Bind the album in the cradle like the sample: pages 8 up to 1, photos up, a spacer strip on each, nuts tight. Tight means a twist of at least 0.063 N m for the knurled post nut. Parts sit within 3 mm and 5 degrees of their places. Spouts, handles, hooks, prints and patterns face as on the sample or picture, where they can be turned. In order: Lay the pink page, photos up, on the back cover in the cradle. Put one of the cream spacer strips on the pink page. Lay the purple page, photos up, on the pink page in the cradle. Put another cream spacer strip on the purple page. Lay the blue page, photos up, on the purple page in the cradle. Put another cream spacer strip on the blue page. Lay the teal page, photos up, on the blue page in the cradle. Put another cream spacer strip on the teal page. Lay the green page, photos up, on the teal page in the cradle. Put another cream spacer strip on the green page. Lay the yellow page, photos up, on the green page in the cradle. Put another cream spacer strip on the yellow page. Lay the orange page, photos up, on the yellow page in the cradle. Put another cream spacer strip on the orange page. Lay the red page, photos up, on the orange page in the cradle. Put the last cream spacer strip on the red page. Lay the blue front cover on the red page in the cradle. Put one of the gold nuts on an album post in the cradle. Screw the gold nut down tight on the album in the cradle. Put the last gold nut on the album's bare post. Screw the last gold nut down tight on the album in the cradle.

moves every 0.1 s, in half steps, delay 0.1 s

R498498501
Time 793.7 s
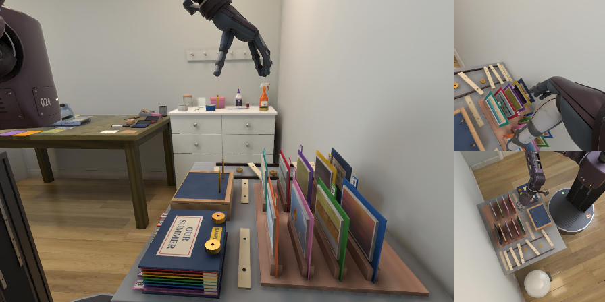C518 R510494377500600500596500528081t513490603i518589604m503590605r489590602l476588586e462449307

B503503501
B511509502
B521518505
B530528507
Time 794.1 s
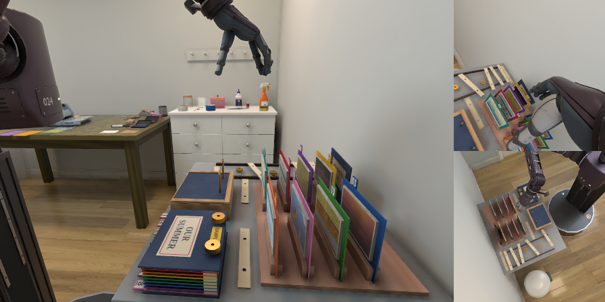C518 R511493379500600501596500528081t513490603i518589604m503590605r489590602l476588586e463449309

B538535509
B543539510
B545541510
B545541510
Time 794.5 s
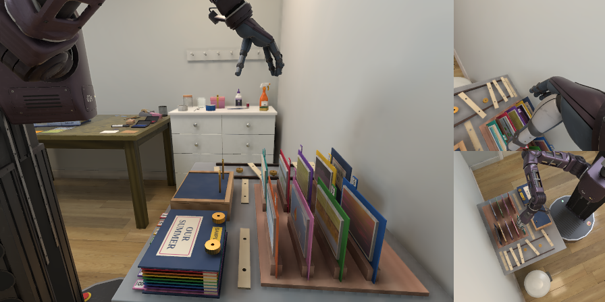C518 R523494404500600500595500531081t513490603i518589604m503590605r489590602l476588586e476449329

R497500499 B542538510
B537533509
B529526506
B520518504
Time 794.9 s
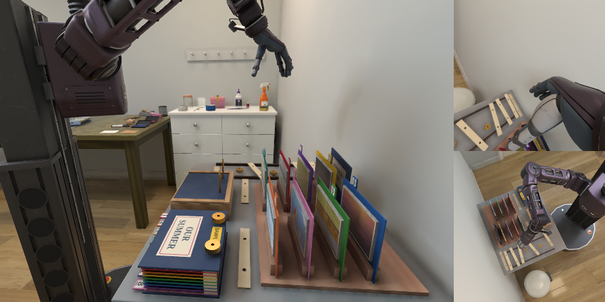C518 R535494429500600500594500534081t513490603i518589604m503590605r489590602l476588586e490449353

B509508502
hold
hold
hold
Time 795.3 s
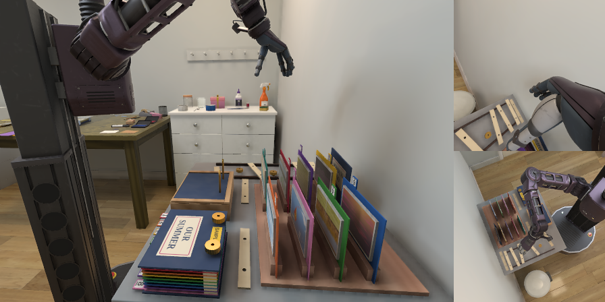C518 R537494433500600500594500534081t513490603i518589604m503590605r489590602l476588586e493449360

hold
hold
hold
hold
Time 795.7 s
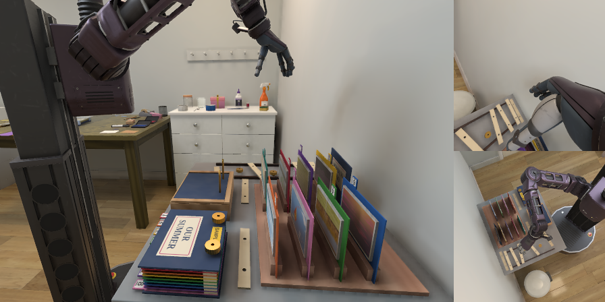C518 R537494433500600500594500534081t513490603i518589604m503590605r489590602l476588586e494449360

hold
R496496502
R497488504e500490500
R499478503e500478500
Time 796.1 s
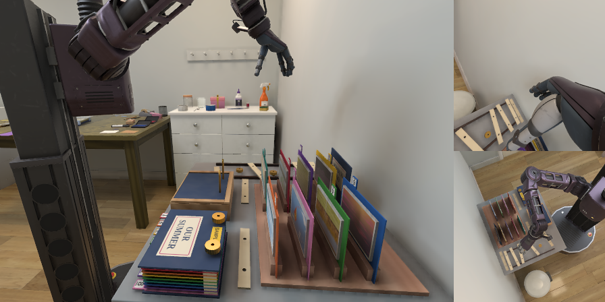C518 R537494433500600500594500534081t513490603i518589604m503590605r489590602l476588586e493449360

R498468501e499468498
R496460502e499464498
R496454502e499460498
R498450501e499458498
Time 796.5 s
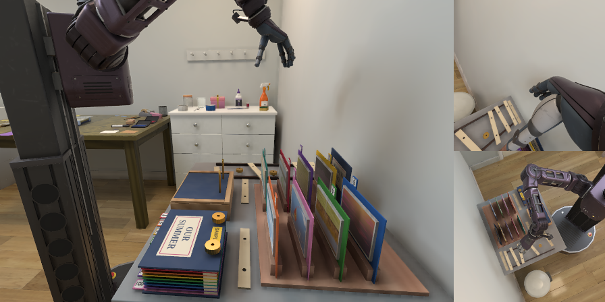C518 R537486433500600500594500534081t513490603i518589604m503590605r489590602l476588586e493443360

R498452501e499458498
R496458502e499460498
R496462502e499462498
R496460502e500462500
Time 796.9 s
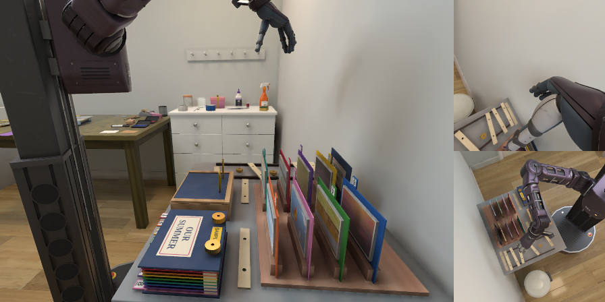C518 R537476433500600500594500534081t513490603i518589604m503590605r489590602l476588586e493434360

R498460501e502462499
R498460501e502460499
R496458502e499456498
R496456502e500458500
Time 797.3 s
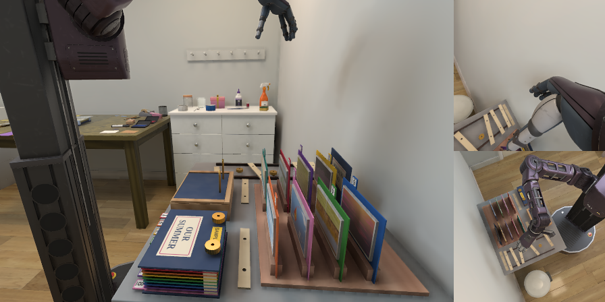C518 R537468433500600500594500534081t513490603i518589604m503590605r489590602l476588586e493425360

R497452504e500458500
R498458501e500460500
R498462501e499460498
R498460501e499460498
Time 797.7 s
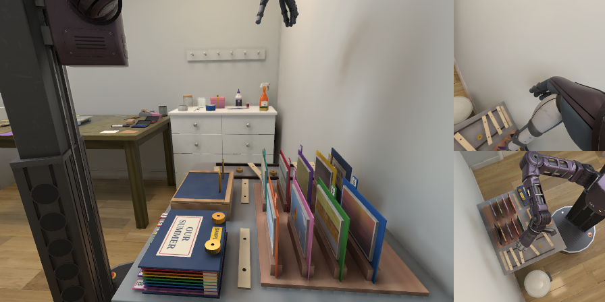C518 R537458433500600500594500534081t513490603i518589604m503590605r489590602l476588586e493416360

R496458502e500460500
R496458502e500460500
R496460502e502460499
R496456502e500458500
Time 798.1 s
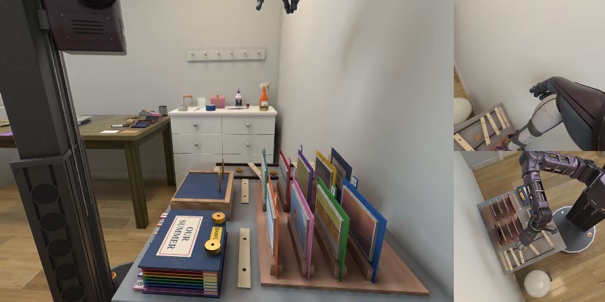C518 R537451433500600500594500534081t513490603i518589604m503590605r489590602l476588586e493407360

R496456502e499460498
R498460501e500462500
R498462501e502462499
R497464504e502460499
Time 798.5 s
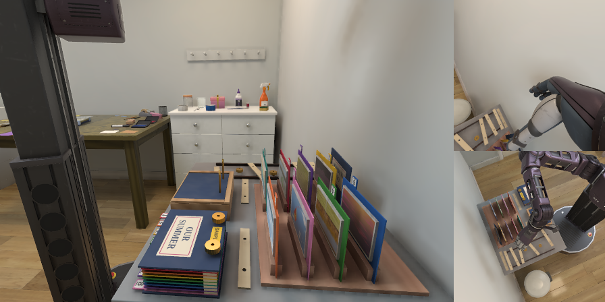C518 R537441433500600500594500534081t513490603i518589604m503590605r489590602l476588586e493398360

R497470504e502462499
R496478502e501472497
R496488502
R498494501
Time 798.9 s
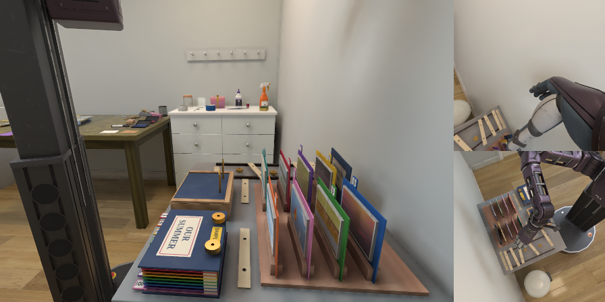C518 R537435433500600500594500534081t513490603i518589604m503590605r489590602l476588586e494390360

hold
hold
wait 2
Ri499500500m500494500r500499500
Ri497500500m500472495r500483501l501493503
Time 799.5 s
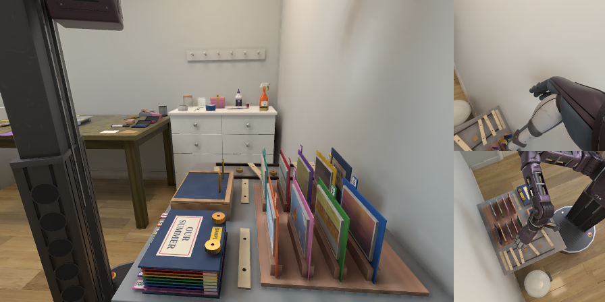C518 R537435433500600500594500534081t513490603i518589604m503589605r489590602l476588586e494390360

Ri496500500m501453477r501456489l503469505
Ri496500500m502457464r502448464l506449488
Rm502477467r502465456l505455464
Rr501488469l504479461
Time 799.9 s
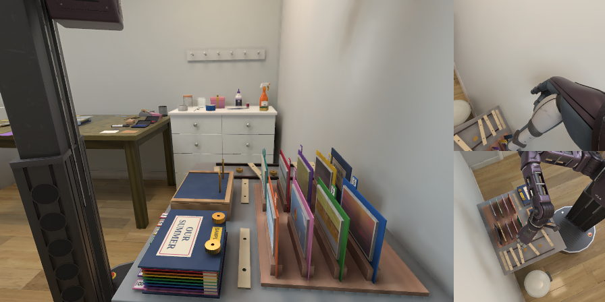C518 R537435433500600500594500534062t513490603i513589604m505539577r491538579l479543584e494390360

Rm500498493l501497477
Rm500500495l500501493
Rr500500498
R497500504l500500499
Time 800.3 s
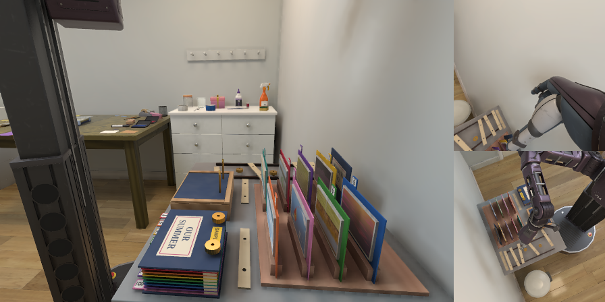C518 R537435433500600500594500534061t513489603i513589604m505537563r491533559l482533551e494390360

R497502506500498500500r500500498l500500499
R495508512503496501500e507512501
R496512518503494501500e512522500
R496516523503492501500r500500499e515528503
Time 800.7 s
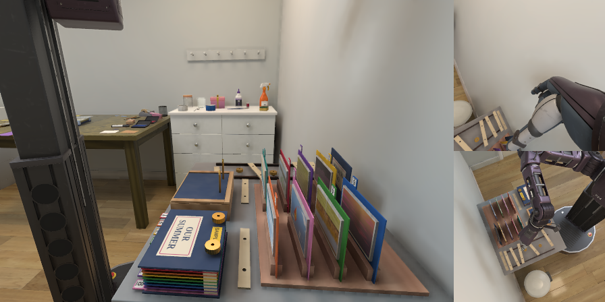C518 R537436435499600501593500536061t513489603i513589604m505537562r491533557l482533550e494391361

R497520527505490502500e516532505
R496524530507490501500e518540504
R497528531508488502500r500501499e521550505
R495530532510488501500e521558505
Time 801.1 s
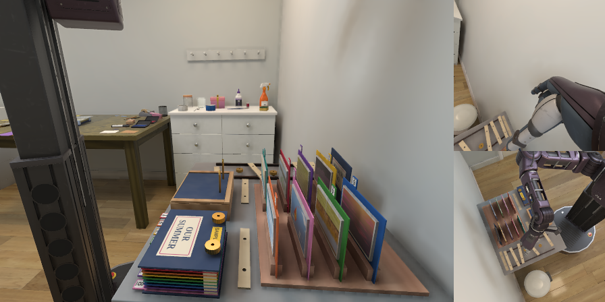C518 R537441440498600505590499543061t513489603i513589604m505537562r491533556l482533550e498398362

R497534531513490502500e518562504
R497536531513490502500e515564503
R499536528515490503500e514574504
R501538522517494502500e509584500
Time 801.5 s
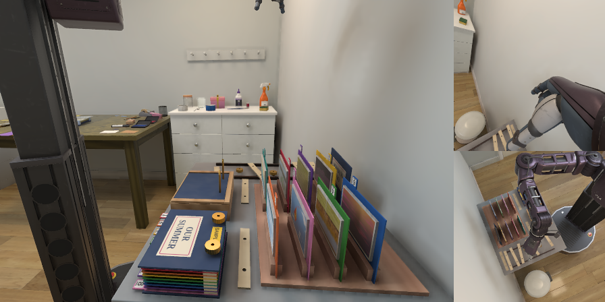C518 R536448447495599514587497550061t513489603i513589604m505537562r491534555l482533550e502411363

R504542516517498502500
R507544508517500502500
R511544499517502502500e490602494
R514550488517506502500e482624492
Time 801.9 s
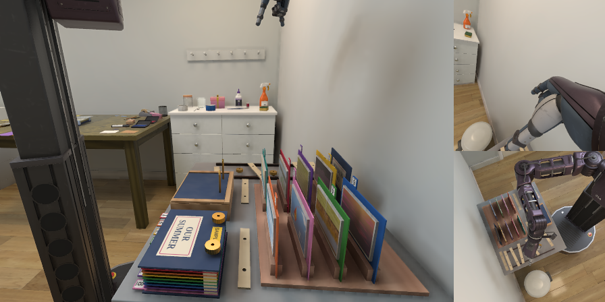C518 R538457450493596526586492551061t513489603i513589604m505537562r491534555l482533550e503425362

R520558475514512501500e472608486
R524558464512514500500e466586480
R523564451510518501500e457586476
R520570437507522501500e448582472
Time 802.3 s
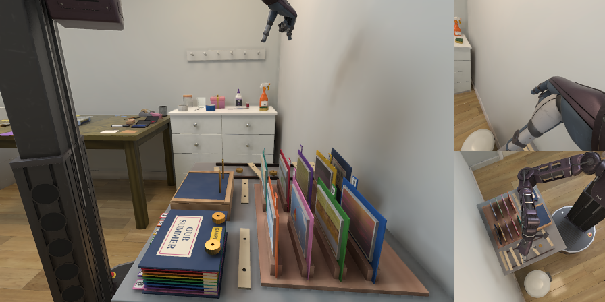C518 R543470444494593536590489542061t513489603i513589604m505537562r491534555l482533550e498448360

R519574426504524500500e442574470
R516578413500526500500e437566468
R512578402496526502500e434560468
R506576394492526502500e432550467
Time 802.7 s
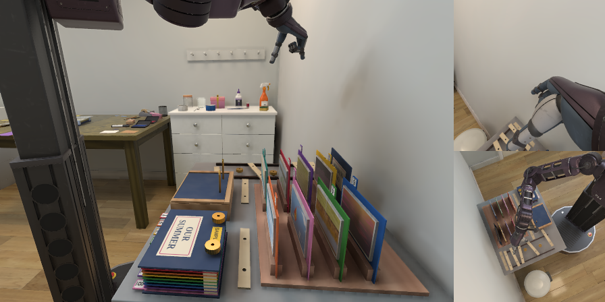C518 R548486427501592539596489525061t513489603i513589604m505537562r491534555l482533550e486464353

R498576389487526501500e432542467
R491572384485526501500e431534465
R483566382485526501500e432526467
R478560382482524501500e433518469
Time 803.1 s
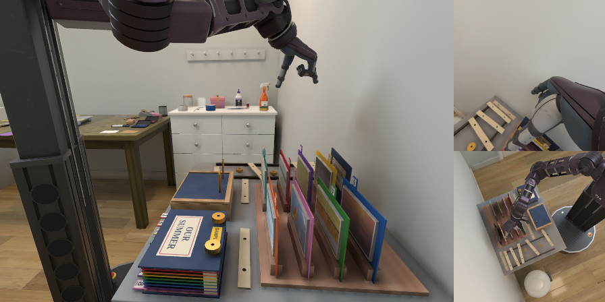C518 R548502401506595531599491507061t513489603i513589604m505537562r491534555l482533550e471474346

R476552385480522502500e439512472
R472544392479520503500e444506474
R470536400479518503500e448502476
R470528409480514502500e453500478
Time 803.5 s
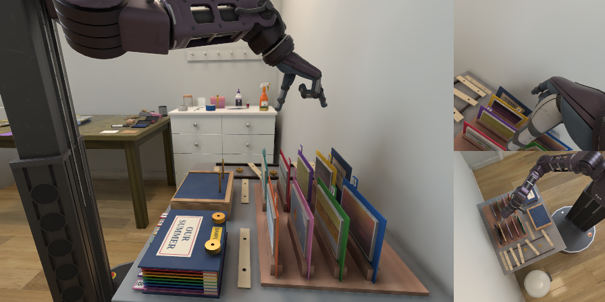C518 R544512378509598518599492493061t513489603i513589604m505537562r491534555l482533550e457476340

R472522420483512502500e460498481
R474516432485510501500e466496484
R478510444488508502500e473494488
R482506460489506501500
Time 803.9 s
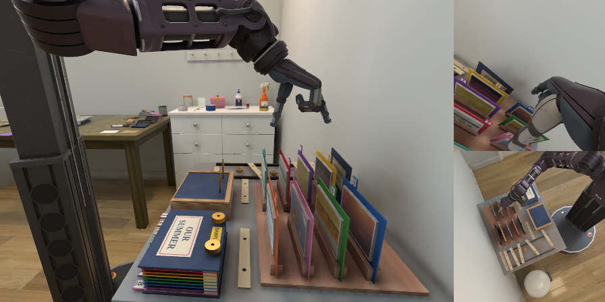C518 R538517359509600504599492485061t513489603i513589604m505537562r491534555l482533550e448476335

R488504475492504502500
R495502487496502500500
hold
hold
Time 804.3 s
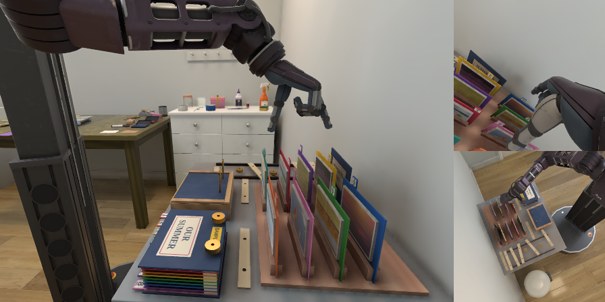C518 R535518352508600499598492482061t513489603i513589604m505537562r491534555l482533550e445475334

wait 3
R498498505
hold
hold
R499514503t500502501i500496501
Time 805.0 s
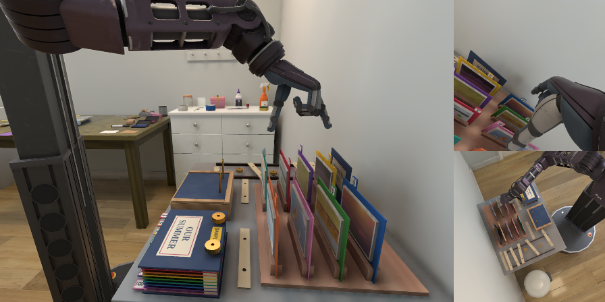C518 R535518352508600499598492482061t513489603i513589604m505537562r491534555l482533550e445475334

R500528504t500509500i500488497
R500536504t500512496i500484490
R500538504500502500500t500512494i500487487
R500538504i501490490
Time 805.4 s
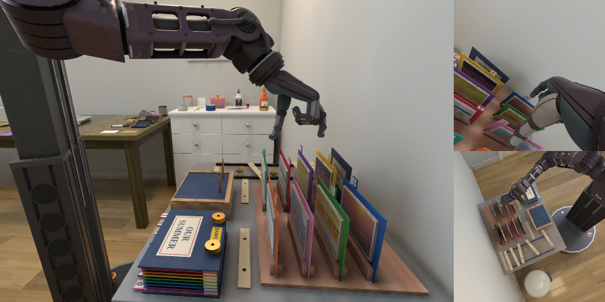C518 R535522353508600499598492483052t512493604i513579604m505537562r491534555l482533550e444477336

R498538505i501490496
R499538503t500497490i501490499
R499536503t499503487i501488500
R499530503t500509491i500495500
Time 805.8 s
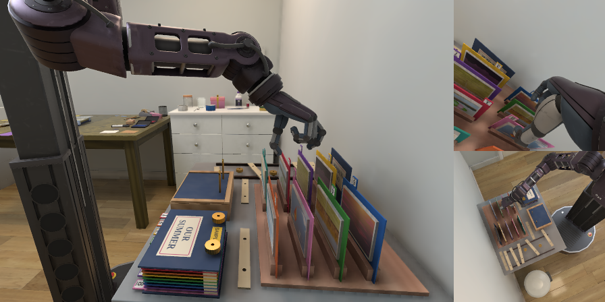C518 R535532353508600499598492482031t513506599i514562592m505537562r491534555l482533550e444481339

R500524504t501510495i501495500
R499516503t501510498i500496500
Rt501511499
Rt501509500i500498500
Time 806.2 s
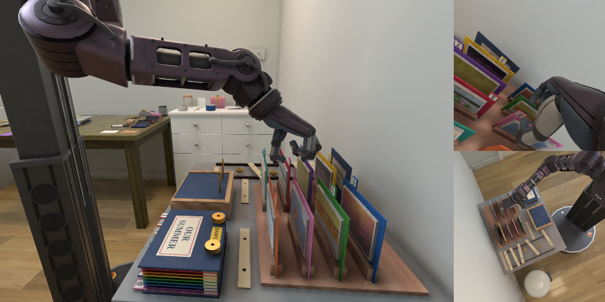C518 R535537353508600499598492482019t513515591i515555592m505537562r491534555l482533550e444483342

Rt500502500i500496499
Rt500506497i502489494m500500498r500500498l500500498
Rt500502500i500501500m500500501r500500501l500500499
R499506503t501501499i500501500m500500501r500500501
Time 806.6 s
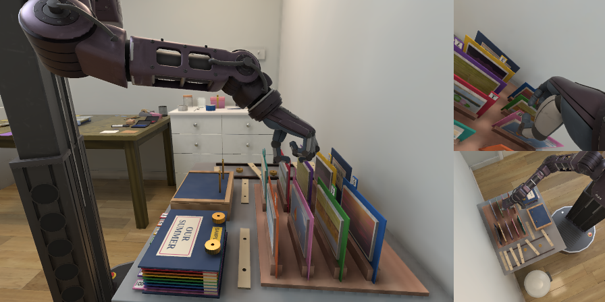C518 R535537353508600499598492482006t514524590i515549590m505537561r491534555l482533550e444483342

R498518501500498500500t501500501i499506503r500500501l500500501
R500526500
R500526500
R499518503
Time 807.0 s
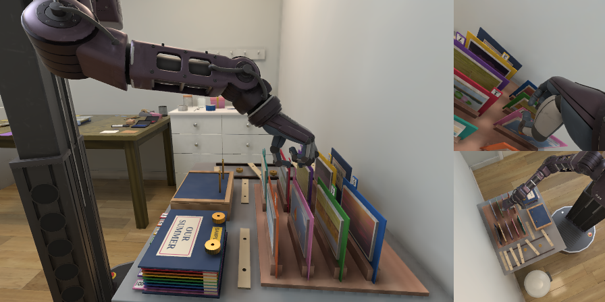C518 R535540353508600499598492483005t515526590i515551591m505537562r492534556l482533550e445483343

hold
hold
Rt499506500i500495500
hold
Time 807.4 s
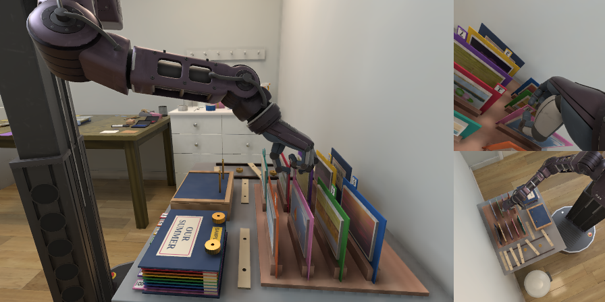C518 R535543353508600499598492482005t515527590i515553592m505537562r492534556l482533550e445484344

Rt500505500i501495500
Ri501495500
Rt500502500i500495499
Rt500503500i500495499
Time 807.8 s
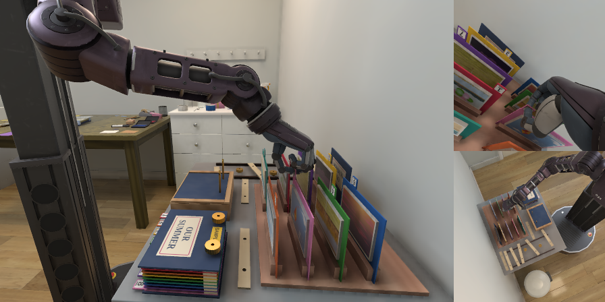C518 R535543353508600499598492482000t515532590i516546592m505537562r492534556l482533550e445484344

Rt500499500i500499500
Rt501502498i501496498m500500499r500500499l500500499
Rt501506495i501493495m500500497r500500497l501500498
Rt501509494i502491493
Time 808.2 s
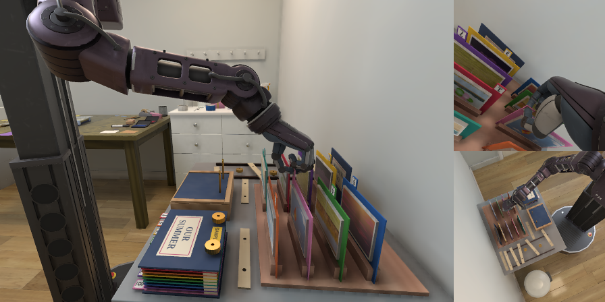C518 R535543353508600499598492482000t515533590i516544592m505537562r492534555l482533549e445484344

Ri502492494m500500497l501500498
R499492503t501509496i502491495m500500497r500500498l501500498
R499482503r500500498
R501472502t501509495m500500497r500500498l500500498
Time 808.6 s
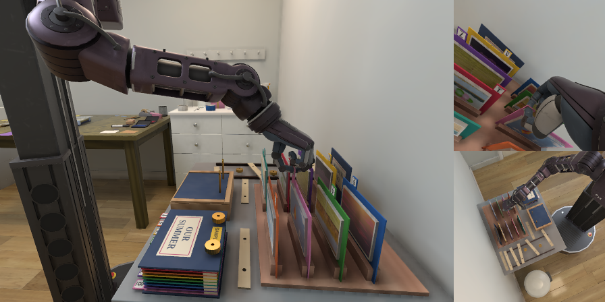C518 R535543353508600499598492482000t515533590i516544591m505537558r492534553l483533547e445484344

R501468502i502491494r500500498l500500498
R499464503
R498464501m500500498r500500498l500501498
R498476501
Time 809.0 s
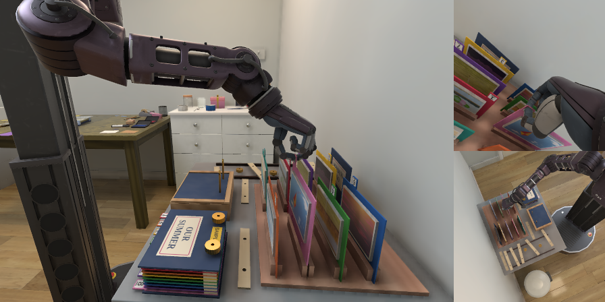C518 R535535353508600499598492482000t515533590i516544592m505537555r492534550l482533545e444482341

hold
Rm500501499r500501499l500501499
hold
R501496502500498500500
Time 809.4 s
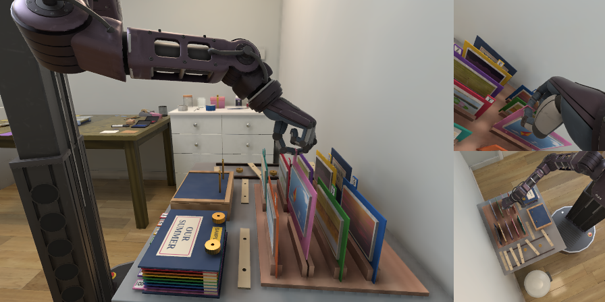C518 R535533353508600499598492482000t515533590i516544592m505537554r492534549l482534543e444481340

R501482502496494500500
R503462501491490500500r500501499
R504442500486484503500
R503426496481478503500
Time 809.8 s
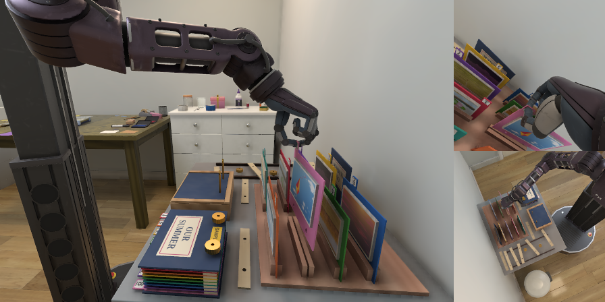C518 R535529353508600496599492487000t515533590i516544592m505538553r492535548l482535543e445479338

R501416493480474502500
R497412490480472502500
R491426487479470503500
R482444487478468501500
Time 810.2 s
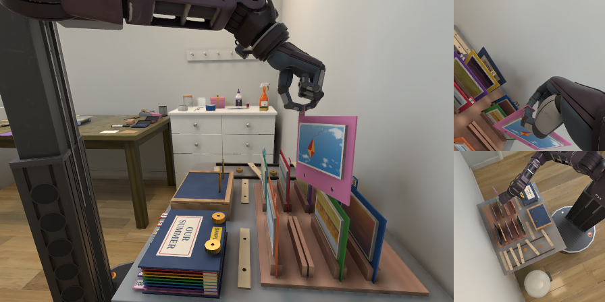C518 R536510350509598482599493509000t515533590i516544592m505538553r492535547l482535543e448467328

R474472489479468500500
R465494490479468500500
R461506487478468498500
R459512488477470496500
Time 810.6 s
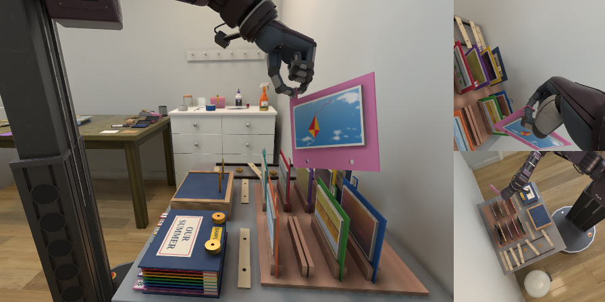C518 R529505347515594469594496534000t515533590i516544592m505538553r492535547l482535543e444456321

R459516493476470497500
R460514494476470497500
R463514495476472497500
R462514498476472497500
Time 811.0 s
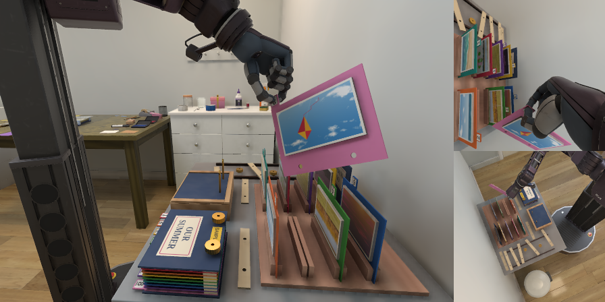C518 R521508344526587457584502554000t515533590i516544592m505538553r492535547l482535543e435453318

R463512500475472496500
R466512500473474497500
R467514502473474497500e463508504
R466514505473474497500
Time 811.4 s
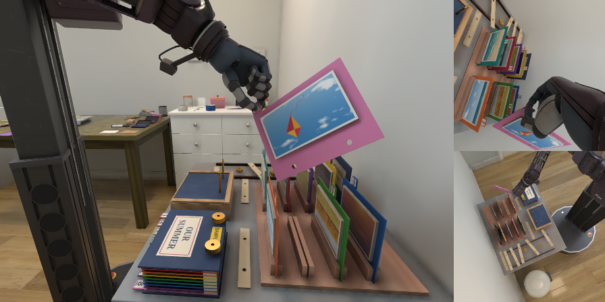C518 R515510343536578449573510567000t515533590i516544592m505538553r492535547l482535543e428451318

R465516508473474497500
R466516509473474497500
R466518512472474495500
R466518512470476496500
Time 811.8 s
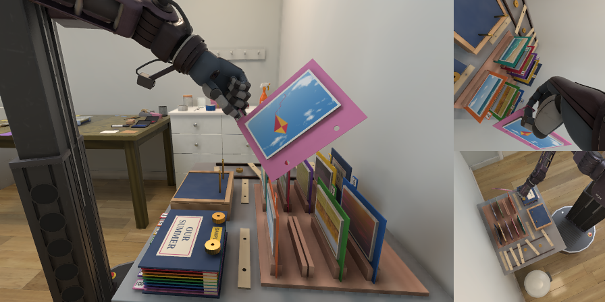C518 R507513344551564442557525578000t515533590i516544592m505538553r492535547l482535543e421453319

R468520516470476496500
R467520518473476497500
R467522518473476497500
R465522519470476496500
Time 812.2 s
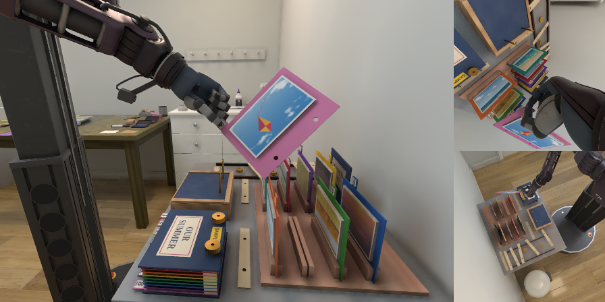C518 R500517347564549441544540580000t515533590i516544592m505538553r492535547l482535543e415455321

R466522521470476496500
R467524523471476498500
R468524525470478499500
R468524525470478499500
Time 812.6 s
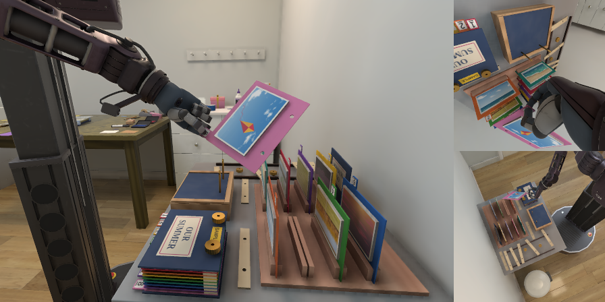C518 R493522351575534444531557576000t515533590i516544592m505538553r492535547l482535543e409458324

R469522526470478499500
R469522526470476500500
R471522525470478500500e496508505
R471522525469478501500e502508504
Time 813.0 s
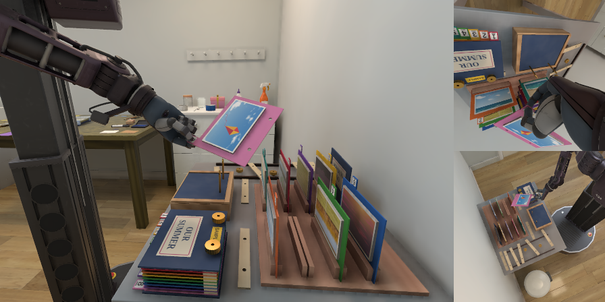C518 R486526357585522451519573566000t515533590i516544592m505538553r492535547l482535543e404462328

R472518524469478501500e500508504
R473516526469478501500
R474518528469478501500
R474518528470480503500
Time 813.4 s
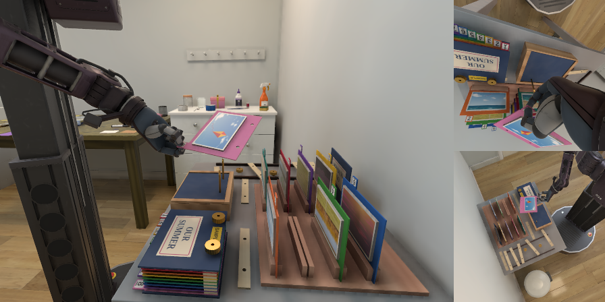C518 R480530362592512462509587549000t515533590i516544592m505538553r492535547l482535543e404464329

R475516525470478503500
R475514525468478504500
R475514525471478505500
R475516525472478504500
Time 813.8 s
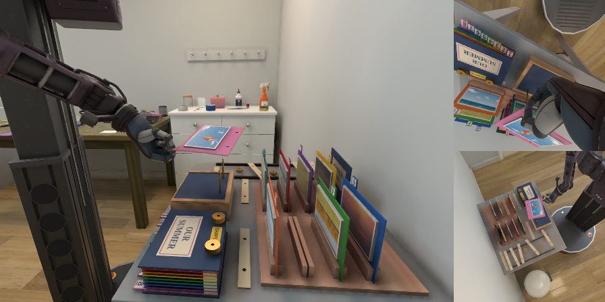C518 R474533368597506476501596528000t515533590i516544592m505538553r492535547l482535543e403467331

R480526518476480502500
R486536512480482502500
R493538508488486502500
R498534505494492501500
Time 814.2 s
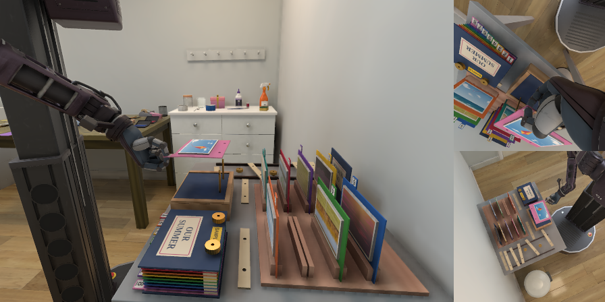C518 R470540371599505489496599512000t515533590i516544592m505538553r492535547l482535543e403469334

R501520502
hold
hold
R501500502498500501500
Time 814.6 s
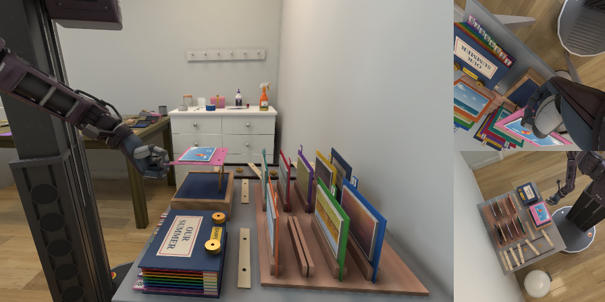C518 R470543372599505491496599510000t515533590i516544592m505538553r492535547l482535543e403472336

hold
hold
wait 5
R503516501504498500500
R502530499509496500500
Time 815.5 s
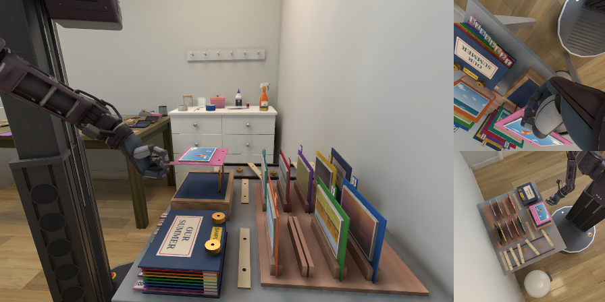C518 R470543371599505491496599509000t515533590i516544592m505538553r492535547l482535543e403472336

R501530497
R500524500503500501500
R501520502
R502516504500500500500
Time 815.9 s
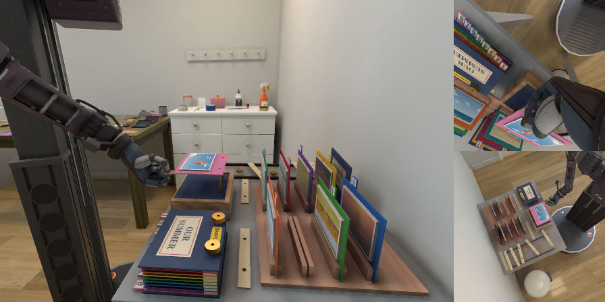C518 R470548371600505493496599513000t515533590i516544592m505538553r492535547l482535543e404474337

R502508504
hold
R501500502
hold
R501502502
R501510502500500504500
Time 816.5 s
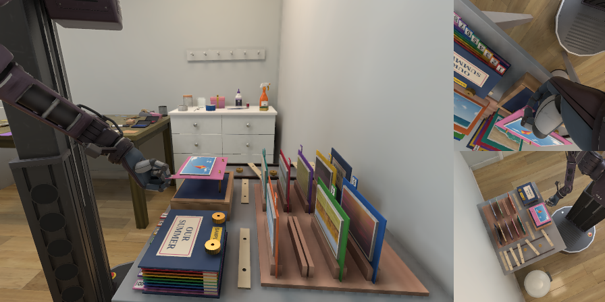C518 R470551371600505493496599514000t515533590i516544592m505538553r492535547l482535543e404475338

R502518504501500506500
R501522502500500509500
R501522502500500509500
R502522504500500509500
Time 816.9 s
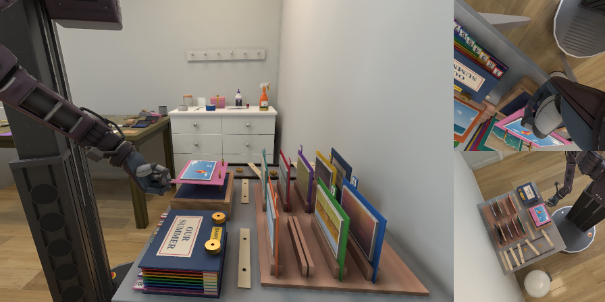C518 R470554371599508493493599514000t515533590i516544592m505538553r492535547l482535543e405476339

R501522502500500509500
R501518502501500506500
R502514504500500504500t501507496i501493495r500501500
R501508502t500502499i500497499r500501500
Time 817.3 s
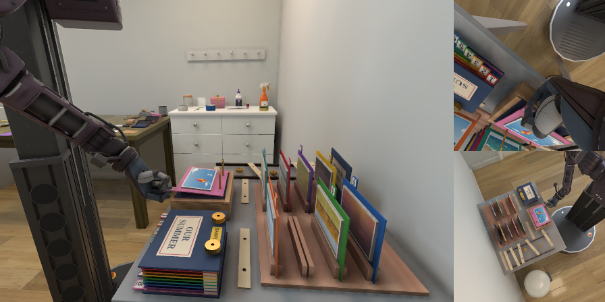C518 R470559371599514493487598515000t515533590i516544592m505538553r492535547l482535543e407478340

R501504502t500499500i499501500r500499500
Rt500496500i497504500r500499500
Rt500495500i499506500
Rt500493501i498508500m500499504r500500503l500500502
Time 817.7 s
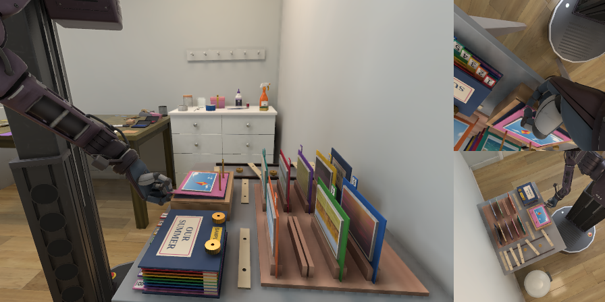C518 R470561371599516493486598515000t514532590i516544592m505538553r492535547l482535543e407479340

Rt500497501i499505500m500499506r500499503l500499503
Rm500499506r500499506l500498505
Rm500500505l500499503
Rl500500502
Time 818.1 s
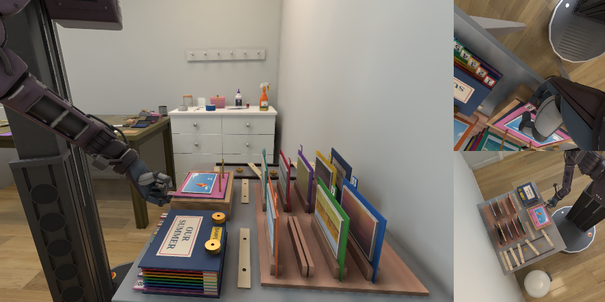C518 R470561371599516493486598515005t514527591i515552592m505536559r492534551l482534546e407479340

Rr500500502l501500502
Rm500500501
Rm500500501l500500501
R497498504l500500501
R484498504
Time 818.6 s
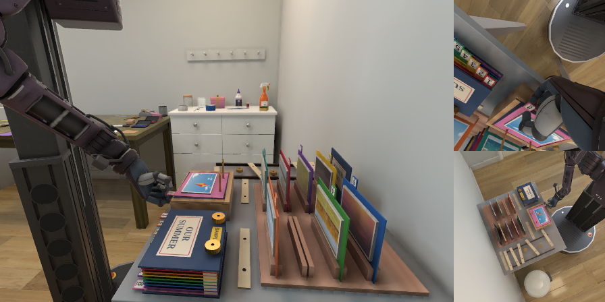C518 R470561371599516493486598515005t515527591i515552592m505536562r492534555l482533549e407479340

R471494505502502499500
R471476505506508499500
R481460506511514499500
R489458504519518497500
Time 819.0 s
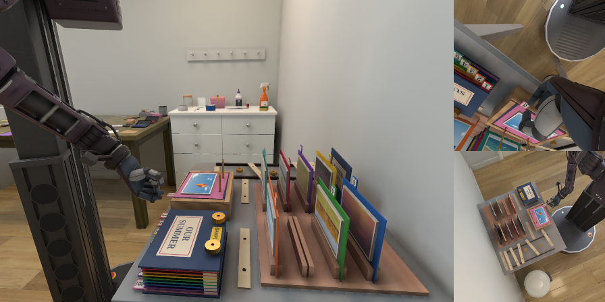C518 R465557371598515490487597518005t515527591i515552592m505537562r492534555l482533550e404476340

R493464504525522495500t500499500i500501500
R497482506529522495500
R496502509531522494500t500498500i500502500
R496514509532520496500
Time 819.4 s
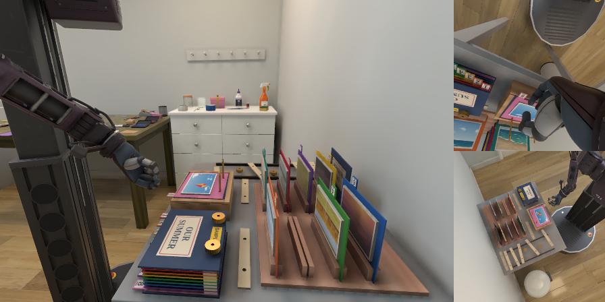C518 R463551372596516477494592539006t514526591i515553592m505537562r492534555l482533550e399472339

R496516509533518498500t500498500
R498514505533518498500
R499512503533518498500t500498500i499501500
R498510501534518500500
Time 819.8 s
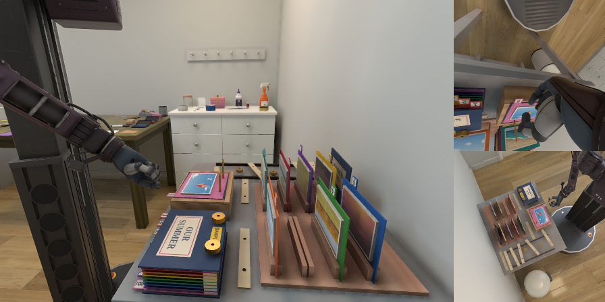C518 R462555372593521468503580560008t514524591i515554592m505537562r492534555l482533550e396474342

R501508502533518502500t500498500i500502500
R504506503533518502500
R505502502533518502500i500502500
R508498502531520503500t500499500
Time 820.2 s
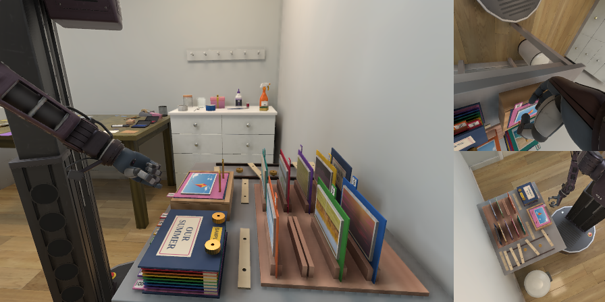C518 R462557372588529463511565576011t514523591i515556592m505537562r492534555l482533550e397474341

R512496505532520505500t500498500
R516494507531520506500i500501500
R516492509532522508500i500501500
R519492510532522508500
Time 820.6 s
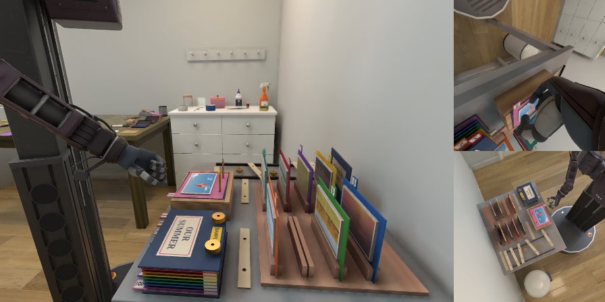C518 R464556373580543458522543587014t514521591i514558592m505537562r492534555l482533550e398473340

R521490513530522509500t500499500i500501500
R526490518528522510500e512504498
R528492521528522510500t500499500i500501500e517508498
R532492526528524510500
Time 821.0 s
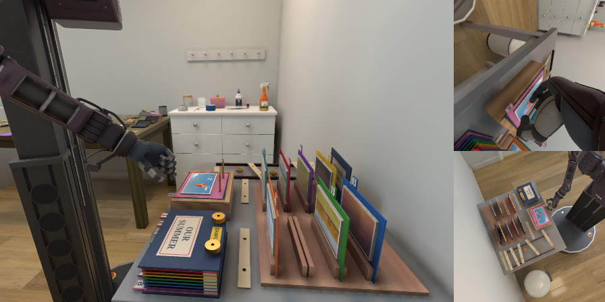C518 R469555375569558457535525590015t514520591i514559592m505537562r492534555l482533550e400474339

R533492530526524511500t500499500i500501500
R535494535527524512500
R537496539526524513500
R539498542524526514500
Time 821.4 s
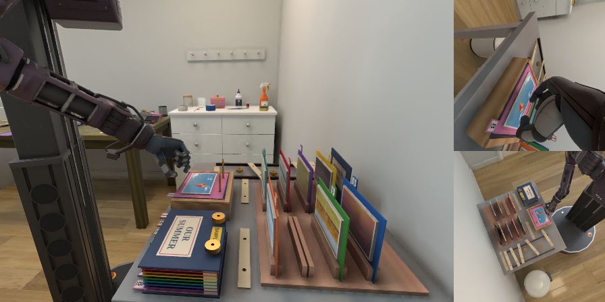C518 R475554382556572459550510586016t514519591i514560592m505537562r492534555l482533550e405477340

R539502547523528513500
R541502553523528513500
R539504558521528513500
R536506562518530513500
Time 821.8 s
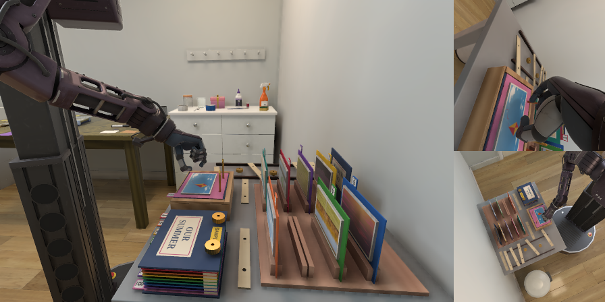C518 R483555392540584462566502575016t514519591i514560592m505537562r492534555l482533550e412484345

R535506563517532514500
R531506565516532512500
R527506565516532512500
R522506565516532509500e515530576
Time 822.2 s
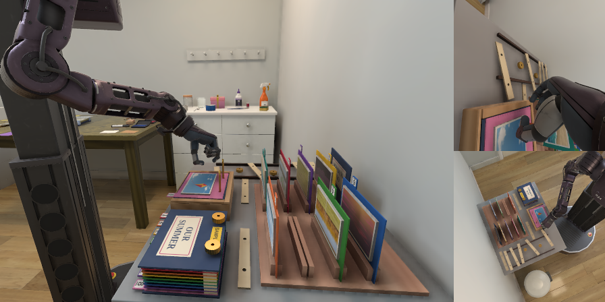C518 R490556406523591466582501557016t514519591i514560592m505537562r492534555l482533550e417493359

R518504566516534507500e522524570
R514504563516534507500e529518557
R510506560516534507500e531514549
R507508553516532505500e526510543
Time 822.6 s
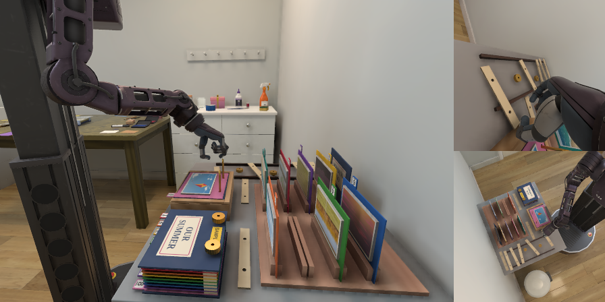C518 R493558419509596473594501534016t514519591i514560592m505537562r492534555l482533550e422499373

R504510545517530502500e519508535
R502522533517526502500e519504522
R503534521516520500500e520502512
R502538512513514499500e521500500
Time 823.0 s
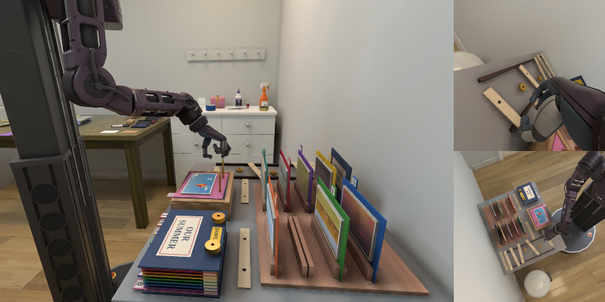C518 R494562428502599484599500514016t514519591i514560592m505537562r492534555l482533550e427501381

R500534504509508500500e521500493
R500518500e515500494
R500506500
hold
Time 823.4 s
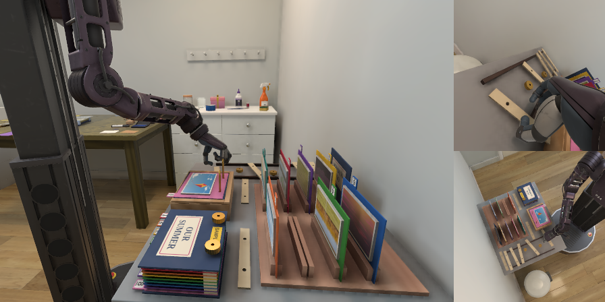C518 R494567429502599490600499508016t514519591i514560592m505537562r492534555l482533550e431501381

R499500503
R499502503
R498510501
R498518501499502498500e509500500
R498520501e515500499
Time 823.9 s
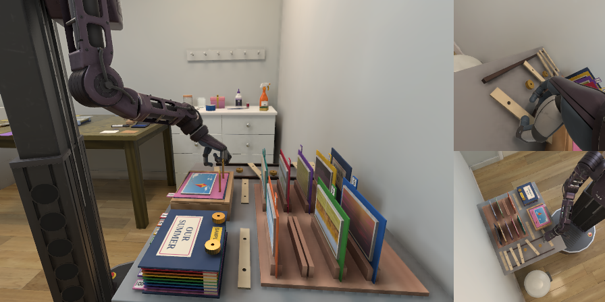C518 R494569429502599490600499508016t514519591i514560592m505537562r492534555l482533550e431501381

R499518503e515500499
R499518503
R500516500
hold
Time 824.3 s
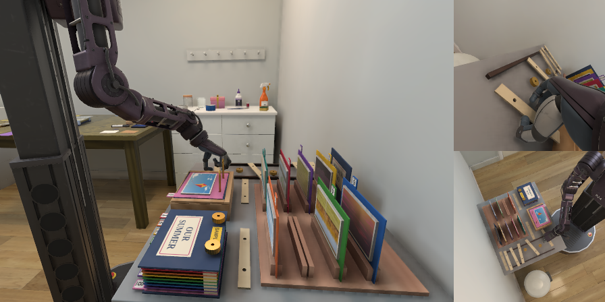C518 R494573429503599489600498508016t514519591i514560592m505537562r492534555l482533550e434501381

R501502502
hold
Rt500505500i500494500
hold
Ri500494500
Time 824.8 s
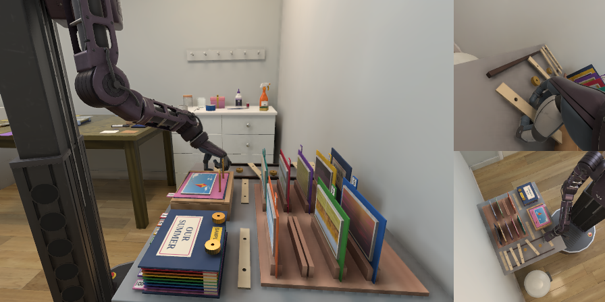C518 R494574429503599489600498508015t514520591i514558592m505537562r492534555l482533550e434501382

Ri501494500
Ri501494500
Ri500499499
Rt500501499i500497498
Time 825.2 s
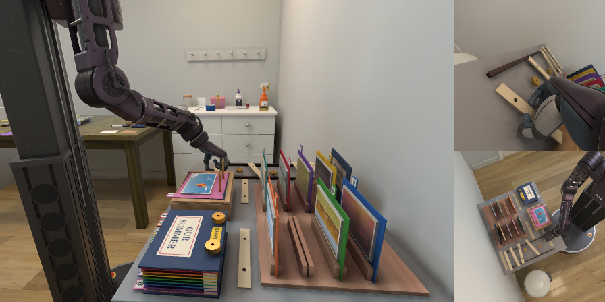C518 R494574429503599489600498508008t514523591i515552593m505537562r492534555l482533550e434501382

Rt501503498i501496497m500500498r499500498l500500498
R498494501t501504498i501494498m500500497
R498484501r500500497l500500498
R499472503t500505498m500500497l500500498
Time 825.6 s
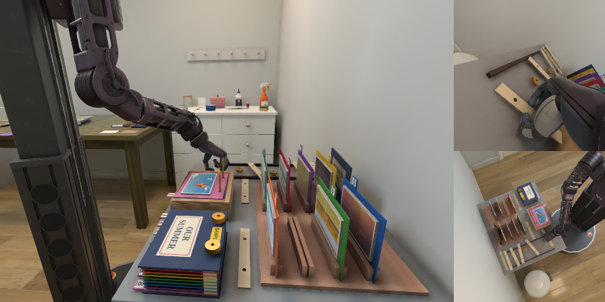C518 R494573429503599489600498508008t515524591i515552592m505537560r491534554l482533548e434501381

R499460503502502499500i501493497r500500498
R500448496t500507497i502492496m500500497r500500498l501501498
R502434483504504500500t500508497i502491496r500500498
R504424466504508500500
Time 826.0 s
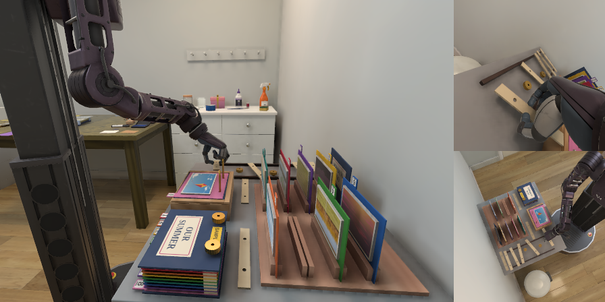C518 R494566429503599490600498507008t515524591i515551592m505537558r492534551l482533547e432500378

R505420447507510501500t500509496i501491495m500500498r500501498l500500498e491484439
R507434425509510500500e494476423
R511460405509510500500e492470415
R513476395509512500500t501508496m500501498r500501499l500501499e490464412
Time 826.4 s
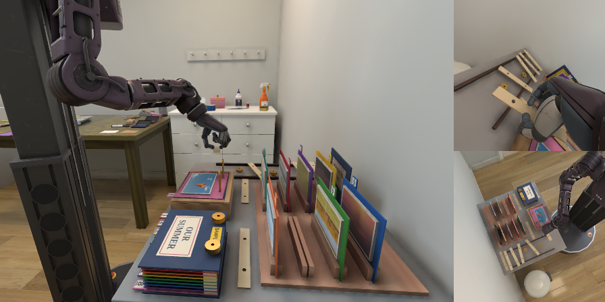C518 R495550420503600495600497501007t514524591i515551593m505537555r492534549l482534545e430497365

R512476397508512498500e492456415
R511478407506510499500e493454424
R510486419505508502500r499501499
R507500442504506500500
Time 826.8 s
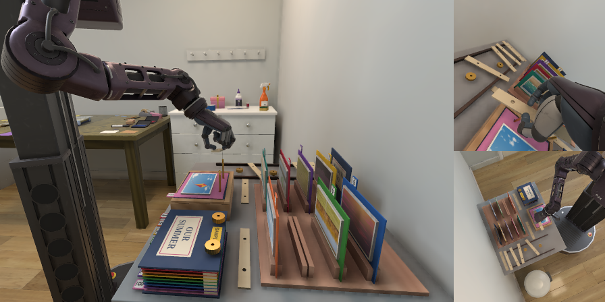C518 R497544396503600502600497492008t515524591i515551593m505538553r492535548l482535543e428488347

R503514469
R502520487
hold
hold
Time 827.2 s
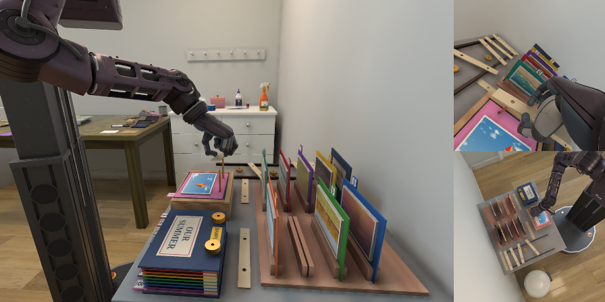C518 R498546387503600504599497489008t515524591i515551592m505538553r491536547l482535543e426484342

hold
R501500502504500500500
R501502502512500500500
R500502500514498501500
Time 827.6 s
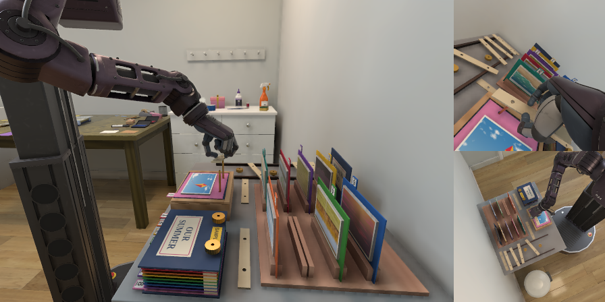C518 R499546387503600505599497489008t515524591i515551592m505538553r491536547l482535543e426484342

R500502500513498499500
R502502499512498500500
R503502501512498500500
R503502501513498499500
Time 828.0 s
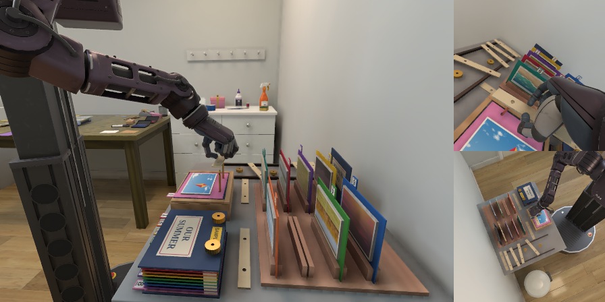C518 R499547387503599515600499490008t515524591i515551592m505538553r491536547l482535543e426482339

R500504500513498499500
R500502500512498500500
R501502502509500500500
R501500502506500499500
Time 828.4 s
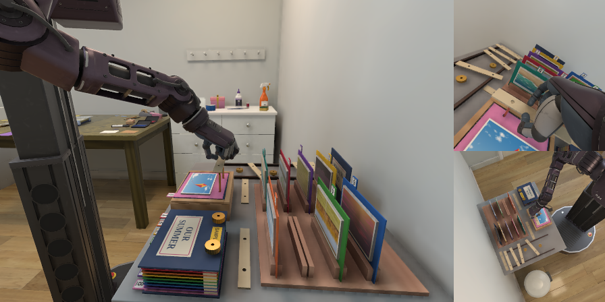C518 R499547387502597525600500492008t515524591i515551592m505538553r491536547l482535543e427480337

hold
hold
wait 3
R499502503
hold
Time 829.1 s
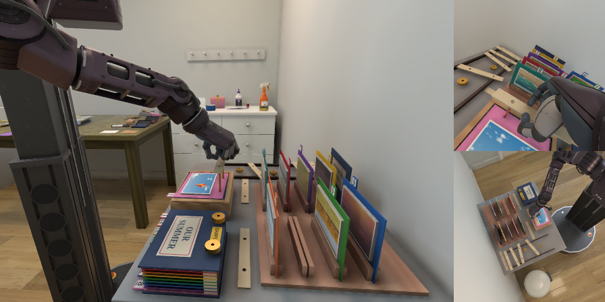C518 R499547387503596528600499492008t515524591i515551592m505538553r491536547l482535543e426480337

hold
hold
R501504502498498501500
R500508500
R500508500
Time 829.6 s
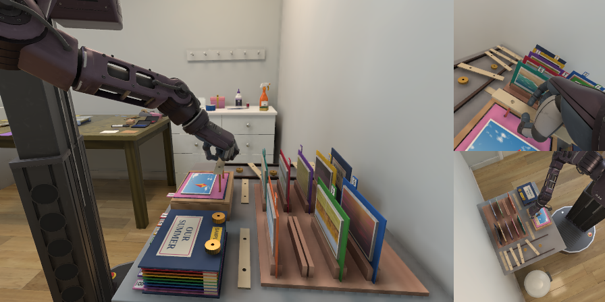C518 R499548387502596527600500493008t515524591i515551592m505538553r491536547l482535543e427480337

R501506502
R501506502
R501508502
hold
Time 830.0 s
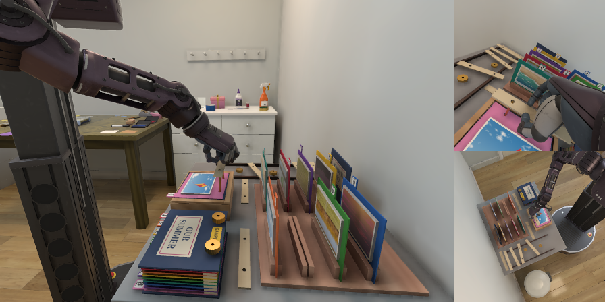C518 R499550386502596527600500493008t515524591i515551592m505538553r491536547l482535543e427480337

hold
R499500503
hold
R499502503
R501512502
R501522502
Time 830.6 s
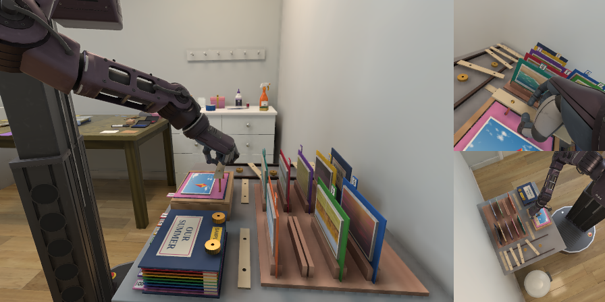C518 R499550387502596527600500493008t515524591i515551592m505538553r491536547l482535543e427481338

R499528503
R499530503
R499530503
R501528502
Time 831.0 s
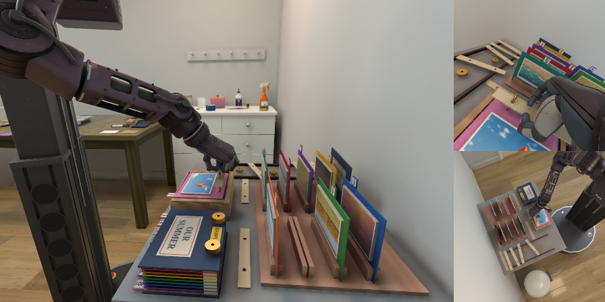C518 R499556387502596527600500493008t515524591i515551592m505538553r491536547l482535543e426483341

R500524500
R501518502t500507497i501493497
R501512502t500502499i500498499
Rt500499500i500501500
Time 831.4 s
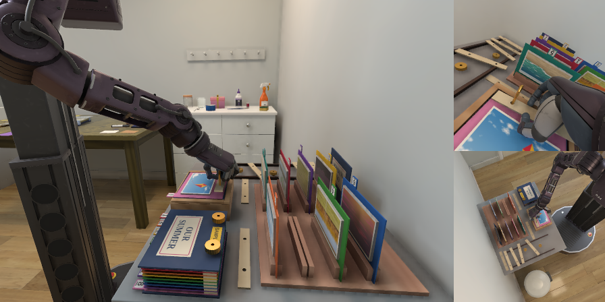C518 R499561387502596527600500493008t515524591i515551593m505538553r491536547l482535543e427486343

Rt500496500i500503500
Rt500494501i500506500
Rt499497500i499507500m500499504r500500501l500499502
Ri499505499m500498506r500498505l500498505
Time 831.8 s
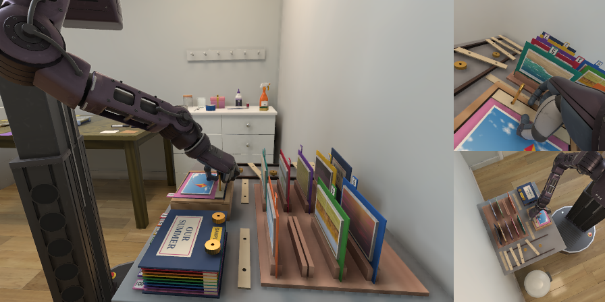C518 R499562387502596527600500493013t515520591i515554593m505538553r491536547l482535543e427486344

Rm500499506r500499504l500499505
Rt500501499m500500505l500499503
Rm500501504r500500502l500500502
hold
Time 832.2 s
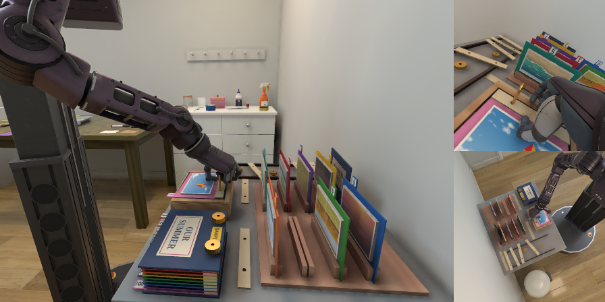C518 R499562387502596527600500493015t514519591i514559592m505536560r491535552l482533548e427486344

Rr500500502
Rr500500502l501500501
R499496503
R499482503
R501464502r500499501
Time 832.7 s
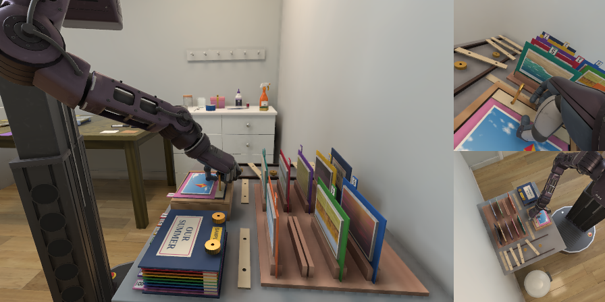C518 R499562387502596527600500493015t514520590i514559592m505537562r491535554l482533550e427486344

R501446502e504472466
R501432502t500501500i500499500
R516420505498502501500
R534420508496502500500
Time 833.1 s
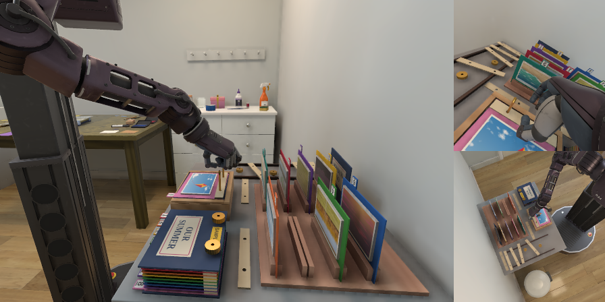C518 R499551387502596527600500493015t514520590i514559592m505537562r491534555l482533550e427481338

R562438514492504498500t500503499i500497499m500500499r500500499
R584462515487504498500t500502500i500498500m500499500r501500500
R596480518485506497500i500498499r500501500
R601490517485506497500t500502500i500498500m500500501r500500501
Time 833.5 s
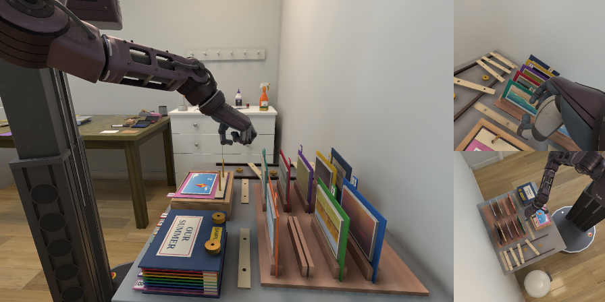C518 R509538388504597522600498490012t514522590i514557591m505537562r491534555l482533550e437480337

R599490518485506497500t500501500m500501500r499500500
R598484517485506497500t500503500i500498501
R596480516485506497500t500501500i500498500
R588482515486504499500t500502500i500498500e575498550
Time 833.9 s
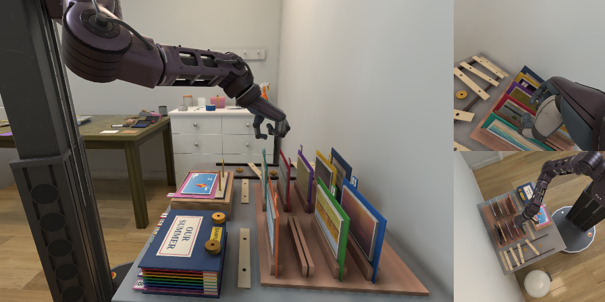C518 R533535391506599509599495486009t514524590i515555591m505537562r491534555l482533550e454485348

R573494512488504500500t500501499i500498499r501500500e562496546
R553510510490504499500t500501500i500499500e543498540
R531520506t500501499i500497499e522502531
R511522503t500499500i500500501e507504517
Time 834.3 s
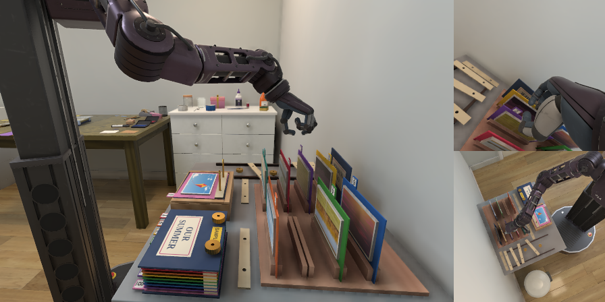C518 R550534393507600500598493483006t514526590i515553591m505537562r492534555l482533550e467485359

R501516502t500502499i500498499
Rt500500501i500501501
Ri500501500
hold
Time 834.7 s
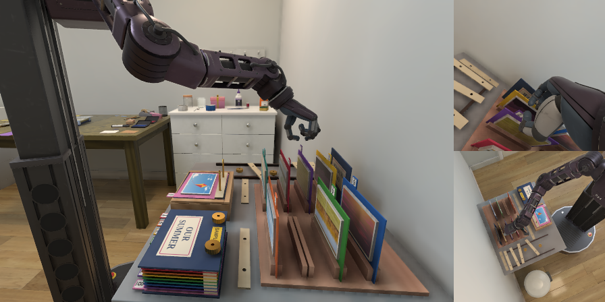C518 R551538394507600500598493483005t514527590i515552592m505537562r492534555l482533550e468485361

hold
hold
R497498499
hold
hold
R498498501
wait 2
R496512502
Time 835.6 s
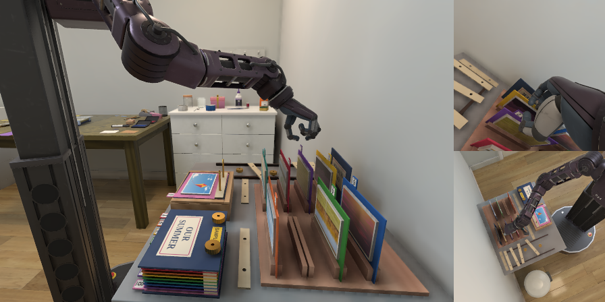C518 R551537393507600500598493483006t514526590i515553591m505537562r492534555l482533550e468485361

R496526502499502498500
R496528502
R498524501
R499514503
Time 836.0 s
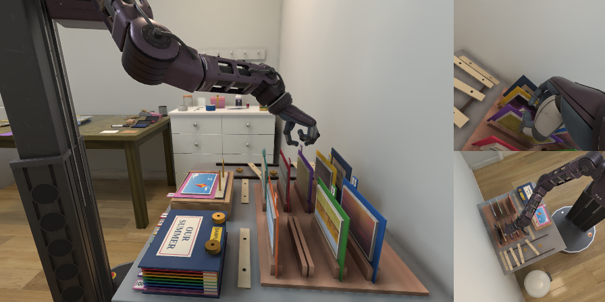C518 R551541393508600499598492482006t514526590i515553591m505537562r492534555l482533550e467486363

hold
hold
R498498501t500505500i500495500
hold
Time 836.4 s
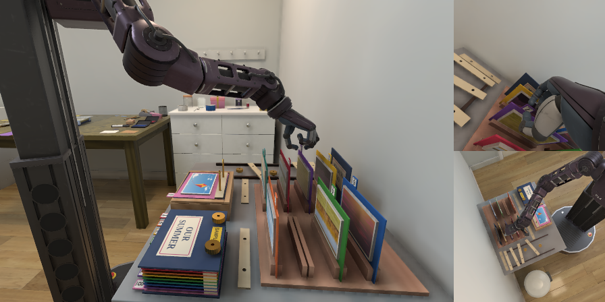C518 R551544394508600499598492482006t514526591i515553591m505537562r492534555l482533550e467487364

Ri500495500
Rt500503500i500495500
Ri500495500
Rt500503500i500495500
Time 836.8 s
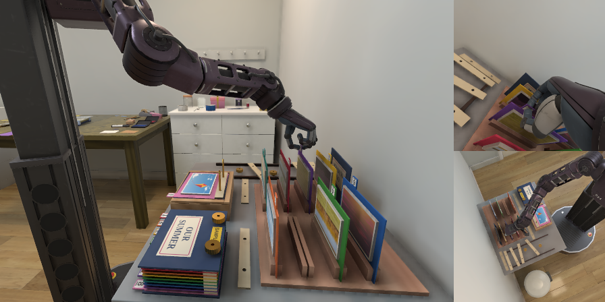C518 R551543393508600499598492482000t514531591i515547592m505537562r492534555l482533550e467487364

R498498501t500504500
R498490501t501501498i501498498
R498480501t501505496i501494495m500500498r500500498l500500498
R498474501t502508494i502491493m500500497
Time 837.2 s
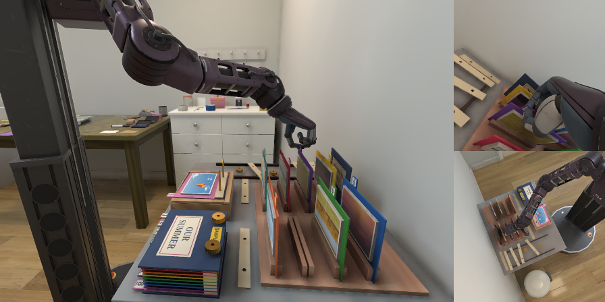C518 R551542393508600499598492482000t514533591i516544592m505537562r492534555l482533550e467487363

R499470503t501509495r500500497
R497464504i502491495m500500497l501500498
R499462503r500500498
R498476501m500500497r500500498l501500498
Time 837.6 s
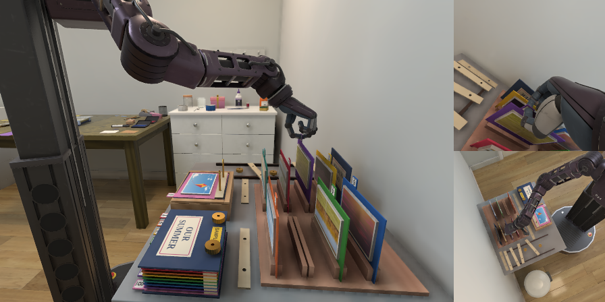C518 R551535394508600499598492482000t514533590i516543591m506537558r492534552l483533547e468486361

Rr499500498l500500498
hold
Ri502491494m500500498r500500498l500500498
R498496501
R496480502498498501500
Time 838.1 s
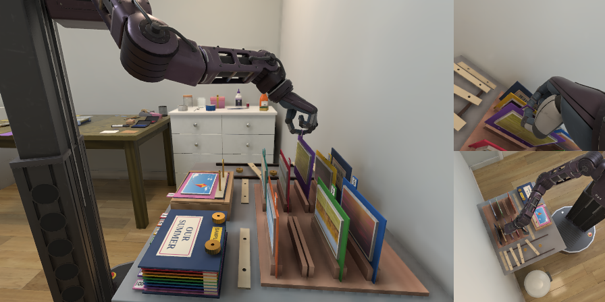C518 R551533393508600499598492482000t514533590i516543592m506537556r492533550l482533545e468485360

R496458500496496500500m500500498r500501499l500501499
R495436498497492499500
R492420493497490499500
R486412487493482499500e509460450
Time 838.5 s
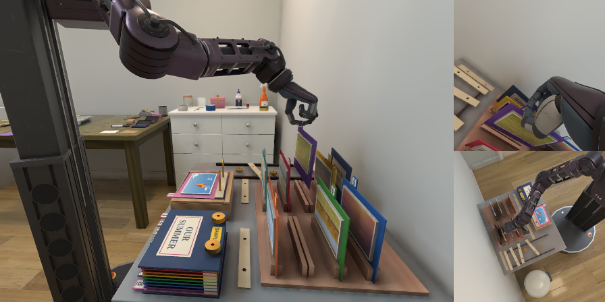C518 R551527393508600498598492484000t514533590i516543592m506537554r492534548l482534544e469483357

R478412480488474500500r499501499l500501499e506452437
R471432473487468498500e495450432
R467454465486466496500
R465464462485466494500
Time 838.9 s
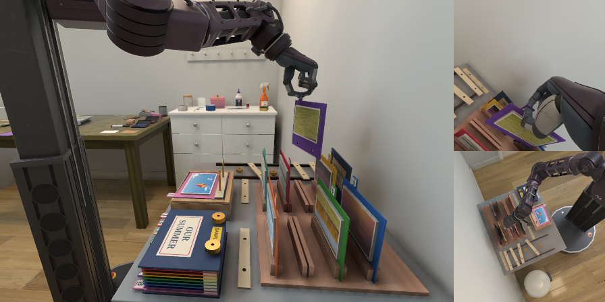C518 R546508388510599492599490504000t514533590i516543592m506537553r491535547l482535543e469474345

R465472462484466493500
R464476460485466490500
R463480461485468490500
R461486462483470489500
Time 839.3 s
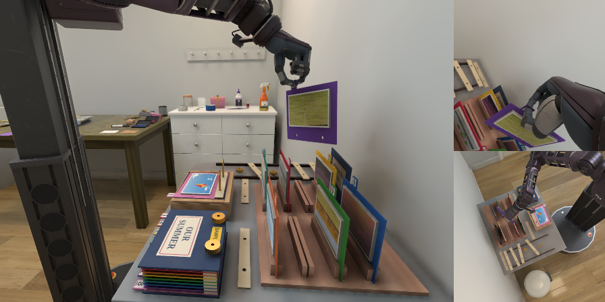C518 R539502379519597485594486530000t514533590i516543592m506537553r491535547l482535542e462461330

R461492462482470487500
R464496467482472487500
R463500475481474490500e470448475
R462508477478476489500e451492481
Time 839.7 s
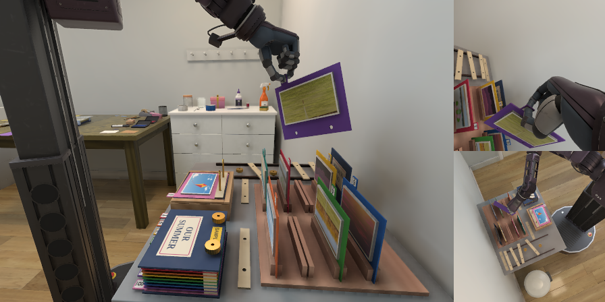C518 R532499371533592478584483552000t514533590i516543592m506537553r491535547l482535542e456442319

R460514472477476487500
R458516473474476487500
R457518476472478486500
R457520480472478486500e431530499
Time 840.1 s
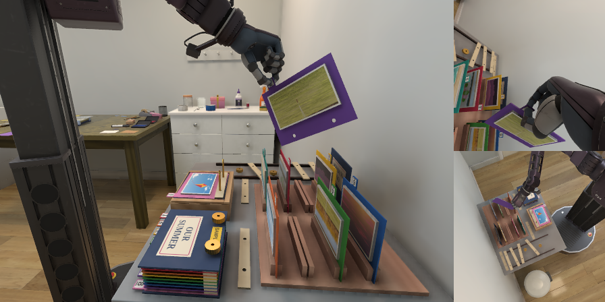C518 R524501365546584470571486569000t514533590i516543592m506537553r491535547l482535542e445442316

R457524485472480486500e433532503
R457526489472480486500e441524505
R457528492470480487500e447520507
R458530494471482489500e448520508
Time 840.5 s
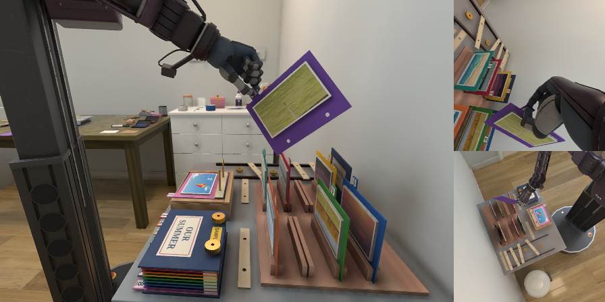C518 R516505361558573463559494580000t514533590i516543592m506537553r491535547l482535542e431448316

R457530496469482490500
R456530499468482488500
R456530504468482488500
R457532505469482490500
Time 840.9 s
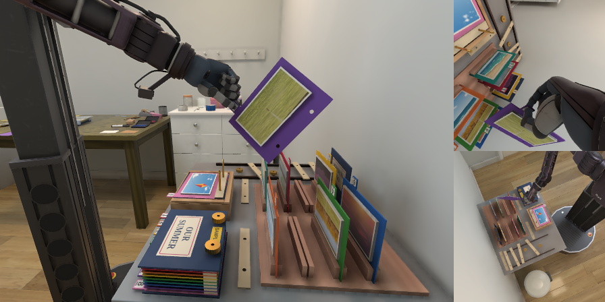C518 R506511359571555457546510588000t514533590i516543592m506537553r491535547l482535542e420453319

R455532506467482491500
R456530508467482491500
R457530510467482491500
R458528512468484492500
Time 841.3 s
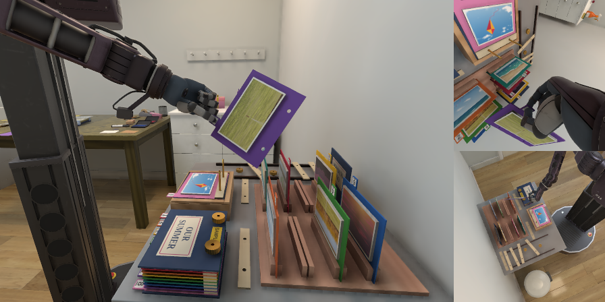C518 R497518360581539456535529589000t514533590i516543592m506537553r491535547l482535542e409458324

R459528513467484493500
R461528517466484496500
R464526518466484496500
R465524519466486496500e488508511
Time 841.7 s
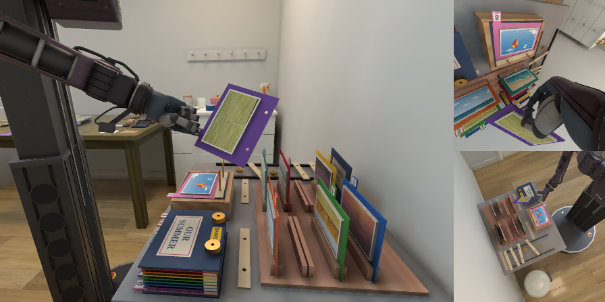C518 R488523362588523459526548583000t514533590i516543592m506537553r491535547l482535542e400462330

R468522520465486499500e503504501
R470520521464486501500e507506501
R473518522464486501500e503510505
R476516522464488501500e502512508
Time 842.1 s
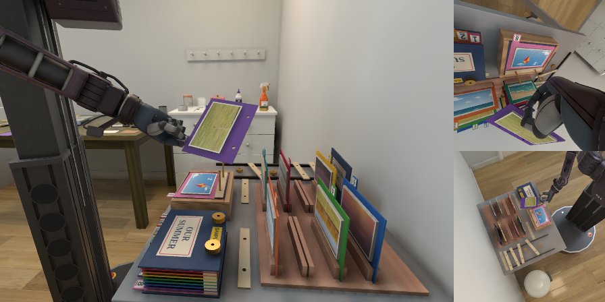C518 R481527366592513463519566572000t514533590i516543592m506537553r491535547l482535542e399463331

R479514523465488503500
R480514522464488506500
R480514522465488508500
R482514521465488508500
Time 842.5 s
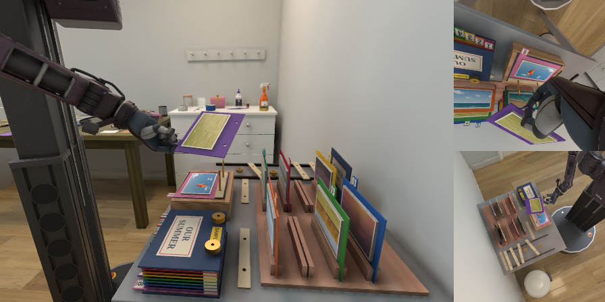C518 R475531371596505471511585551000t514533590i516543592m506537553r491535547l482535542e399466333

R481512520465488508500
R479512516466486509500
R477514513468484508500
R479522507472484506500
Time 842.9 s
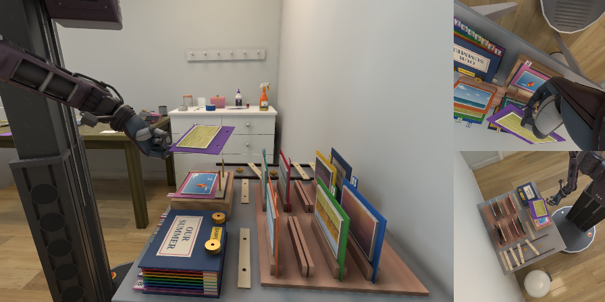C518 R471534375598504479502596528000t514533590i516543592m506537553r491535547l482535542e400469336

R482532505478484505500
R490536503484488504500
R496536502489492501500
R500524500496494500500
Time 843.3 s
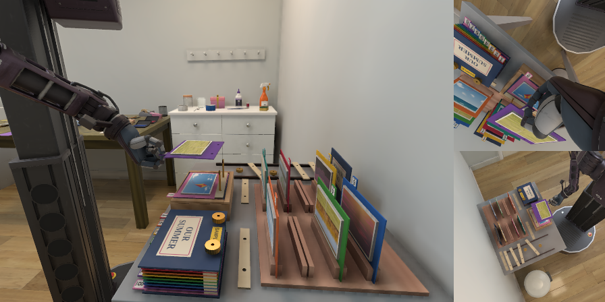C518 R467539376599505489496599512000t514533590i516543592m506537553r491535547l482535542e400472337

R501510502
hold
hold
hold
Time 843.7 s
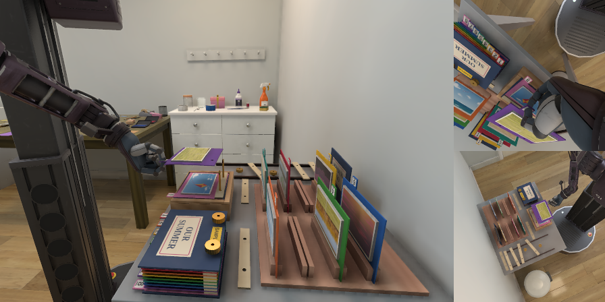C518 R467543376600505492496600509000t514533590i516543592m506537553r491535547l482535542e401473338

hold
hold
R502500504
hold
R502500504
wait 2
R510510501502498499500
R519520501506498499500
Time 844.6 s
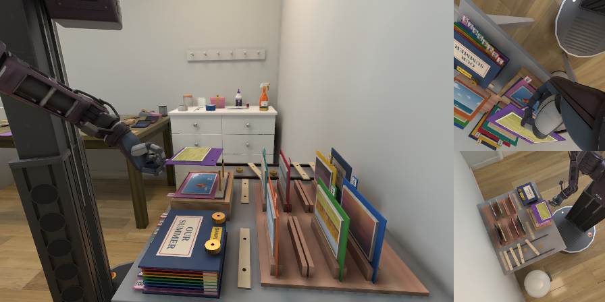C518 R467543376600505492496599509000t514533590i516543592m506537553r491535547l482535542e401473338

R521524500506498499500
R517524502504498500500
R511520503502498499500
R504516503
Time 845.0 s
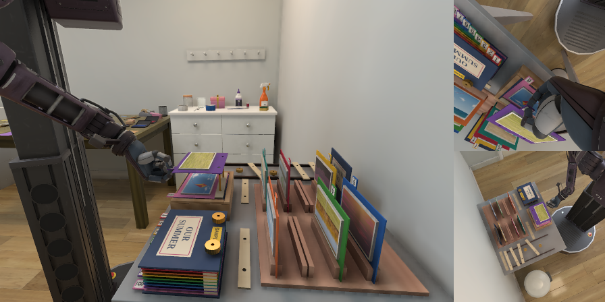C518 R471548376600504494496599513000t514533590i516543592m506537553r491535547l482535542e403475339

R499514503
R501512502
R503508501
hold
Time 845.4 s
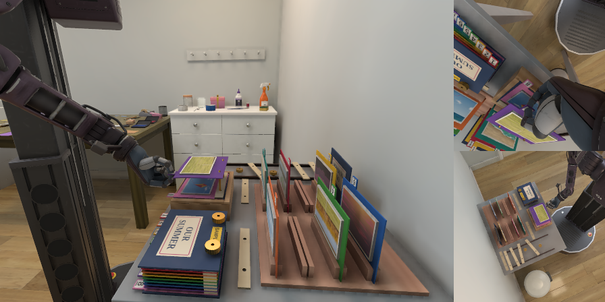C518 R471551376600504494497599513000t514533590i516543592m506537553r491535547l482535542e404477341

hold
hold
R499510503501500502500
R499520503501500506500
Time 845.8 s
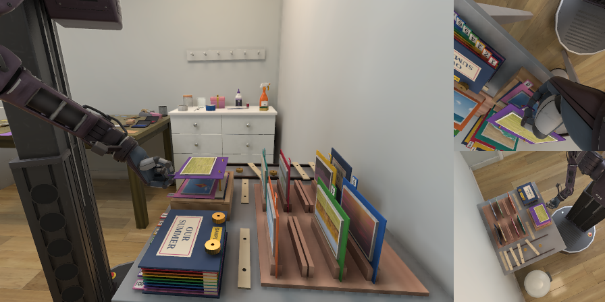C518 R471552376600504494497599513000t514533590i516543592m506537553r491535547l482535542e404477341

R501522502501500506500
R501522502501500506500
R501522502499500507500
R499522503
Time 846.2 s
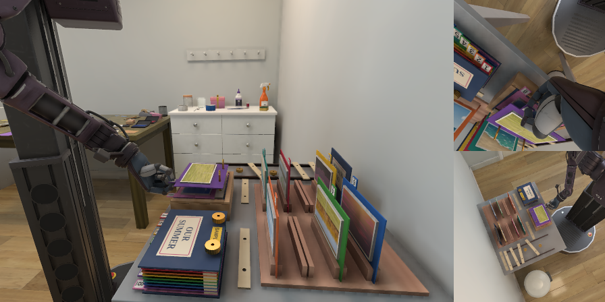C518 R471557376599508494492599514000t514533590i516543592m506537553r491535547l482535542e405479342

R499520503500500504500
R502514504t502507496i502493495r500501500
R501508502t501502499i501497499
Rt500499500i500501500r500499500
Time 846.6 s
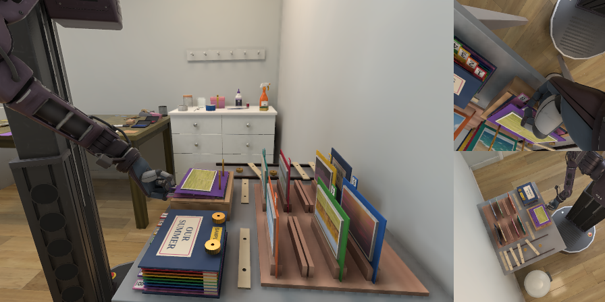C518 R471560376599511494490599514000t514533590i516543592m506537553r491536547l482535542e406481344

Rt500497500i500503500r500499500
Rt500495500i499506500
Rt500493500i499509500m500499504r500500503l501498502
Rt500497500i499506500m500500505r500499503l500498504
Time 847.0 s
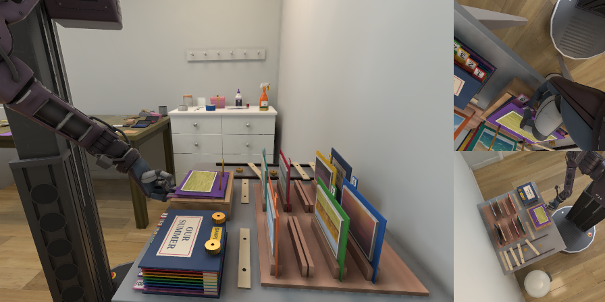C518 R471561376599511494490598514001t514529590i516548592m506537553r491535547l482535542e406481344

Rm500500505r500499506l500499503
Rm500500505l500500505
Rm500500504
Rm500500503r500500502
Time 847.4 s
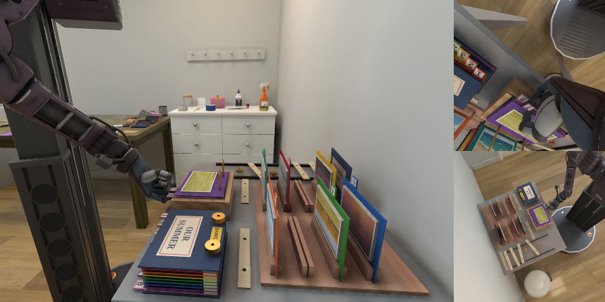C518 R471561376599511494490598514005t514527590i515552592m506537560r492534553l482533548e406481344

hold
Rr500500501l500500501
R499500503r500500501
R484498504
R469494506500502500500
R472476506506508499500
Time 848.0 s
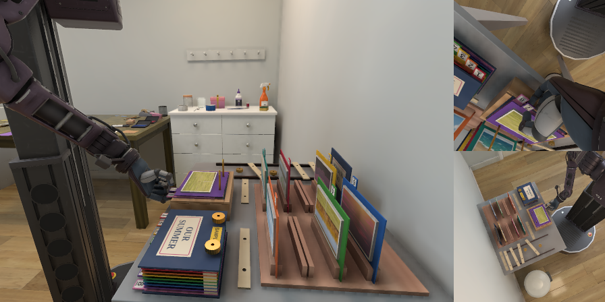C518 R469561376599511494490598514005t514527590i515552592m506537562r492534555l482533550e405481344

R485458506512514498500
R497448506519520497500
R505448509524522494500t500499500i500501500
R515462515529522491500
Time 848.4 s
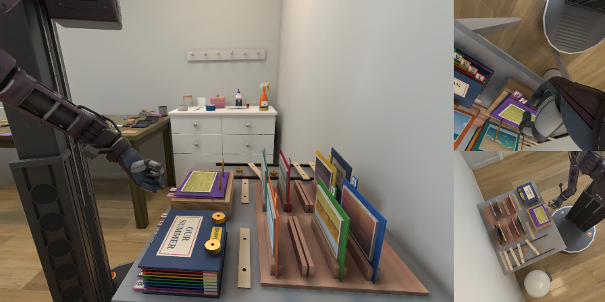C518 R465553376598511486493597523005t514527590i515552592m506537562r492534556l482533550e400476342

R523476521531520490500t500498500i500501500
R527486524531520490500
R527492524532518492500i500501500
R525496525535516492500
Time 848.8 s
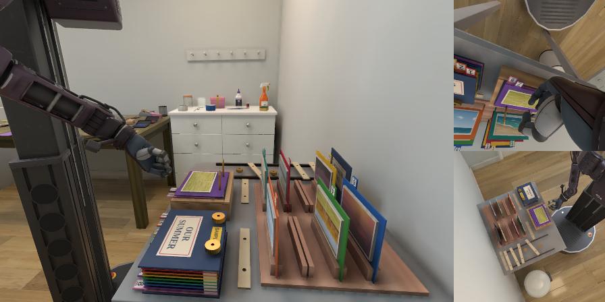C518 R469547380596509472504589545007t514525590i515554592m506537562r492534556l482533550e398477344

R522496524535516492500t500498501i499502500
R522498524534516495500
R523500526535516497500t500498500i500502500
R523502529533516498500
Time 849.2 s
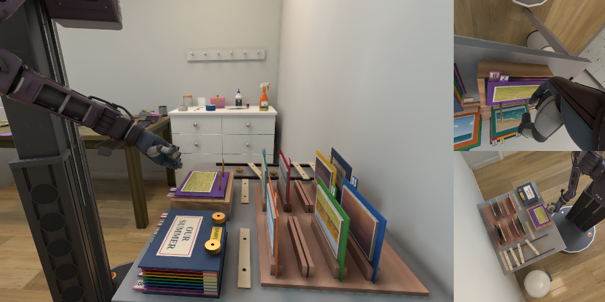C518 R474546384592513463516574565010t514524591i514555592m506537562r492534556l482533550e398480347

R524504530533516498500t500498500i500501500
R524506530534516500500i500501500
R524506530535516501500t500498500i500502500
R525508532534516504500
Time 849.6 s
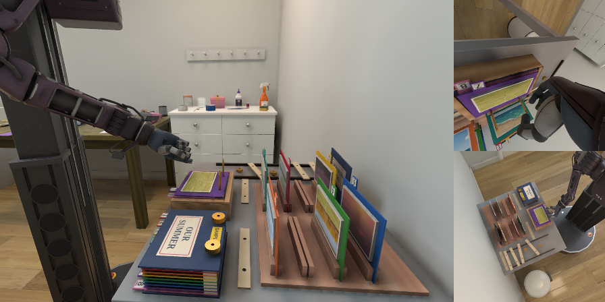C518 R479547390587522456526555579012t514522591i514557592m506537562r492534556l482533550e399484352

R525508532534516504500
R525510532533518507500t500499500e516520521
R526512534534518508500t500499500i500501500
R527514533534516508500t500499500
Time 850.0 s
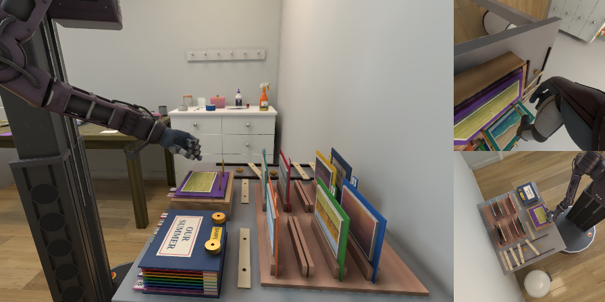C518 R483549396580537453535534587014t514521590i514558592m506537562r492534556l482533550e401488358

R529514532533516509500t500499500
R531514531531518510500t500499500
R532514533532518512500t500499500i500501500
R533514532532518512500i499501500
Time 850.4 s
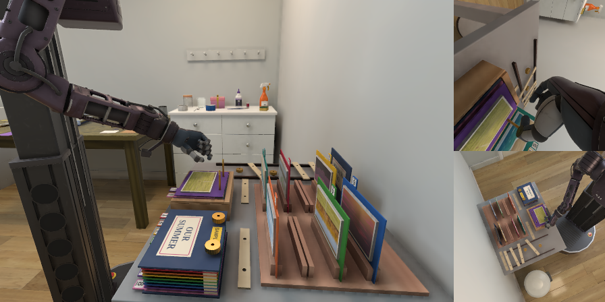C518 R489553403571553454545515588016t514520590i514559592m506537562r492534556l482533550e405492363

R535512531532518512500
R537512530531518515500
R537512530529518516500
R539512529528520517500
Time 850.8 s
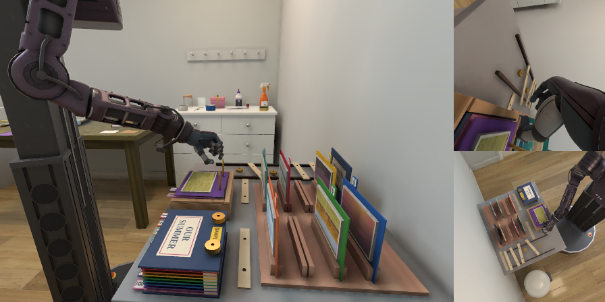C518 R496556409559570460556500583017t514519590i514560592m506537562r492534556l482533550e412496368

R540508528528520517500
R542504527526522518500
R542502527524524519500e556508515
R543500529524524519500e561506512
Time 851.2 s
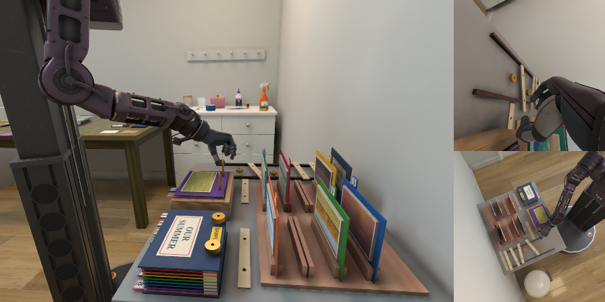C518 R504559415544584468569492572017t514519590i514560592m506537562r492534556l482533550e422499373

R543500529521524518500e558506518
R545498528520526519500e562504521
R543496529518528520500e561500524
R542494527518528520500e561496524
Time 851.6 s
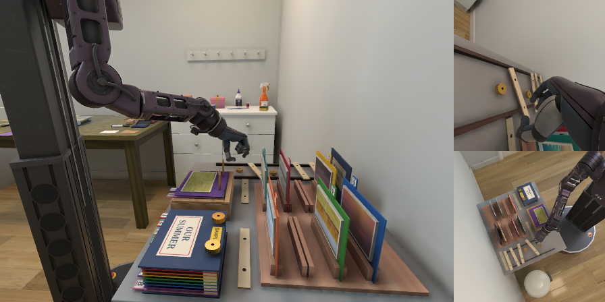C518 R513559421526594476582492556017t514519590i514560592m506537562r492534556l482533550e435500377

R540496528519528517500e556496526
R540498528520528516500e555492525
R538504527519528514500e555490522
R529518520519524510500e545490516
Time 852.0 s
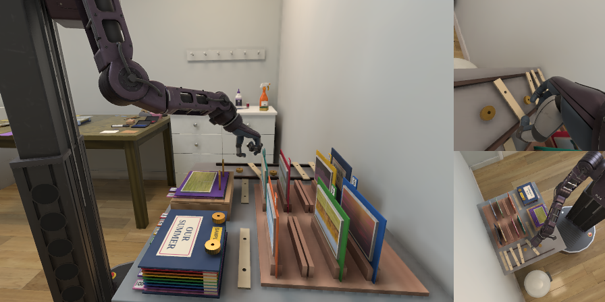C518 R522559427508599486593497536017t514519590i514560592m506537562r492534556l482533550e447499382

R521530513516518505500e527494520
R511534508513512502500e513498520
R503530505509508500500
R499518503
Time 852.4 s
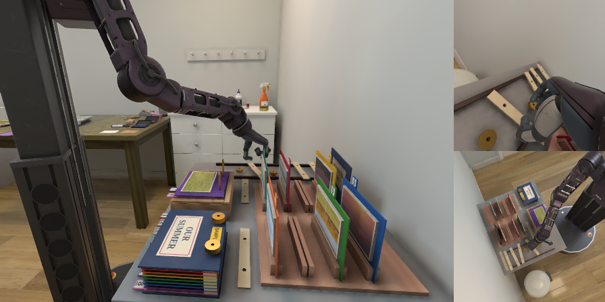C518 R527564431502600497597499523017t514519590i514560592m506537562r492534556l482533550e454498387

R498506501
hold
hold
hold
hold
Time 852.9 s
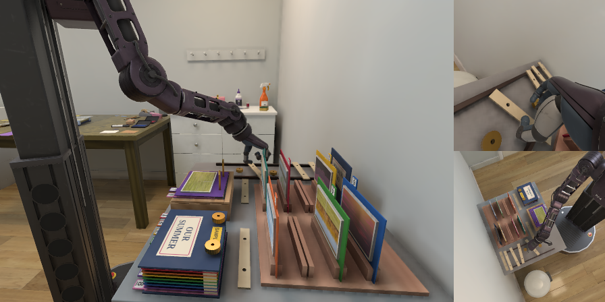C518 R527567431502600500598498520017t514519590i514560592m506537562r492534556l482533550e454498388

R496500500
hold
hold
hold
R499512503501500502500
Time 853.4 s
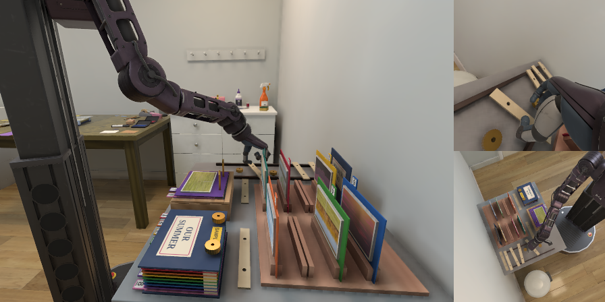C518 R527567431502600500598498521017t514519590i514560592m506537562r492534556l482533550e454498387

R497524504
R498526505
R500522504502500499500
R499514503
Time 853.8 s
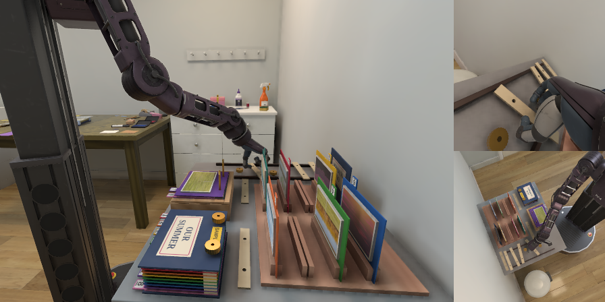C518 R527572431501600500598499521017t514519590i514560592m506537562r492534556l482533550e455497390

hold
hold
Rt501505500i501495500
hold
Ri501495500
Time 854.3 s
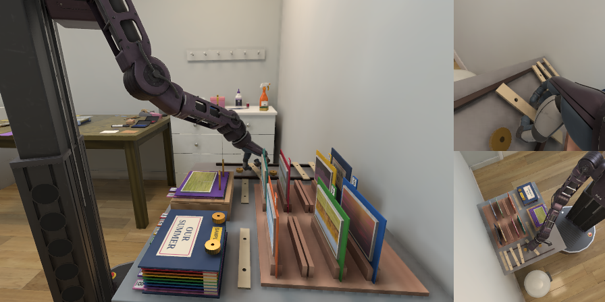C518 R527573431501600501598498521015t514520590i514559592m506537562r492534556l482533550e455497391

Rt500502500i501495500
Ri501495500
Rt500502500i500495500
Rt500499500i500498499
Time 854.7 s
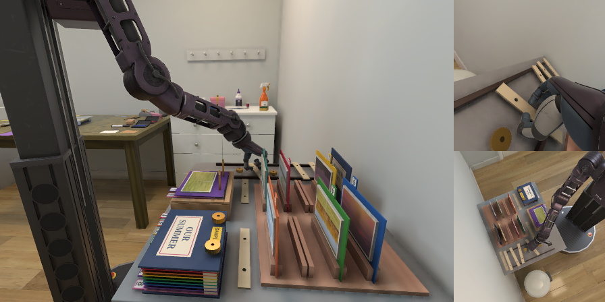C518 R527573431501600501598498521008t515524591i515553592m506537562r492534556l482533550e455497391

Rt500503498i500496497m500500499r500500499l501500499
R498498501m500500497r500500497l501500498
R498488501t501505498i501496498
R498476501t500505498i501494498m500500497l500500498
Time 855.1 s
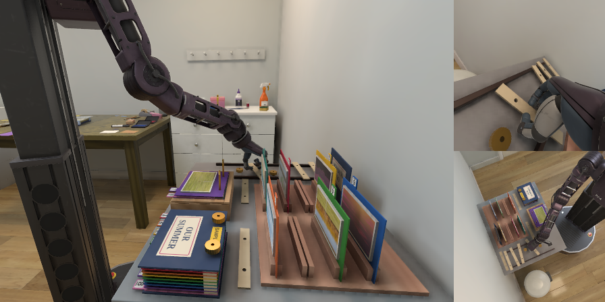C518 R527573431501600501598498521008t515524591i515552592m506537561r492534555l482533550e455497391

R498466501t500506498m500500497r500500498l500500498
R496456502500504500500i501493497r500500498
R488444502500508500500t500508497i501492497m500500497r500500498l500500498e485502472
R476432497500512500500t501509496i502491496r500500498
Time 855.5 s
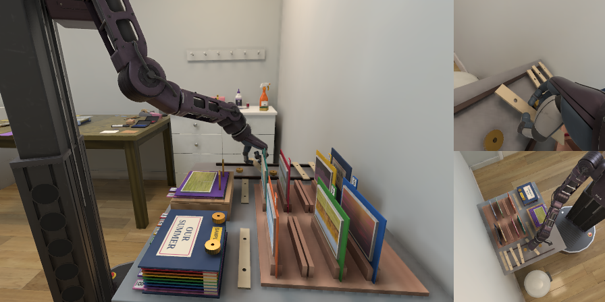C518 R526566431501600501598498519008t515524591i515552592m506537557r492533552l482533547e453498387

R461434476503514501500
R450442447503516501500m500501498r500501498l501501498
R447462424500516500500
R450476409500514500500
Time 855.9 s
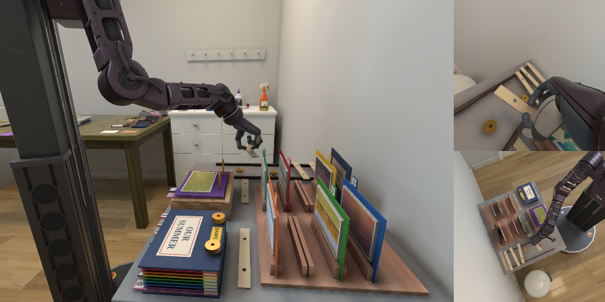C518 R519552426501600502600498510008t515524591i516551592m506537554r492534550l482534545e444499378

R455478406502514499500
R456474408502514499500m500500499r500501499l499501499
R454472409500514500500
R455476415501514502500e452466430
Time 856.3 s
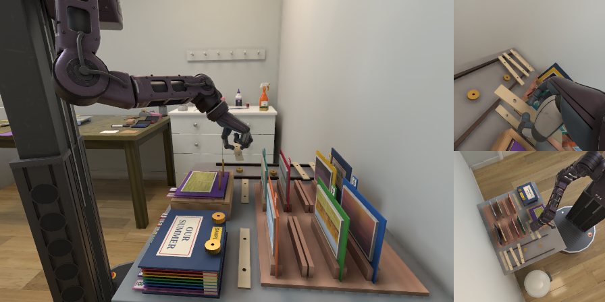C518 R509547406502600503600498499008t515524591i516551592m506538553r492534548l482535544e431496362

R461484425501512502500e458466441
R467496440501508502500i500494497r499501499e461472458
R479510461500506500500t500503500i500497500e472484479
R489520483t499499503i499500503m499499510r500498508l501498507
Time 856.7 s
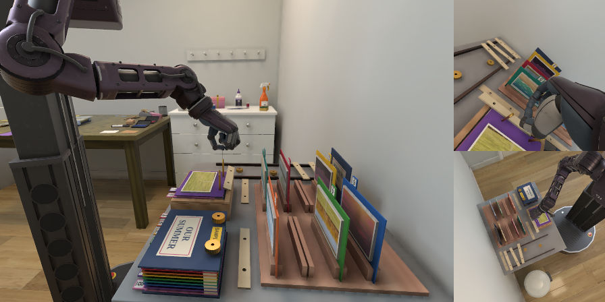C518 R500543389502600504600499491000t516532587i517543588m506538552r492535548l481535543e422489350

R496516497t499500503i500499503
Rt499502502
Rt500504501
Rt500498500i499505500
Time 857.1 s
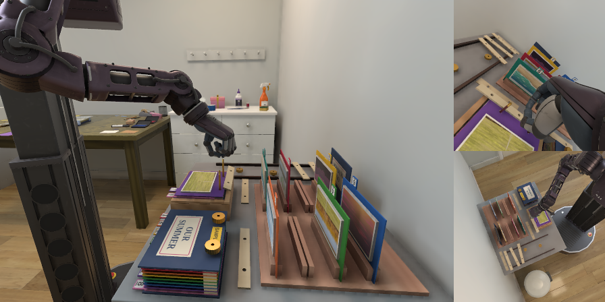C518 R499546387502600504599499489000t515532590i516543592m505536562r492533555l482533549e419489349

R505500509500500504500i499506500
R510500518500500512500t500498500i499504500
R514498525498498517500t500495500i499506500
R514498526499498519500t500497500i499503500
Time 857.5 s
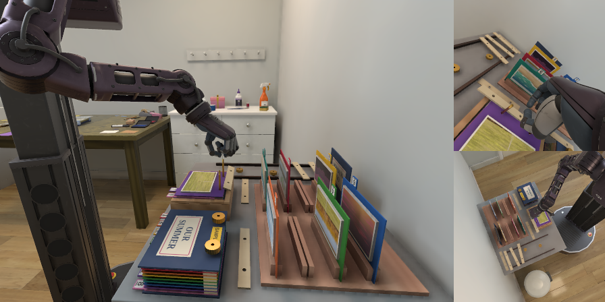C518 R499546387500600505599501489000t515531591i516548592m505537562r492533555l482533550e422490350

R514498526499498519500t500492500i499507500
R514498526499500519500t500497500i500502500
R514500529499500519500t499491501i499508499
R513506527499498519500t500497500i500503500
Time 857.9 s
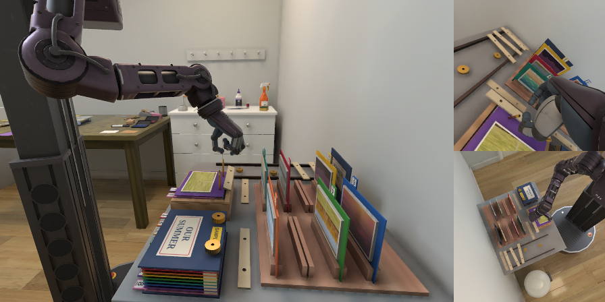C518 R502546393484599503598516490008t514525591i515554592m505537562r492533555l482533550e432492354

R511526519499498514500t499495500i499505500
R506546511
R500548504
R498540501
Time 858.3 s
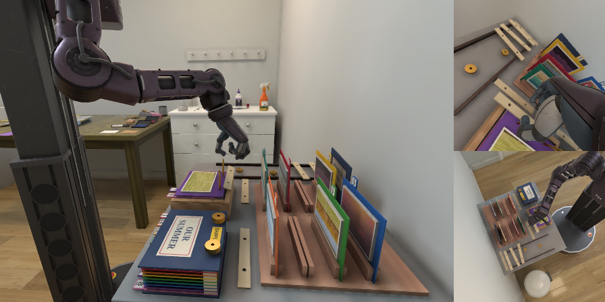C518 R504550397474597503596526491015t514520591i514559592m505537562r492533555l482533550e438494359

R498524501
hold
hold
R498512501
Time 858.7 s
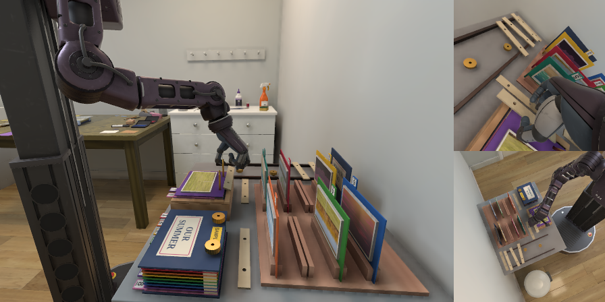C518 R504557397474597503596526491017t513519591i514560592m505537562r492533555l482533550e438495360

R498522501
R499524503
R499522503
R501512502
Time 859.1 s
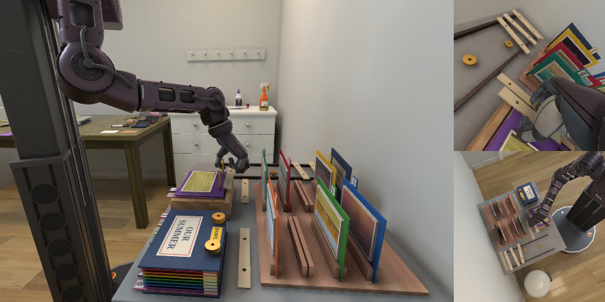C518 R504560397474597503596526491017t513519591i514560592m505537562r492533555l482533550e437495361

hold
hold
Rt501505500i501495500
R498500501
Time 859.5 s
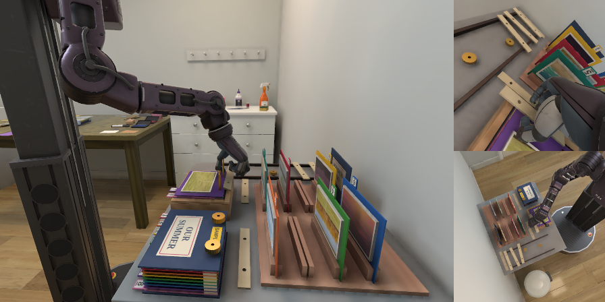C518 R504562397474597503596526491017t513519591i514560592m505537562r492533555l482533550e438496362

Ri501495500
Ri500495500
Rt500501500i500495500
Rt500502500i500495500
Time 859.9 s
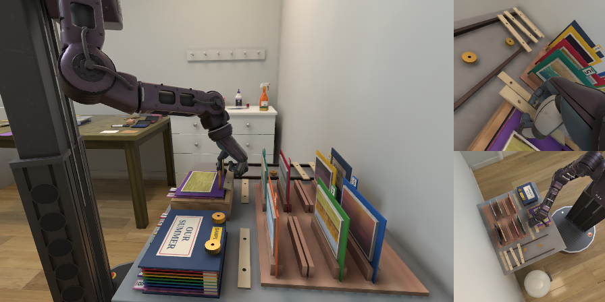C518 R504562397475597503596526491009t514524591i515553592m505537562r492533555l482533550e437496362

Rt500499499i500499499
Rt501502498i501497498m500500499r500501499
R501498502t501503498i501496498m500500497r500500498l500500498
R504488503t501505498i501495498r500500497
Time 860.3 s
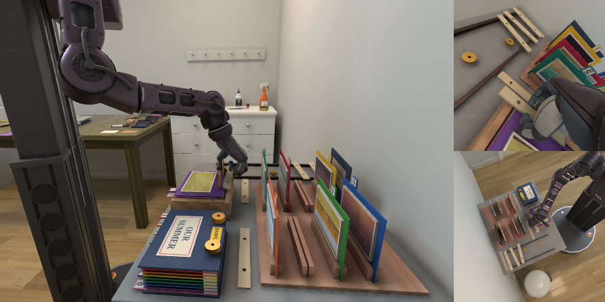C518 R504562397475597503596526491008t515524590i515552592m505537562r492534555l482533550e437496362

R505478502t500505498m500500497l500500498
R503478501499502494500t500506498i501493497m500500497r500500498l500500498
R498482501499502487500i501492497r500500498
R496482502500500479500t500507497i501491496m501500497r500500498l501501498
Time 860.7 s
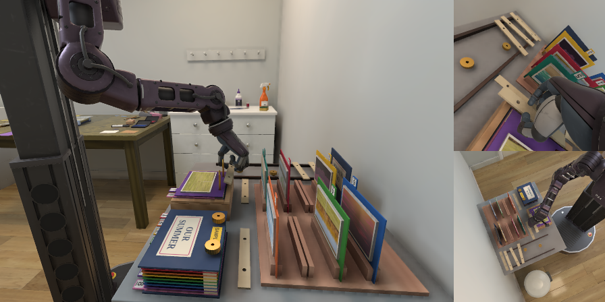C518 R505558397478597503597522490008t515524591i515552592m505537558r492533552l482533547e437495361

R496478502500500475500
R496476502501500472500t500508496m500500498r500500498l500501498
R496476502500500470500
R496476502500500470500m500501498r500501498l500500498
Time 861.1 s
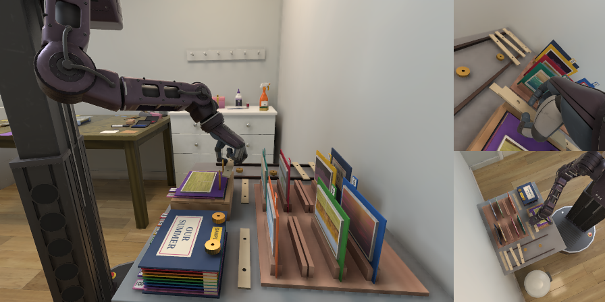C518 R505554397493600503599507490008t515524591i515552592m506537555r492533550l482534545e430495360

R496476502500500470500e461496499
R496478502500500470500
R496478502500500470500
R496478502499502473500r500501499l500501499
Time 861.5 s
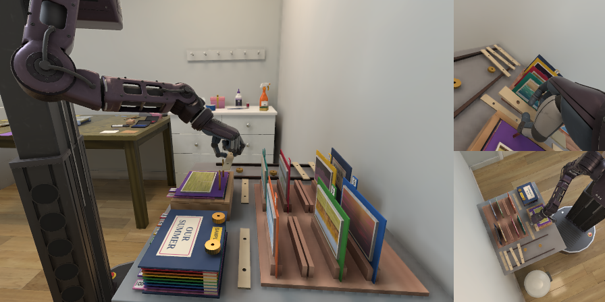C518 R505548397518598503598482490008t515524591i515552592m506538553r492534548l482534543e420494360

R495480498499502473500
R485488481500500479500
R474496464500500488500
R473500460
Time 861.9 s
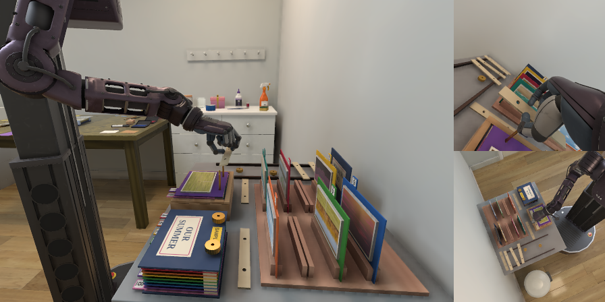C518 R503545395533594503594467489008t515524591i515552592m506538553r492535547l482535543e411494363

R480504468
R490502485
hold
hold
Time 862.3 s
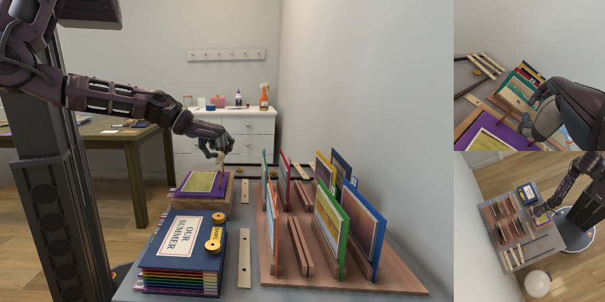C518 R499545388535593503593465489008t515524591i515552592m506538553r492535547l482535543e405490360

hold
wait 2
R501502502
R504502503
hold
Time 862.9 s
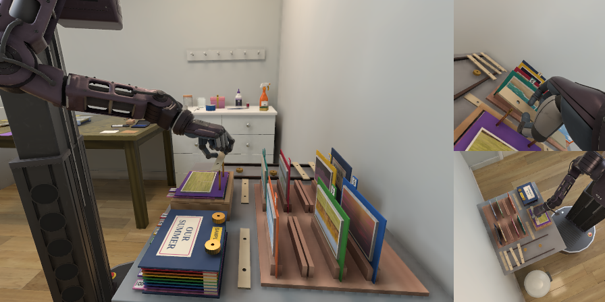C518 R499545388535593503593465489008t515524591i515552592m506538553r492535547l482535543e405490360

hold
hold
R501500502500498504500
R501502502500498512500
R501502502501498513500
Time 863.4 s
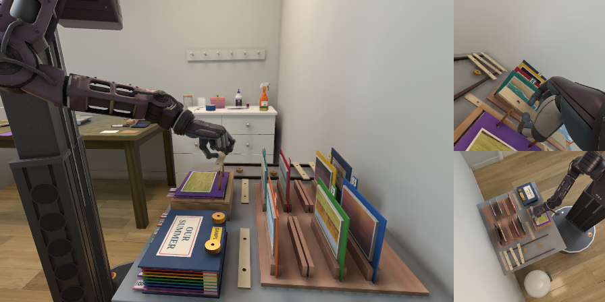C518 R499545388534594503594466489008t515524591i515552592m506538553r492535547l482535543e406490359

R503502501501498513500
R501502502501498513500
R501502502499498514500
R501502502500498516500
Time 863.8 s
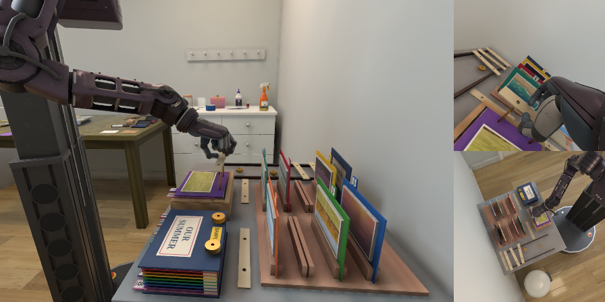C518 R499546388525597504597476491008t515524591i515552592m506538553r492535547l482535543e411489354

R503502501501498515500t499508497i502491495r499501499
R504502503501498513500
R501504502499498514500e531492478
R501504502499498514500
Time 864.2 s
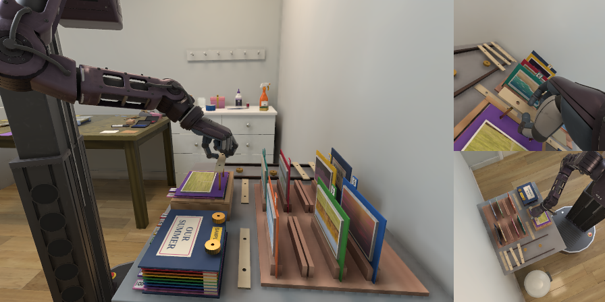C518 R499547388514599504599486492008t514524591i515552592m506538553r491536547l482535543e417489350

R503502501501498513500
R501502502501498513500
R501502502500498512500
hold
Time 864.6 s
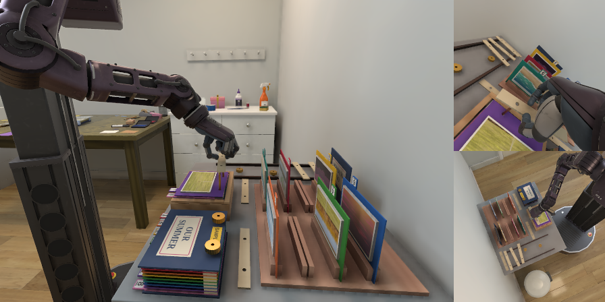C518 R499547388504600504600497494008t514524591i515551592m506538553r491536547l482535542e423487346

hold
R499498503
hold
hold
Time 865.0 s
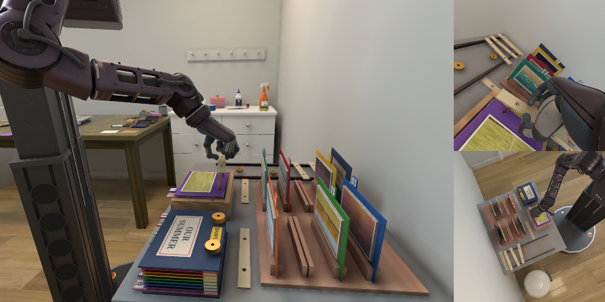C518 R499547388501600504600499494008t514524591i515551592m506538553r491536547l482535542e424487346

R501500502503502501500
R501502502503504501500
R501502502503504501500
R501500502502506499500t501508496
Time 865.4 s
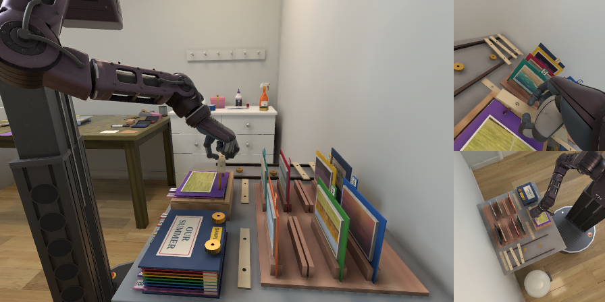C518 R499547388501600505600500493008t514524591i515551592m506538553r491536547l482535542e424487346

R501500502502506499500
R499500503503506501500
R499500503503506501500
hold
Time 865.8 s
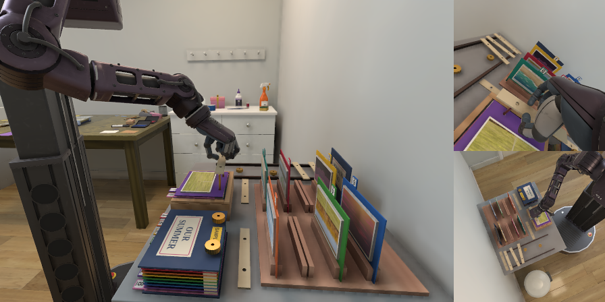C518 R499548388501600507599500488008t514524591i515551592m506538553r491536547l482535542e423488347

R501500502503504501500
R501502502503506501500
R501504502
R499506503
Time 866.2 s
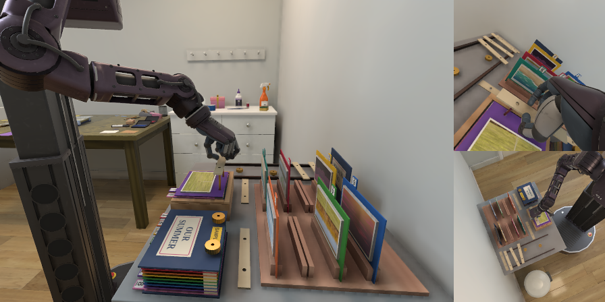C518 R499548388501600509599501485008t514524591i515551592m506538553r491536547l482535542e423488348

R499508503
R501510502
R501506502
hold
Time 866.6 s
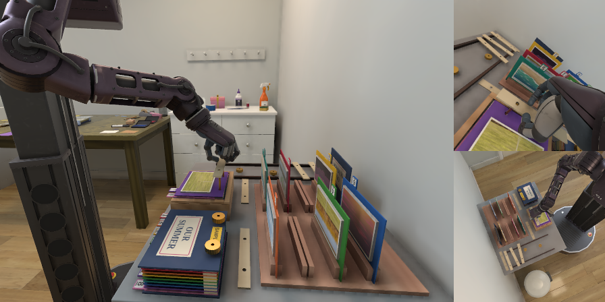C518 R499550388501600509599501484008t514524591i515551592m506538553r491536547l482535542e423489349

Rt502508496
hold
R499502503
R499512503
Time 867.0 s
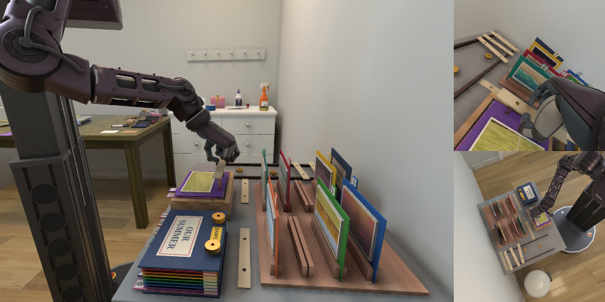C518 R499550388501600509599501484008t514524591i515551592m506538553r491536547l482535542e422489349

R499522503
R501526502
R501526502500498500500
R499526503
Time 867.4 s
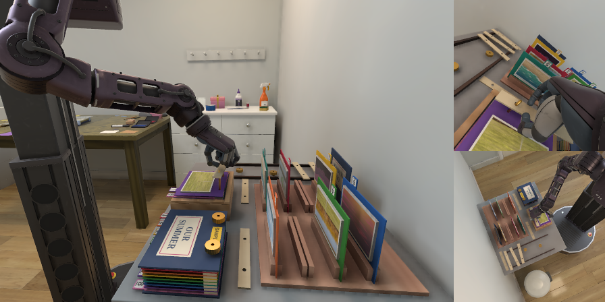C518 R499554388501600509599501484008t515524591i515551592m506538553r491536547l482535542e423490351

R499528503
R498530501498500501500
R500532500t500506498i501493498
R504514503t500502499i500499500
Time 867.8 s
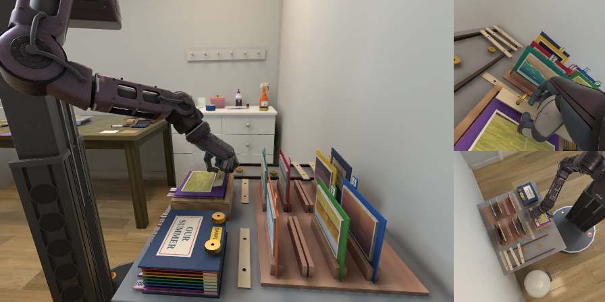C518 R499559388501600509599501485007t515524591i516550591m506538553r491536547l482535542e423491352

Rt500499499i500503500
Rt500496499i500505500
Rt499495501i499505500
Rt499497500i499505500m500500502r500500501l500500501
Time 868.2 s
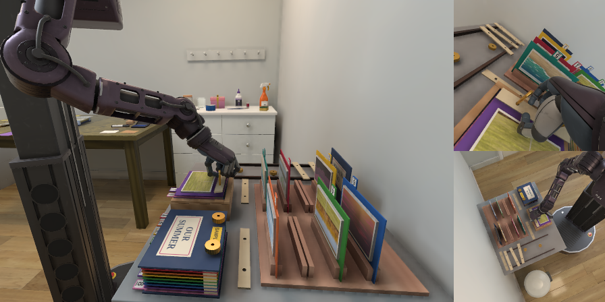C518 R499560388501600509599501485010t515523590i516553591m506538553r491536547l482535542e423491353

Rm500499505r500499503l500499503
Ri499502500m500499506r500498506l501497504
Rm500499506r500500504l500499503
Rr500500502l501498503
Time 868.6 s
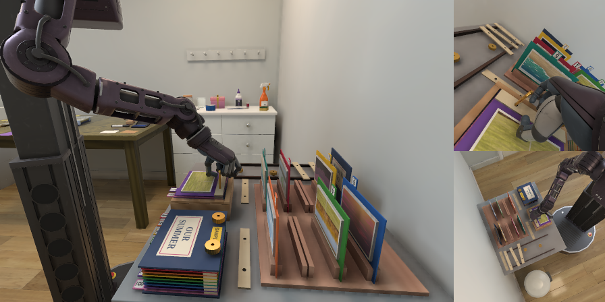C518 R499560388501600509599501485015t514520590i515558591m506537558r491535550l482534545e423491353

Rm500500503r500500502
Rl501499502
Rr500500502
R501496502r500500502
R501480502l500500501
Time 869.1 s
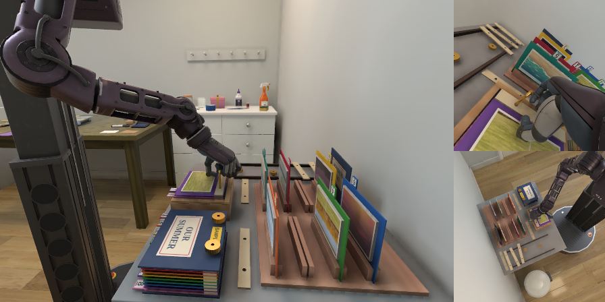C518 R499560388501600509599501485015t514520590i514558591m506536562r491534554l482532549e423491353

R500458500
R501436502l500501501e502482467
R504420498
R523416483t500501500
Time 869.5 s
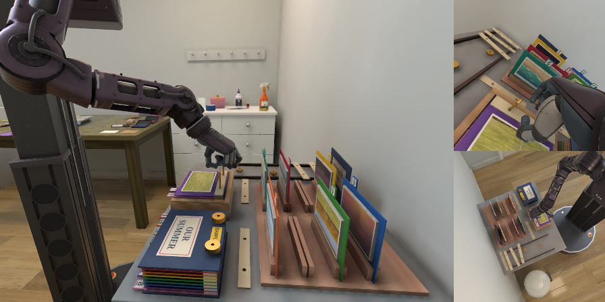C518 R499554388501600509599500485015t514520590i514558591m506536562r491534555l482532550e423489349

R546422468497500499500
R569450451496500497500t500503500i500497500m500500499l500500499
R583478439496500497500i500498500m499500500l501500500
R587494434496502497500
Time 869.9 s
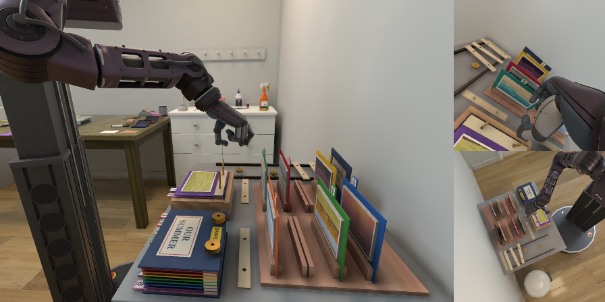C518 R508537381502600507599499485013t514521590i514558591m506536562r491534555l482533550e430484341

R587496434495502496500t500502500i500499500m500500501
R589492433495502496500t500501500i500498500m501500500
R589488433495502496500t500502500
R585486435i500498500e566470491
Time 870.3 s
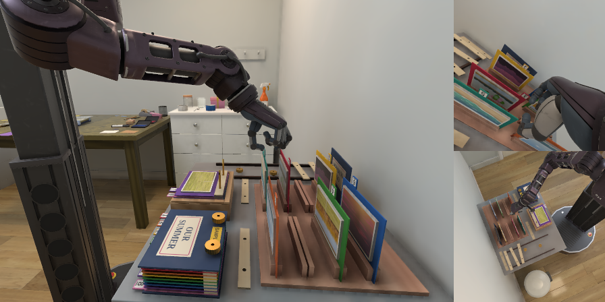C518 R527535366504600505599497484010t514524590i514556591m505536562r491534555l483533550e443479337

R587486434495502496500t500502500m499500500e567470497
R585486435t500501499i500498499e566476507
R583488439495500496500t500502500i500499500e565480514
R571498447495500496500t500501500i500498500
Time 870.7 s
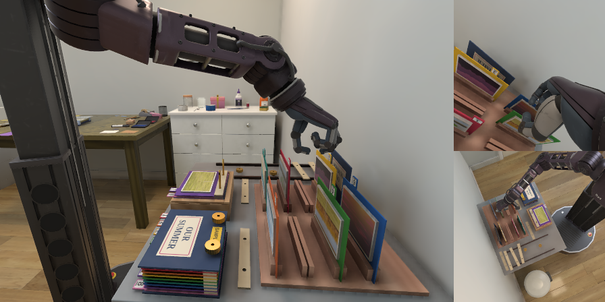C518 R546533351506600502598495483007t514525590i515554591m505536562r491534555l483533550e457474337

R555512458496502497500i500499501
R530524476t500501499i500498499
R511528494t500499500i500500501
R501518502t500502499i500497499
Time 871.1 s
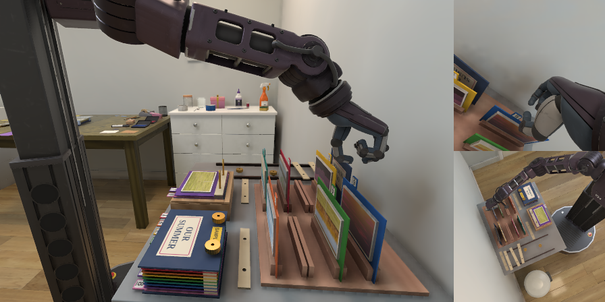C518 R559535342507600500598493483005t514527590i515552591m505536562r491534555l483533550e469472343

Rt501504499i501495498m500500498r500500498l500500498
Rt500500501i500501500m500500501r500499500l499500500
Rl500500501
Ri499503501l500500501
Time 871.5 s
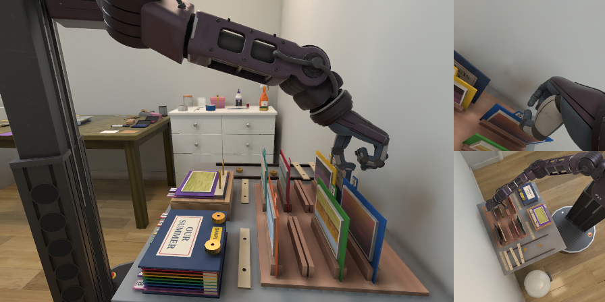C518 R559537342508600500598492483001t515529589i515550590m505536561r492534554l482533549e470473344

Rr500500501
R496498502
hold
hold
hold
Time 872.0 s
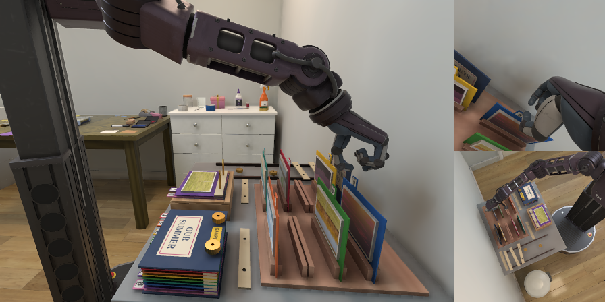C518 R559537342508600500598492483005t514527591i515553591m505536563r492534556l482533550e469473344

R498510501497500499500
R497524499
R496528502
R496522502
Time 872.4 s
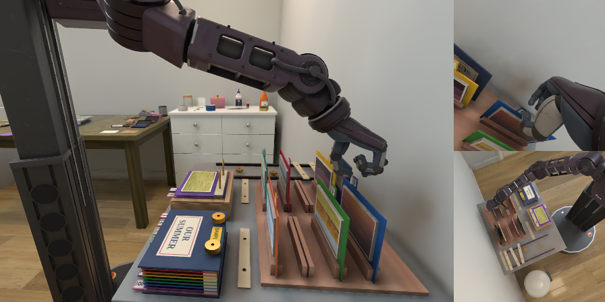C518 R559541341508600499598492483005t514526591i515553591m505536563r492534556l482533550e470474346

R498512501
R498502501
hold
Rt500505500i500495500
hold
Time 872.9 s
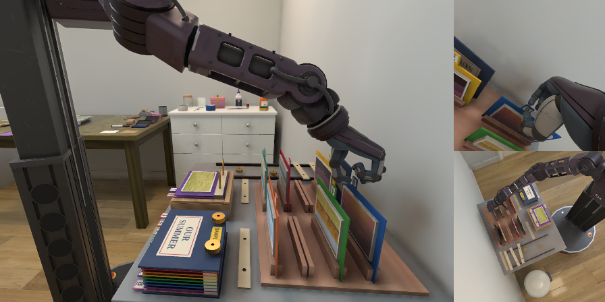C518 R559543341508600499598492483005t514526591i515553591m505536563r492534556l482533550e471474348

hold
Rt500503500i500495500
Ri500495500
Rt500503500i500495500
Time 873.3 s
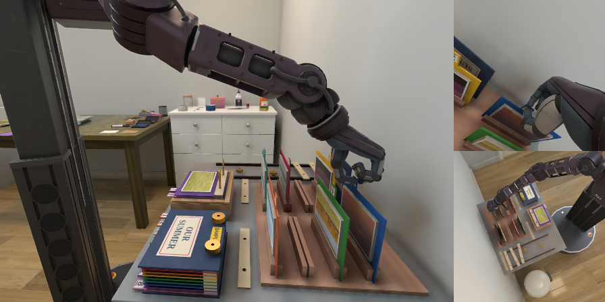C518 R559543341508600499598492483000t514531591i515548592m505536563r492534556l482533550e471474348

Rt500504500i500496500
R499490503t500501499i500498499m500501500
R499480503t501504497i501495496m500500498r500500498l500500499
R498472501t502508494i502491493m500500497l501500498
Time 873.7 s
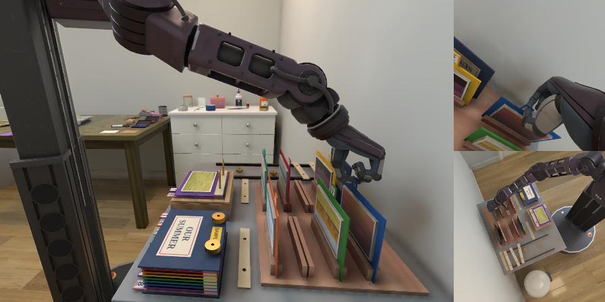C518 R559543341508600499598492483000t514533591i516545593m505536563r492534556l482533550e471474347

R496468502t502509494i502491494r500500497
R496464502t502510494i502491494m500500497l501500498
R498462501r500500498l501500498
R497476504m500500497r500500498l500500498
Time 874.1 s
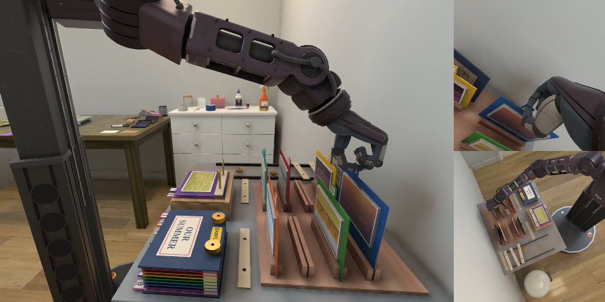C518 R559536341508600499598492483000t515533590i516544591m505536559r492533553l483533548e469472343

Rr500500498l500500498
hold
Rm500500497r500500498l500500498
R498496501
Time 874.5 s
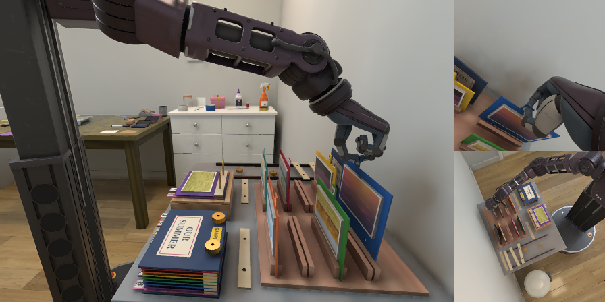C518 R559533341508600499598492483000t514533590i516544591m505536557r492533551l482533546e468472342

R501480502496494500500
R503460501489490501500m500501498r500501499l500501499
R503440501485484501500
R503422496482478501500
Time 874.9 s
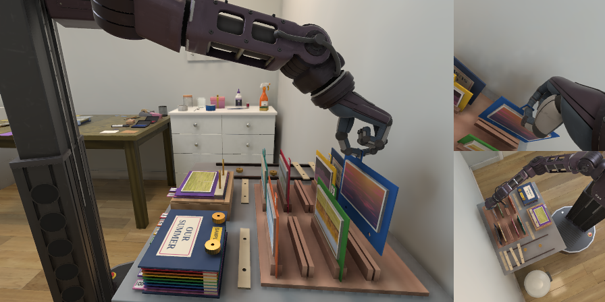C518 R559529341508600495599492487000t514533590i516544591m505537554r492533549l482533544e468470340

R501410493481472499500
R497408490478470498500r500501499l500501499
R487420489477470496500
R478438489479470495500
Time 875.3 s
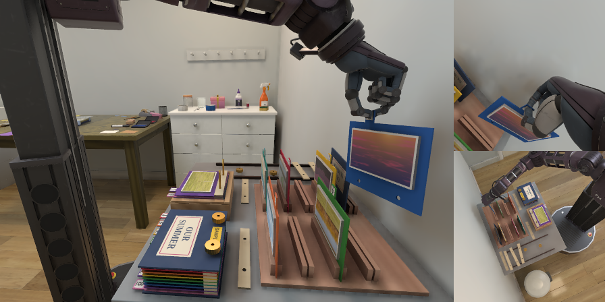C518 R560511339510598482599491507000t514533590i516544591m505537553r492534548l482534543e467459331

R465462490478468494500
R457482492478468494500r499501499
R455496493481474494500
R459502495484476495500
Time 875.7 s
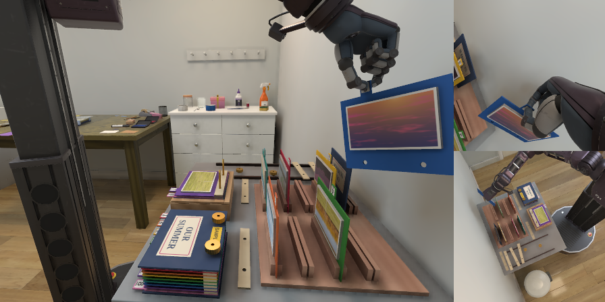C518 R555502336519594471595490529000t514533590i516544591m505537553r492535548l482535543e461445322

R459506500482476496500e477464483
R453508501479474495500e459494484
R448508497478474494500e444518485
R447508495476474493500e440520487
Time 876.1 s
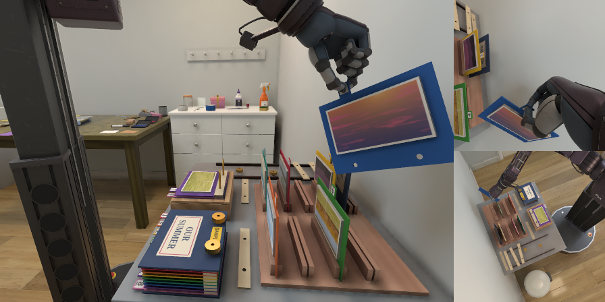C518 R545503335530587462586492550000t514533590i516544591m505537553r491536547l482535543e455438318

R445508496473474492500e440518490
R447508499473474492500e438526495
R449510503473474492500e438530500
R451512506471476493500
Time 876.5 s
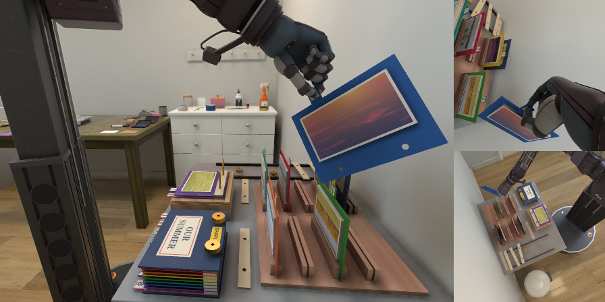C518 R534504334544577454574498567000t514533590i516544591m505537553r491536547l482535543e441443316

R452514508471478493500
R452518513470478491500
R452520517468478492500
R453520522469480494500
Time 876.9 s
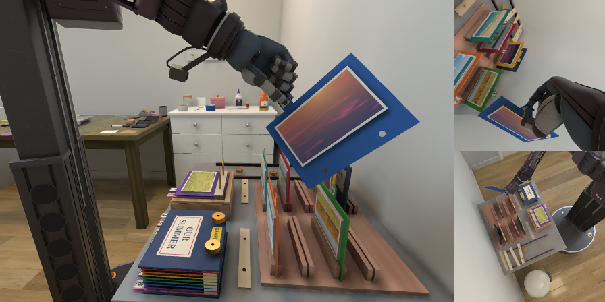C518 R523507335557563447561510578000t514533590i516544591m505537553r491536547l482535543e429449317

R454524525468480495500
R455526527467480493500
R456528529467482493500
R457528533466482496500
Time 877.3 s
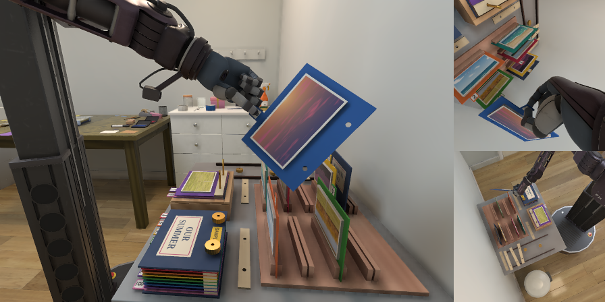C518 R514511339568546443550527582000t514533590i516544591m505537553r491536547l482535543e419455320

R457530538466482496500
R458530539466484496500
R459530541467484498500
R460530543466484500500
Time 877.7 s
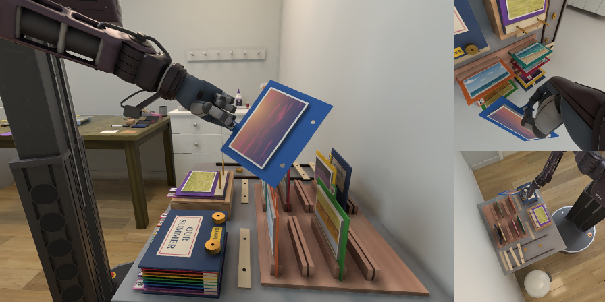C518 R504517347577529443541546579000t514533590i516544591m505537553r491536547l482535543e410462326

R461530545464484501500
R462530544464484501500
R462530544465482503500
R462528544466482505500
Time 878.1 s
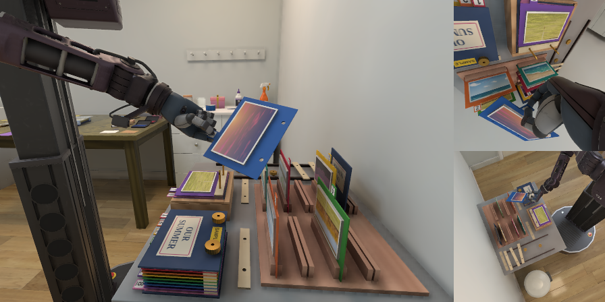C518 R496523356584514447532566568000t514533590i516544591m505537553r491536547l482535543e404468332

R462526544467482507500e503508505
R463524541467482507500e508506502
R465522540468482508500e503508505
R465518540469480510500e499510510
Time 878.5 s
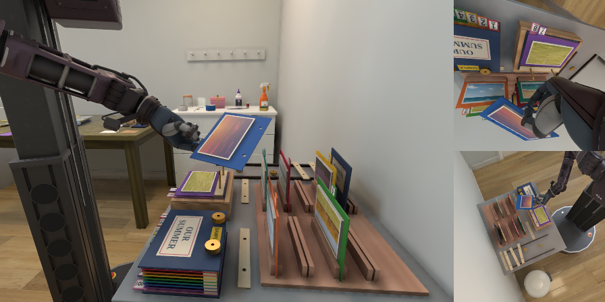C518 R488528365590505456521583553000t514533590i516544591m505537553r491536547l482535543e403471335

R464516538469480510500e498508508
R464516538469478510500
R463516536471476509500
R463516532473476508500
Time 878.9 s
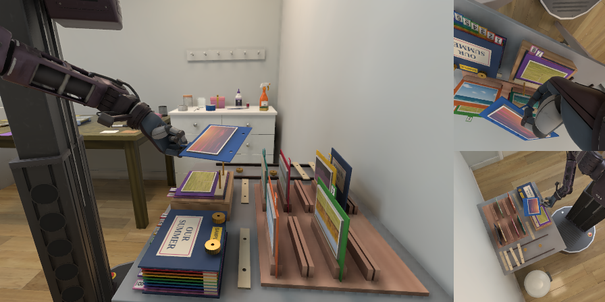C518 R480532373595503470507594534000t514533590i516544591m505537553r491536547l482535543e403473337

R464518529474478510500
R472528524477478508500
R482536517483482502500
R490538508489488501500
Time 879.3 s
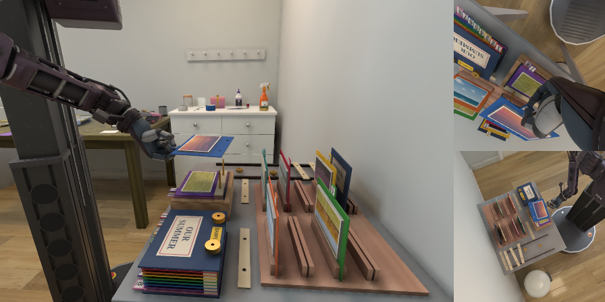C518 R472537380599505486497599515000t514533590i516544591m505537553r491536547l482535543e402474338

R497532504494492501500
R501516502496496502500
R501504502
hold
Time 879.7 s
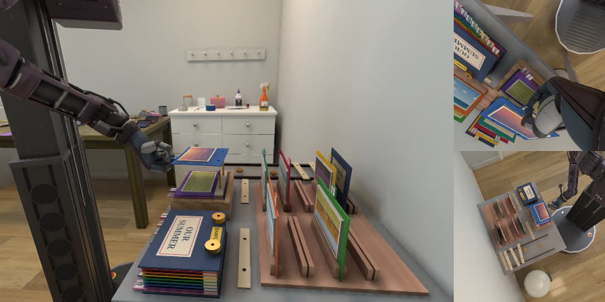C518 R471543381600505492496599509000t514533590i516544591m505537553r491536547l482535543e403476340

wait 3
R504502503
hold
hold
R502514504504496498500
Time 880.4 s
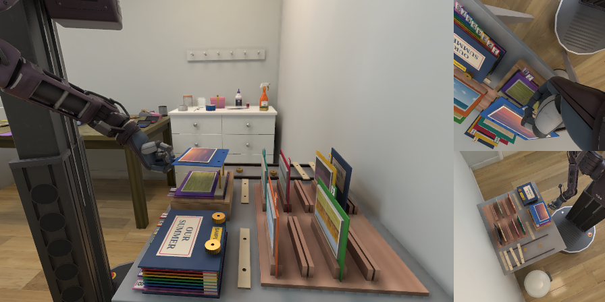C518 R471543380600505492496599509000t514533590i516544591m505537553r491536547l482535543e403476340

R502528504507494496500
R502530504505496497500
R502522504
R502518504
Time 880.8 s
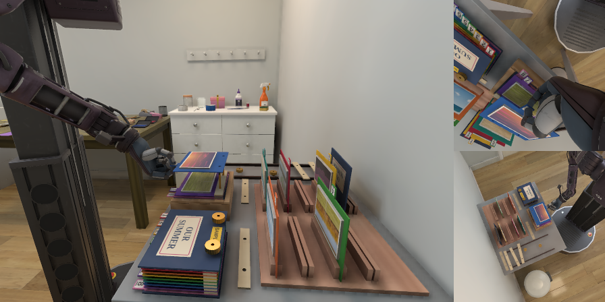C518 R471548381600503495497599513000t514533590i516544591m505537553r491536547l482535543e404478342

R501516502
R501510502
hold
hold
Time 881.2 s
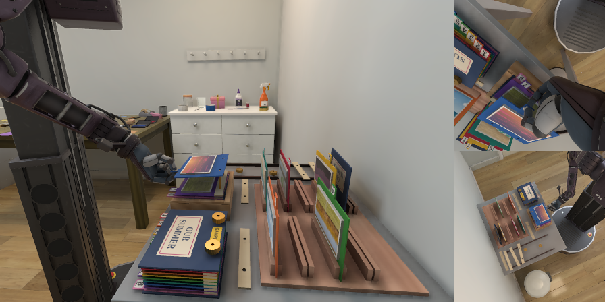C518 R471551381600503495497599513000t514533590i516544591m505537553r491536547l482535543e404479343

hold
R499500503
R497500504
hold
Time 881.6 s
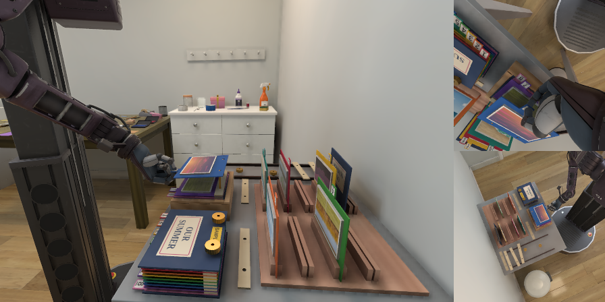C518 R471551381600503495497599513000t514533590i516544591m505537553r491536547l482535543e404479343

R503500505
R505500504
R505500502
R504498500
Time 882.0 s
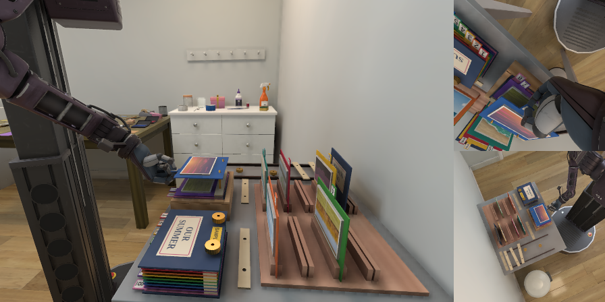C518 R471551381600503495497599513000t514533590i516544591m505537553r491536547l482535543e404480343

R504498500
R502500499
hold
R498500501
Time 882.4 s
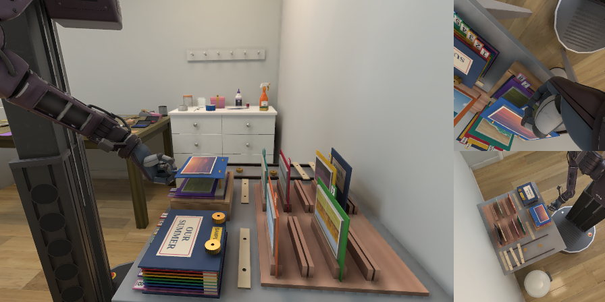C518 R472551381600503495497599513000t514533590i516544591m505537553r491536547l482535543e404479343

R496500502
R499500503
R502500504
hold
R502500504
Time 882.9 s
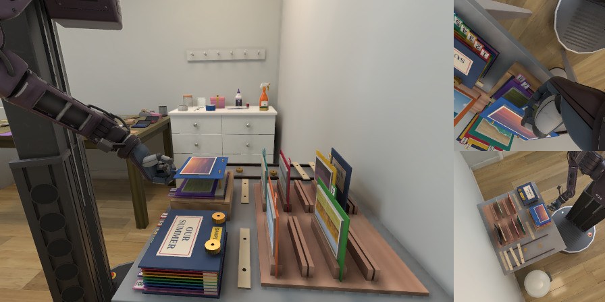C518 R471551381600503495497599513000t514533590i516544591m505537553r491536547l482535543e404479343

hold
hold
R502510504
R499520503
R499524503
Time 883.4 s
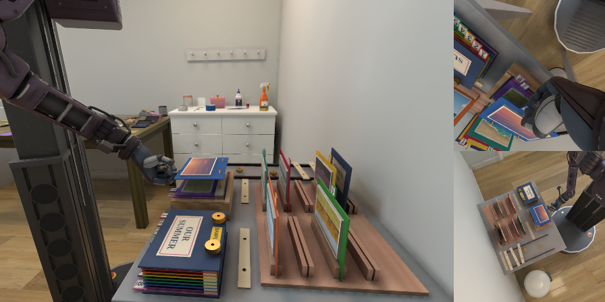C518 R471552381600503495497599513000t514533590i516544591m505537553r491536547l482535543e404480344

R499524503501500502500
R501522502
R501520502
R500518504
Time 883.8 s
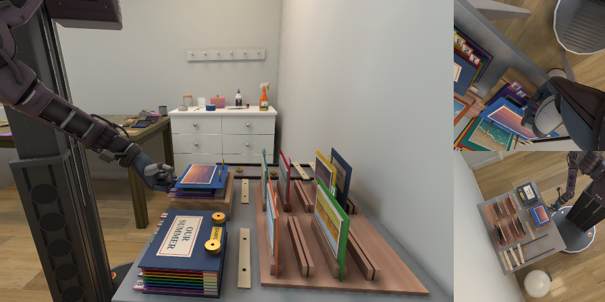C518 R471558381600504495497599513000t514533590i516544591m505537553r491536547l482535543e405482346

R500514504t501507496i501493496
R501508502t500502499i500497499
Rt500499500i500501500
Rt500497500i500503500
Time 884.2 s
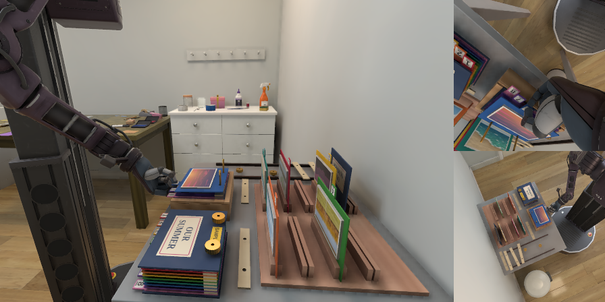C518 R471560381600504495497599513000t514533590i516544592m505537553r491536547l482535543e406484348

Rt500495500i499506500
Rt500493500i499507500m500499504r500500503l500499503
Rt500496500m500499506r500499503
Rm500500507r500498506l501498505
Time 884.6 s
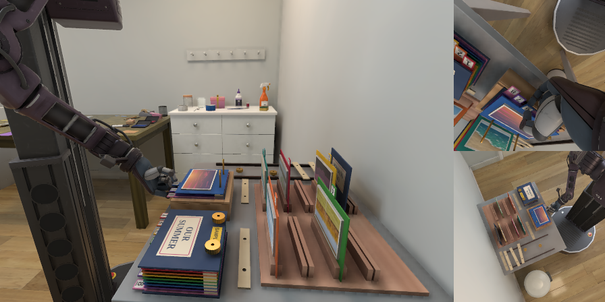C518 R471560381600504495497599513002t514528590i515550592m505537553r491536548l481535543e406484348

Rm500500505r500500503l500500503
Rm500500502r500500503l500500502
Rm500500502l500500501
Rr500500502l501500501
Rl501500501
R497500504m500500501l501500501
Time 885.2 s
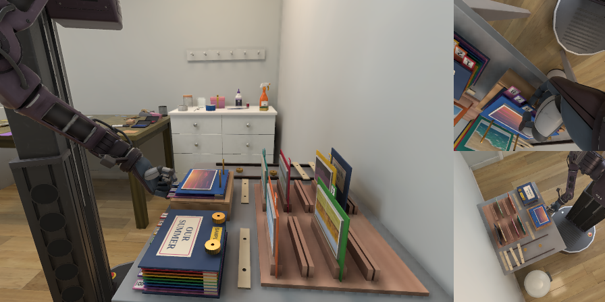C518 R471560381600504495496599513005t514526590i515553592m505536561r491535554l482533548e406484348

R484500504r500499501
R469494506500502500500l500500501
R471476505506508499500
R482458505513514499500
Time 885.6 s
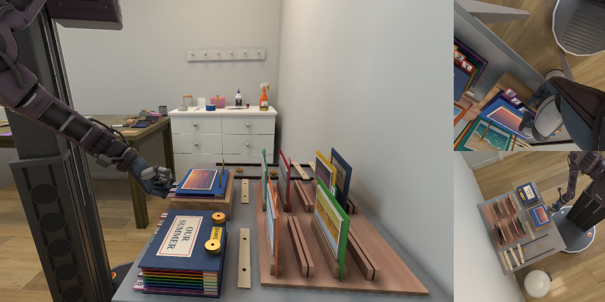C518 R468560381600504495496599513005t514527590i515553592m505536562r491534555l482533549e404483348

R493450504520518496500
R498450505526522493500t500499500
R504464507526524490500
R508480510528522489500i500501500
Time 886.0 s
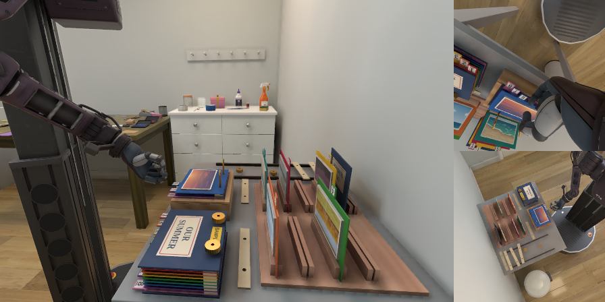C518 R465550381598503482502596528005t514526590i515553592m505536562r491534555l482533550e398478345

R510490510530520488500
R512492509532520487500t501498500i500502500
R512494509532520487500
R511494512532518487500t500498500i500502500
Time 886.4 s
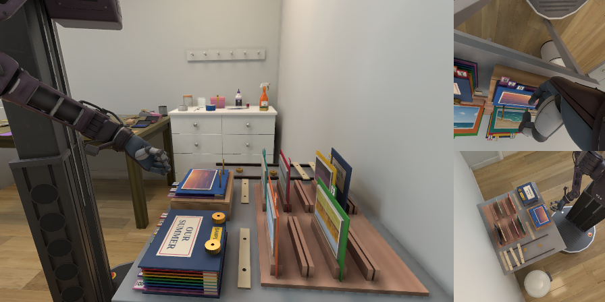C518 R467546382594501467516587547007t514525590i515554592m505536562r491534555l482533550e397479348

R512494514531518490500
R513494516532518492500t500498500
R516494516532518492500
R520496519535518492500t500498500i500502499
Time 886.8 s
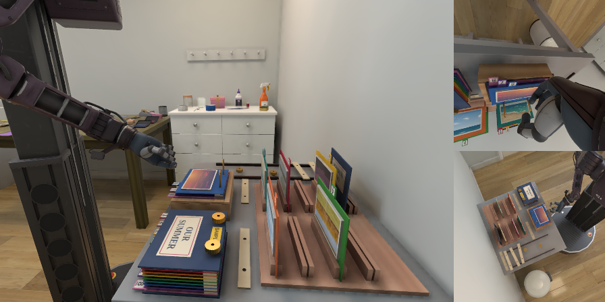C518 R469545384589503455530572563010t515523590i515556592m505536562r491534555l482533550e397481350

R521496521534518495500
R523496521532520496500t499498500i499502500
R527498524533520498500
R529500527533520498500i500501500
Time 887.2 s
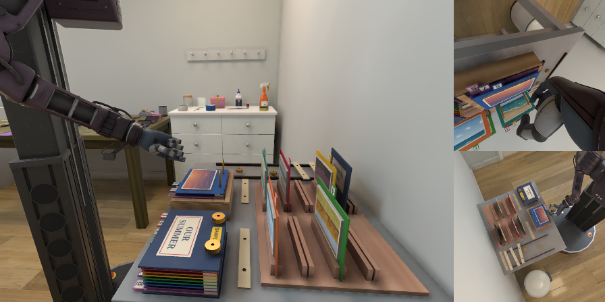C518 R473545388582512444543553574013t514521590i515558591m505536562r491534555l482533550e397484354

R533502530532520501500i500501500
R533504532533520502500t500499500i500501500
R536506533531520503500
R538510532531522503500t500499500i500501500e523524533
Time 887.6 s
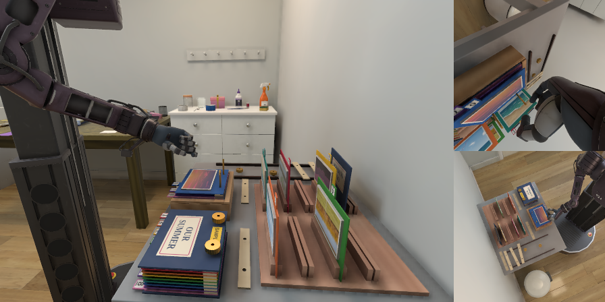C518 R479545393573527437554533577015t514520590i514559591m505536562r491534555l482533550e399488360

R541512532532522505500e538526523
R541514532531522506500t500499500i500501500e546524521
R541516532531522506500e549522519
R540516531532522508500e547520520
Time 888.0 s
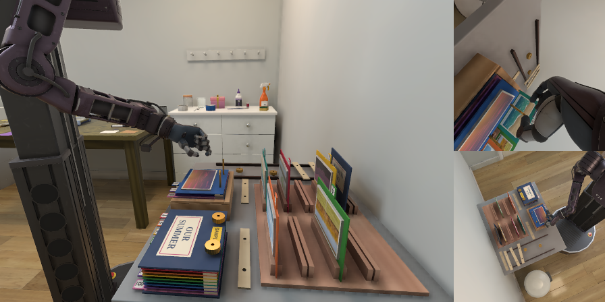C518 R486548399562542434565519574016t514519590i514560591m505536562r491534555l482533550e407494366

R540518528532522508500e551518518
R540518526530522509500e548516521
R539518524530522509500e542514522
R536518524530524509500e545512519
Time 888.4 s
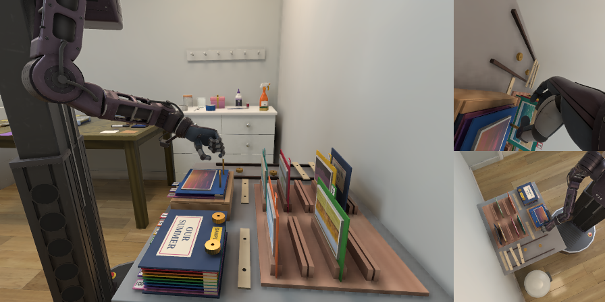C518 R495553406547563438577506563017t514519590i514560591m505536562r491534555l482533550e417498371

R533516518530524509500e545508512
R531514515528524510500e546504504
R530512513528524510500e538504507
R528510510530524509500
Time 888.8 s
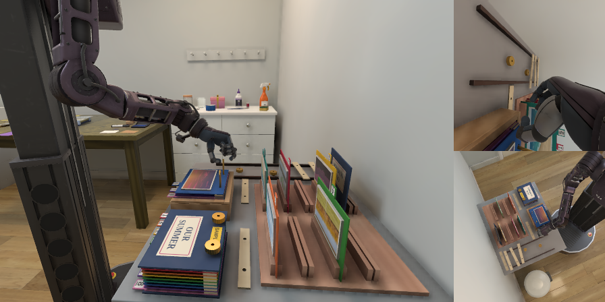C518 R501557409533576445586499551017t514519590i514560591m505536562r491534555l482533550e427499374

R526506506530524509500
R524504503527524508500e522500506
R524504498527524508500e528498496
R524502498527524508500e526496493
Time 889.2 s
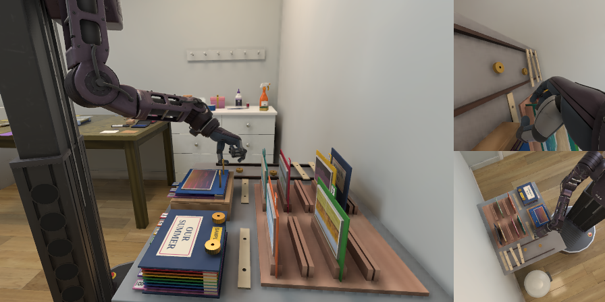C518 R508559411517590460595496531017t514519590i514560591m505536562r491534555l482533550e432500376

R521502497530524509500
R522502495529526507500
R520504496528526505500
R520506498527524503500
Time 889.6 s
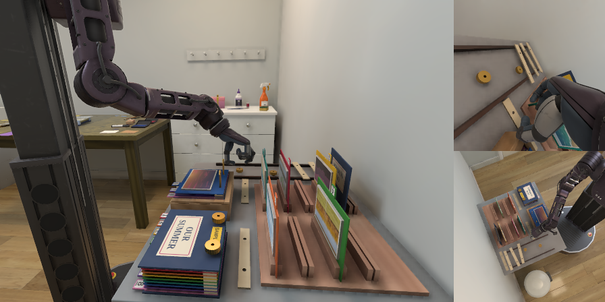C518 R512560411506597478599497512017t514519590i514560591m505536562r491534555l482533550e436500376

R516518500524522503500
R510532501519518501500e513500507
R505536502513514499500e515498499
R502532499508508498500e512500500
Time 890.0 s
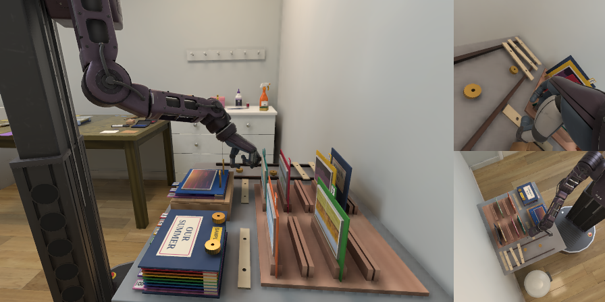C518 R516564411501600496600498495017t514519590i514560591m505536562r491534555l482533550e438500378

R500520500
hold
R497500504500500500500
hold
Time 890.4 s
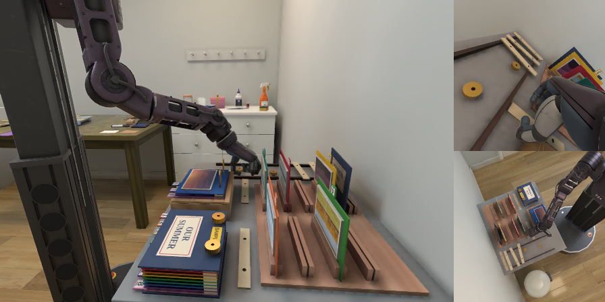C518 R516569411502600500600498491017t514519590i514560591m505536562r491534555l482533550e440500378

hold
hold
R500500500
hold
hold
R498498501
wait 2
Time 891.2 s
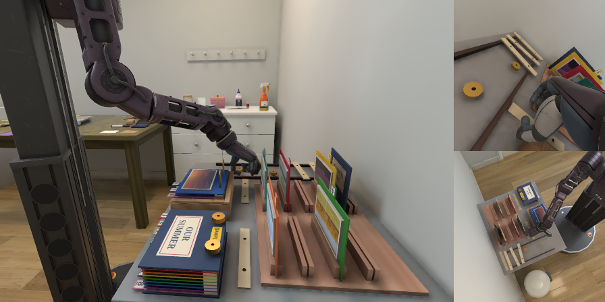C518 R516569411502600500600498491017t514519590i514560591m505536562r491534555l482533550e440500378

R498510501
R496520502
R497522504
R499520503e513498499
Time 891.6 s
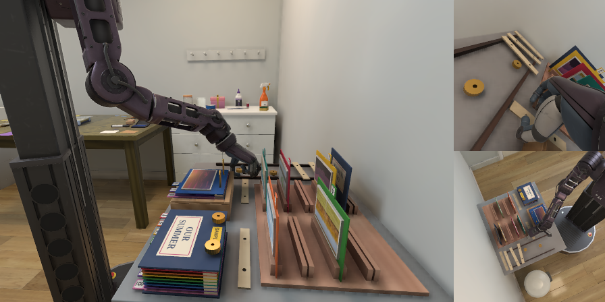C518 R516571411502600500600498491017t514519590i514560591m505536562r491534555l482533550e440500379

R501518502e516496496
R500514500e514498497
R498508501
hold
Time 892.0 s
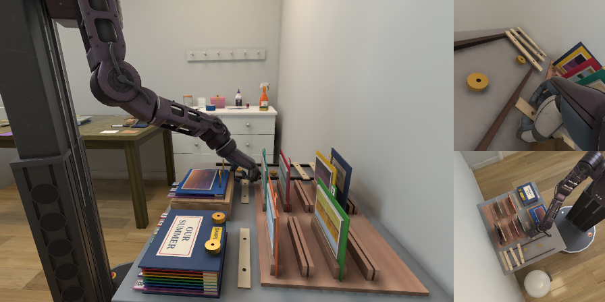C518 R516575411502600500600498491017t514519590i514560591m505536562r491534555l482533550e442499379

hold
Rt501505500i501495500
hold
Ri500495500
Ri500495500
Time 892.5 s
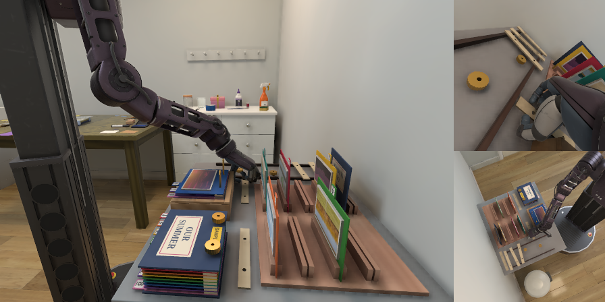C518 R516575411502600500600498491012t514522590i515556591m505536562r491534555l482533550e443499379

Rt500501500i500495500
Rt500502500i501495500
Rt500499500i500499500
Rt500502499i500497498m500500499l501500499
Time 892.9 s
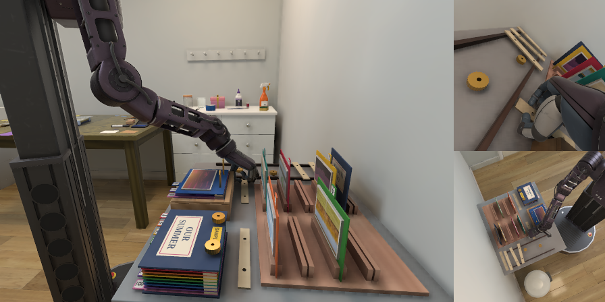C518 R516575411502600500600498491008t515524591i515552592m505536562r491534555l482533550e443499379

Rt500503499m500500498r500500498l501500498
R499490503t500505498i501496498m500500497
R501478502i501495498m500500497r500500497l500500498
R500466500t500506498i501494498m500500497l500500498
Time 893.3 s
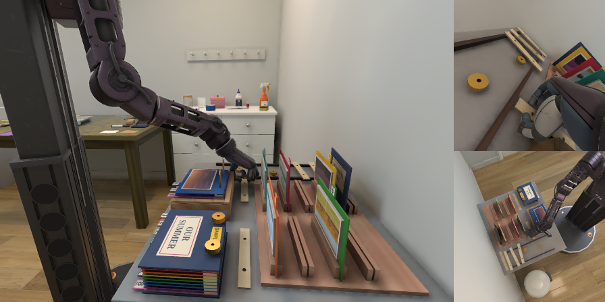C518 R516574411502600500600498491007t515524590i515552592m505536560r491534554l482533548e442499379

R498458501i501493497m500500497r500500498l500500498
R492442502t500507497i501492496r500500498l500500498
R485426501t501508497i502491496m500500497r500500498
R480412497503502501500t501508496r500500498l501501498
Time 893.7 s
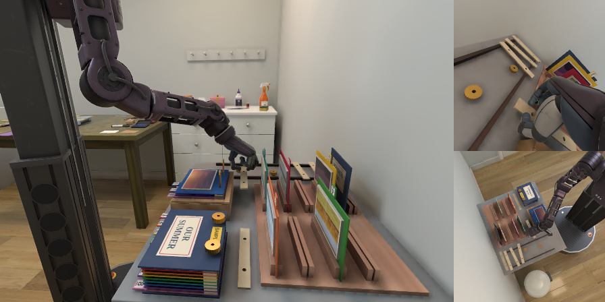C518 R515563411502600500600498491007t514524591i515552592m505536556r491533551l482533546e440499374

R475406488
R464422467503500501500m500501498r500501498l500501498e469482439
R450444447504500500500e459474426
R449466441
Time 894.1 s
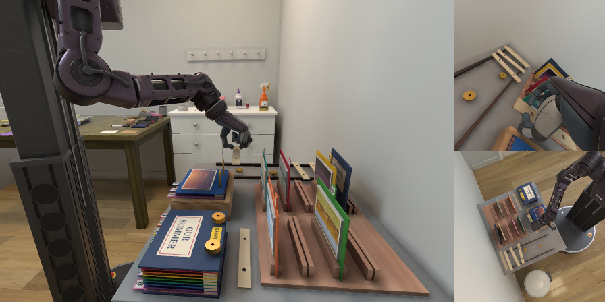C518 R508545406502600502600498490007t515524591i516552592m505537554r492534549l482535544e434497365

R454484450503502501500
R469506469r500501499
R486520487
R496518497
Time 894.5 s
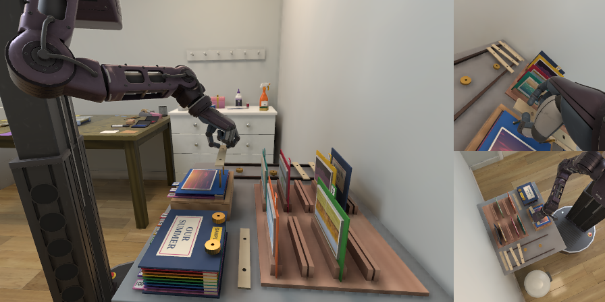C518 R500544397502600504599499489008t515524591i516552592m505537553r492535548l482535543e425492353

hold
hold
hold
R501508502498502501500
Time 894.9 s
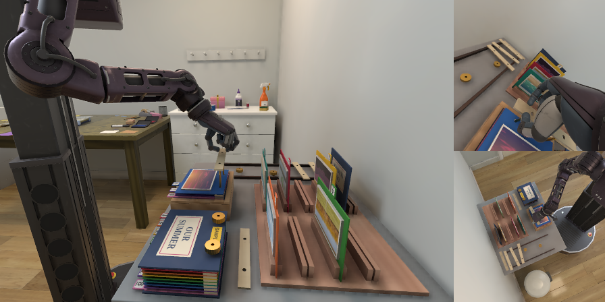C518 R499545396502600504599499489008t515524591i516552592m505537553r492535547l482535543e424492354

R503516501496504502500
R504512503496504502500
hold
hold
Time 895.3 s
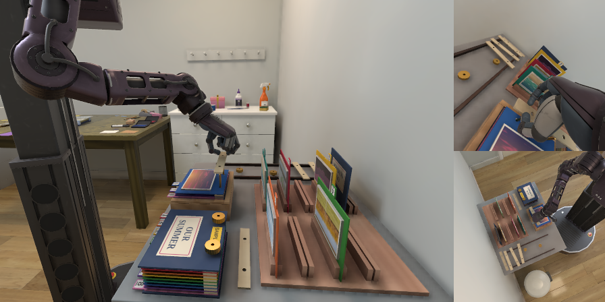C518 R500547396501600502599500487008t515524591i516552592m505537553r492535547l482535543e424493355

hold
R500504500
R500510500
R501510502
R501508502
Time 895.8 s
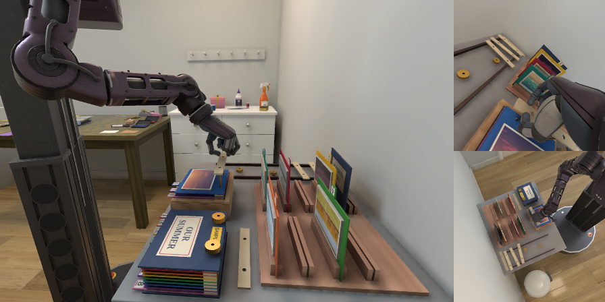C518 R500548396501600502599500487008t515524591i516552592m505537553r492535547l482535543e424493356

R500508500
R498508501
R499504503
hold
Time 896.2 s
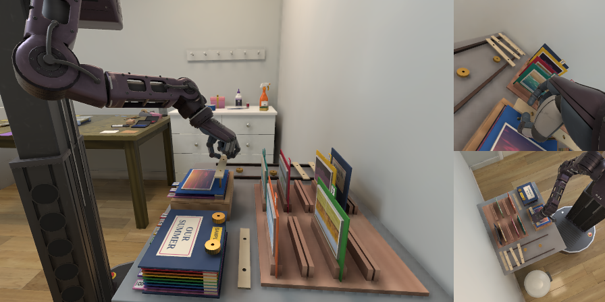C518 R500550396501600502599500487008t515524591i516552592m505537553r492535547l482535543e424493356

hold
R501512502
R501526502
R499530503
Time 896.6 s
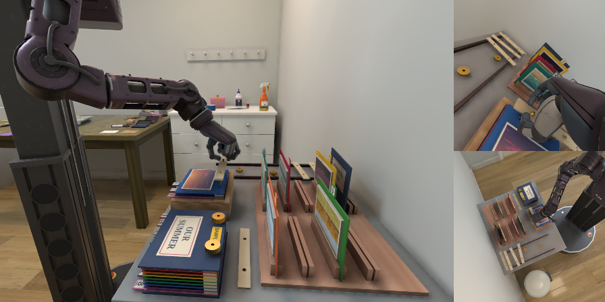C518 R500552396501600502599500487008t515524591i516552592m505537553r492535547l482535543e424493357

R499530503
R500526500
R496528502t501506498i500494497m500500502r500501500
R496528500t500503499i500498499
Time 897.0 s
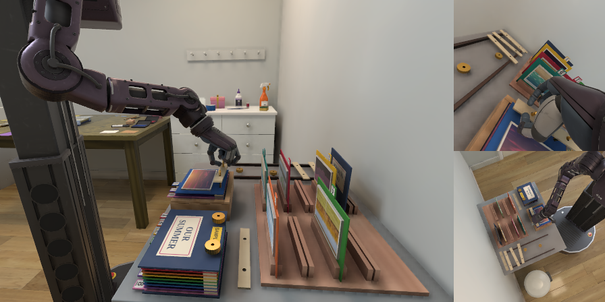C518 R500556396502600502599499487008t515524591i516551592m505538550r492535547l482535543e425494358

R496528500t500500499i500502500m500500502r500499500
Rt499498499i500505501m500500502r500499500
R494526501501502502500t499496500i500507501m500500503
Rt498496499i499507500m500499508r500500503l500500501
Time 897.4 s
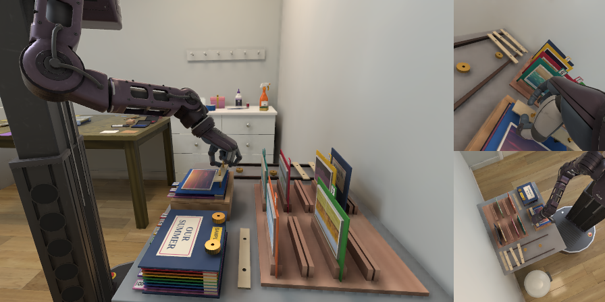C518 R501556396501600502599499487012t515521592i516553592m505538548r492535547l482535543e425494358

Rm500499514r500499503l500499505
Rt499501499i499502499m500500514r500499506l500499504
Rm499501517l500499502
Rt500502500m499501517l500500501
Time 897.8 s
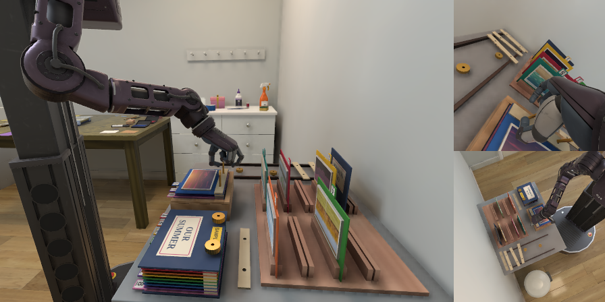C518 R501556396501600503599499487017t514518591i515559592m506536549r492534551l482534547e425494359

Rm499502517r500500502l501499502
Rm499503514r500500502
Rm499503510l501499502
Rm499502507l500500501
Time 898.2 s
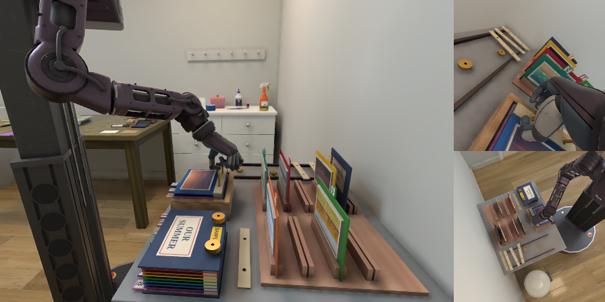C518 R501559397500600502599500487017t514520591i514559591m505539568r492534555l482533549e425495360

R499502498
R504500500m500499504
R504486500m500499501e506496490
R502464499m500499500
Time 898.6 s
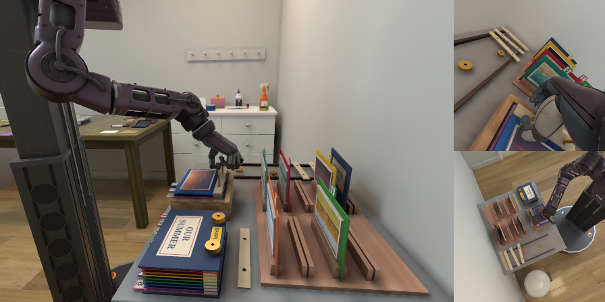C518 R501558397500600502599500487017t514520591i515559591m504540573r492534556l482533550e425495360

R501442502m500498497
R506428499t500501500m501497492
R534432488498502496500t501503499i500497499m501498491r500500499
R566442475497504495500t501505500i500496500r499500500
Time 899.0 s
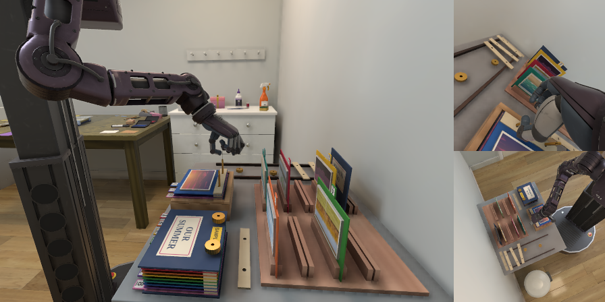C518 R502547396500600503599500486016t514520591i515559591m505538569r492534556l482533550e426493356

R582454466496504493500t501502499i500498499r500500499
R584462465496504493500t500502500i500497500r500500501
R571472472496504493500t500502500i500497500
R555482479497502495500i500497501e542490493
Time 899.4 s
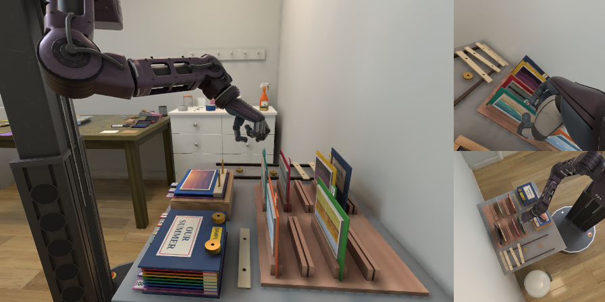C518 R518537389505600500599495484010t515524590i515555591m505537563r492534555l482533550e437492353

R533500489498502496500t500501500i500499500m500500499r500500499
R513518495t500501500i500499500
R503516501t500501499i500497499
Rt500499500i500500501
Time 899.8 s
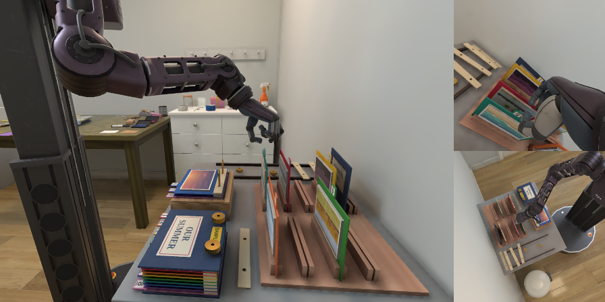C518 R526537386507600499598493482007t515526590i515553591m506537562r492534555l482533550e443491353

Rt500502499i500498499
Rt500500501i500501501m500500501r500500501
R498502501i500501500
R497510504
R497518504
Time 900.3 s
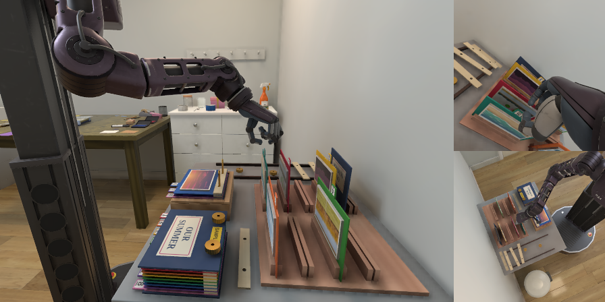C518 R526538386508600499598492482006t515526591i515552592m506537563r492533556l482533550e442491354

R499520503
R499520503
R499516503501498497500
R498514501
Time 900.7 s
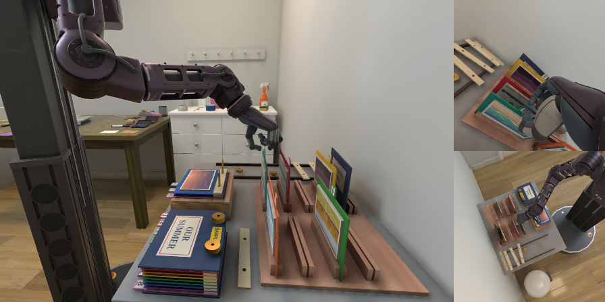C518 R526542387508600499598492483006t515526591i515553591m506537563r492533556l482533550e442492355

R498508501500500500500
hold
hold
Rt500505500i500495500
R499500503
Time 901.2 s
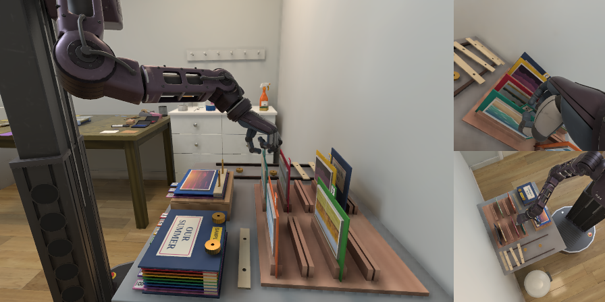C518 R526543386508600499598492483006t515526591i515553591m506537563r492533556l482533550e441492356

Ri501495500
Rt500503500i501495500
Ri501495500
Rt500503500i500495500
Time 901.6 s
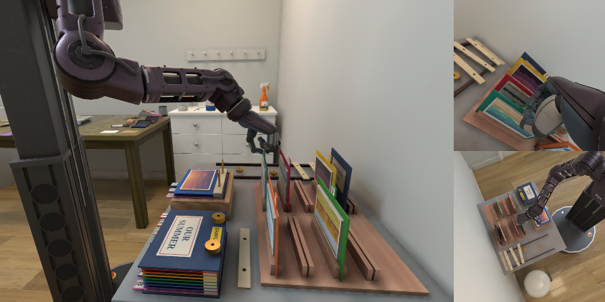C518 R526544387508600499598492483000t515531591i516547592m506537563r492533556l482533550e441492356

Rt500504500
R501492502t500501498i500498498m500500499r500500499
R500482500t501505496i501495496m500500498r500500498l500500499
R498474501t501508494i502491494m500500497r500500497l501500498
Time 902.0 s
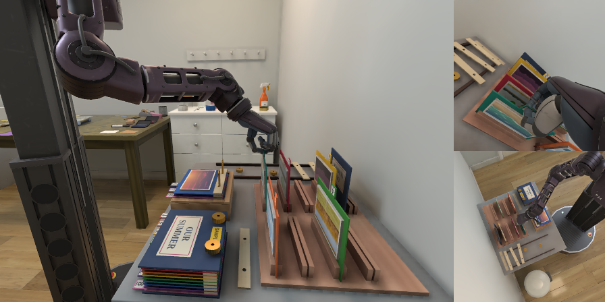C518 R526543387508600499598492483000t514533591i516544592m506537563r492533556l482533550e442492355

R499468503t502509495
R499464503t501510495m500500497r500500497l501501498
R501464502i502491494l501500498
R500478500m500500497r500500498l500500498
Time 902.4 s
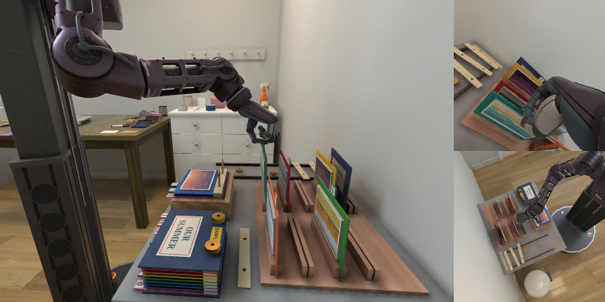C518 R526536387508600499598492483000t514533590i516543591m506537559r492533553l483533547e442491354

R499492503r500500498l500500498
R499498503
Rm500500498r500500498l500500498
R501496502
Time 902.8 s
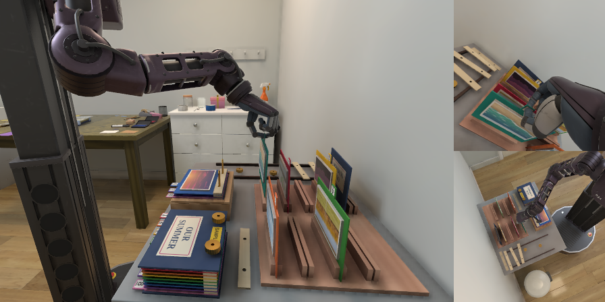C518 R526534387508600499598492483000t514533590i516543592m506537557r492533550l482533545e442491353

R501480502496494500500
R503460501491488500500m500500498r500501499l500501499
R504438495487482501500e527472462
R504422491486476499500
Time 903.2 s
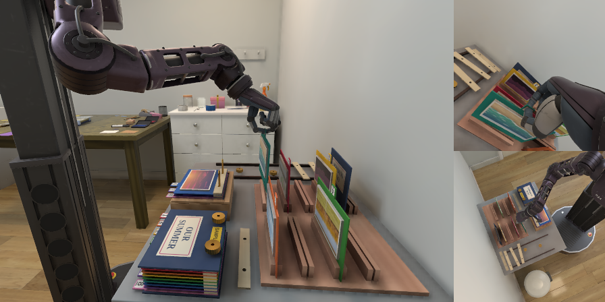C518 R526529386508600496599491487000t514533590i516543592m506537555r492533549l482533544e444489351

R504408486486470499500
R502404483485466497500m500501499r499501499l500501500
R495416478485464494500
R488434475485466494500
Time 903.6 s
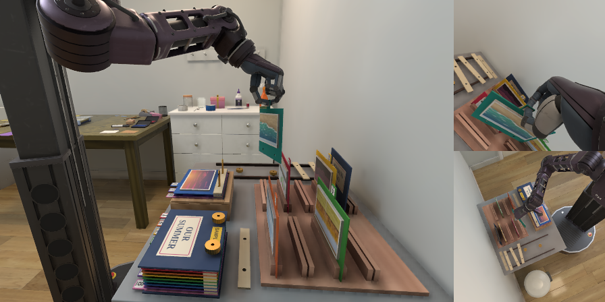C518 R527510383512598487599489510000t514533590i516543592m506537553r492534548l482534543e450479339

R478458473484466493500
R470482471484466493500
R466498471482466492500r500501499
R462506473482468492500
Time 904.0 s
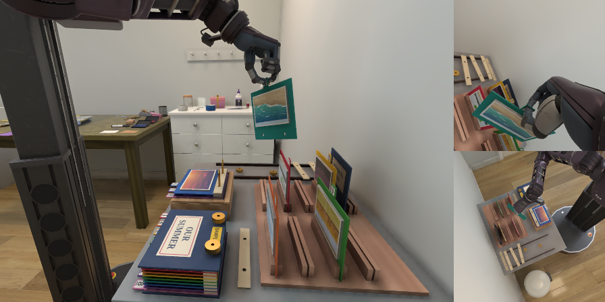C518 R523501376521596480592487536000t514533590i516543592m506538553r491535547l482535543e447465326

R461512476480468493500
R462514477477470492500
R463516479475472491500
R463518482473472492500
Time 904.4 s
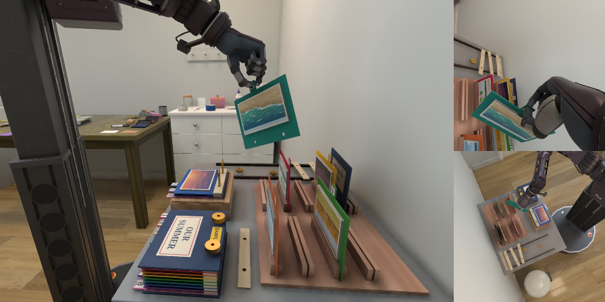C518 R515503370533591473580489559000t514533590i516543592m506538553r491536547l482535543e438455320

R464518484471474493500
R463520486471476493500
R464522488471476493500
R463524491471476493500
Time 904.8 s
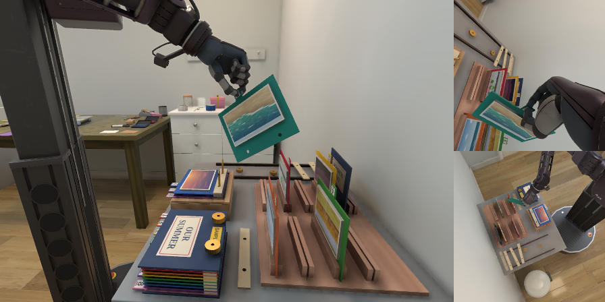C518 R509506366543583464568497573000t514533590i516543592m506538553r491536547l482535543e430452318

R462524493471476493500
R462524498470478491500
R462526501470478491500
R462526502470478491500e473504506
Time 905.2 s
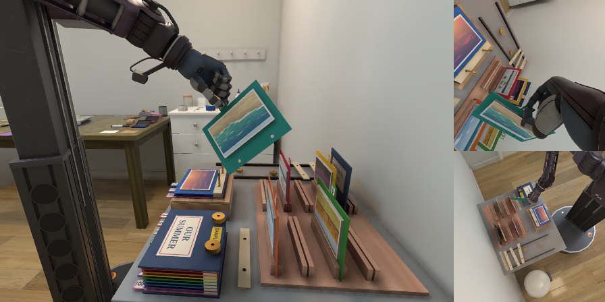C518 R500511363556569455552513584000t514533590i516543592m506538553r491536547l482535543e422451318

R463528504468478492500e473508508
R464528506470478491500e468514513
R464526509470478491500e467516514
R463526511468480492500e468516513
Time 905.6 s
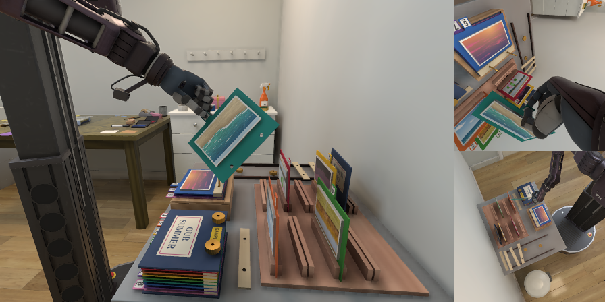C518 R492516363569554451539529587000t514533590i516543592m506538553r491536547l482535543e416454320

R464526513467480491500e468518517
R467526514469478490500
R467526518468480492500
R468524520468480495500
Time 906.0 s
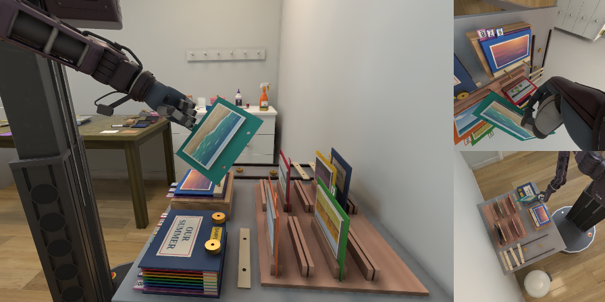C518 R485522366580537452528547584000t514533590i516543592m506538553r491536547l482535543e408458324

R471522523468480495500
R474522523468482495500
R476522522466482496500
R479520523465482499500
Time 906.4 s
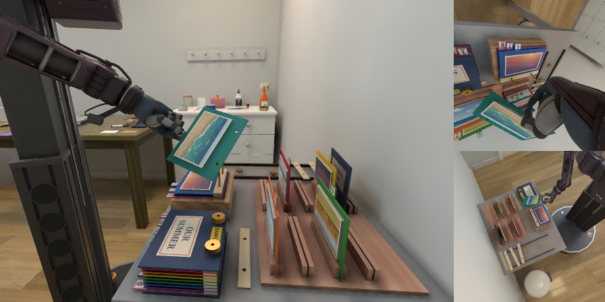C518 R478526370588522457519565573000t514533590i516543592m506538553r491536547l482535543e404463329

R480518527466484500500
R483516528464484501500
R484516529464484501500
R486516528465484503500
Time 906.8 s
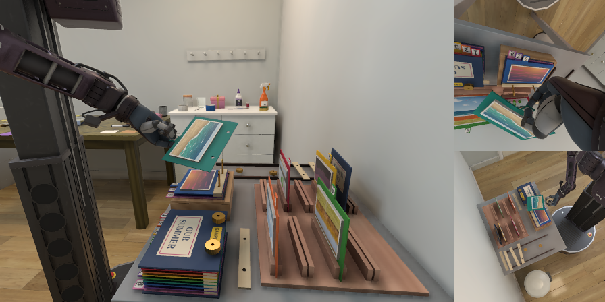C518 R474529374592512463512580558000t514533590i516543592m506538553r491536547l482535543e403468333

R489514529464486506500
R489514529464484506500
R488516527467482507500
R486516524469482506500
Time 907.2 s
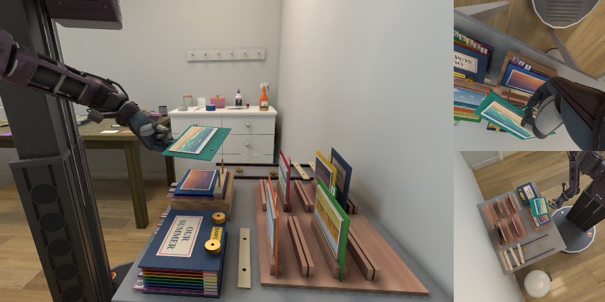C518 R471533381596506474503594533000t514533590i516543592m506538553r491536547l482535543e403474338

R487526518473482506500
R491536512480484504500
R496538505486488503500
R497534504492492502500
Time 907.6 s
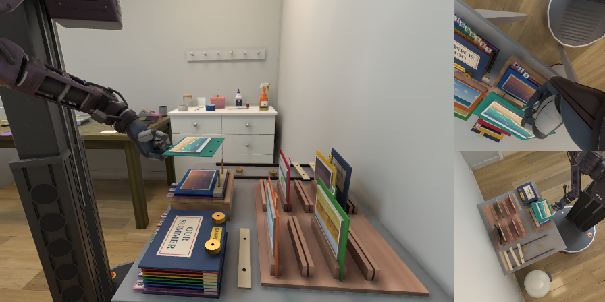C518 R468538385599505485497599513000t514533590i516543592m506538553r491536547l482535543e403477341

R499520503
hold
R501502502
hold
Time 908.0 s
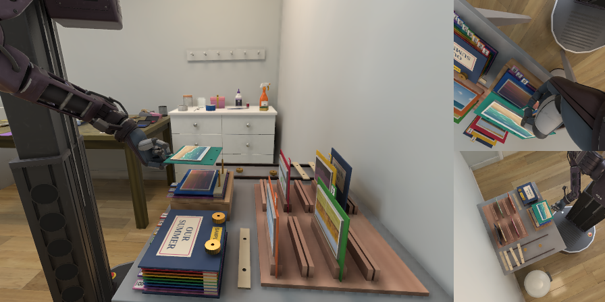C518 R467543386599505489496599510000t514533590i516543592m506538553r491536547l482535543e404479342

R503502501500498500500
R509510500500496500500
R517520498502494499500
R520524496504494498500
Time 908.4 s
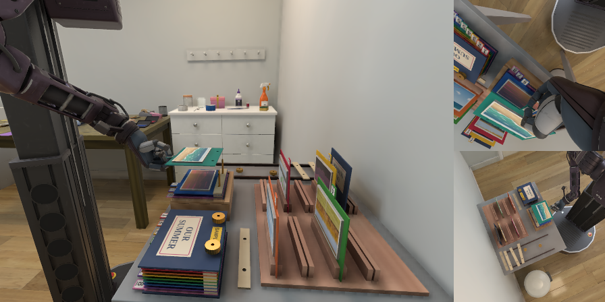C518 R469545385599505491496599510000t514533590i516543592m506538553r491536547l482535543e405479342

R519522497504496498500
R512520500502498499500
R504516503
R499514503
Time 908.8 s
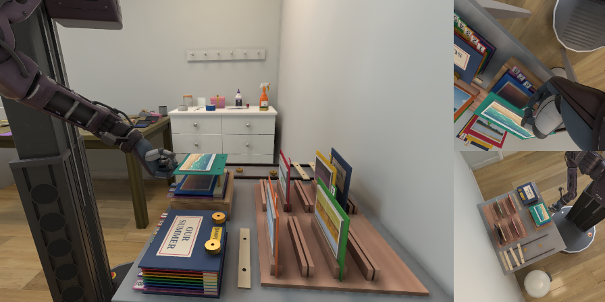C518 R472549384600504493497599512000t514533590i516543592m506538553r491536547l482535543e408480343

R499514503
hold
hold
R501500502
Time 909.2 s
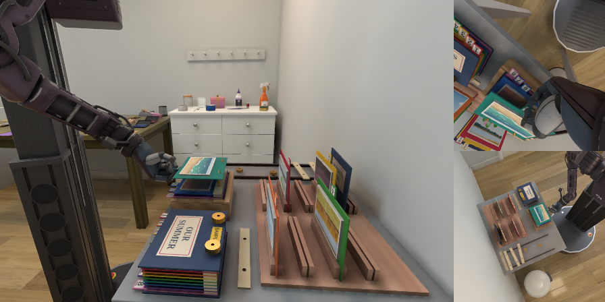C518 R471552385600504493497599512000t514533590i516543592m506538553r491536547l482535543e408482344

hold
R501502502
R501512502
R499522503
R499526503
R502526504
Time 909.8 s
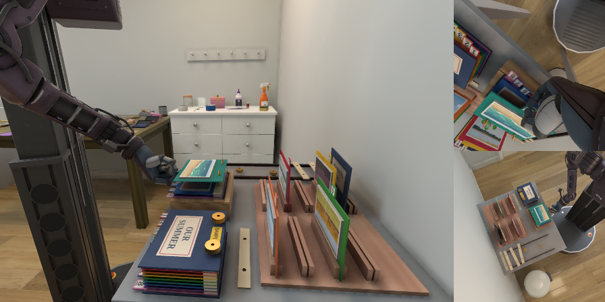C518 R471553384600504493497599512000t514533590i516543592m506538553r491536547l482535543e408483345

R501524502t502509495i502490493
R501518502t502507497i502492495
R501510502t500502499i500497499
Rt500499500i500501500
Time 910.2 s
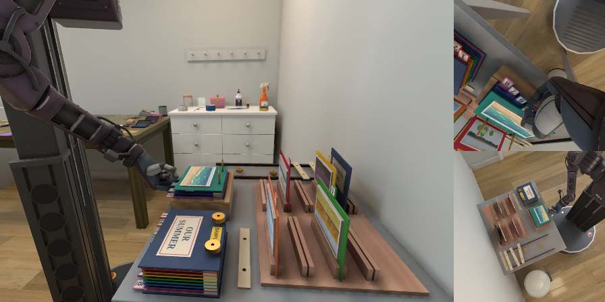C518 R471559385600504493497599512000t514533590i516543592m506538553r491536547l482535543e409485348

Rt500497500i500504500
Rt500495500i499506500
Rt500493500i499508500m500499504r500500503l501498502
Rt500497500m500498506r500499503l501498503
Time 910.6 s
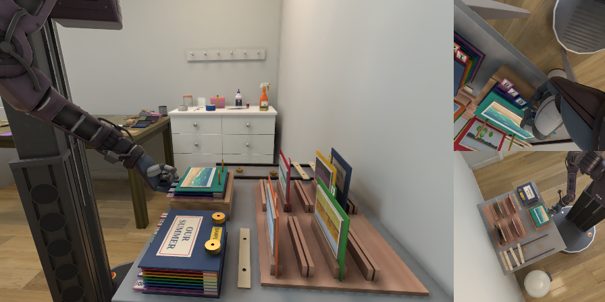C518 R471559385600504493497599512000t514530590i516547592m506538552r491536547l482535543e409485348

Rm499499507r500498506l500499505
Rm499500505r500500503
Rm500500504r500500503l500500503
Ri500499500m500500502
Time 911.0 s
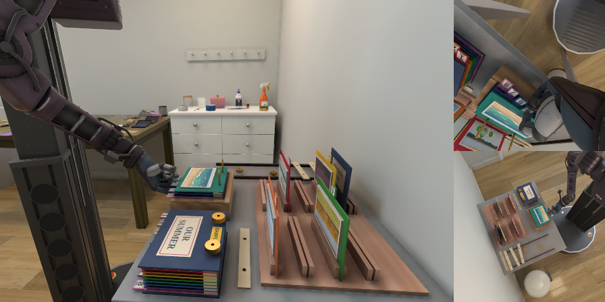C518 R471559384600504493497599512005t514527590i515553592m505536560r491534552l482533548e409485348

Rr500500502
Rm500500501l500500501
Rr500500501
hold
R502500504r500499501
hold
Rl501500500
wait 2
R484498504
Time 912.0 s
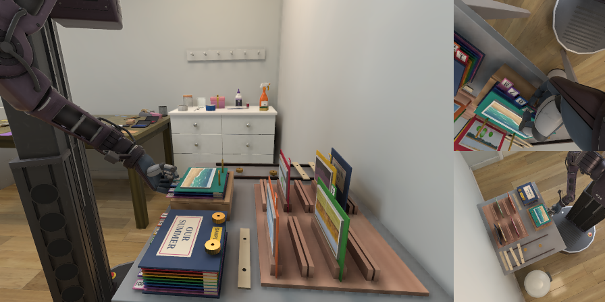C518 R471559385600504493497599512005t514527590i515552592m505536562r491534555l482533550e409485348

R469494506
R471478505506506499500
R482460505512514498500
R491452505520520498500
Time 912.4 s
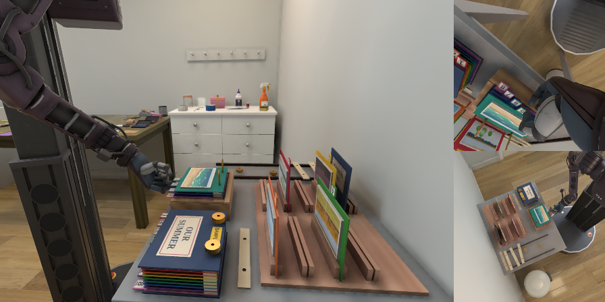C518 R467558385600504493497599512005t514527590i515552592m505536562r491534555l482533550e406483347

R497452504525522495500t501499500i500501500
R501466502527522494500
R503482501528522494500t500498500i500502500
R504492500530522493500
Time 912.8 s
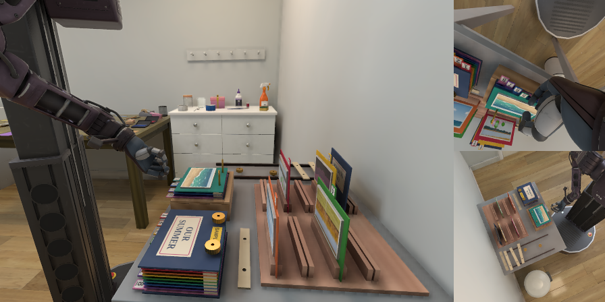C518 R465548385597504477503595530006t515526591i515553592m505536562r491534555l482533550e402480345

R506496499530522493500
R506498499532520492500t500499500
R506498499532520492500t500498500i500502500
R508496498531520494500
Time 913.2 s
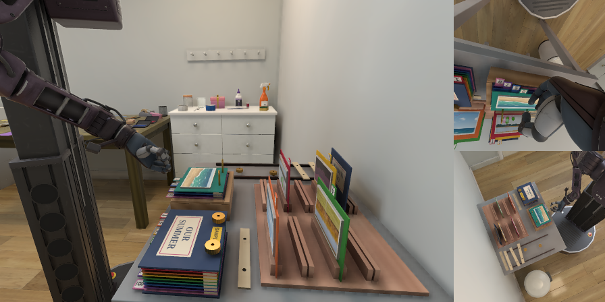C518 R466547384593506464513587548008t514525590i515554592m505536562r491534555l482533550e400480346

R510496497532518496500t500498500
R511496499532518496500
R512496498530520497500t500499500i500501500
R514494497531520499500t500499500i499501500
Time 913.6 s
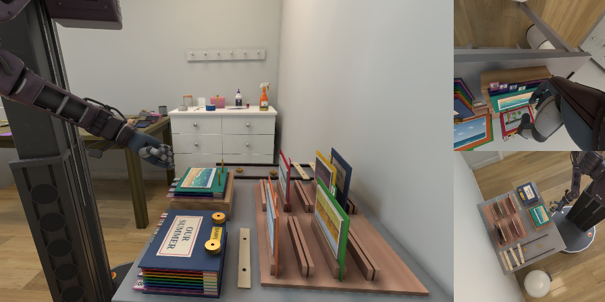C518 R468546382587513452526570567011t514523590i515556592m505536562r491534555l482533550e399479346

R515494499531520499500t500498500i499502500e507498492
R515492499531520499500
R518492499532520501500
R522494502531522503500
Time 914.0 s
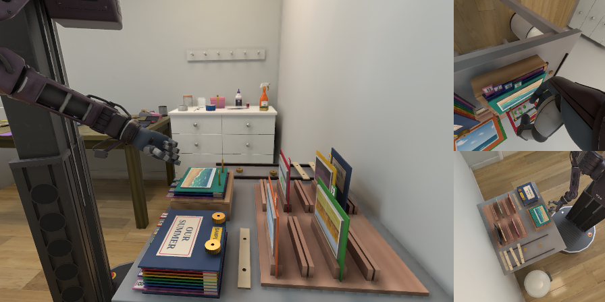C518 R470545381579525444538553576013t514521590i514558592m505536562r491534555l482533550e400479345

R526494506531522503500t500499500i500501499
R533494509530522501500
R536494512530522504500t500498500i500502500
R542494514530522504500i500501500
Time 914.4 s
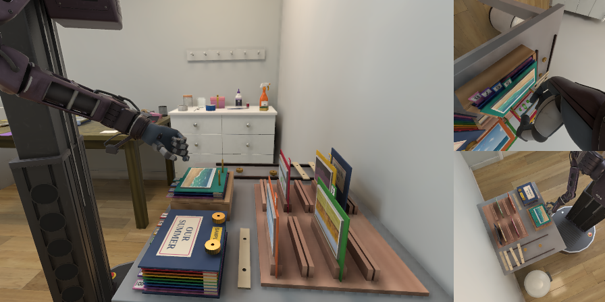C518 R475545381569540439550534579015t514520590i514559591m505536562r491534555l482533550e401480346

R544496517530522504500
R548498521528522505500
R553498526528524505500
R557496528528524505500
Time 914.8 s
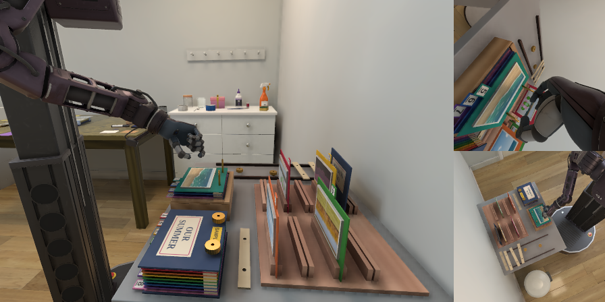C518 R484544385556556439562519576017t514519590i514560591m505536562r491534555l482533550e405485349

R560498533529524507500i500501500
R563498536529526507500
R567498539526526506500e555534543
R569498542526526506500
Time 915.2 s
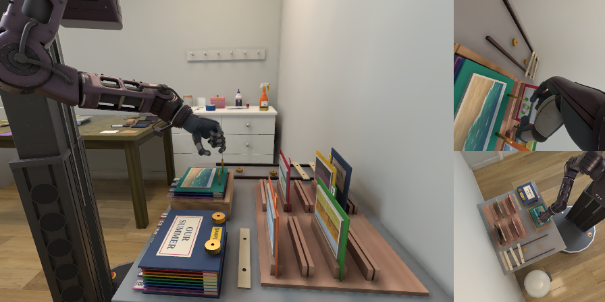C518 R497544391542571444575507565017t514519590i514560591m505536562r491534555l482533550e414492357

R567496543526526506500
R568494545526528506500
R566494546524528507500
R565494547523528505500e568512549
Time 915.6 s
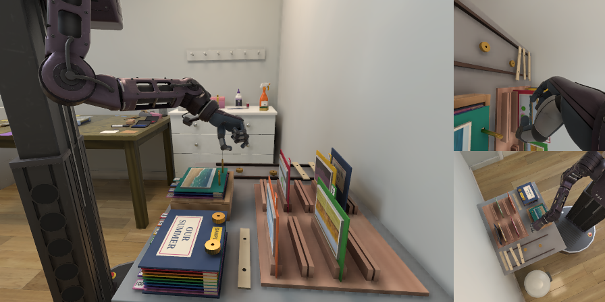C518 R511544400528583452587499549017t514519590i514561591m505536562r491534555l482533550e426498369

R563492548523528505500e581502535
R562492546523528505500e583496530
R562490546523530505500e581492535
R563490548523530504500e571490550
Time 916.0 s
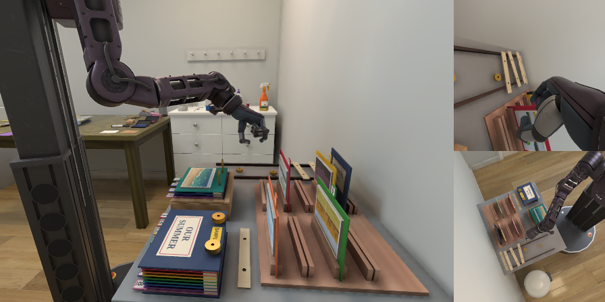C518 R525543411515592463596496529017t514519590i514561591m505536562r491534555l482533550e443499379

R561488549523530504500
R561488549523530504500
R560490547523530504500
R558494543523528501500
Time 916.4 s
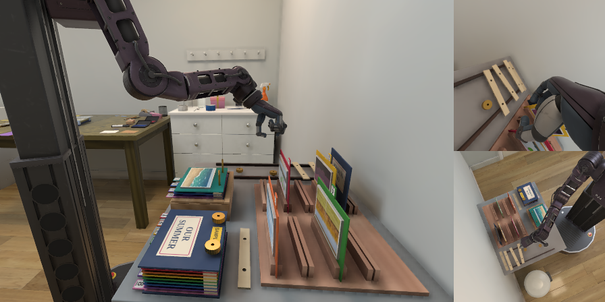C518 R536541420505597475600497509017t514519590i514561591m505536562r491534555l482533550e457497392

R555498543522528499500
R543512533520524498500e545472532
R529524520516520496500e536478512
R516530507511514496500
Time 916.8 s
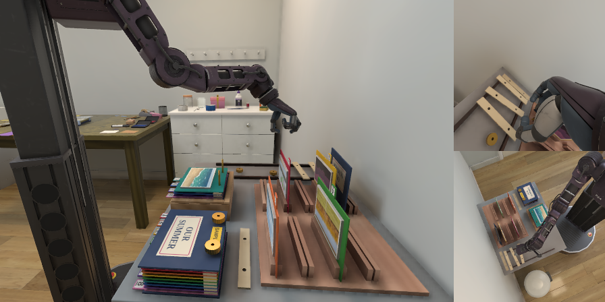C518 R550542430500600493599499485017t514519590i514561591m505536562r491534555l482533550e468491403

R504528503508508498500
R496518502504504500500
hold
hold
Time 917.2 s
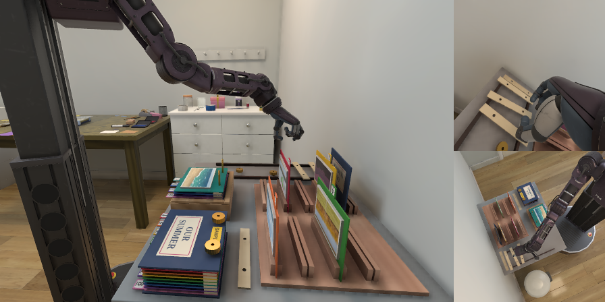C518 R552548431501600499597499477017t514519590i514561591m505536562r491534555l482533550e471489404

hold
hold
hold
R497498499
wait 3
R496502502
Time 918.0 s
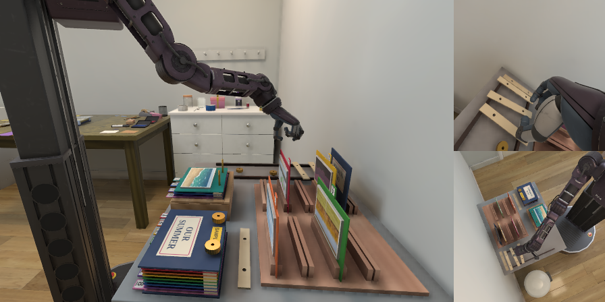C518 R552548431501600499597499477017t514519590i514561591m505536562r491534555l482533550e470489404

R496514502e499518498
R496532502e499536498
R498546501e500544500
R501552502e504542503
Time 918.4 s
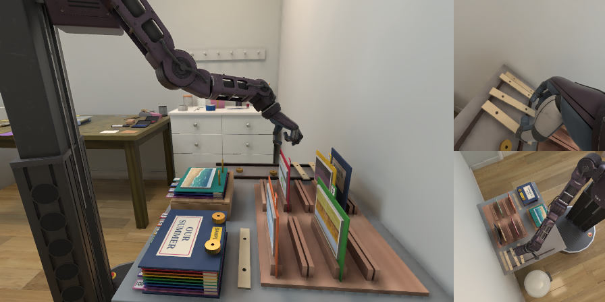C518 R551551431501600499597499477017t514519590i514561591m505536562r491534555l482533550e470492404

R499550503e501542502
R499542503e500542500
R498540501e499542498
R498532501e496544497
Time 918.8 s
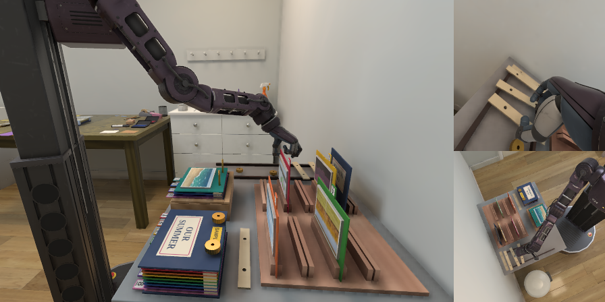C518 R552563431501600499597499477017t514519590i514561591m505536562r491534555l482533550e471502404

R498518501e496536497
Re496516497
hold
hold
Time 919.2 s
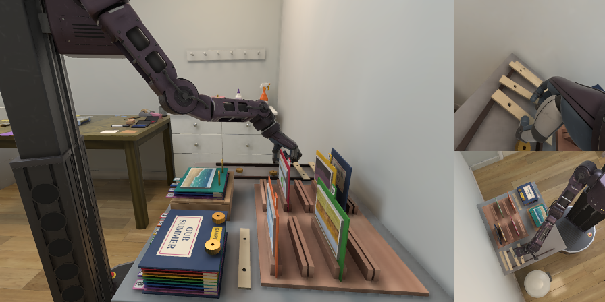C518 R552567431501600499597499477017t514519590i514561591m505536562r491534555l482533550e470509404

hold
R498502501
R498512501
R496524500501502497500
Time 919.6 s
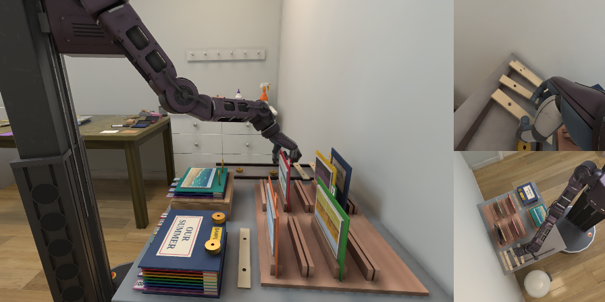C518 R552567431501600499597499477017t514519590i514561591m505536562r491534555l482533550e470508404

R496526500
R497524499500500500500
hold
R498504501
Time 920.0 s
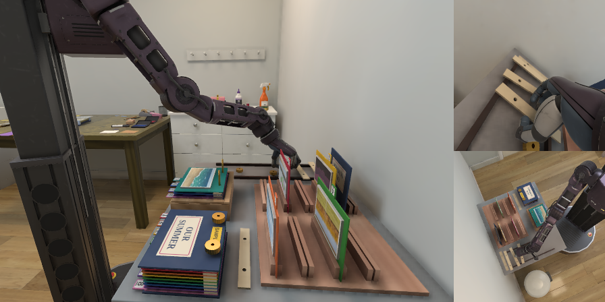C518 R552573431502600499597498477017t514519590i514561591m505536562r491534555l482533550e471508405

hold
Rt500505500i500495500
hold
Ri500495500
Ri500495500
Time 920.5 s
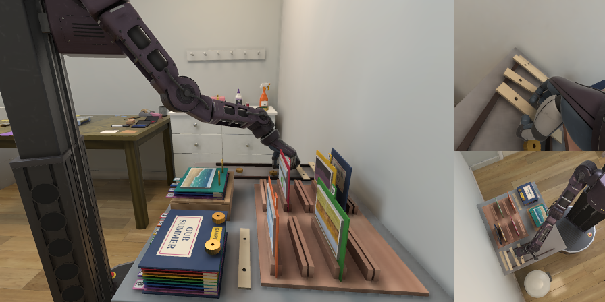C518 R551573431502600500597498477012t514522590i514557591m505536562r491534555l482533550e471507405

Rt500501500i500495500
Rt500502500i500495500
Rt500501500i500499500
Rt500501499i500498499m500500499
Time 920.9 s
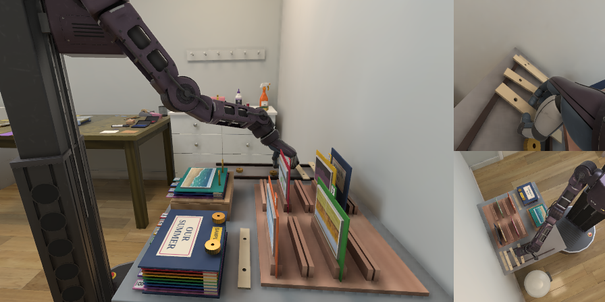C518 R552573431502600500597498477008t514524591i515552592m505536562r491534555l482533550e471507405

Rt501503498i501496498m500500498r500500498l500500498
Rm500500497
Rt500504499i501495498m500500497r500500497l500500498
Rt500505498i501494497m500500497l500500498
Rt500506498i501493497m500500497r500500498
Ri501492497r500500498l501501498
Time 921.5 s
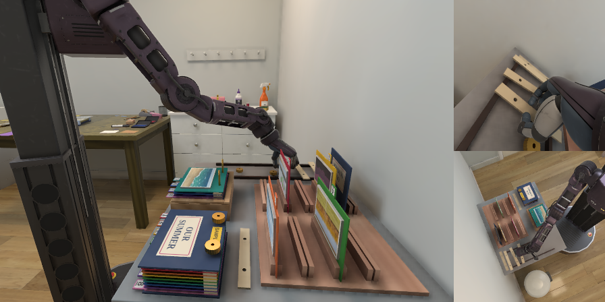C518 R551573431502600500597498477007t515524590i515552592m505536559r492534553l482533548e471507405

Rt500507497m500500497r500500498
R498496501
R498484501t501508497i502491496m500500498r500500498l500500498e500482500
R498466501e502464499
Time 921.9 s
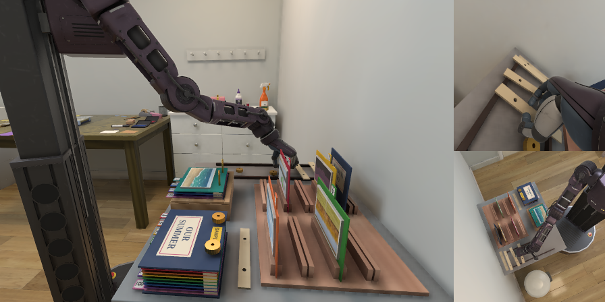C518 R551572431502600500597498477007t514524591i515552592m505536555r492534550l482534545e471508405

R498452501m500501498r500501498e499456498
R496444502e496460497
R497448504e497460499
R498456501e500460500
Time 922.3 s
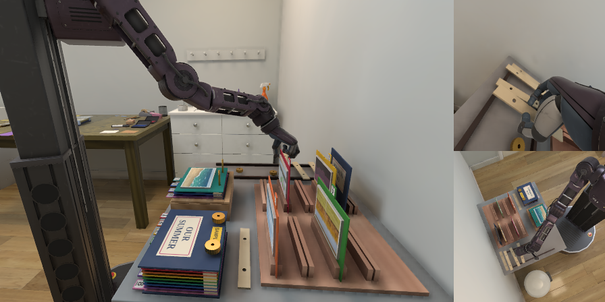C518 R551563431502600500597498476008t515524591i516552592m505537553r492534548l482534544e471499404

R498460501e501458502
R498464501r500501499l500501499e504456503
R499476503e505460504
hold
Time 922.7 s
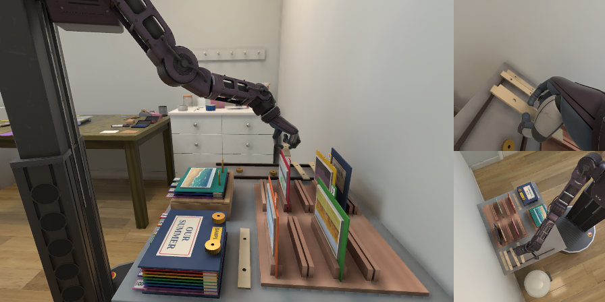C518 R551554431502600500597498476008t515524591i516552592m505537553r492535548l482534543e471490405

hold
R498500501
hold
hold
R496480500500498500500
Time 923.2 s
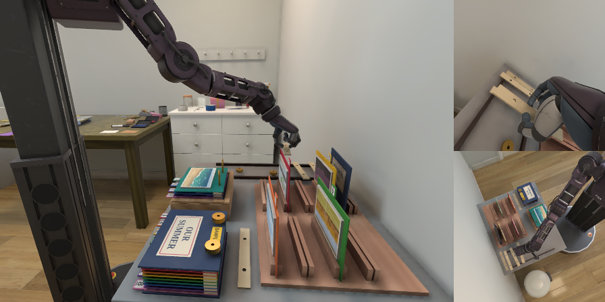C518 R552554431502600500597498477008t515524591i516552592m505537553r492535547l482535543e471488405

R493460495
R481446486502496499500e475522454
R463442475502494499500e472524429
R440450462498494501500e461526417
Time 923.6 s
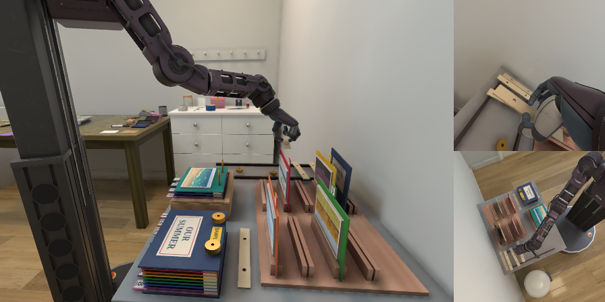C518 R550546429502600500598498478008t515524591i516552592m505537553r492535547l482535543e468491400

R423462451e446526418
R416478446498496501500e427526430
R414490440500496500500e420522434
R418506433
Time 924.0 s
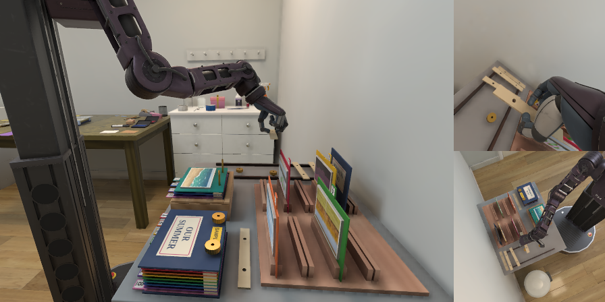C518 R535538419502600500598498482008t515524591i516552592m505537553r492535547l482535543e456496383

R423516431503498501500
R424520428503496501500
R425518427503496501500
R427512430504498503500
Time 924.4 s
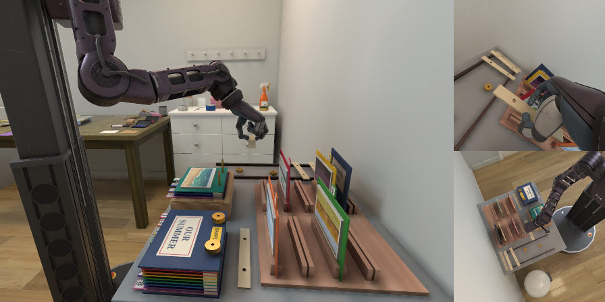C518 R520540406502600501599498483008t515524591i516552592m505537553r492535547l482535543e439497367

R428506435504498503500
R435504444
R449504457501498502500e455468452
R469514473e475478471
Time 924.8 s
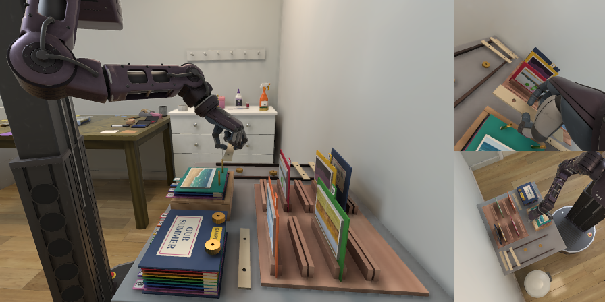C518 R503542390501600504599499486008t515524591i516552592m505537553r492535547l482535543e423492353

R486522487e488492491
R495518498
R499506503
hold
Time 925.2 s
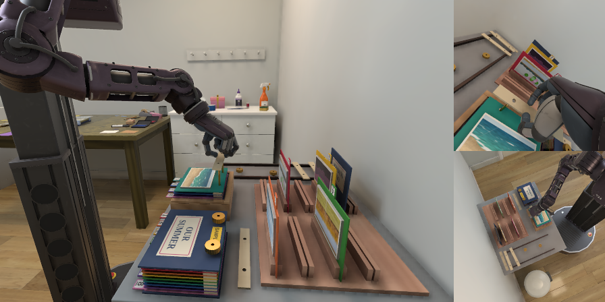C518 R498546386500600504599500486008t515524591i516552592m505537553r492535547l482535543e420489350

hold
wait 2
R503500505
hold
hold
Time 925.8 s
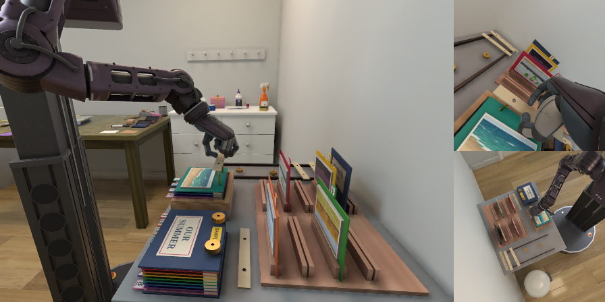C518 R499546386500600504599500486008t515524591i516552592m505537553r492535547l482535543e420489350

R501500502
hold
R501502502
R500508500502498499500
R498514501
R498514501502498499500
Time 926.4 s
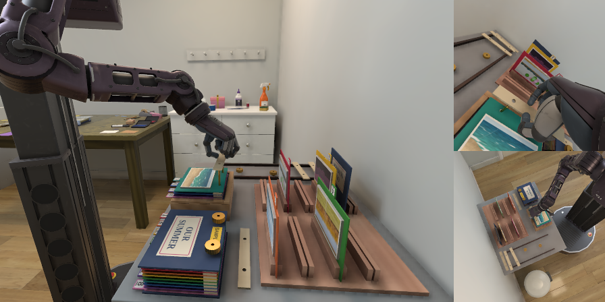C518 R499547386501600505599500487008t515524591i516552592m505537553r492535547l482535543e420489350

R499512503
R501512502
R501510502
R501506502
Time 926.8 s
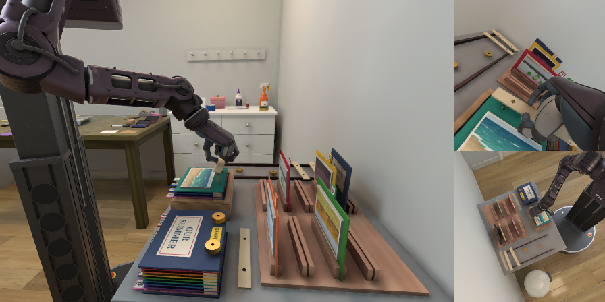C518 R499549386501600506599500488008t515524591i516551592m505537553r492535547l482535543e420489351

Rt502508496r499501499
hold
hold
R499492503
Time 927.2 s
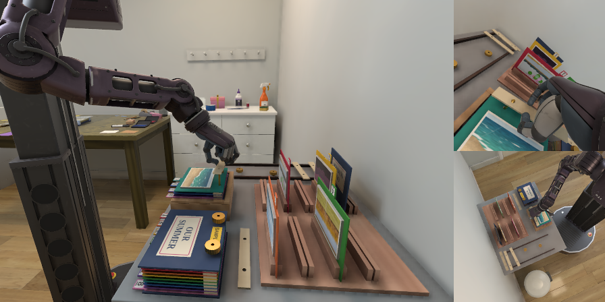C518 R499550386501600506599500488008t515524591i516551592m505537553r491536547l482535543e420490351

R499484503
R501482502
R501484502
hold
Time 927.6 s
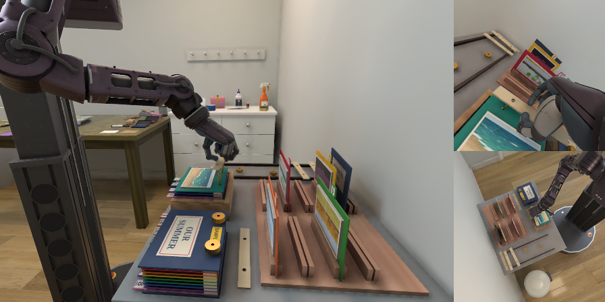C518 R499548386501600506599500488008t516524591i516551592m505537553r491536547l482535543e420489350

hold
hold
R501500502504498500500
R501500502509498500500
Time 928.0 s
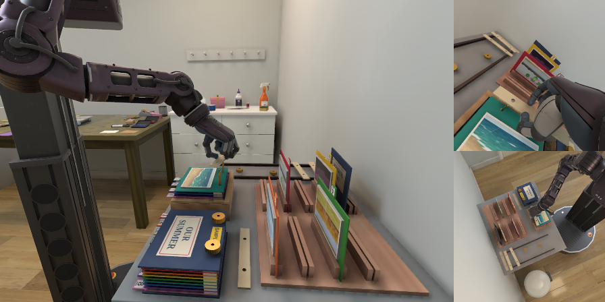C518 R499547386501600506599500488008t516524591i516551592m505537553r491536547l482535543e420489350

R500500500511496499500
R500500500512496498500
R500502500512496498500
R500502500511496499500
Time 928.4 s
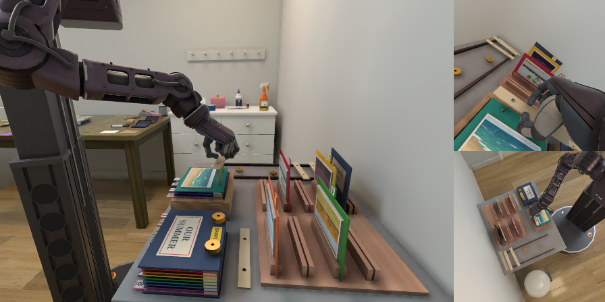C518 R499547386502599514600500490008t516524591i516551592m505537553r491536547l482535543e420487347

R500502500511496499500
R501502502508496498500
hold
hold
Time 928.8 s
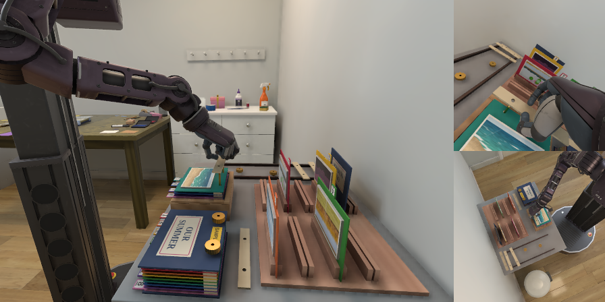C518 R499547386502598521600499493008t516524591i516551592m505537553r491536547l482535543e420485344

hold
hold
R498504501503498501500
R498508501
R501510502
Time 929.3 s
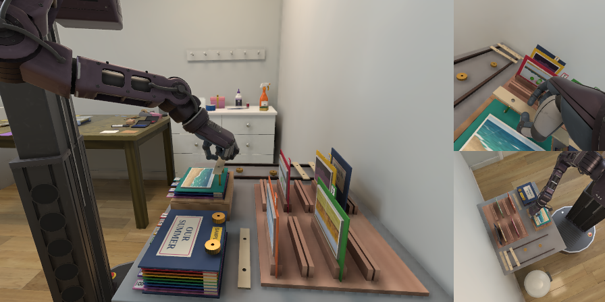C518 R499548386502597522600499494008t516524591i516551592m505537553r491536547l482535543e420485343

R502508504
R499508503
R499508503
hold
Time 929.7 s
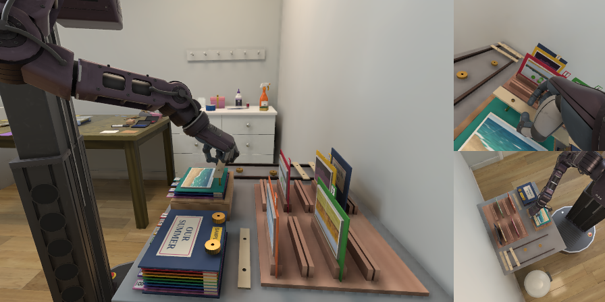C518 R499550386502597523600499494008t516524591i516551592m505537553r491536547l482535543e420485344

hold
hold
R501512502
R499522503t499508496
R499526503
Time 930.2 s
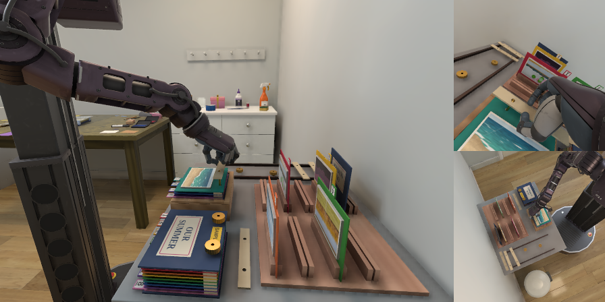C518 R499550386502597523600499494008t516524591i516551592m505537553r491536547l482535543e420486344

R501524502
R501522502
R499516503t500506498i501494497
R499510503t500502499i500498499
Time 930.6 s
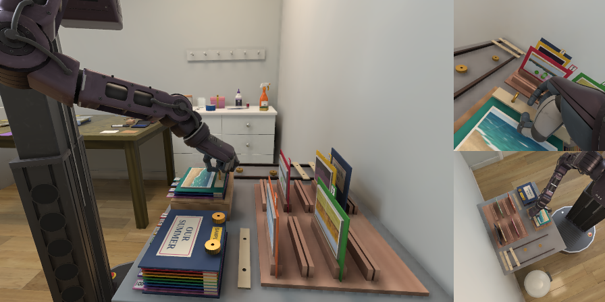C518 R499556386502597523600499494008t516524591i516551592m505537553r491536547l482535543e421487347

Rt500499500i500501500
Rt500496500i500503500
Rt500494500i500506500
Rt499497500i499507500m500499504r500499503l500499503
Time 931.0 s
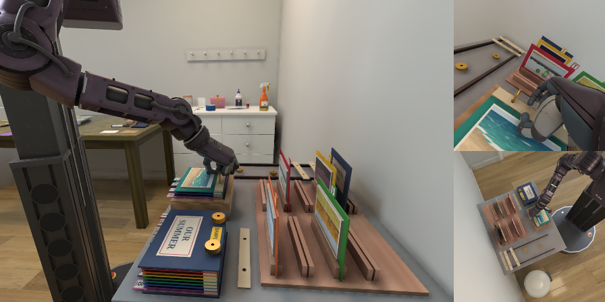C518 R499558386502597523600499494008t516524591i516552592m505537553r491536547l482535543e421488347

Rm500500505
Rm500500505r500498506l501498505
Ri499500499m500500505r500500504l500500503
Rm500500504r500500503l500500503
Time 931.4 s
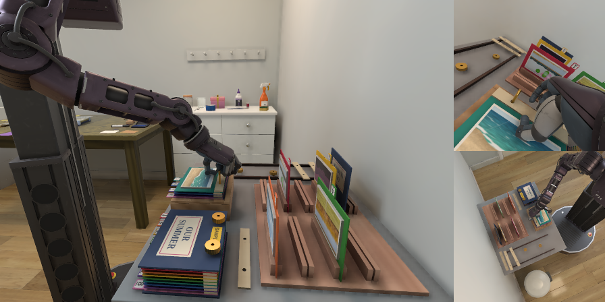C518 R499558386502597523600499494016t515520591i515559592m505537557r491535550l482534546e421488347

Rm500500503r500500502
Rm500500502
Rr500500501l501500501
R501496502r500500501
R501482502
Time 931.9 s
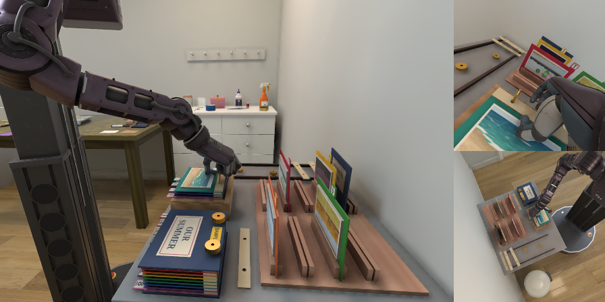C518 R499558386502597523600499494015t515520591i514559591m505537562r491534554l482533549e421488347

R500462500l500499501
R500442500
R508430498498502501500t499501499e507476467
R530434484494504501500
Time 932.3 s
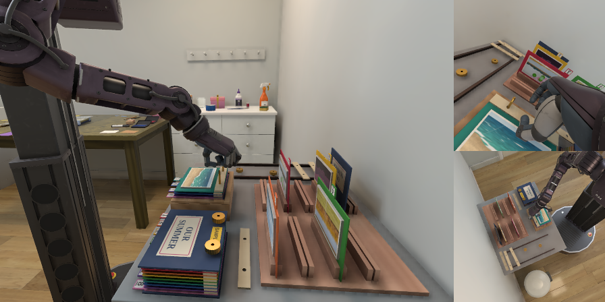C518 R499550386502597523600499494015t515520591i514559591m505537562r491534555l482533550e420485344

R556444465488506500500
R571464447487508501500t500503499i500497499m500500499l501500499
R575480438488508502500t500502500i500497500m499500500l501500500
R574486432490506503500i500498500m500500499
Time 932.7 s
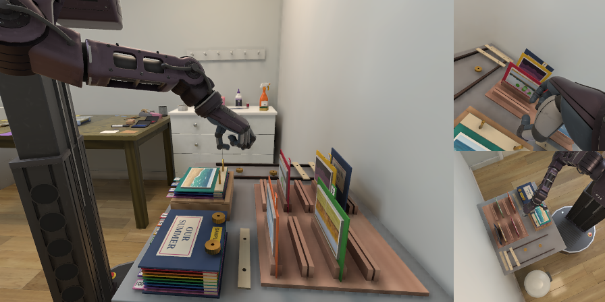C518 R509538378503599516599499490013t514521590i514558591m505537562r491534555l482532550e429481338

R571482429491504500500t500502501i500498501m500500501
R567478427491504500500t500501500i500498500m501500500
R565480423491504500500t500502500i500498500m500500501
R564484421492504498500i500498499
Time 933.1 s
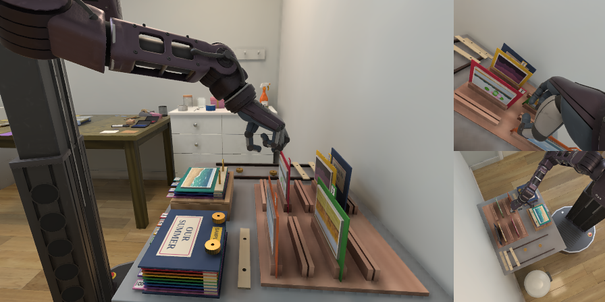C518 R524535362502600509599500486010t514524590i514555592m505536562r491534555l482533550e441476333

R561490421491504496500t500502500i500498500
R557492421493504495500i500498499m500500499l500500499
R553494425494502494500i500499500m500501500l500501500
R545504436494502494500i500498499m500500499
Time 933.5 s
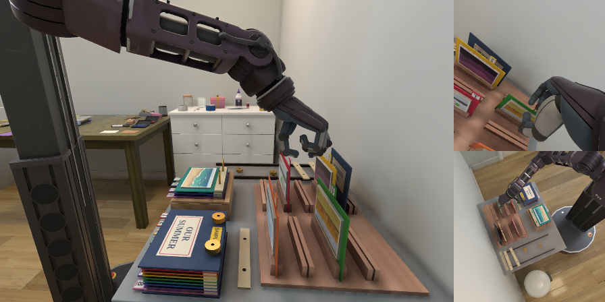C518 R538533345504600503599497484007t514525590i515553591m505536562r491534555l482533550e450470331

R534516454494502494500t501499500i500501501m500500501
R519524476t500502499i500498499m500499500
R507524492t500499500i500501501m500500501l500499500
R500516500t500502499i500498499m500500499
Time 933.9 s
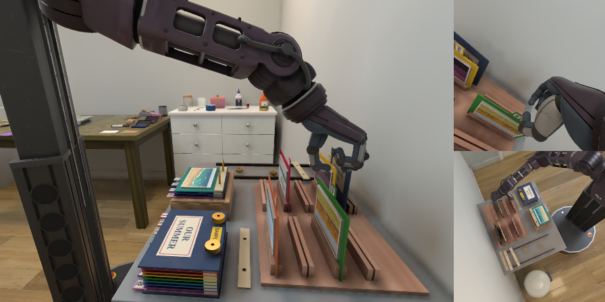C518 R546535334507600500598493483006t515526590i515553591m505536562r491534555l482533550e457469333

Rt501505498i501495498m500500498r500500498l500500498
Rt501507497i501493497m500500497l501500498
Rt500499501i500502501m500500501r500500501l501500500
Rl500500501
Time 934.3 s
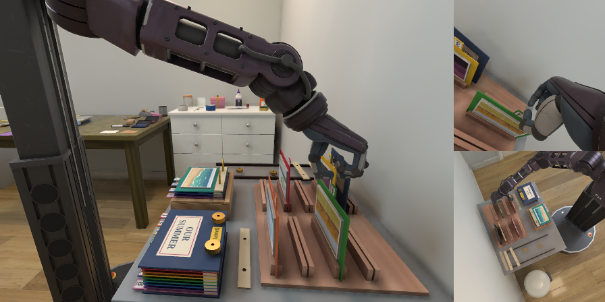C518 R546538333507600500598493483000t515530588i516548589m505536560r491534554l482533549e457470334

hold
R497498504r500500501
hold
hold
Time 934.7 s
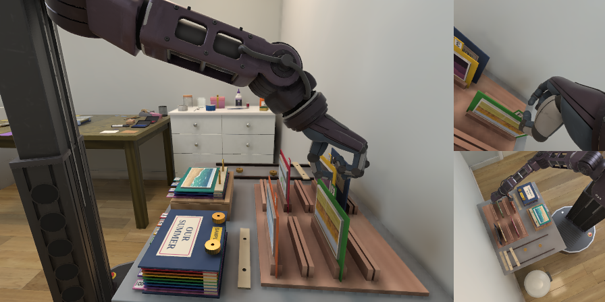C518 R546538333507600500598493483005t515527590i515552591m505536562r491534555l482533550e457470334

hold
R496512502497500499500
R496524502
R498526501
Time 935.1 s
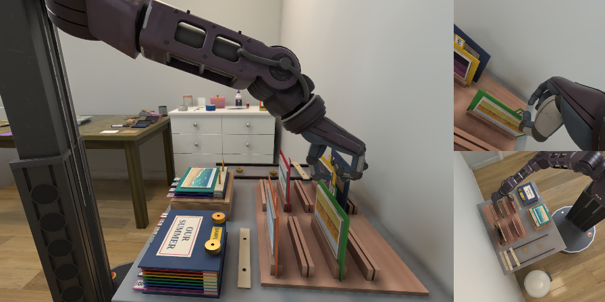C518 R546539333508600500598493483005t515527590i515553591m505536562r491534556l482533550e457471335

R499522503
R499514503
hold
hold
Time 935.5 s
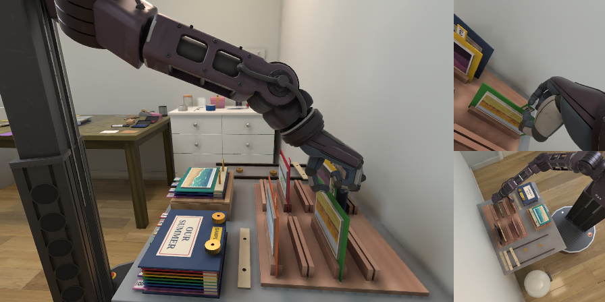C518 R546544333508600499598492483005t515527590i515553591m505536562r491534556l482533550e458473337

Rt500505500i500496500
hold
Rt500505500i500496500
Ri500496500
Rt500502500i501496500
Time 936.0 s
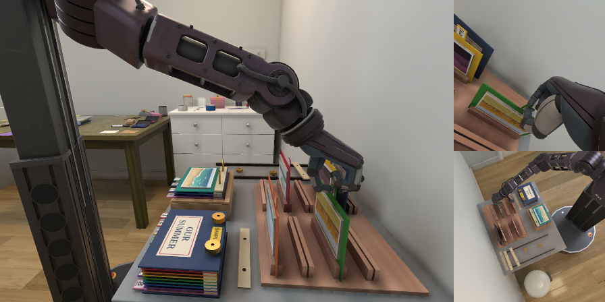C518 R546544333508600499598492483000t515531590i515549591m505536562r491534556l482533550e458473337

Rt500502500i501495500
Rt500503500i501496500
Rt500499500i500500499
Rt500503498i500497498m500500499r500500499
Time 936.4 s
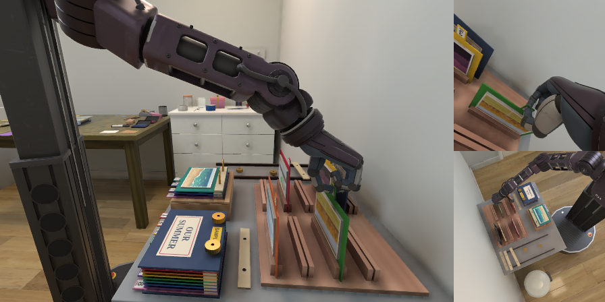C518 R546543333508600499598492483000t515533590i516545592m505536562r491534556l482533550e458473337

Rt501507495i501493495m500500497r500500497l501500498
R498498501t502509495i502491495
R498490501m500500497
R499480503t502509495m500500497r500500498l501500498
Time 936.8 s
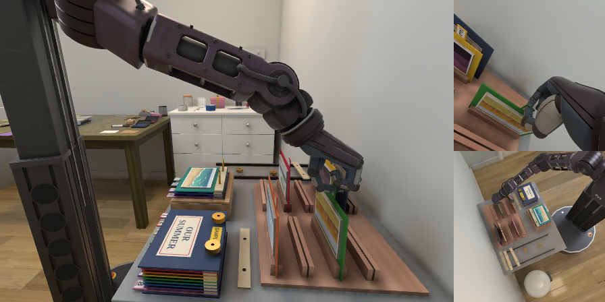C518 R546544333508600499598492483000t514533590i516544591m505536560r491534553l482533548e458473337

R499472503r500500498
R498468501m500500497r500500498l500500498
R496464502r500500498l500500498
R497464504
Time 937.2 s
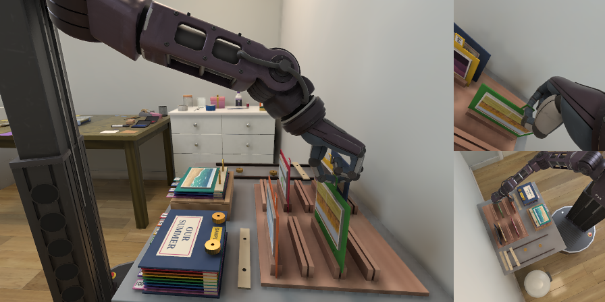C518 R546538333508600499598492483000t514533590i516544591m506536556r492534551l483533546e457471335

R499476503m500500498r500500498l500501498
hold
hold
Rm500501499r500501499l500501499
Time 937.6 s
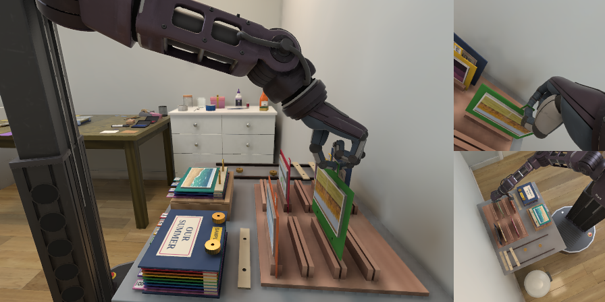C518 R546533333508600499598492483000t514533590i516544591m506536554r492534549l482534544e456469332

R499496503
R501480502496496500500
R504460503489490501500e506470481
R505440504486484503500r500501499e510454472
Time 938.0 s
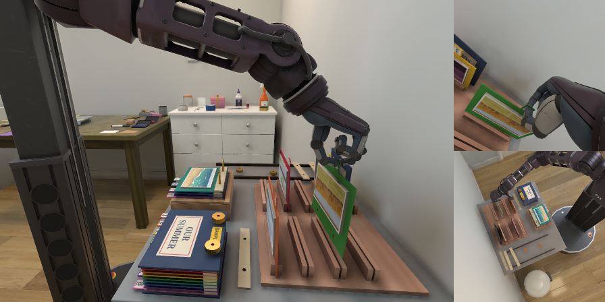C518 R546531333508600497599492485000t514533590i516544591m506537553r492535548l482535543e456468332

R507426505482480505500e512442468
R507412505480474504500
R507406505478470505500
R504408507479470507500
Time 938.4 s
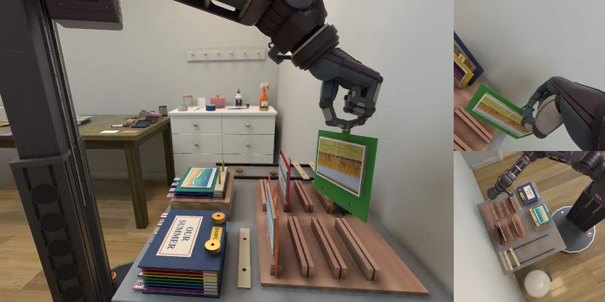C518 R548514333506598484600494503000t514533590i516544591m506537553r492535547l482535543e458456325

R498416505478470505500
R489436506480470504500
R482460508481472503500e502430487
R473482513481472503500e488472491
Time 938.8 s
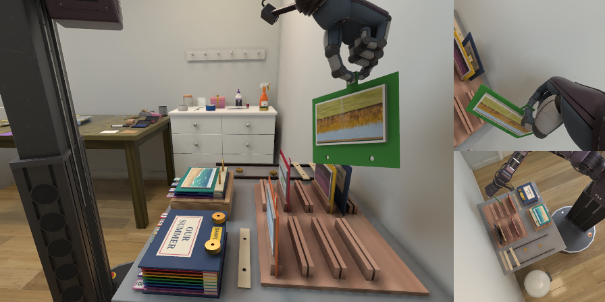C518 R547498334508595470597500525000t514533590i516544591m506537553r492535547l482535543e461438320

R462498514480472502500
R454506512480470502500
R452508508478470501500
R453508510477470499500
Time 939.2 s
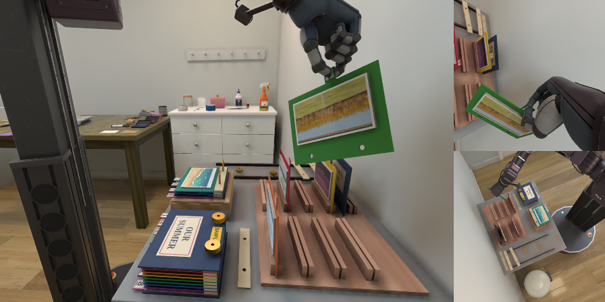C518 R539498336514590458589507546000t514533590i516544591m506537553r492535547l482535543e454438318

R454508512477470499500
R454508512477470499500
R454508512476472497500
R454510512476472497500e448530501
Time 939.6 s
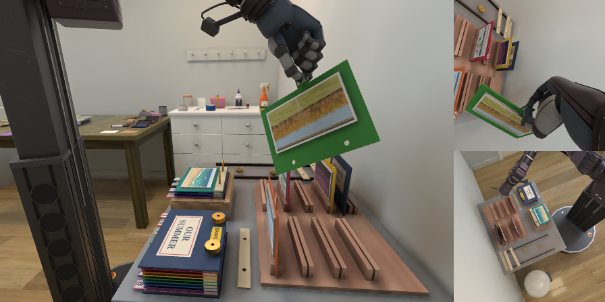C518 R531499337525582449578514561000t514533590i516544591m506537553r492535547l482535543e444444316

R452512513476472497500e446536505
R455512513475472496500e443538509
R456514515475472496500e444532510
R455518518475472496500e446532514
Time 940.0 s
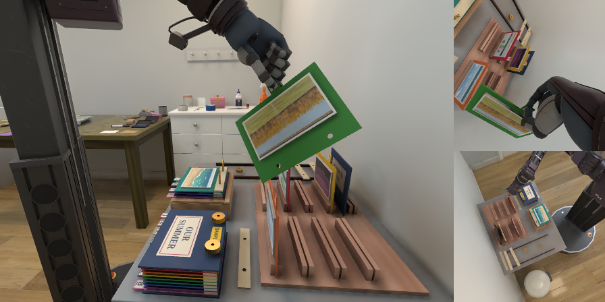C518 R520501339541569441563526573000t514533590i516544591m506537553r492535547l482535543e433451317

R455522522474472494500e448524513
R456524524474474494500
R457526526474474494500
R459528529472474495500
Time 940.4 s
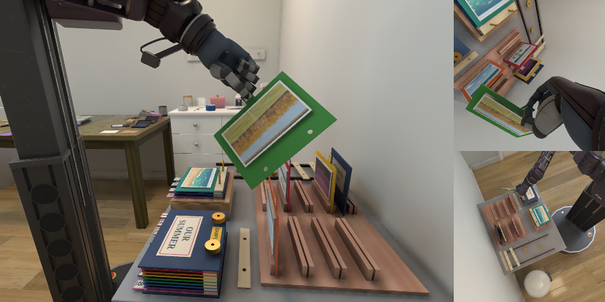C518 R510506343556555438549539578000t514533590i516544591m506537553r492535547l482535543e421456320

R458530532472476495500
R458534535472476495500
R460536536472476495500
R460536540470474496500
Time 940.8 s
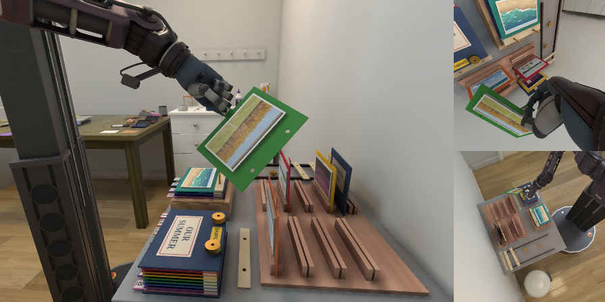C518 R502512350569540440536553577000t515533590i516544591m506537553r492535547l482535543e413460324

R462536544471476498500
R463536545471476498500
R463536545471476498500
R463536545470476499500
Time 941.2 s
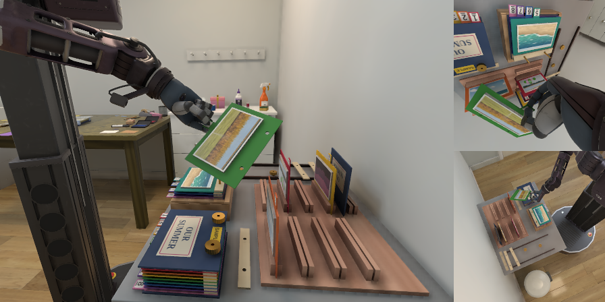C518 R495518358579527445526567570000t515533590i516544591m506537553r492535547l482535543e406466330

R463534545469478501500
R463532545469478501500e488518520
R463530545469478501500
R466526546470478503500
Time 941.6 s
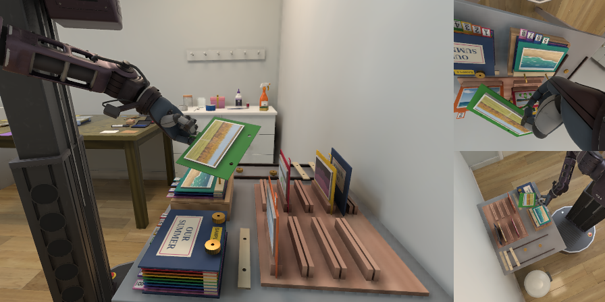C518 R486526369589513457514583554000t515533590i516544591m506537553r492535547l482535543e401471336

R469524547471478505500
R469524547470478503500
R469522547470478503500
R469520547471478505500
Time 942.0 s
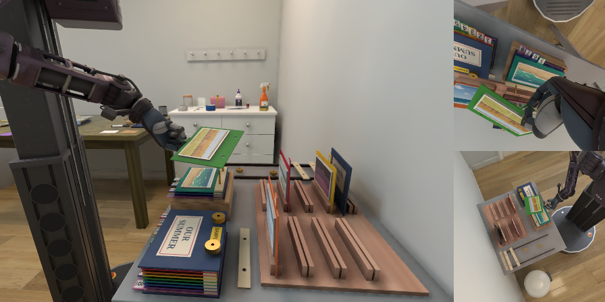C518 R479531378594508468505592538000t515533590i516544591m506537553r492535547l482535543e399475341

R470520546471478505500
R476526539475478505500
R484536529480480504500
R491540516485486501500
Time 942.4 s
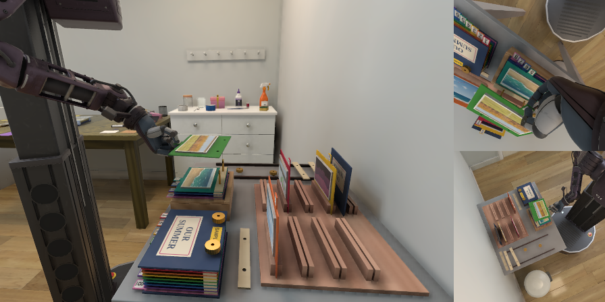C518 R473536388599505484497599516000t515533590i516544591m506537553r492535547l482535543e398479346

R496538509491490500500
R500526504495494503500
hold
R501502502500500500500
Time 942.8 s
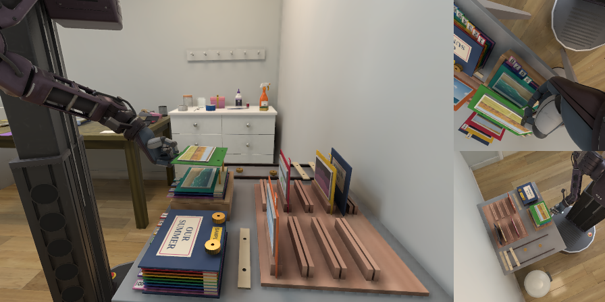C518 R472543390599505491496600509000t515533590i516544591m506537553r492535547l482535543e399481349

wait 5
R503500501
hold
hold
R502504504
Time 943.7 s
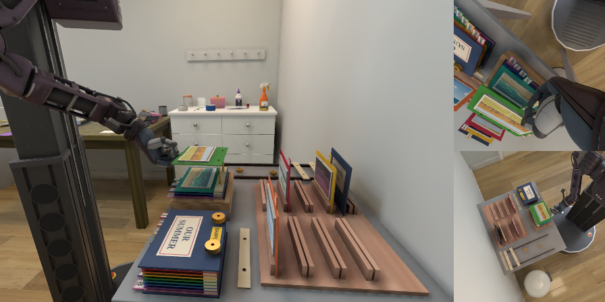C518 R472543389599505490496599509000t515533590i516544591m506537553r492535547l482535543e399481349

R502516504502498499500
R501528502504498498500
R501528502
R501522502
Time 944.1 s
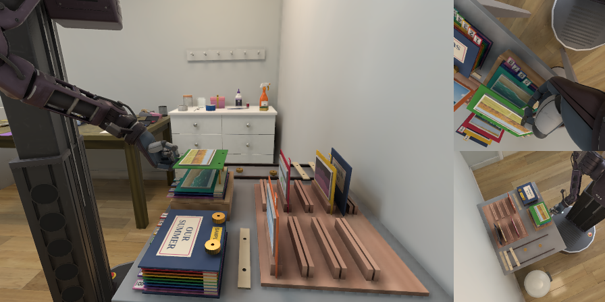C518 R472546389600504491497599511000t515533590i516544591m506537553r492535547l482535543e400482350

R501520502500498500500
R501516502
R501510502
hold
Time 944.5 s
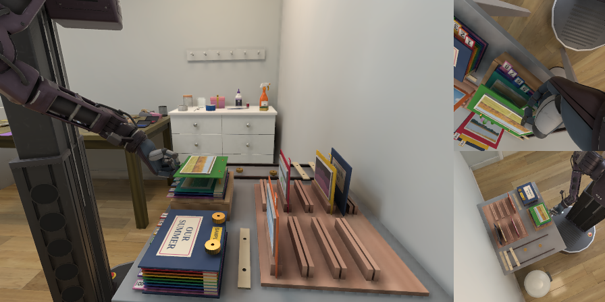C518 R472551389600504492497599511000t515533590i516544591m506537553r492535547l482535543e401484351

hold
hold
R501510502
R501520502
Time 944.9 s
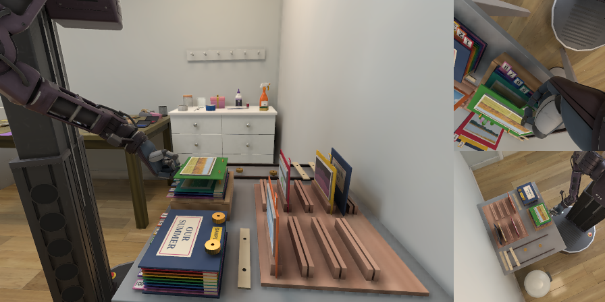C518 R472552389600504492497599511000t515533590i516544591m506537553r492535547l482535543e401484351

R502522504
R500522504
R499518503
R501514502500500500500t501507496i501493496
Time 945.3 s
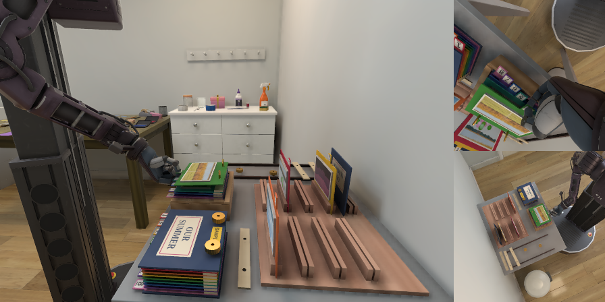C518 R472556390600504492497599511000t515533590i516544591m506537553r492535547l482535543e402486353

R501508502t500502499i500498499
R501504502t500499500i500501500
Rt500497500i500503500
Rt500494500i499505500
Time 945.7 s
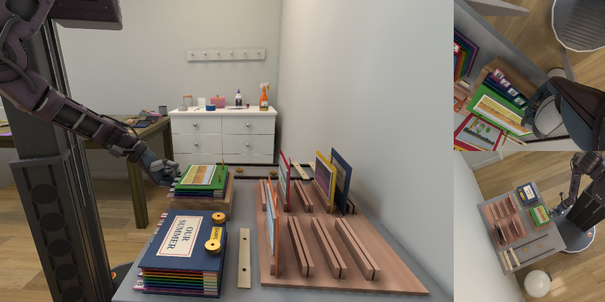C518 R472558389600504492497599511000t514533590i516545592m506537553r492535547l482535543e402487354

Rt500493500i499507500m500499504r500500501l500500501
Rt500497500i499505500m500500505r500499505l500498505
Rm500500505r500500504l500499504
Rm500500505r500499502l500499502
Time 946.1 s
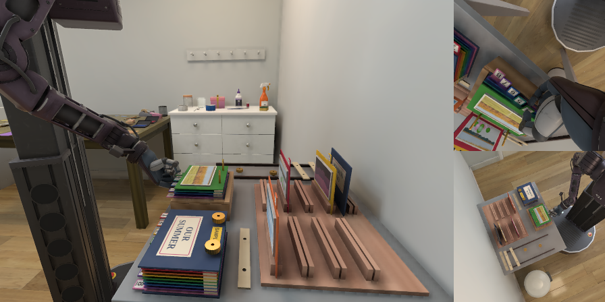C518 R472558389600504492497599511005t514527590i515551591m506537556r492535549l482534545e402487354

Rm500500504r500498503l500500501
Rl500500501
hold
Rm500500501r500501502l501500503
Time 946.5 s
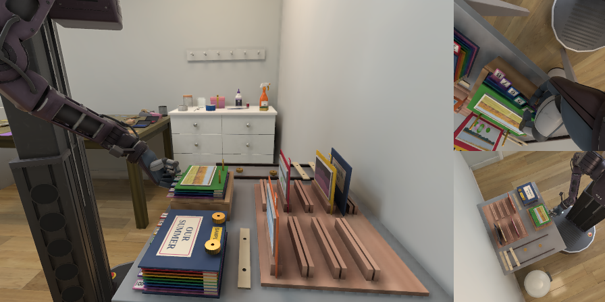C518 R472558389600504492497599511005t514527590i515552592m506537561r492533554l482533548e402487354

R499500503
R484498504
R469492506502502499500
R472476506506508499500
R482460505513514499500t500499500
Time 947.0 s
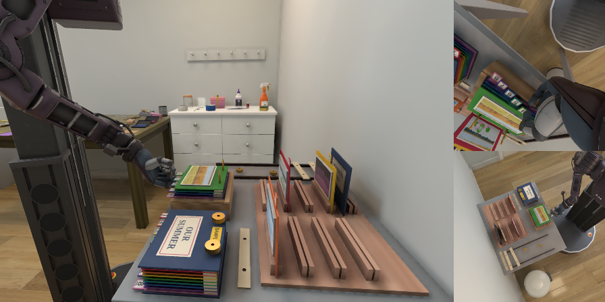C518 R468556390600503491498599512005t514527590i515552592m506537562r492534555l482533550e400486354

R493452504520518498500
R500452504525520495500i500501500
R506466506528522494500
R507480505531520494500t500498500i500502500
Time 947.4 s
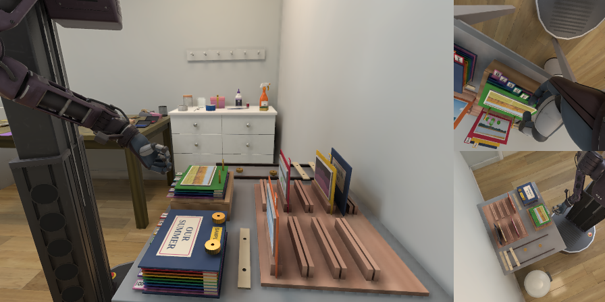C518 R466547390597504478502596528006t514527590i515553592m506537562r492534555l482533550e395482353

R509488504533518493500i500501500
R511492503534518495500i499501500
R514494504534518495500i500501500
R514494504532516496500t500498501i500502500
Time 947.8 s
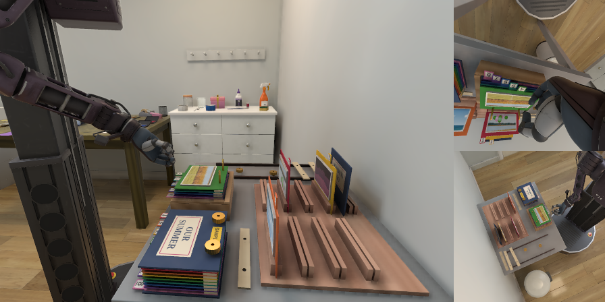C518 R468544390594508466511586550008t514525590i515554592m506537562r492534555l482533550e393481353

R514496504532516496500
R513496502533518498500t500498500
R515496503534518500500i500501500
R517496502534516500500t500498500i499501500
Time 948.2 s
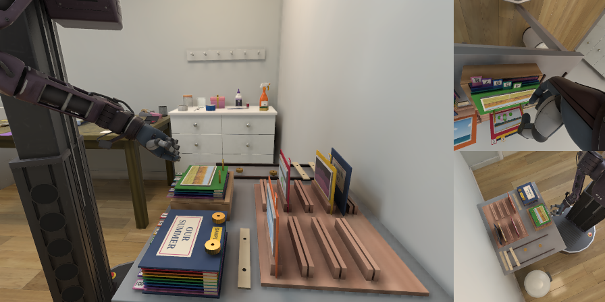C518 R471544390589515456521571568011t514523590i515556592m506537562r492534555l482533550e393481353

R519496501534518500500
R518496499533518502500t500498500i500502500
R522494499533518502500
R524494498531518503500i500502500
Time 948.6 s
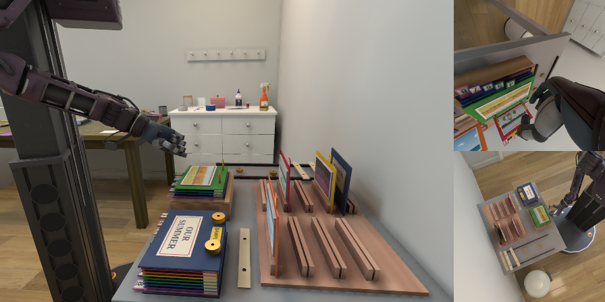C518 R474543389582528450531552580013t514521590i514558592m506537562r492534555l482533550e393481353

R530494500532520505500t500499500
R535494501532520505500t500499500
R542494502531520506500
R546496504532520508500t500499500i500501500
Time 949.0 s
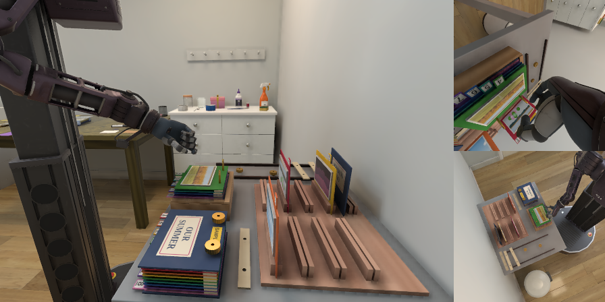C518 R481542389573543448542532585015t514520590i514559592m506537562r492534555l482533550e395482353

R553496505532520508500
R558494509530520509500t500499500
R562494514528522510500
R565494514529522511500
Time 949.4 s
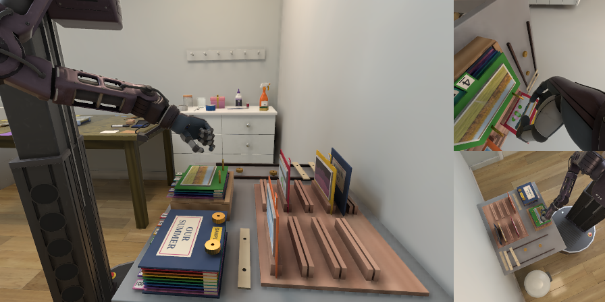C518 R490542389564558449552517584016t514519590i514560592m506537562r492534555l482533550e404486353

R571494518529522511500e569522505
R576492522528522510500e573524512
R579492527528524510500
R580490529527524512500
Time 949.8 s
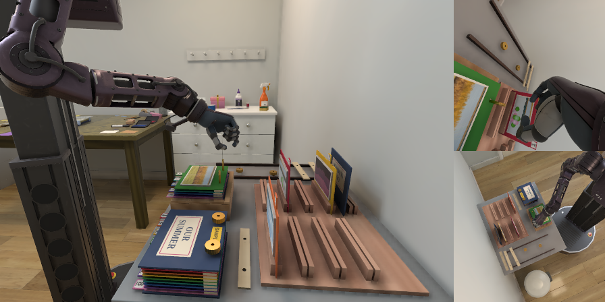C518 R507541394548575454566503575017t514519590i514560592m506537562r492534555l482533550e419492355

R580486534526526513500
R580484538525526512500
R577484540525526512500
R575480541523528513500
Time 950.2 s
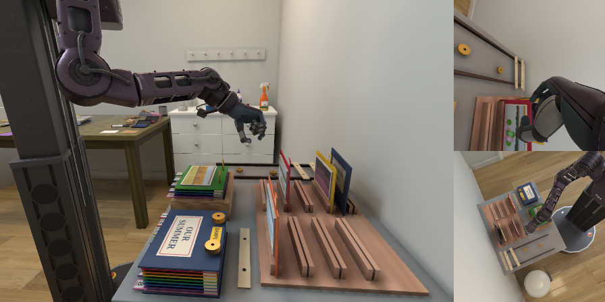C518 R524539401533587462580497560017t514519590i514560592m506537562r492534555l482533550e435497364

R571478546522530511500
R568476549520530512500
R566474550520530512500e579484557
R566474553519530510500e584474541
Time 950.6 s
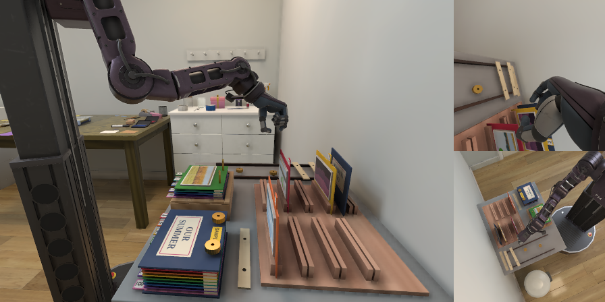C518 R537535410518594470590496543017t514519590i514560592m506537562r492534555l482533550e450498380

R566476553520530507500e586466535
R565478556520530507500e586460532
R565482551519530506500e581454535
R565486547521530505500e571452538
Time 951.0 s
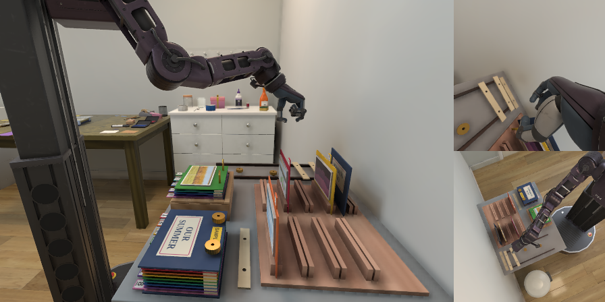C518 R553530423505598483598498518017t514519590i514560592m506537562r492534555l482533550e469491389

R553502537522526502500e552460540
R534522525518520499500
R517532514513514499500
R505530504508508498500
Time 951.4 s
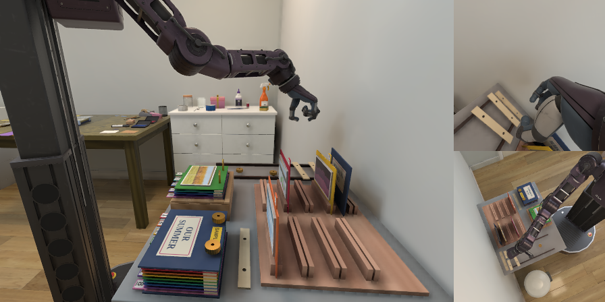C518 R564532430501600497600499500017t514519590i514560592m506537562r492534555l482533550e480482397

R499516503
hold
R498500501500500500500
hold
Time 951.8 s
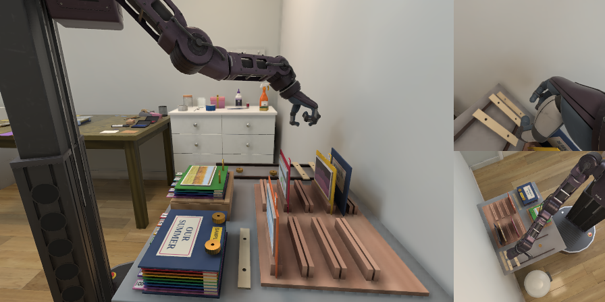C518 R564535431502600499600498498017t514519590i514560592m506537562r492534555l482533550e481482399

hold
R496498500
hold
R497502499
R498512501e502514499
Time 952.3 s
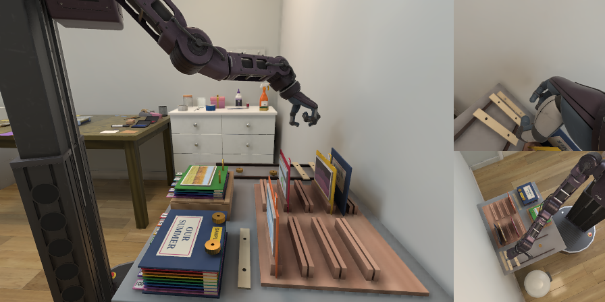C518 R564536431501600499600499498017t514519590i514560592m506537562r492534555l482533550e481482399

R499526503e501530497
R498540501e499542498
R498548501e499542503
R496552502e499542503
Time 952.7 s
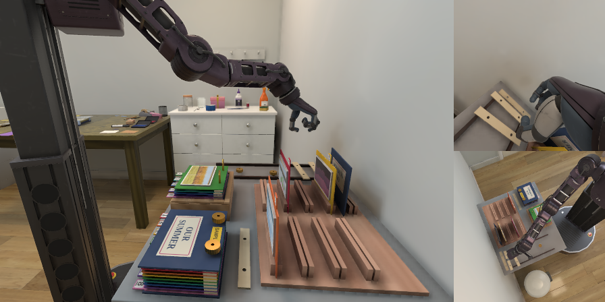C518 R564541430501600499600499498017t514519590i514560592m506537562r492534555l482533550e481487399

R496546502e501542502
R498540501e500542500
R498540501e500542500
R498540501e500542500
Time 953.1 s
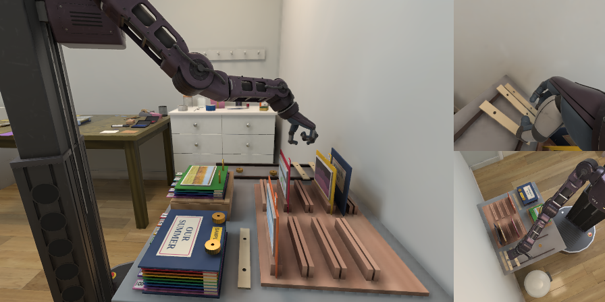C518 R564552431501600499600499498017t514519590i514560592m506537562r492534555l482533550e481496399

R498538501e499542498
R498538501e499542498
R498538501e499542498
R498536501e499544498
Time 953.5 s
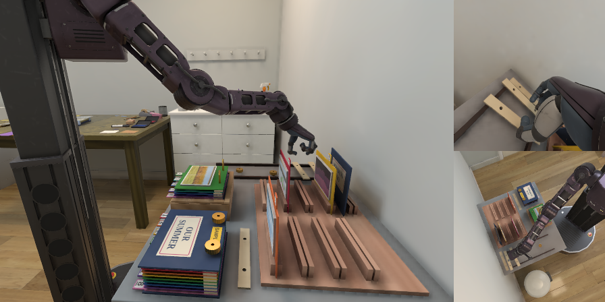C518 R564561431501600499600499498017t514519590i514560592m506537562r492534555l482533550e481505399

R498528501e498544496
R498514501e498526496
Re499506498
hold
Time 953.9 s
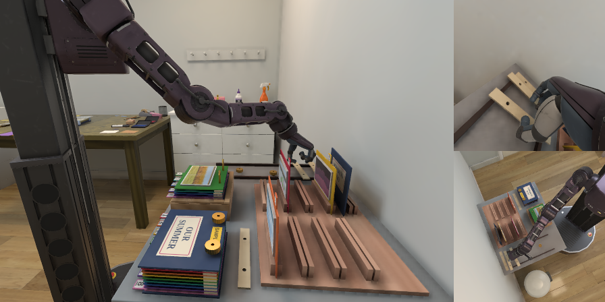C518 R564567430501600499600499498017t514519590i514560592m506537562r492534555l482533550e481514399

hold
hold
R496512500
R495524498502500499500
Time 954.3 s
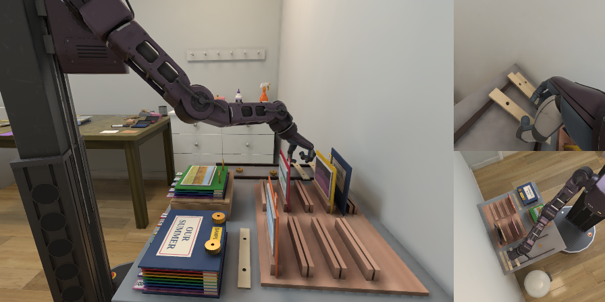C518 R564567431501600499600499498017t514519590i514560592m506537562r492534555l482533550e481513399

R495528498
R496522500
R498512501
hold
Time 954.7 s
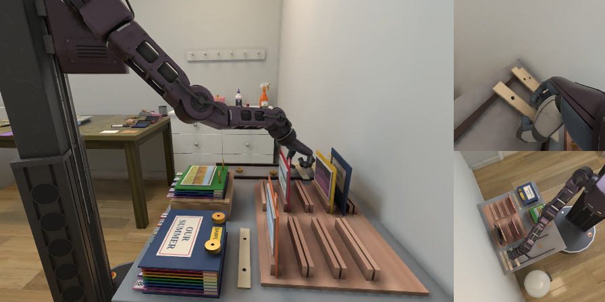C518 R563572430502600500600498498017t514519590i514560592m506537562r492534555l482533550e481514400

hold
Rt500505500i500495500
hold
Rt501504500i501495500
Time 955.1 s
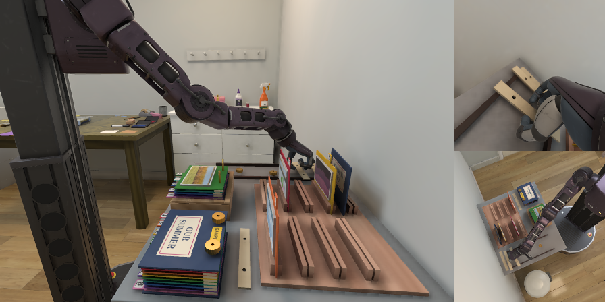C518 R564573430502600500600498498013t514521590i514557592m506537562r492534555l482533550e481513400

Ri501495500
Rt501501500i501495500
Rt500502500i500495500
Rt500499500i500499499
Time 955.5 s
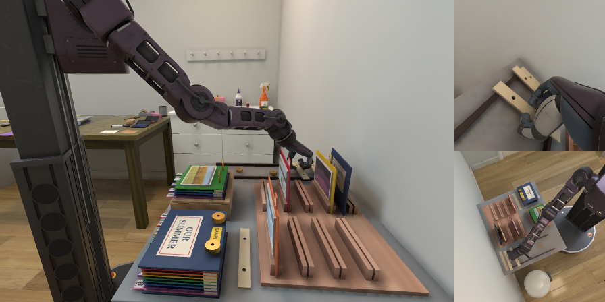C518 R564573430502600500600498498008t515524591i515552592m506537562r492534555l482533550e481513400

Rt500503499i501497498m500500499r500500499l500500499
Rt500503498m500500497r500500497l500500498
Rt500505498i500496498
Ri500495498m500500497l500500498
Rm500500497r500500498l500500498
Rt500505498i501493498r500500498
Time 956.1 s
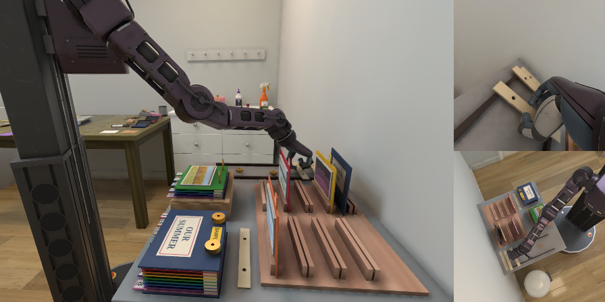C518 R564573430502600500600498498008t514524590i515552592m506537559r492534553l482533548e481513400

R498498501t500506497i501493497m500500497r500500498l500500498
R498492501e500492500
R498480501t501507497i502492496m500500498r500500498l500501498e500478500
R496464502e500464500
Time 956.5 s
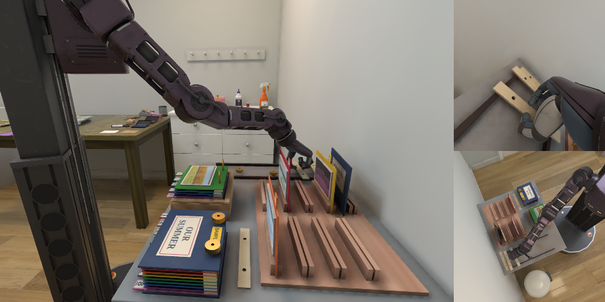C518 R564572430502600500600498498008t514524591i515552592m506537556r492534551l482533546e481513400

R496452502m500501498r500501498l500501498e499458498
R498442501e498458496
R498448501e499460498
R498456501r499501499l500501499e500458500
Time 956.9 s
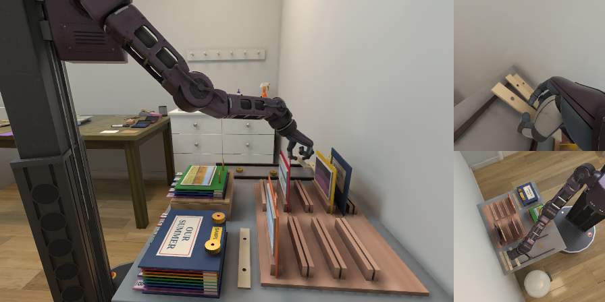C518 R563564430502600500600498498008t515524591i516552592m506538554r492534549l482534544e481505399

R498458501e500458500
R498456501e500458500
R498456501e500458500
R498456501e500458500
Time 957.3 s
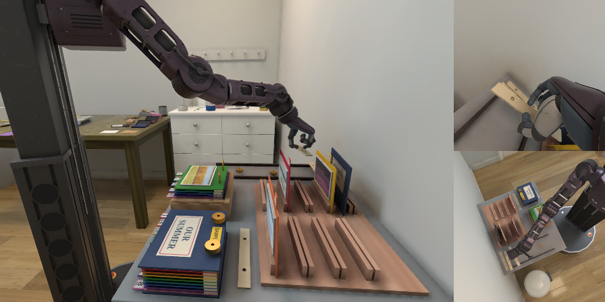C518 R564553430502600500600498498008t515524591i516552592m506538553r491535547l482535543e481496399

R498458501e500458500
R496460502e500458500
R496466502e501456502
R498476501e502462504
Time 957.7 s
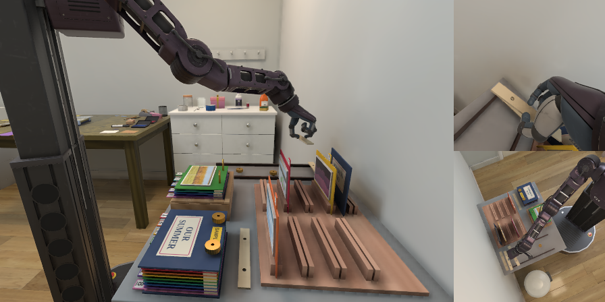C518 R564544430502600500600498498008t515524591i516552592m506538553r491535547l481536543e481487399

R498488501e502480504
Re500498500
hold
hold
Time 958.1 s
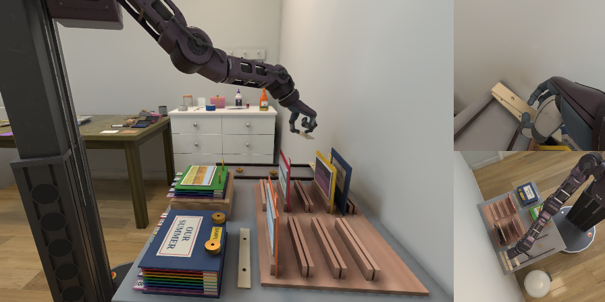C518 R564541430502600500600498498008t515524591i516552592m506538553r491535547l481536543e481482400

hold
R481498490500502500500
R463498479
R447494470502502499500e450540447
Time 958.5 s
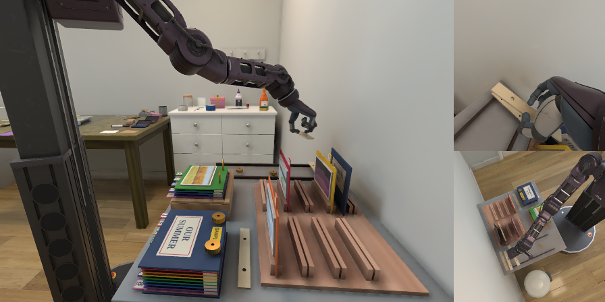C518 R562542429502600500600498497008t515524591i516552592m506538553r491535547l481536543e479483399

R429488466502504499500e442542436
R413482463
R407480460500504500500
R410486449500504500500
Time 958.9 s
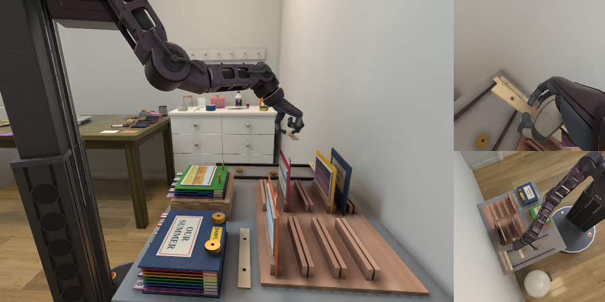C518 R548539422502600501600498495008t515524591i516552592m506538553r491535547l481536543e466492386

R413498438502504499500
R418510431
R419516428501502502500
R418518431503504501500e422490429
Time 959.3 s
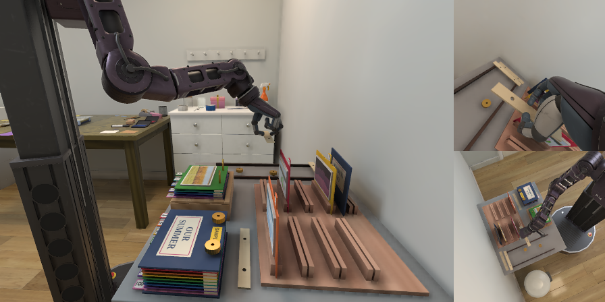C518 R530539409503600502600497492008t515524591i516552592m506538553r491535547l481536543e449497371

R416516434
R417510441502502499500
R417506445500504500500
R427504451500504500500
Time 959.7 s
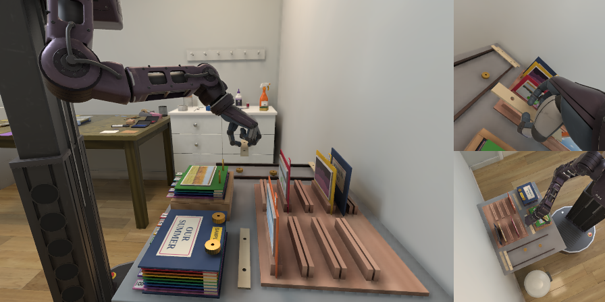C518 R512542395503600504599497490008t515524591i516552592m506538553r491535547l481536543e431494357

R442508461
R464516476
R484522491
R495516498
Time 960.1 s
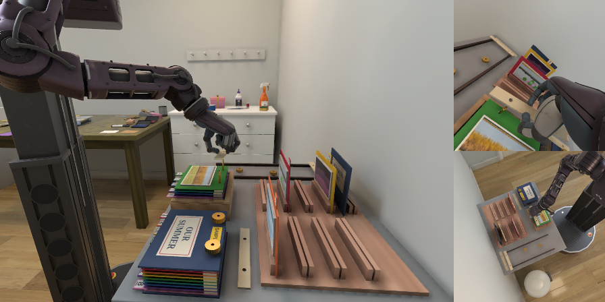C518 R499544386504600504599497489008t515524591i516552592m506538553r491535547l481536543e418489350

hold
R501502502500502500500
hold
hold
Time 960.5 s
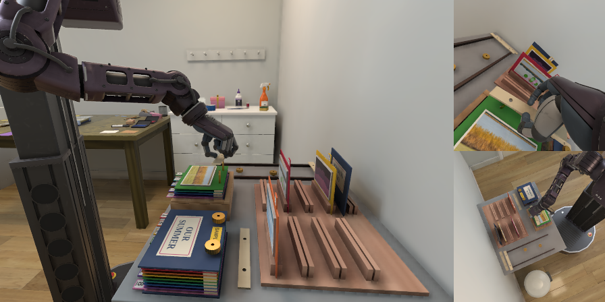C518 R498546385503600504599497489008t515524591i516552592m506538553r491535547l481536543e417489351

R502500504505500502500
R501502502510500501500
R502504499512500500500
R502504499513500499500
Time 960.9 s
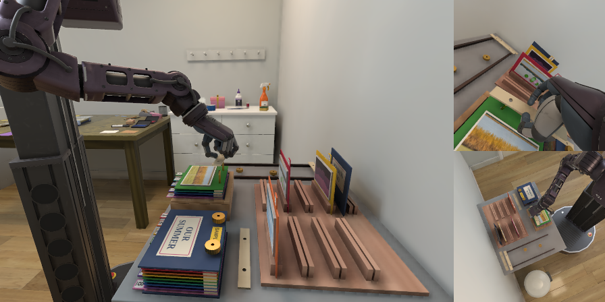C518 R498546385503600508599498488008t515524591i516552592m506538553r491535547l481536543e417489350

R501504502514500501500
R501504502513498502500
R503504501510498501500t501508496r500501499
R503502501509500500500
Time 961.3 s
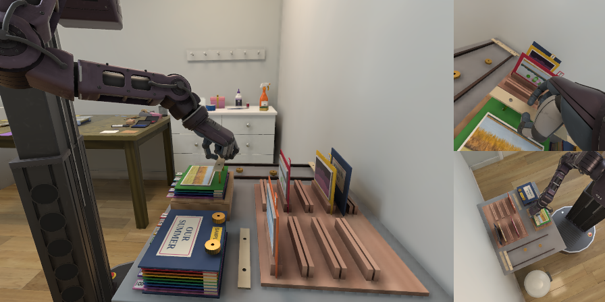C518 R499547385502598518599500488008t515524591i516552592m506538553r491535547l481536543e418487347

hold
hold
R499500503
hold
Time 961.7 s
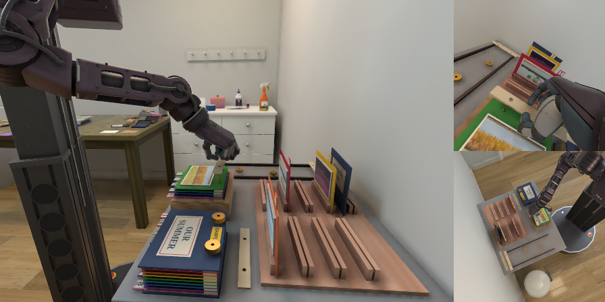C518 R499547385502598522599500488008t515524591i516552592m506538553r491536547l481536543e418486346

hold
R499502503
hold
R499500503
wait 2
R501500502500498500500
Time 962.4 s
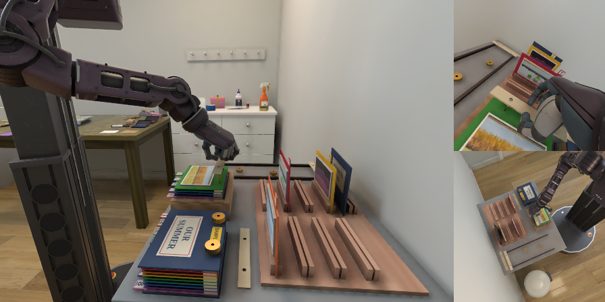C518 R499548385502598522599500488008t515524591i516552592m506538553r491536547l481536543e418486346

R500502500500496500500
R500506500500496500500
R499508503
R499510503
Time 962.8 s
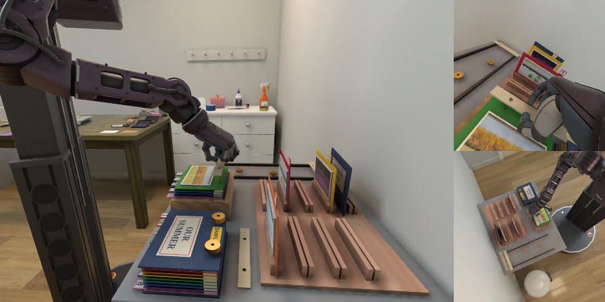C518 R499548385502598522600500490008t515524591i516552592m506538553r491536547l481536543e419486345

R499510503
hold
hold
R501500502
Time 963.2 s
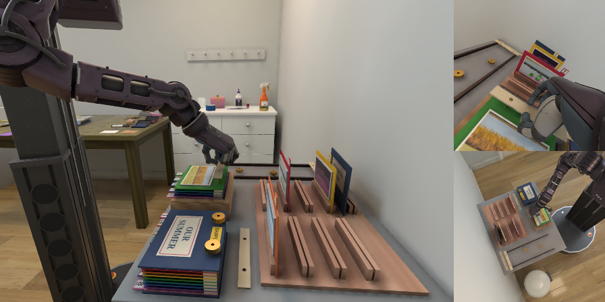C518 R499550385502598522600500490008t515524591i516552592m506538553r491536547l481536543e419486346

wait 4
R501498502
hold
hold
R501500502
hold
R501504502
R501514502
R499520503
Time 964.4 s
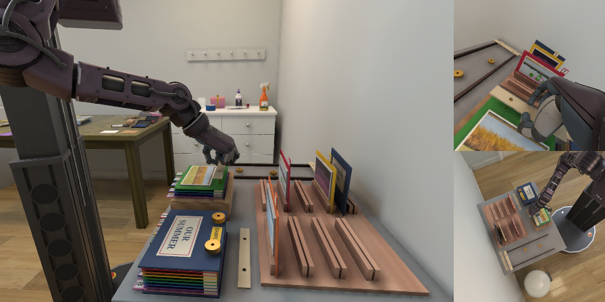C518 R499550385502598522600500490008t515524591i516552592m506538553r491536547l481536543e419486346

R499520503
R501518502
R501516502
R501510502t501504498i500496498
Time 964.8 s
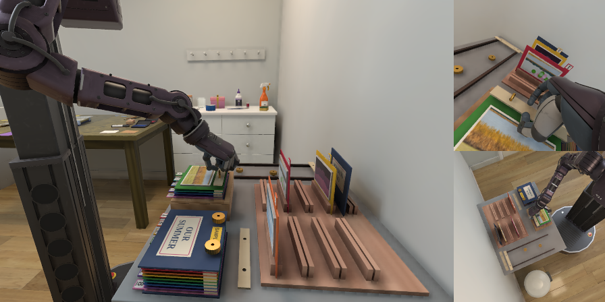C518 R499555385502598522600500490008t515524591i516552592m506538553r491536547l481536543e419488348

R499504503500498500500t499500500i500499500
R498502501t500498500i500502500
Rt500495500i500505500
Rt499495500i499507500m500499502r500500501l500499502
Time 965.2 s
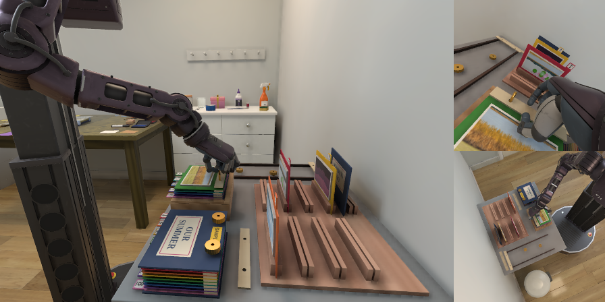C518 R499556385502598522600500491009t515523591i516553592m506538553r491536547l482536543e420488348

Rt499498500m500499505r500497503l500499503
Rm500499506r500499504l500498506
Ri499501499m500500506r500499503
Rr500500505l501498506
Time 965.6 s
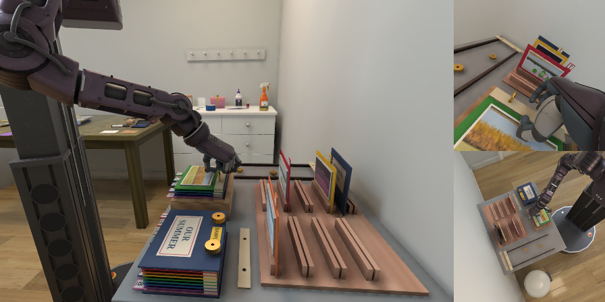C518 R499556385502598522600500491015t514520591i515559592m506537558r492534550l482534545e420488348

Rm499500503l500499506
Rr500500503l500500506
Rm500500501l499500504
Rr500500501
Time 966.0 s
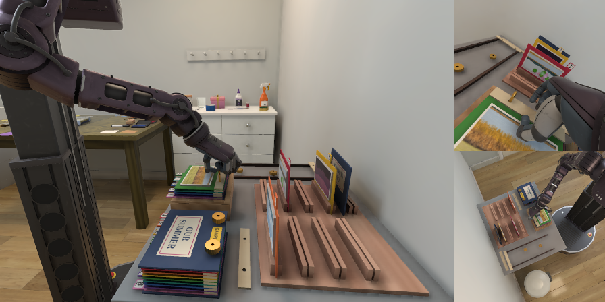C518 R499556385502598522600500491015t514520591i514559591m505537562r492534555l483533552e420488348

R501490502l500500502
R501472502l500500502
R503450501l500499500e502482474
R507432501l500499498e507478467
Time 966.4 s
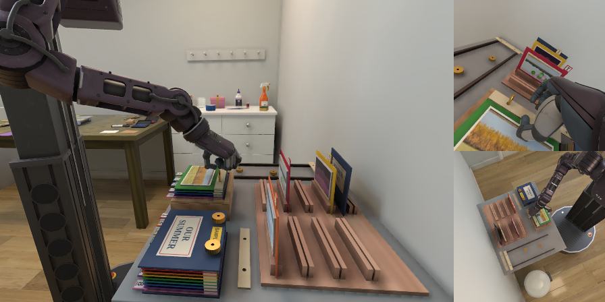C518 R499552385501598522600500491015t514520591i514559591m505537562r492534556l482532555e419487347

R530432497497502499500t500502500i500498500l500501496e526484472
R564444492495504498500t500505499i500496499m500500498r500500498
R592462488492504498500t500501500i500499500m499500500r500500499l500501498
R602482487490504499500t500503499i500497499m500500499r500500499l500500498
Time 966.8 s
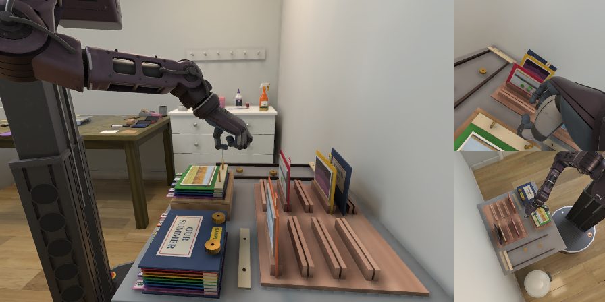C518 R508539383503598520599499489011t514523590i514556591m505537561r492534555l482533551e425484342

R604492486487504498500t500499500i500499500m500500501r500500501l500500499
R603488484487504498500t500502499i500497499m500500499r500500499
R603484484489504497500t500499500i500500501m500500501r500500501
R601482485489504497500t500502500i500497500m500500499r500500499
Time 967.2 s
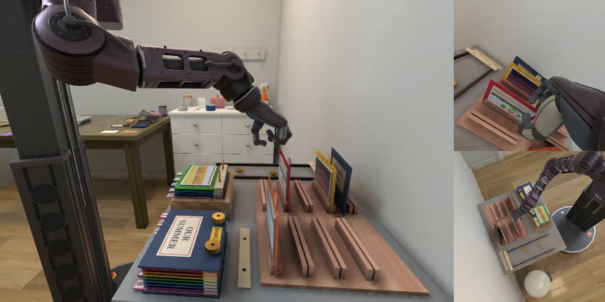C518 R531536379504599511599497487009t514524590i515555590m505537561r492534555l482533550e444486345

R600480486489504497500t500500501i500500501m500500501r500500501
R600480486489506497500t501503499i501497499m500500499r500500499l501500499
R589490488489504497500t501500500i500499500m500500501r500500501l501500500
R572502490492504498500t500503499i500496499m500500499r500500499
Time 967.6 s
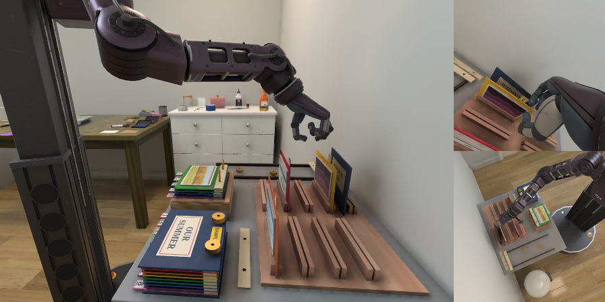C518 R553533376506600503598494483007t515525590i515553591m505537561r492534555l482533549e462484353

R546516493495502498500t500500501i500499500m500500501r500500501
R521524497t500503499i500497499m500500499r500500499l500500499
R504522500t500500501i500499500m500500501r500500501l500500501
Ri500501501
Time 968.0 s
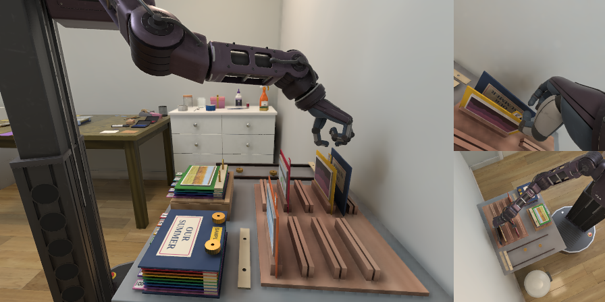C518 R562537374507600500598493483004t515527590i515551590m505536561r492534555l482533549e471482360

Rl500500501
hold
hold
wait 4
R496512502499502498500
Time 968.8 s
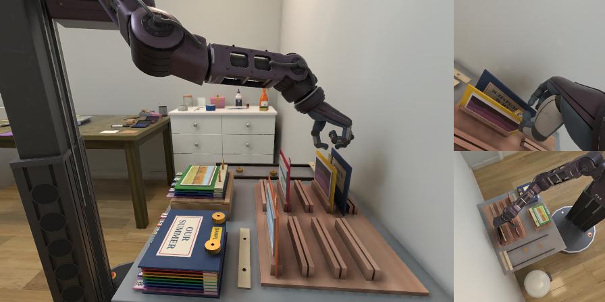C518 R562537374507600500598493483005t515526591i515552592m505536562r492534556l482533550e471483360

R496524502
R496526502497500499500
R498522501
R498514501
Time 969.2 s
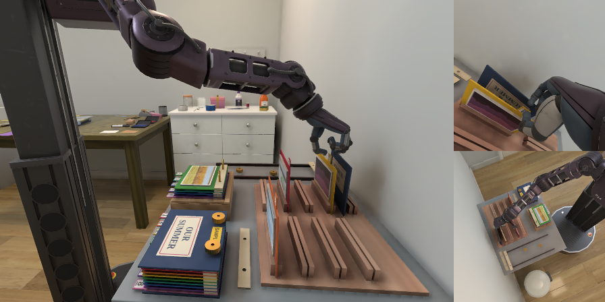C518 R562542374508600499598492482005t515526591i515552592m505536562r492534556l482533550e471484362

hold
hold
Rt500505500i500495500
hold
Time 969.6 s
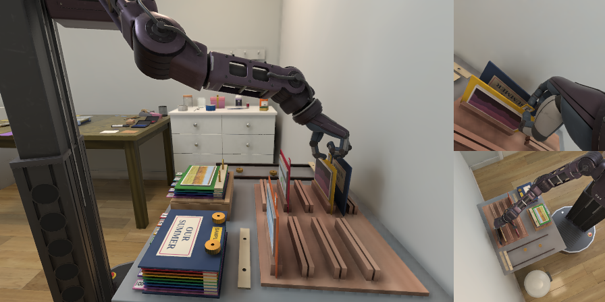C518 R562543374508600499598492482005t515526591i515552592m505536562r492534556l482533550e472484363

Rt500505500i501495500
Rt500503500i501495500
Rt500503500i501495500
Rt500503500
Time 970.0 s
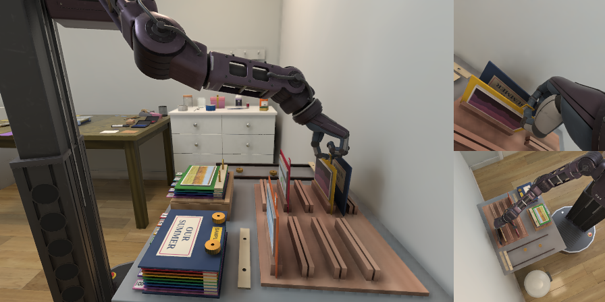C518 R562543374508600498598492482000t515532591i516546592m505536562r492534556l482533550e472484363

Rt500499499i500499499
Rt500503497i500496497m500500499r500500499l500500499
Rt501507495i501493495m500500497r500500497l500500498
Rt502510494i502491494l501500498
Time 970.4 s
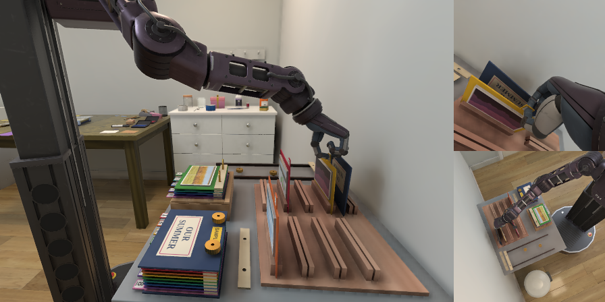C518 R562543374508600498598492482000t515532590i516544591m505536561r492534555l482533550e472484363

Ri502492495m500500497l501500498
R498490501i502491495m500500497r500500498l501500498
R498480501r500500498
R498472501m500500497r500500498l500500498
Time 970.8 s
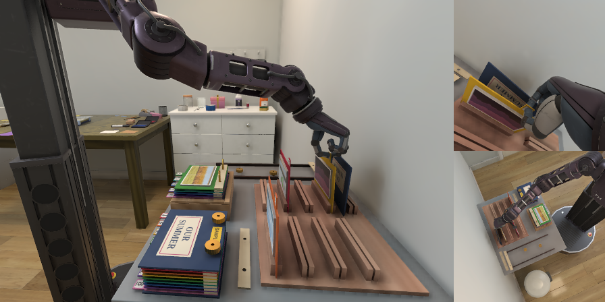C518 R562542374508600498598492482000t515533590i516543591m505537557r492534552l483533547e472484363

R497468504r500500498l500500498
R497464504
R498462501m500500498r500500498l500500498
R498476501
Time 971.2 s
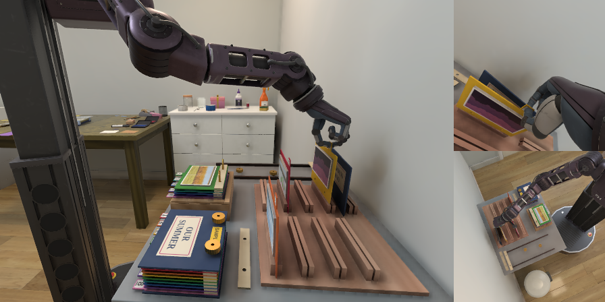C518 R562535374508600498598492482000t515533590i516543591m506537555r492534550l482533545e471483360

R498492501
Rm500501499r500501499l500501499
R499498503
hold
hold
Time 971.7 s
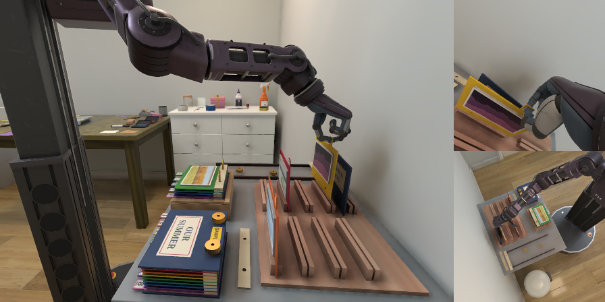C518 R562533374508600498598492482000t515533590i516543591m506537553r492535548l482534543e471482359

R500480500496496500500t501510495r499501499l500501499
R502456499491490500500e508480477
R501434497486482503500
R497420495484478504500
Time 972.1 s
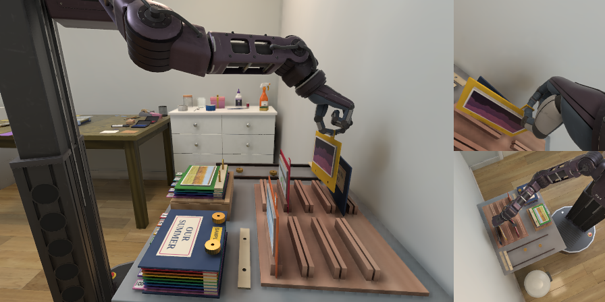C518 R562527374507600494599492488000t514533590i516543592m506538553r491535547l482535543e471481357

R494404489481474503500
R491396484480470504500
R484398479480470504500
R474408478481468503500
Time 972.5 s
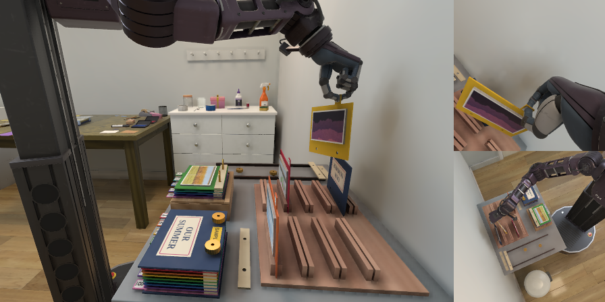C518 R561507370507598481599494509000t514533590i516543592m506538553r491535547l482535542e474472348

R459434475480468502500
R444460469480468502500
R434486468480468502500
R428500469479468500500
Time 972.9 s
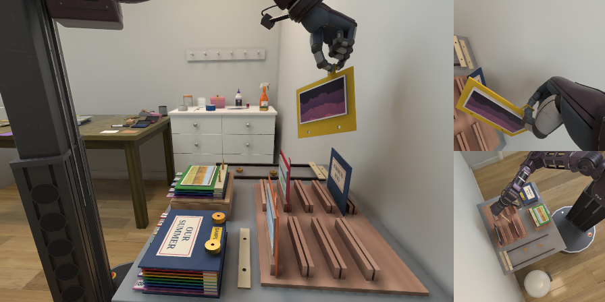C518 R552494363512594469595498533000t514533590i516543592m506538553r491535547l482535542e470461335

R430506472481468499500
R433508478481468499500e451428449
R435508481478468498500e447454463
R438510482477470496500e441486475
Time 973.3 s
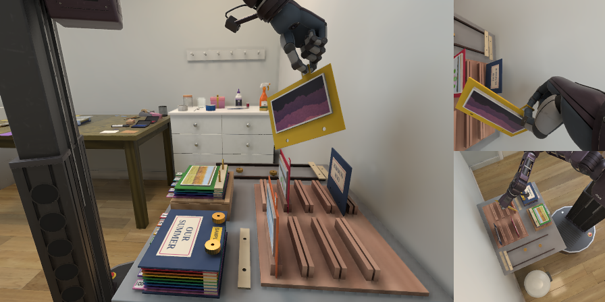C518 R537496357522589459584504554000t514533590i516543592m506538553r491535547l482535542e458447321

R438512479476470497500e433506482
R441512480476470497500
R443514483475472496500
R446516489474472494500e433520498
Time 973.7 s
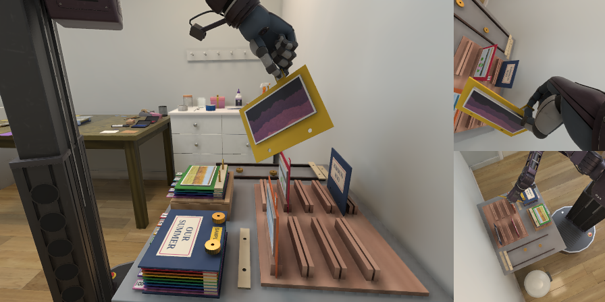C518 R525498353535580451570512571000t514533590i516543592m506538553r491535547l482535542e444446317

R449520494474474494500e434526504
R451522497474474494500e434528509
R454526503474474494500e438528511
R455526506473474492500e444520510
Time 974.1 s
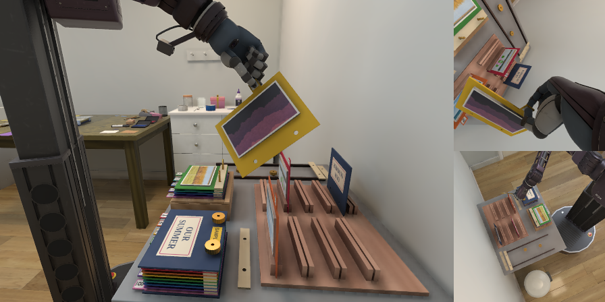C518 R515501351548569446557522579000t514533590i516543592m506538553r491535547l482535542e430452318

R457528512473474492500e453512510
R457530517473474492500
R458534519473474492500
R460536522473474492500
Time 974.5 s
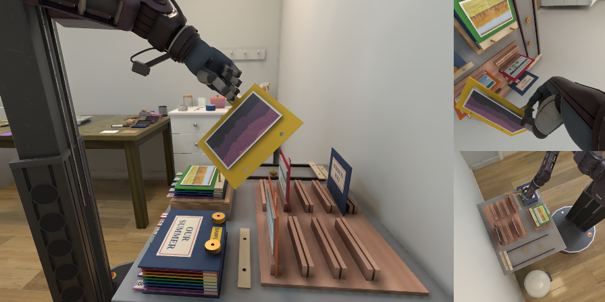C518 R505507353564552444541538583000t514533590i516543592m506538553r491535547l482535542e419455320

R463534527471476493500
R463536532471476493500
R465536535471476493500
R466536537469478494500
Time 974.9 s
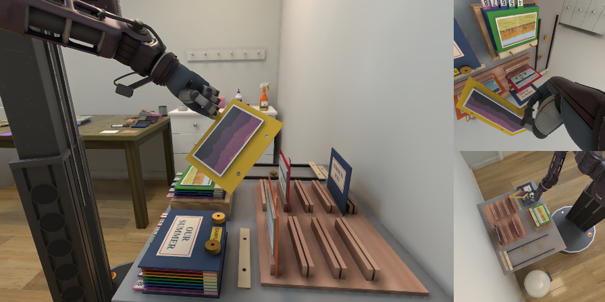C518 R497515359577537448528553580000t514533590i516543592m506538553r491535547l482535542e410460325

R467536539469478494500
R468536541469478497500
R467534543469478497500
R468532545467480498500
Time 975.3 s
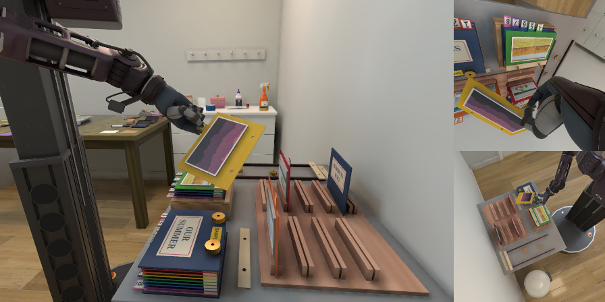C518 R490522367586522455518570569000t514533590i516543592m506538553r491535547l482535542e404467331

R470530546468480499500t502509495i502491493r500501500
R470528546468482499500
R471526548466482500500
R472524549467480502500
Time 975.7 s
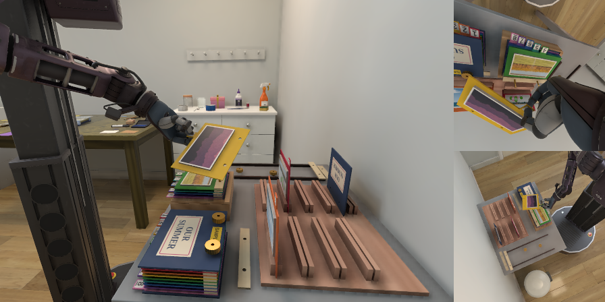C518 R483528377592511463511585552000t515533590i516543592m506538553r491536547l482535542e400473339

R471522548466480505500
R471522548466480505500
R471520548469480506500
R473520542471480505500
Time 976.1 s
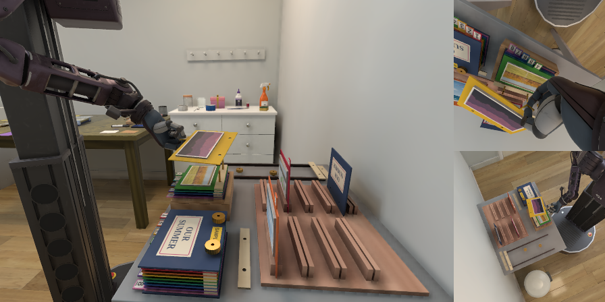C518 R477533387597506476502595530000t515533590i516543591m506538553r491536547l482535542e399479345

R477530533474482503500
R483540523479482503500
R491540512486486503500
R497534504492492502500
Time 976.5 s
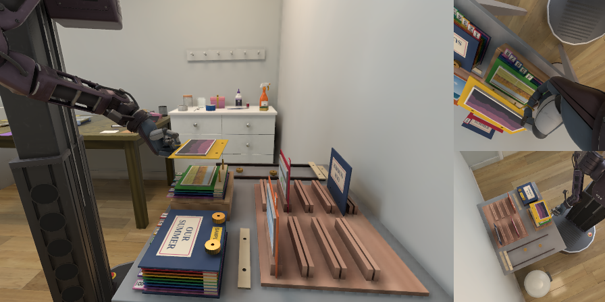C518 R472539394599504488497599512000t515533590i516543591m506538553r491536547l482535542e399482350

R499522503496496502500
hold
hold
hold
hold
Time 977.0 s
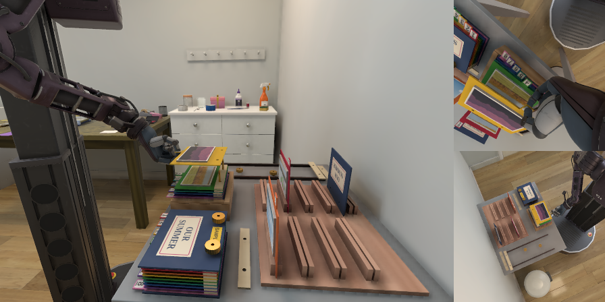C518 R472543394599505491496599509000t515533590i516543591m506538553r491536547l482535542e400483351

hold
R504500503
hold
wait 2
R501516502502498499500
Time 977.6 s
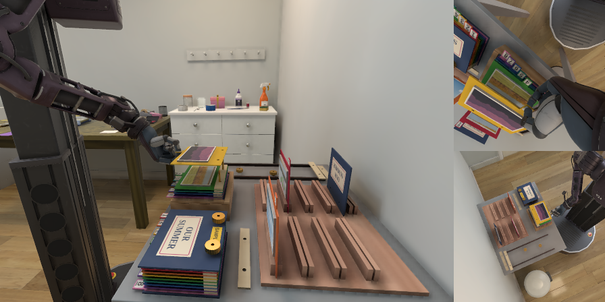C518 R472543394599505491496599510000t515533590i516543591m506538553r491536547l482535542e400483351

R501530502503496501500
R502530504
R502524504
R502520504
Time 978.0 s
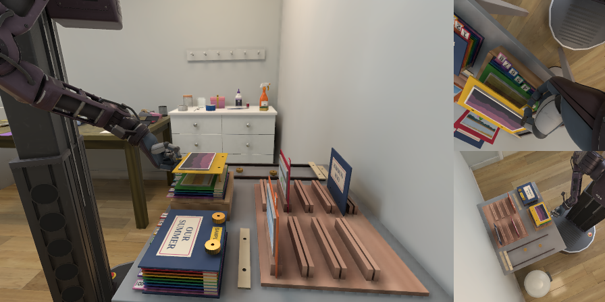C518 R472548394600505493495599511000t515533590i516543591m506538553r491536547l482535542e401484352

R501516502
hold
R501504502
hold
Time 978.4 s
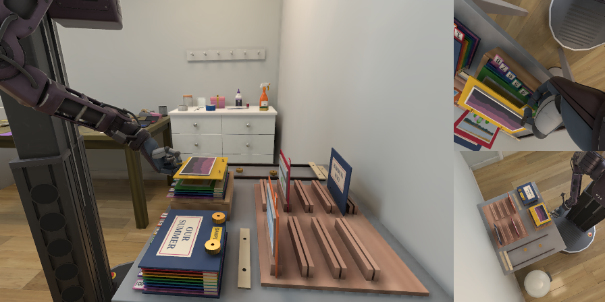C518 R472551394600505493495599511000t515533590i516543591m506538553r491536547l482535542e402486353

hold
R501510502
R501522502
R501524502
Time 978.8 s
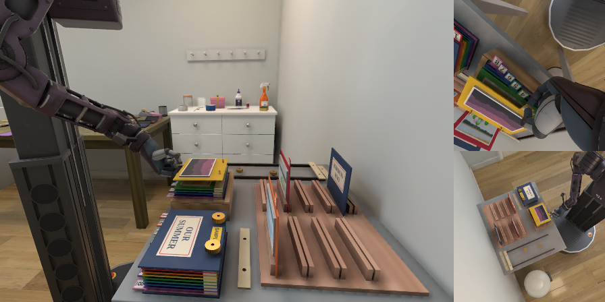C518 R472553394600506493495599511000t515533590i516543591m506538553r491536547l482535542e402486354

R501520502t501507497i501493495
Rt500502499i500497498
Rt500499500i500501500
Rt500496500i499503500
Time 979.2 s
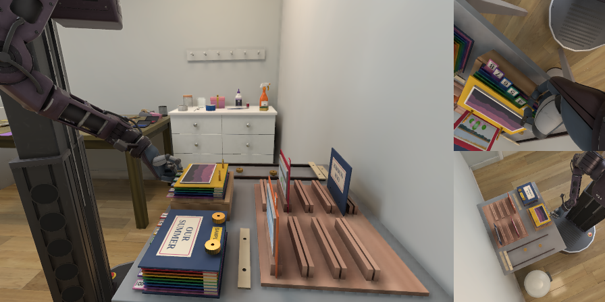C518 R472556394600505493495599511000t515533590i517543591m506538553r491536547l482535542e403487356

Rt500495500i500505500
Rt500493500i499508500m500499504r500498502l500499503
Rt500497500m500499506r500499502
Ri499503500m500499506r500498505l501498505
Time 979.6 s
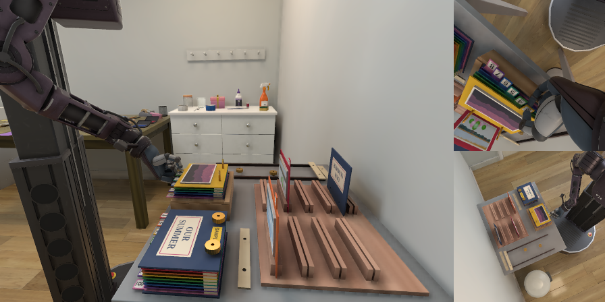C518 R472556394600506493495599511004t515526590i516550591m506537555r491535548l482534544e403487356

Rm500500505r500500504l500499502
Rm500500504r500500503l500500501
Rr500500502l500500501
hold
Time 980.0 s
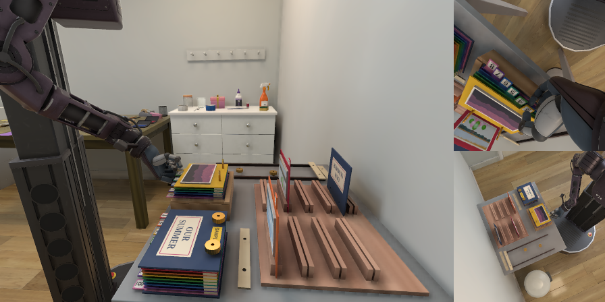C518 R472556394600506493495599511005t515526590i515552591m506536562r491534553l481533547e403487355

Rr500500502
R497500504l501500501
R484500504l501500501
R469494506503500501500r500500501l500500501
R471478505507506501500l500500502
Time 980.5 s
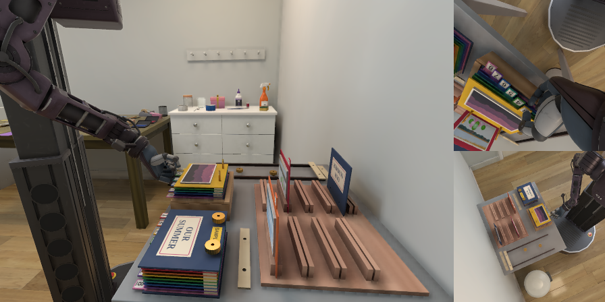C518 R470556394600506493495599511005t515526590i515552591m506536562r491534555l482533549e402487356

R482460505512514498500
R493452504520520496500
R500456500525522495500t500499500i500501500
R505466497529522495500
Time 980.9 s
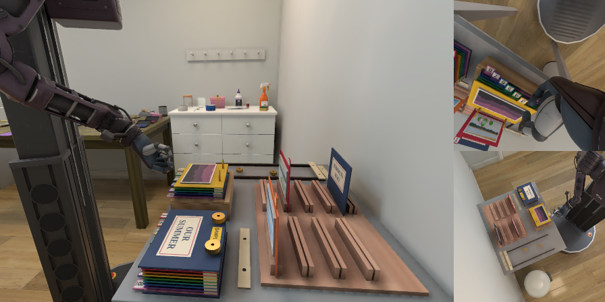C518 R466548394598506482499597523005t515526590i515552591m506536562r492534555l482533550e397484354

R510478497531520494500i500502500
R513484495534520495500t500499500
R517488493534520495500t500498500i500502500
R518488492534518495500
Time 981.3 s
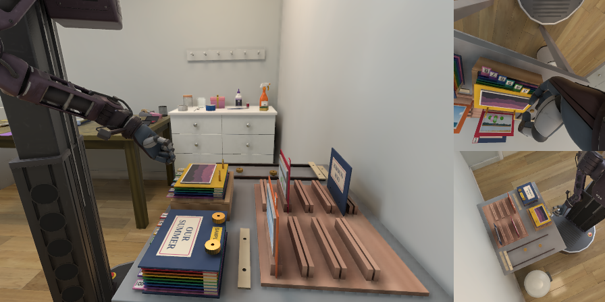C518 R468543392595509469507589546007t515525590i515554591m506536562r492534555l482533550e394481353

R518488492533518498500t500498500i499502500
R522486490534518500500
R525484491534518500500t500498500
R526482490533518502500i500501500
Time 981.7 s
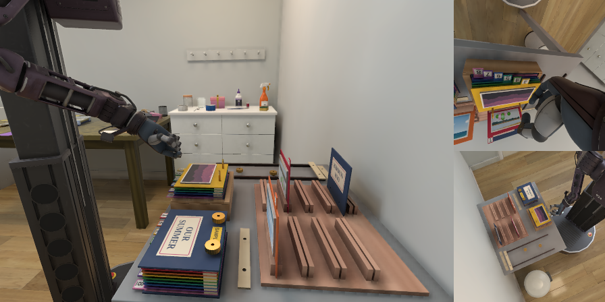C518 R472540390590516459516574565010t515523590i514556592m506536562r492534555l482533550e394480351

R531478490533518502500i500501500
R533476489531518503500i500501500
R535472490532520505500t500498500i500502500
R539470492533520507500
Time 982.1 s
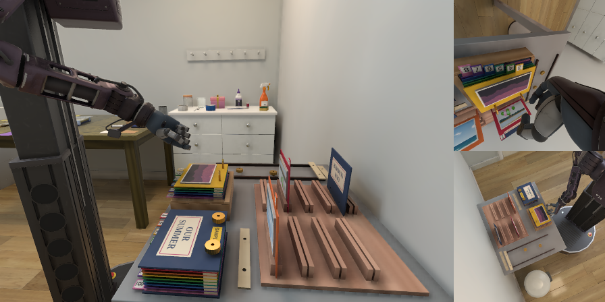C518 R479536387583530453525556579012t515522590i514557592m506536562r492534555l482533550e396479348

R544468492532522508500
R550470495530522509500
R556472499530522509500t500499500i500501500
R563472502530522509500
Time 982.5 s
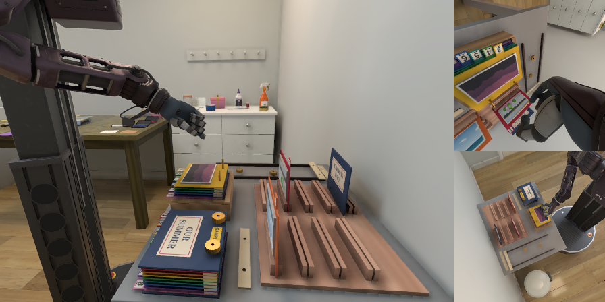C518 R488530385573546449536538585014t514520590i514558592m506536562r492534555l482533550e403479344

R567474506529522507500t499499500
R574476510529524507500
R578480514530524509500t500499500i500501500
R583482518528524510500
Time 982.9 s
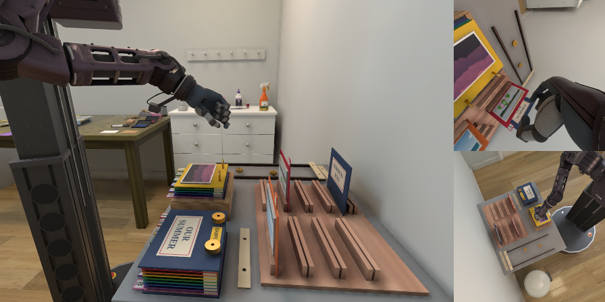C518 R503525386560562449549521585016t514519590i514559592m506536562r492534555l482533550e415484343

R588484522527526508500
R591486528527526508500
R592488534527526508500
R591488537526526506500
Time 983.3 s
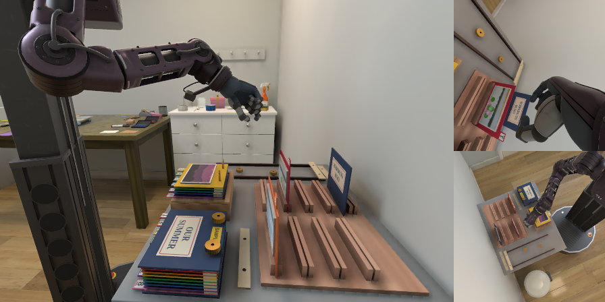C518 R521522390546575453564508577017t514519590i514560592m506536562r492534555l482533550e432491351

R591488541526528506500
R584486545526528506500
R578484546524528507500
R573480546523530508500
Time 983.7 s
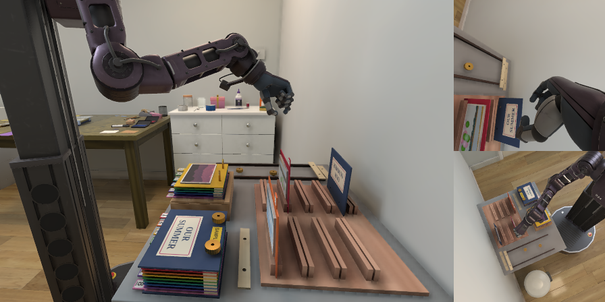C518 R538521398535585460577499564017t514519590i514560592m506536562r492534555l482533550e450495367

R567476547522532506500
R562472550522532506500
R555468550520530507500e564474563
R550464550520532507500e567464543
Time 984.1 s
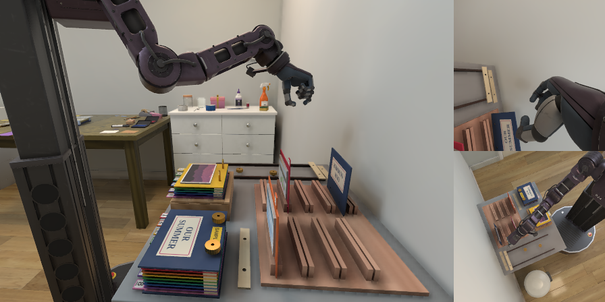C518 R555516410519594470591495542017t514519590i514560592m506536562r492534555l482533550e465493384

R548462549519532506500e567458534
R546460546519532506500e561454544
R547462545520532507500
R551466543520532507500
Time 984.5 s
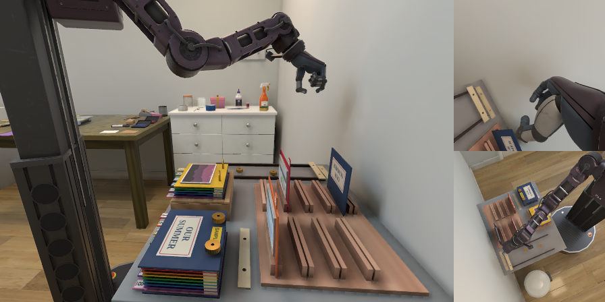C518 R565508420508598481598496518017t514519590i514560592m506536562r492534555l482533550e479484394

R552474540520530503500
R543492529519526501500
R530514518516522500500
R516526509513514499500
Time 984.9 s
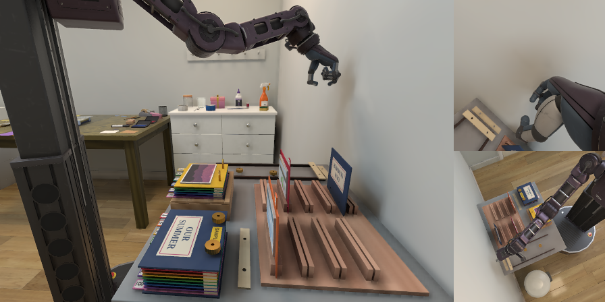C518 R575504428502600493600498498017t514519590i514560592m506536562r492534555l482533550e489472405

R505528504508508498500
R499518503504504498500
hold
hold
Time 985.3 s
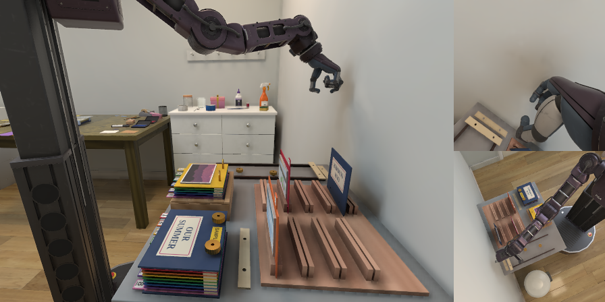C518 R577510429502600499599498490017t514519590i514560592m506536562r492534555l482533550e490470407

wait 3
R495498498
hold
R496498500
R496498502
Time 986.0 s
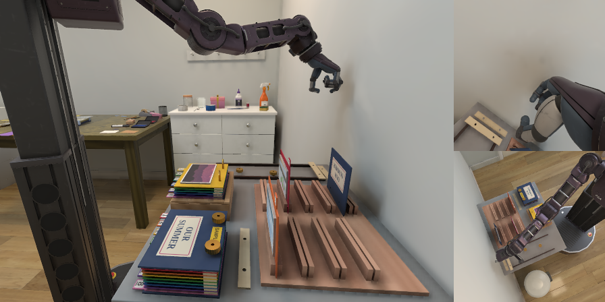C518 R577510429502600499599498490017t514519590i514560592m506536562r492534555l482533550e490471407

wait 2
R496502502
R496512502e499516498
R496522502e499528498
R498532501e500536500
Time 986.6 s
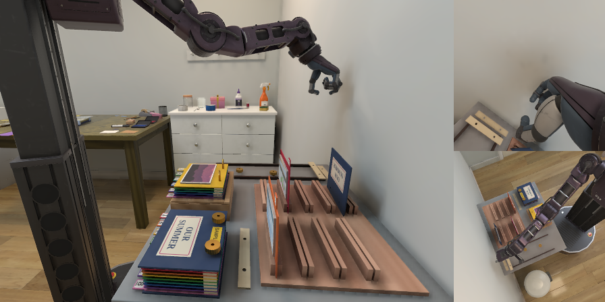C518 R577512429502600499599498490017t514519590i514560592m506536562r492534555l482533550e490472407

R498538501e500540500
R496546502e499544498
R496552502e499544498
R498550501e500544500
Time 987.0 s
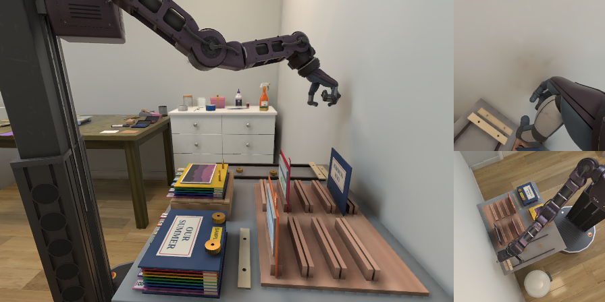C518 R577521429502600499599498490017t514519590i514560592m506536562r492534555l482533550e490481406

R498544501e500544500
R498538501e500544500
R498542501e500544500
R496544502e500546500
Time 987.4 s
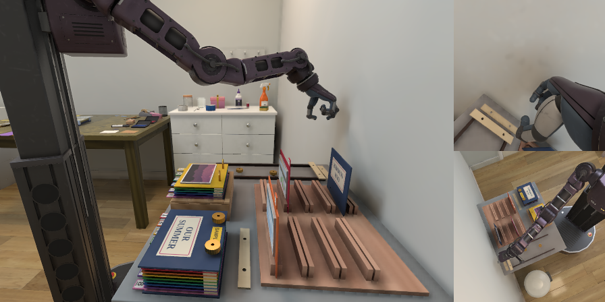C518 R577531429502600499599498490017t514519590i514560592m506536562r492534555l482533550e490490407

R496542502e500546500
R498542501e500546500
R498544501e500546500
R498544501e500546500
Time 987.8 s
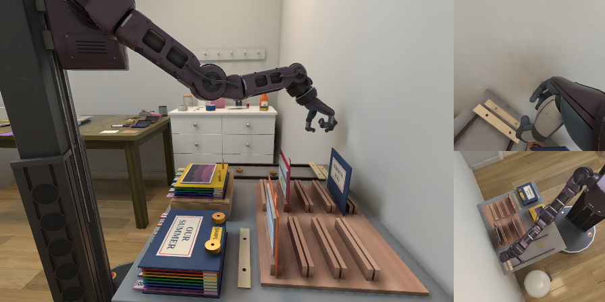C518 R577541429502600499599498490017t514519590i514560592m506536562r492534555l482533550e490500407

R496542502e499546498
R496544502e499546498
R497544499e500544500
R497540499e500542500
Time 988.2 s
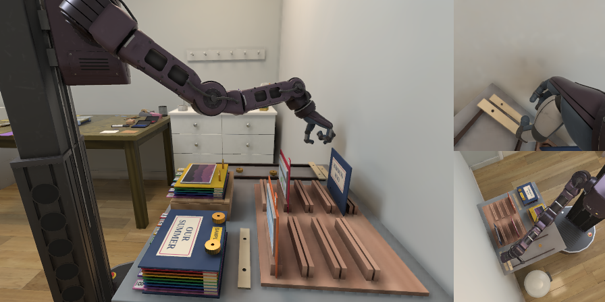C518 R577552429502600499599498490017t514519590i514560592m506536562r492534555l482533550e490510406

R498538501e500540500
R498540501e500542500
R498540501e500544500
R498536501e500544500
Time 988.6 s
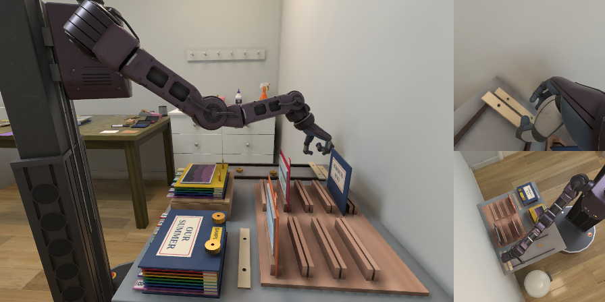C518 R577561429502600499599498490017t514519590i514560592m506536562r492534555l482533550e490519406

R496528502e500542500
R496518502e500528500
hold
R498502501
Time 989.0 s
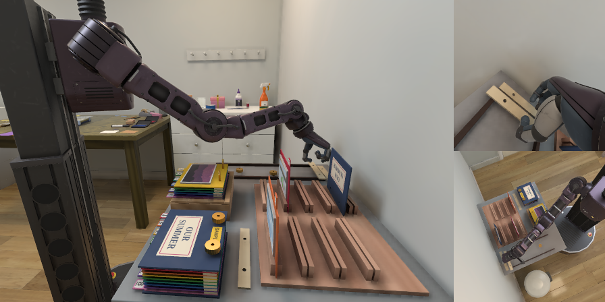C518 R577566429502600499599498490017t514519590i514560592m506536562r492534555l482533550e490528407

R498500501
hold
hold
R498510505502500499500
R499520507
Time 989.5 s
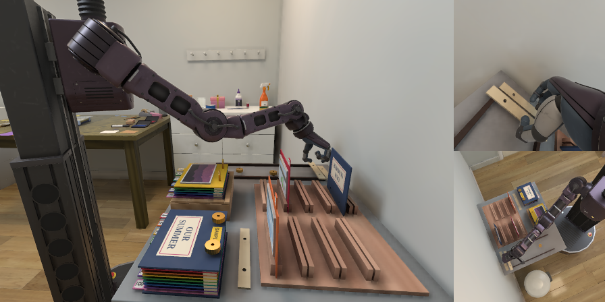C518 R577566429502600499599498490017t514519590i514560592m506536562r492534555l482533550e490528407

R499522507
R498518505
R498518501
R497516499
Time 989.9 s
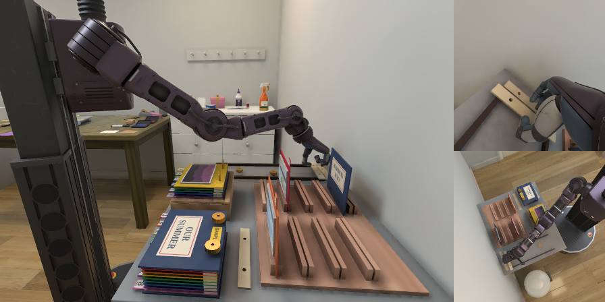C518 R577571430502600500599498490017t514519590i514560592m506536562r492534555l482533550e490527407

R498508501
R498502501500502500500
hold
Rt500505500i500495500
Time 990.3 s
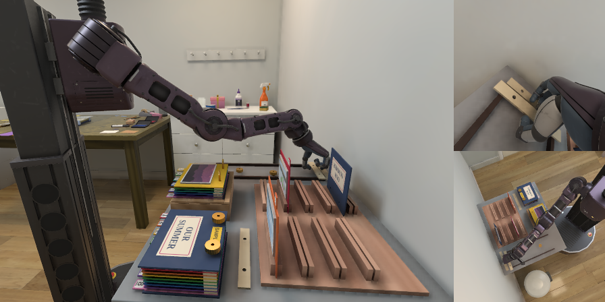C518 R577573430502600500599498490017t514519590i514560592m506536562r492534555l482533550e490527407

hold
Ri500495500
Ri500495500
Rt500501500i500495500
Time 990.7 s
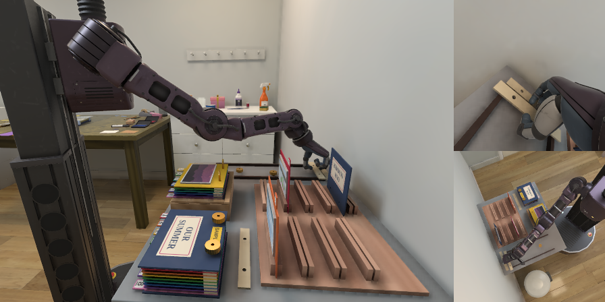C518 R577573430502600500599498489011t514523590i514556592m506536562r492534555l482533550e490527407

Rt500502500i500495500
Rt500499500i500499499
Rt501502499i501497498m500500499r500500499l500500498
Rm500500497r500500497l501500498
Rt501505498i501495498l501500498
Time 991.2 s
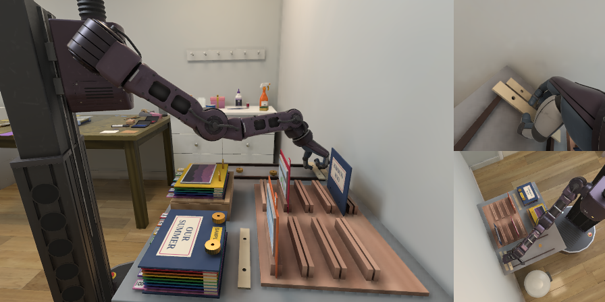C518 R577573430502600500599498489008t515524590i515552592m506536562r492534555l482533549e490527407

Rm500500497l501500498
Rm500500498r500500498
Rt500505498i501494498m500500498r500500498l500500498
Ri501493497m500500498r500500498
Rt500506498m500500498r500500498l500500498
R496496502t500507497i501492496m500500498r500500498l500501498
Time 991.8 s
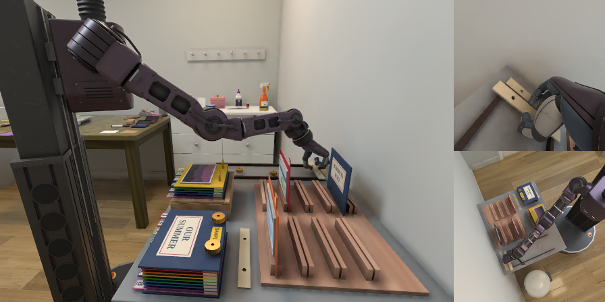C518 R577573430502600500599498489007t515524590i515552592m506536557r492534551l482533546e490527407

R496490502e500494500
R498480501m500500498r500501498l500501499e500480500
R498468501e500468500
R496460502e500462500
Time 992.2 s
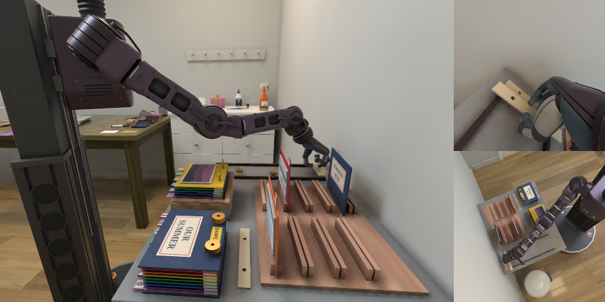C518 R577570430502600500599498489007t515524591i515552592m506536555r492535548l482534544e490525407

R496452502m500501499r500501499l500501499e500460500
R498446501e500458500
R498450501e502458499
R498456501e500460500
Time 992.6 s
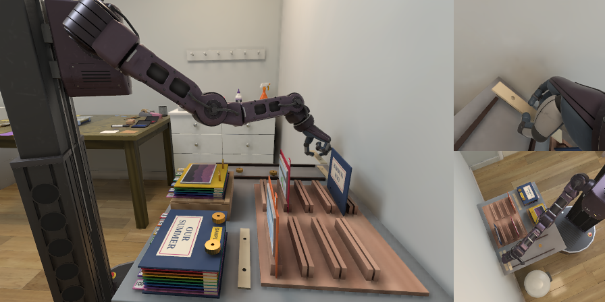C518 R577561430502600500599498489008t515524591i515552592m506537553r492536548l482535543e490517407

R498460501e500460500
R498460501e500460500
R497460499e500460500
R497458499e500460500
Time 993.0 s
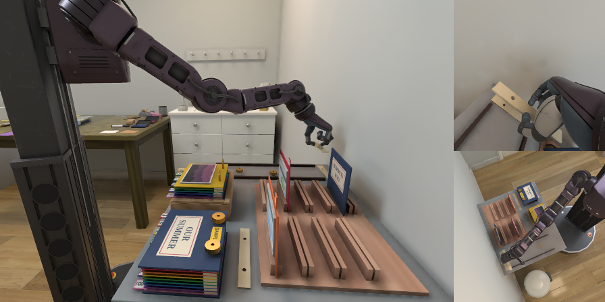C518 R577551430502600500599498489008t515524591i515552592m506537553r492536547l482535543e490508407

R496458502e500458500
R496458502e500458500
R498456501e500458500
R498458501e502458499
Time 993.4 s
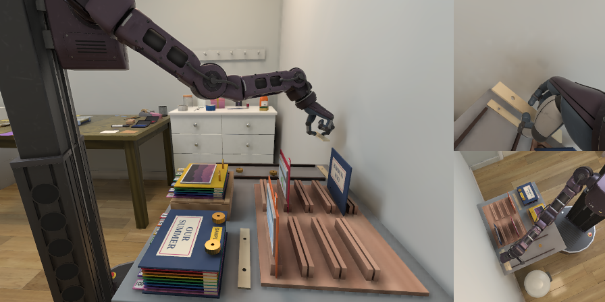C518 R577543430502600500599498489008t515524591i515552592m506537553r492536547l482535543e490500407

R496458502e500458500
R496456502e500458500
R498456501e500458500
R498460501e502460499
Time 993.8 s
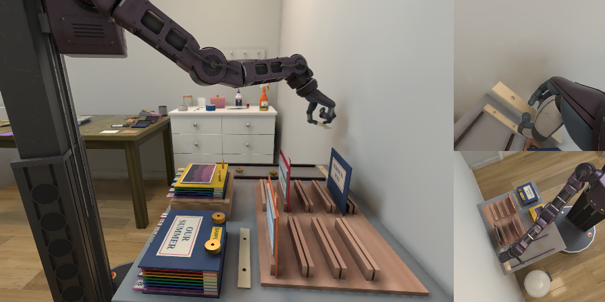C518 R577533430502600500599498489008t515524591i515552592m506537553r492536547l482535543e490490407

R498462501e500462500
R498462501e500462500
R496460502e500462500
R496460502e500462500
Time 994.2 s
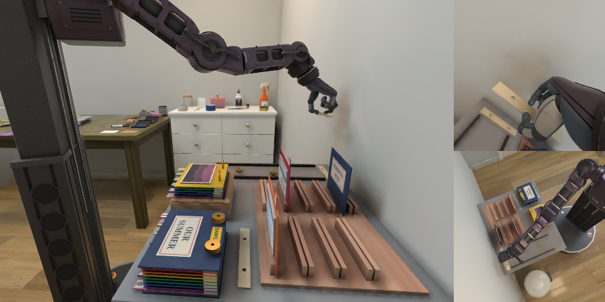C518 R577525430502600500599498489008t515524591i515552592m506537553r492536547l482535543e490482407

R496460502e500460500
R498464501e500460500
R498474501e500462500
R496484502e500476500
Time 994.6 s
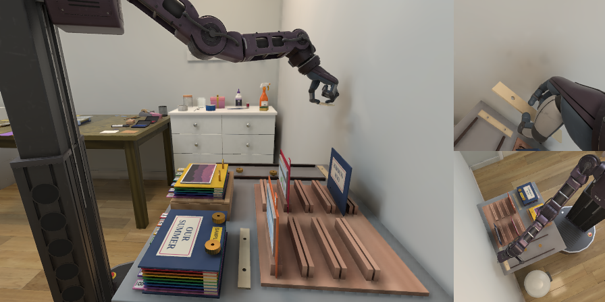C518 R577517430502600500599498489008t515524591i515552592m506537553r492536547l482535543e490474407

hold
hold
hold
hold
hold
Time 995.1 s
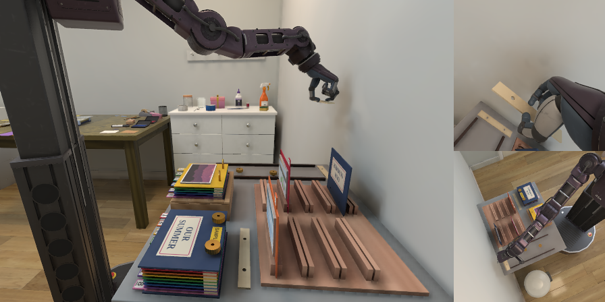C518 R577516430502600500599498489008t515524591i515552592m506537553r492536547l482535543e490471407

R481504490
R462510480
R440518474499500498500
R425524471499502498500
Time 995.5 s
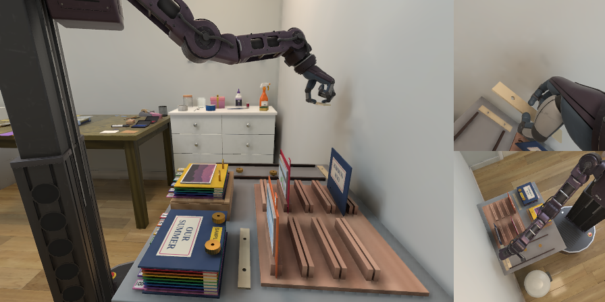C518 R572518427502600500599498489008t515524591i515552592m506537553r492536547l482535543e486476405

R408530471495504496500
R400536475494506494500
R393542476494508494500
R396544473496506493500
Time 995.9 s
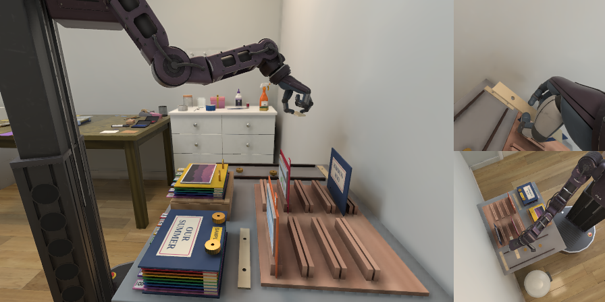C518 R556524422505600498599495487008t515524591i515552592m506537553r492536547l482535543e468491399

R399544466499502494500
R405544461500502496500e410524428
R408544453502500495500e424510396
R409542447503498496500e428498394
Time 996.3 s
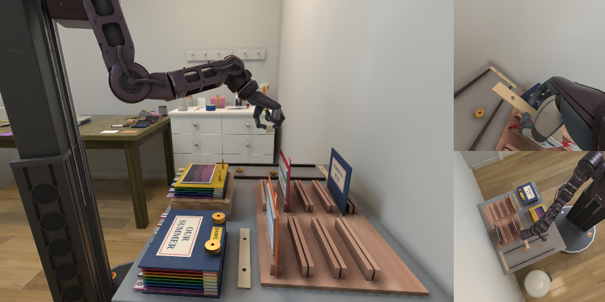C518 R534534414510599496598489484008t515524591i515552592m506537553r492536547l482535543e446500388

R413538441505496502500e423492410
R416528434505494504500e423484419
R422514429507492508500e432472414
R429504425507492512500e445462409
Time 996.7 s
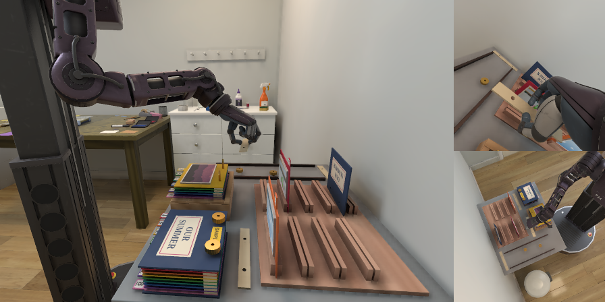C518 R515541401511599500598489486008t515524591i515552592m506537553r492536547l482535543e430498368

R437502432505494513500e457460421
R448506447504496511500
R467516468
R484524488
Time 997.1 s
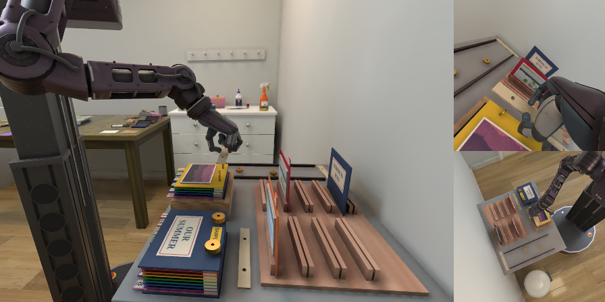C518 R500543386502600505600499491008t515524591i515552592m506537553r492536547l482535543e419490351

R495518498
hold
hold
Rt500508496i501492497m500501499
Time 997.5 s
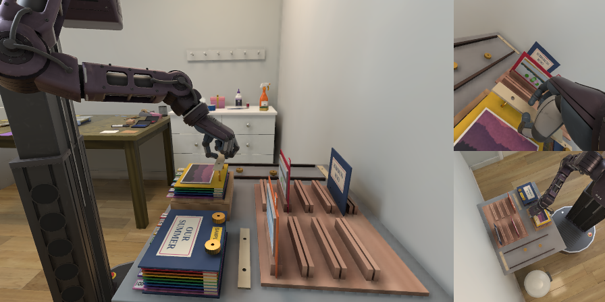C518 R499546385502600505600499491008t515524591i515552592m506537553r492536547l482535543e417489351

hold
hold
R502500504
R503500505
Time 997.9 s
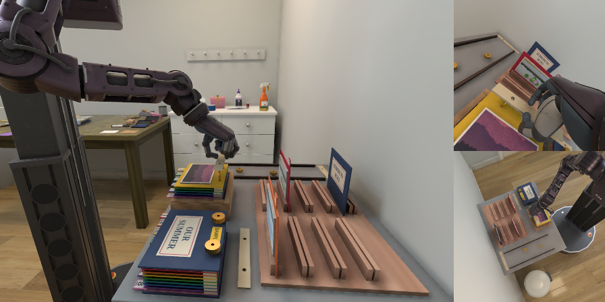C518 R499546385502600505600499491008t514525590i515552593m506538552r492536547l482535543e417489351

hold
R501500502
R501500502
hold
R499502503503500501500
R497508504505502502500
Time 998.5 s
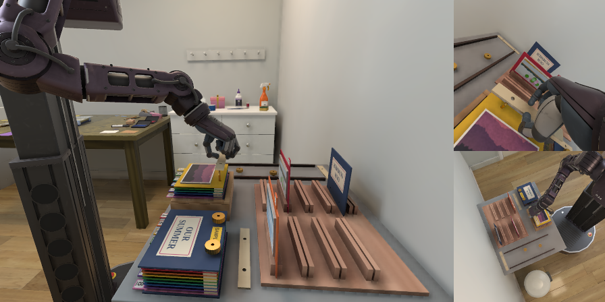C518 R499546385502600505600499491008t514525590i515552593m506538552r492536547l482535543e418490351

R496512502505502502500
R497512504
R499510503
R501508502
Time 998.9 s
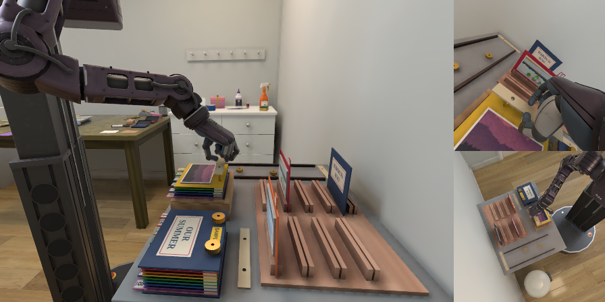C518 R499548385501600508599500490008t514525590i515552593m506538552r492536547l482535543e417490351

R501508502
R499508503
R499506503
hold
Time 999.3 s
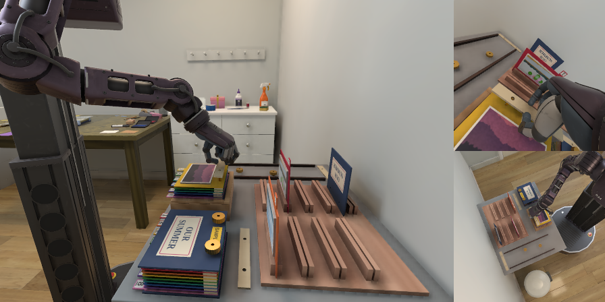C518 R499550385501600508599500490008t514525590i515552593m506538552r492536547l482535543e418490352

hold
R501500502
hold
R501506502
R499516503
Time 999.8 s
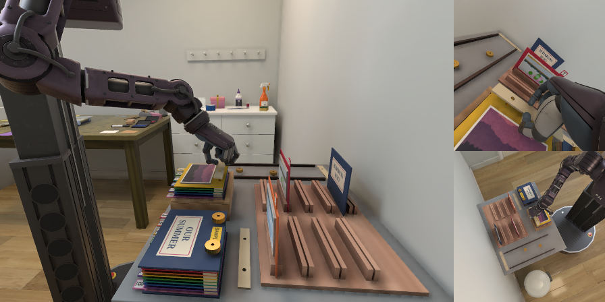C518 R499551385501600508599500490008t514525590i515552593m506538552r492536547l482535543e418490352

R499520503
R501518502
R501514502t500504499i501495498
Rt500499500i500499500
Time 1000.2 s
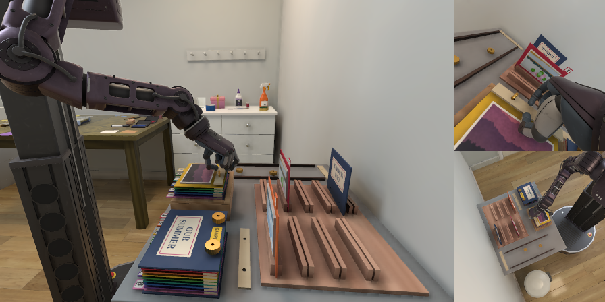C518 R499554385501600508599500490008t514525590i515552593m506538552r492536547l482535543e418491353

Rt500498500i500502500
Rt500495501i500505500
Rt500496500i499508499m500499502r500500501l500500501
Rt500498500i499505499m500498506r500499504l500500503
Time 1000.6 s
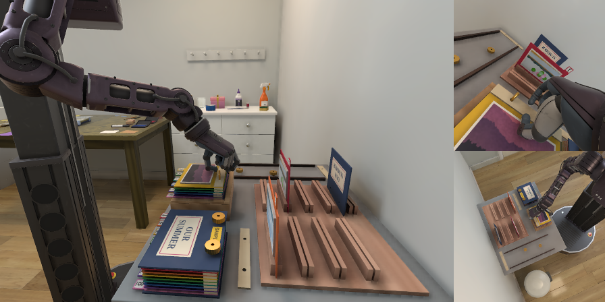C518 R499555385501600508599500490013t514521591i515555593m506538552r492536547l482535543e418491354

Rm500498506r500499503l500499503
Rm500499506r500499505l501498505
Rm500500504r500499504l501498503
Rm500501503r500499504l501499502
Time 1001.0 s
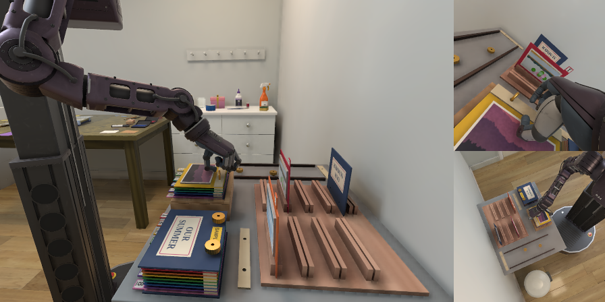C518 R499555385501600508599500490015t514520591i514559592m506536560r492534552l482533548e418491354

Rr500500502l500500501
Rl500500501
Rl500500501
R499490503
R499472503
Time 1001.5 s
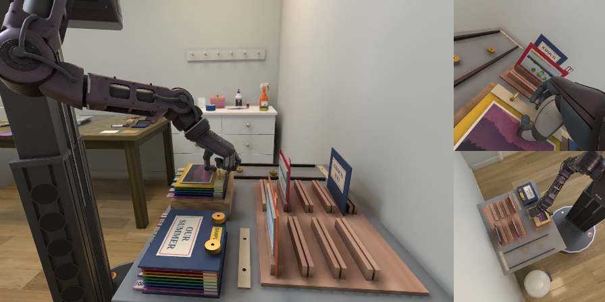C518 R499555385501600508599500490015t514520591i514559592m506537562r492534555l482533550e418491354

R503454496
R505442488500502500500
R514446467499502498500t500501500i500499500
R524460436496502497500e517466445
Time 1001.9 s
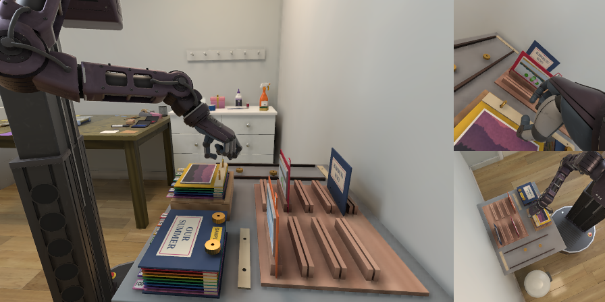C518 R499544383501600508599500489015t514520591i514559592m506537562r492534555l482533550e417489350

R533476415496504497500t500502499i500498499
R536486407496504497500t501504498i501496498m500500499r500500499l500500499
R536486407496504497500t500501500i500499500m500500501r499500500l500500501
R534482408495504496500t500502500i500497500m500500499r500500499l500500499
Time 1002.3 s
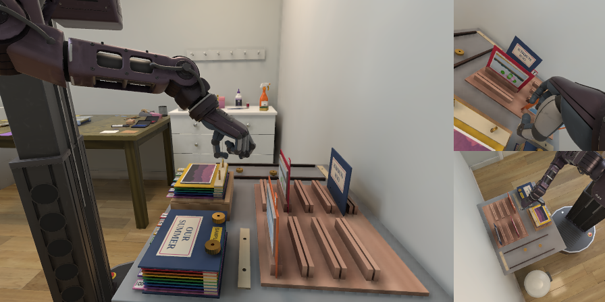C518 R505540367503600506599498487012t514522590i514557591m506537562r492534555l482533550e421481339

R536480407495502496500t500499501i500500501m500500501r500500501l500500501
R536482407494502497500t500502499i500497499m500500499r500500499l500500499
R537480409494504497500t500499500i500499500m500500501r500500501l500500501
R534478413496504497500t500503499i500497499m500500499r500500499l501500500
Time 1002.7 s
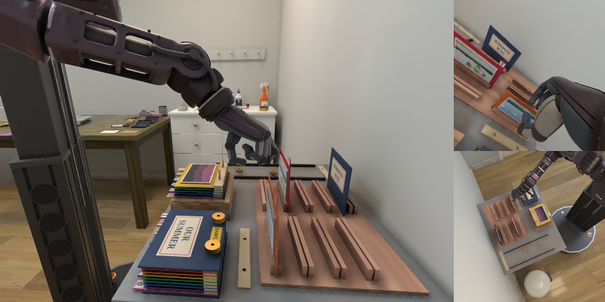C518 R514536344506600502599494485009t514524590i515554591m506537562r492534555l482533549e427472329

R531484424496504497500t500500501i500500501m500500501r500500501e532456471
R524498439496502497500t500503500i500498500m499500500r500500499
R516514459t500500501i500499500r500500501
R507522480497500499500t501503499i501496499m500500499r500500499l500500499
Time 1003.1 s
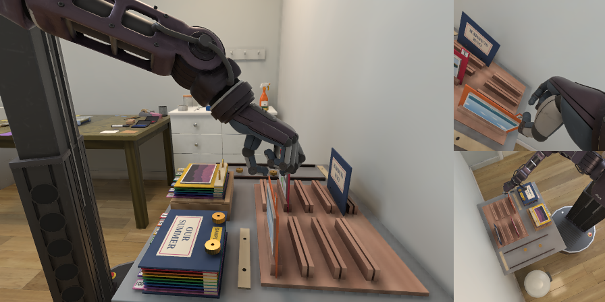C518 R520534329507600500598493483007t514525590i515553591m505537562r492534555l482533550e433464324

R502520495t501500500i500499500m500500501r500500501l500500501
Rt500503499i500497499m500500499r500500499l500500499
R499502503t500500501i500501501m500500501r500500501l500500501
hold
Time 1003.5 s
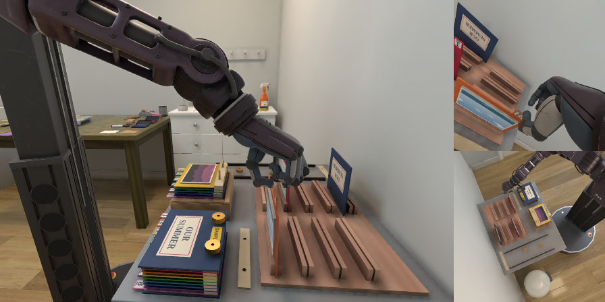C518 R521537326508600499598492483003t515528590i515551591m505537561r492534555l482533549e435464324

hold
R499510503500502500500
R497518504499502498500
R497520504
R499518503
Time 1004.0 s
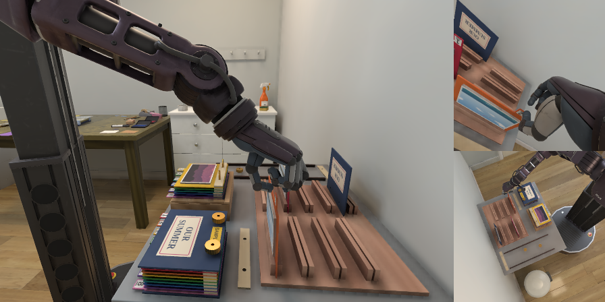C518 R521539326508600499598492482005t515527591i515552592m505537562r492534556l482533550e435467326

R500518504
R499514503
R499508503
R499502503
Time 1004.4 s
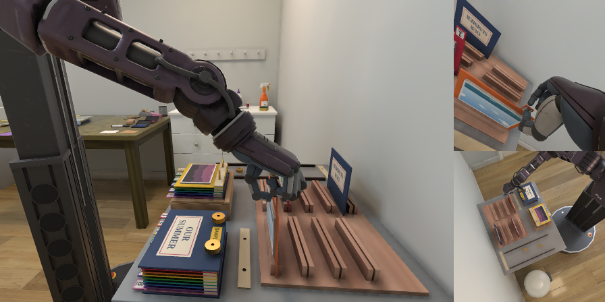C518 R521543326508600499598491482005t515527591i515552592m505537562r492534556l482533550e435469327

hold
Rt500505500i500495500
hold
Ri500495500
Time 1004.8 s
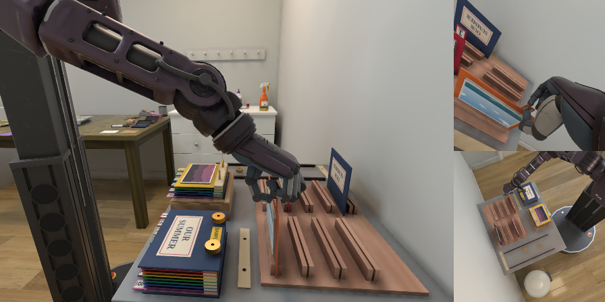C518 R521544327508600499598491482001t515529591i515550592m505537562r492534556l482533550e435469327

Rt500503500i501495500
Ri501495500
Rt500503500
Rt500500499i500498499
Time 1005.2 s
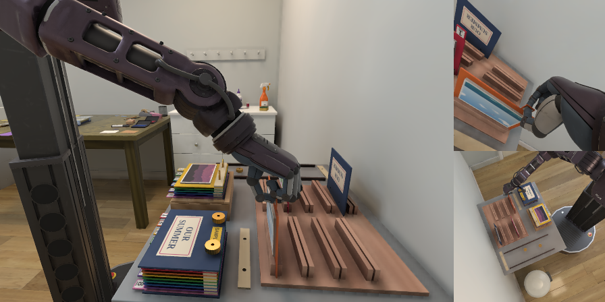C518 R521544327508600499598491482000t515532591i516544592m505537562r492534556l482533550e435469327

Rt501504497i501495497m500500499r500500498l500500499
Rt501508495i502492494m500500497l500500498
Rt501509495i502491494r500500497l501500498
R499498503t501510495i502491494m500500497l501500498
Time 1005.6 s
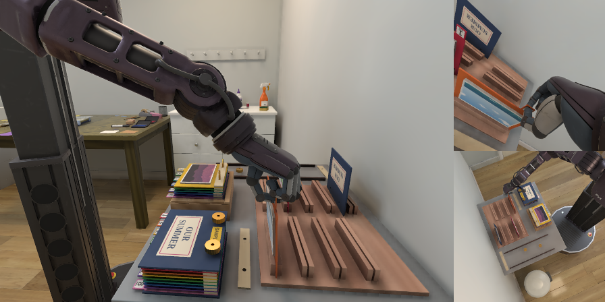C518 R521544327508600499598492482000t515533590i516543592m505537560r492534554l482533549e435469327

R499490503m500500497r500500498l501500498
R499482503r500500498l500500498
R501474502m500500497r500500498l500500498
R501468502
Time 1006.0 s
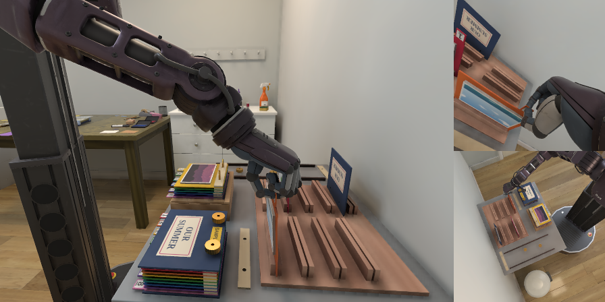C518 R520541327508600499598491482000t514533590i516543592m505537557r492534551l482533547e435468327

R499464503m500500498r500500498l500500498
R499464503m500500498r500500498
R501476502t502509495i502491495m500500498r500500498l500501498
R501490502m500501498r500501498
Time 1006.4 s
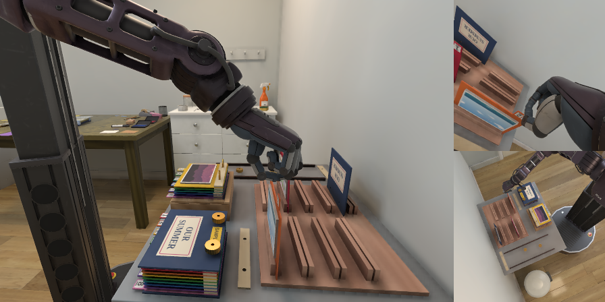C518 R520534326508600499598491482000t514534590i516542591m505537554r492534549l482533544e433464324

Ri502491494
Rt502510494i502491494l500501499
hold
Rt501506496i501496496m500500502r500500501l500500501
Rt501499499i500504499m500500504r499501504l500499503
Rt500492500i499511500m500498507r500499505l501498506
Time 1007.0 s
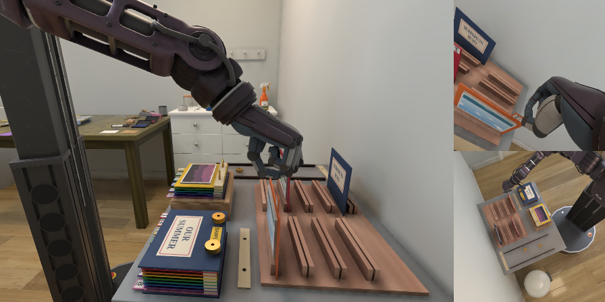C518 R521534326508600499598492482000t514534590i516542591m505538553r492534548l482535543e433463324

Ri499510501m500499507r500499503l500499503
Rr500498503l500500502
Rm500500503r500500502l500500501
Rr500500502
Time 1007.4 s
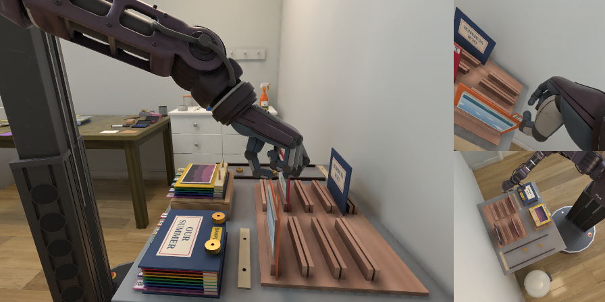C518 R521534326508600499598492482005t514527590i515553591m505536561r492533553l482533548e433463324

R499502503l500500501
R502512499499500503500r500500501l500500502
R504522495501500506500
R504524495
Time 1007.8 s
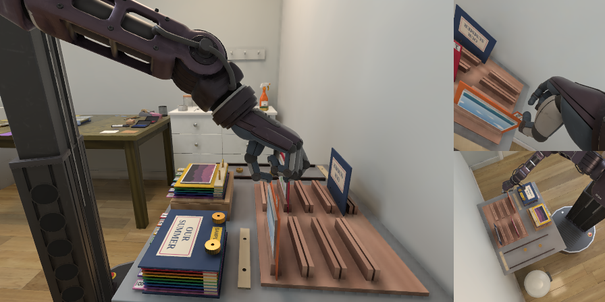C518 R521535326507600499598493482006t514526590i515553591m505536562r492533555l482533550e434464324

R502522499
R499522503
R497522504
R499520503
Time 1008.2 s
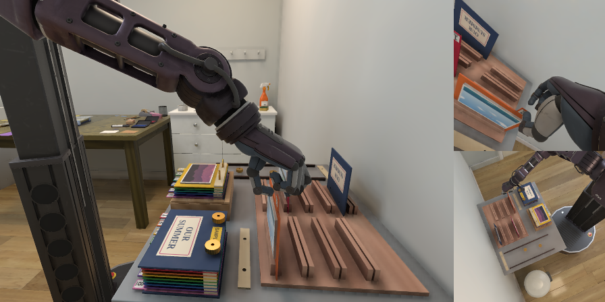C518 R521541325506600500598494482006t514526590i515553591m505536562r492533555l482533550e437465325

R499518503
R501510502
hold
hold
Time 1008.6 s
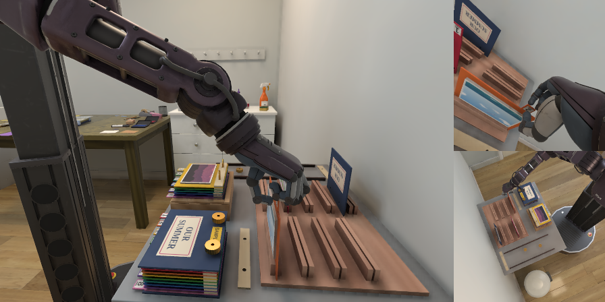C518 R521544325506600500598494482006t514526590i515553591m505536562r492533555l482533550e437468327

Rt500504500i500495500
hold
Rt500504500i500495500
Rt500503500i500495500
Ri500495500
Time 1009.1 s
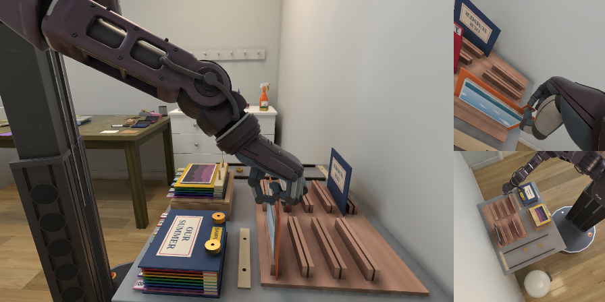C518 R521544325506600500598494482000t514530590i515548592m505536562r492533555l482533550e438468327

Rt500503500i500495500
Rt500503500
Rt500499500i500499500
Rt501503498i501496497m500500499l501500499
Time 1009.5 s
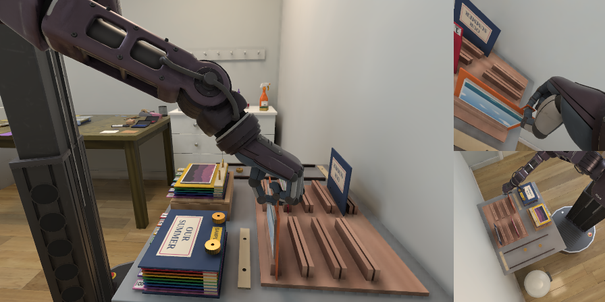C518 R521544325506600500598494482000t514532591i516544592m506536562r492533555l482533550e438468327

Rt502507496i502493495m500500497r500500498l501500498
R499498503t502510495i502491494
R499490503m500500497r500500497l501500498
R499480503i500491494m500500497l500500498
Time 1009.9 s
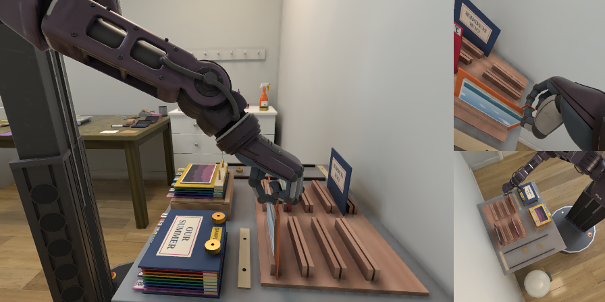C518 R521544325506600500598494482000t515533590i518543591m506536560r492533554l482533549e437468327

R499474503r500500498
R499470503t502510495m500500497r500500498l500500498
R499464503r500500498
R501462502
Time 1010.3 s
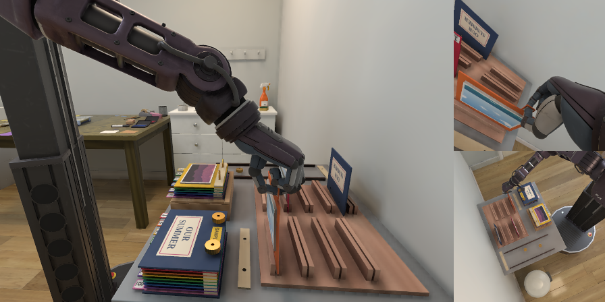C518 R521539325506600500598494482000t514533590i516543592m506536557r492533551l482533547e436465325

R501476502m500500498r500501498l500501498
hold
hold
Rm500501499r499501499l500501499
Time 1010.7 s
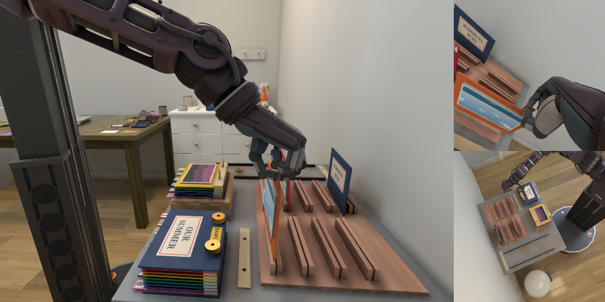C518 R521534325506600500598494482000t514533590i516543592m506536554r492534549l482534544e435462323

R499496503
R502480504496496500500
R502462504489490501500
R502444504484484500500m500501499r500501499
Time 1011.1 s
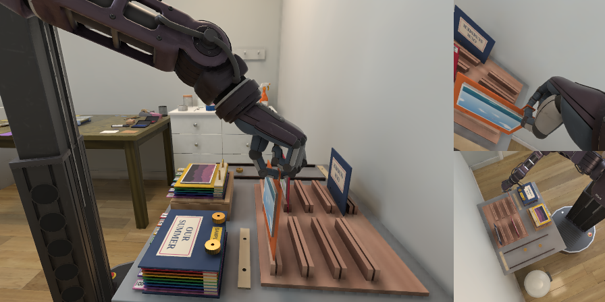C518 R521532325506600498598494484000t514533590i516543592m506537553r491535548l482535544e435461322

R502432504481480499500
R500422504477476496500
R497420506475474496500
R489434509474474494500e468488495
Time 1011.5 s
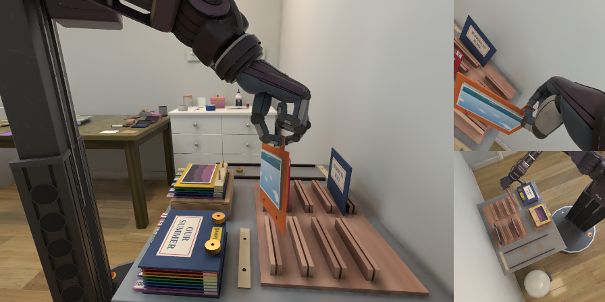C518 R522518325508599485600492499000t514533590i516543592m506538552r491535547l482535543e434451318

R483450514473474492500e454518507
R474474519472476490500e447536516
R470492524472476490500e446546523
R465508528470476491500e447548529
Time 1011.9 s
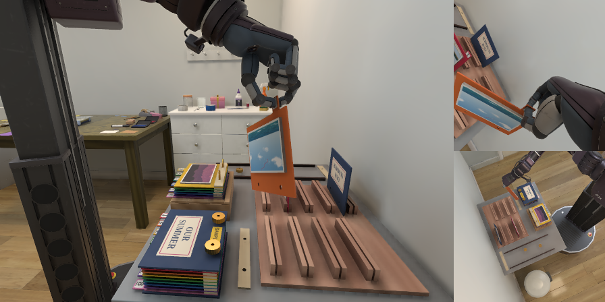C518 R518507327518593468597488520000t514533590i516543592m506538552r491535547l482535543e425453318

R465514531470476491500e451536527
R464516534471476493500e455524522
R464516534471476493500
R466514534469478494500
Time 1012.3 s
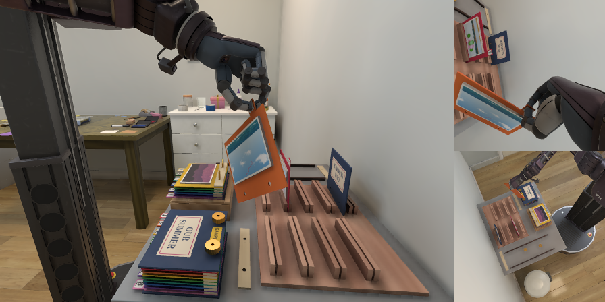C518 R512508332529584455592488537000t514533590i516543592m506538552r491535547l482535543e414461324

R468510533470478496500
R470508533470478496500
R471508534469478497500
R472508536470478499500
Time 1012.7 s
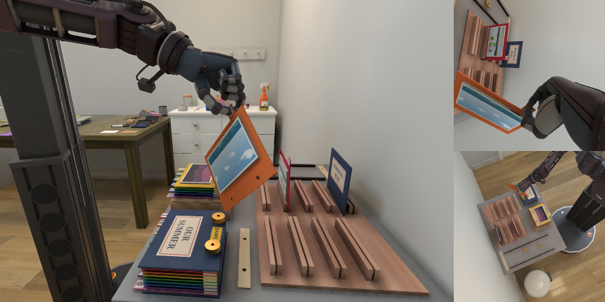C518 R504511339543569442583496556000t514533590i516543592m506538552r491535547l482535543e406464329

R471508534470478500500
R471506534470476500500
R474506535470476499500
R474510535470476499500
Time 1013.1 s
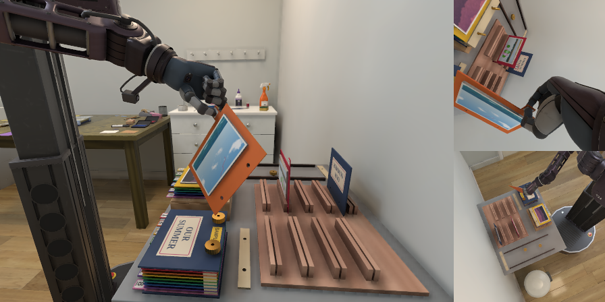C518 R498512346554555436572510569000t514533590i516543592m506538552r491535547l482535543e400465332

R474512535470478500500
R476512536470478500500
R477514538469476501500
R476516539470476503500
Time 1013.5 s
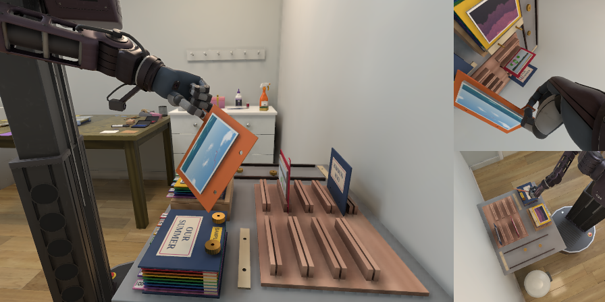C518 R493513352564541435561524576000t514533590i516543592m506538552r491535547l482535543e395466335

R475518537470476503500
R476520539470476503500
R476524539470478503500
R478526539470478503500
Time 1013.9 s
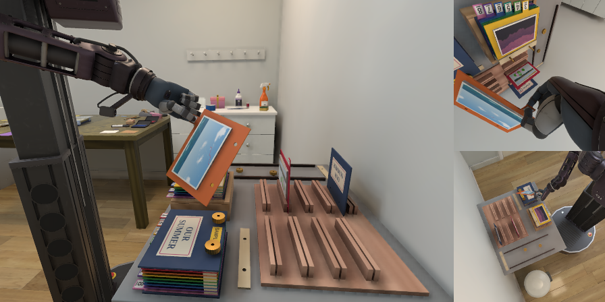C518 R487517361576526441545545578000t514533590i516543592m506538552r491535547l482535543e393467338

R479526541470478503500
R479526541470478503500
R479528541468478504500
R482528542469480506500
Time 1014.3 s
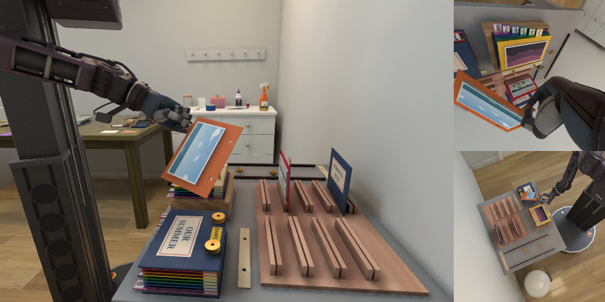C518 R482522369585515449531563571000t514533590i516543592m506538552r491535547l482535543e392469341

R484526541467482507500
R485526543467482507500
R487524543468482508500
R490522544466482509500
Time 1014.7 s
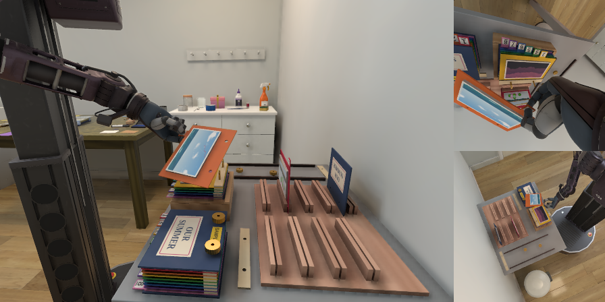C518 R479528378591507459519580557000t514533590i516543592m506538552r491535547l482535543e393474344

R489520543466482509500
R488518545467482511500
R489516547467484511500
R489514547469482510500
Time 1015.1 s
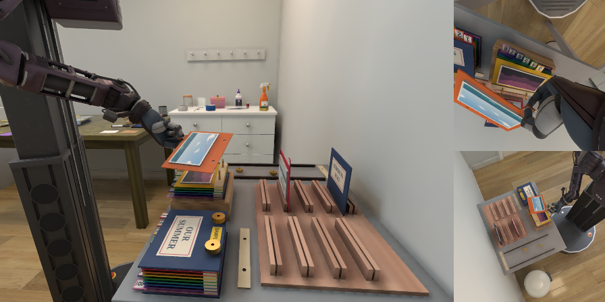C518 R476532388595505471507593537000t514533590i516543592m506538552r491535547l482535543e396479348

R488516545471480509500
R490526535476482506500
R493536524480484504500
R494538515486488503500
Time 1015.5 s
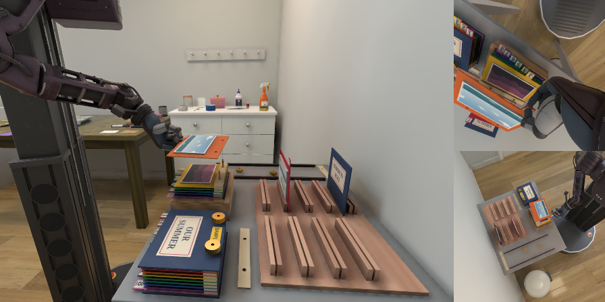C518 R474536397598506482497599517000t514533590i516543592m506538552r491535547l482535543e398484353

R497532506492492502500
R501520502
R501508502500498500500
hold
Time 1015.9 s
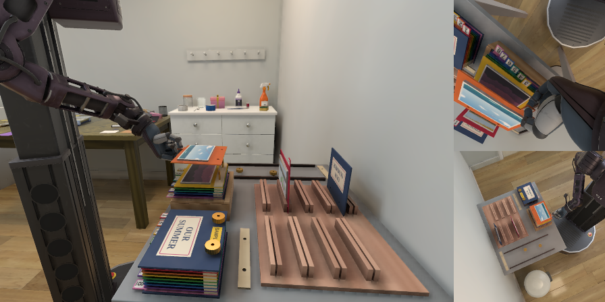C518 R473543399599506488495599509000t514533590i516543592m506538552r491535547l482535543e400486355

hold
R503512501499500498500
R503524501500500496500
R502526499500500496500
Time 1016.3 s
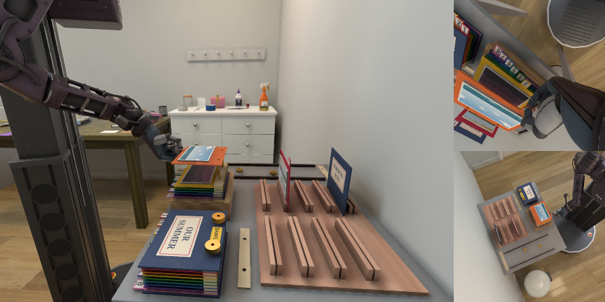C518 R473543399599506489495599510000t514533590i516543592m506538552r491535547l482535543e400486356

R502522499501498497500
R503518501
R501516502500500500500
R499514503
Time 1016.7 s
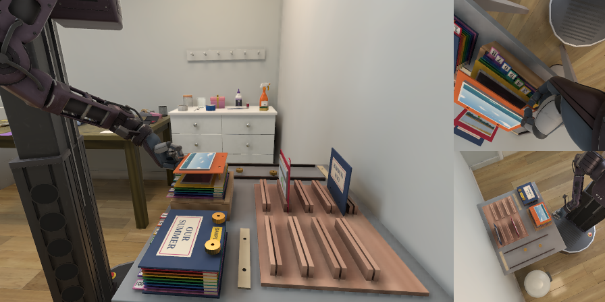C518 R473549398599503490498600510000t514533590i516543592m506538552r491535547l482535543e401487357

R499512503
R502506504
hold
R501502502
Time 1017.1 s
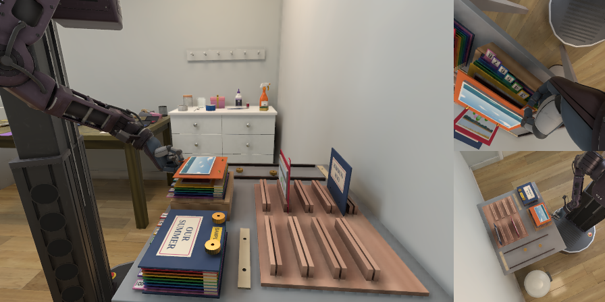C518 R473551398599503489498599510000t514533590i516543592m506538552r491535547l482535543e402488358

hold
hold
R501506502
R501514502501500502500
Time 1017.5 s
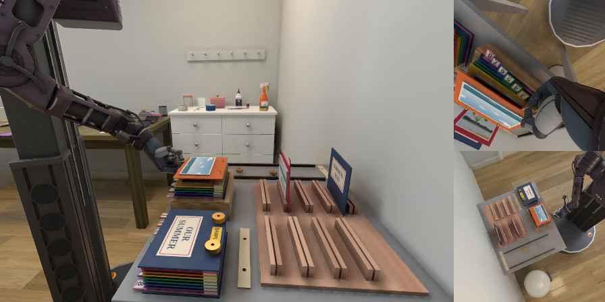C518 R473552398599503489498599510000t514533590i516543592m506538552r491535547l482535543e402488358

R502516504
R502514504t502508496i502493496
R501508502t501503499i501497499
Rt500499500i500501500
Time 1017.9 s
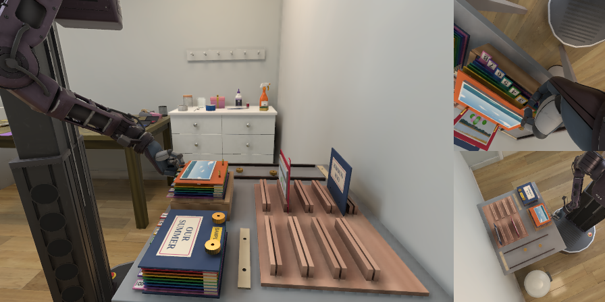C518 R473554398599503489498599511000t514533590i516543592m506538552r491535547l482535543e403489359

Rt500497500i500503500
Rt500494500i499505500
Rt500493500i499509500m500499504r500500503l500500501
Rt500497500i499506500m500499505r500499503l500498505
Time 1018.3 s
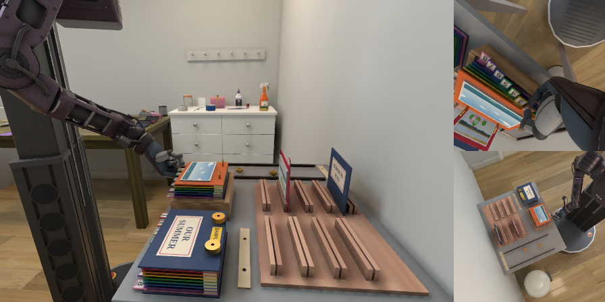C518 R473555398599504489498599511000t514530590i516546592m506538552r491535547l482535543e403489359

Rm500500505r500499506
Rm500500505l500500502
Rm500500504r500499504l501500501
Rm500499504r500500502l501500501
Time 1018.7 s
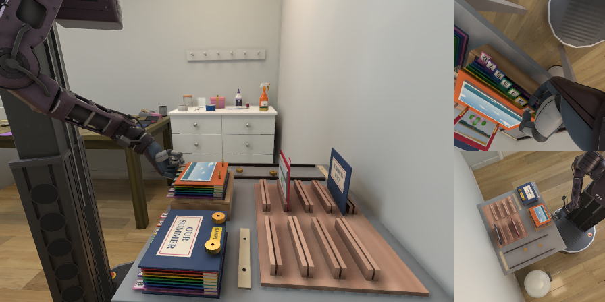C518 R473555398599504489498599511006t514526590i515552592m506537558r492534553l482533548e403489359

Rm499500502l501499502
Rr500500501
R497500504m500500501l500500501
R484498504
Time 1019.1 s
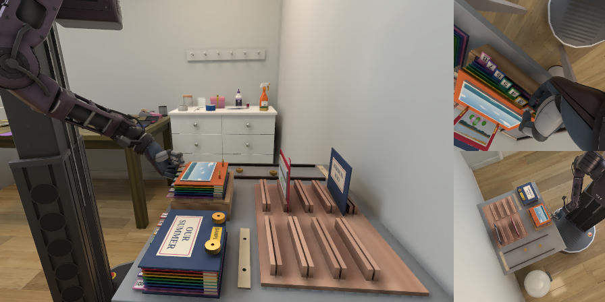C518 R473555398599504489498599510005t514527590i515552592m505537562r492534555l482533549e403489359

R471494505500502500500
R472476504506508499500
R483458502512514500500t501498500i500502499
R493448492518518504500
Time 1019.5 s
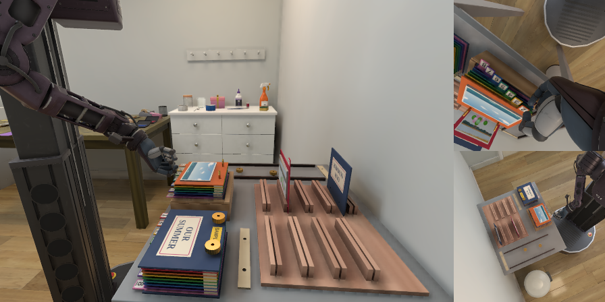C518 R468551398599504485498599514005t514527590i515552592m505537563r492534555l482533550e399487359

R503446480524520507500t500494500i500506500
R514456463527520512500i499505500
R521470452526520518500t499494500i499505500
R527478449525520520500t499493501i499506500
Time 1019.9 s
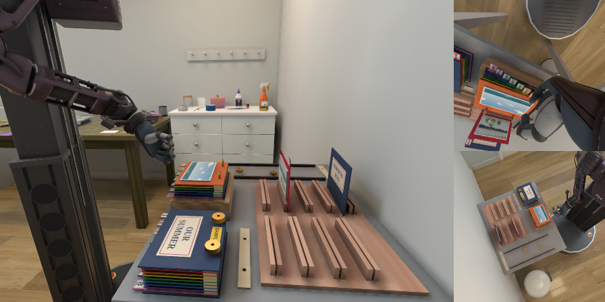C518 R469542392595515473494595532014t515521590i514558591m505537563r492534555l482533550e396482353

R529480452525520520500t499494500i499506500
R528482460525520520500t499492500i499508500
R529480461525520520500t499496500i499505500
R531478465524522519500t499491505i499509505
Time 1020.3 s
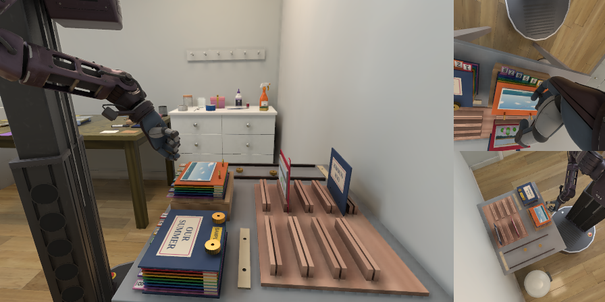C518 R474538381586536464486585551026t513513591i513566592m505537563r492534555l482533550e402477341

R532478467526524518500t500495502i500505503
R530478472525524516500t500492507i500509509
R532476475524526514500t500493506i500506506
R533476473522526515500t500491509i500510508
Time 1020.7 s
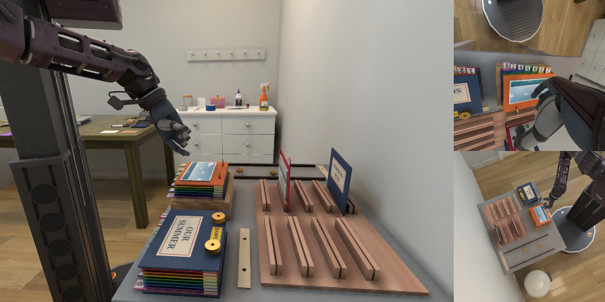C518 R480534373574553459486572568039t513505597i512576599m505537563r492534555l482533550e412471331

R535476472522526515500t500495506i500504504
R535478469523524517500t501493504i500506502
R536480466524522519500t500496502i501502501
R537484464524520523500t500494499i501505499
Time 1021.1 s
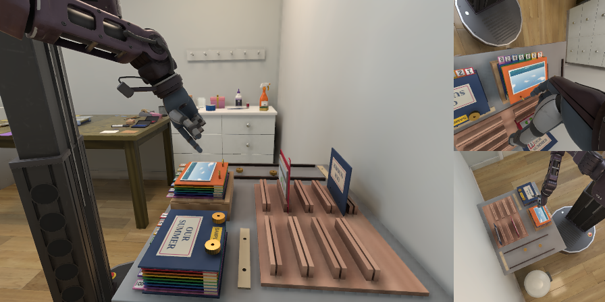C518 R487529366558569457492557582053t513495605i512585605m505537563r492534555l482533550e421464324

R536486462523518526500t499495499
R537488459523516526500
R539490458523514526500e549450482
R539488458524516523500e533474493
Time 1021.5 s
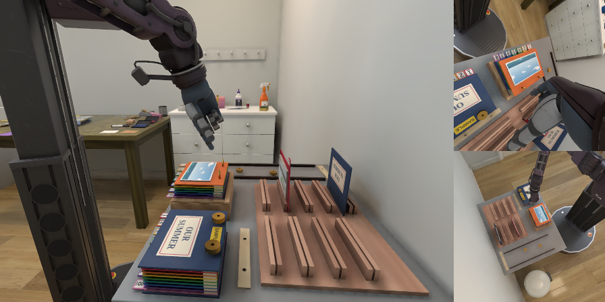C518 R495527357539585464494541591059t512489603i513585605m505537563r492534555l482533550e433451317

R537486459526518522500e527488499
R537486459526520522500
R537488459525522520500
R537490459525520520500
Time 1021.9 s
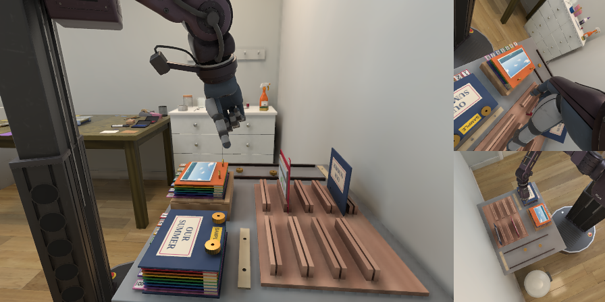C518 R503524348520595478502522597059t512489603i513585605m505537563r492534555l482533550e440447317

R534494463525516520500
R527508469524508519500
R520524478520504516500e543532524
R512532489512500509500e536532524
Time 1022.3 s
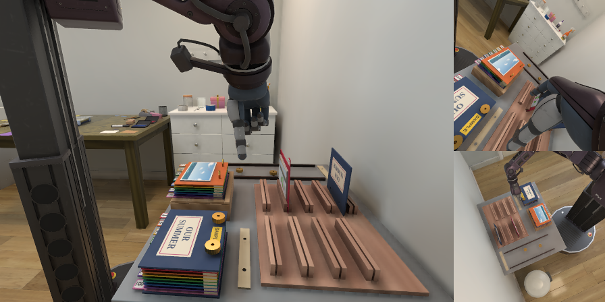C518 R509525341504600495509505599059t512489603i513585605m505537563r492534555l482533550e447451319

R505530497506498506500
R498518501
R496506502
hold
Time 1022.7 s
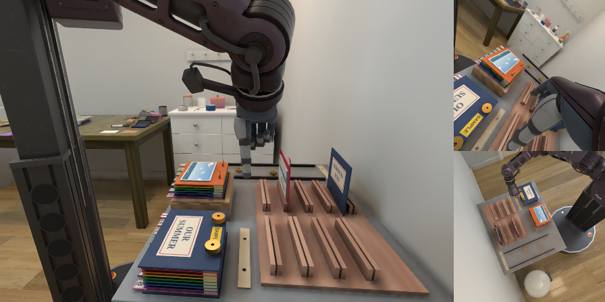C518 R510530340500600500508500600059t512489603i513585605m505537563r492534555l482533550e453456323

hold
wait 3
R499500503
R499506503e501510502
R499518503e501522502
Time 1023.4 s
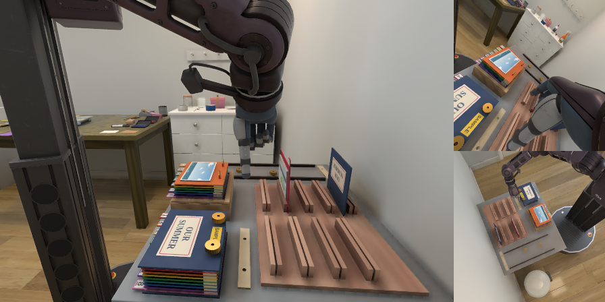C518 R510531339500600499508501600059t512489603i513585605m505537563r492534555l482533550e453456323

R501530502e503534501
R501542502e503544501
R499552503e502552504
R499554503e503554505
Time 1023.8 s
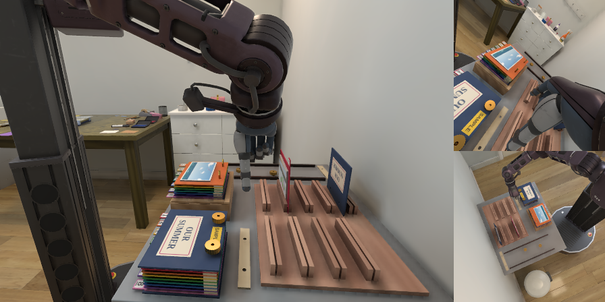C518 R510537339500600499508501600059t512489603i513585605m505537563r492534555l482533550e453463324

R499546503e502548504
R499540503e501542502
R498538501e501542502
R498536501e500540500
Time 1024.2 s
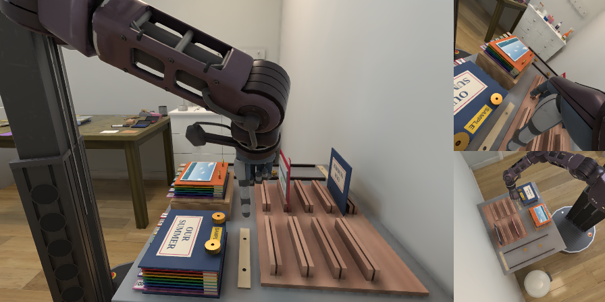C518 R510548340500600499508501600059t512489603i513585605m505537563r492534555l482533550e453473324

R499538503e500540500
R499538503e502540499
R501540502e501542502
R499538503e501542502
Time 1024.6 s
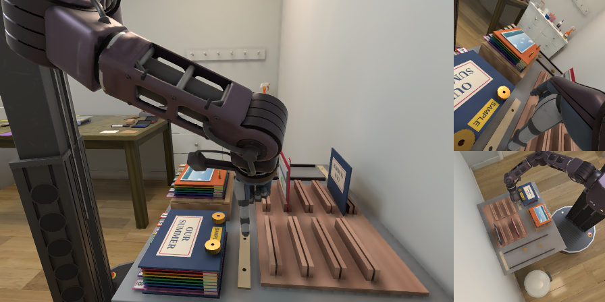C518 R510557340500600499508501600059t512489603i513585605m505537563r492534555l482533550e453482324

R499538503e500540500
R498534501e499538498
R498524501e499530494
R499510503
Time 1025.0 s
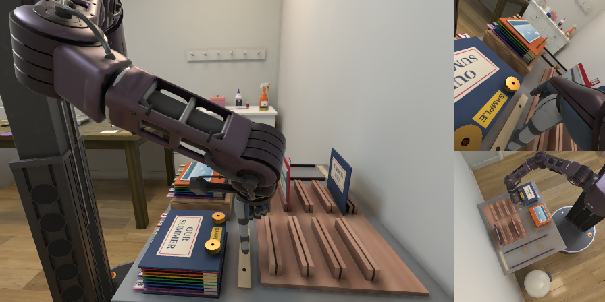C518 R510565340500600499508501600059t512489603i513585605m505537563r492534555l482533550e453491324

hold
hold
hold
hold
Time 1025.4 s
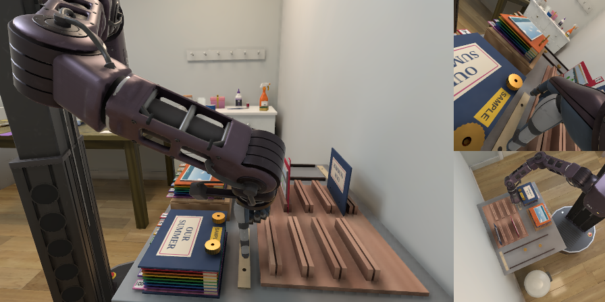C518 R510566340500600499508501600059t512489603i513585605m505537563r492534555l482533550e453492323

hold
hold
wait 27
R498514501
R497526499502502499500
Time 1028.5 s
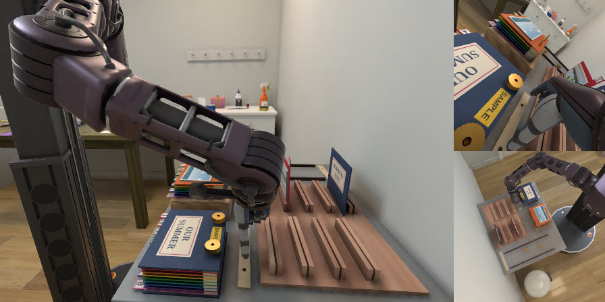C518 R510567340500600499508501600059t512489603i513585605m505537563r492534555l482533550e453492323

R498526501
R498520501
R500510500
R498504496500498500500i499504498
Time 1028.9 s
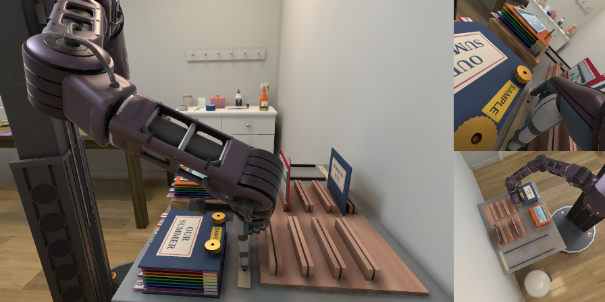C518 R510572339500600500509500600059t512489603i513585605m505537563r492534555l482533550e453497326

R498504492498494501500i499504498
R500502488498490501500i500504498
R501502486500488500500i500504499
R500502484500488500500i501503499e520498507
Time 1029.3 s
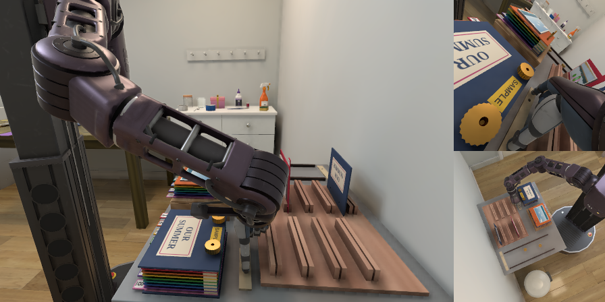C518 R510572337500600500504500600060t513490603i512588604m505537563r492534555l482533550e455497327

R499502485498486501500e522496506
R499502485498486501500e523498508
R501502486500486500500t500499500e523500513
R501502486500488500500e523500513
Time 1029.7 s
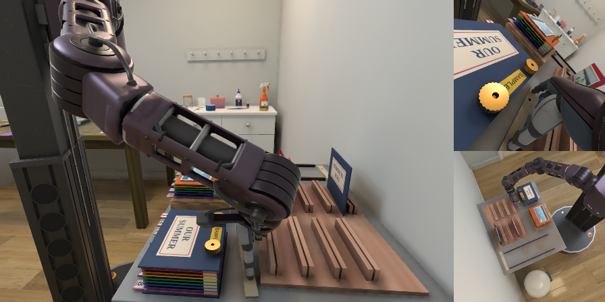C518 R510572334500600500494500600061t513491603i513591603m505537563r492534555l482533550e459497328

R499502489500490500500t500498499i501499500e516500509
R498500492t500499500i501498501e512498505
R498492496i500497501e505494497
R499484498t500502501i500492503e500486491
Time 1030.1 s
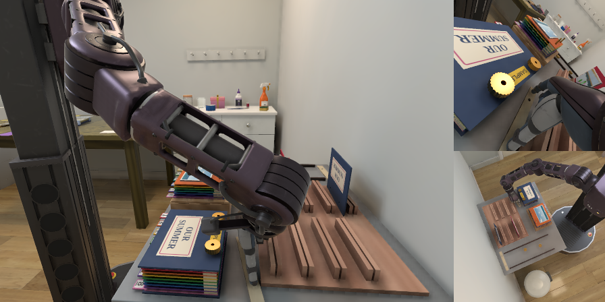C518 R510572332500600500489500599061t513490603i513590603m505537563r492534555l482533550e462496329

R500476500t500509502i500486503m500500499r500500499e498478488
R498474501t500512503i500485503m500500497r500500498l500500498e497474486
R496484502t500503500i500501499m499500500r500500501l500500501
Rm500500501r500500501l500500501
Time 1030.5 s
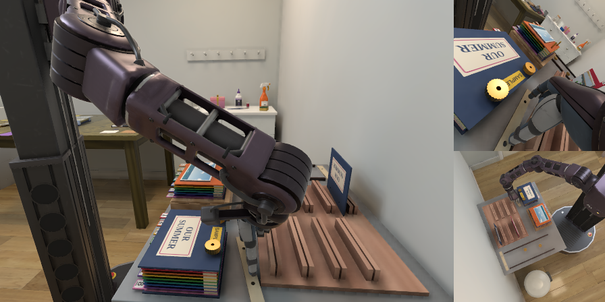C518 R510568331500600500489500599045t513499606i513575607m505537561r492534554l482533549e461491326

Ri499507499
hold
R499498503
hold
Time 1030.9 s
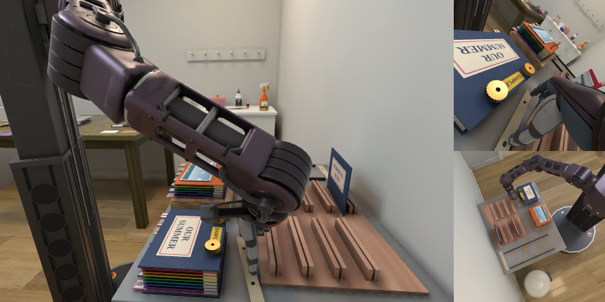C518 R510568331500600500489500599051t513496604i513584605m505537562r492534556l482533550e461491326

hold
hold
R496498502
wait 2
R499498503
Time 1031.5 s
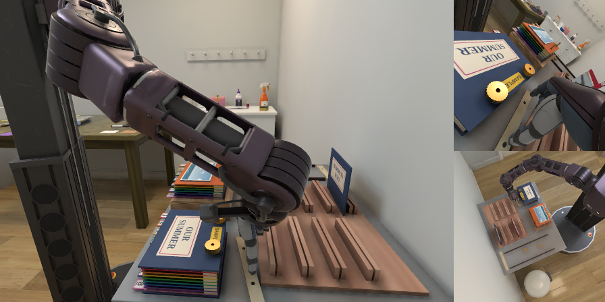C518 R510567331500600500489500599051t513496604i512583606m505537562r492534556l482533550e461490326

R500498500500502500500t500503501
R501498497500508500500t500510501i500493501m500500499r500500499l501500499
R503498496500518500500t500502499i500498499m499500500r500500499l501500500
R503498494500526500500t500505500i500498500
R504500491500530500500t500497497i500504498m500500501r500500501
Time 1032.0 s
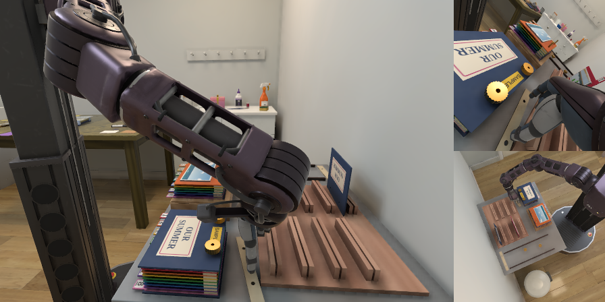C518 R510567331500600500493500600044t513501605i512579606m505537562r492534555l482533550e460490325

R507500487500534500500t500500498i500499498e493492492
R508502486499536503500t500503501i501494501m500500499r500500499l500500499
R507502487499538503500t500498499i500499498m500500499r500500499l499500500
R505500488500538500500t500501494i500498493m501500500r500500501l500500501
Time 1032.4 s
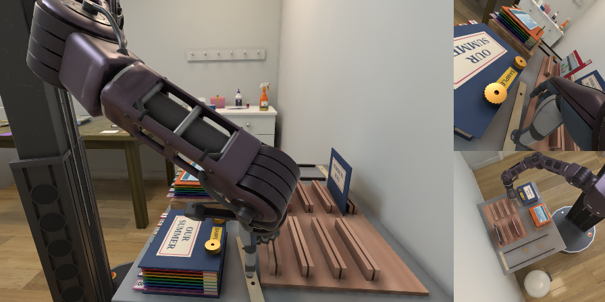C518 R511567328499600500517500599044t513501603i512579604m505537563r492534556l482533550e458488324

R502498487500538500500i500499493m500500501r500500501l500500501
R500498488498538501500t499503493i500498493
R499498489498538501500t500503497i500499499
R498496488498536501500t500506500i500495500m500500499r500500499l500500499
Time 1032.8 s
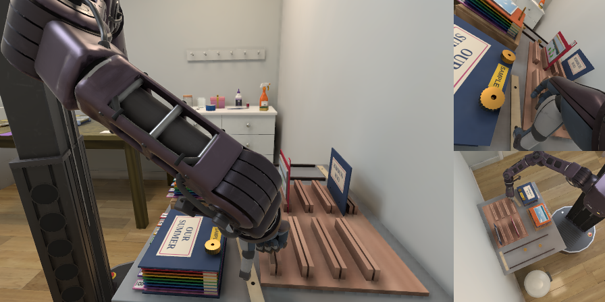C518 R513568324498600500547501588039t513504597i513575598m505537563r492534556l482533550e454486321

R497494486498536501500t500503497i500497497m500500499e480486488
R498494488498538501500t500504499i500496499e474494489
R498494488498538501500t500499497i500499495e472496490
R499496487499538498500t500502496i500498496m500500501r500500501
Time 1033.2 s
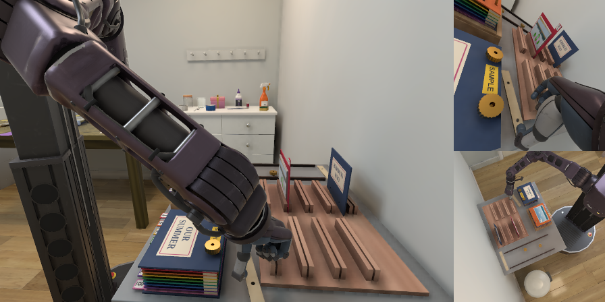C518 R512567321497600500570502571032t513509595i513570596m505537562r492534555l482533550e449482318

R499498487499538498500i500498496l501500501
R498500488499536498500t500504498i500497499e479496495
R499502489500536496500t500504499i500496500e477498496
R498504492500538496500t501505500i501495500e482496496
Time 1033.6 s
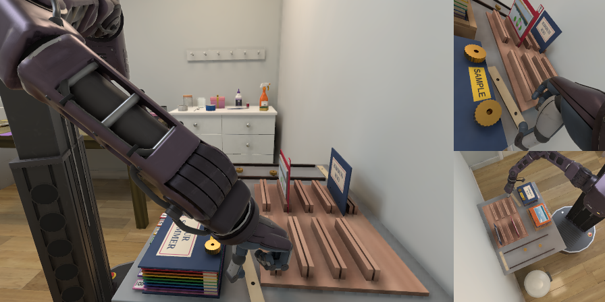C518 R512567318498600500587502549029t513511591i513568591m505537563r492534556l482533550e445480317

R497508495500538496500t500502499i500498499r500500499
R497508495500534496500t500504499i500496499m500500498r500500498l500500498
R498508496499528498500t500502500i500497500m500500499r500500499l500500499
R499506498499522498500t500502500
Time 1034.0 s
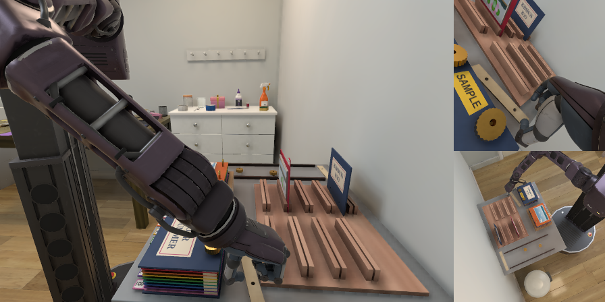C518 R512568316501600501597499524022t513515590i514563591m505537562r492534555l482533550e443478316

R501504497499516498500t501501500i500500501m500500501r500500501l500500501
R499504498500508500500i500497499m501500500
Rt500501500i500499500m500500501
Rt500503500i501496499m500500499r500500499
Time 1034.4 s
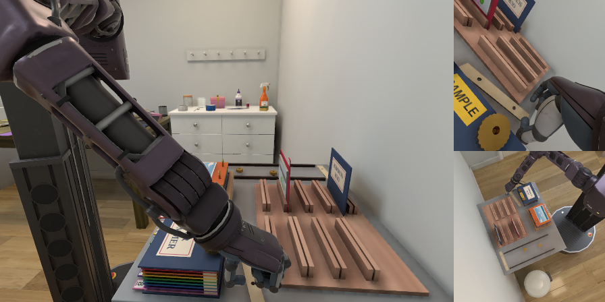C518 R512570315502600500599498512019t514517590i514561592m505537562r492534555l482533550e444477316

Rt500501500i500501500m500500501r500501500
Rr500500501
Rm500500501r500500501
hold
Re489512501
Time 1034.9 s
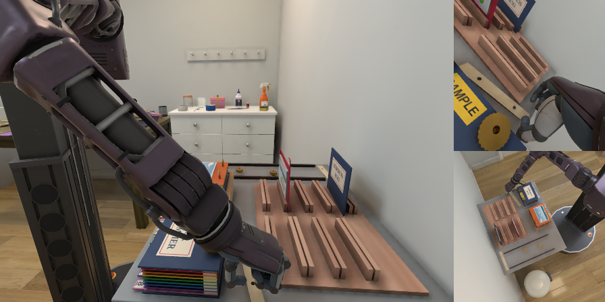C518 R512570315502600500599498512017t514519590i514560591m505537563r492534556l482533550e444477316

Re480518502
Re474526503
Re471534505
Re462546510
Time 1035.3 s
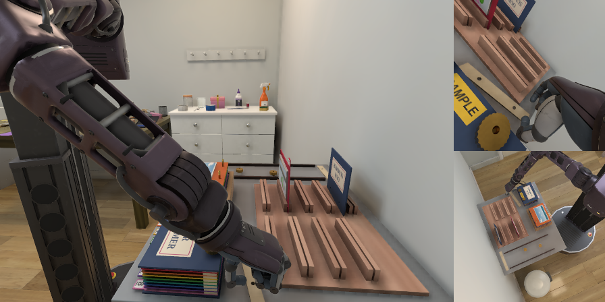C518 R512570315502600500599498512017t514519590i514560591m505537563r492534556l482533550e441480316

Re455560518
Re455574527
Re460578536
Re470582544
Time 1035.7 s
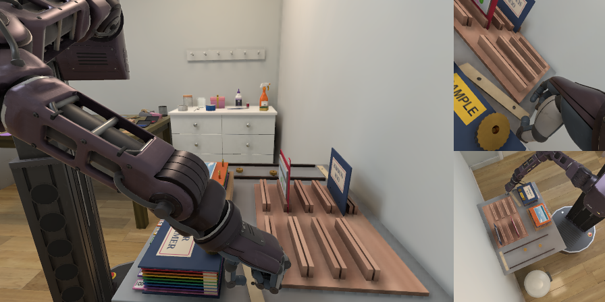C518 R512570315502600500599498512017t514519590i514560591m505537563r492534556l482533550e433491319

Re481574545
hold
hold
hold
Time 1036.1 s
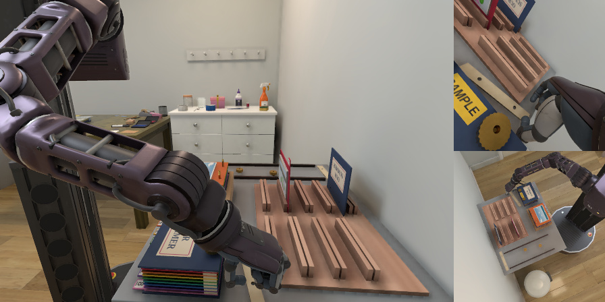C518 R512570315502600500599498512017t514519590i514560591m505537563r492534556l482533550e428505327

R503512501500502500500
R503522501
R501526502
R501520502
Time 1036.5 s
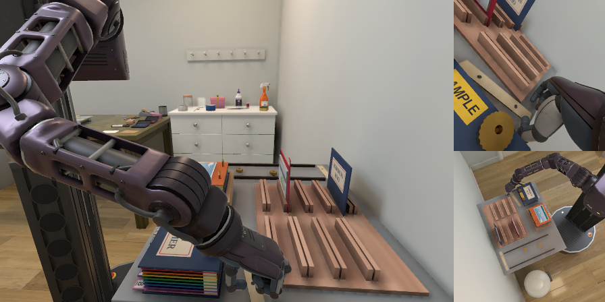C518 R512572314502600500599498511017t514519590i514560591m505537563r492534556l482533550e429506328

R499512503498500501500
hold
hold
Rt500505500i500496500
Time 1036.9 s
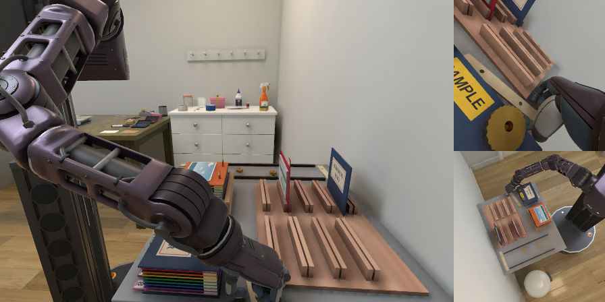C518 R512575314501600500599499511017t514519590i514560591m505537563r492534556l482533550e430507329

hold
R501500502t501504500i501496500
Ri501496500
Rt500501500i500496500
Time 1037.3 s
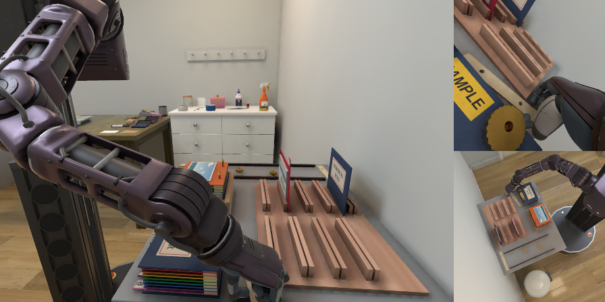C518 R512575314501600500599499511011t514523590i514557591m505537563r492534556l482533550e430507329

Rt500502500i500496500
Rt500503500i500496500
Rt500499500i500500501
Rt500502499i500498499m500500499r500500499l500500499
Ri501496498m500500497r500500497l500500498
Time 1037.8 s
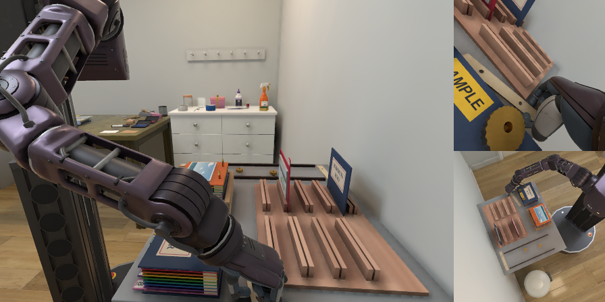C518 R512575314501600500599499511008t514524590i515553592m505537563r492534556l482533550e430507329

Rt501504498
Rm500500497r500500497l501500498
Ri500495499m500500497
Rt500505499i500495498r500500498l500501498
Rt500505498i501494497m500500498
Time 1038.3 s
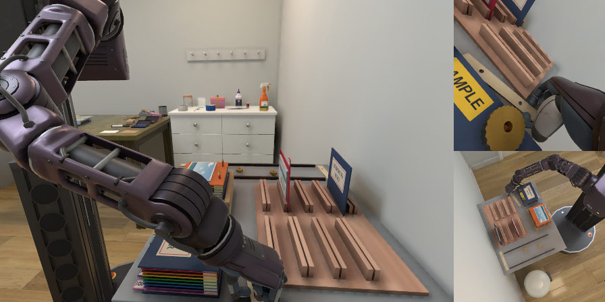C518 R512575314502600500599499511007t515525590i515553592m505537558r492534552l483533547e430507329

Rt500507498i501493497m500500498r500501498l500500498
R499492503e501498506
R499480503t501508497i502492496m500500498r500500498l500501498e501486506
R501466502m500500498r500500498e502470504
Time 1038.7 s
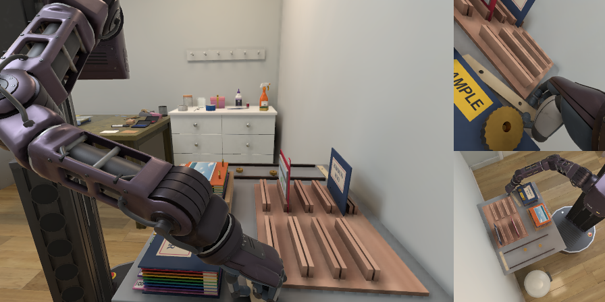C518 R512574314501600500599499511007t514524591i515552592m505537556r492534550l482533545e430507329

R501456502e502458499
R501446502e498452496
R499448503m500501498r499501499l500501499e498454496
R499454503e500458500
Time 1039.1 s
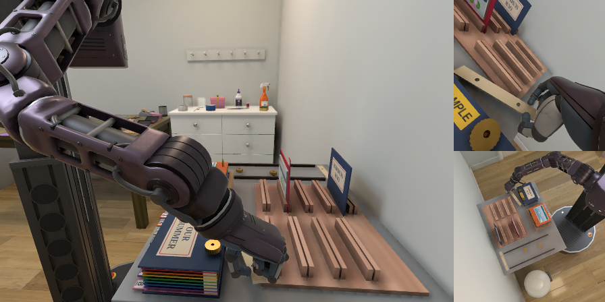C518 R512564314501600500599499511007t515524591i516552592m505537554r492534548l482535544e429499329

R499458503e503460501
R501460502e503460501
R501458502t501509496r500501499e502460499
R502462504e503462501
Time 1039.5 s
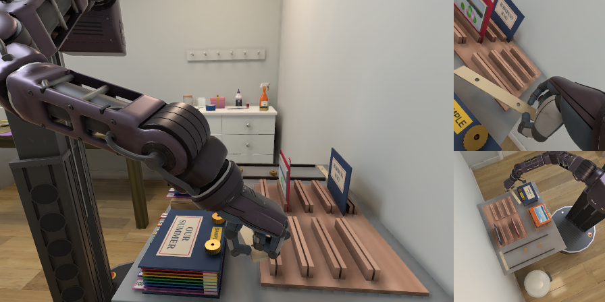C518 R512555314501600500599499511008t515524591i516552592m505538553r491535548l482535543e429490329

R500460504e503462501
R499458503e500460500
R499462503e503462501
R499462503e503462501
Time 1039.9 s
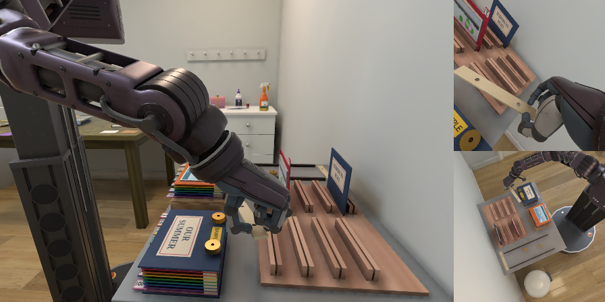C518 R512547314501600500599499511008t515525591i516552592m505538553r491536547l482535543e429481329

R499462503e504462503
R501468502e507464505
R502482504e507478505
hold
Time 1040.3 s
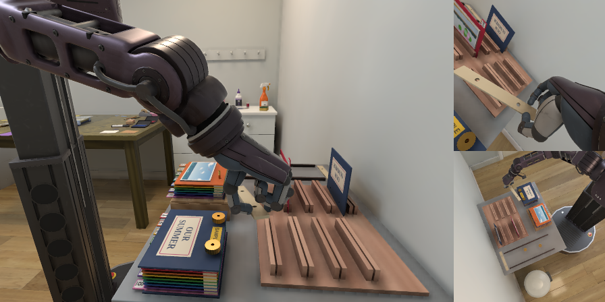C518 R512540314501600500599499511008t515525591i516552592m505538553r491536547l482535543e430473329

hold
hold
hold
R499498503
R499488503
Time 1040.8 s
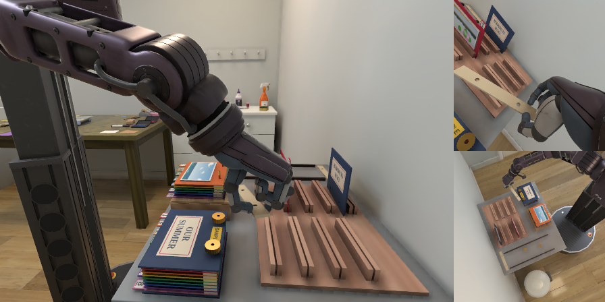C518 R512540314501600500599499511008t515525591i516552592m505538553r491536547l482535543e430472330

R499470503500502500500
R500452512504504503500
R502438524506506506500
R505440547508508510500
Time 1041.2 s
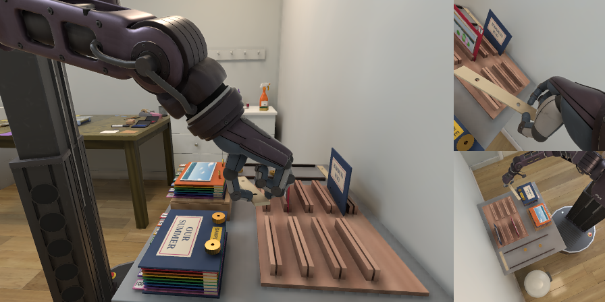C518 R512534315501600501600499509008t515525591i516552592m505538553r491536547l482535543e428470328

R510454577509510516500
R511472599510514518500
R508486605507514512500i500493497
R502498606504514507500
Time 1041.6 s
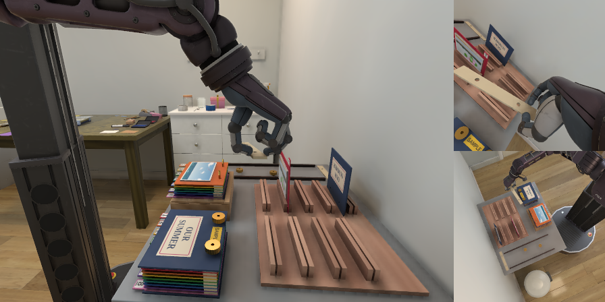C518 R513524330491599507600509502008t515525591i516552592m505538553r491536547l482535543e428467326

R492510605502514504500
R481522602503512501500
R469534597504512498500
R458542585505510493500
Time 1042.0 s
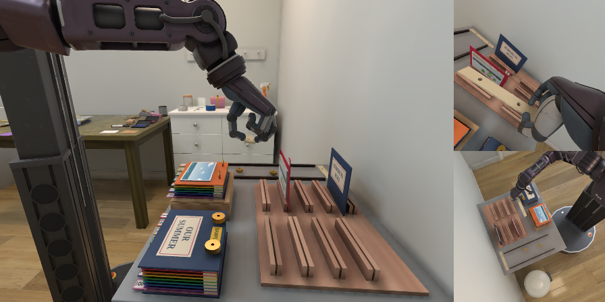C518 R512526352489599510599512492008t515525591i515552592m505538553r491536547l482535543e428476333

R443544575509508488500
R440546553511504487500
R453550531512502489500
R469550515508500493500
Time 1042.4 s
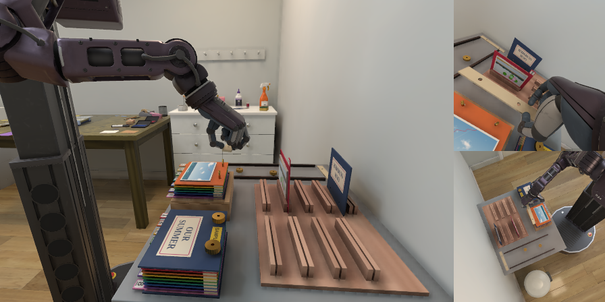C518 R503534367496599515599506487008t515525591i515552592m505538553r491536547l482535543e415484345

R487540505503500496500
R498526501
R501512502
hold
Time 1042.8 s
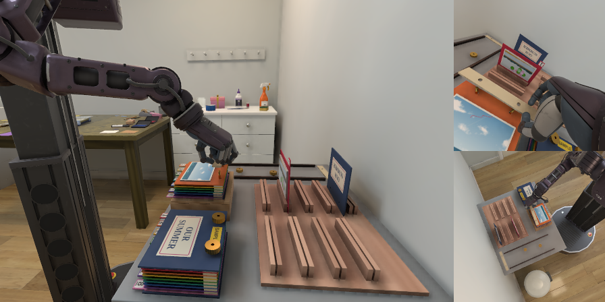C518 R497544369500598519599502486008t515525591i515552592m505538553r491536547l482535543e410486348

hold
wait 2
R503500501
hold
hold
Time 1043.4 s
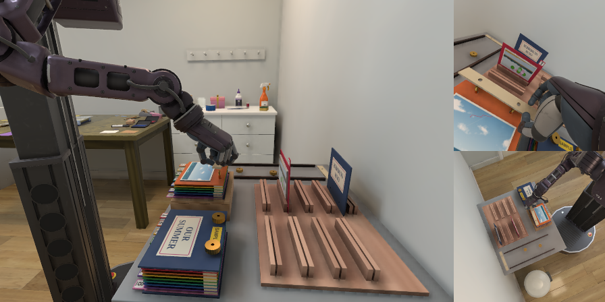C518 R497545369500598519599502486008t515525591i515552592m505538553r491536547l482535543e410486348

hold
R500506504504496498500
R500512504507492496500
R501514502507492496500
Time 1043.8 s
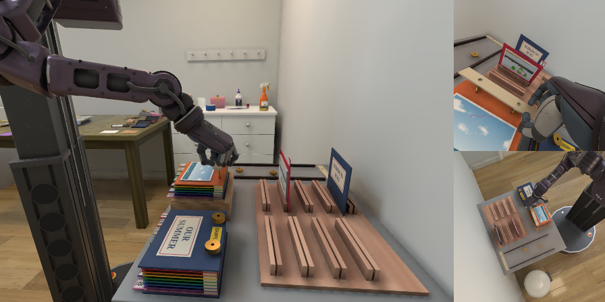C518 R497546370501598521599502488008t515525591i515552592m505538553r491536547l482535543e410485348

R501510502507492496500
R499506503
hold
hold
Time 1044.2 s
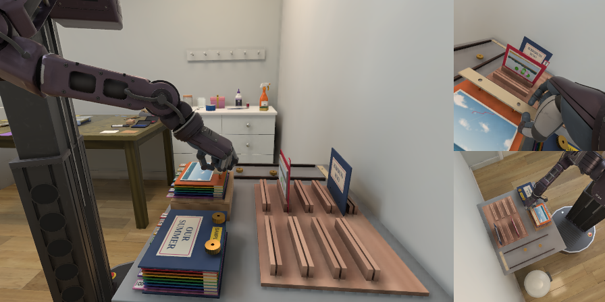C518 R497548369502597525600500493008t515525591i515552592m505538553r491536547l482535543e412483344

R502498504
R502500504
R501504502
R501510502502500499500
R501512502
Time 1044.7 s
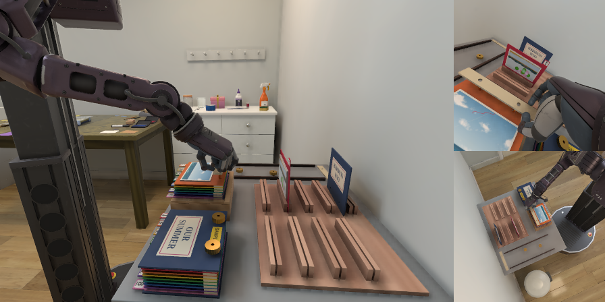C518 R497548370502597525600500493008t515525591i515552592m505538553r491536547l482535543e412484345

R499510503
R499506503
hold
hold
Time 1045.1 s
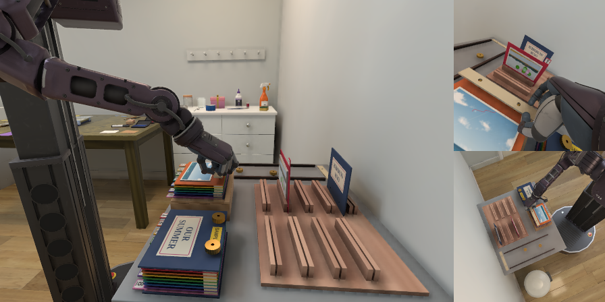C518 R497550370502597526600499493008t515525591i515552592m505538553r491536547l482535543e412484345

hold
R501508502
R501514502
R501514502
R501510502t500507497i501494498
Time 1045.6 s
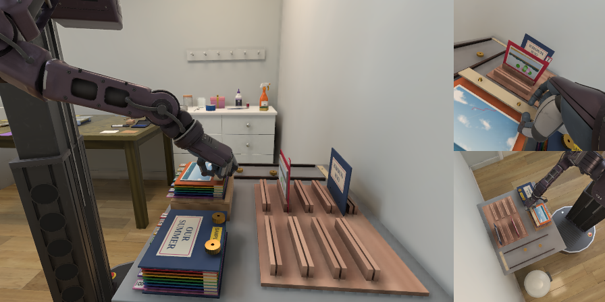C518 R497551370502597526600500493008t515525591i515552592m505538553r491536547l482535543e413484345

R501506502t500502499i500498499
Rt500499500i500501500
Rt500496501i500503500
Rt499494500i499505500
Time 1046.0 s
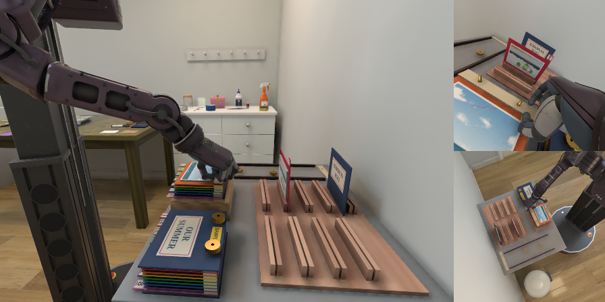C518 R497553370502597526600499493008t515525591i515553592m505538553r491536547l482535543e413485346

Rt499496500i499505500m500499503r500500501l500500501
Rm500499506r500498505l501498503
Rm500499507r500499504l500499503
Rm500500505l500498504
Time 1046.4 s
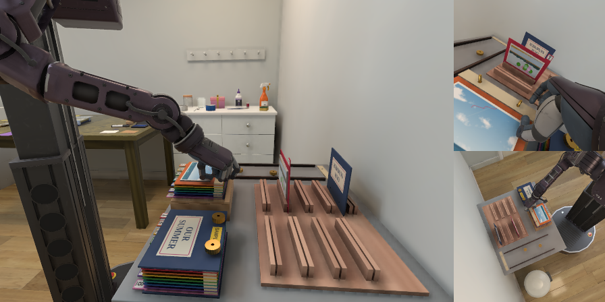C518 R497553370502597526600499493015t514520591i514558592m505537555r491535549l482535544e413485346

Rm500500504r500498503l500500503
Rr500498503l500500501
Rl501500501
Ri500500499
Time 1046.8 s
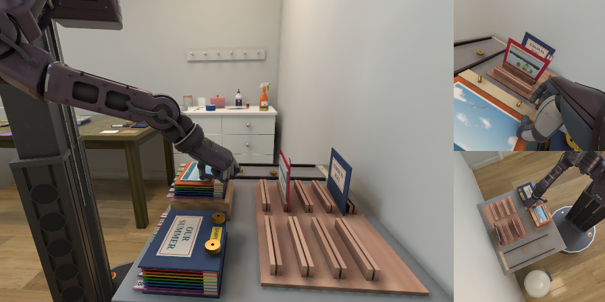C518 R497553369502597526600499493015t514520591i514558592m505536561r491533553l481534548e413485346

R499496503r500501501l500500501
R499482503l500500501
R503466501r500501501
R515452494498500501500
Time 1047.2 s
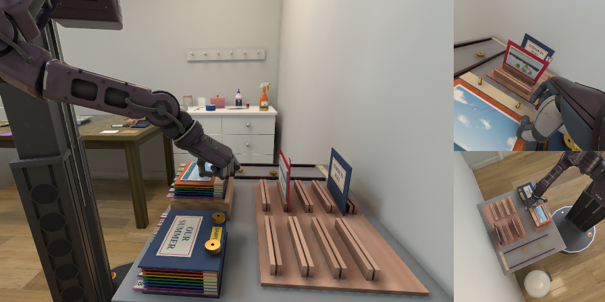C518 R497551370502597526600499493015t514520591i514558591m505536562r492533555l482533549e413484345

R532448487496500502500t500501499l501499501
R557450480495502503500t500504499i500497499l501499500
R579454477491502505500i500497500l500500501
R591456487486504503500t500502500i500498500l500500499
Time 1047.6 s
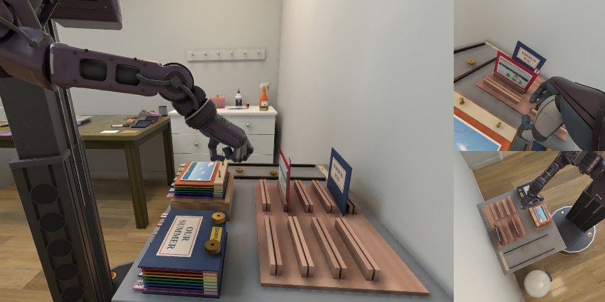C518 R504541366501597524600500492013t514521590i514558591m505536562r492534555l482533550e417482341

R594462501482508501500t501502501i500497501l500500501
R593468515477510496500t501500500i500499500l501500500
R587478521477510492500t501503499i501496499m500500498r500500498l500500499
R571496518481510490500t500499500i500499500m500500501r500500501l500500499
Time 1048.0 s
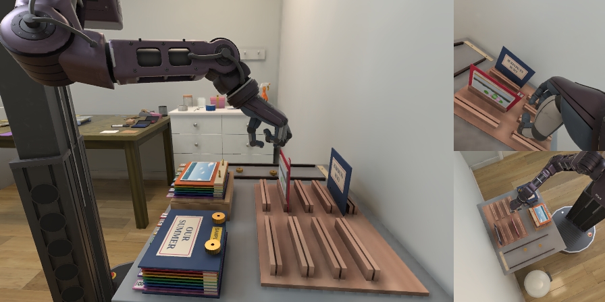C518 R526532366503600509599499486009t515524590i515554591m505536562r492534555l482533550e435486344

R555514513484506491500t500502499i501496499m499500500r500500499
R532524508490504494500t499500500i500499500m500500501r500500501l500500501
R511524503t500504499i500497499m500500499r500500499l501500500
R501516502499500498500t500500501i500499500m500500501r500500501l500500501
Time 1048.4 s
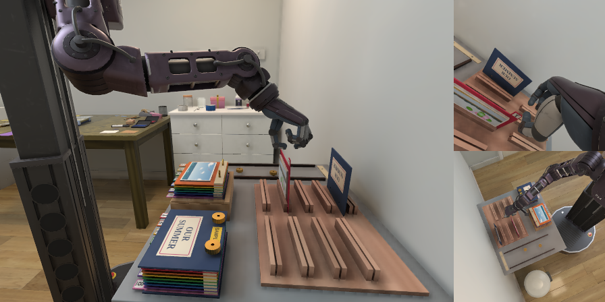C518 R536535367507600499598493483006t515525590i515552591m505536562r492534555l482533549e445490353

Rt500503499i500497499m500500499r500500499l500500499
Rt500500501i500502501m500500501r500500501l500500501
hold
Rt500499501
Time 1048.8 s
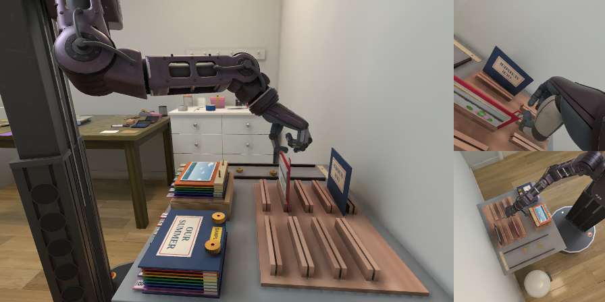C518 R537537367508600499598492483003t514527590i515550591m505536561r492534555l482533549e445490354

hold
hold
R498498501
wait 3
R499510503
R501520502
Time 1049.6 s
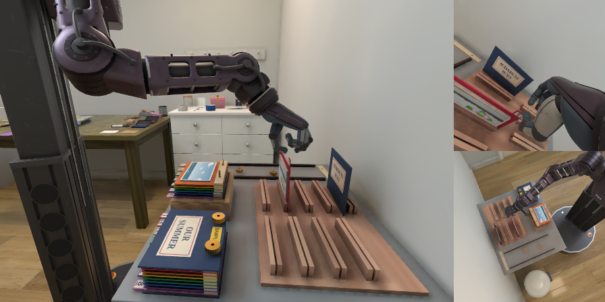C518 R537537367508600499598492483005t514526591i515553592m505536562r492534556l482533550e445490353

R501522502
R500520500
R501518502
R499516503
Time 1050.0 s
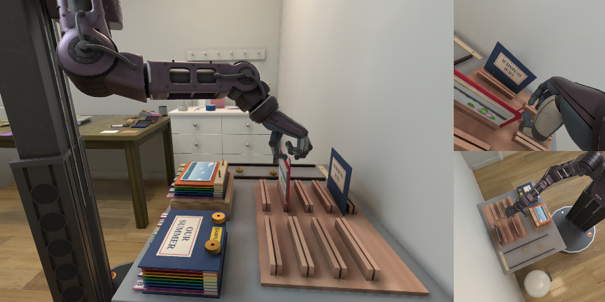C518 R537542367508600499598492483005t514526591i515553592m505536562r492534556l482533550e445491355

hold
hold
hold
Rt500505500i500495500
hold
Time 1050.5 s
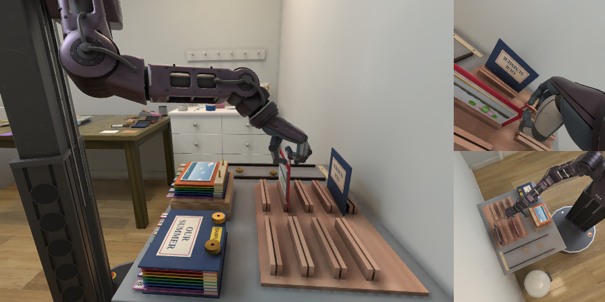C518 R537544367508600499598492483005t514526591i515553592m505536562r492534556l482533550e445492356

R499500503t500505500i500495500
Rt500503500i500495500
Rt500502500i501495500
Rt500503500i501495500
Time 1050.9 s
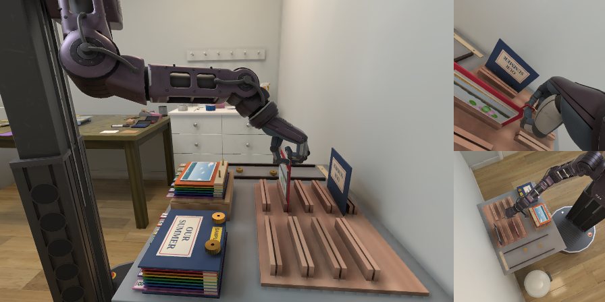C518 R537544367508600499598492483000t514532591i515547592m505536562r492534556l482533550e445492356

R500494500t500501500i500499500
R500486500t501503498i501497498r500500499l500500499
R498478501t501507495i501493495m500500498r500500497l500500498
R499472503t502509494i502490493m500500497l501500498
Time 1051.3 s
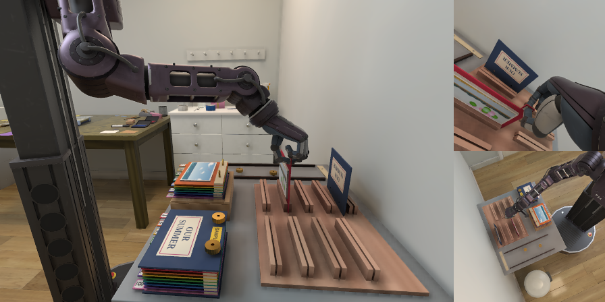C518 R537543367508600499598492483000t514533591i516544592m505536562r492534556l482533550e445491355

R499466503i502491494l501500498
R499462503t501509495i502490494m500500497r500500498l501500498
R498470501r500500498
Rm500500497r500500498l500500498
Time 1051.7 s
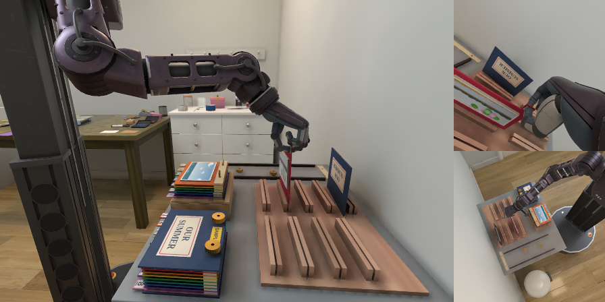C518 R537536367508600499598492483000t515533590i516544592m505536559r492534553l483533548e445490353

R499496503
Rm500500497r500500498l500500498
hold
R500488500498498501500
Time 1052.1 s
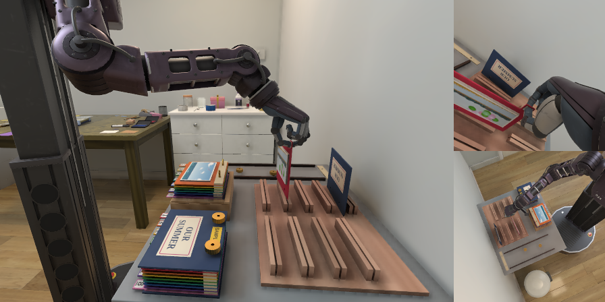C518 R537534367508600499598492483000t515533590i516544592m505536556r492533551l482533546e445490353

R500470500496496502500m500501498r500501498l500501499
R500446500492490502500
R498426496489486501500
R493408492487482501500e515460448
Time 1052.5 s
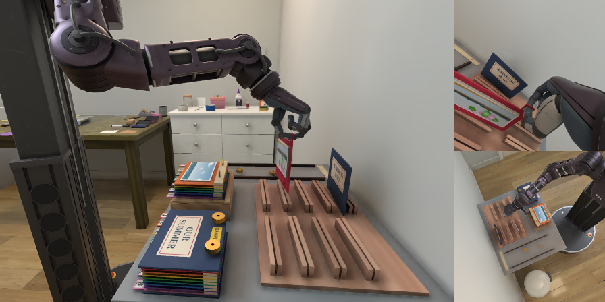C518 R537530367507600497599492485000t515533590i516544592m505537554r492534549l482534544e446488350

R490400490485478501500r500501499l500501499
R484410488480474502500
R478436489479470503500e503446443
R473466492479468503500e494436439
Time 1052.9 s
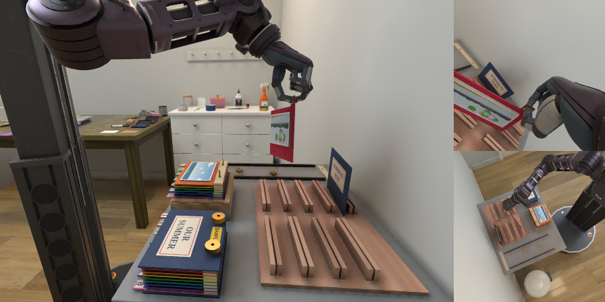C518 R536510364508599488600492500000t515533590i516544592m505537553r492535548l482535543e449479339

R469490494478468501500t502510495r499501499e484442447
R467504493478468501500
R464508492479468500500
R463508491478468498500e464476476
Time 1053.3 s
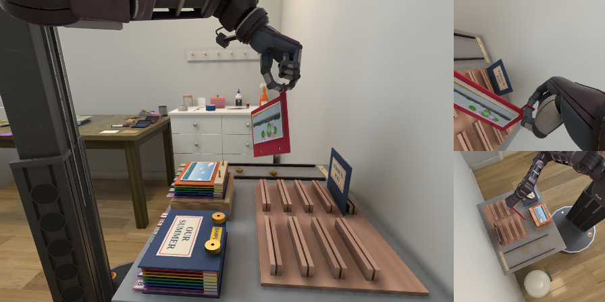C518 R529504361512595472596496528000t515533590i516544592m505537553r491536547l482535543e447467328

R463508491478468498500e460482481
R463508491477468496500e463478482
R462508493477468496500
R462506493476470497500
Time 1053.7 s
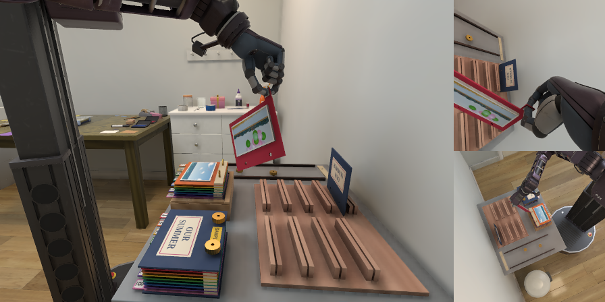C518 R521506359522589461586500550000t515533590i516544592m505537553r491536547l482535543e438462323

R465506494475470496500
R466508496476470493500
R467508498476472493500
R466506500474472494500
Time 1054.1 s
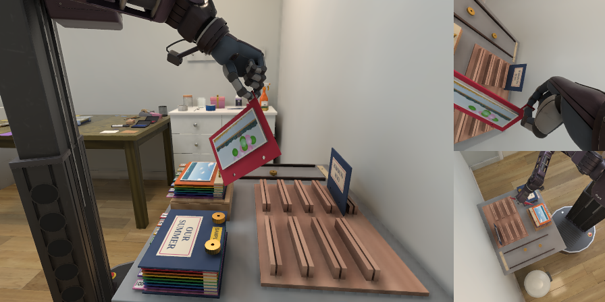C518 R514507357536580452573508568000t515533590i516544592m505537553r491536547l482535543e431457320

R466508500474472494500
R466510505474472494500
R464514509473472492500
R463514511473474492500
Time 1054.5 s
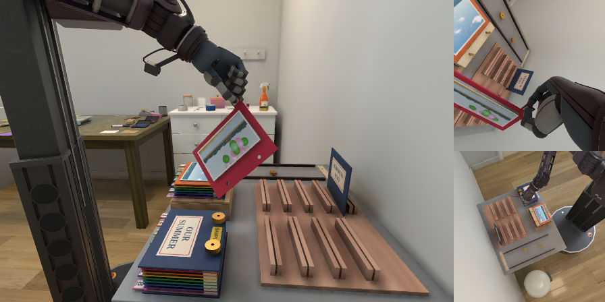C518 R507508356550568447557520579000t515533590i516544592m505537553r491536547l482535543e424454319

R464516513471476493500
R464520518471476493500
R464522522471476493500
R463522525469476494500
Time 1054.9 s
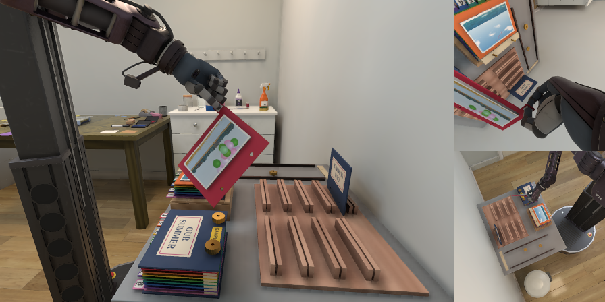C518 R499511359565553445543534583000t515533590i516544592m505537553r491536547l482535543e417455320

R465524528469478494500
R465526533469478494500
R467526536468478495500
R468528541466478496500
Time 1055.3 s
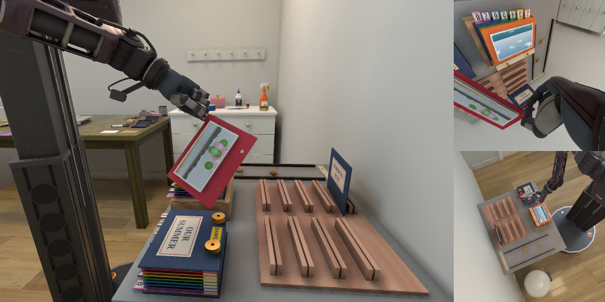C518 R491516364576537447531551580000t515533590i516544592m505537553r491536547l482535543e412460324

R470528544467480498500
R473528547468482499500
R477526549468482499500
R481526552466480500500
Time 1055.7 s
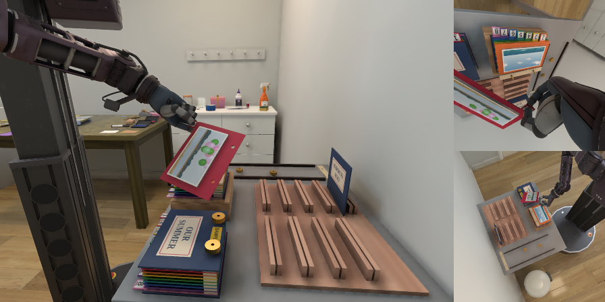C518 R486521372584524451522567571000t515533590i516544592m505537553r491536547l482535543e408468331

R483526555465480503500
R485526556466482505500
R485522556466482505500
R485522556466480505500
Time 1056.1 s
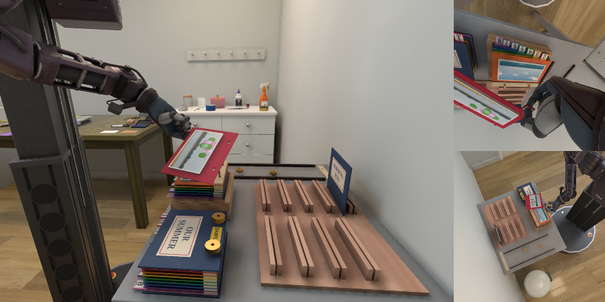C518 R481526383590513459513584554000t515533590i516544592m505537553r491536547l482535543e408478339

R484524554467480507500
R482524551469480506500
R480524547469480506500
R479528537472480506500
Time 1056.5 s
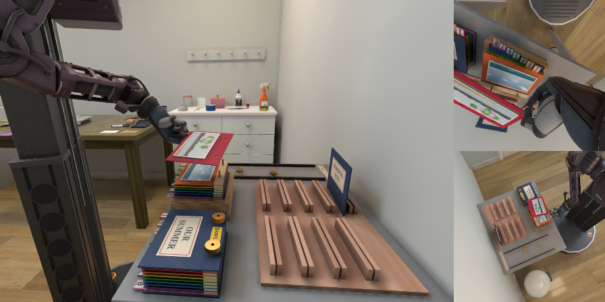C518 R477532397596507472502596530000t515533590i516544592m505537553r491536547l482535543e408485349

R481538524478480505500
R487542514484484504500
R492540507489488501500
R499528503494494501500
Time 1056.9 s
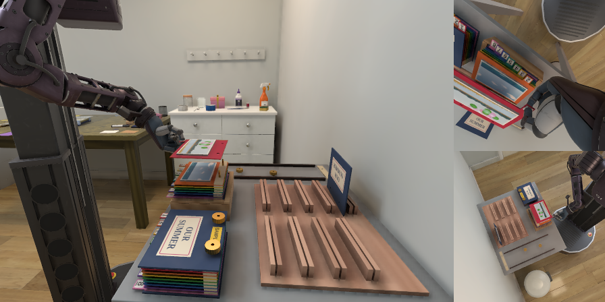C518 R473539403599506484496599512000t515533590i516544592m505537553r491536547l482535543e409488353

hold
hold
hold
R501514502501500497500
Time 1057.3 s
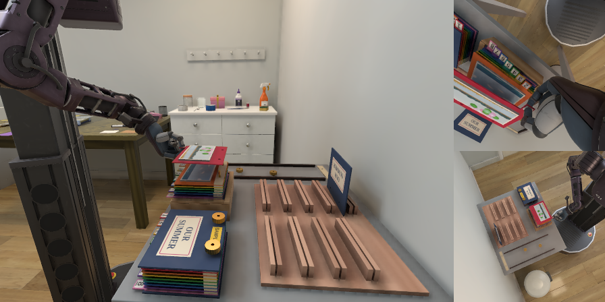C518 R473543403599506487495599509000t515533590i516544592m505537553r491536547l482535543e410489354

R502526504503502496500
R502528504503502496500
R502524504503502496500
R501518502
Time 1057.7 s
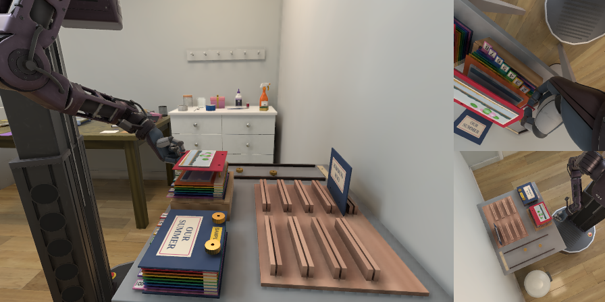C518 R473547403599504486497599510000t515533590i516544592m505537553r491536547l482535543e410490356

R501516502
R501514502
R501512502
R499508503
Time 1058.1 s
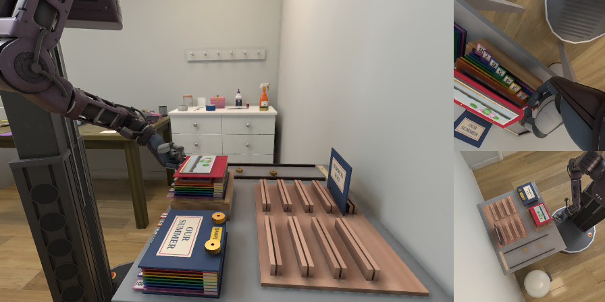C518 R473550403599503485499599511000t515533590i516544592m505537553r491536547l482535543e410491357

hold
R501500502
hold
hold
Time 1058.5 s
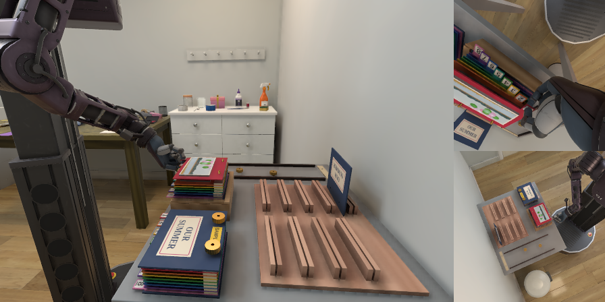C518 R473552403599503486499599511000t515533590i516544592m505537553r491536547l482535543e411491358

hold
R502500504
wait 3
R501508502
R501514502t502507496i501492495
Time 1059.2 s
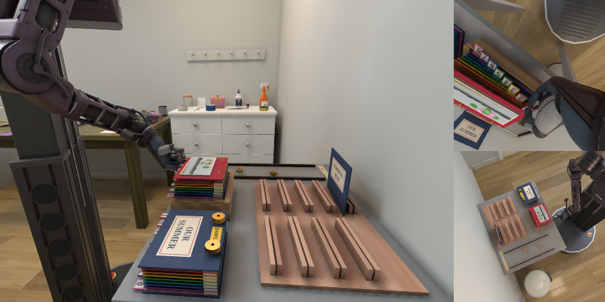C518 R474552403599503485498599511000t515533590i516544592m505537553r491536547l482535543e411491358

R501510502t500502499i500497499
Rt500499500i500501500
Rt500497500i499504500
Rt500495500i499506500
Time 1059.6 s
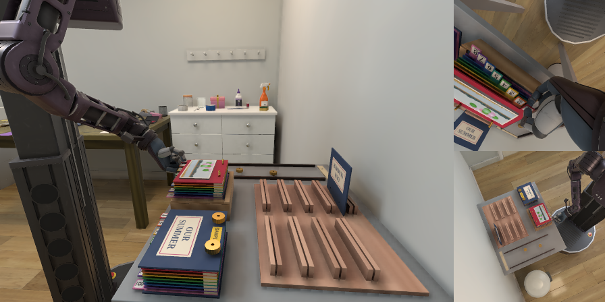C518 R474553403599503485499599511000t515532591i516544592m505537553r491536547l482535543e411492359

Rt500492500i499508499m500499504r500499503l500500501
Rt500496500m500500505l500498505
Rt500499500i499503500m500500505r500499506l500499503
Rm500500505r500499503l501498503
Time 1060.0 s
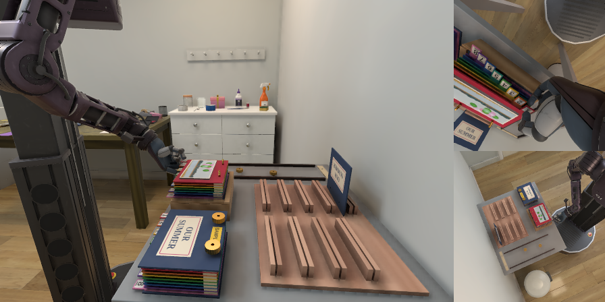C518 R474553403599503485499599511006t515526591i515552591m505537557r491535550l481534546e411492359

Rm500500504r500500502l501499503
Ri500499500m500500503r500500502
hold
Rr500500502l500500501
R497500504
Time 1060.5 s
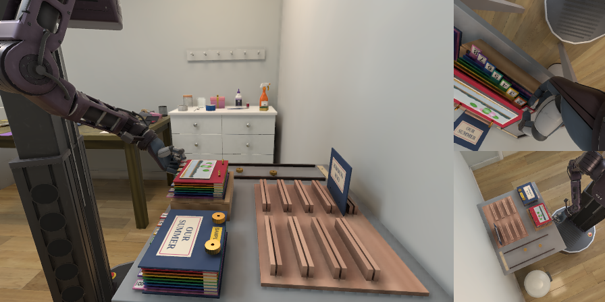C518 R474553403599503485499599511005t515527591i515552592m505537562r491534554l482532549e411492359

R484498504r500500501
R471494505
R472478504507506501500
R481460503513514499500t500499500i500501500
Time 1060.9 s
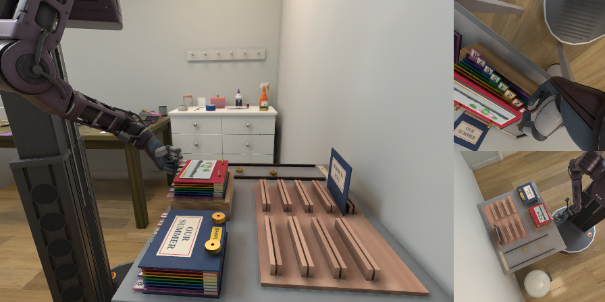C518 R471553403599503486498599511005t515527591i515552592m505537562r491534555l482532550e409491358

R495448498519518497500
R502446495522522495500t500497500i500503500
R509458491526522493500
R513472486529522491500t499496500i499504500
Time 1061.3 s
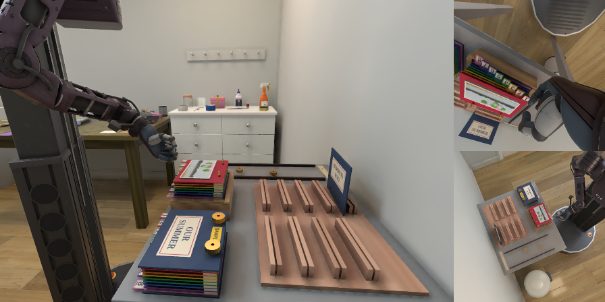C518 R468544402597504476501597522006t515526591i515553592m505537562r491534555l482532550e404488356

R514480483529522491500
R514486483530522493500t499496500i499504500
R512490484530522493500t500497500
R511492483529522491500t500496500i500504500
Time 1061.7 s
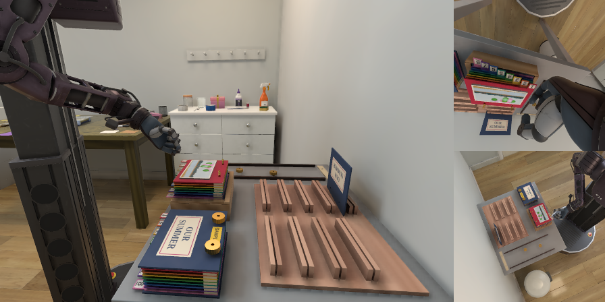C518 R470538398591507459513589544013t514522591i514558592m505537562r491534555l482532550e403486354

R510494485529520491500t500497500e500494488
R508496486530520493500t500495500i500504500
R508498486528522494500
R508498489528522494500t499496500i499504499
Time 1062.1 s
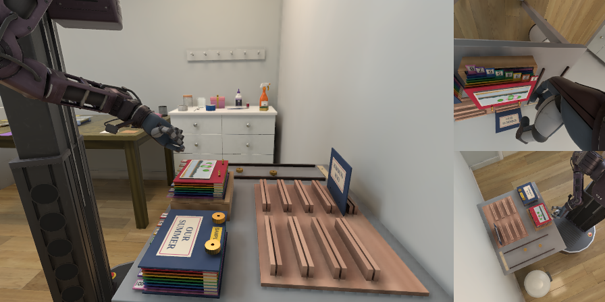C518 R472537394584512447527575560019t514517591i514562592m505537562r491534555l482532550e402485352

R505498493529522495500
R502498492529522495500t499497500i499504500
R502500492529522495500t499497500
R502502492530524497500t500496500i500503500
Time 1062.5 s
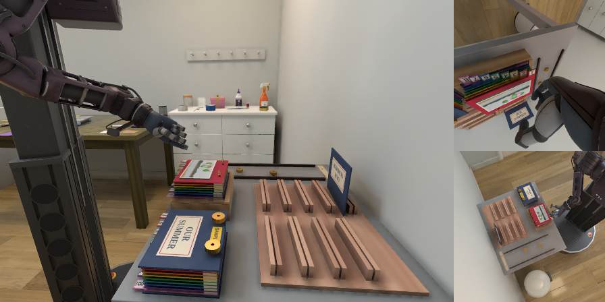C518 R473537391576520438539562568025t513514591i513566591m505537562r491534555l482532550e400484352

R502504492530524497500
R504504491529522495500t500497501i500502501
R506504490529522495500
R506504490530522497500t500498502i500502502
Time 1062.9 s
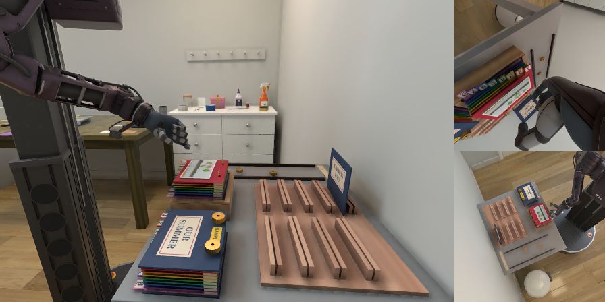C518 R473538388564534432555542573031t513509591i513569592m505537562r491534555l482532550e398483353

R505504488529522498500
R507506487530522500500t501499501i500501501
R508506486530522500500t500499500
R510504485529522498500t500499501i500501501
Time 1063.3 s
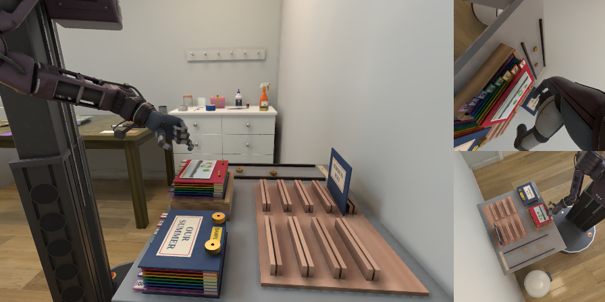C518 R474539385555547431566527570034t513508593i513571594m505537562r491534555l482532550e396483353

R513502486530522497500
R515502485531522499500
R517500486530522500500
R520498487530522500500e510498490
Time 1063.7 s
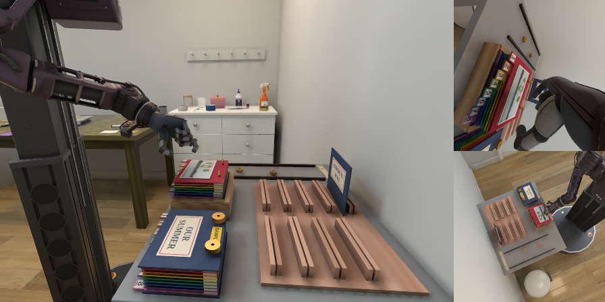C518 R475541382544562435577510563035t513506594i513572595m505537562r491534555l482532550e395482353

R522496490530522501500
R524492489529522502500
R527488492529524502500
R529486495529524502500
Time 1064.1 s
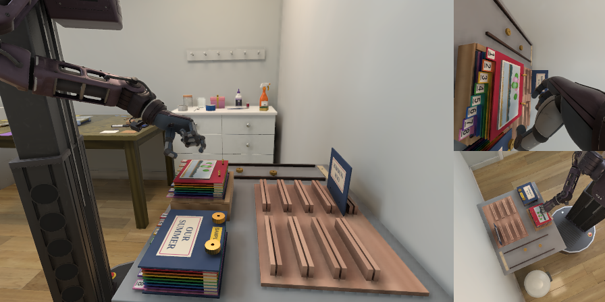C518 R479541379533577445587498550036t513506594i513572595m505537562r491534555l482532550e397482351

R531484499528524505500
R532482501526524506500
R533478502526526506500
R537476505526526506500
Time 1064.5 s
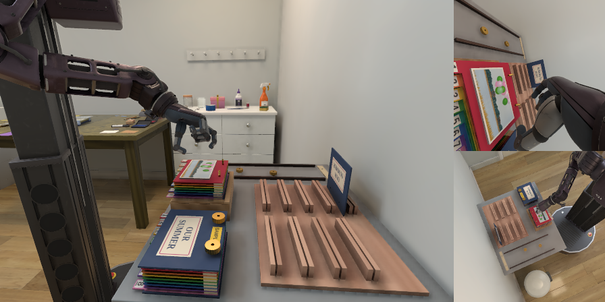C518 R486537378521589459595491530036t513506594i513572595m505537562r491534555l482532550e402484351

R539476508524526507500
R538476511524526510500
R538478511523528508500
R540478510523530508500
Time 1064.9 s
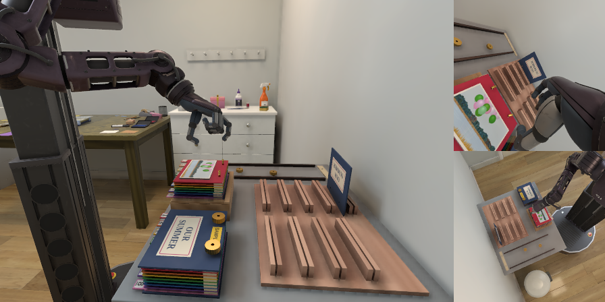C518 R493532380509596474599493509035t513506594i513572595m505537562r491534555l482532550e409488353

R537484509522528506500
R533490507521528505500
R524508503519524501500e520512519
R514524501516520500500
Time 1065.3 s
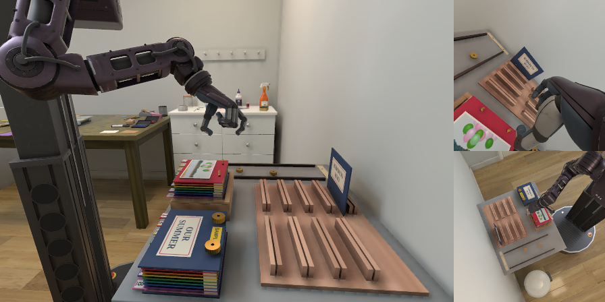C518 R501529381500600490599499486035t513506594i513572595m505537562r491534555l482532550e417494360

R506532499511514499500
R502530499506510499500
R500518500
R501506502502500499500
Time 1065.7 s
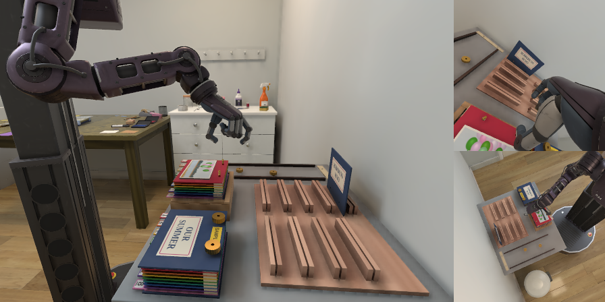C518 R503535381499600499597501475035t513506594i513572595m505537562r491534555l482532550e417495363

hold
R499500503500500500500
B500500501
B500500507
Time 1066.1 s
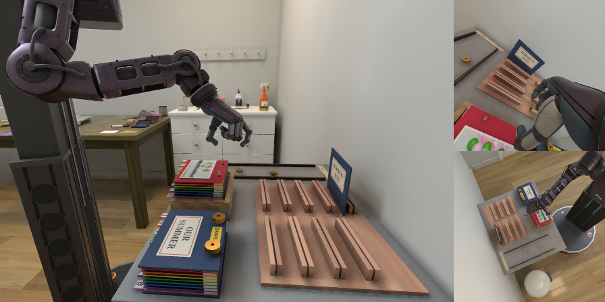C518 R503536381500600500597500474035t513506594i513572595m505537562r491534555l482532550e417495363

R501498502 B500500518
B500500532
B500500544
B500500555
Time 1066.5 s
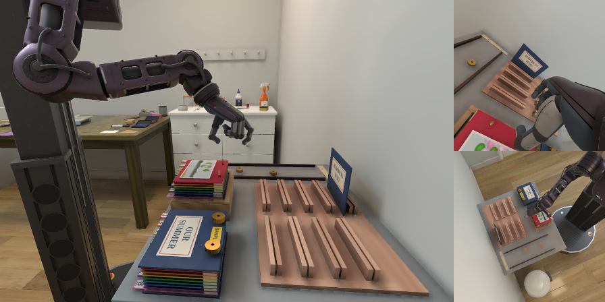C518 R504536385500600500598500478035t513506594i513572595m505537562r491534555l482532550e420495364

B500500564
B500500570
B500500573
B500500574
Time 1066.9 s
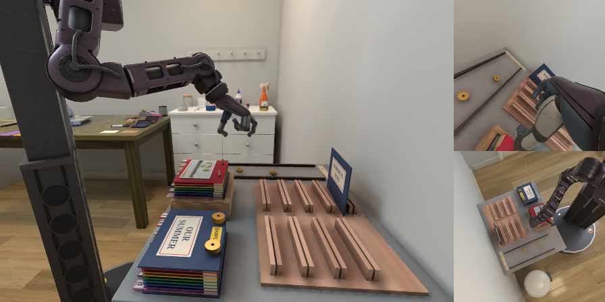C518 R510536407500600500600500498035t513506594i513572595m505537562r491534555l482532550e431495369

B500500574
B500500571
B500500565
B500500556
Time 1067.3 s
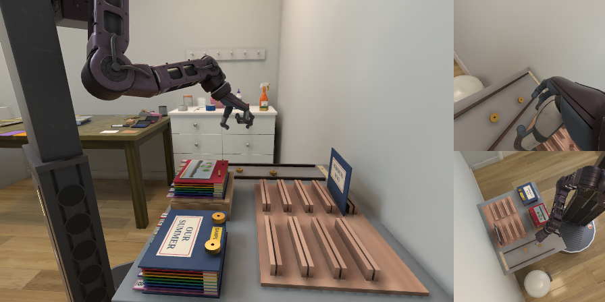C518 R511536432500600500598500520035t513506594i513572595m505537562r491534555l482532550e442495377

B500500547
R498500501 B500500535
B500500521
B500500509
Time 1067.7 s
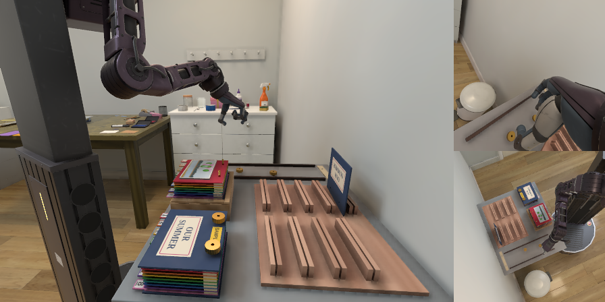C518 R508536448500600500594500534035t513506594i513572595m505537562r491534555l482532550e448495383

hold
hold
R516496500500502500500t500499501i500501501
R536494499499504503500t500497504i500503504
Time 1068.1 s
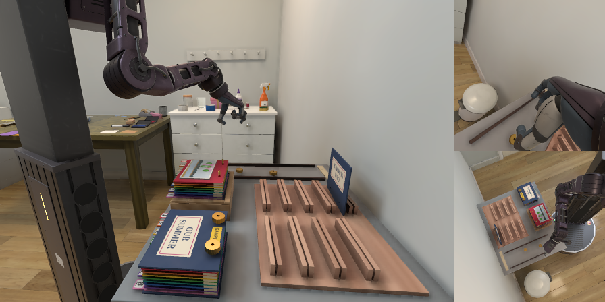C518 R508536449500600500593500536035t513506594i513572595m505537562r491534555l482532550e448495384

R558494498498504505500i500503503
R573494496498504505500t500497504i500504505
R587492493498508505500t500497504i500503504
R596490493497508506500t500497503i500503504
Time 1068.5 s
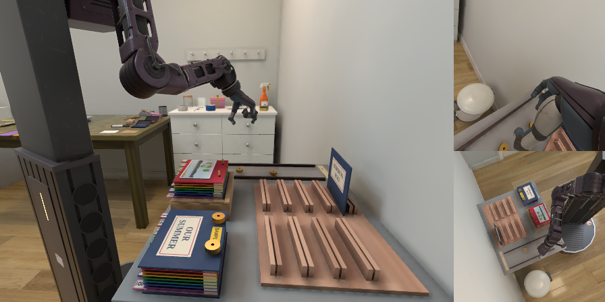C518 R519535448496600499594504533041t513503598i513576599m505537562r491534555l482532550e458495386

R601488492497508506500t500496505i500503504
R603488491498508505500t500496504i500503503
R601490492498510505500t501495503i500504502
R603488491497510506500t500496501i500503501
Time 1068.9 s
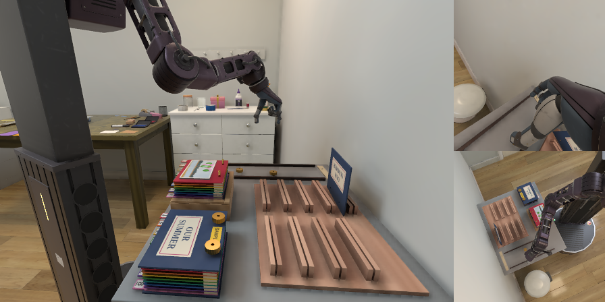C518 R538533446492600498596509527048t513499603i513581604m505537562r491534555l482532550e474492393

R599488493497508506500t500496500i500504500
R593490495498506505500t499496499i500504499
R581492494499506503500t500497499
R567492493499506503500t500497499i500502499
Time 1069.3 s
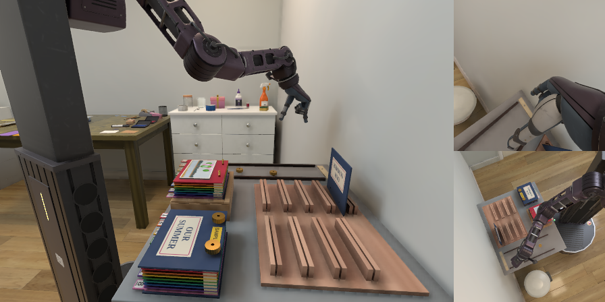C518 R562531444485599497597515521057t513492604i512587605m505537562r491534555l482532550e490484402

R547494495499504503500
R530496497498504501500
R513498499
hold
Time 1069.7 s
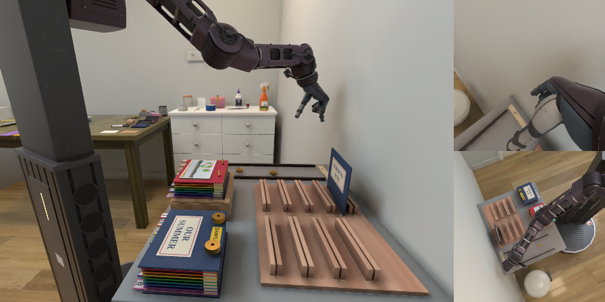C518 R574530443483598497597518517059t513490603i513586605m505537562r491534555l482532550e499478409

hold
hold
hold
hold
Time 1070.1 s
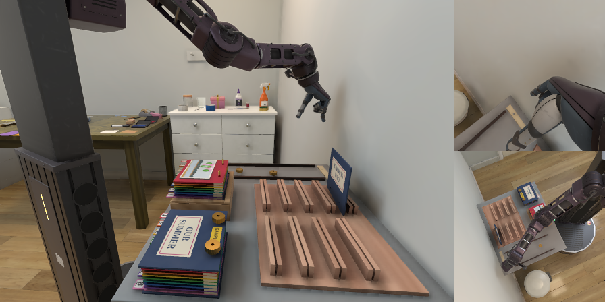C518 R575530443483599497597517517059t513490603i513585605m505537562r491534555l482532550e499477410

hold
R496498500
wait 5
R498504501e504504498
R498516501e504516498
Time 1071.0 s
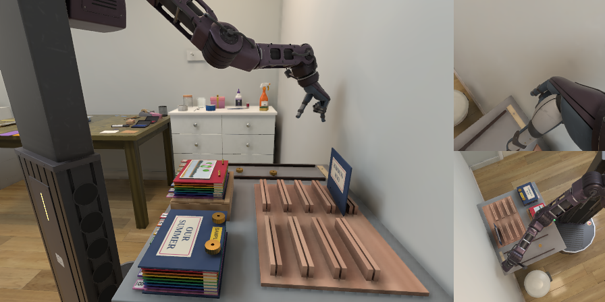C518 R574530443483599497597517517059t513490603i513585605m505537562r491534555l482532550e499477409

R498530501e503530501
R498542501e501538502
R498552501e500542504
R497550499e500542504
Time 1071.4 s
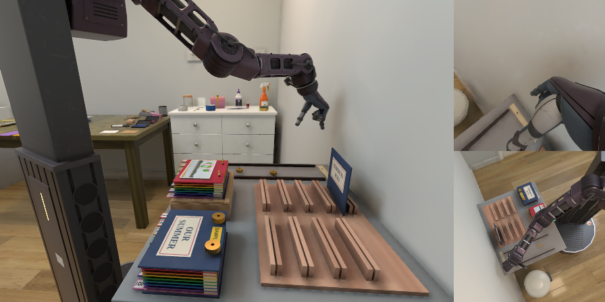C518 R575538443483599497597517517059t513490603i513585605m505537562r491534555l482532550e499483409

R497540499e501540502
R497536499e502538499
R498536501e502538499
R496538502e501540502
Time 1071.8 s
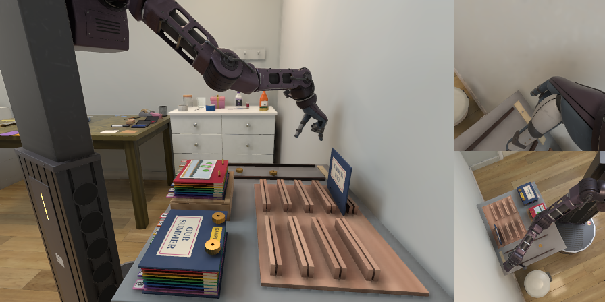C518 R575546443483599497597517517059t513490603i513585605m505537562r491534555l482532550e499492410

R496538502e501540502
R497538499e501538502
R497534499e502536499
R498534501e502536499
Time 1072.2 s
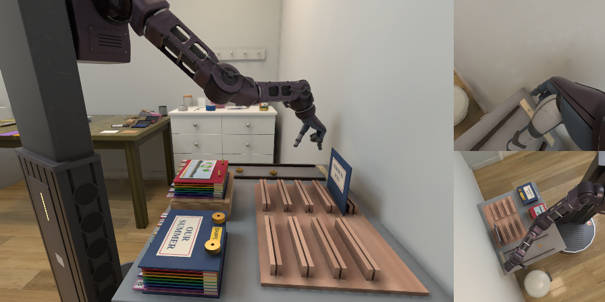C518 R574556443483599497597517517059t513490603i513585605m505537562r491534555l482532550e499501410

R498536501e503538501
R498530501e502538499
R498518501e503530496
Re501514497
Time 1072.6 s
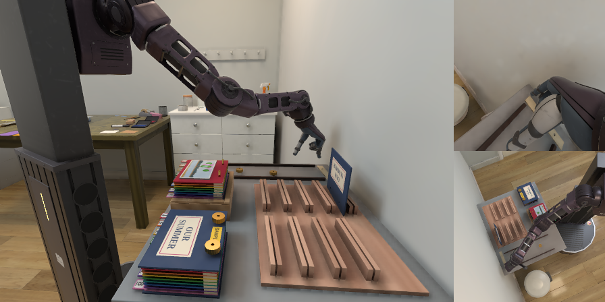C518 R574563443483599497597517517059t513490603i513585605m505537562r491534555l482532550e499509410

R497500499
hold
hold
hold
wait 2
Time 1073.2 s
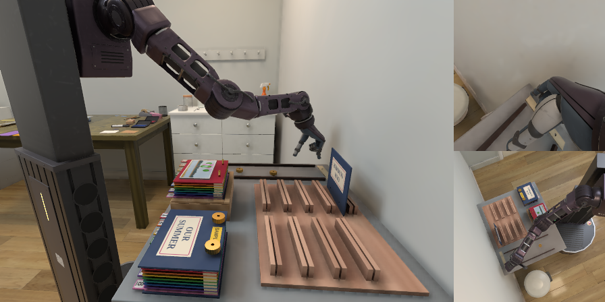C518 R574564443483599497597517517059t513490603i513585605m505537562r491534555l482532550e499511409

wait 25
R498512501
R498526501
R497530499
R498524496
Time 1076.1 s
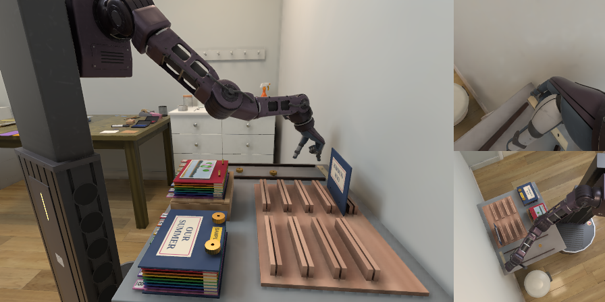C518 R575567443483598497597517517059t513490603i513585605m505537562r491534555l482532550e499511410

R497512490
R498502483
R497500479i500504499
R497498481501500502500i500505498
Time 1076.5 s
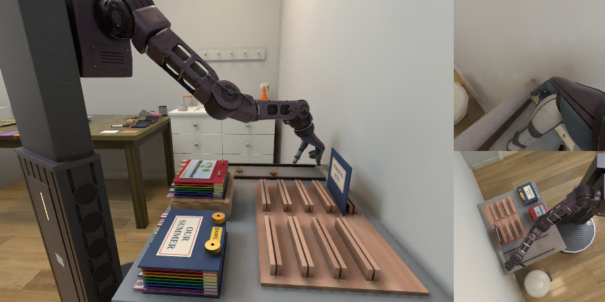C518 R574570441483599497597517517059t513490603i513585605m505537562r491534555l482532550e499512410

R496492489i500504499
R497488495i500502499
R506488490
R515490482
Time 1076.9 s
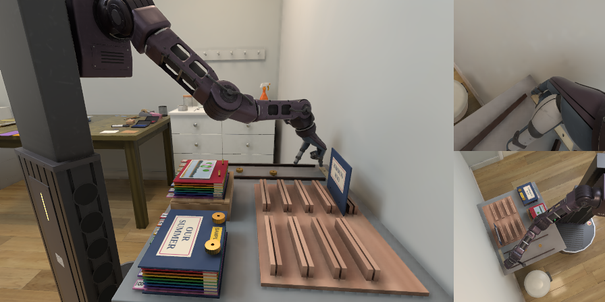C518 R574569438482598497597518517060t513490603i513589604m505537562r491534555l482532550e499512407

R520496478
R515502478
R504508486
R491510496
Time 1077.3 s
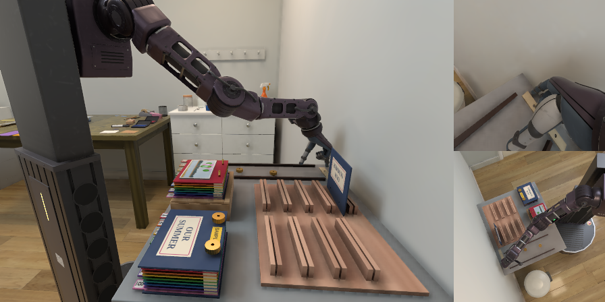C518 R578569434482598497597518517061t513490603i513589603m505537562r491534555l482532550e501509407

R480506502
R474500503
R471500502
R471500502
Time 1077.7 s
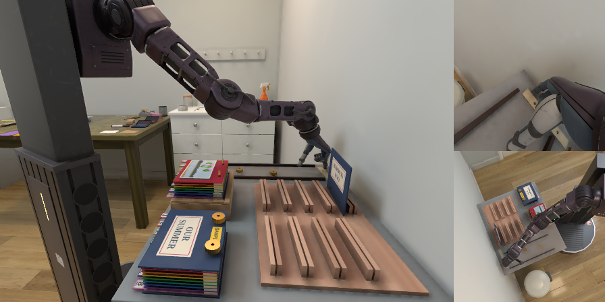C518 R576570434482598497597518517061t513490603i513589603m505537562r491534555l482532550e499511405

R472500504
R474498503
R482494501
R491490500
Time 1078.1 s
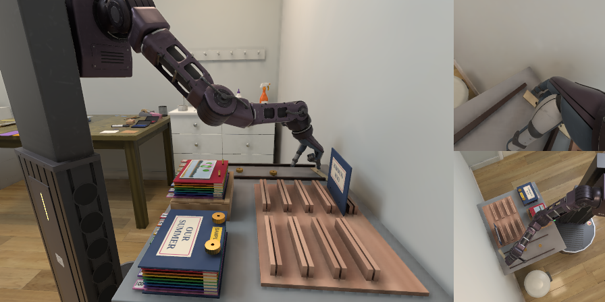C518 R570570434482598497597518517061t513490603i513589603m505537562r491534555l482532550e495515401

R496484502
R500478500t500506501i500495501
R504484495501498497500t501511498i500486495
R507496492500498496500t500514493i500483489
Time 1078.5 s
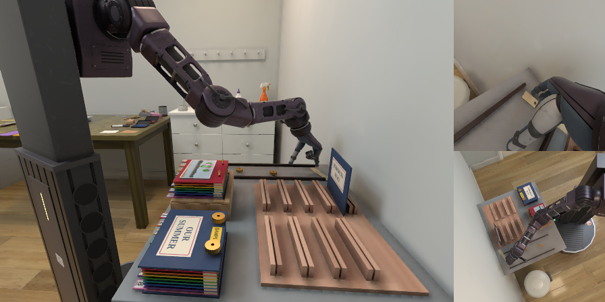C518 R569567434482598497597518517059t513491604i513588604m505537562r491534555l482532550e494515400

R509502491501498493500t500513488i501487488
R509502491t500511489i501490492
R509502491502498495500t501511493i501490497
R509502491501498493500t500508498i500497500
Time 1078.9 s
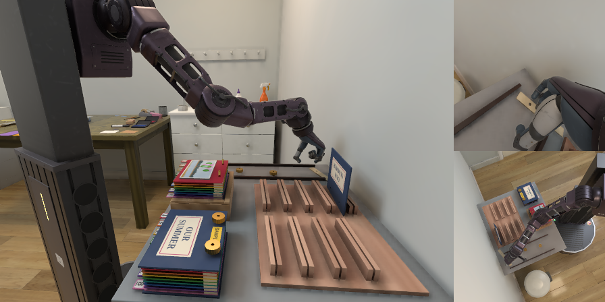C518 R571567432486599498597514518031t513509594i513568592m505537562r491534555l482532550e494514398

R508504489501498493500t499504499i500496499
R509504491502498495500t500503499i500497500
R509502491502498495500i500497500
R509502491502500495500
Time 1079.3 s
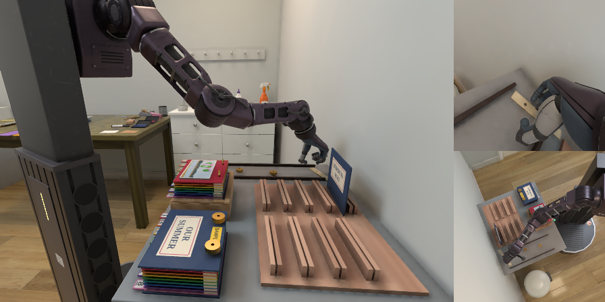C518 R573568430490600498598510520021t513516591i514562591m505537562r491534555l482532550e494514397

R509502491502500495500i500497499
R509502491501498493500t500505499i501493498m500500498r500500499l501501499
R509502491501498493500t500501500i500499500m500500501r500500501l501500500
R509502491502498495500i499503501m500500501
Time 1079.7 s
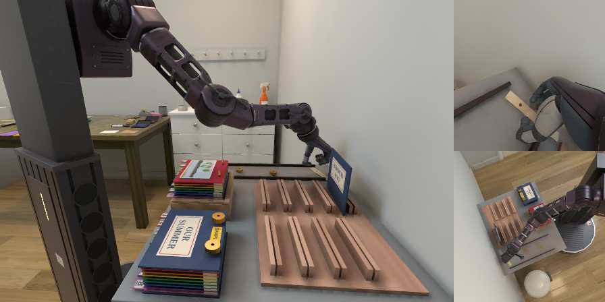C518 R576569428495600499598505521016t514519590i514557591m505537561r491534555l482533549e494514397

R508502489502498495500l500500501
R508502489499498494500
R507502492500500496500i500501500
R508502493502500495500
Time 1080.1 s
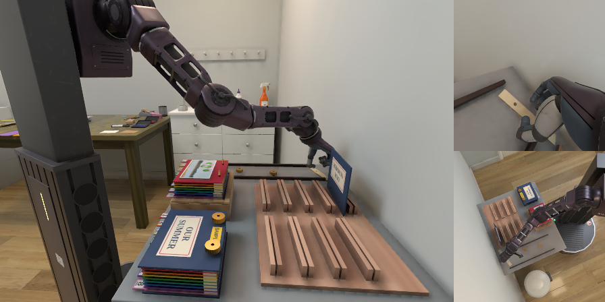C518 R578570425499600500597501522017t514519590i514560592m505537562r491534556l482533550e494514396

hold
R499500498
hold
hold
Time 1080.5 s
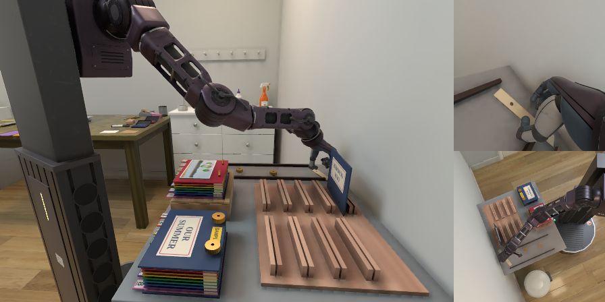C518 R580570424501600501597498522017t514519590i514560592m505537562r491534556l482533550e494513396

R499508498500504500500
R501518497500508500500
R499524498
R498522501
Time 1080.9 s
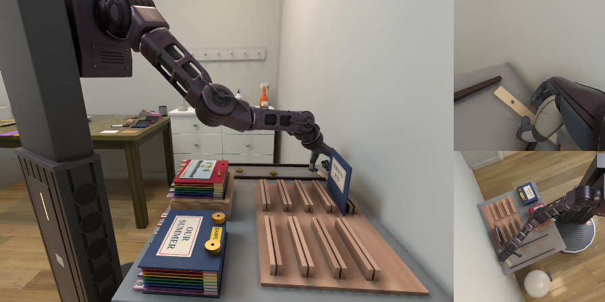C518 R580573424501600501598499519017t514519590i514560592m505537562r491534556l482533550e494514397

R496514502
hold
hold
Rt501505500i501495500
hold
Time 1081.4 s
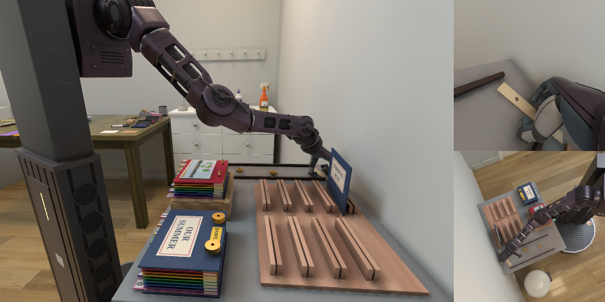C518 R580576424501600501598499519017t514519590i514560592m505537562r491534556l482533550e495514399

Ri501495500
Ri500495500
Ri500495500
Rt500501500i500495500
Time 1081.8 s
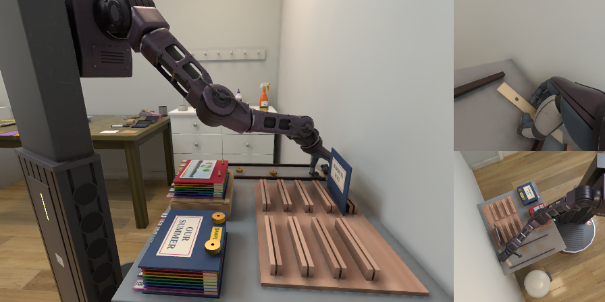C518 R580576424501600501598499519009t514524590i515554592m505537562r491534556l482533550e495514399

Ri500499500
Rt500502499i500498498m500500499r500500499l500500499
Rt500503499i501496498m500500498r500500498l500500498
Rt500504499i501495498m500500497
Ri501494498m500500497r500500498l501500498
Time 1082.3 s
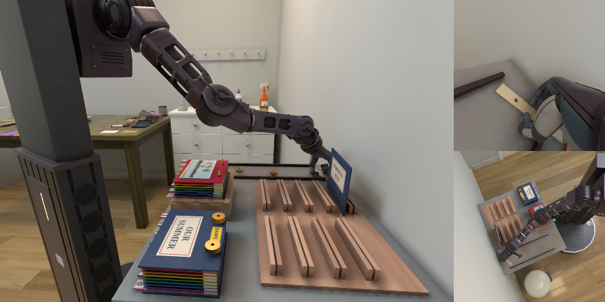C518 R580575424501600501598498519008t514524590i515552592m506537561r491534554l482533549e495514399

Rt500505498i501493497m500500497r500500498l501500498
Rt500506498m500500497r500500498
R498498501t501507497i502492496r500500498l500500498
R498492501t501508497i502491496m500500497r500500498e501492502
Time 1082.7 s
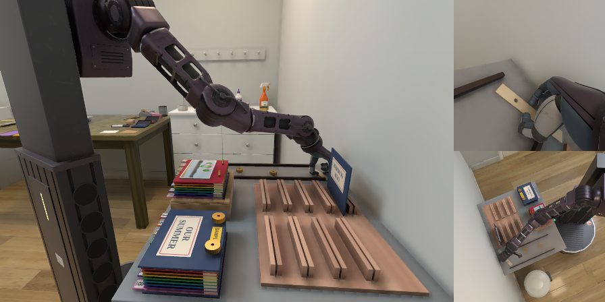C518 R580575424501600501598499519008t514524590i515552592m506537557r492534552l482533547e495514399

R498480501e501480502
R498466501m500500498r500500498l501501498e500466500
R496452500e501460497
R496446500m500501498r500501498l500501498e500456496
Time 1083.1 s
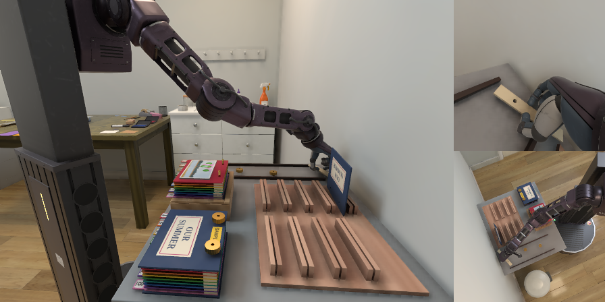C518 R580570424501600501598498519008t515524591i516552592m506537554r492534550l482533545e495510399

R498450501e501456497
R498454501e503458501
R498458501r500501499l500501499e501458502
R498460501e501458502
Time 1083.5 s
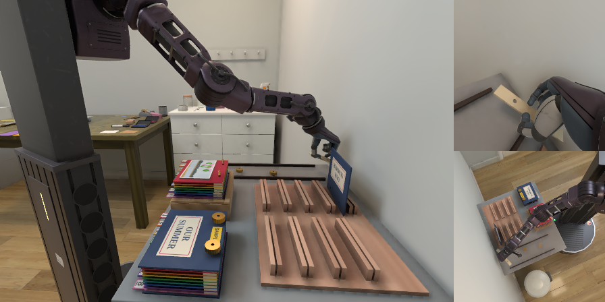C518 R580559424501600501598498519008t515524591i516552592m506538553r492535548l482534543e494501398

R498458501e503458501
R498460501e501458502
R496462502e501458502
R496458502e501458502
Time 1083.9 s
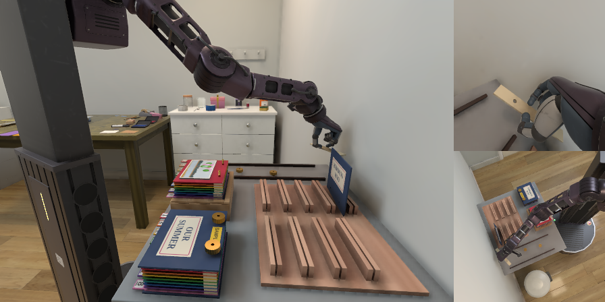C518 R580551424501600501598498519008t515524591i516552592m506538553r492536548l482535543e494492398

R497458499e501458502
R497460499e502458504
R498470501e504458507
R498484501e504472507
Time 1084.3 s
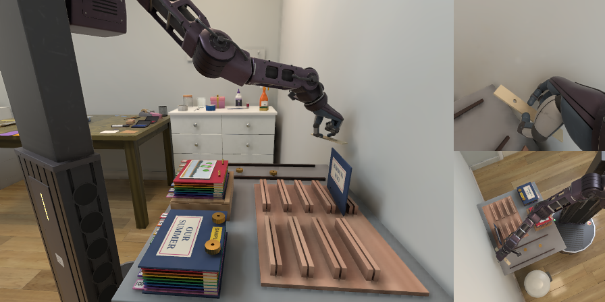C518 R580542424501600501598499519008t515524591i516552592m506538553r492536548l482535543e494483398

R498494501
hold
hold
hold
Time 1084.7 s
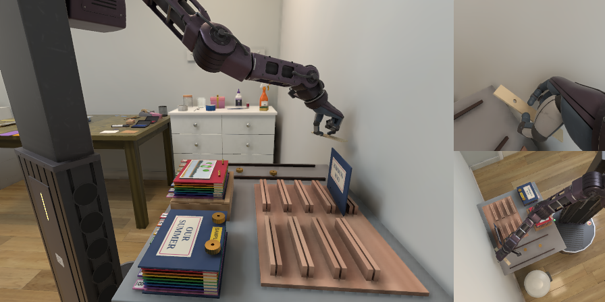C518 R580542424501600501598499519008t515524591i516552592m506538553r492536548l482535543e495480399

R495496503
R480490509498498501500
R462482514499496503500
R444472522498494505500
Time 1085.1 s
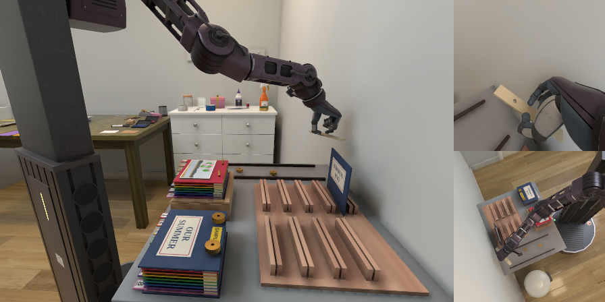C518 R577540425501600500598499520008t515524591i516552592m506538553r492536548l482535543e493481398

R428466531497494506500
R415464540496494509500
R408468548496492509500
R405478555494492506500
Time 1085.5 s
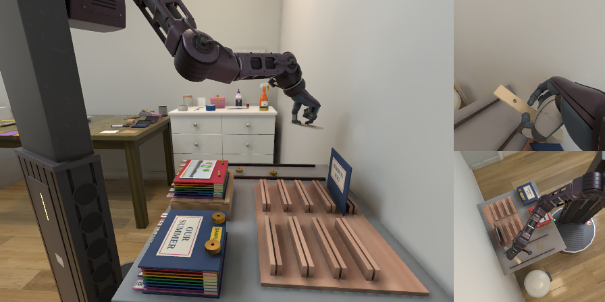C518 R561533432496600498597504524008t515524591i516552592m506538553r492536548l482535543e485485391

R401488557495494503500
R399496558496494500500
R398506556497492499500t501509496r500501499
R396514548498492496500
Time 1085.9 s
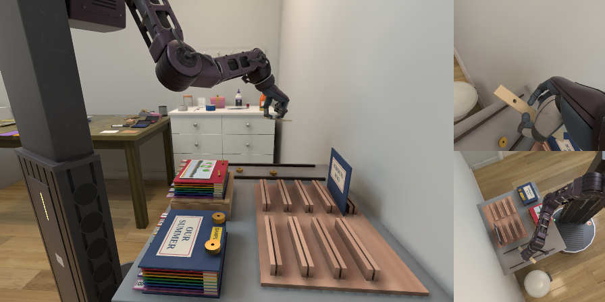C518 R543531442495600494596506528008t515524591i516552592m506538553r492536548l482535543e474491391

R396518539500490496500
R395522526505486497500
R395526512511484499500
R407526501512484500500e436494455
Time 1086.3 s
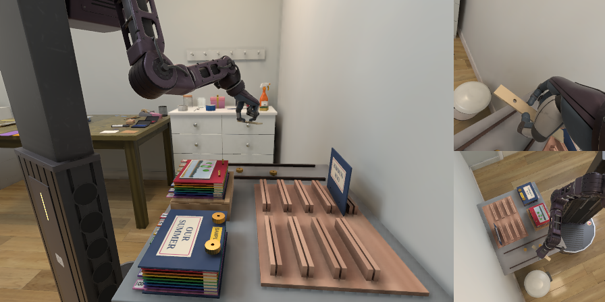C518 R518536451499600496593503537008t515524591i516552592m506538553r492536547l482535543e459496390

R423524497511486503500
R444520501508490502500
R463512507505492502500
R482506505i500492497
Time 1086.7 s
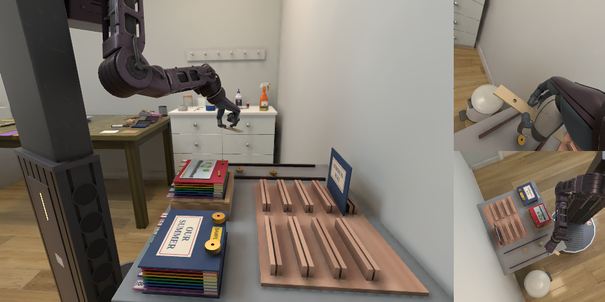C518 R504540450498600502589501545008t515524591i516552592m506538553r492536547l482535543e447494382

hold
hold
hold
hold
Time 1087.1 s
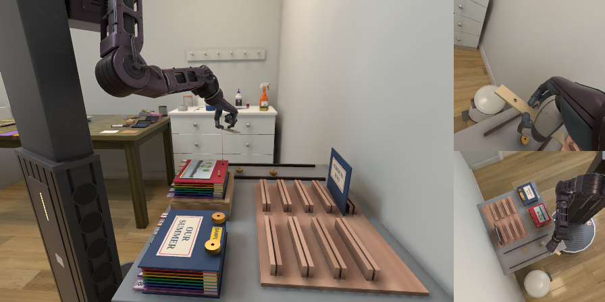C518 R502541451498600503588501547008t515524591i515552593m506538553r492536547l482535543e446494381

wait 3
B500500498
B500500489
R499500503 B500500475
B500501461
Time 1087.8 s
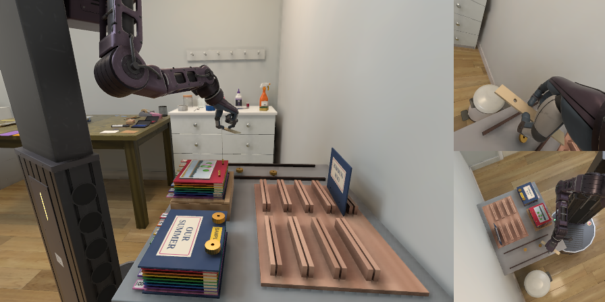C518 R503541449498600503590501545008t515524591i515552593m506538553r492536547l482535543e446494381

B500501450
B500501440
B500500433
B500501428
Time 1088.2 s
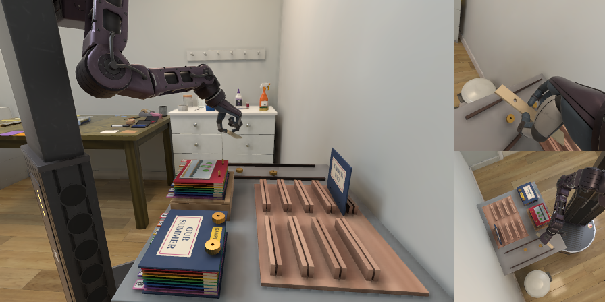C518 R505541432498600503595501530008t515524591i515552593m506538553r492536547l482535543e439494375

B500501426
B500501425
B500500427
B500501432
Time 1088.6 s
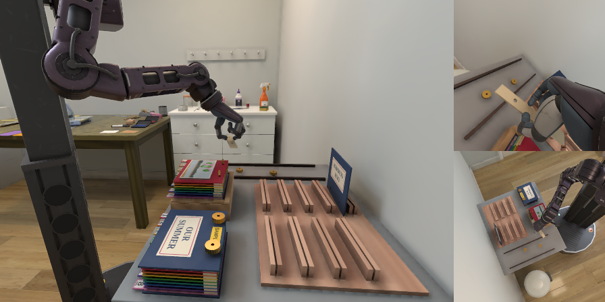C518 R504541409499600504600501508008t515524591i515552593m506538553r492536547l482535543e427494368

B500501439
B500501448
B500500460
R501500502 B500500472
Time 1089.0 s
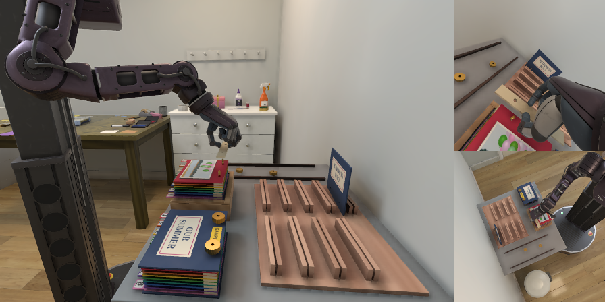C518 R500541391500600504600501490008t515524591i515552593m506538553r492536547l482535543e416494364

B500500484
hold
hold
hold
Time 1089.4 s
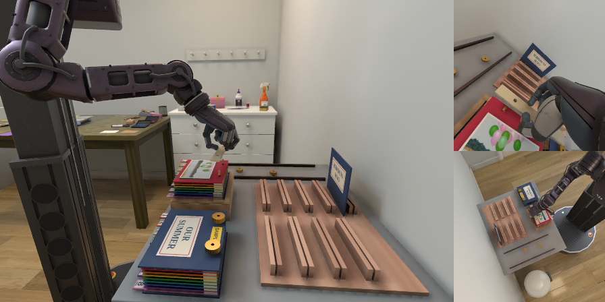C518 R499541386500600504599501486008t515524591i515552593m506538553r492536547l482535543e413494363

hold
hold
R499516503502496499500
R498530501504492498500
R500532500504492500500t501508496i502492495
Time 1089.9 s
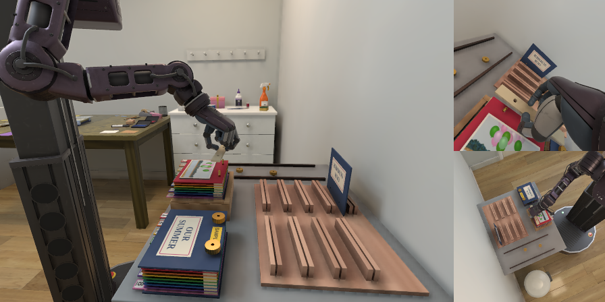C518 R499542387500600504599500487008t515524591i515552593m506538553r492536547l482535543e413494363

R501526502504494500500
R499520503
R499514503
R499510503
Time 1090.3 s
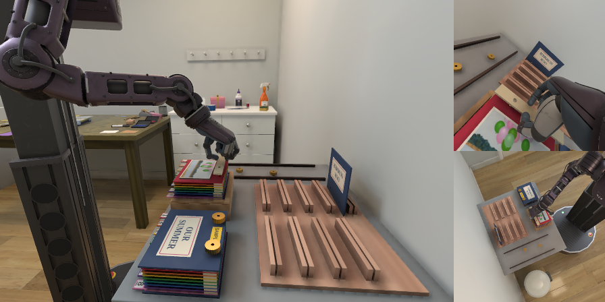C518 R499548387500600507600500492008t516524591i515552592m506538553r492536547l482535543e413493361

R501510502
hold
hold
R499500503
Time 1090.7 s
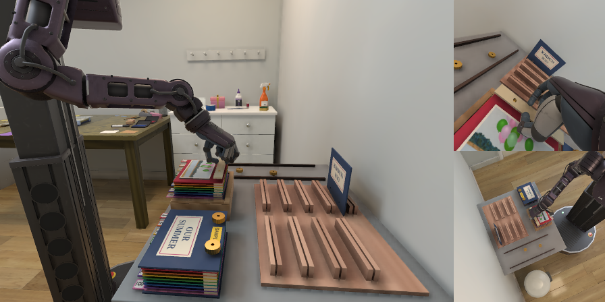C518 R499550387500600507600500492008t516524591i515552592m506538553r492536547l482535543e414494361

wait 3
R501506502497500499500
R501512502t500506497i501494497
Rt500502499i500498499
Rt500499500i500501500
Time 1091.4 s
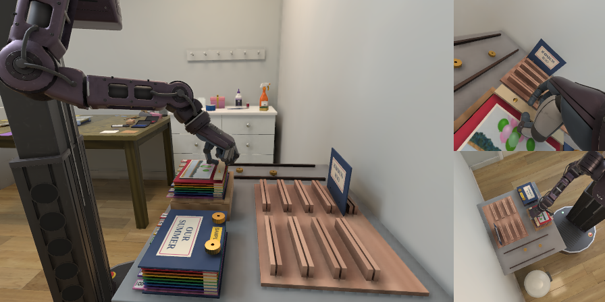C518 R499551387501600506600500492008t516524591i515552592m506538553r492536547l482535543e413494362

Rt500496500i500503500
Rt500494500i500506500
Rt499497500i499507500m500499504r500498503l500499503
Rm500500505r500499503
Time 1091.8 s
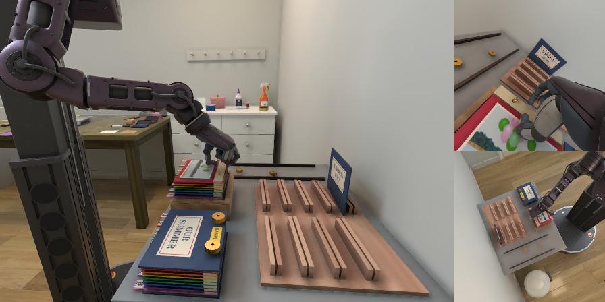C518 R499552387501600506600500492013t516521591i515555592m506538553r492536547l482535543e413494362

Ri499502499m500500505r500498506l500498505
Rm500500505r500500504l500499502
Rm500499504r500500502l500500501
Rm500499503r500500502l501500501
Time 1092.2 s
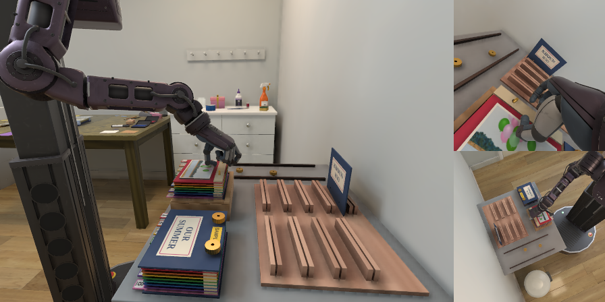C518 R499552387501600506600500492016t515520591i514559592m506537559r492534552l482533547e413494362

hold
Rm500500501
R501498502r500500501l500500501
R501484502l500500502
R502468499
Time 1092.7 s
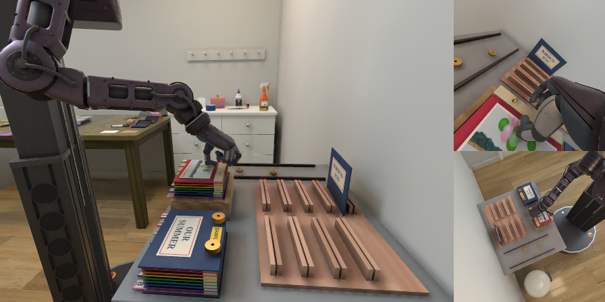C518 R499552387501600506600500492015t515520591i514559591m506536562r492534554l482533548e413494362

R510462492r500499501
R517460486504500500500
R519466485
R517476489503498501500
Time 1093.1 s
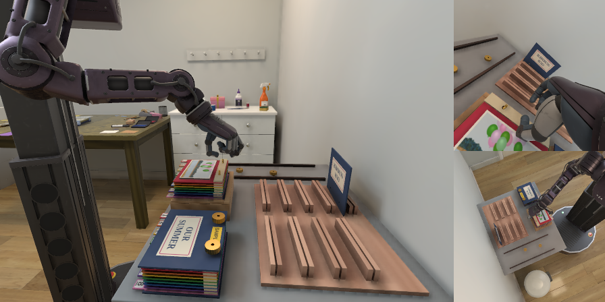C518 R501544385501600507600500492015t515520591i514559591m506537562r492534556l482533550e415493359

R509488495
hold
hold
hold
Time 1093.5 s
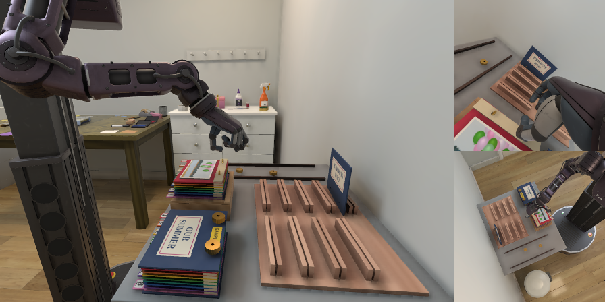C518 R503541383500600509600500492015t515520591i514559591m506537562r492533556l482533550e417492356

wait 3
R500502500
hold
R501500502
hold
hold
Rt500498503i500503505m499500504
Rt500491510i500512512m499504519
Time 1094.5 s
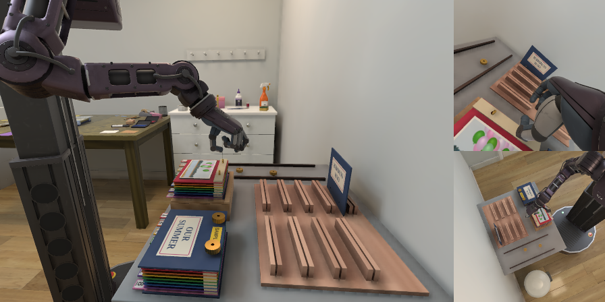C518 R503541383500600509600500492015t515520591i514559591m506537562r492533556l482533550e417492356

Rt501479513i503523513m499523536
Rt499475509i505524507m500544537
Rt499480503i505514501m500547522
Rt498490500i503507499m502530506
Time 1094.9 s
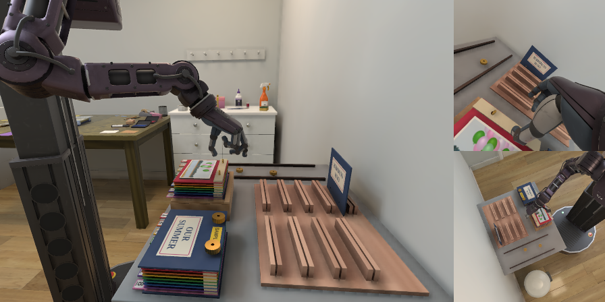C518 R503541383500600509600500492057t515501604i517583606m504557599r492533556l482533550e417492356

Rt499496499m501514500
hold
Rm500503500
hold
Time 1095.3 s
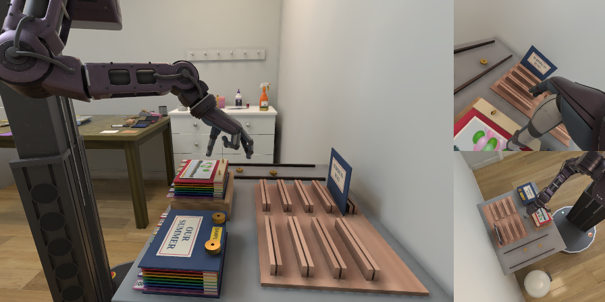C518 R503541383500600509600500492081t513490603i519588605m505589606r492533556l482533550e417492356

R506496499502500499500t499515501i501489501m500490500
R520488491t499516501i501488501m500488500
R538482481504500500500t500513501i500489500m500489500
R554476473505500502500t500511500i500491500m500489500
R570468473505500502500t500513500i500490500m500488500
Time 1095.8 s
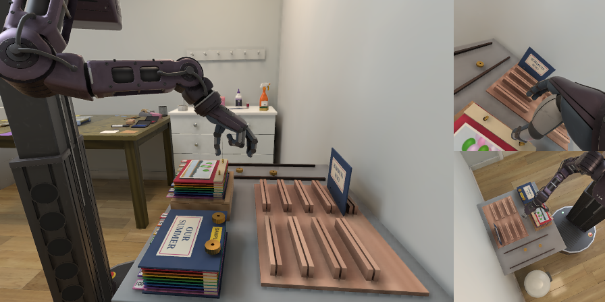C518 R507539381501599511600500492060t512505605i520576606m505578606r492533556l482533550e421491353

R582464480504502503500t500512500i500490500m500488500
R590460489502504504500t500511500i500490500m500488500
R594460501498506505500t500509500i500488500m500487500
R595462511495508507500t500503499i500496499m500498499
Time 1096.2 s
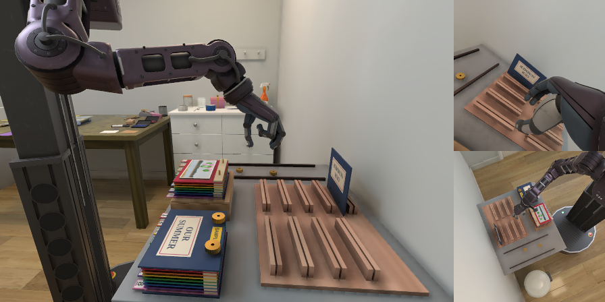C518 R524532376499599514600502491033t512518605i520564606m505564606r492533556l482533550e437489350

R596464520492510507500t500503499i500495499m500496499
R593468529492510502500t500503499i500496499m500497499
R594474533491510500500t501508498i499494499m500494499r500500498l500500499
R593482531489512497500t500499500i500501500m500501500r499500500l500500501
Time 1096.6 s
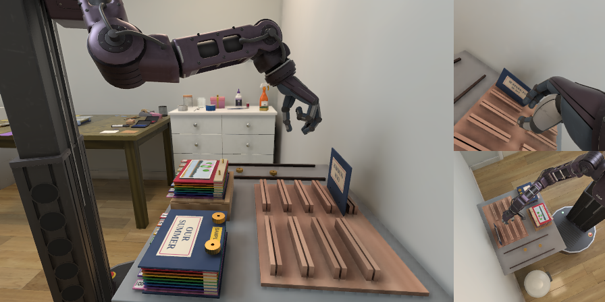C518 R545524379495599510599506484020t512523604i520556605m505557605r492533556l482533550e460487358

R594490530488512495500t500503500i500499500m500499500r500500499l500500499
R587500525490510494500t500498501i500501501m500500501r500500501l500500501
R572514519492508493500t500504499i500497499m500497499r500501499l500500499
R550524511494506494500t500498500i500500501m500500501r500500501l500500501
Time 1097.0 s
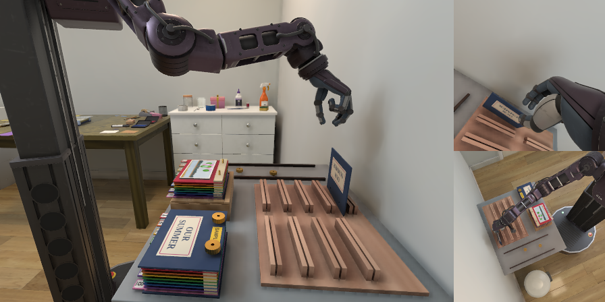C518 R563522384497600503597504477016t513526604i520554605m505555605r492533555l482533550e478481372

R523528505t500498501
R506524503t500497501i500501501m500501501
R498512501
hold
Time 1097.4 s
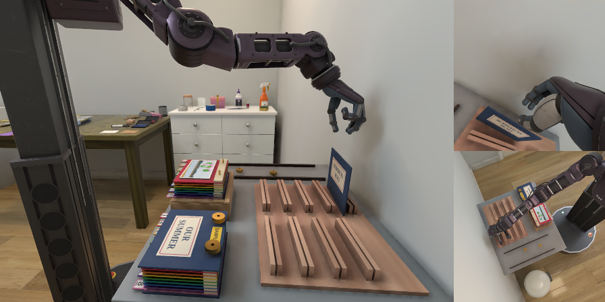C518 R573528386499600500596501473017t513525604i520554606m505555606r492533556l482533550e484478378

hold
hold
hold
R494496501
hold
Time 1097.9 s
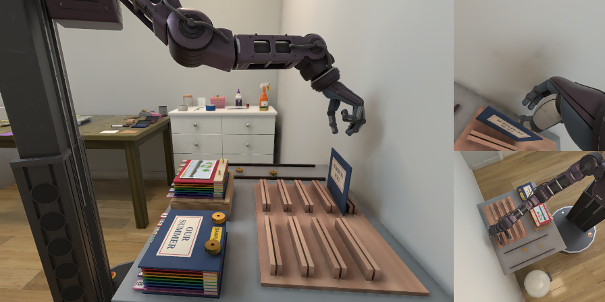C518 R573528386500600500596500473017t513525604i520554606m505555606r492533556l482533550e484478378

hold
hold
hold
R498508501e502506499
R498524501e502522499
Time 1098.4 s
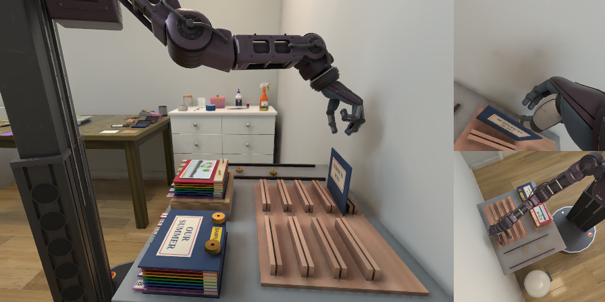C518 R572528386500600500596500473017t513525604i520554606m505555606r492533556l482533550e483478378

R498536501e502536499
R498540501e502542499
R498534501e501540497
R496520502e501526497
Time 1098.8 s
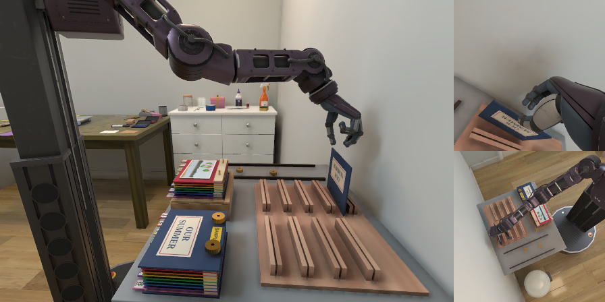C518 R572536386500600500596500473017t513525604i520554606m505555606r492533556l482533550e483485378

R496504502
hold
hold
hold
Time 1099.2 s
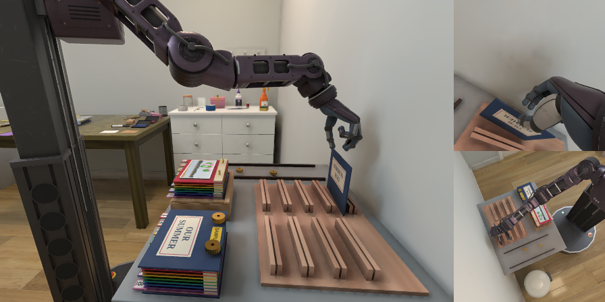C518 R572538386500600500596500473017t513525604i520554606m505555606r492533556l482533550e483488378

R498512501498502501500
R500526500
R499528503
R499522503
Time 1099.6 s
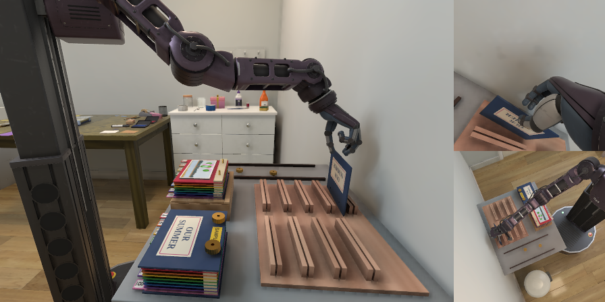C518 R572541386499600499596501472017t513525604i520554606m505555606r492533556l482533550e484488379

R498512501
hold
R496498502499500498500
R496498502t500505500i500493499m500494499
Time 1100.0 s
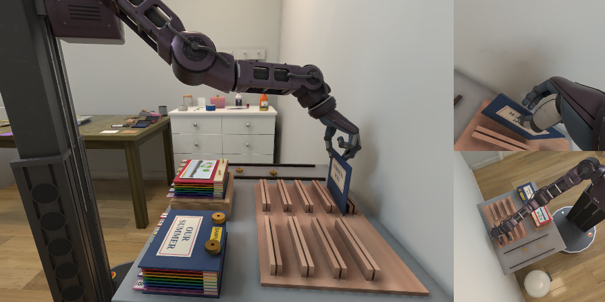C518 R572544386499600499596500472017t513525604i520554606m505555606r492533556l482533550e484488380

hold
Rt500505500i500494500m500495500
Rt500504500i500495500m500496500
Rt500504500i500495500m500496500
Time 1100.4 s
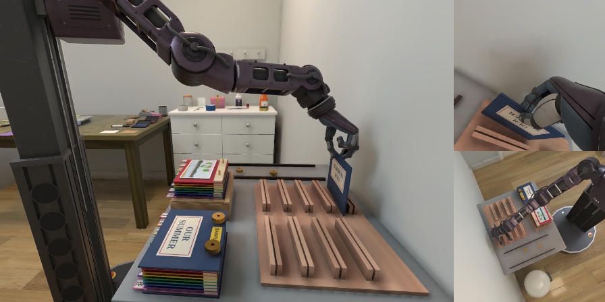C518 R572544386500600499596500472006t513530604i520547605m505549605r492533556l482533550e484488380

Rt500504500i500495500m500495500
Rm500495500
Rt500504499i499498499m500499499l500500499
Rt501511496i498495498m500497498r500500498l500500498
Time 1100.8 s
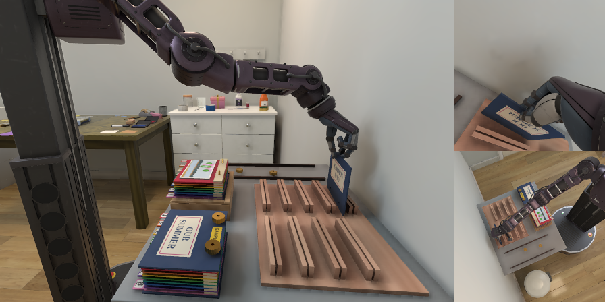C518 R572544386500600499596500472000t513531605i520543606m505545606r492533556l482533550e484488380

Rt502518492i498493496m499494496l501500498
Rt502519492i498493497r500500497l501500498
Rt503520492i498492497m499492496l501500498
R498488501r500500498e502488499
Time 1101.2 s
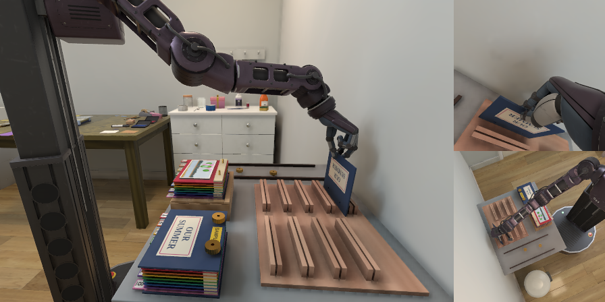C518 R572544386500600499596500472000t512532604i519541605m505545605r492533553l482533548e484488380

R498470501r500500498l500500498e502472499
R498456501r500500498e500460500
R496456502e500458500
R496462502r500500498l500501498e500462500
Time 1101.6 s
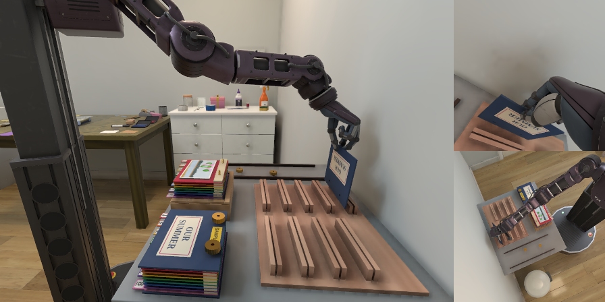C518 R572538386500600499596500472000t512533604i519542605m504545605r492533551l482533546e484483380

R496478502e500476500
hold
Rr500501498l500501499
hold
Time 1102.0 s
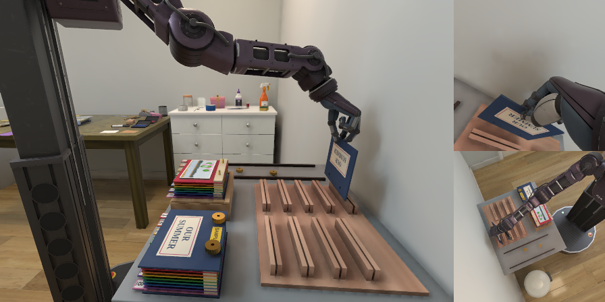C518 R572534386500600499596500472000t512533604i519542605m504545605r492533549l482534544e484478380

hold
R496476500498498501500
R495454498498496501500r499501499l500500499
R490432494496492500500
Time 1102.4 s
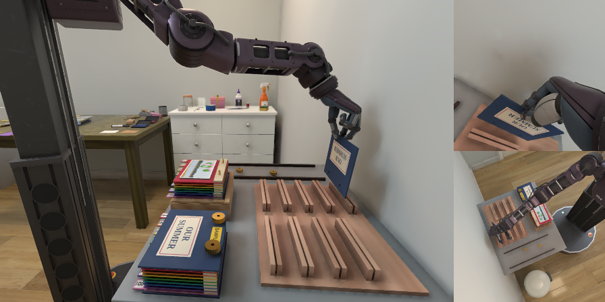C518 R572531386499600498596500473000t512533604i519542605m504545605r492534548l482535543e484478379

R485422490494486501500
R477428483489476501500
R467446477483470502500m500491495r500501500
R460472472483466502500
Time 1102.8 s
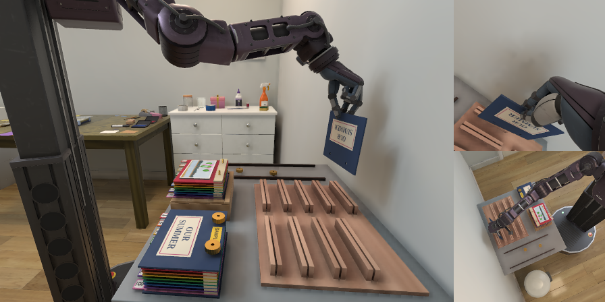C518 R569516383500600492599499487000t512533604i519542605m505545605r491535547l482535543e481478371

R459494470483466502500
R457504467482464501500
R457506467484464500500
R455506468483466498500
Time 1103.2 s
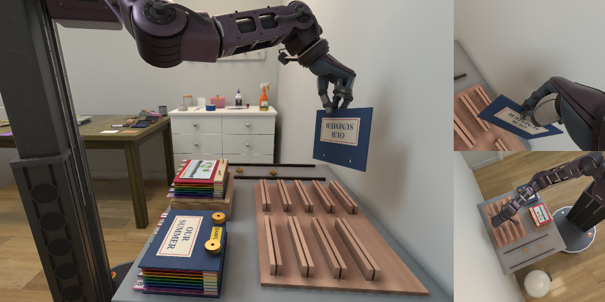C518 R560515375503598479599500513000t512533604i519542605m505545605r491536547l482535543e474479359

R455506468483466498500
R453506469483466498500
R453504469482466496500
R452504471481468494500
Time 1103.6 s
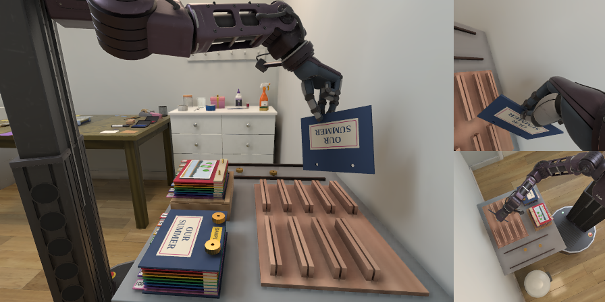C518 R550517368512594468592501538000t512533604i519542605m505545605r491536547l482535543e465476346

R452508474481468494500
R450508475478468494500
R449508478478468494500
R451508481477470492500t505519492
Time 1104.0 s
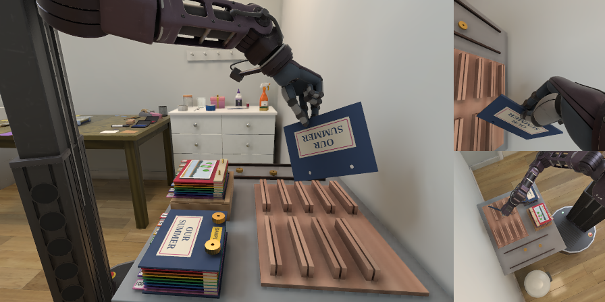C518 R542518362523588459582504556000t512533604i519542605m505545605r491536547l482535543e455470334

R452510483477470492500
R451512486476470493500
R450512489476472493500
R450512491475472491500
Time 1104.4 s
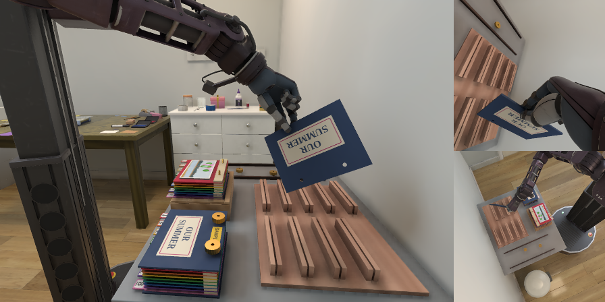C518 R532520358539579452568511573000t513533604i519542605m505545605r491536547l482535543e446464326

R447516495472472490500
R446518498472474490500
R447518499473476492500
R446518502473474492500
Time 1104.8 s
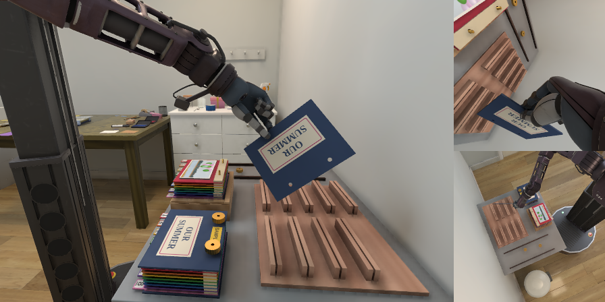C518 R520523356556564447551524583000t513533604i519542605m505544605r491536547l482535543e437462324

R447520504472476490500
R448520508470476491500
R447520511470476491500
R449518515470478491500
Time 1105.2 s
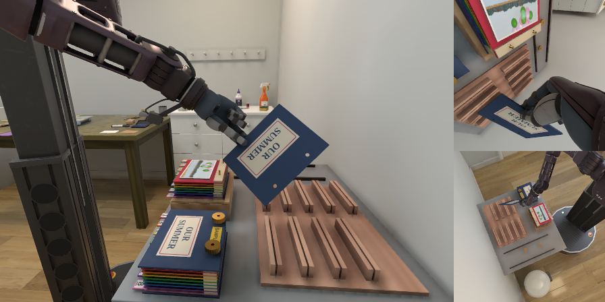C518 R510527356568550447539537584000t513533604i519542605m505545605r491536547l482535543e426463324

R450518516468480492500
R451518518468480492500
R453518522468478492500
R454516525467480493500
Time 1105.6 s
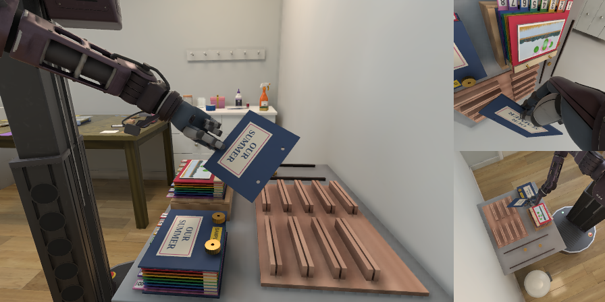C518 R498530360580532450527556578000t513533604i519542605m505544605r491536547l482535543e415466328

R457514526465480494500
R463510527466482496500
R465508531467482498500
R468506533467482498500
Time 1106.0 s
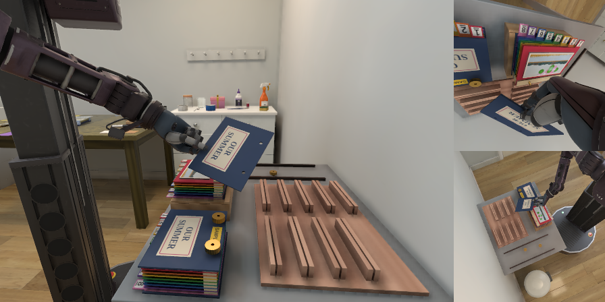C518 R489533365588516456519574565000t513533604i519542605m505544605r491536547l482535543e408469332

R468506533465482499500
R471504534464482501500
R474500535465482503500
R473500533465482503500
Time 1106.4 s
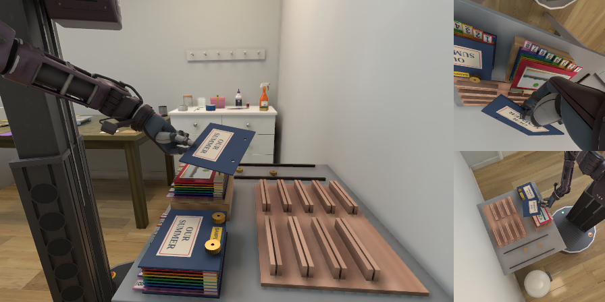C518 R482533372594506466511588546000t513533604i519542605m505544605r491536547l482535543e406472335

R472500532467482502500
R470502528467482502500
R470504524470480503500
R473518517474480503500
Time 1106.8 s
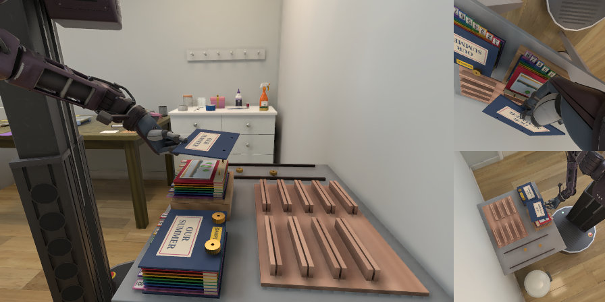C518 R476533379598501478504597524000t513533604i519542605m505544605r491536547l482535543e404474338

R478532510479482503500
R489536504485488501500
R496532500491492500500
R499520503
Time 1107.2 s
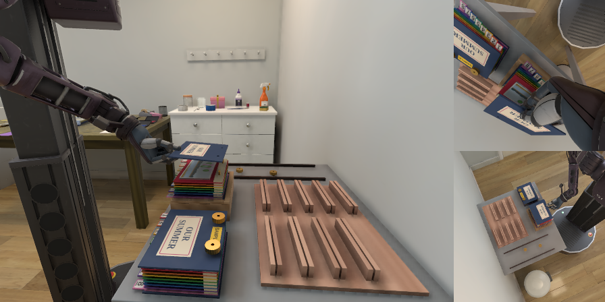C518 R472540381599500490501600510000t513532604i519542605m505544605r491536547l482535543e404476339

hold
R501500502
hold
hold
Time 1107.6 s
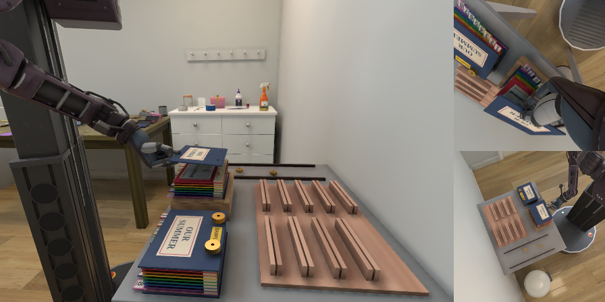C518 R472541381600500491501600509000t513532604i519542605m505544605r491536547l482535543e404477340

hold
R504500503
R505500504
hold
hold
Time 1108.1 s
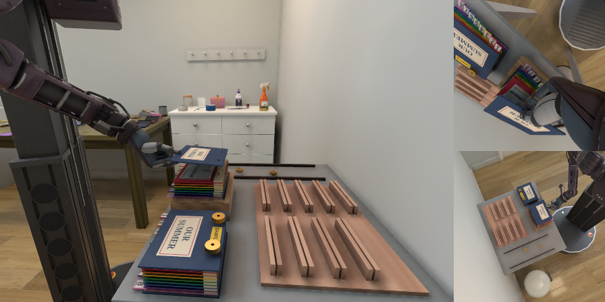C518 R472541381600500491501600509000t513532604i519542605m505544605r491536547l482535543e404477340

R501500502
hold
R501504502
R501512502505500502500
R501516502508502502500
R503514501507502501500
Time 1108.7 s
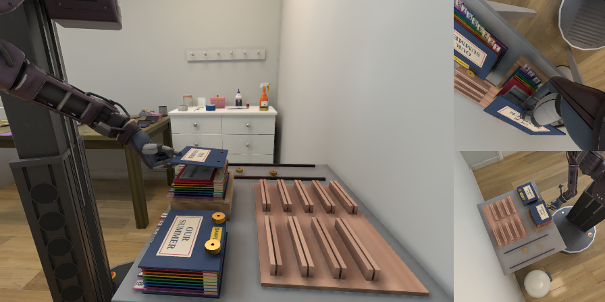C518 R472543381600501491500599511000t513532604i519542605m505544605r491536547l482535543e405477340

R504510503
R502504504503500501500
hold
R501500502
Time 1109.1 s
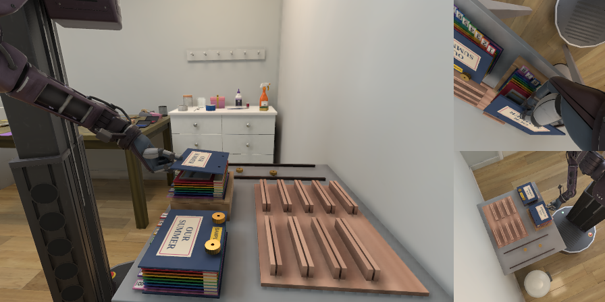C518 R472545381599501490500599515000t513532604i519542605m505544605r491536547l482535543e405478341

Rt503519492i498493497m499492496
R501504502
R501510502
R501516502
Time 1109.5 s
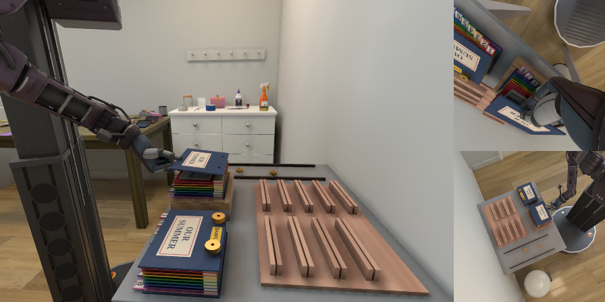C518 R472545380599502490500599515000t512532604i519542605m505544605r491536547l482535543e405478341

R502518504
R501512502
R501506502
R501502502t504520492m500494497
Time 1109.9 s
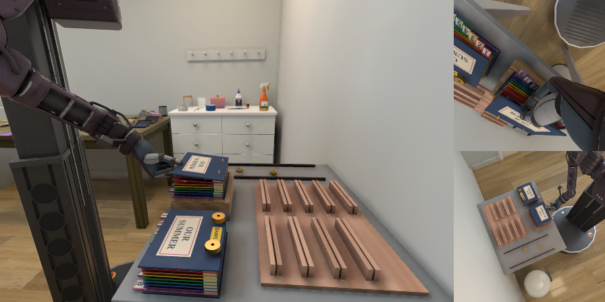C518 R472548381599502490500599515000t512532605i519541605m505544604r491536547l482535543e405479342

hold
hold
hold
Rt502510497i500497499m499496499
Rt499500500i500501500m499500500
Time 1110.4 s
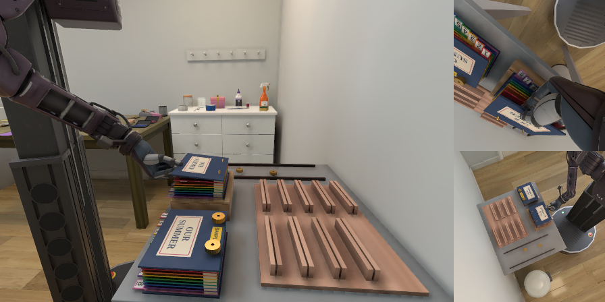C518 R472549380599502490500599515000t512532605i519541605m506544605r491536547l482535543e405479343

Rt500498500i500502501m500502500
Rt500497500i500505501m501505500
Rt501496499i499509500m501507500r500500501l500500501
Ri501513500m500508500r500497503l500499504
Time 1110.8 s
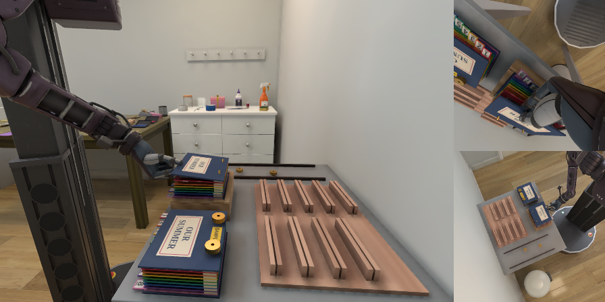C518 R472549380599502490500599515002t512529605i519543606m505545604r491536547l482535543e405479343

Rt501500500i501508499m500507501r500499505l500499503
Ri501503500m500507502r500499503l501498503
R501502502t500502500r500500502l501499503
R496504502i501500500m500505502r500500502l501499503
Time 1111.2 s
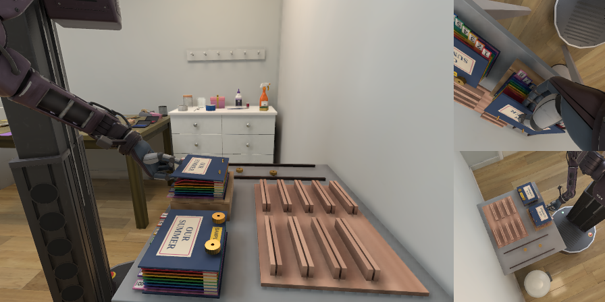C518 R472549380599502490500599515011t513527605i519551605m505551604r491534551l482533546e405479342

R492504502l500500502
R490504503r500500502
R489506504r500500502l500500501
R489506504m500501501
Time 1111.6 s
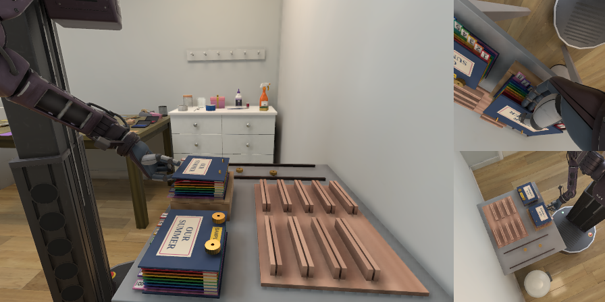C518 R471549380599502490500599515011t513528604i520550605m505554605r492534554l482533549e405479343

R493504504m500500501
Rm500497500r500500501
R501500502m500497499
R501500502m500496499
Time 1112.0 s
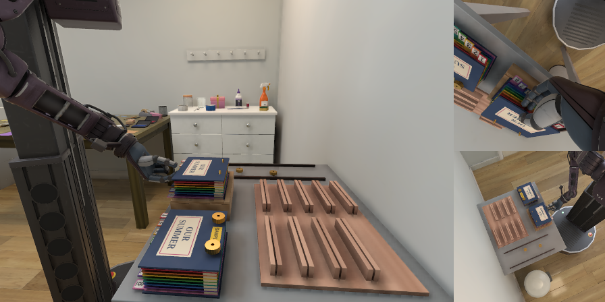C518 R469550381599502490500599515012t513528604i520551605m505554606r492534555l482533550e404479344

hold
R493494504
R482486505502502499500
R480472504509508500500
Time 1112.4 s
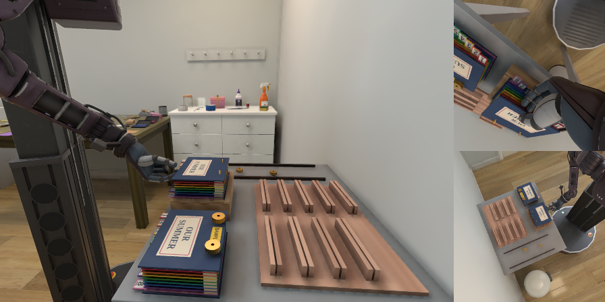C518 R468550381599502490500599515010t513528604i520551605m505550605r492534556l482533550e403479343

R487452505516516500500e484478484
R497446506522520499500t500499500i500501500m500502500e489480483
R507458508528522501500
R515472510530522501500t500497500i500502500m500503500
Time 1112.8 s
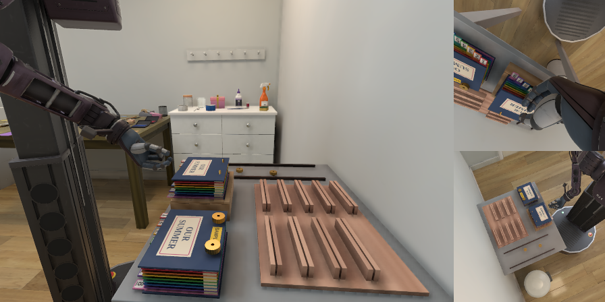C518 R465542381598503482501597523010t513528604i520551605m505550605r492534556l482533550e400475341

R518482513531518503500
R520490512532518505500t500497500i500503500m500503500
R521494513533518507500m500502500
R524496514533516507500t500497500i500503500m500503500
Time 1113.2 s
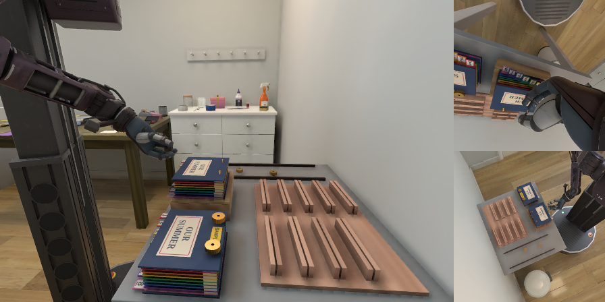C518 R468537383594512467505588547016t512525604i520553605m505554605r492534556l482533550e400474340

R526496513532516508500
R528496514533518509500t500497500i500503500m500503500
R528498514533518509500
R532498517531518510500t500497500i500503500m500503500
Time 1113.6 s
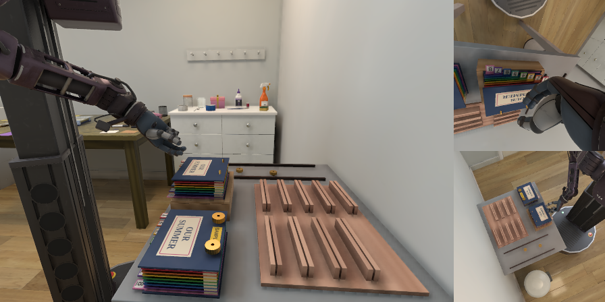C518 R473537385588527460508574567022t512522604i520556605m505557605r492534556l482533550e403475339

R535498517529520511500
R537498518529520511500t500496500i500503500m500503500
R538498520529522511500
R539500524528522514500t500497500i500503500m500503500
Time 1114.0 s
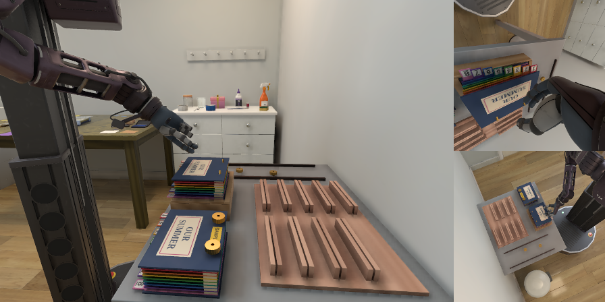C518 R480537388579543456513558581028t512519604i520560605m505560605r492534556l482533550e408478340

R538502527527522515500
R540504531527522515500t500498500i500502500m500502500
R539508533526522518500
R537510539526522518500t501498500i500502500m500501500
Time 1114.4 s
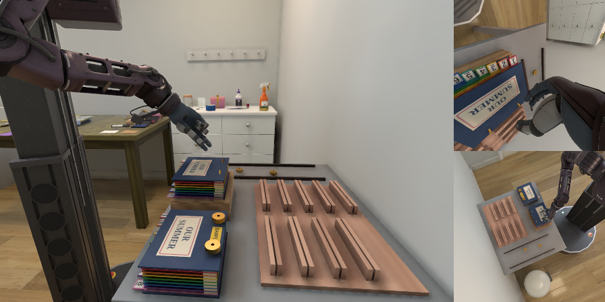C518 R488538393565560454523542588034t512516604i520563605m506563605r492534556l482533550e415484344

R537512542526522518500
R536514544526522518500m500501500
R535518547525520520500t500499500
R535520551525520520500
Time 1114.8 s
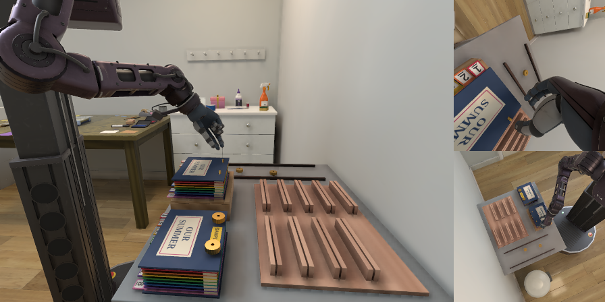C518 R495541402549577458533528590037t513515604i520564605m506564605r492534556l482533550e423490351

R534522554525520520500
R533524555525522520500
R531524556524522519500
R531524556524522519500
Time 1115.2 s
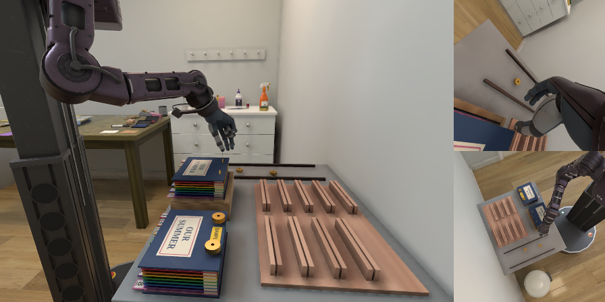C518 R502546413529590468543517588038t513514604i520564605m506564605r492534556l482533550e432496362

R533524555524522519500
R532526553524522519500
R529528553526520518500
R522532545526518513500
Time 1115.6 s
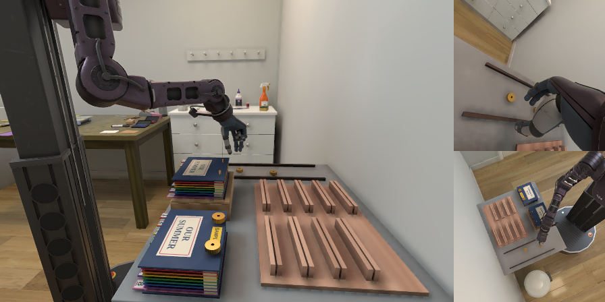C518 R508552425512597481556509582038t513514604i520564605m506565605r492534556l482533550e439499374

R516542532522514511500
R509546520518508508500e525496512
R506540511512504505500
R501526502505502502500
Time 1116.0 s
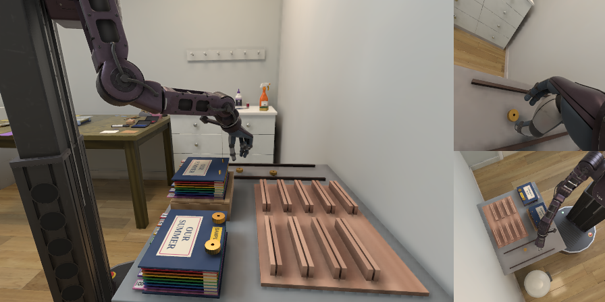C518 R512561433501600497564502577038t513514604i520564605m506565605r492534556l482533550e445499381

hold
R496502502
hold
hold
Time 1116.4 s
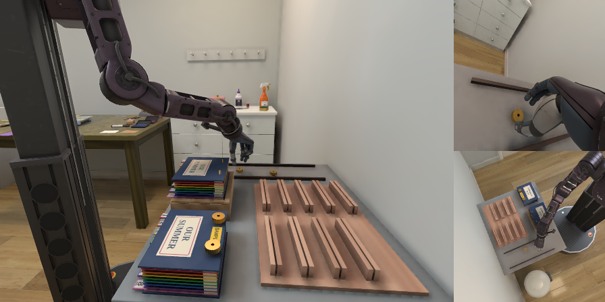C518 R512564433500600500564500577038t513514604i520564605m506565605r492534556l482533550e446499381

hold
hold
R498500501
hold
R498500501
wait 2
R498510501
R498522501
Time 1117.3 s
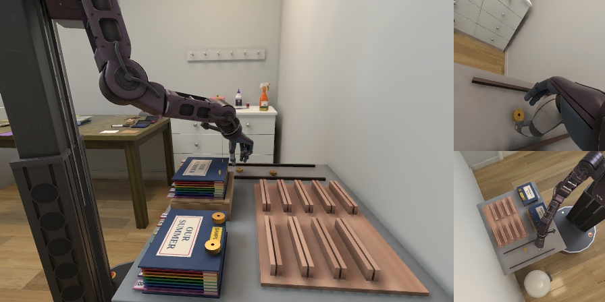C518 R512565433500600500564500577038t513514604i520564605m506565605r492534556l482533550e446499381

R501524502
R501522502
R499518503
R498516501
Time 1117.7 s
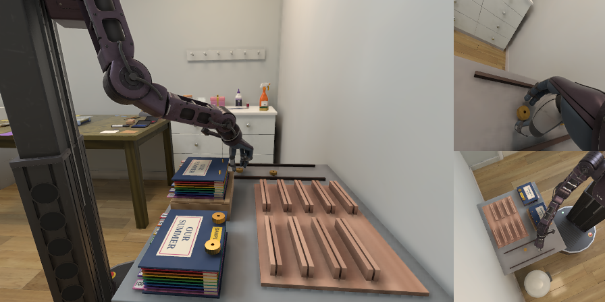C518 R512569433500600499564500577038t513514604i520564605m506565605r492534556l482533550e447499382

R498510501
hold
hold
Rt500505500i500495500m500495500
hold
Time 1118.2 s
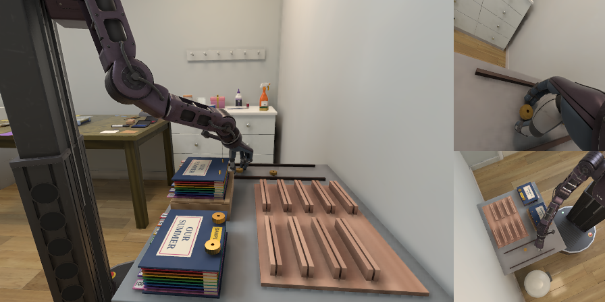C518 R512572433500600500564500577037t513514604i520564605m506564605r492534556l482533550e448499383

Rt500505500i500495500m500494500
Rt500504500i500496500m500494500
Rt500504500i500496500m500494500
Rt500504500i500496500m500494500
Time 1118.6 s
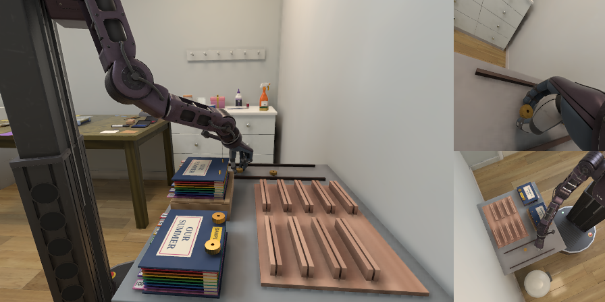C518 R512572433500600500564500577024t513520604i520558605m506557606r492534556l482533550e448499383

Rt500504500i500496500m500494500
Rt500499500i500496500m500499499
Ri500495500
Ri500495500
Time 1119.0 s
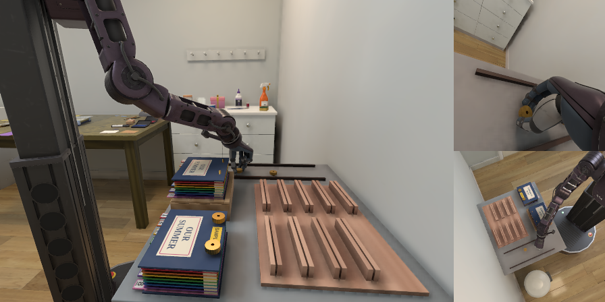C518 R512571433500600500564500577020t513520605i520553605m506554606r492534556l482533550e448499383

Ri499495500
Rt500503500i499500500
Rt500508498i499499499m500498499r500500499
Rt500510498i499498499m500497499r500500497l501501498
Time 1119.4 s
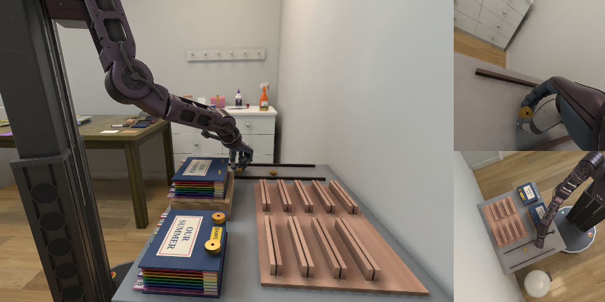C518 R512572433500600500564500577020t513519605i520550606m506554605r492534556l482533550e448499383

R500498500i500496499
R500490500t500509498i499495498m499495498
R498478501t501510498i499494498m499494498r500500498l500500498
R499468503500494500500i499495498r500500498
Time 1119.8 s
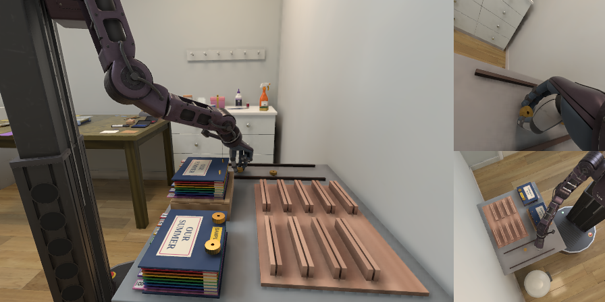C518 R512570433500600499564500577017t512522604i520550605m505554605r492534553l482533548e448499383

R498460501501488502500t501511497m500494498r500500498l500500498
R498450496502482499500r500500498l500501498
R496444489501476497500t501512497r500500498
R493442479501470497500t501513497i499494499m500493498r500500498l500501498
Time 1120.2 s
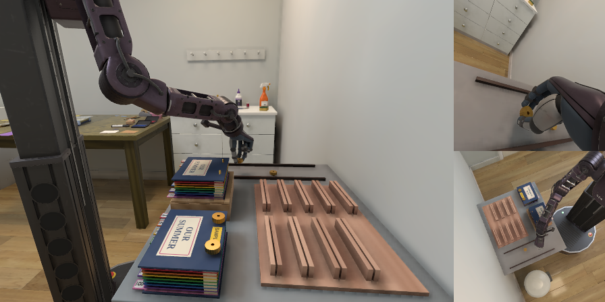C518 R512562433500600500558500581016t513522604i520549605m505553605r492534551l482534545e448498377

R489442467501466497500t501514496i499494498m500492497r500501498
R488450457501464497500t501514496i499493498l500501498
R487460448501464497500r500501499
R487468439499464498500i499494498r500501499
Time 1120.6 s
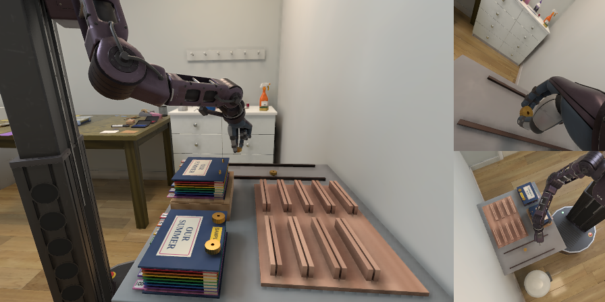C518 R510550426503600501537498593016t513523604i520549605m505554605r492534548l482535543e451493364

R486474433499464498500
R487476432498464501500e511464446
R487476432496464502500
R488478433496464502500
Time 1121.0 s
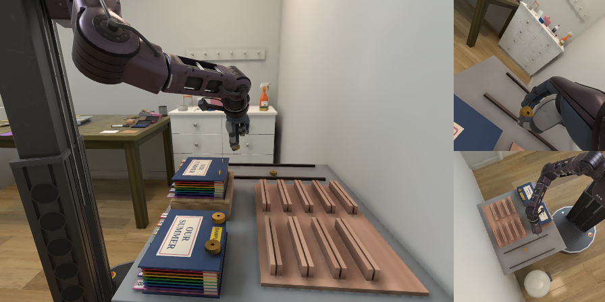C518 R507543409504600501507499600016t513523604i520549605m506554605r492535547l482535542e454485350

R487478432497464504500
R483482427498464505500
R479488425500464504500
R475494422499464503500e505460463
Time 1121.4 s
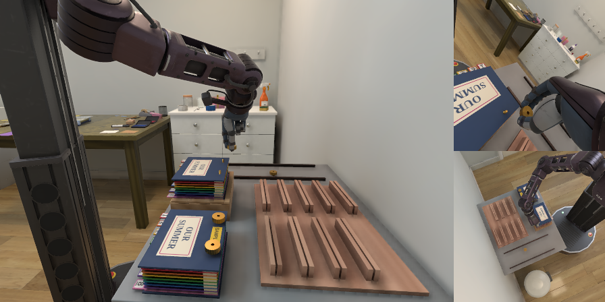C518 R504539394501600500480500598016t513523604i520549605m506554605r492535547l482535542e456477341

R472500424498466501500e507456462
R474506432498472501500e509456467
R480510443499478503500e509468479
R489516463498484501500
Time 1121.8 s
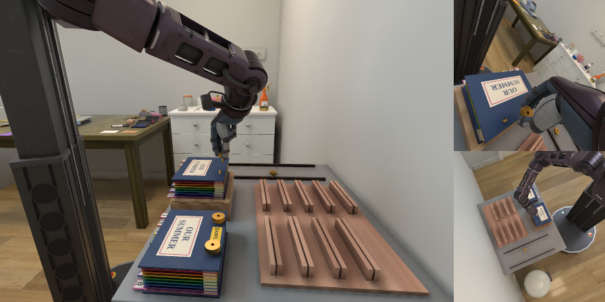C518 R498540378500600500458500591016t513523604i520549605m506554605r492535547l482535542e457468333

R495522482
R498514496500498500500
R498504501
hold
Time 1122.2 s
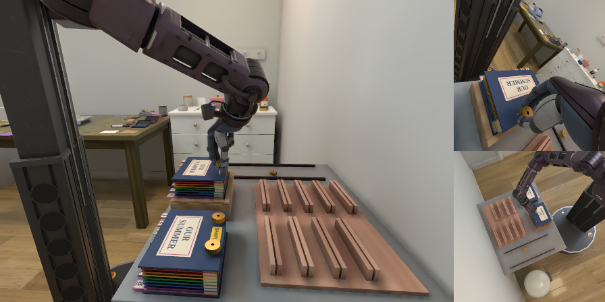C518 R497543374500600500453500588016t513523604i520549605m506554605r492535547l482535542e458468333

hold
R496506505498500501500
R494514506
R496514505
R499512503
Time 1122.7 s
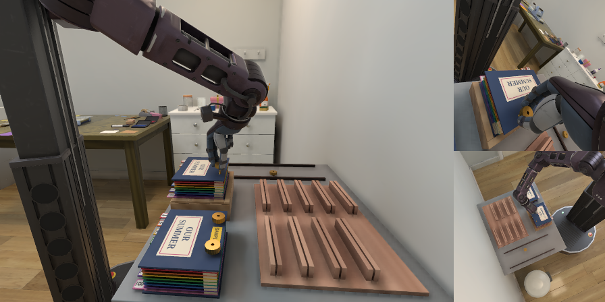C518 R497545374500600500453500588016t513523604i520549605m506554605r492535547l482535542e458469334

R498506501
hold
hold
R499502503
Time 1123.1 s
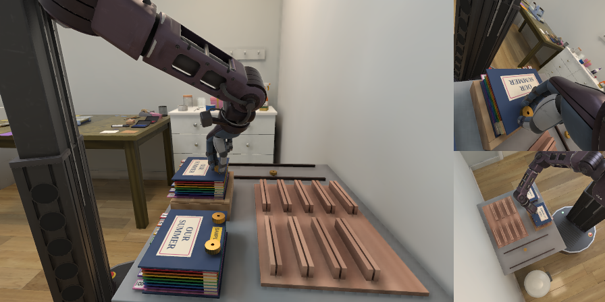C518 R496546374500600500453500588016t513523604i520549605m506553605r492535547l482535542e457470334

R499504503t500513496i499495498r500501500
R499504503
R500502500500502500500t500512497
R501502502500512500500i499496499
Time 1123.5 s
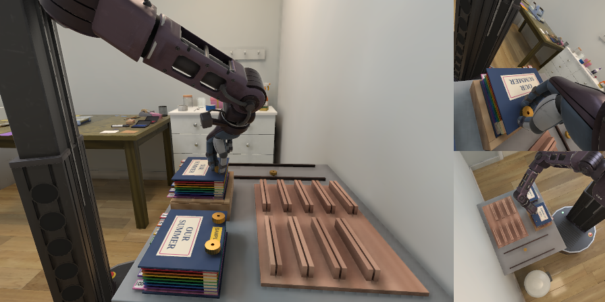C518 R496547374500600500453500588016t513522604i520549605m506553605r492536547l482535542e457470335

R501500502500526500500
R499500503499544498500m499493497
R500500504499556498500
R500500504500566500500
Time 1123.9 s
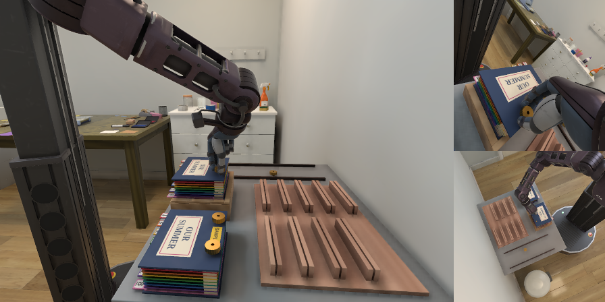C518 R496547375500600500471500596016t513522604i520549605m505553605r492536547l482535542e454469333

R500500504500574500500
R503500505500570500500
R503500505500564500500
R502500504499558498500t500510498i499497499m500494498
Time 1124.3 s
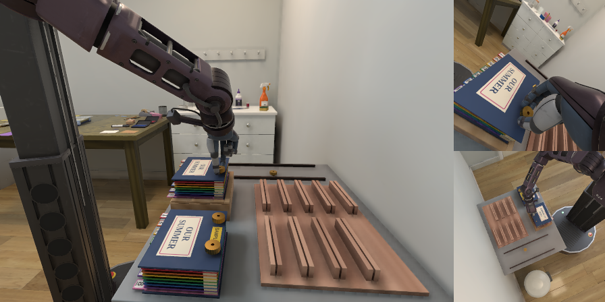C518 R497547375499600500521501598016t513522604i520549605m505553605r492536547l482535542e446466328

R503500501499552498500
R502500499500546500500t501511497i499496498m500493497
R500502500500544500500
R500502500500542500500t500511497
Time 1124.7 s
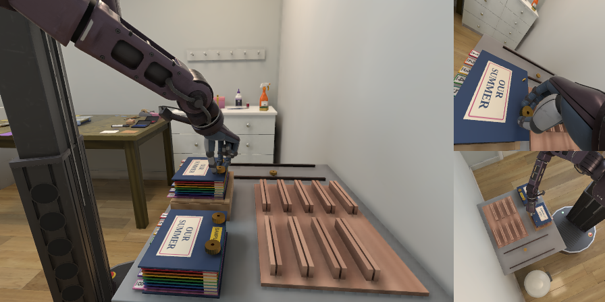C518 R497547375500600499554501584016t513522605i520549605m505553605r492536547l482535542e441464326

R500502500500540500500
R500502500500538500500
R501502502500538500500
R501502502498542501500
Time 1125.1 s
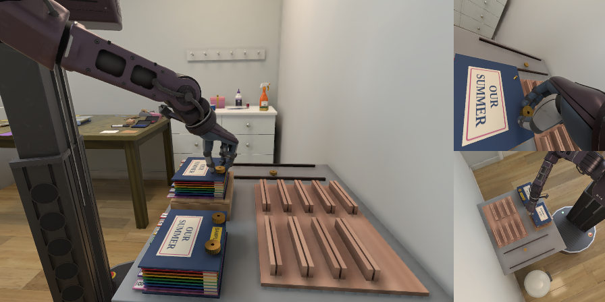C518 R497547375500600500579500562016t513523604i520549605m505554605r492536547l482535542e429473331

R499502503498546501500
R499502503499550498500
R499502503499554498500
R499502503498556501500
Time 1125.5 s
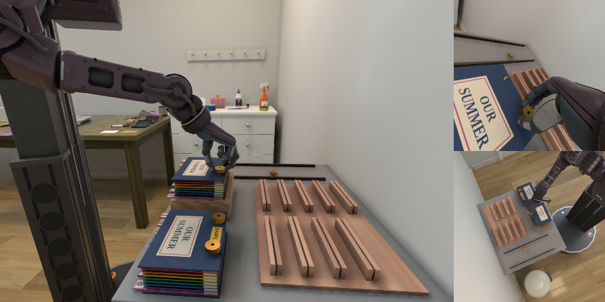C518 R498547375500600500595500531016t512523604i520549605m505554605r492536547l482535542e416485344

R501502502498556501500
R501502502498546501500e484530579
R500502504500534500500t500507498i499496499m500494498e495514544
R502502504500522500500t500502500i500499500m500498500e501506518
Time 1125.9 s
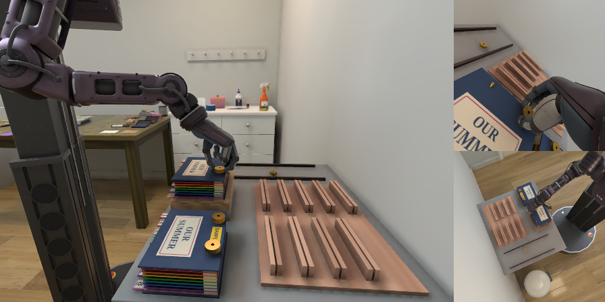C518 R498547375500600500600500492016t512523604i520550605m505554605r492536547l482535542e409494364

R501500502500510500500t500499500i500501500m500501500
R499500503500500500500t500497500i500503500m500503500
R500498504500492500500t500495500i500505500m500505500
R498498501498482501500t500495500i500511500m500507500r500498502l500499503
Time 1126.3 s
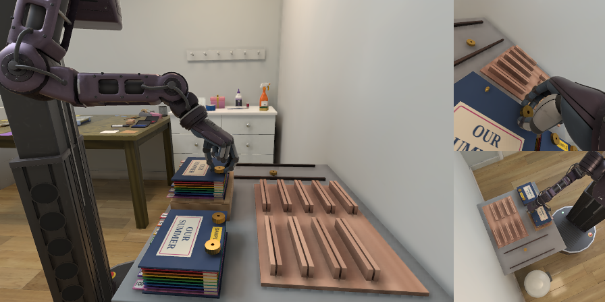C518 R498547375500600500598500482020t512521604i520551605m505556605r492536547l482535542e409494366

R496496500499472498500t500497500m500504500r500498503e506476440
R496496500500456500500t500499500i500505500r500499505l501498505
R497496499500444500500r500499504l500499502
R501498497500438500500l501498503
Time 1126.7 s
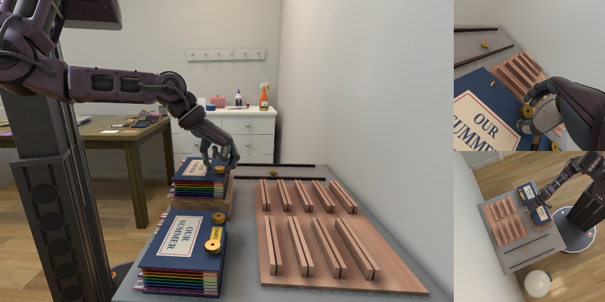C518 R497546375500600499600500503032t512517604i520561605m505562605r492534550l482534546e411490354

R502498499500436500500r500500502
R501498502501438502500r500500502
R501498502503444501500l500500501
R503498501503450501500r500500502
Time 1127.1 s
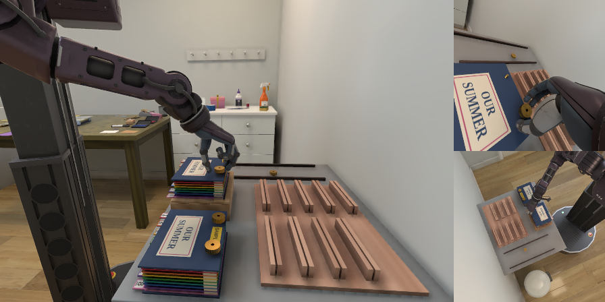C518 R497546374500600499588500547032t512517604i520561605m505562605r492534554l482532549e423476334

R504498503500456500500
R503498505500458500500l500501501
R500496504501456502500e592438484
R500496500498456501500
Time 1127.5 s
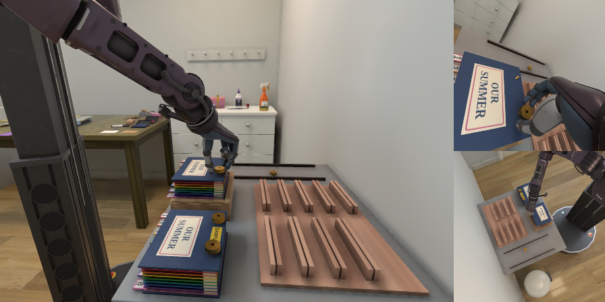C518 R497546375500600500567500574032t512517604i520561605m505562605r492534556l482532550e442461324

R501496502498452501500
R498496505500444500500
R498496508503436501500
R498498505503426501500
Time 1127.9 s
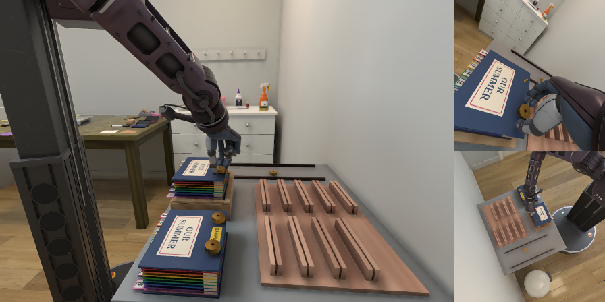C518 R497546374500600498536502593032t512517604i520561605m505562605r492534556l482533550e453456324

R499500503503418501500
R501502502500424500500
R500504500500434500500t500505500i500496500m500496500
R498504501498448501500
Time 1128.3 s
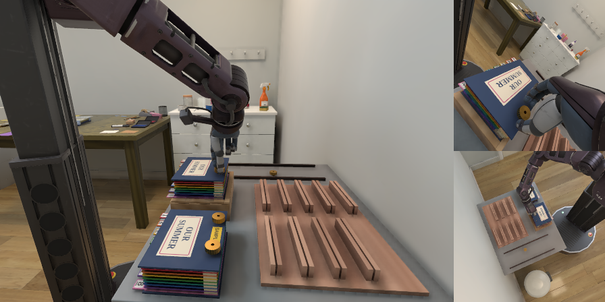C518 R497546374500600500481500598032t512517604i520561605m505562605r492534556l482533550e457463330

R498506501498462501500i500496500m500496500
R498504501500480500500i500496500m500496500
R499502503500494500500t500499500i500496500m500496500
Ri500495500m500496500
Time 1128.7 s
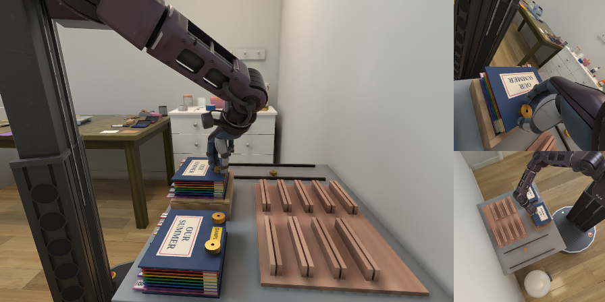C518 R497547374500600500454500589023t512521604i520557605m505557605r492534556l482533550e461466334

Ri500495500m500496500
Ri499500500m500495500
R500500500500512500500t501504499i499499499m500499499r500500499
R500500500500526500500t501509498i499497498m500498498r500500498l500500498
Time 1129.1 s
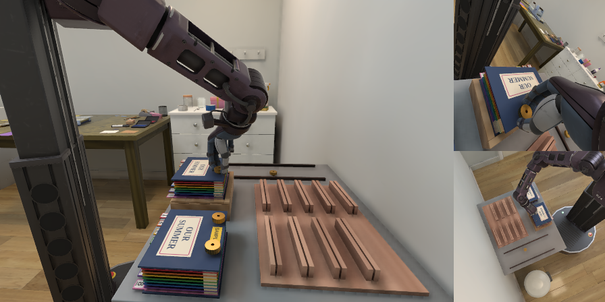C518 R497547374500600500453500588020t512520604i520553606m505553605r492534556l482533550e461467334

R498500501500540500500t501510498i499495499m500497498r500500497
R496498502500552500500t500507499l501500498
R497498504499564498500r500500498l501500498
R497498504499572498500t501508498i499495498m500495498r500500498e473472472
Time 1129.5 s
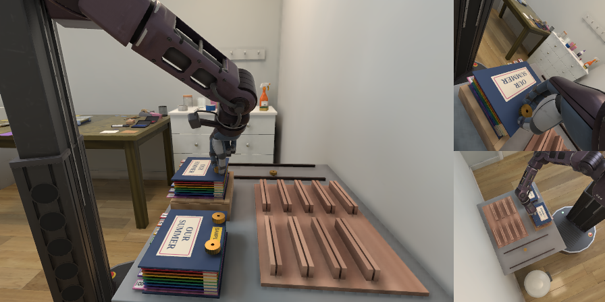C518 R497547374500600500480500598018t512522604i520553605m505553605r492534553l482533548e456464330

R497498504500570500500t502510497i499495498r500500498l500500498
R497498504500560500500t502511497r500500498l500500498
R498498505500550500500r500500498
R500498504500544500500i499494499r500500498l500500498
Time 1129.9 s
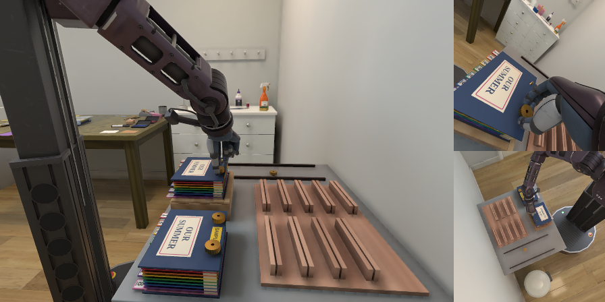C518 R497547374500600499529501596018t512522604i520553605m505553605r492534551l482533546e452459325

R500500500500540500500r499500498
R501500497500538500500t501506499i500496499m500497499r499501498l500501499
R499500498500536500500l500501499
R497500499500536500500t500507499i499494498m500496499
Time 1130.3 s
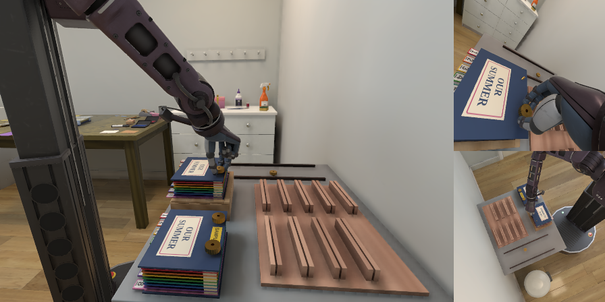C518 R497547374500600500554500584018t513523604i520553606m505553605r492534549l482533544e452456324

R497500499500538500500t500507499i499495499m500497499r500501499l500501499
R498500501500538500500
R497500504497538499500t500508498i499494498m500495498r500501499
R497500504497538499500t500509498i499493498r500501500
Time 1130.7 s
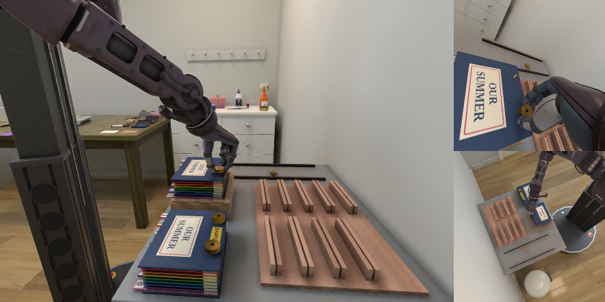C518 R497547374499600501577500564018t513523604i520553606m505554605r491535547l482535543e437465326

R497500504500538500500m500494498
R497500504500540500500r500501500
R498500505500546500500t502509498
R498502505498552501500
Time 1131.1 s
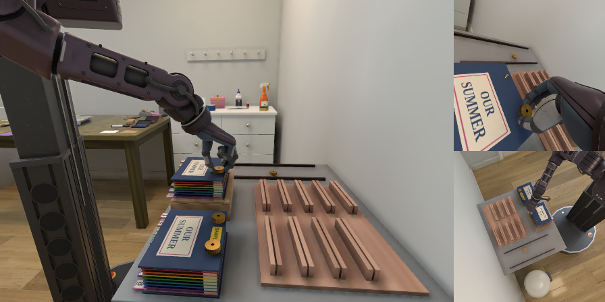C518 R497547374500600500592500539018t512523604i520553606m505554605r492536547l482535543e422477335

R498500505497554499500
R499500507499552498500
R499502507500544500500
R499500507500534500500t501507498i499494498m500495498
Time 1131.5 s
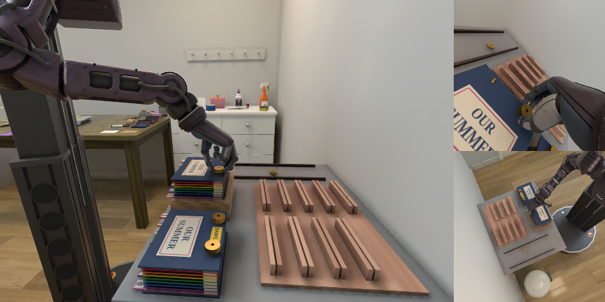C518 R497547374500600500600500501018t512523604i521553606m505554605r492536547l482535543e411489353

R501500506500522500500t500503499i499498499m500498499
R501500506500512500500t500499500i500501500m500501500
R499500507500502500500t500497500i500503500m500503500
R501498506500494500500t500495500i500505500m500505500
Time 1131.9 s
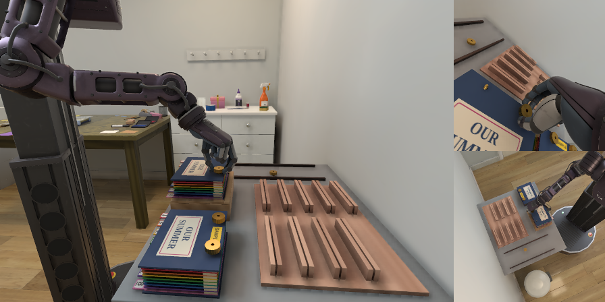C518 R497547374500600500598500482019t512522604i520554606m505555605r492536547l482535543e409493363

R501498506500482500500t500494500i500508500m500507500r500500502l500498502
R500498504500472500500t500497500i500505500m500505500r500500503l500498504
R498498501500458500500m500502500r500499503l500499503
R500496500500446500500i499500500r500498505l501500502
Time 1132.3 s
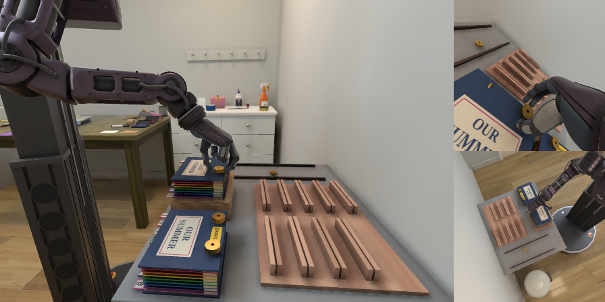C518 R497547375500600500600500493032t512517604i521561606m505562605r492536549l482533545e410491358

R500496500501440502500r500499503l501500501
R502496499501438502500r500500503l500500501
R502498499500444500500r500500502l500500501
R503498501500452500500l500500501
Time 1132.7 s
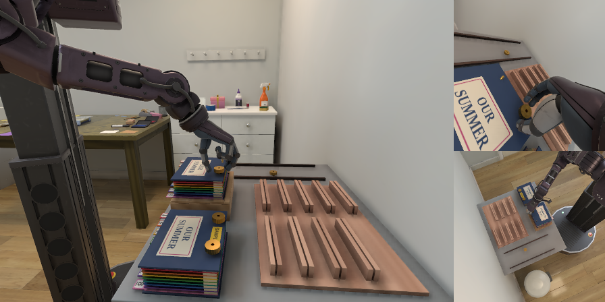C518 R497546374500600500594500535032t512517604i520562606m505562605r492535553l482533547e420479337

R501498502501456502500l500500501
R500498500501460502500r500499501l500500501
R502500499500462500500l500500501
R503498501502462499500l500500501
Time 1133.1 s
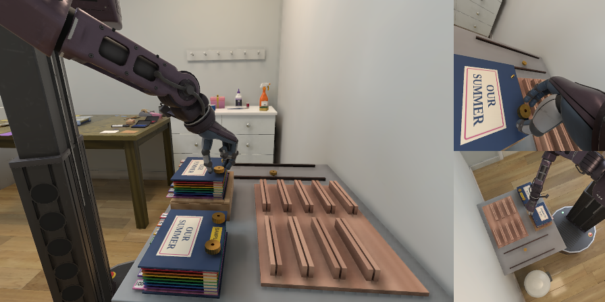C518 R497546374500600500577501564032t512517604i520562606m505562605r492534555l482533548e435465326

R501498506501462502500l500500501
R499498507498464501500
R498498505498464501500l501500501e545476503
R495496507500460500500
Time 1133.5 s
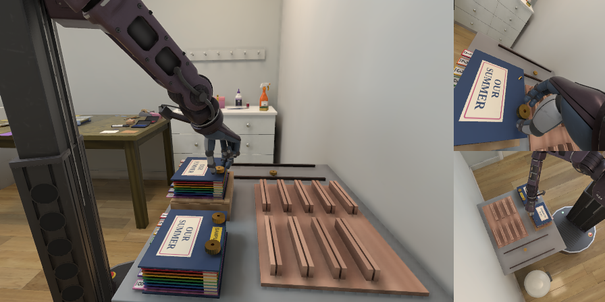C518 R498546374500600499556501583032t512517604i520562606m505562605r492534555l482533549e453454323

R494496510503452501500
R495498507503444501500
R499500503501430502500
R501500502500420500500
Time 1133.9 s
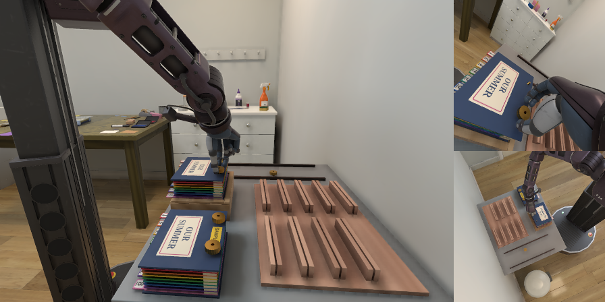C518 R497546375500600500524500597032t512517604i520562606m505562605r492533555l482533550e455456325

R501502502500424500500
R500504500500434500500t501504500i500494500m500495500
R500504500498448501500t501505500
R498504501498462501500i500494500m500495500
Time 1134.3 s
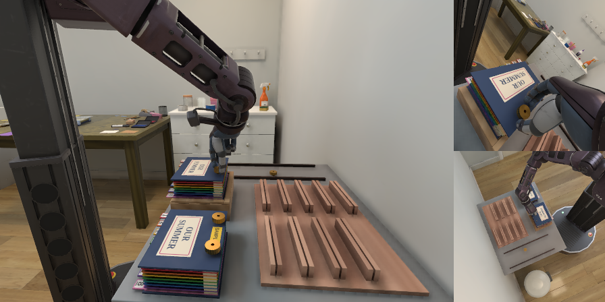C518 R497546374500600500475500597032t512517604i520561606m505561605r492533555l482533550e459463331

R498504501500478500500t500504500i500494500m500495500
R498502501t500503500i500494500m500495500
Rt500498500i500498499m500495500
Rt500501500i500496499m500499500
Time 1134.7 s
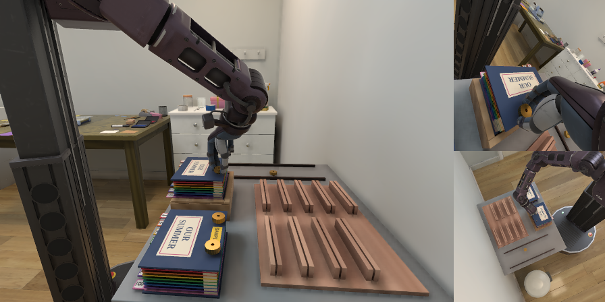C518 R497547374500600500453500588020t513522604i520554606m505554606r492533555l482533550e462465334

R500500500498502501500t500507499i499495499m500498499r500500499l500500499
R500500500498512501500t501511498i499494499m500497498r500500497l500500498
R500500500500526500500t501509498i499494498
R498500501500542500500m500496498l500500498
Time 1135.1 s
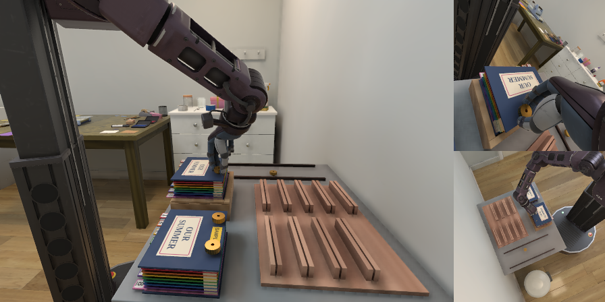C518 R497547374499600500456500590018t513522605i520553606m505553606r492533554l482533549e462465333

R498500501499554498500r500500498l501500498
R497498504499564498500t501509498i499493498m500495498r500500498
R496498502500572500500t502510497r500500498l500500498e476470472
R496498502500568500500t502512497i499493498r500500498l500500498
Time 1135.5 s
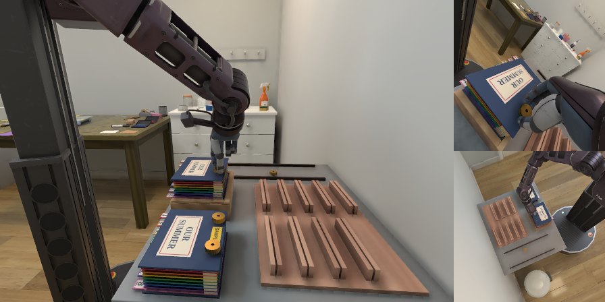C518 R497547374500600499493501600018t512523604i520553606m505553605r492533552l483533547e456462328

R497498504500560500500m499494498r500500498
R497498506500550500500i498492498r500501498l500501498
R497498504500544500500
R499500498500538500500
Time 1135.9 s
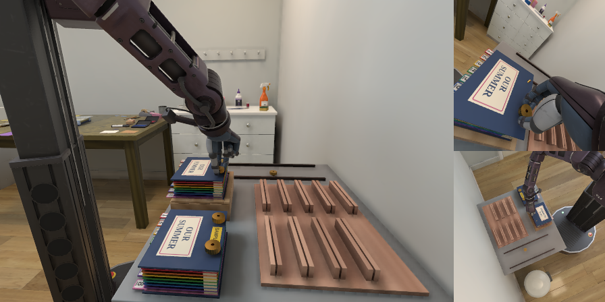C518 R497547374500600499533501594017t512523604i521553606m505553605r492533550l482533545e454456324

R498500496500534500500
R496500497500534500500r499501499l500501499
R496500497500534500500
R496500497499536498500
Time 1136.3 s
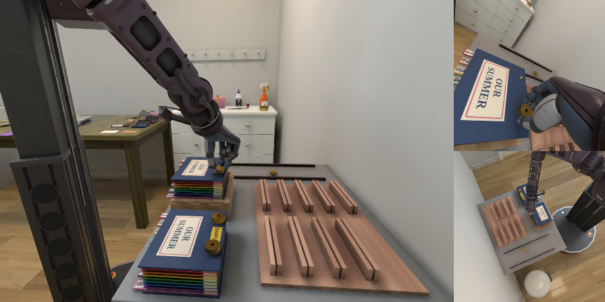C518 R497547374499600500561500580017t513523604i520553606m505553605r492534548l482534543e452455323

R496502500497538499500
R495502503497538499500t501510497i499491497r500501499
R495500503498538501500
R495500503498540501500
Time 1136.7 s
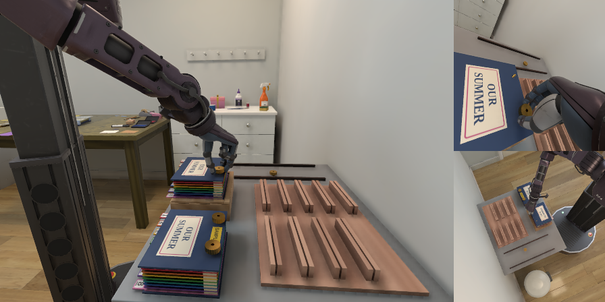C518 R497547374500600500578500563017t513524604i520554606m505553605r491535548l482535543e435466326

R495502503498540501500
R495502503500544500500
R496502505500550500500
R494502506498554501500
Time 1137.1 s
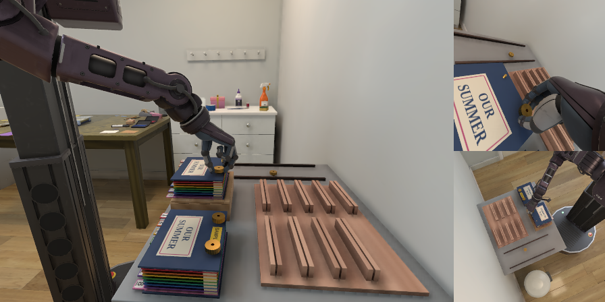C518 R497547374500600501594500533017t512524604i521553606m505553605r491536547l482535543e421478336

R495502507498556501500
R497502506498550501500
R497502506498538501500t502509498
R497502506498524501500t501504499i499496499m500497499
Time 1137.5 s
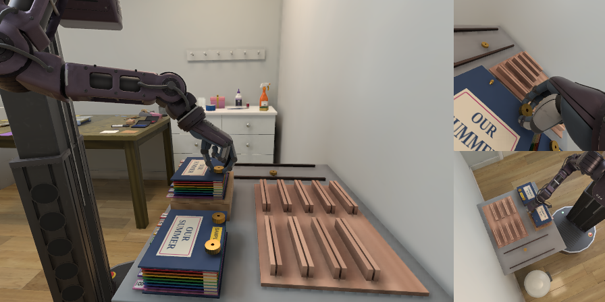C518 R497547374500600500600500498017t512524604i521553606m505554606r491536547l482535543e410490355

R497502506500514500500t500499500i500501500m500501500
R497500506501504502500t500497500i500503500m500502500
R497500506499496503500t500495500i500504500m500504500
R498500505498486501500t500494500i499508499m500506499r500499502l500499501
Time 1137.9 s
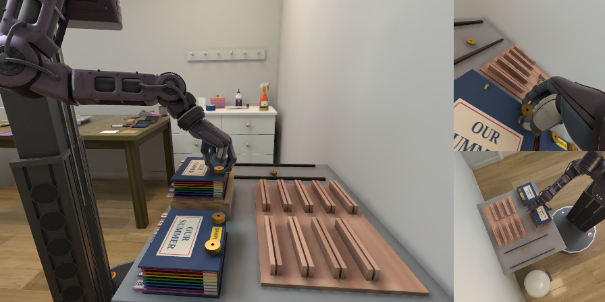C518 R497547374500600500598500482021t512523604i521556606m505556606r491536547l482535543e409492361

R501498506500474500500t500496500i499506499r500498505l500498505
R502496504500460500500i499503499m501503499r500500504l500499504
R501496502500446500500i500499500m501500500r500500503
R499498498501440502500r500500502l501500501
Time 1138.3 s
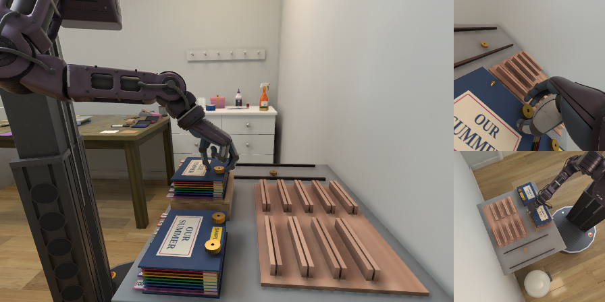C518 R497547375500600499600500500032t512518604i520563605m505562605r491534551l481533546e411489353

R502496499501438502500l500500501
R503498501500444500500r500500502l500500501
R501498502502450499500l500500501
R500498500503456501500r500500502l500500501
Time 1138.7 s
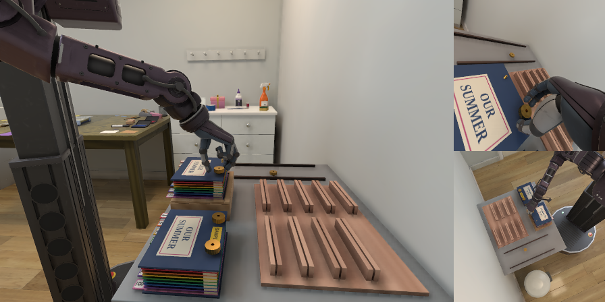C518 R497546374500600499590500543031t512517604i520561605m505561605r492534553l481534548e423475333

R502498499501460502500l501500501
R504498498500460500500
R502498499500460500500l501500501
R501498502501464502500
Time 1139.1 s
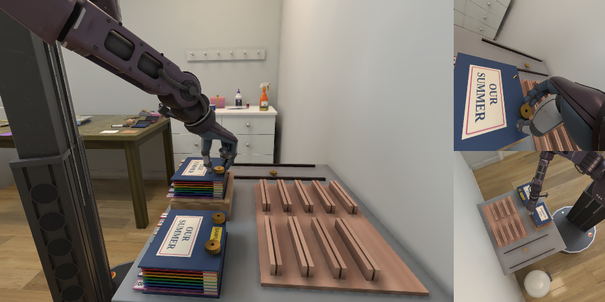C518 R497546374500600500572500569031t512517604i520561605m505561605r492534555l482533549e440462324

R501498506501468502500
R499498507498470501500l500499501e553470505
R495498507498470501500
R491498512501464502500
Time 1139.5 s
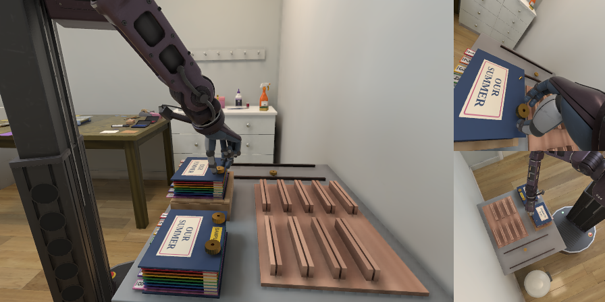C518 R498546374500600499553501585031t512517604i520561605m505561605r492534555l482533550e457451323

R492498511500456500500
R497498506500446500500
R499500503501432502500
R500500500501420502500
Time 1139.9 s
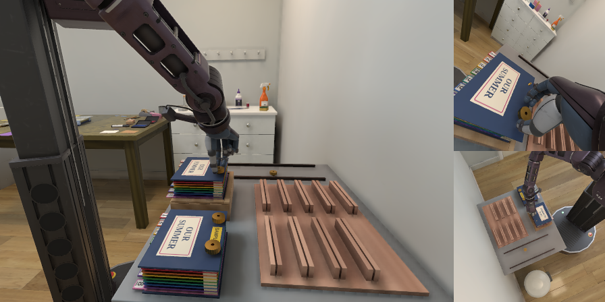C518 R497546375500600499523501597031t512517604i520561605m505561605r492534555l482532550e456455325

R500502500500422500500
R500504500500432500500t501504500i500495500m500495500
R498506501500448500500
R498506501500464500500i500494500m500495500
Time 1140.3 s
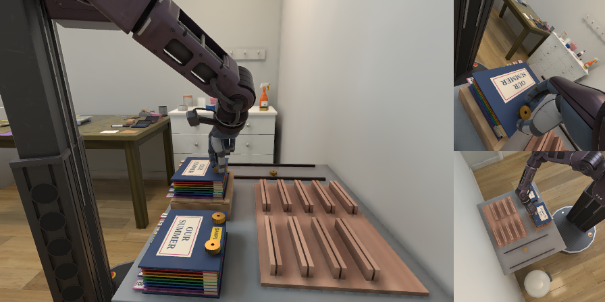C518 R497546374500600500469500595029t512518604i520560605m505560605r492534555l482532550e460462331

R498502501498482501500t500500501i500494500m500495500
R499500503498494501500t500498500i500494500m500495500
Rt500498500i500494500m500495500
Rt500501500i500497500m500499500
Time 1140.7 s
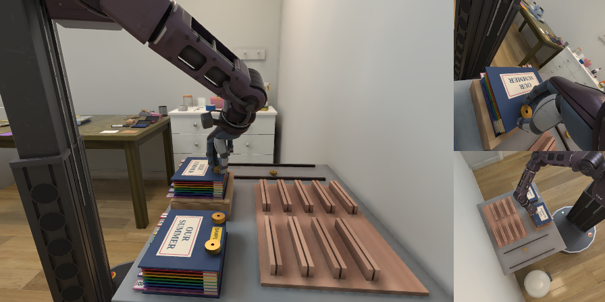C518 R497547374500600500453500588021t513520605i520553606m506554605r492534555l482532550e463464333

R500500500500502500500t500507499i499498499m500498499
R500500500500514500500t501511498i499496498m500496498r500500498l500500498e498490492
R500500500500528500500t501513497i499494497m499494497l501500498
R498500501500542500500r500500498
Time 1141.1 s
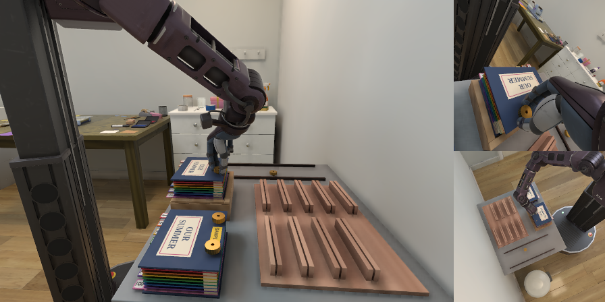C518 R497547374500600500456500590019t513521604i520551606m506553605r492534555l482532550e462464333

R499498503499556498500i499493498m500494498r500500498l501501498
R499498503499566498500m500494498r500500498
R497498504500572500500r500500498l500500498
R497498504500568500500
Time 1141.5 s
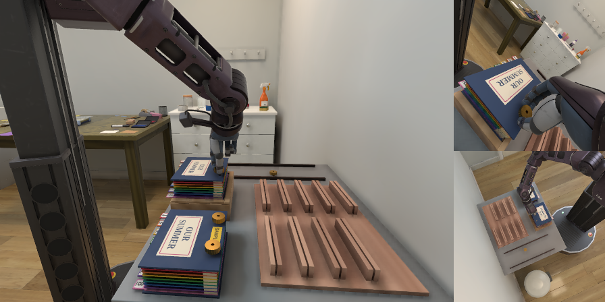C518 R497547375500600499494500600017t512521604i521551605m505552605r492534552l483533547e458460328

R498498505500558500500t502512497r500500498l500500498
R498498505500548500500
R499498503499542498500
R499500498499536498500t503512497r500501498l500501498
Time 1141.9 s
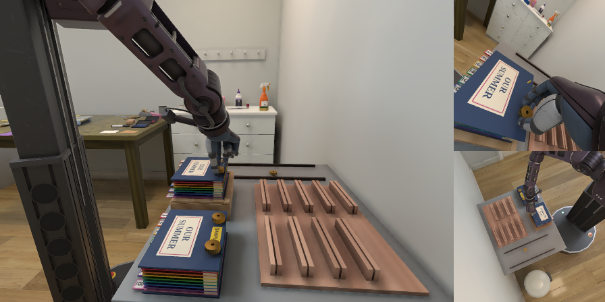C518 R497547375499600500538501593017t511521604i520550605m505552605r492534550l482533545e455455324

R499500494500532500500
R498500496501530502500e465514494
R497500499500532500500
R496500497497536499500i498492497m500493497r500501499l500501499
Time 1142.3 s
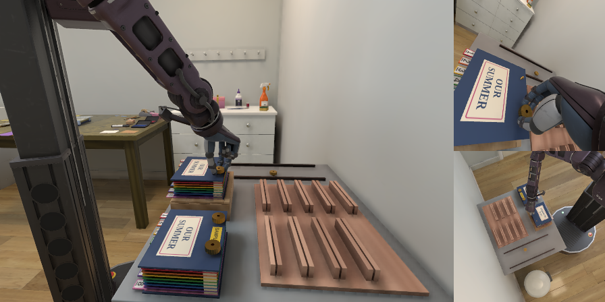C518 R497547374499600501560500580017t513522604i521551606m505553605r492535548l482534543e453454323

R496500500497538499500
R496500500497538499500
R496502502497538499500
R496502502498540501500
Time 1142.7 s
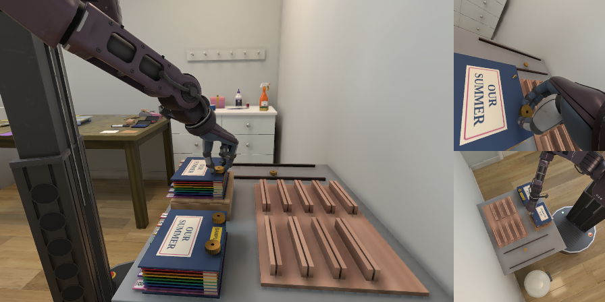C518 R497547375500600501579500561017t512522604i520551605m505553605r492536547l482535542e436466326

R496502502498542501500
R495502503498544501500
R495502503498548501500
R496502505498552501500
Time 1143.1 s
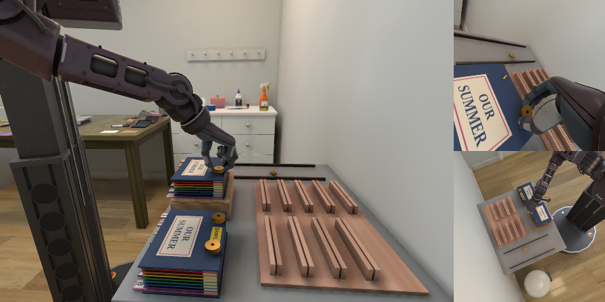C518 R497547375500600500594500534017t512522604i520551605m505553605r492536547l482535542e422478336

R496502505498556501500
R496502505498552501500
R496502505498542501500
R497502506498528501500t502505499i499496499m500496499
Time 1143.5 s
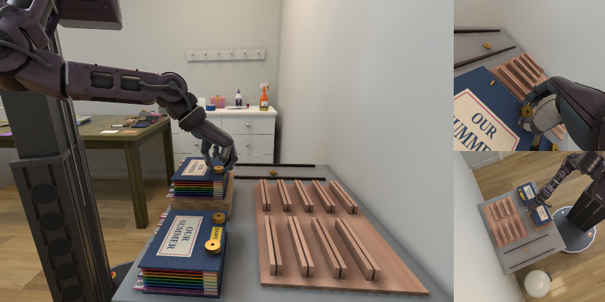C518 R497547375500600500600500501017t511522604i520551605m505553605r492536547l482535542e411489354

R497502506498516501500t501500500i500500501m500499500
Rt500498500i500502500m500502500
R497500504499498503500t500496500i500504499m500503499
R496500502499488503500t500493500i500509499m500507499r500500501l500500501
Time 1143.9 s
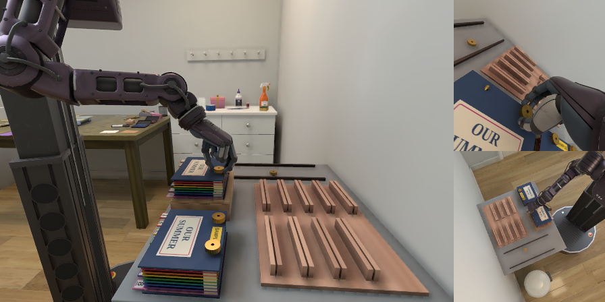C518 R497547375501600500598499482020t511521604i521553606m505555606r492536547l482535542e409492361

R496498502500478500500t501497500i499509499m500506499r500497503l500499503
R498498501500464500500i499505500r500498505l501498505
R500498500500450500500m500501500r500499503l500499503
R499498498501442502500m500499500r500500502
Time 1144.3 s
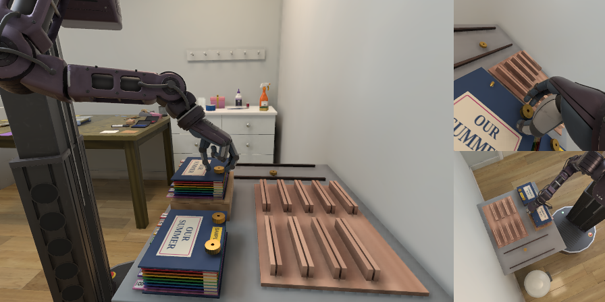C518 R497547375500600500600500499032t512517604i520562605m505562605r492534550l482534545e411489353

R499496498501438502500r500500502l500500501
R500496500500442500500
R503498501500448500500r500500502l500500501
R502500499501454502500r500500502l500500501
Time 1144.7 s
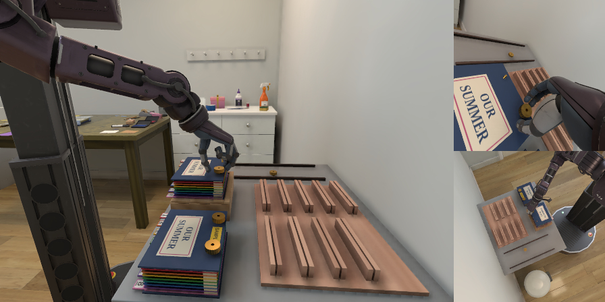C518 R496546374500600500593500537031t512517604i520561605m505561605r492534553l482534547e423475334

R502498499501460502500r500500502l501499503
R502498499500462500500
R502498499500462500500l500500501
R502498499500464500500
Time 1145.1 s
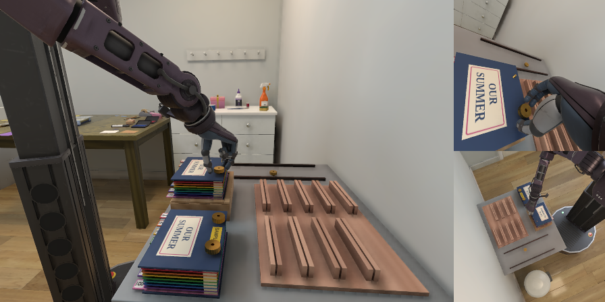C518 R497546374500600500574500568031t512517604i520561605m505561605r492534555l482533550e439462324

R502498504501468502500
R498498508501472502500
R497498506498472501500e535482506
R492498511498470501500
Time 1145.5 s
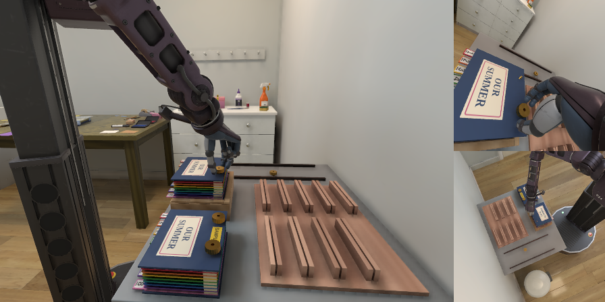C518 R498546374500600500555500584031t512517604i520561605m505561605r492534555l482533550e457451324

R490498515501464502500
R493498508501456502500
R498500501501444502500
R500500500500428500500
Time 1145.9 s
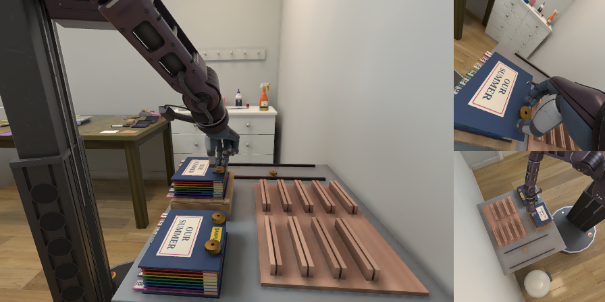C518 R497546375500600499535501594031t512517604i520561605m505561605r492534555l482533550e457454324

R501502502502420499500
R501502502500424500500
R501504502500436500500t501504500i500496500m500496500
R498506501498452501500
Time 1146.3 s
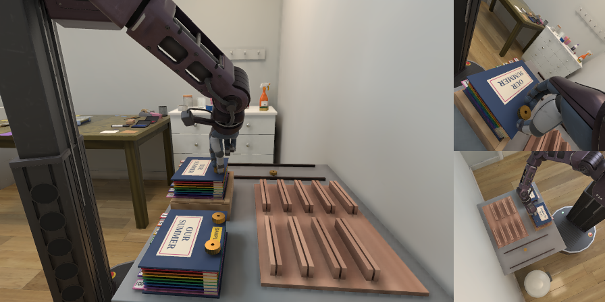C518 R497546375500600500477500597031t512517604i520561605m505561605r492534555l482533550e460461329

R498504501498468501500i500496500m500496500
R498502501t500503500i500496500m500496500
R498500501500496500500t500498500i500496500m500496500
Ri500496500m500496500
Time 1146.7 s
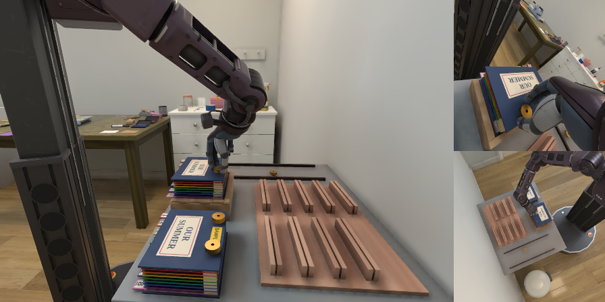C518 R497547374500600500453500588023t513521604i520556605m505556605r492534555l482533550e463464333

Ri500496500m500501500
R499500503500506500500i500496500m500501500
R498500501500518500500t500501501i500499500m500499500
R500500500500532500500t500506499i500498499m500496499r500500499
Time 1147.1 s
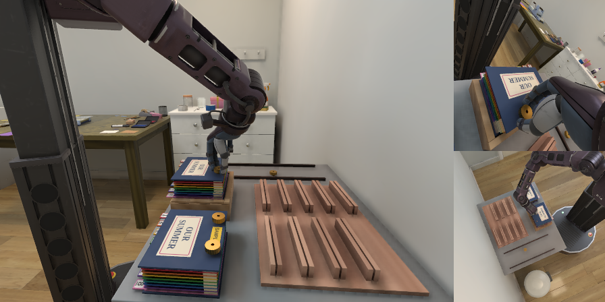C518 R497547375500600500454500589023t513519604i520553605m505556605r492534555l482533550e463464333

R500500500500546500500t501511498i499496498m500494498r500500497l501500498
R499498503499558498500e479476475
R497498504499570498500t501506499i499497499
R497498504500572500500t501507498r500500498l500500498
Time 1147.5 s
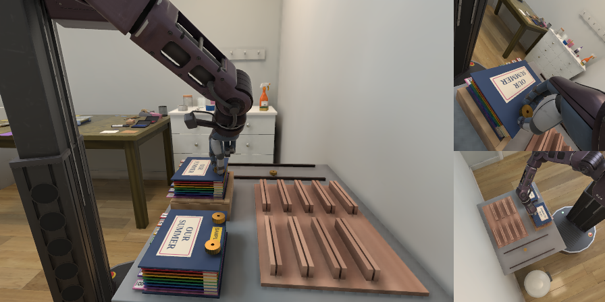C518 R497547375500600500485500599018t513522604i520552605m506554605r492534553l482533548e459461329

R498498505500564500500t501509498i500496499m499495498r500500498
R498498505500556500500r500500498l500500498
R498498505500546500500t501511498i499495499m500493498r500500498l500501498
R500498500500540500500i499495499r500500498
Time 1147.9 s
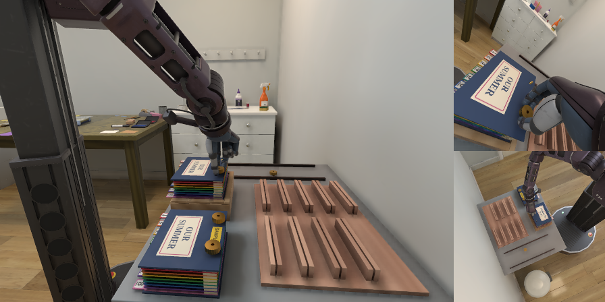C518 R497547375500600500533500594018t512522604i520551605m505553605r492533551l482533546e456455325

R501498497500534500500r500501498l500501498
R500498496500530500500t501509498e493496495
R499500498500530500500i499494498
R496500497500534500500t500510497i499493498r499501499l500501499
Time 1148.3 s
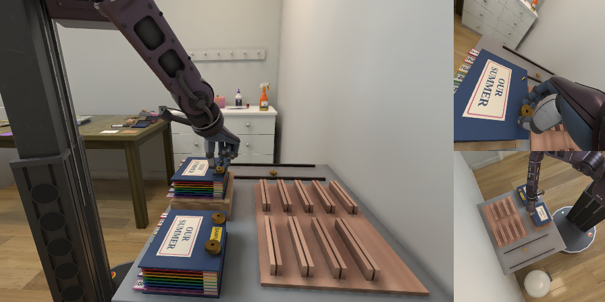C518 R497547374500600500556500583018t513523604i520552605m506554605r492534548l482534544e456452324

R495500498498538501500t500509498i499495499
R496502502498540501500t501510497i499494498
R496502502497540499500m499492497r500501499
R495500503497538499500
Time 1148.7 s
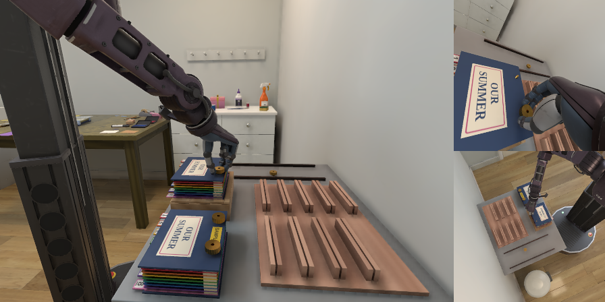C518 R497547374499600501576500565018t512523604i520552605m506554606r491535548l482535543e439463325

R496500505498538501500t502509498
R497502504500540500500
R497502504500546500500
R496502505498550501500
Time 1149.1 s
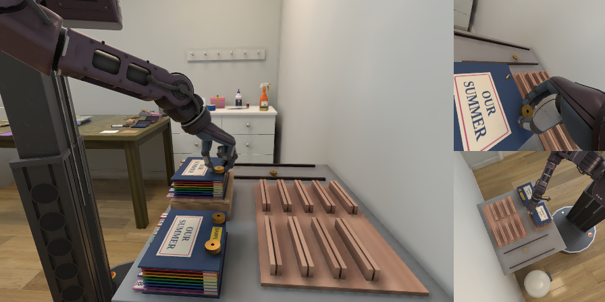C518 R497547374500600500591500541017t513523604i520552605m505554606r492536547l482535543e424475333

R497502506498552501500
R497502506500556500500
R497502506500550500500
R498502508499538503500t501508498
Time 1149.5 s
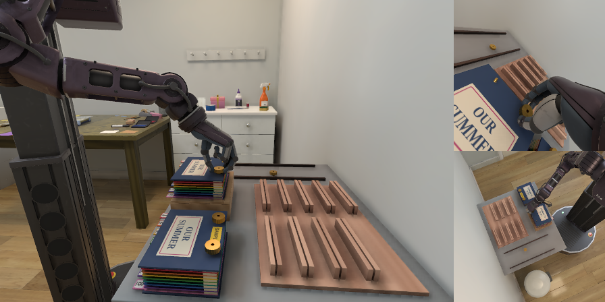C518 R497547374501600500600499503017t513523604i520552605m505554606r492536547l482535543e412487350

R498502508499524503500t500503499i499497499m500497499
R497502506501512502500t500499500i500501500m500501500
R497500506t500497500i500503500m500503500
R497500506500496500500t500495500i500504500m500504500
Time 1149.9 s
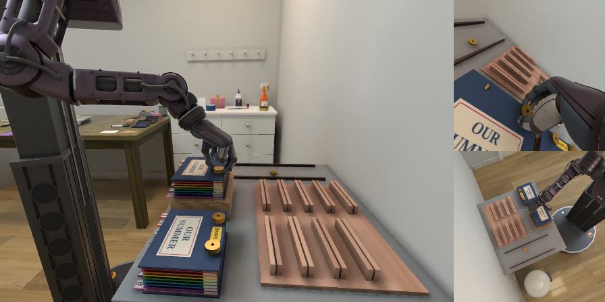C518 R497547375500600500599500483018t513523604i520553605m505555606r492536547l482535543e410492361

R498500505500486500500t500495500i500507499m500506499r500499502l500499501
R500498504498474501500t500497500i499507499m500505499r500498505l500498504
R502496504500460500500i499504500r500500504l500499503
R500496500501446502500m501500500r500500503l501499505
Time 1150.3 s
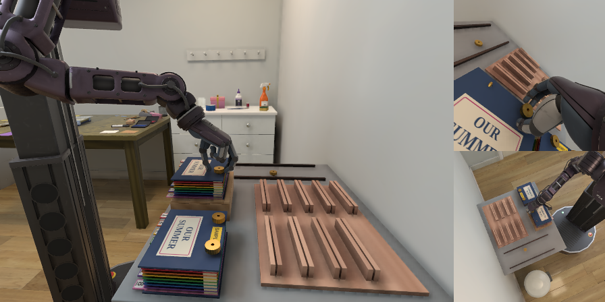C518 R497547375500600499600500492031t513518604i520561605m505561605r492534549l482534544e410490356

R499498498501440502500m500499500e555434392
R500496500501438502500i500499500r500500502l501499502
R501498502501444502500l500500501
R501498502502450499500r500500502l500500501
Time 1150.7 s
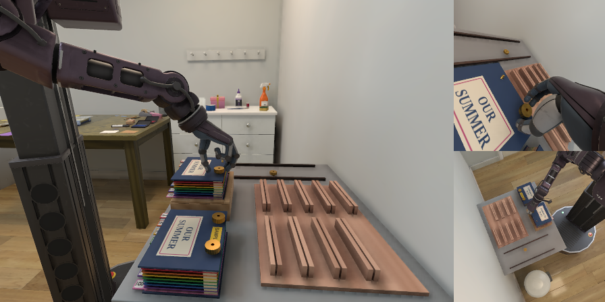C518 R496546374500600499594500534032t513517604i520562605m505562605r492534552l482533549e421478336

R503498501502456499500
R502498499501460502500
R501498497501460502500r500500501
R503498496500462500500
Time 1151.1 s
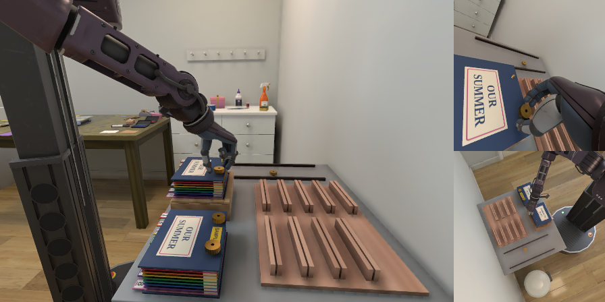C518 R497546374500600500577500563031t513517604i520561605m505562605r492534554l482533550e437464325

R502498499500466500500r500499501
R500498504500472500500
R499498510500474500500e557468508
R494498510498474501500e533484507
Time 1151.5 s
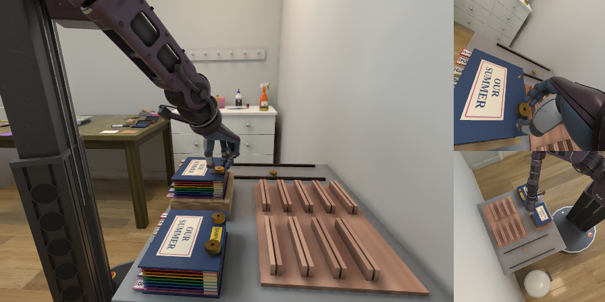C518 R498546374500600500559500581031t513517604i520561605m505561605r492534555l482533550e454453323

R494498510498472501500e509502504
R493498513501468502500e493516504
R494498510501460502500
R496500505501448502500
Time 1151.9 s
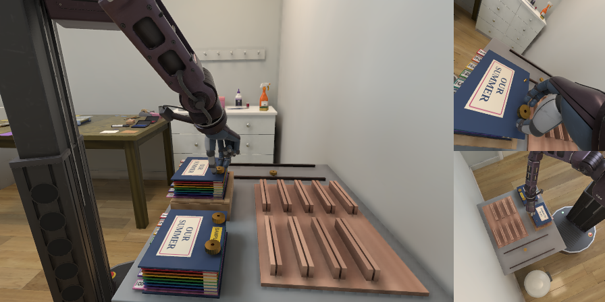C518 R497546375500600499541501591031t513517604i520561605m505561605r492534555l482533550e458452324

R498500501501430502500
R500500500500420500500
R500502500500424500500
R500504500500434500500t500504500i500496500m500495500
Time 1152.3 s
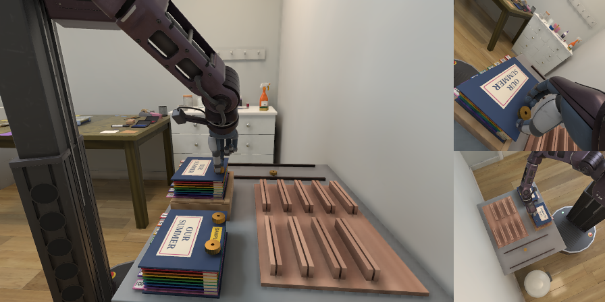C518 R497546375500600500493500600031t513517604i520561605m505561605r492534555l482533550e459458328

R500506500500448500500
R499506503498464501500i500496500m500495500
R499502503498482501500t500503500i500496500m500495500
R498500501t499498500i500496500m500495500
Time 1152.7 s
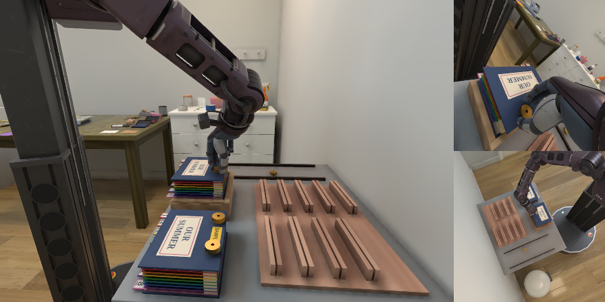C518 R497547375500600500455500589024t513520604i520558605m505557605r492534555l482533550e463463333

Ri500496500m500495500
Ri500495500m501500500
R498500501500502500500i500495500
R500500500500514500500i500495500m500501500
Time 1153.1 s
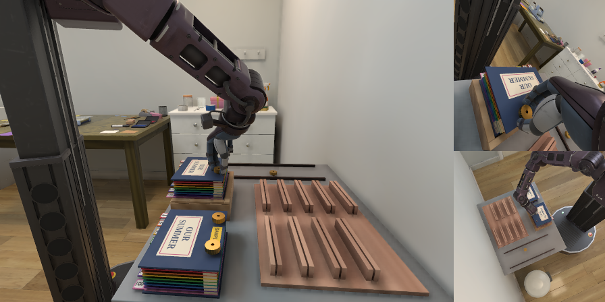C518 R497547375500600500453500588021t512519604i520553605m505553606r492534555l482533550e463463333

R500500500500528500500t501504500i500499499m500497499
R500500500499544498500t501509499i499497498m499494498r500500498l500500499
R501498502499558498500t501511498i499496498m500494498l500500498e481476474
R499498503500568500500t501507499i499496499r500500497l501500498
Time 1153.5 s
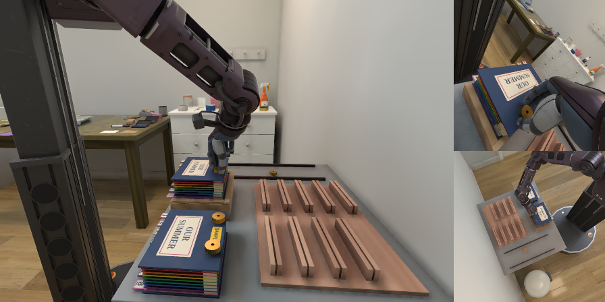C518 R497548375500600500471500596019t513521604i520551605m505553605r492534555l482533550e461462331

R499498503500572500500t500508498l501500498
R498498505500568500500t501509498i499495499m499494498r500500498l501500498
R498498505500560500500t501510497i499495498r500500498l500500498
R500498504500548500500t501512497i499494498m499492497r500500498l500500498
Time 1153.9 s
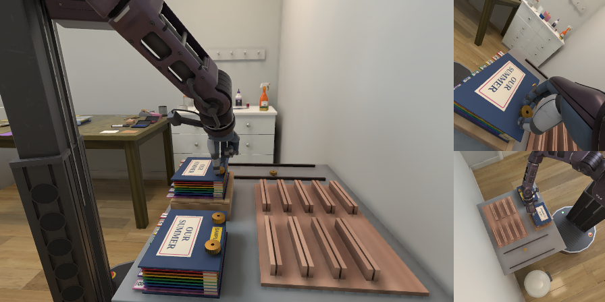C518 R497547375500600500522500598018t512521604i520551605m505553605r492533552l483533547e457456326

R501498502499540498500r500500498l500500498
R503498496499532498500t501510498i499495499m500493498r500500498
R502498499503526501500t501508499i499496499m501494498r500501498l500501498e496496497
R501498497501526502500i499494498
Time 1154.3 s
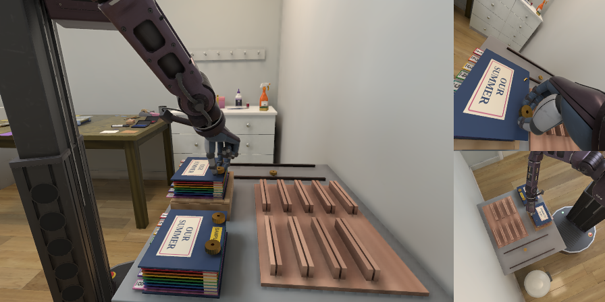C518 R497547374500600500550500586017t513522604i520551605m505552605r492533550l482533545e458452324

R498500496498530501500t499509498m500493497
R497500495497536499500t499508498i499495499m499494498r499501499l500501499
R496500497499538498500t499509498
R496502502497538499500t500510497i499494498m500493497
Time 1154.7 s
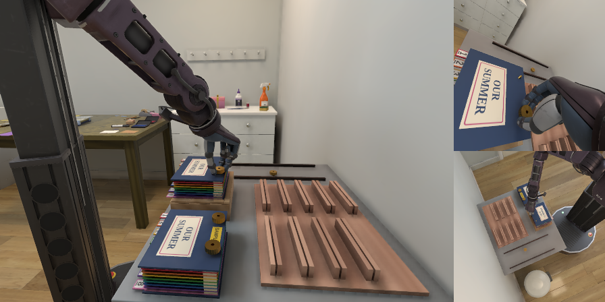C518 R497547374499600500565500576018t513521604i520551605m506552606r492534548l482534543e446459324

R497502504498538501500t500511497i499492497m500492496r500501499
R498502501498538501500m500491496
R498502501498540501500i499493498
R497502504500542500500r500501500
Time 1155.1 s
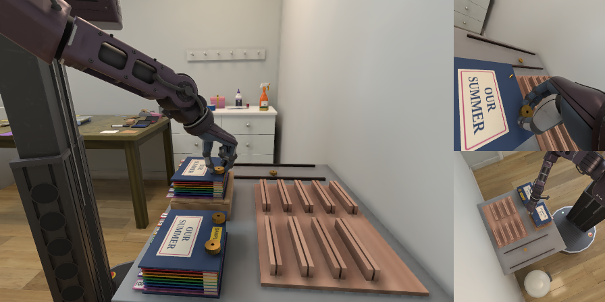C518 R497547374500600500584500554017t512522604i520551605m505553606r491535547l482535543e430471329

R497500504500546500500
R497500504498550501500
R497500504498554501500
R497502504498554501500
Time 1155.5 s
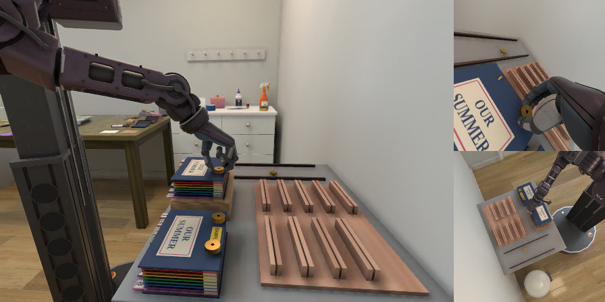C518 R497547374500600500598500520017t512522604i521551606m506553606r492536547l482535543e417483342

R498502505500544500500
R498500505500534500500t501507499i499495499m500494498
R498500505500520500500t500502500i500499500m500498500
R498500505498508501500t500499500i500501500m500501500
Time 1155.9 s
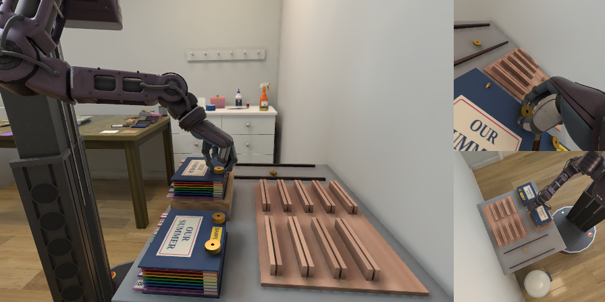C518 R497547374500600500599500486017t512522604i521551606m506553606r492536547l482535543e410491359

Rt500497500i500503500m500503500
R499500507500492500500t500495499i500506499m500506499
R497498506500480500500t500495500i500510499m500508499r500500503l500499501
R496498505501468502500t500498500i499508499l500498504
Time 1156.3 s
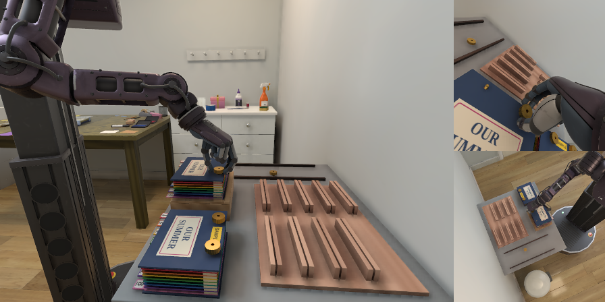C518 R497547374500600499599500484024t512519604i521555606m506557606r492536547l482535543e410492360

R499496503501454502500i499504500m499502500r500497504l500499503
R500496500500444500500i499500500r500498505l501499505
R500498500500440500500m500499500r500500503
R501498502501440502500r500501503l500500503
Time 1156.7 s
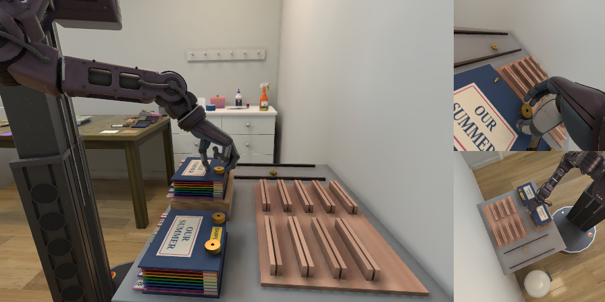C518 R497547374500600499599500510033t512517604i520562605m505562605r492534551l482533546e415484345

R501498502503446501500r500500502
R502498499503452501500l500500501
R502498499500458500500
R502498499500460500500
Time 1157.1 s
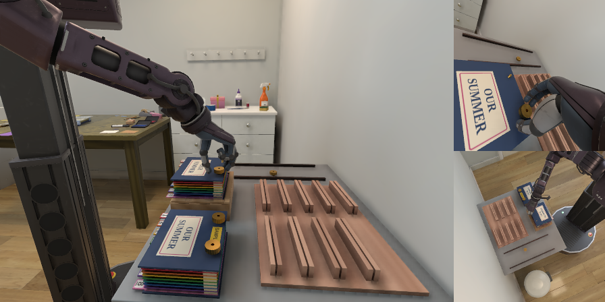C518 R497547374500600500584500554032t512517604i520562605m506562605r492534555l482533549e430470328

R502498499501462502500
R503498496501462502500
R501498502500466500500
R501496506500470500500e561462503
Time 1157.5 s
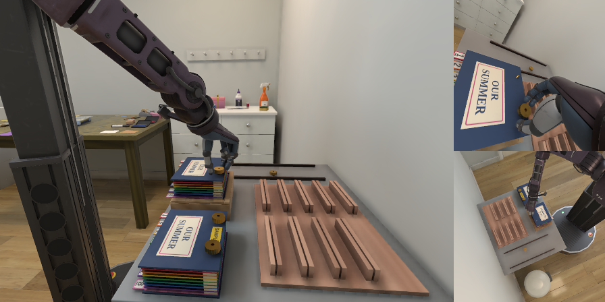C518 R497546373500600500565500576032t512517604i520562605m506562605r492534555l482533550e448456323

R497498511498470501500
R493498513498466501500
R493498513501458502500
R496498509503452501500
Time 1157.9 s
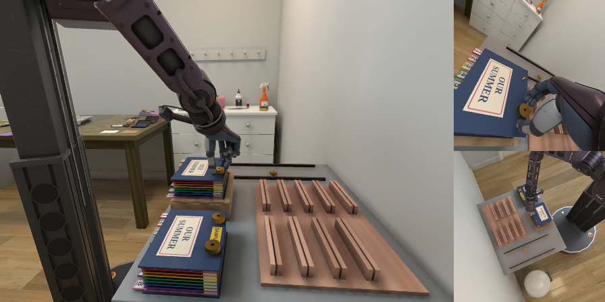C518 R497546374500600499549501587032t512517604i520562605m506562605r492534555l482533550e457452324

R497500504502440499500
R498500501500424500500
R500500500500420500500e529530527
R500502500500426500500
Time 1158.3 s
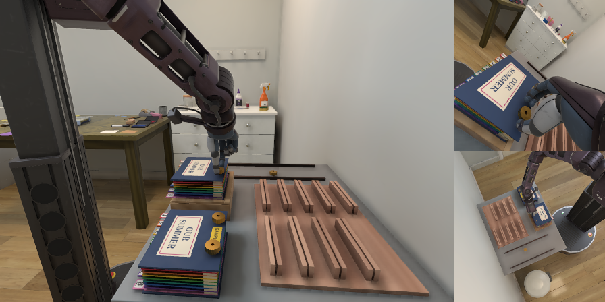C518 R497546374500600500510500599032t512517604i520562605m506562605r492534555l482533550e457458327

R501504502498440501500t500505500i500496500m500494500
R499506503498456501500
R498504501500472500500i500496500m500494500
R498502501500488500500t500499500i500496500m500494500
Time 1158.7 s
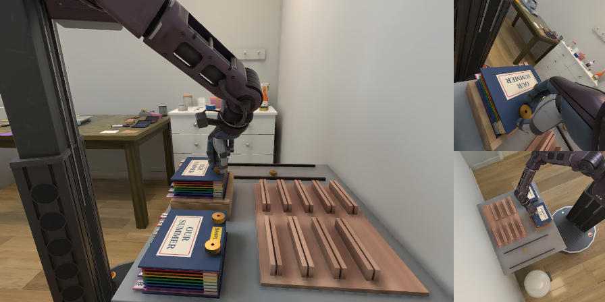C518 R497547374500600500458500591025t512520604i520559605m506557606r492534555l482533550e462463332

Ri500496500m500494500
Ri500496500m500499499
Ri500495500
R500500500500508500500i500495500
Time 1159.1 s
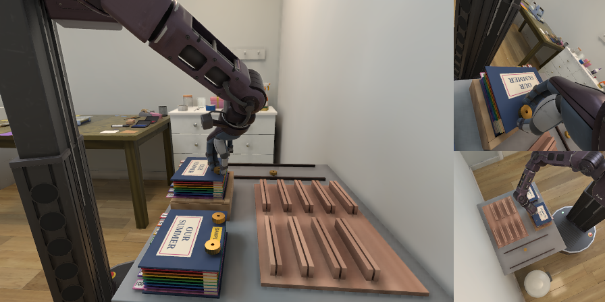C518 R497547374500600500453500588022t512519604i520555605m506553606r492534555l482533550e463464333

R500500500500520500500i500495500
R498500501500534500500t500504499i499499499m500498499
R498500501500548500500t501509499i499497499m499496499r500500498l500500499
R499498503500562500500t501512497i499495498m499494498l501500498
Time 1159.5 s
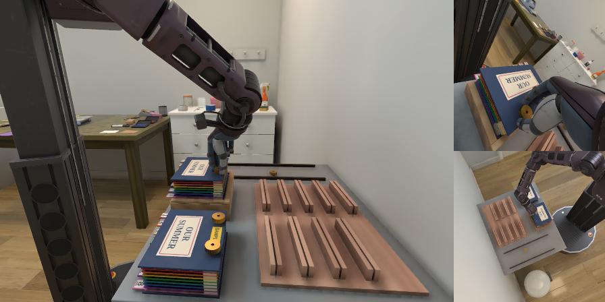C518 R497548374500600500466500594020t512520604i520551606m506554605r492534555l482533550e461463332

R499498503499570498500t501509498i499496498m500495498r500500498
R499498503499572498500t501507499i499495499m500495499r500500498l501500498
R498498505500564500500t501508499i499495499r500500498l500500498e492472482
R498498505500552500500t501510498i499494498m500494498r500500498
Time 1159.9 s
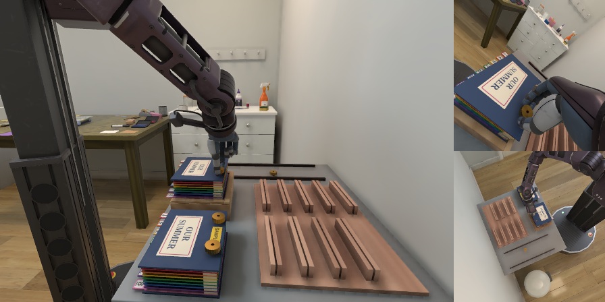C518 R497547374500600500515500599018t512522604i520551605m505553605r492534553l483533548e455458326

R500498504500544500500t502512497m500494498r500500498l500500498
R502500499498538501500r500500498
R502498495500532500500t502510498i499496499r500500498l500501498e504486495
R500498496500530500500t501507498m500495498r500500498
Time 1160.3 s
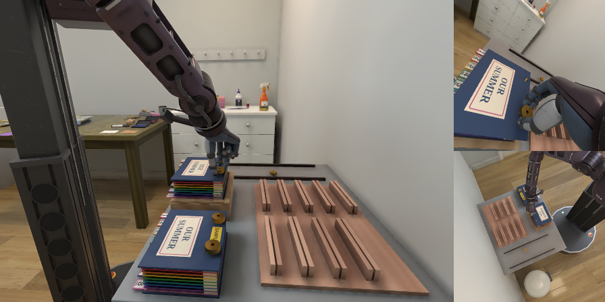C518 R497547374500600499548501588017t512522604i520551605m505553605r492534550l482533545e457453324

R498500496500532500500t499508498i499493498m500494498r500501498
R496502497500536500500t499509497m500493497l500501499
R496500500498538501500t499510497
R496502500497540499500r499501499l500501499
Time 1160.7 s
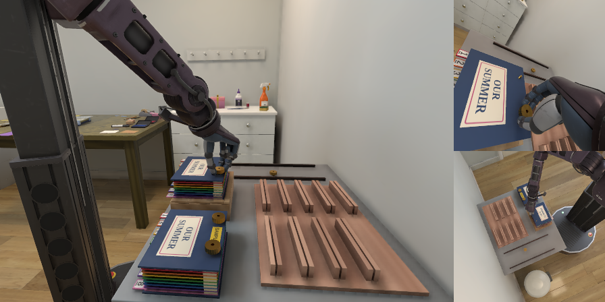C518 R497547374500600501567500574017t513522604i521552605m506553605r492535548l482534544e447458323

R496502500497540499500t501510498m499492497
R496500502498538501500
R496502502498540501500
R496502502498542501500
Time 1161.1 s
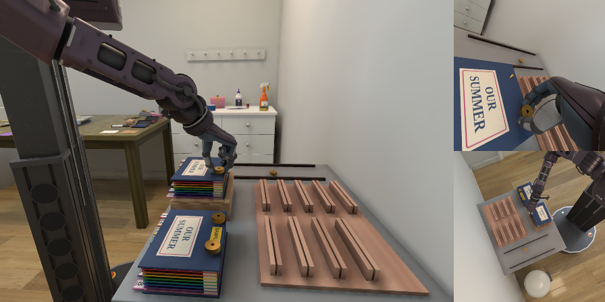C518 R497547374500600500584500555017t512523604i521552605m505554605r491536547l482535543e430471329

R496502502498546501500
R497502504498550501500
R496502505500554500500
R496502505500554500500
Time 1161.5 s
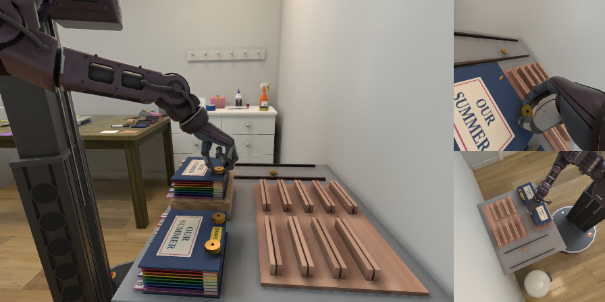C518 R497547374500600500598500521017t512523604i521551605m505554605r491536547l482535543e416483342

R496502505499546503500
R497502504499536503500t501507498i499495498m500494497
R497502504498522501500t500502499i499498499m500498499
R497502504500510500500t500499500i500501500m500501500
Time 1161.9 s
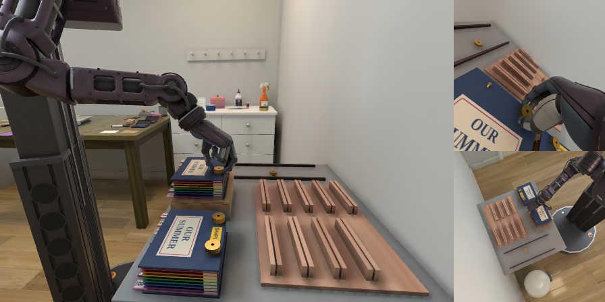C518 R497547375500600500599500487017t512523604i521552605m505554605r491536547l482535543e410492359

R497500504501502502500t500497500i500503500m500503500
R497500504499494503500t500495500i500505500m500505500
R497498504498482501500t500495500i500509500m500507500r500500501l501498502
R497498504500470500500t501498500i499507500m500505500r500498505l500498504
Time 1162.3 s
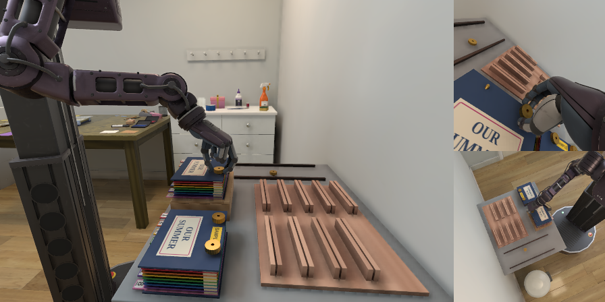C518 R497547375500600500599500484024t512520604i521555605m505557605r491536547l482535543e410492361

R498496501501456502500i499504500m500502500r500500504l500498505
R500496500501444502500i499500500r500499502l500500502
R500498500500440500500r500500502l501500501
R500498500502440499500l501500501
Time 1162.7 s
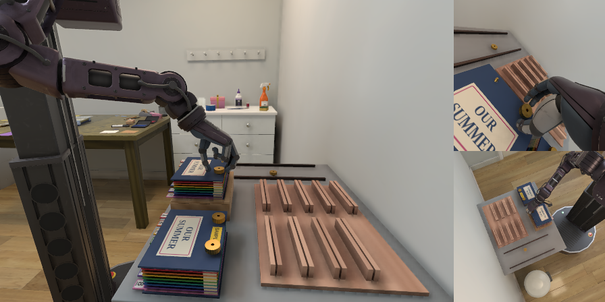C518 R496547375500600499600500509032t512518604i520562605m505562606r491535551l482533547e414485345

R501498502503446501500r500500503l501499502
R502498499501452502500r500500502l500500501
R502498499500458500500r500500502l500500501
R502498499500460500500l500500501
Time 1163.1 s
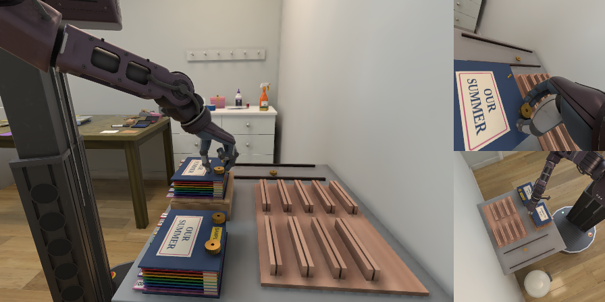C518 R497547374500600500587500549031t513518604i520561605m505562606r491534554l482532549e429471329

R501498497501460502500
R504498498501462502500
R503498501500468500500
R500498504500472500500
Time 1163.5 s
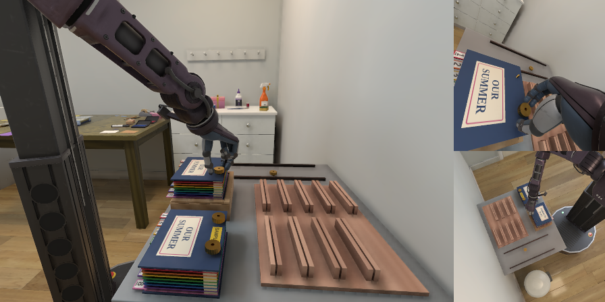C518 R497546373500600500565500576031t513518604i520561605m505562606r491534555l482532550e447457323

R496498509498474501500
R496496509498472501500
R492498514501466502500
R493498513503458501500
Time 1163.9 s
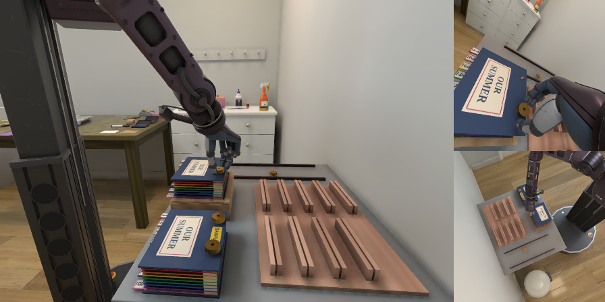C518 R498546374500600499549501587031t513518604i520561605m505562606r491534555l482532550e458451324

R494500506501450502500
R498500501500434500500
R500500500500418500500
R501502502500422500500
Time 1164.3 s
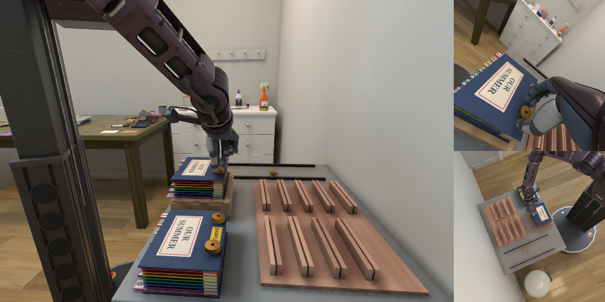C518 R497546374500600500512500599031t513518604i520561605m505562606r491534555l482532550e457456326

R501504502500432500500t500504501i500495500m500495500
R498506501498446501500
R498504501498460501500t500504500i500495500m500494500
R498504501500478500500t500506500i500495500m500494500
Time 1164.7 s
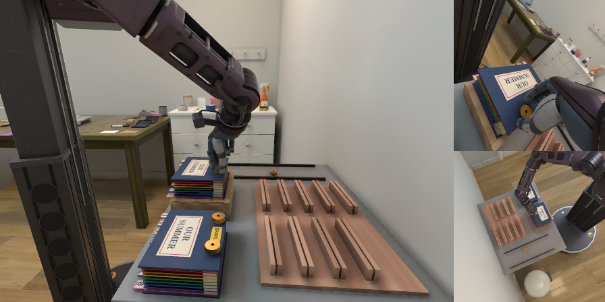C518 R497547374500600500462500593025t513520605i520557605m505558606r491534555l482532550e462463332

Rt500501500i500495500m500494500
Ri500494500m500499500
Rt500504499i500499500m500498499
R500500500498502501500t500510498i500498499m500496498r500500499
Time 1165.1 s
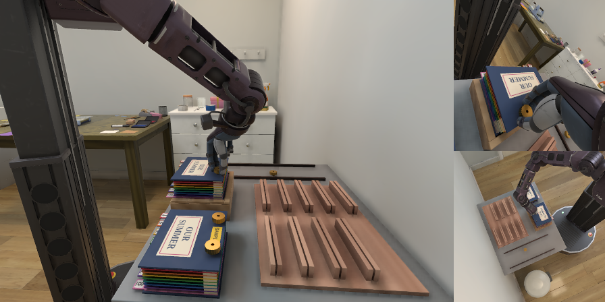C518 R497547374500600500453500588020t513521605i520553606m505554606r491534555l482532550e463464333

R500500500498512501500t501512497i499497498m500495498r500500498l501500498
R499500503500524500500
R497500504500540500500i499496499r500500498
R496498502500556500500r500500498l501500498
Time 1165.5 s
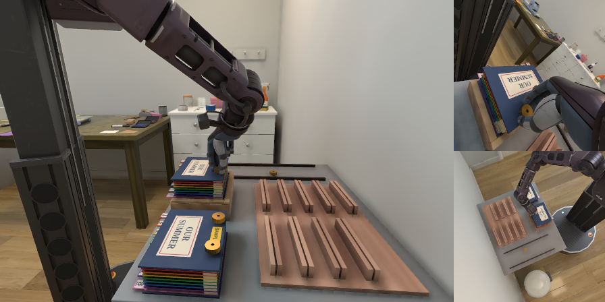C518 R497548374500600500459500591018t513523605i520553605m505554606r491534554l482532549e462463332

R497498504500568500500m500494498r500500498
R497498504500574500500t501511497i499495498r500500498l501500498e477470474
R496498505499568498500t501513496i499494498m500493497r500500498l500500498
R497498506499558498500r500500498
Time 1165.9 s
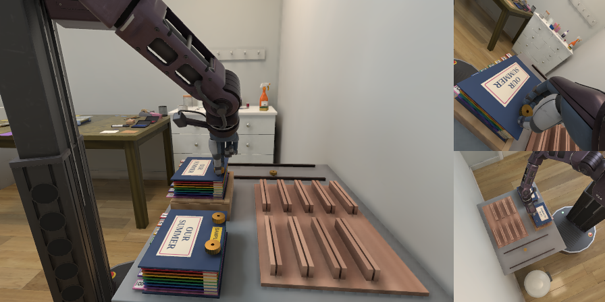C518 R497547374499600500508500600018t512523605i520553605m505554606r492534551l483532546e456459327

R498498505500548500500r500500498l500501498
R499498503500542500500t503513497r500501498
R499500498500536500500
R500498496500530500500
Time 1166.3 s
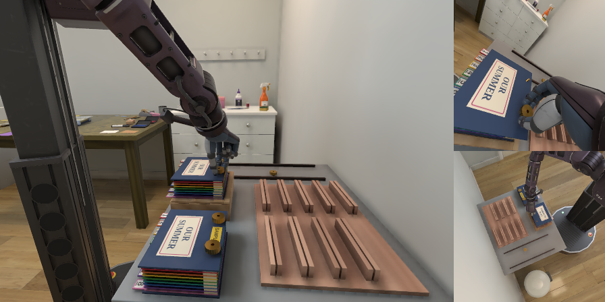C518 R497547375500600499545501590017t512523604i520552605m505554605r492534549l482533544e456454324

R498498496500528500500t502511498i500495499r500501499l500501499
R497500499500530500500t501511497i499493498
R495500498500536500500t500511497i499494498r500501499e423548501
R495500503498538501500t500511497i499493498l500501500
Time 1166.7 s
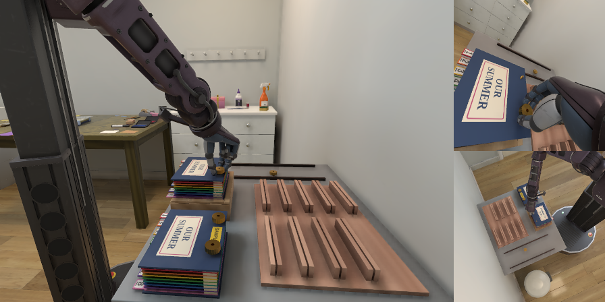C518 R497548374500600500563500578017t514524605i520554606m505555606r492535548l482534543e450456323

R495500503497540499500m499492497
R497500504497540499500t502511497
R496502505498538501500m500491497
R496502505500540500500
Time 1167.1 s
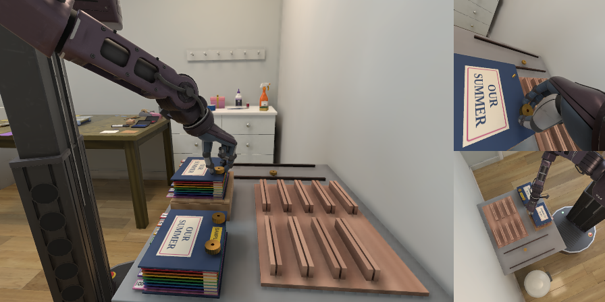C518 R497547374500600500582500557017t512524605i521553605m505555606r492536547l482535543e432468327

R496502505500544500500
R497502506498548501500
R497500506498552501500
R497500506500556500500
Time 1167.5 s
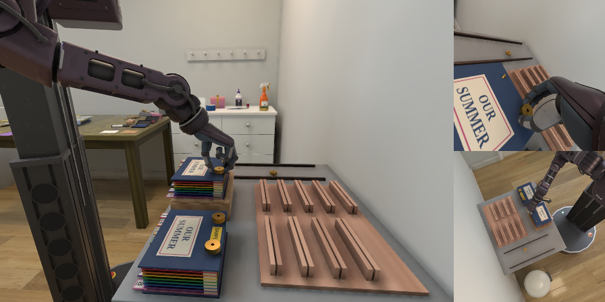C518 R497548374500600500596500528017t512524604i521553605m505555606r492536547l482535543e418481339

R497502506500556500500
R498502508498546501500
R499502507499532503500
R499502507501518502500
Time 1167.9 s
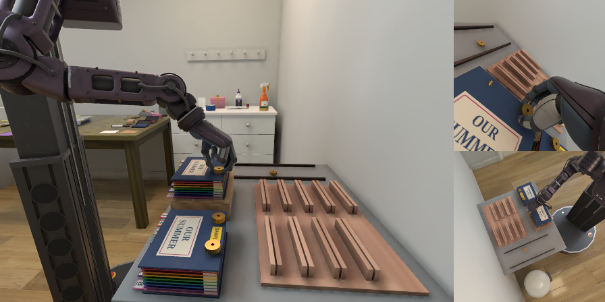C518 R497547375500600499599499489017t513525604i521553606m506555606r492536547l482535543e410491358

hold
hold
Rt502508498i499495499m500494498
Rt500502500i500498500m500498500
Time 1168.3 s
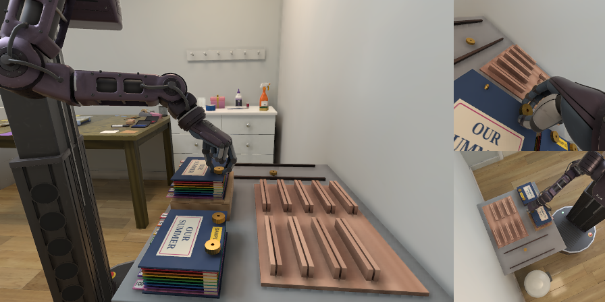C518 R497548375500600500598500481017t513525604i521553606m506555606r492536547l482535543e409493362

Rt500499500i500501500m500501500
Rt500497500i500503500m500503500
Rt500495499i500506499m500505499
Rt500494500i499507499m500506499r500499504l500499503
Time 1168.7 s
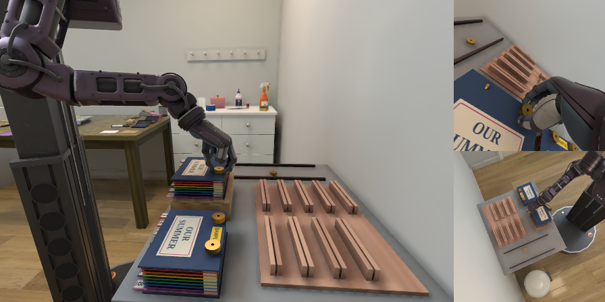C518 R497548375500600500598500481021t513523605i521556606m506558606r492536547l482535543e409493362

R500500504i499505500r500499503
Ri499502500m500501499r500497504l500498505
Rm500499500r500498503
R501500502500496500500i500499500r500499503l500500502
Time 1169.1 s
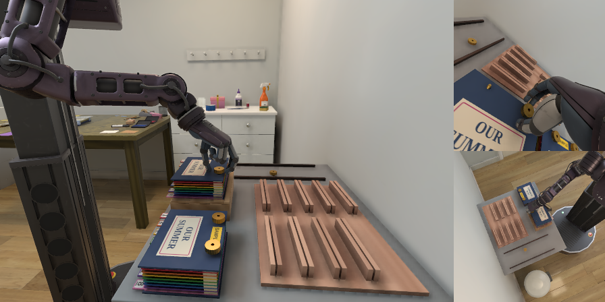C518 R497548375500600500598500481032t513517605i520562605m506563605r492534551l482534546e409493362

R501498502500490500500l501500501
R500498500500482500500r500500502l501500501
R499496498500470500500
R499496498500454500500l500500501
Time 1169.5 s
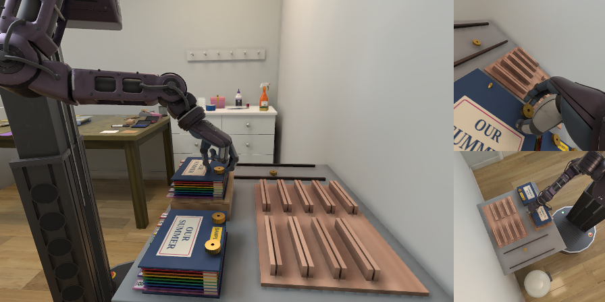C518 R497547375500600500599500486032t513517605i520561605m506562605r492533554l482533549e410491359

R499496498500444500500r500501501
R500496500500440500500
R500498500501440502500
R501498502501446502500
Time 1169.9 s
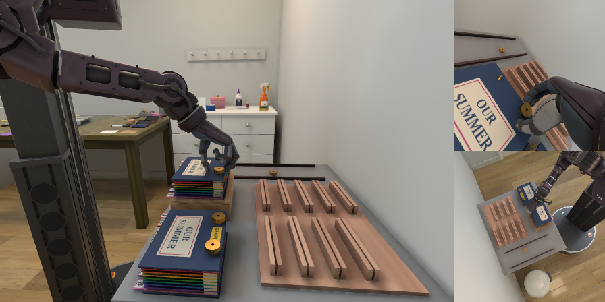C518 R496547374500600499596500527032t513517605i520561605m506562605r492534555l482533550e417481340

R502498499500454500500
R502498499500458500500
R502498499501460502500
R503500496501462502500
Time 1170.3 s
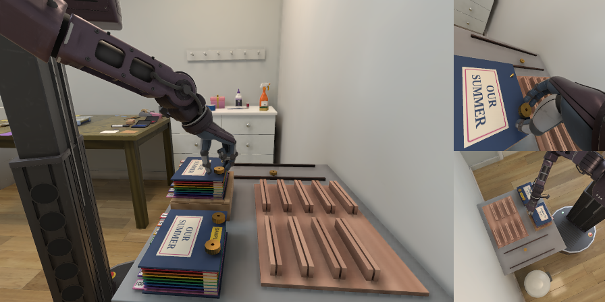C518 R497546374500600499580500560032t513517605i520561605m506562605r492534556l482533550e433467327

R503498496502462499500
R501498502500468500500
R499496507500474500500
R497498511501474502500
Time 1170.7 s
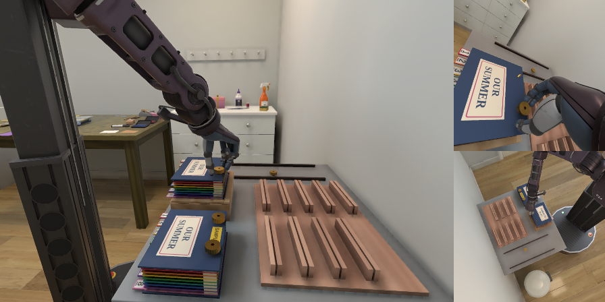C518 R497547373500600500561500579032t513517605i520561605m506562605r492534556l482533550e451454323

R496498509498470501500
R493498513499466503500
R491498512501460502500
R496500505502452499500
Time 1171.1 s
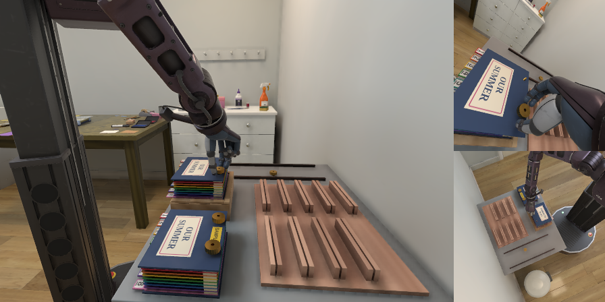C518 R497546374500600499543501590032t513517605i520561605m506562605r492534556l482533550e458452324

R498500501501436502500
R500500500501420502500
R501502502500420500500
R501504502500430500500t500504500i500496500m500496500
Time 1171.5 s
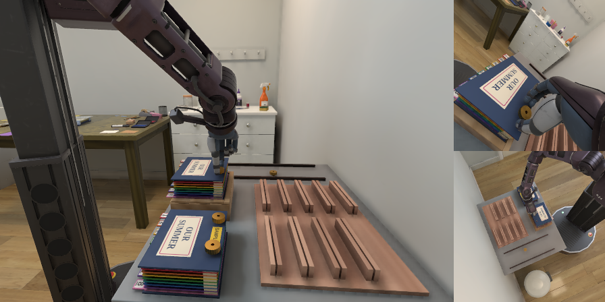C518 R497546374500600500498500600032t513517605i520561605m506562605r492534556l482533550e458458327

R500504500500444500500t500506500i500495500m500495500
R498504501498460501500i500495500m500495500
R496504502498478501500t500505500i500495500m500495500
R498502501t499500500i500495500m500495500
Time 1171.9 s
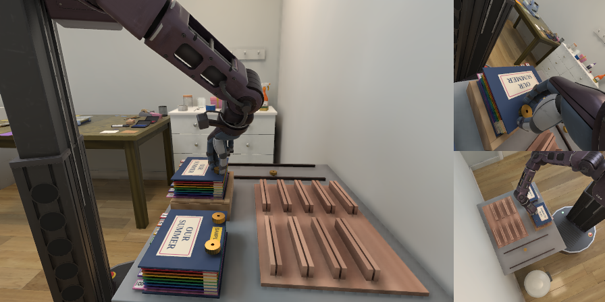C518 R497547374500600500456500590023t513521605i520557605m506557605r492534556l482533550e463463333

R499500503500498500500t500499500i500494500m500499500
Rt500502500i500498500m500499500
Rt500508498i499498499m500497499r500500499
R500500500500512500500t501512497i499497498m499495498r500500497l500500498
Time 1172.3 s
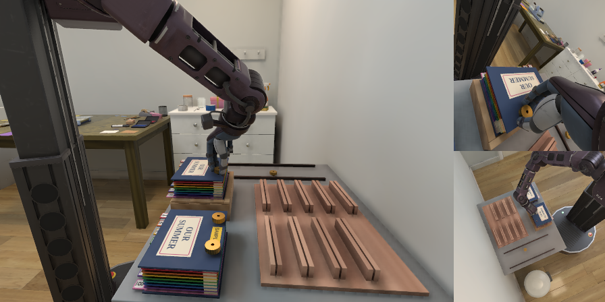C518 R497547374500600500453500588020t513521605i520552606m506555606r492534556l482533550e463464333

R498500501500524500500
R499500503499540498500i499495499m500494498l501500498
R499500503499554498500r500500498l501501498
R497498504500566500500t500510498r500500498
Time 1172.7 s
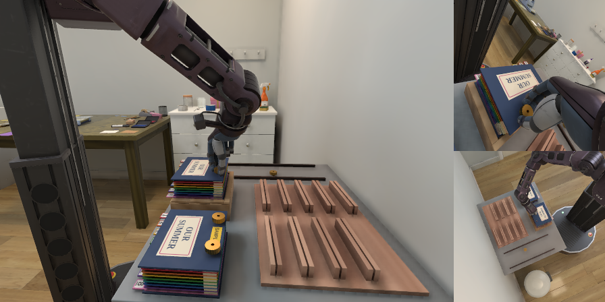C518 R497548374500600500469500595018t513523604i520553605m505555605r492534553l482533548e461463331

R497498504500572500500r500500498l500500498e478470473
R500500504500570500500t500512497i499494498m499493498r500500498l500500498
R500498504500560500500t501514496m499493497r500500498
R500498504500550500500r500500498l500500498
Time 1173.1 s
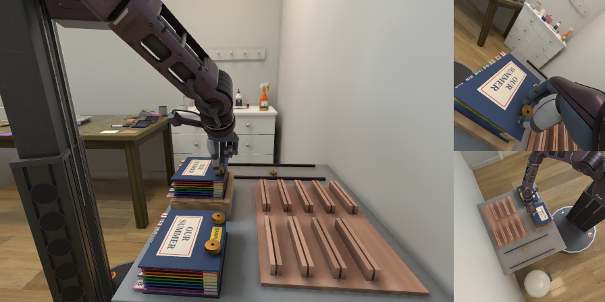C518 R497548375500600500519500598018t512523605i520552606m506554606r492534550l482533545e456457326

R502500504499542498500l500501498
R502498499499534498500r499501498
R502498495500528500500
R502500495501526502500
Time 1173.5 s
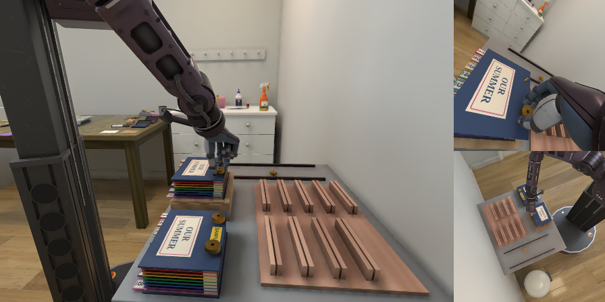C518 R497547374500600499549500587017t513524605i520553605m505555605r492534548l482534543e457452324

R499500498500528500500e449528494
R497500499497534499500
R496500497497538499500
R496500500498538501500
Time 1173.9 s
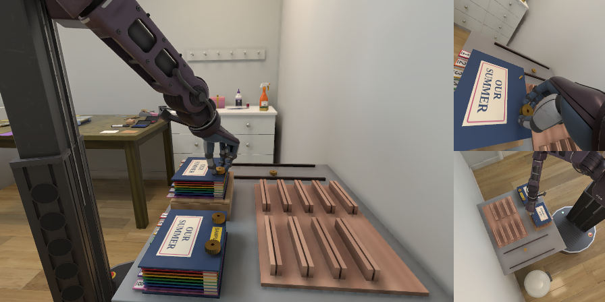C518 R497548374500600501566500575017t513524604i520553606m505555605r491535547l482535543e448457323

R497502504498538501500t501511497i499492498m500491497r500501499
R499502503497538499500
R497500504499540498500
R497500504500540500500
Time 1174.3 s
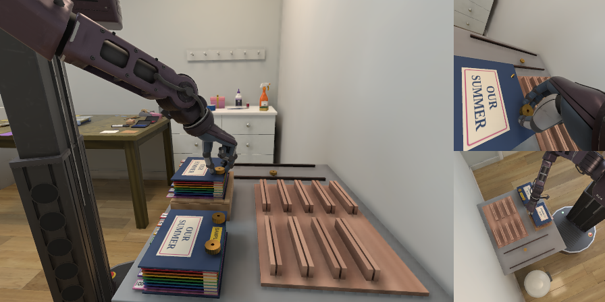C518 R497548374500600500584500553017t512524604i520553606m505555606r491535547l482535543e431469328

R497502504498544501500
R499502503498550501500
R498500505500554500500
R498502505500556500500
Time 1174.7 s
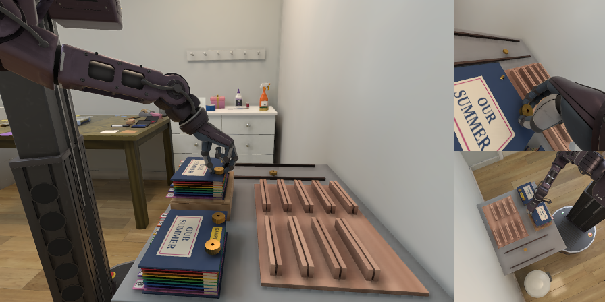C518 R497548374500600500597500522017t512524604i520553606m505555606r491535547l482535543e417482341

R500502504498550501500
R500500504498540501500
R500500504500526500500
R498502505500510500500
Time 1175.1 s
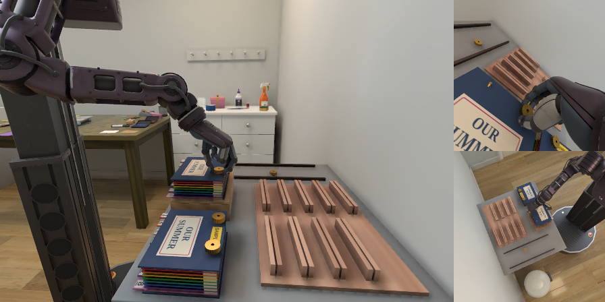C518 R497548374500600500599500489017t512524604i520553606m505555606r491535547l482535543e410491358

hold
hold
R500500504500510500500t503514496i498491497m500491496r500501500
R500500504500522500500t503518494i498489496m500489495e501512527
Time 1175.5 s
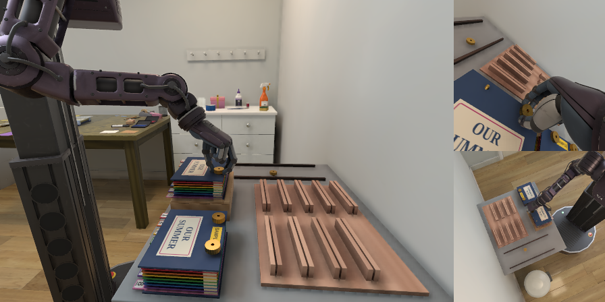C518 R497548375500600500598500481017t512524604i520553606m505555606r491535547l482535543e410492361

R500500504500526500500t503519494e506510519
R500500504500526500500m499489496e509508513
R500500504501528502500e510506510
R500500504500528500500t504519494e512506509
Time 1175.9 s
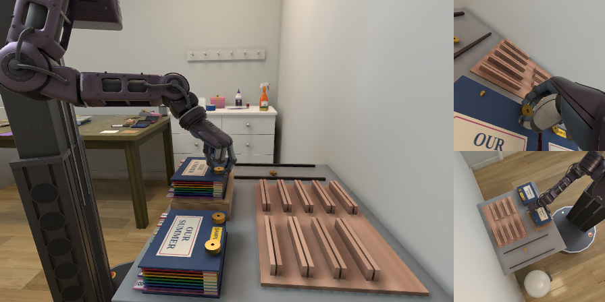C518 R497548374500600500594500466016t512524604i520552605m506555605r492536547l482535543e410494365

R500500504498526501500e513506507
R500500504498524501500e513506507
R499500503500516500500
hold
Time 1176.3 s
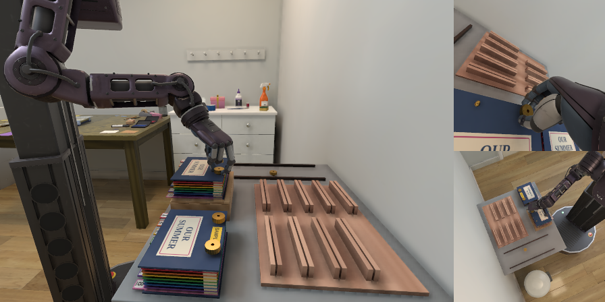C518 R497548375500600499585500448016t512525604i520552605m505555606r492536547l482535543e413496367

hold
Rt503514496i498492498m500491497
Rt501505499i499497499m500497499
Rt500499500i500501500m500501500
Rt500497500i500503500m500503500
Rt500495500i500505500m500505500
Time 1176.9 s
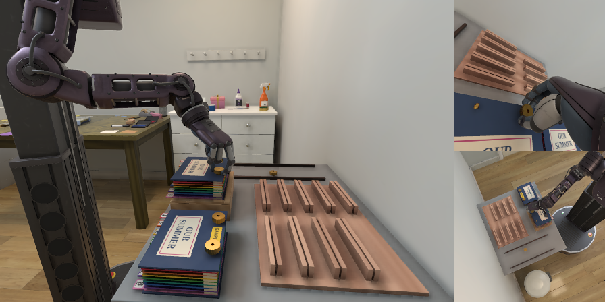C518 R497548375500600500583500444019t512523605i520554606m505557606r492536547l482535543e413496368

Rt501493500i500508500m500506500r500499504l500500502
Rt501496500r500499503l500499503
Ri500503500m500501500r500498505l500498505
Rr500500503l500499503
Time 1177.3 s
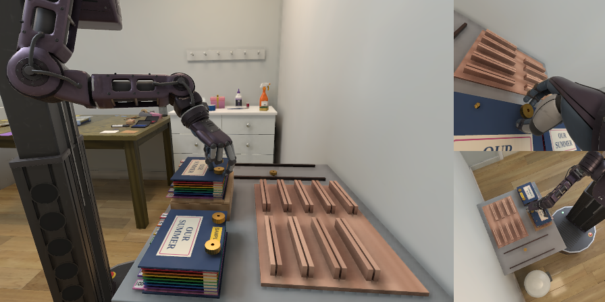C518 R497548375500600500583500444032t513517605i521562606m505563606r492535550l482534545e413496368

Rr500501503l500500503
Rr500500502
R501500502500496500500
R499500503500492500500l501500501
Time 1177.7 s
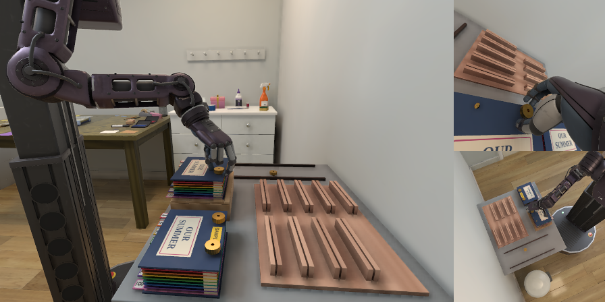C518 R497548375500600500583500444032t513517605i520562606m505562606r492535554l482533549e413496368

R498498501500484500500r500500501
R498496501500474500500
R497496499500460500500r500499501
R497496499500446500500e509460413
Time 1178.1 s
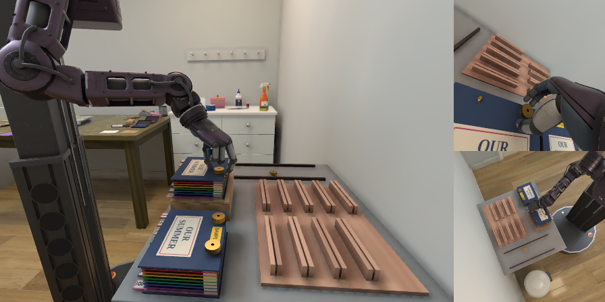C518 R497547375500600500589500454032t513517605i520562606m505562606r492535555l482533550e412494363

R497496499500434500500
R497496499501426502500
R500498500501426502500
R503500501500432500500
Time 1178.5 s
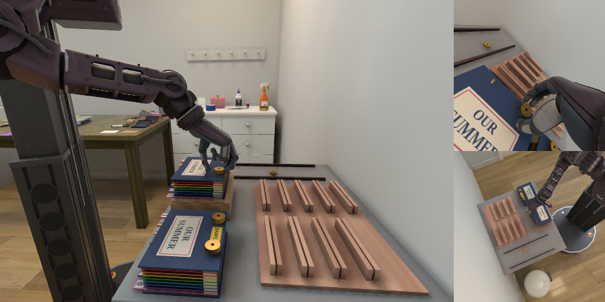C518 R496546374500600499600500507032t513517605i520562606m505562606r492534555l482533550e417483342

R503500501500440500500
R500500500501448502500
R500498500503456501500
R503498501502460499500
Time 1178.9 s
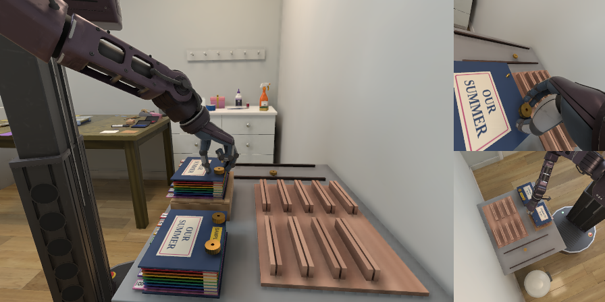C518 R496547374500600499588500548032t513517605i520562606m505562606r492534555l482533550e431469328

R502498499500462500500
R501498497501464502500
R501498497501464502500
R502498495500464500500
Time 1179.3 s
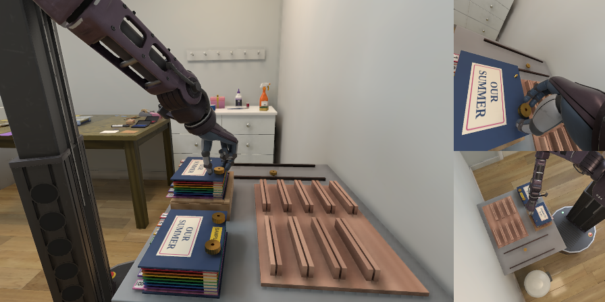C518 R497547373500600500573500568032t513517605i520562606m505562606r492534555l482533550e446458323

R501498497500470500500
R497498499498478501500
R494498501498480501500
R493500504500478500500
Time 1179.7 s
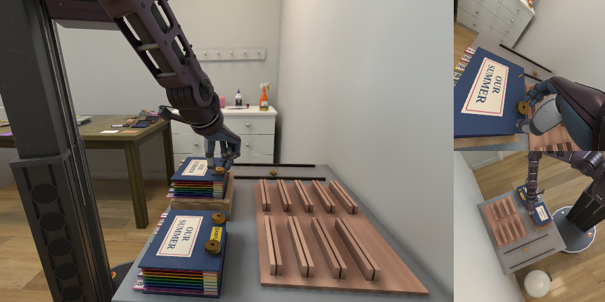C518 R497546372500600500555500583032t513517605i520562606m505562606r492534555l482533550e460448324

R495504507501474502500m501500499
R492506511499470503500t500505500i499498499m501494499
R496506509498470501500
R496506509498474501500t500505500i500499500m500495500
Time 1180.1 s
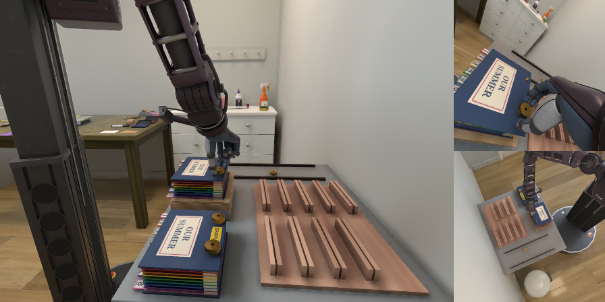C518 R497547373500600500538500593027t513520605i520561605m506559605r492534555l482533550e471444328

R497504506t500505500i500501500
Rm500501500
Rt500503499i500499500m500499500
Rt501507498i500496500m500496499r500501498l500500499
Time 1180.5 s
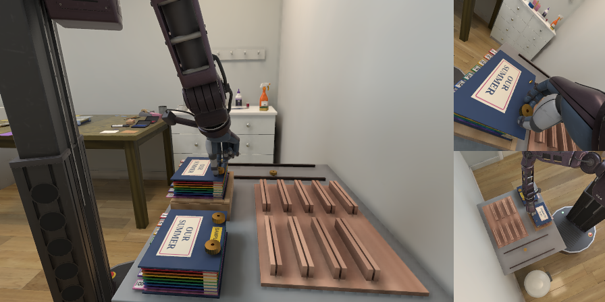C518 R497548374500600500530500596023t513523605i520561605m506557605r492534555l482533550e475443331

Rt501510497i499494499m499493498r500500497l500500498
Rt501510497
Rt501511497i500496499m500493498r500500498l501500498
R498500505r500500498l501500498
Rr500500498
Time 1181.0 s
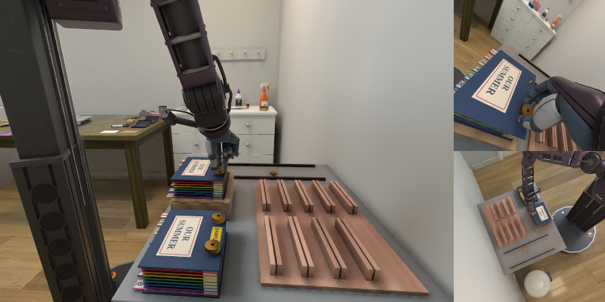C518 R497548374500600500530500596018t513525604i519556604m505556605r492534552l482533547e475443331

Rt500511497i500499500r500500498l500500498
Rr500500498l500500498
hold
R498500501500506500500r500501498l500501498
R499498498500518500500
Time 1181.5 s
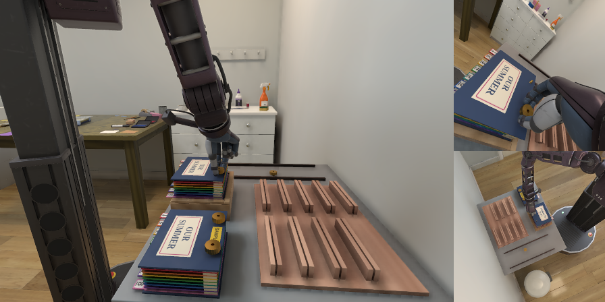C518 R497548374500600500530501595018t513524604i520555604m506555605r492533549l482533545e475443331

R499498494500528500500
R500498491500532500500
R501498493500530500500m499492497r499501499l500501499
R500500496499524498500t501508498i499497499m499490496
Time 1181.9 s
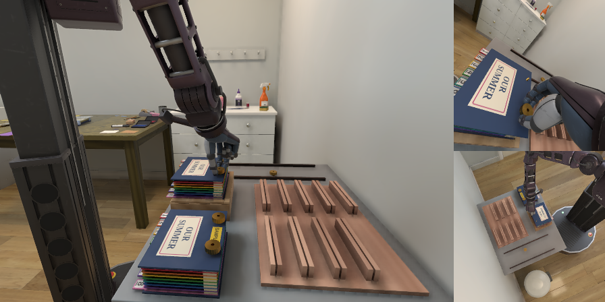C518 R497547374499600500546500589018t512526604i520556605m506557606r492534548l482534543e468446327

R499500498499520498500
R499500498500520500500
R501502502500526500500
R500502504499534498500
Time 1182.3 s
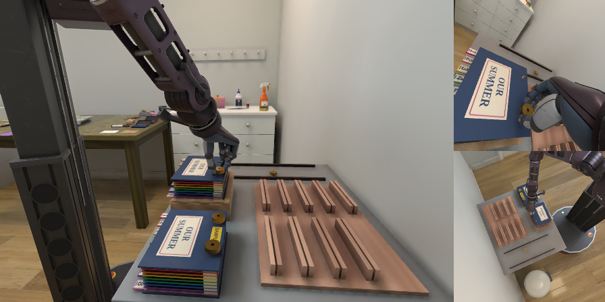C518 R497547373499600501560500580018t513525604i520556604m505556606r491535547l482535542e457451324

R497500504497538499500
R499500503497540499500
R499500503499538498500
R500500504499538498500
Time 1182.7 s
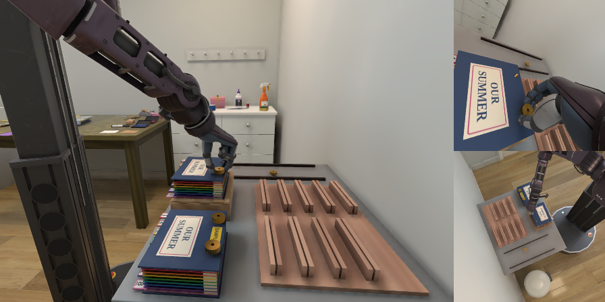C518 R497548374499600500579501562018t512525604i520556604m505556605r491535547l482535542e439463325

R500500504500540500500
R499500503500542500500
R500500504499544498500
R498500505499550498500
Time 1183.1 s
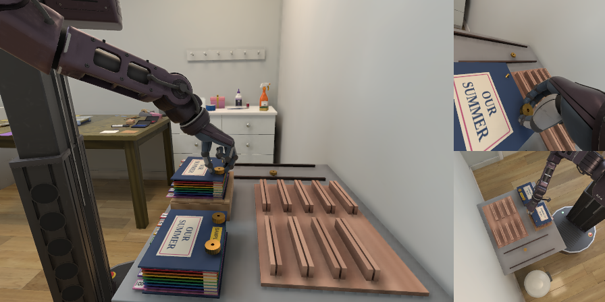C518 R497548374499600500592500540018t512525604i520556604m505556605r491535547l482535542e425474332

R498500505500558500500
R498500505500564500500t502509498r500501500e455560596
R501500506498564501500
R501500506497560499500
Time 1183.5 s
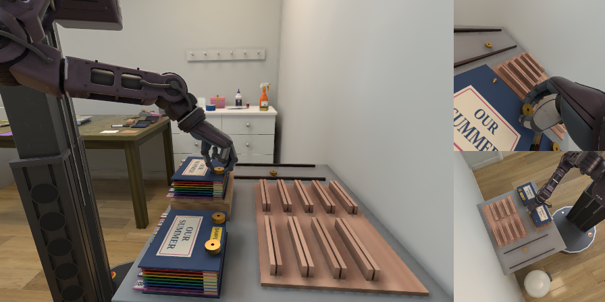C518 R497548374500600500600500501018t512526604i520556604m506557605r491535547l482535542e413487349

R501500506499548498500
R501500506500536500500e501520547
R504500507500520500500
Rt504508498i499496499
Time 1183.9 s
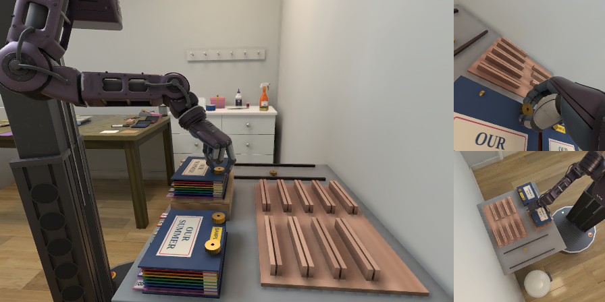C518 R497548374500600500591500459018t511526604i520556604m505557605r491536547l482535542e410494365

R501500506
R501500506
R501500506500500500500t505510497i499496499m499490496
R501500506500508500500t506515495i499494499m499488495e507500496
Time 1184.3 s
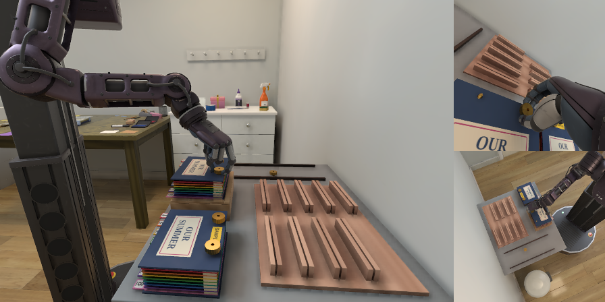C518 R497548374500600500590500457018t511526604i520556604m505556605r491536547l482535542e411495366

R501500506500516500500t506516495m500487495e511500496
R502500504500518500500i499493498
R502500504500518500500e509506509
R501500506500512500500
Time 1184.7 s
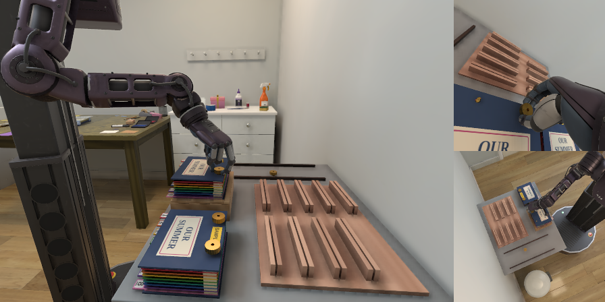C518 R497548375500600500587500450017t512526604i520556605m506556605r491536547l482535542e412495367

hold
R500500504500502500500
hold
Rt505513496i499495499m499490496
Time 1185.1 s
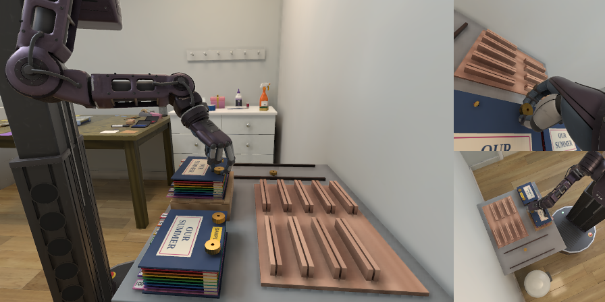C518 R497548375500600500583500444017t512526604i520555604m506556605r491536547l482535542e413496367

Rt502505499i500498500m499496499
Rt500499500i500501500m500501500
Rt500497500i500503500m500503500
Rt501495500i500505500m501504500
R501500502t501493500i500507500m500504499r500500502l500499501
Rt501493500i500504501m500503500r500499503l500498504
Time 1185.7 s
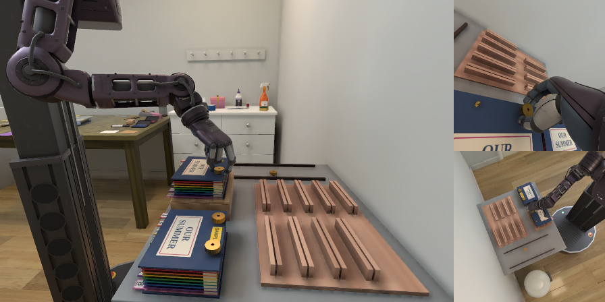C518 R497548375500600500583500444023t512523604i520558605m506559605r491536547l482535542e413496368

Rt501494500i500500501m499501500r500497504l500499503
Rt501497500r500498505l501499505
R501498502500498500500t501500500r500500503
R499498503500492500500t500501500r500501503l500500502
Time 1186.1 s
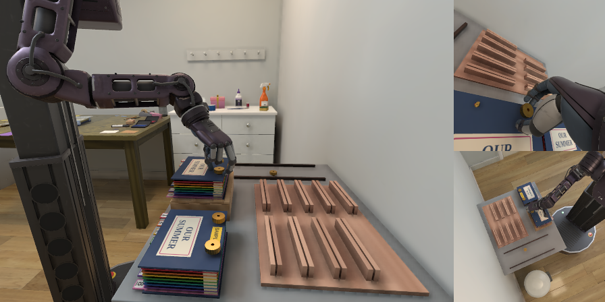C518 R497548375500600500583500444033t513516604i520561606m505562605r491533552l482534546e413496368

R499498503500480500500r500500502l500500501
R499496503500468500500l500500501
R498498501500454500500e505468426
R498500501500442500500t500504500i500494500m500495500r500500501l500500501
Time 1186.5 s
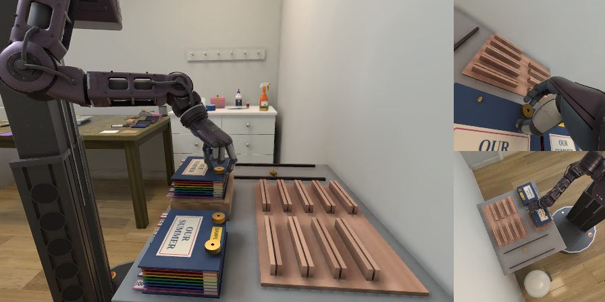C518 R497547375499600500590500456032t513517604i520561606m505562605r492534555l482533549e413494362

R500502500500446500500t500505500
R501502502500456500500i500493500m500495500
R501502502500474500500t500504500i500493499m500495500
R499500503t500504500i500498499m500499500
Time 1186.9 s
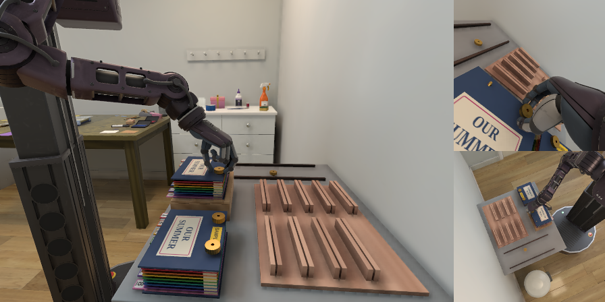C518 R497548375500600499600500493023t513521604i520555606m505557605r492534556l482533550e416485346

Rt500504500
Rt500502499i499496499m500497499
R499500503t501509497i499491498m500492497r500500498l501500499
R499500503500510500500t502516495i498488497m500488496l501500498
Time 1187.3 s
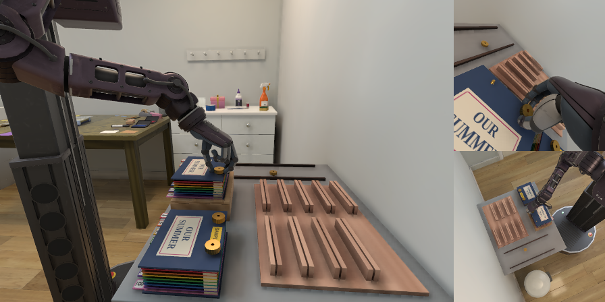C518 R497548375500600499600500497019t513524604i520554605m505557606r492534556l482533550e417484344

R499500503500522500500t502518494i498488496m500488495r500500497
R499500503500528500500t502518494m499489496l501500498
R499500503500528500500r500500498l500500498
R498500501500528500500r500500498l500500498
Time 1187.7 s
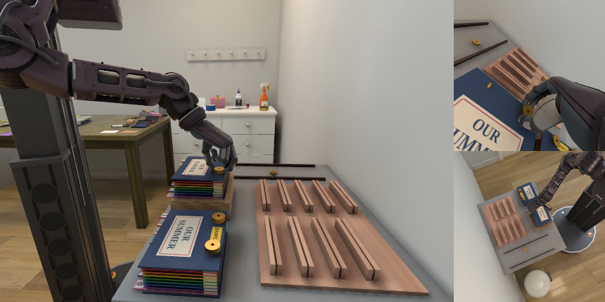C518 R497548375500600500599500484016t513525604i520551605m505555605r492534553l482533548e415488350

R498500501500528500500i498491497r500500498l500500498
R498500501498528501500
R497500499498528501500m500488495r500500498l500501498e498516533
R497500499500520500500
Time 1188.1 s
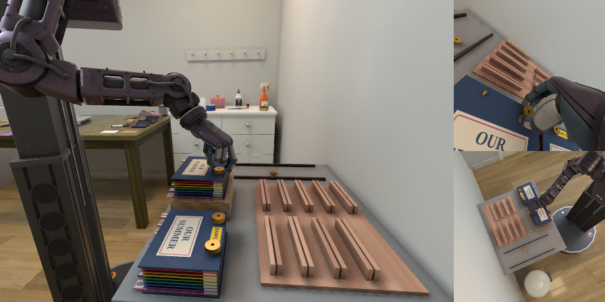C518 R497548375500600500594500465015t511525604i520550605m505556606r492534551l482533545e413492358

hold
Rt505517494r500501498l500501499
hold
Rt504514496i499494498m499490496
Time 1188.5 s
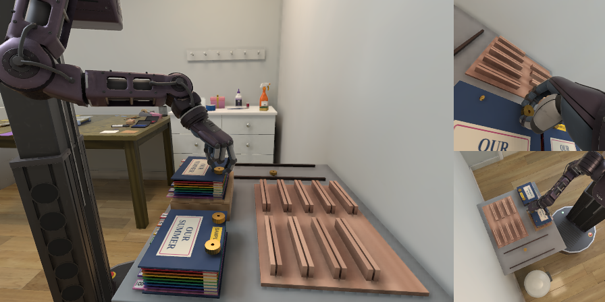C518 R498548375500600500590500457015t511525604i520550605m505556606r492534548l482535544e413493361

Rt501505499i499498500m500496499r500500501
Rt500499500i500501500m500501500l500499501
Rt500497500i500503500m500503500r500499501
Rt500495500i500504500m500504500
Rt501493500i500509499m500505499r500500502l501499502
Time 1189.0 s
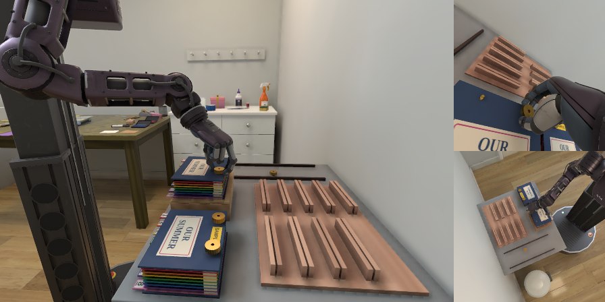C518 R497548375500600500590500457020t511523604i521553605m505559606r492534549l482534544e413493361

Rt501495501i499510500m500503500r500500502l501499503
Rm500501500r500501504
Rt501499500i499502500m500499500r500500503
R499498503500494500500t501500500i500499500r500500503l500500501
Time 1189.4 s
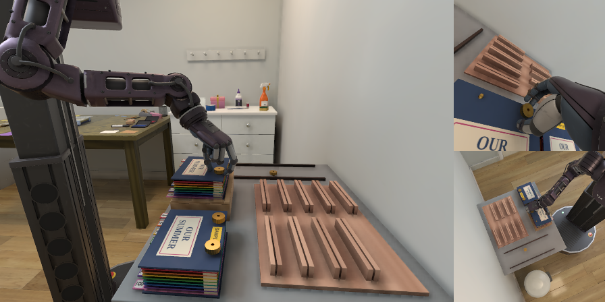C518 R497548375500600500590500457033t511517605i520563605m505562606r492534552l482533547e413493361

R500500500500490500500t501506500i500496500m500495500r500500503l500500503
R500500500498492501500t501505500i500496500m500495500
Rt500505500i500496500m500495500
Rt500504500i500496500
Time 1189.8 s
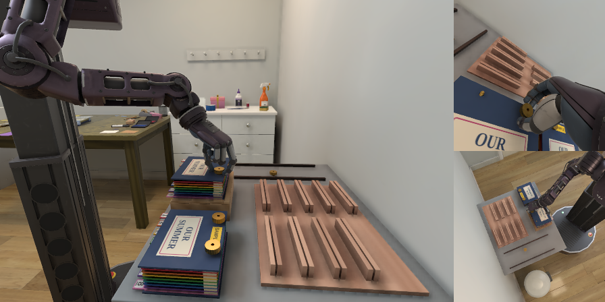C518 R497548375500600500592500461025t513521604i520560605m505558606r492534555l482533549e413492359

Rt500504500i500496500m500500499
Rt500504500i500496500
Rt500499500i500499500m500498499
Rt501508498i499496499m500493499r500500499l500500499
Rt502518493i499491497m500489496r500500497l500500498
Rt503526489i498487496m499486495
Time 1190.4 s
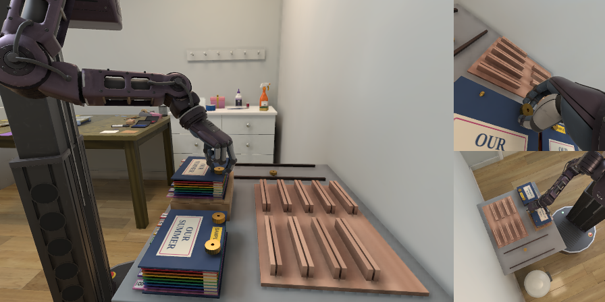C518 R497548375500600500592500462018t513525604i520556605m505557605r492534555l482533549e413492359

Rl501500498
R499500503500506500500m499486495r500500498l501501498
R499500503500514500500r500500498
R501500502500518500500t502523490r500500498l500500498
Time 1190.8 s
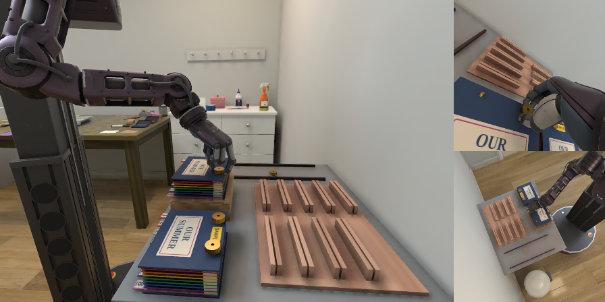C518 R497548375500600500591500459016t513527604i519555605m504556605r492534552l483534547e413493360

R501500502500518500500t502521492m500488495r500500498l500500498
R500500500500518500500t503523490m500486494r500500498
R500500500500516500500r499500498l500500498
Rr499501498
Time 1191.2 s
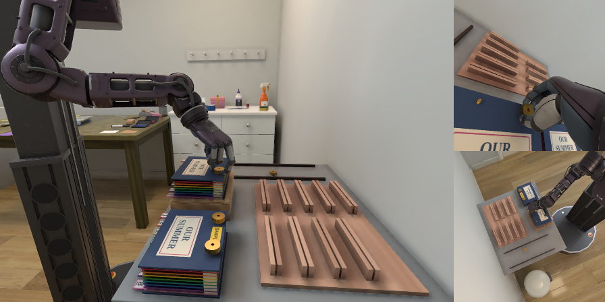C518 R497548375500600500585500447016t511527604i520554605m505556605r492534550l482534545e413495365

Rt505524490l500501499
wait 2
Rt503514496i499493498m500492497
Rt500501500i500499500m500499500
R498500501500502500500t500498500i500502500m500502500l500499500
Rt500497500i500504500m500504500
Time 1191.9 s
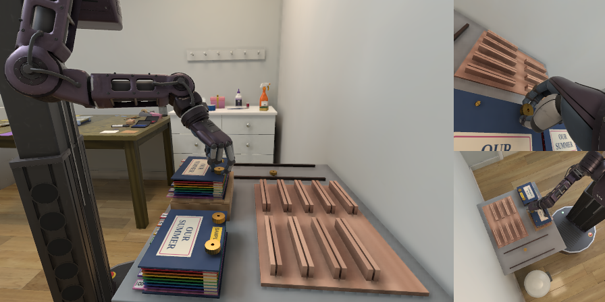C518 R497548375500600500584500445018t510525604i520555605m505557606r491535548l482535543e413495367

Rt501491500i499508500m500508500r500500501l500500501
Rt501491500i499509500r500498503l501498502
Rt502492500i500505500m500502500r500499505l501499504
Ri500501500l500500503
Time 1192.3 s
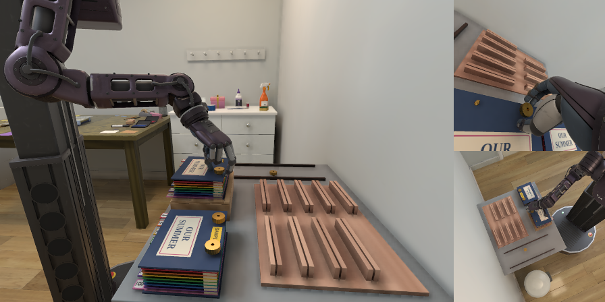C518 R497548375500600500583500444035t511517604i519564605m505565606r491534550l482533545e413495367

Rt501499500i501498500r500500502l500500502
Rt500501500r500500502l500500501
Ri500499500l500500501
Rr500500502l500500501
Rl500500501
Rl501500501
R501498502l501500501
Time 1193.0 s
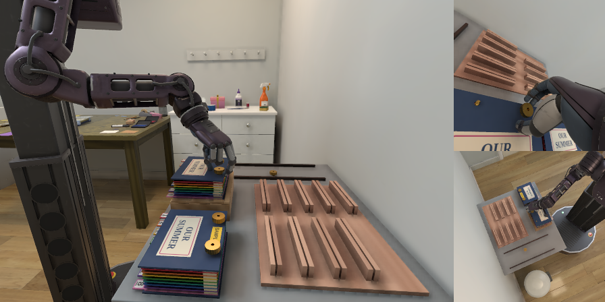C518 R497548375500600500583500445035t512516604i520563605m505563606r491533555l482533549e413496367

R503498501
Rl500500501
hold
hold
R504486507498496501500
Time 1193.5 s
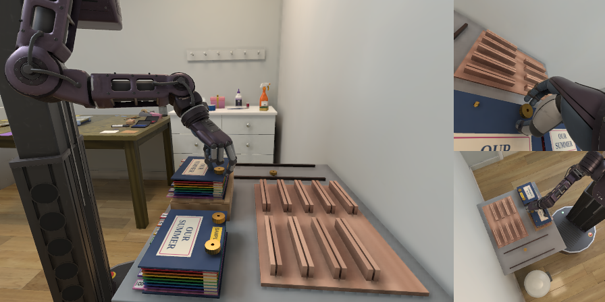C518 R497548375500600500583500445034t512516604i520563605m505563606r492533555l482533550e413496367

R509474513498490501500
R519480522500482500500
R528492530500476500500i500501500
R535496535500470500500
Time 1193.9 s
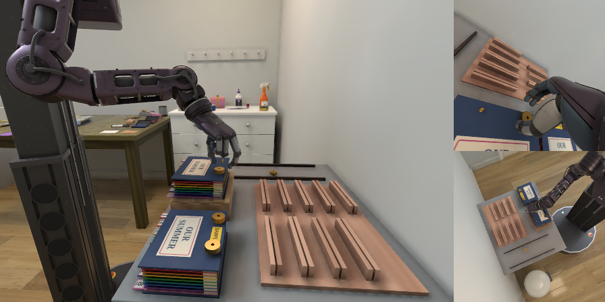C518 R500544378500600500588500453034t512516604i520563605m505563606r492533555l482533550e415495365

R538496541500464500500
R539496542500462500500
R540496544500462500500t500499500
R539498547500464500500
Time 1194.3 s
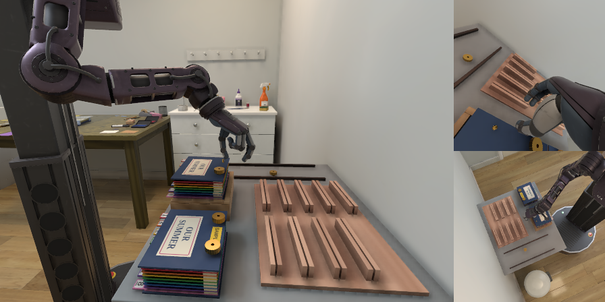C518 R508543386500600499597500478035t512516604i520563605m505563606r492533555l482533550e424495362

R539500547500464500500e557492483
R538502548500464500500
R538504548502462499500m500501500
R537504550503462501500
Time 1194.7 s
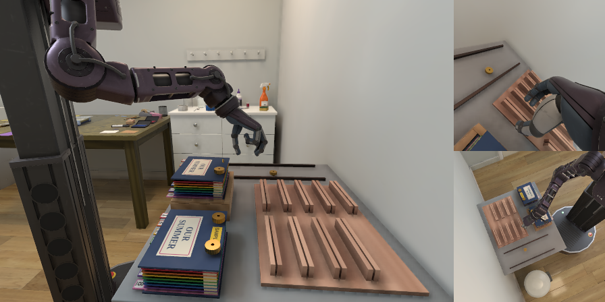C518 R517544396500600499600500505036t512515604i520564605m505563606r492533555l482533550e435494359

R534504550501464502500
R535506551500464500500
R535506551502462499500i500501500
R534504550502462499500
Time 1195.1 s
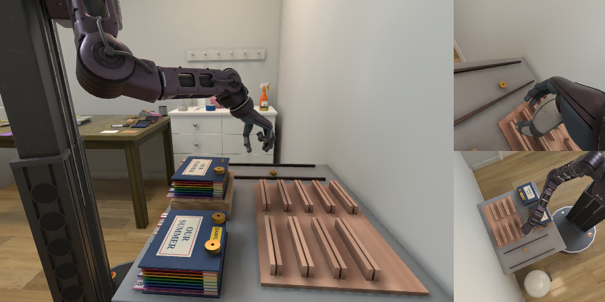C518 R525545407500600499595501532036t512515604i520564605m505564606r492533555l482533550e448492359

R536502549500464500500
R536500549500464500500
R534498550500464500500t500499500
R533498548500464500500
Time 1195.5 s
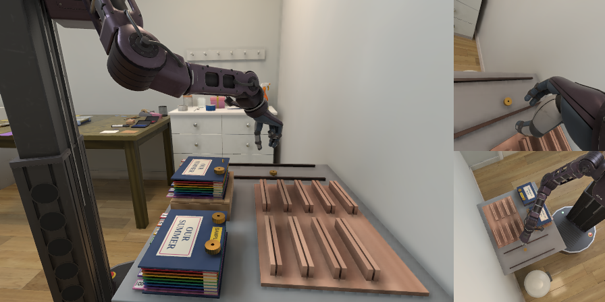C518 R533546417500600499582501557037t512515604i520564605m505564606r492533555l482533550e461489363

R531502544500466500500
R526520536502472499500
R519538526502480499500
R509540513500490500500
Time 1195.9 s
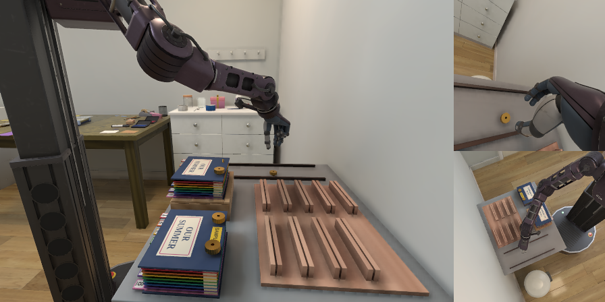C518 R539549425500600499567500574037t512514604i520564605m505564606r492533555l482533550e472485370

R501532506500496500500
R496518502
R498504501
hold
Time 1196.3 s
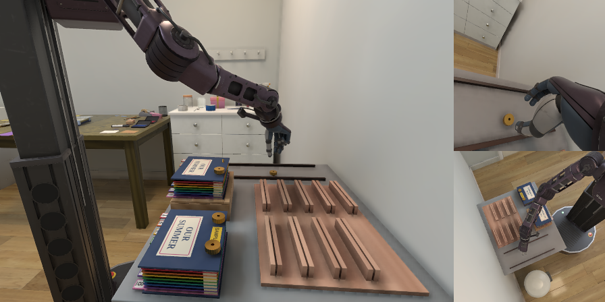C518 R540555427500600500564500577037t512514604i520564605m505564606r492533555l482533550e475485375

hold
hold
hold
R496498500
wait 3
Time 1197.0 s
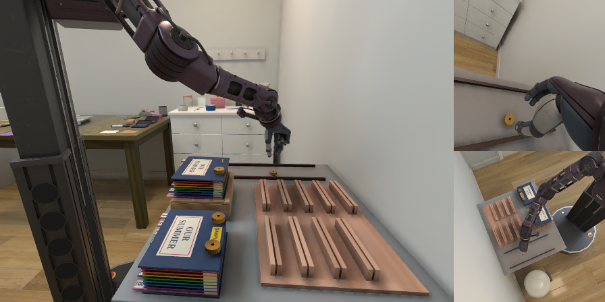C518 R540555427500600500564500576037t512514604i520564605m505564606r492533555l482533550e475485375

R498504501
R498518501e500518500
R497532504e502536499
R499542503e501544497
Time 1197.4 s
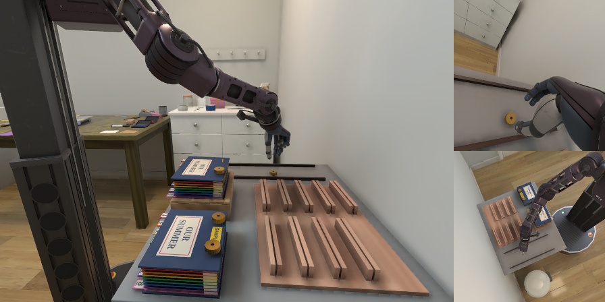C518 R540557427500600499564500576037t512514604i520564605m505564606r492533555l482533550e475486375

R500538500e501542497
R498526501e499530498
Re499512498
hold
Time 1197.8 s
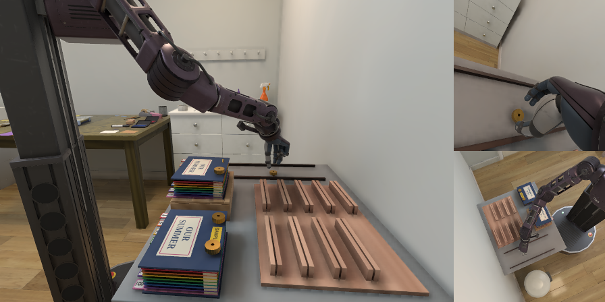C518 R540564427500600500564500576037t512514604i520564605m505564606r492533555l482533550e475495375

hold
hold
R500512500
R500524500
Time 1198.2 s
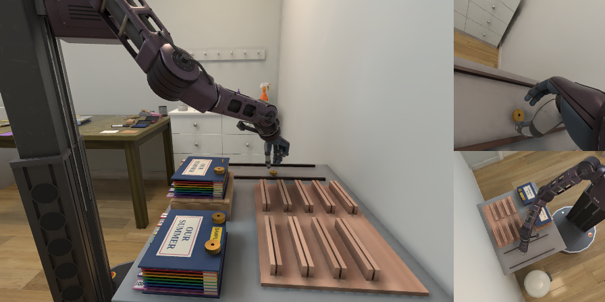C518 R540564427500600500564500576037t512514604i520564605m505564606r492533555l482533550e475495375

R498524501
R496522502
R498520501
R498516501
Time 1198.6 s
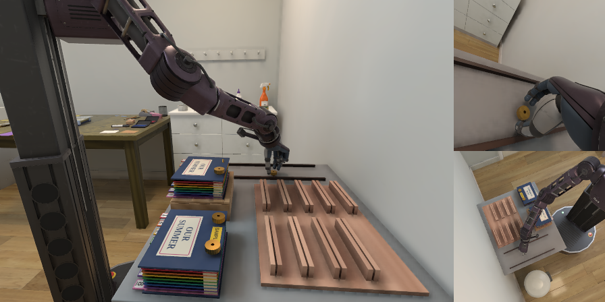C518 R540570426500600500564500576037t512514604i520564605m505564606r492533555l482533550e475495378

R498510501
hold
hold
Rt500505500i500495500m500495500
hold
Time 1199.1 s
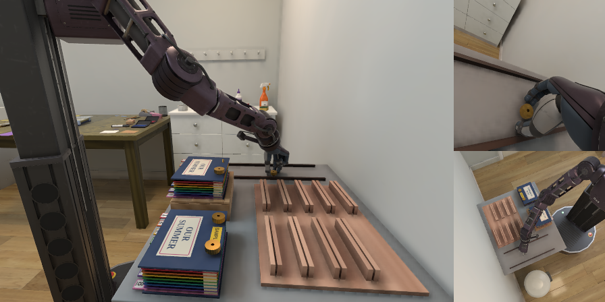C518 R540572426500600500564500576037t512514604i520564605m505564606r492533555l482533550e475495380

Ri500495500m500494500
Rt500504500i500495500m500494500
Ri500495500m500494500
Rt500503500i500495500m500494500
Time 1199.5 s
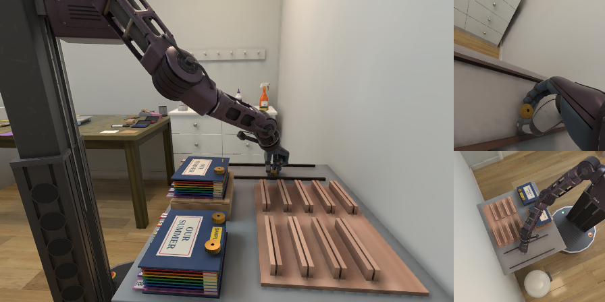C518 R540572426500600500564500576026t512519604i520558605m505557606r492533555l482533550e475495380

Rt500504500i500495500m501494500
Rt500499500i500495500m501499499
Ri500495500
Rt500505499i500499499m500496498
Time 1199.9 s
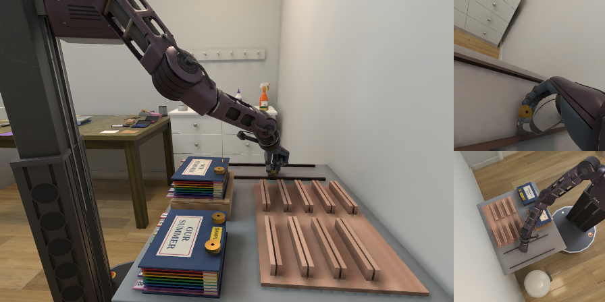C518 R540572426500600500564500576020t512520605i520553606m506553606r492533555l482533550e475495380

Rt501512498i499498499m499493499r500500499l500500499
Rt502514497i499497498m499493498r500500497l501500498
Rt501513497
Ri499495498m500493497l501500498
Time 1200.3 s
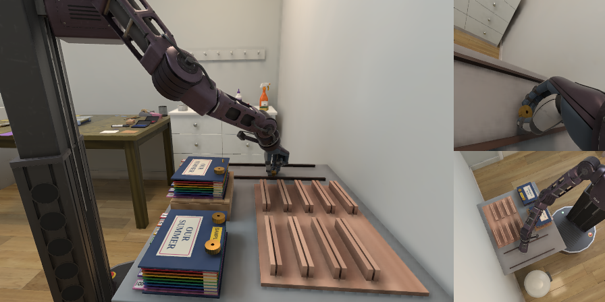C518 R540572426500600500564500576018t513521604i520552605m505552606r492533555l482533550e475495380

Rr500500498l501500498
Rr500500498
Rr500500498l500500498
R498498501t500513497r500500498l500500498
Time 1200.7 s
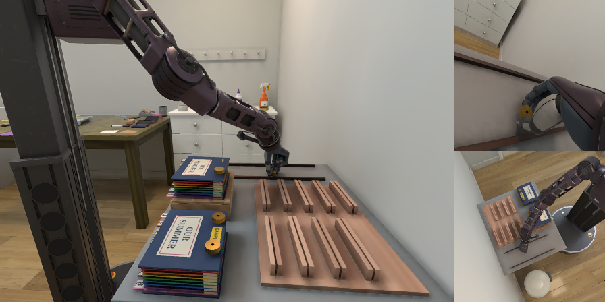C518 R540572426500600500564500576018t513521604i520552605m505552606r492533551l483533546e475495380

R498488501m500492497r500500498e500490500
R498472501r500501498l500501498e500474500
R498458501t500514497e502460499
R496456502t499514496e500456500
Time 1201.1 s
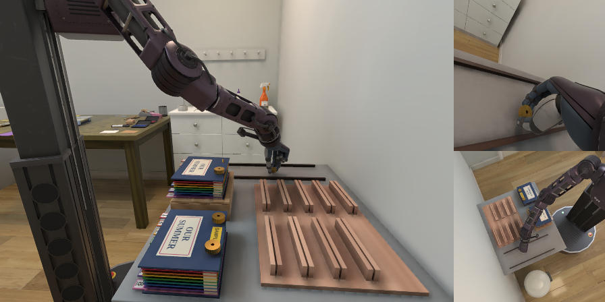C518 R540568426500600500564500576018t513521605i520552605m506552606r492534549l482534544e475493380

R496464502r500501499l500501499e501462502
R498480501t500515496i500494499m499491496e501480502
hold
Rr500501499
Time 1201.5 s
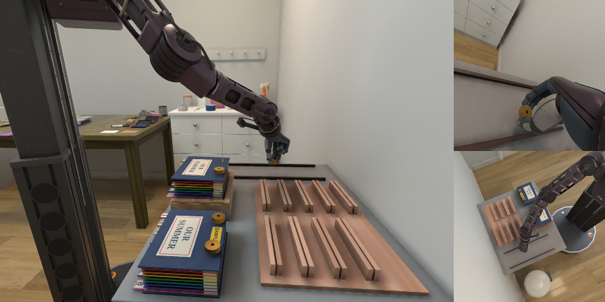C518 R540562426500600500564500576017t512522604i520551605m506552606r492535548l482535543e475485380

Rt501515496
Rt501516496m499490496
hold
R496488502500496500500
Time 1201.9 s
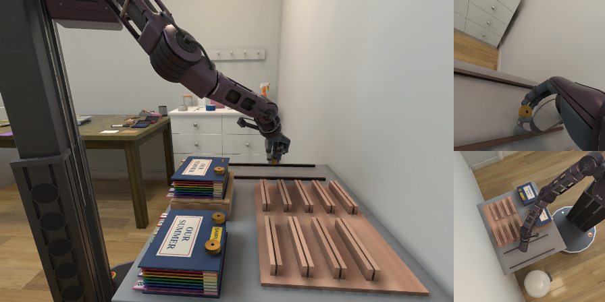C518 R540562426500600500564500576017t512522604i521551605m505552606r492536547l482535543e475486380

R496476502500488500500
R497464499500482500500
R497456495501476502500
R492462482502472504500
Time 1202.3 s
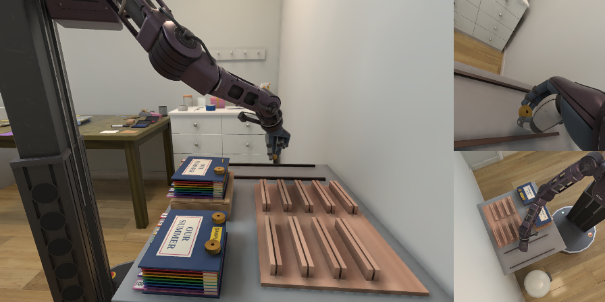C518 R540556426500600499557501582017t512522605i521551605m505552606r492536547l482535543e476485377

R488472470503468505500
R479482461505466504500
R470488457505464504500
R461492453504464503500
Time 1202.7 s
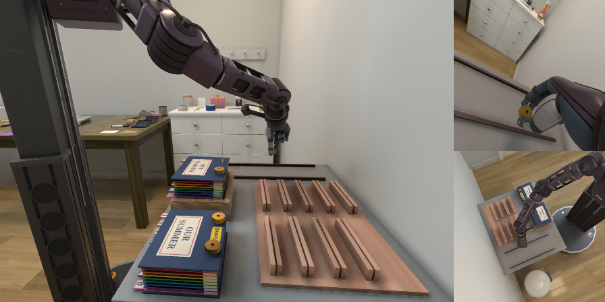C518 R536551419497600502535500594017t512522605i521551605m505552606r492536547l482535543e477481370

R453492453505464502500
R446490456504464500500
R444484460504464498500
R443480463504464498500
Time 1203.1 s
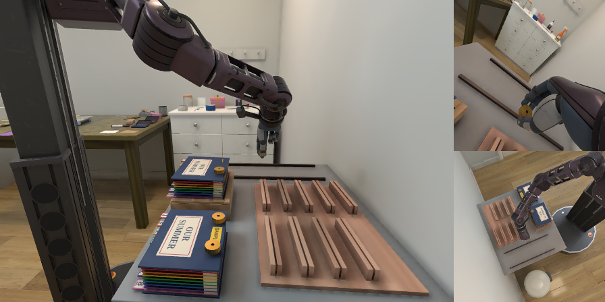C518 R526549409496600504508497600017t512522605i521551605m505552606r492536547l482535543e474480361

R441478464502464499500
R438476466501464497500
R438476470499464498500
R439476472496464497500
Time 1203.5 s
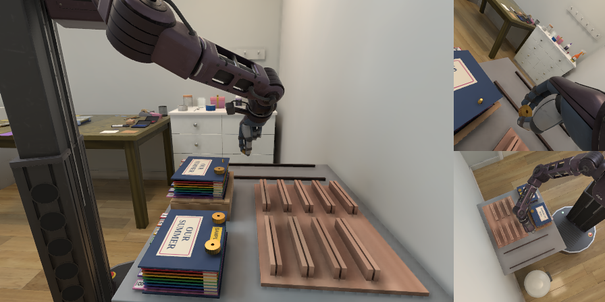C518 R515545402497600504485495599017t512522605i521551605m505552606r492536547l482535543e469477350

R441478475495468496500t500515496i498494498m500489495r499501500
R446484477495472496500
R453492478496474497500
R468506483497482499500
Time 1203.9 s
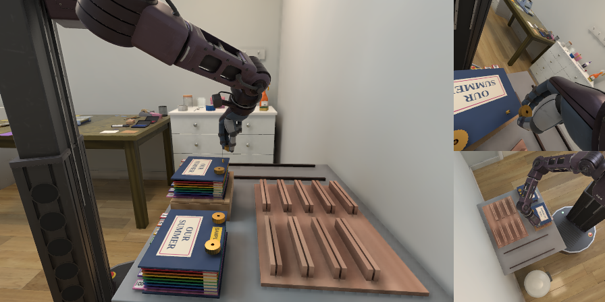C518 R502540395500600501459500591017t512522605i520551605m505552606r491536547l482535543e464472341

R484520493500492500500
R495520498501496502500
hold
hold
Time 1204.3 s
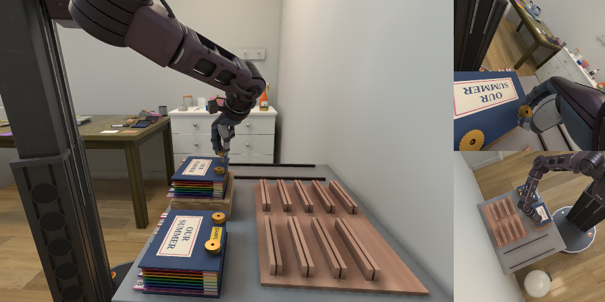C518 R499543393500600501453499588017t512522605i520551605m505552606r491536547l482535543e463472340

hold
R498504505499502498500
R499510507
R498514505
R499512503
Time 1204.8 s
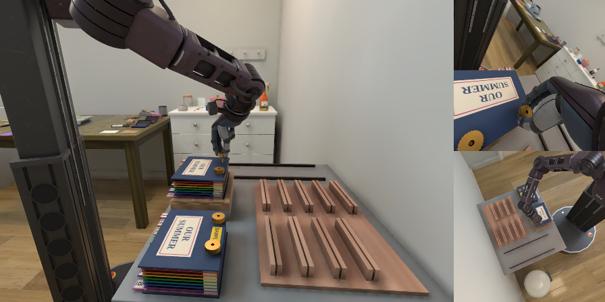C518 R499544394500600500453500588017t512522605i520551605m505552606r491536547l482535543e463473341

hold
hold
hold
R498502501
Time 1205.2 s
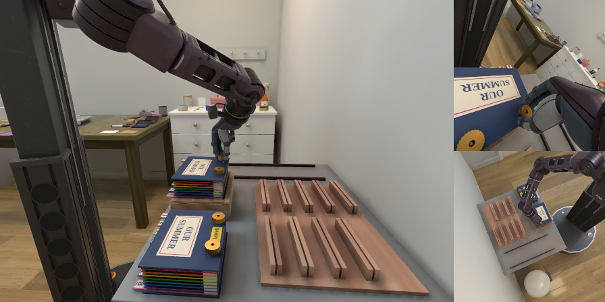C518 R499546394500600500454500589017t512522605i520551605m505552606r491536547l482535543e463474342

R500504500t499514496i499495498m500491495
R499504503
R499502503498502501500
R499500503500514500500t500513497i499496499m499491496
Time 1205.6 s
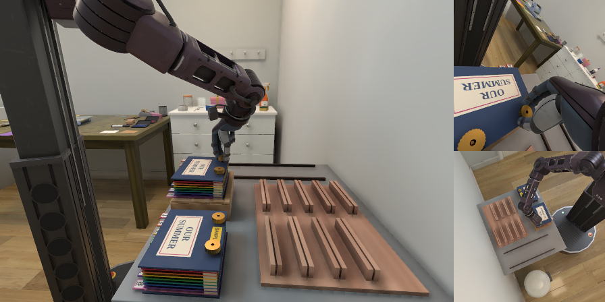C518 R499547394500600500453500588017t512521605i520551605m506552605r491536547l482535543e463474342

R499498503500528500500e488490482
R499498503500546500500t501513497
R499498503500558500500
R499496503499568498500
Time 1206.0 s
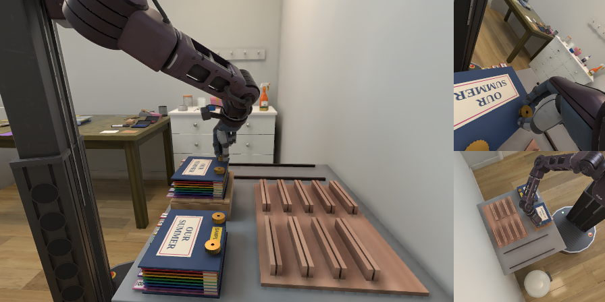C518 R499547394500600500472500596017t511521605i519551605m505552605r491536547l482535543e460473339

R499498503499570498500
R501498502502570499500
R502498499502564499500
R500500500500558500500
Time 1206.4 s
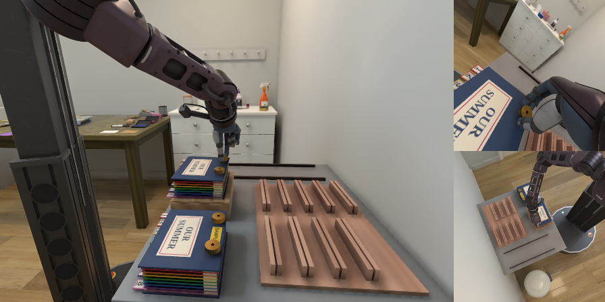C518 R499547394500600500523500597017t512521605i519551605m505552605r491536547l482535543e452471333

R500500500500554500500
R500500500500552500500
R497500499500550500500e428546531
R497500499500548500500
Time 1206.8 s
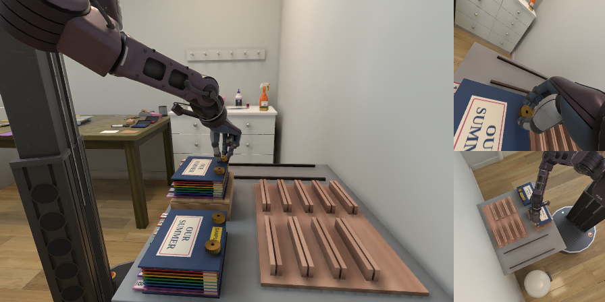C518 R499547394500600500560500580017t512522605i519551605m505552605r491536547l482535543e442476334

R498502501499546498500
R498502501497550499500
R498500501498554501500
R498500501500556500500
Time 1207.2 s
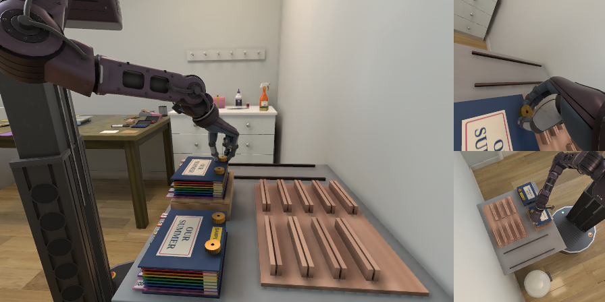C518 R499547394500600500585499553017t512522605i519552605m505552605r491536547l482535543e427486345

R498500501499560498500
R499500503498562501500
R500500504498558501500e474526585
R500500504498548501500t499511497e490514551
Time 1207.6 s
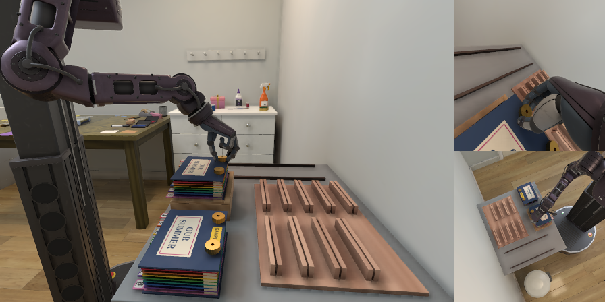C518 R499547394500600500599500512017t513522605i520552606m505552605r491536547l482535543e414495365

R500500504500536500500t499509498i499496499m500493497e500508530
R500500504500524500500t500503499i500499499m500498499e503504514
Rt500499500i500501500m500501500e506502499
R500498504t500497500i500503500m500503500e507498484
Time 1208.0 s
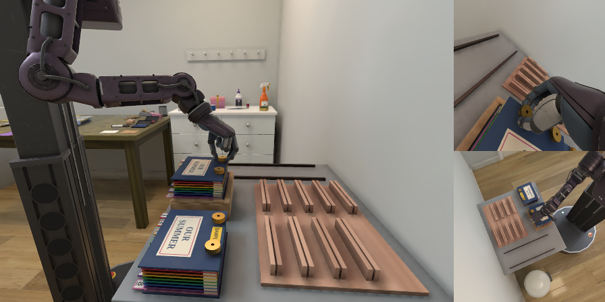C518 R499547394500600500598500483018t512522605i519552605m505553605r491536547l482535543e413497372

R500498504499494498500t500495500i500505500m500505500e509496475
R497498504500482500500t501494500i500509500m500508500r500498502l500500502e508490464
R495496503500470500500t501498500i500506500r500499502l500499503e505486459
R496496502500454500500m500503500r500498505l501498505
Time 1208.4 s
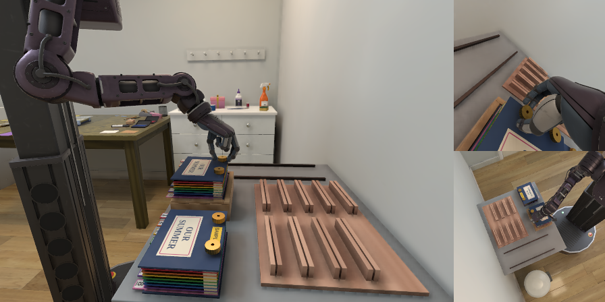C518 R499547394500600500599500488029t512517605i520558605m505558606r491536548l482535543e415496368

R497496499500440500500r500500504
R501498497500432500500t500501500r500500502l500500503
R502498499500428500500r500500502l500500501
R502498499500432500500l500500502
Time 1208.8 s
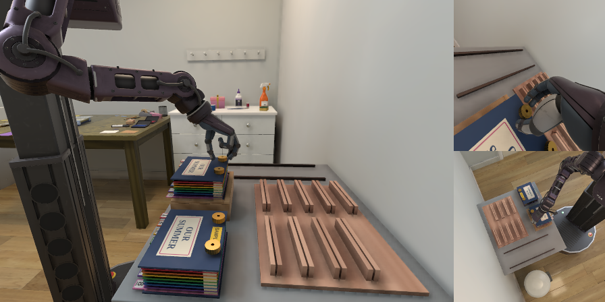C518 R498546394501600500598499522032t513517605i520561605m505562606r491534552l482533548e422489350

R502498499501438502500r500500502
R503498501501442502500
R503498501500444500500r500500501
R501498502500446500500
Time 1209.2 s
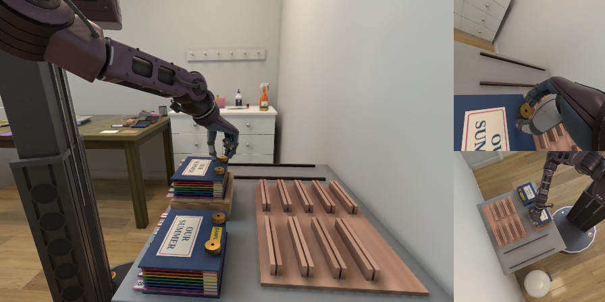C518 R499546394500600500572500569031t513517605i520561605m505562606r491534554l482533550e440475334

R500496504501444502500r500499501
R501496502499438503500e580452497
R503498501498432501500
R499498503500426500500
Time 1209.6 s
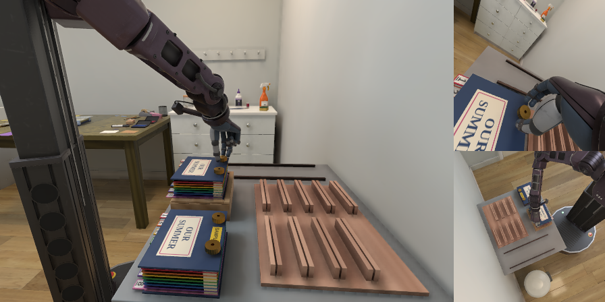C518 R499546394500600499537501593031t513517605i520561605m505562606r491534555l482533550e457464330

R498498505502422499500
R498498505503424501500
R499500503500432500500t500506500i500495500m500494500
R501504502500446500500
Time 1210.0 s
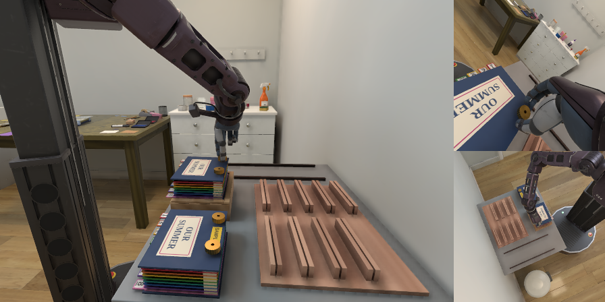C518 R499546394500600500482500598031t513517605i520561605m505562606r491533556l482533550e465465335

R500508500500460500500i500495500m500494500
R498506501498478501500t500505500i500494500m500494500
Rt499500500i500495500m500494500
Rm500500499
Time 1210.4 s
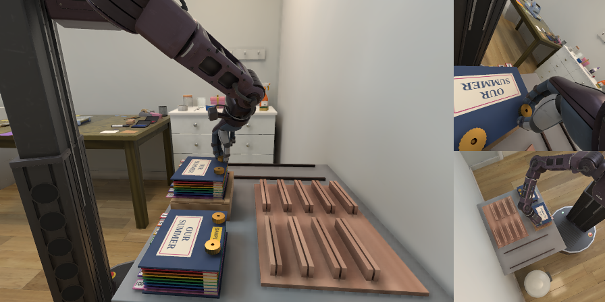C518 R499547394500600500453500588020t513522605i520555606m505555606r491533556l482533550e468468340

Rt500506498i500498499m500498498
R500500500500504500500t501512497i500497499m500496498r500500498l501500498
R500500500500514500500t501515496i499495498m500494498
R499500503500526500500t501513497i499494498r500500497
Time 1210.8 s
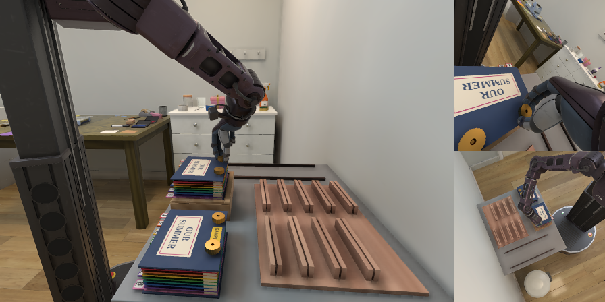C518 R499547394500600500453500589019t513522605i520554606m505554605r491533555l482533550e468468340

R497498504500540500500m500493498l501500498
R497498504499554498500r500500498
R497498504499560498500r500500498l500500498
R497498504502560499500
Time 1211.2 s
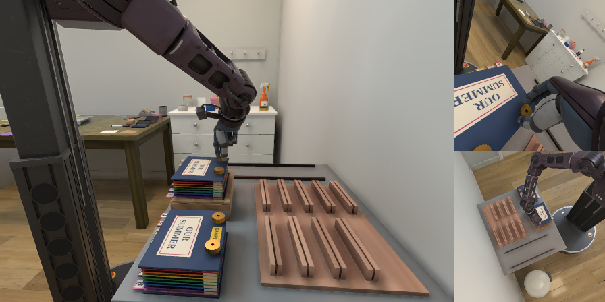C518 R499547394500600499481501598017t513523605i520553605m505553605r492533552l483533547e464466336

R499498503502558499500t502513496r500500498l500500498
R499500503500552500500
R499500503500548500500r500501498l500501498
R498498501500544500500
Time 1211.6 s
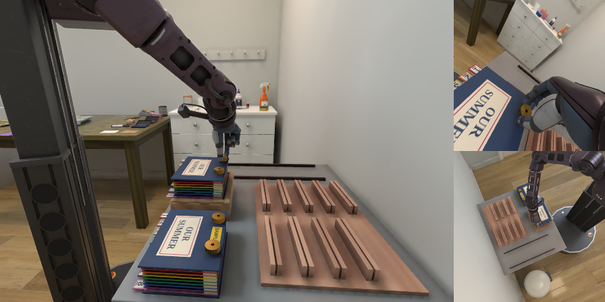C518 R499547394500600499523500597017t513523604i520553605m505553606r492533550l482533545e460464332

R499500498500540500500
R499500498500540500500r500501499l500501499
R497500499500540500500
R498500501500538500500
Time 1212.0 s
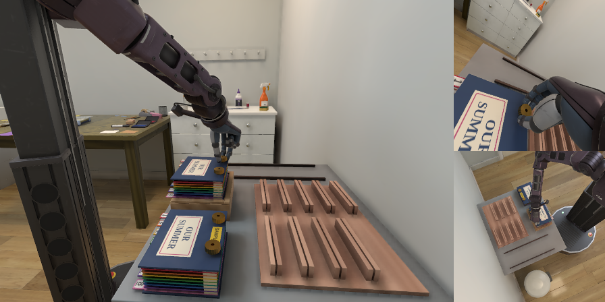C518 R499547393500600500548500587017t513524604i520554605m505553606r492534549l482534544e453466330

R498500501500538500500
R498500501500538500500t501512497i499493498m500493497r500501499
R498500501499538498500
R496500502497540499500
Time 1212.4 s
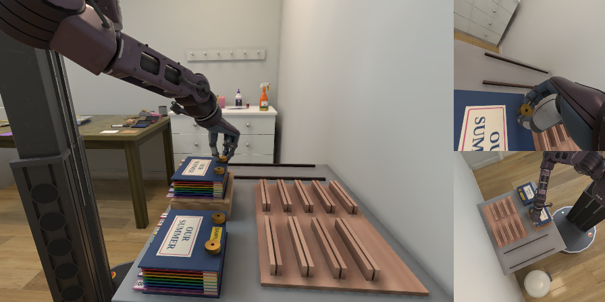C518 R499547393500600501574500567017t513524604i520554605m505554606r492535548l482535543e441475333

R496500502498542501500
R496500502500546500500
R496500502500552500500
R497500504500556500500
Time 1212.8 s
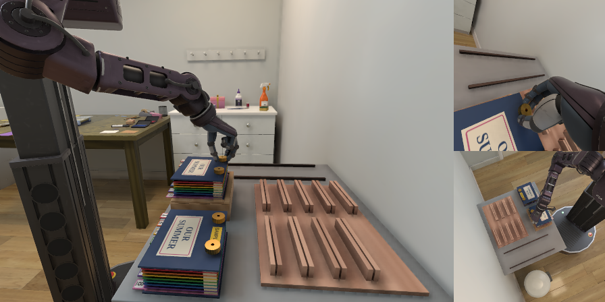C518 R499547393500600500591500541017t514524604i520554605m505554606r492536547l482535543e428484342

R498500505498556501500
R498500505498556501500
R498500505500548500500
R498500505499534498500t500508498i499494499m500494498
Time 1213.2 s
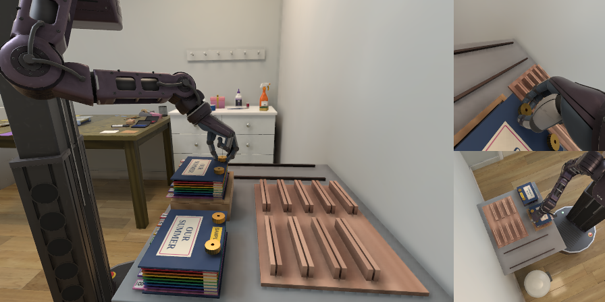C518 R499547393500600500600500500017t514525604i521554605m505554606r492536547l482535543e417494360

R500500504500520500500t500503499i500498499m500498499e498508529
R501500506500510500500t500499500i500501500m500501500e506502506
R501500506498500501500t500497500i500503500m500503500e506500494
R500498504498494501500t500495500i500505500m500505500e505498488
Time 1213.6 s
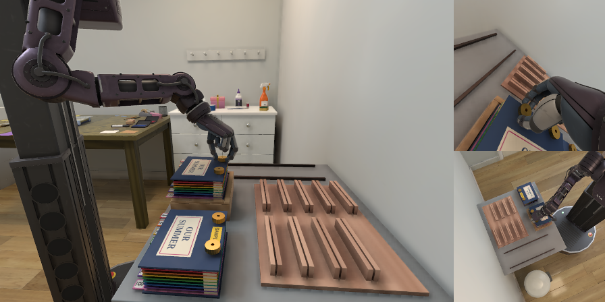C518 R499547393501600500598500481019t514523604i521555605m506555606r492536547l482535543e415496368

R498498505500484500500t500494500i499506500m500507500r500500501l500500501
R498498505500472500500t499496500i499504500m500505500r500498505l500498504
R499496503500458500500m500502499r500499504l500499503
R500496500500446500500
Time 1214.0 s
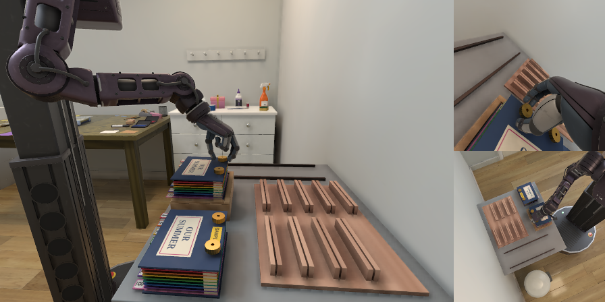C518 R498547394500600499600500493031t513518604i520561606m506562606r492535549l482534544e416495362

R499498498500438500500r500500502l501499502
R500498500501434502500l501499503
R501498502501438502500
R503498501500444500500r500500502
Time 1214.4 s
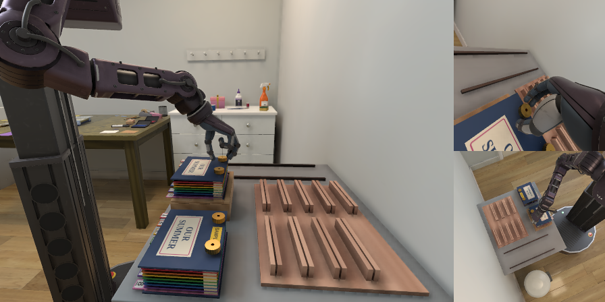C518 R498546394500600499593500536032t513517604i520562606m506562605r492534553l482533548e426485344

R503498501500450500500l500500501
R501498502501454502500r500500502
R500500500501458502500
R500500500500460500500
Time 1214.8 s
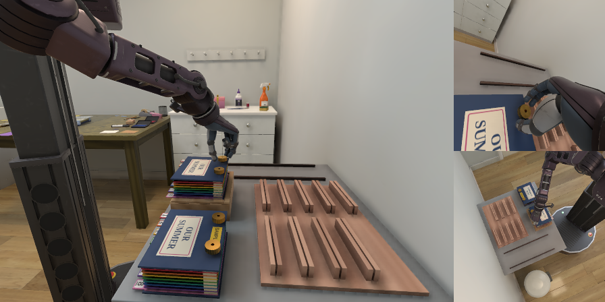C518 R498546394500600499573500569032t513517604i520562606m506562605r492534555l482532550e441474333

R501498502500460500500
R502498504501460502500
R500498504501458502500
R498498505500456500500
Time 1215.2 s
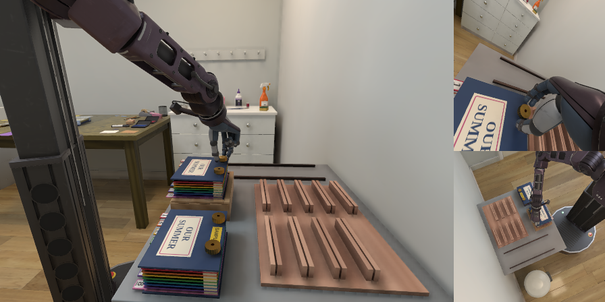C518 R499546393500600500549500587032t513517604i520562606m506562605r492534555l482532550e455464330

R497498504498452501500
R496498505498446501500
R496498505501438502500
R497498504503434501500
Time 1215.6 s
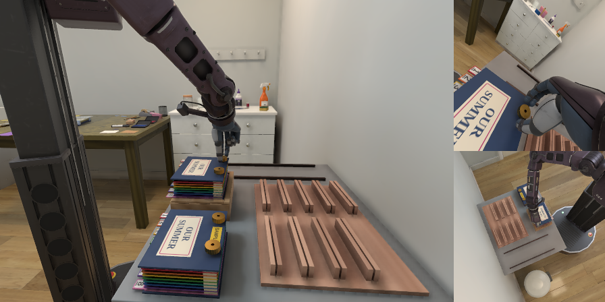C518 R499546393501600499516501599032t513517604i520562606m506562605r492534555l482532550e464460331

R500500504503434501500
R499502503500440500500t500505500i500494500m500496500
R500506500500452500500
R500506500500466500500t500505500i500494500m500496500
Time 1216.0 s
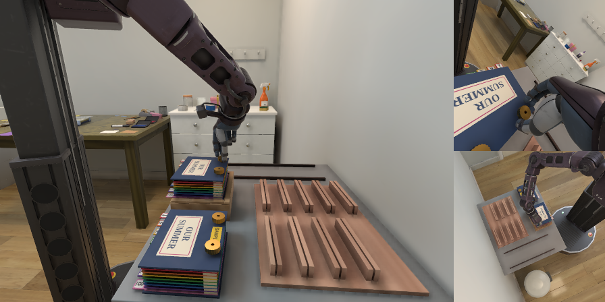C518 R499546394500600500469500595030t513518604i520560606m506561605r492534555l482532550e468464337

R498504501498480501500t500504500i500494500m500496500
Rt500504500i500494500m500496500
Rt500499500i500498499m500496500
Rt500501500i500497499m499500500
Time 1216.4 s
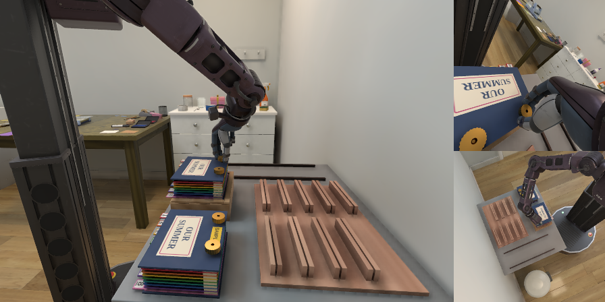C518 R499547393500600500453500588020t513522605i520554606m506556605r492534555l482532550e471466340

Rt500507498i499495498m500499499r500500499
Rt501512497i499493498m500497498r500500497l500500498
Rt501513496i499492498m500495498l501500498
R500502500t501512497
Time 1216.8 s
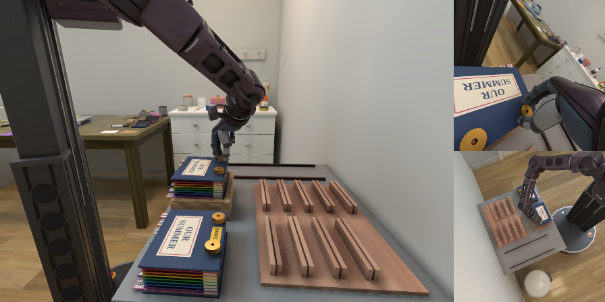C518 R499547393500600500453500588018t513523604i520553605m505555605r492534553l482533549e471466340

Rr500500498l501501498
Rr500500498
Rr500500498l500500498
hold
Rr500500498l500500498
R499500503e482516501
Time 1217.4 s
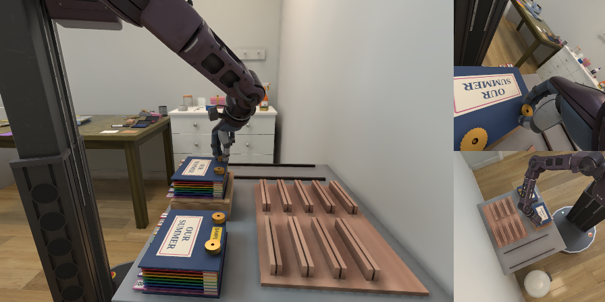C518 R499547393500600500453500588017t513524604i521553606m505555605r492534550l482533546e471466340

Re472530504
Rr499501498l500501499e469532506
Re471530509
Re470532512
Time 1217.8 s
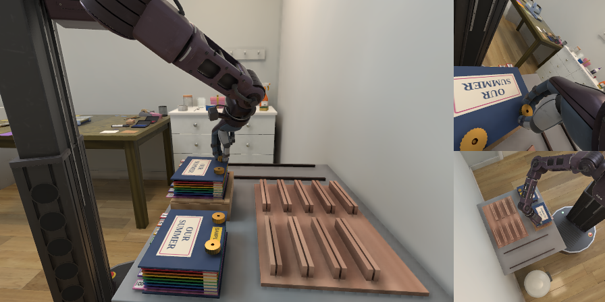C518 R499547393500600500453500588017t513524604i521552606m505555605r492534549l482533544e466471341

Re471532514
R500500500499500498500e479524512
hold
hold
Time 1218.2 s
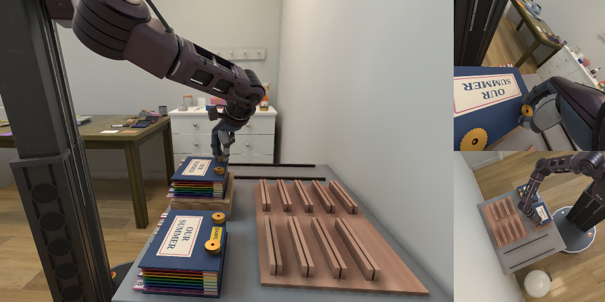C518 R499547393500600500453500589017t513524604i521552606m505555605r491535548l482534544e460477343

R501502502500512500500
R501502502501526502500
R501500502502542499500
R499500503500554500500t503511497r500501499l500501499
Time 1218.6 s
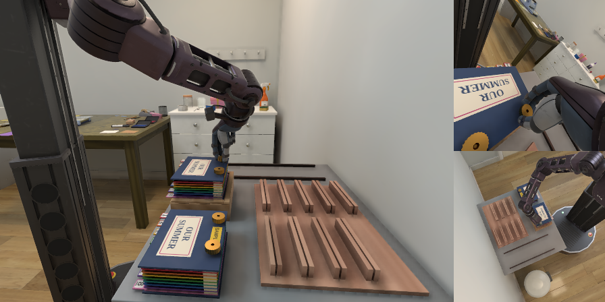C518 R499547393500600500459500591017t512524604i521552606m505555605r491535548l482534544e459477342

R499500503500564500500
R501500502500572500500
R501500502500572500500
R500500500500570500500
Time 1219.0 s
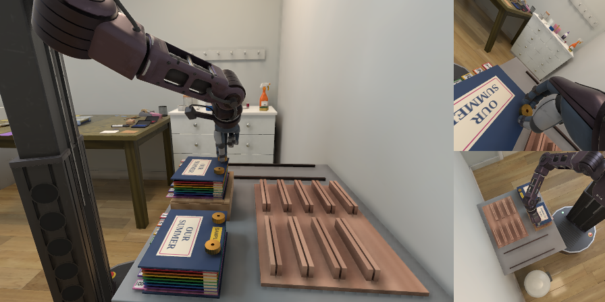C518 R499547394500600500507500600017t513524604i521552606m505555605r491536547l482535543e450476337

R500500500500566500500e441516501
R500502500499560498500i497491497
R497502499499554498500
R497502499500552500500
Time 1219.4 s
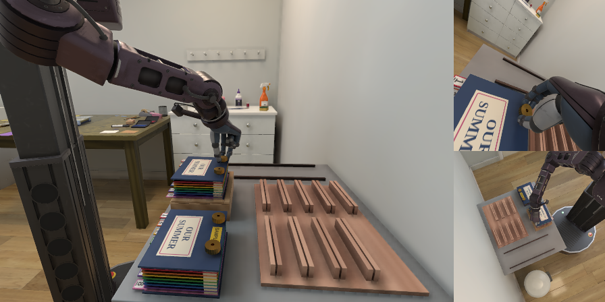C518 R499547393500600500548500588017t513524604i521553606m505555605r491536547l482535543e438479337

R498502501500552500500
R498502501498552501500
R498502501498552501500
R498502501498554501500e439542588
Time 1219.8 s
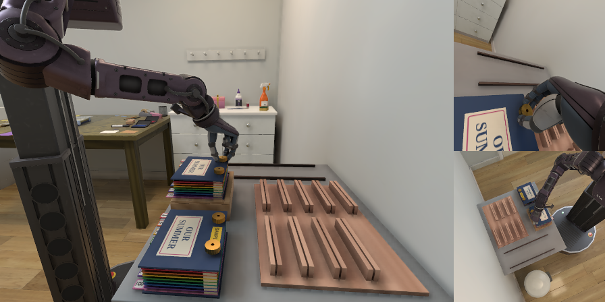C518 R499547394500600501581500558017t514524604i520554606m505555605r491536547l482535543e424488347

R498502501498558501500
R496502502498558501500e461526583
R499502503498556501500e477516563
R499502503500554500500t500510497i499490497e488512552
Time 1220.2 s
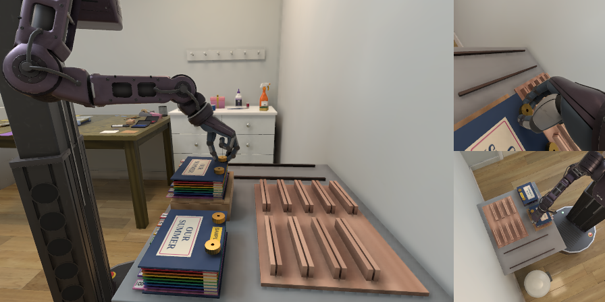C518 R499547394500600501597500525017t514525604i520554606m505555605r491536547l482535543e413495366

R499502503499544498500e494510540
R501502502497532499500t500507498i499492498m500496499e500506525
R501502502498520501500t500503500i499498500m500499500e506504511
R501502502498510501500t501499500i499502500m500501500e506500499
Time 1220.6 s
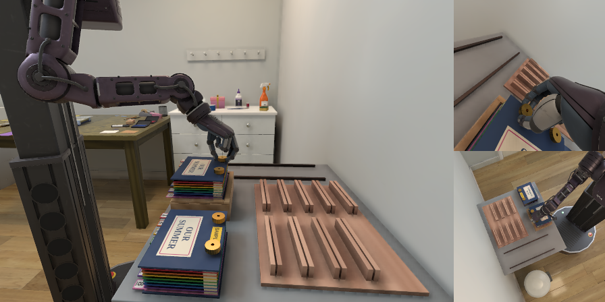C518 R499547394500600500599500486017t513524604i521553606m505555605r491536547l482535543e412497375

R501500502500502500500t501497500i499504500m500503500
R499500503500494500500t501495500i499505500m500505500
R497498504500482500500t499494500i500507499m500505500r500500503l500499503
R498496505500472500500t499497500i500505499m500503500r500499503
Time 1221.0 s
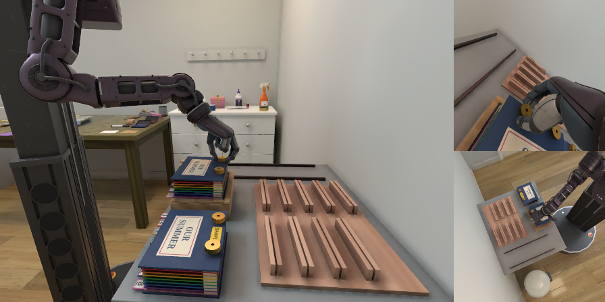C518 R499547393500600500599500483024t514521604i519557606m505558605r491536547l482535543e412497374

R499496503500458500500i500502499r500498506l501498505
R500496500500446500500t499500500r500500503l500500503
R499498498500436500500r500500503l500500502
R500498500500430500500l500500501
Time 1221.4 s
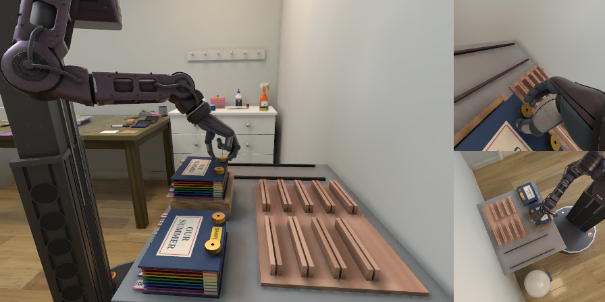C518 R498547394500600500599500512031t513518604i519561605m505561605r491534552l482533547e416493360

R500498500500432500500r500500502l500500501
R501498502501436502500
R503498501501438502500l501500501
R503498501503440501500r500499501
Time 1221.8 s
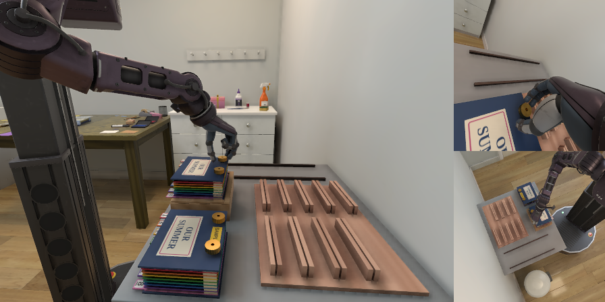C518 R498546393500600500581500559031t513517604i519561605m505561605r492535554l481534549e431481339

R502498504503440501500
R502498504500438500500l500499501
R503496501498432501500e583450493
R502496499498426501500
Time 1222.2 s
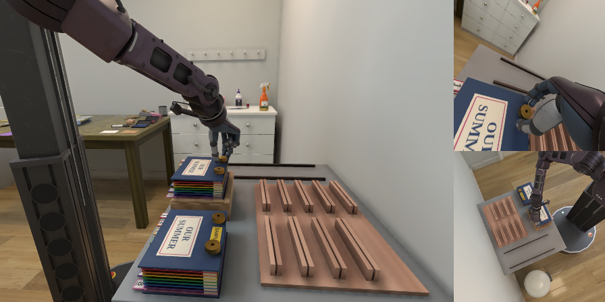C518 R498546394500600500547500588031t513518604i519561605m505561605r492534555l482533549e452467331

R499498503502420499500
R498498505502418499500
R498500505503426501500
R499502503501436502500t500505500i500496500m500496500
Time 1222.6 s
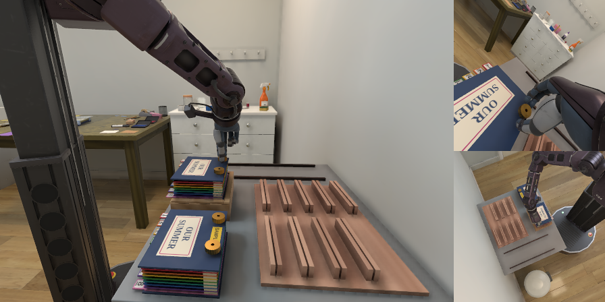C518 R499546393500600500492500600031t513518604i519561605m505561605r492534555l482532550e462466334

R501504502500452500500
R501506502499468498500m500496500
R498504501499482498500t500504500i500496500m500496500
Rt500504500m500496500
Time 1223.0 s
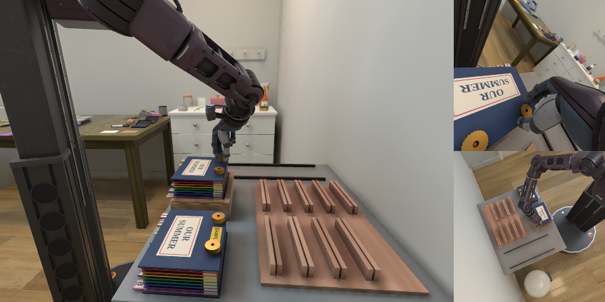C518 R499547393500600501458499591024t513522604i519558605m505558605r492534555l482532550e467469340

Rt500499500i500496500m500498500
Ri500496500m500501500
R501500502500502500500t500503499i500501500m500499499
R500502500500512500500t500508498i500499499m500497499l500500499
R498500501500526500500t501511498i500497499m500495499r500500497l501500498
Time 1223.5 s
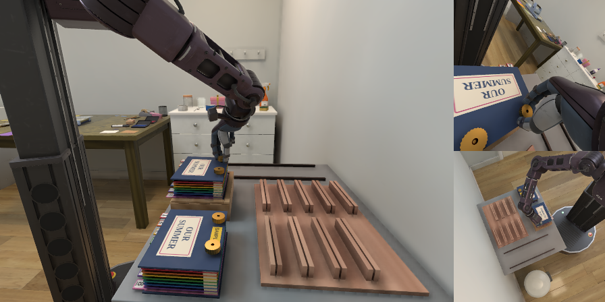C518 R499547393500600501453500589021t513522604i520555605m505556605r492534555l482532550e467469340

R497500504498542501500t500509498
R498498505500554500500i499496499l501501498
R498498505500558500500t501508498r500500498l501500498
R498498505500560500500m500495498r500500498
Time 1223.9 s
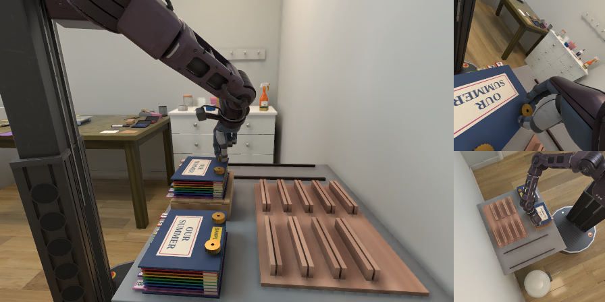C518 R499547393500600500481500598018t512524604i520554605m505555605r492534553l482533548e463468336

R499498503500558500500r500500498l500500498
R499500503500554500500
R499500503500548500500t501509498r500500498l500500498
R500500500500546500500
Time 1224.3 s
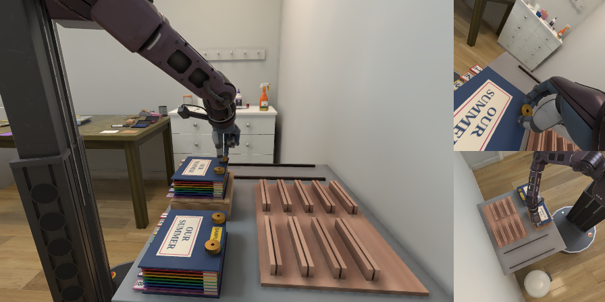C518 R499547394500600500523500597018t513524604i519554605m506555605r492533550l482533546e458465332

R500500500500542500500
R498500501500540500500r500501499l500501499
R498500501500538500500
R498500501500538500500
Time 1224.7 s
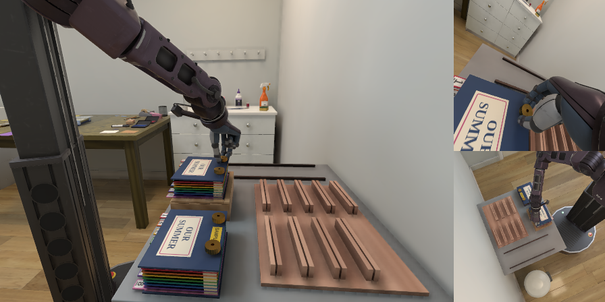C518 R499547394500600500552500585018t513524604i519555605m506555605r492534549l482533544e451468331

R498502501500538500500t501510497i500496499m499494498r500501499l500501499
R498500501500538500500t501511497i500495499
R498500501500538500500m499493498
R499502503497540499500r499501499l500501500
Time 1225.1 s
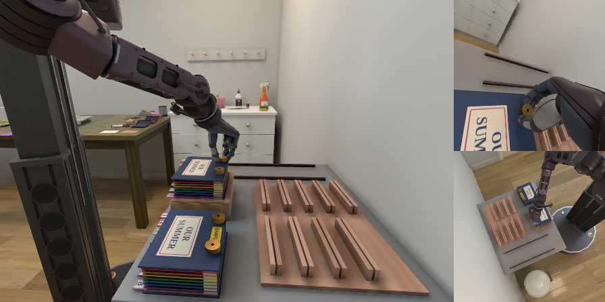C518 R499547394500600501572500570018t513525604i520555605m505556605r492535548l482534543e439476334

R499500503497542499500t501509498i499496499m500494498
R497500504500546500500t501510497i499495498m500493497
R497502504500552500500
R498502505498556501500t500510497
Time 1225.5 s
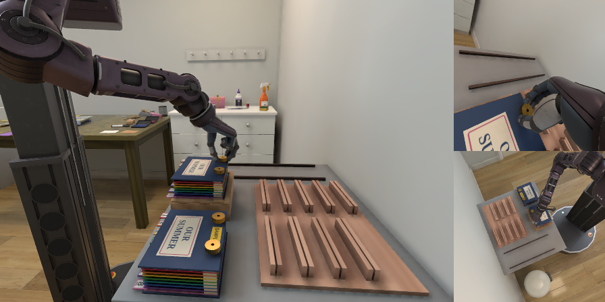C518 R499547394500600501592500540018t513525604i520555605m505556605r491536547l482535543e426486345

R500500504498556501500r500501500
R500500504500554500500
R500500504499546498500e479522566
R501500506499532498500t500507498i499496499m500494498e498512533
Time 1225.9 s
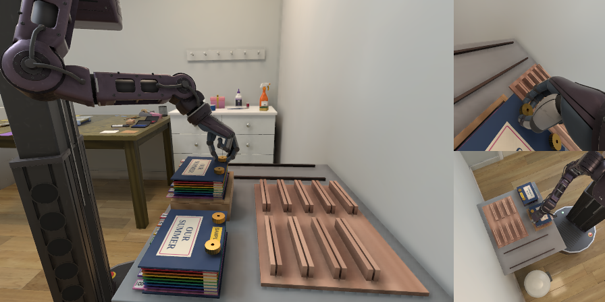C518 R499547394500600501600500499018t513525604i520555605m505556605r491536547l481535543e415495363

R503500505500520500500t500503500i500499500m500498500e507504512
R502500504500510500500t500499500i500501500m500501500
R500500504500502500500t501497500i500504500m500503500e506498494
R500498504498494501500t501496500i500505500m500505500
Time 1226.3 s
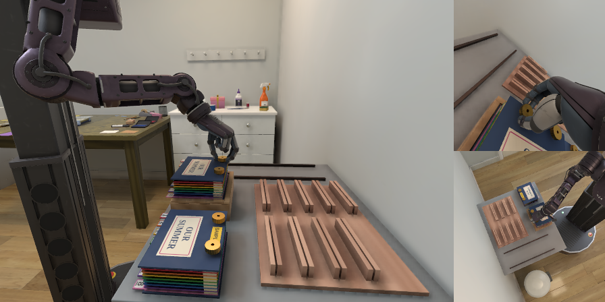C518 R499547394500600501598500482020t512523605i520555605m505556605r491536547l482535543e415496368

R501498502498482501500i500503500
R500496500500472500500t500497500m500502500r500499501l500500501
R499496498500460500500i500501500r500499503l500499503
R499496498500448500500t500498500r500498505l501498505
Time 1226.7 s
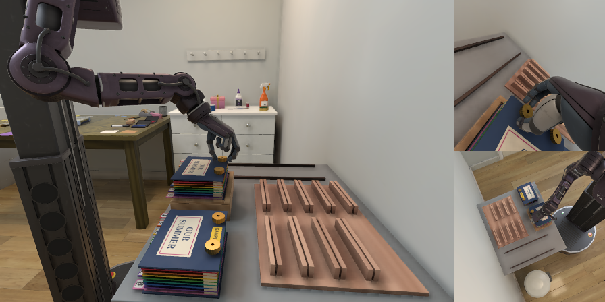C518 R499547394500600500600500493028t513520604i520559605m505561605r491536547l481535543e417494362

R499498498500440500500r500499503l500499503
R500498500502436499500i500501501l501498503
R501498502503440501500r500500502l501499502
R501498502501444502500l501499502
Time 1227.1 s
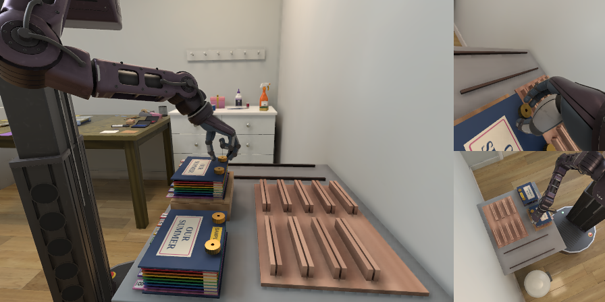C518 R499546393501600500594499535030t513518604i520561605m505561605r491534552l482533548e426485344

R500500500500450500500
R501500502500454500500r500500502l500500501
R501498502500456500500
R501498502501460502500
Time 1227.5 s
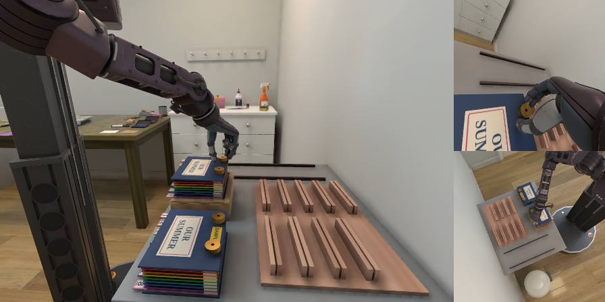C518 R499546393500600500576500565030t513518604i520561606m505561605r491534554l482532549e441474333

R501498502501460502500
R501498502500460500500
R500498504500458500500
R498498505500454500500
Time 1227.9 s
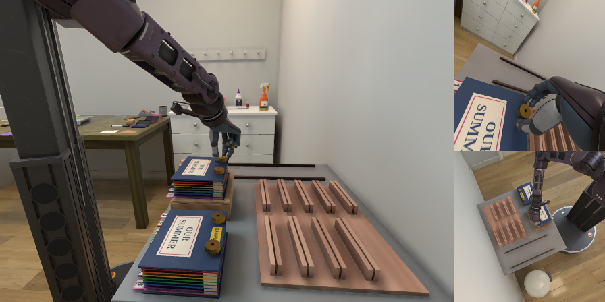C518 R499546393500600500550500587030t513518604i520561606m505561605r491534555l482533550e456464330

R497498504500448500500
R496498505498444501500
R496498505501438502500
R497500504501432502500
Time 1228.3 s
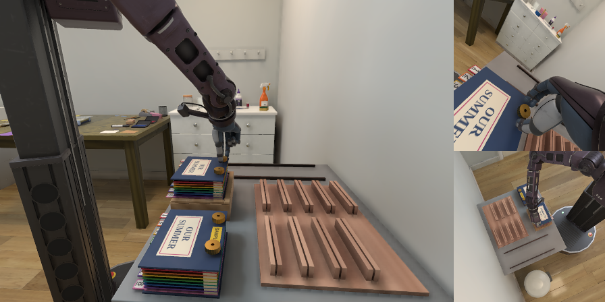C518 R499546393501600500520500598030t513518604i520561606m505561605r491534555l482533550e465460332

R499500503502434499500
R499502503500442500500t500505500i500494500m500495500
R499504503500454500500
R500506500500466500500i500493500m500495500
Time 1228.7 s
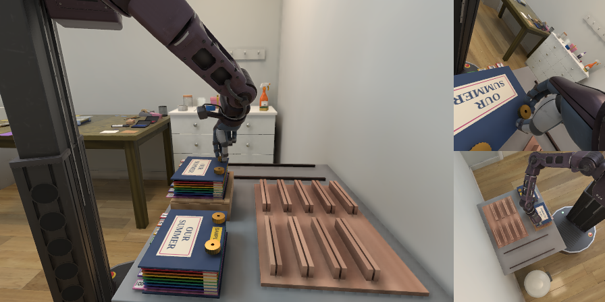C518 R499546394500600500473500596030t513518604i520561606m505561605r491534555l482533550e469464337

R500504500500482500500i500493500m500495500
R498502501t499499500i500497500m500495500
Rt499501500i499497499m500499500
Rt500507498i499496498m500499498l500500499
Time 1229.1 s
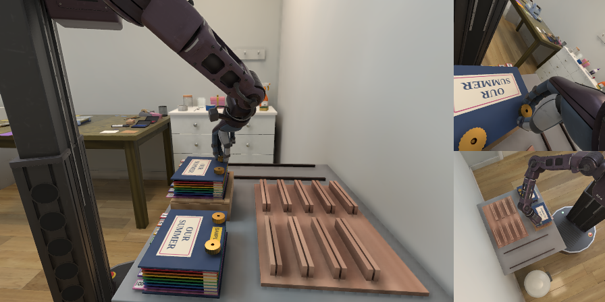C518 R499547394500600501453499588020t513521605i521554606m505555606r491534555l482533550e471466340

Rt501512497i499494498m500497498r500500498l501500498
Rt501513497i499493498m500495498e489512501
Rt501511497r500500498l501500498e477526504
Rr500500498l501500498e472532506
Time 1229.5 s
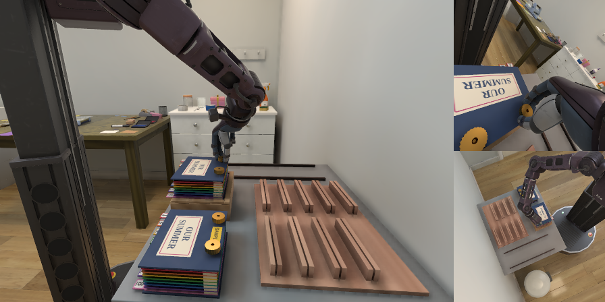C518 R499547393500600501453499588018t513523604i520553606m505554605r491534554l482533548e470467340

Rr500500498e473532508
R499500503r500500498l500500498e472532511
Re471534514
Rr500500498l500500498e471534518
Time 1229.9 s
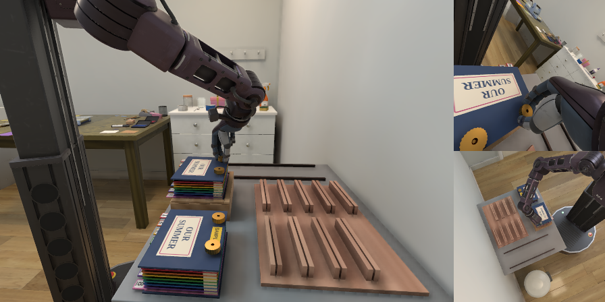C518 R499547393500600501453499589018t513523604i520553606m505554605r492534551l483533546e464473342

Re477528517
hold
Rr500501498l500501499
hold
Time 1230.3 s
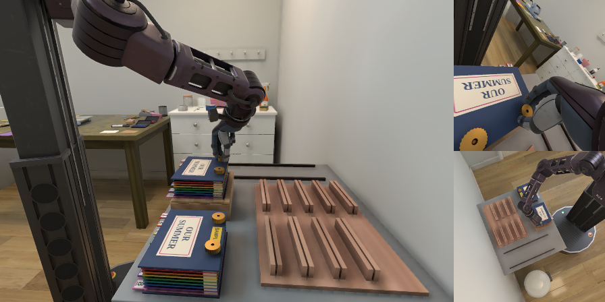C518 R499547393500600501454499589018t513523604i520553606m505554605r492535549l482533544e459479345

hold
R501498502497514499500e496492489
R501498502497528499500e492486477
R498498501500544500500
R498498501500560500500
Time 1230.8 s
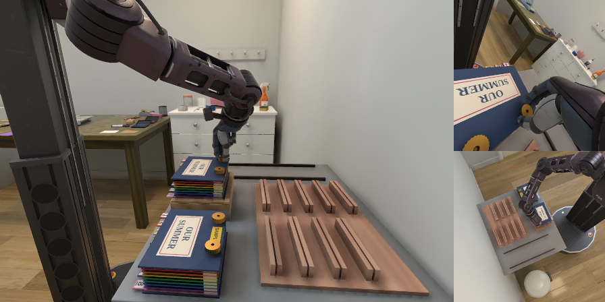C518 R499547394500600499466501594018t513523604i520553606m505554605r492535548l482534544e458477342

R498498501500572500500
R498498501500576500500
R498498501499578498500
R500498500499574498500
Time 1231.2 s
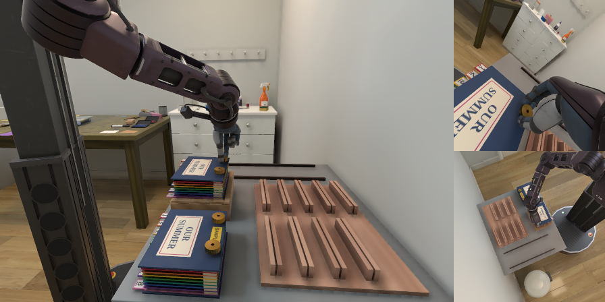C518 R499547394500600499520501598018t513523604i520553606m505554605r492535548l482534544e449476337

R499500498502568499500m500494498r500501499l500501499
R497502499502566499500e424538528
R497502499500562500500
R497502499497558499500
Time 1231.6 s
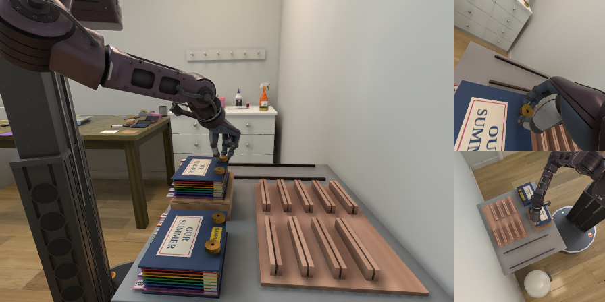C518 R499547394500600501565499576018t513524604i520553606m505555605r492536547l482534543e435481338

R498502501497558499500
R496502502498562501500
R496500502498564501500
R496500502498564501500e449534601
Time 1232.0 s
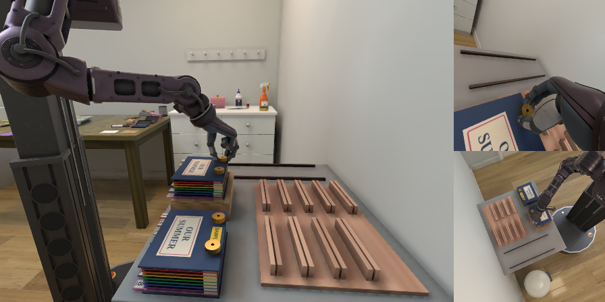C518 R499547394500600500591500540018t513524604i520554606m505555605r492536547l482535543e420491353

R496502502498562501500e467522582
R497502504498560501500e484516559
R499502503500548500500e494512540
R499500503500536500500t501507498i499494498m500495498e499508528
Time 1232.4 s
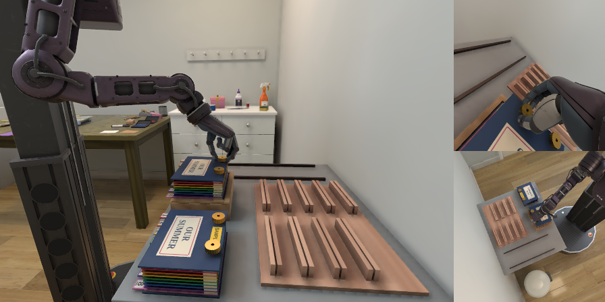C518 R499547394500600500600500501018t514524604i521554606m505555605r492536547l482535543e412496371

R499500503498522501500t500502499i500498499m500498499e503504514
R500500504498512501500t499499500i500501500m500501500e507500501
R500500504500502500500t499497500i500503500m500504500
R499498503500494500500t500496500i500505500m500506500e509496475
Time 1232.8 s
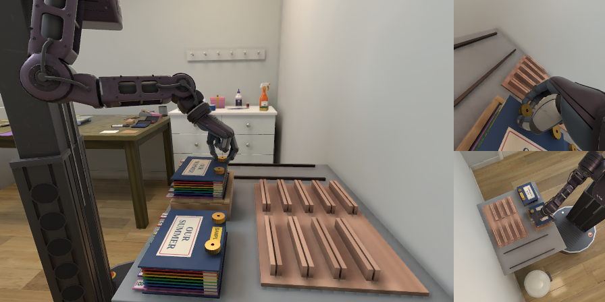C518 R499547394500600500598500481020t514522604i521555606m505556605r492536547l482535543e412497374

R497498504500482500500t499494500i499508500m500506500r500500501l500500502
R497496504500472500500t499497500i499505500m500503500r500498505l500499502
R499496503500460500500i499502500r500499504l500498505e513484445
R499496503500448500500l500500503
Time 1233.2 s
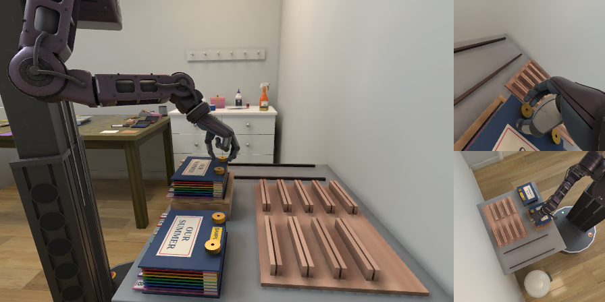C518 R498547394500600500600500497032t513517604i520562606m505562605r492534550l482534545e414496367

R498498501500440500500r500500502l500500502
R499498498500432500500l501500501
R502498499501430502500r500500502l500500501
R502498499501434502500l500500501
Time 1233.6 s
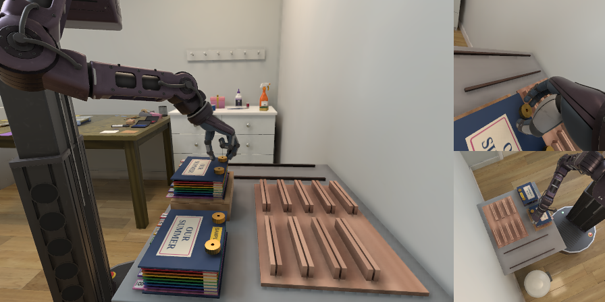C518 R498546394501600499591500542031t513518604i520562606m505562605r492534553l482533548e422488348

R503498501501436502500r500500502l500500501
R501498502501438502500l501499502
R501498502500438500500l500500501
R503498501500436500500l500500501
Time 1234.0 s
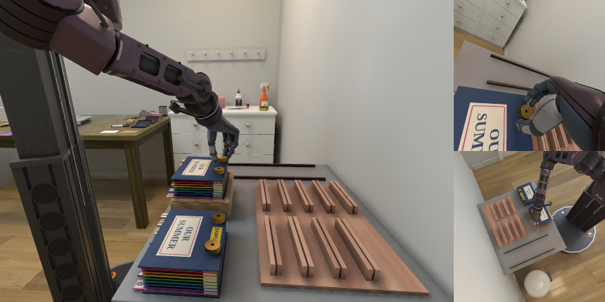C518 R498546394500600500561500579031t513518604i520562606m505562605r492534555l482533549e442474333

R504498498498432501500e585450497
R504498498498428501500
R500498504501422502500
R498498505503418501500
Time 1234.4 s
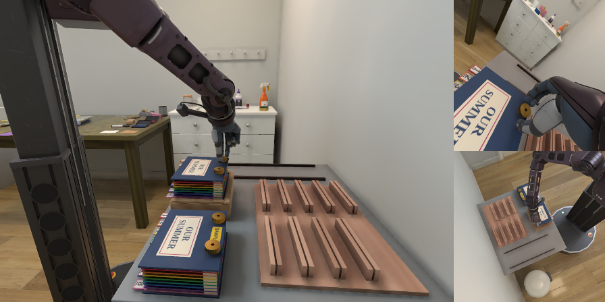C518 R499546393500600498514502599031t513518604i520562606m505562605r492534555l482533550e459464331

R498500505503426501500
R499502503500438500500t500504501i500494500m500495500
R499504503500452500500
R499506503500466500500t500504500i500493499m500495500
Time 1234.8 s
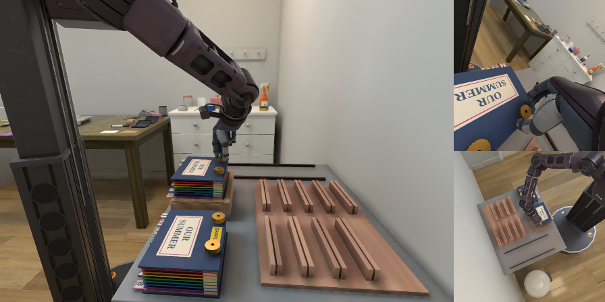C518 R499546393500600500464500593027t513519604i520559606m505559605r492534555l482533550e465467337

R498504501498482501500t500505500i500493500m500495500
Rt500505500i500494500m500495500
Rt500499500i500500499m500495500
R498500501500500500500t500504499i499498499m500498499
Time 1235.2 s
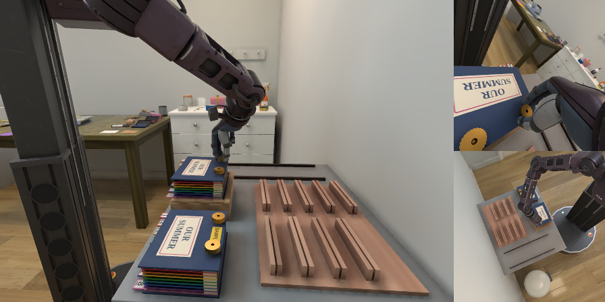C518 R499547394500600500453500588019t513522605i520553606m505554606r492534555l482533550e468469340

Rt501509497i499496498m500497498r500500499l501500498
R500500500t501510497r500500498
hold
R499500503499512498500t501508498i500495499m500496498r500500498l500500498
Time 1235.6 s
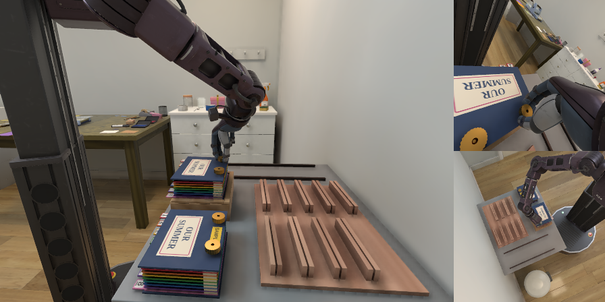C518 R499547393500600500453500588018t513523604i520553605m505555605r492534554l482533548e468469341

R499500503499524498500r500500498
R499498503500540500500i499495499r500500498l500500498
R497498504500552500500r500500498l501501498
R497498504500558500500t501509498r500500498
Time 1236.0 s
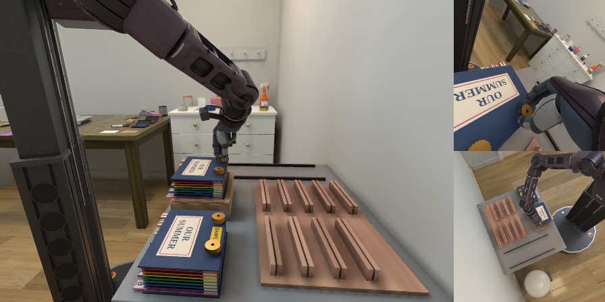C518 R499547394500600499474501597018t513523604i520553605m505554605r492534551l482533546e465468338

R497498504500560500500r500500498l500500498
R497498504499558498500t501511497i499495498m500495498r499500498l500500498
R499498503499554498500i499494498r499501498
R499498503502548499500l500501499
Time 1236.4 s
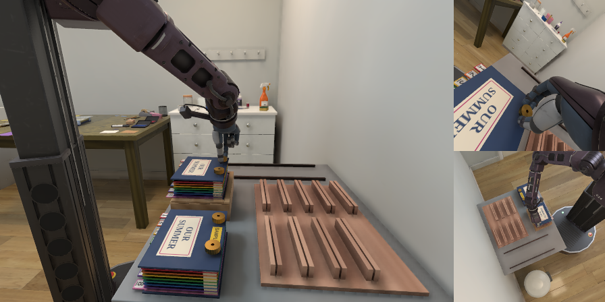C518 R499547394500600499517501599018t512523604i520553605m505554605r492534549l482534544e460465333

R500500500502546499500t502511497r500501499
R500500500500544500500r500501499
R497500499500540500500
R497500499500538500500
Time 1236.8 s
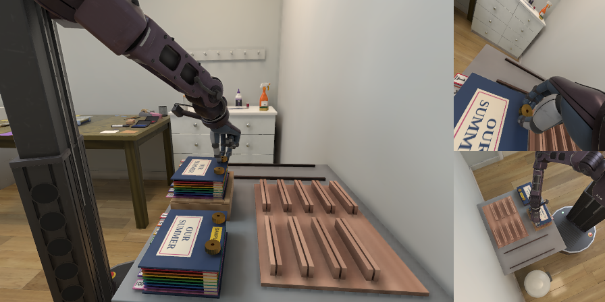C518 R499547394500600500548500588018t513523604i520553605m505554605r491535547l482535543e454466331

R498500501500538500500
R498500501500538500500
R498500501500538500500
R498500501498538501500
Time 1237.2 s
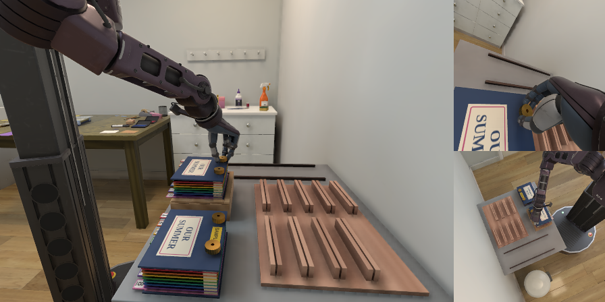C518 R499547394500600500568500573017t513524604i520553605m505555605r491536547l482535543e443473333

R496500502497540499500
R496500502499542498500
R496500502500546500500
R497500504498550501500
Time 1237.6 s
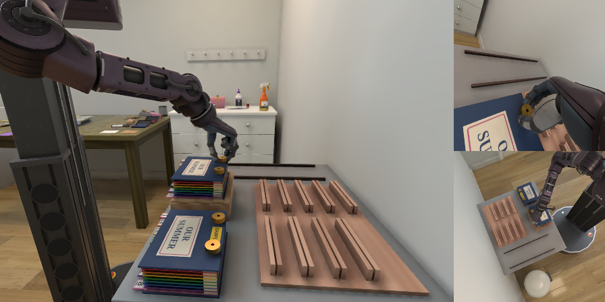C518 R499547394500600500589500546017t513524604i520554605m505555605r491536547l482535543e430483340

R497502504498554501500
R498500505500556500500
R498500505499556498500
R498500505499548498500
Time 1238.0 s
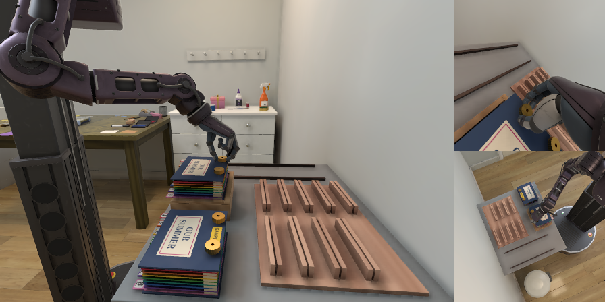C518 R499547394500600500600500506017t513524604i520554605m505555605r491536547l482535543e418492357

R499500507498534501500t500507498i499494498e491516550
R501500506498522501500t500503499i500498499m500498499e505508518
R500500504500510500500t500499500i500501500m500501500
Rt500497500i500503500m500503500
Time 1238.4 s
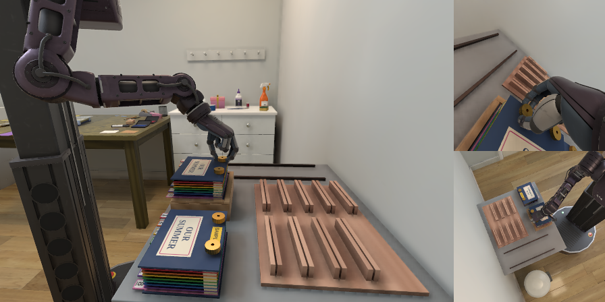C518 R499547394500600499598499483019t513524604i520554605m505555605r491536547l482535543e415496368

R498498505500494500500t500496500i500505500m500505500
R500498504500484500500t500495500i499507500m500505500r500499503l500499502
R501498502500474500500i500505500l500499504
R500496500500460500500i500502500m500501500r500498504
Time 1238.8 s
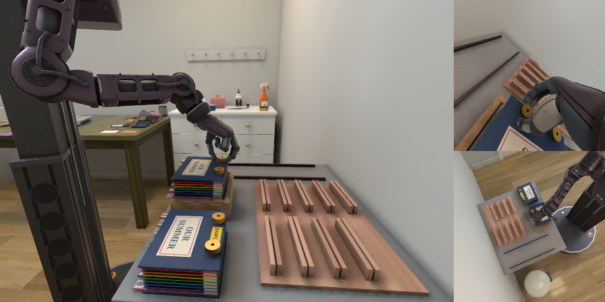C518 R499547394501600500599499490029t513519604i520561605m505561605r492535549l482534544e415496366

R498496501500448500500r500499505e538464411
R499496498501440502500l500500501
R500498500501436502500l500500501
R501498502500438500500r500500502l500500501
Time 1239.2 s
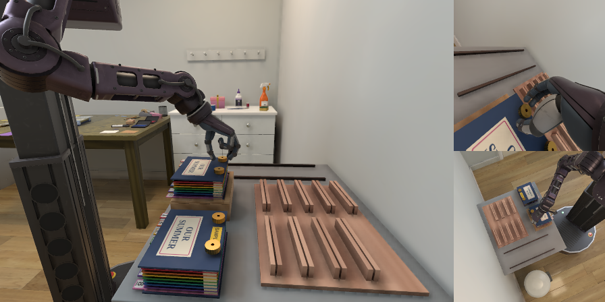C518 R498546394500600500596500529031t513518604i520561605m505561605r492534554l482533547e423489349

R501498502500444500500l500500501
R501500502501450502500l500500501
R503500501501454502500l501499502
R502498499500458500500
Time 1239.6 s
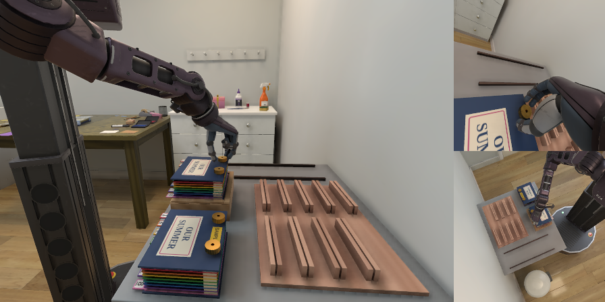C518 R498546394500600500576500565031t513518604i520561605m505561605r492533556l481533549e437477335

R500498500500460500500
R501500502500460500500
R502498504501460502500
R500498504501458502500
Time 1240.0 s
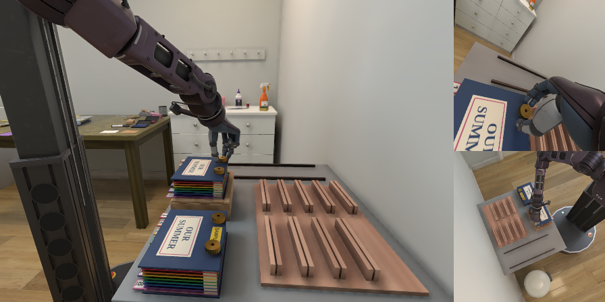C518 R499546393501600500553500585031t513518604i520561605m505561605r492533556l482532550e451467330

R498498505498456501500
R497498504498450501500
R496498505500446500500e524500514
R497498506501438502500
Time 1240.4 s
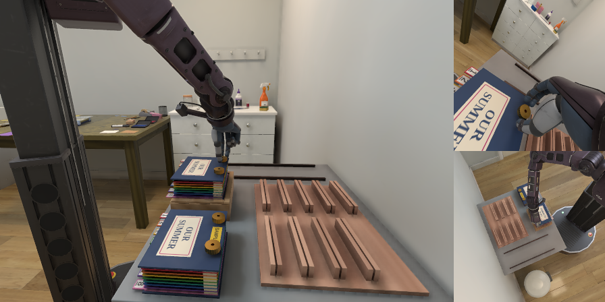C518 R499546393500600499521501598031t513518604i520561605m505561605r492533556l482532550e463460331

R496498505501432502500
R499500503502434499500
R500502500500440500500t500504500i500495500m500496500
R500504500500452500500m500495500
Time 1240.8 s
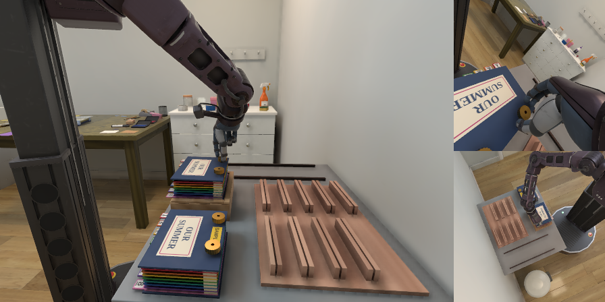C518 R499546394501600500474500596031t513518604i520561605m505561605r492533556l482532550e467463336

R500506500500464500500i500495500
R498504501500480500500t500503500i500495500m500495500
Ri500495500m500495500
Rt500498500i500495500m500495500
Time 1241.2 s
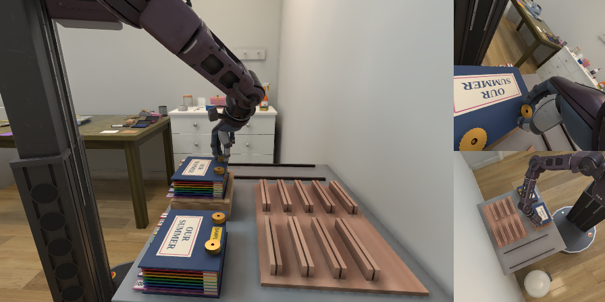C518 R499547394500600500453500588021t513522604i520554605m505555605r492533556l482532550e470466340

Rt500499500i500498500m500499500
Rt500505499i499498499m500498499r500500499
Rt501510498i499496498m500496498r500500498l500500498e491510500
Rt501512497i499495498m500494497r500500497e481522503
R499500503i499494498l501500498e474530507
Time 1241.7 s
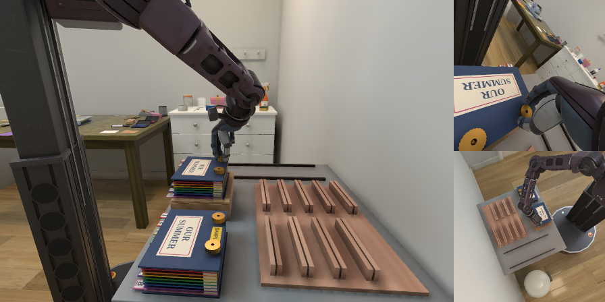C518 R499547394500600500453500588019t513522604i520553605m505554605r492533555l482532549e469467340

Rt500510498i499493498r500500498l501501498e472534511
Rr500500498e470534512
Rr500500498l500500498e470536516
Rt500509498i499495499m500495499r500500498l500500498e469536519
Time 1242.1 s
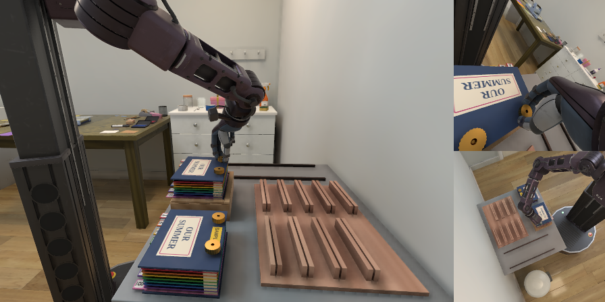C518 R499547394500600500453500588018t513523604i520552605m505554605r492533552l483533547e463474342

R498500501t500507498i499496499m500496499r500500498e477528517
Rr500500498l500501498
Rr500501498
Rt501507499
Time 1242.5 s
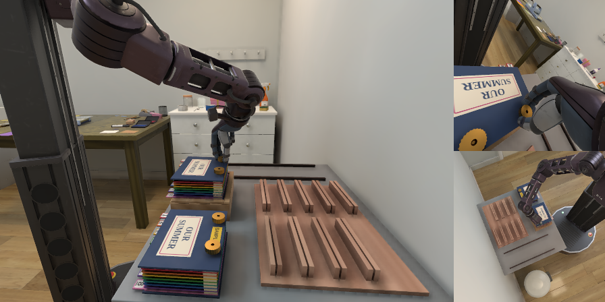C518 R499547394500600500453500588018t512522604i520552605m506554605r492533550l482534545e458479345

hold
hold
R500500500498508501500
R500500500498522501500r500501499l500501499e496488484
R501500502500540500500
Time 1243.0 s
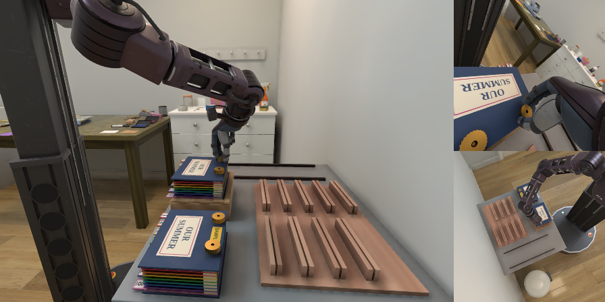C518 R499547394500600500457500590018t512522604i520552605m506554605r492534548l482534544e458479345

R501500502500554500500t502509498m499495498
R498500501500568500500t502510498i499495499m499494498r499501499
R498500501499576498500t502511497i499494498
R500500500499578498500
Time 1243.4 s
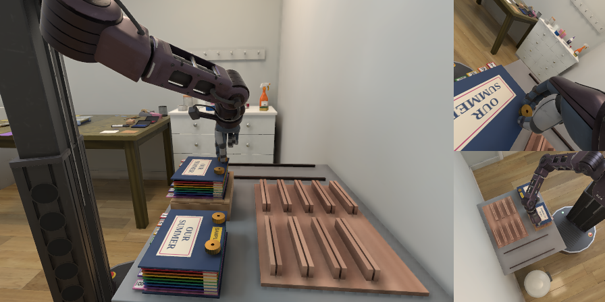C518 R499547394499600499499501600017t513523604i520552605m505554605r492535547l482535543e452477340

R500500500500576500500
R500500500502572499500m500493497
R498502501499568498500
R498502501499564498500
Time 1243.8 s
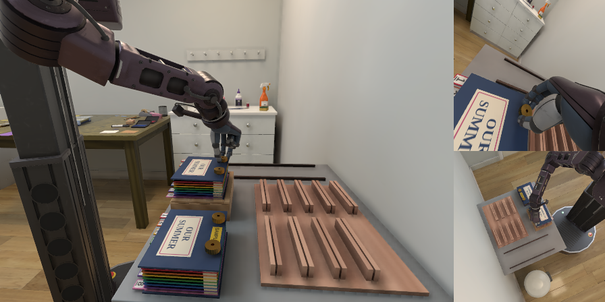C518 R499547394500600500552500586017t513524604i521553605m505554605r491536547l482535543e440479337

R498502501499560498500e422548557
R496502502500560500500
R496502502498562501500
R496502502498562501500t500509498i498493498m500494498
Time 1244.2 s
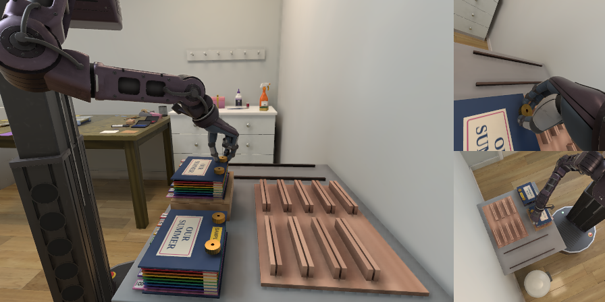C518 R499547394500600500585500553017t513524604i521553605m505554605r491536547l482535543e424488349

R496502502498562501500
R497502504498562501500e464526588
R499502503498562501500e482516562
R499502503497552499500e494510542
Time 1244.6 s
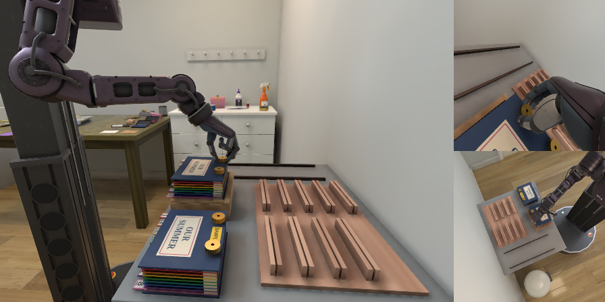C518 R499547394500600500600500510017t513524604i520553605m505554605r491536547l482535543e413496368

R499502503499540498500t500508498i499493498e499508530
R502502504500526500500t500504499i499497499m500497499e503506519
R502502504500514500500t500499500i500501500m500501500e506502506
R499500503t500498500i500503500m500503500
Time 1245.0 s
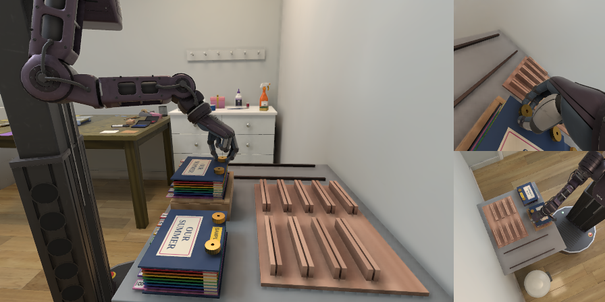C518 R499547394500600500599500483018t513523604i520553605m505554605r491536547l482535543e412498375

R499500503498496501500t500496500i500505500m500505500
R499498503498484501500t500494500i500508500m500507500r500499502l500499501
R497498504500474500500t500497500i500506500m500505500r500498505l500498505
R496496502500460500500i500503500m500502500r500500504l500499504
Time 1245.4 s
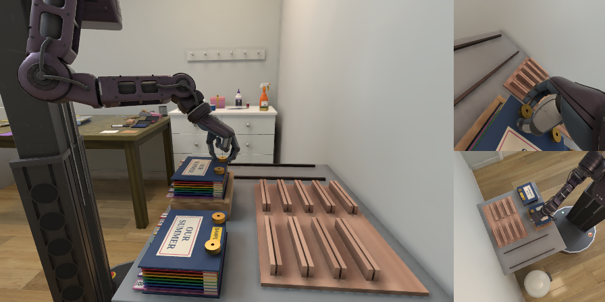C518 R499547394500600499599500490030t513518604i520560605m505560605r491535548l482534543e413497373

R498496501500444500500r500500502
R497498499501432502500r500500502l500500501
R500498500501426502500l500500501
R500498500501424502500
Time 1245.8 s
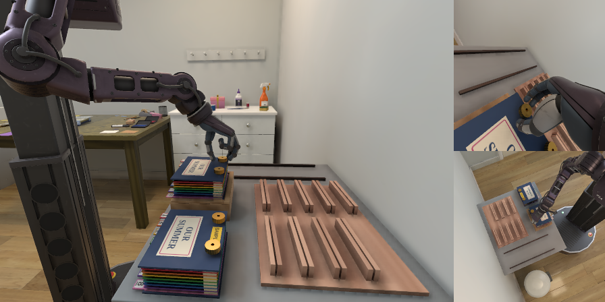C518 R498547393500600499595500532031t513518604i520561605m505561605r491534552l481534547e419491354

R503496501503426501500r500500502l501500501
R503496501503428501500l501500501
R503498501501430502500r500500502l500500501
R503498501501426502500l500500501
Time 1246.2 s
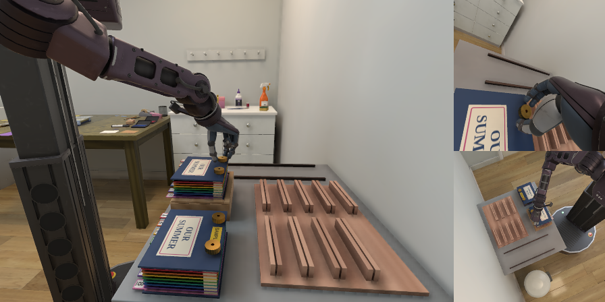C518 R498546393500600499564500577031t513518604i520561605m505561605r491534554l482533548e439476334

R502496499498422501500e597442490
R504496498498416501500
R500498504501410502500l501500501
R499498507503414501500
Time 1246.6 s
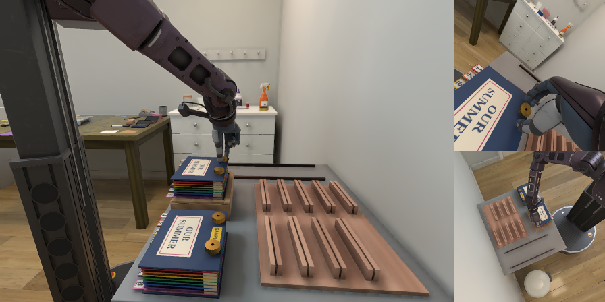C518 R499546393500600498510502599031t513518604i520561605m505561605r491534555l482533549e459465332

R500500504503424501500t500502500i500498500m500497500l500499501
R499504503503440501500t500504500i500495500m500495500
R499506503500456500500t500504500i500495500m500495500
R499504503500476500500t500504500i500495500m500495500
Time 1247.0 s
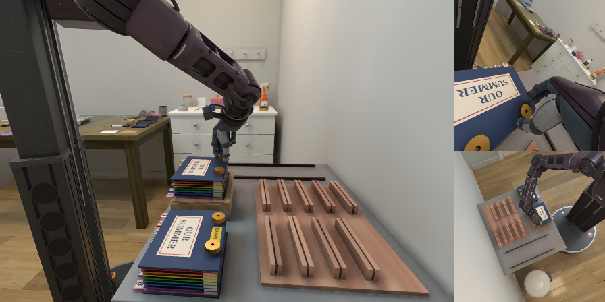C518 R499547393500600500460500591025t513520604i520558605m505558605r491534555l482533550e465469339

R499502503500492500500t500504500i500495500m500495500
Rt500501500i500495500m500497500
Rt500498500m501500500
Rt500504499i499498499m500497499l501500499
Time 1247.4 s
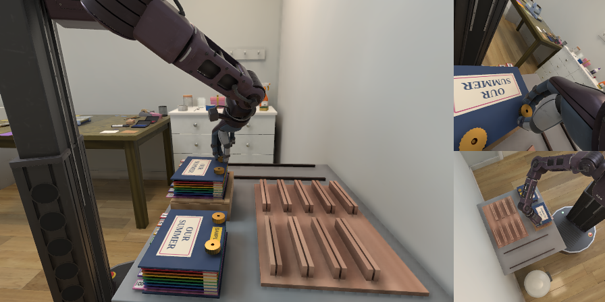C518 R499547394500600500453500588020t513522605i520554606m505555606r491534555l482532550e467470341

R500500500498508501500t501510498i499497499m500495498r500500498l501501498
R500500500500520500500t501513497i499495498m500493497
R498500501499536498500t501511497i499494498r500500498l501500498
R496500502499550498500t501511497i499493498m500493497r500500498l500500498
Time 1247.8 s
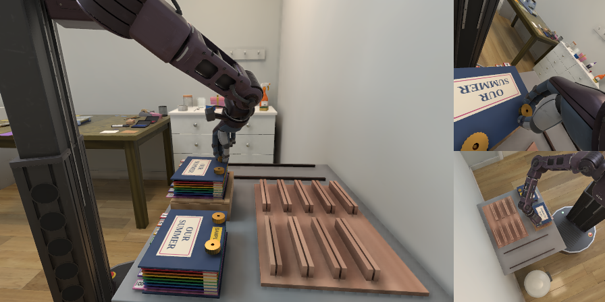C518 R499547394500600500463500593018t513523604i520553605m505554605r491534554l482533548e466470340

R497498504500558500500r500500498
R497498504500562500500r500500498l500500498
R499500503500560500500r500500498
R499500503500556500500
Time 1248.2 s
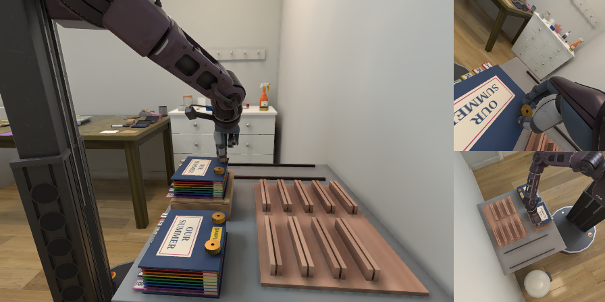C518 R499547394500600499505501600017t512523604i520552605m505554605r491534551l482533546e461467334

R499498503499550498500r500500498l500501498
R500498500501546497500
R499500498502544499500
R497502499500542500500r500501498l500501499
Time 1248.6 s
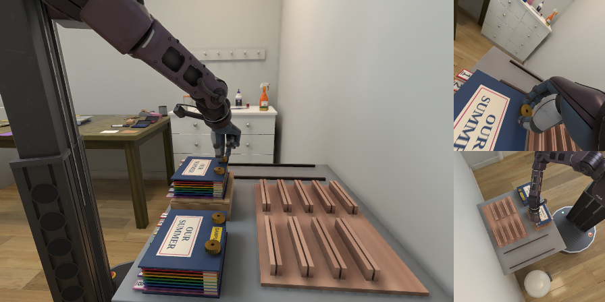C518 R499547394500600500540500591017t512523604i520553605m505554605r492534549l482534544e456466331

R497502499498538501500
R497500499500538500500
R497500499500538500500
R498502501498536501500
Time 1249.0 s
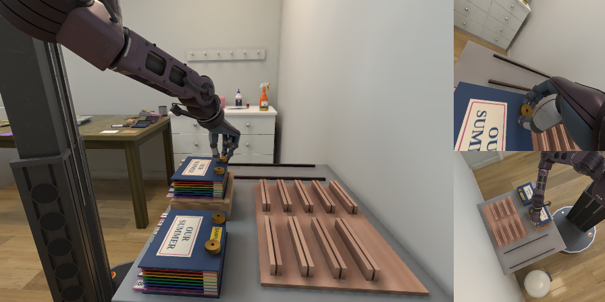C518 R499547394500600500565500576017t512524604i520553605m505554605r492535548l482535543e446472332

R498502501498538501500
R496500502497540499500
R496500502499542498500
R496502502500546500500
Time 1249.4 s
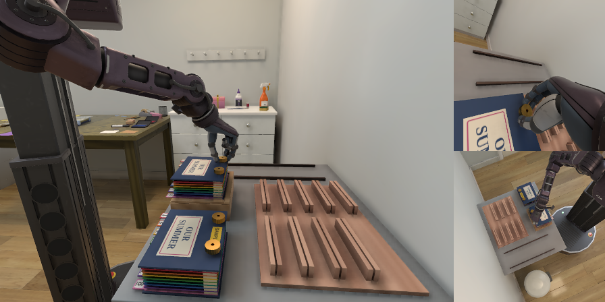C518 R499547394500600500584500554017t512524604i520553605m505554605r492535548l482535543e433481338

R496502502498552501500
R497500504498556501500
R497500504498556501500
R497502504500556500500
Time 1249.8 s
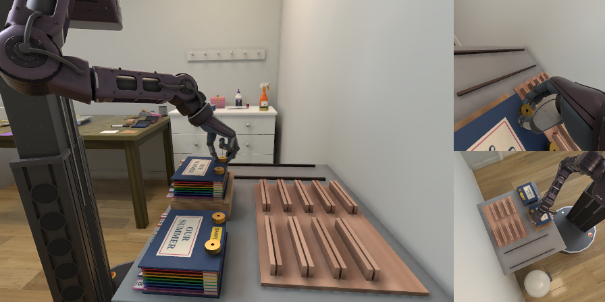C518 R499547394500600500598500518017t513524604i521553605m505554605r492535548l482535543e421490352

R498502505500548500500e474526574
R498500505498538501500t501510498m499493498r500501499l500500499e493514545
R498500505498524501500t501504499i499497499m500497499e502506520
R500502504500512500500t500499500i500501500m500501500r500499500l500500501e506502503
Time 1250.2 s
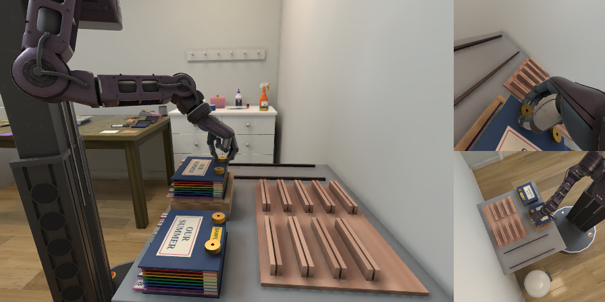C518 R499547394500600500599500486017t513524604i521553605m505555605r492535547l481535543e415496367

Rt500497500i500503500m501503500r500499501l500500501
R497500504500496500500t500496500i500505500m500504500
R497498504498486501500t500494500i500507500m500506500r500500502l500500501
R499496503498478501500t500497500r500500503l501498504
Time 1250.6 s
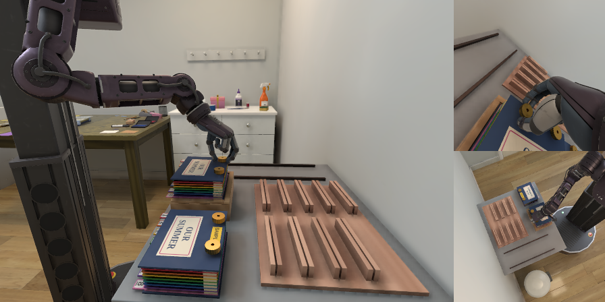C518 R498548394500600500599500485025t512520604i520557605m506558606r492535548l481535544e415496367

R501496502500464500500m500502500l501499503
R500496500500450500500i499500500r500499505
R500498500501442502500l500500501
R500498500501438502500r500500504l500500501
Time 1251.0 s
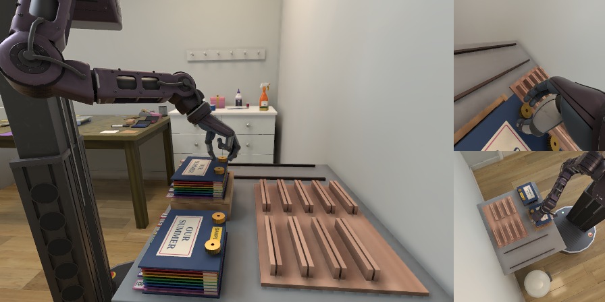C518 R498547394500600499599500515031t512518604i520561605m505562605r492534553l482534547e419492356

R500498500501438502500r500500502l500500501
R500498500503442501500l500500501
R501498502503448501500l500500501
R503498501500452500500l501499502
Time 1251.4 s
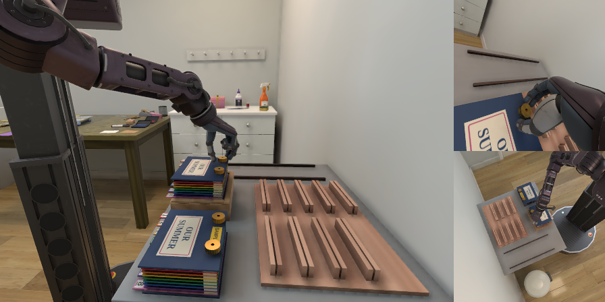C518 R498547393500600500583500556031t512518604i520561605m505561605r492534555l482534548e432481338

R503500501500456500500
R501500502501460502500l500500501
R501498502501460502500
R501498502500460500500
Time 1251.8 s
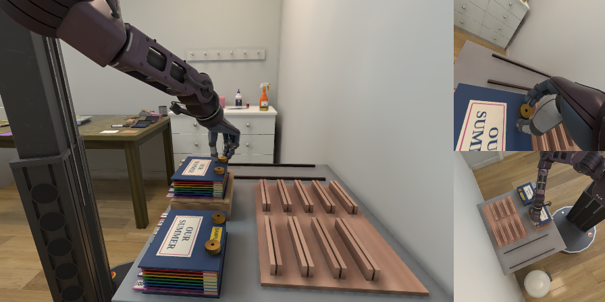C518 R499547393500600499561501579031t512518604i520561605m505561605r492533555l482533550e447470331

R500498504500458500500
R498498505500454500500
R499498503498450501500
R497498504499446503500
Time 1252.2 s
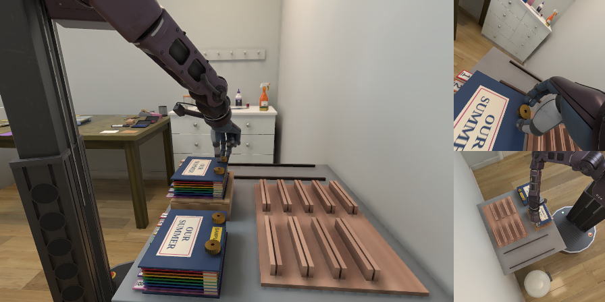C518 R499546393501600499532501595031t512518604i520561605m505561605r492533555l482533550e460462330

R497498506501440502500
R497498506503434501500
R497498504503434501500
R498502501500438500500t500502500i500497500m500497500
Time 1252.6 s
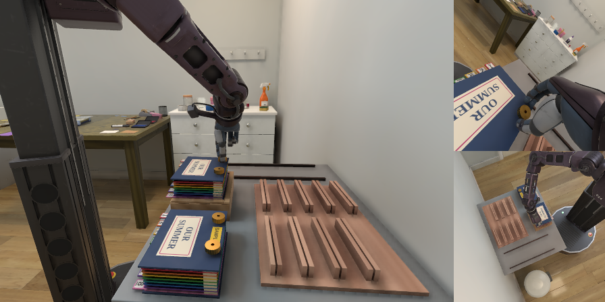C518 R499546394500600500487500599031t512518604i520561605m505561605r492533555l482533550e466462334

R500504500500450500500t500504500i500495500m500494500
R500506500500464500500t500504500i500495500
R498504501500478500500t500504500i500495500m500494500
R498502501t500503500i500495500m500494500
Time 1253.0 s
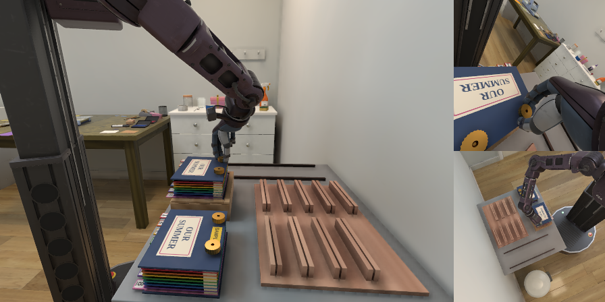C518 R499547393500600500457500590023t512521604i520557605m505557606r492533555l482533550e470466339

Rt500499500i500494500m500499500
Rt500502500i500498500m500498499
Rt501507499i500497499m500496498r500500499l501500499
Rt501512497i499496498m500494497r500500497l501500498e494508501
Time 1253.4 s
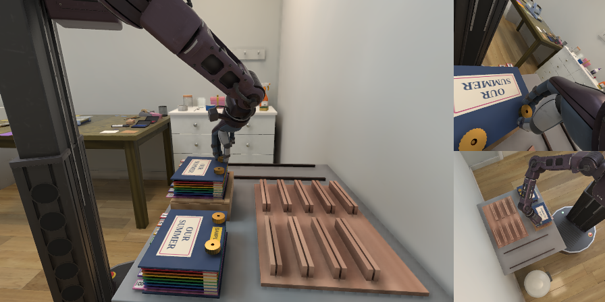C518 R499547394500600500453500588020t512521605i520553606m505555606r492533555l482533550e470466340

Rt501509498e484520504
R499500503t501507498m499495498l500500498e476528506
Rr500500498l500500498e473532508
Rr500500498e470534512
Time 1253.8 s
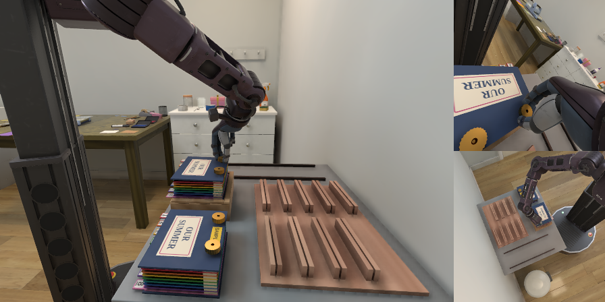C518 R499547394500600500453500588018t513523604i520554605m505554605r492533553l482533547e467470341

Rr500500498l500500498e469534515
Re471534518
Rr500500498l500501498e476530518
R498500501
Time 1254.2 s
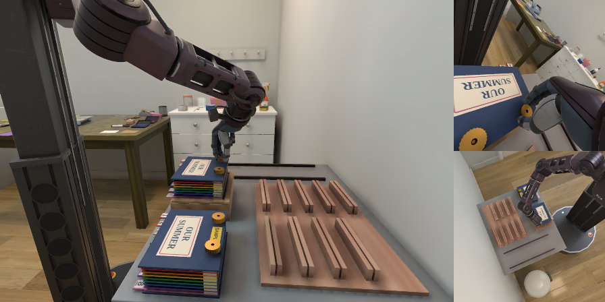C518 R499547394500600500453500588018t513523604i520553605m505554605r492533550l482533545e461477344

hold
Rt500508498r500501499l500501499
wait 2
R501500502500512500500
R501500502500528500500r499501499e488488479
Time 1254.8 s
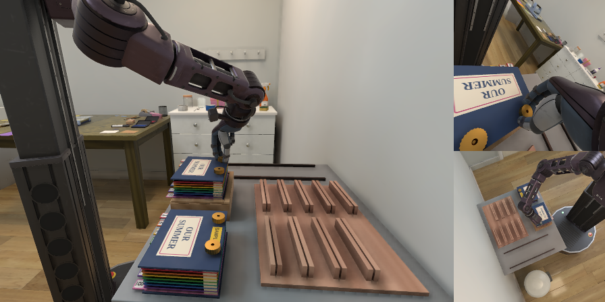C518 R499547394500600500453500588018t513523604i520553605m505554605r492534548l482535543e459479345

R498498501499546498500
R498498501499560498500
R498498501500570500500t500509498r500501499
R499498503500578500500i499495498m500494498
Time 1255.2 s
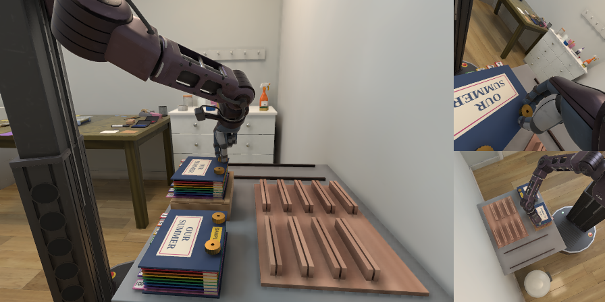C518 R499547394500600499483501599018t512523604i520553605m505554605r491535548l482535543e454477340

R498498501500578500500t501511497i499494498
R498500501502576499500
R498500501499570498500m500493498e431526511
R498500501499566498500
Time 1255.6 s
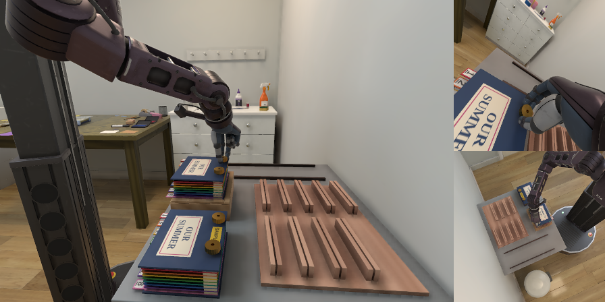C518 R499547394500600500532501595018t511523604i519553605m505555605r491536547l482535543e442478336

R498502501499562498500
R498502501500558500500
R497500499500560500500
R496502502498562501500
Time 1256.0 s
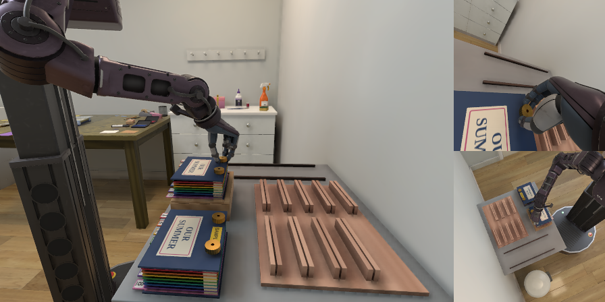C518 R499547394500600500576500565018t511524604i520553605m505555606r491536547l482535543e427486345

R496502502498562501500
R496502505498564501500t502509498m500492497
R496502505498562501500e467522585
R497502504498560501500e485512556
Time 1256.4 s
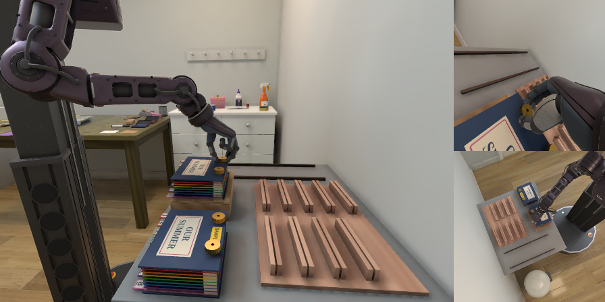C518 R499548394500600500597500524018t511524604i520554605m505555606r491536547l482535543e414495365

R497502504498548501500e494510540
R498500505500536500500t502507499i499495499m500494498e499508530
R498500505500522500500t500502500i500498500m500498500e503504514
R500500504498512501500t499499500i500501500m500501500
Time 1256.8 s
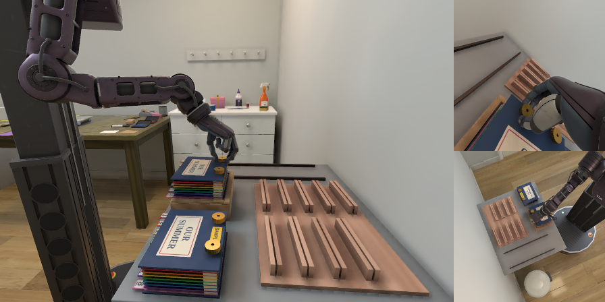C518 R499548394500600500599500490018t512524604i520554605m505555606r491536547l482535543e412497375

R499500503498502501500t500497500i500503500m500503500e505500493
R497500504500494500500t500495500i500505500m500505500
R499500503500482500500t501495500i500507500m500506499r500500503l500499503
R499498503500472500500t501497500i500504500m500504499r500499503
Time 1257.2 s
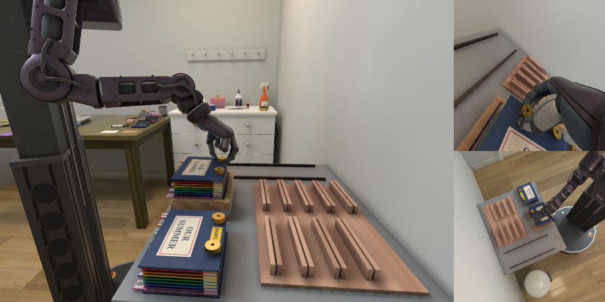C518 R498547394500600500599500484024t511521604i520557606m505559606r491536547l482535543e412497374

R498496501500462500500m500501499r500500504l500498504
R498496501500450500500r500499504l500500502
R500496500501438502500r500500503l500500501
R500498500501432502500l500500501
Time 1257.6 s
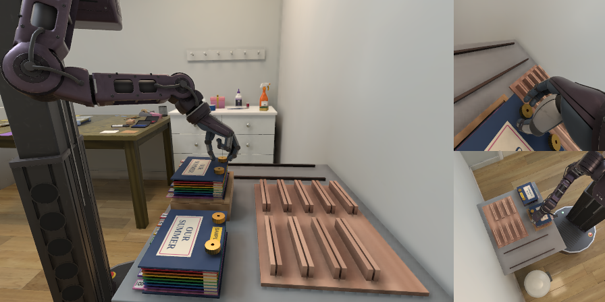C518 R498547394501600499599500511031t512518604i520561606m505562605r492535552l482533547e416494360

R500498500500432500500r500500502
R503498501500434500500l500500501
R503498501501436502500l501500501
R501498502501436502500r500499501
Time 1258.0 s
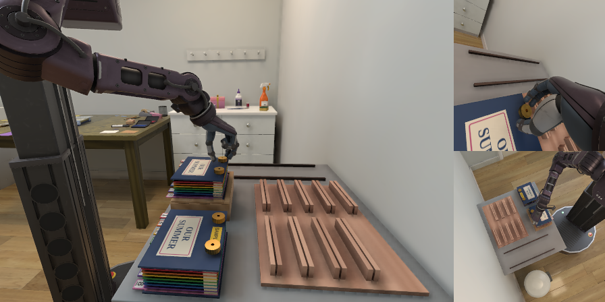C518 R498546394501600499585500553031t512518604i520561606m505562605r492535554l481533548e431482340

R501498502501436502500
R503498501501436502500l500500501
R504498500500430500500e584452495
R503498501500424500500
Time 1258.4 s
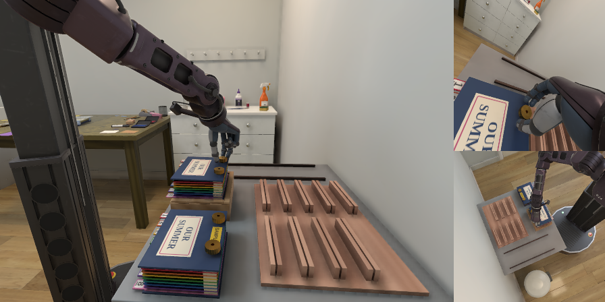C518 R498546394500600499546501589031t512518604i520561606m505562605r492534555l482533549e452468331

R500498504501420502500l500499501
R498498505501420502500
R498500505503426501500
R499502503500438500500t500504500i500494500m500495500
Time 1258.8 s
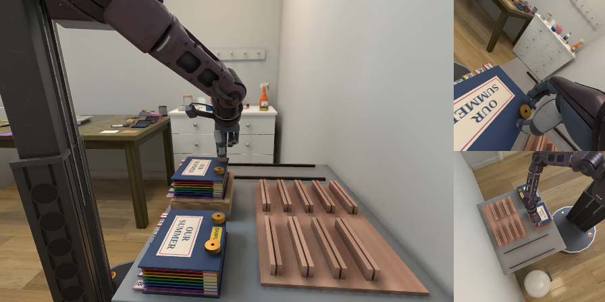C518 R499546393500600499490501599031t512518604i520561606m505562605r492534555l482533550e462466335

R501504502500454500500
R501506502500468500500t500504500i500494500m500495500
R498504501500482500500t500504500i500494500m500495500
Rt500499500i500494500m500495500
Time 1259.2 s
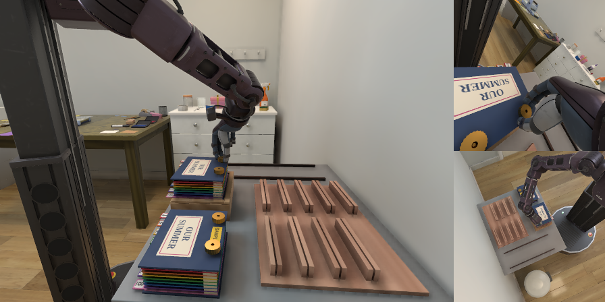C518 R499547394500600500457500590023t512521604i520556606m505557605r492534555l482533551e467470340

Ri500498499m500495500
Rt501504499i499497499m500499499l501500499
R500500500500502500500t501511497i499496498m500498498r500500498l501500498
R500500500500510500500t502518495i498491497m500493496
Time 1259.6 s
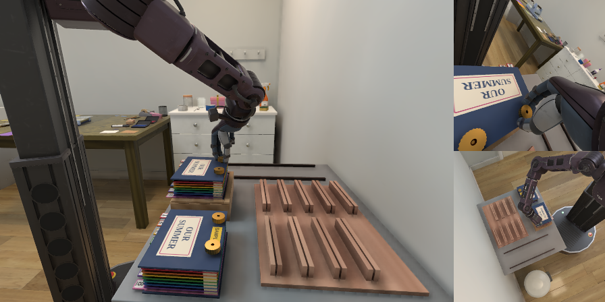C518 R498547394500600500453500588020t512521604i520553606m505554606r492534555l482532550e467470341

R499500503499516498500t502523492i498487495m500489495r500500497l501500498
R499498503499520498500t502521493l501500498
R499498503500518500500t502521493r500500498
R499498503500512500500m499489496r500500498l500500498
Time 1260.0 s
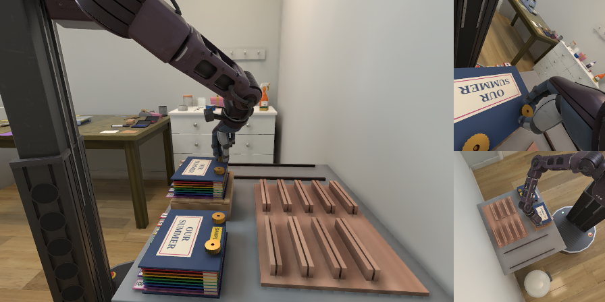C518 R498548394500600500462500592017t512523604i520552605m506554604r492533553l483533548e466469339

Rt504522493r500500498l500500498
hold
Rt504522492i498489496r500500498l500500498
hold
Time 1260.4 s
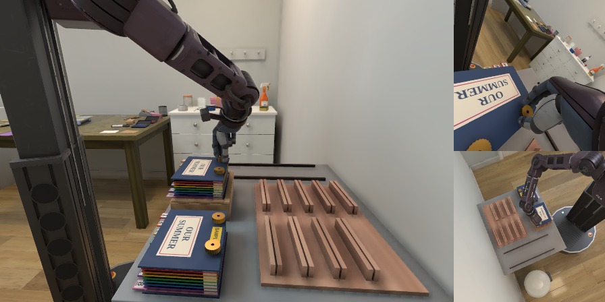C518 R499548394500600500467500594016t512523604i520551605m505554605r492533550l482533546e465469338

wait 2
Rr500501499l500501499
R498498505
hold
R499498503
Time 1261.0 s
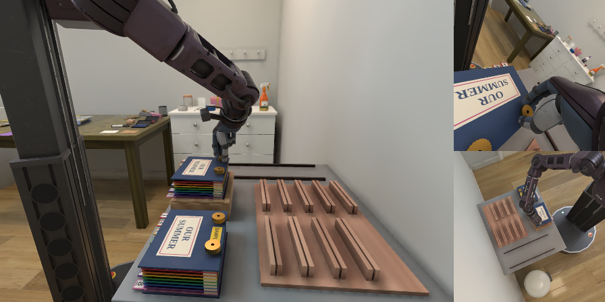C518 R499548394500600500467500594016t512524604i520551605m505554605r492534548l482533543e465469338

Rr499501499l500501500
R498498501500506500500t503519494i498491497m499490496
R499498503500518500500t503517494i498492497m499491496
R499496503500532500500t503515496i498492498m500492497r500501499l500501499
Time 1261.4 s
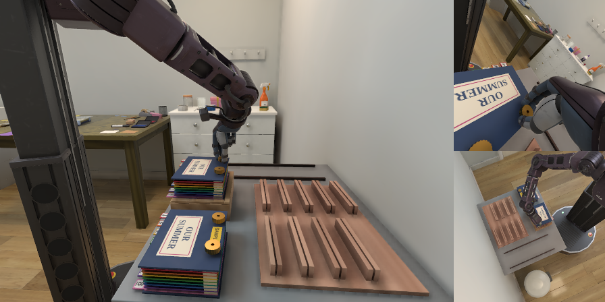C518 R498547394500600500470500595016t512524604i520551605m505554605r491535547l482534543e465469338

R497496504500546500500i499493498m500493497
R497496504500554500500t502514496
R497498504500556500500r500501500
R499498503499552498500t501513496m500494497
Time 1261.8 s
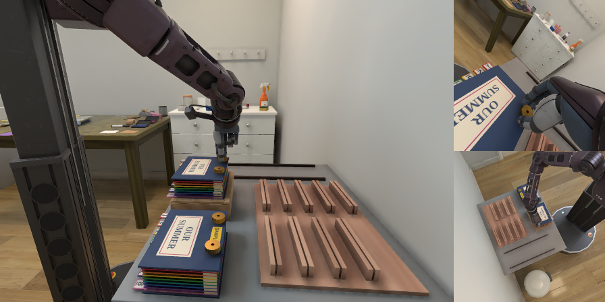C518 R498547394500600500504500600017t513523604i521551605m505554605r491536547l481535542e461467334

R499498503500550500500
R501498502500548500500i498494498
R500500500500544500500t503513497
R498500501500540500500m500493498
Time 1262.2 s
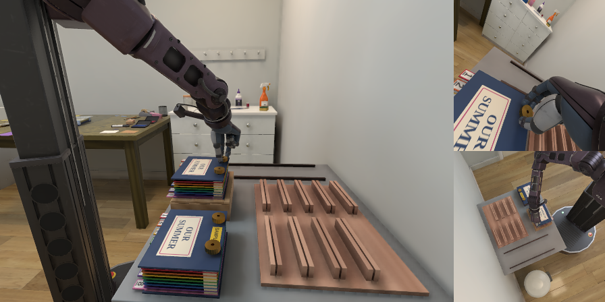C518 R499547394500600499539500592017t510523604i520551605m505554605r492536547l481535542e456466331

R498498501500538500500t504511497m500494498
R498498501500538500500t505512497m500493498
R498500501500538500500
R498500501499538498500
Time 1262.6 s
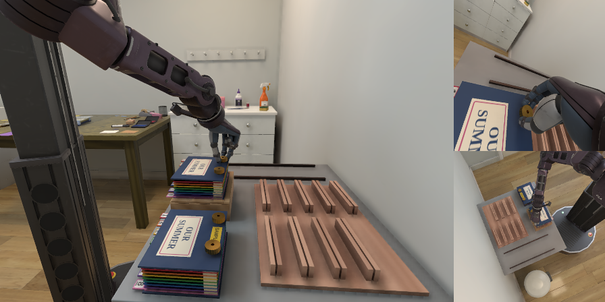C518 R499547394500600500564500577017t511523604i520552605m505555605r492536547l481535542e447471332

R497500504497538499500
R497500504498538501500
R497500504500542500500
R499500503500544500500
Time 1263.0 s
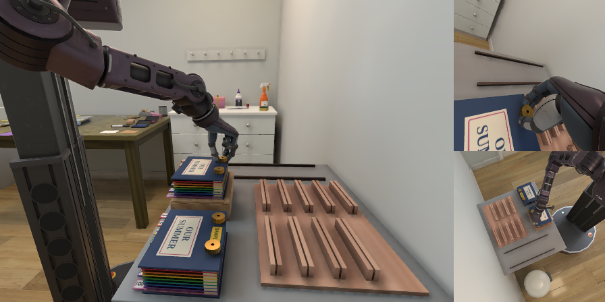C518 R499547394500600500583500556017t511523604i520552605m505555605r492536547l481535542e434480338

R497500504500546500500
R497500504497544499500
R498500505497536499500
R498500505500524500500
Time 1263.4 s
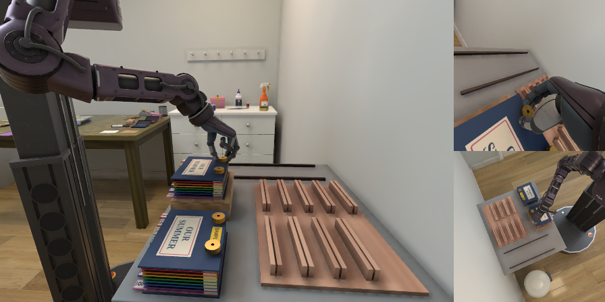C518 R499547394500600500596500526017t511524604i520552605m506556606r492536547l481535542e423489350

Rt504511497m499491496
hold
hold
Rt501508498i500497499m500493498
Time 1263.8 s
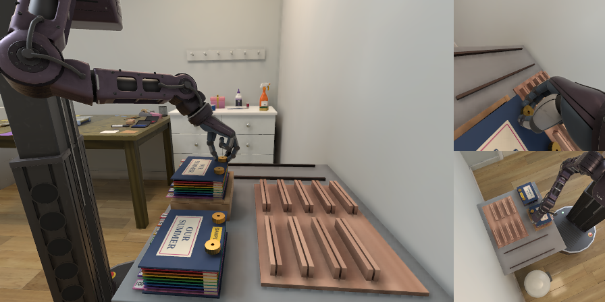C518 R499547395500600500598500519016t513524604i520550605m505556606r492536547l481535542e420492355

Rt500503500i500499500m500498500
Rt500499500i500501500m500501500
Rt500497500i500503500m500503500
Rt500495500i500505500m500505500
Rt500494500i500510500m500506499r500499504l500499503
Rt500496500m500503499r500499503l501497503
Ri500505500r500498505l500499504
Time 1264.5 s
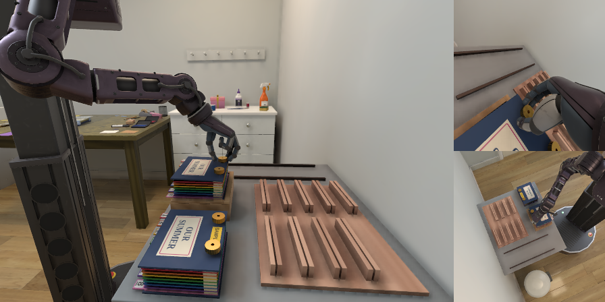C518 R499547395500600500598500519027t513520604i520556605m505561606r492536548l481535543e420492355

R501500502m500499500r500500503
R502500499500496500500r500501503l500500501
R501498497500490500500r500500502l500500501
R501500497l500500501
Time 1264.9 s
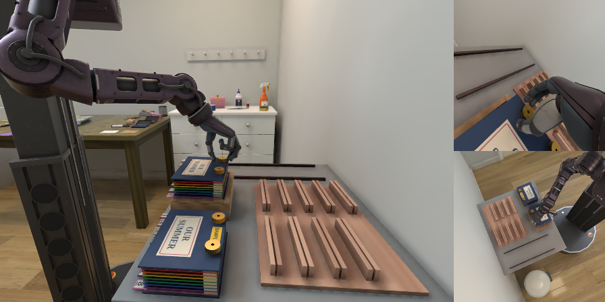C518 R499547394500600500598500520031t513518604i520561605m505562605r492535553l481534547e420491354

R500500500
Rr500500501l501500501
Rt500505500i500495500m500495500r500499502l501499502
Rl501499502
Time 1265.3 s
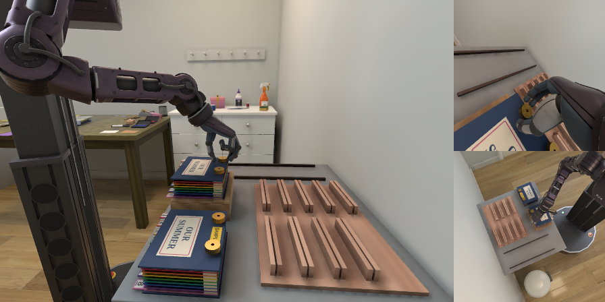C518 R499547394500600500597500524031t513518604i520561605m505561605r492535554l482534548e421490352

Ri500495500m500495500
Rt500504500i500495500m500495500
Rt500504500i500495500m501500500
Rt500499500i500495500m500501500
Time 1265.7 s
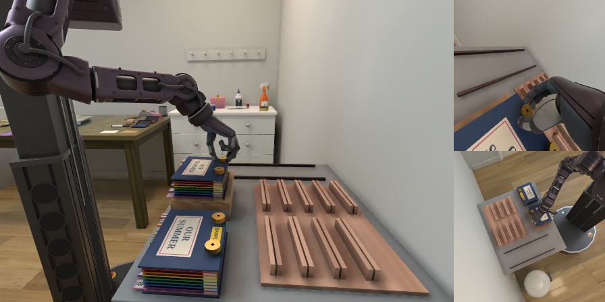C518 R499547394500600500597500524021t513522604i520555605m505556605r492534556l482533550e421490352

Rt500505499i499498499m500496499r500500499
Rt501515495i498494497m499491497r500500498l500501498
Rt501519494i498492497m499490497r500500497l500500498
R501500502498506501500l501500498
R500500500498514501500i499491497m500490496r500500498l501500498
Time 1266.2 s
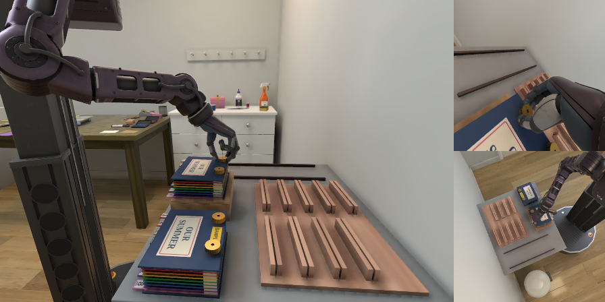C518 R499547394500600500597500523017t513525604i520553605m505555605r492534553l482533548e421490352

R500498500500518500500r500500498
R500500500500518500500t501518494r500500498l500500498
R498500501500516500500t502521492i498490497m500488495r500500498l500500498
R498500501500516500500t503523491i498489497m499487495r500500498
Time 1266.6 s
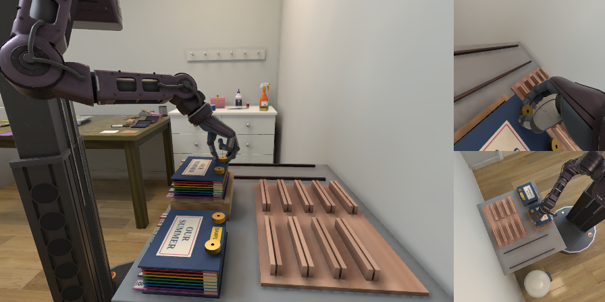C518 R499547394500600500599500511016t512525604i520553605m505555605r492533551l483533546e418493357

Rt504524490i498489496m499486494r500500498l500501498
Rr500501498
hold
hold
Rt502512496i499495498m500492497
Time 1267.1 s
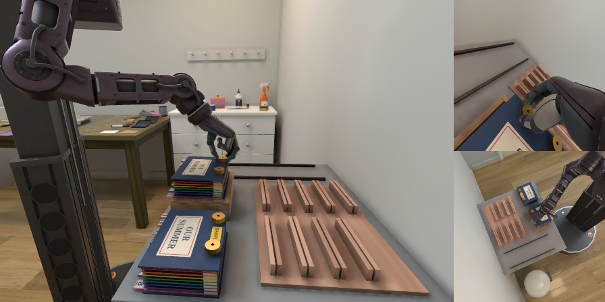C518 R499547394500600500600500506015t511526604i520552605m505556605r492534549l482534544e417494360

Rt499500500i500499500m500499500r500499500
Rt500498500i500502500m500502500
Rt500496500i500504500m500504500
Rt501492500i500509500m500508500r500500502l500500501
Rt501492500i499509500r500500503
Rt501495500m500503499r500499503l500499504
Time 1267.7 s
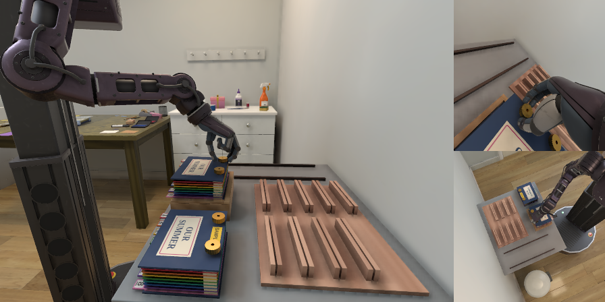C518 R499547394500600500600500505029t512519604i521559605m505562606r492533550l482534544e417494360

Ri499502500r500501504l500499503
Rr500501503
Rr500501503l500500501
Rl500500501
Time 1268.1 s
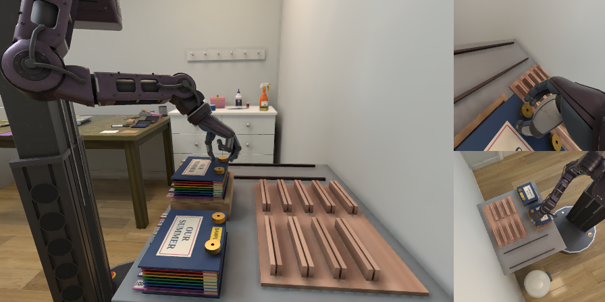C518 R499547394500600500600500506035t512515604i520563605m505563605r492534554l482533547e417494360

Rl500500501
Rl500500502
hold
R501500502
R503500501
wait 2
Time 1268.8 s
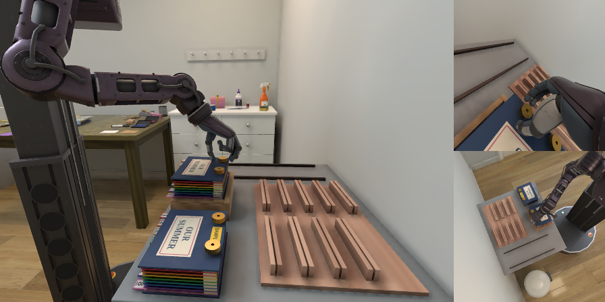C518 R499547394500600500600500506035t512515604i520563605m505563605r492534555l482533550e417494360

hold
R499482503
R502460504499500498500
R508438502500500496500
R516426500501500493500
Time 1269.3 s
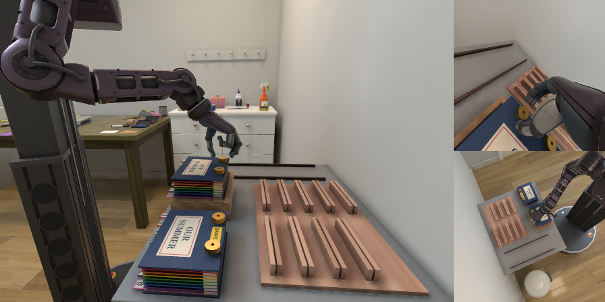C518 R499545394500600500600500506035t512515604i520563605m505563605r492534555l482533550e417494360

R536422499500500484500
R555424497500500475500
R560436497500500475500
R549448498501500477500
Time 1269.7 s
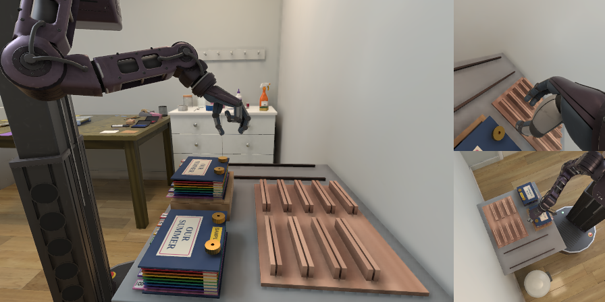C518 R507527393512599500599488505035t512515604i520563605m505563605r492534555l482533550e421493357

R538460498501500481500
R525472500500500488500
R513486502
R504496503501500497500
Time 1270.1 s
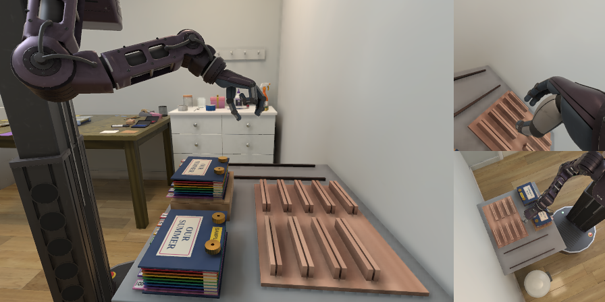C518 R516518392525597501597475505035t512515604i520563605m505563605r492534555l482533550e425494357

hold
hold
hold
hold
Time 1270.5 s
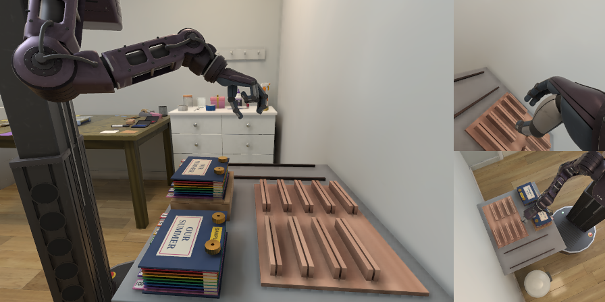C518 R516517392526597501596474505035t512515604i520563605m505563605r492534555l482533550e425494357

hold
hold
hold
hold
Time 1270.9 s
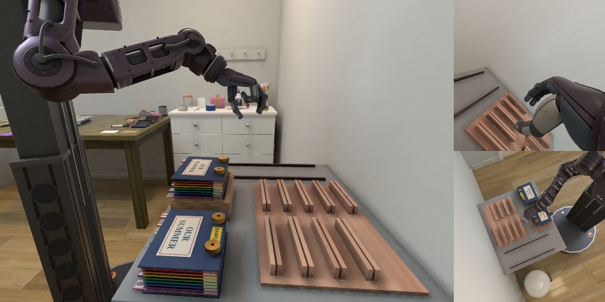C518 R516517392526597501596474505035t512515604i520563605m505563605r492534555l482533550e425494357

hold
hold
hold
hold
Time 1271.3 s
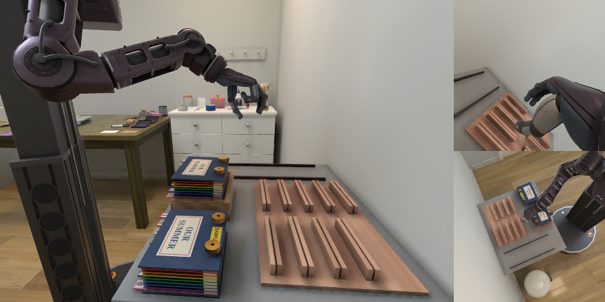C518 R516517392526597501596474505035t512515604i520563605m505563605r492534555l482533550e425494357

done
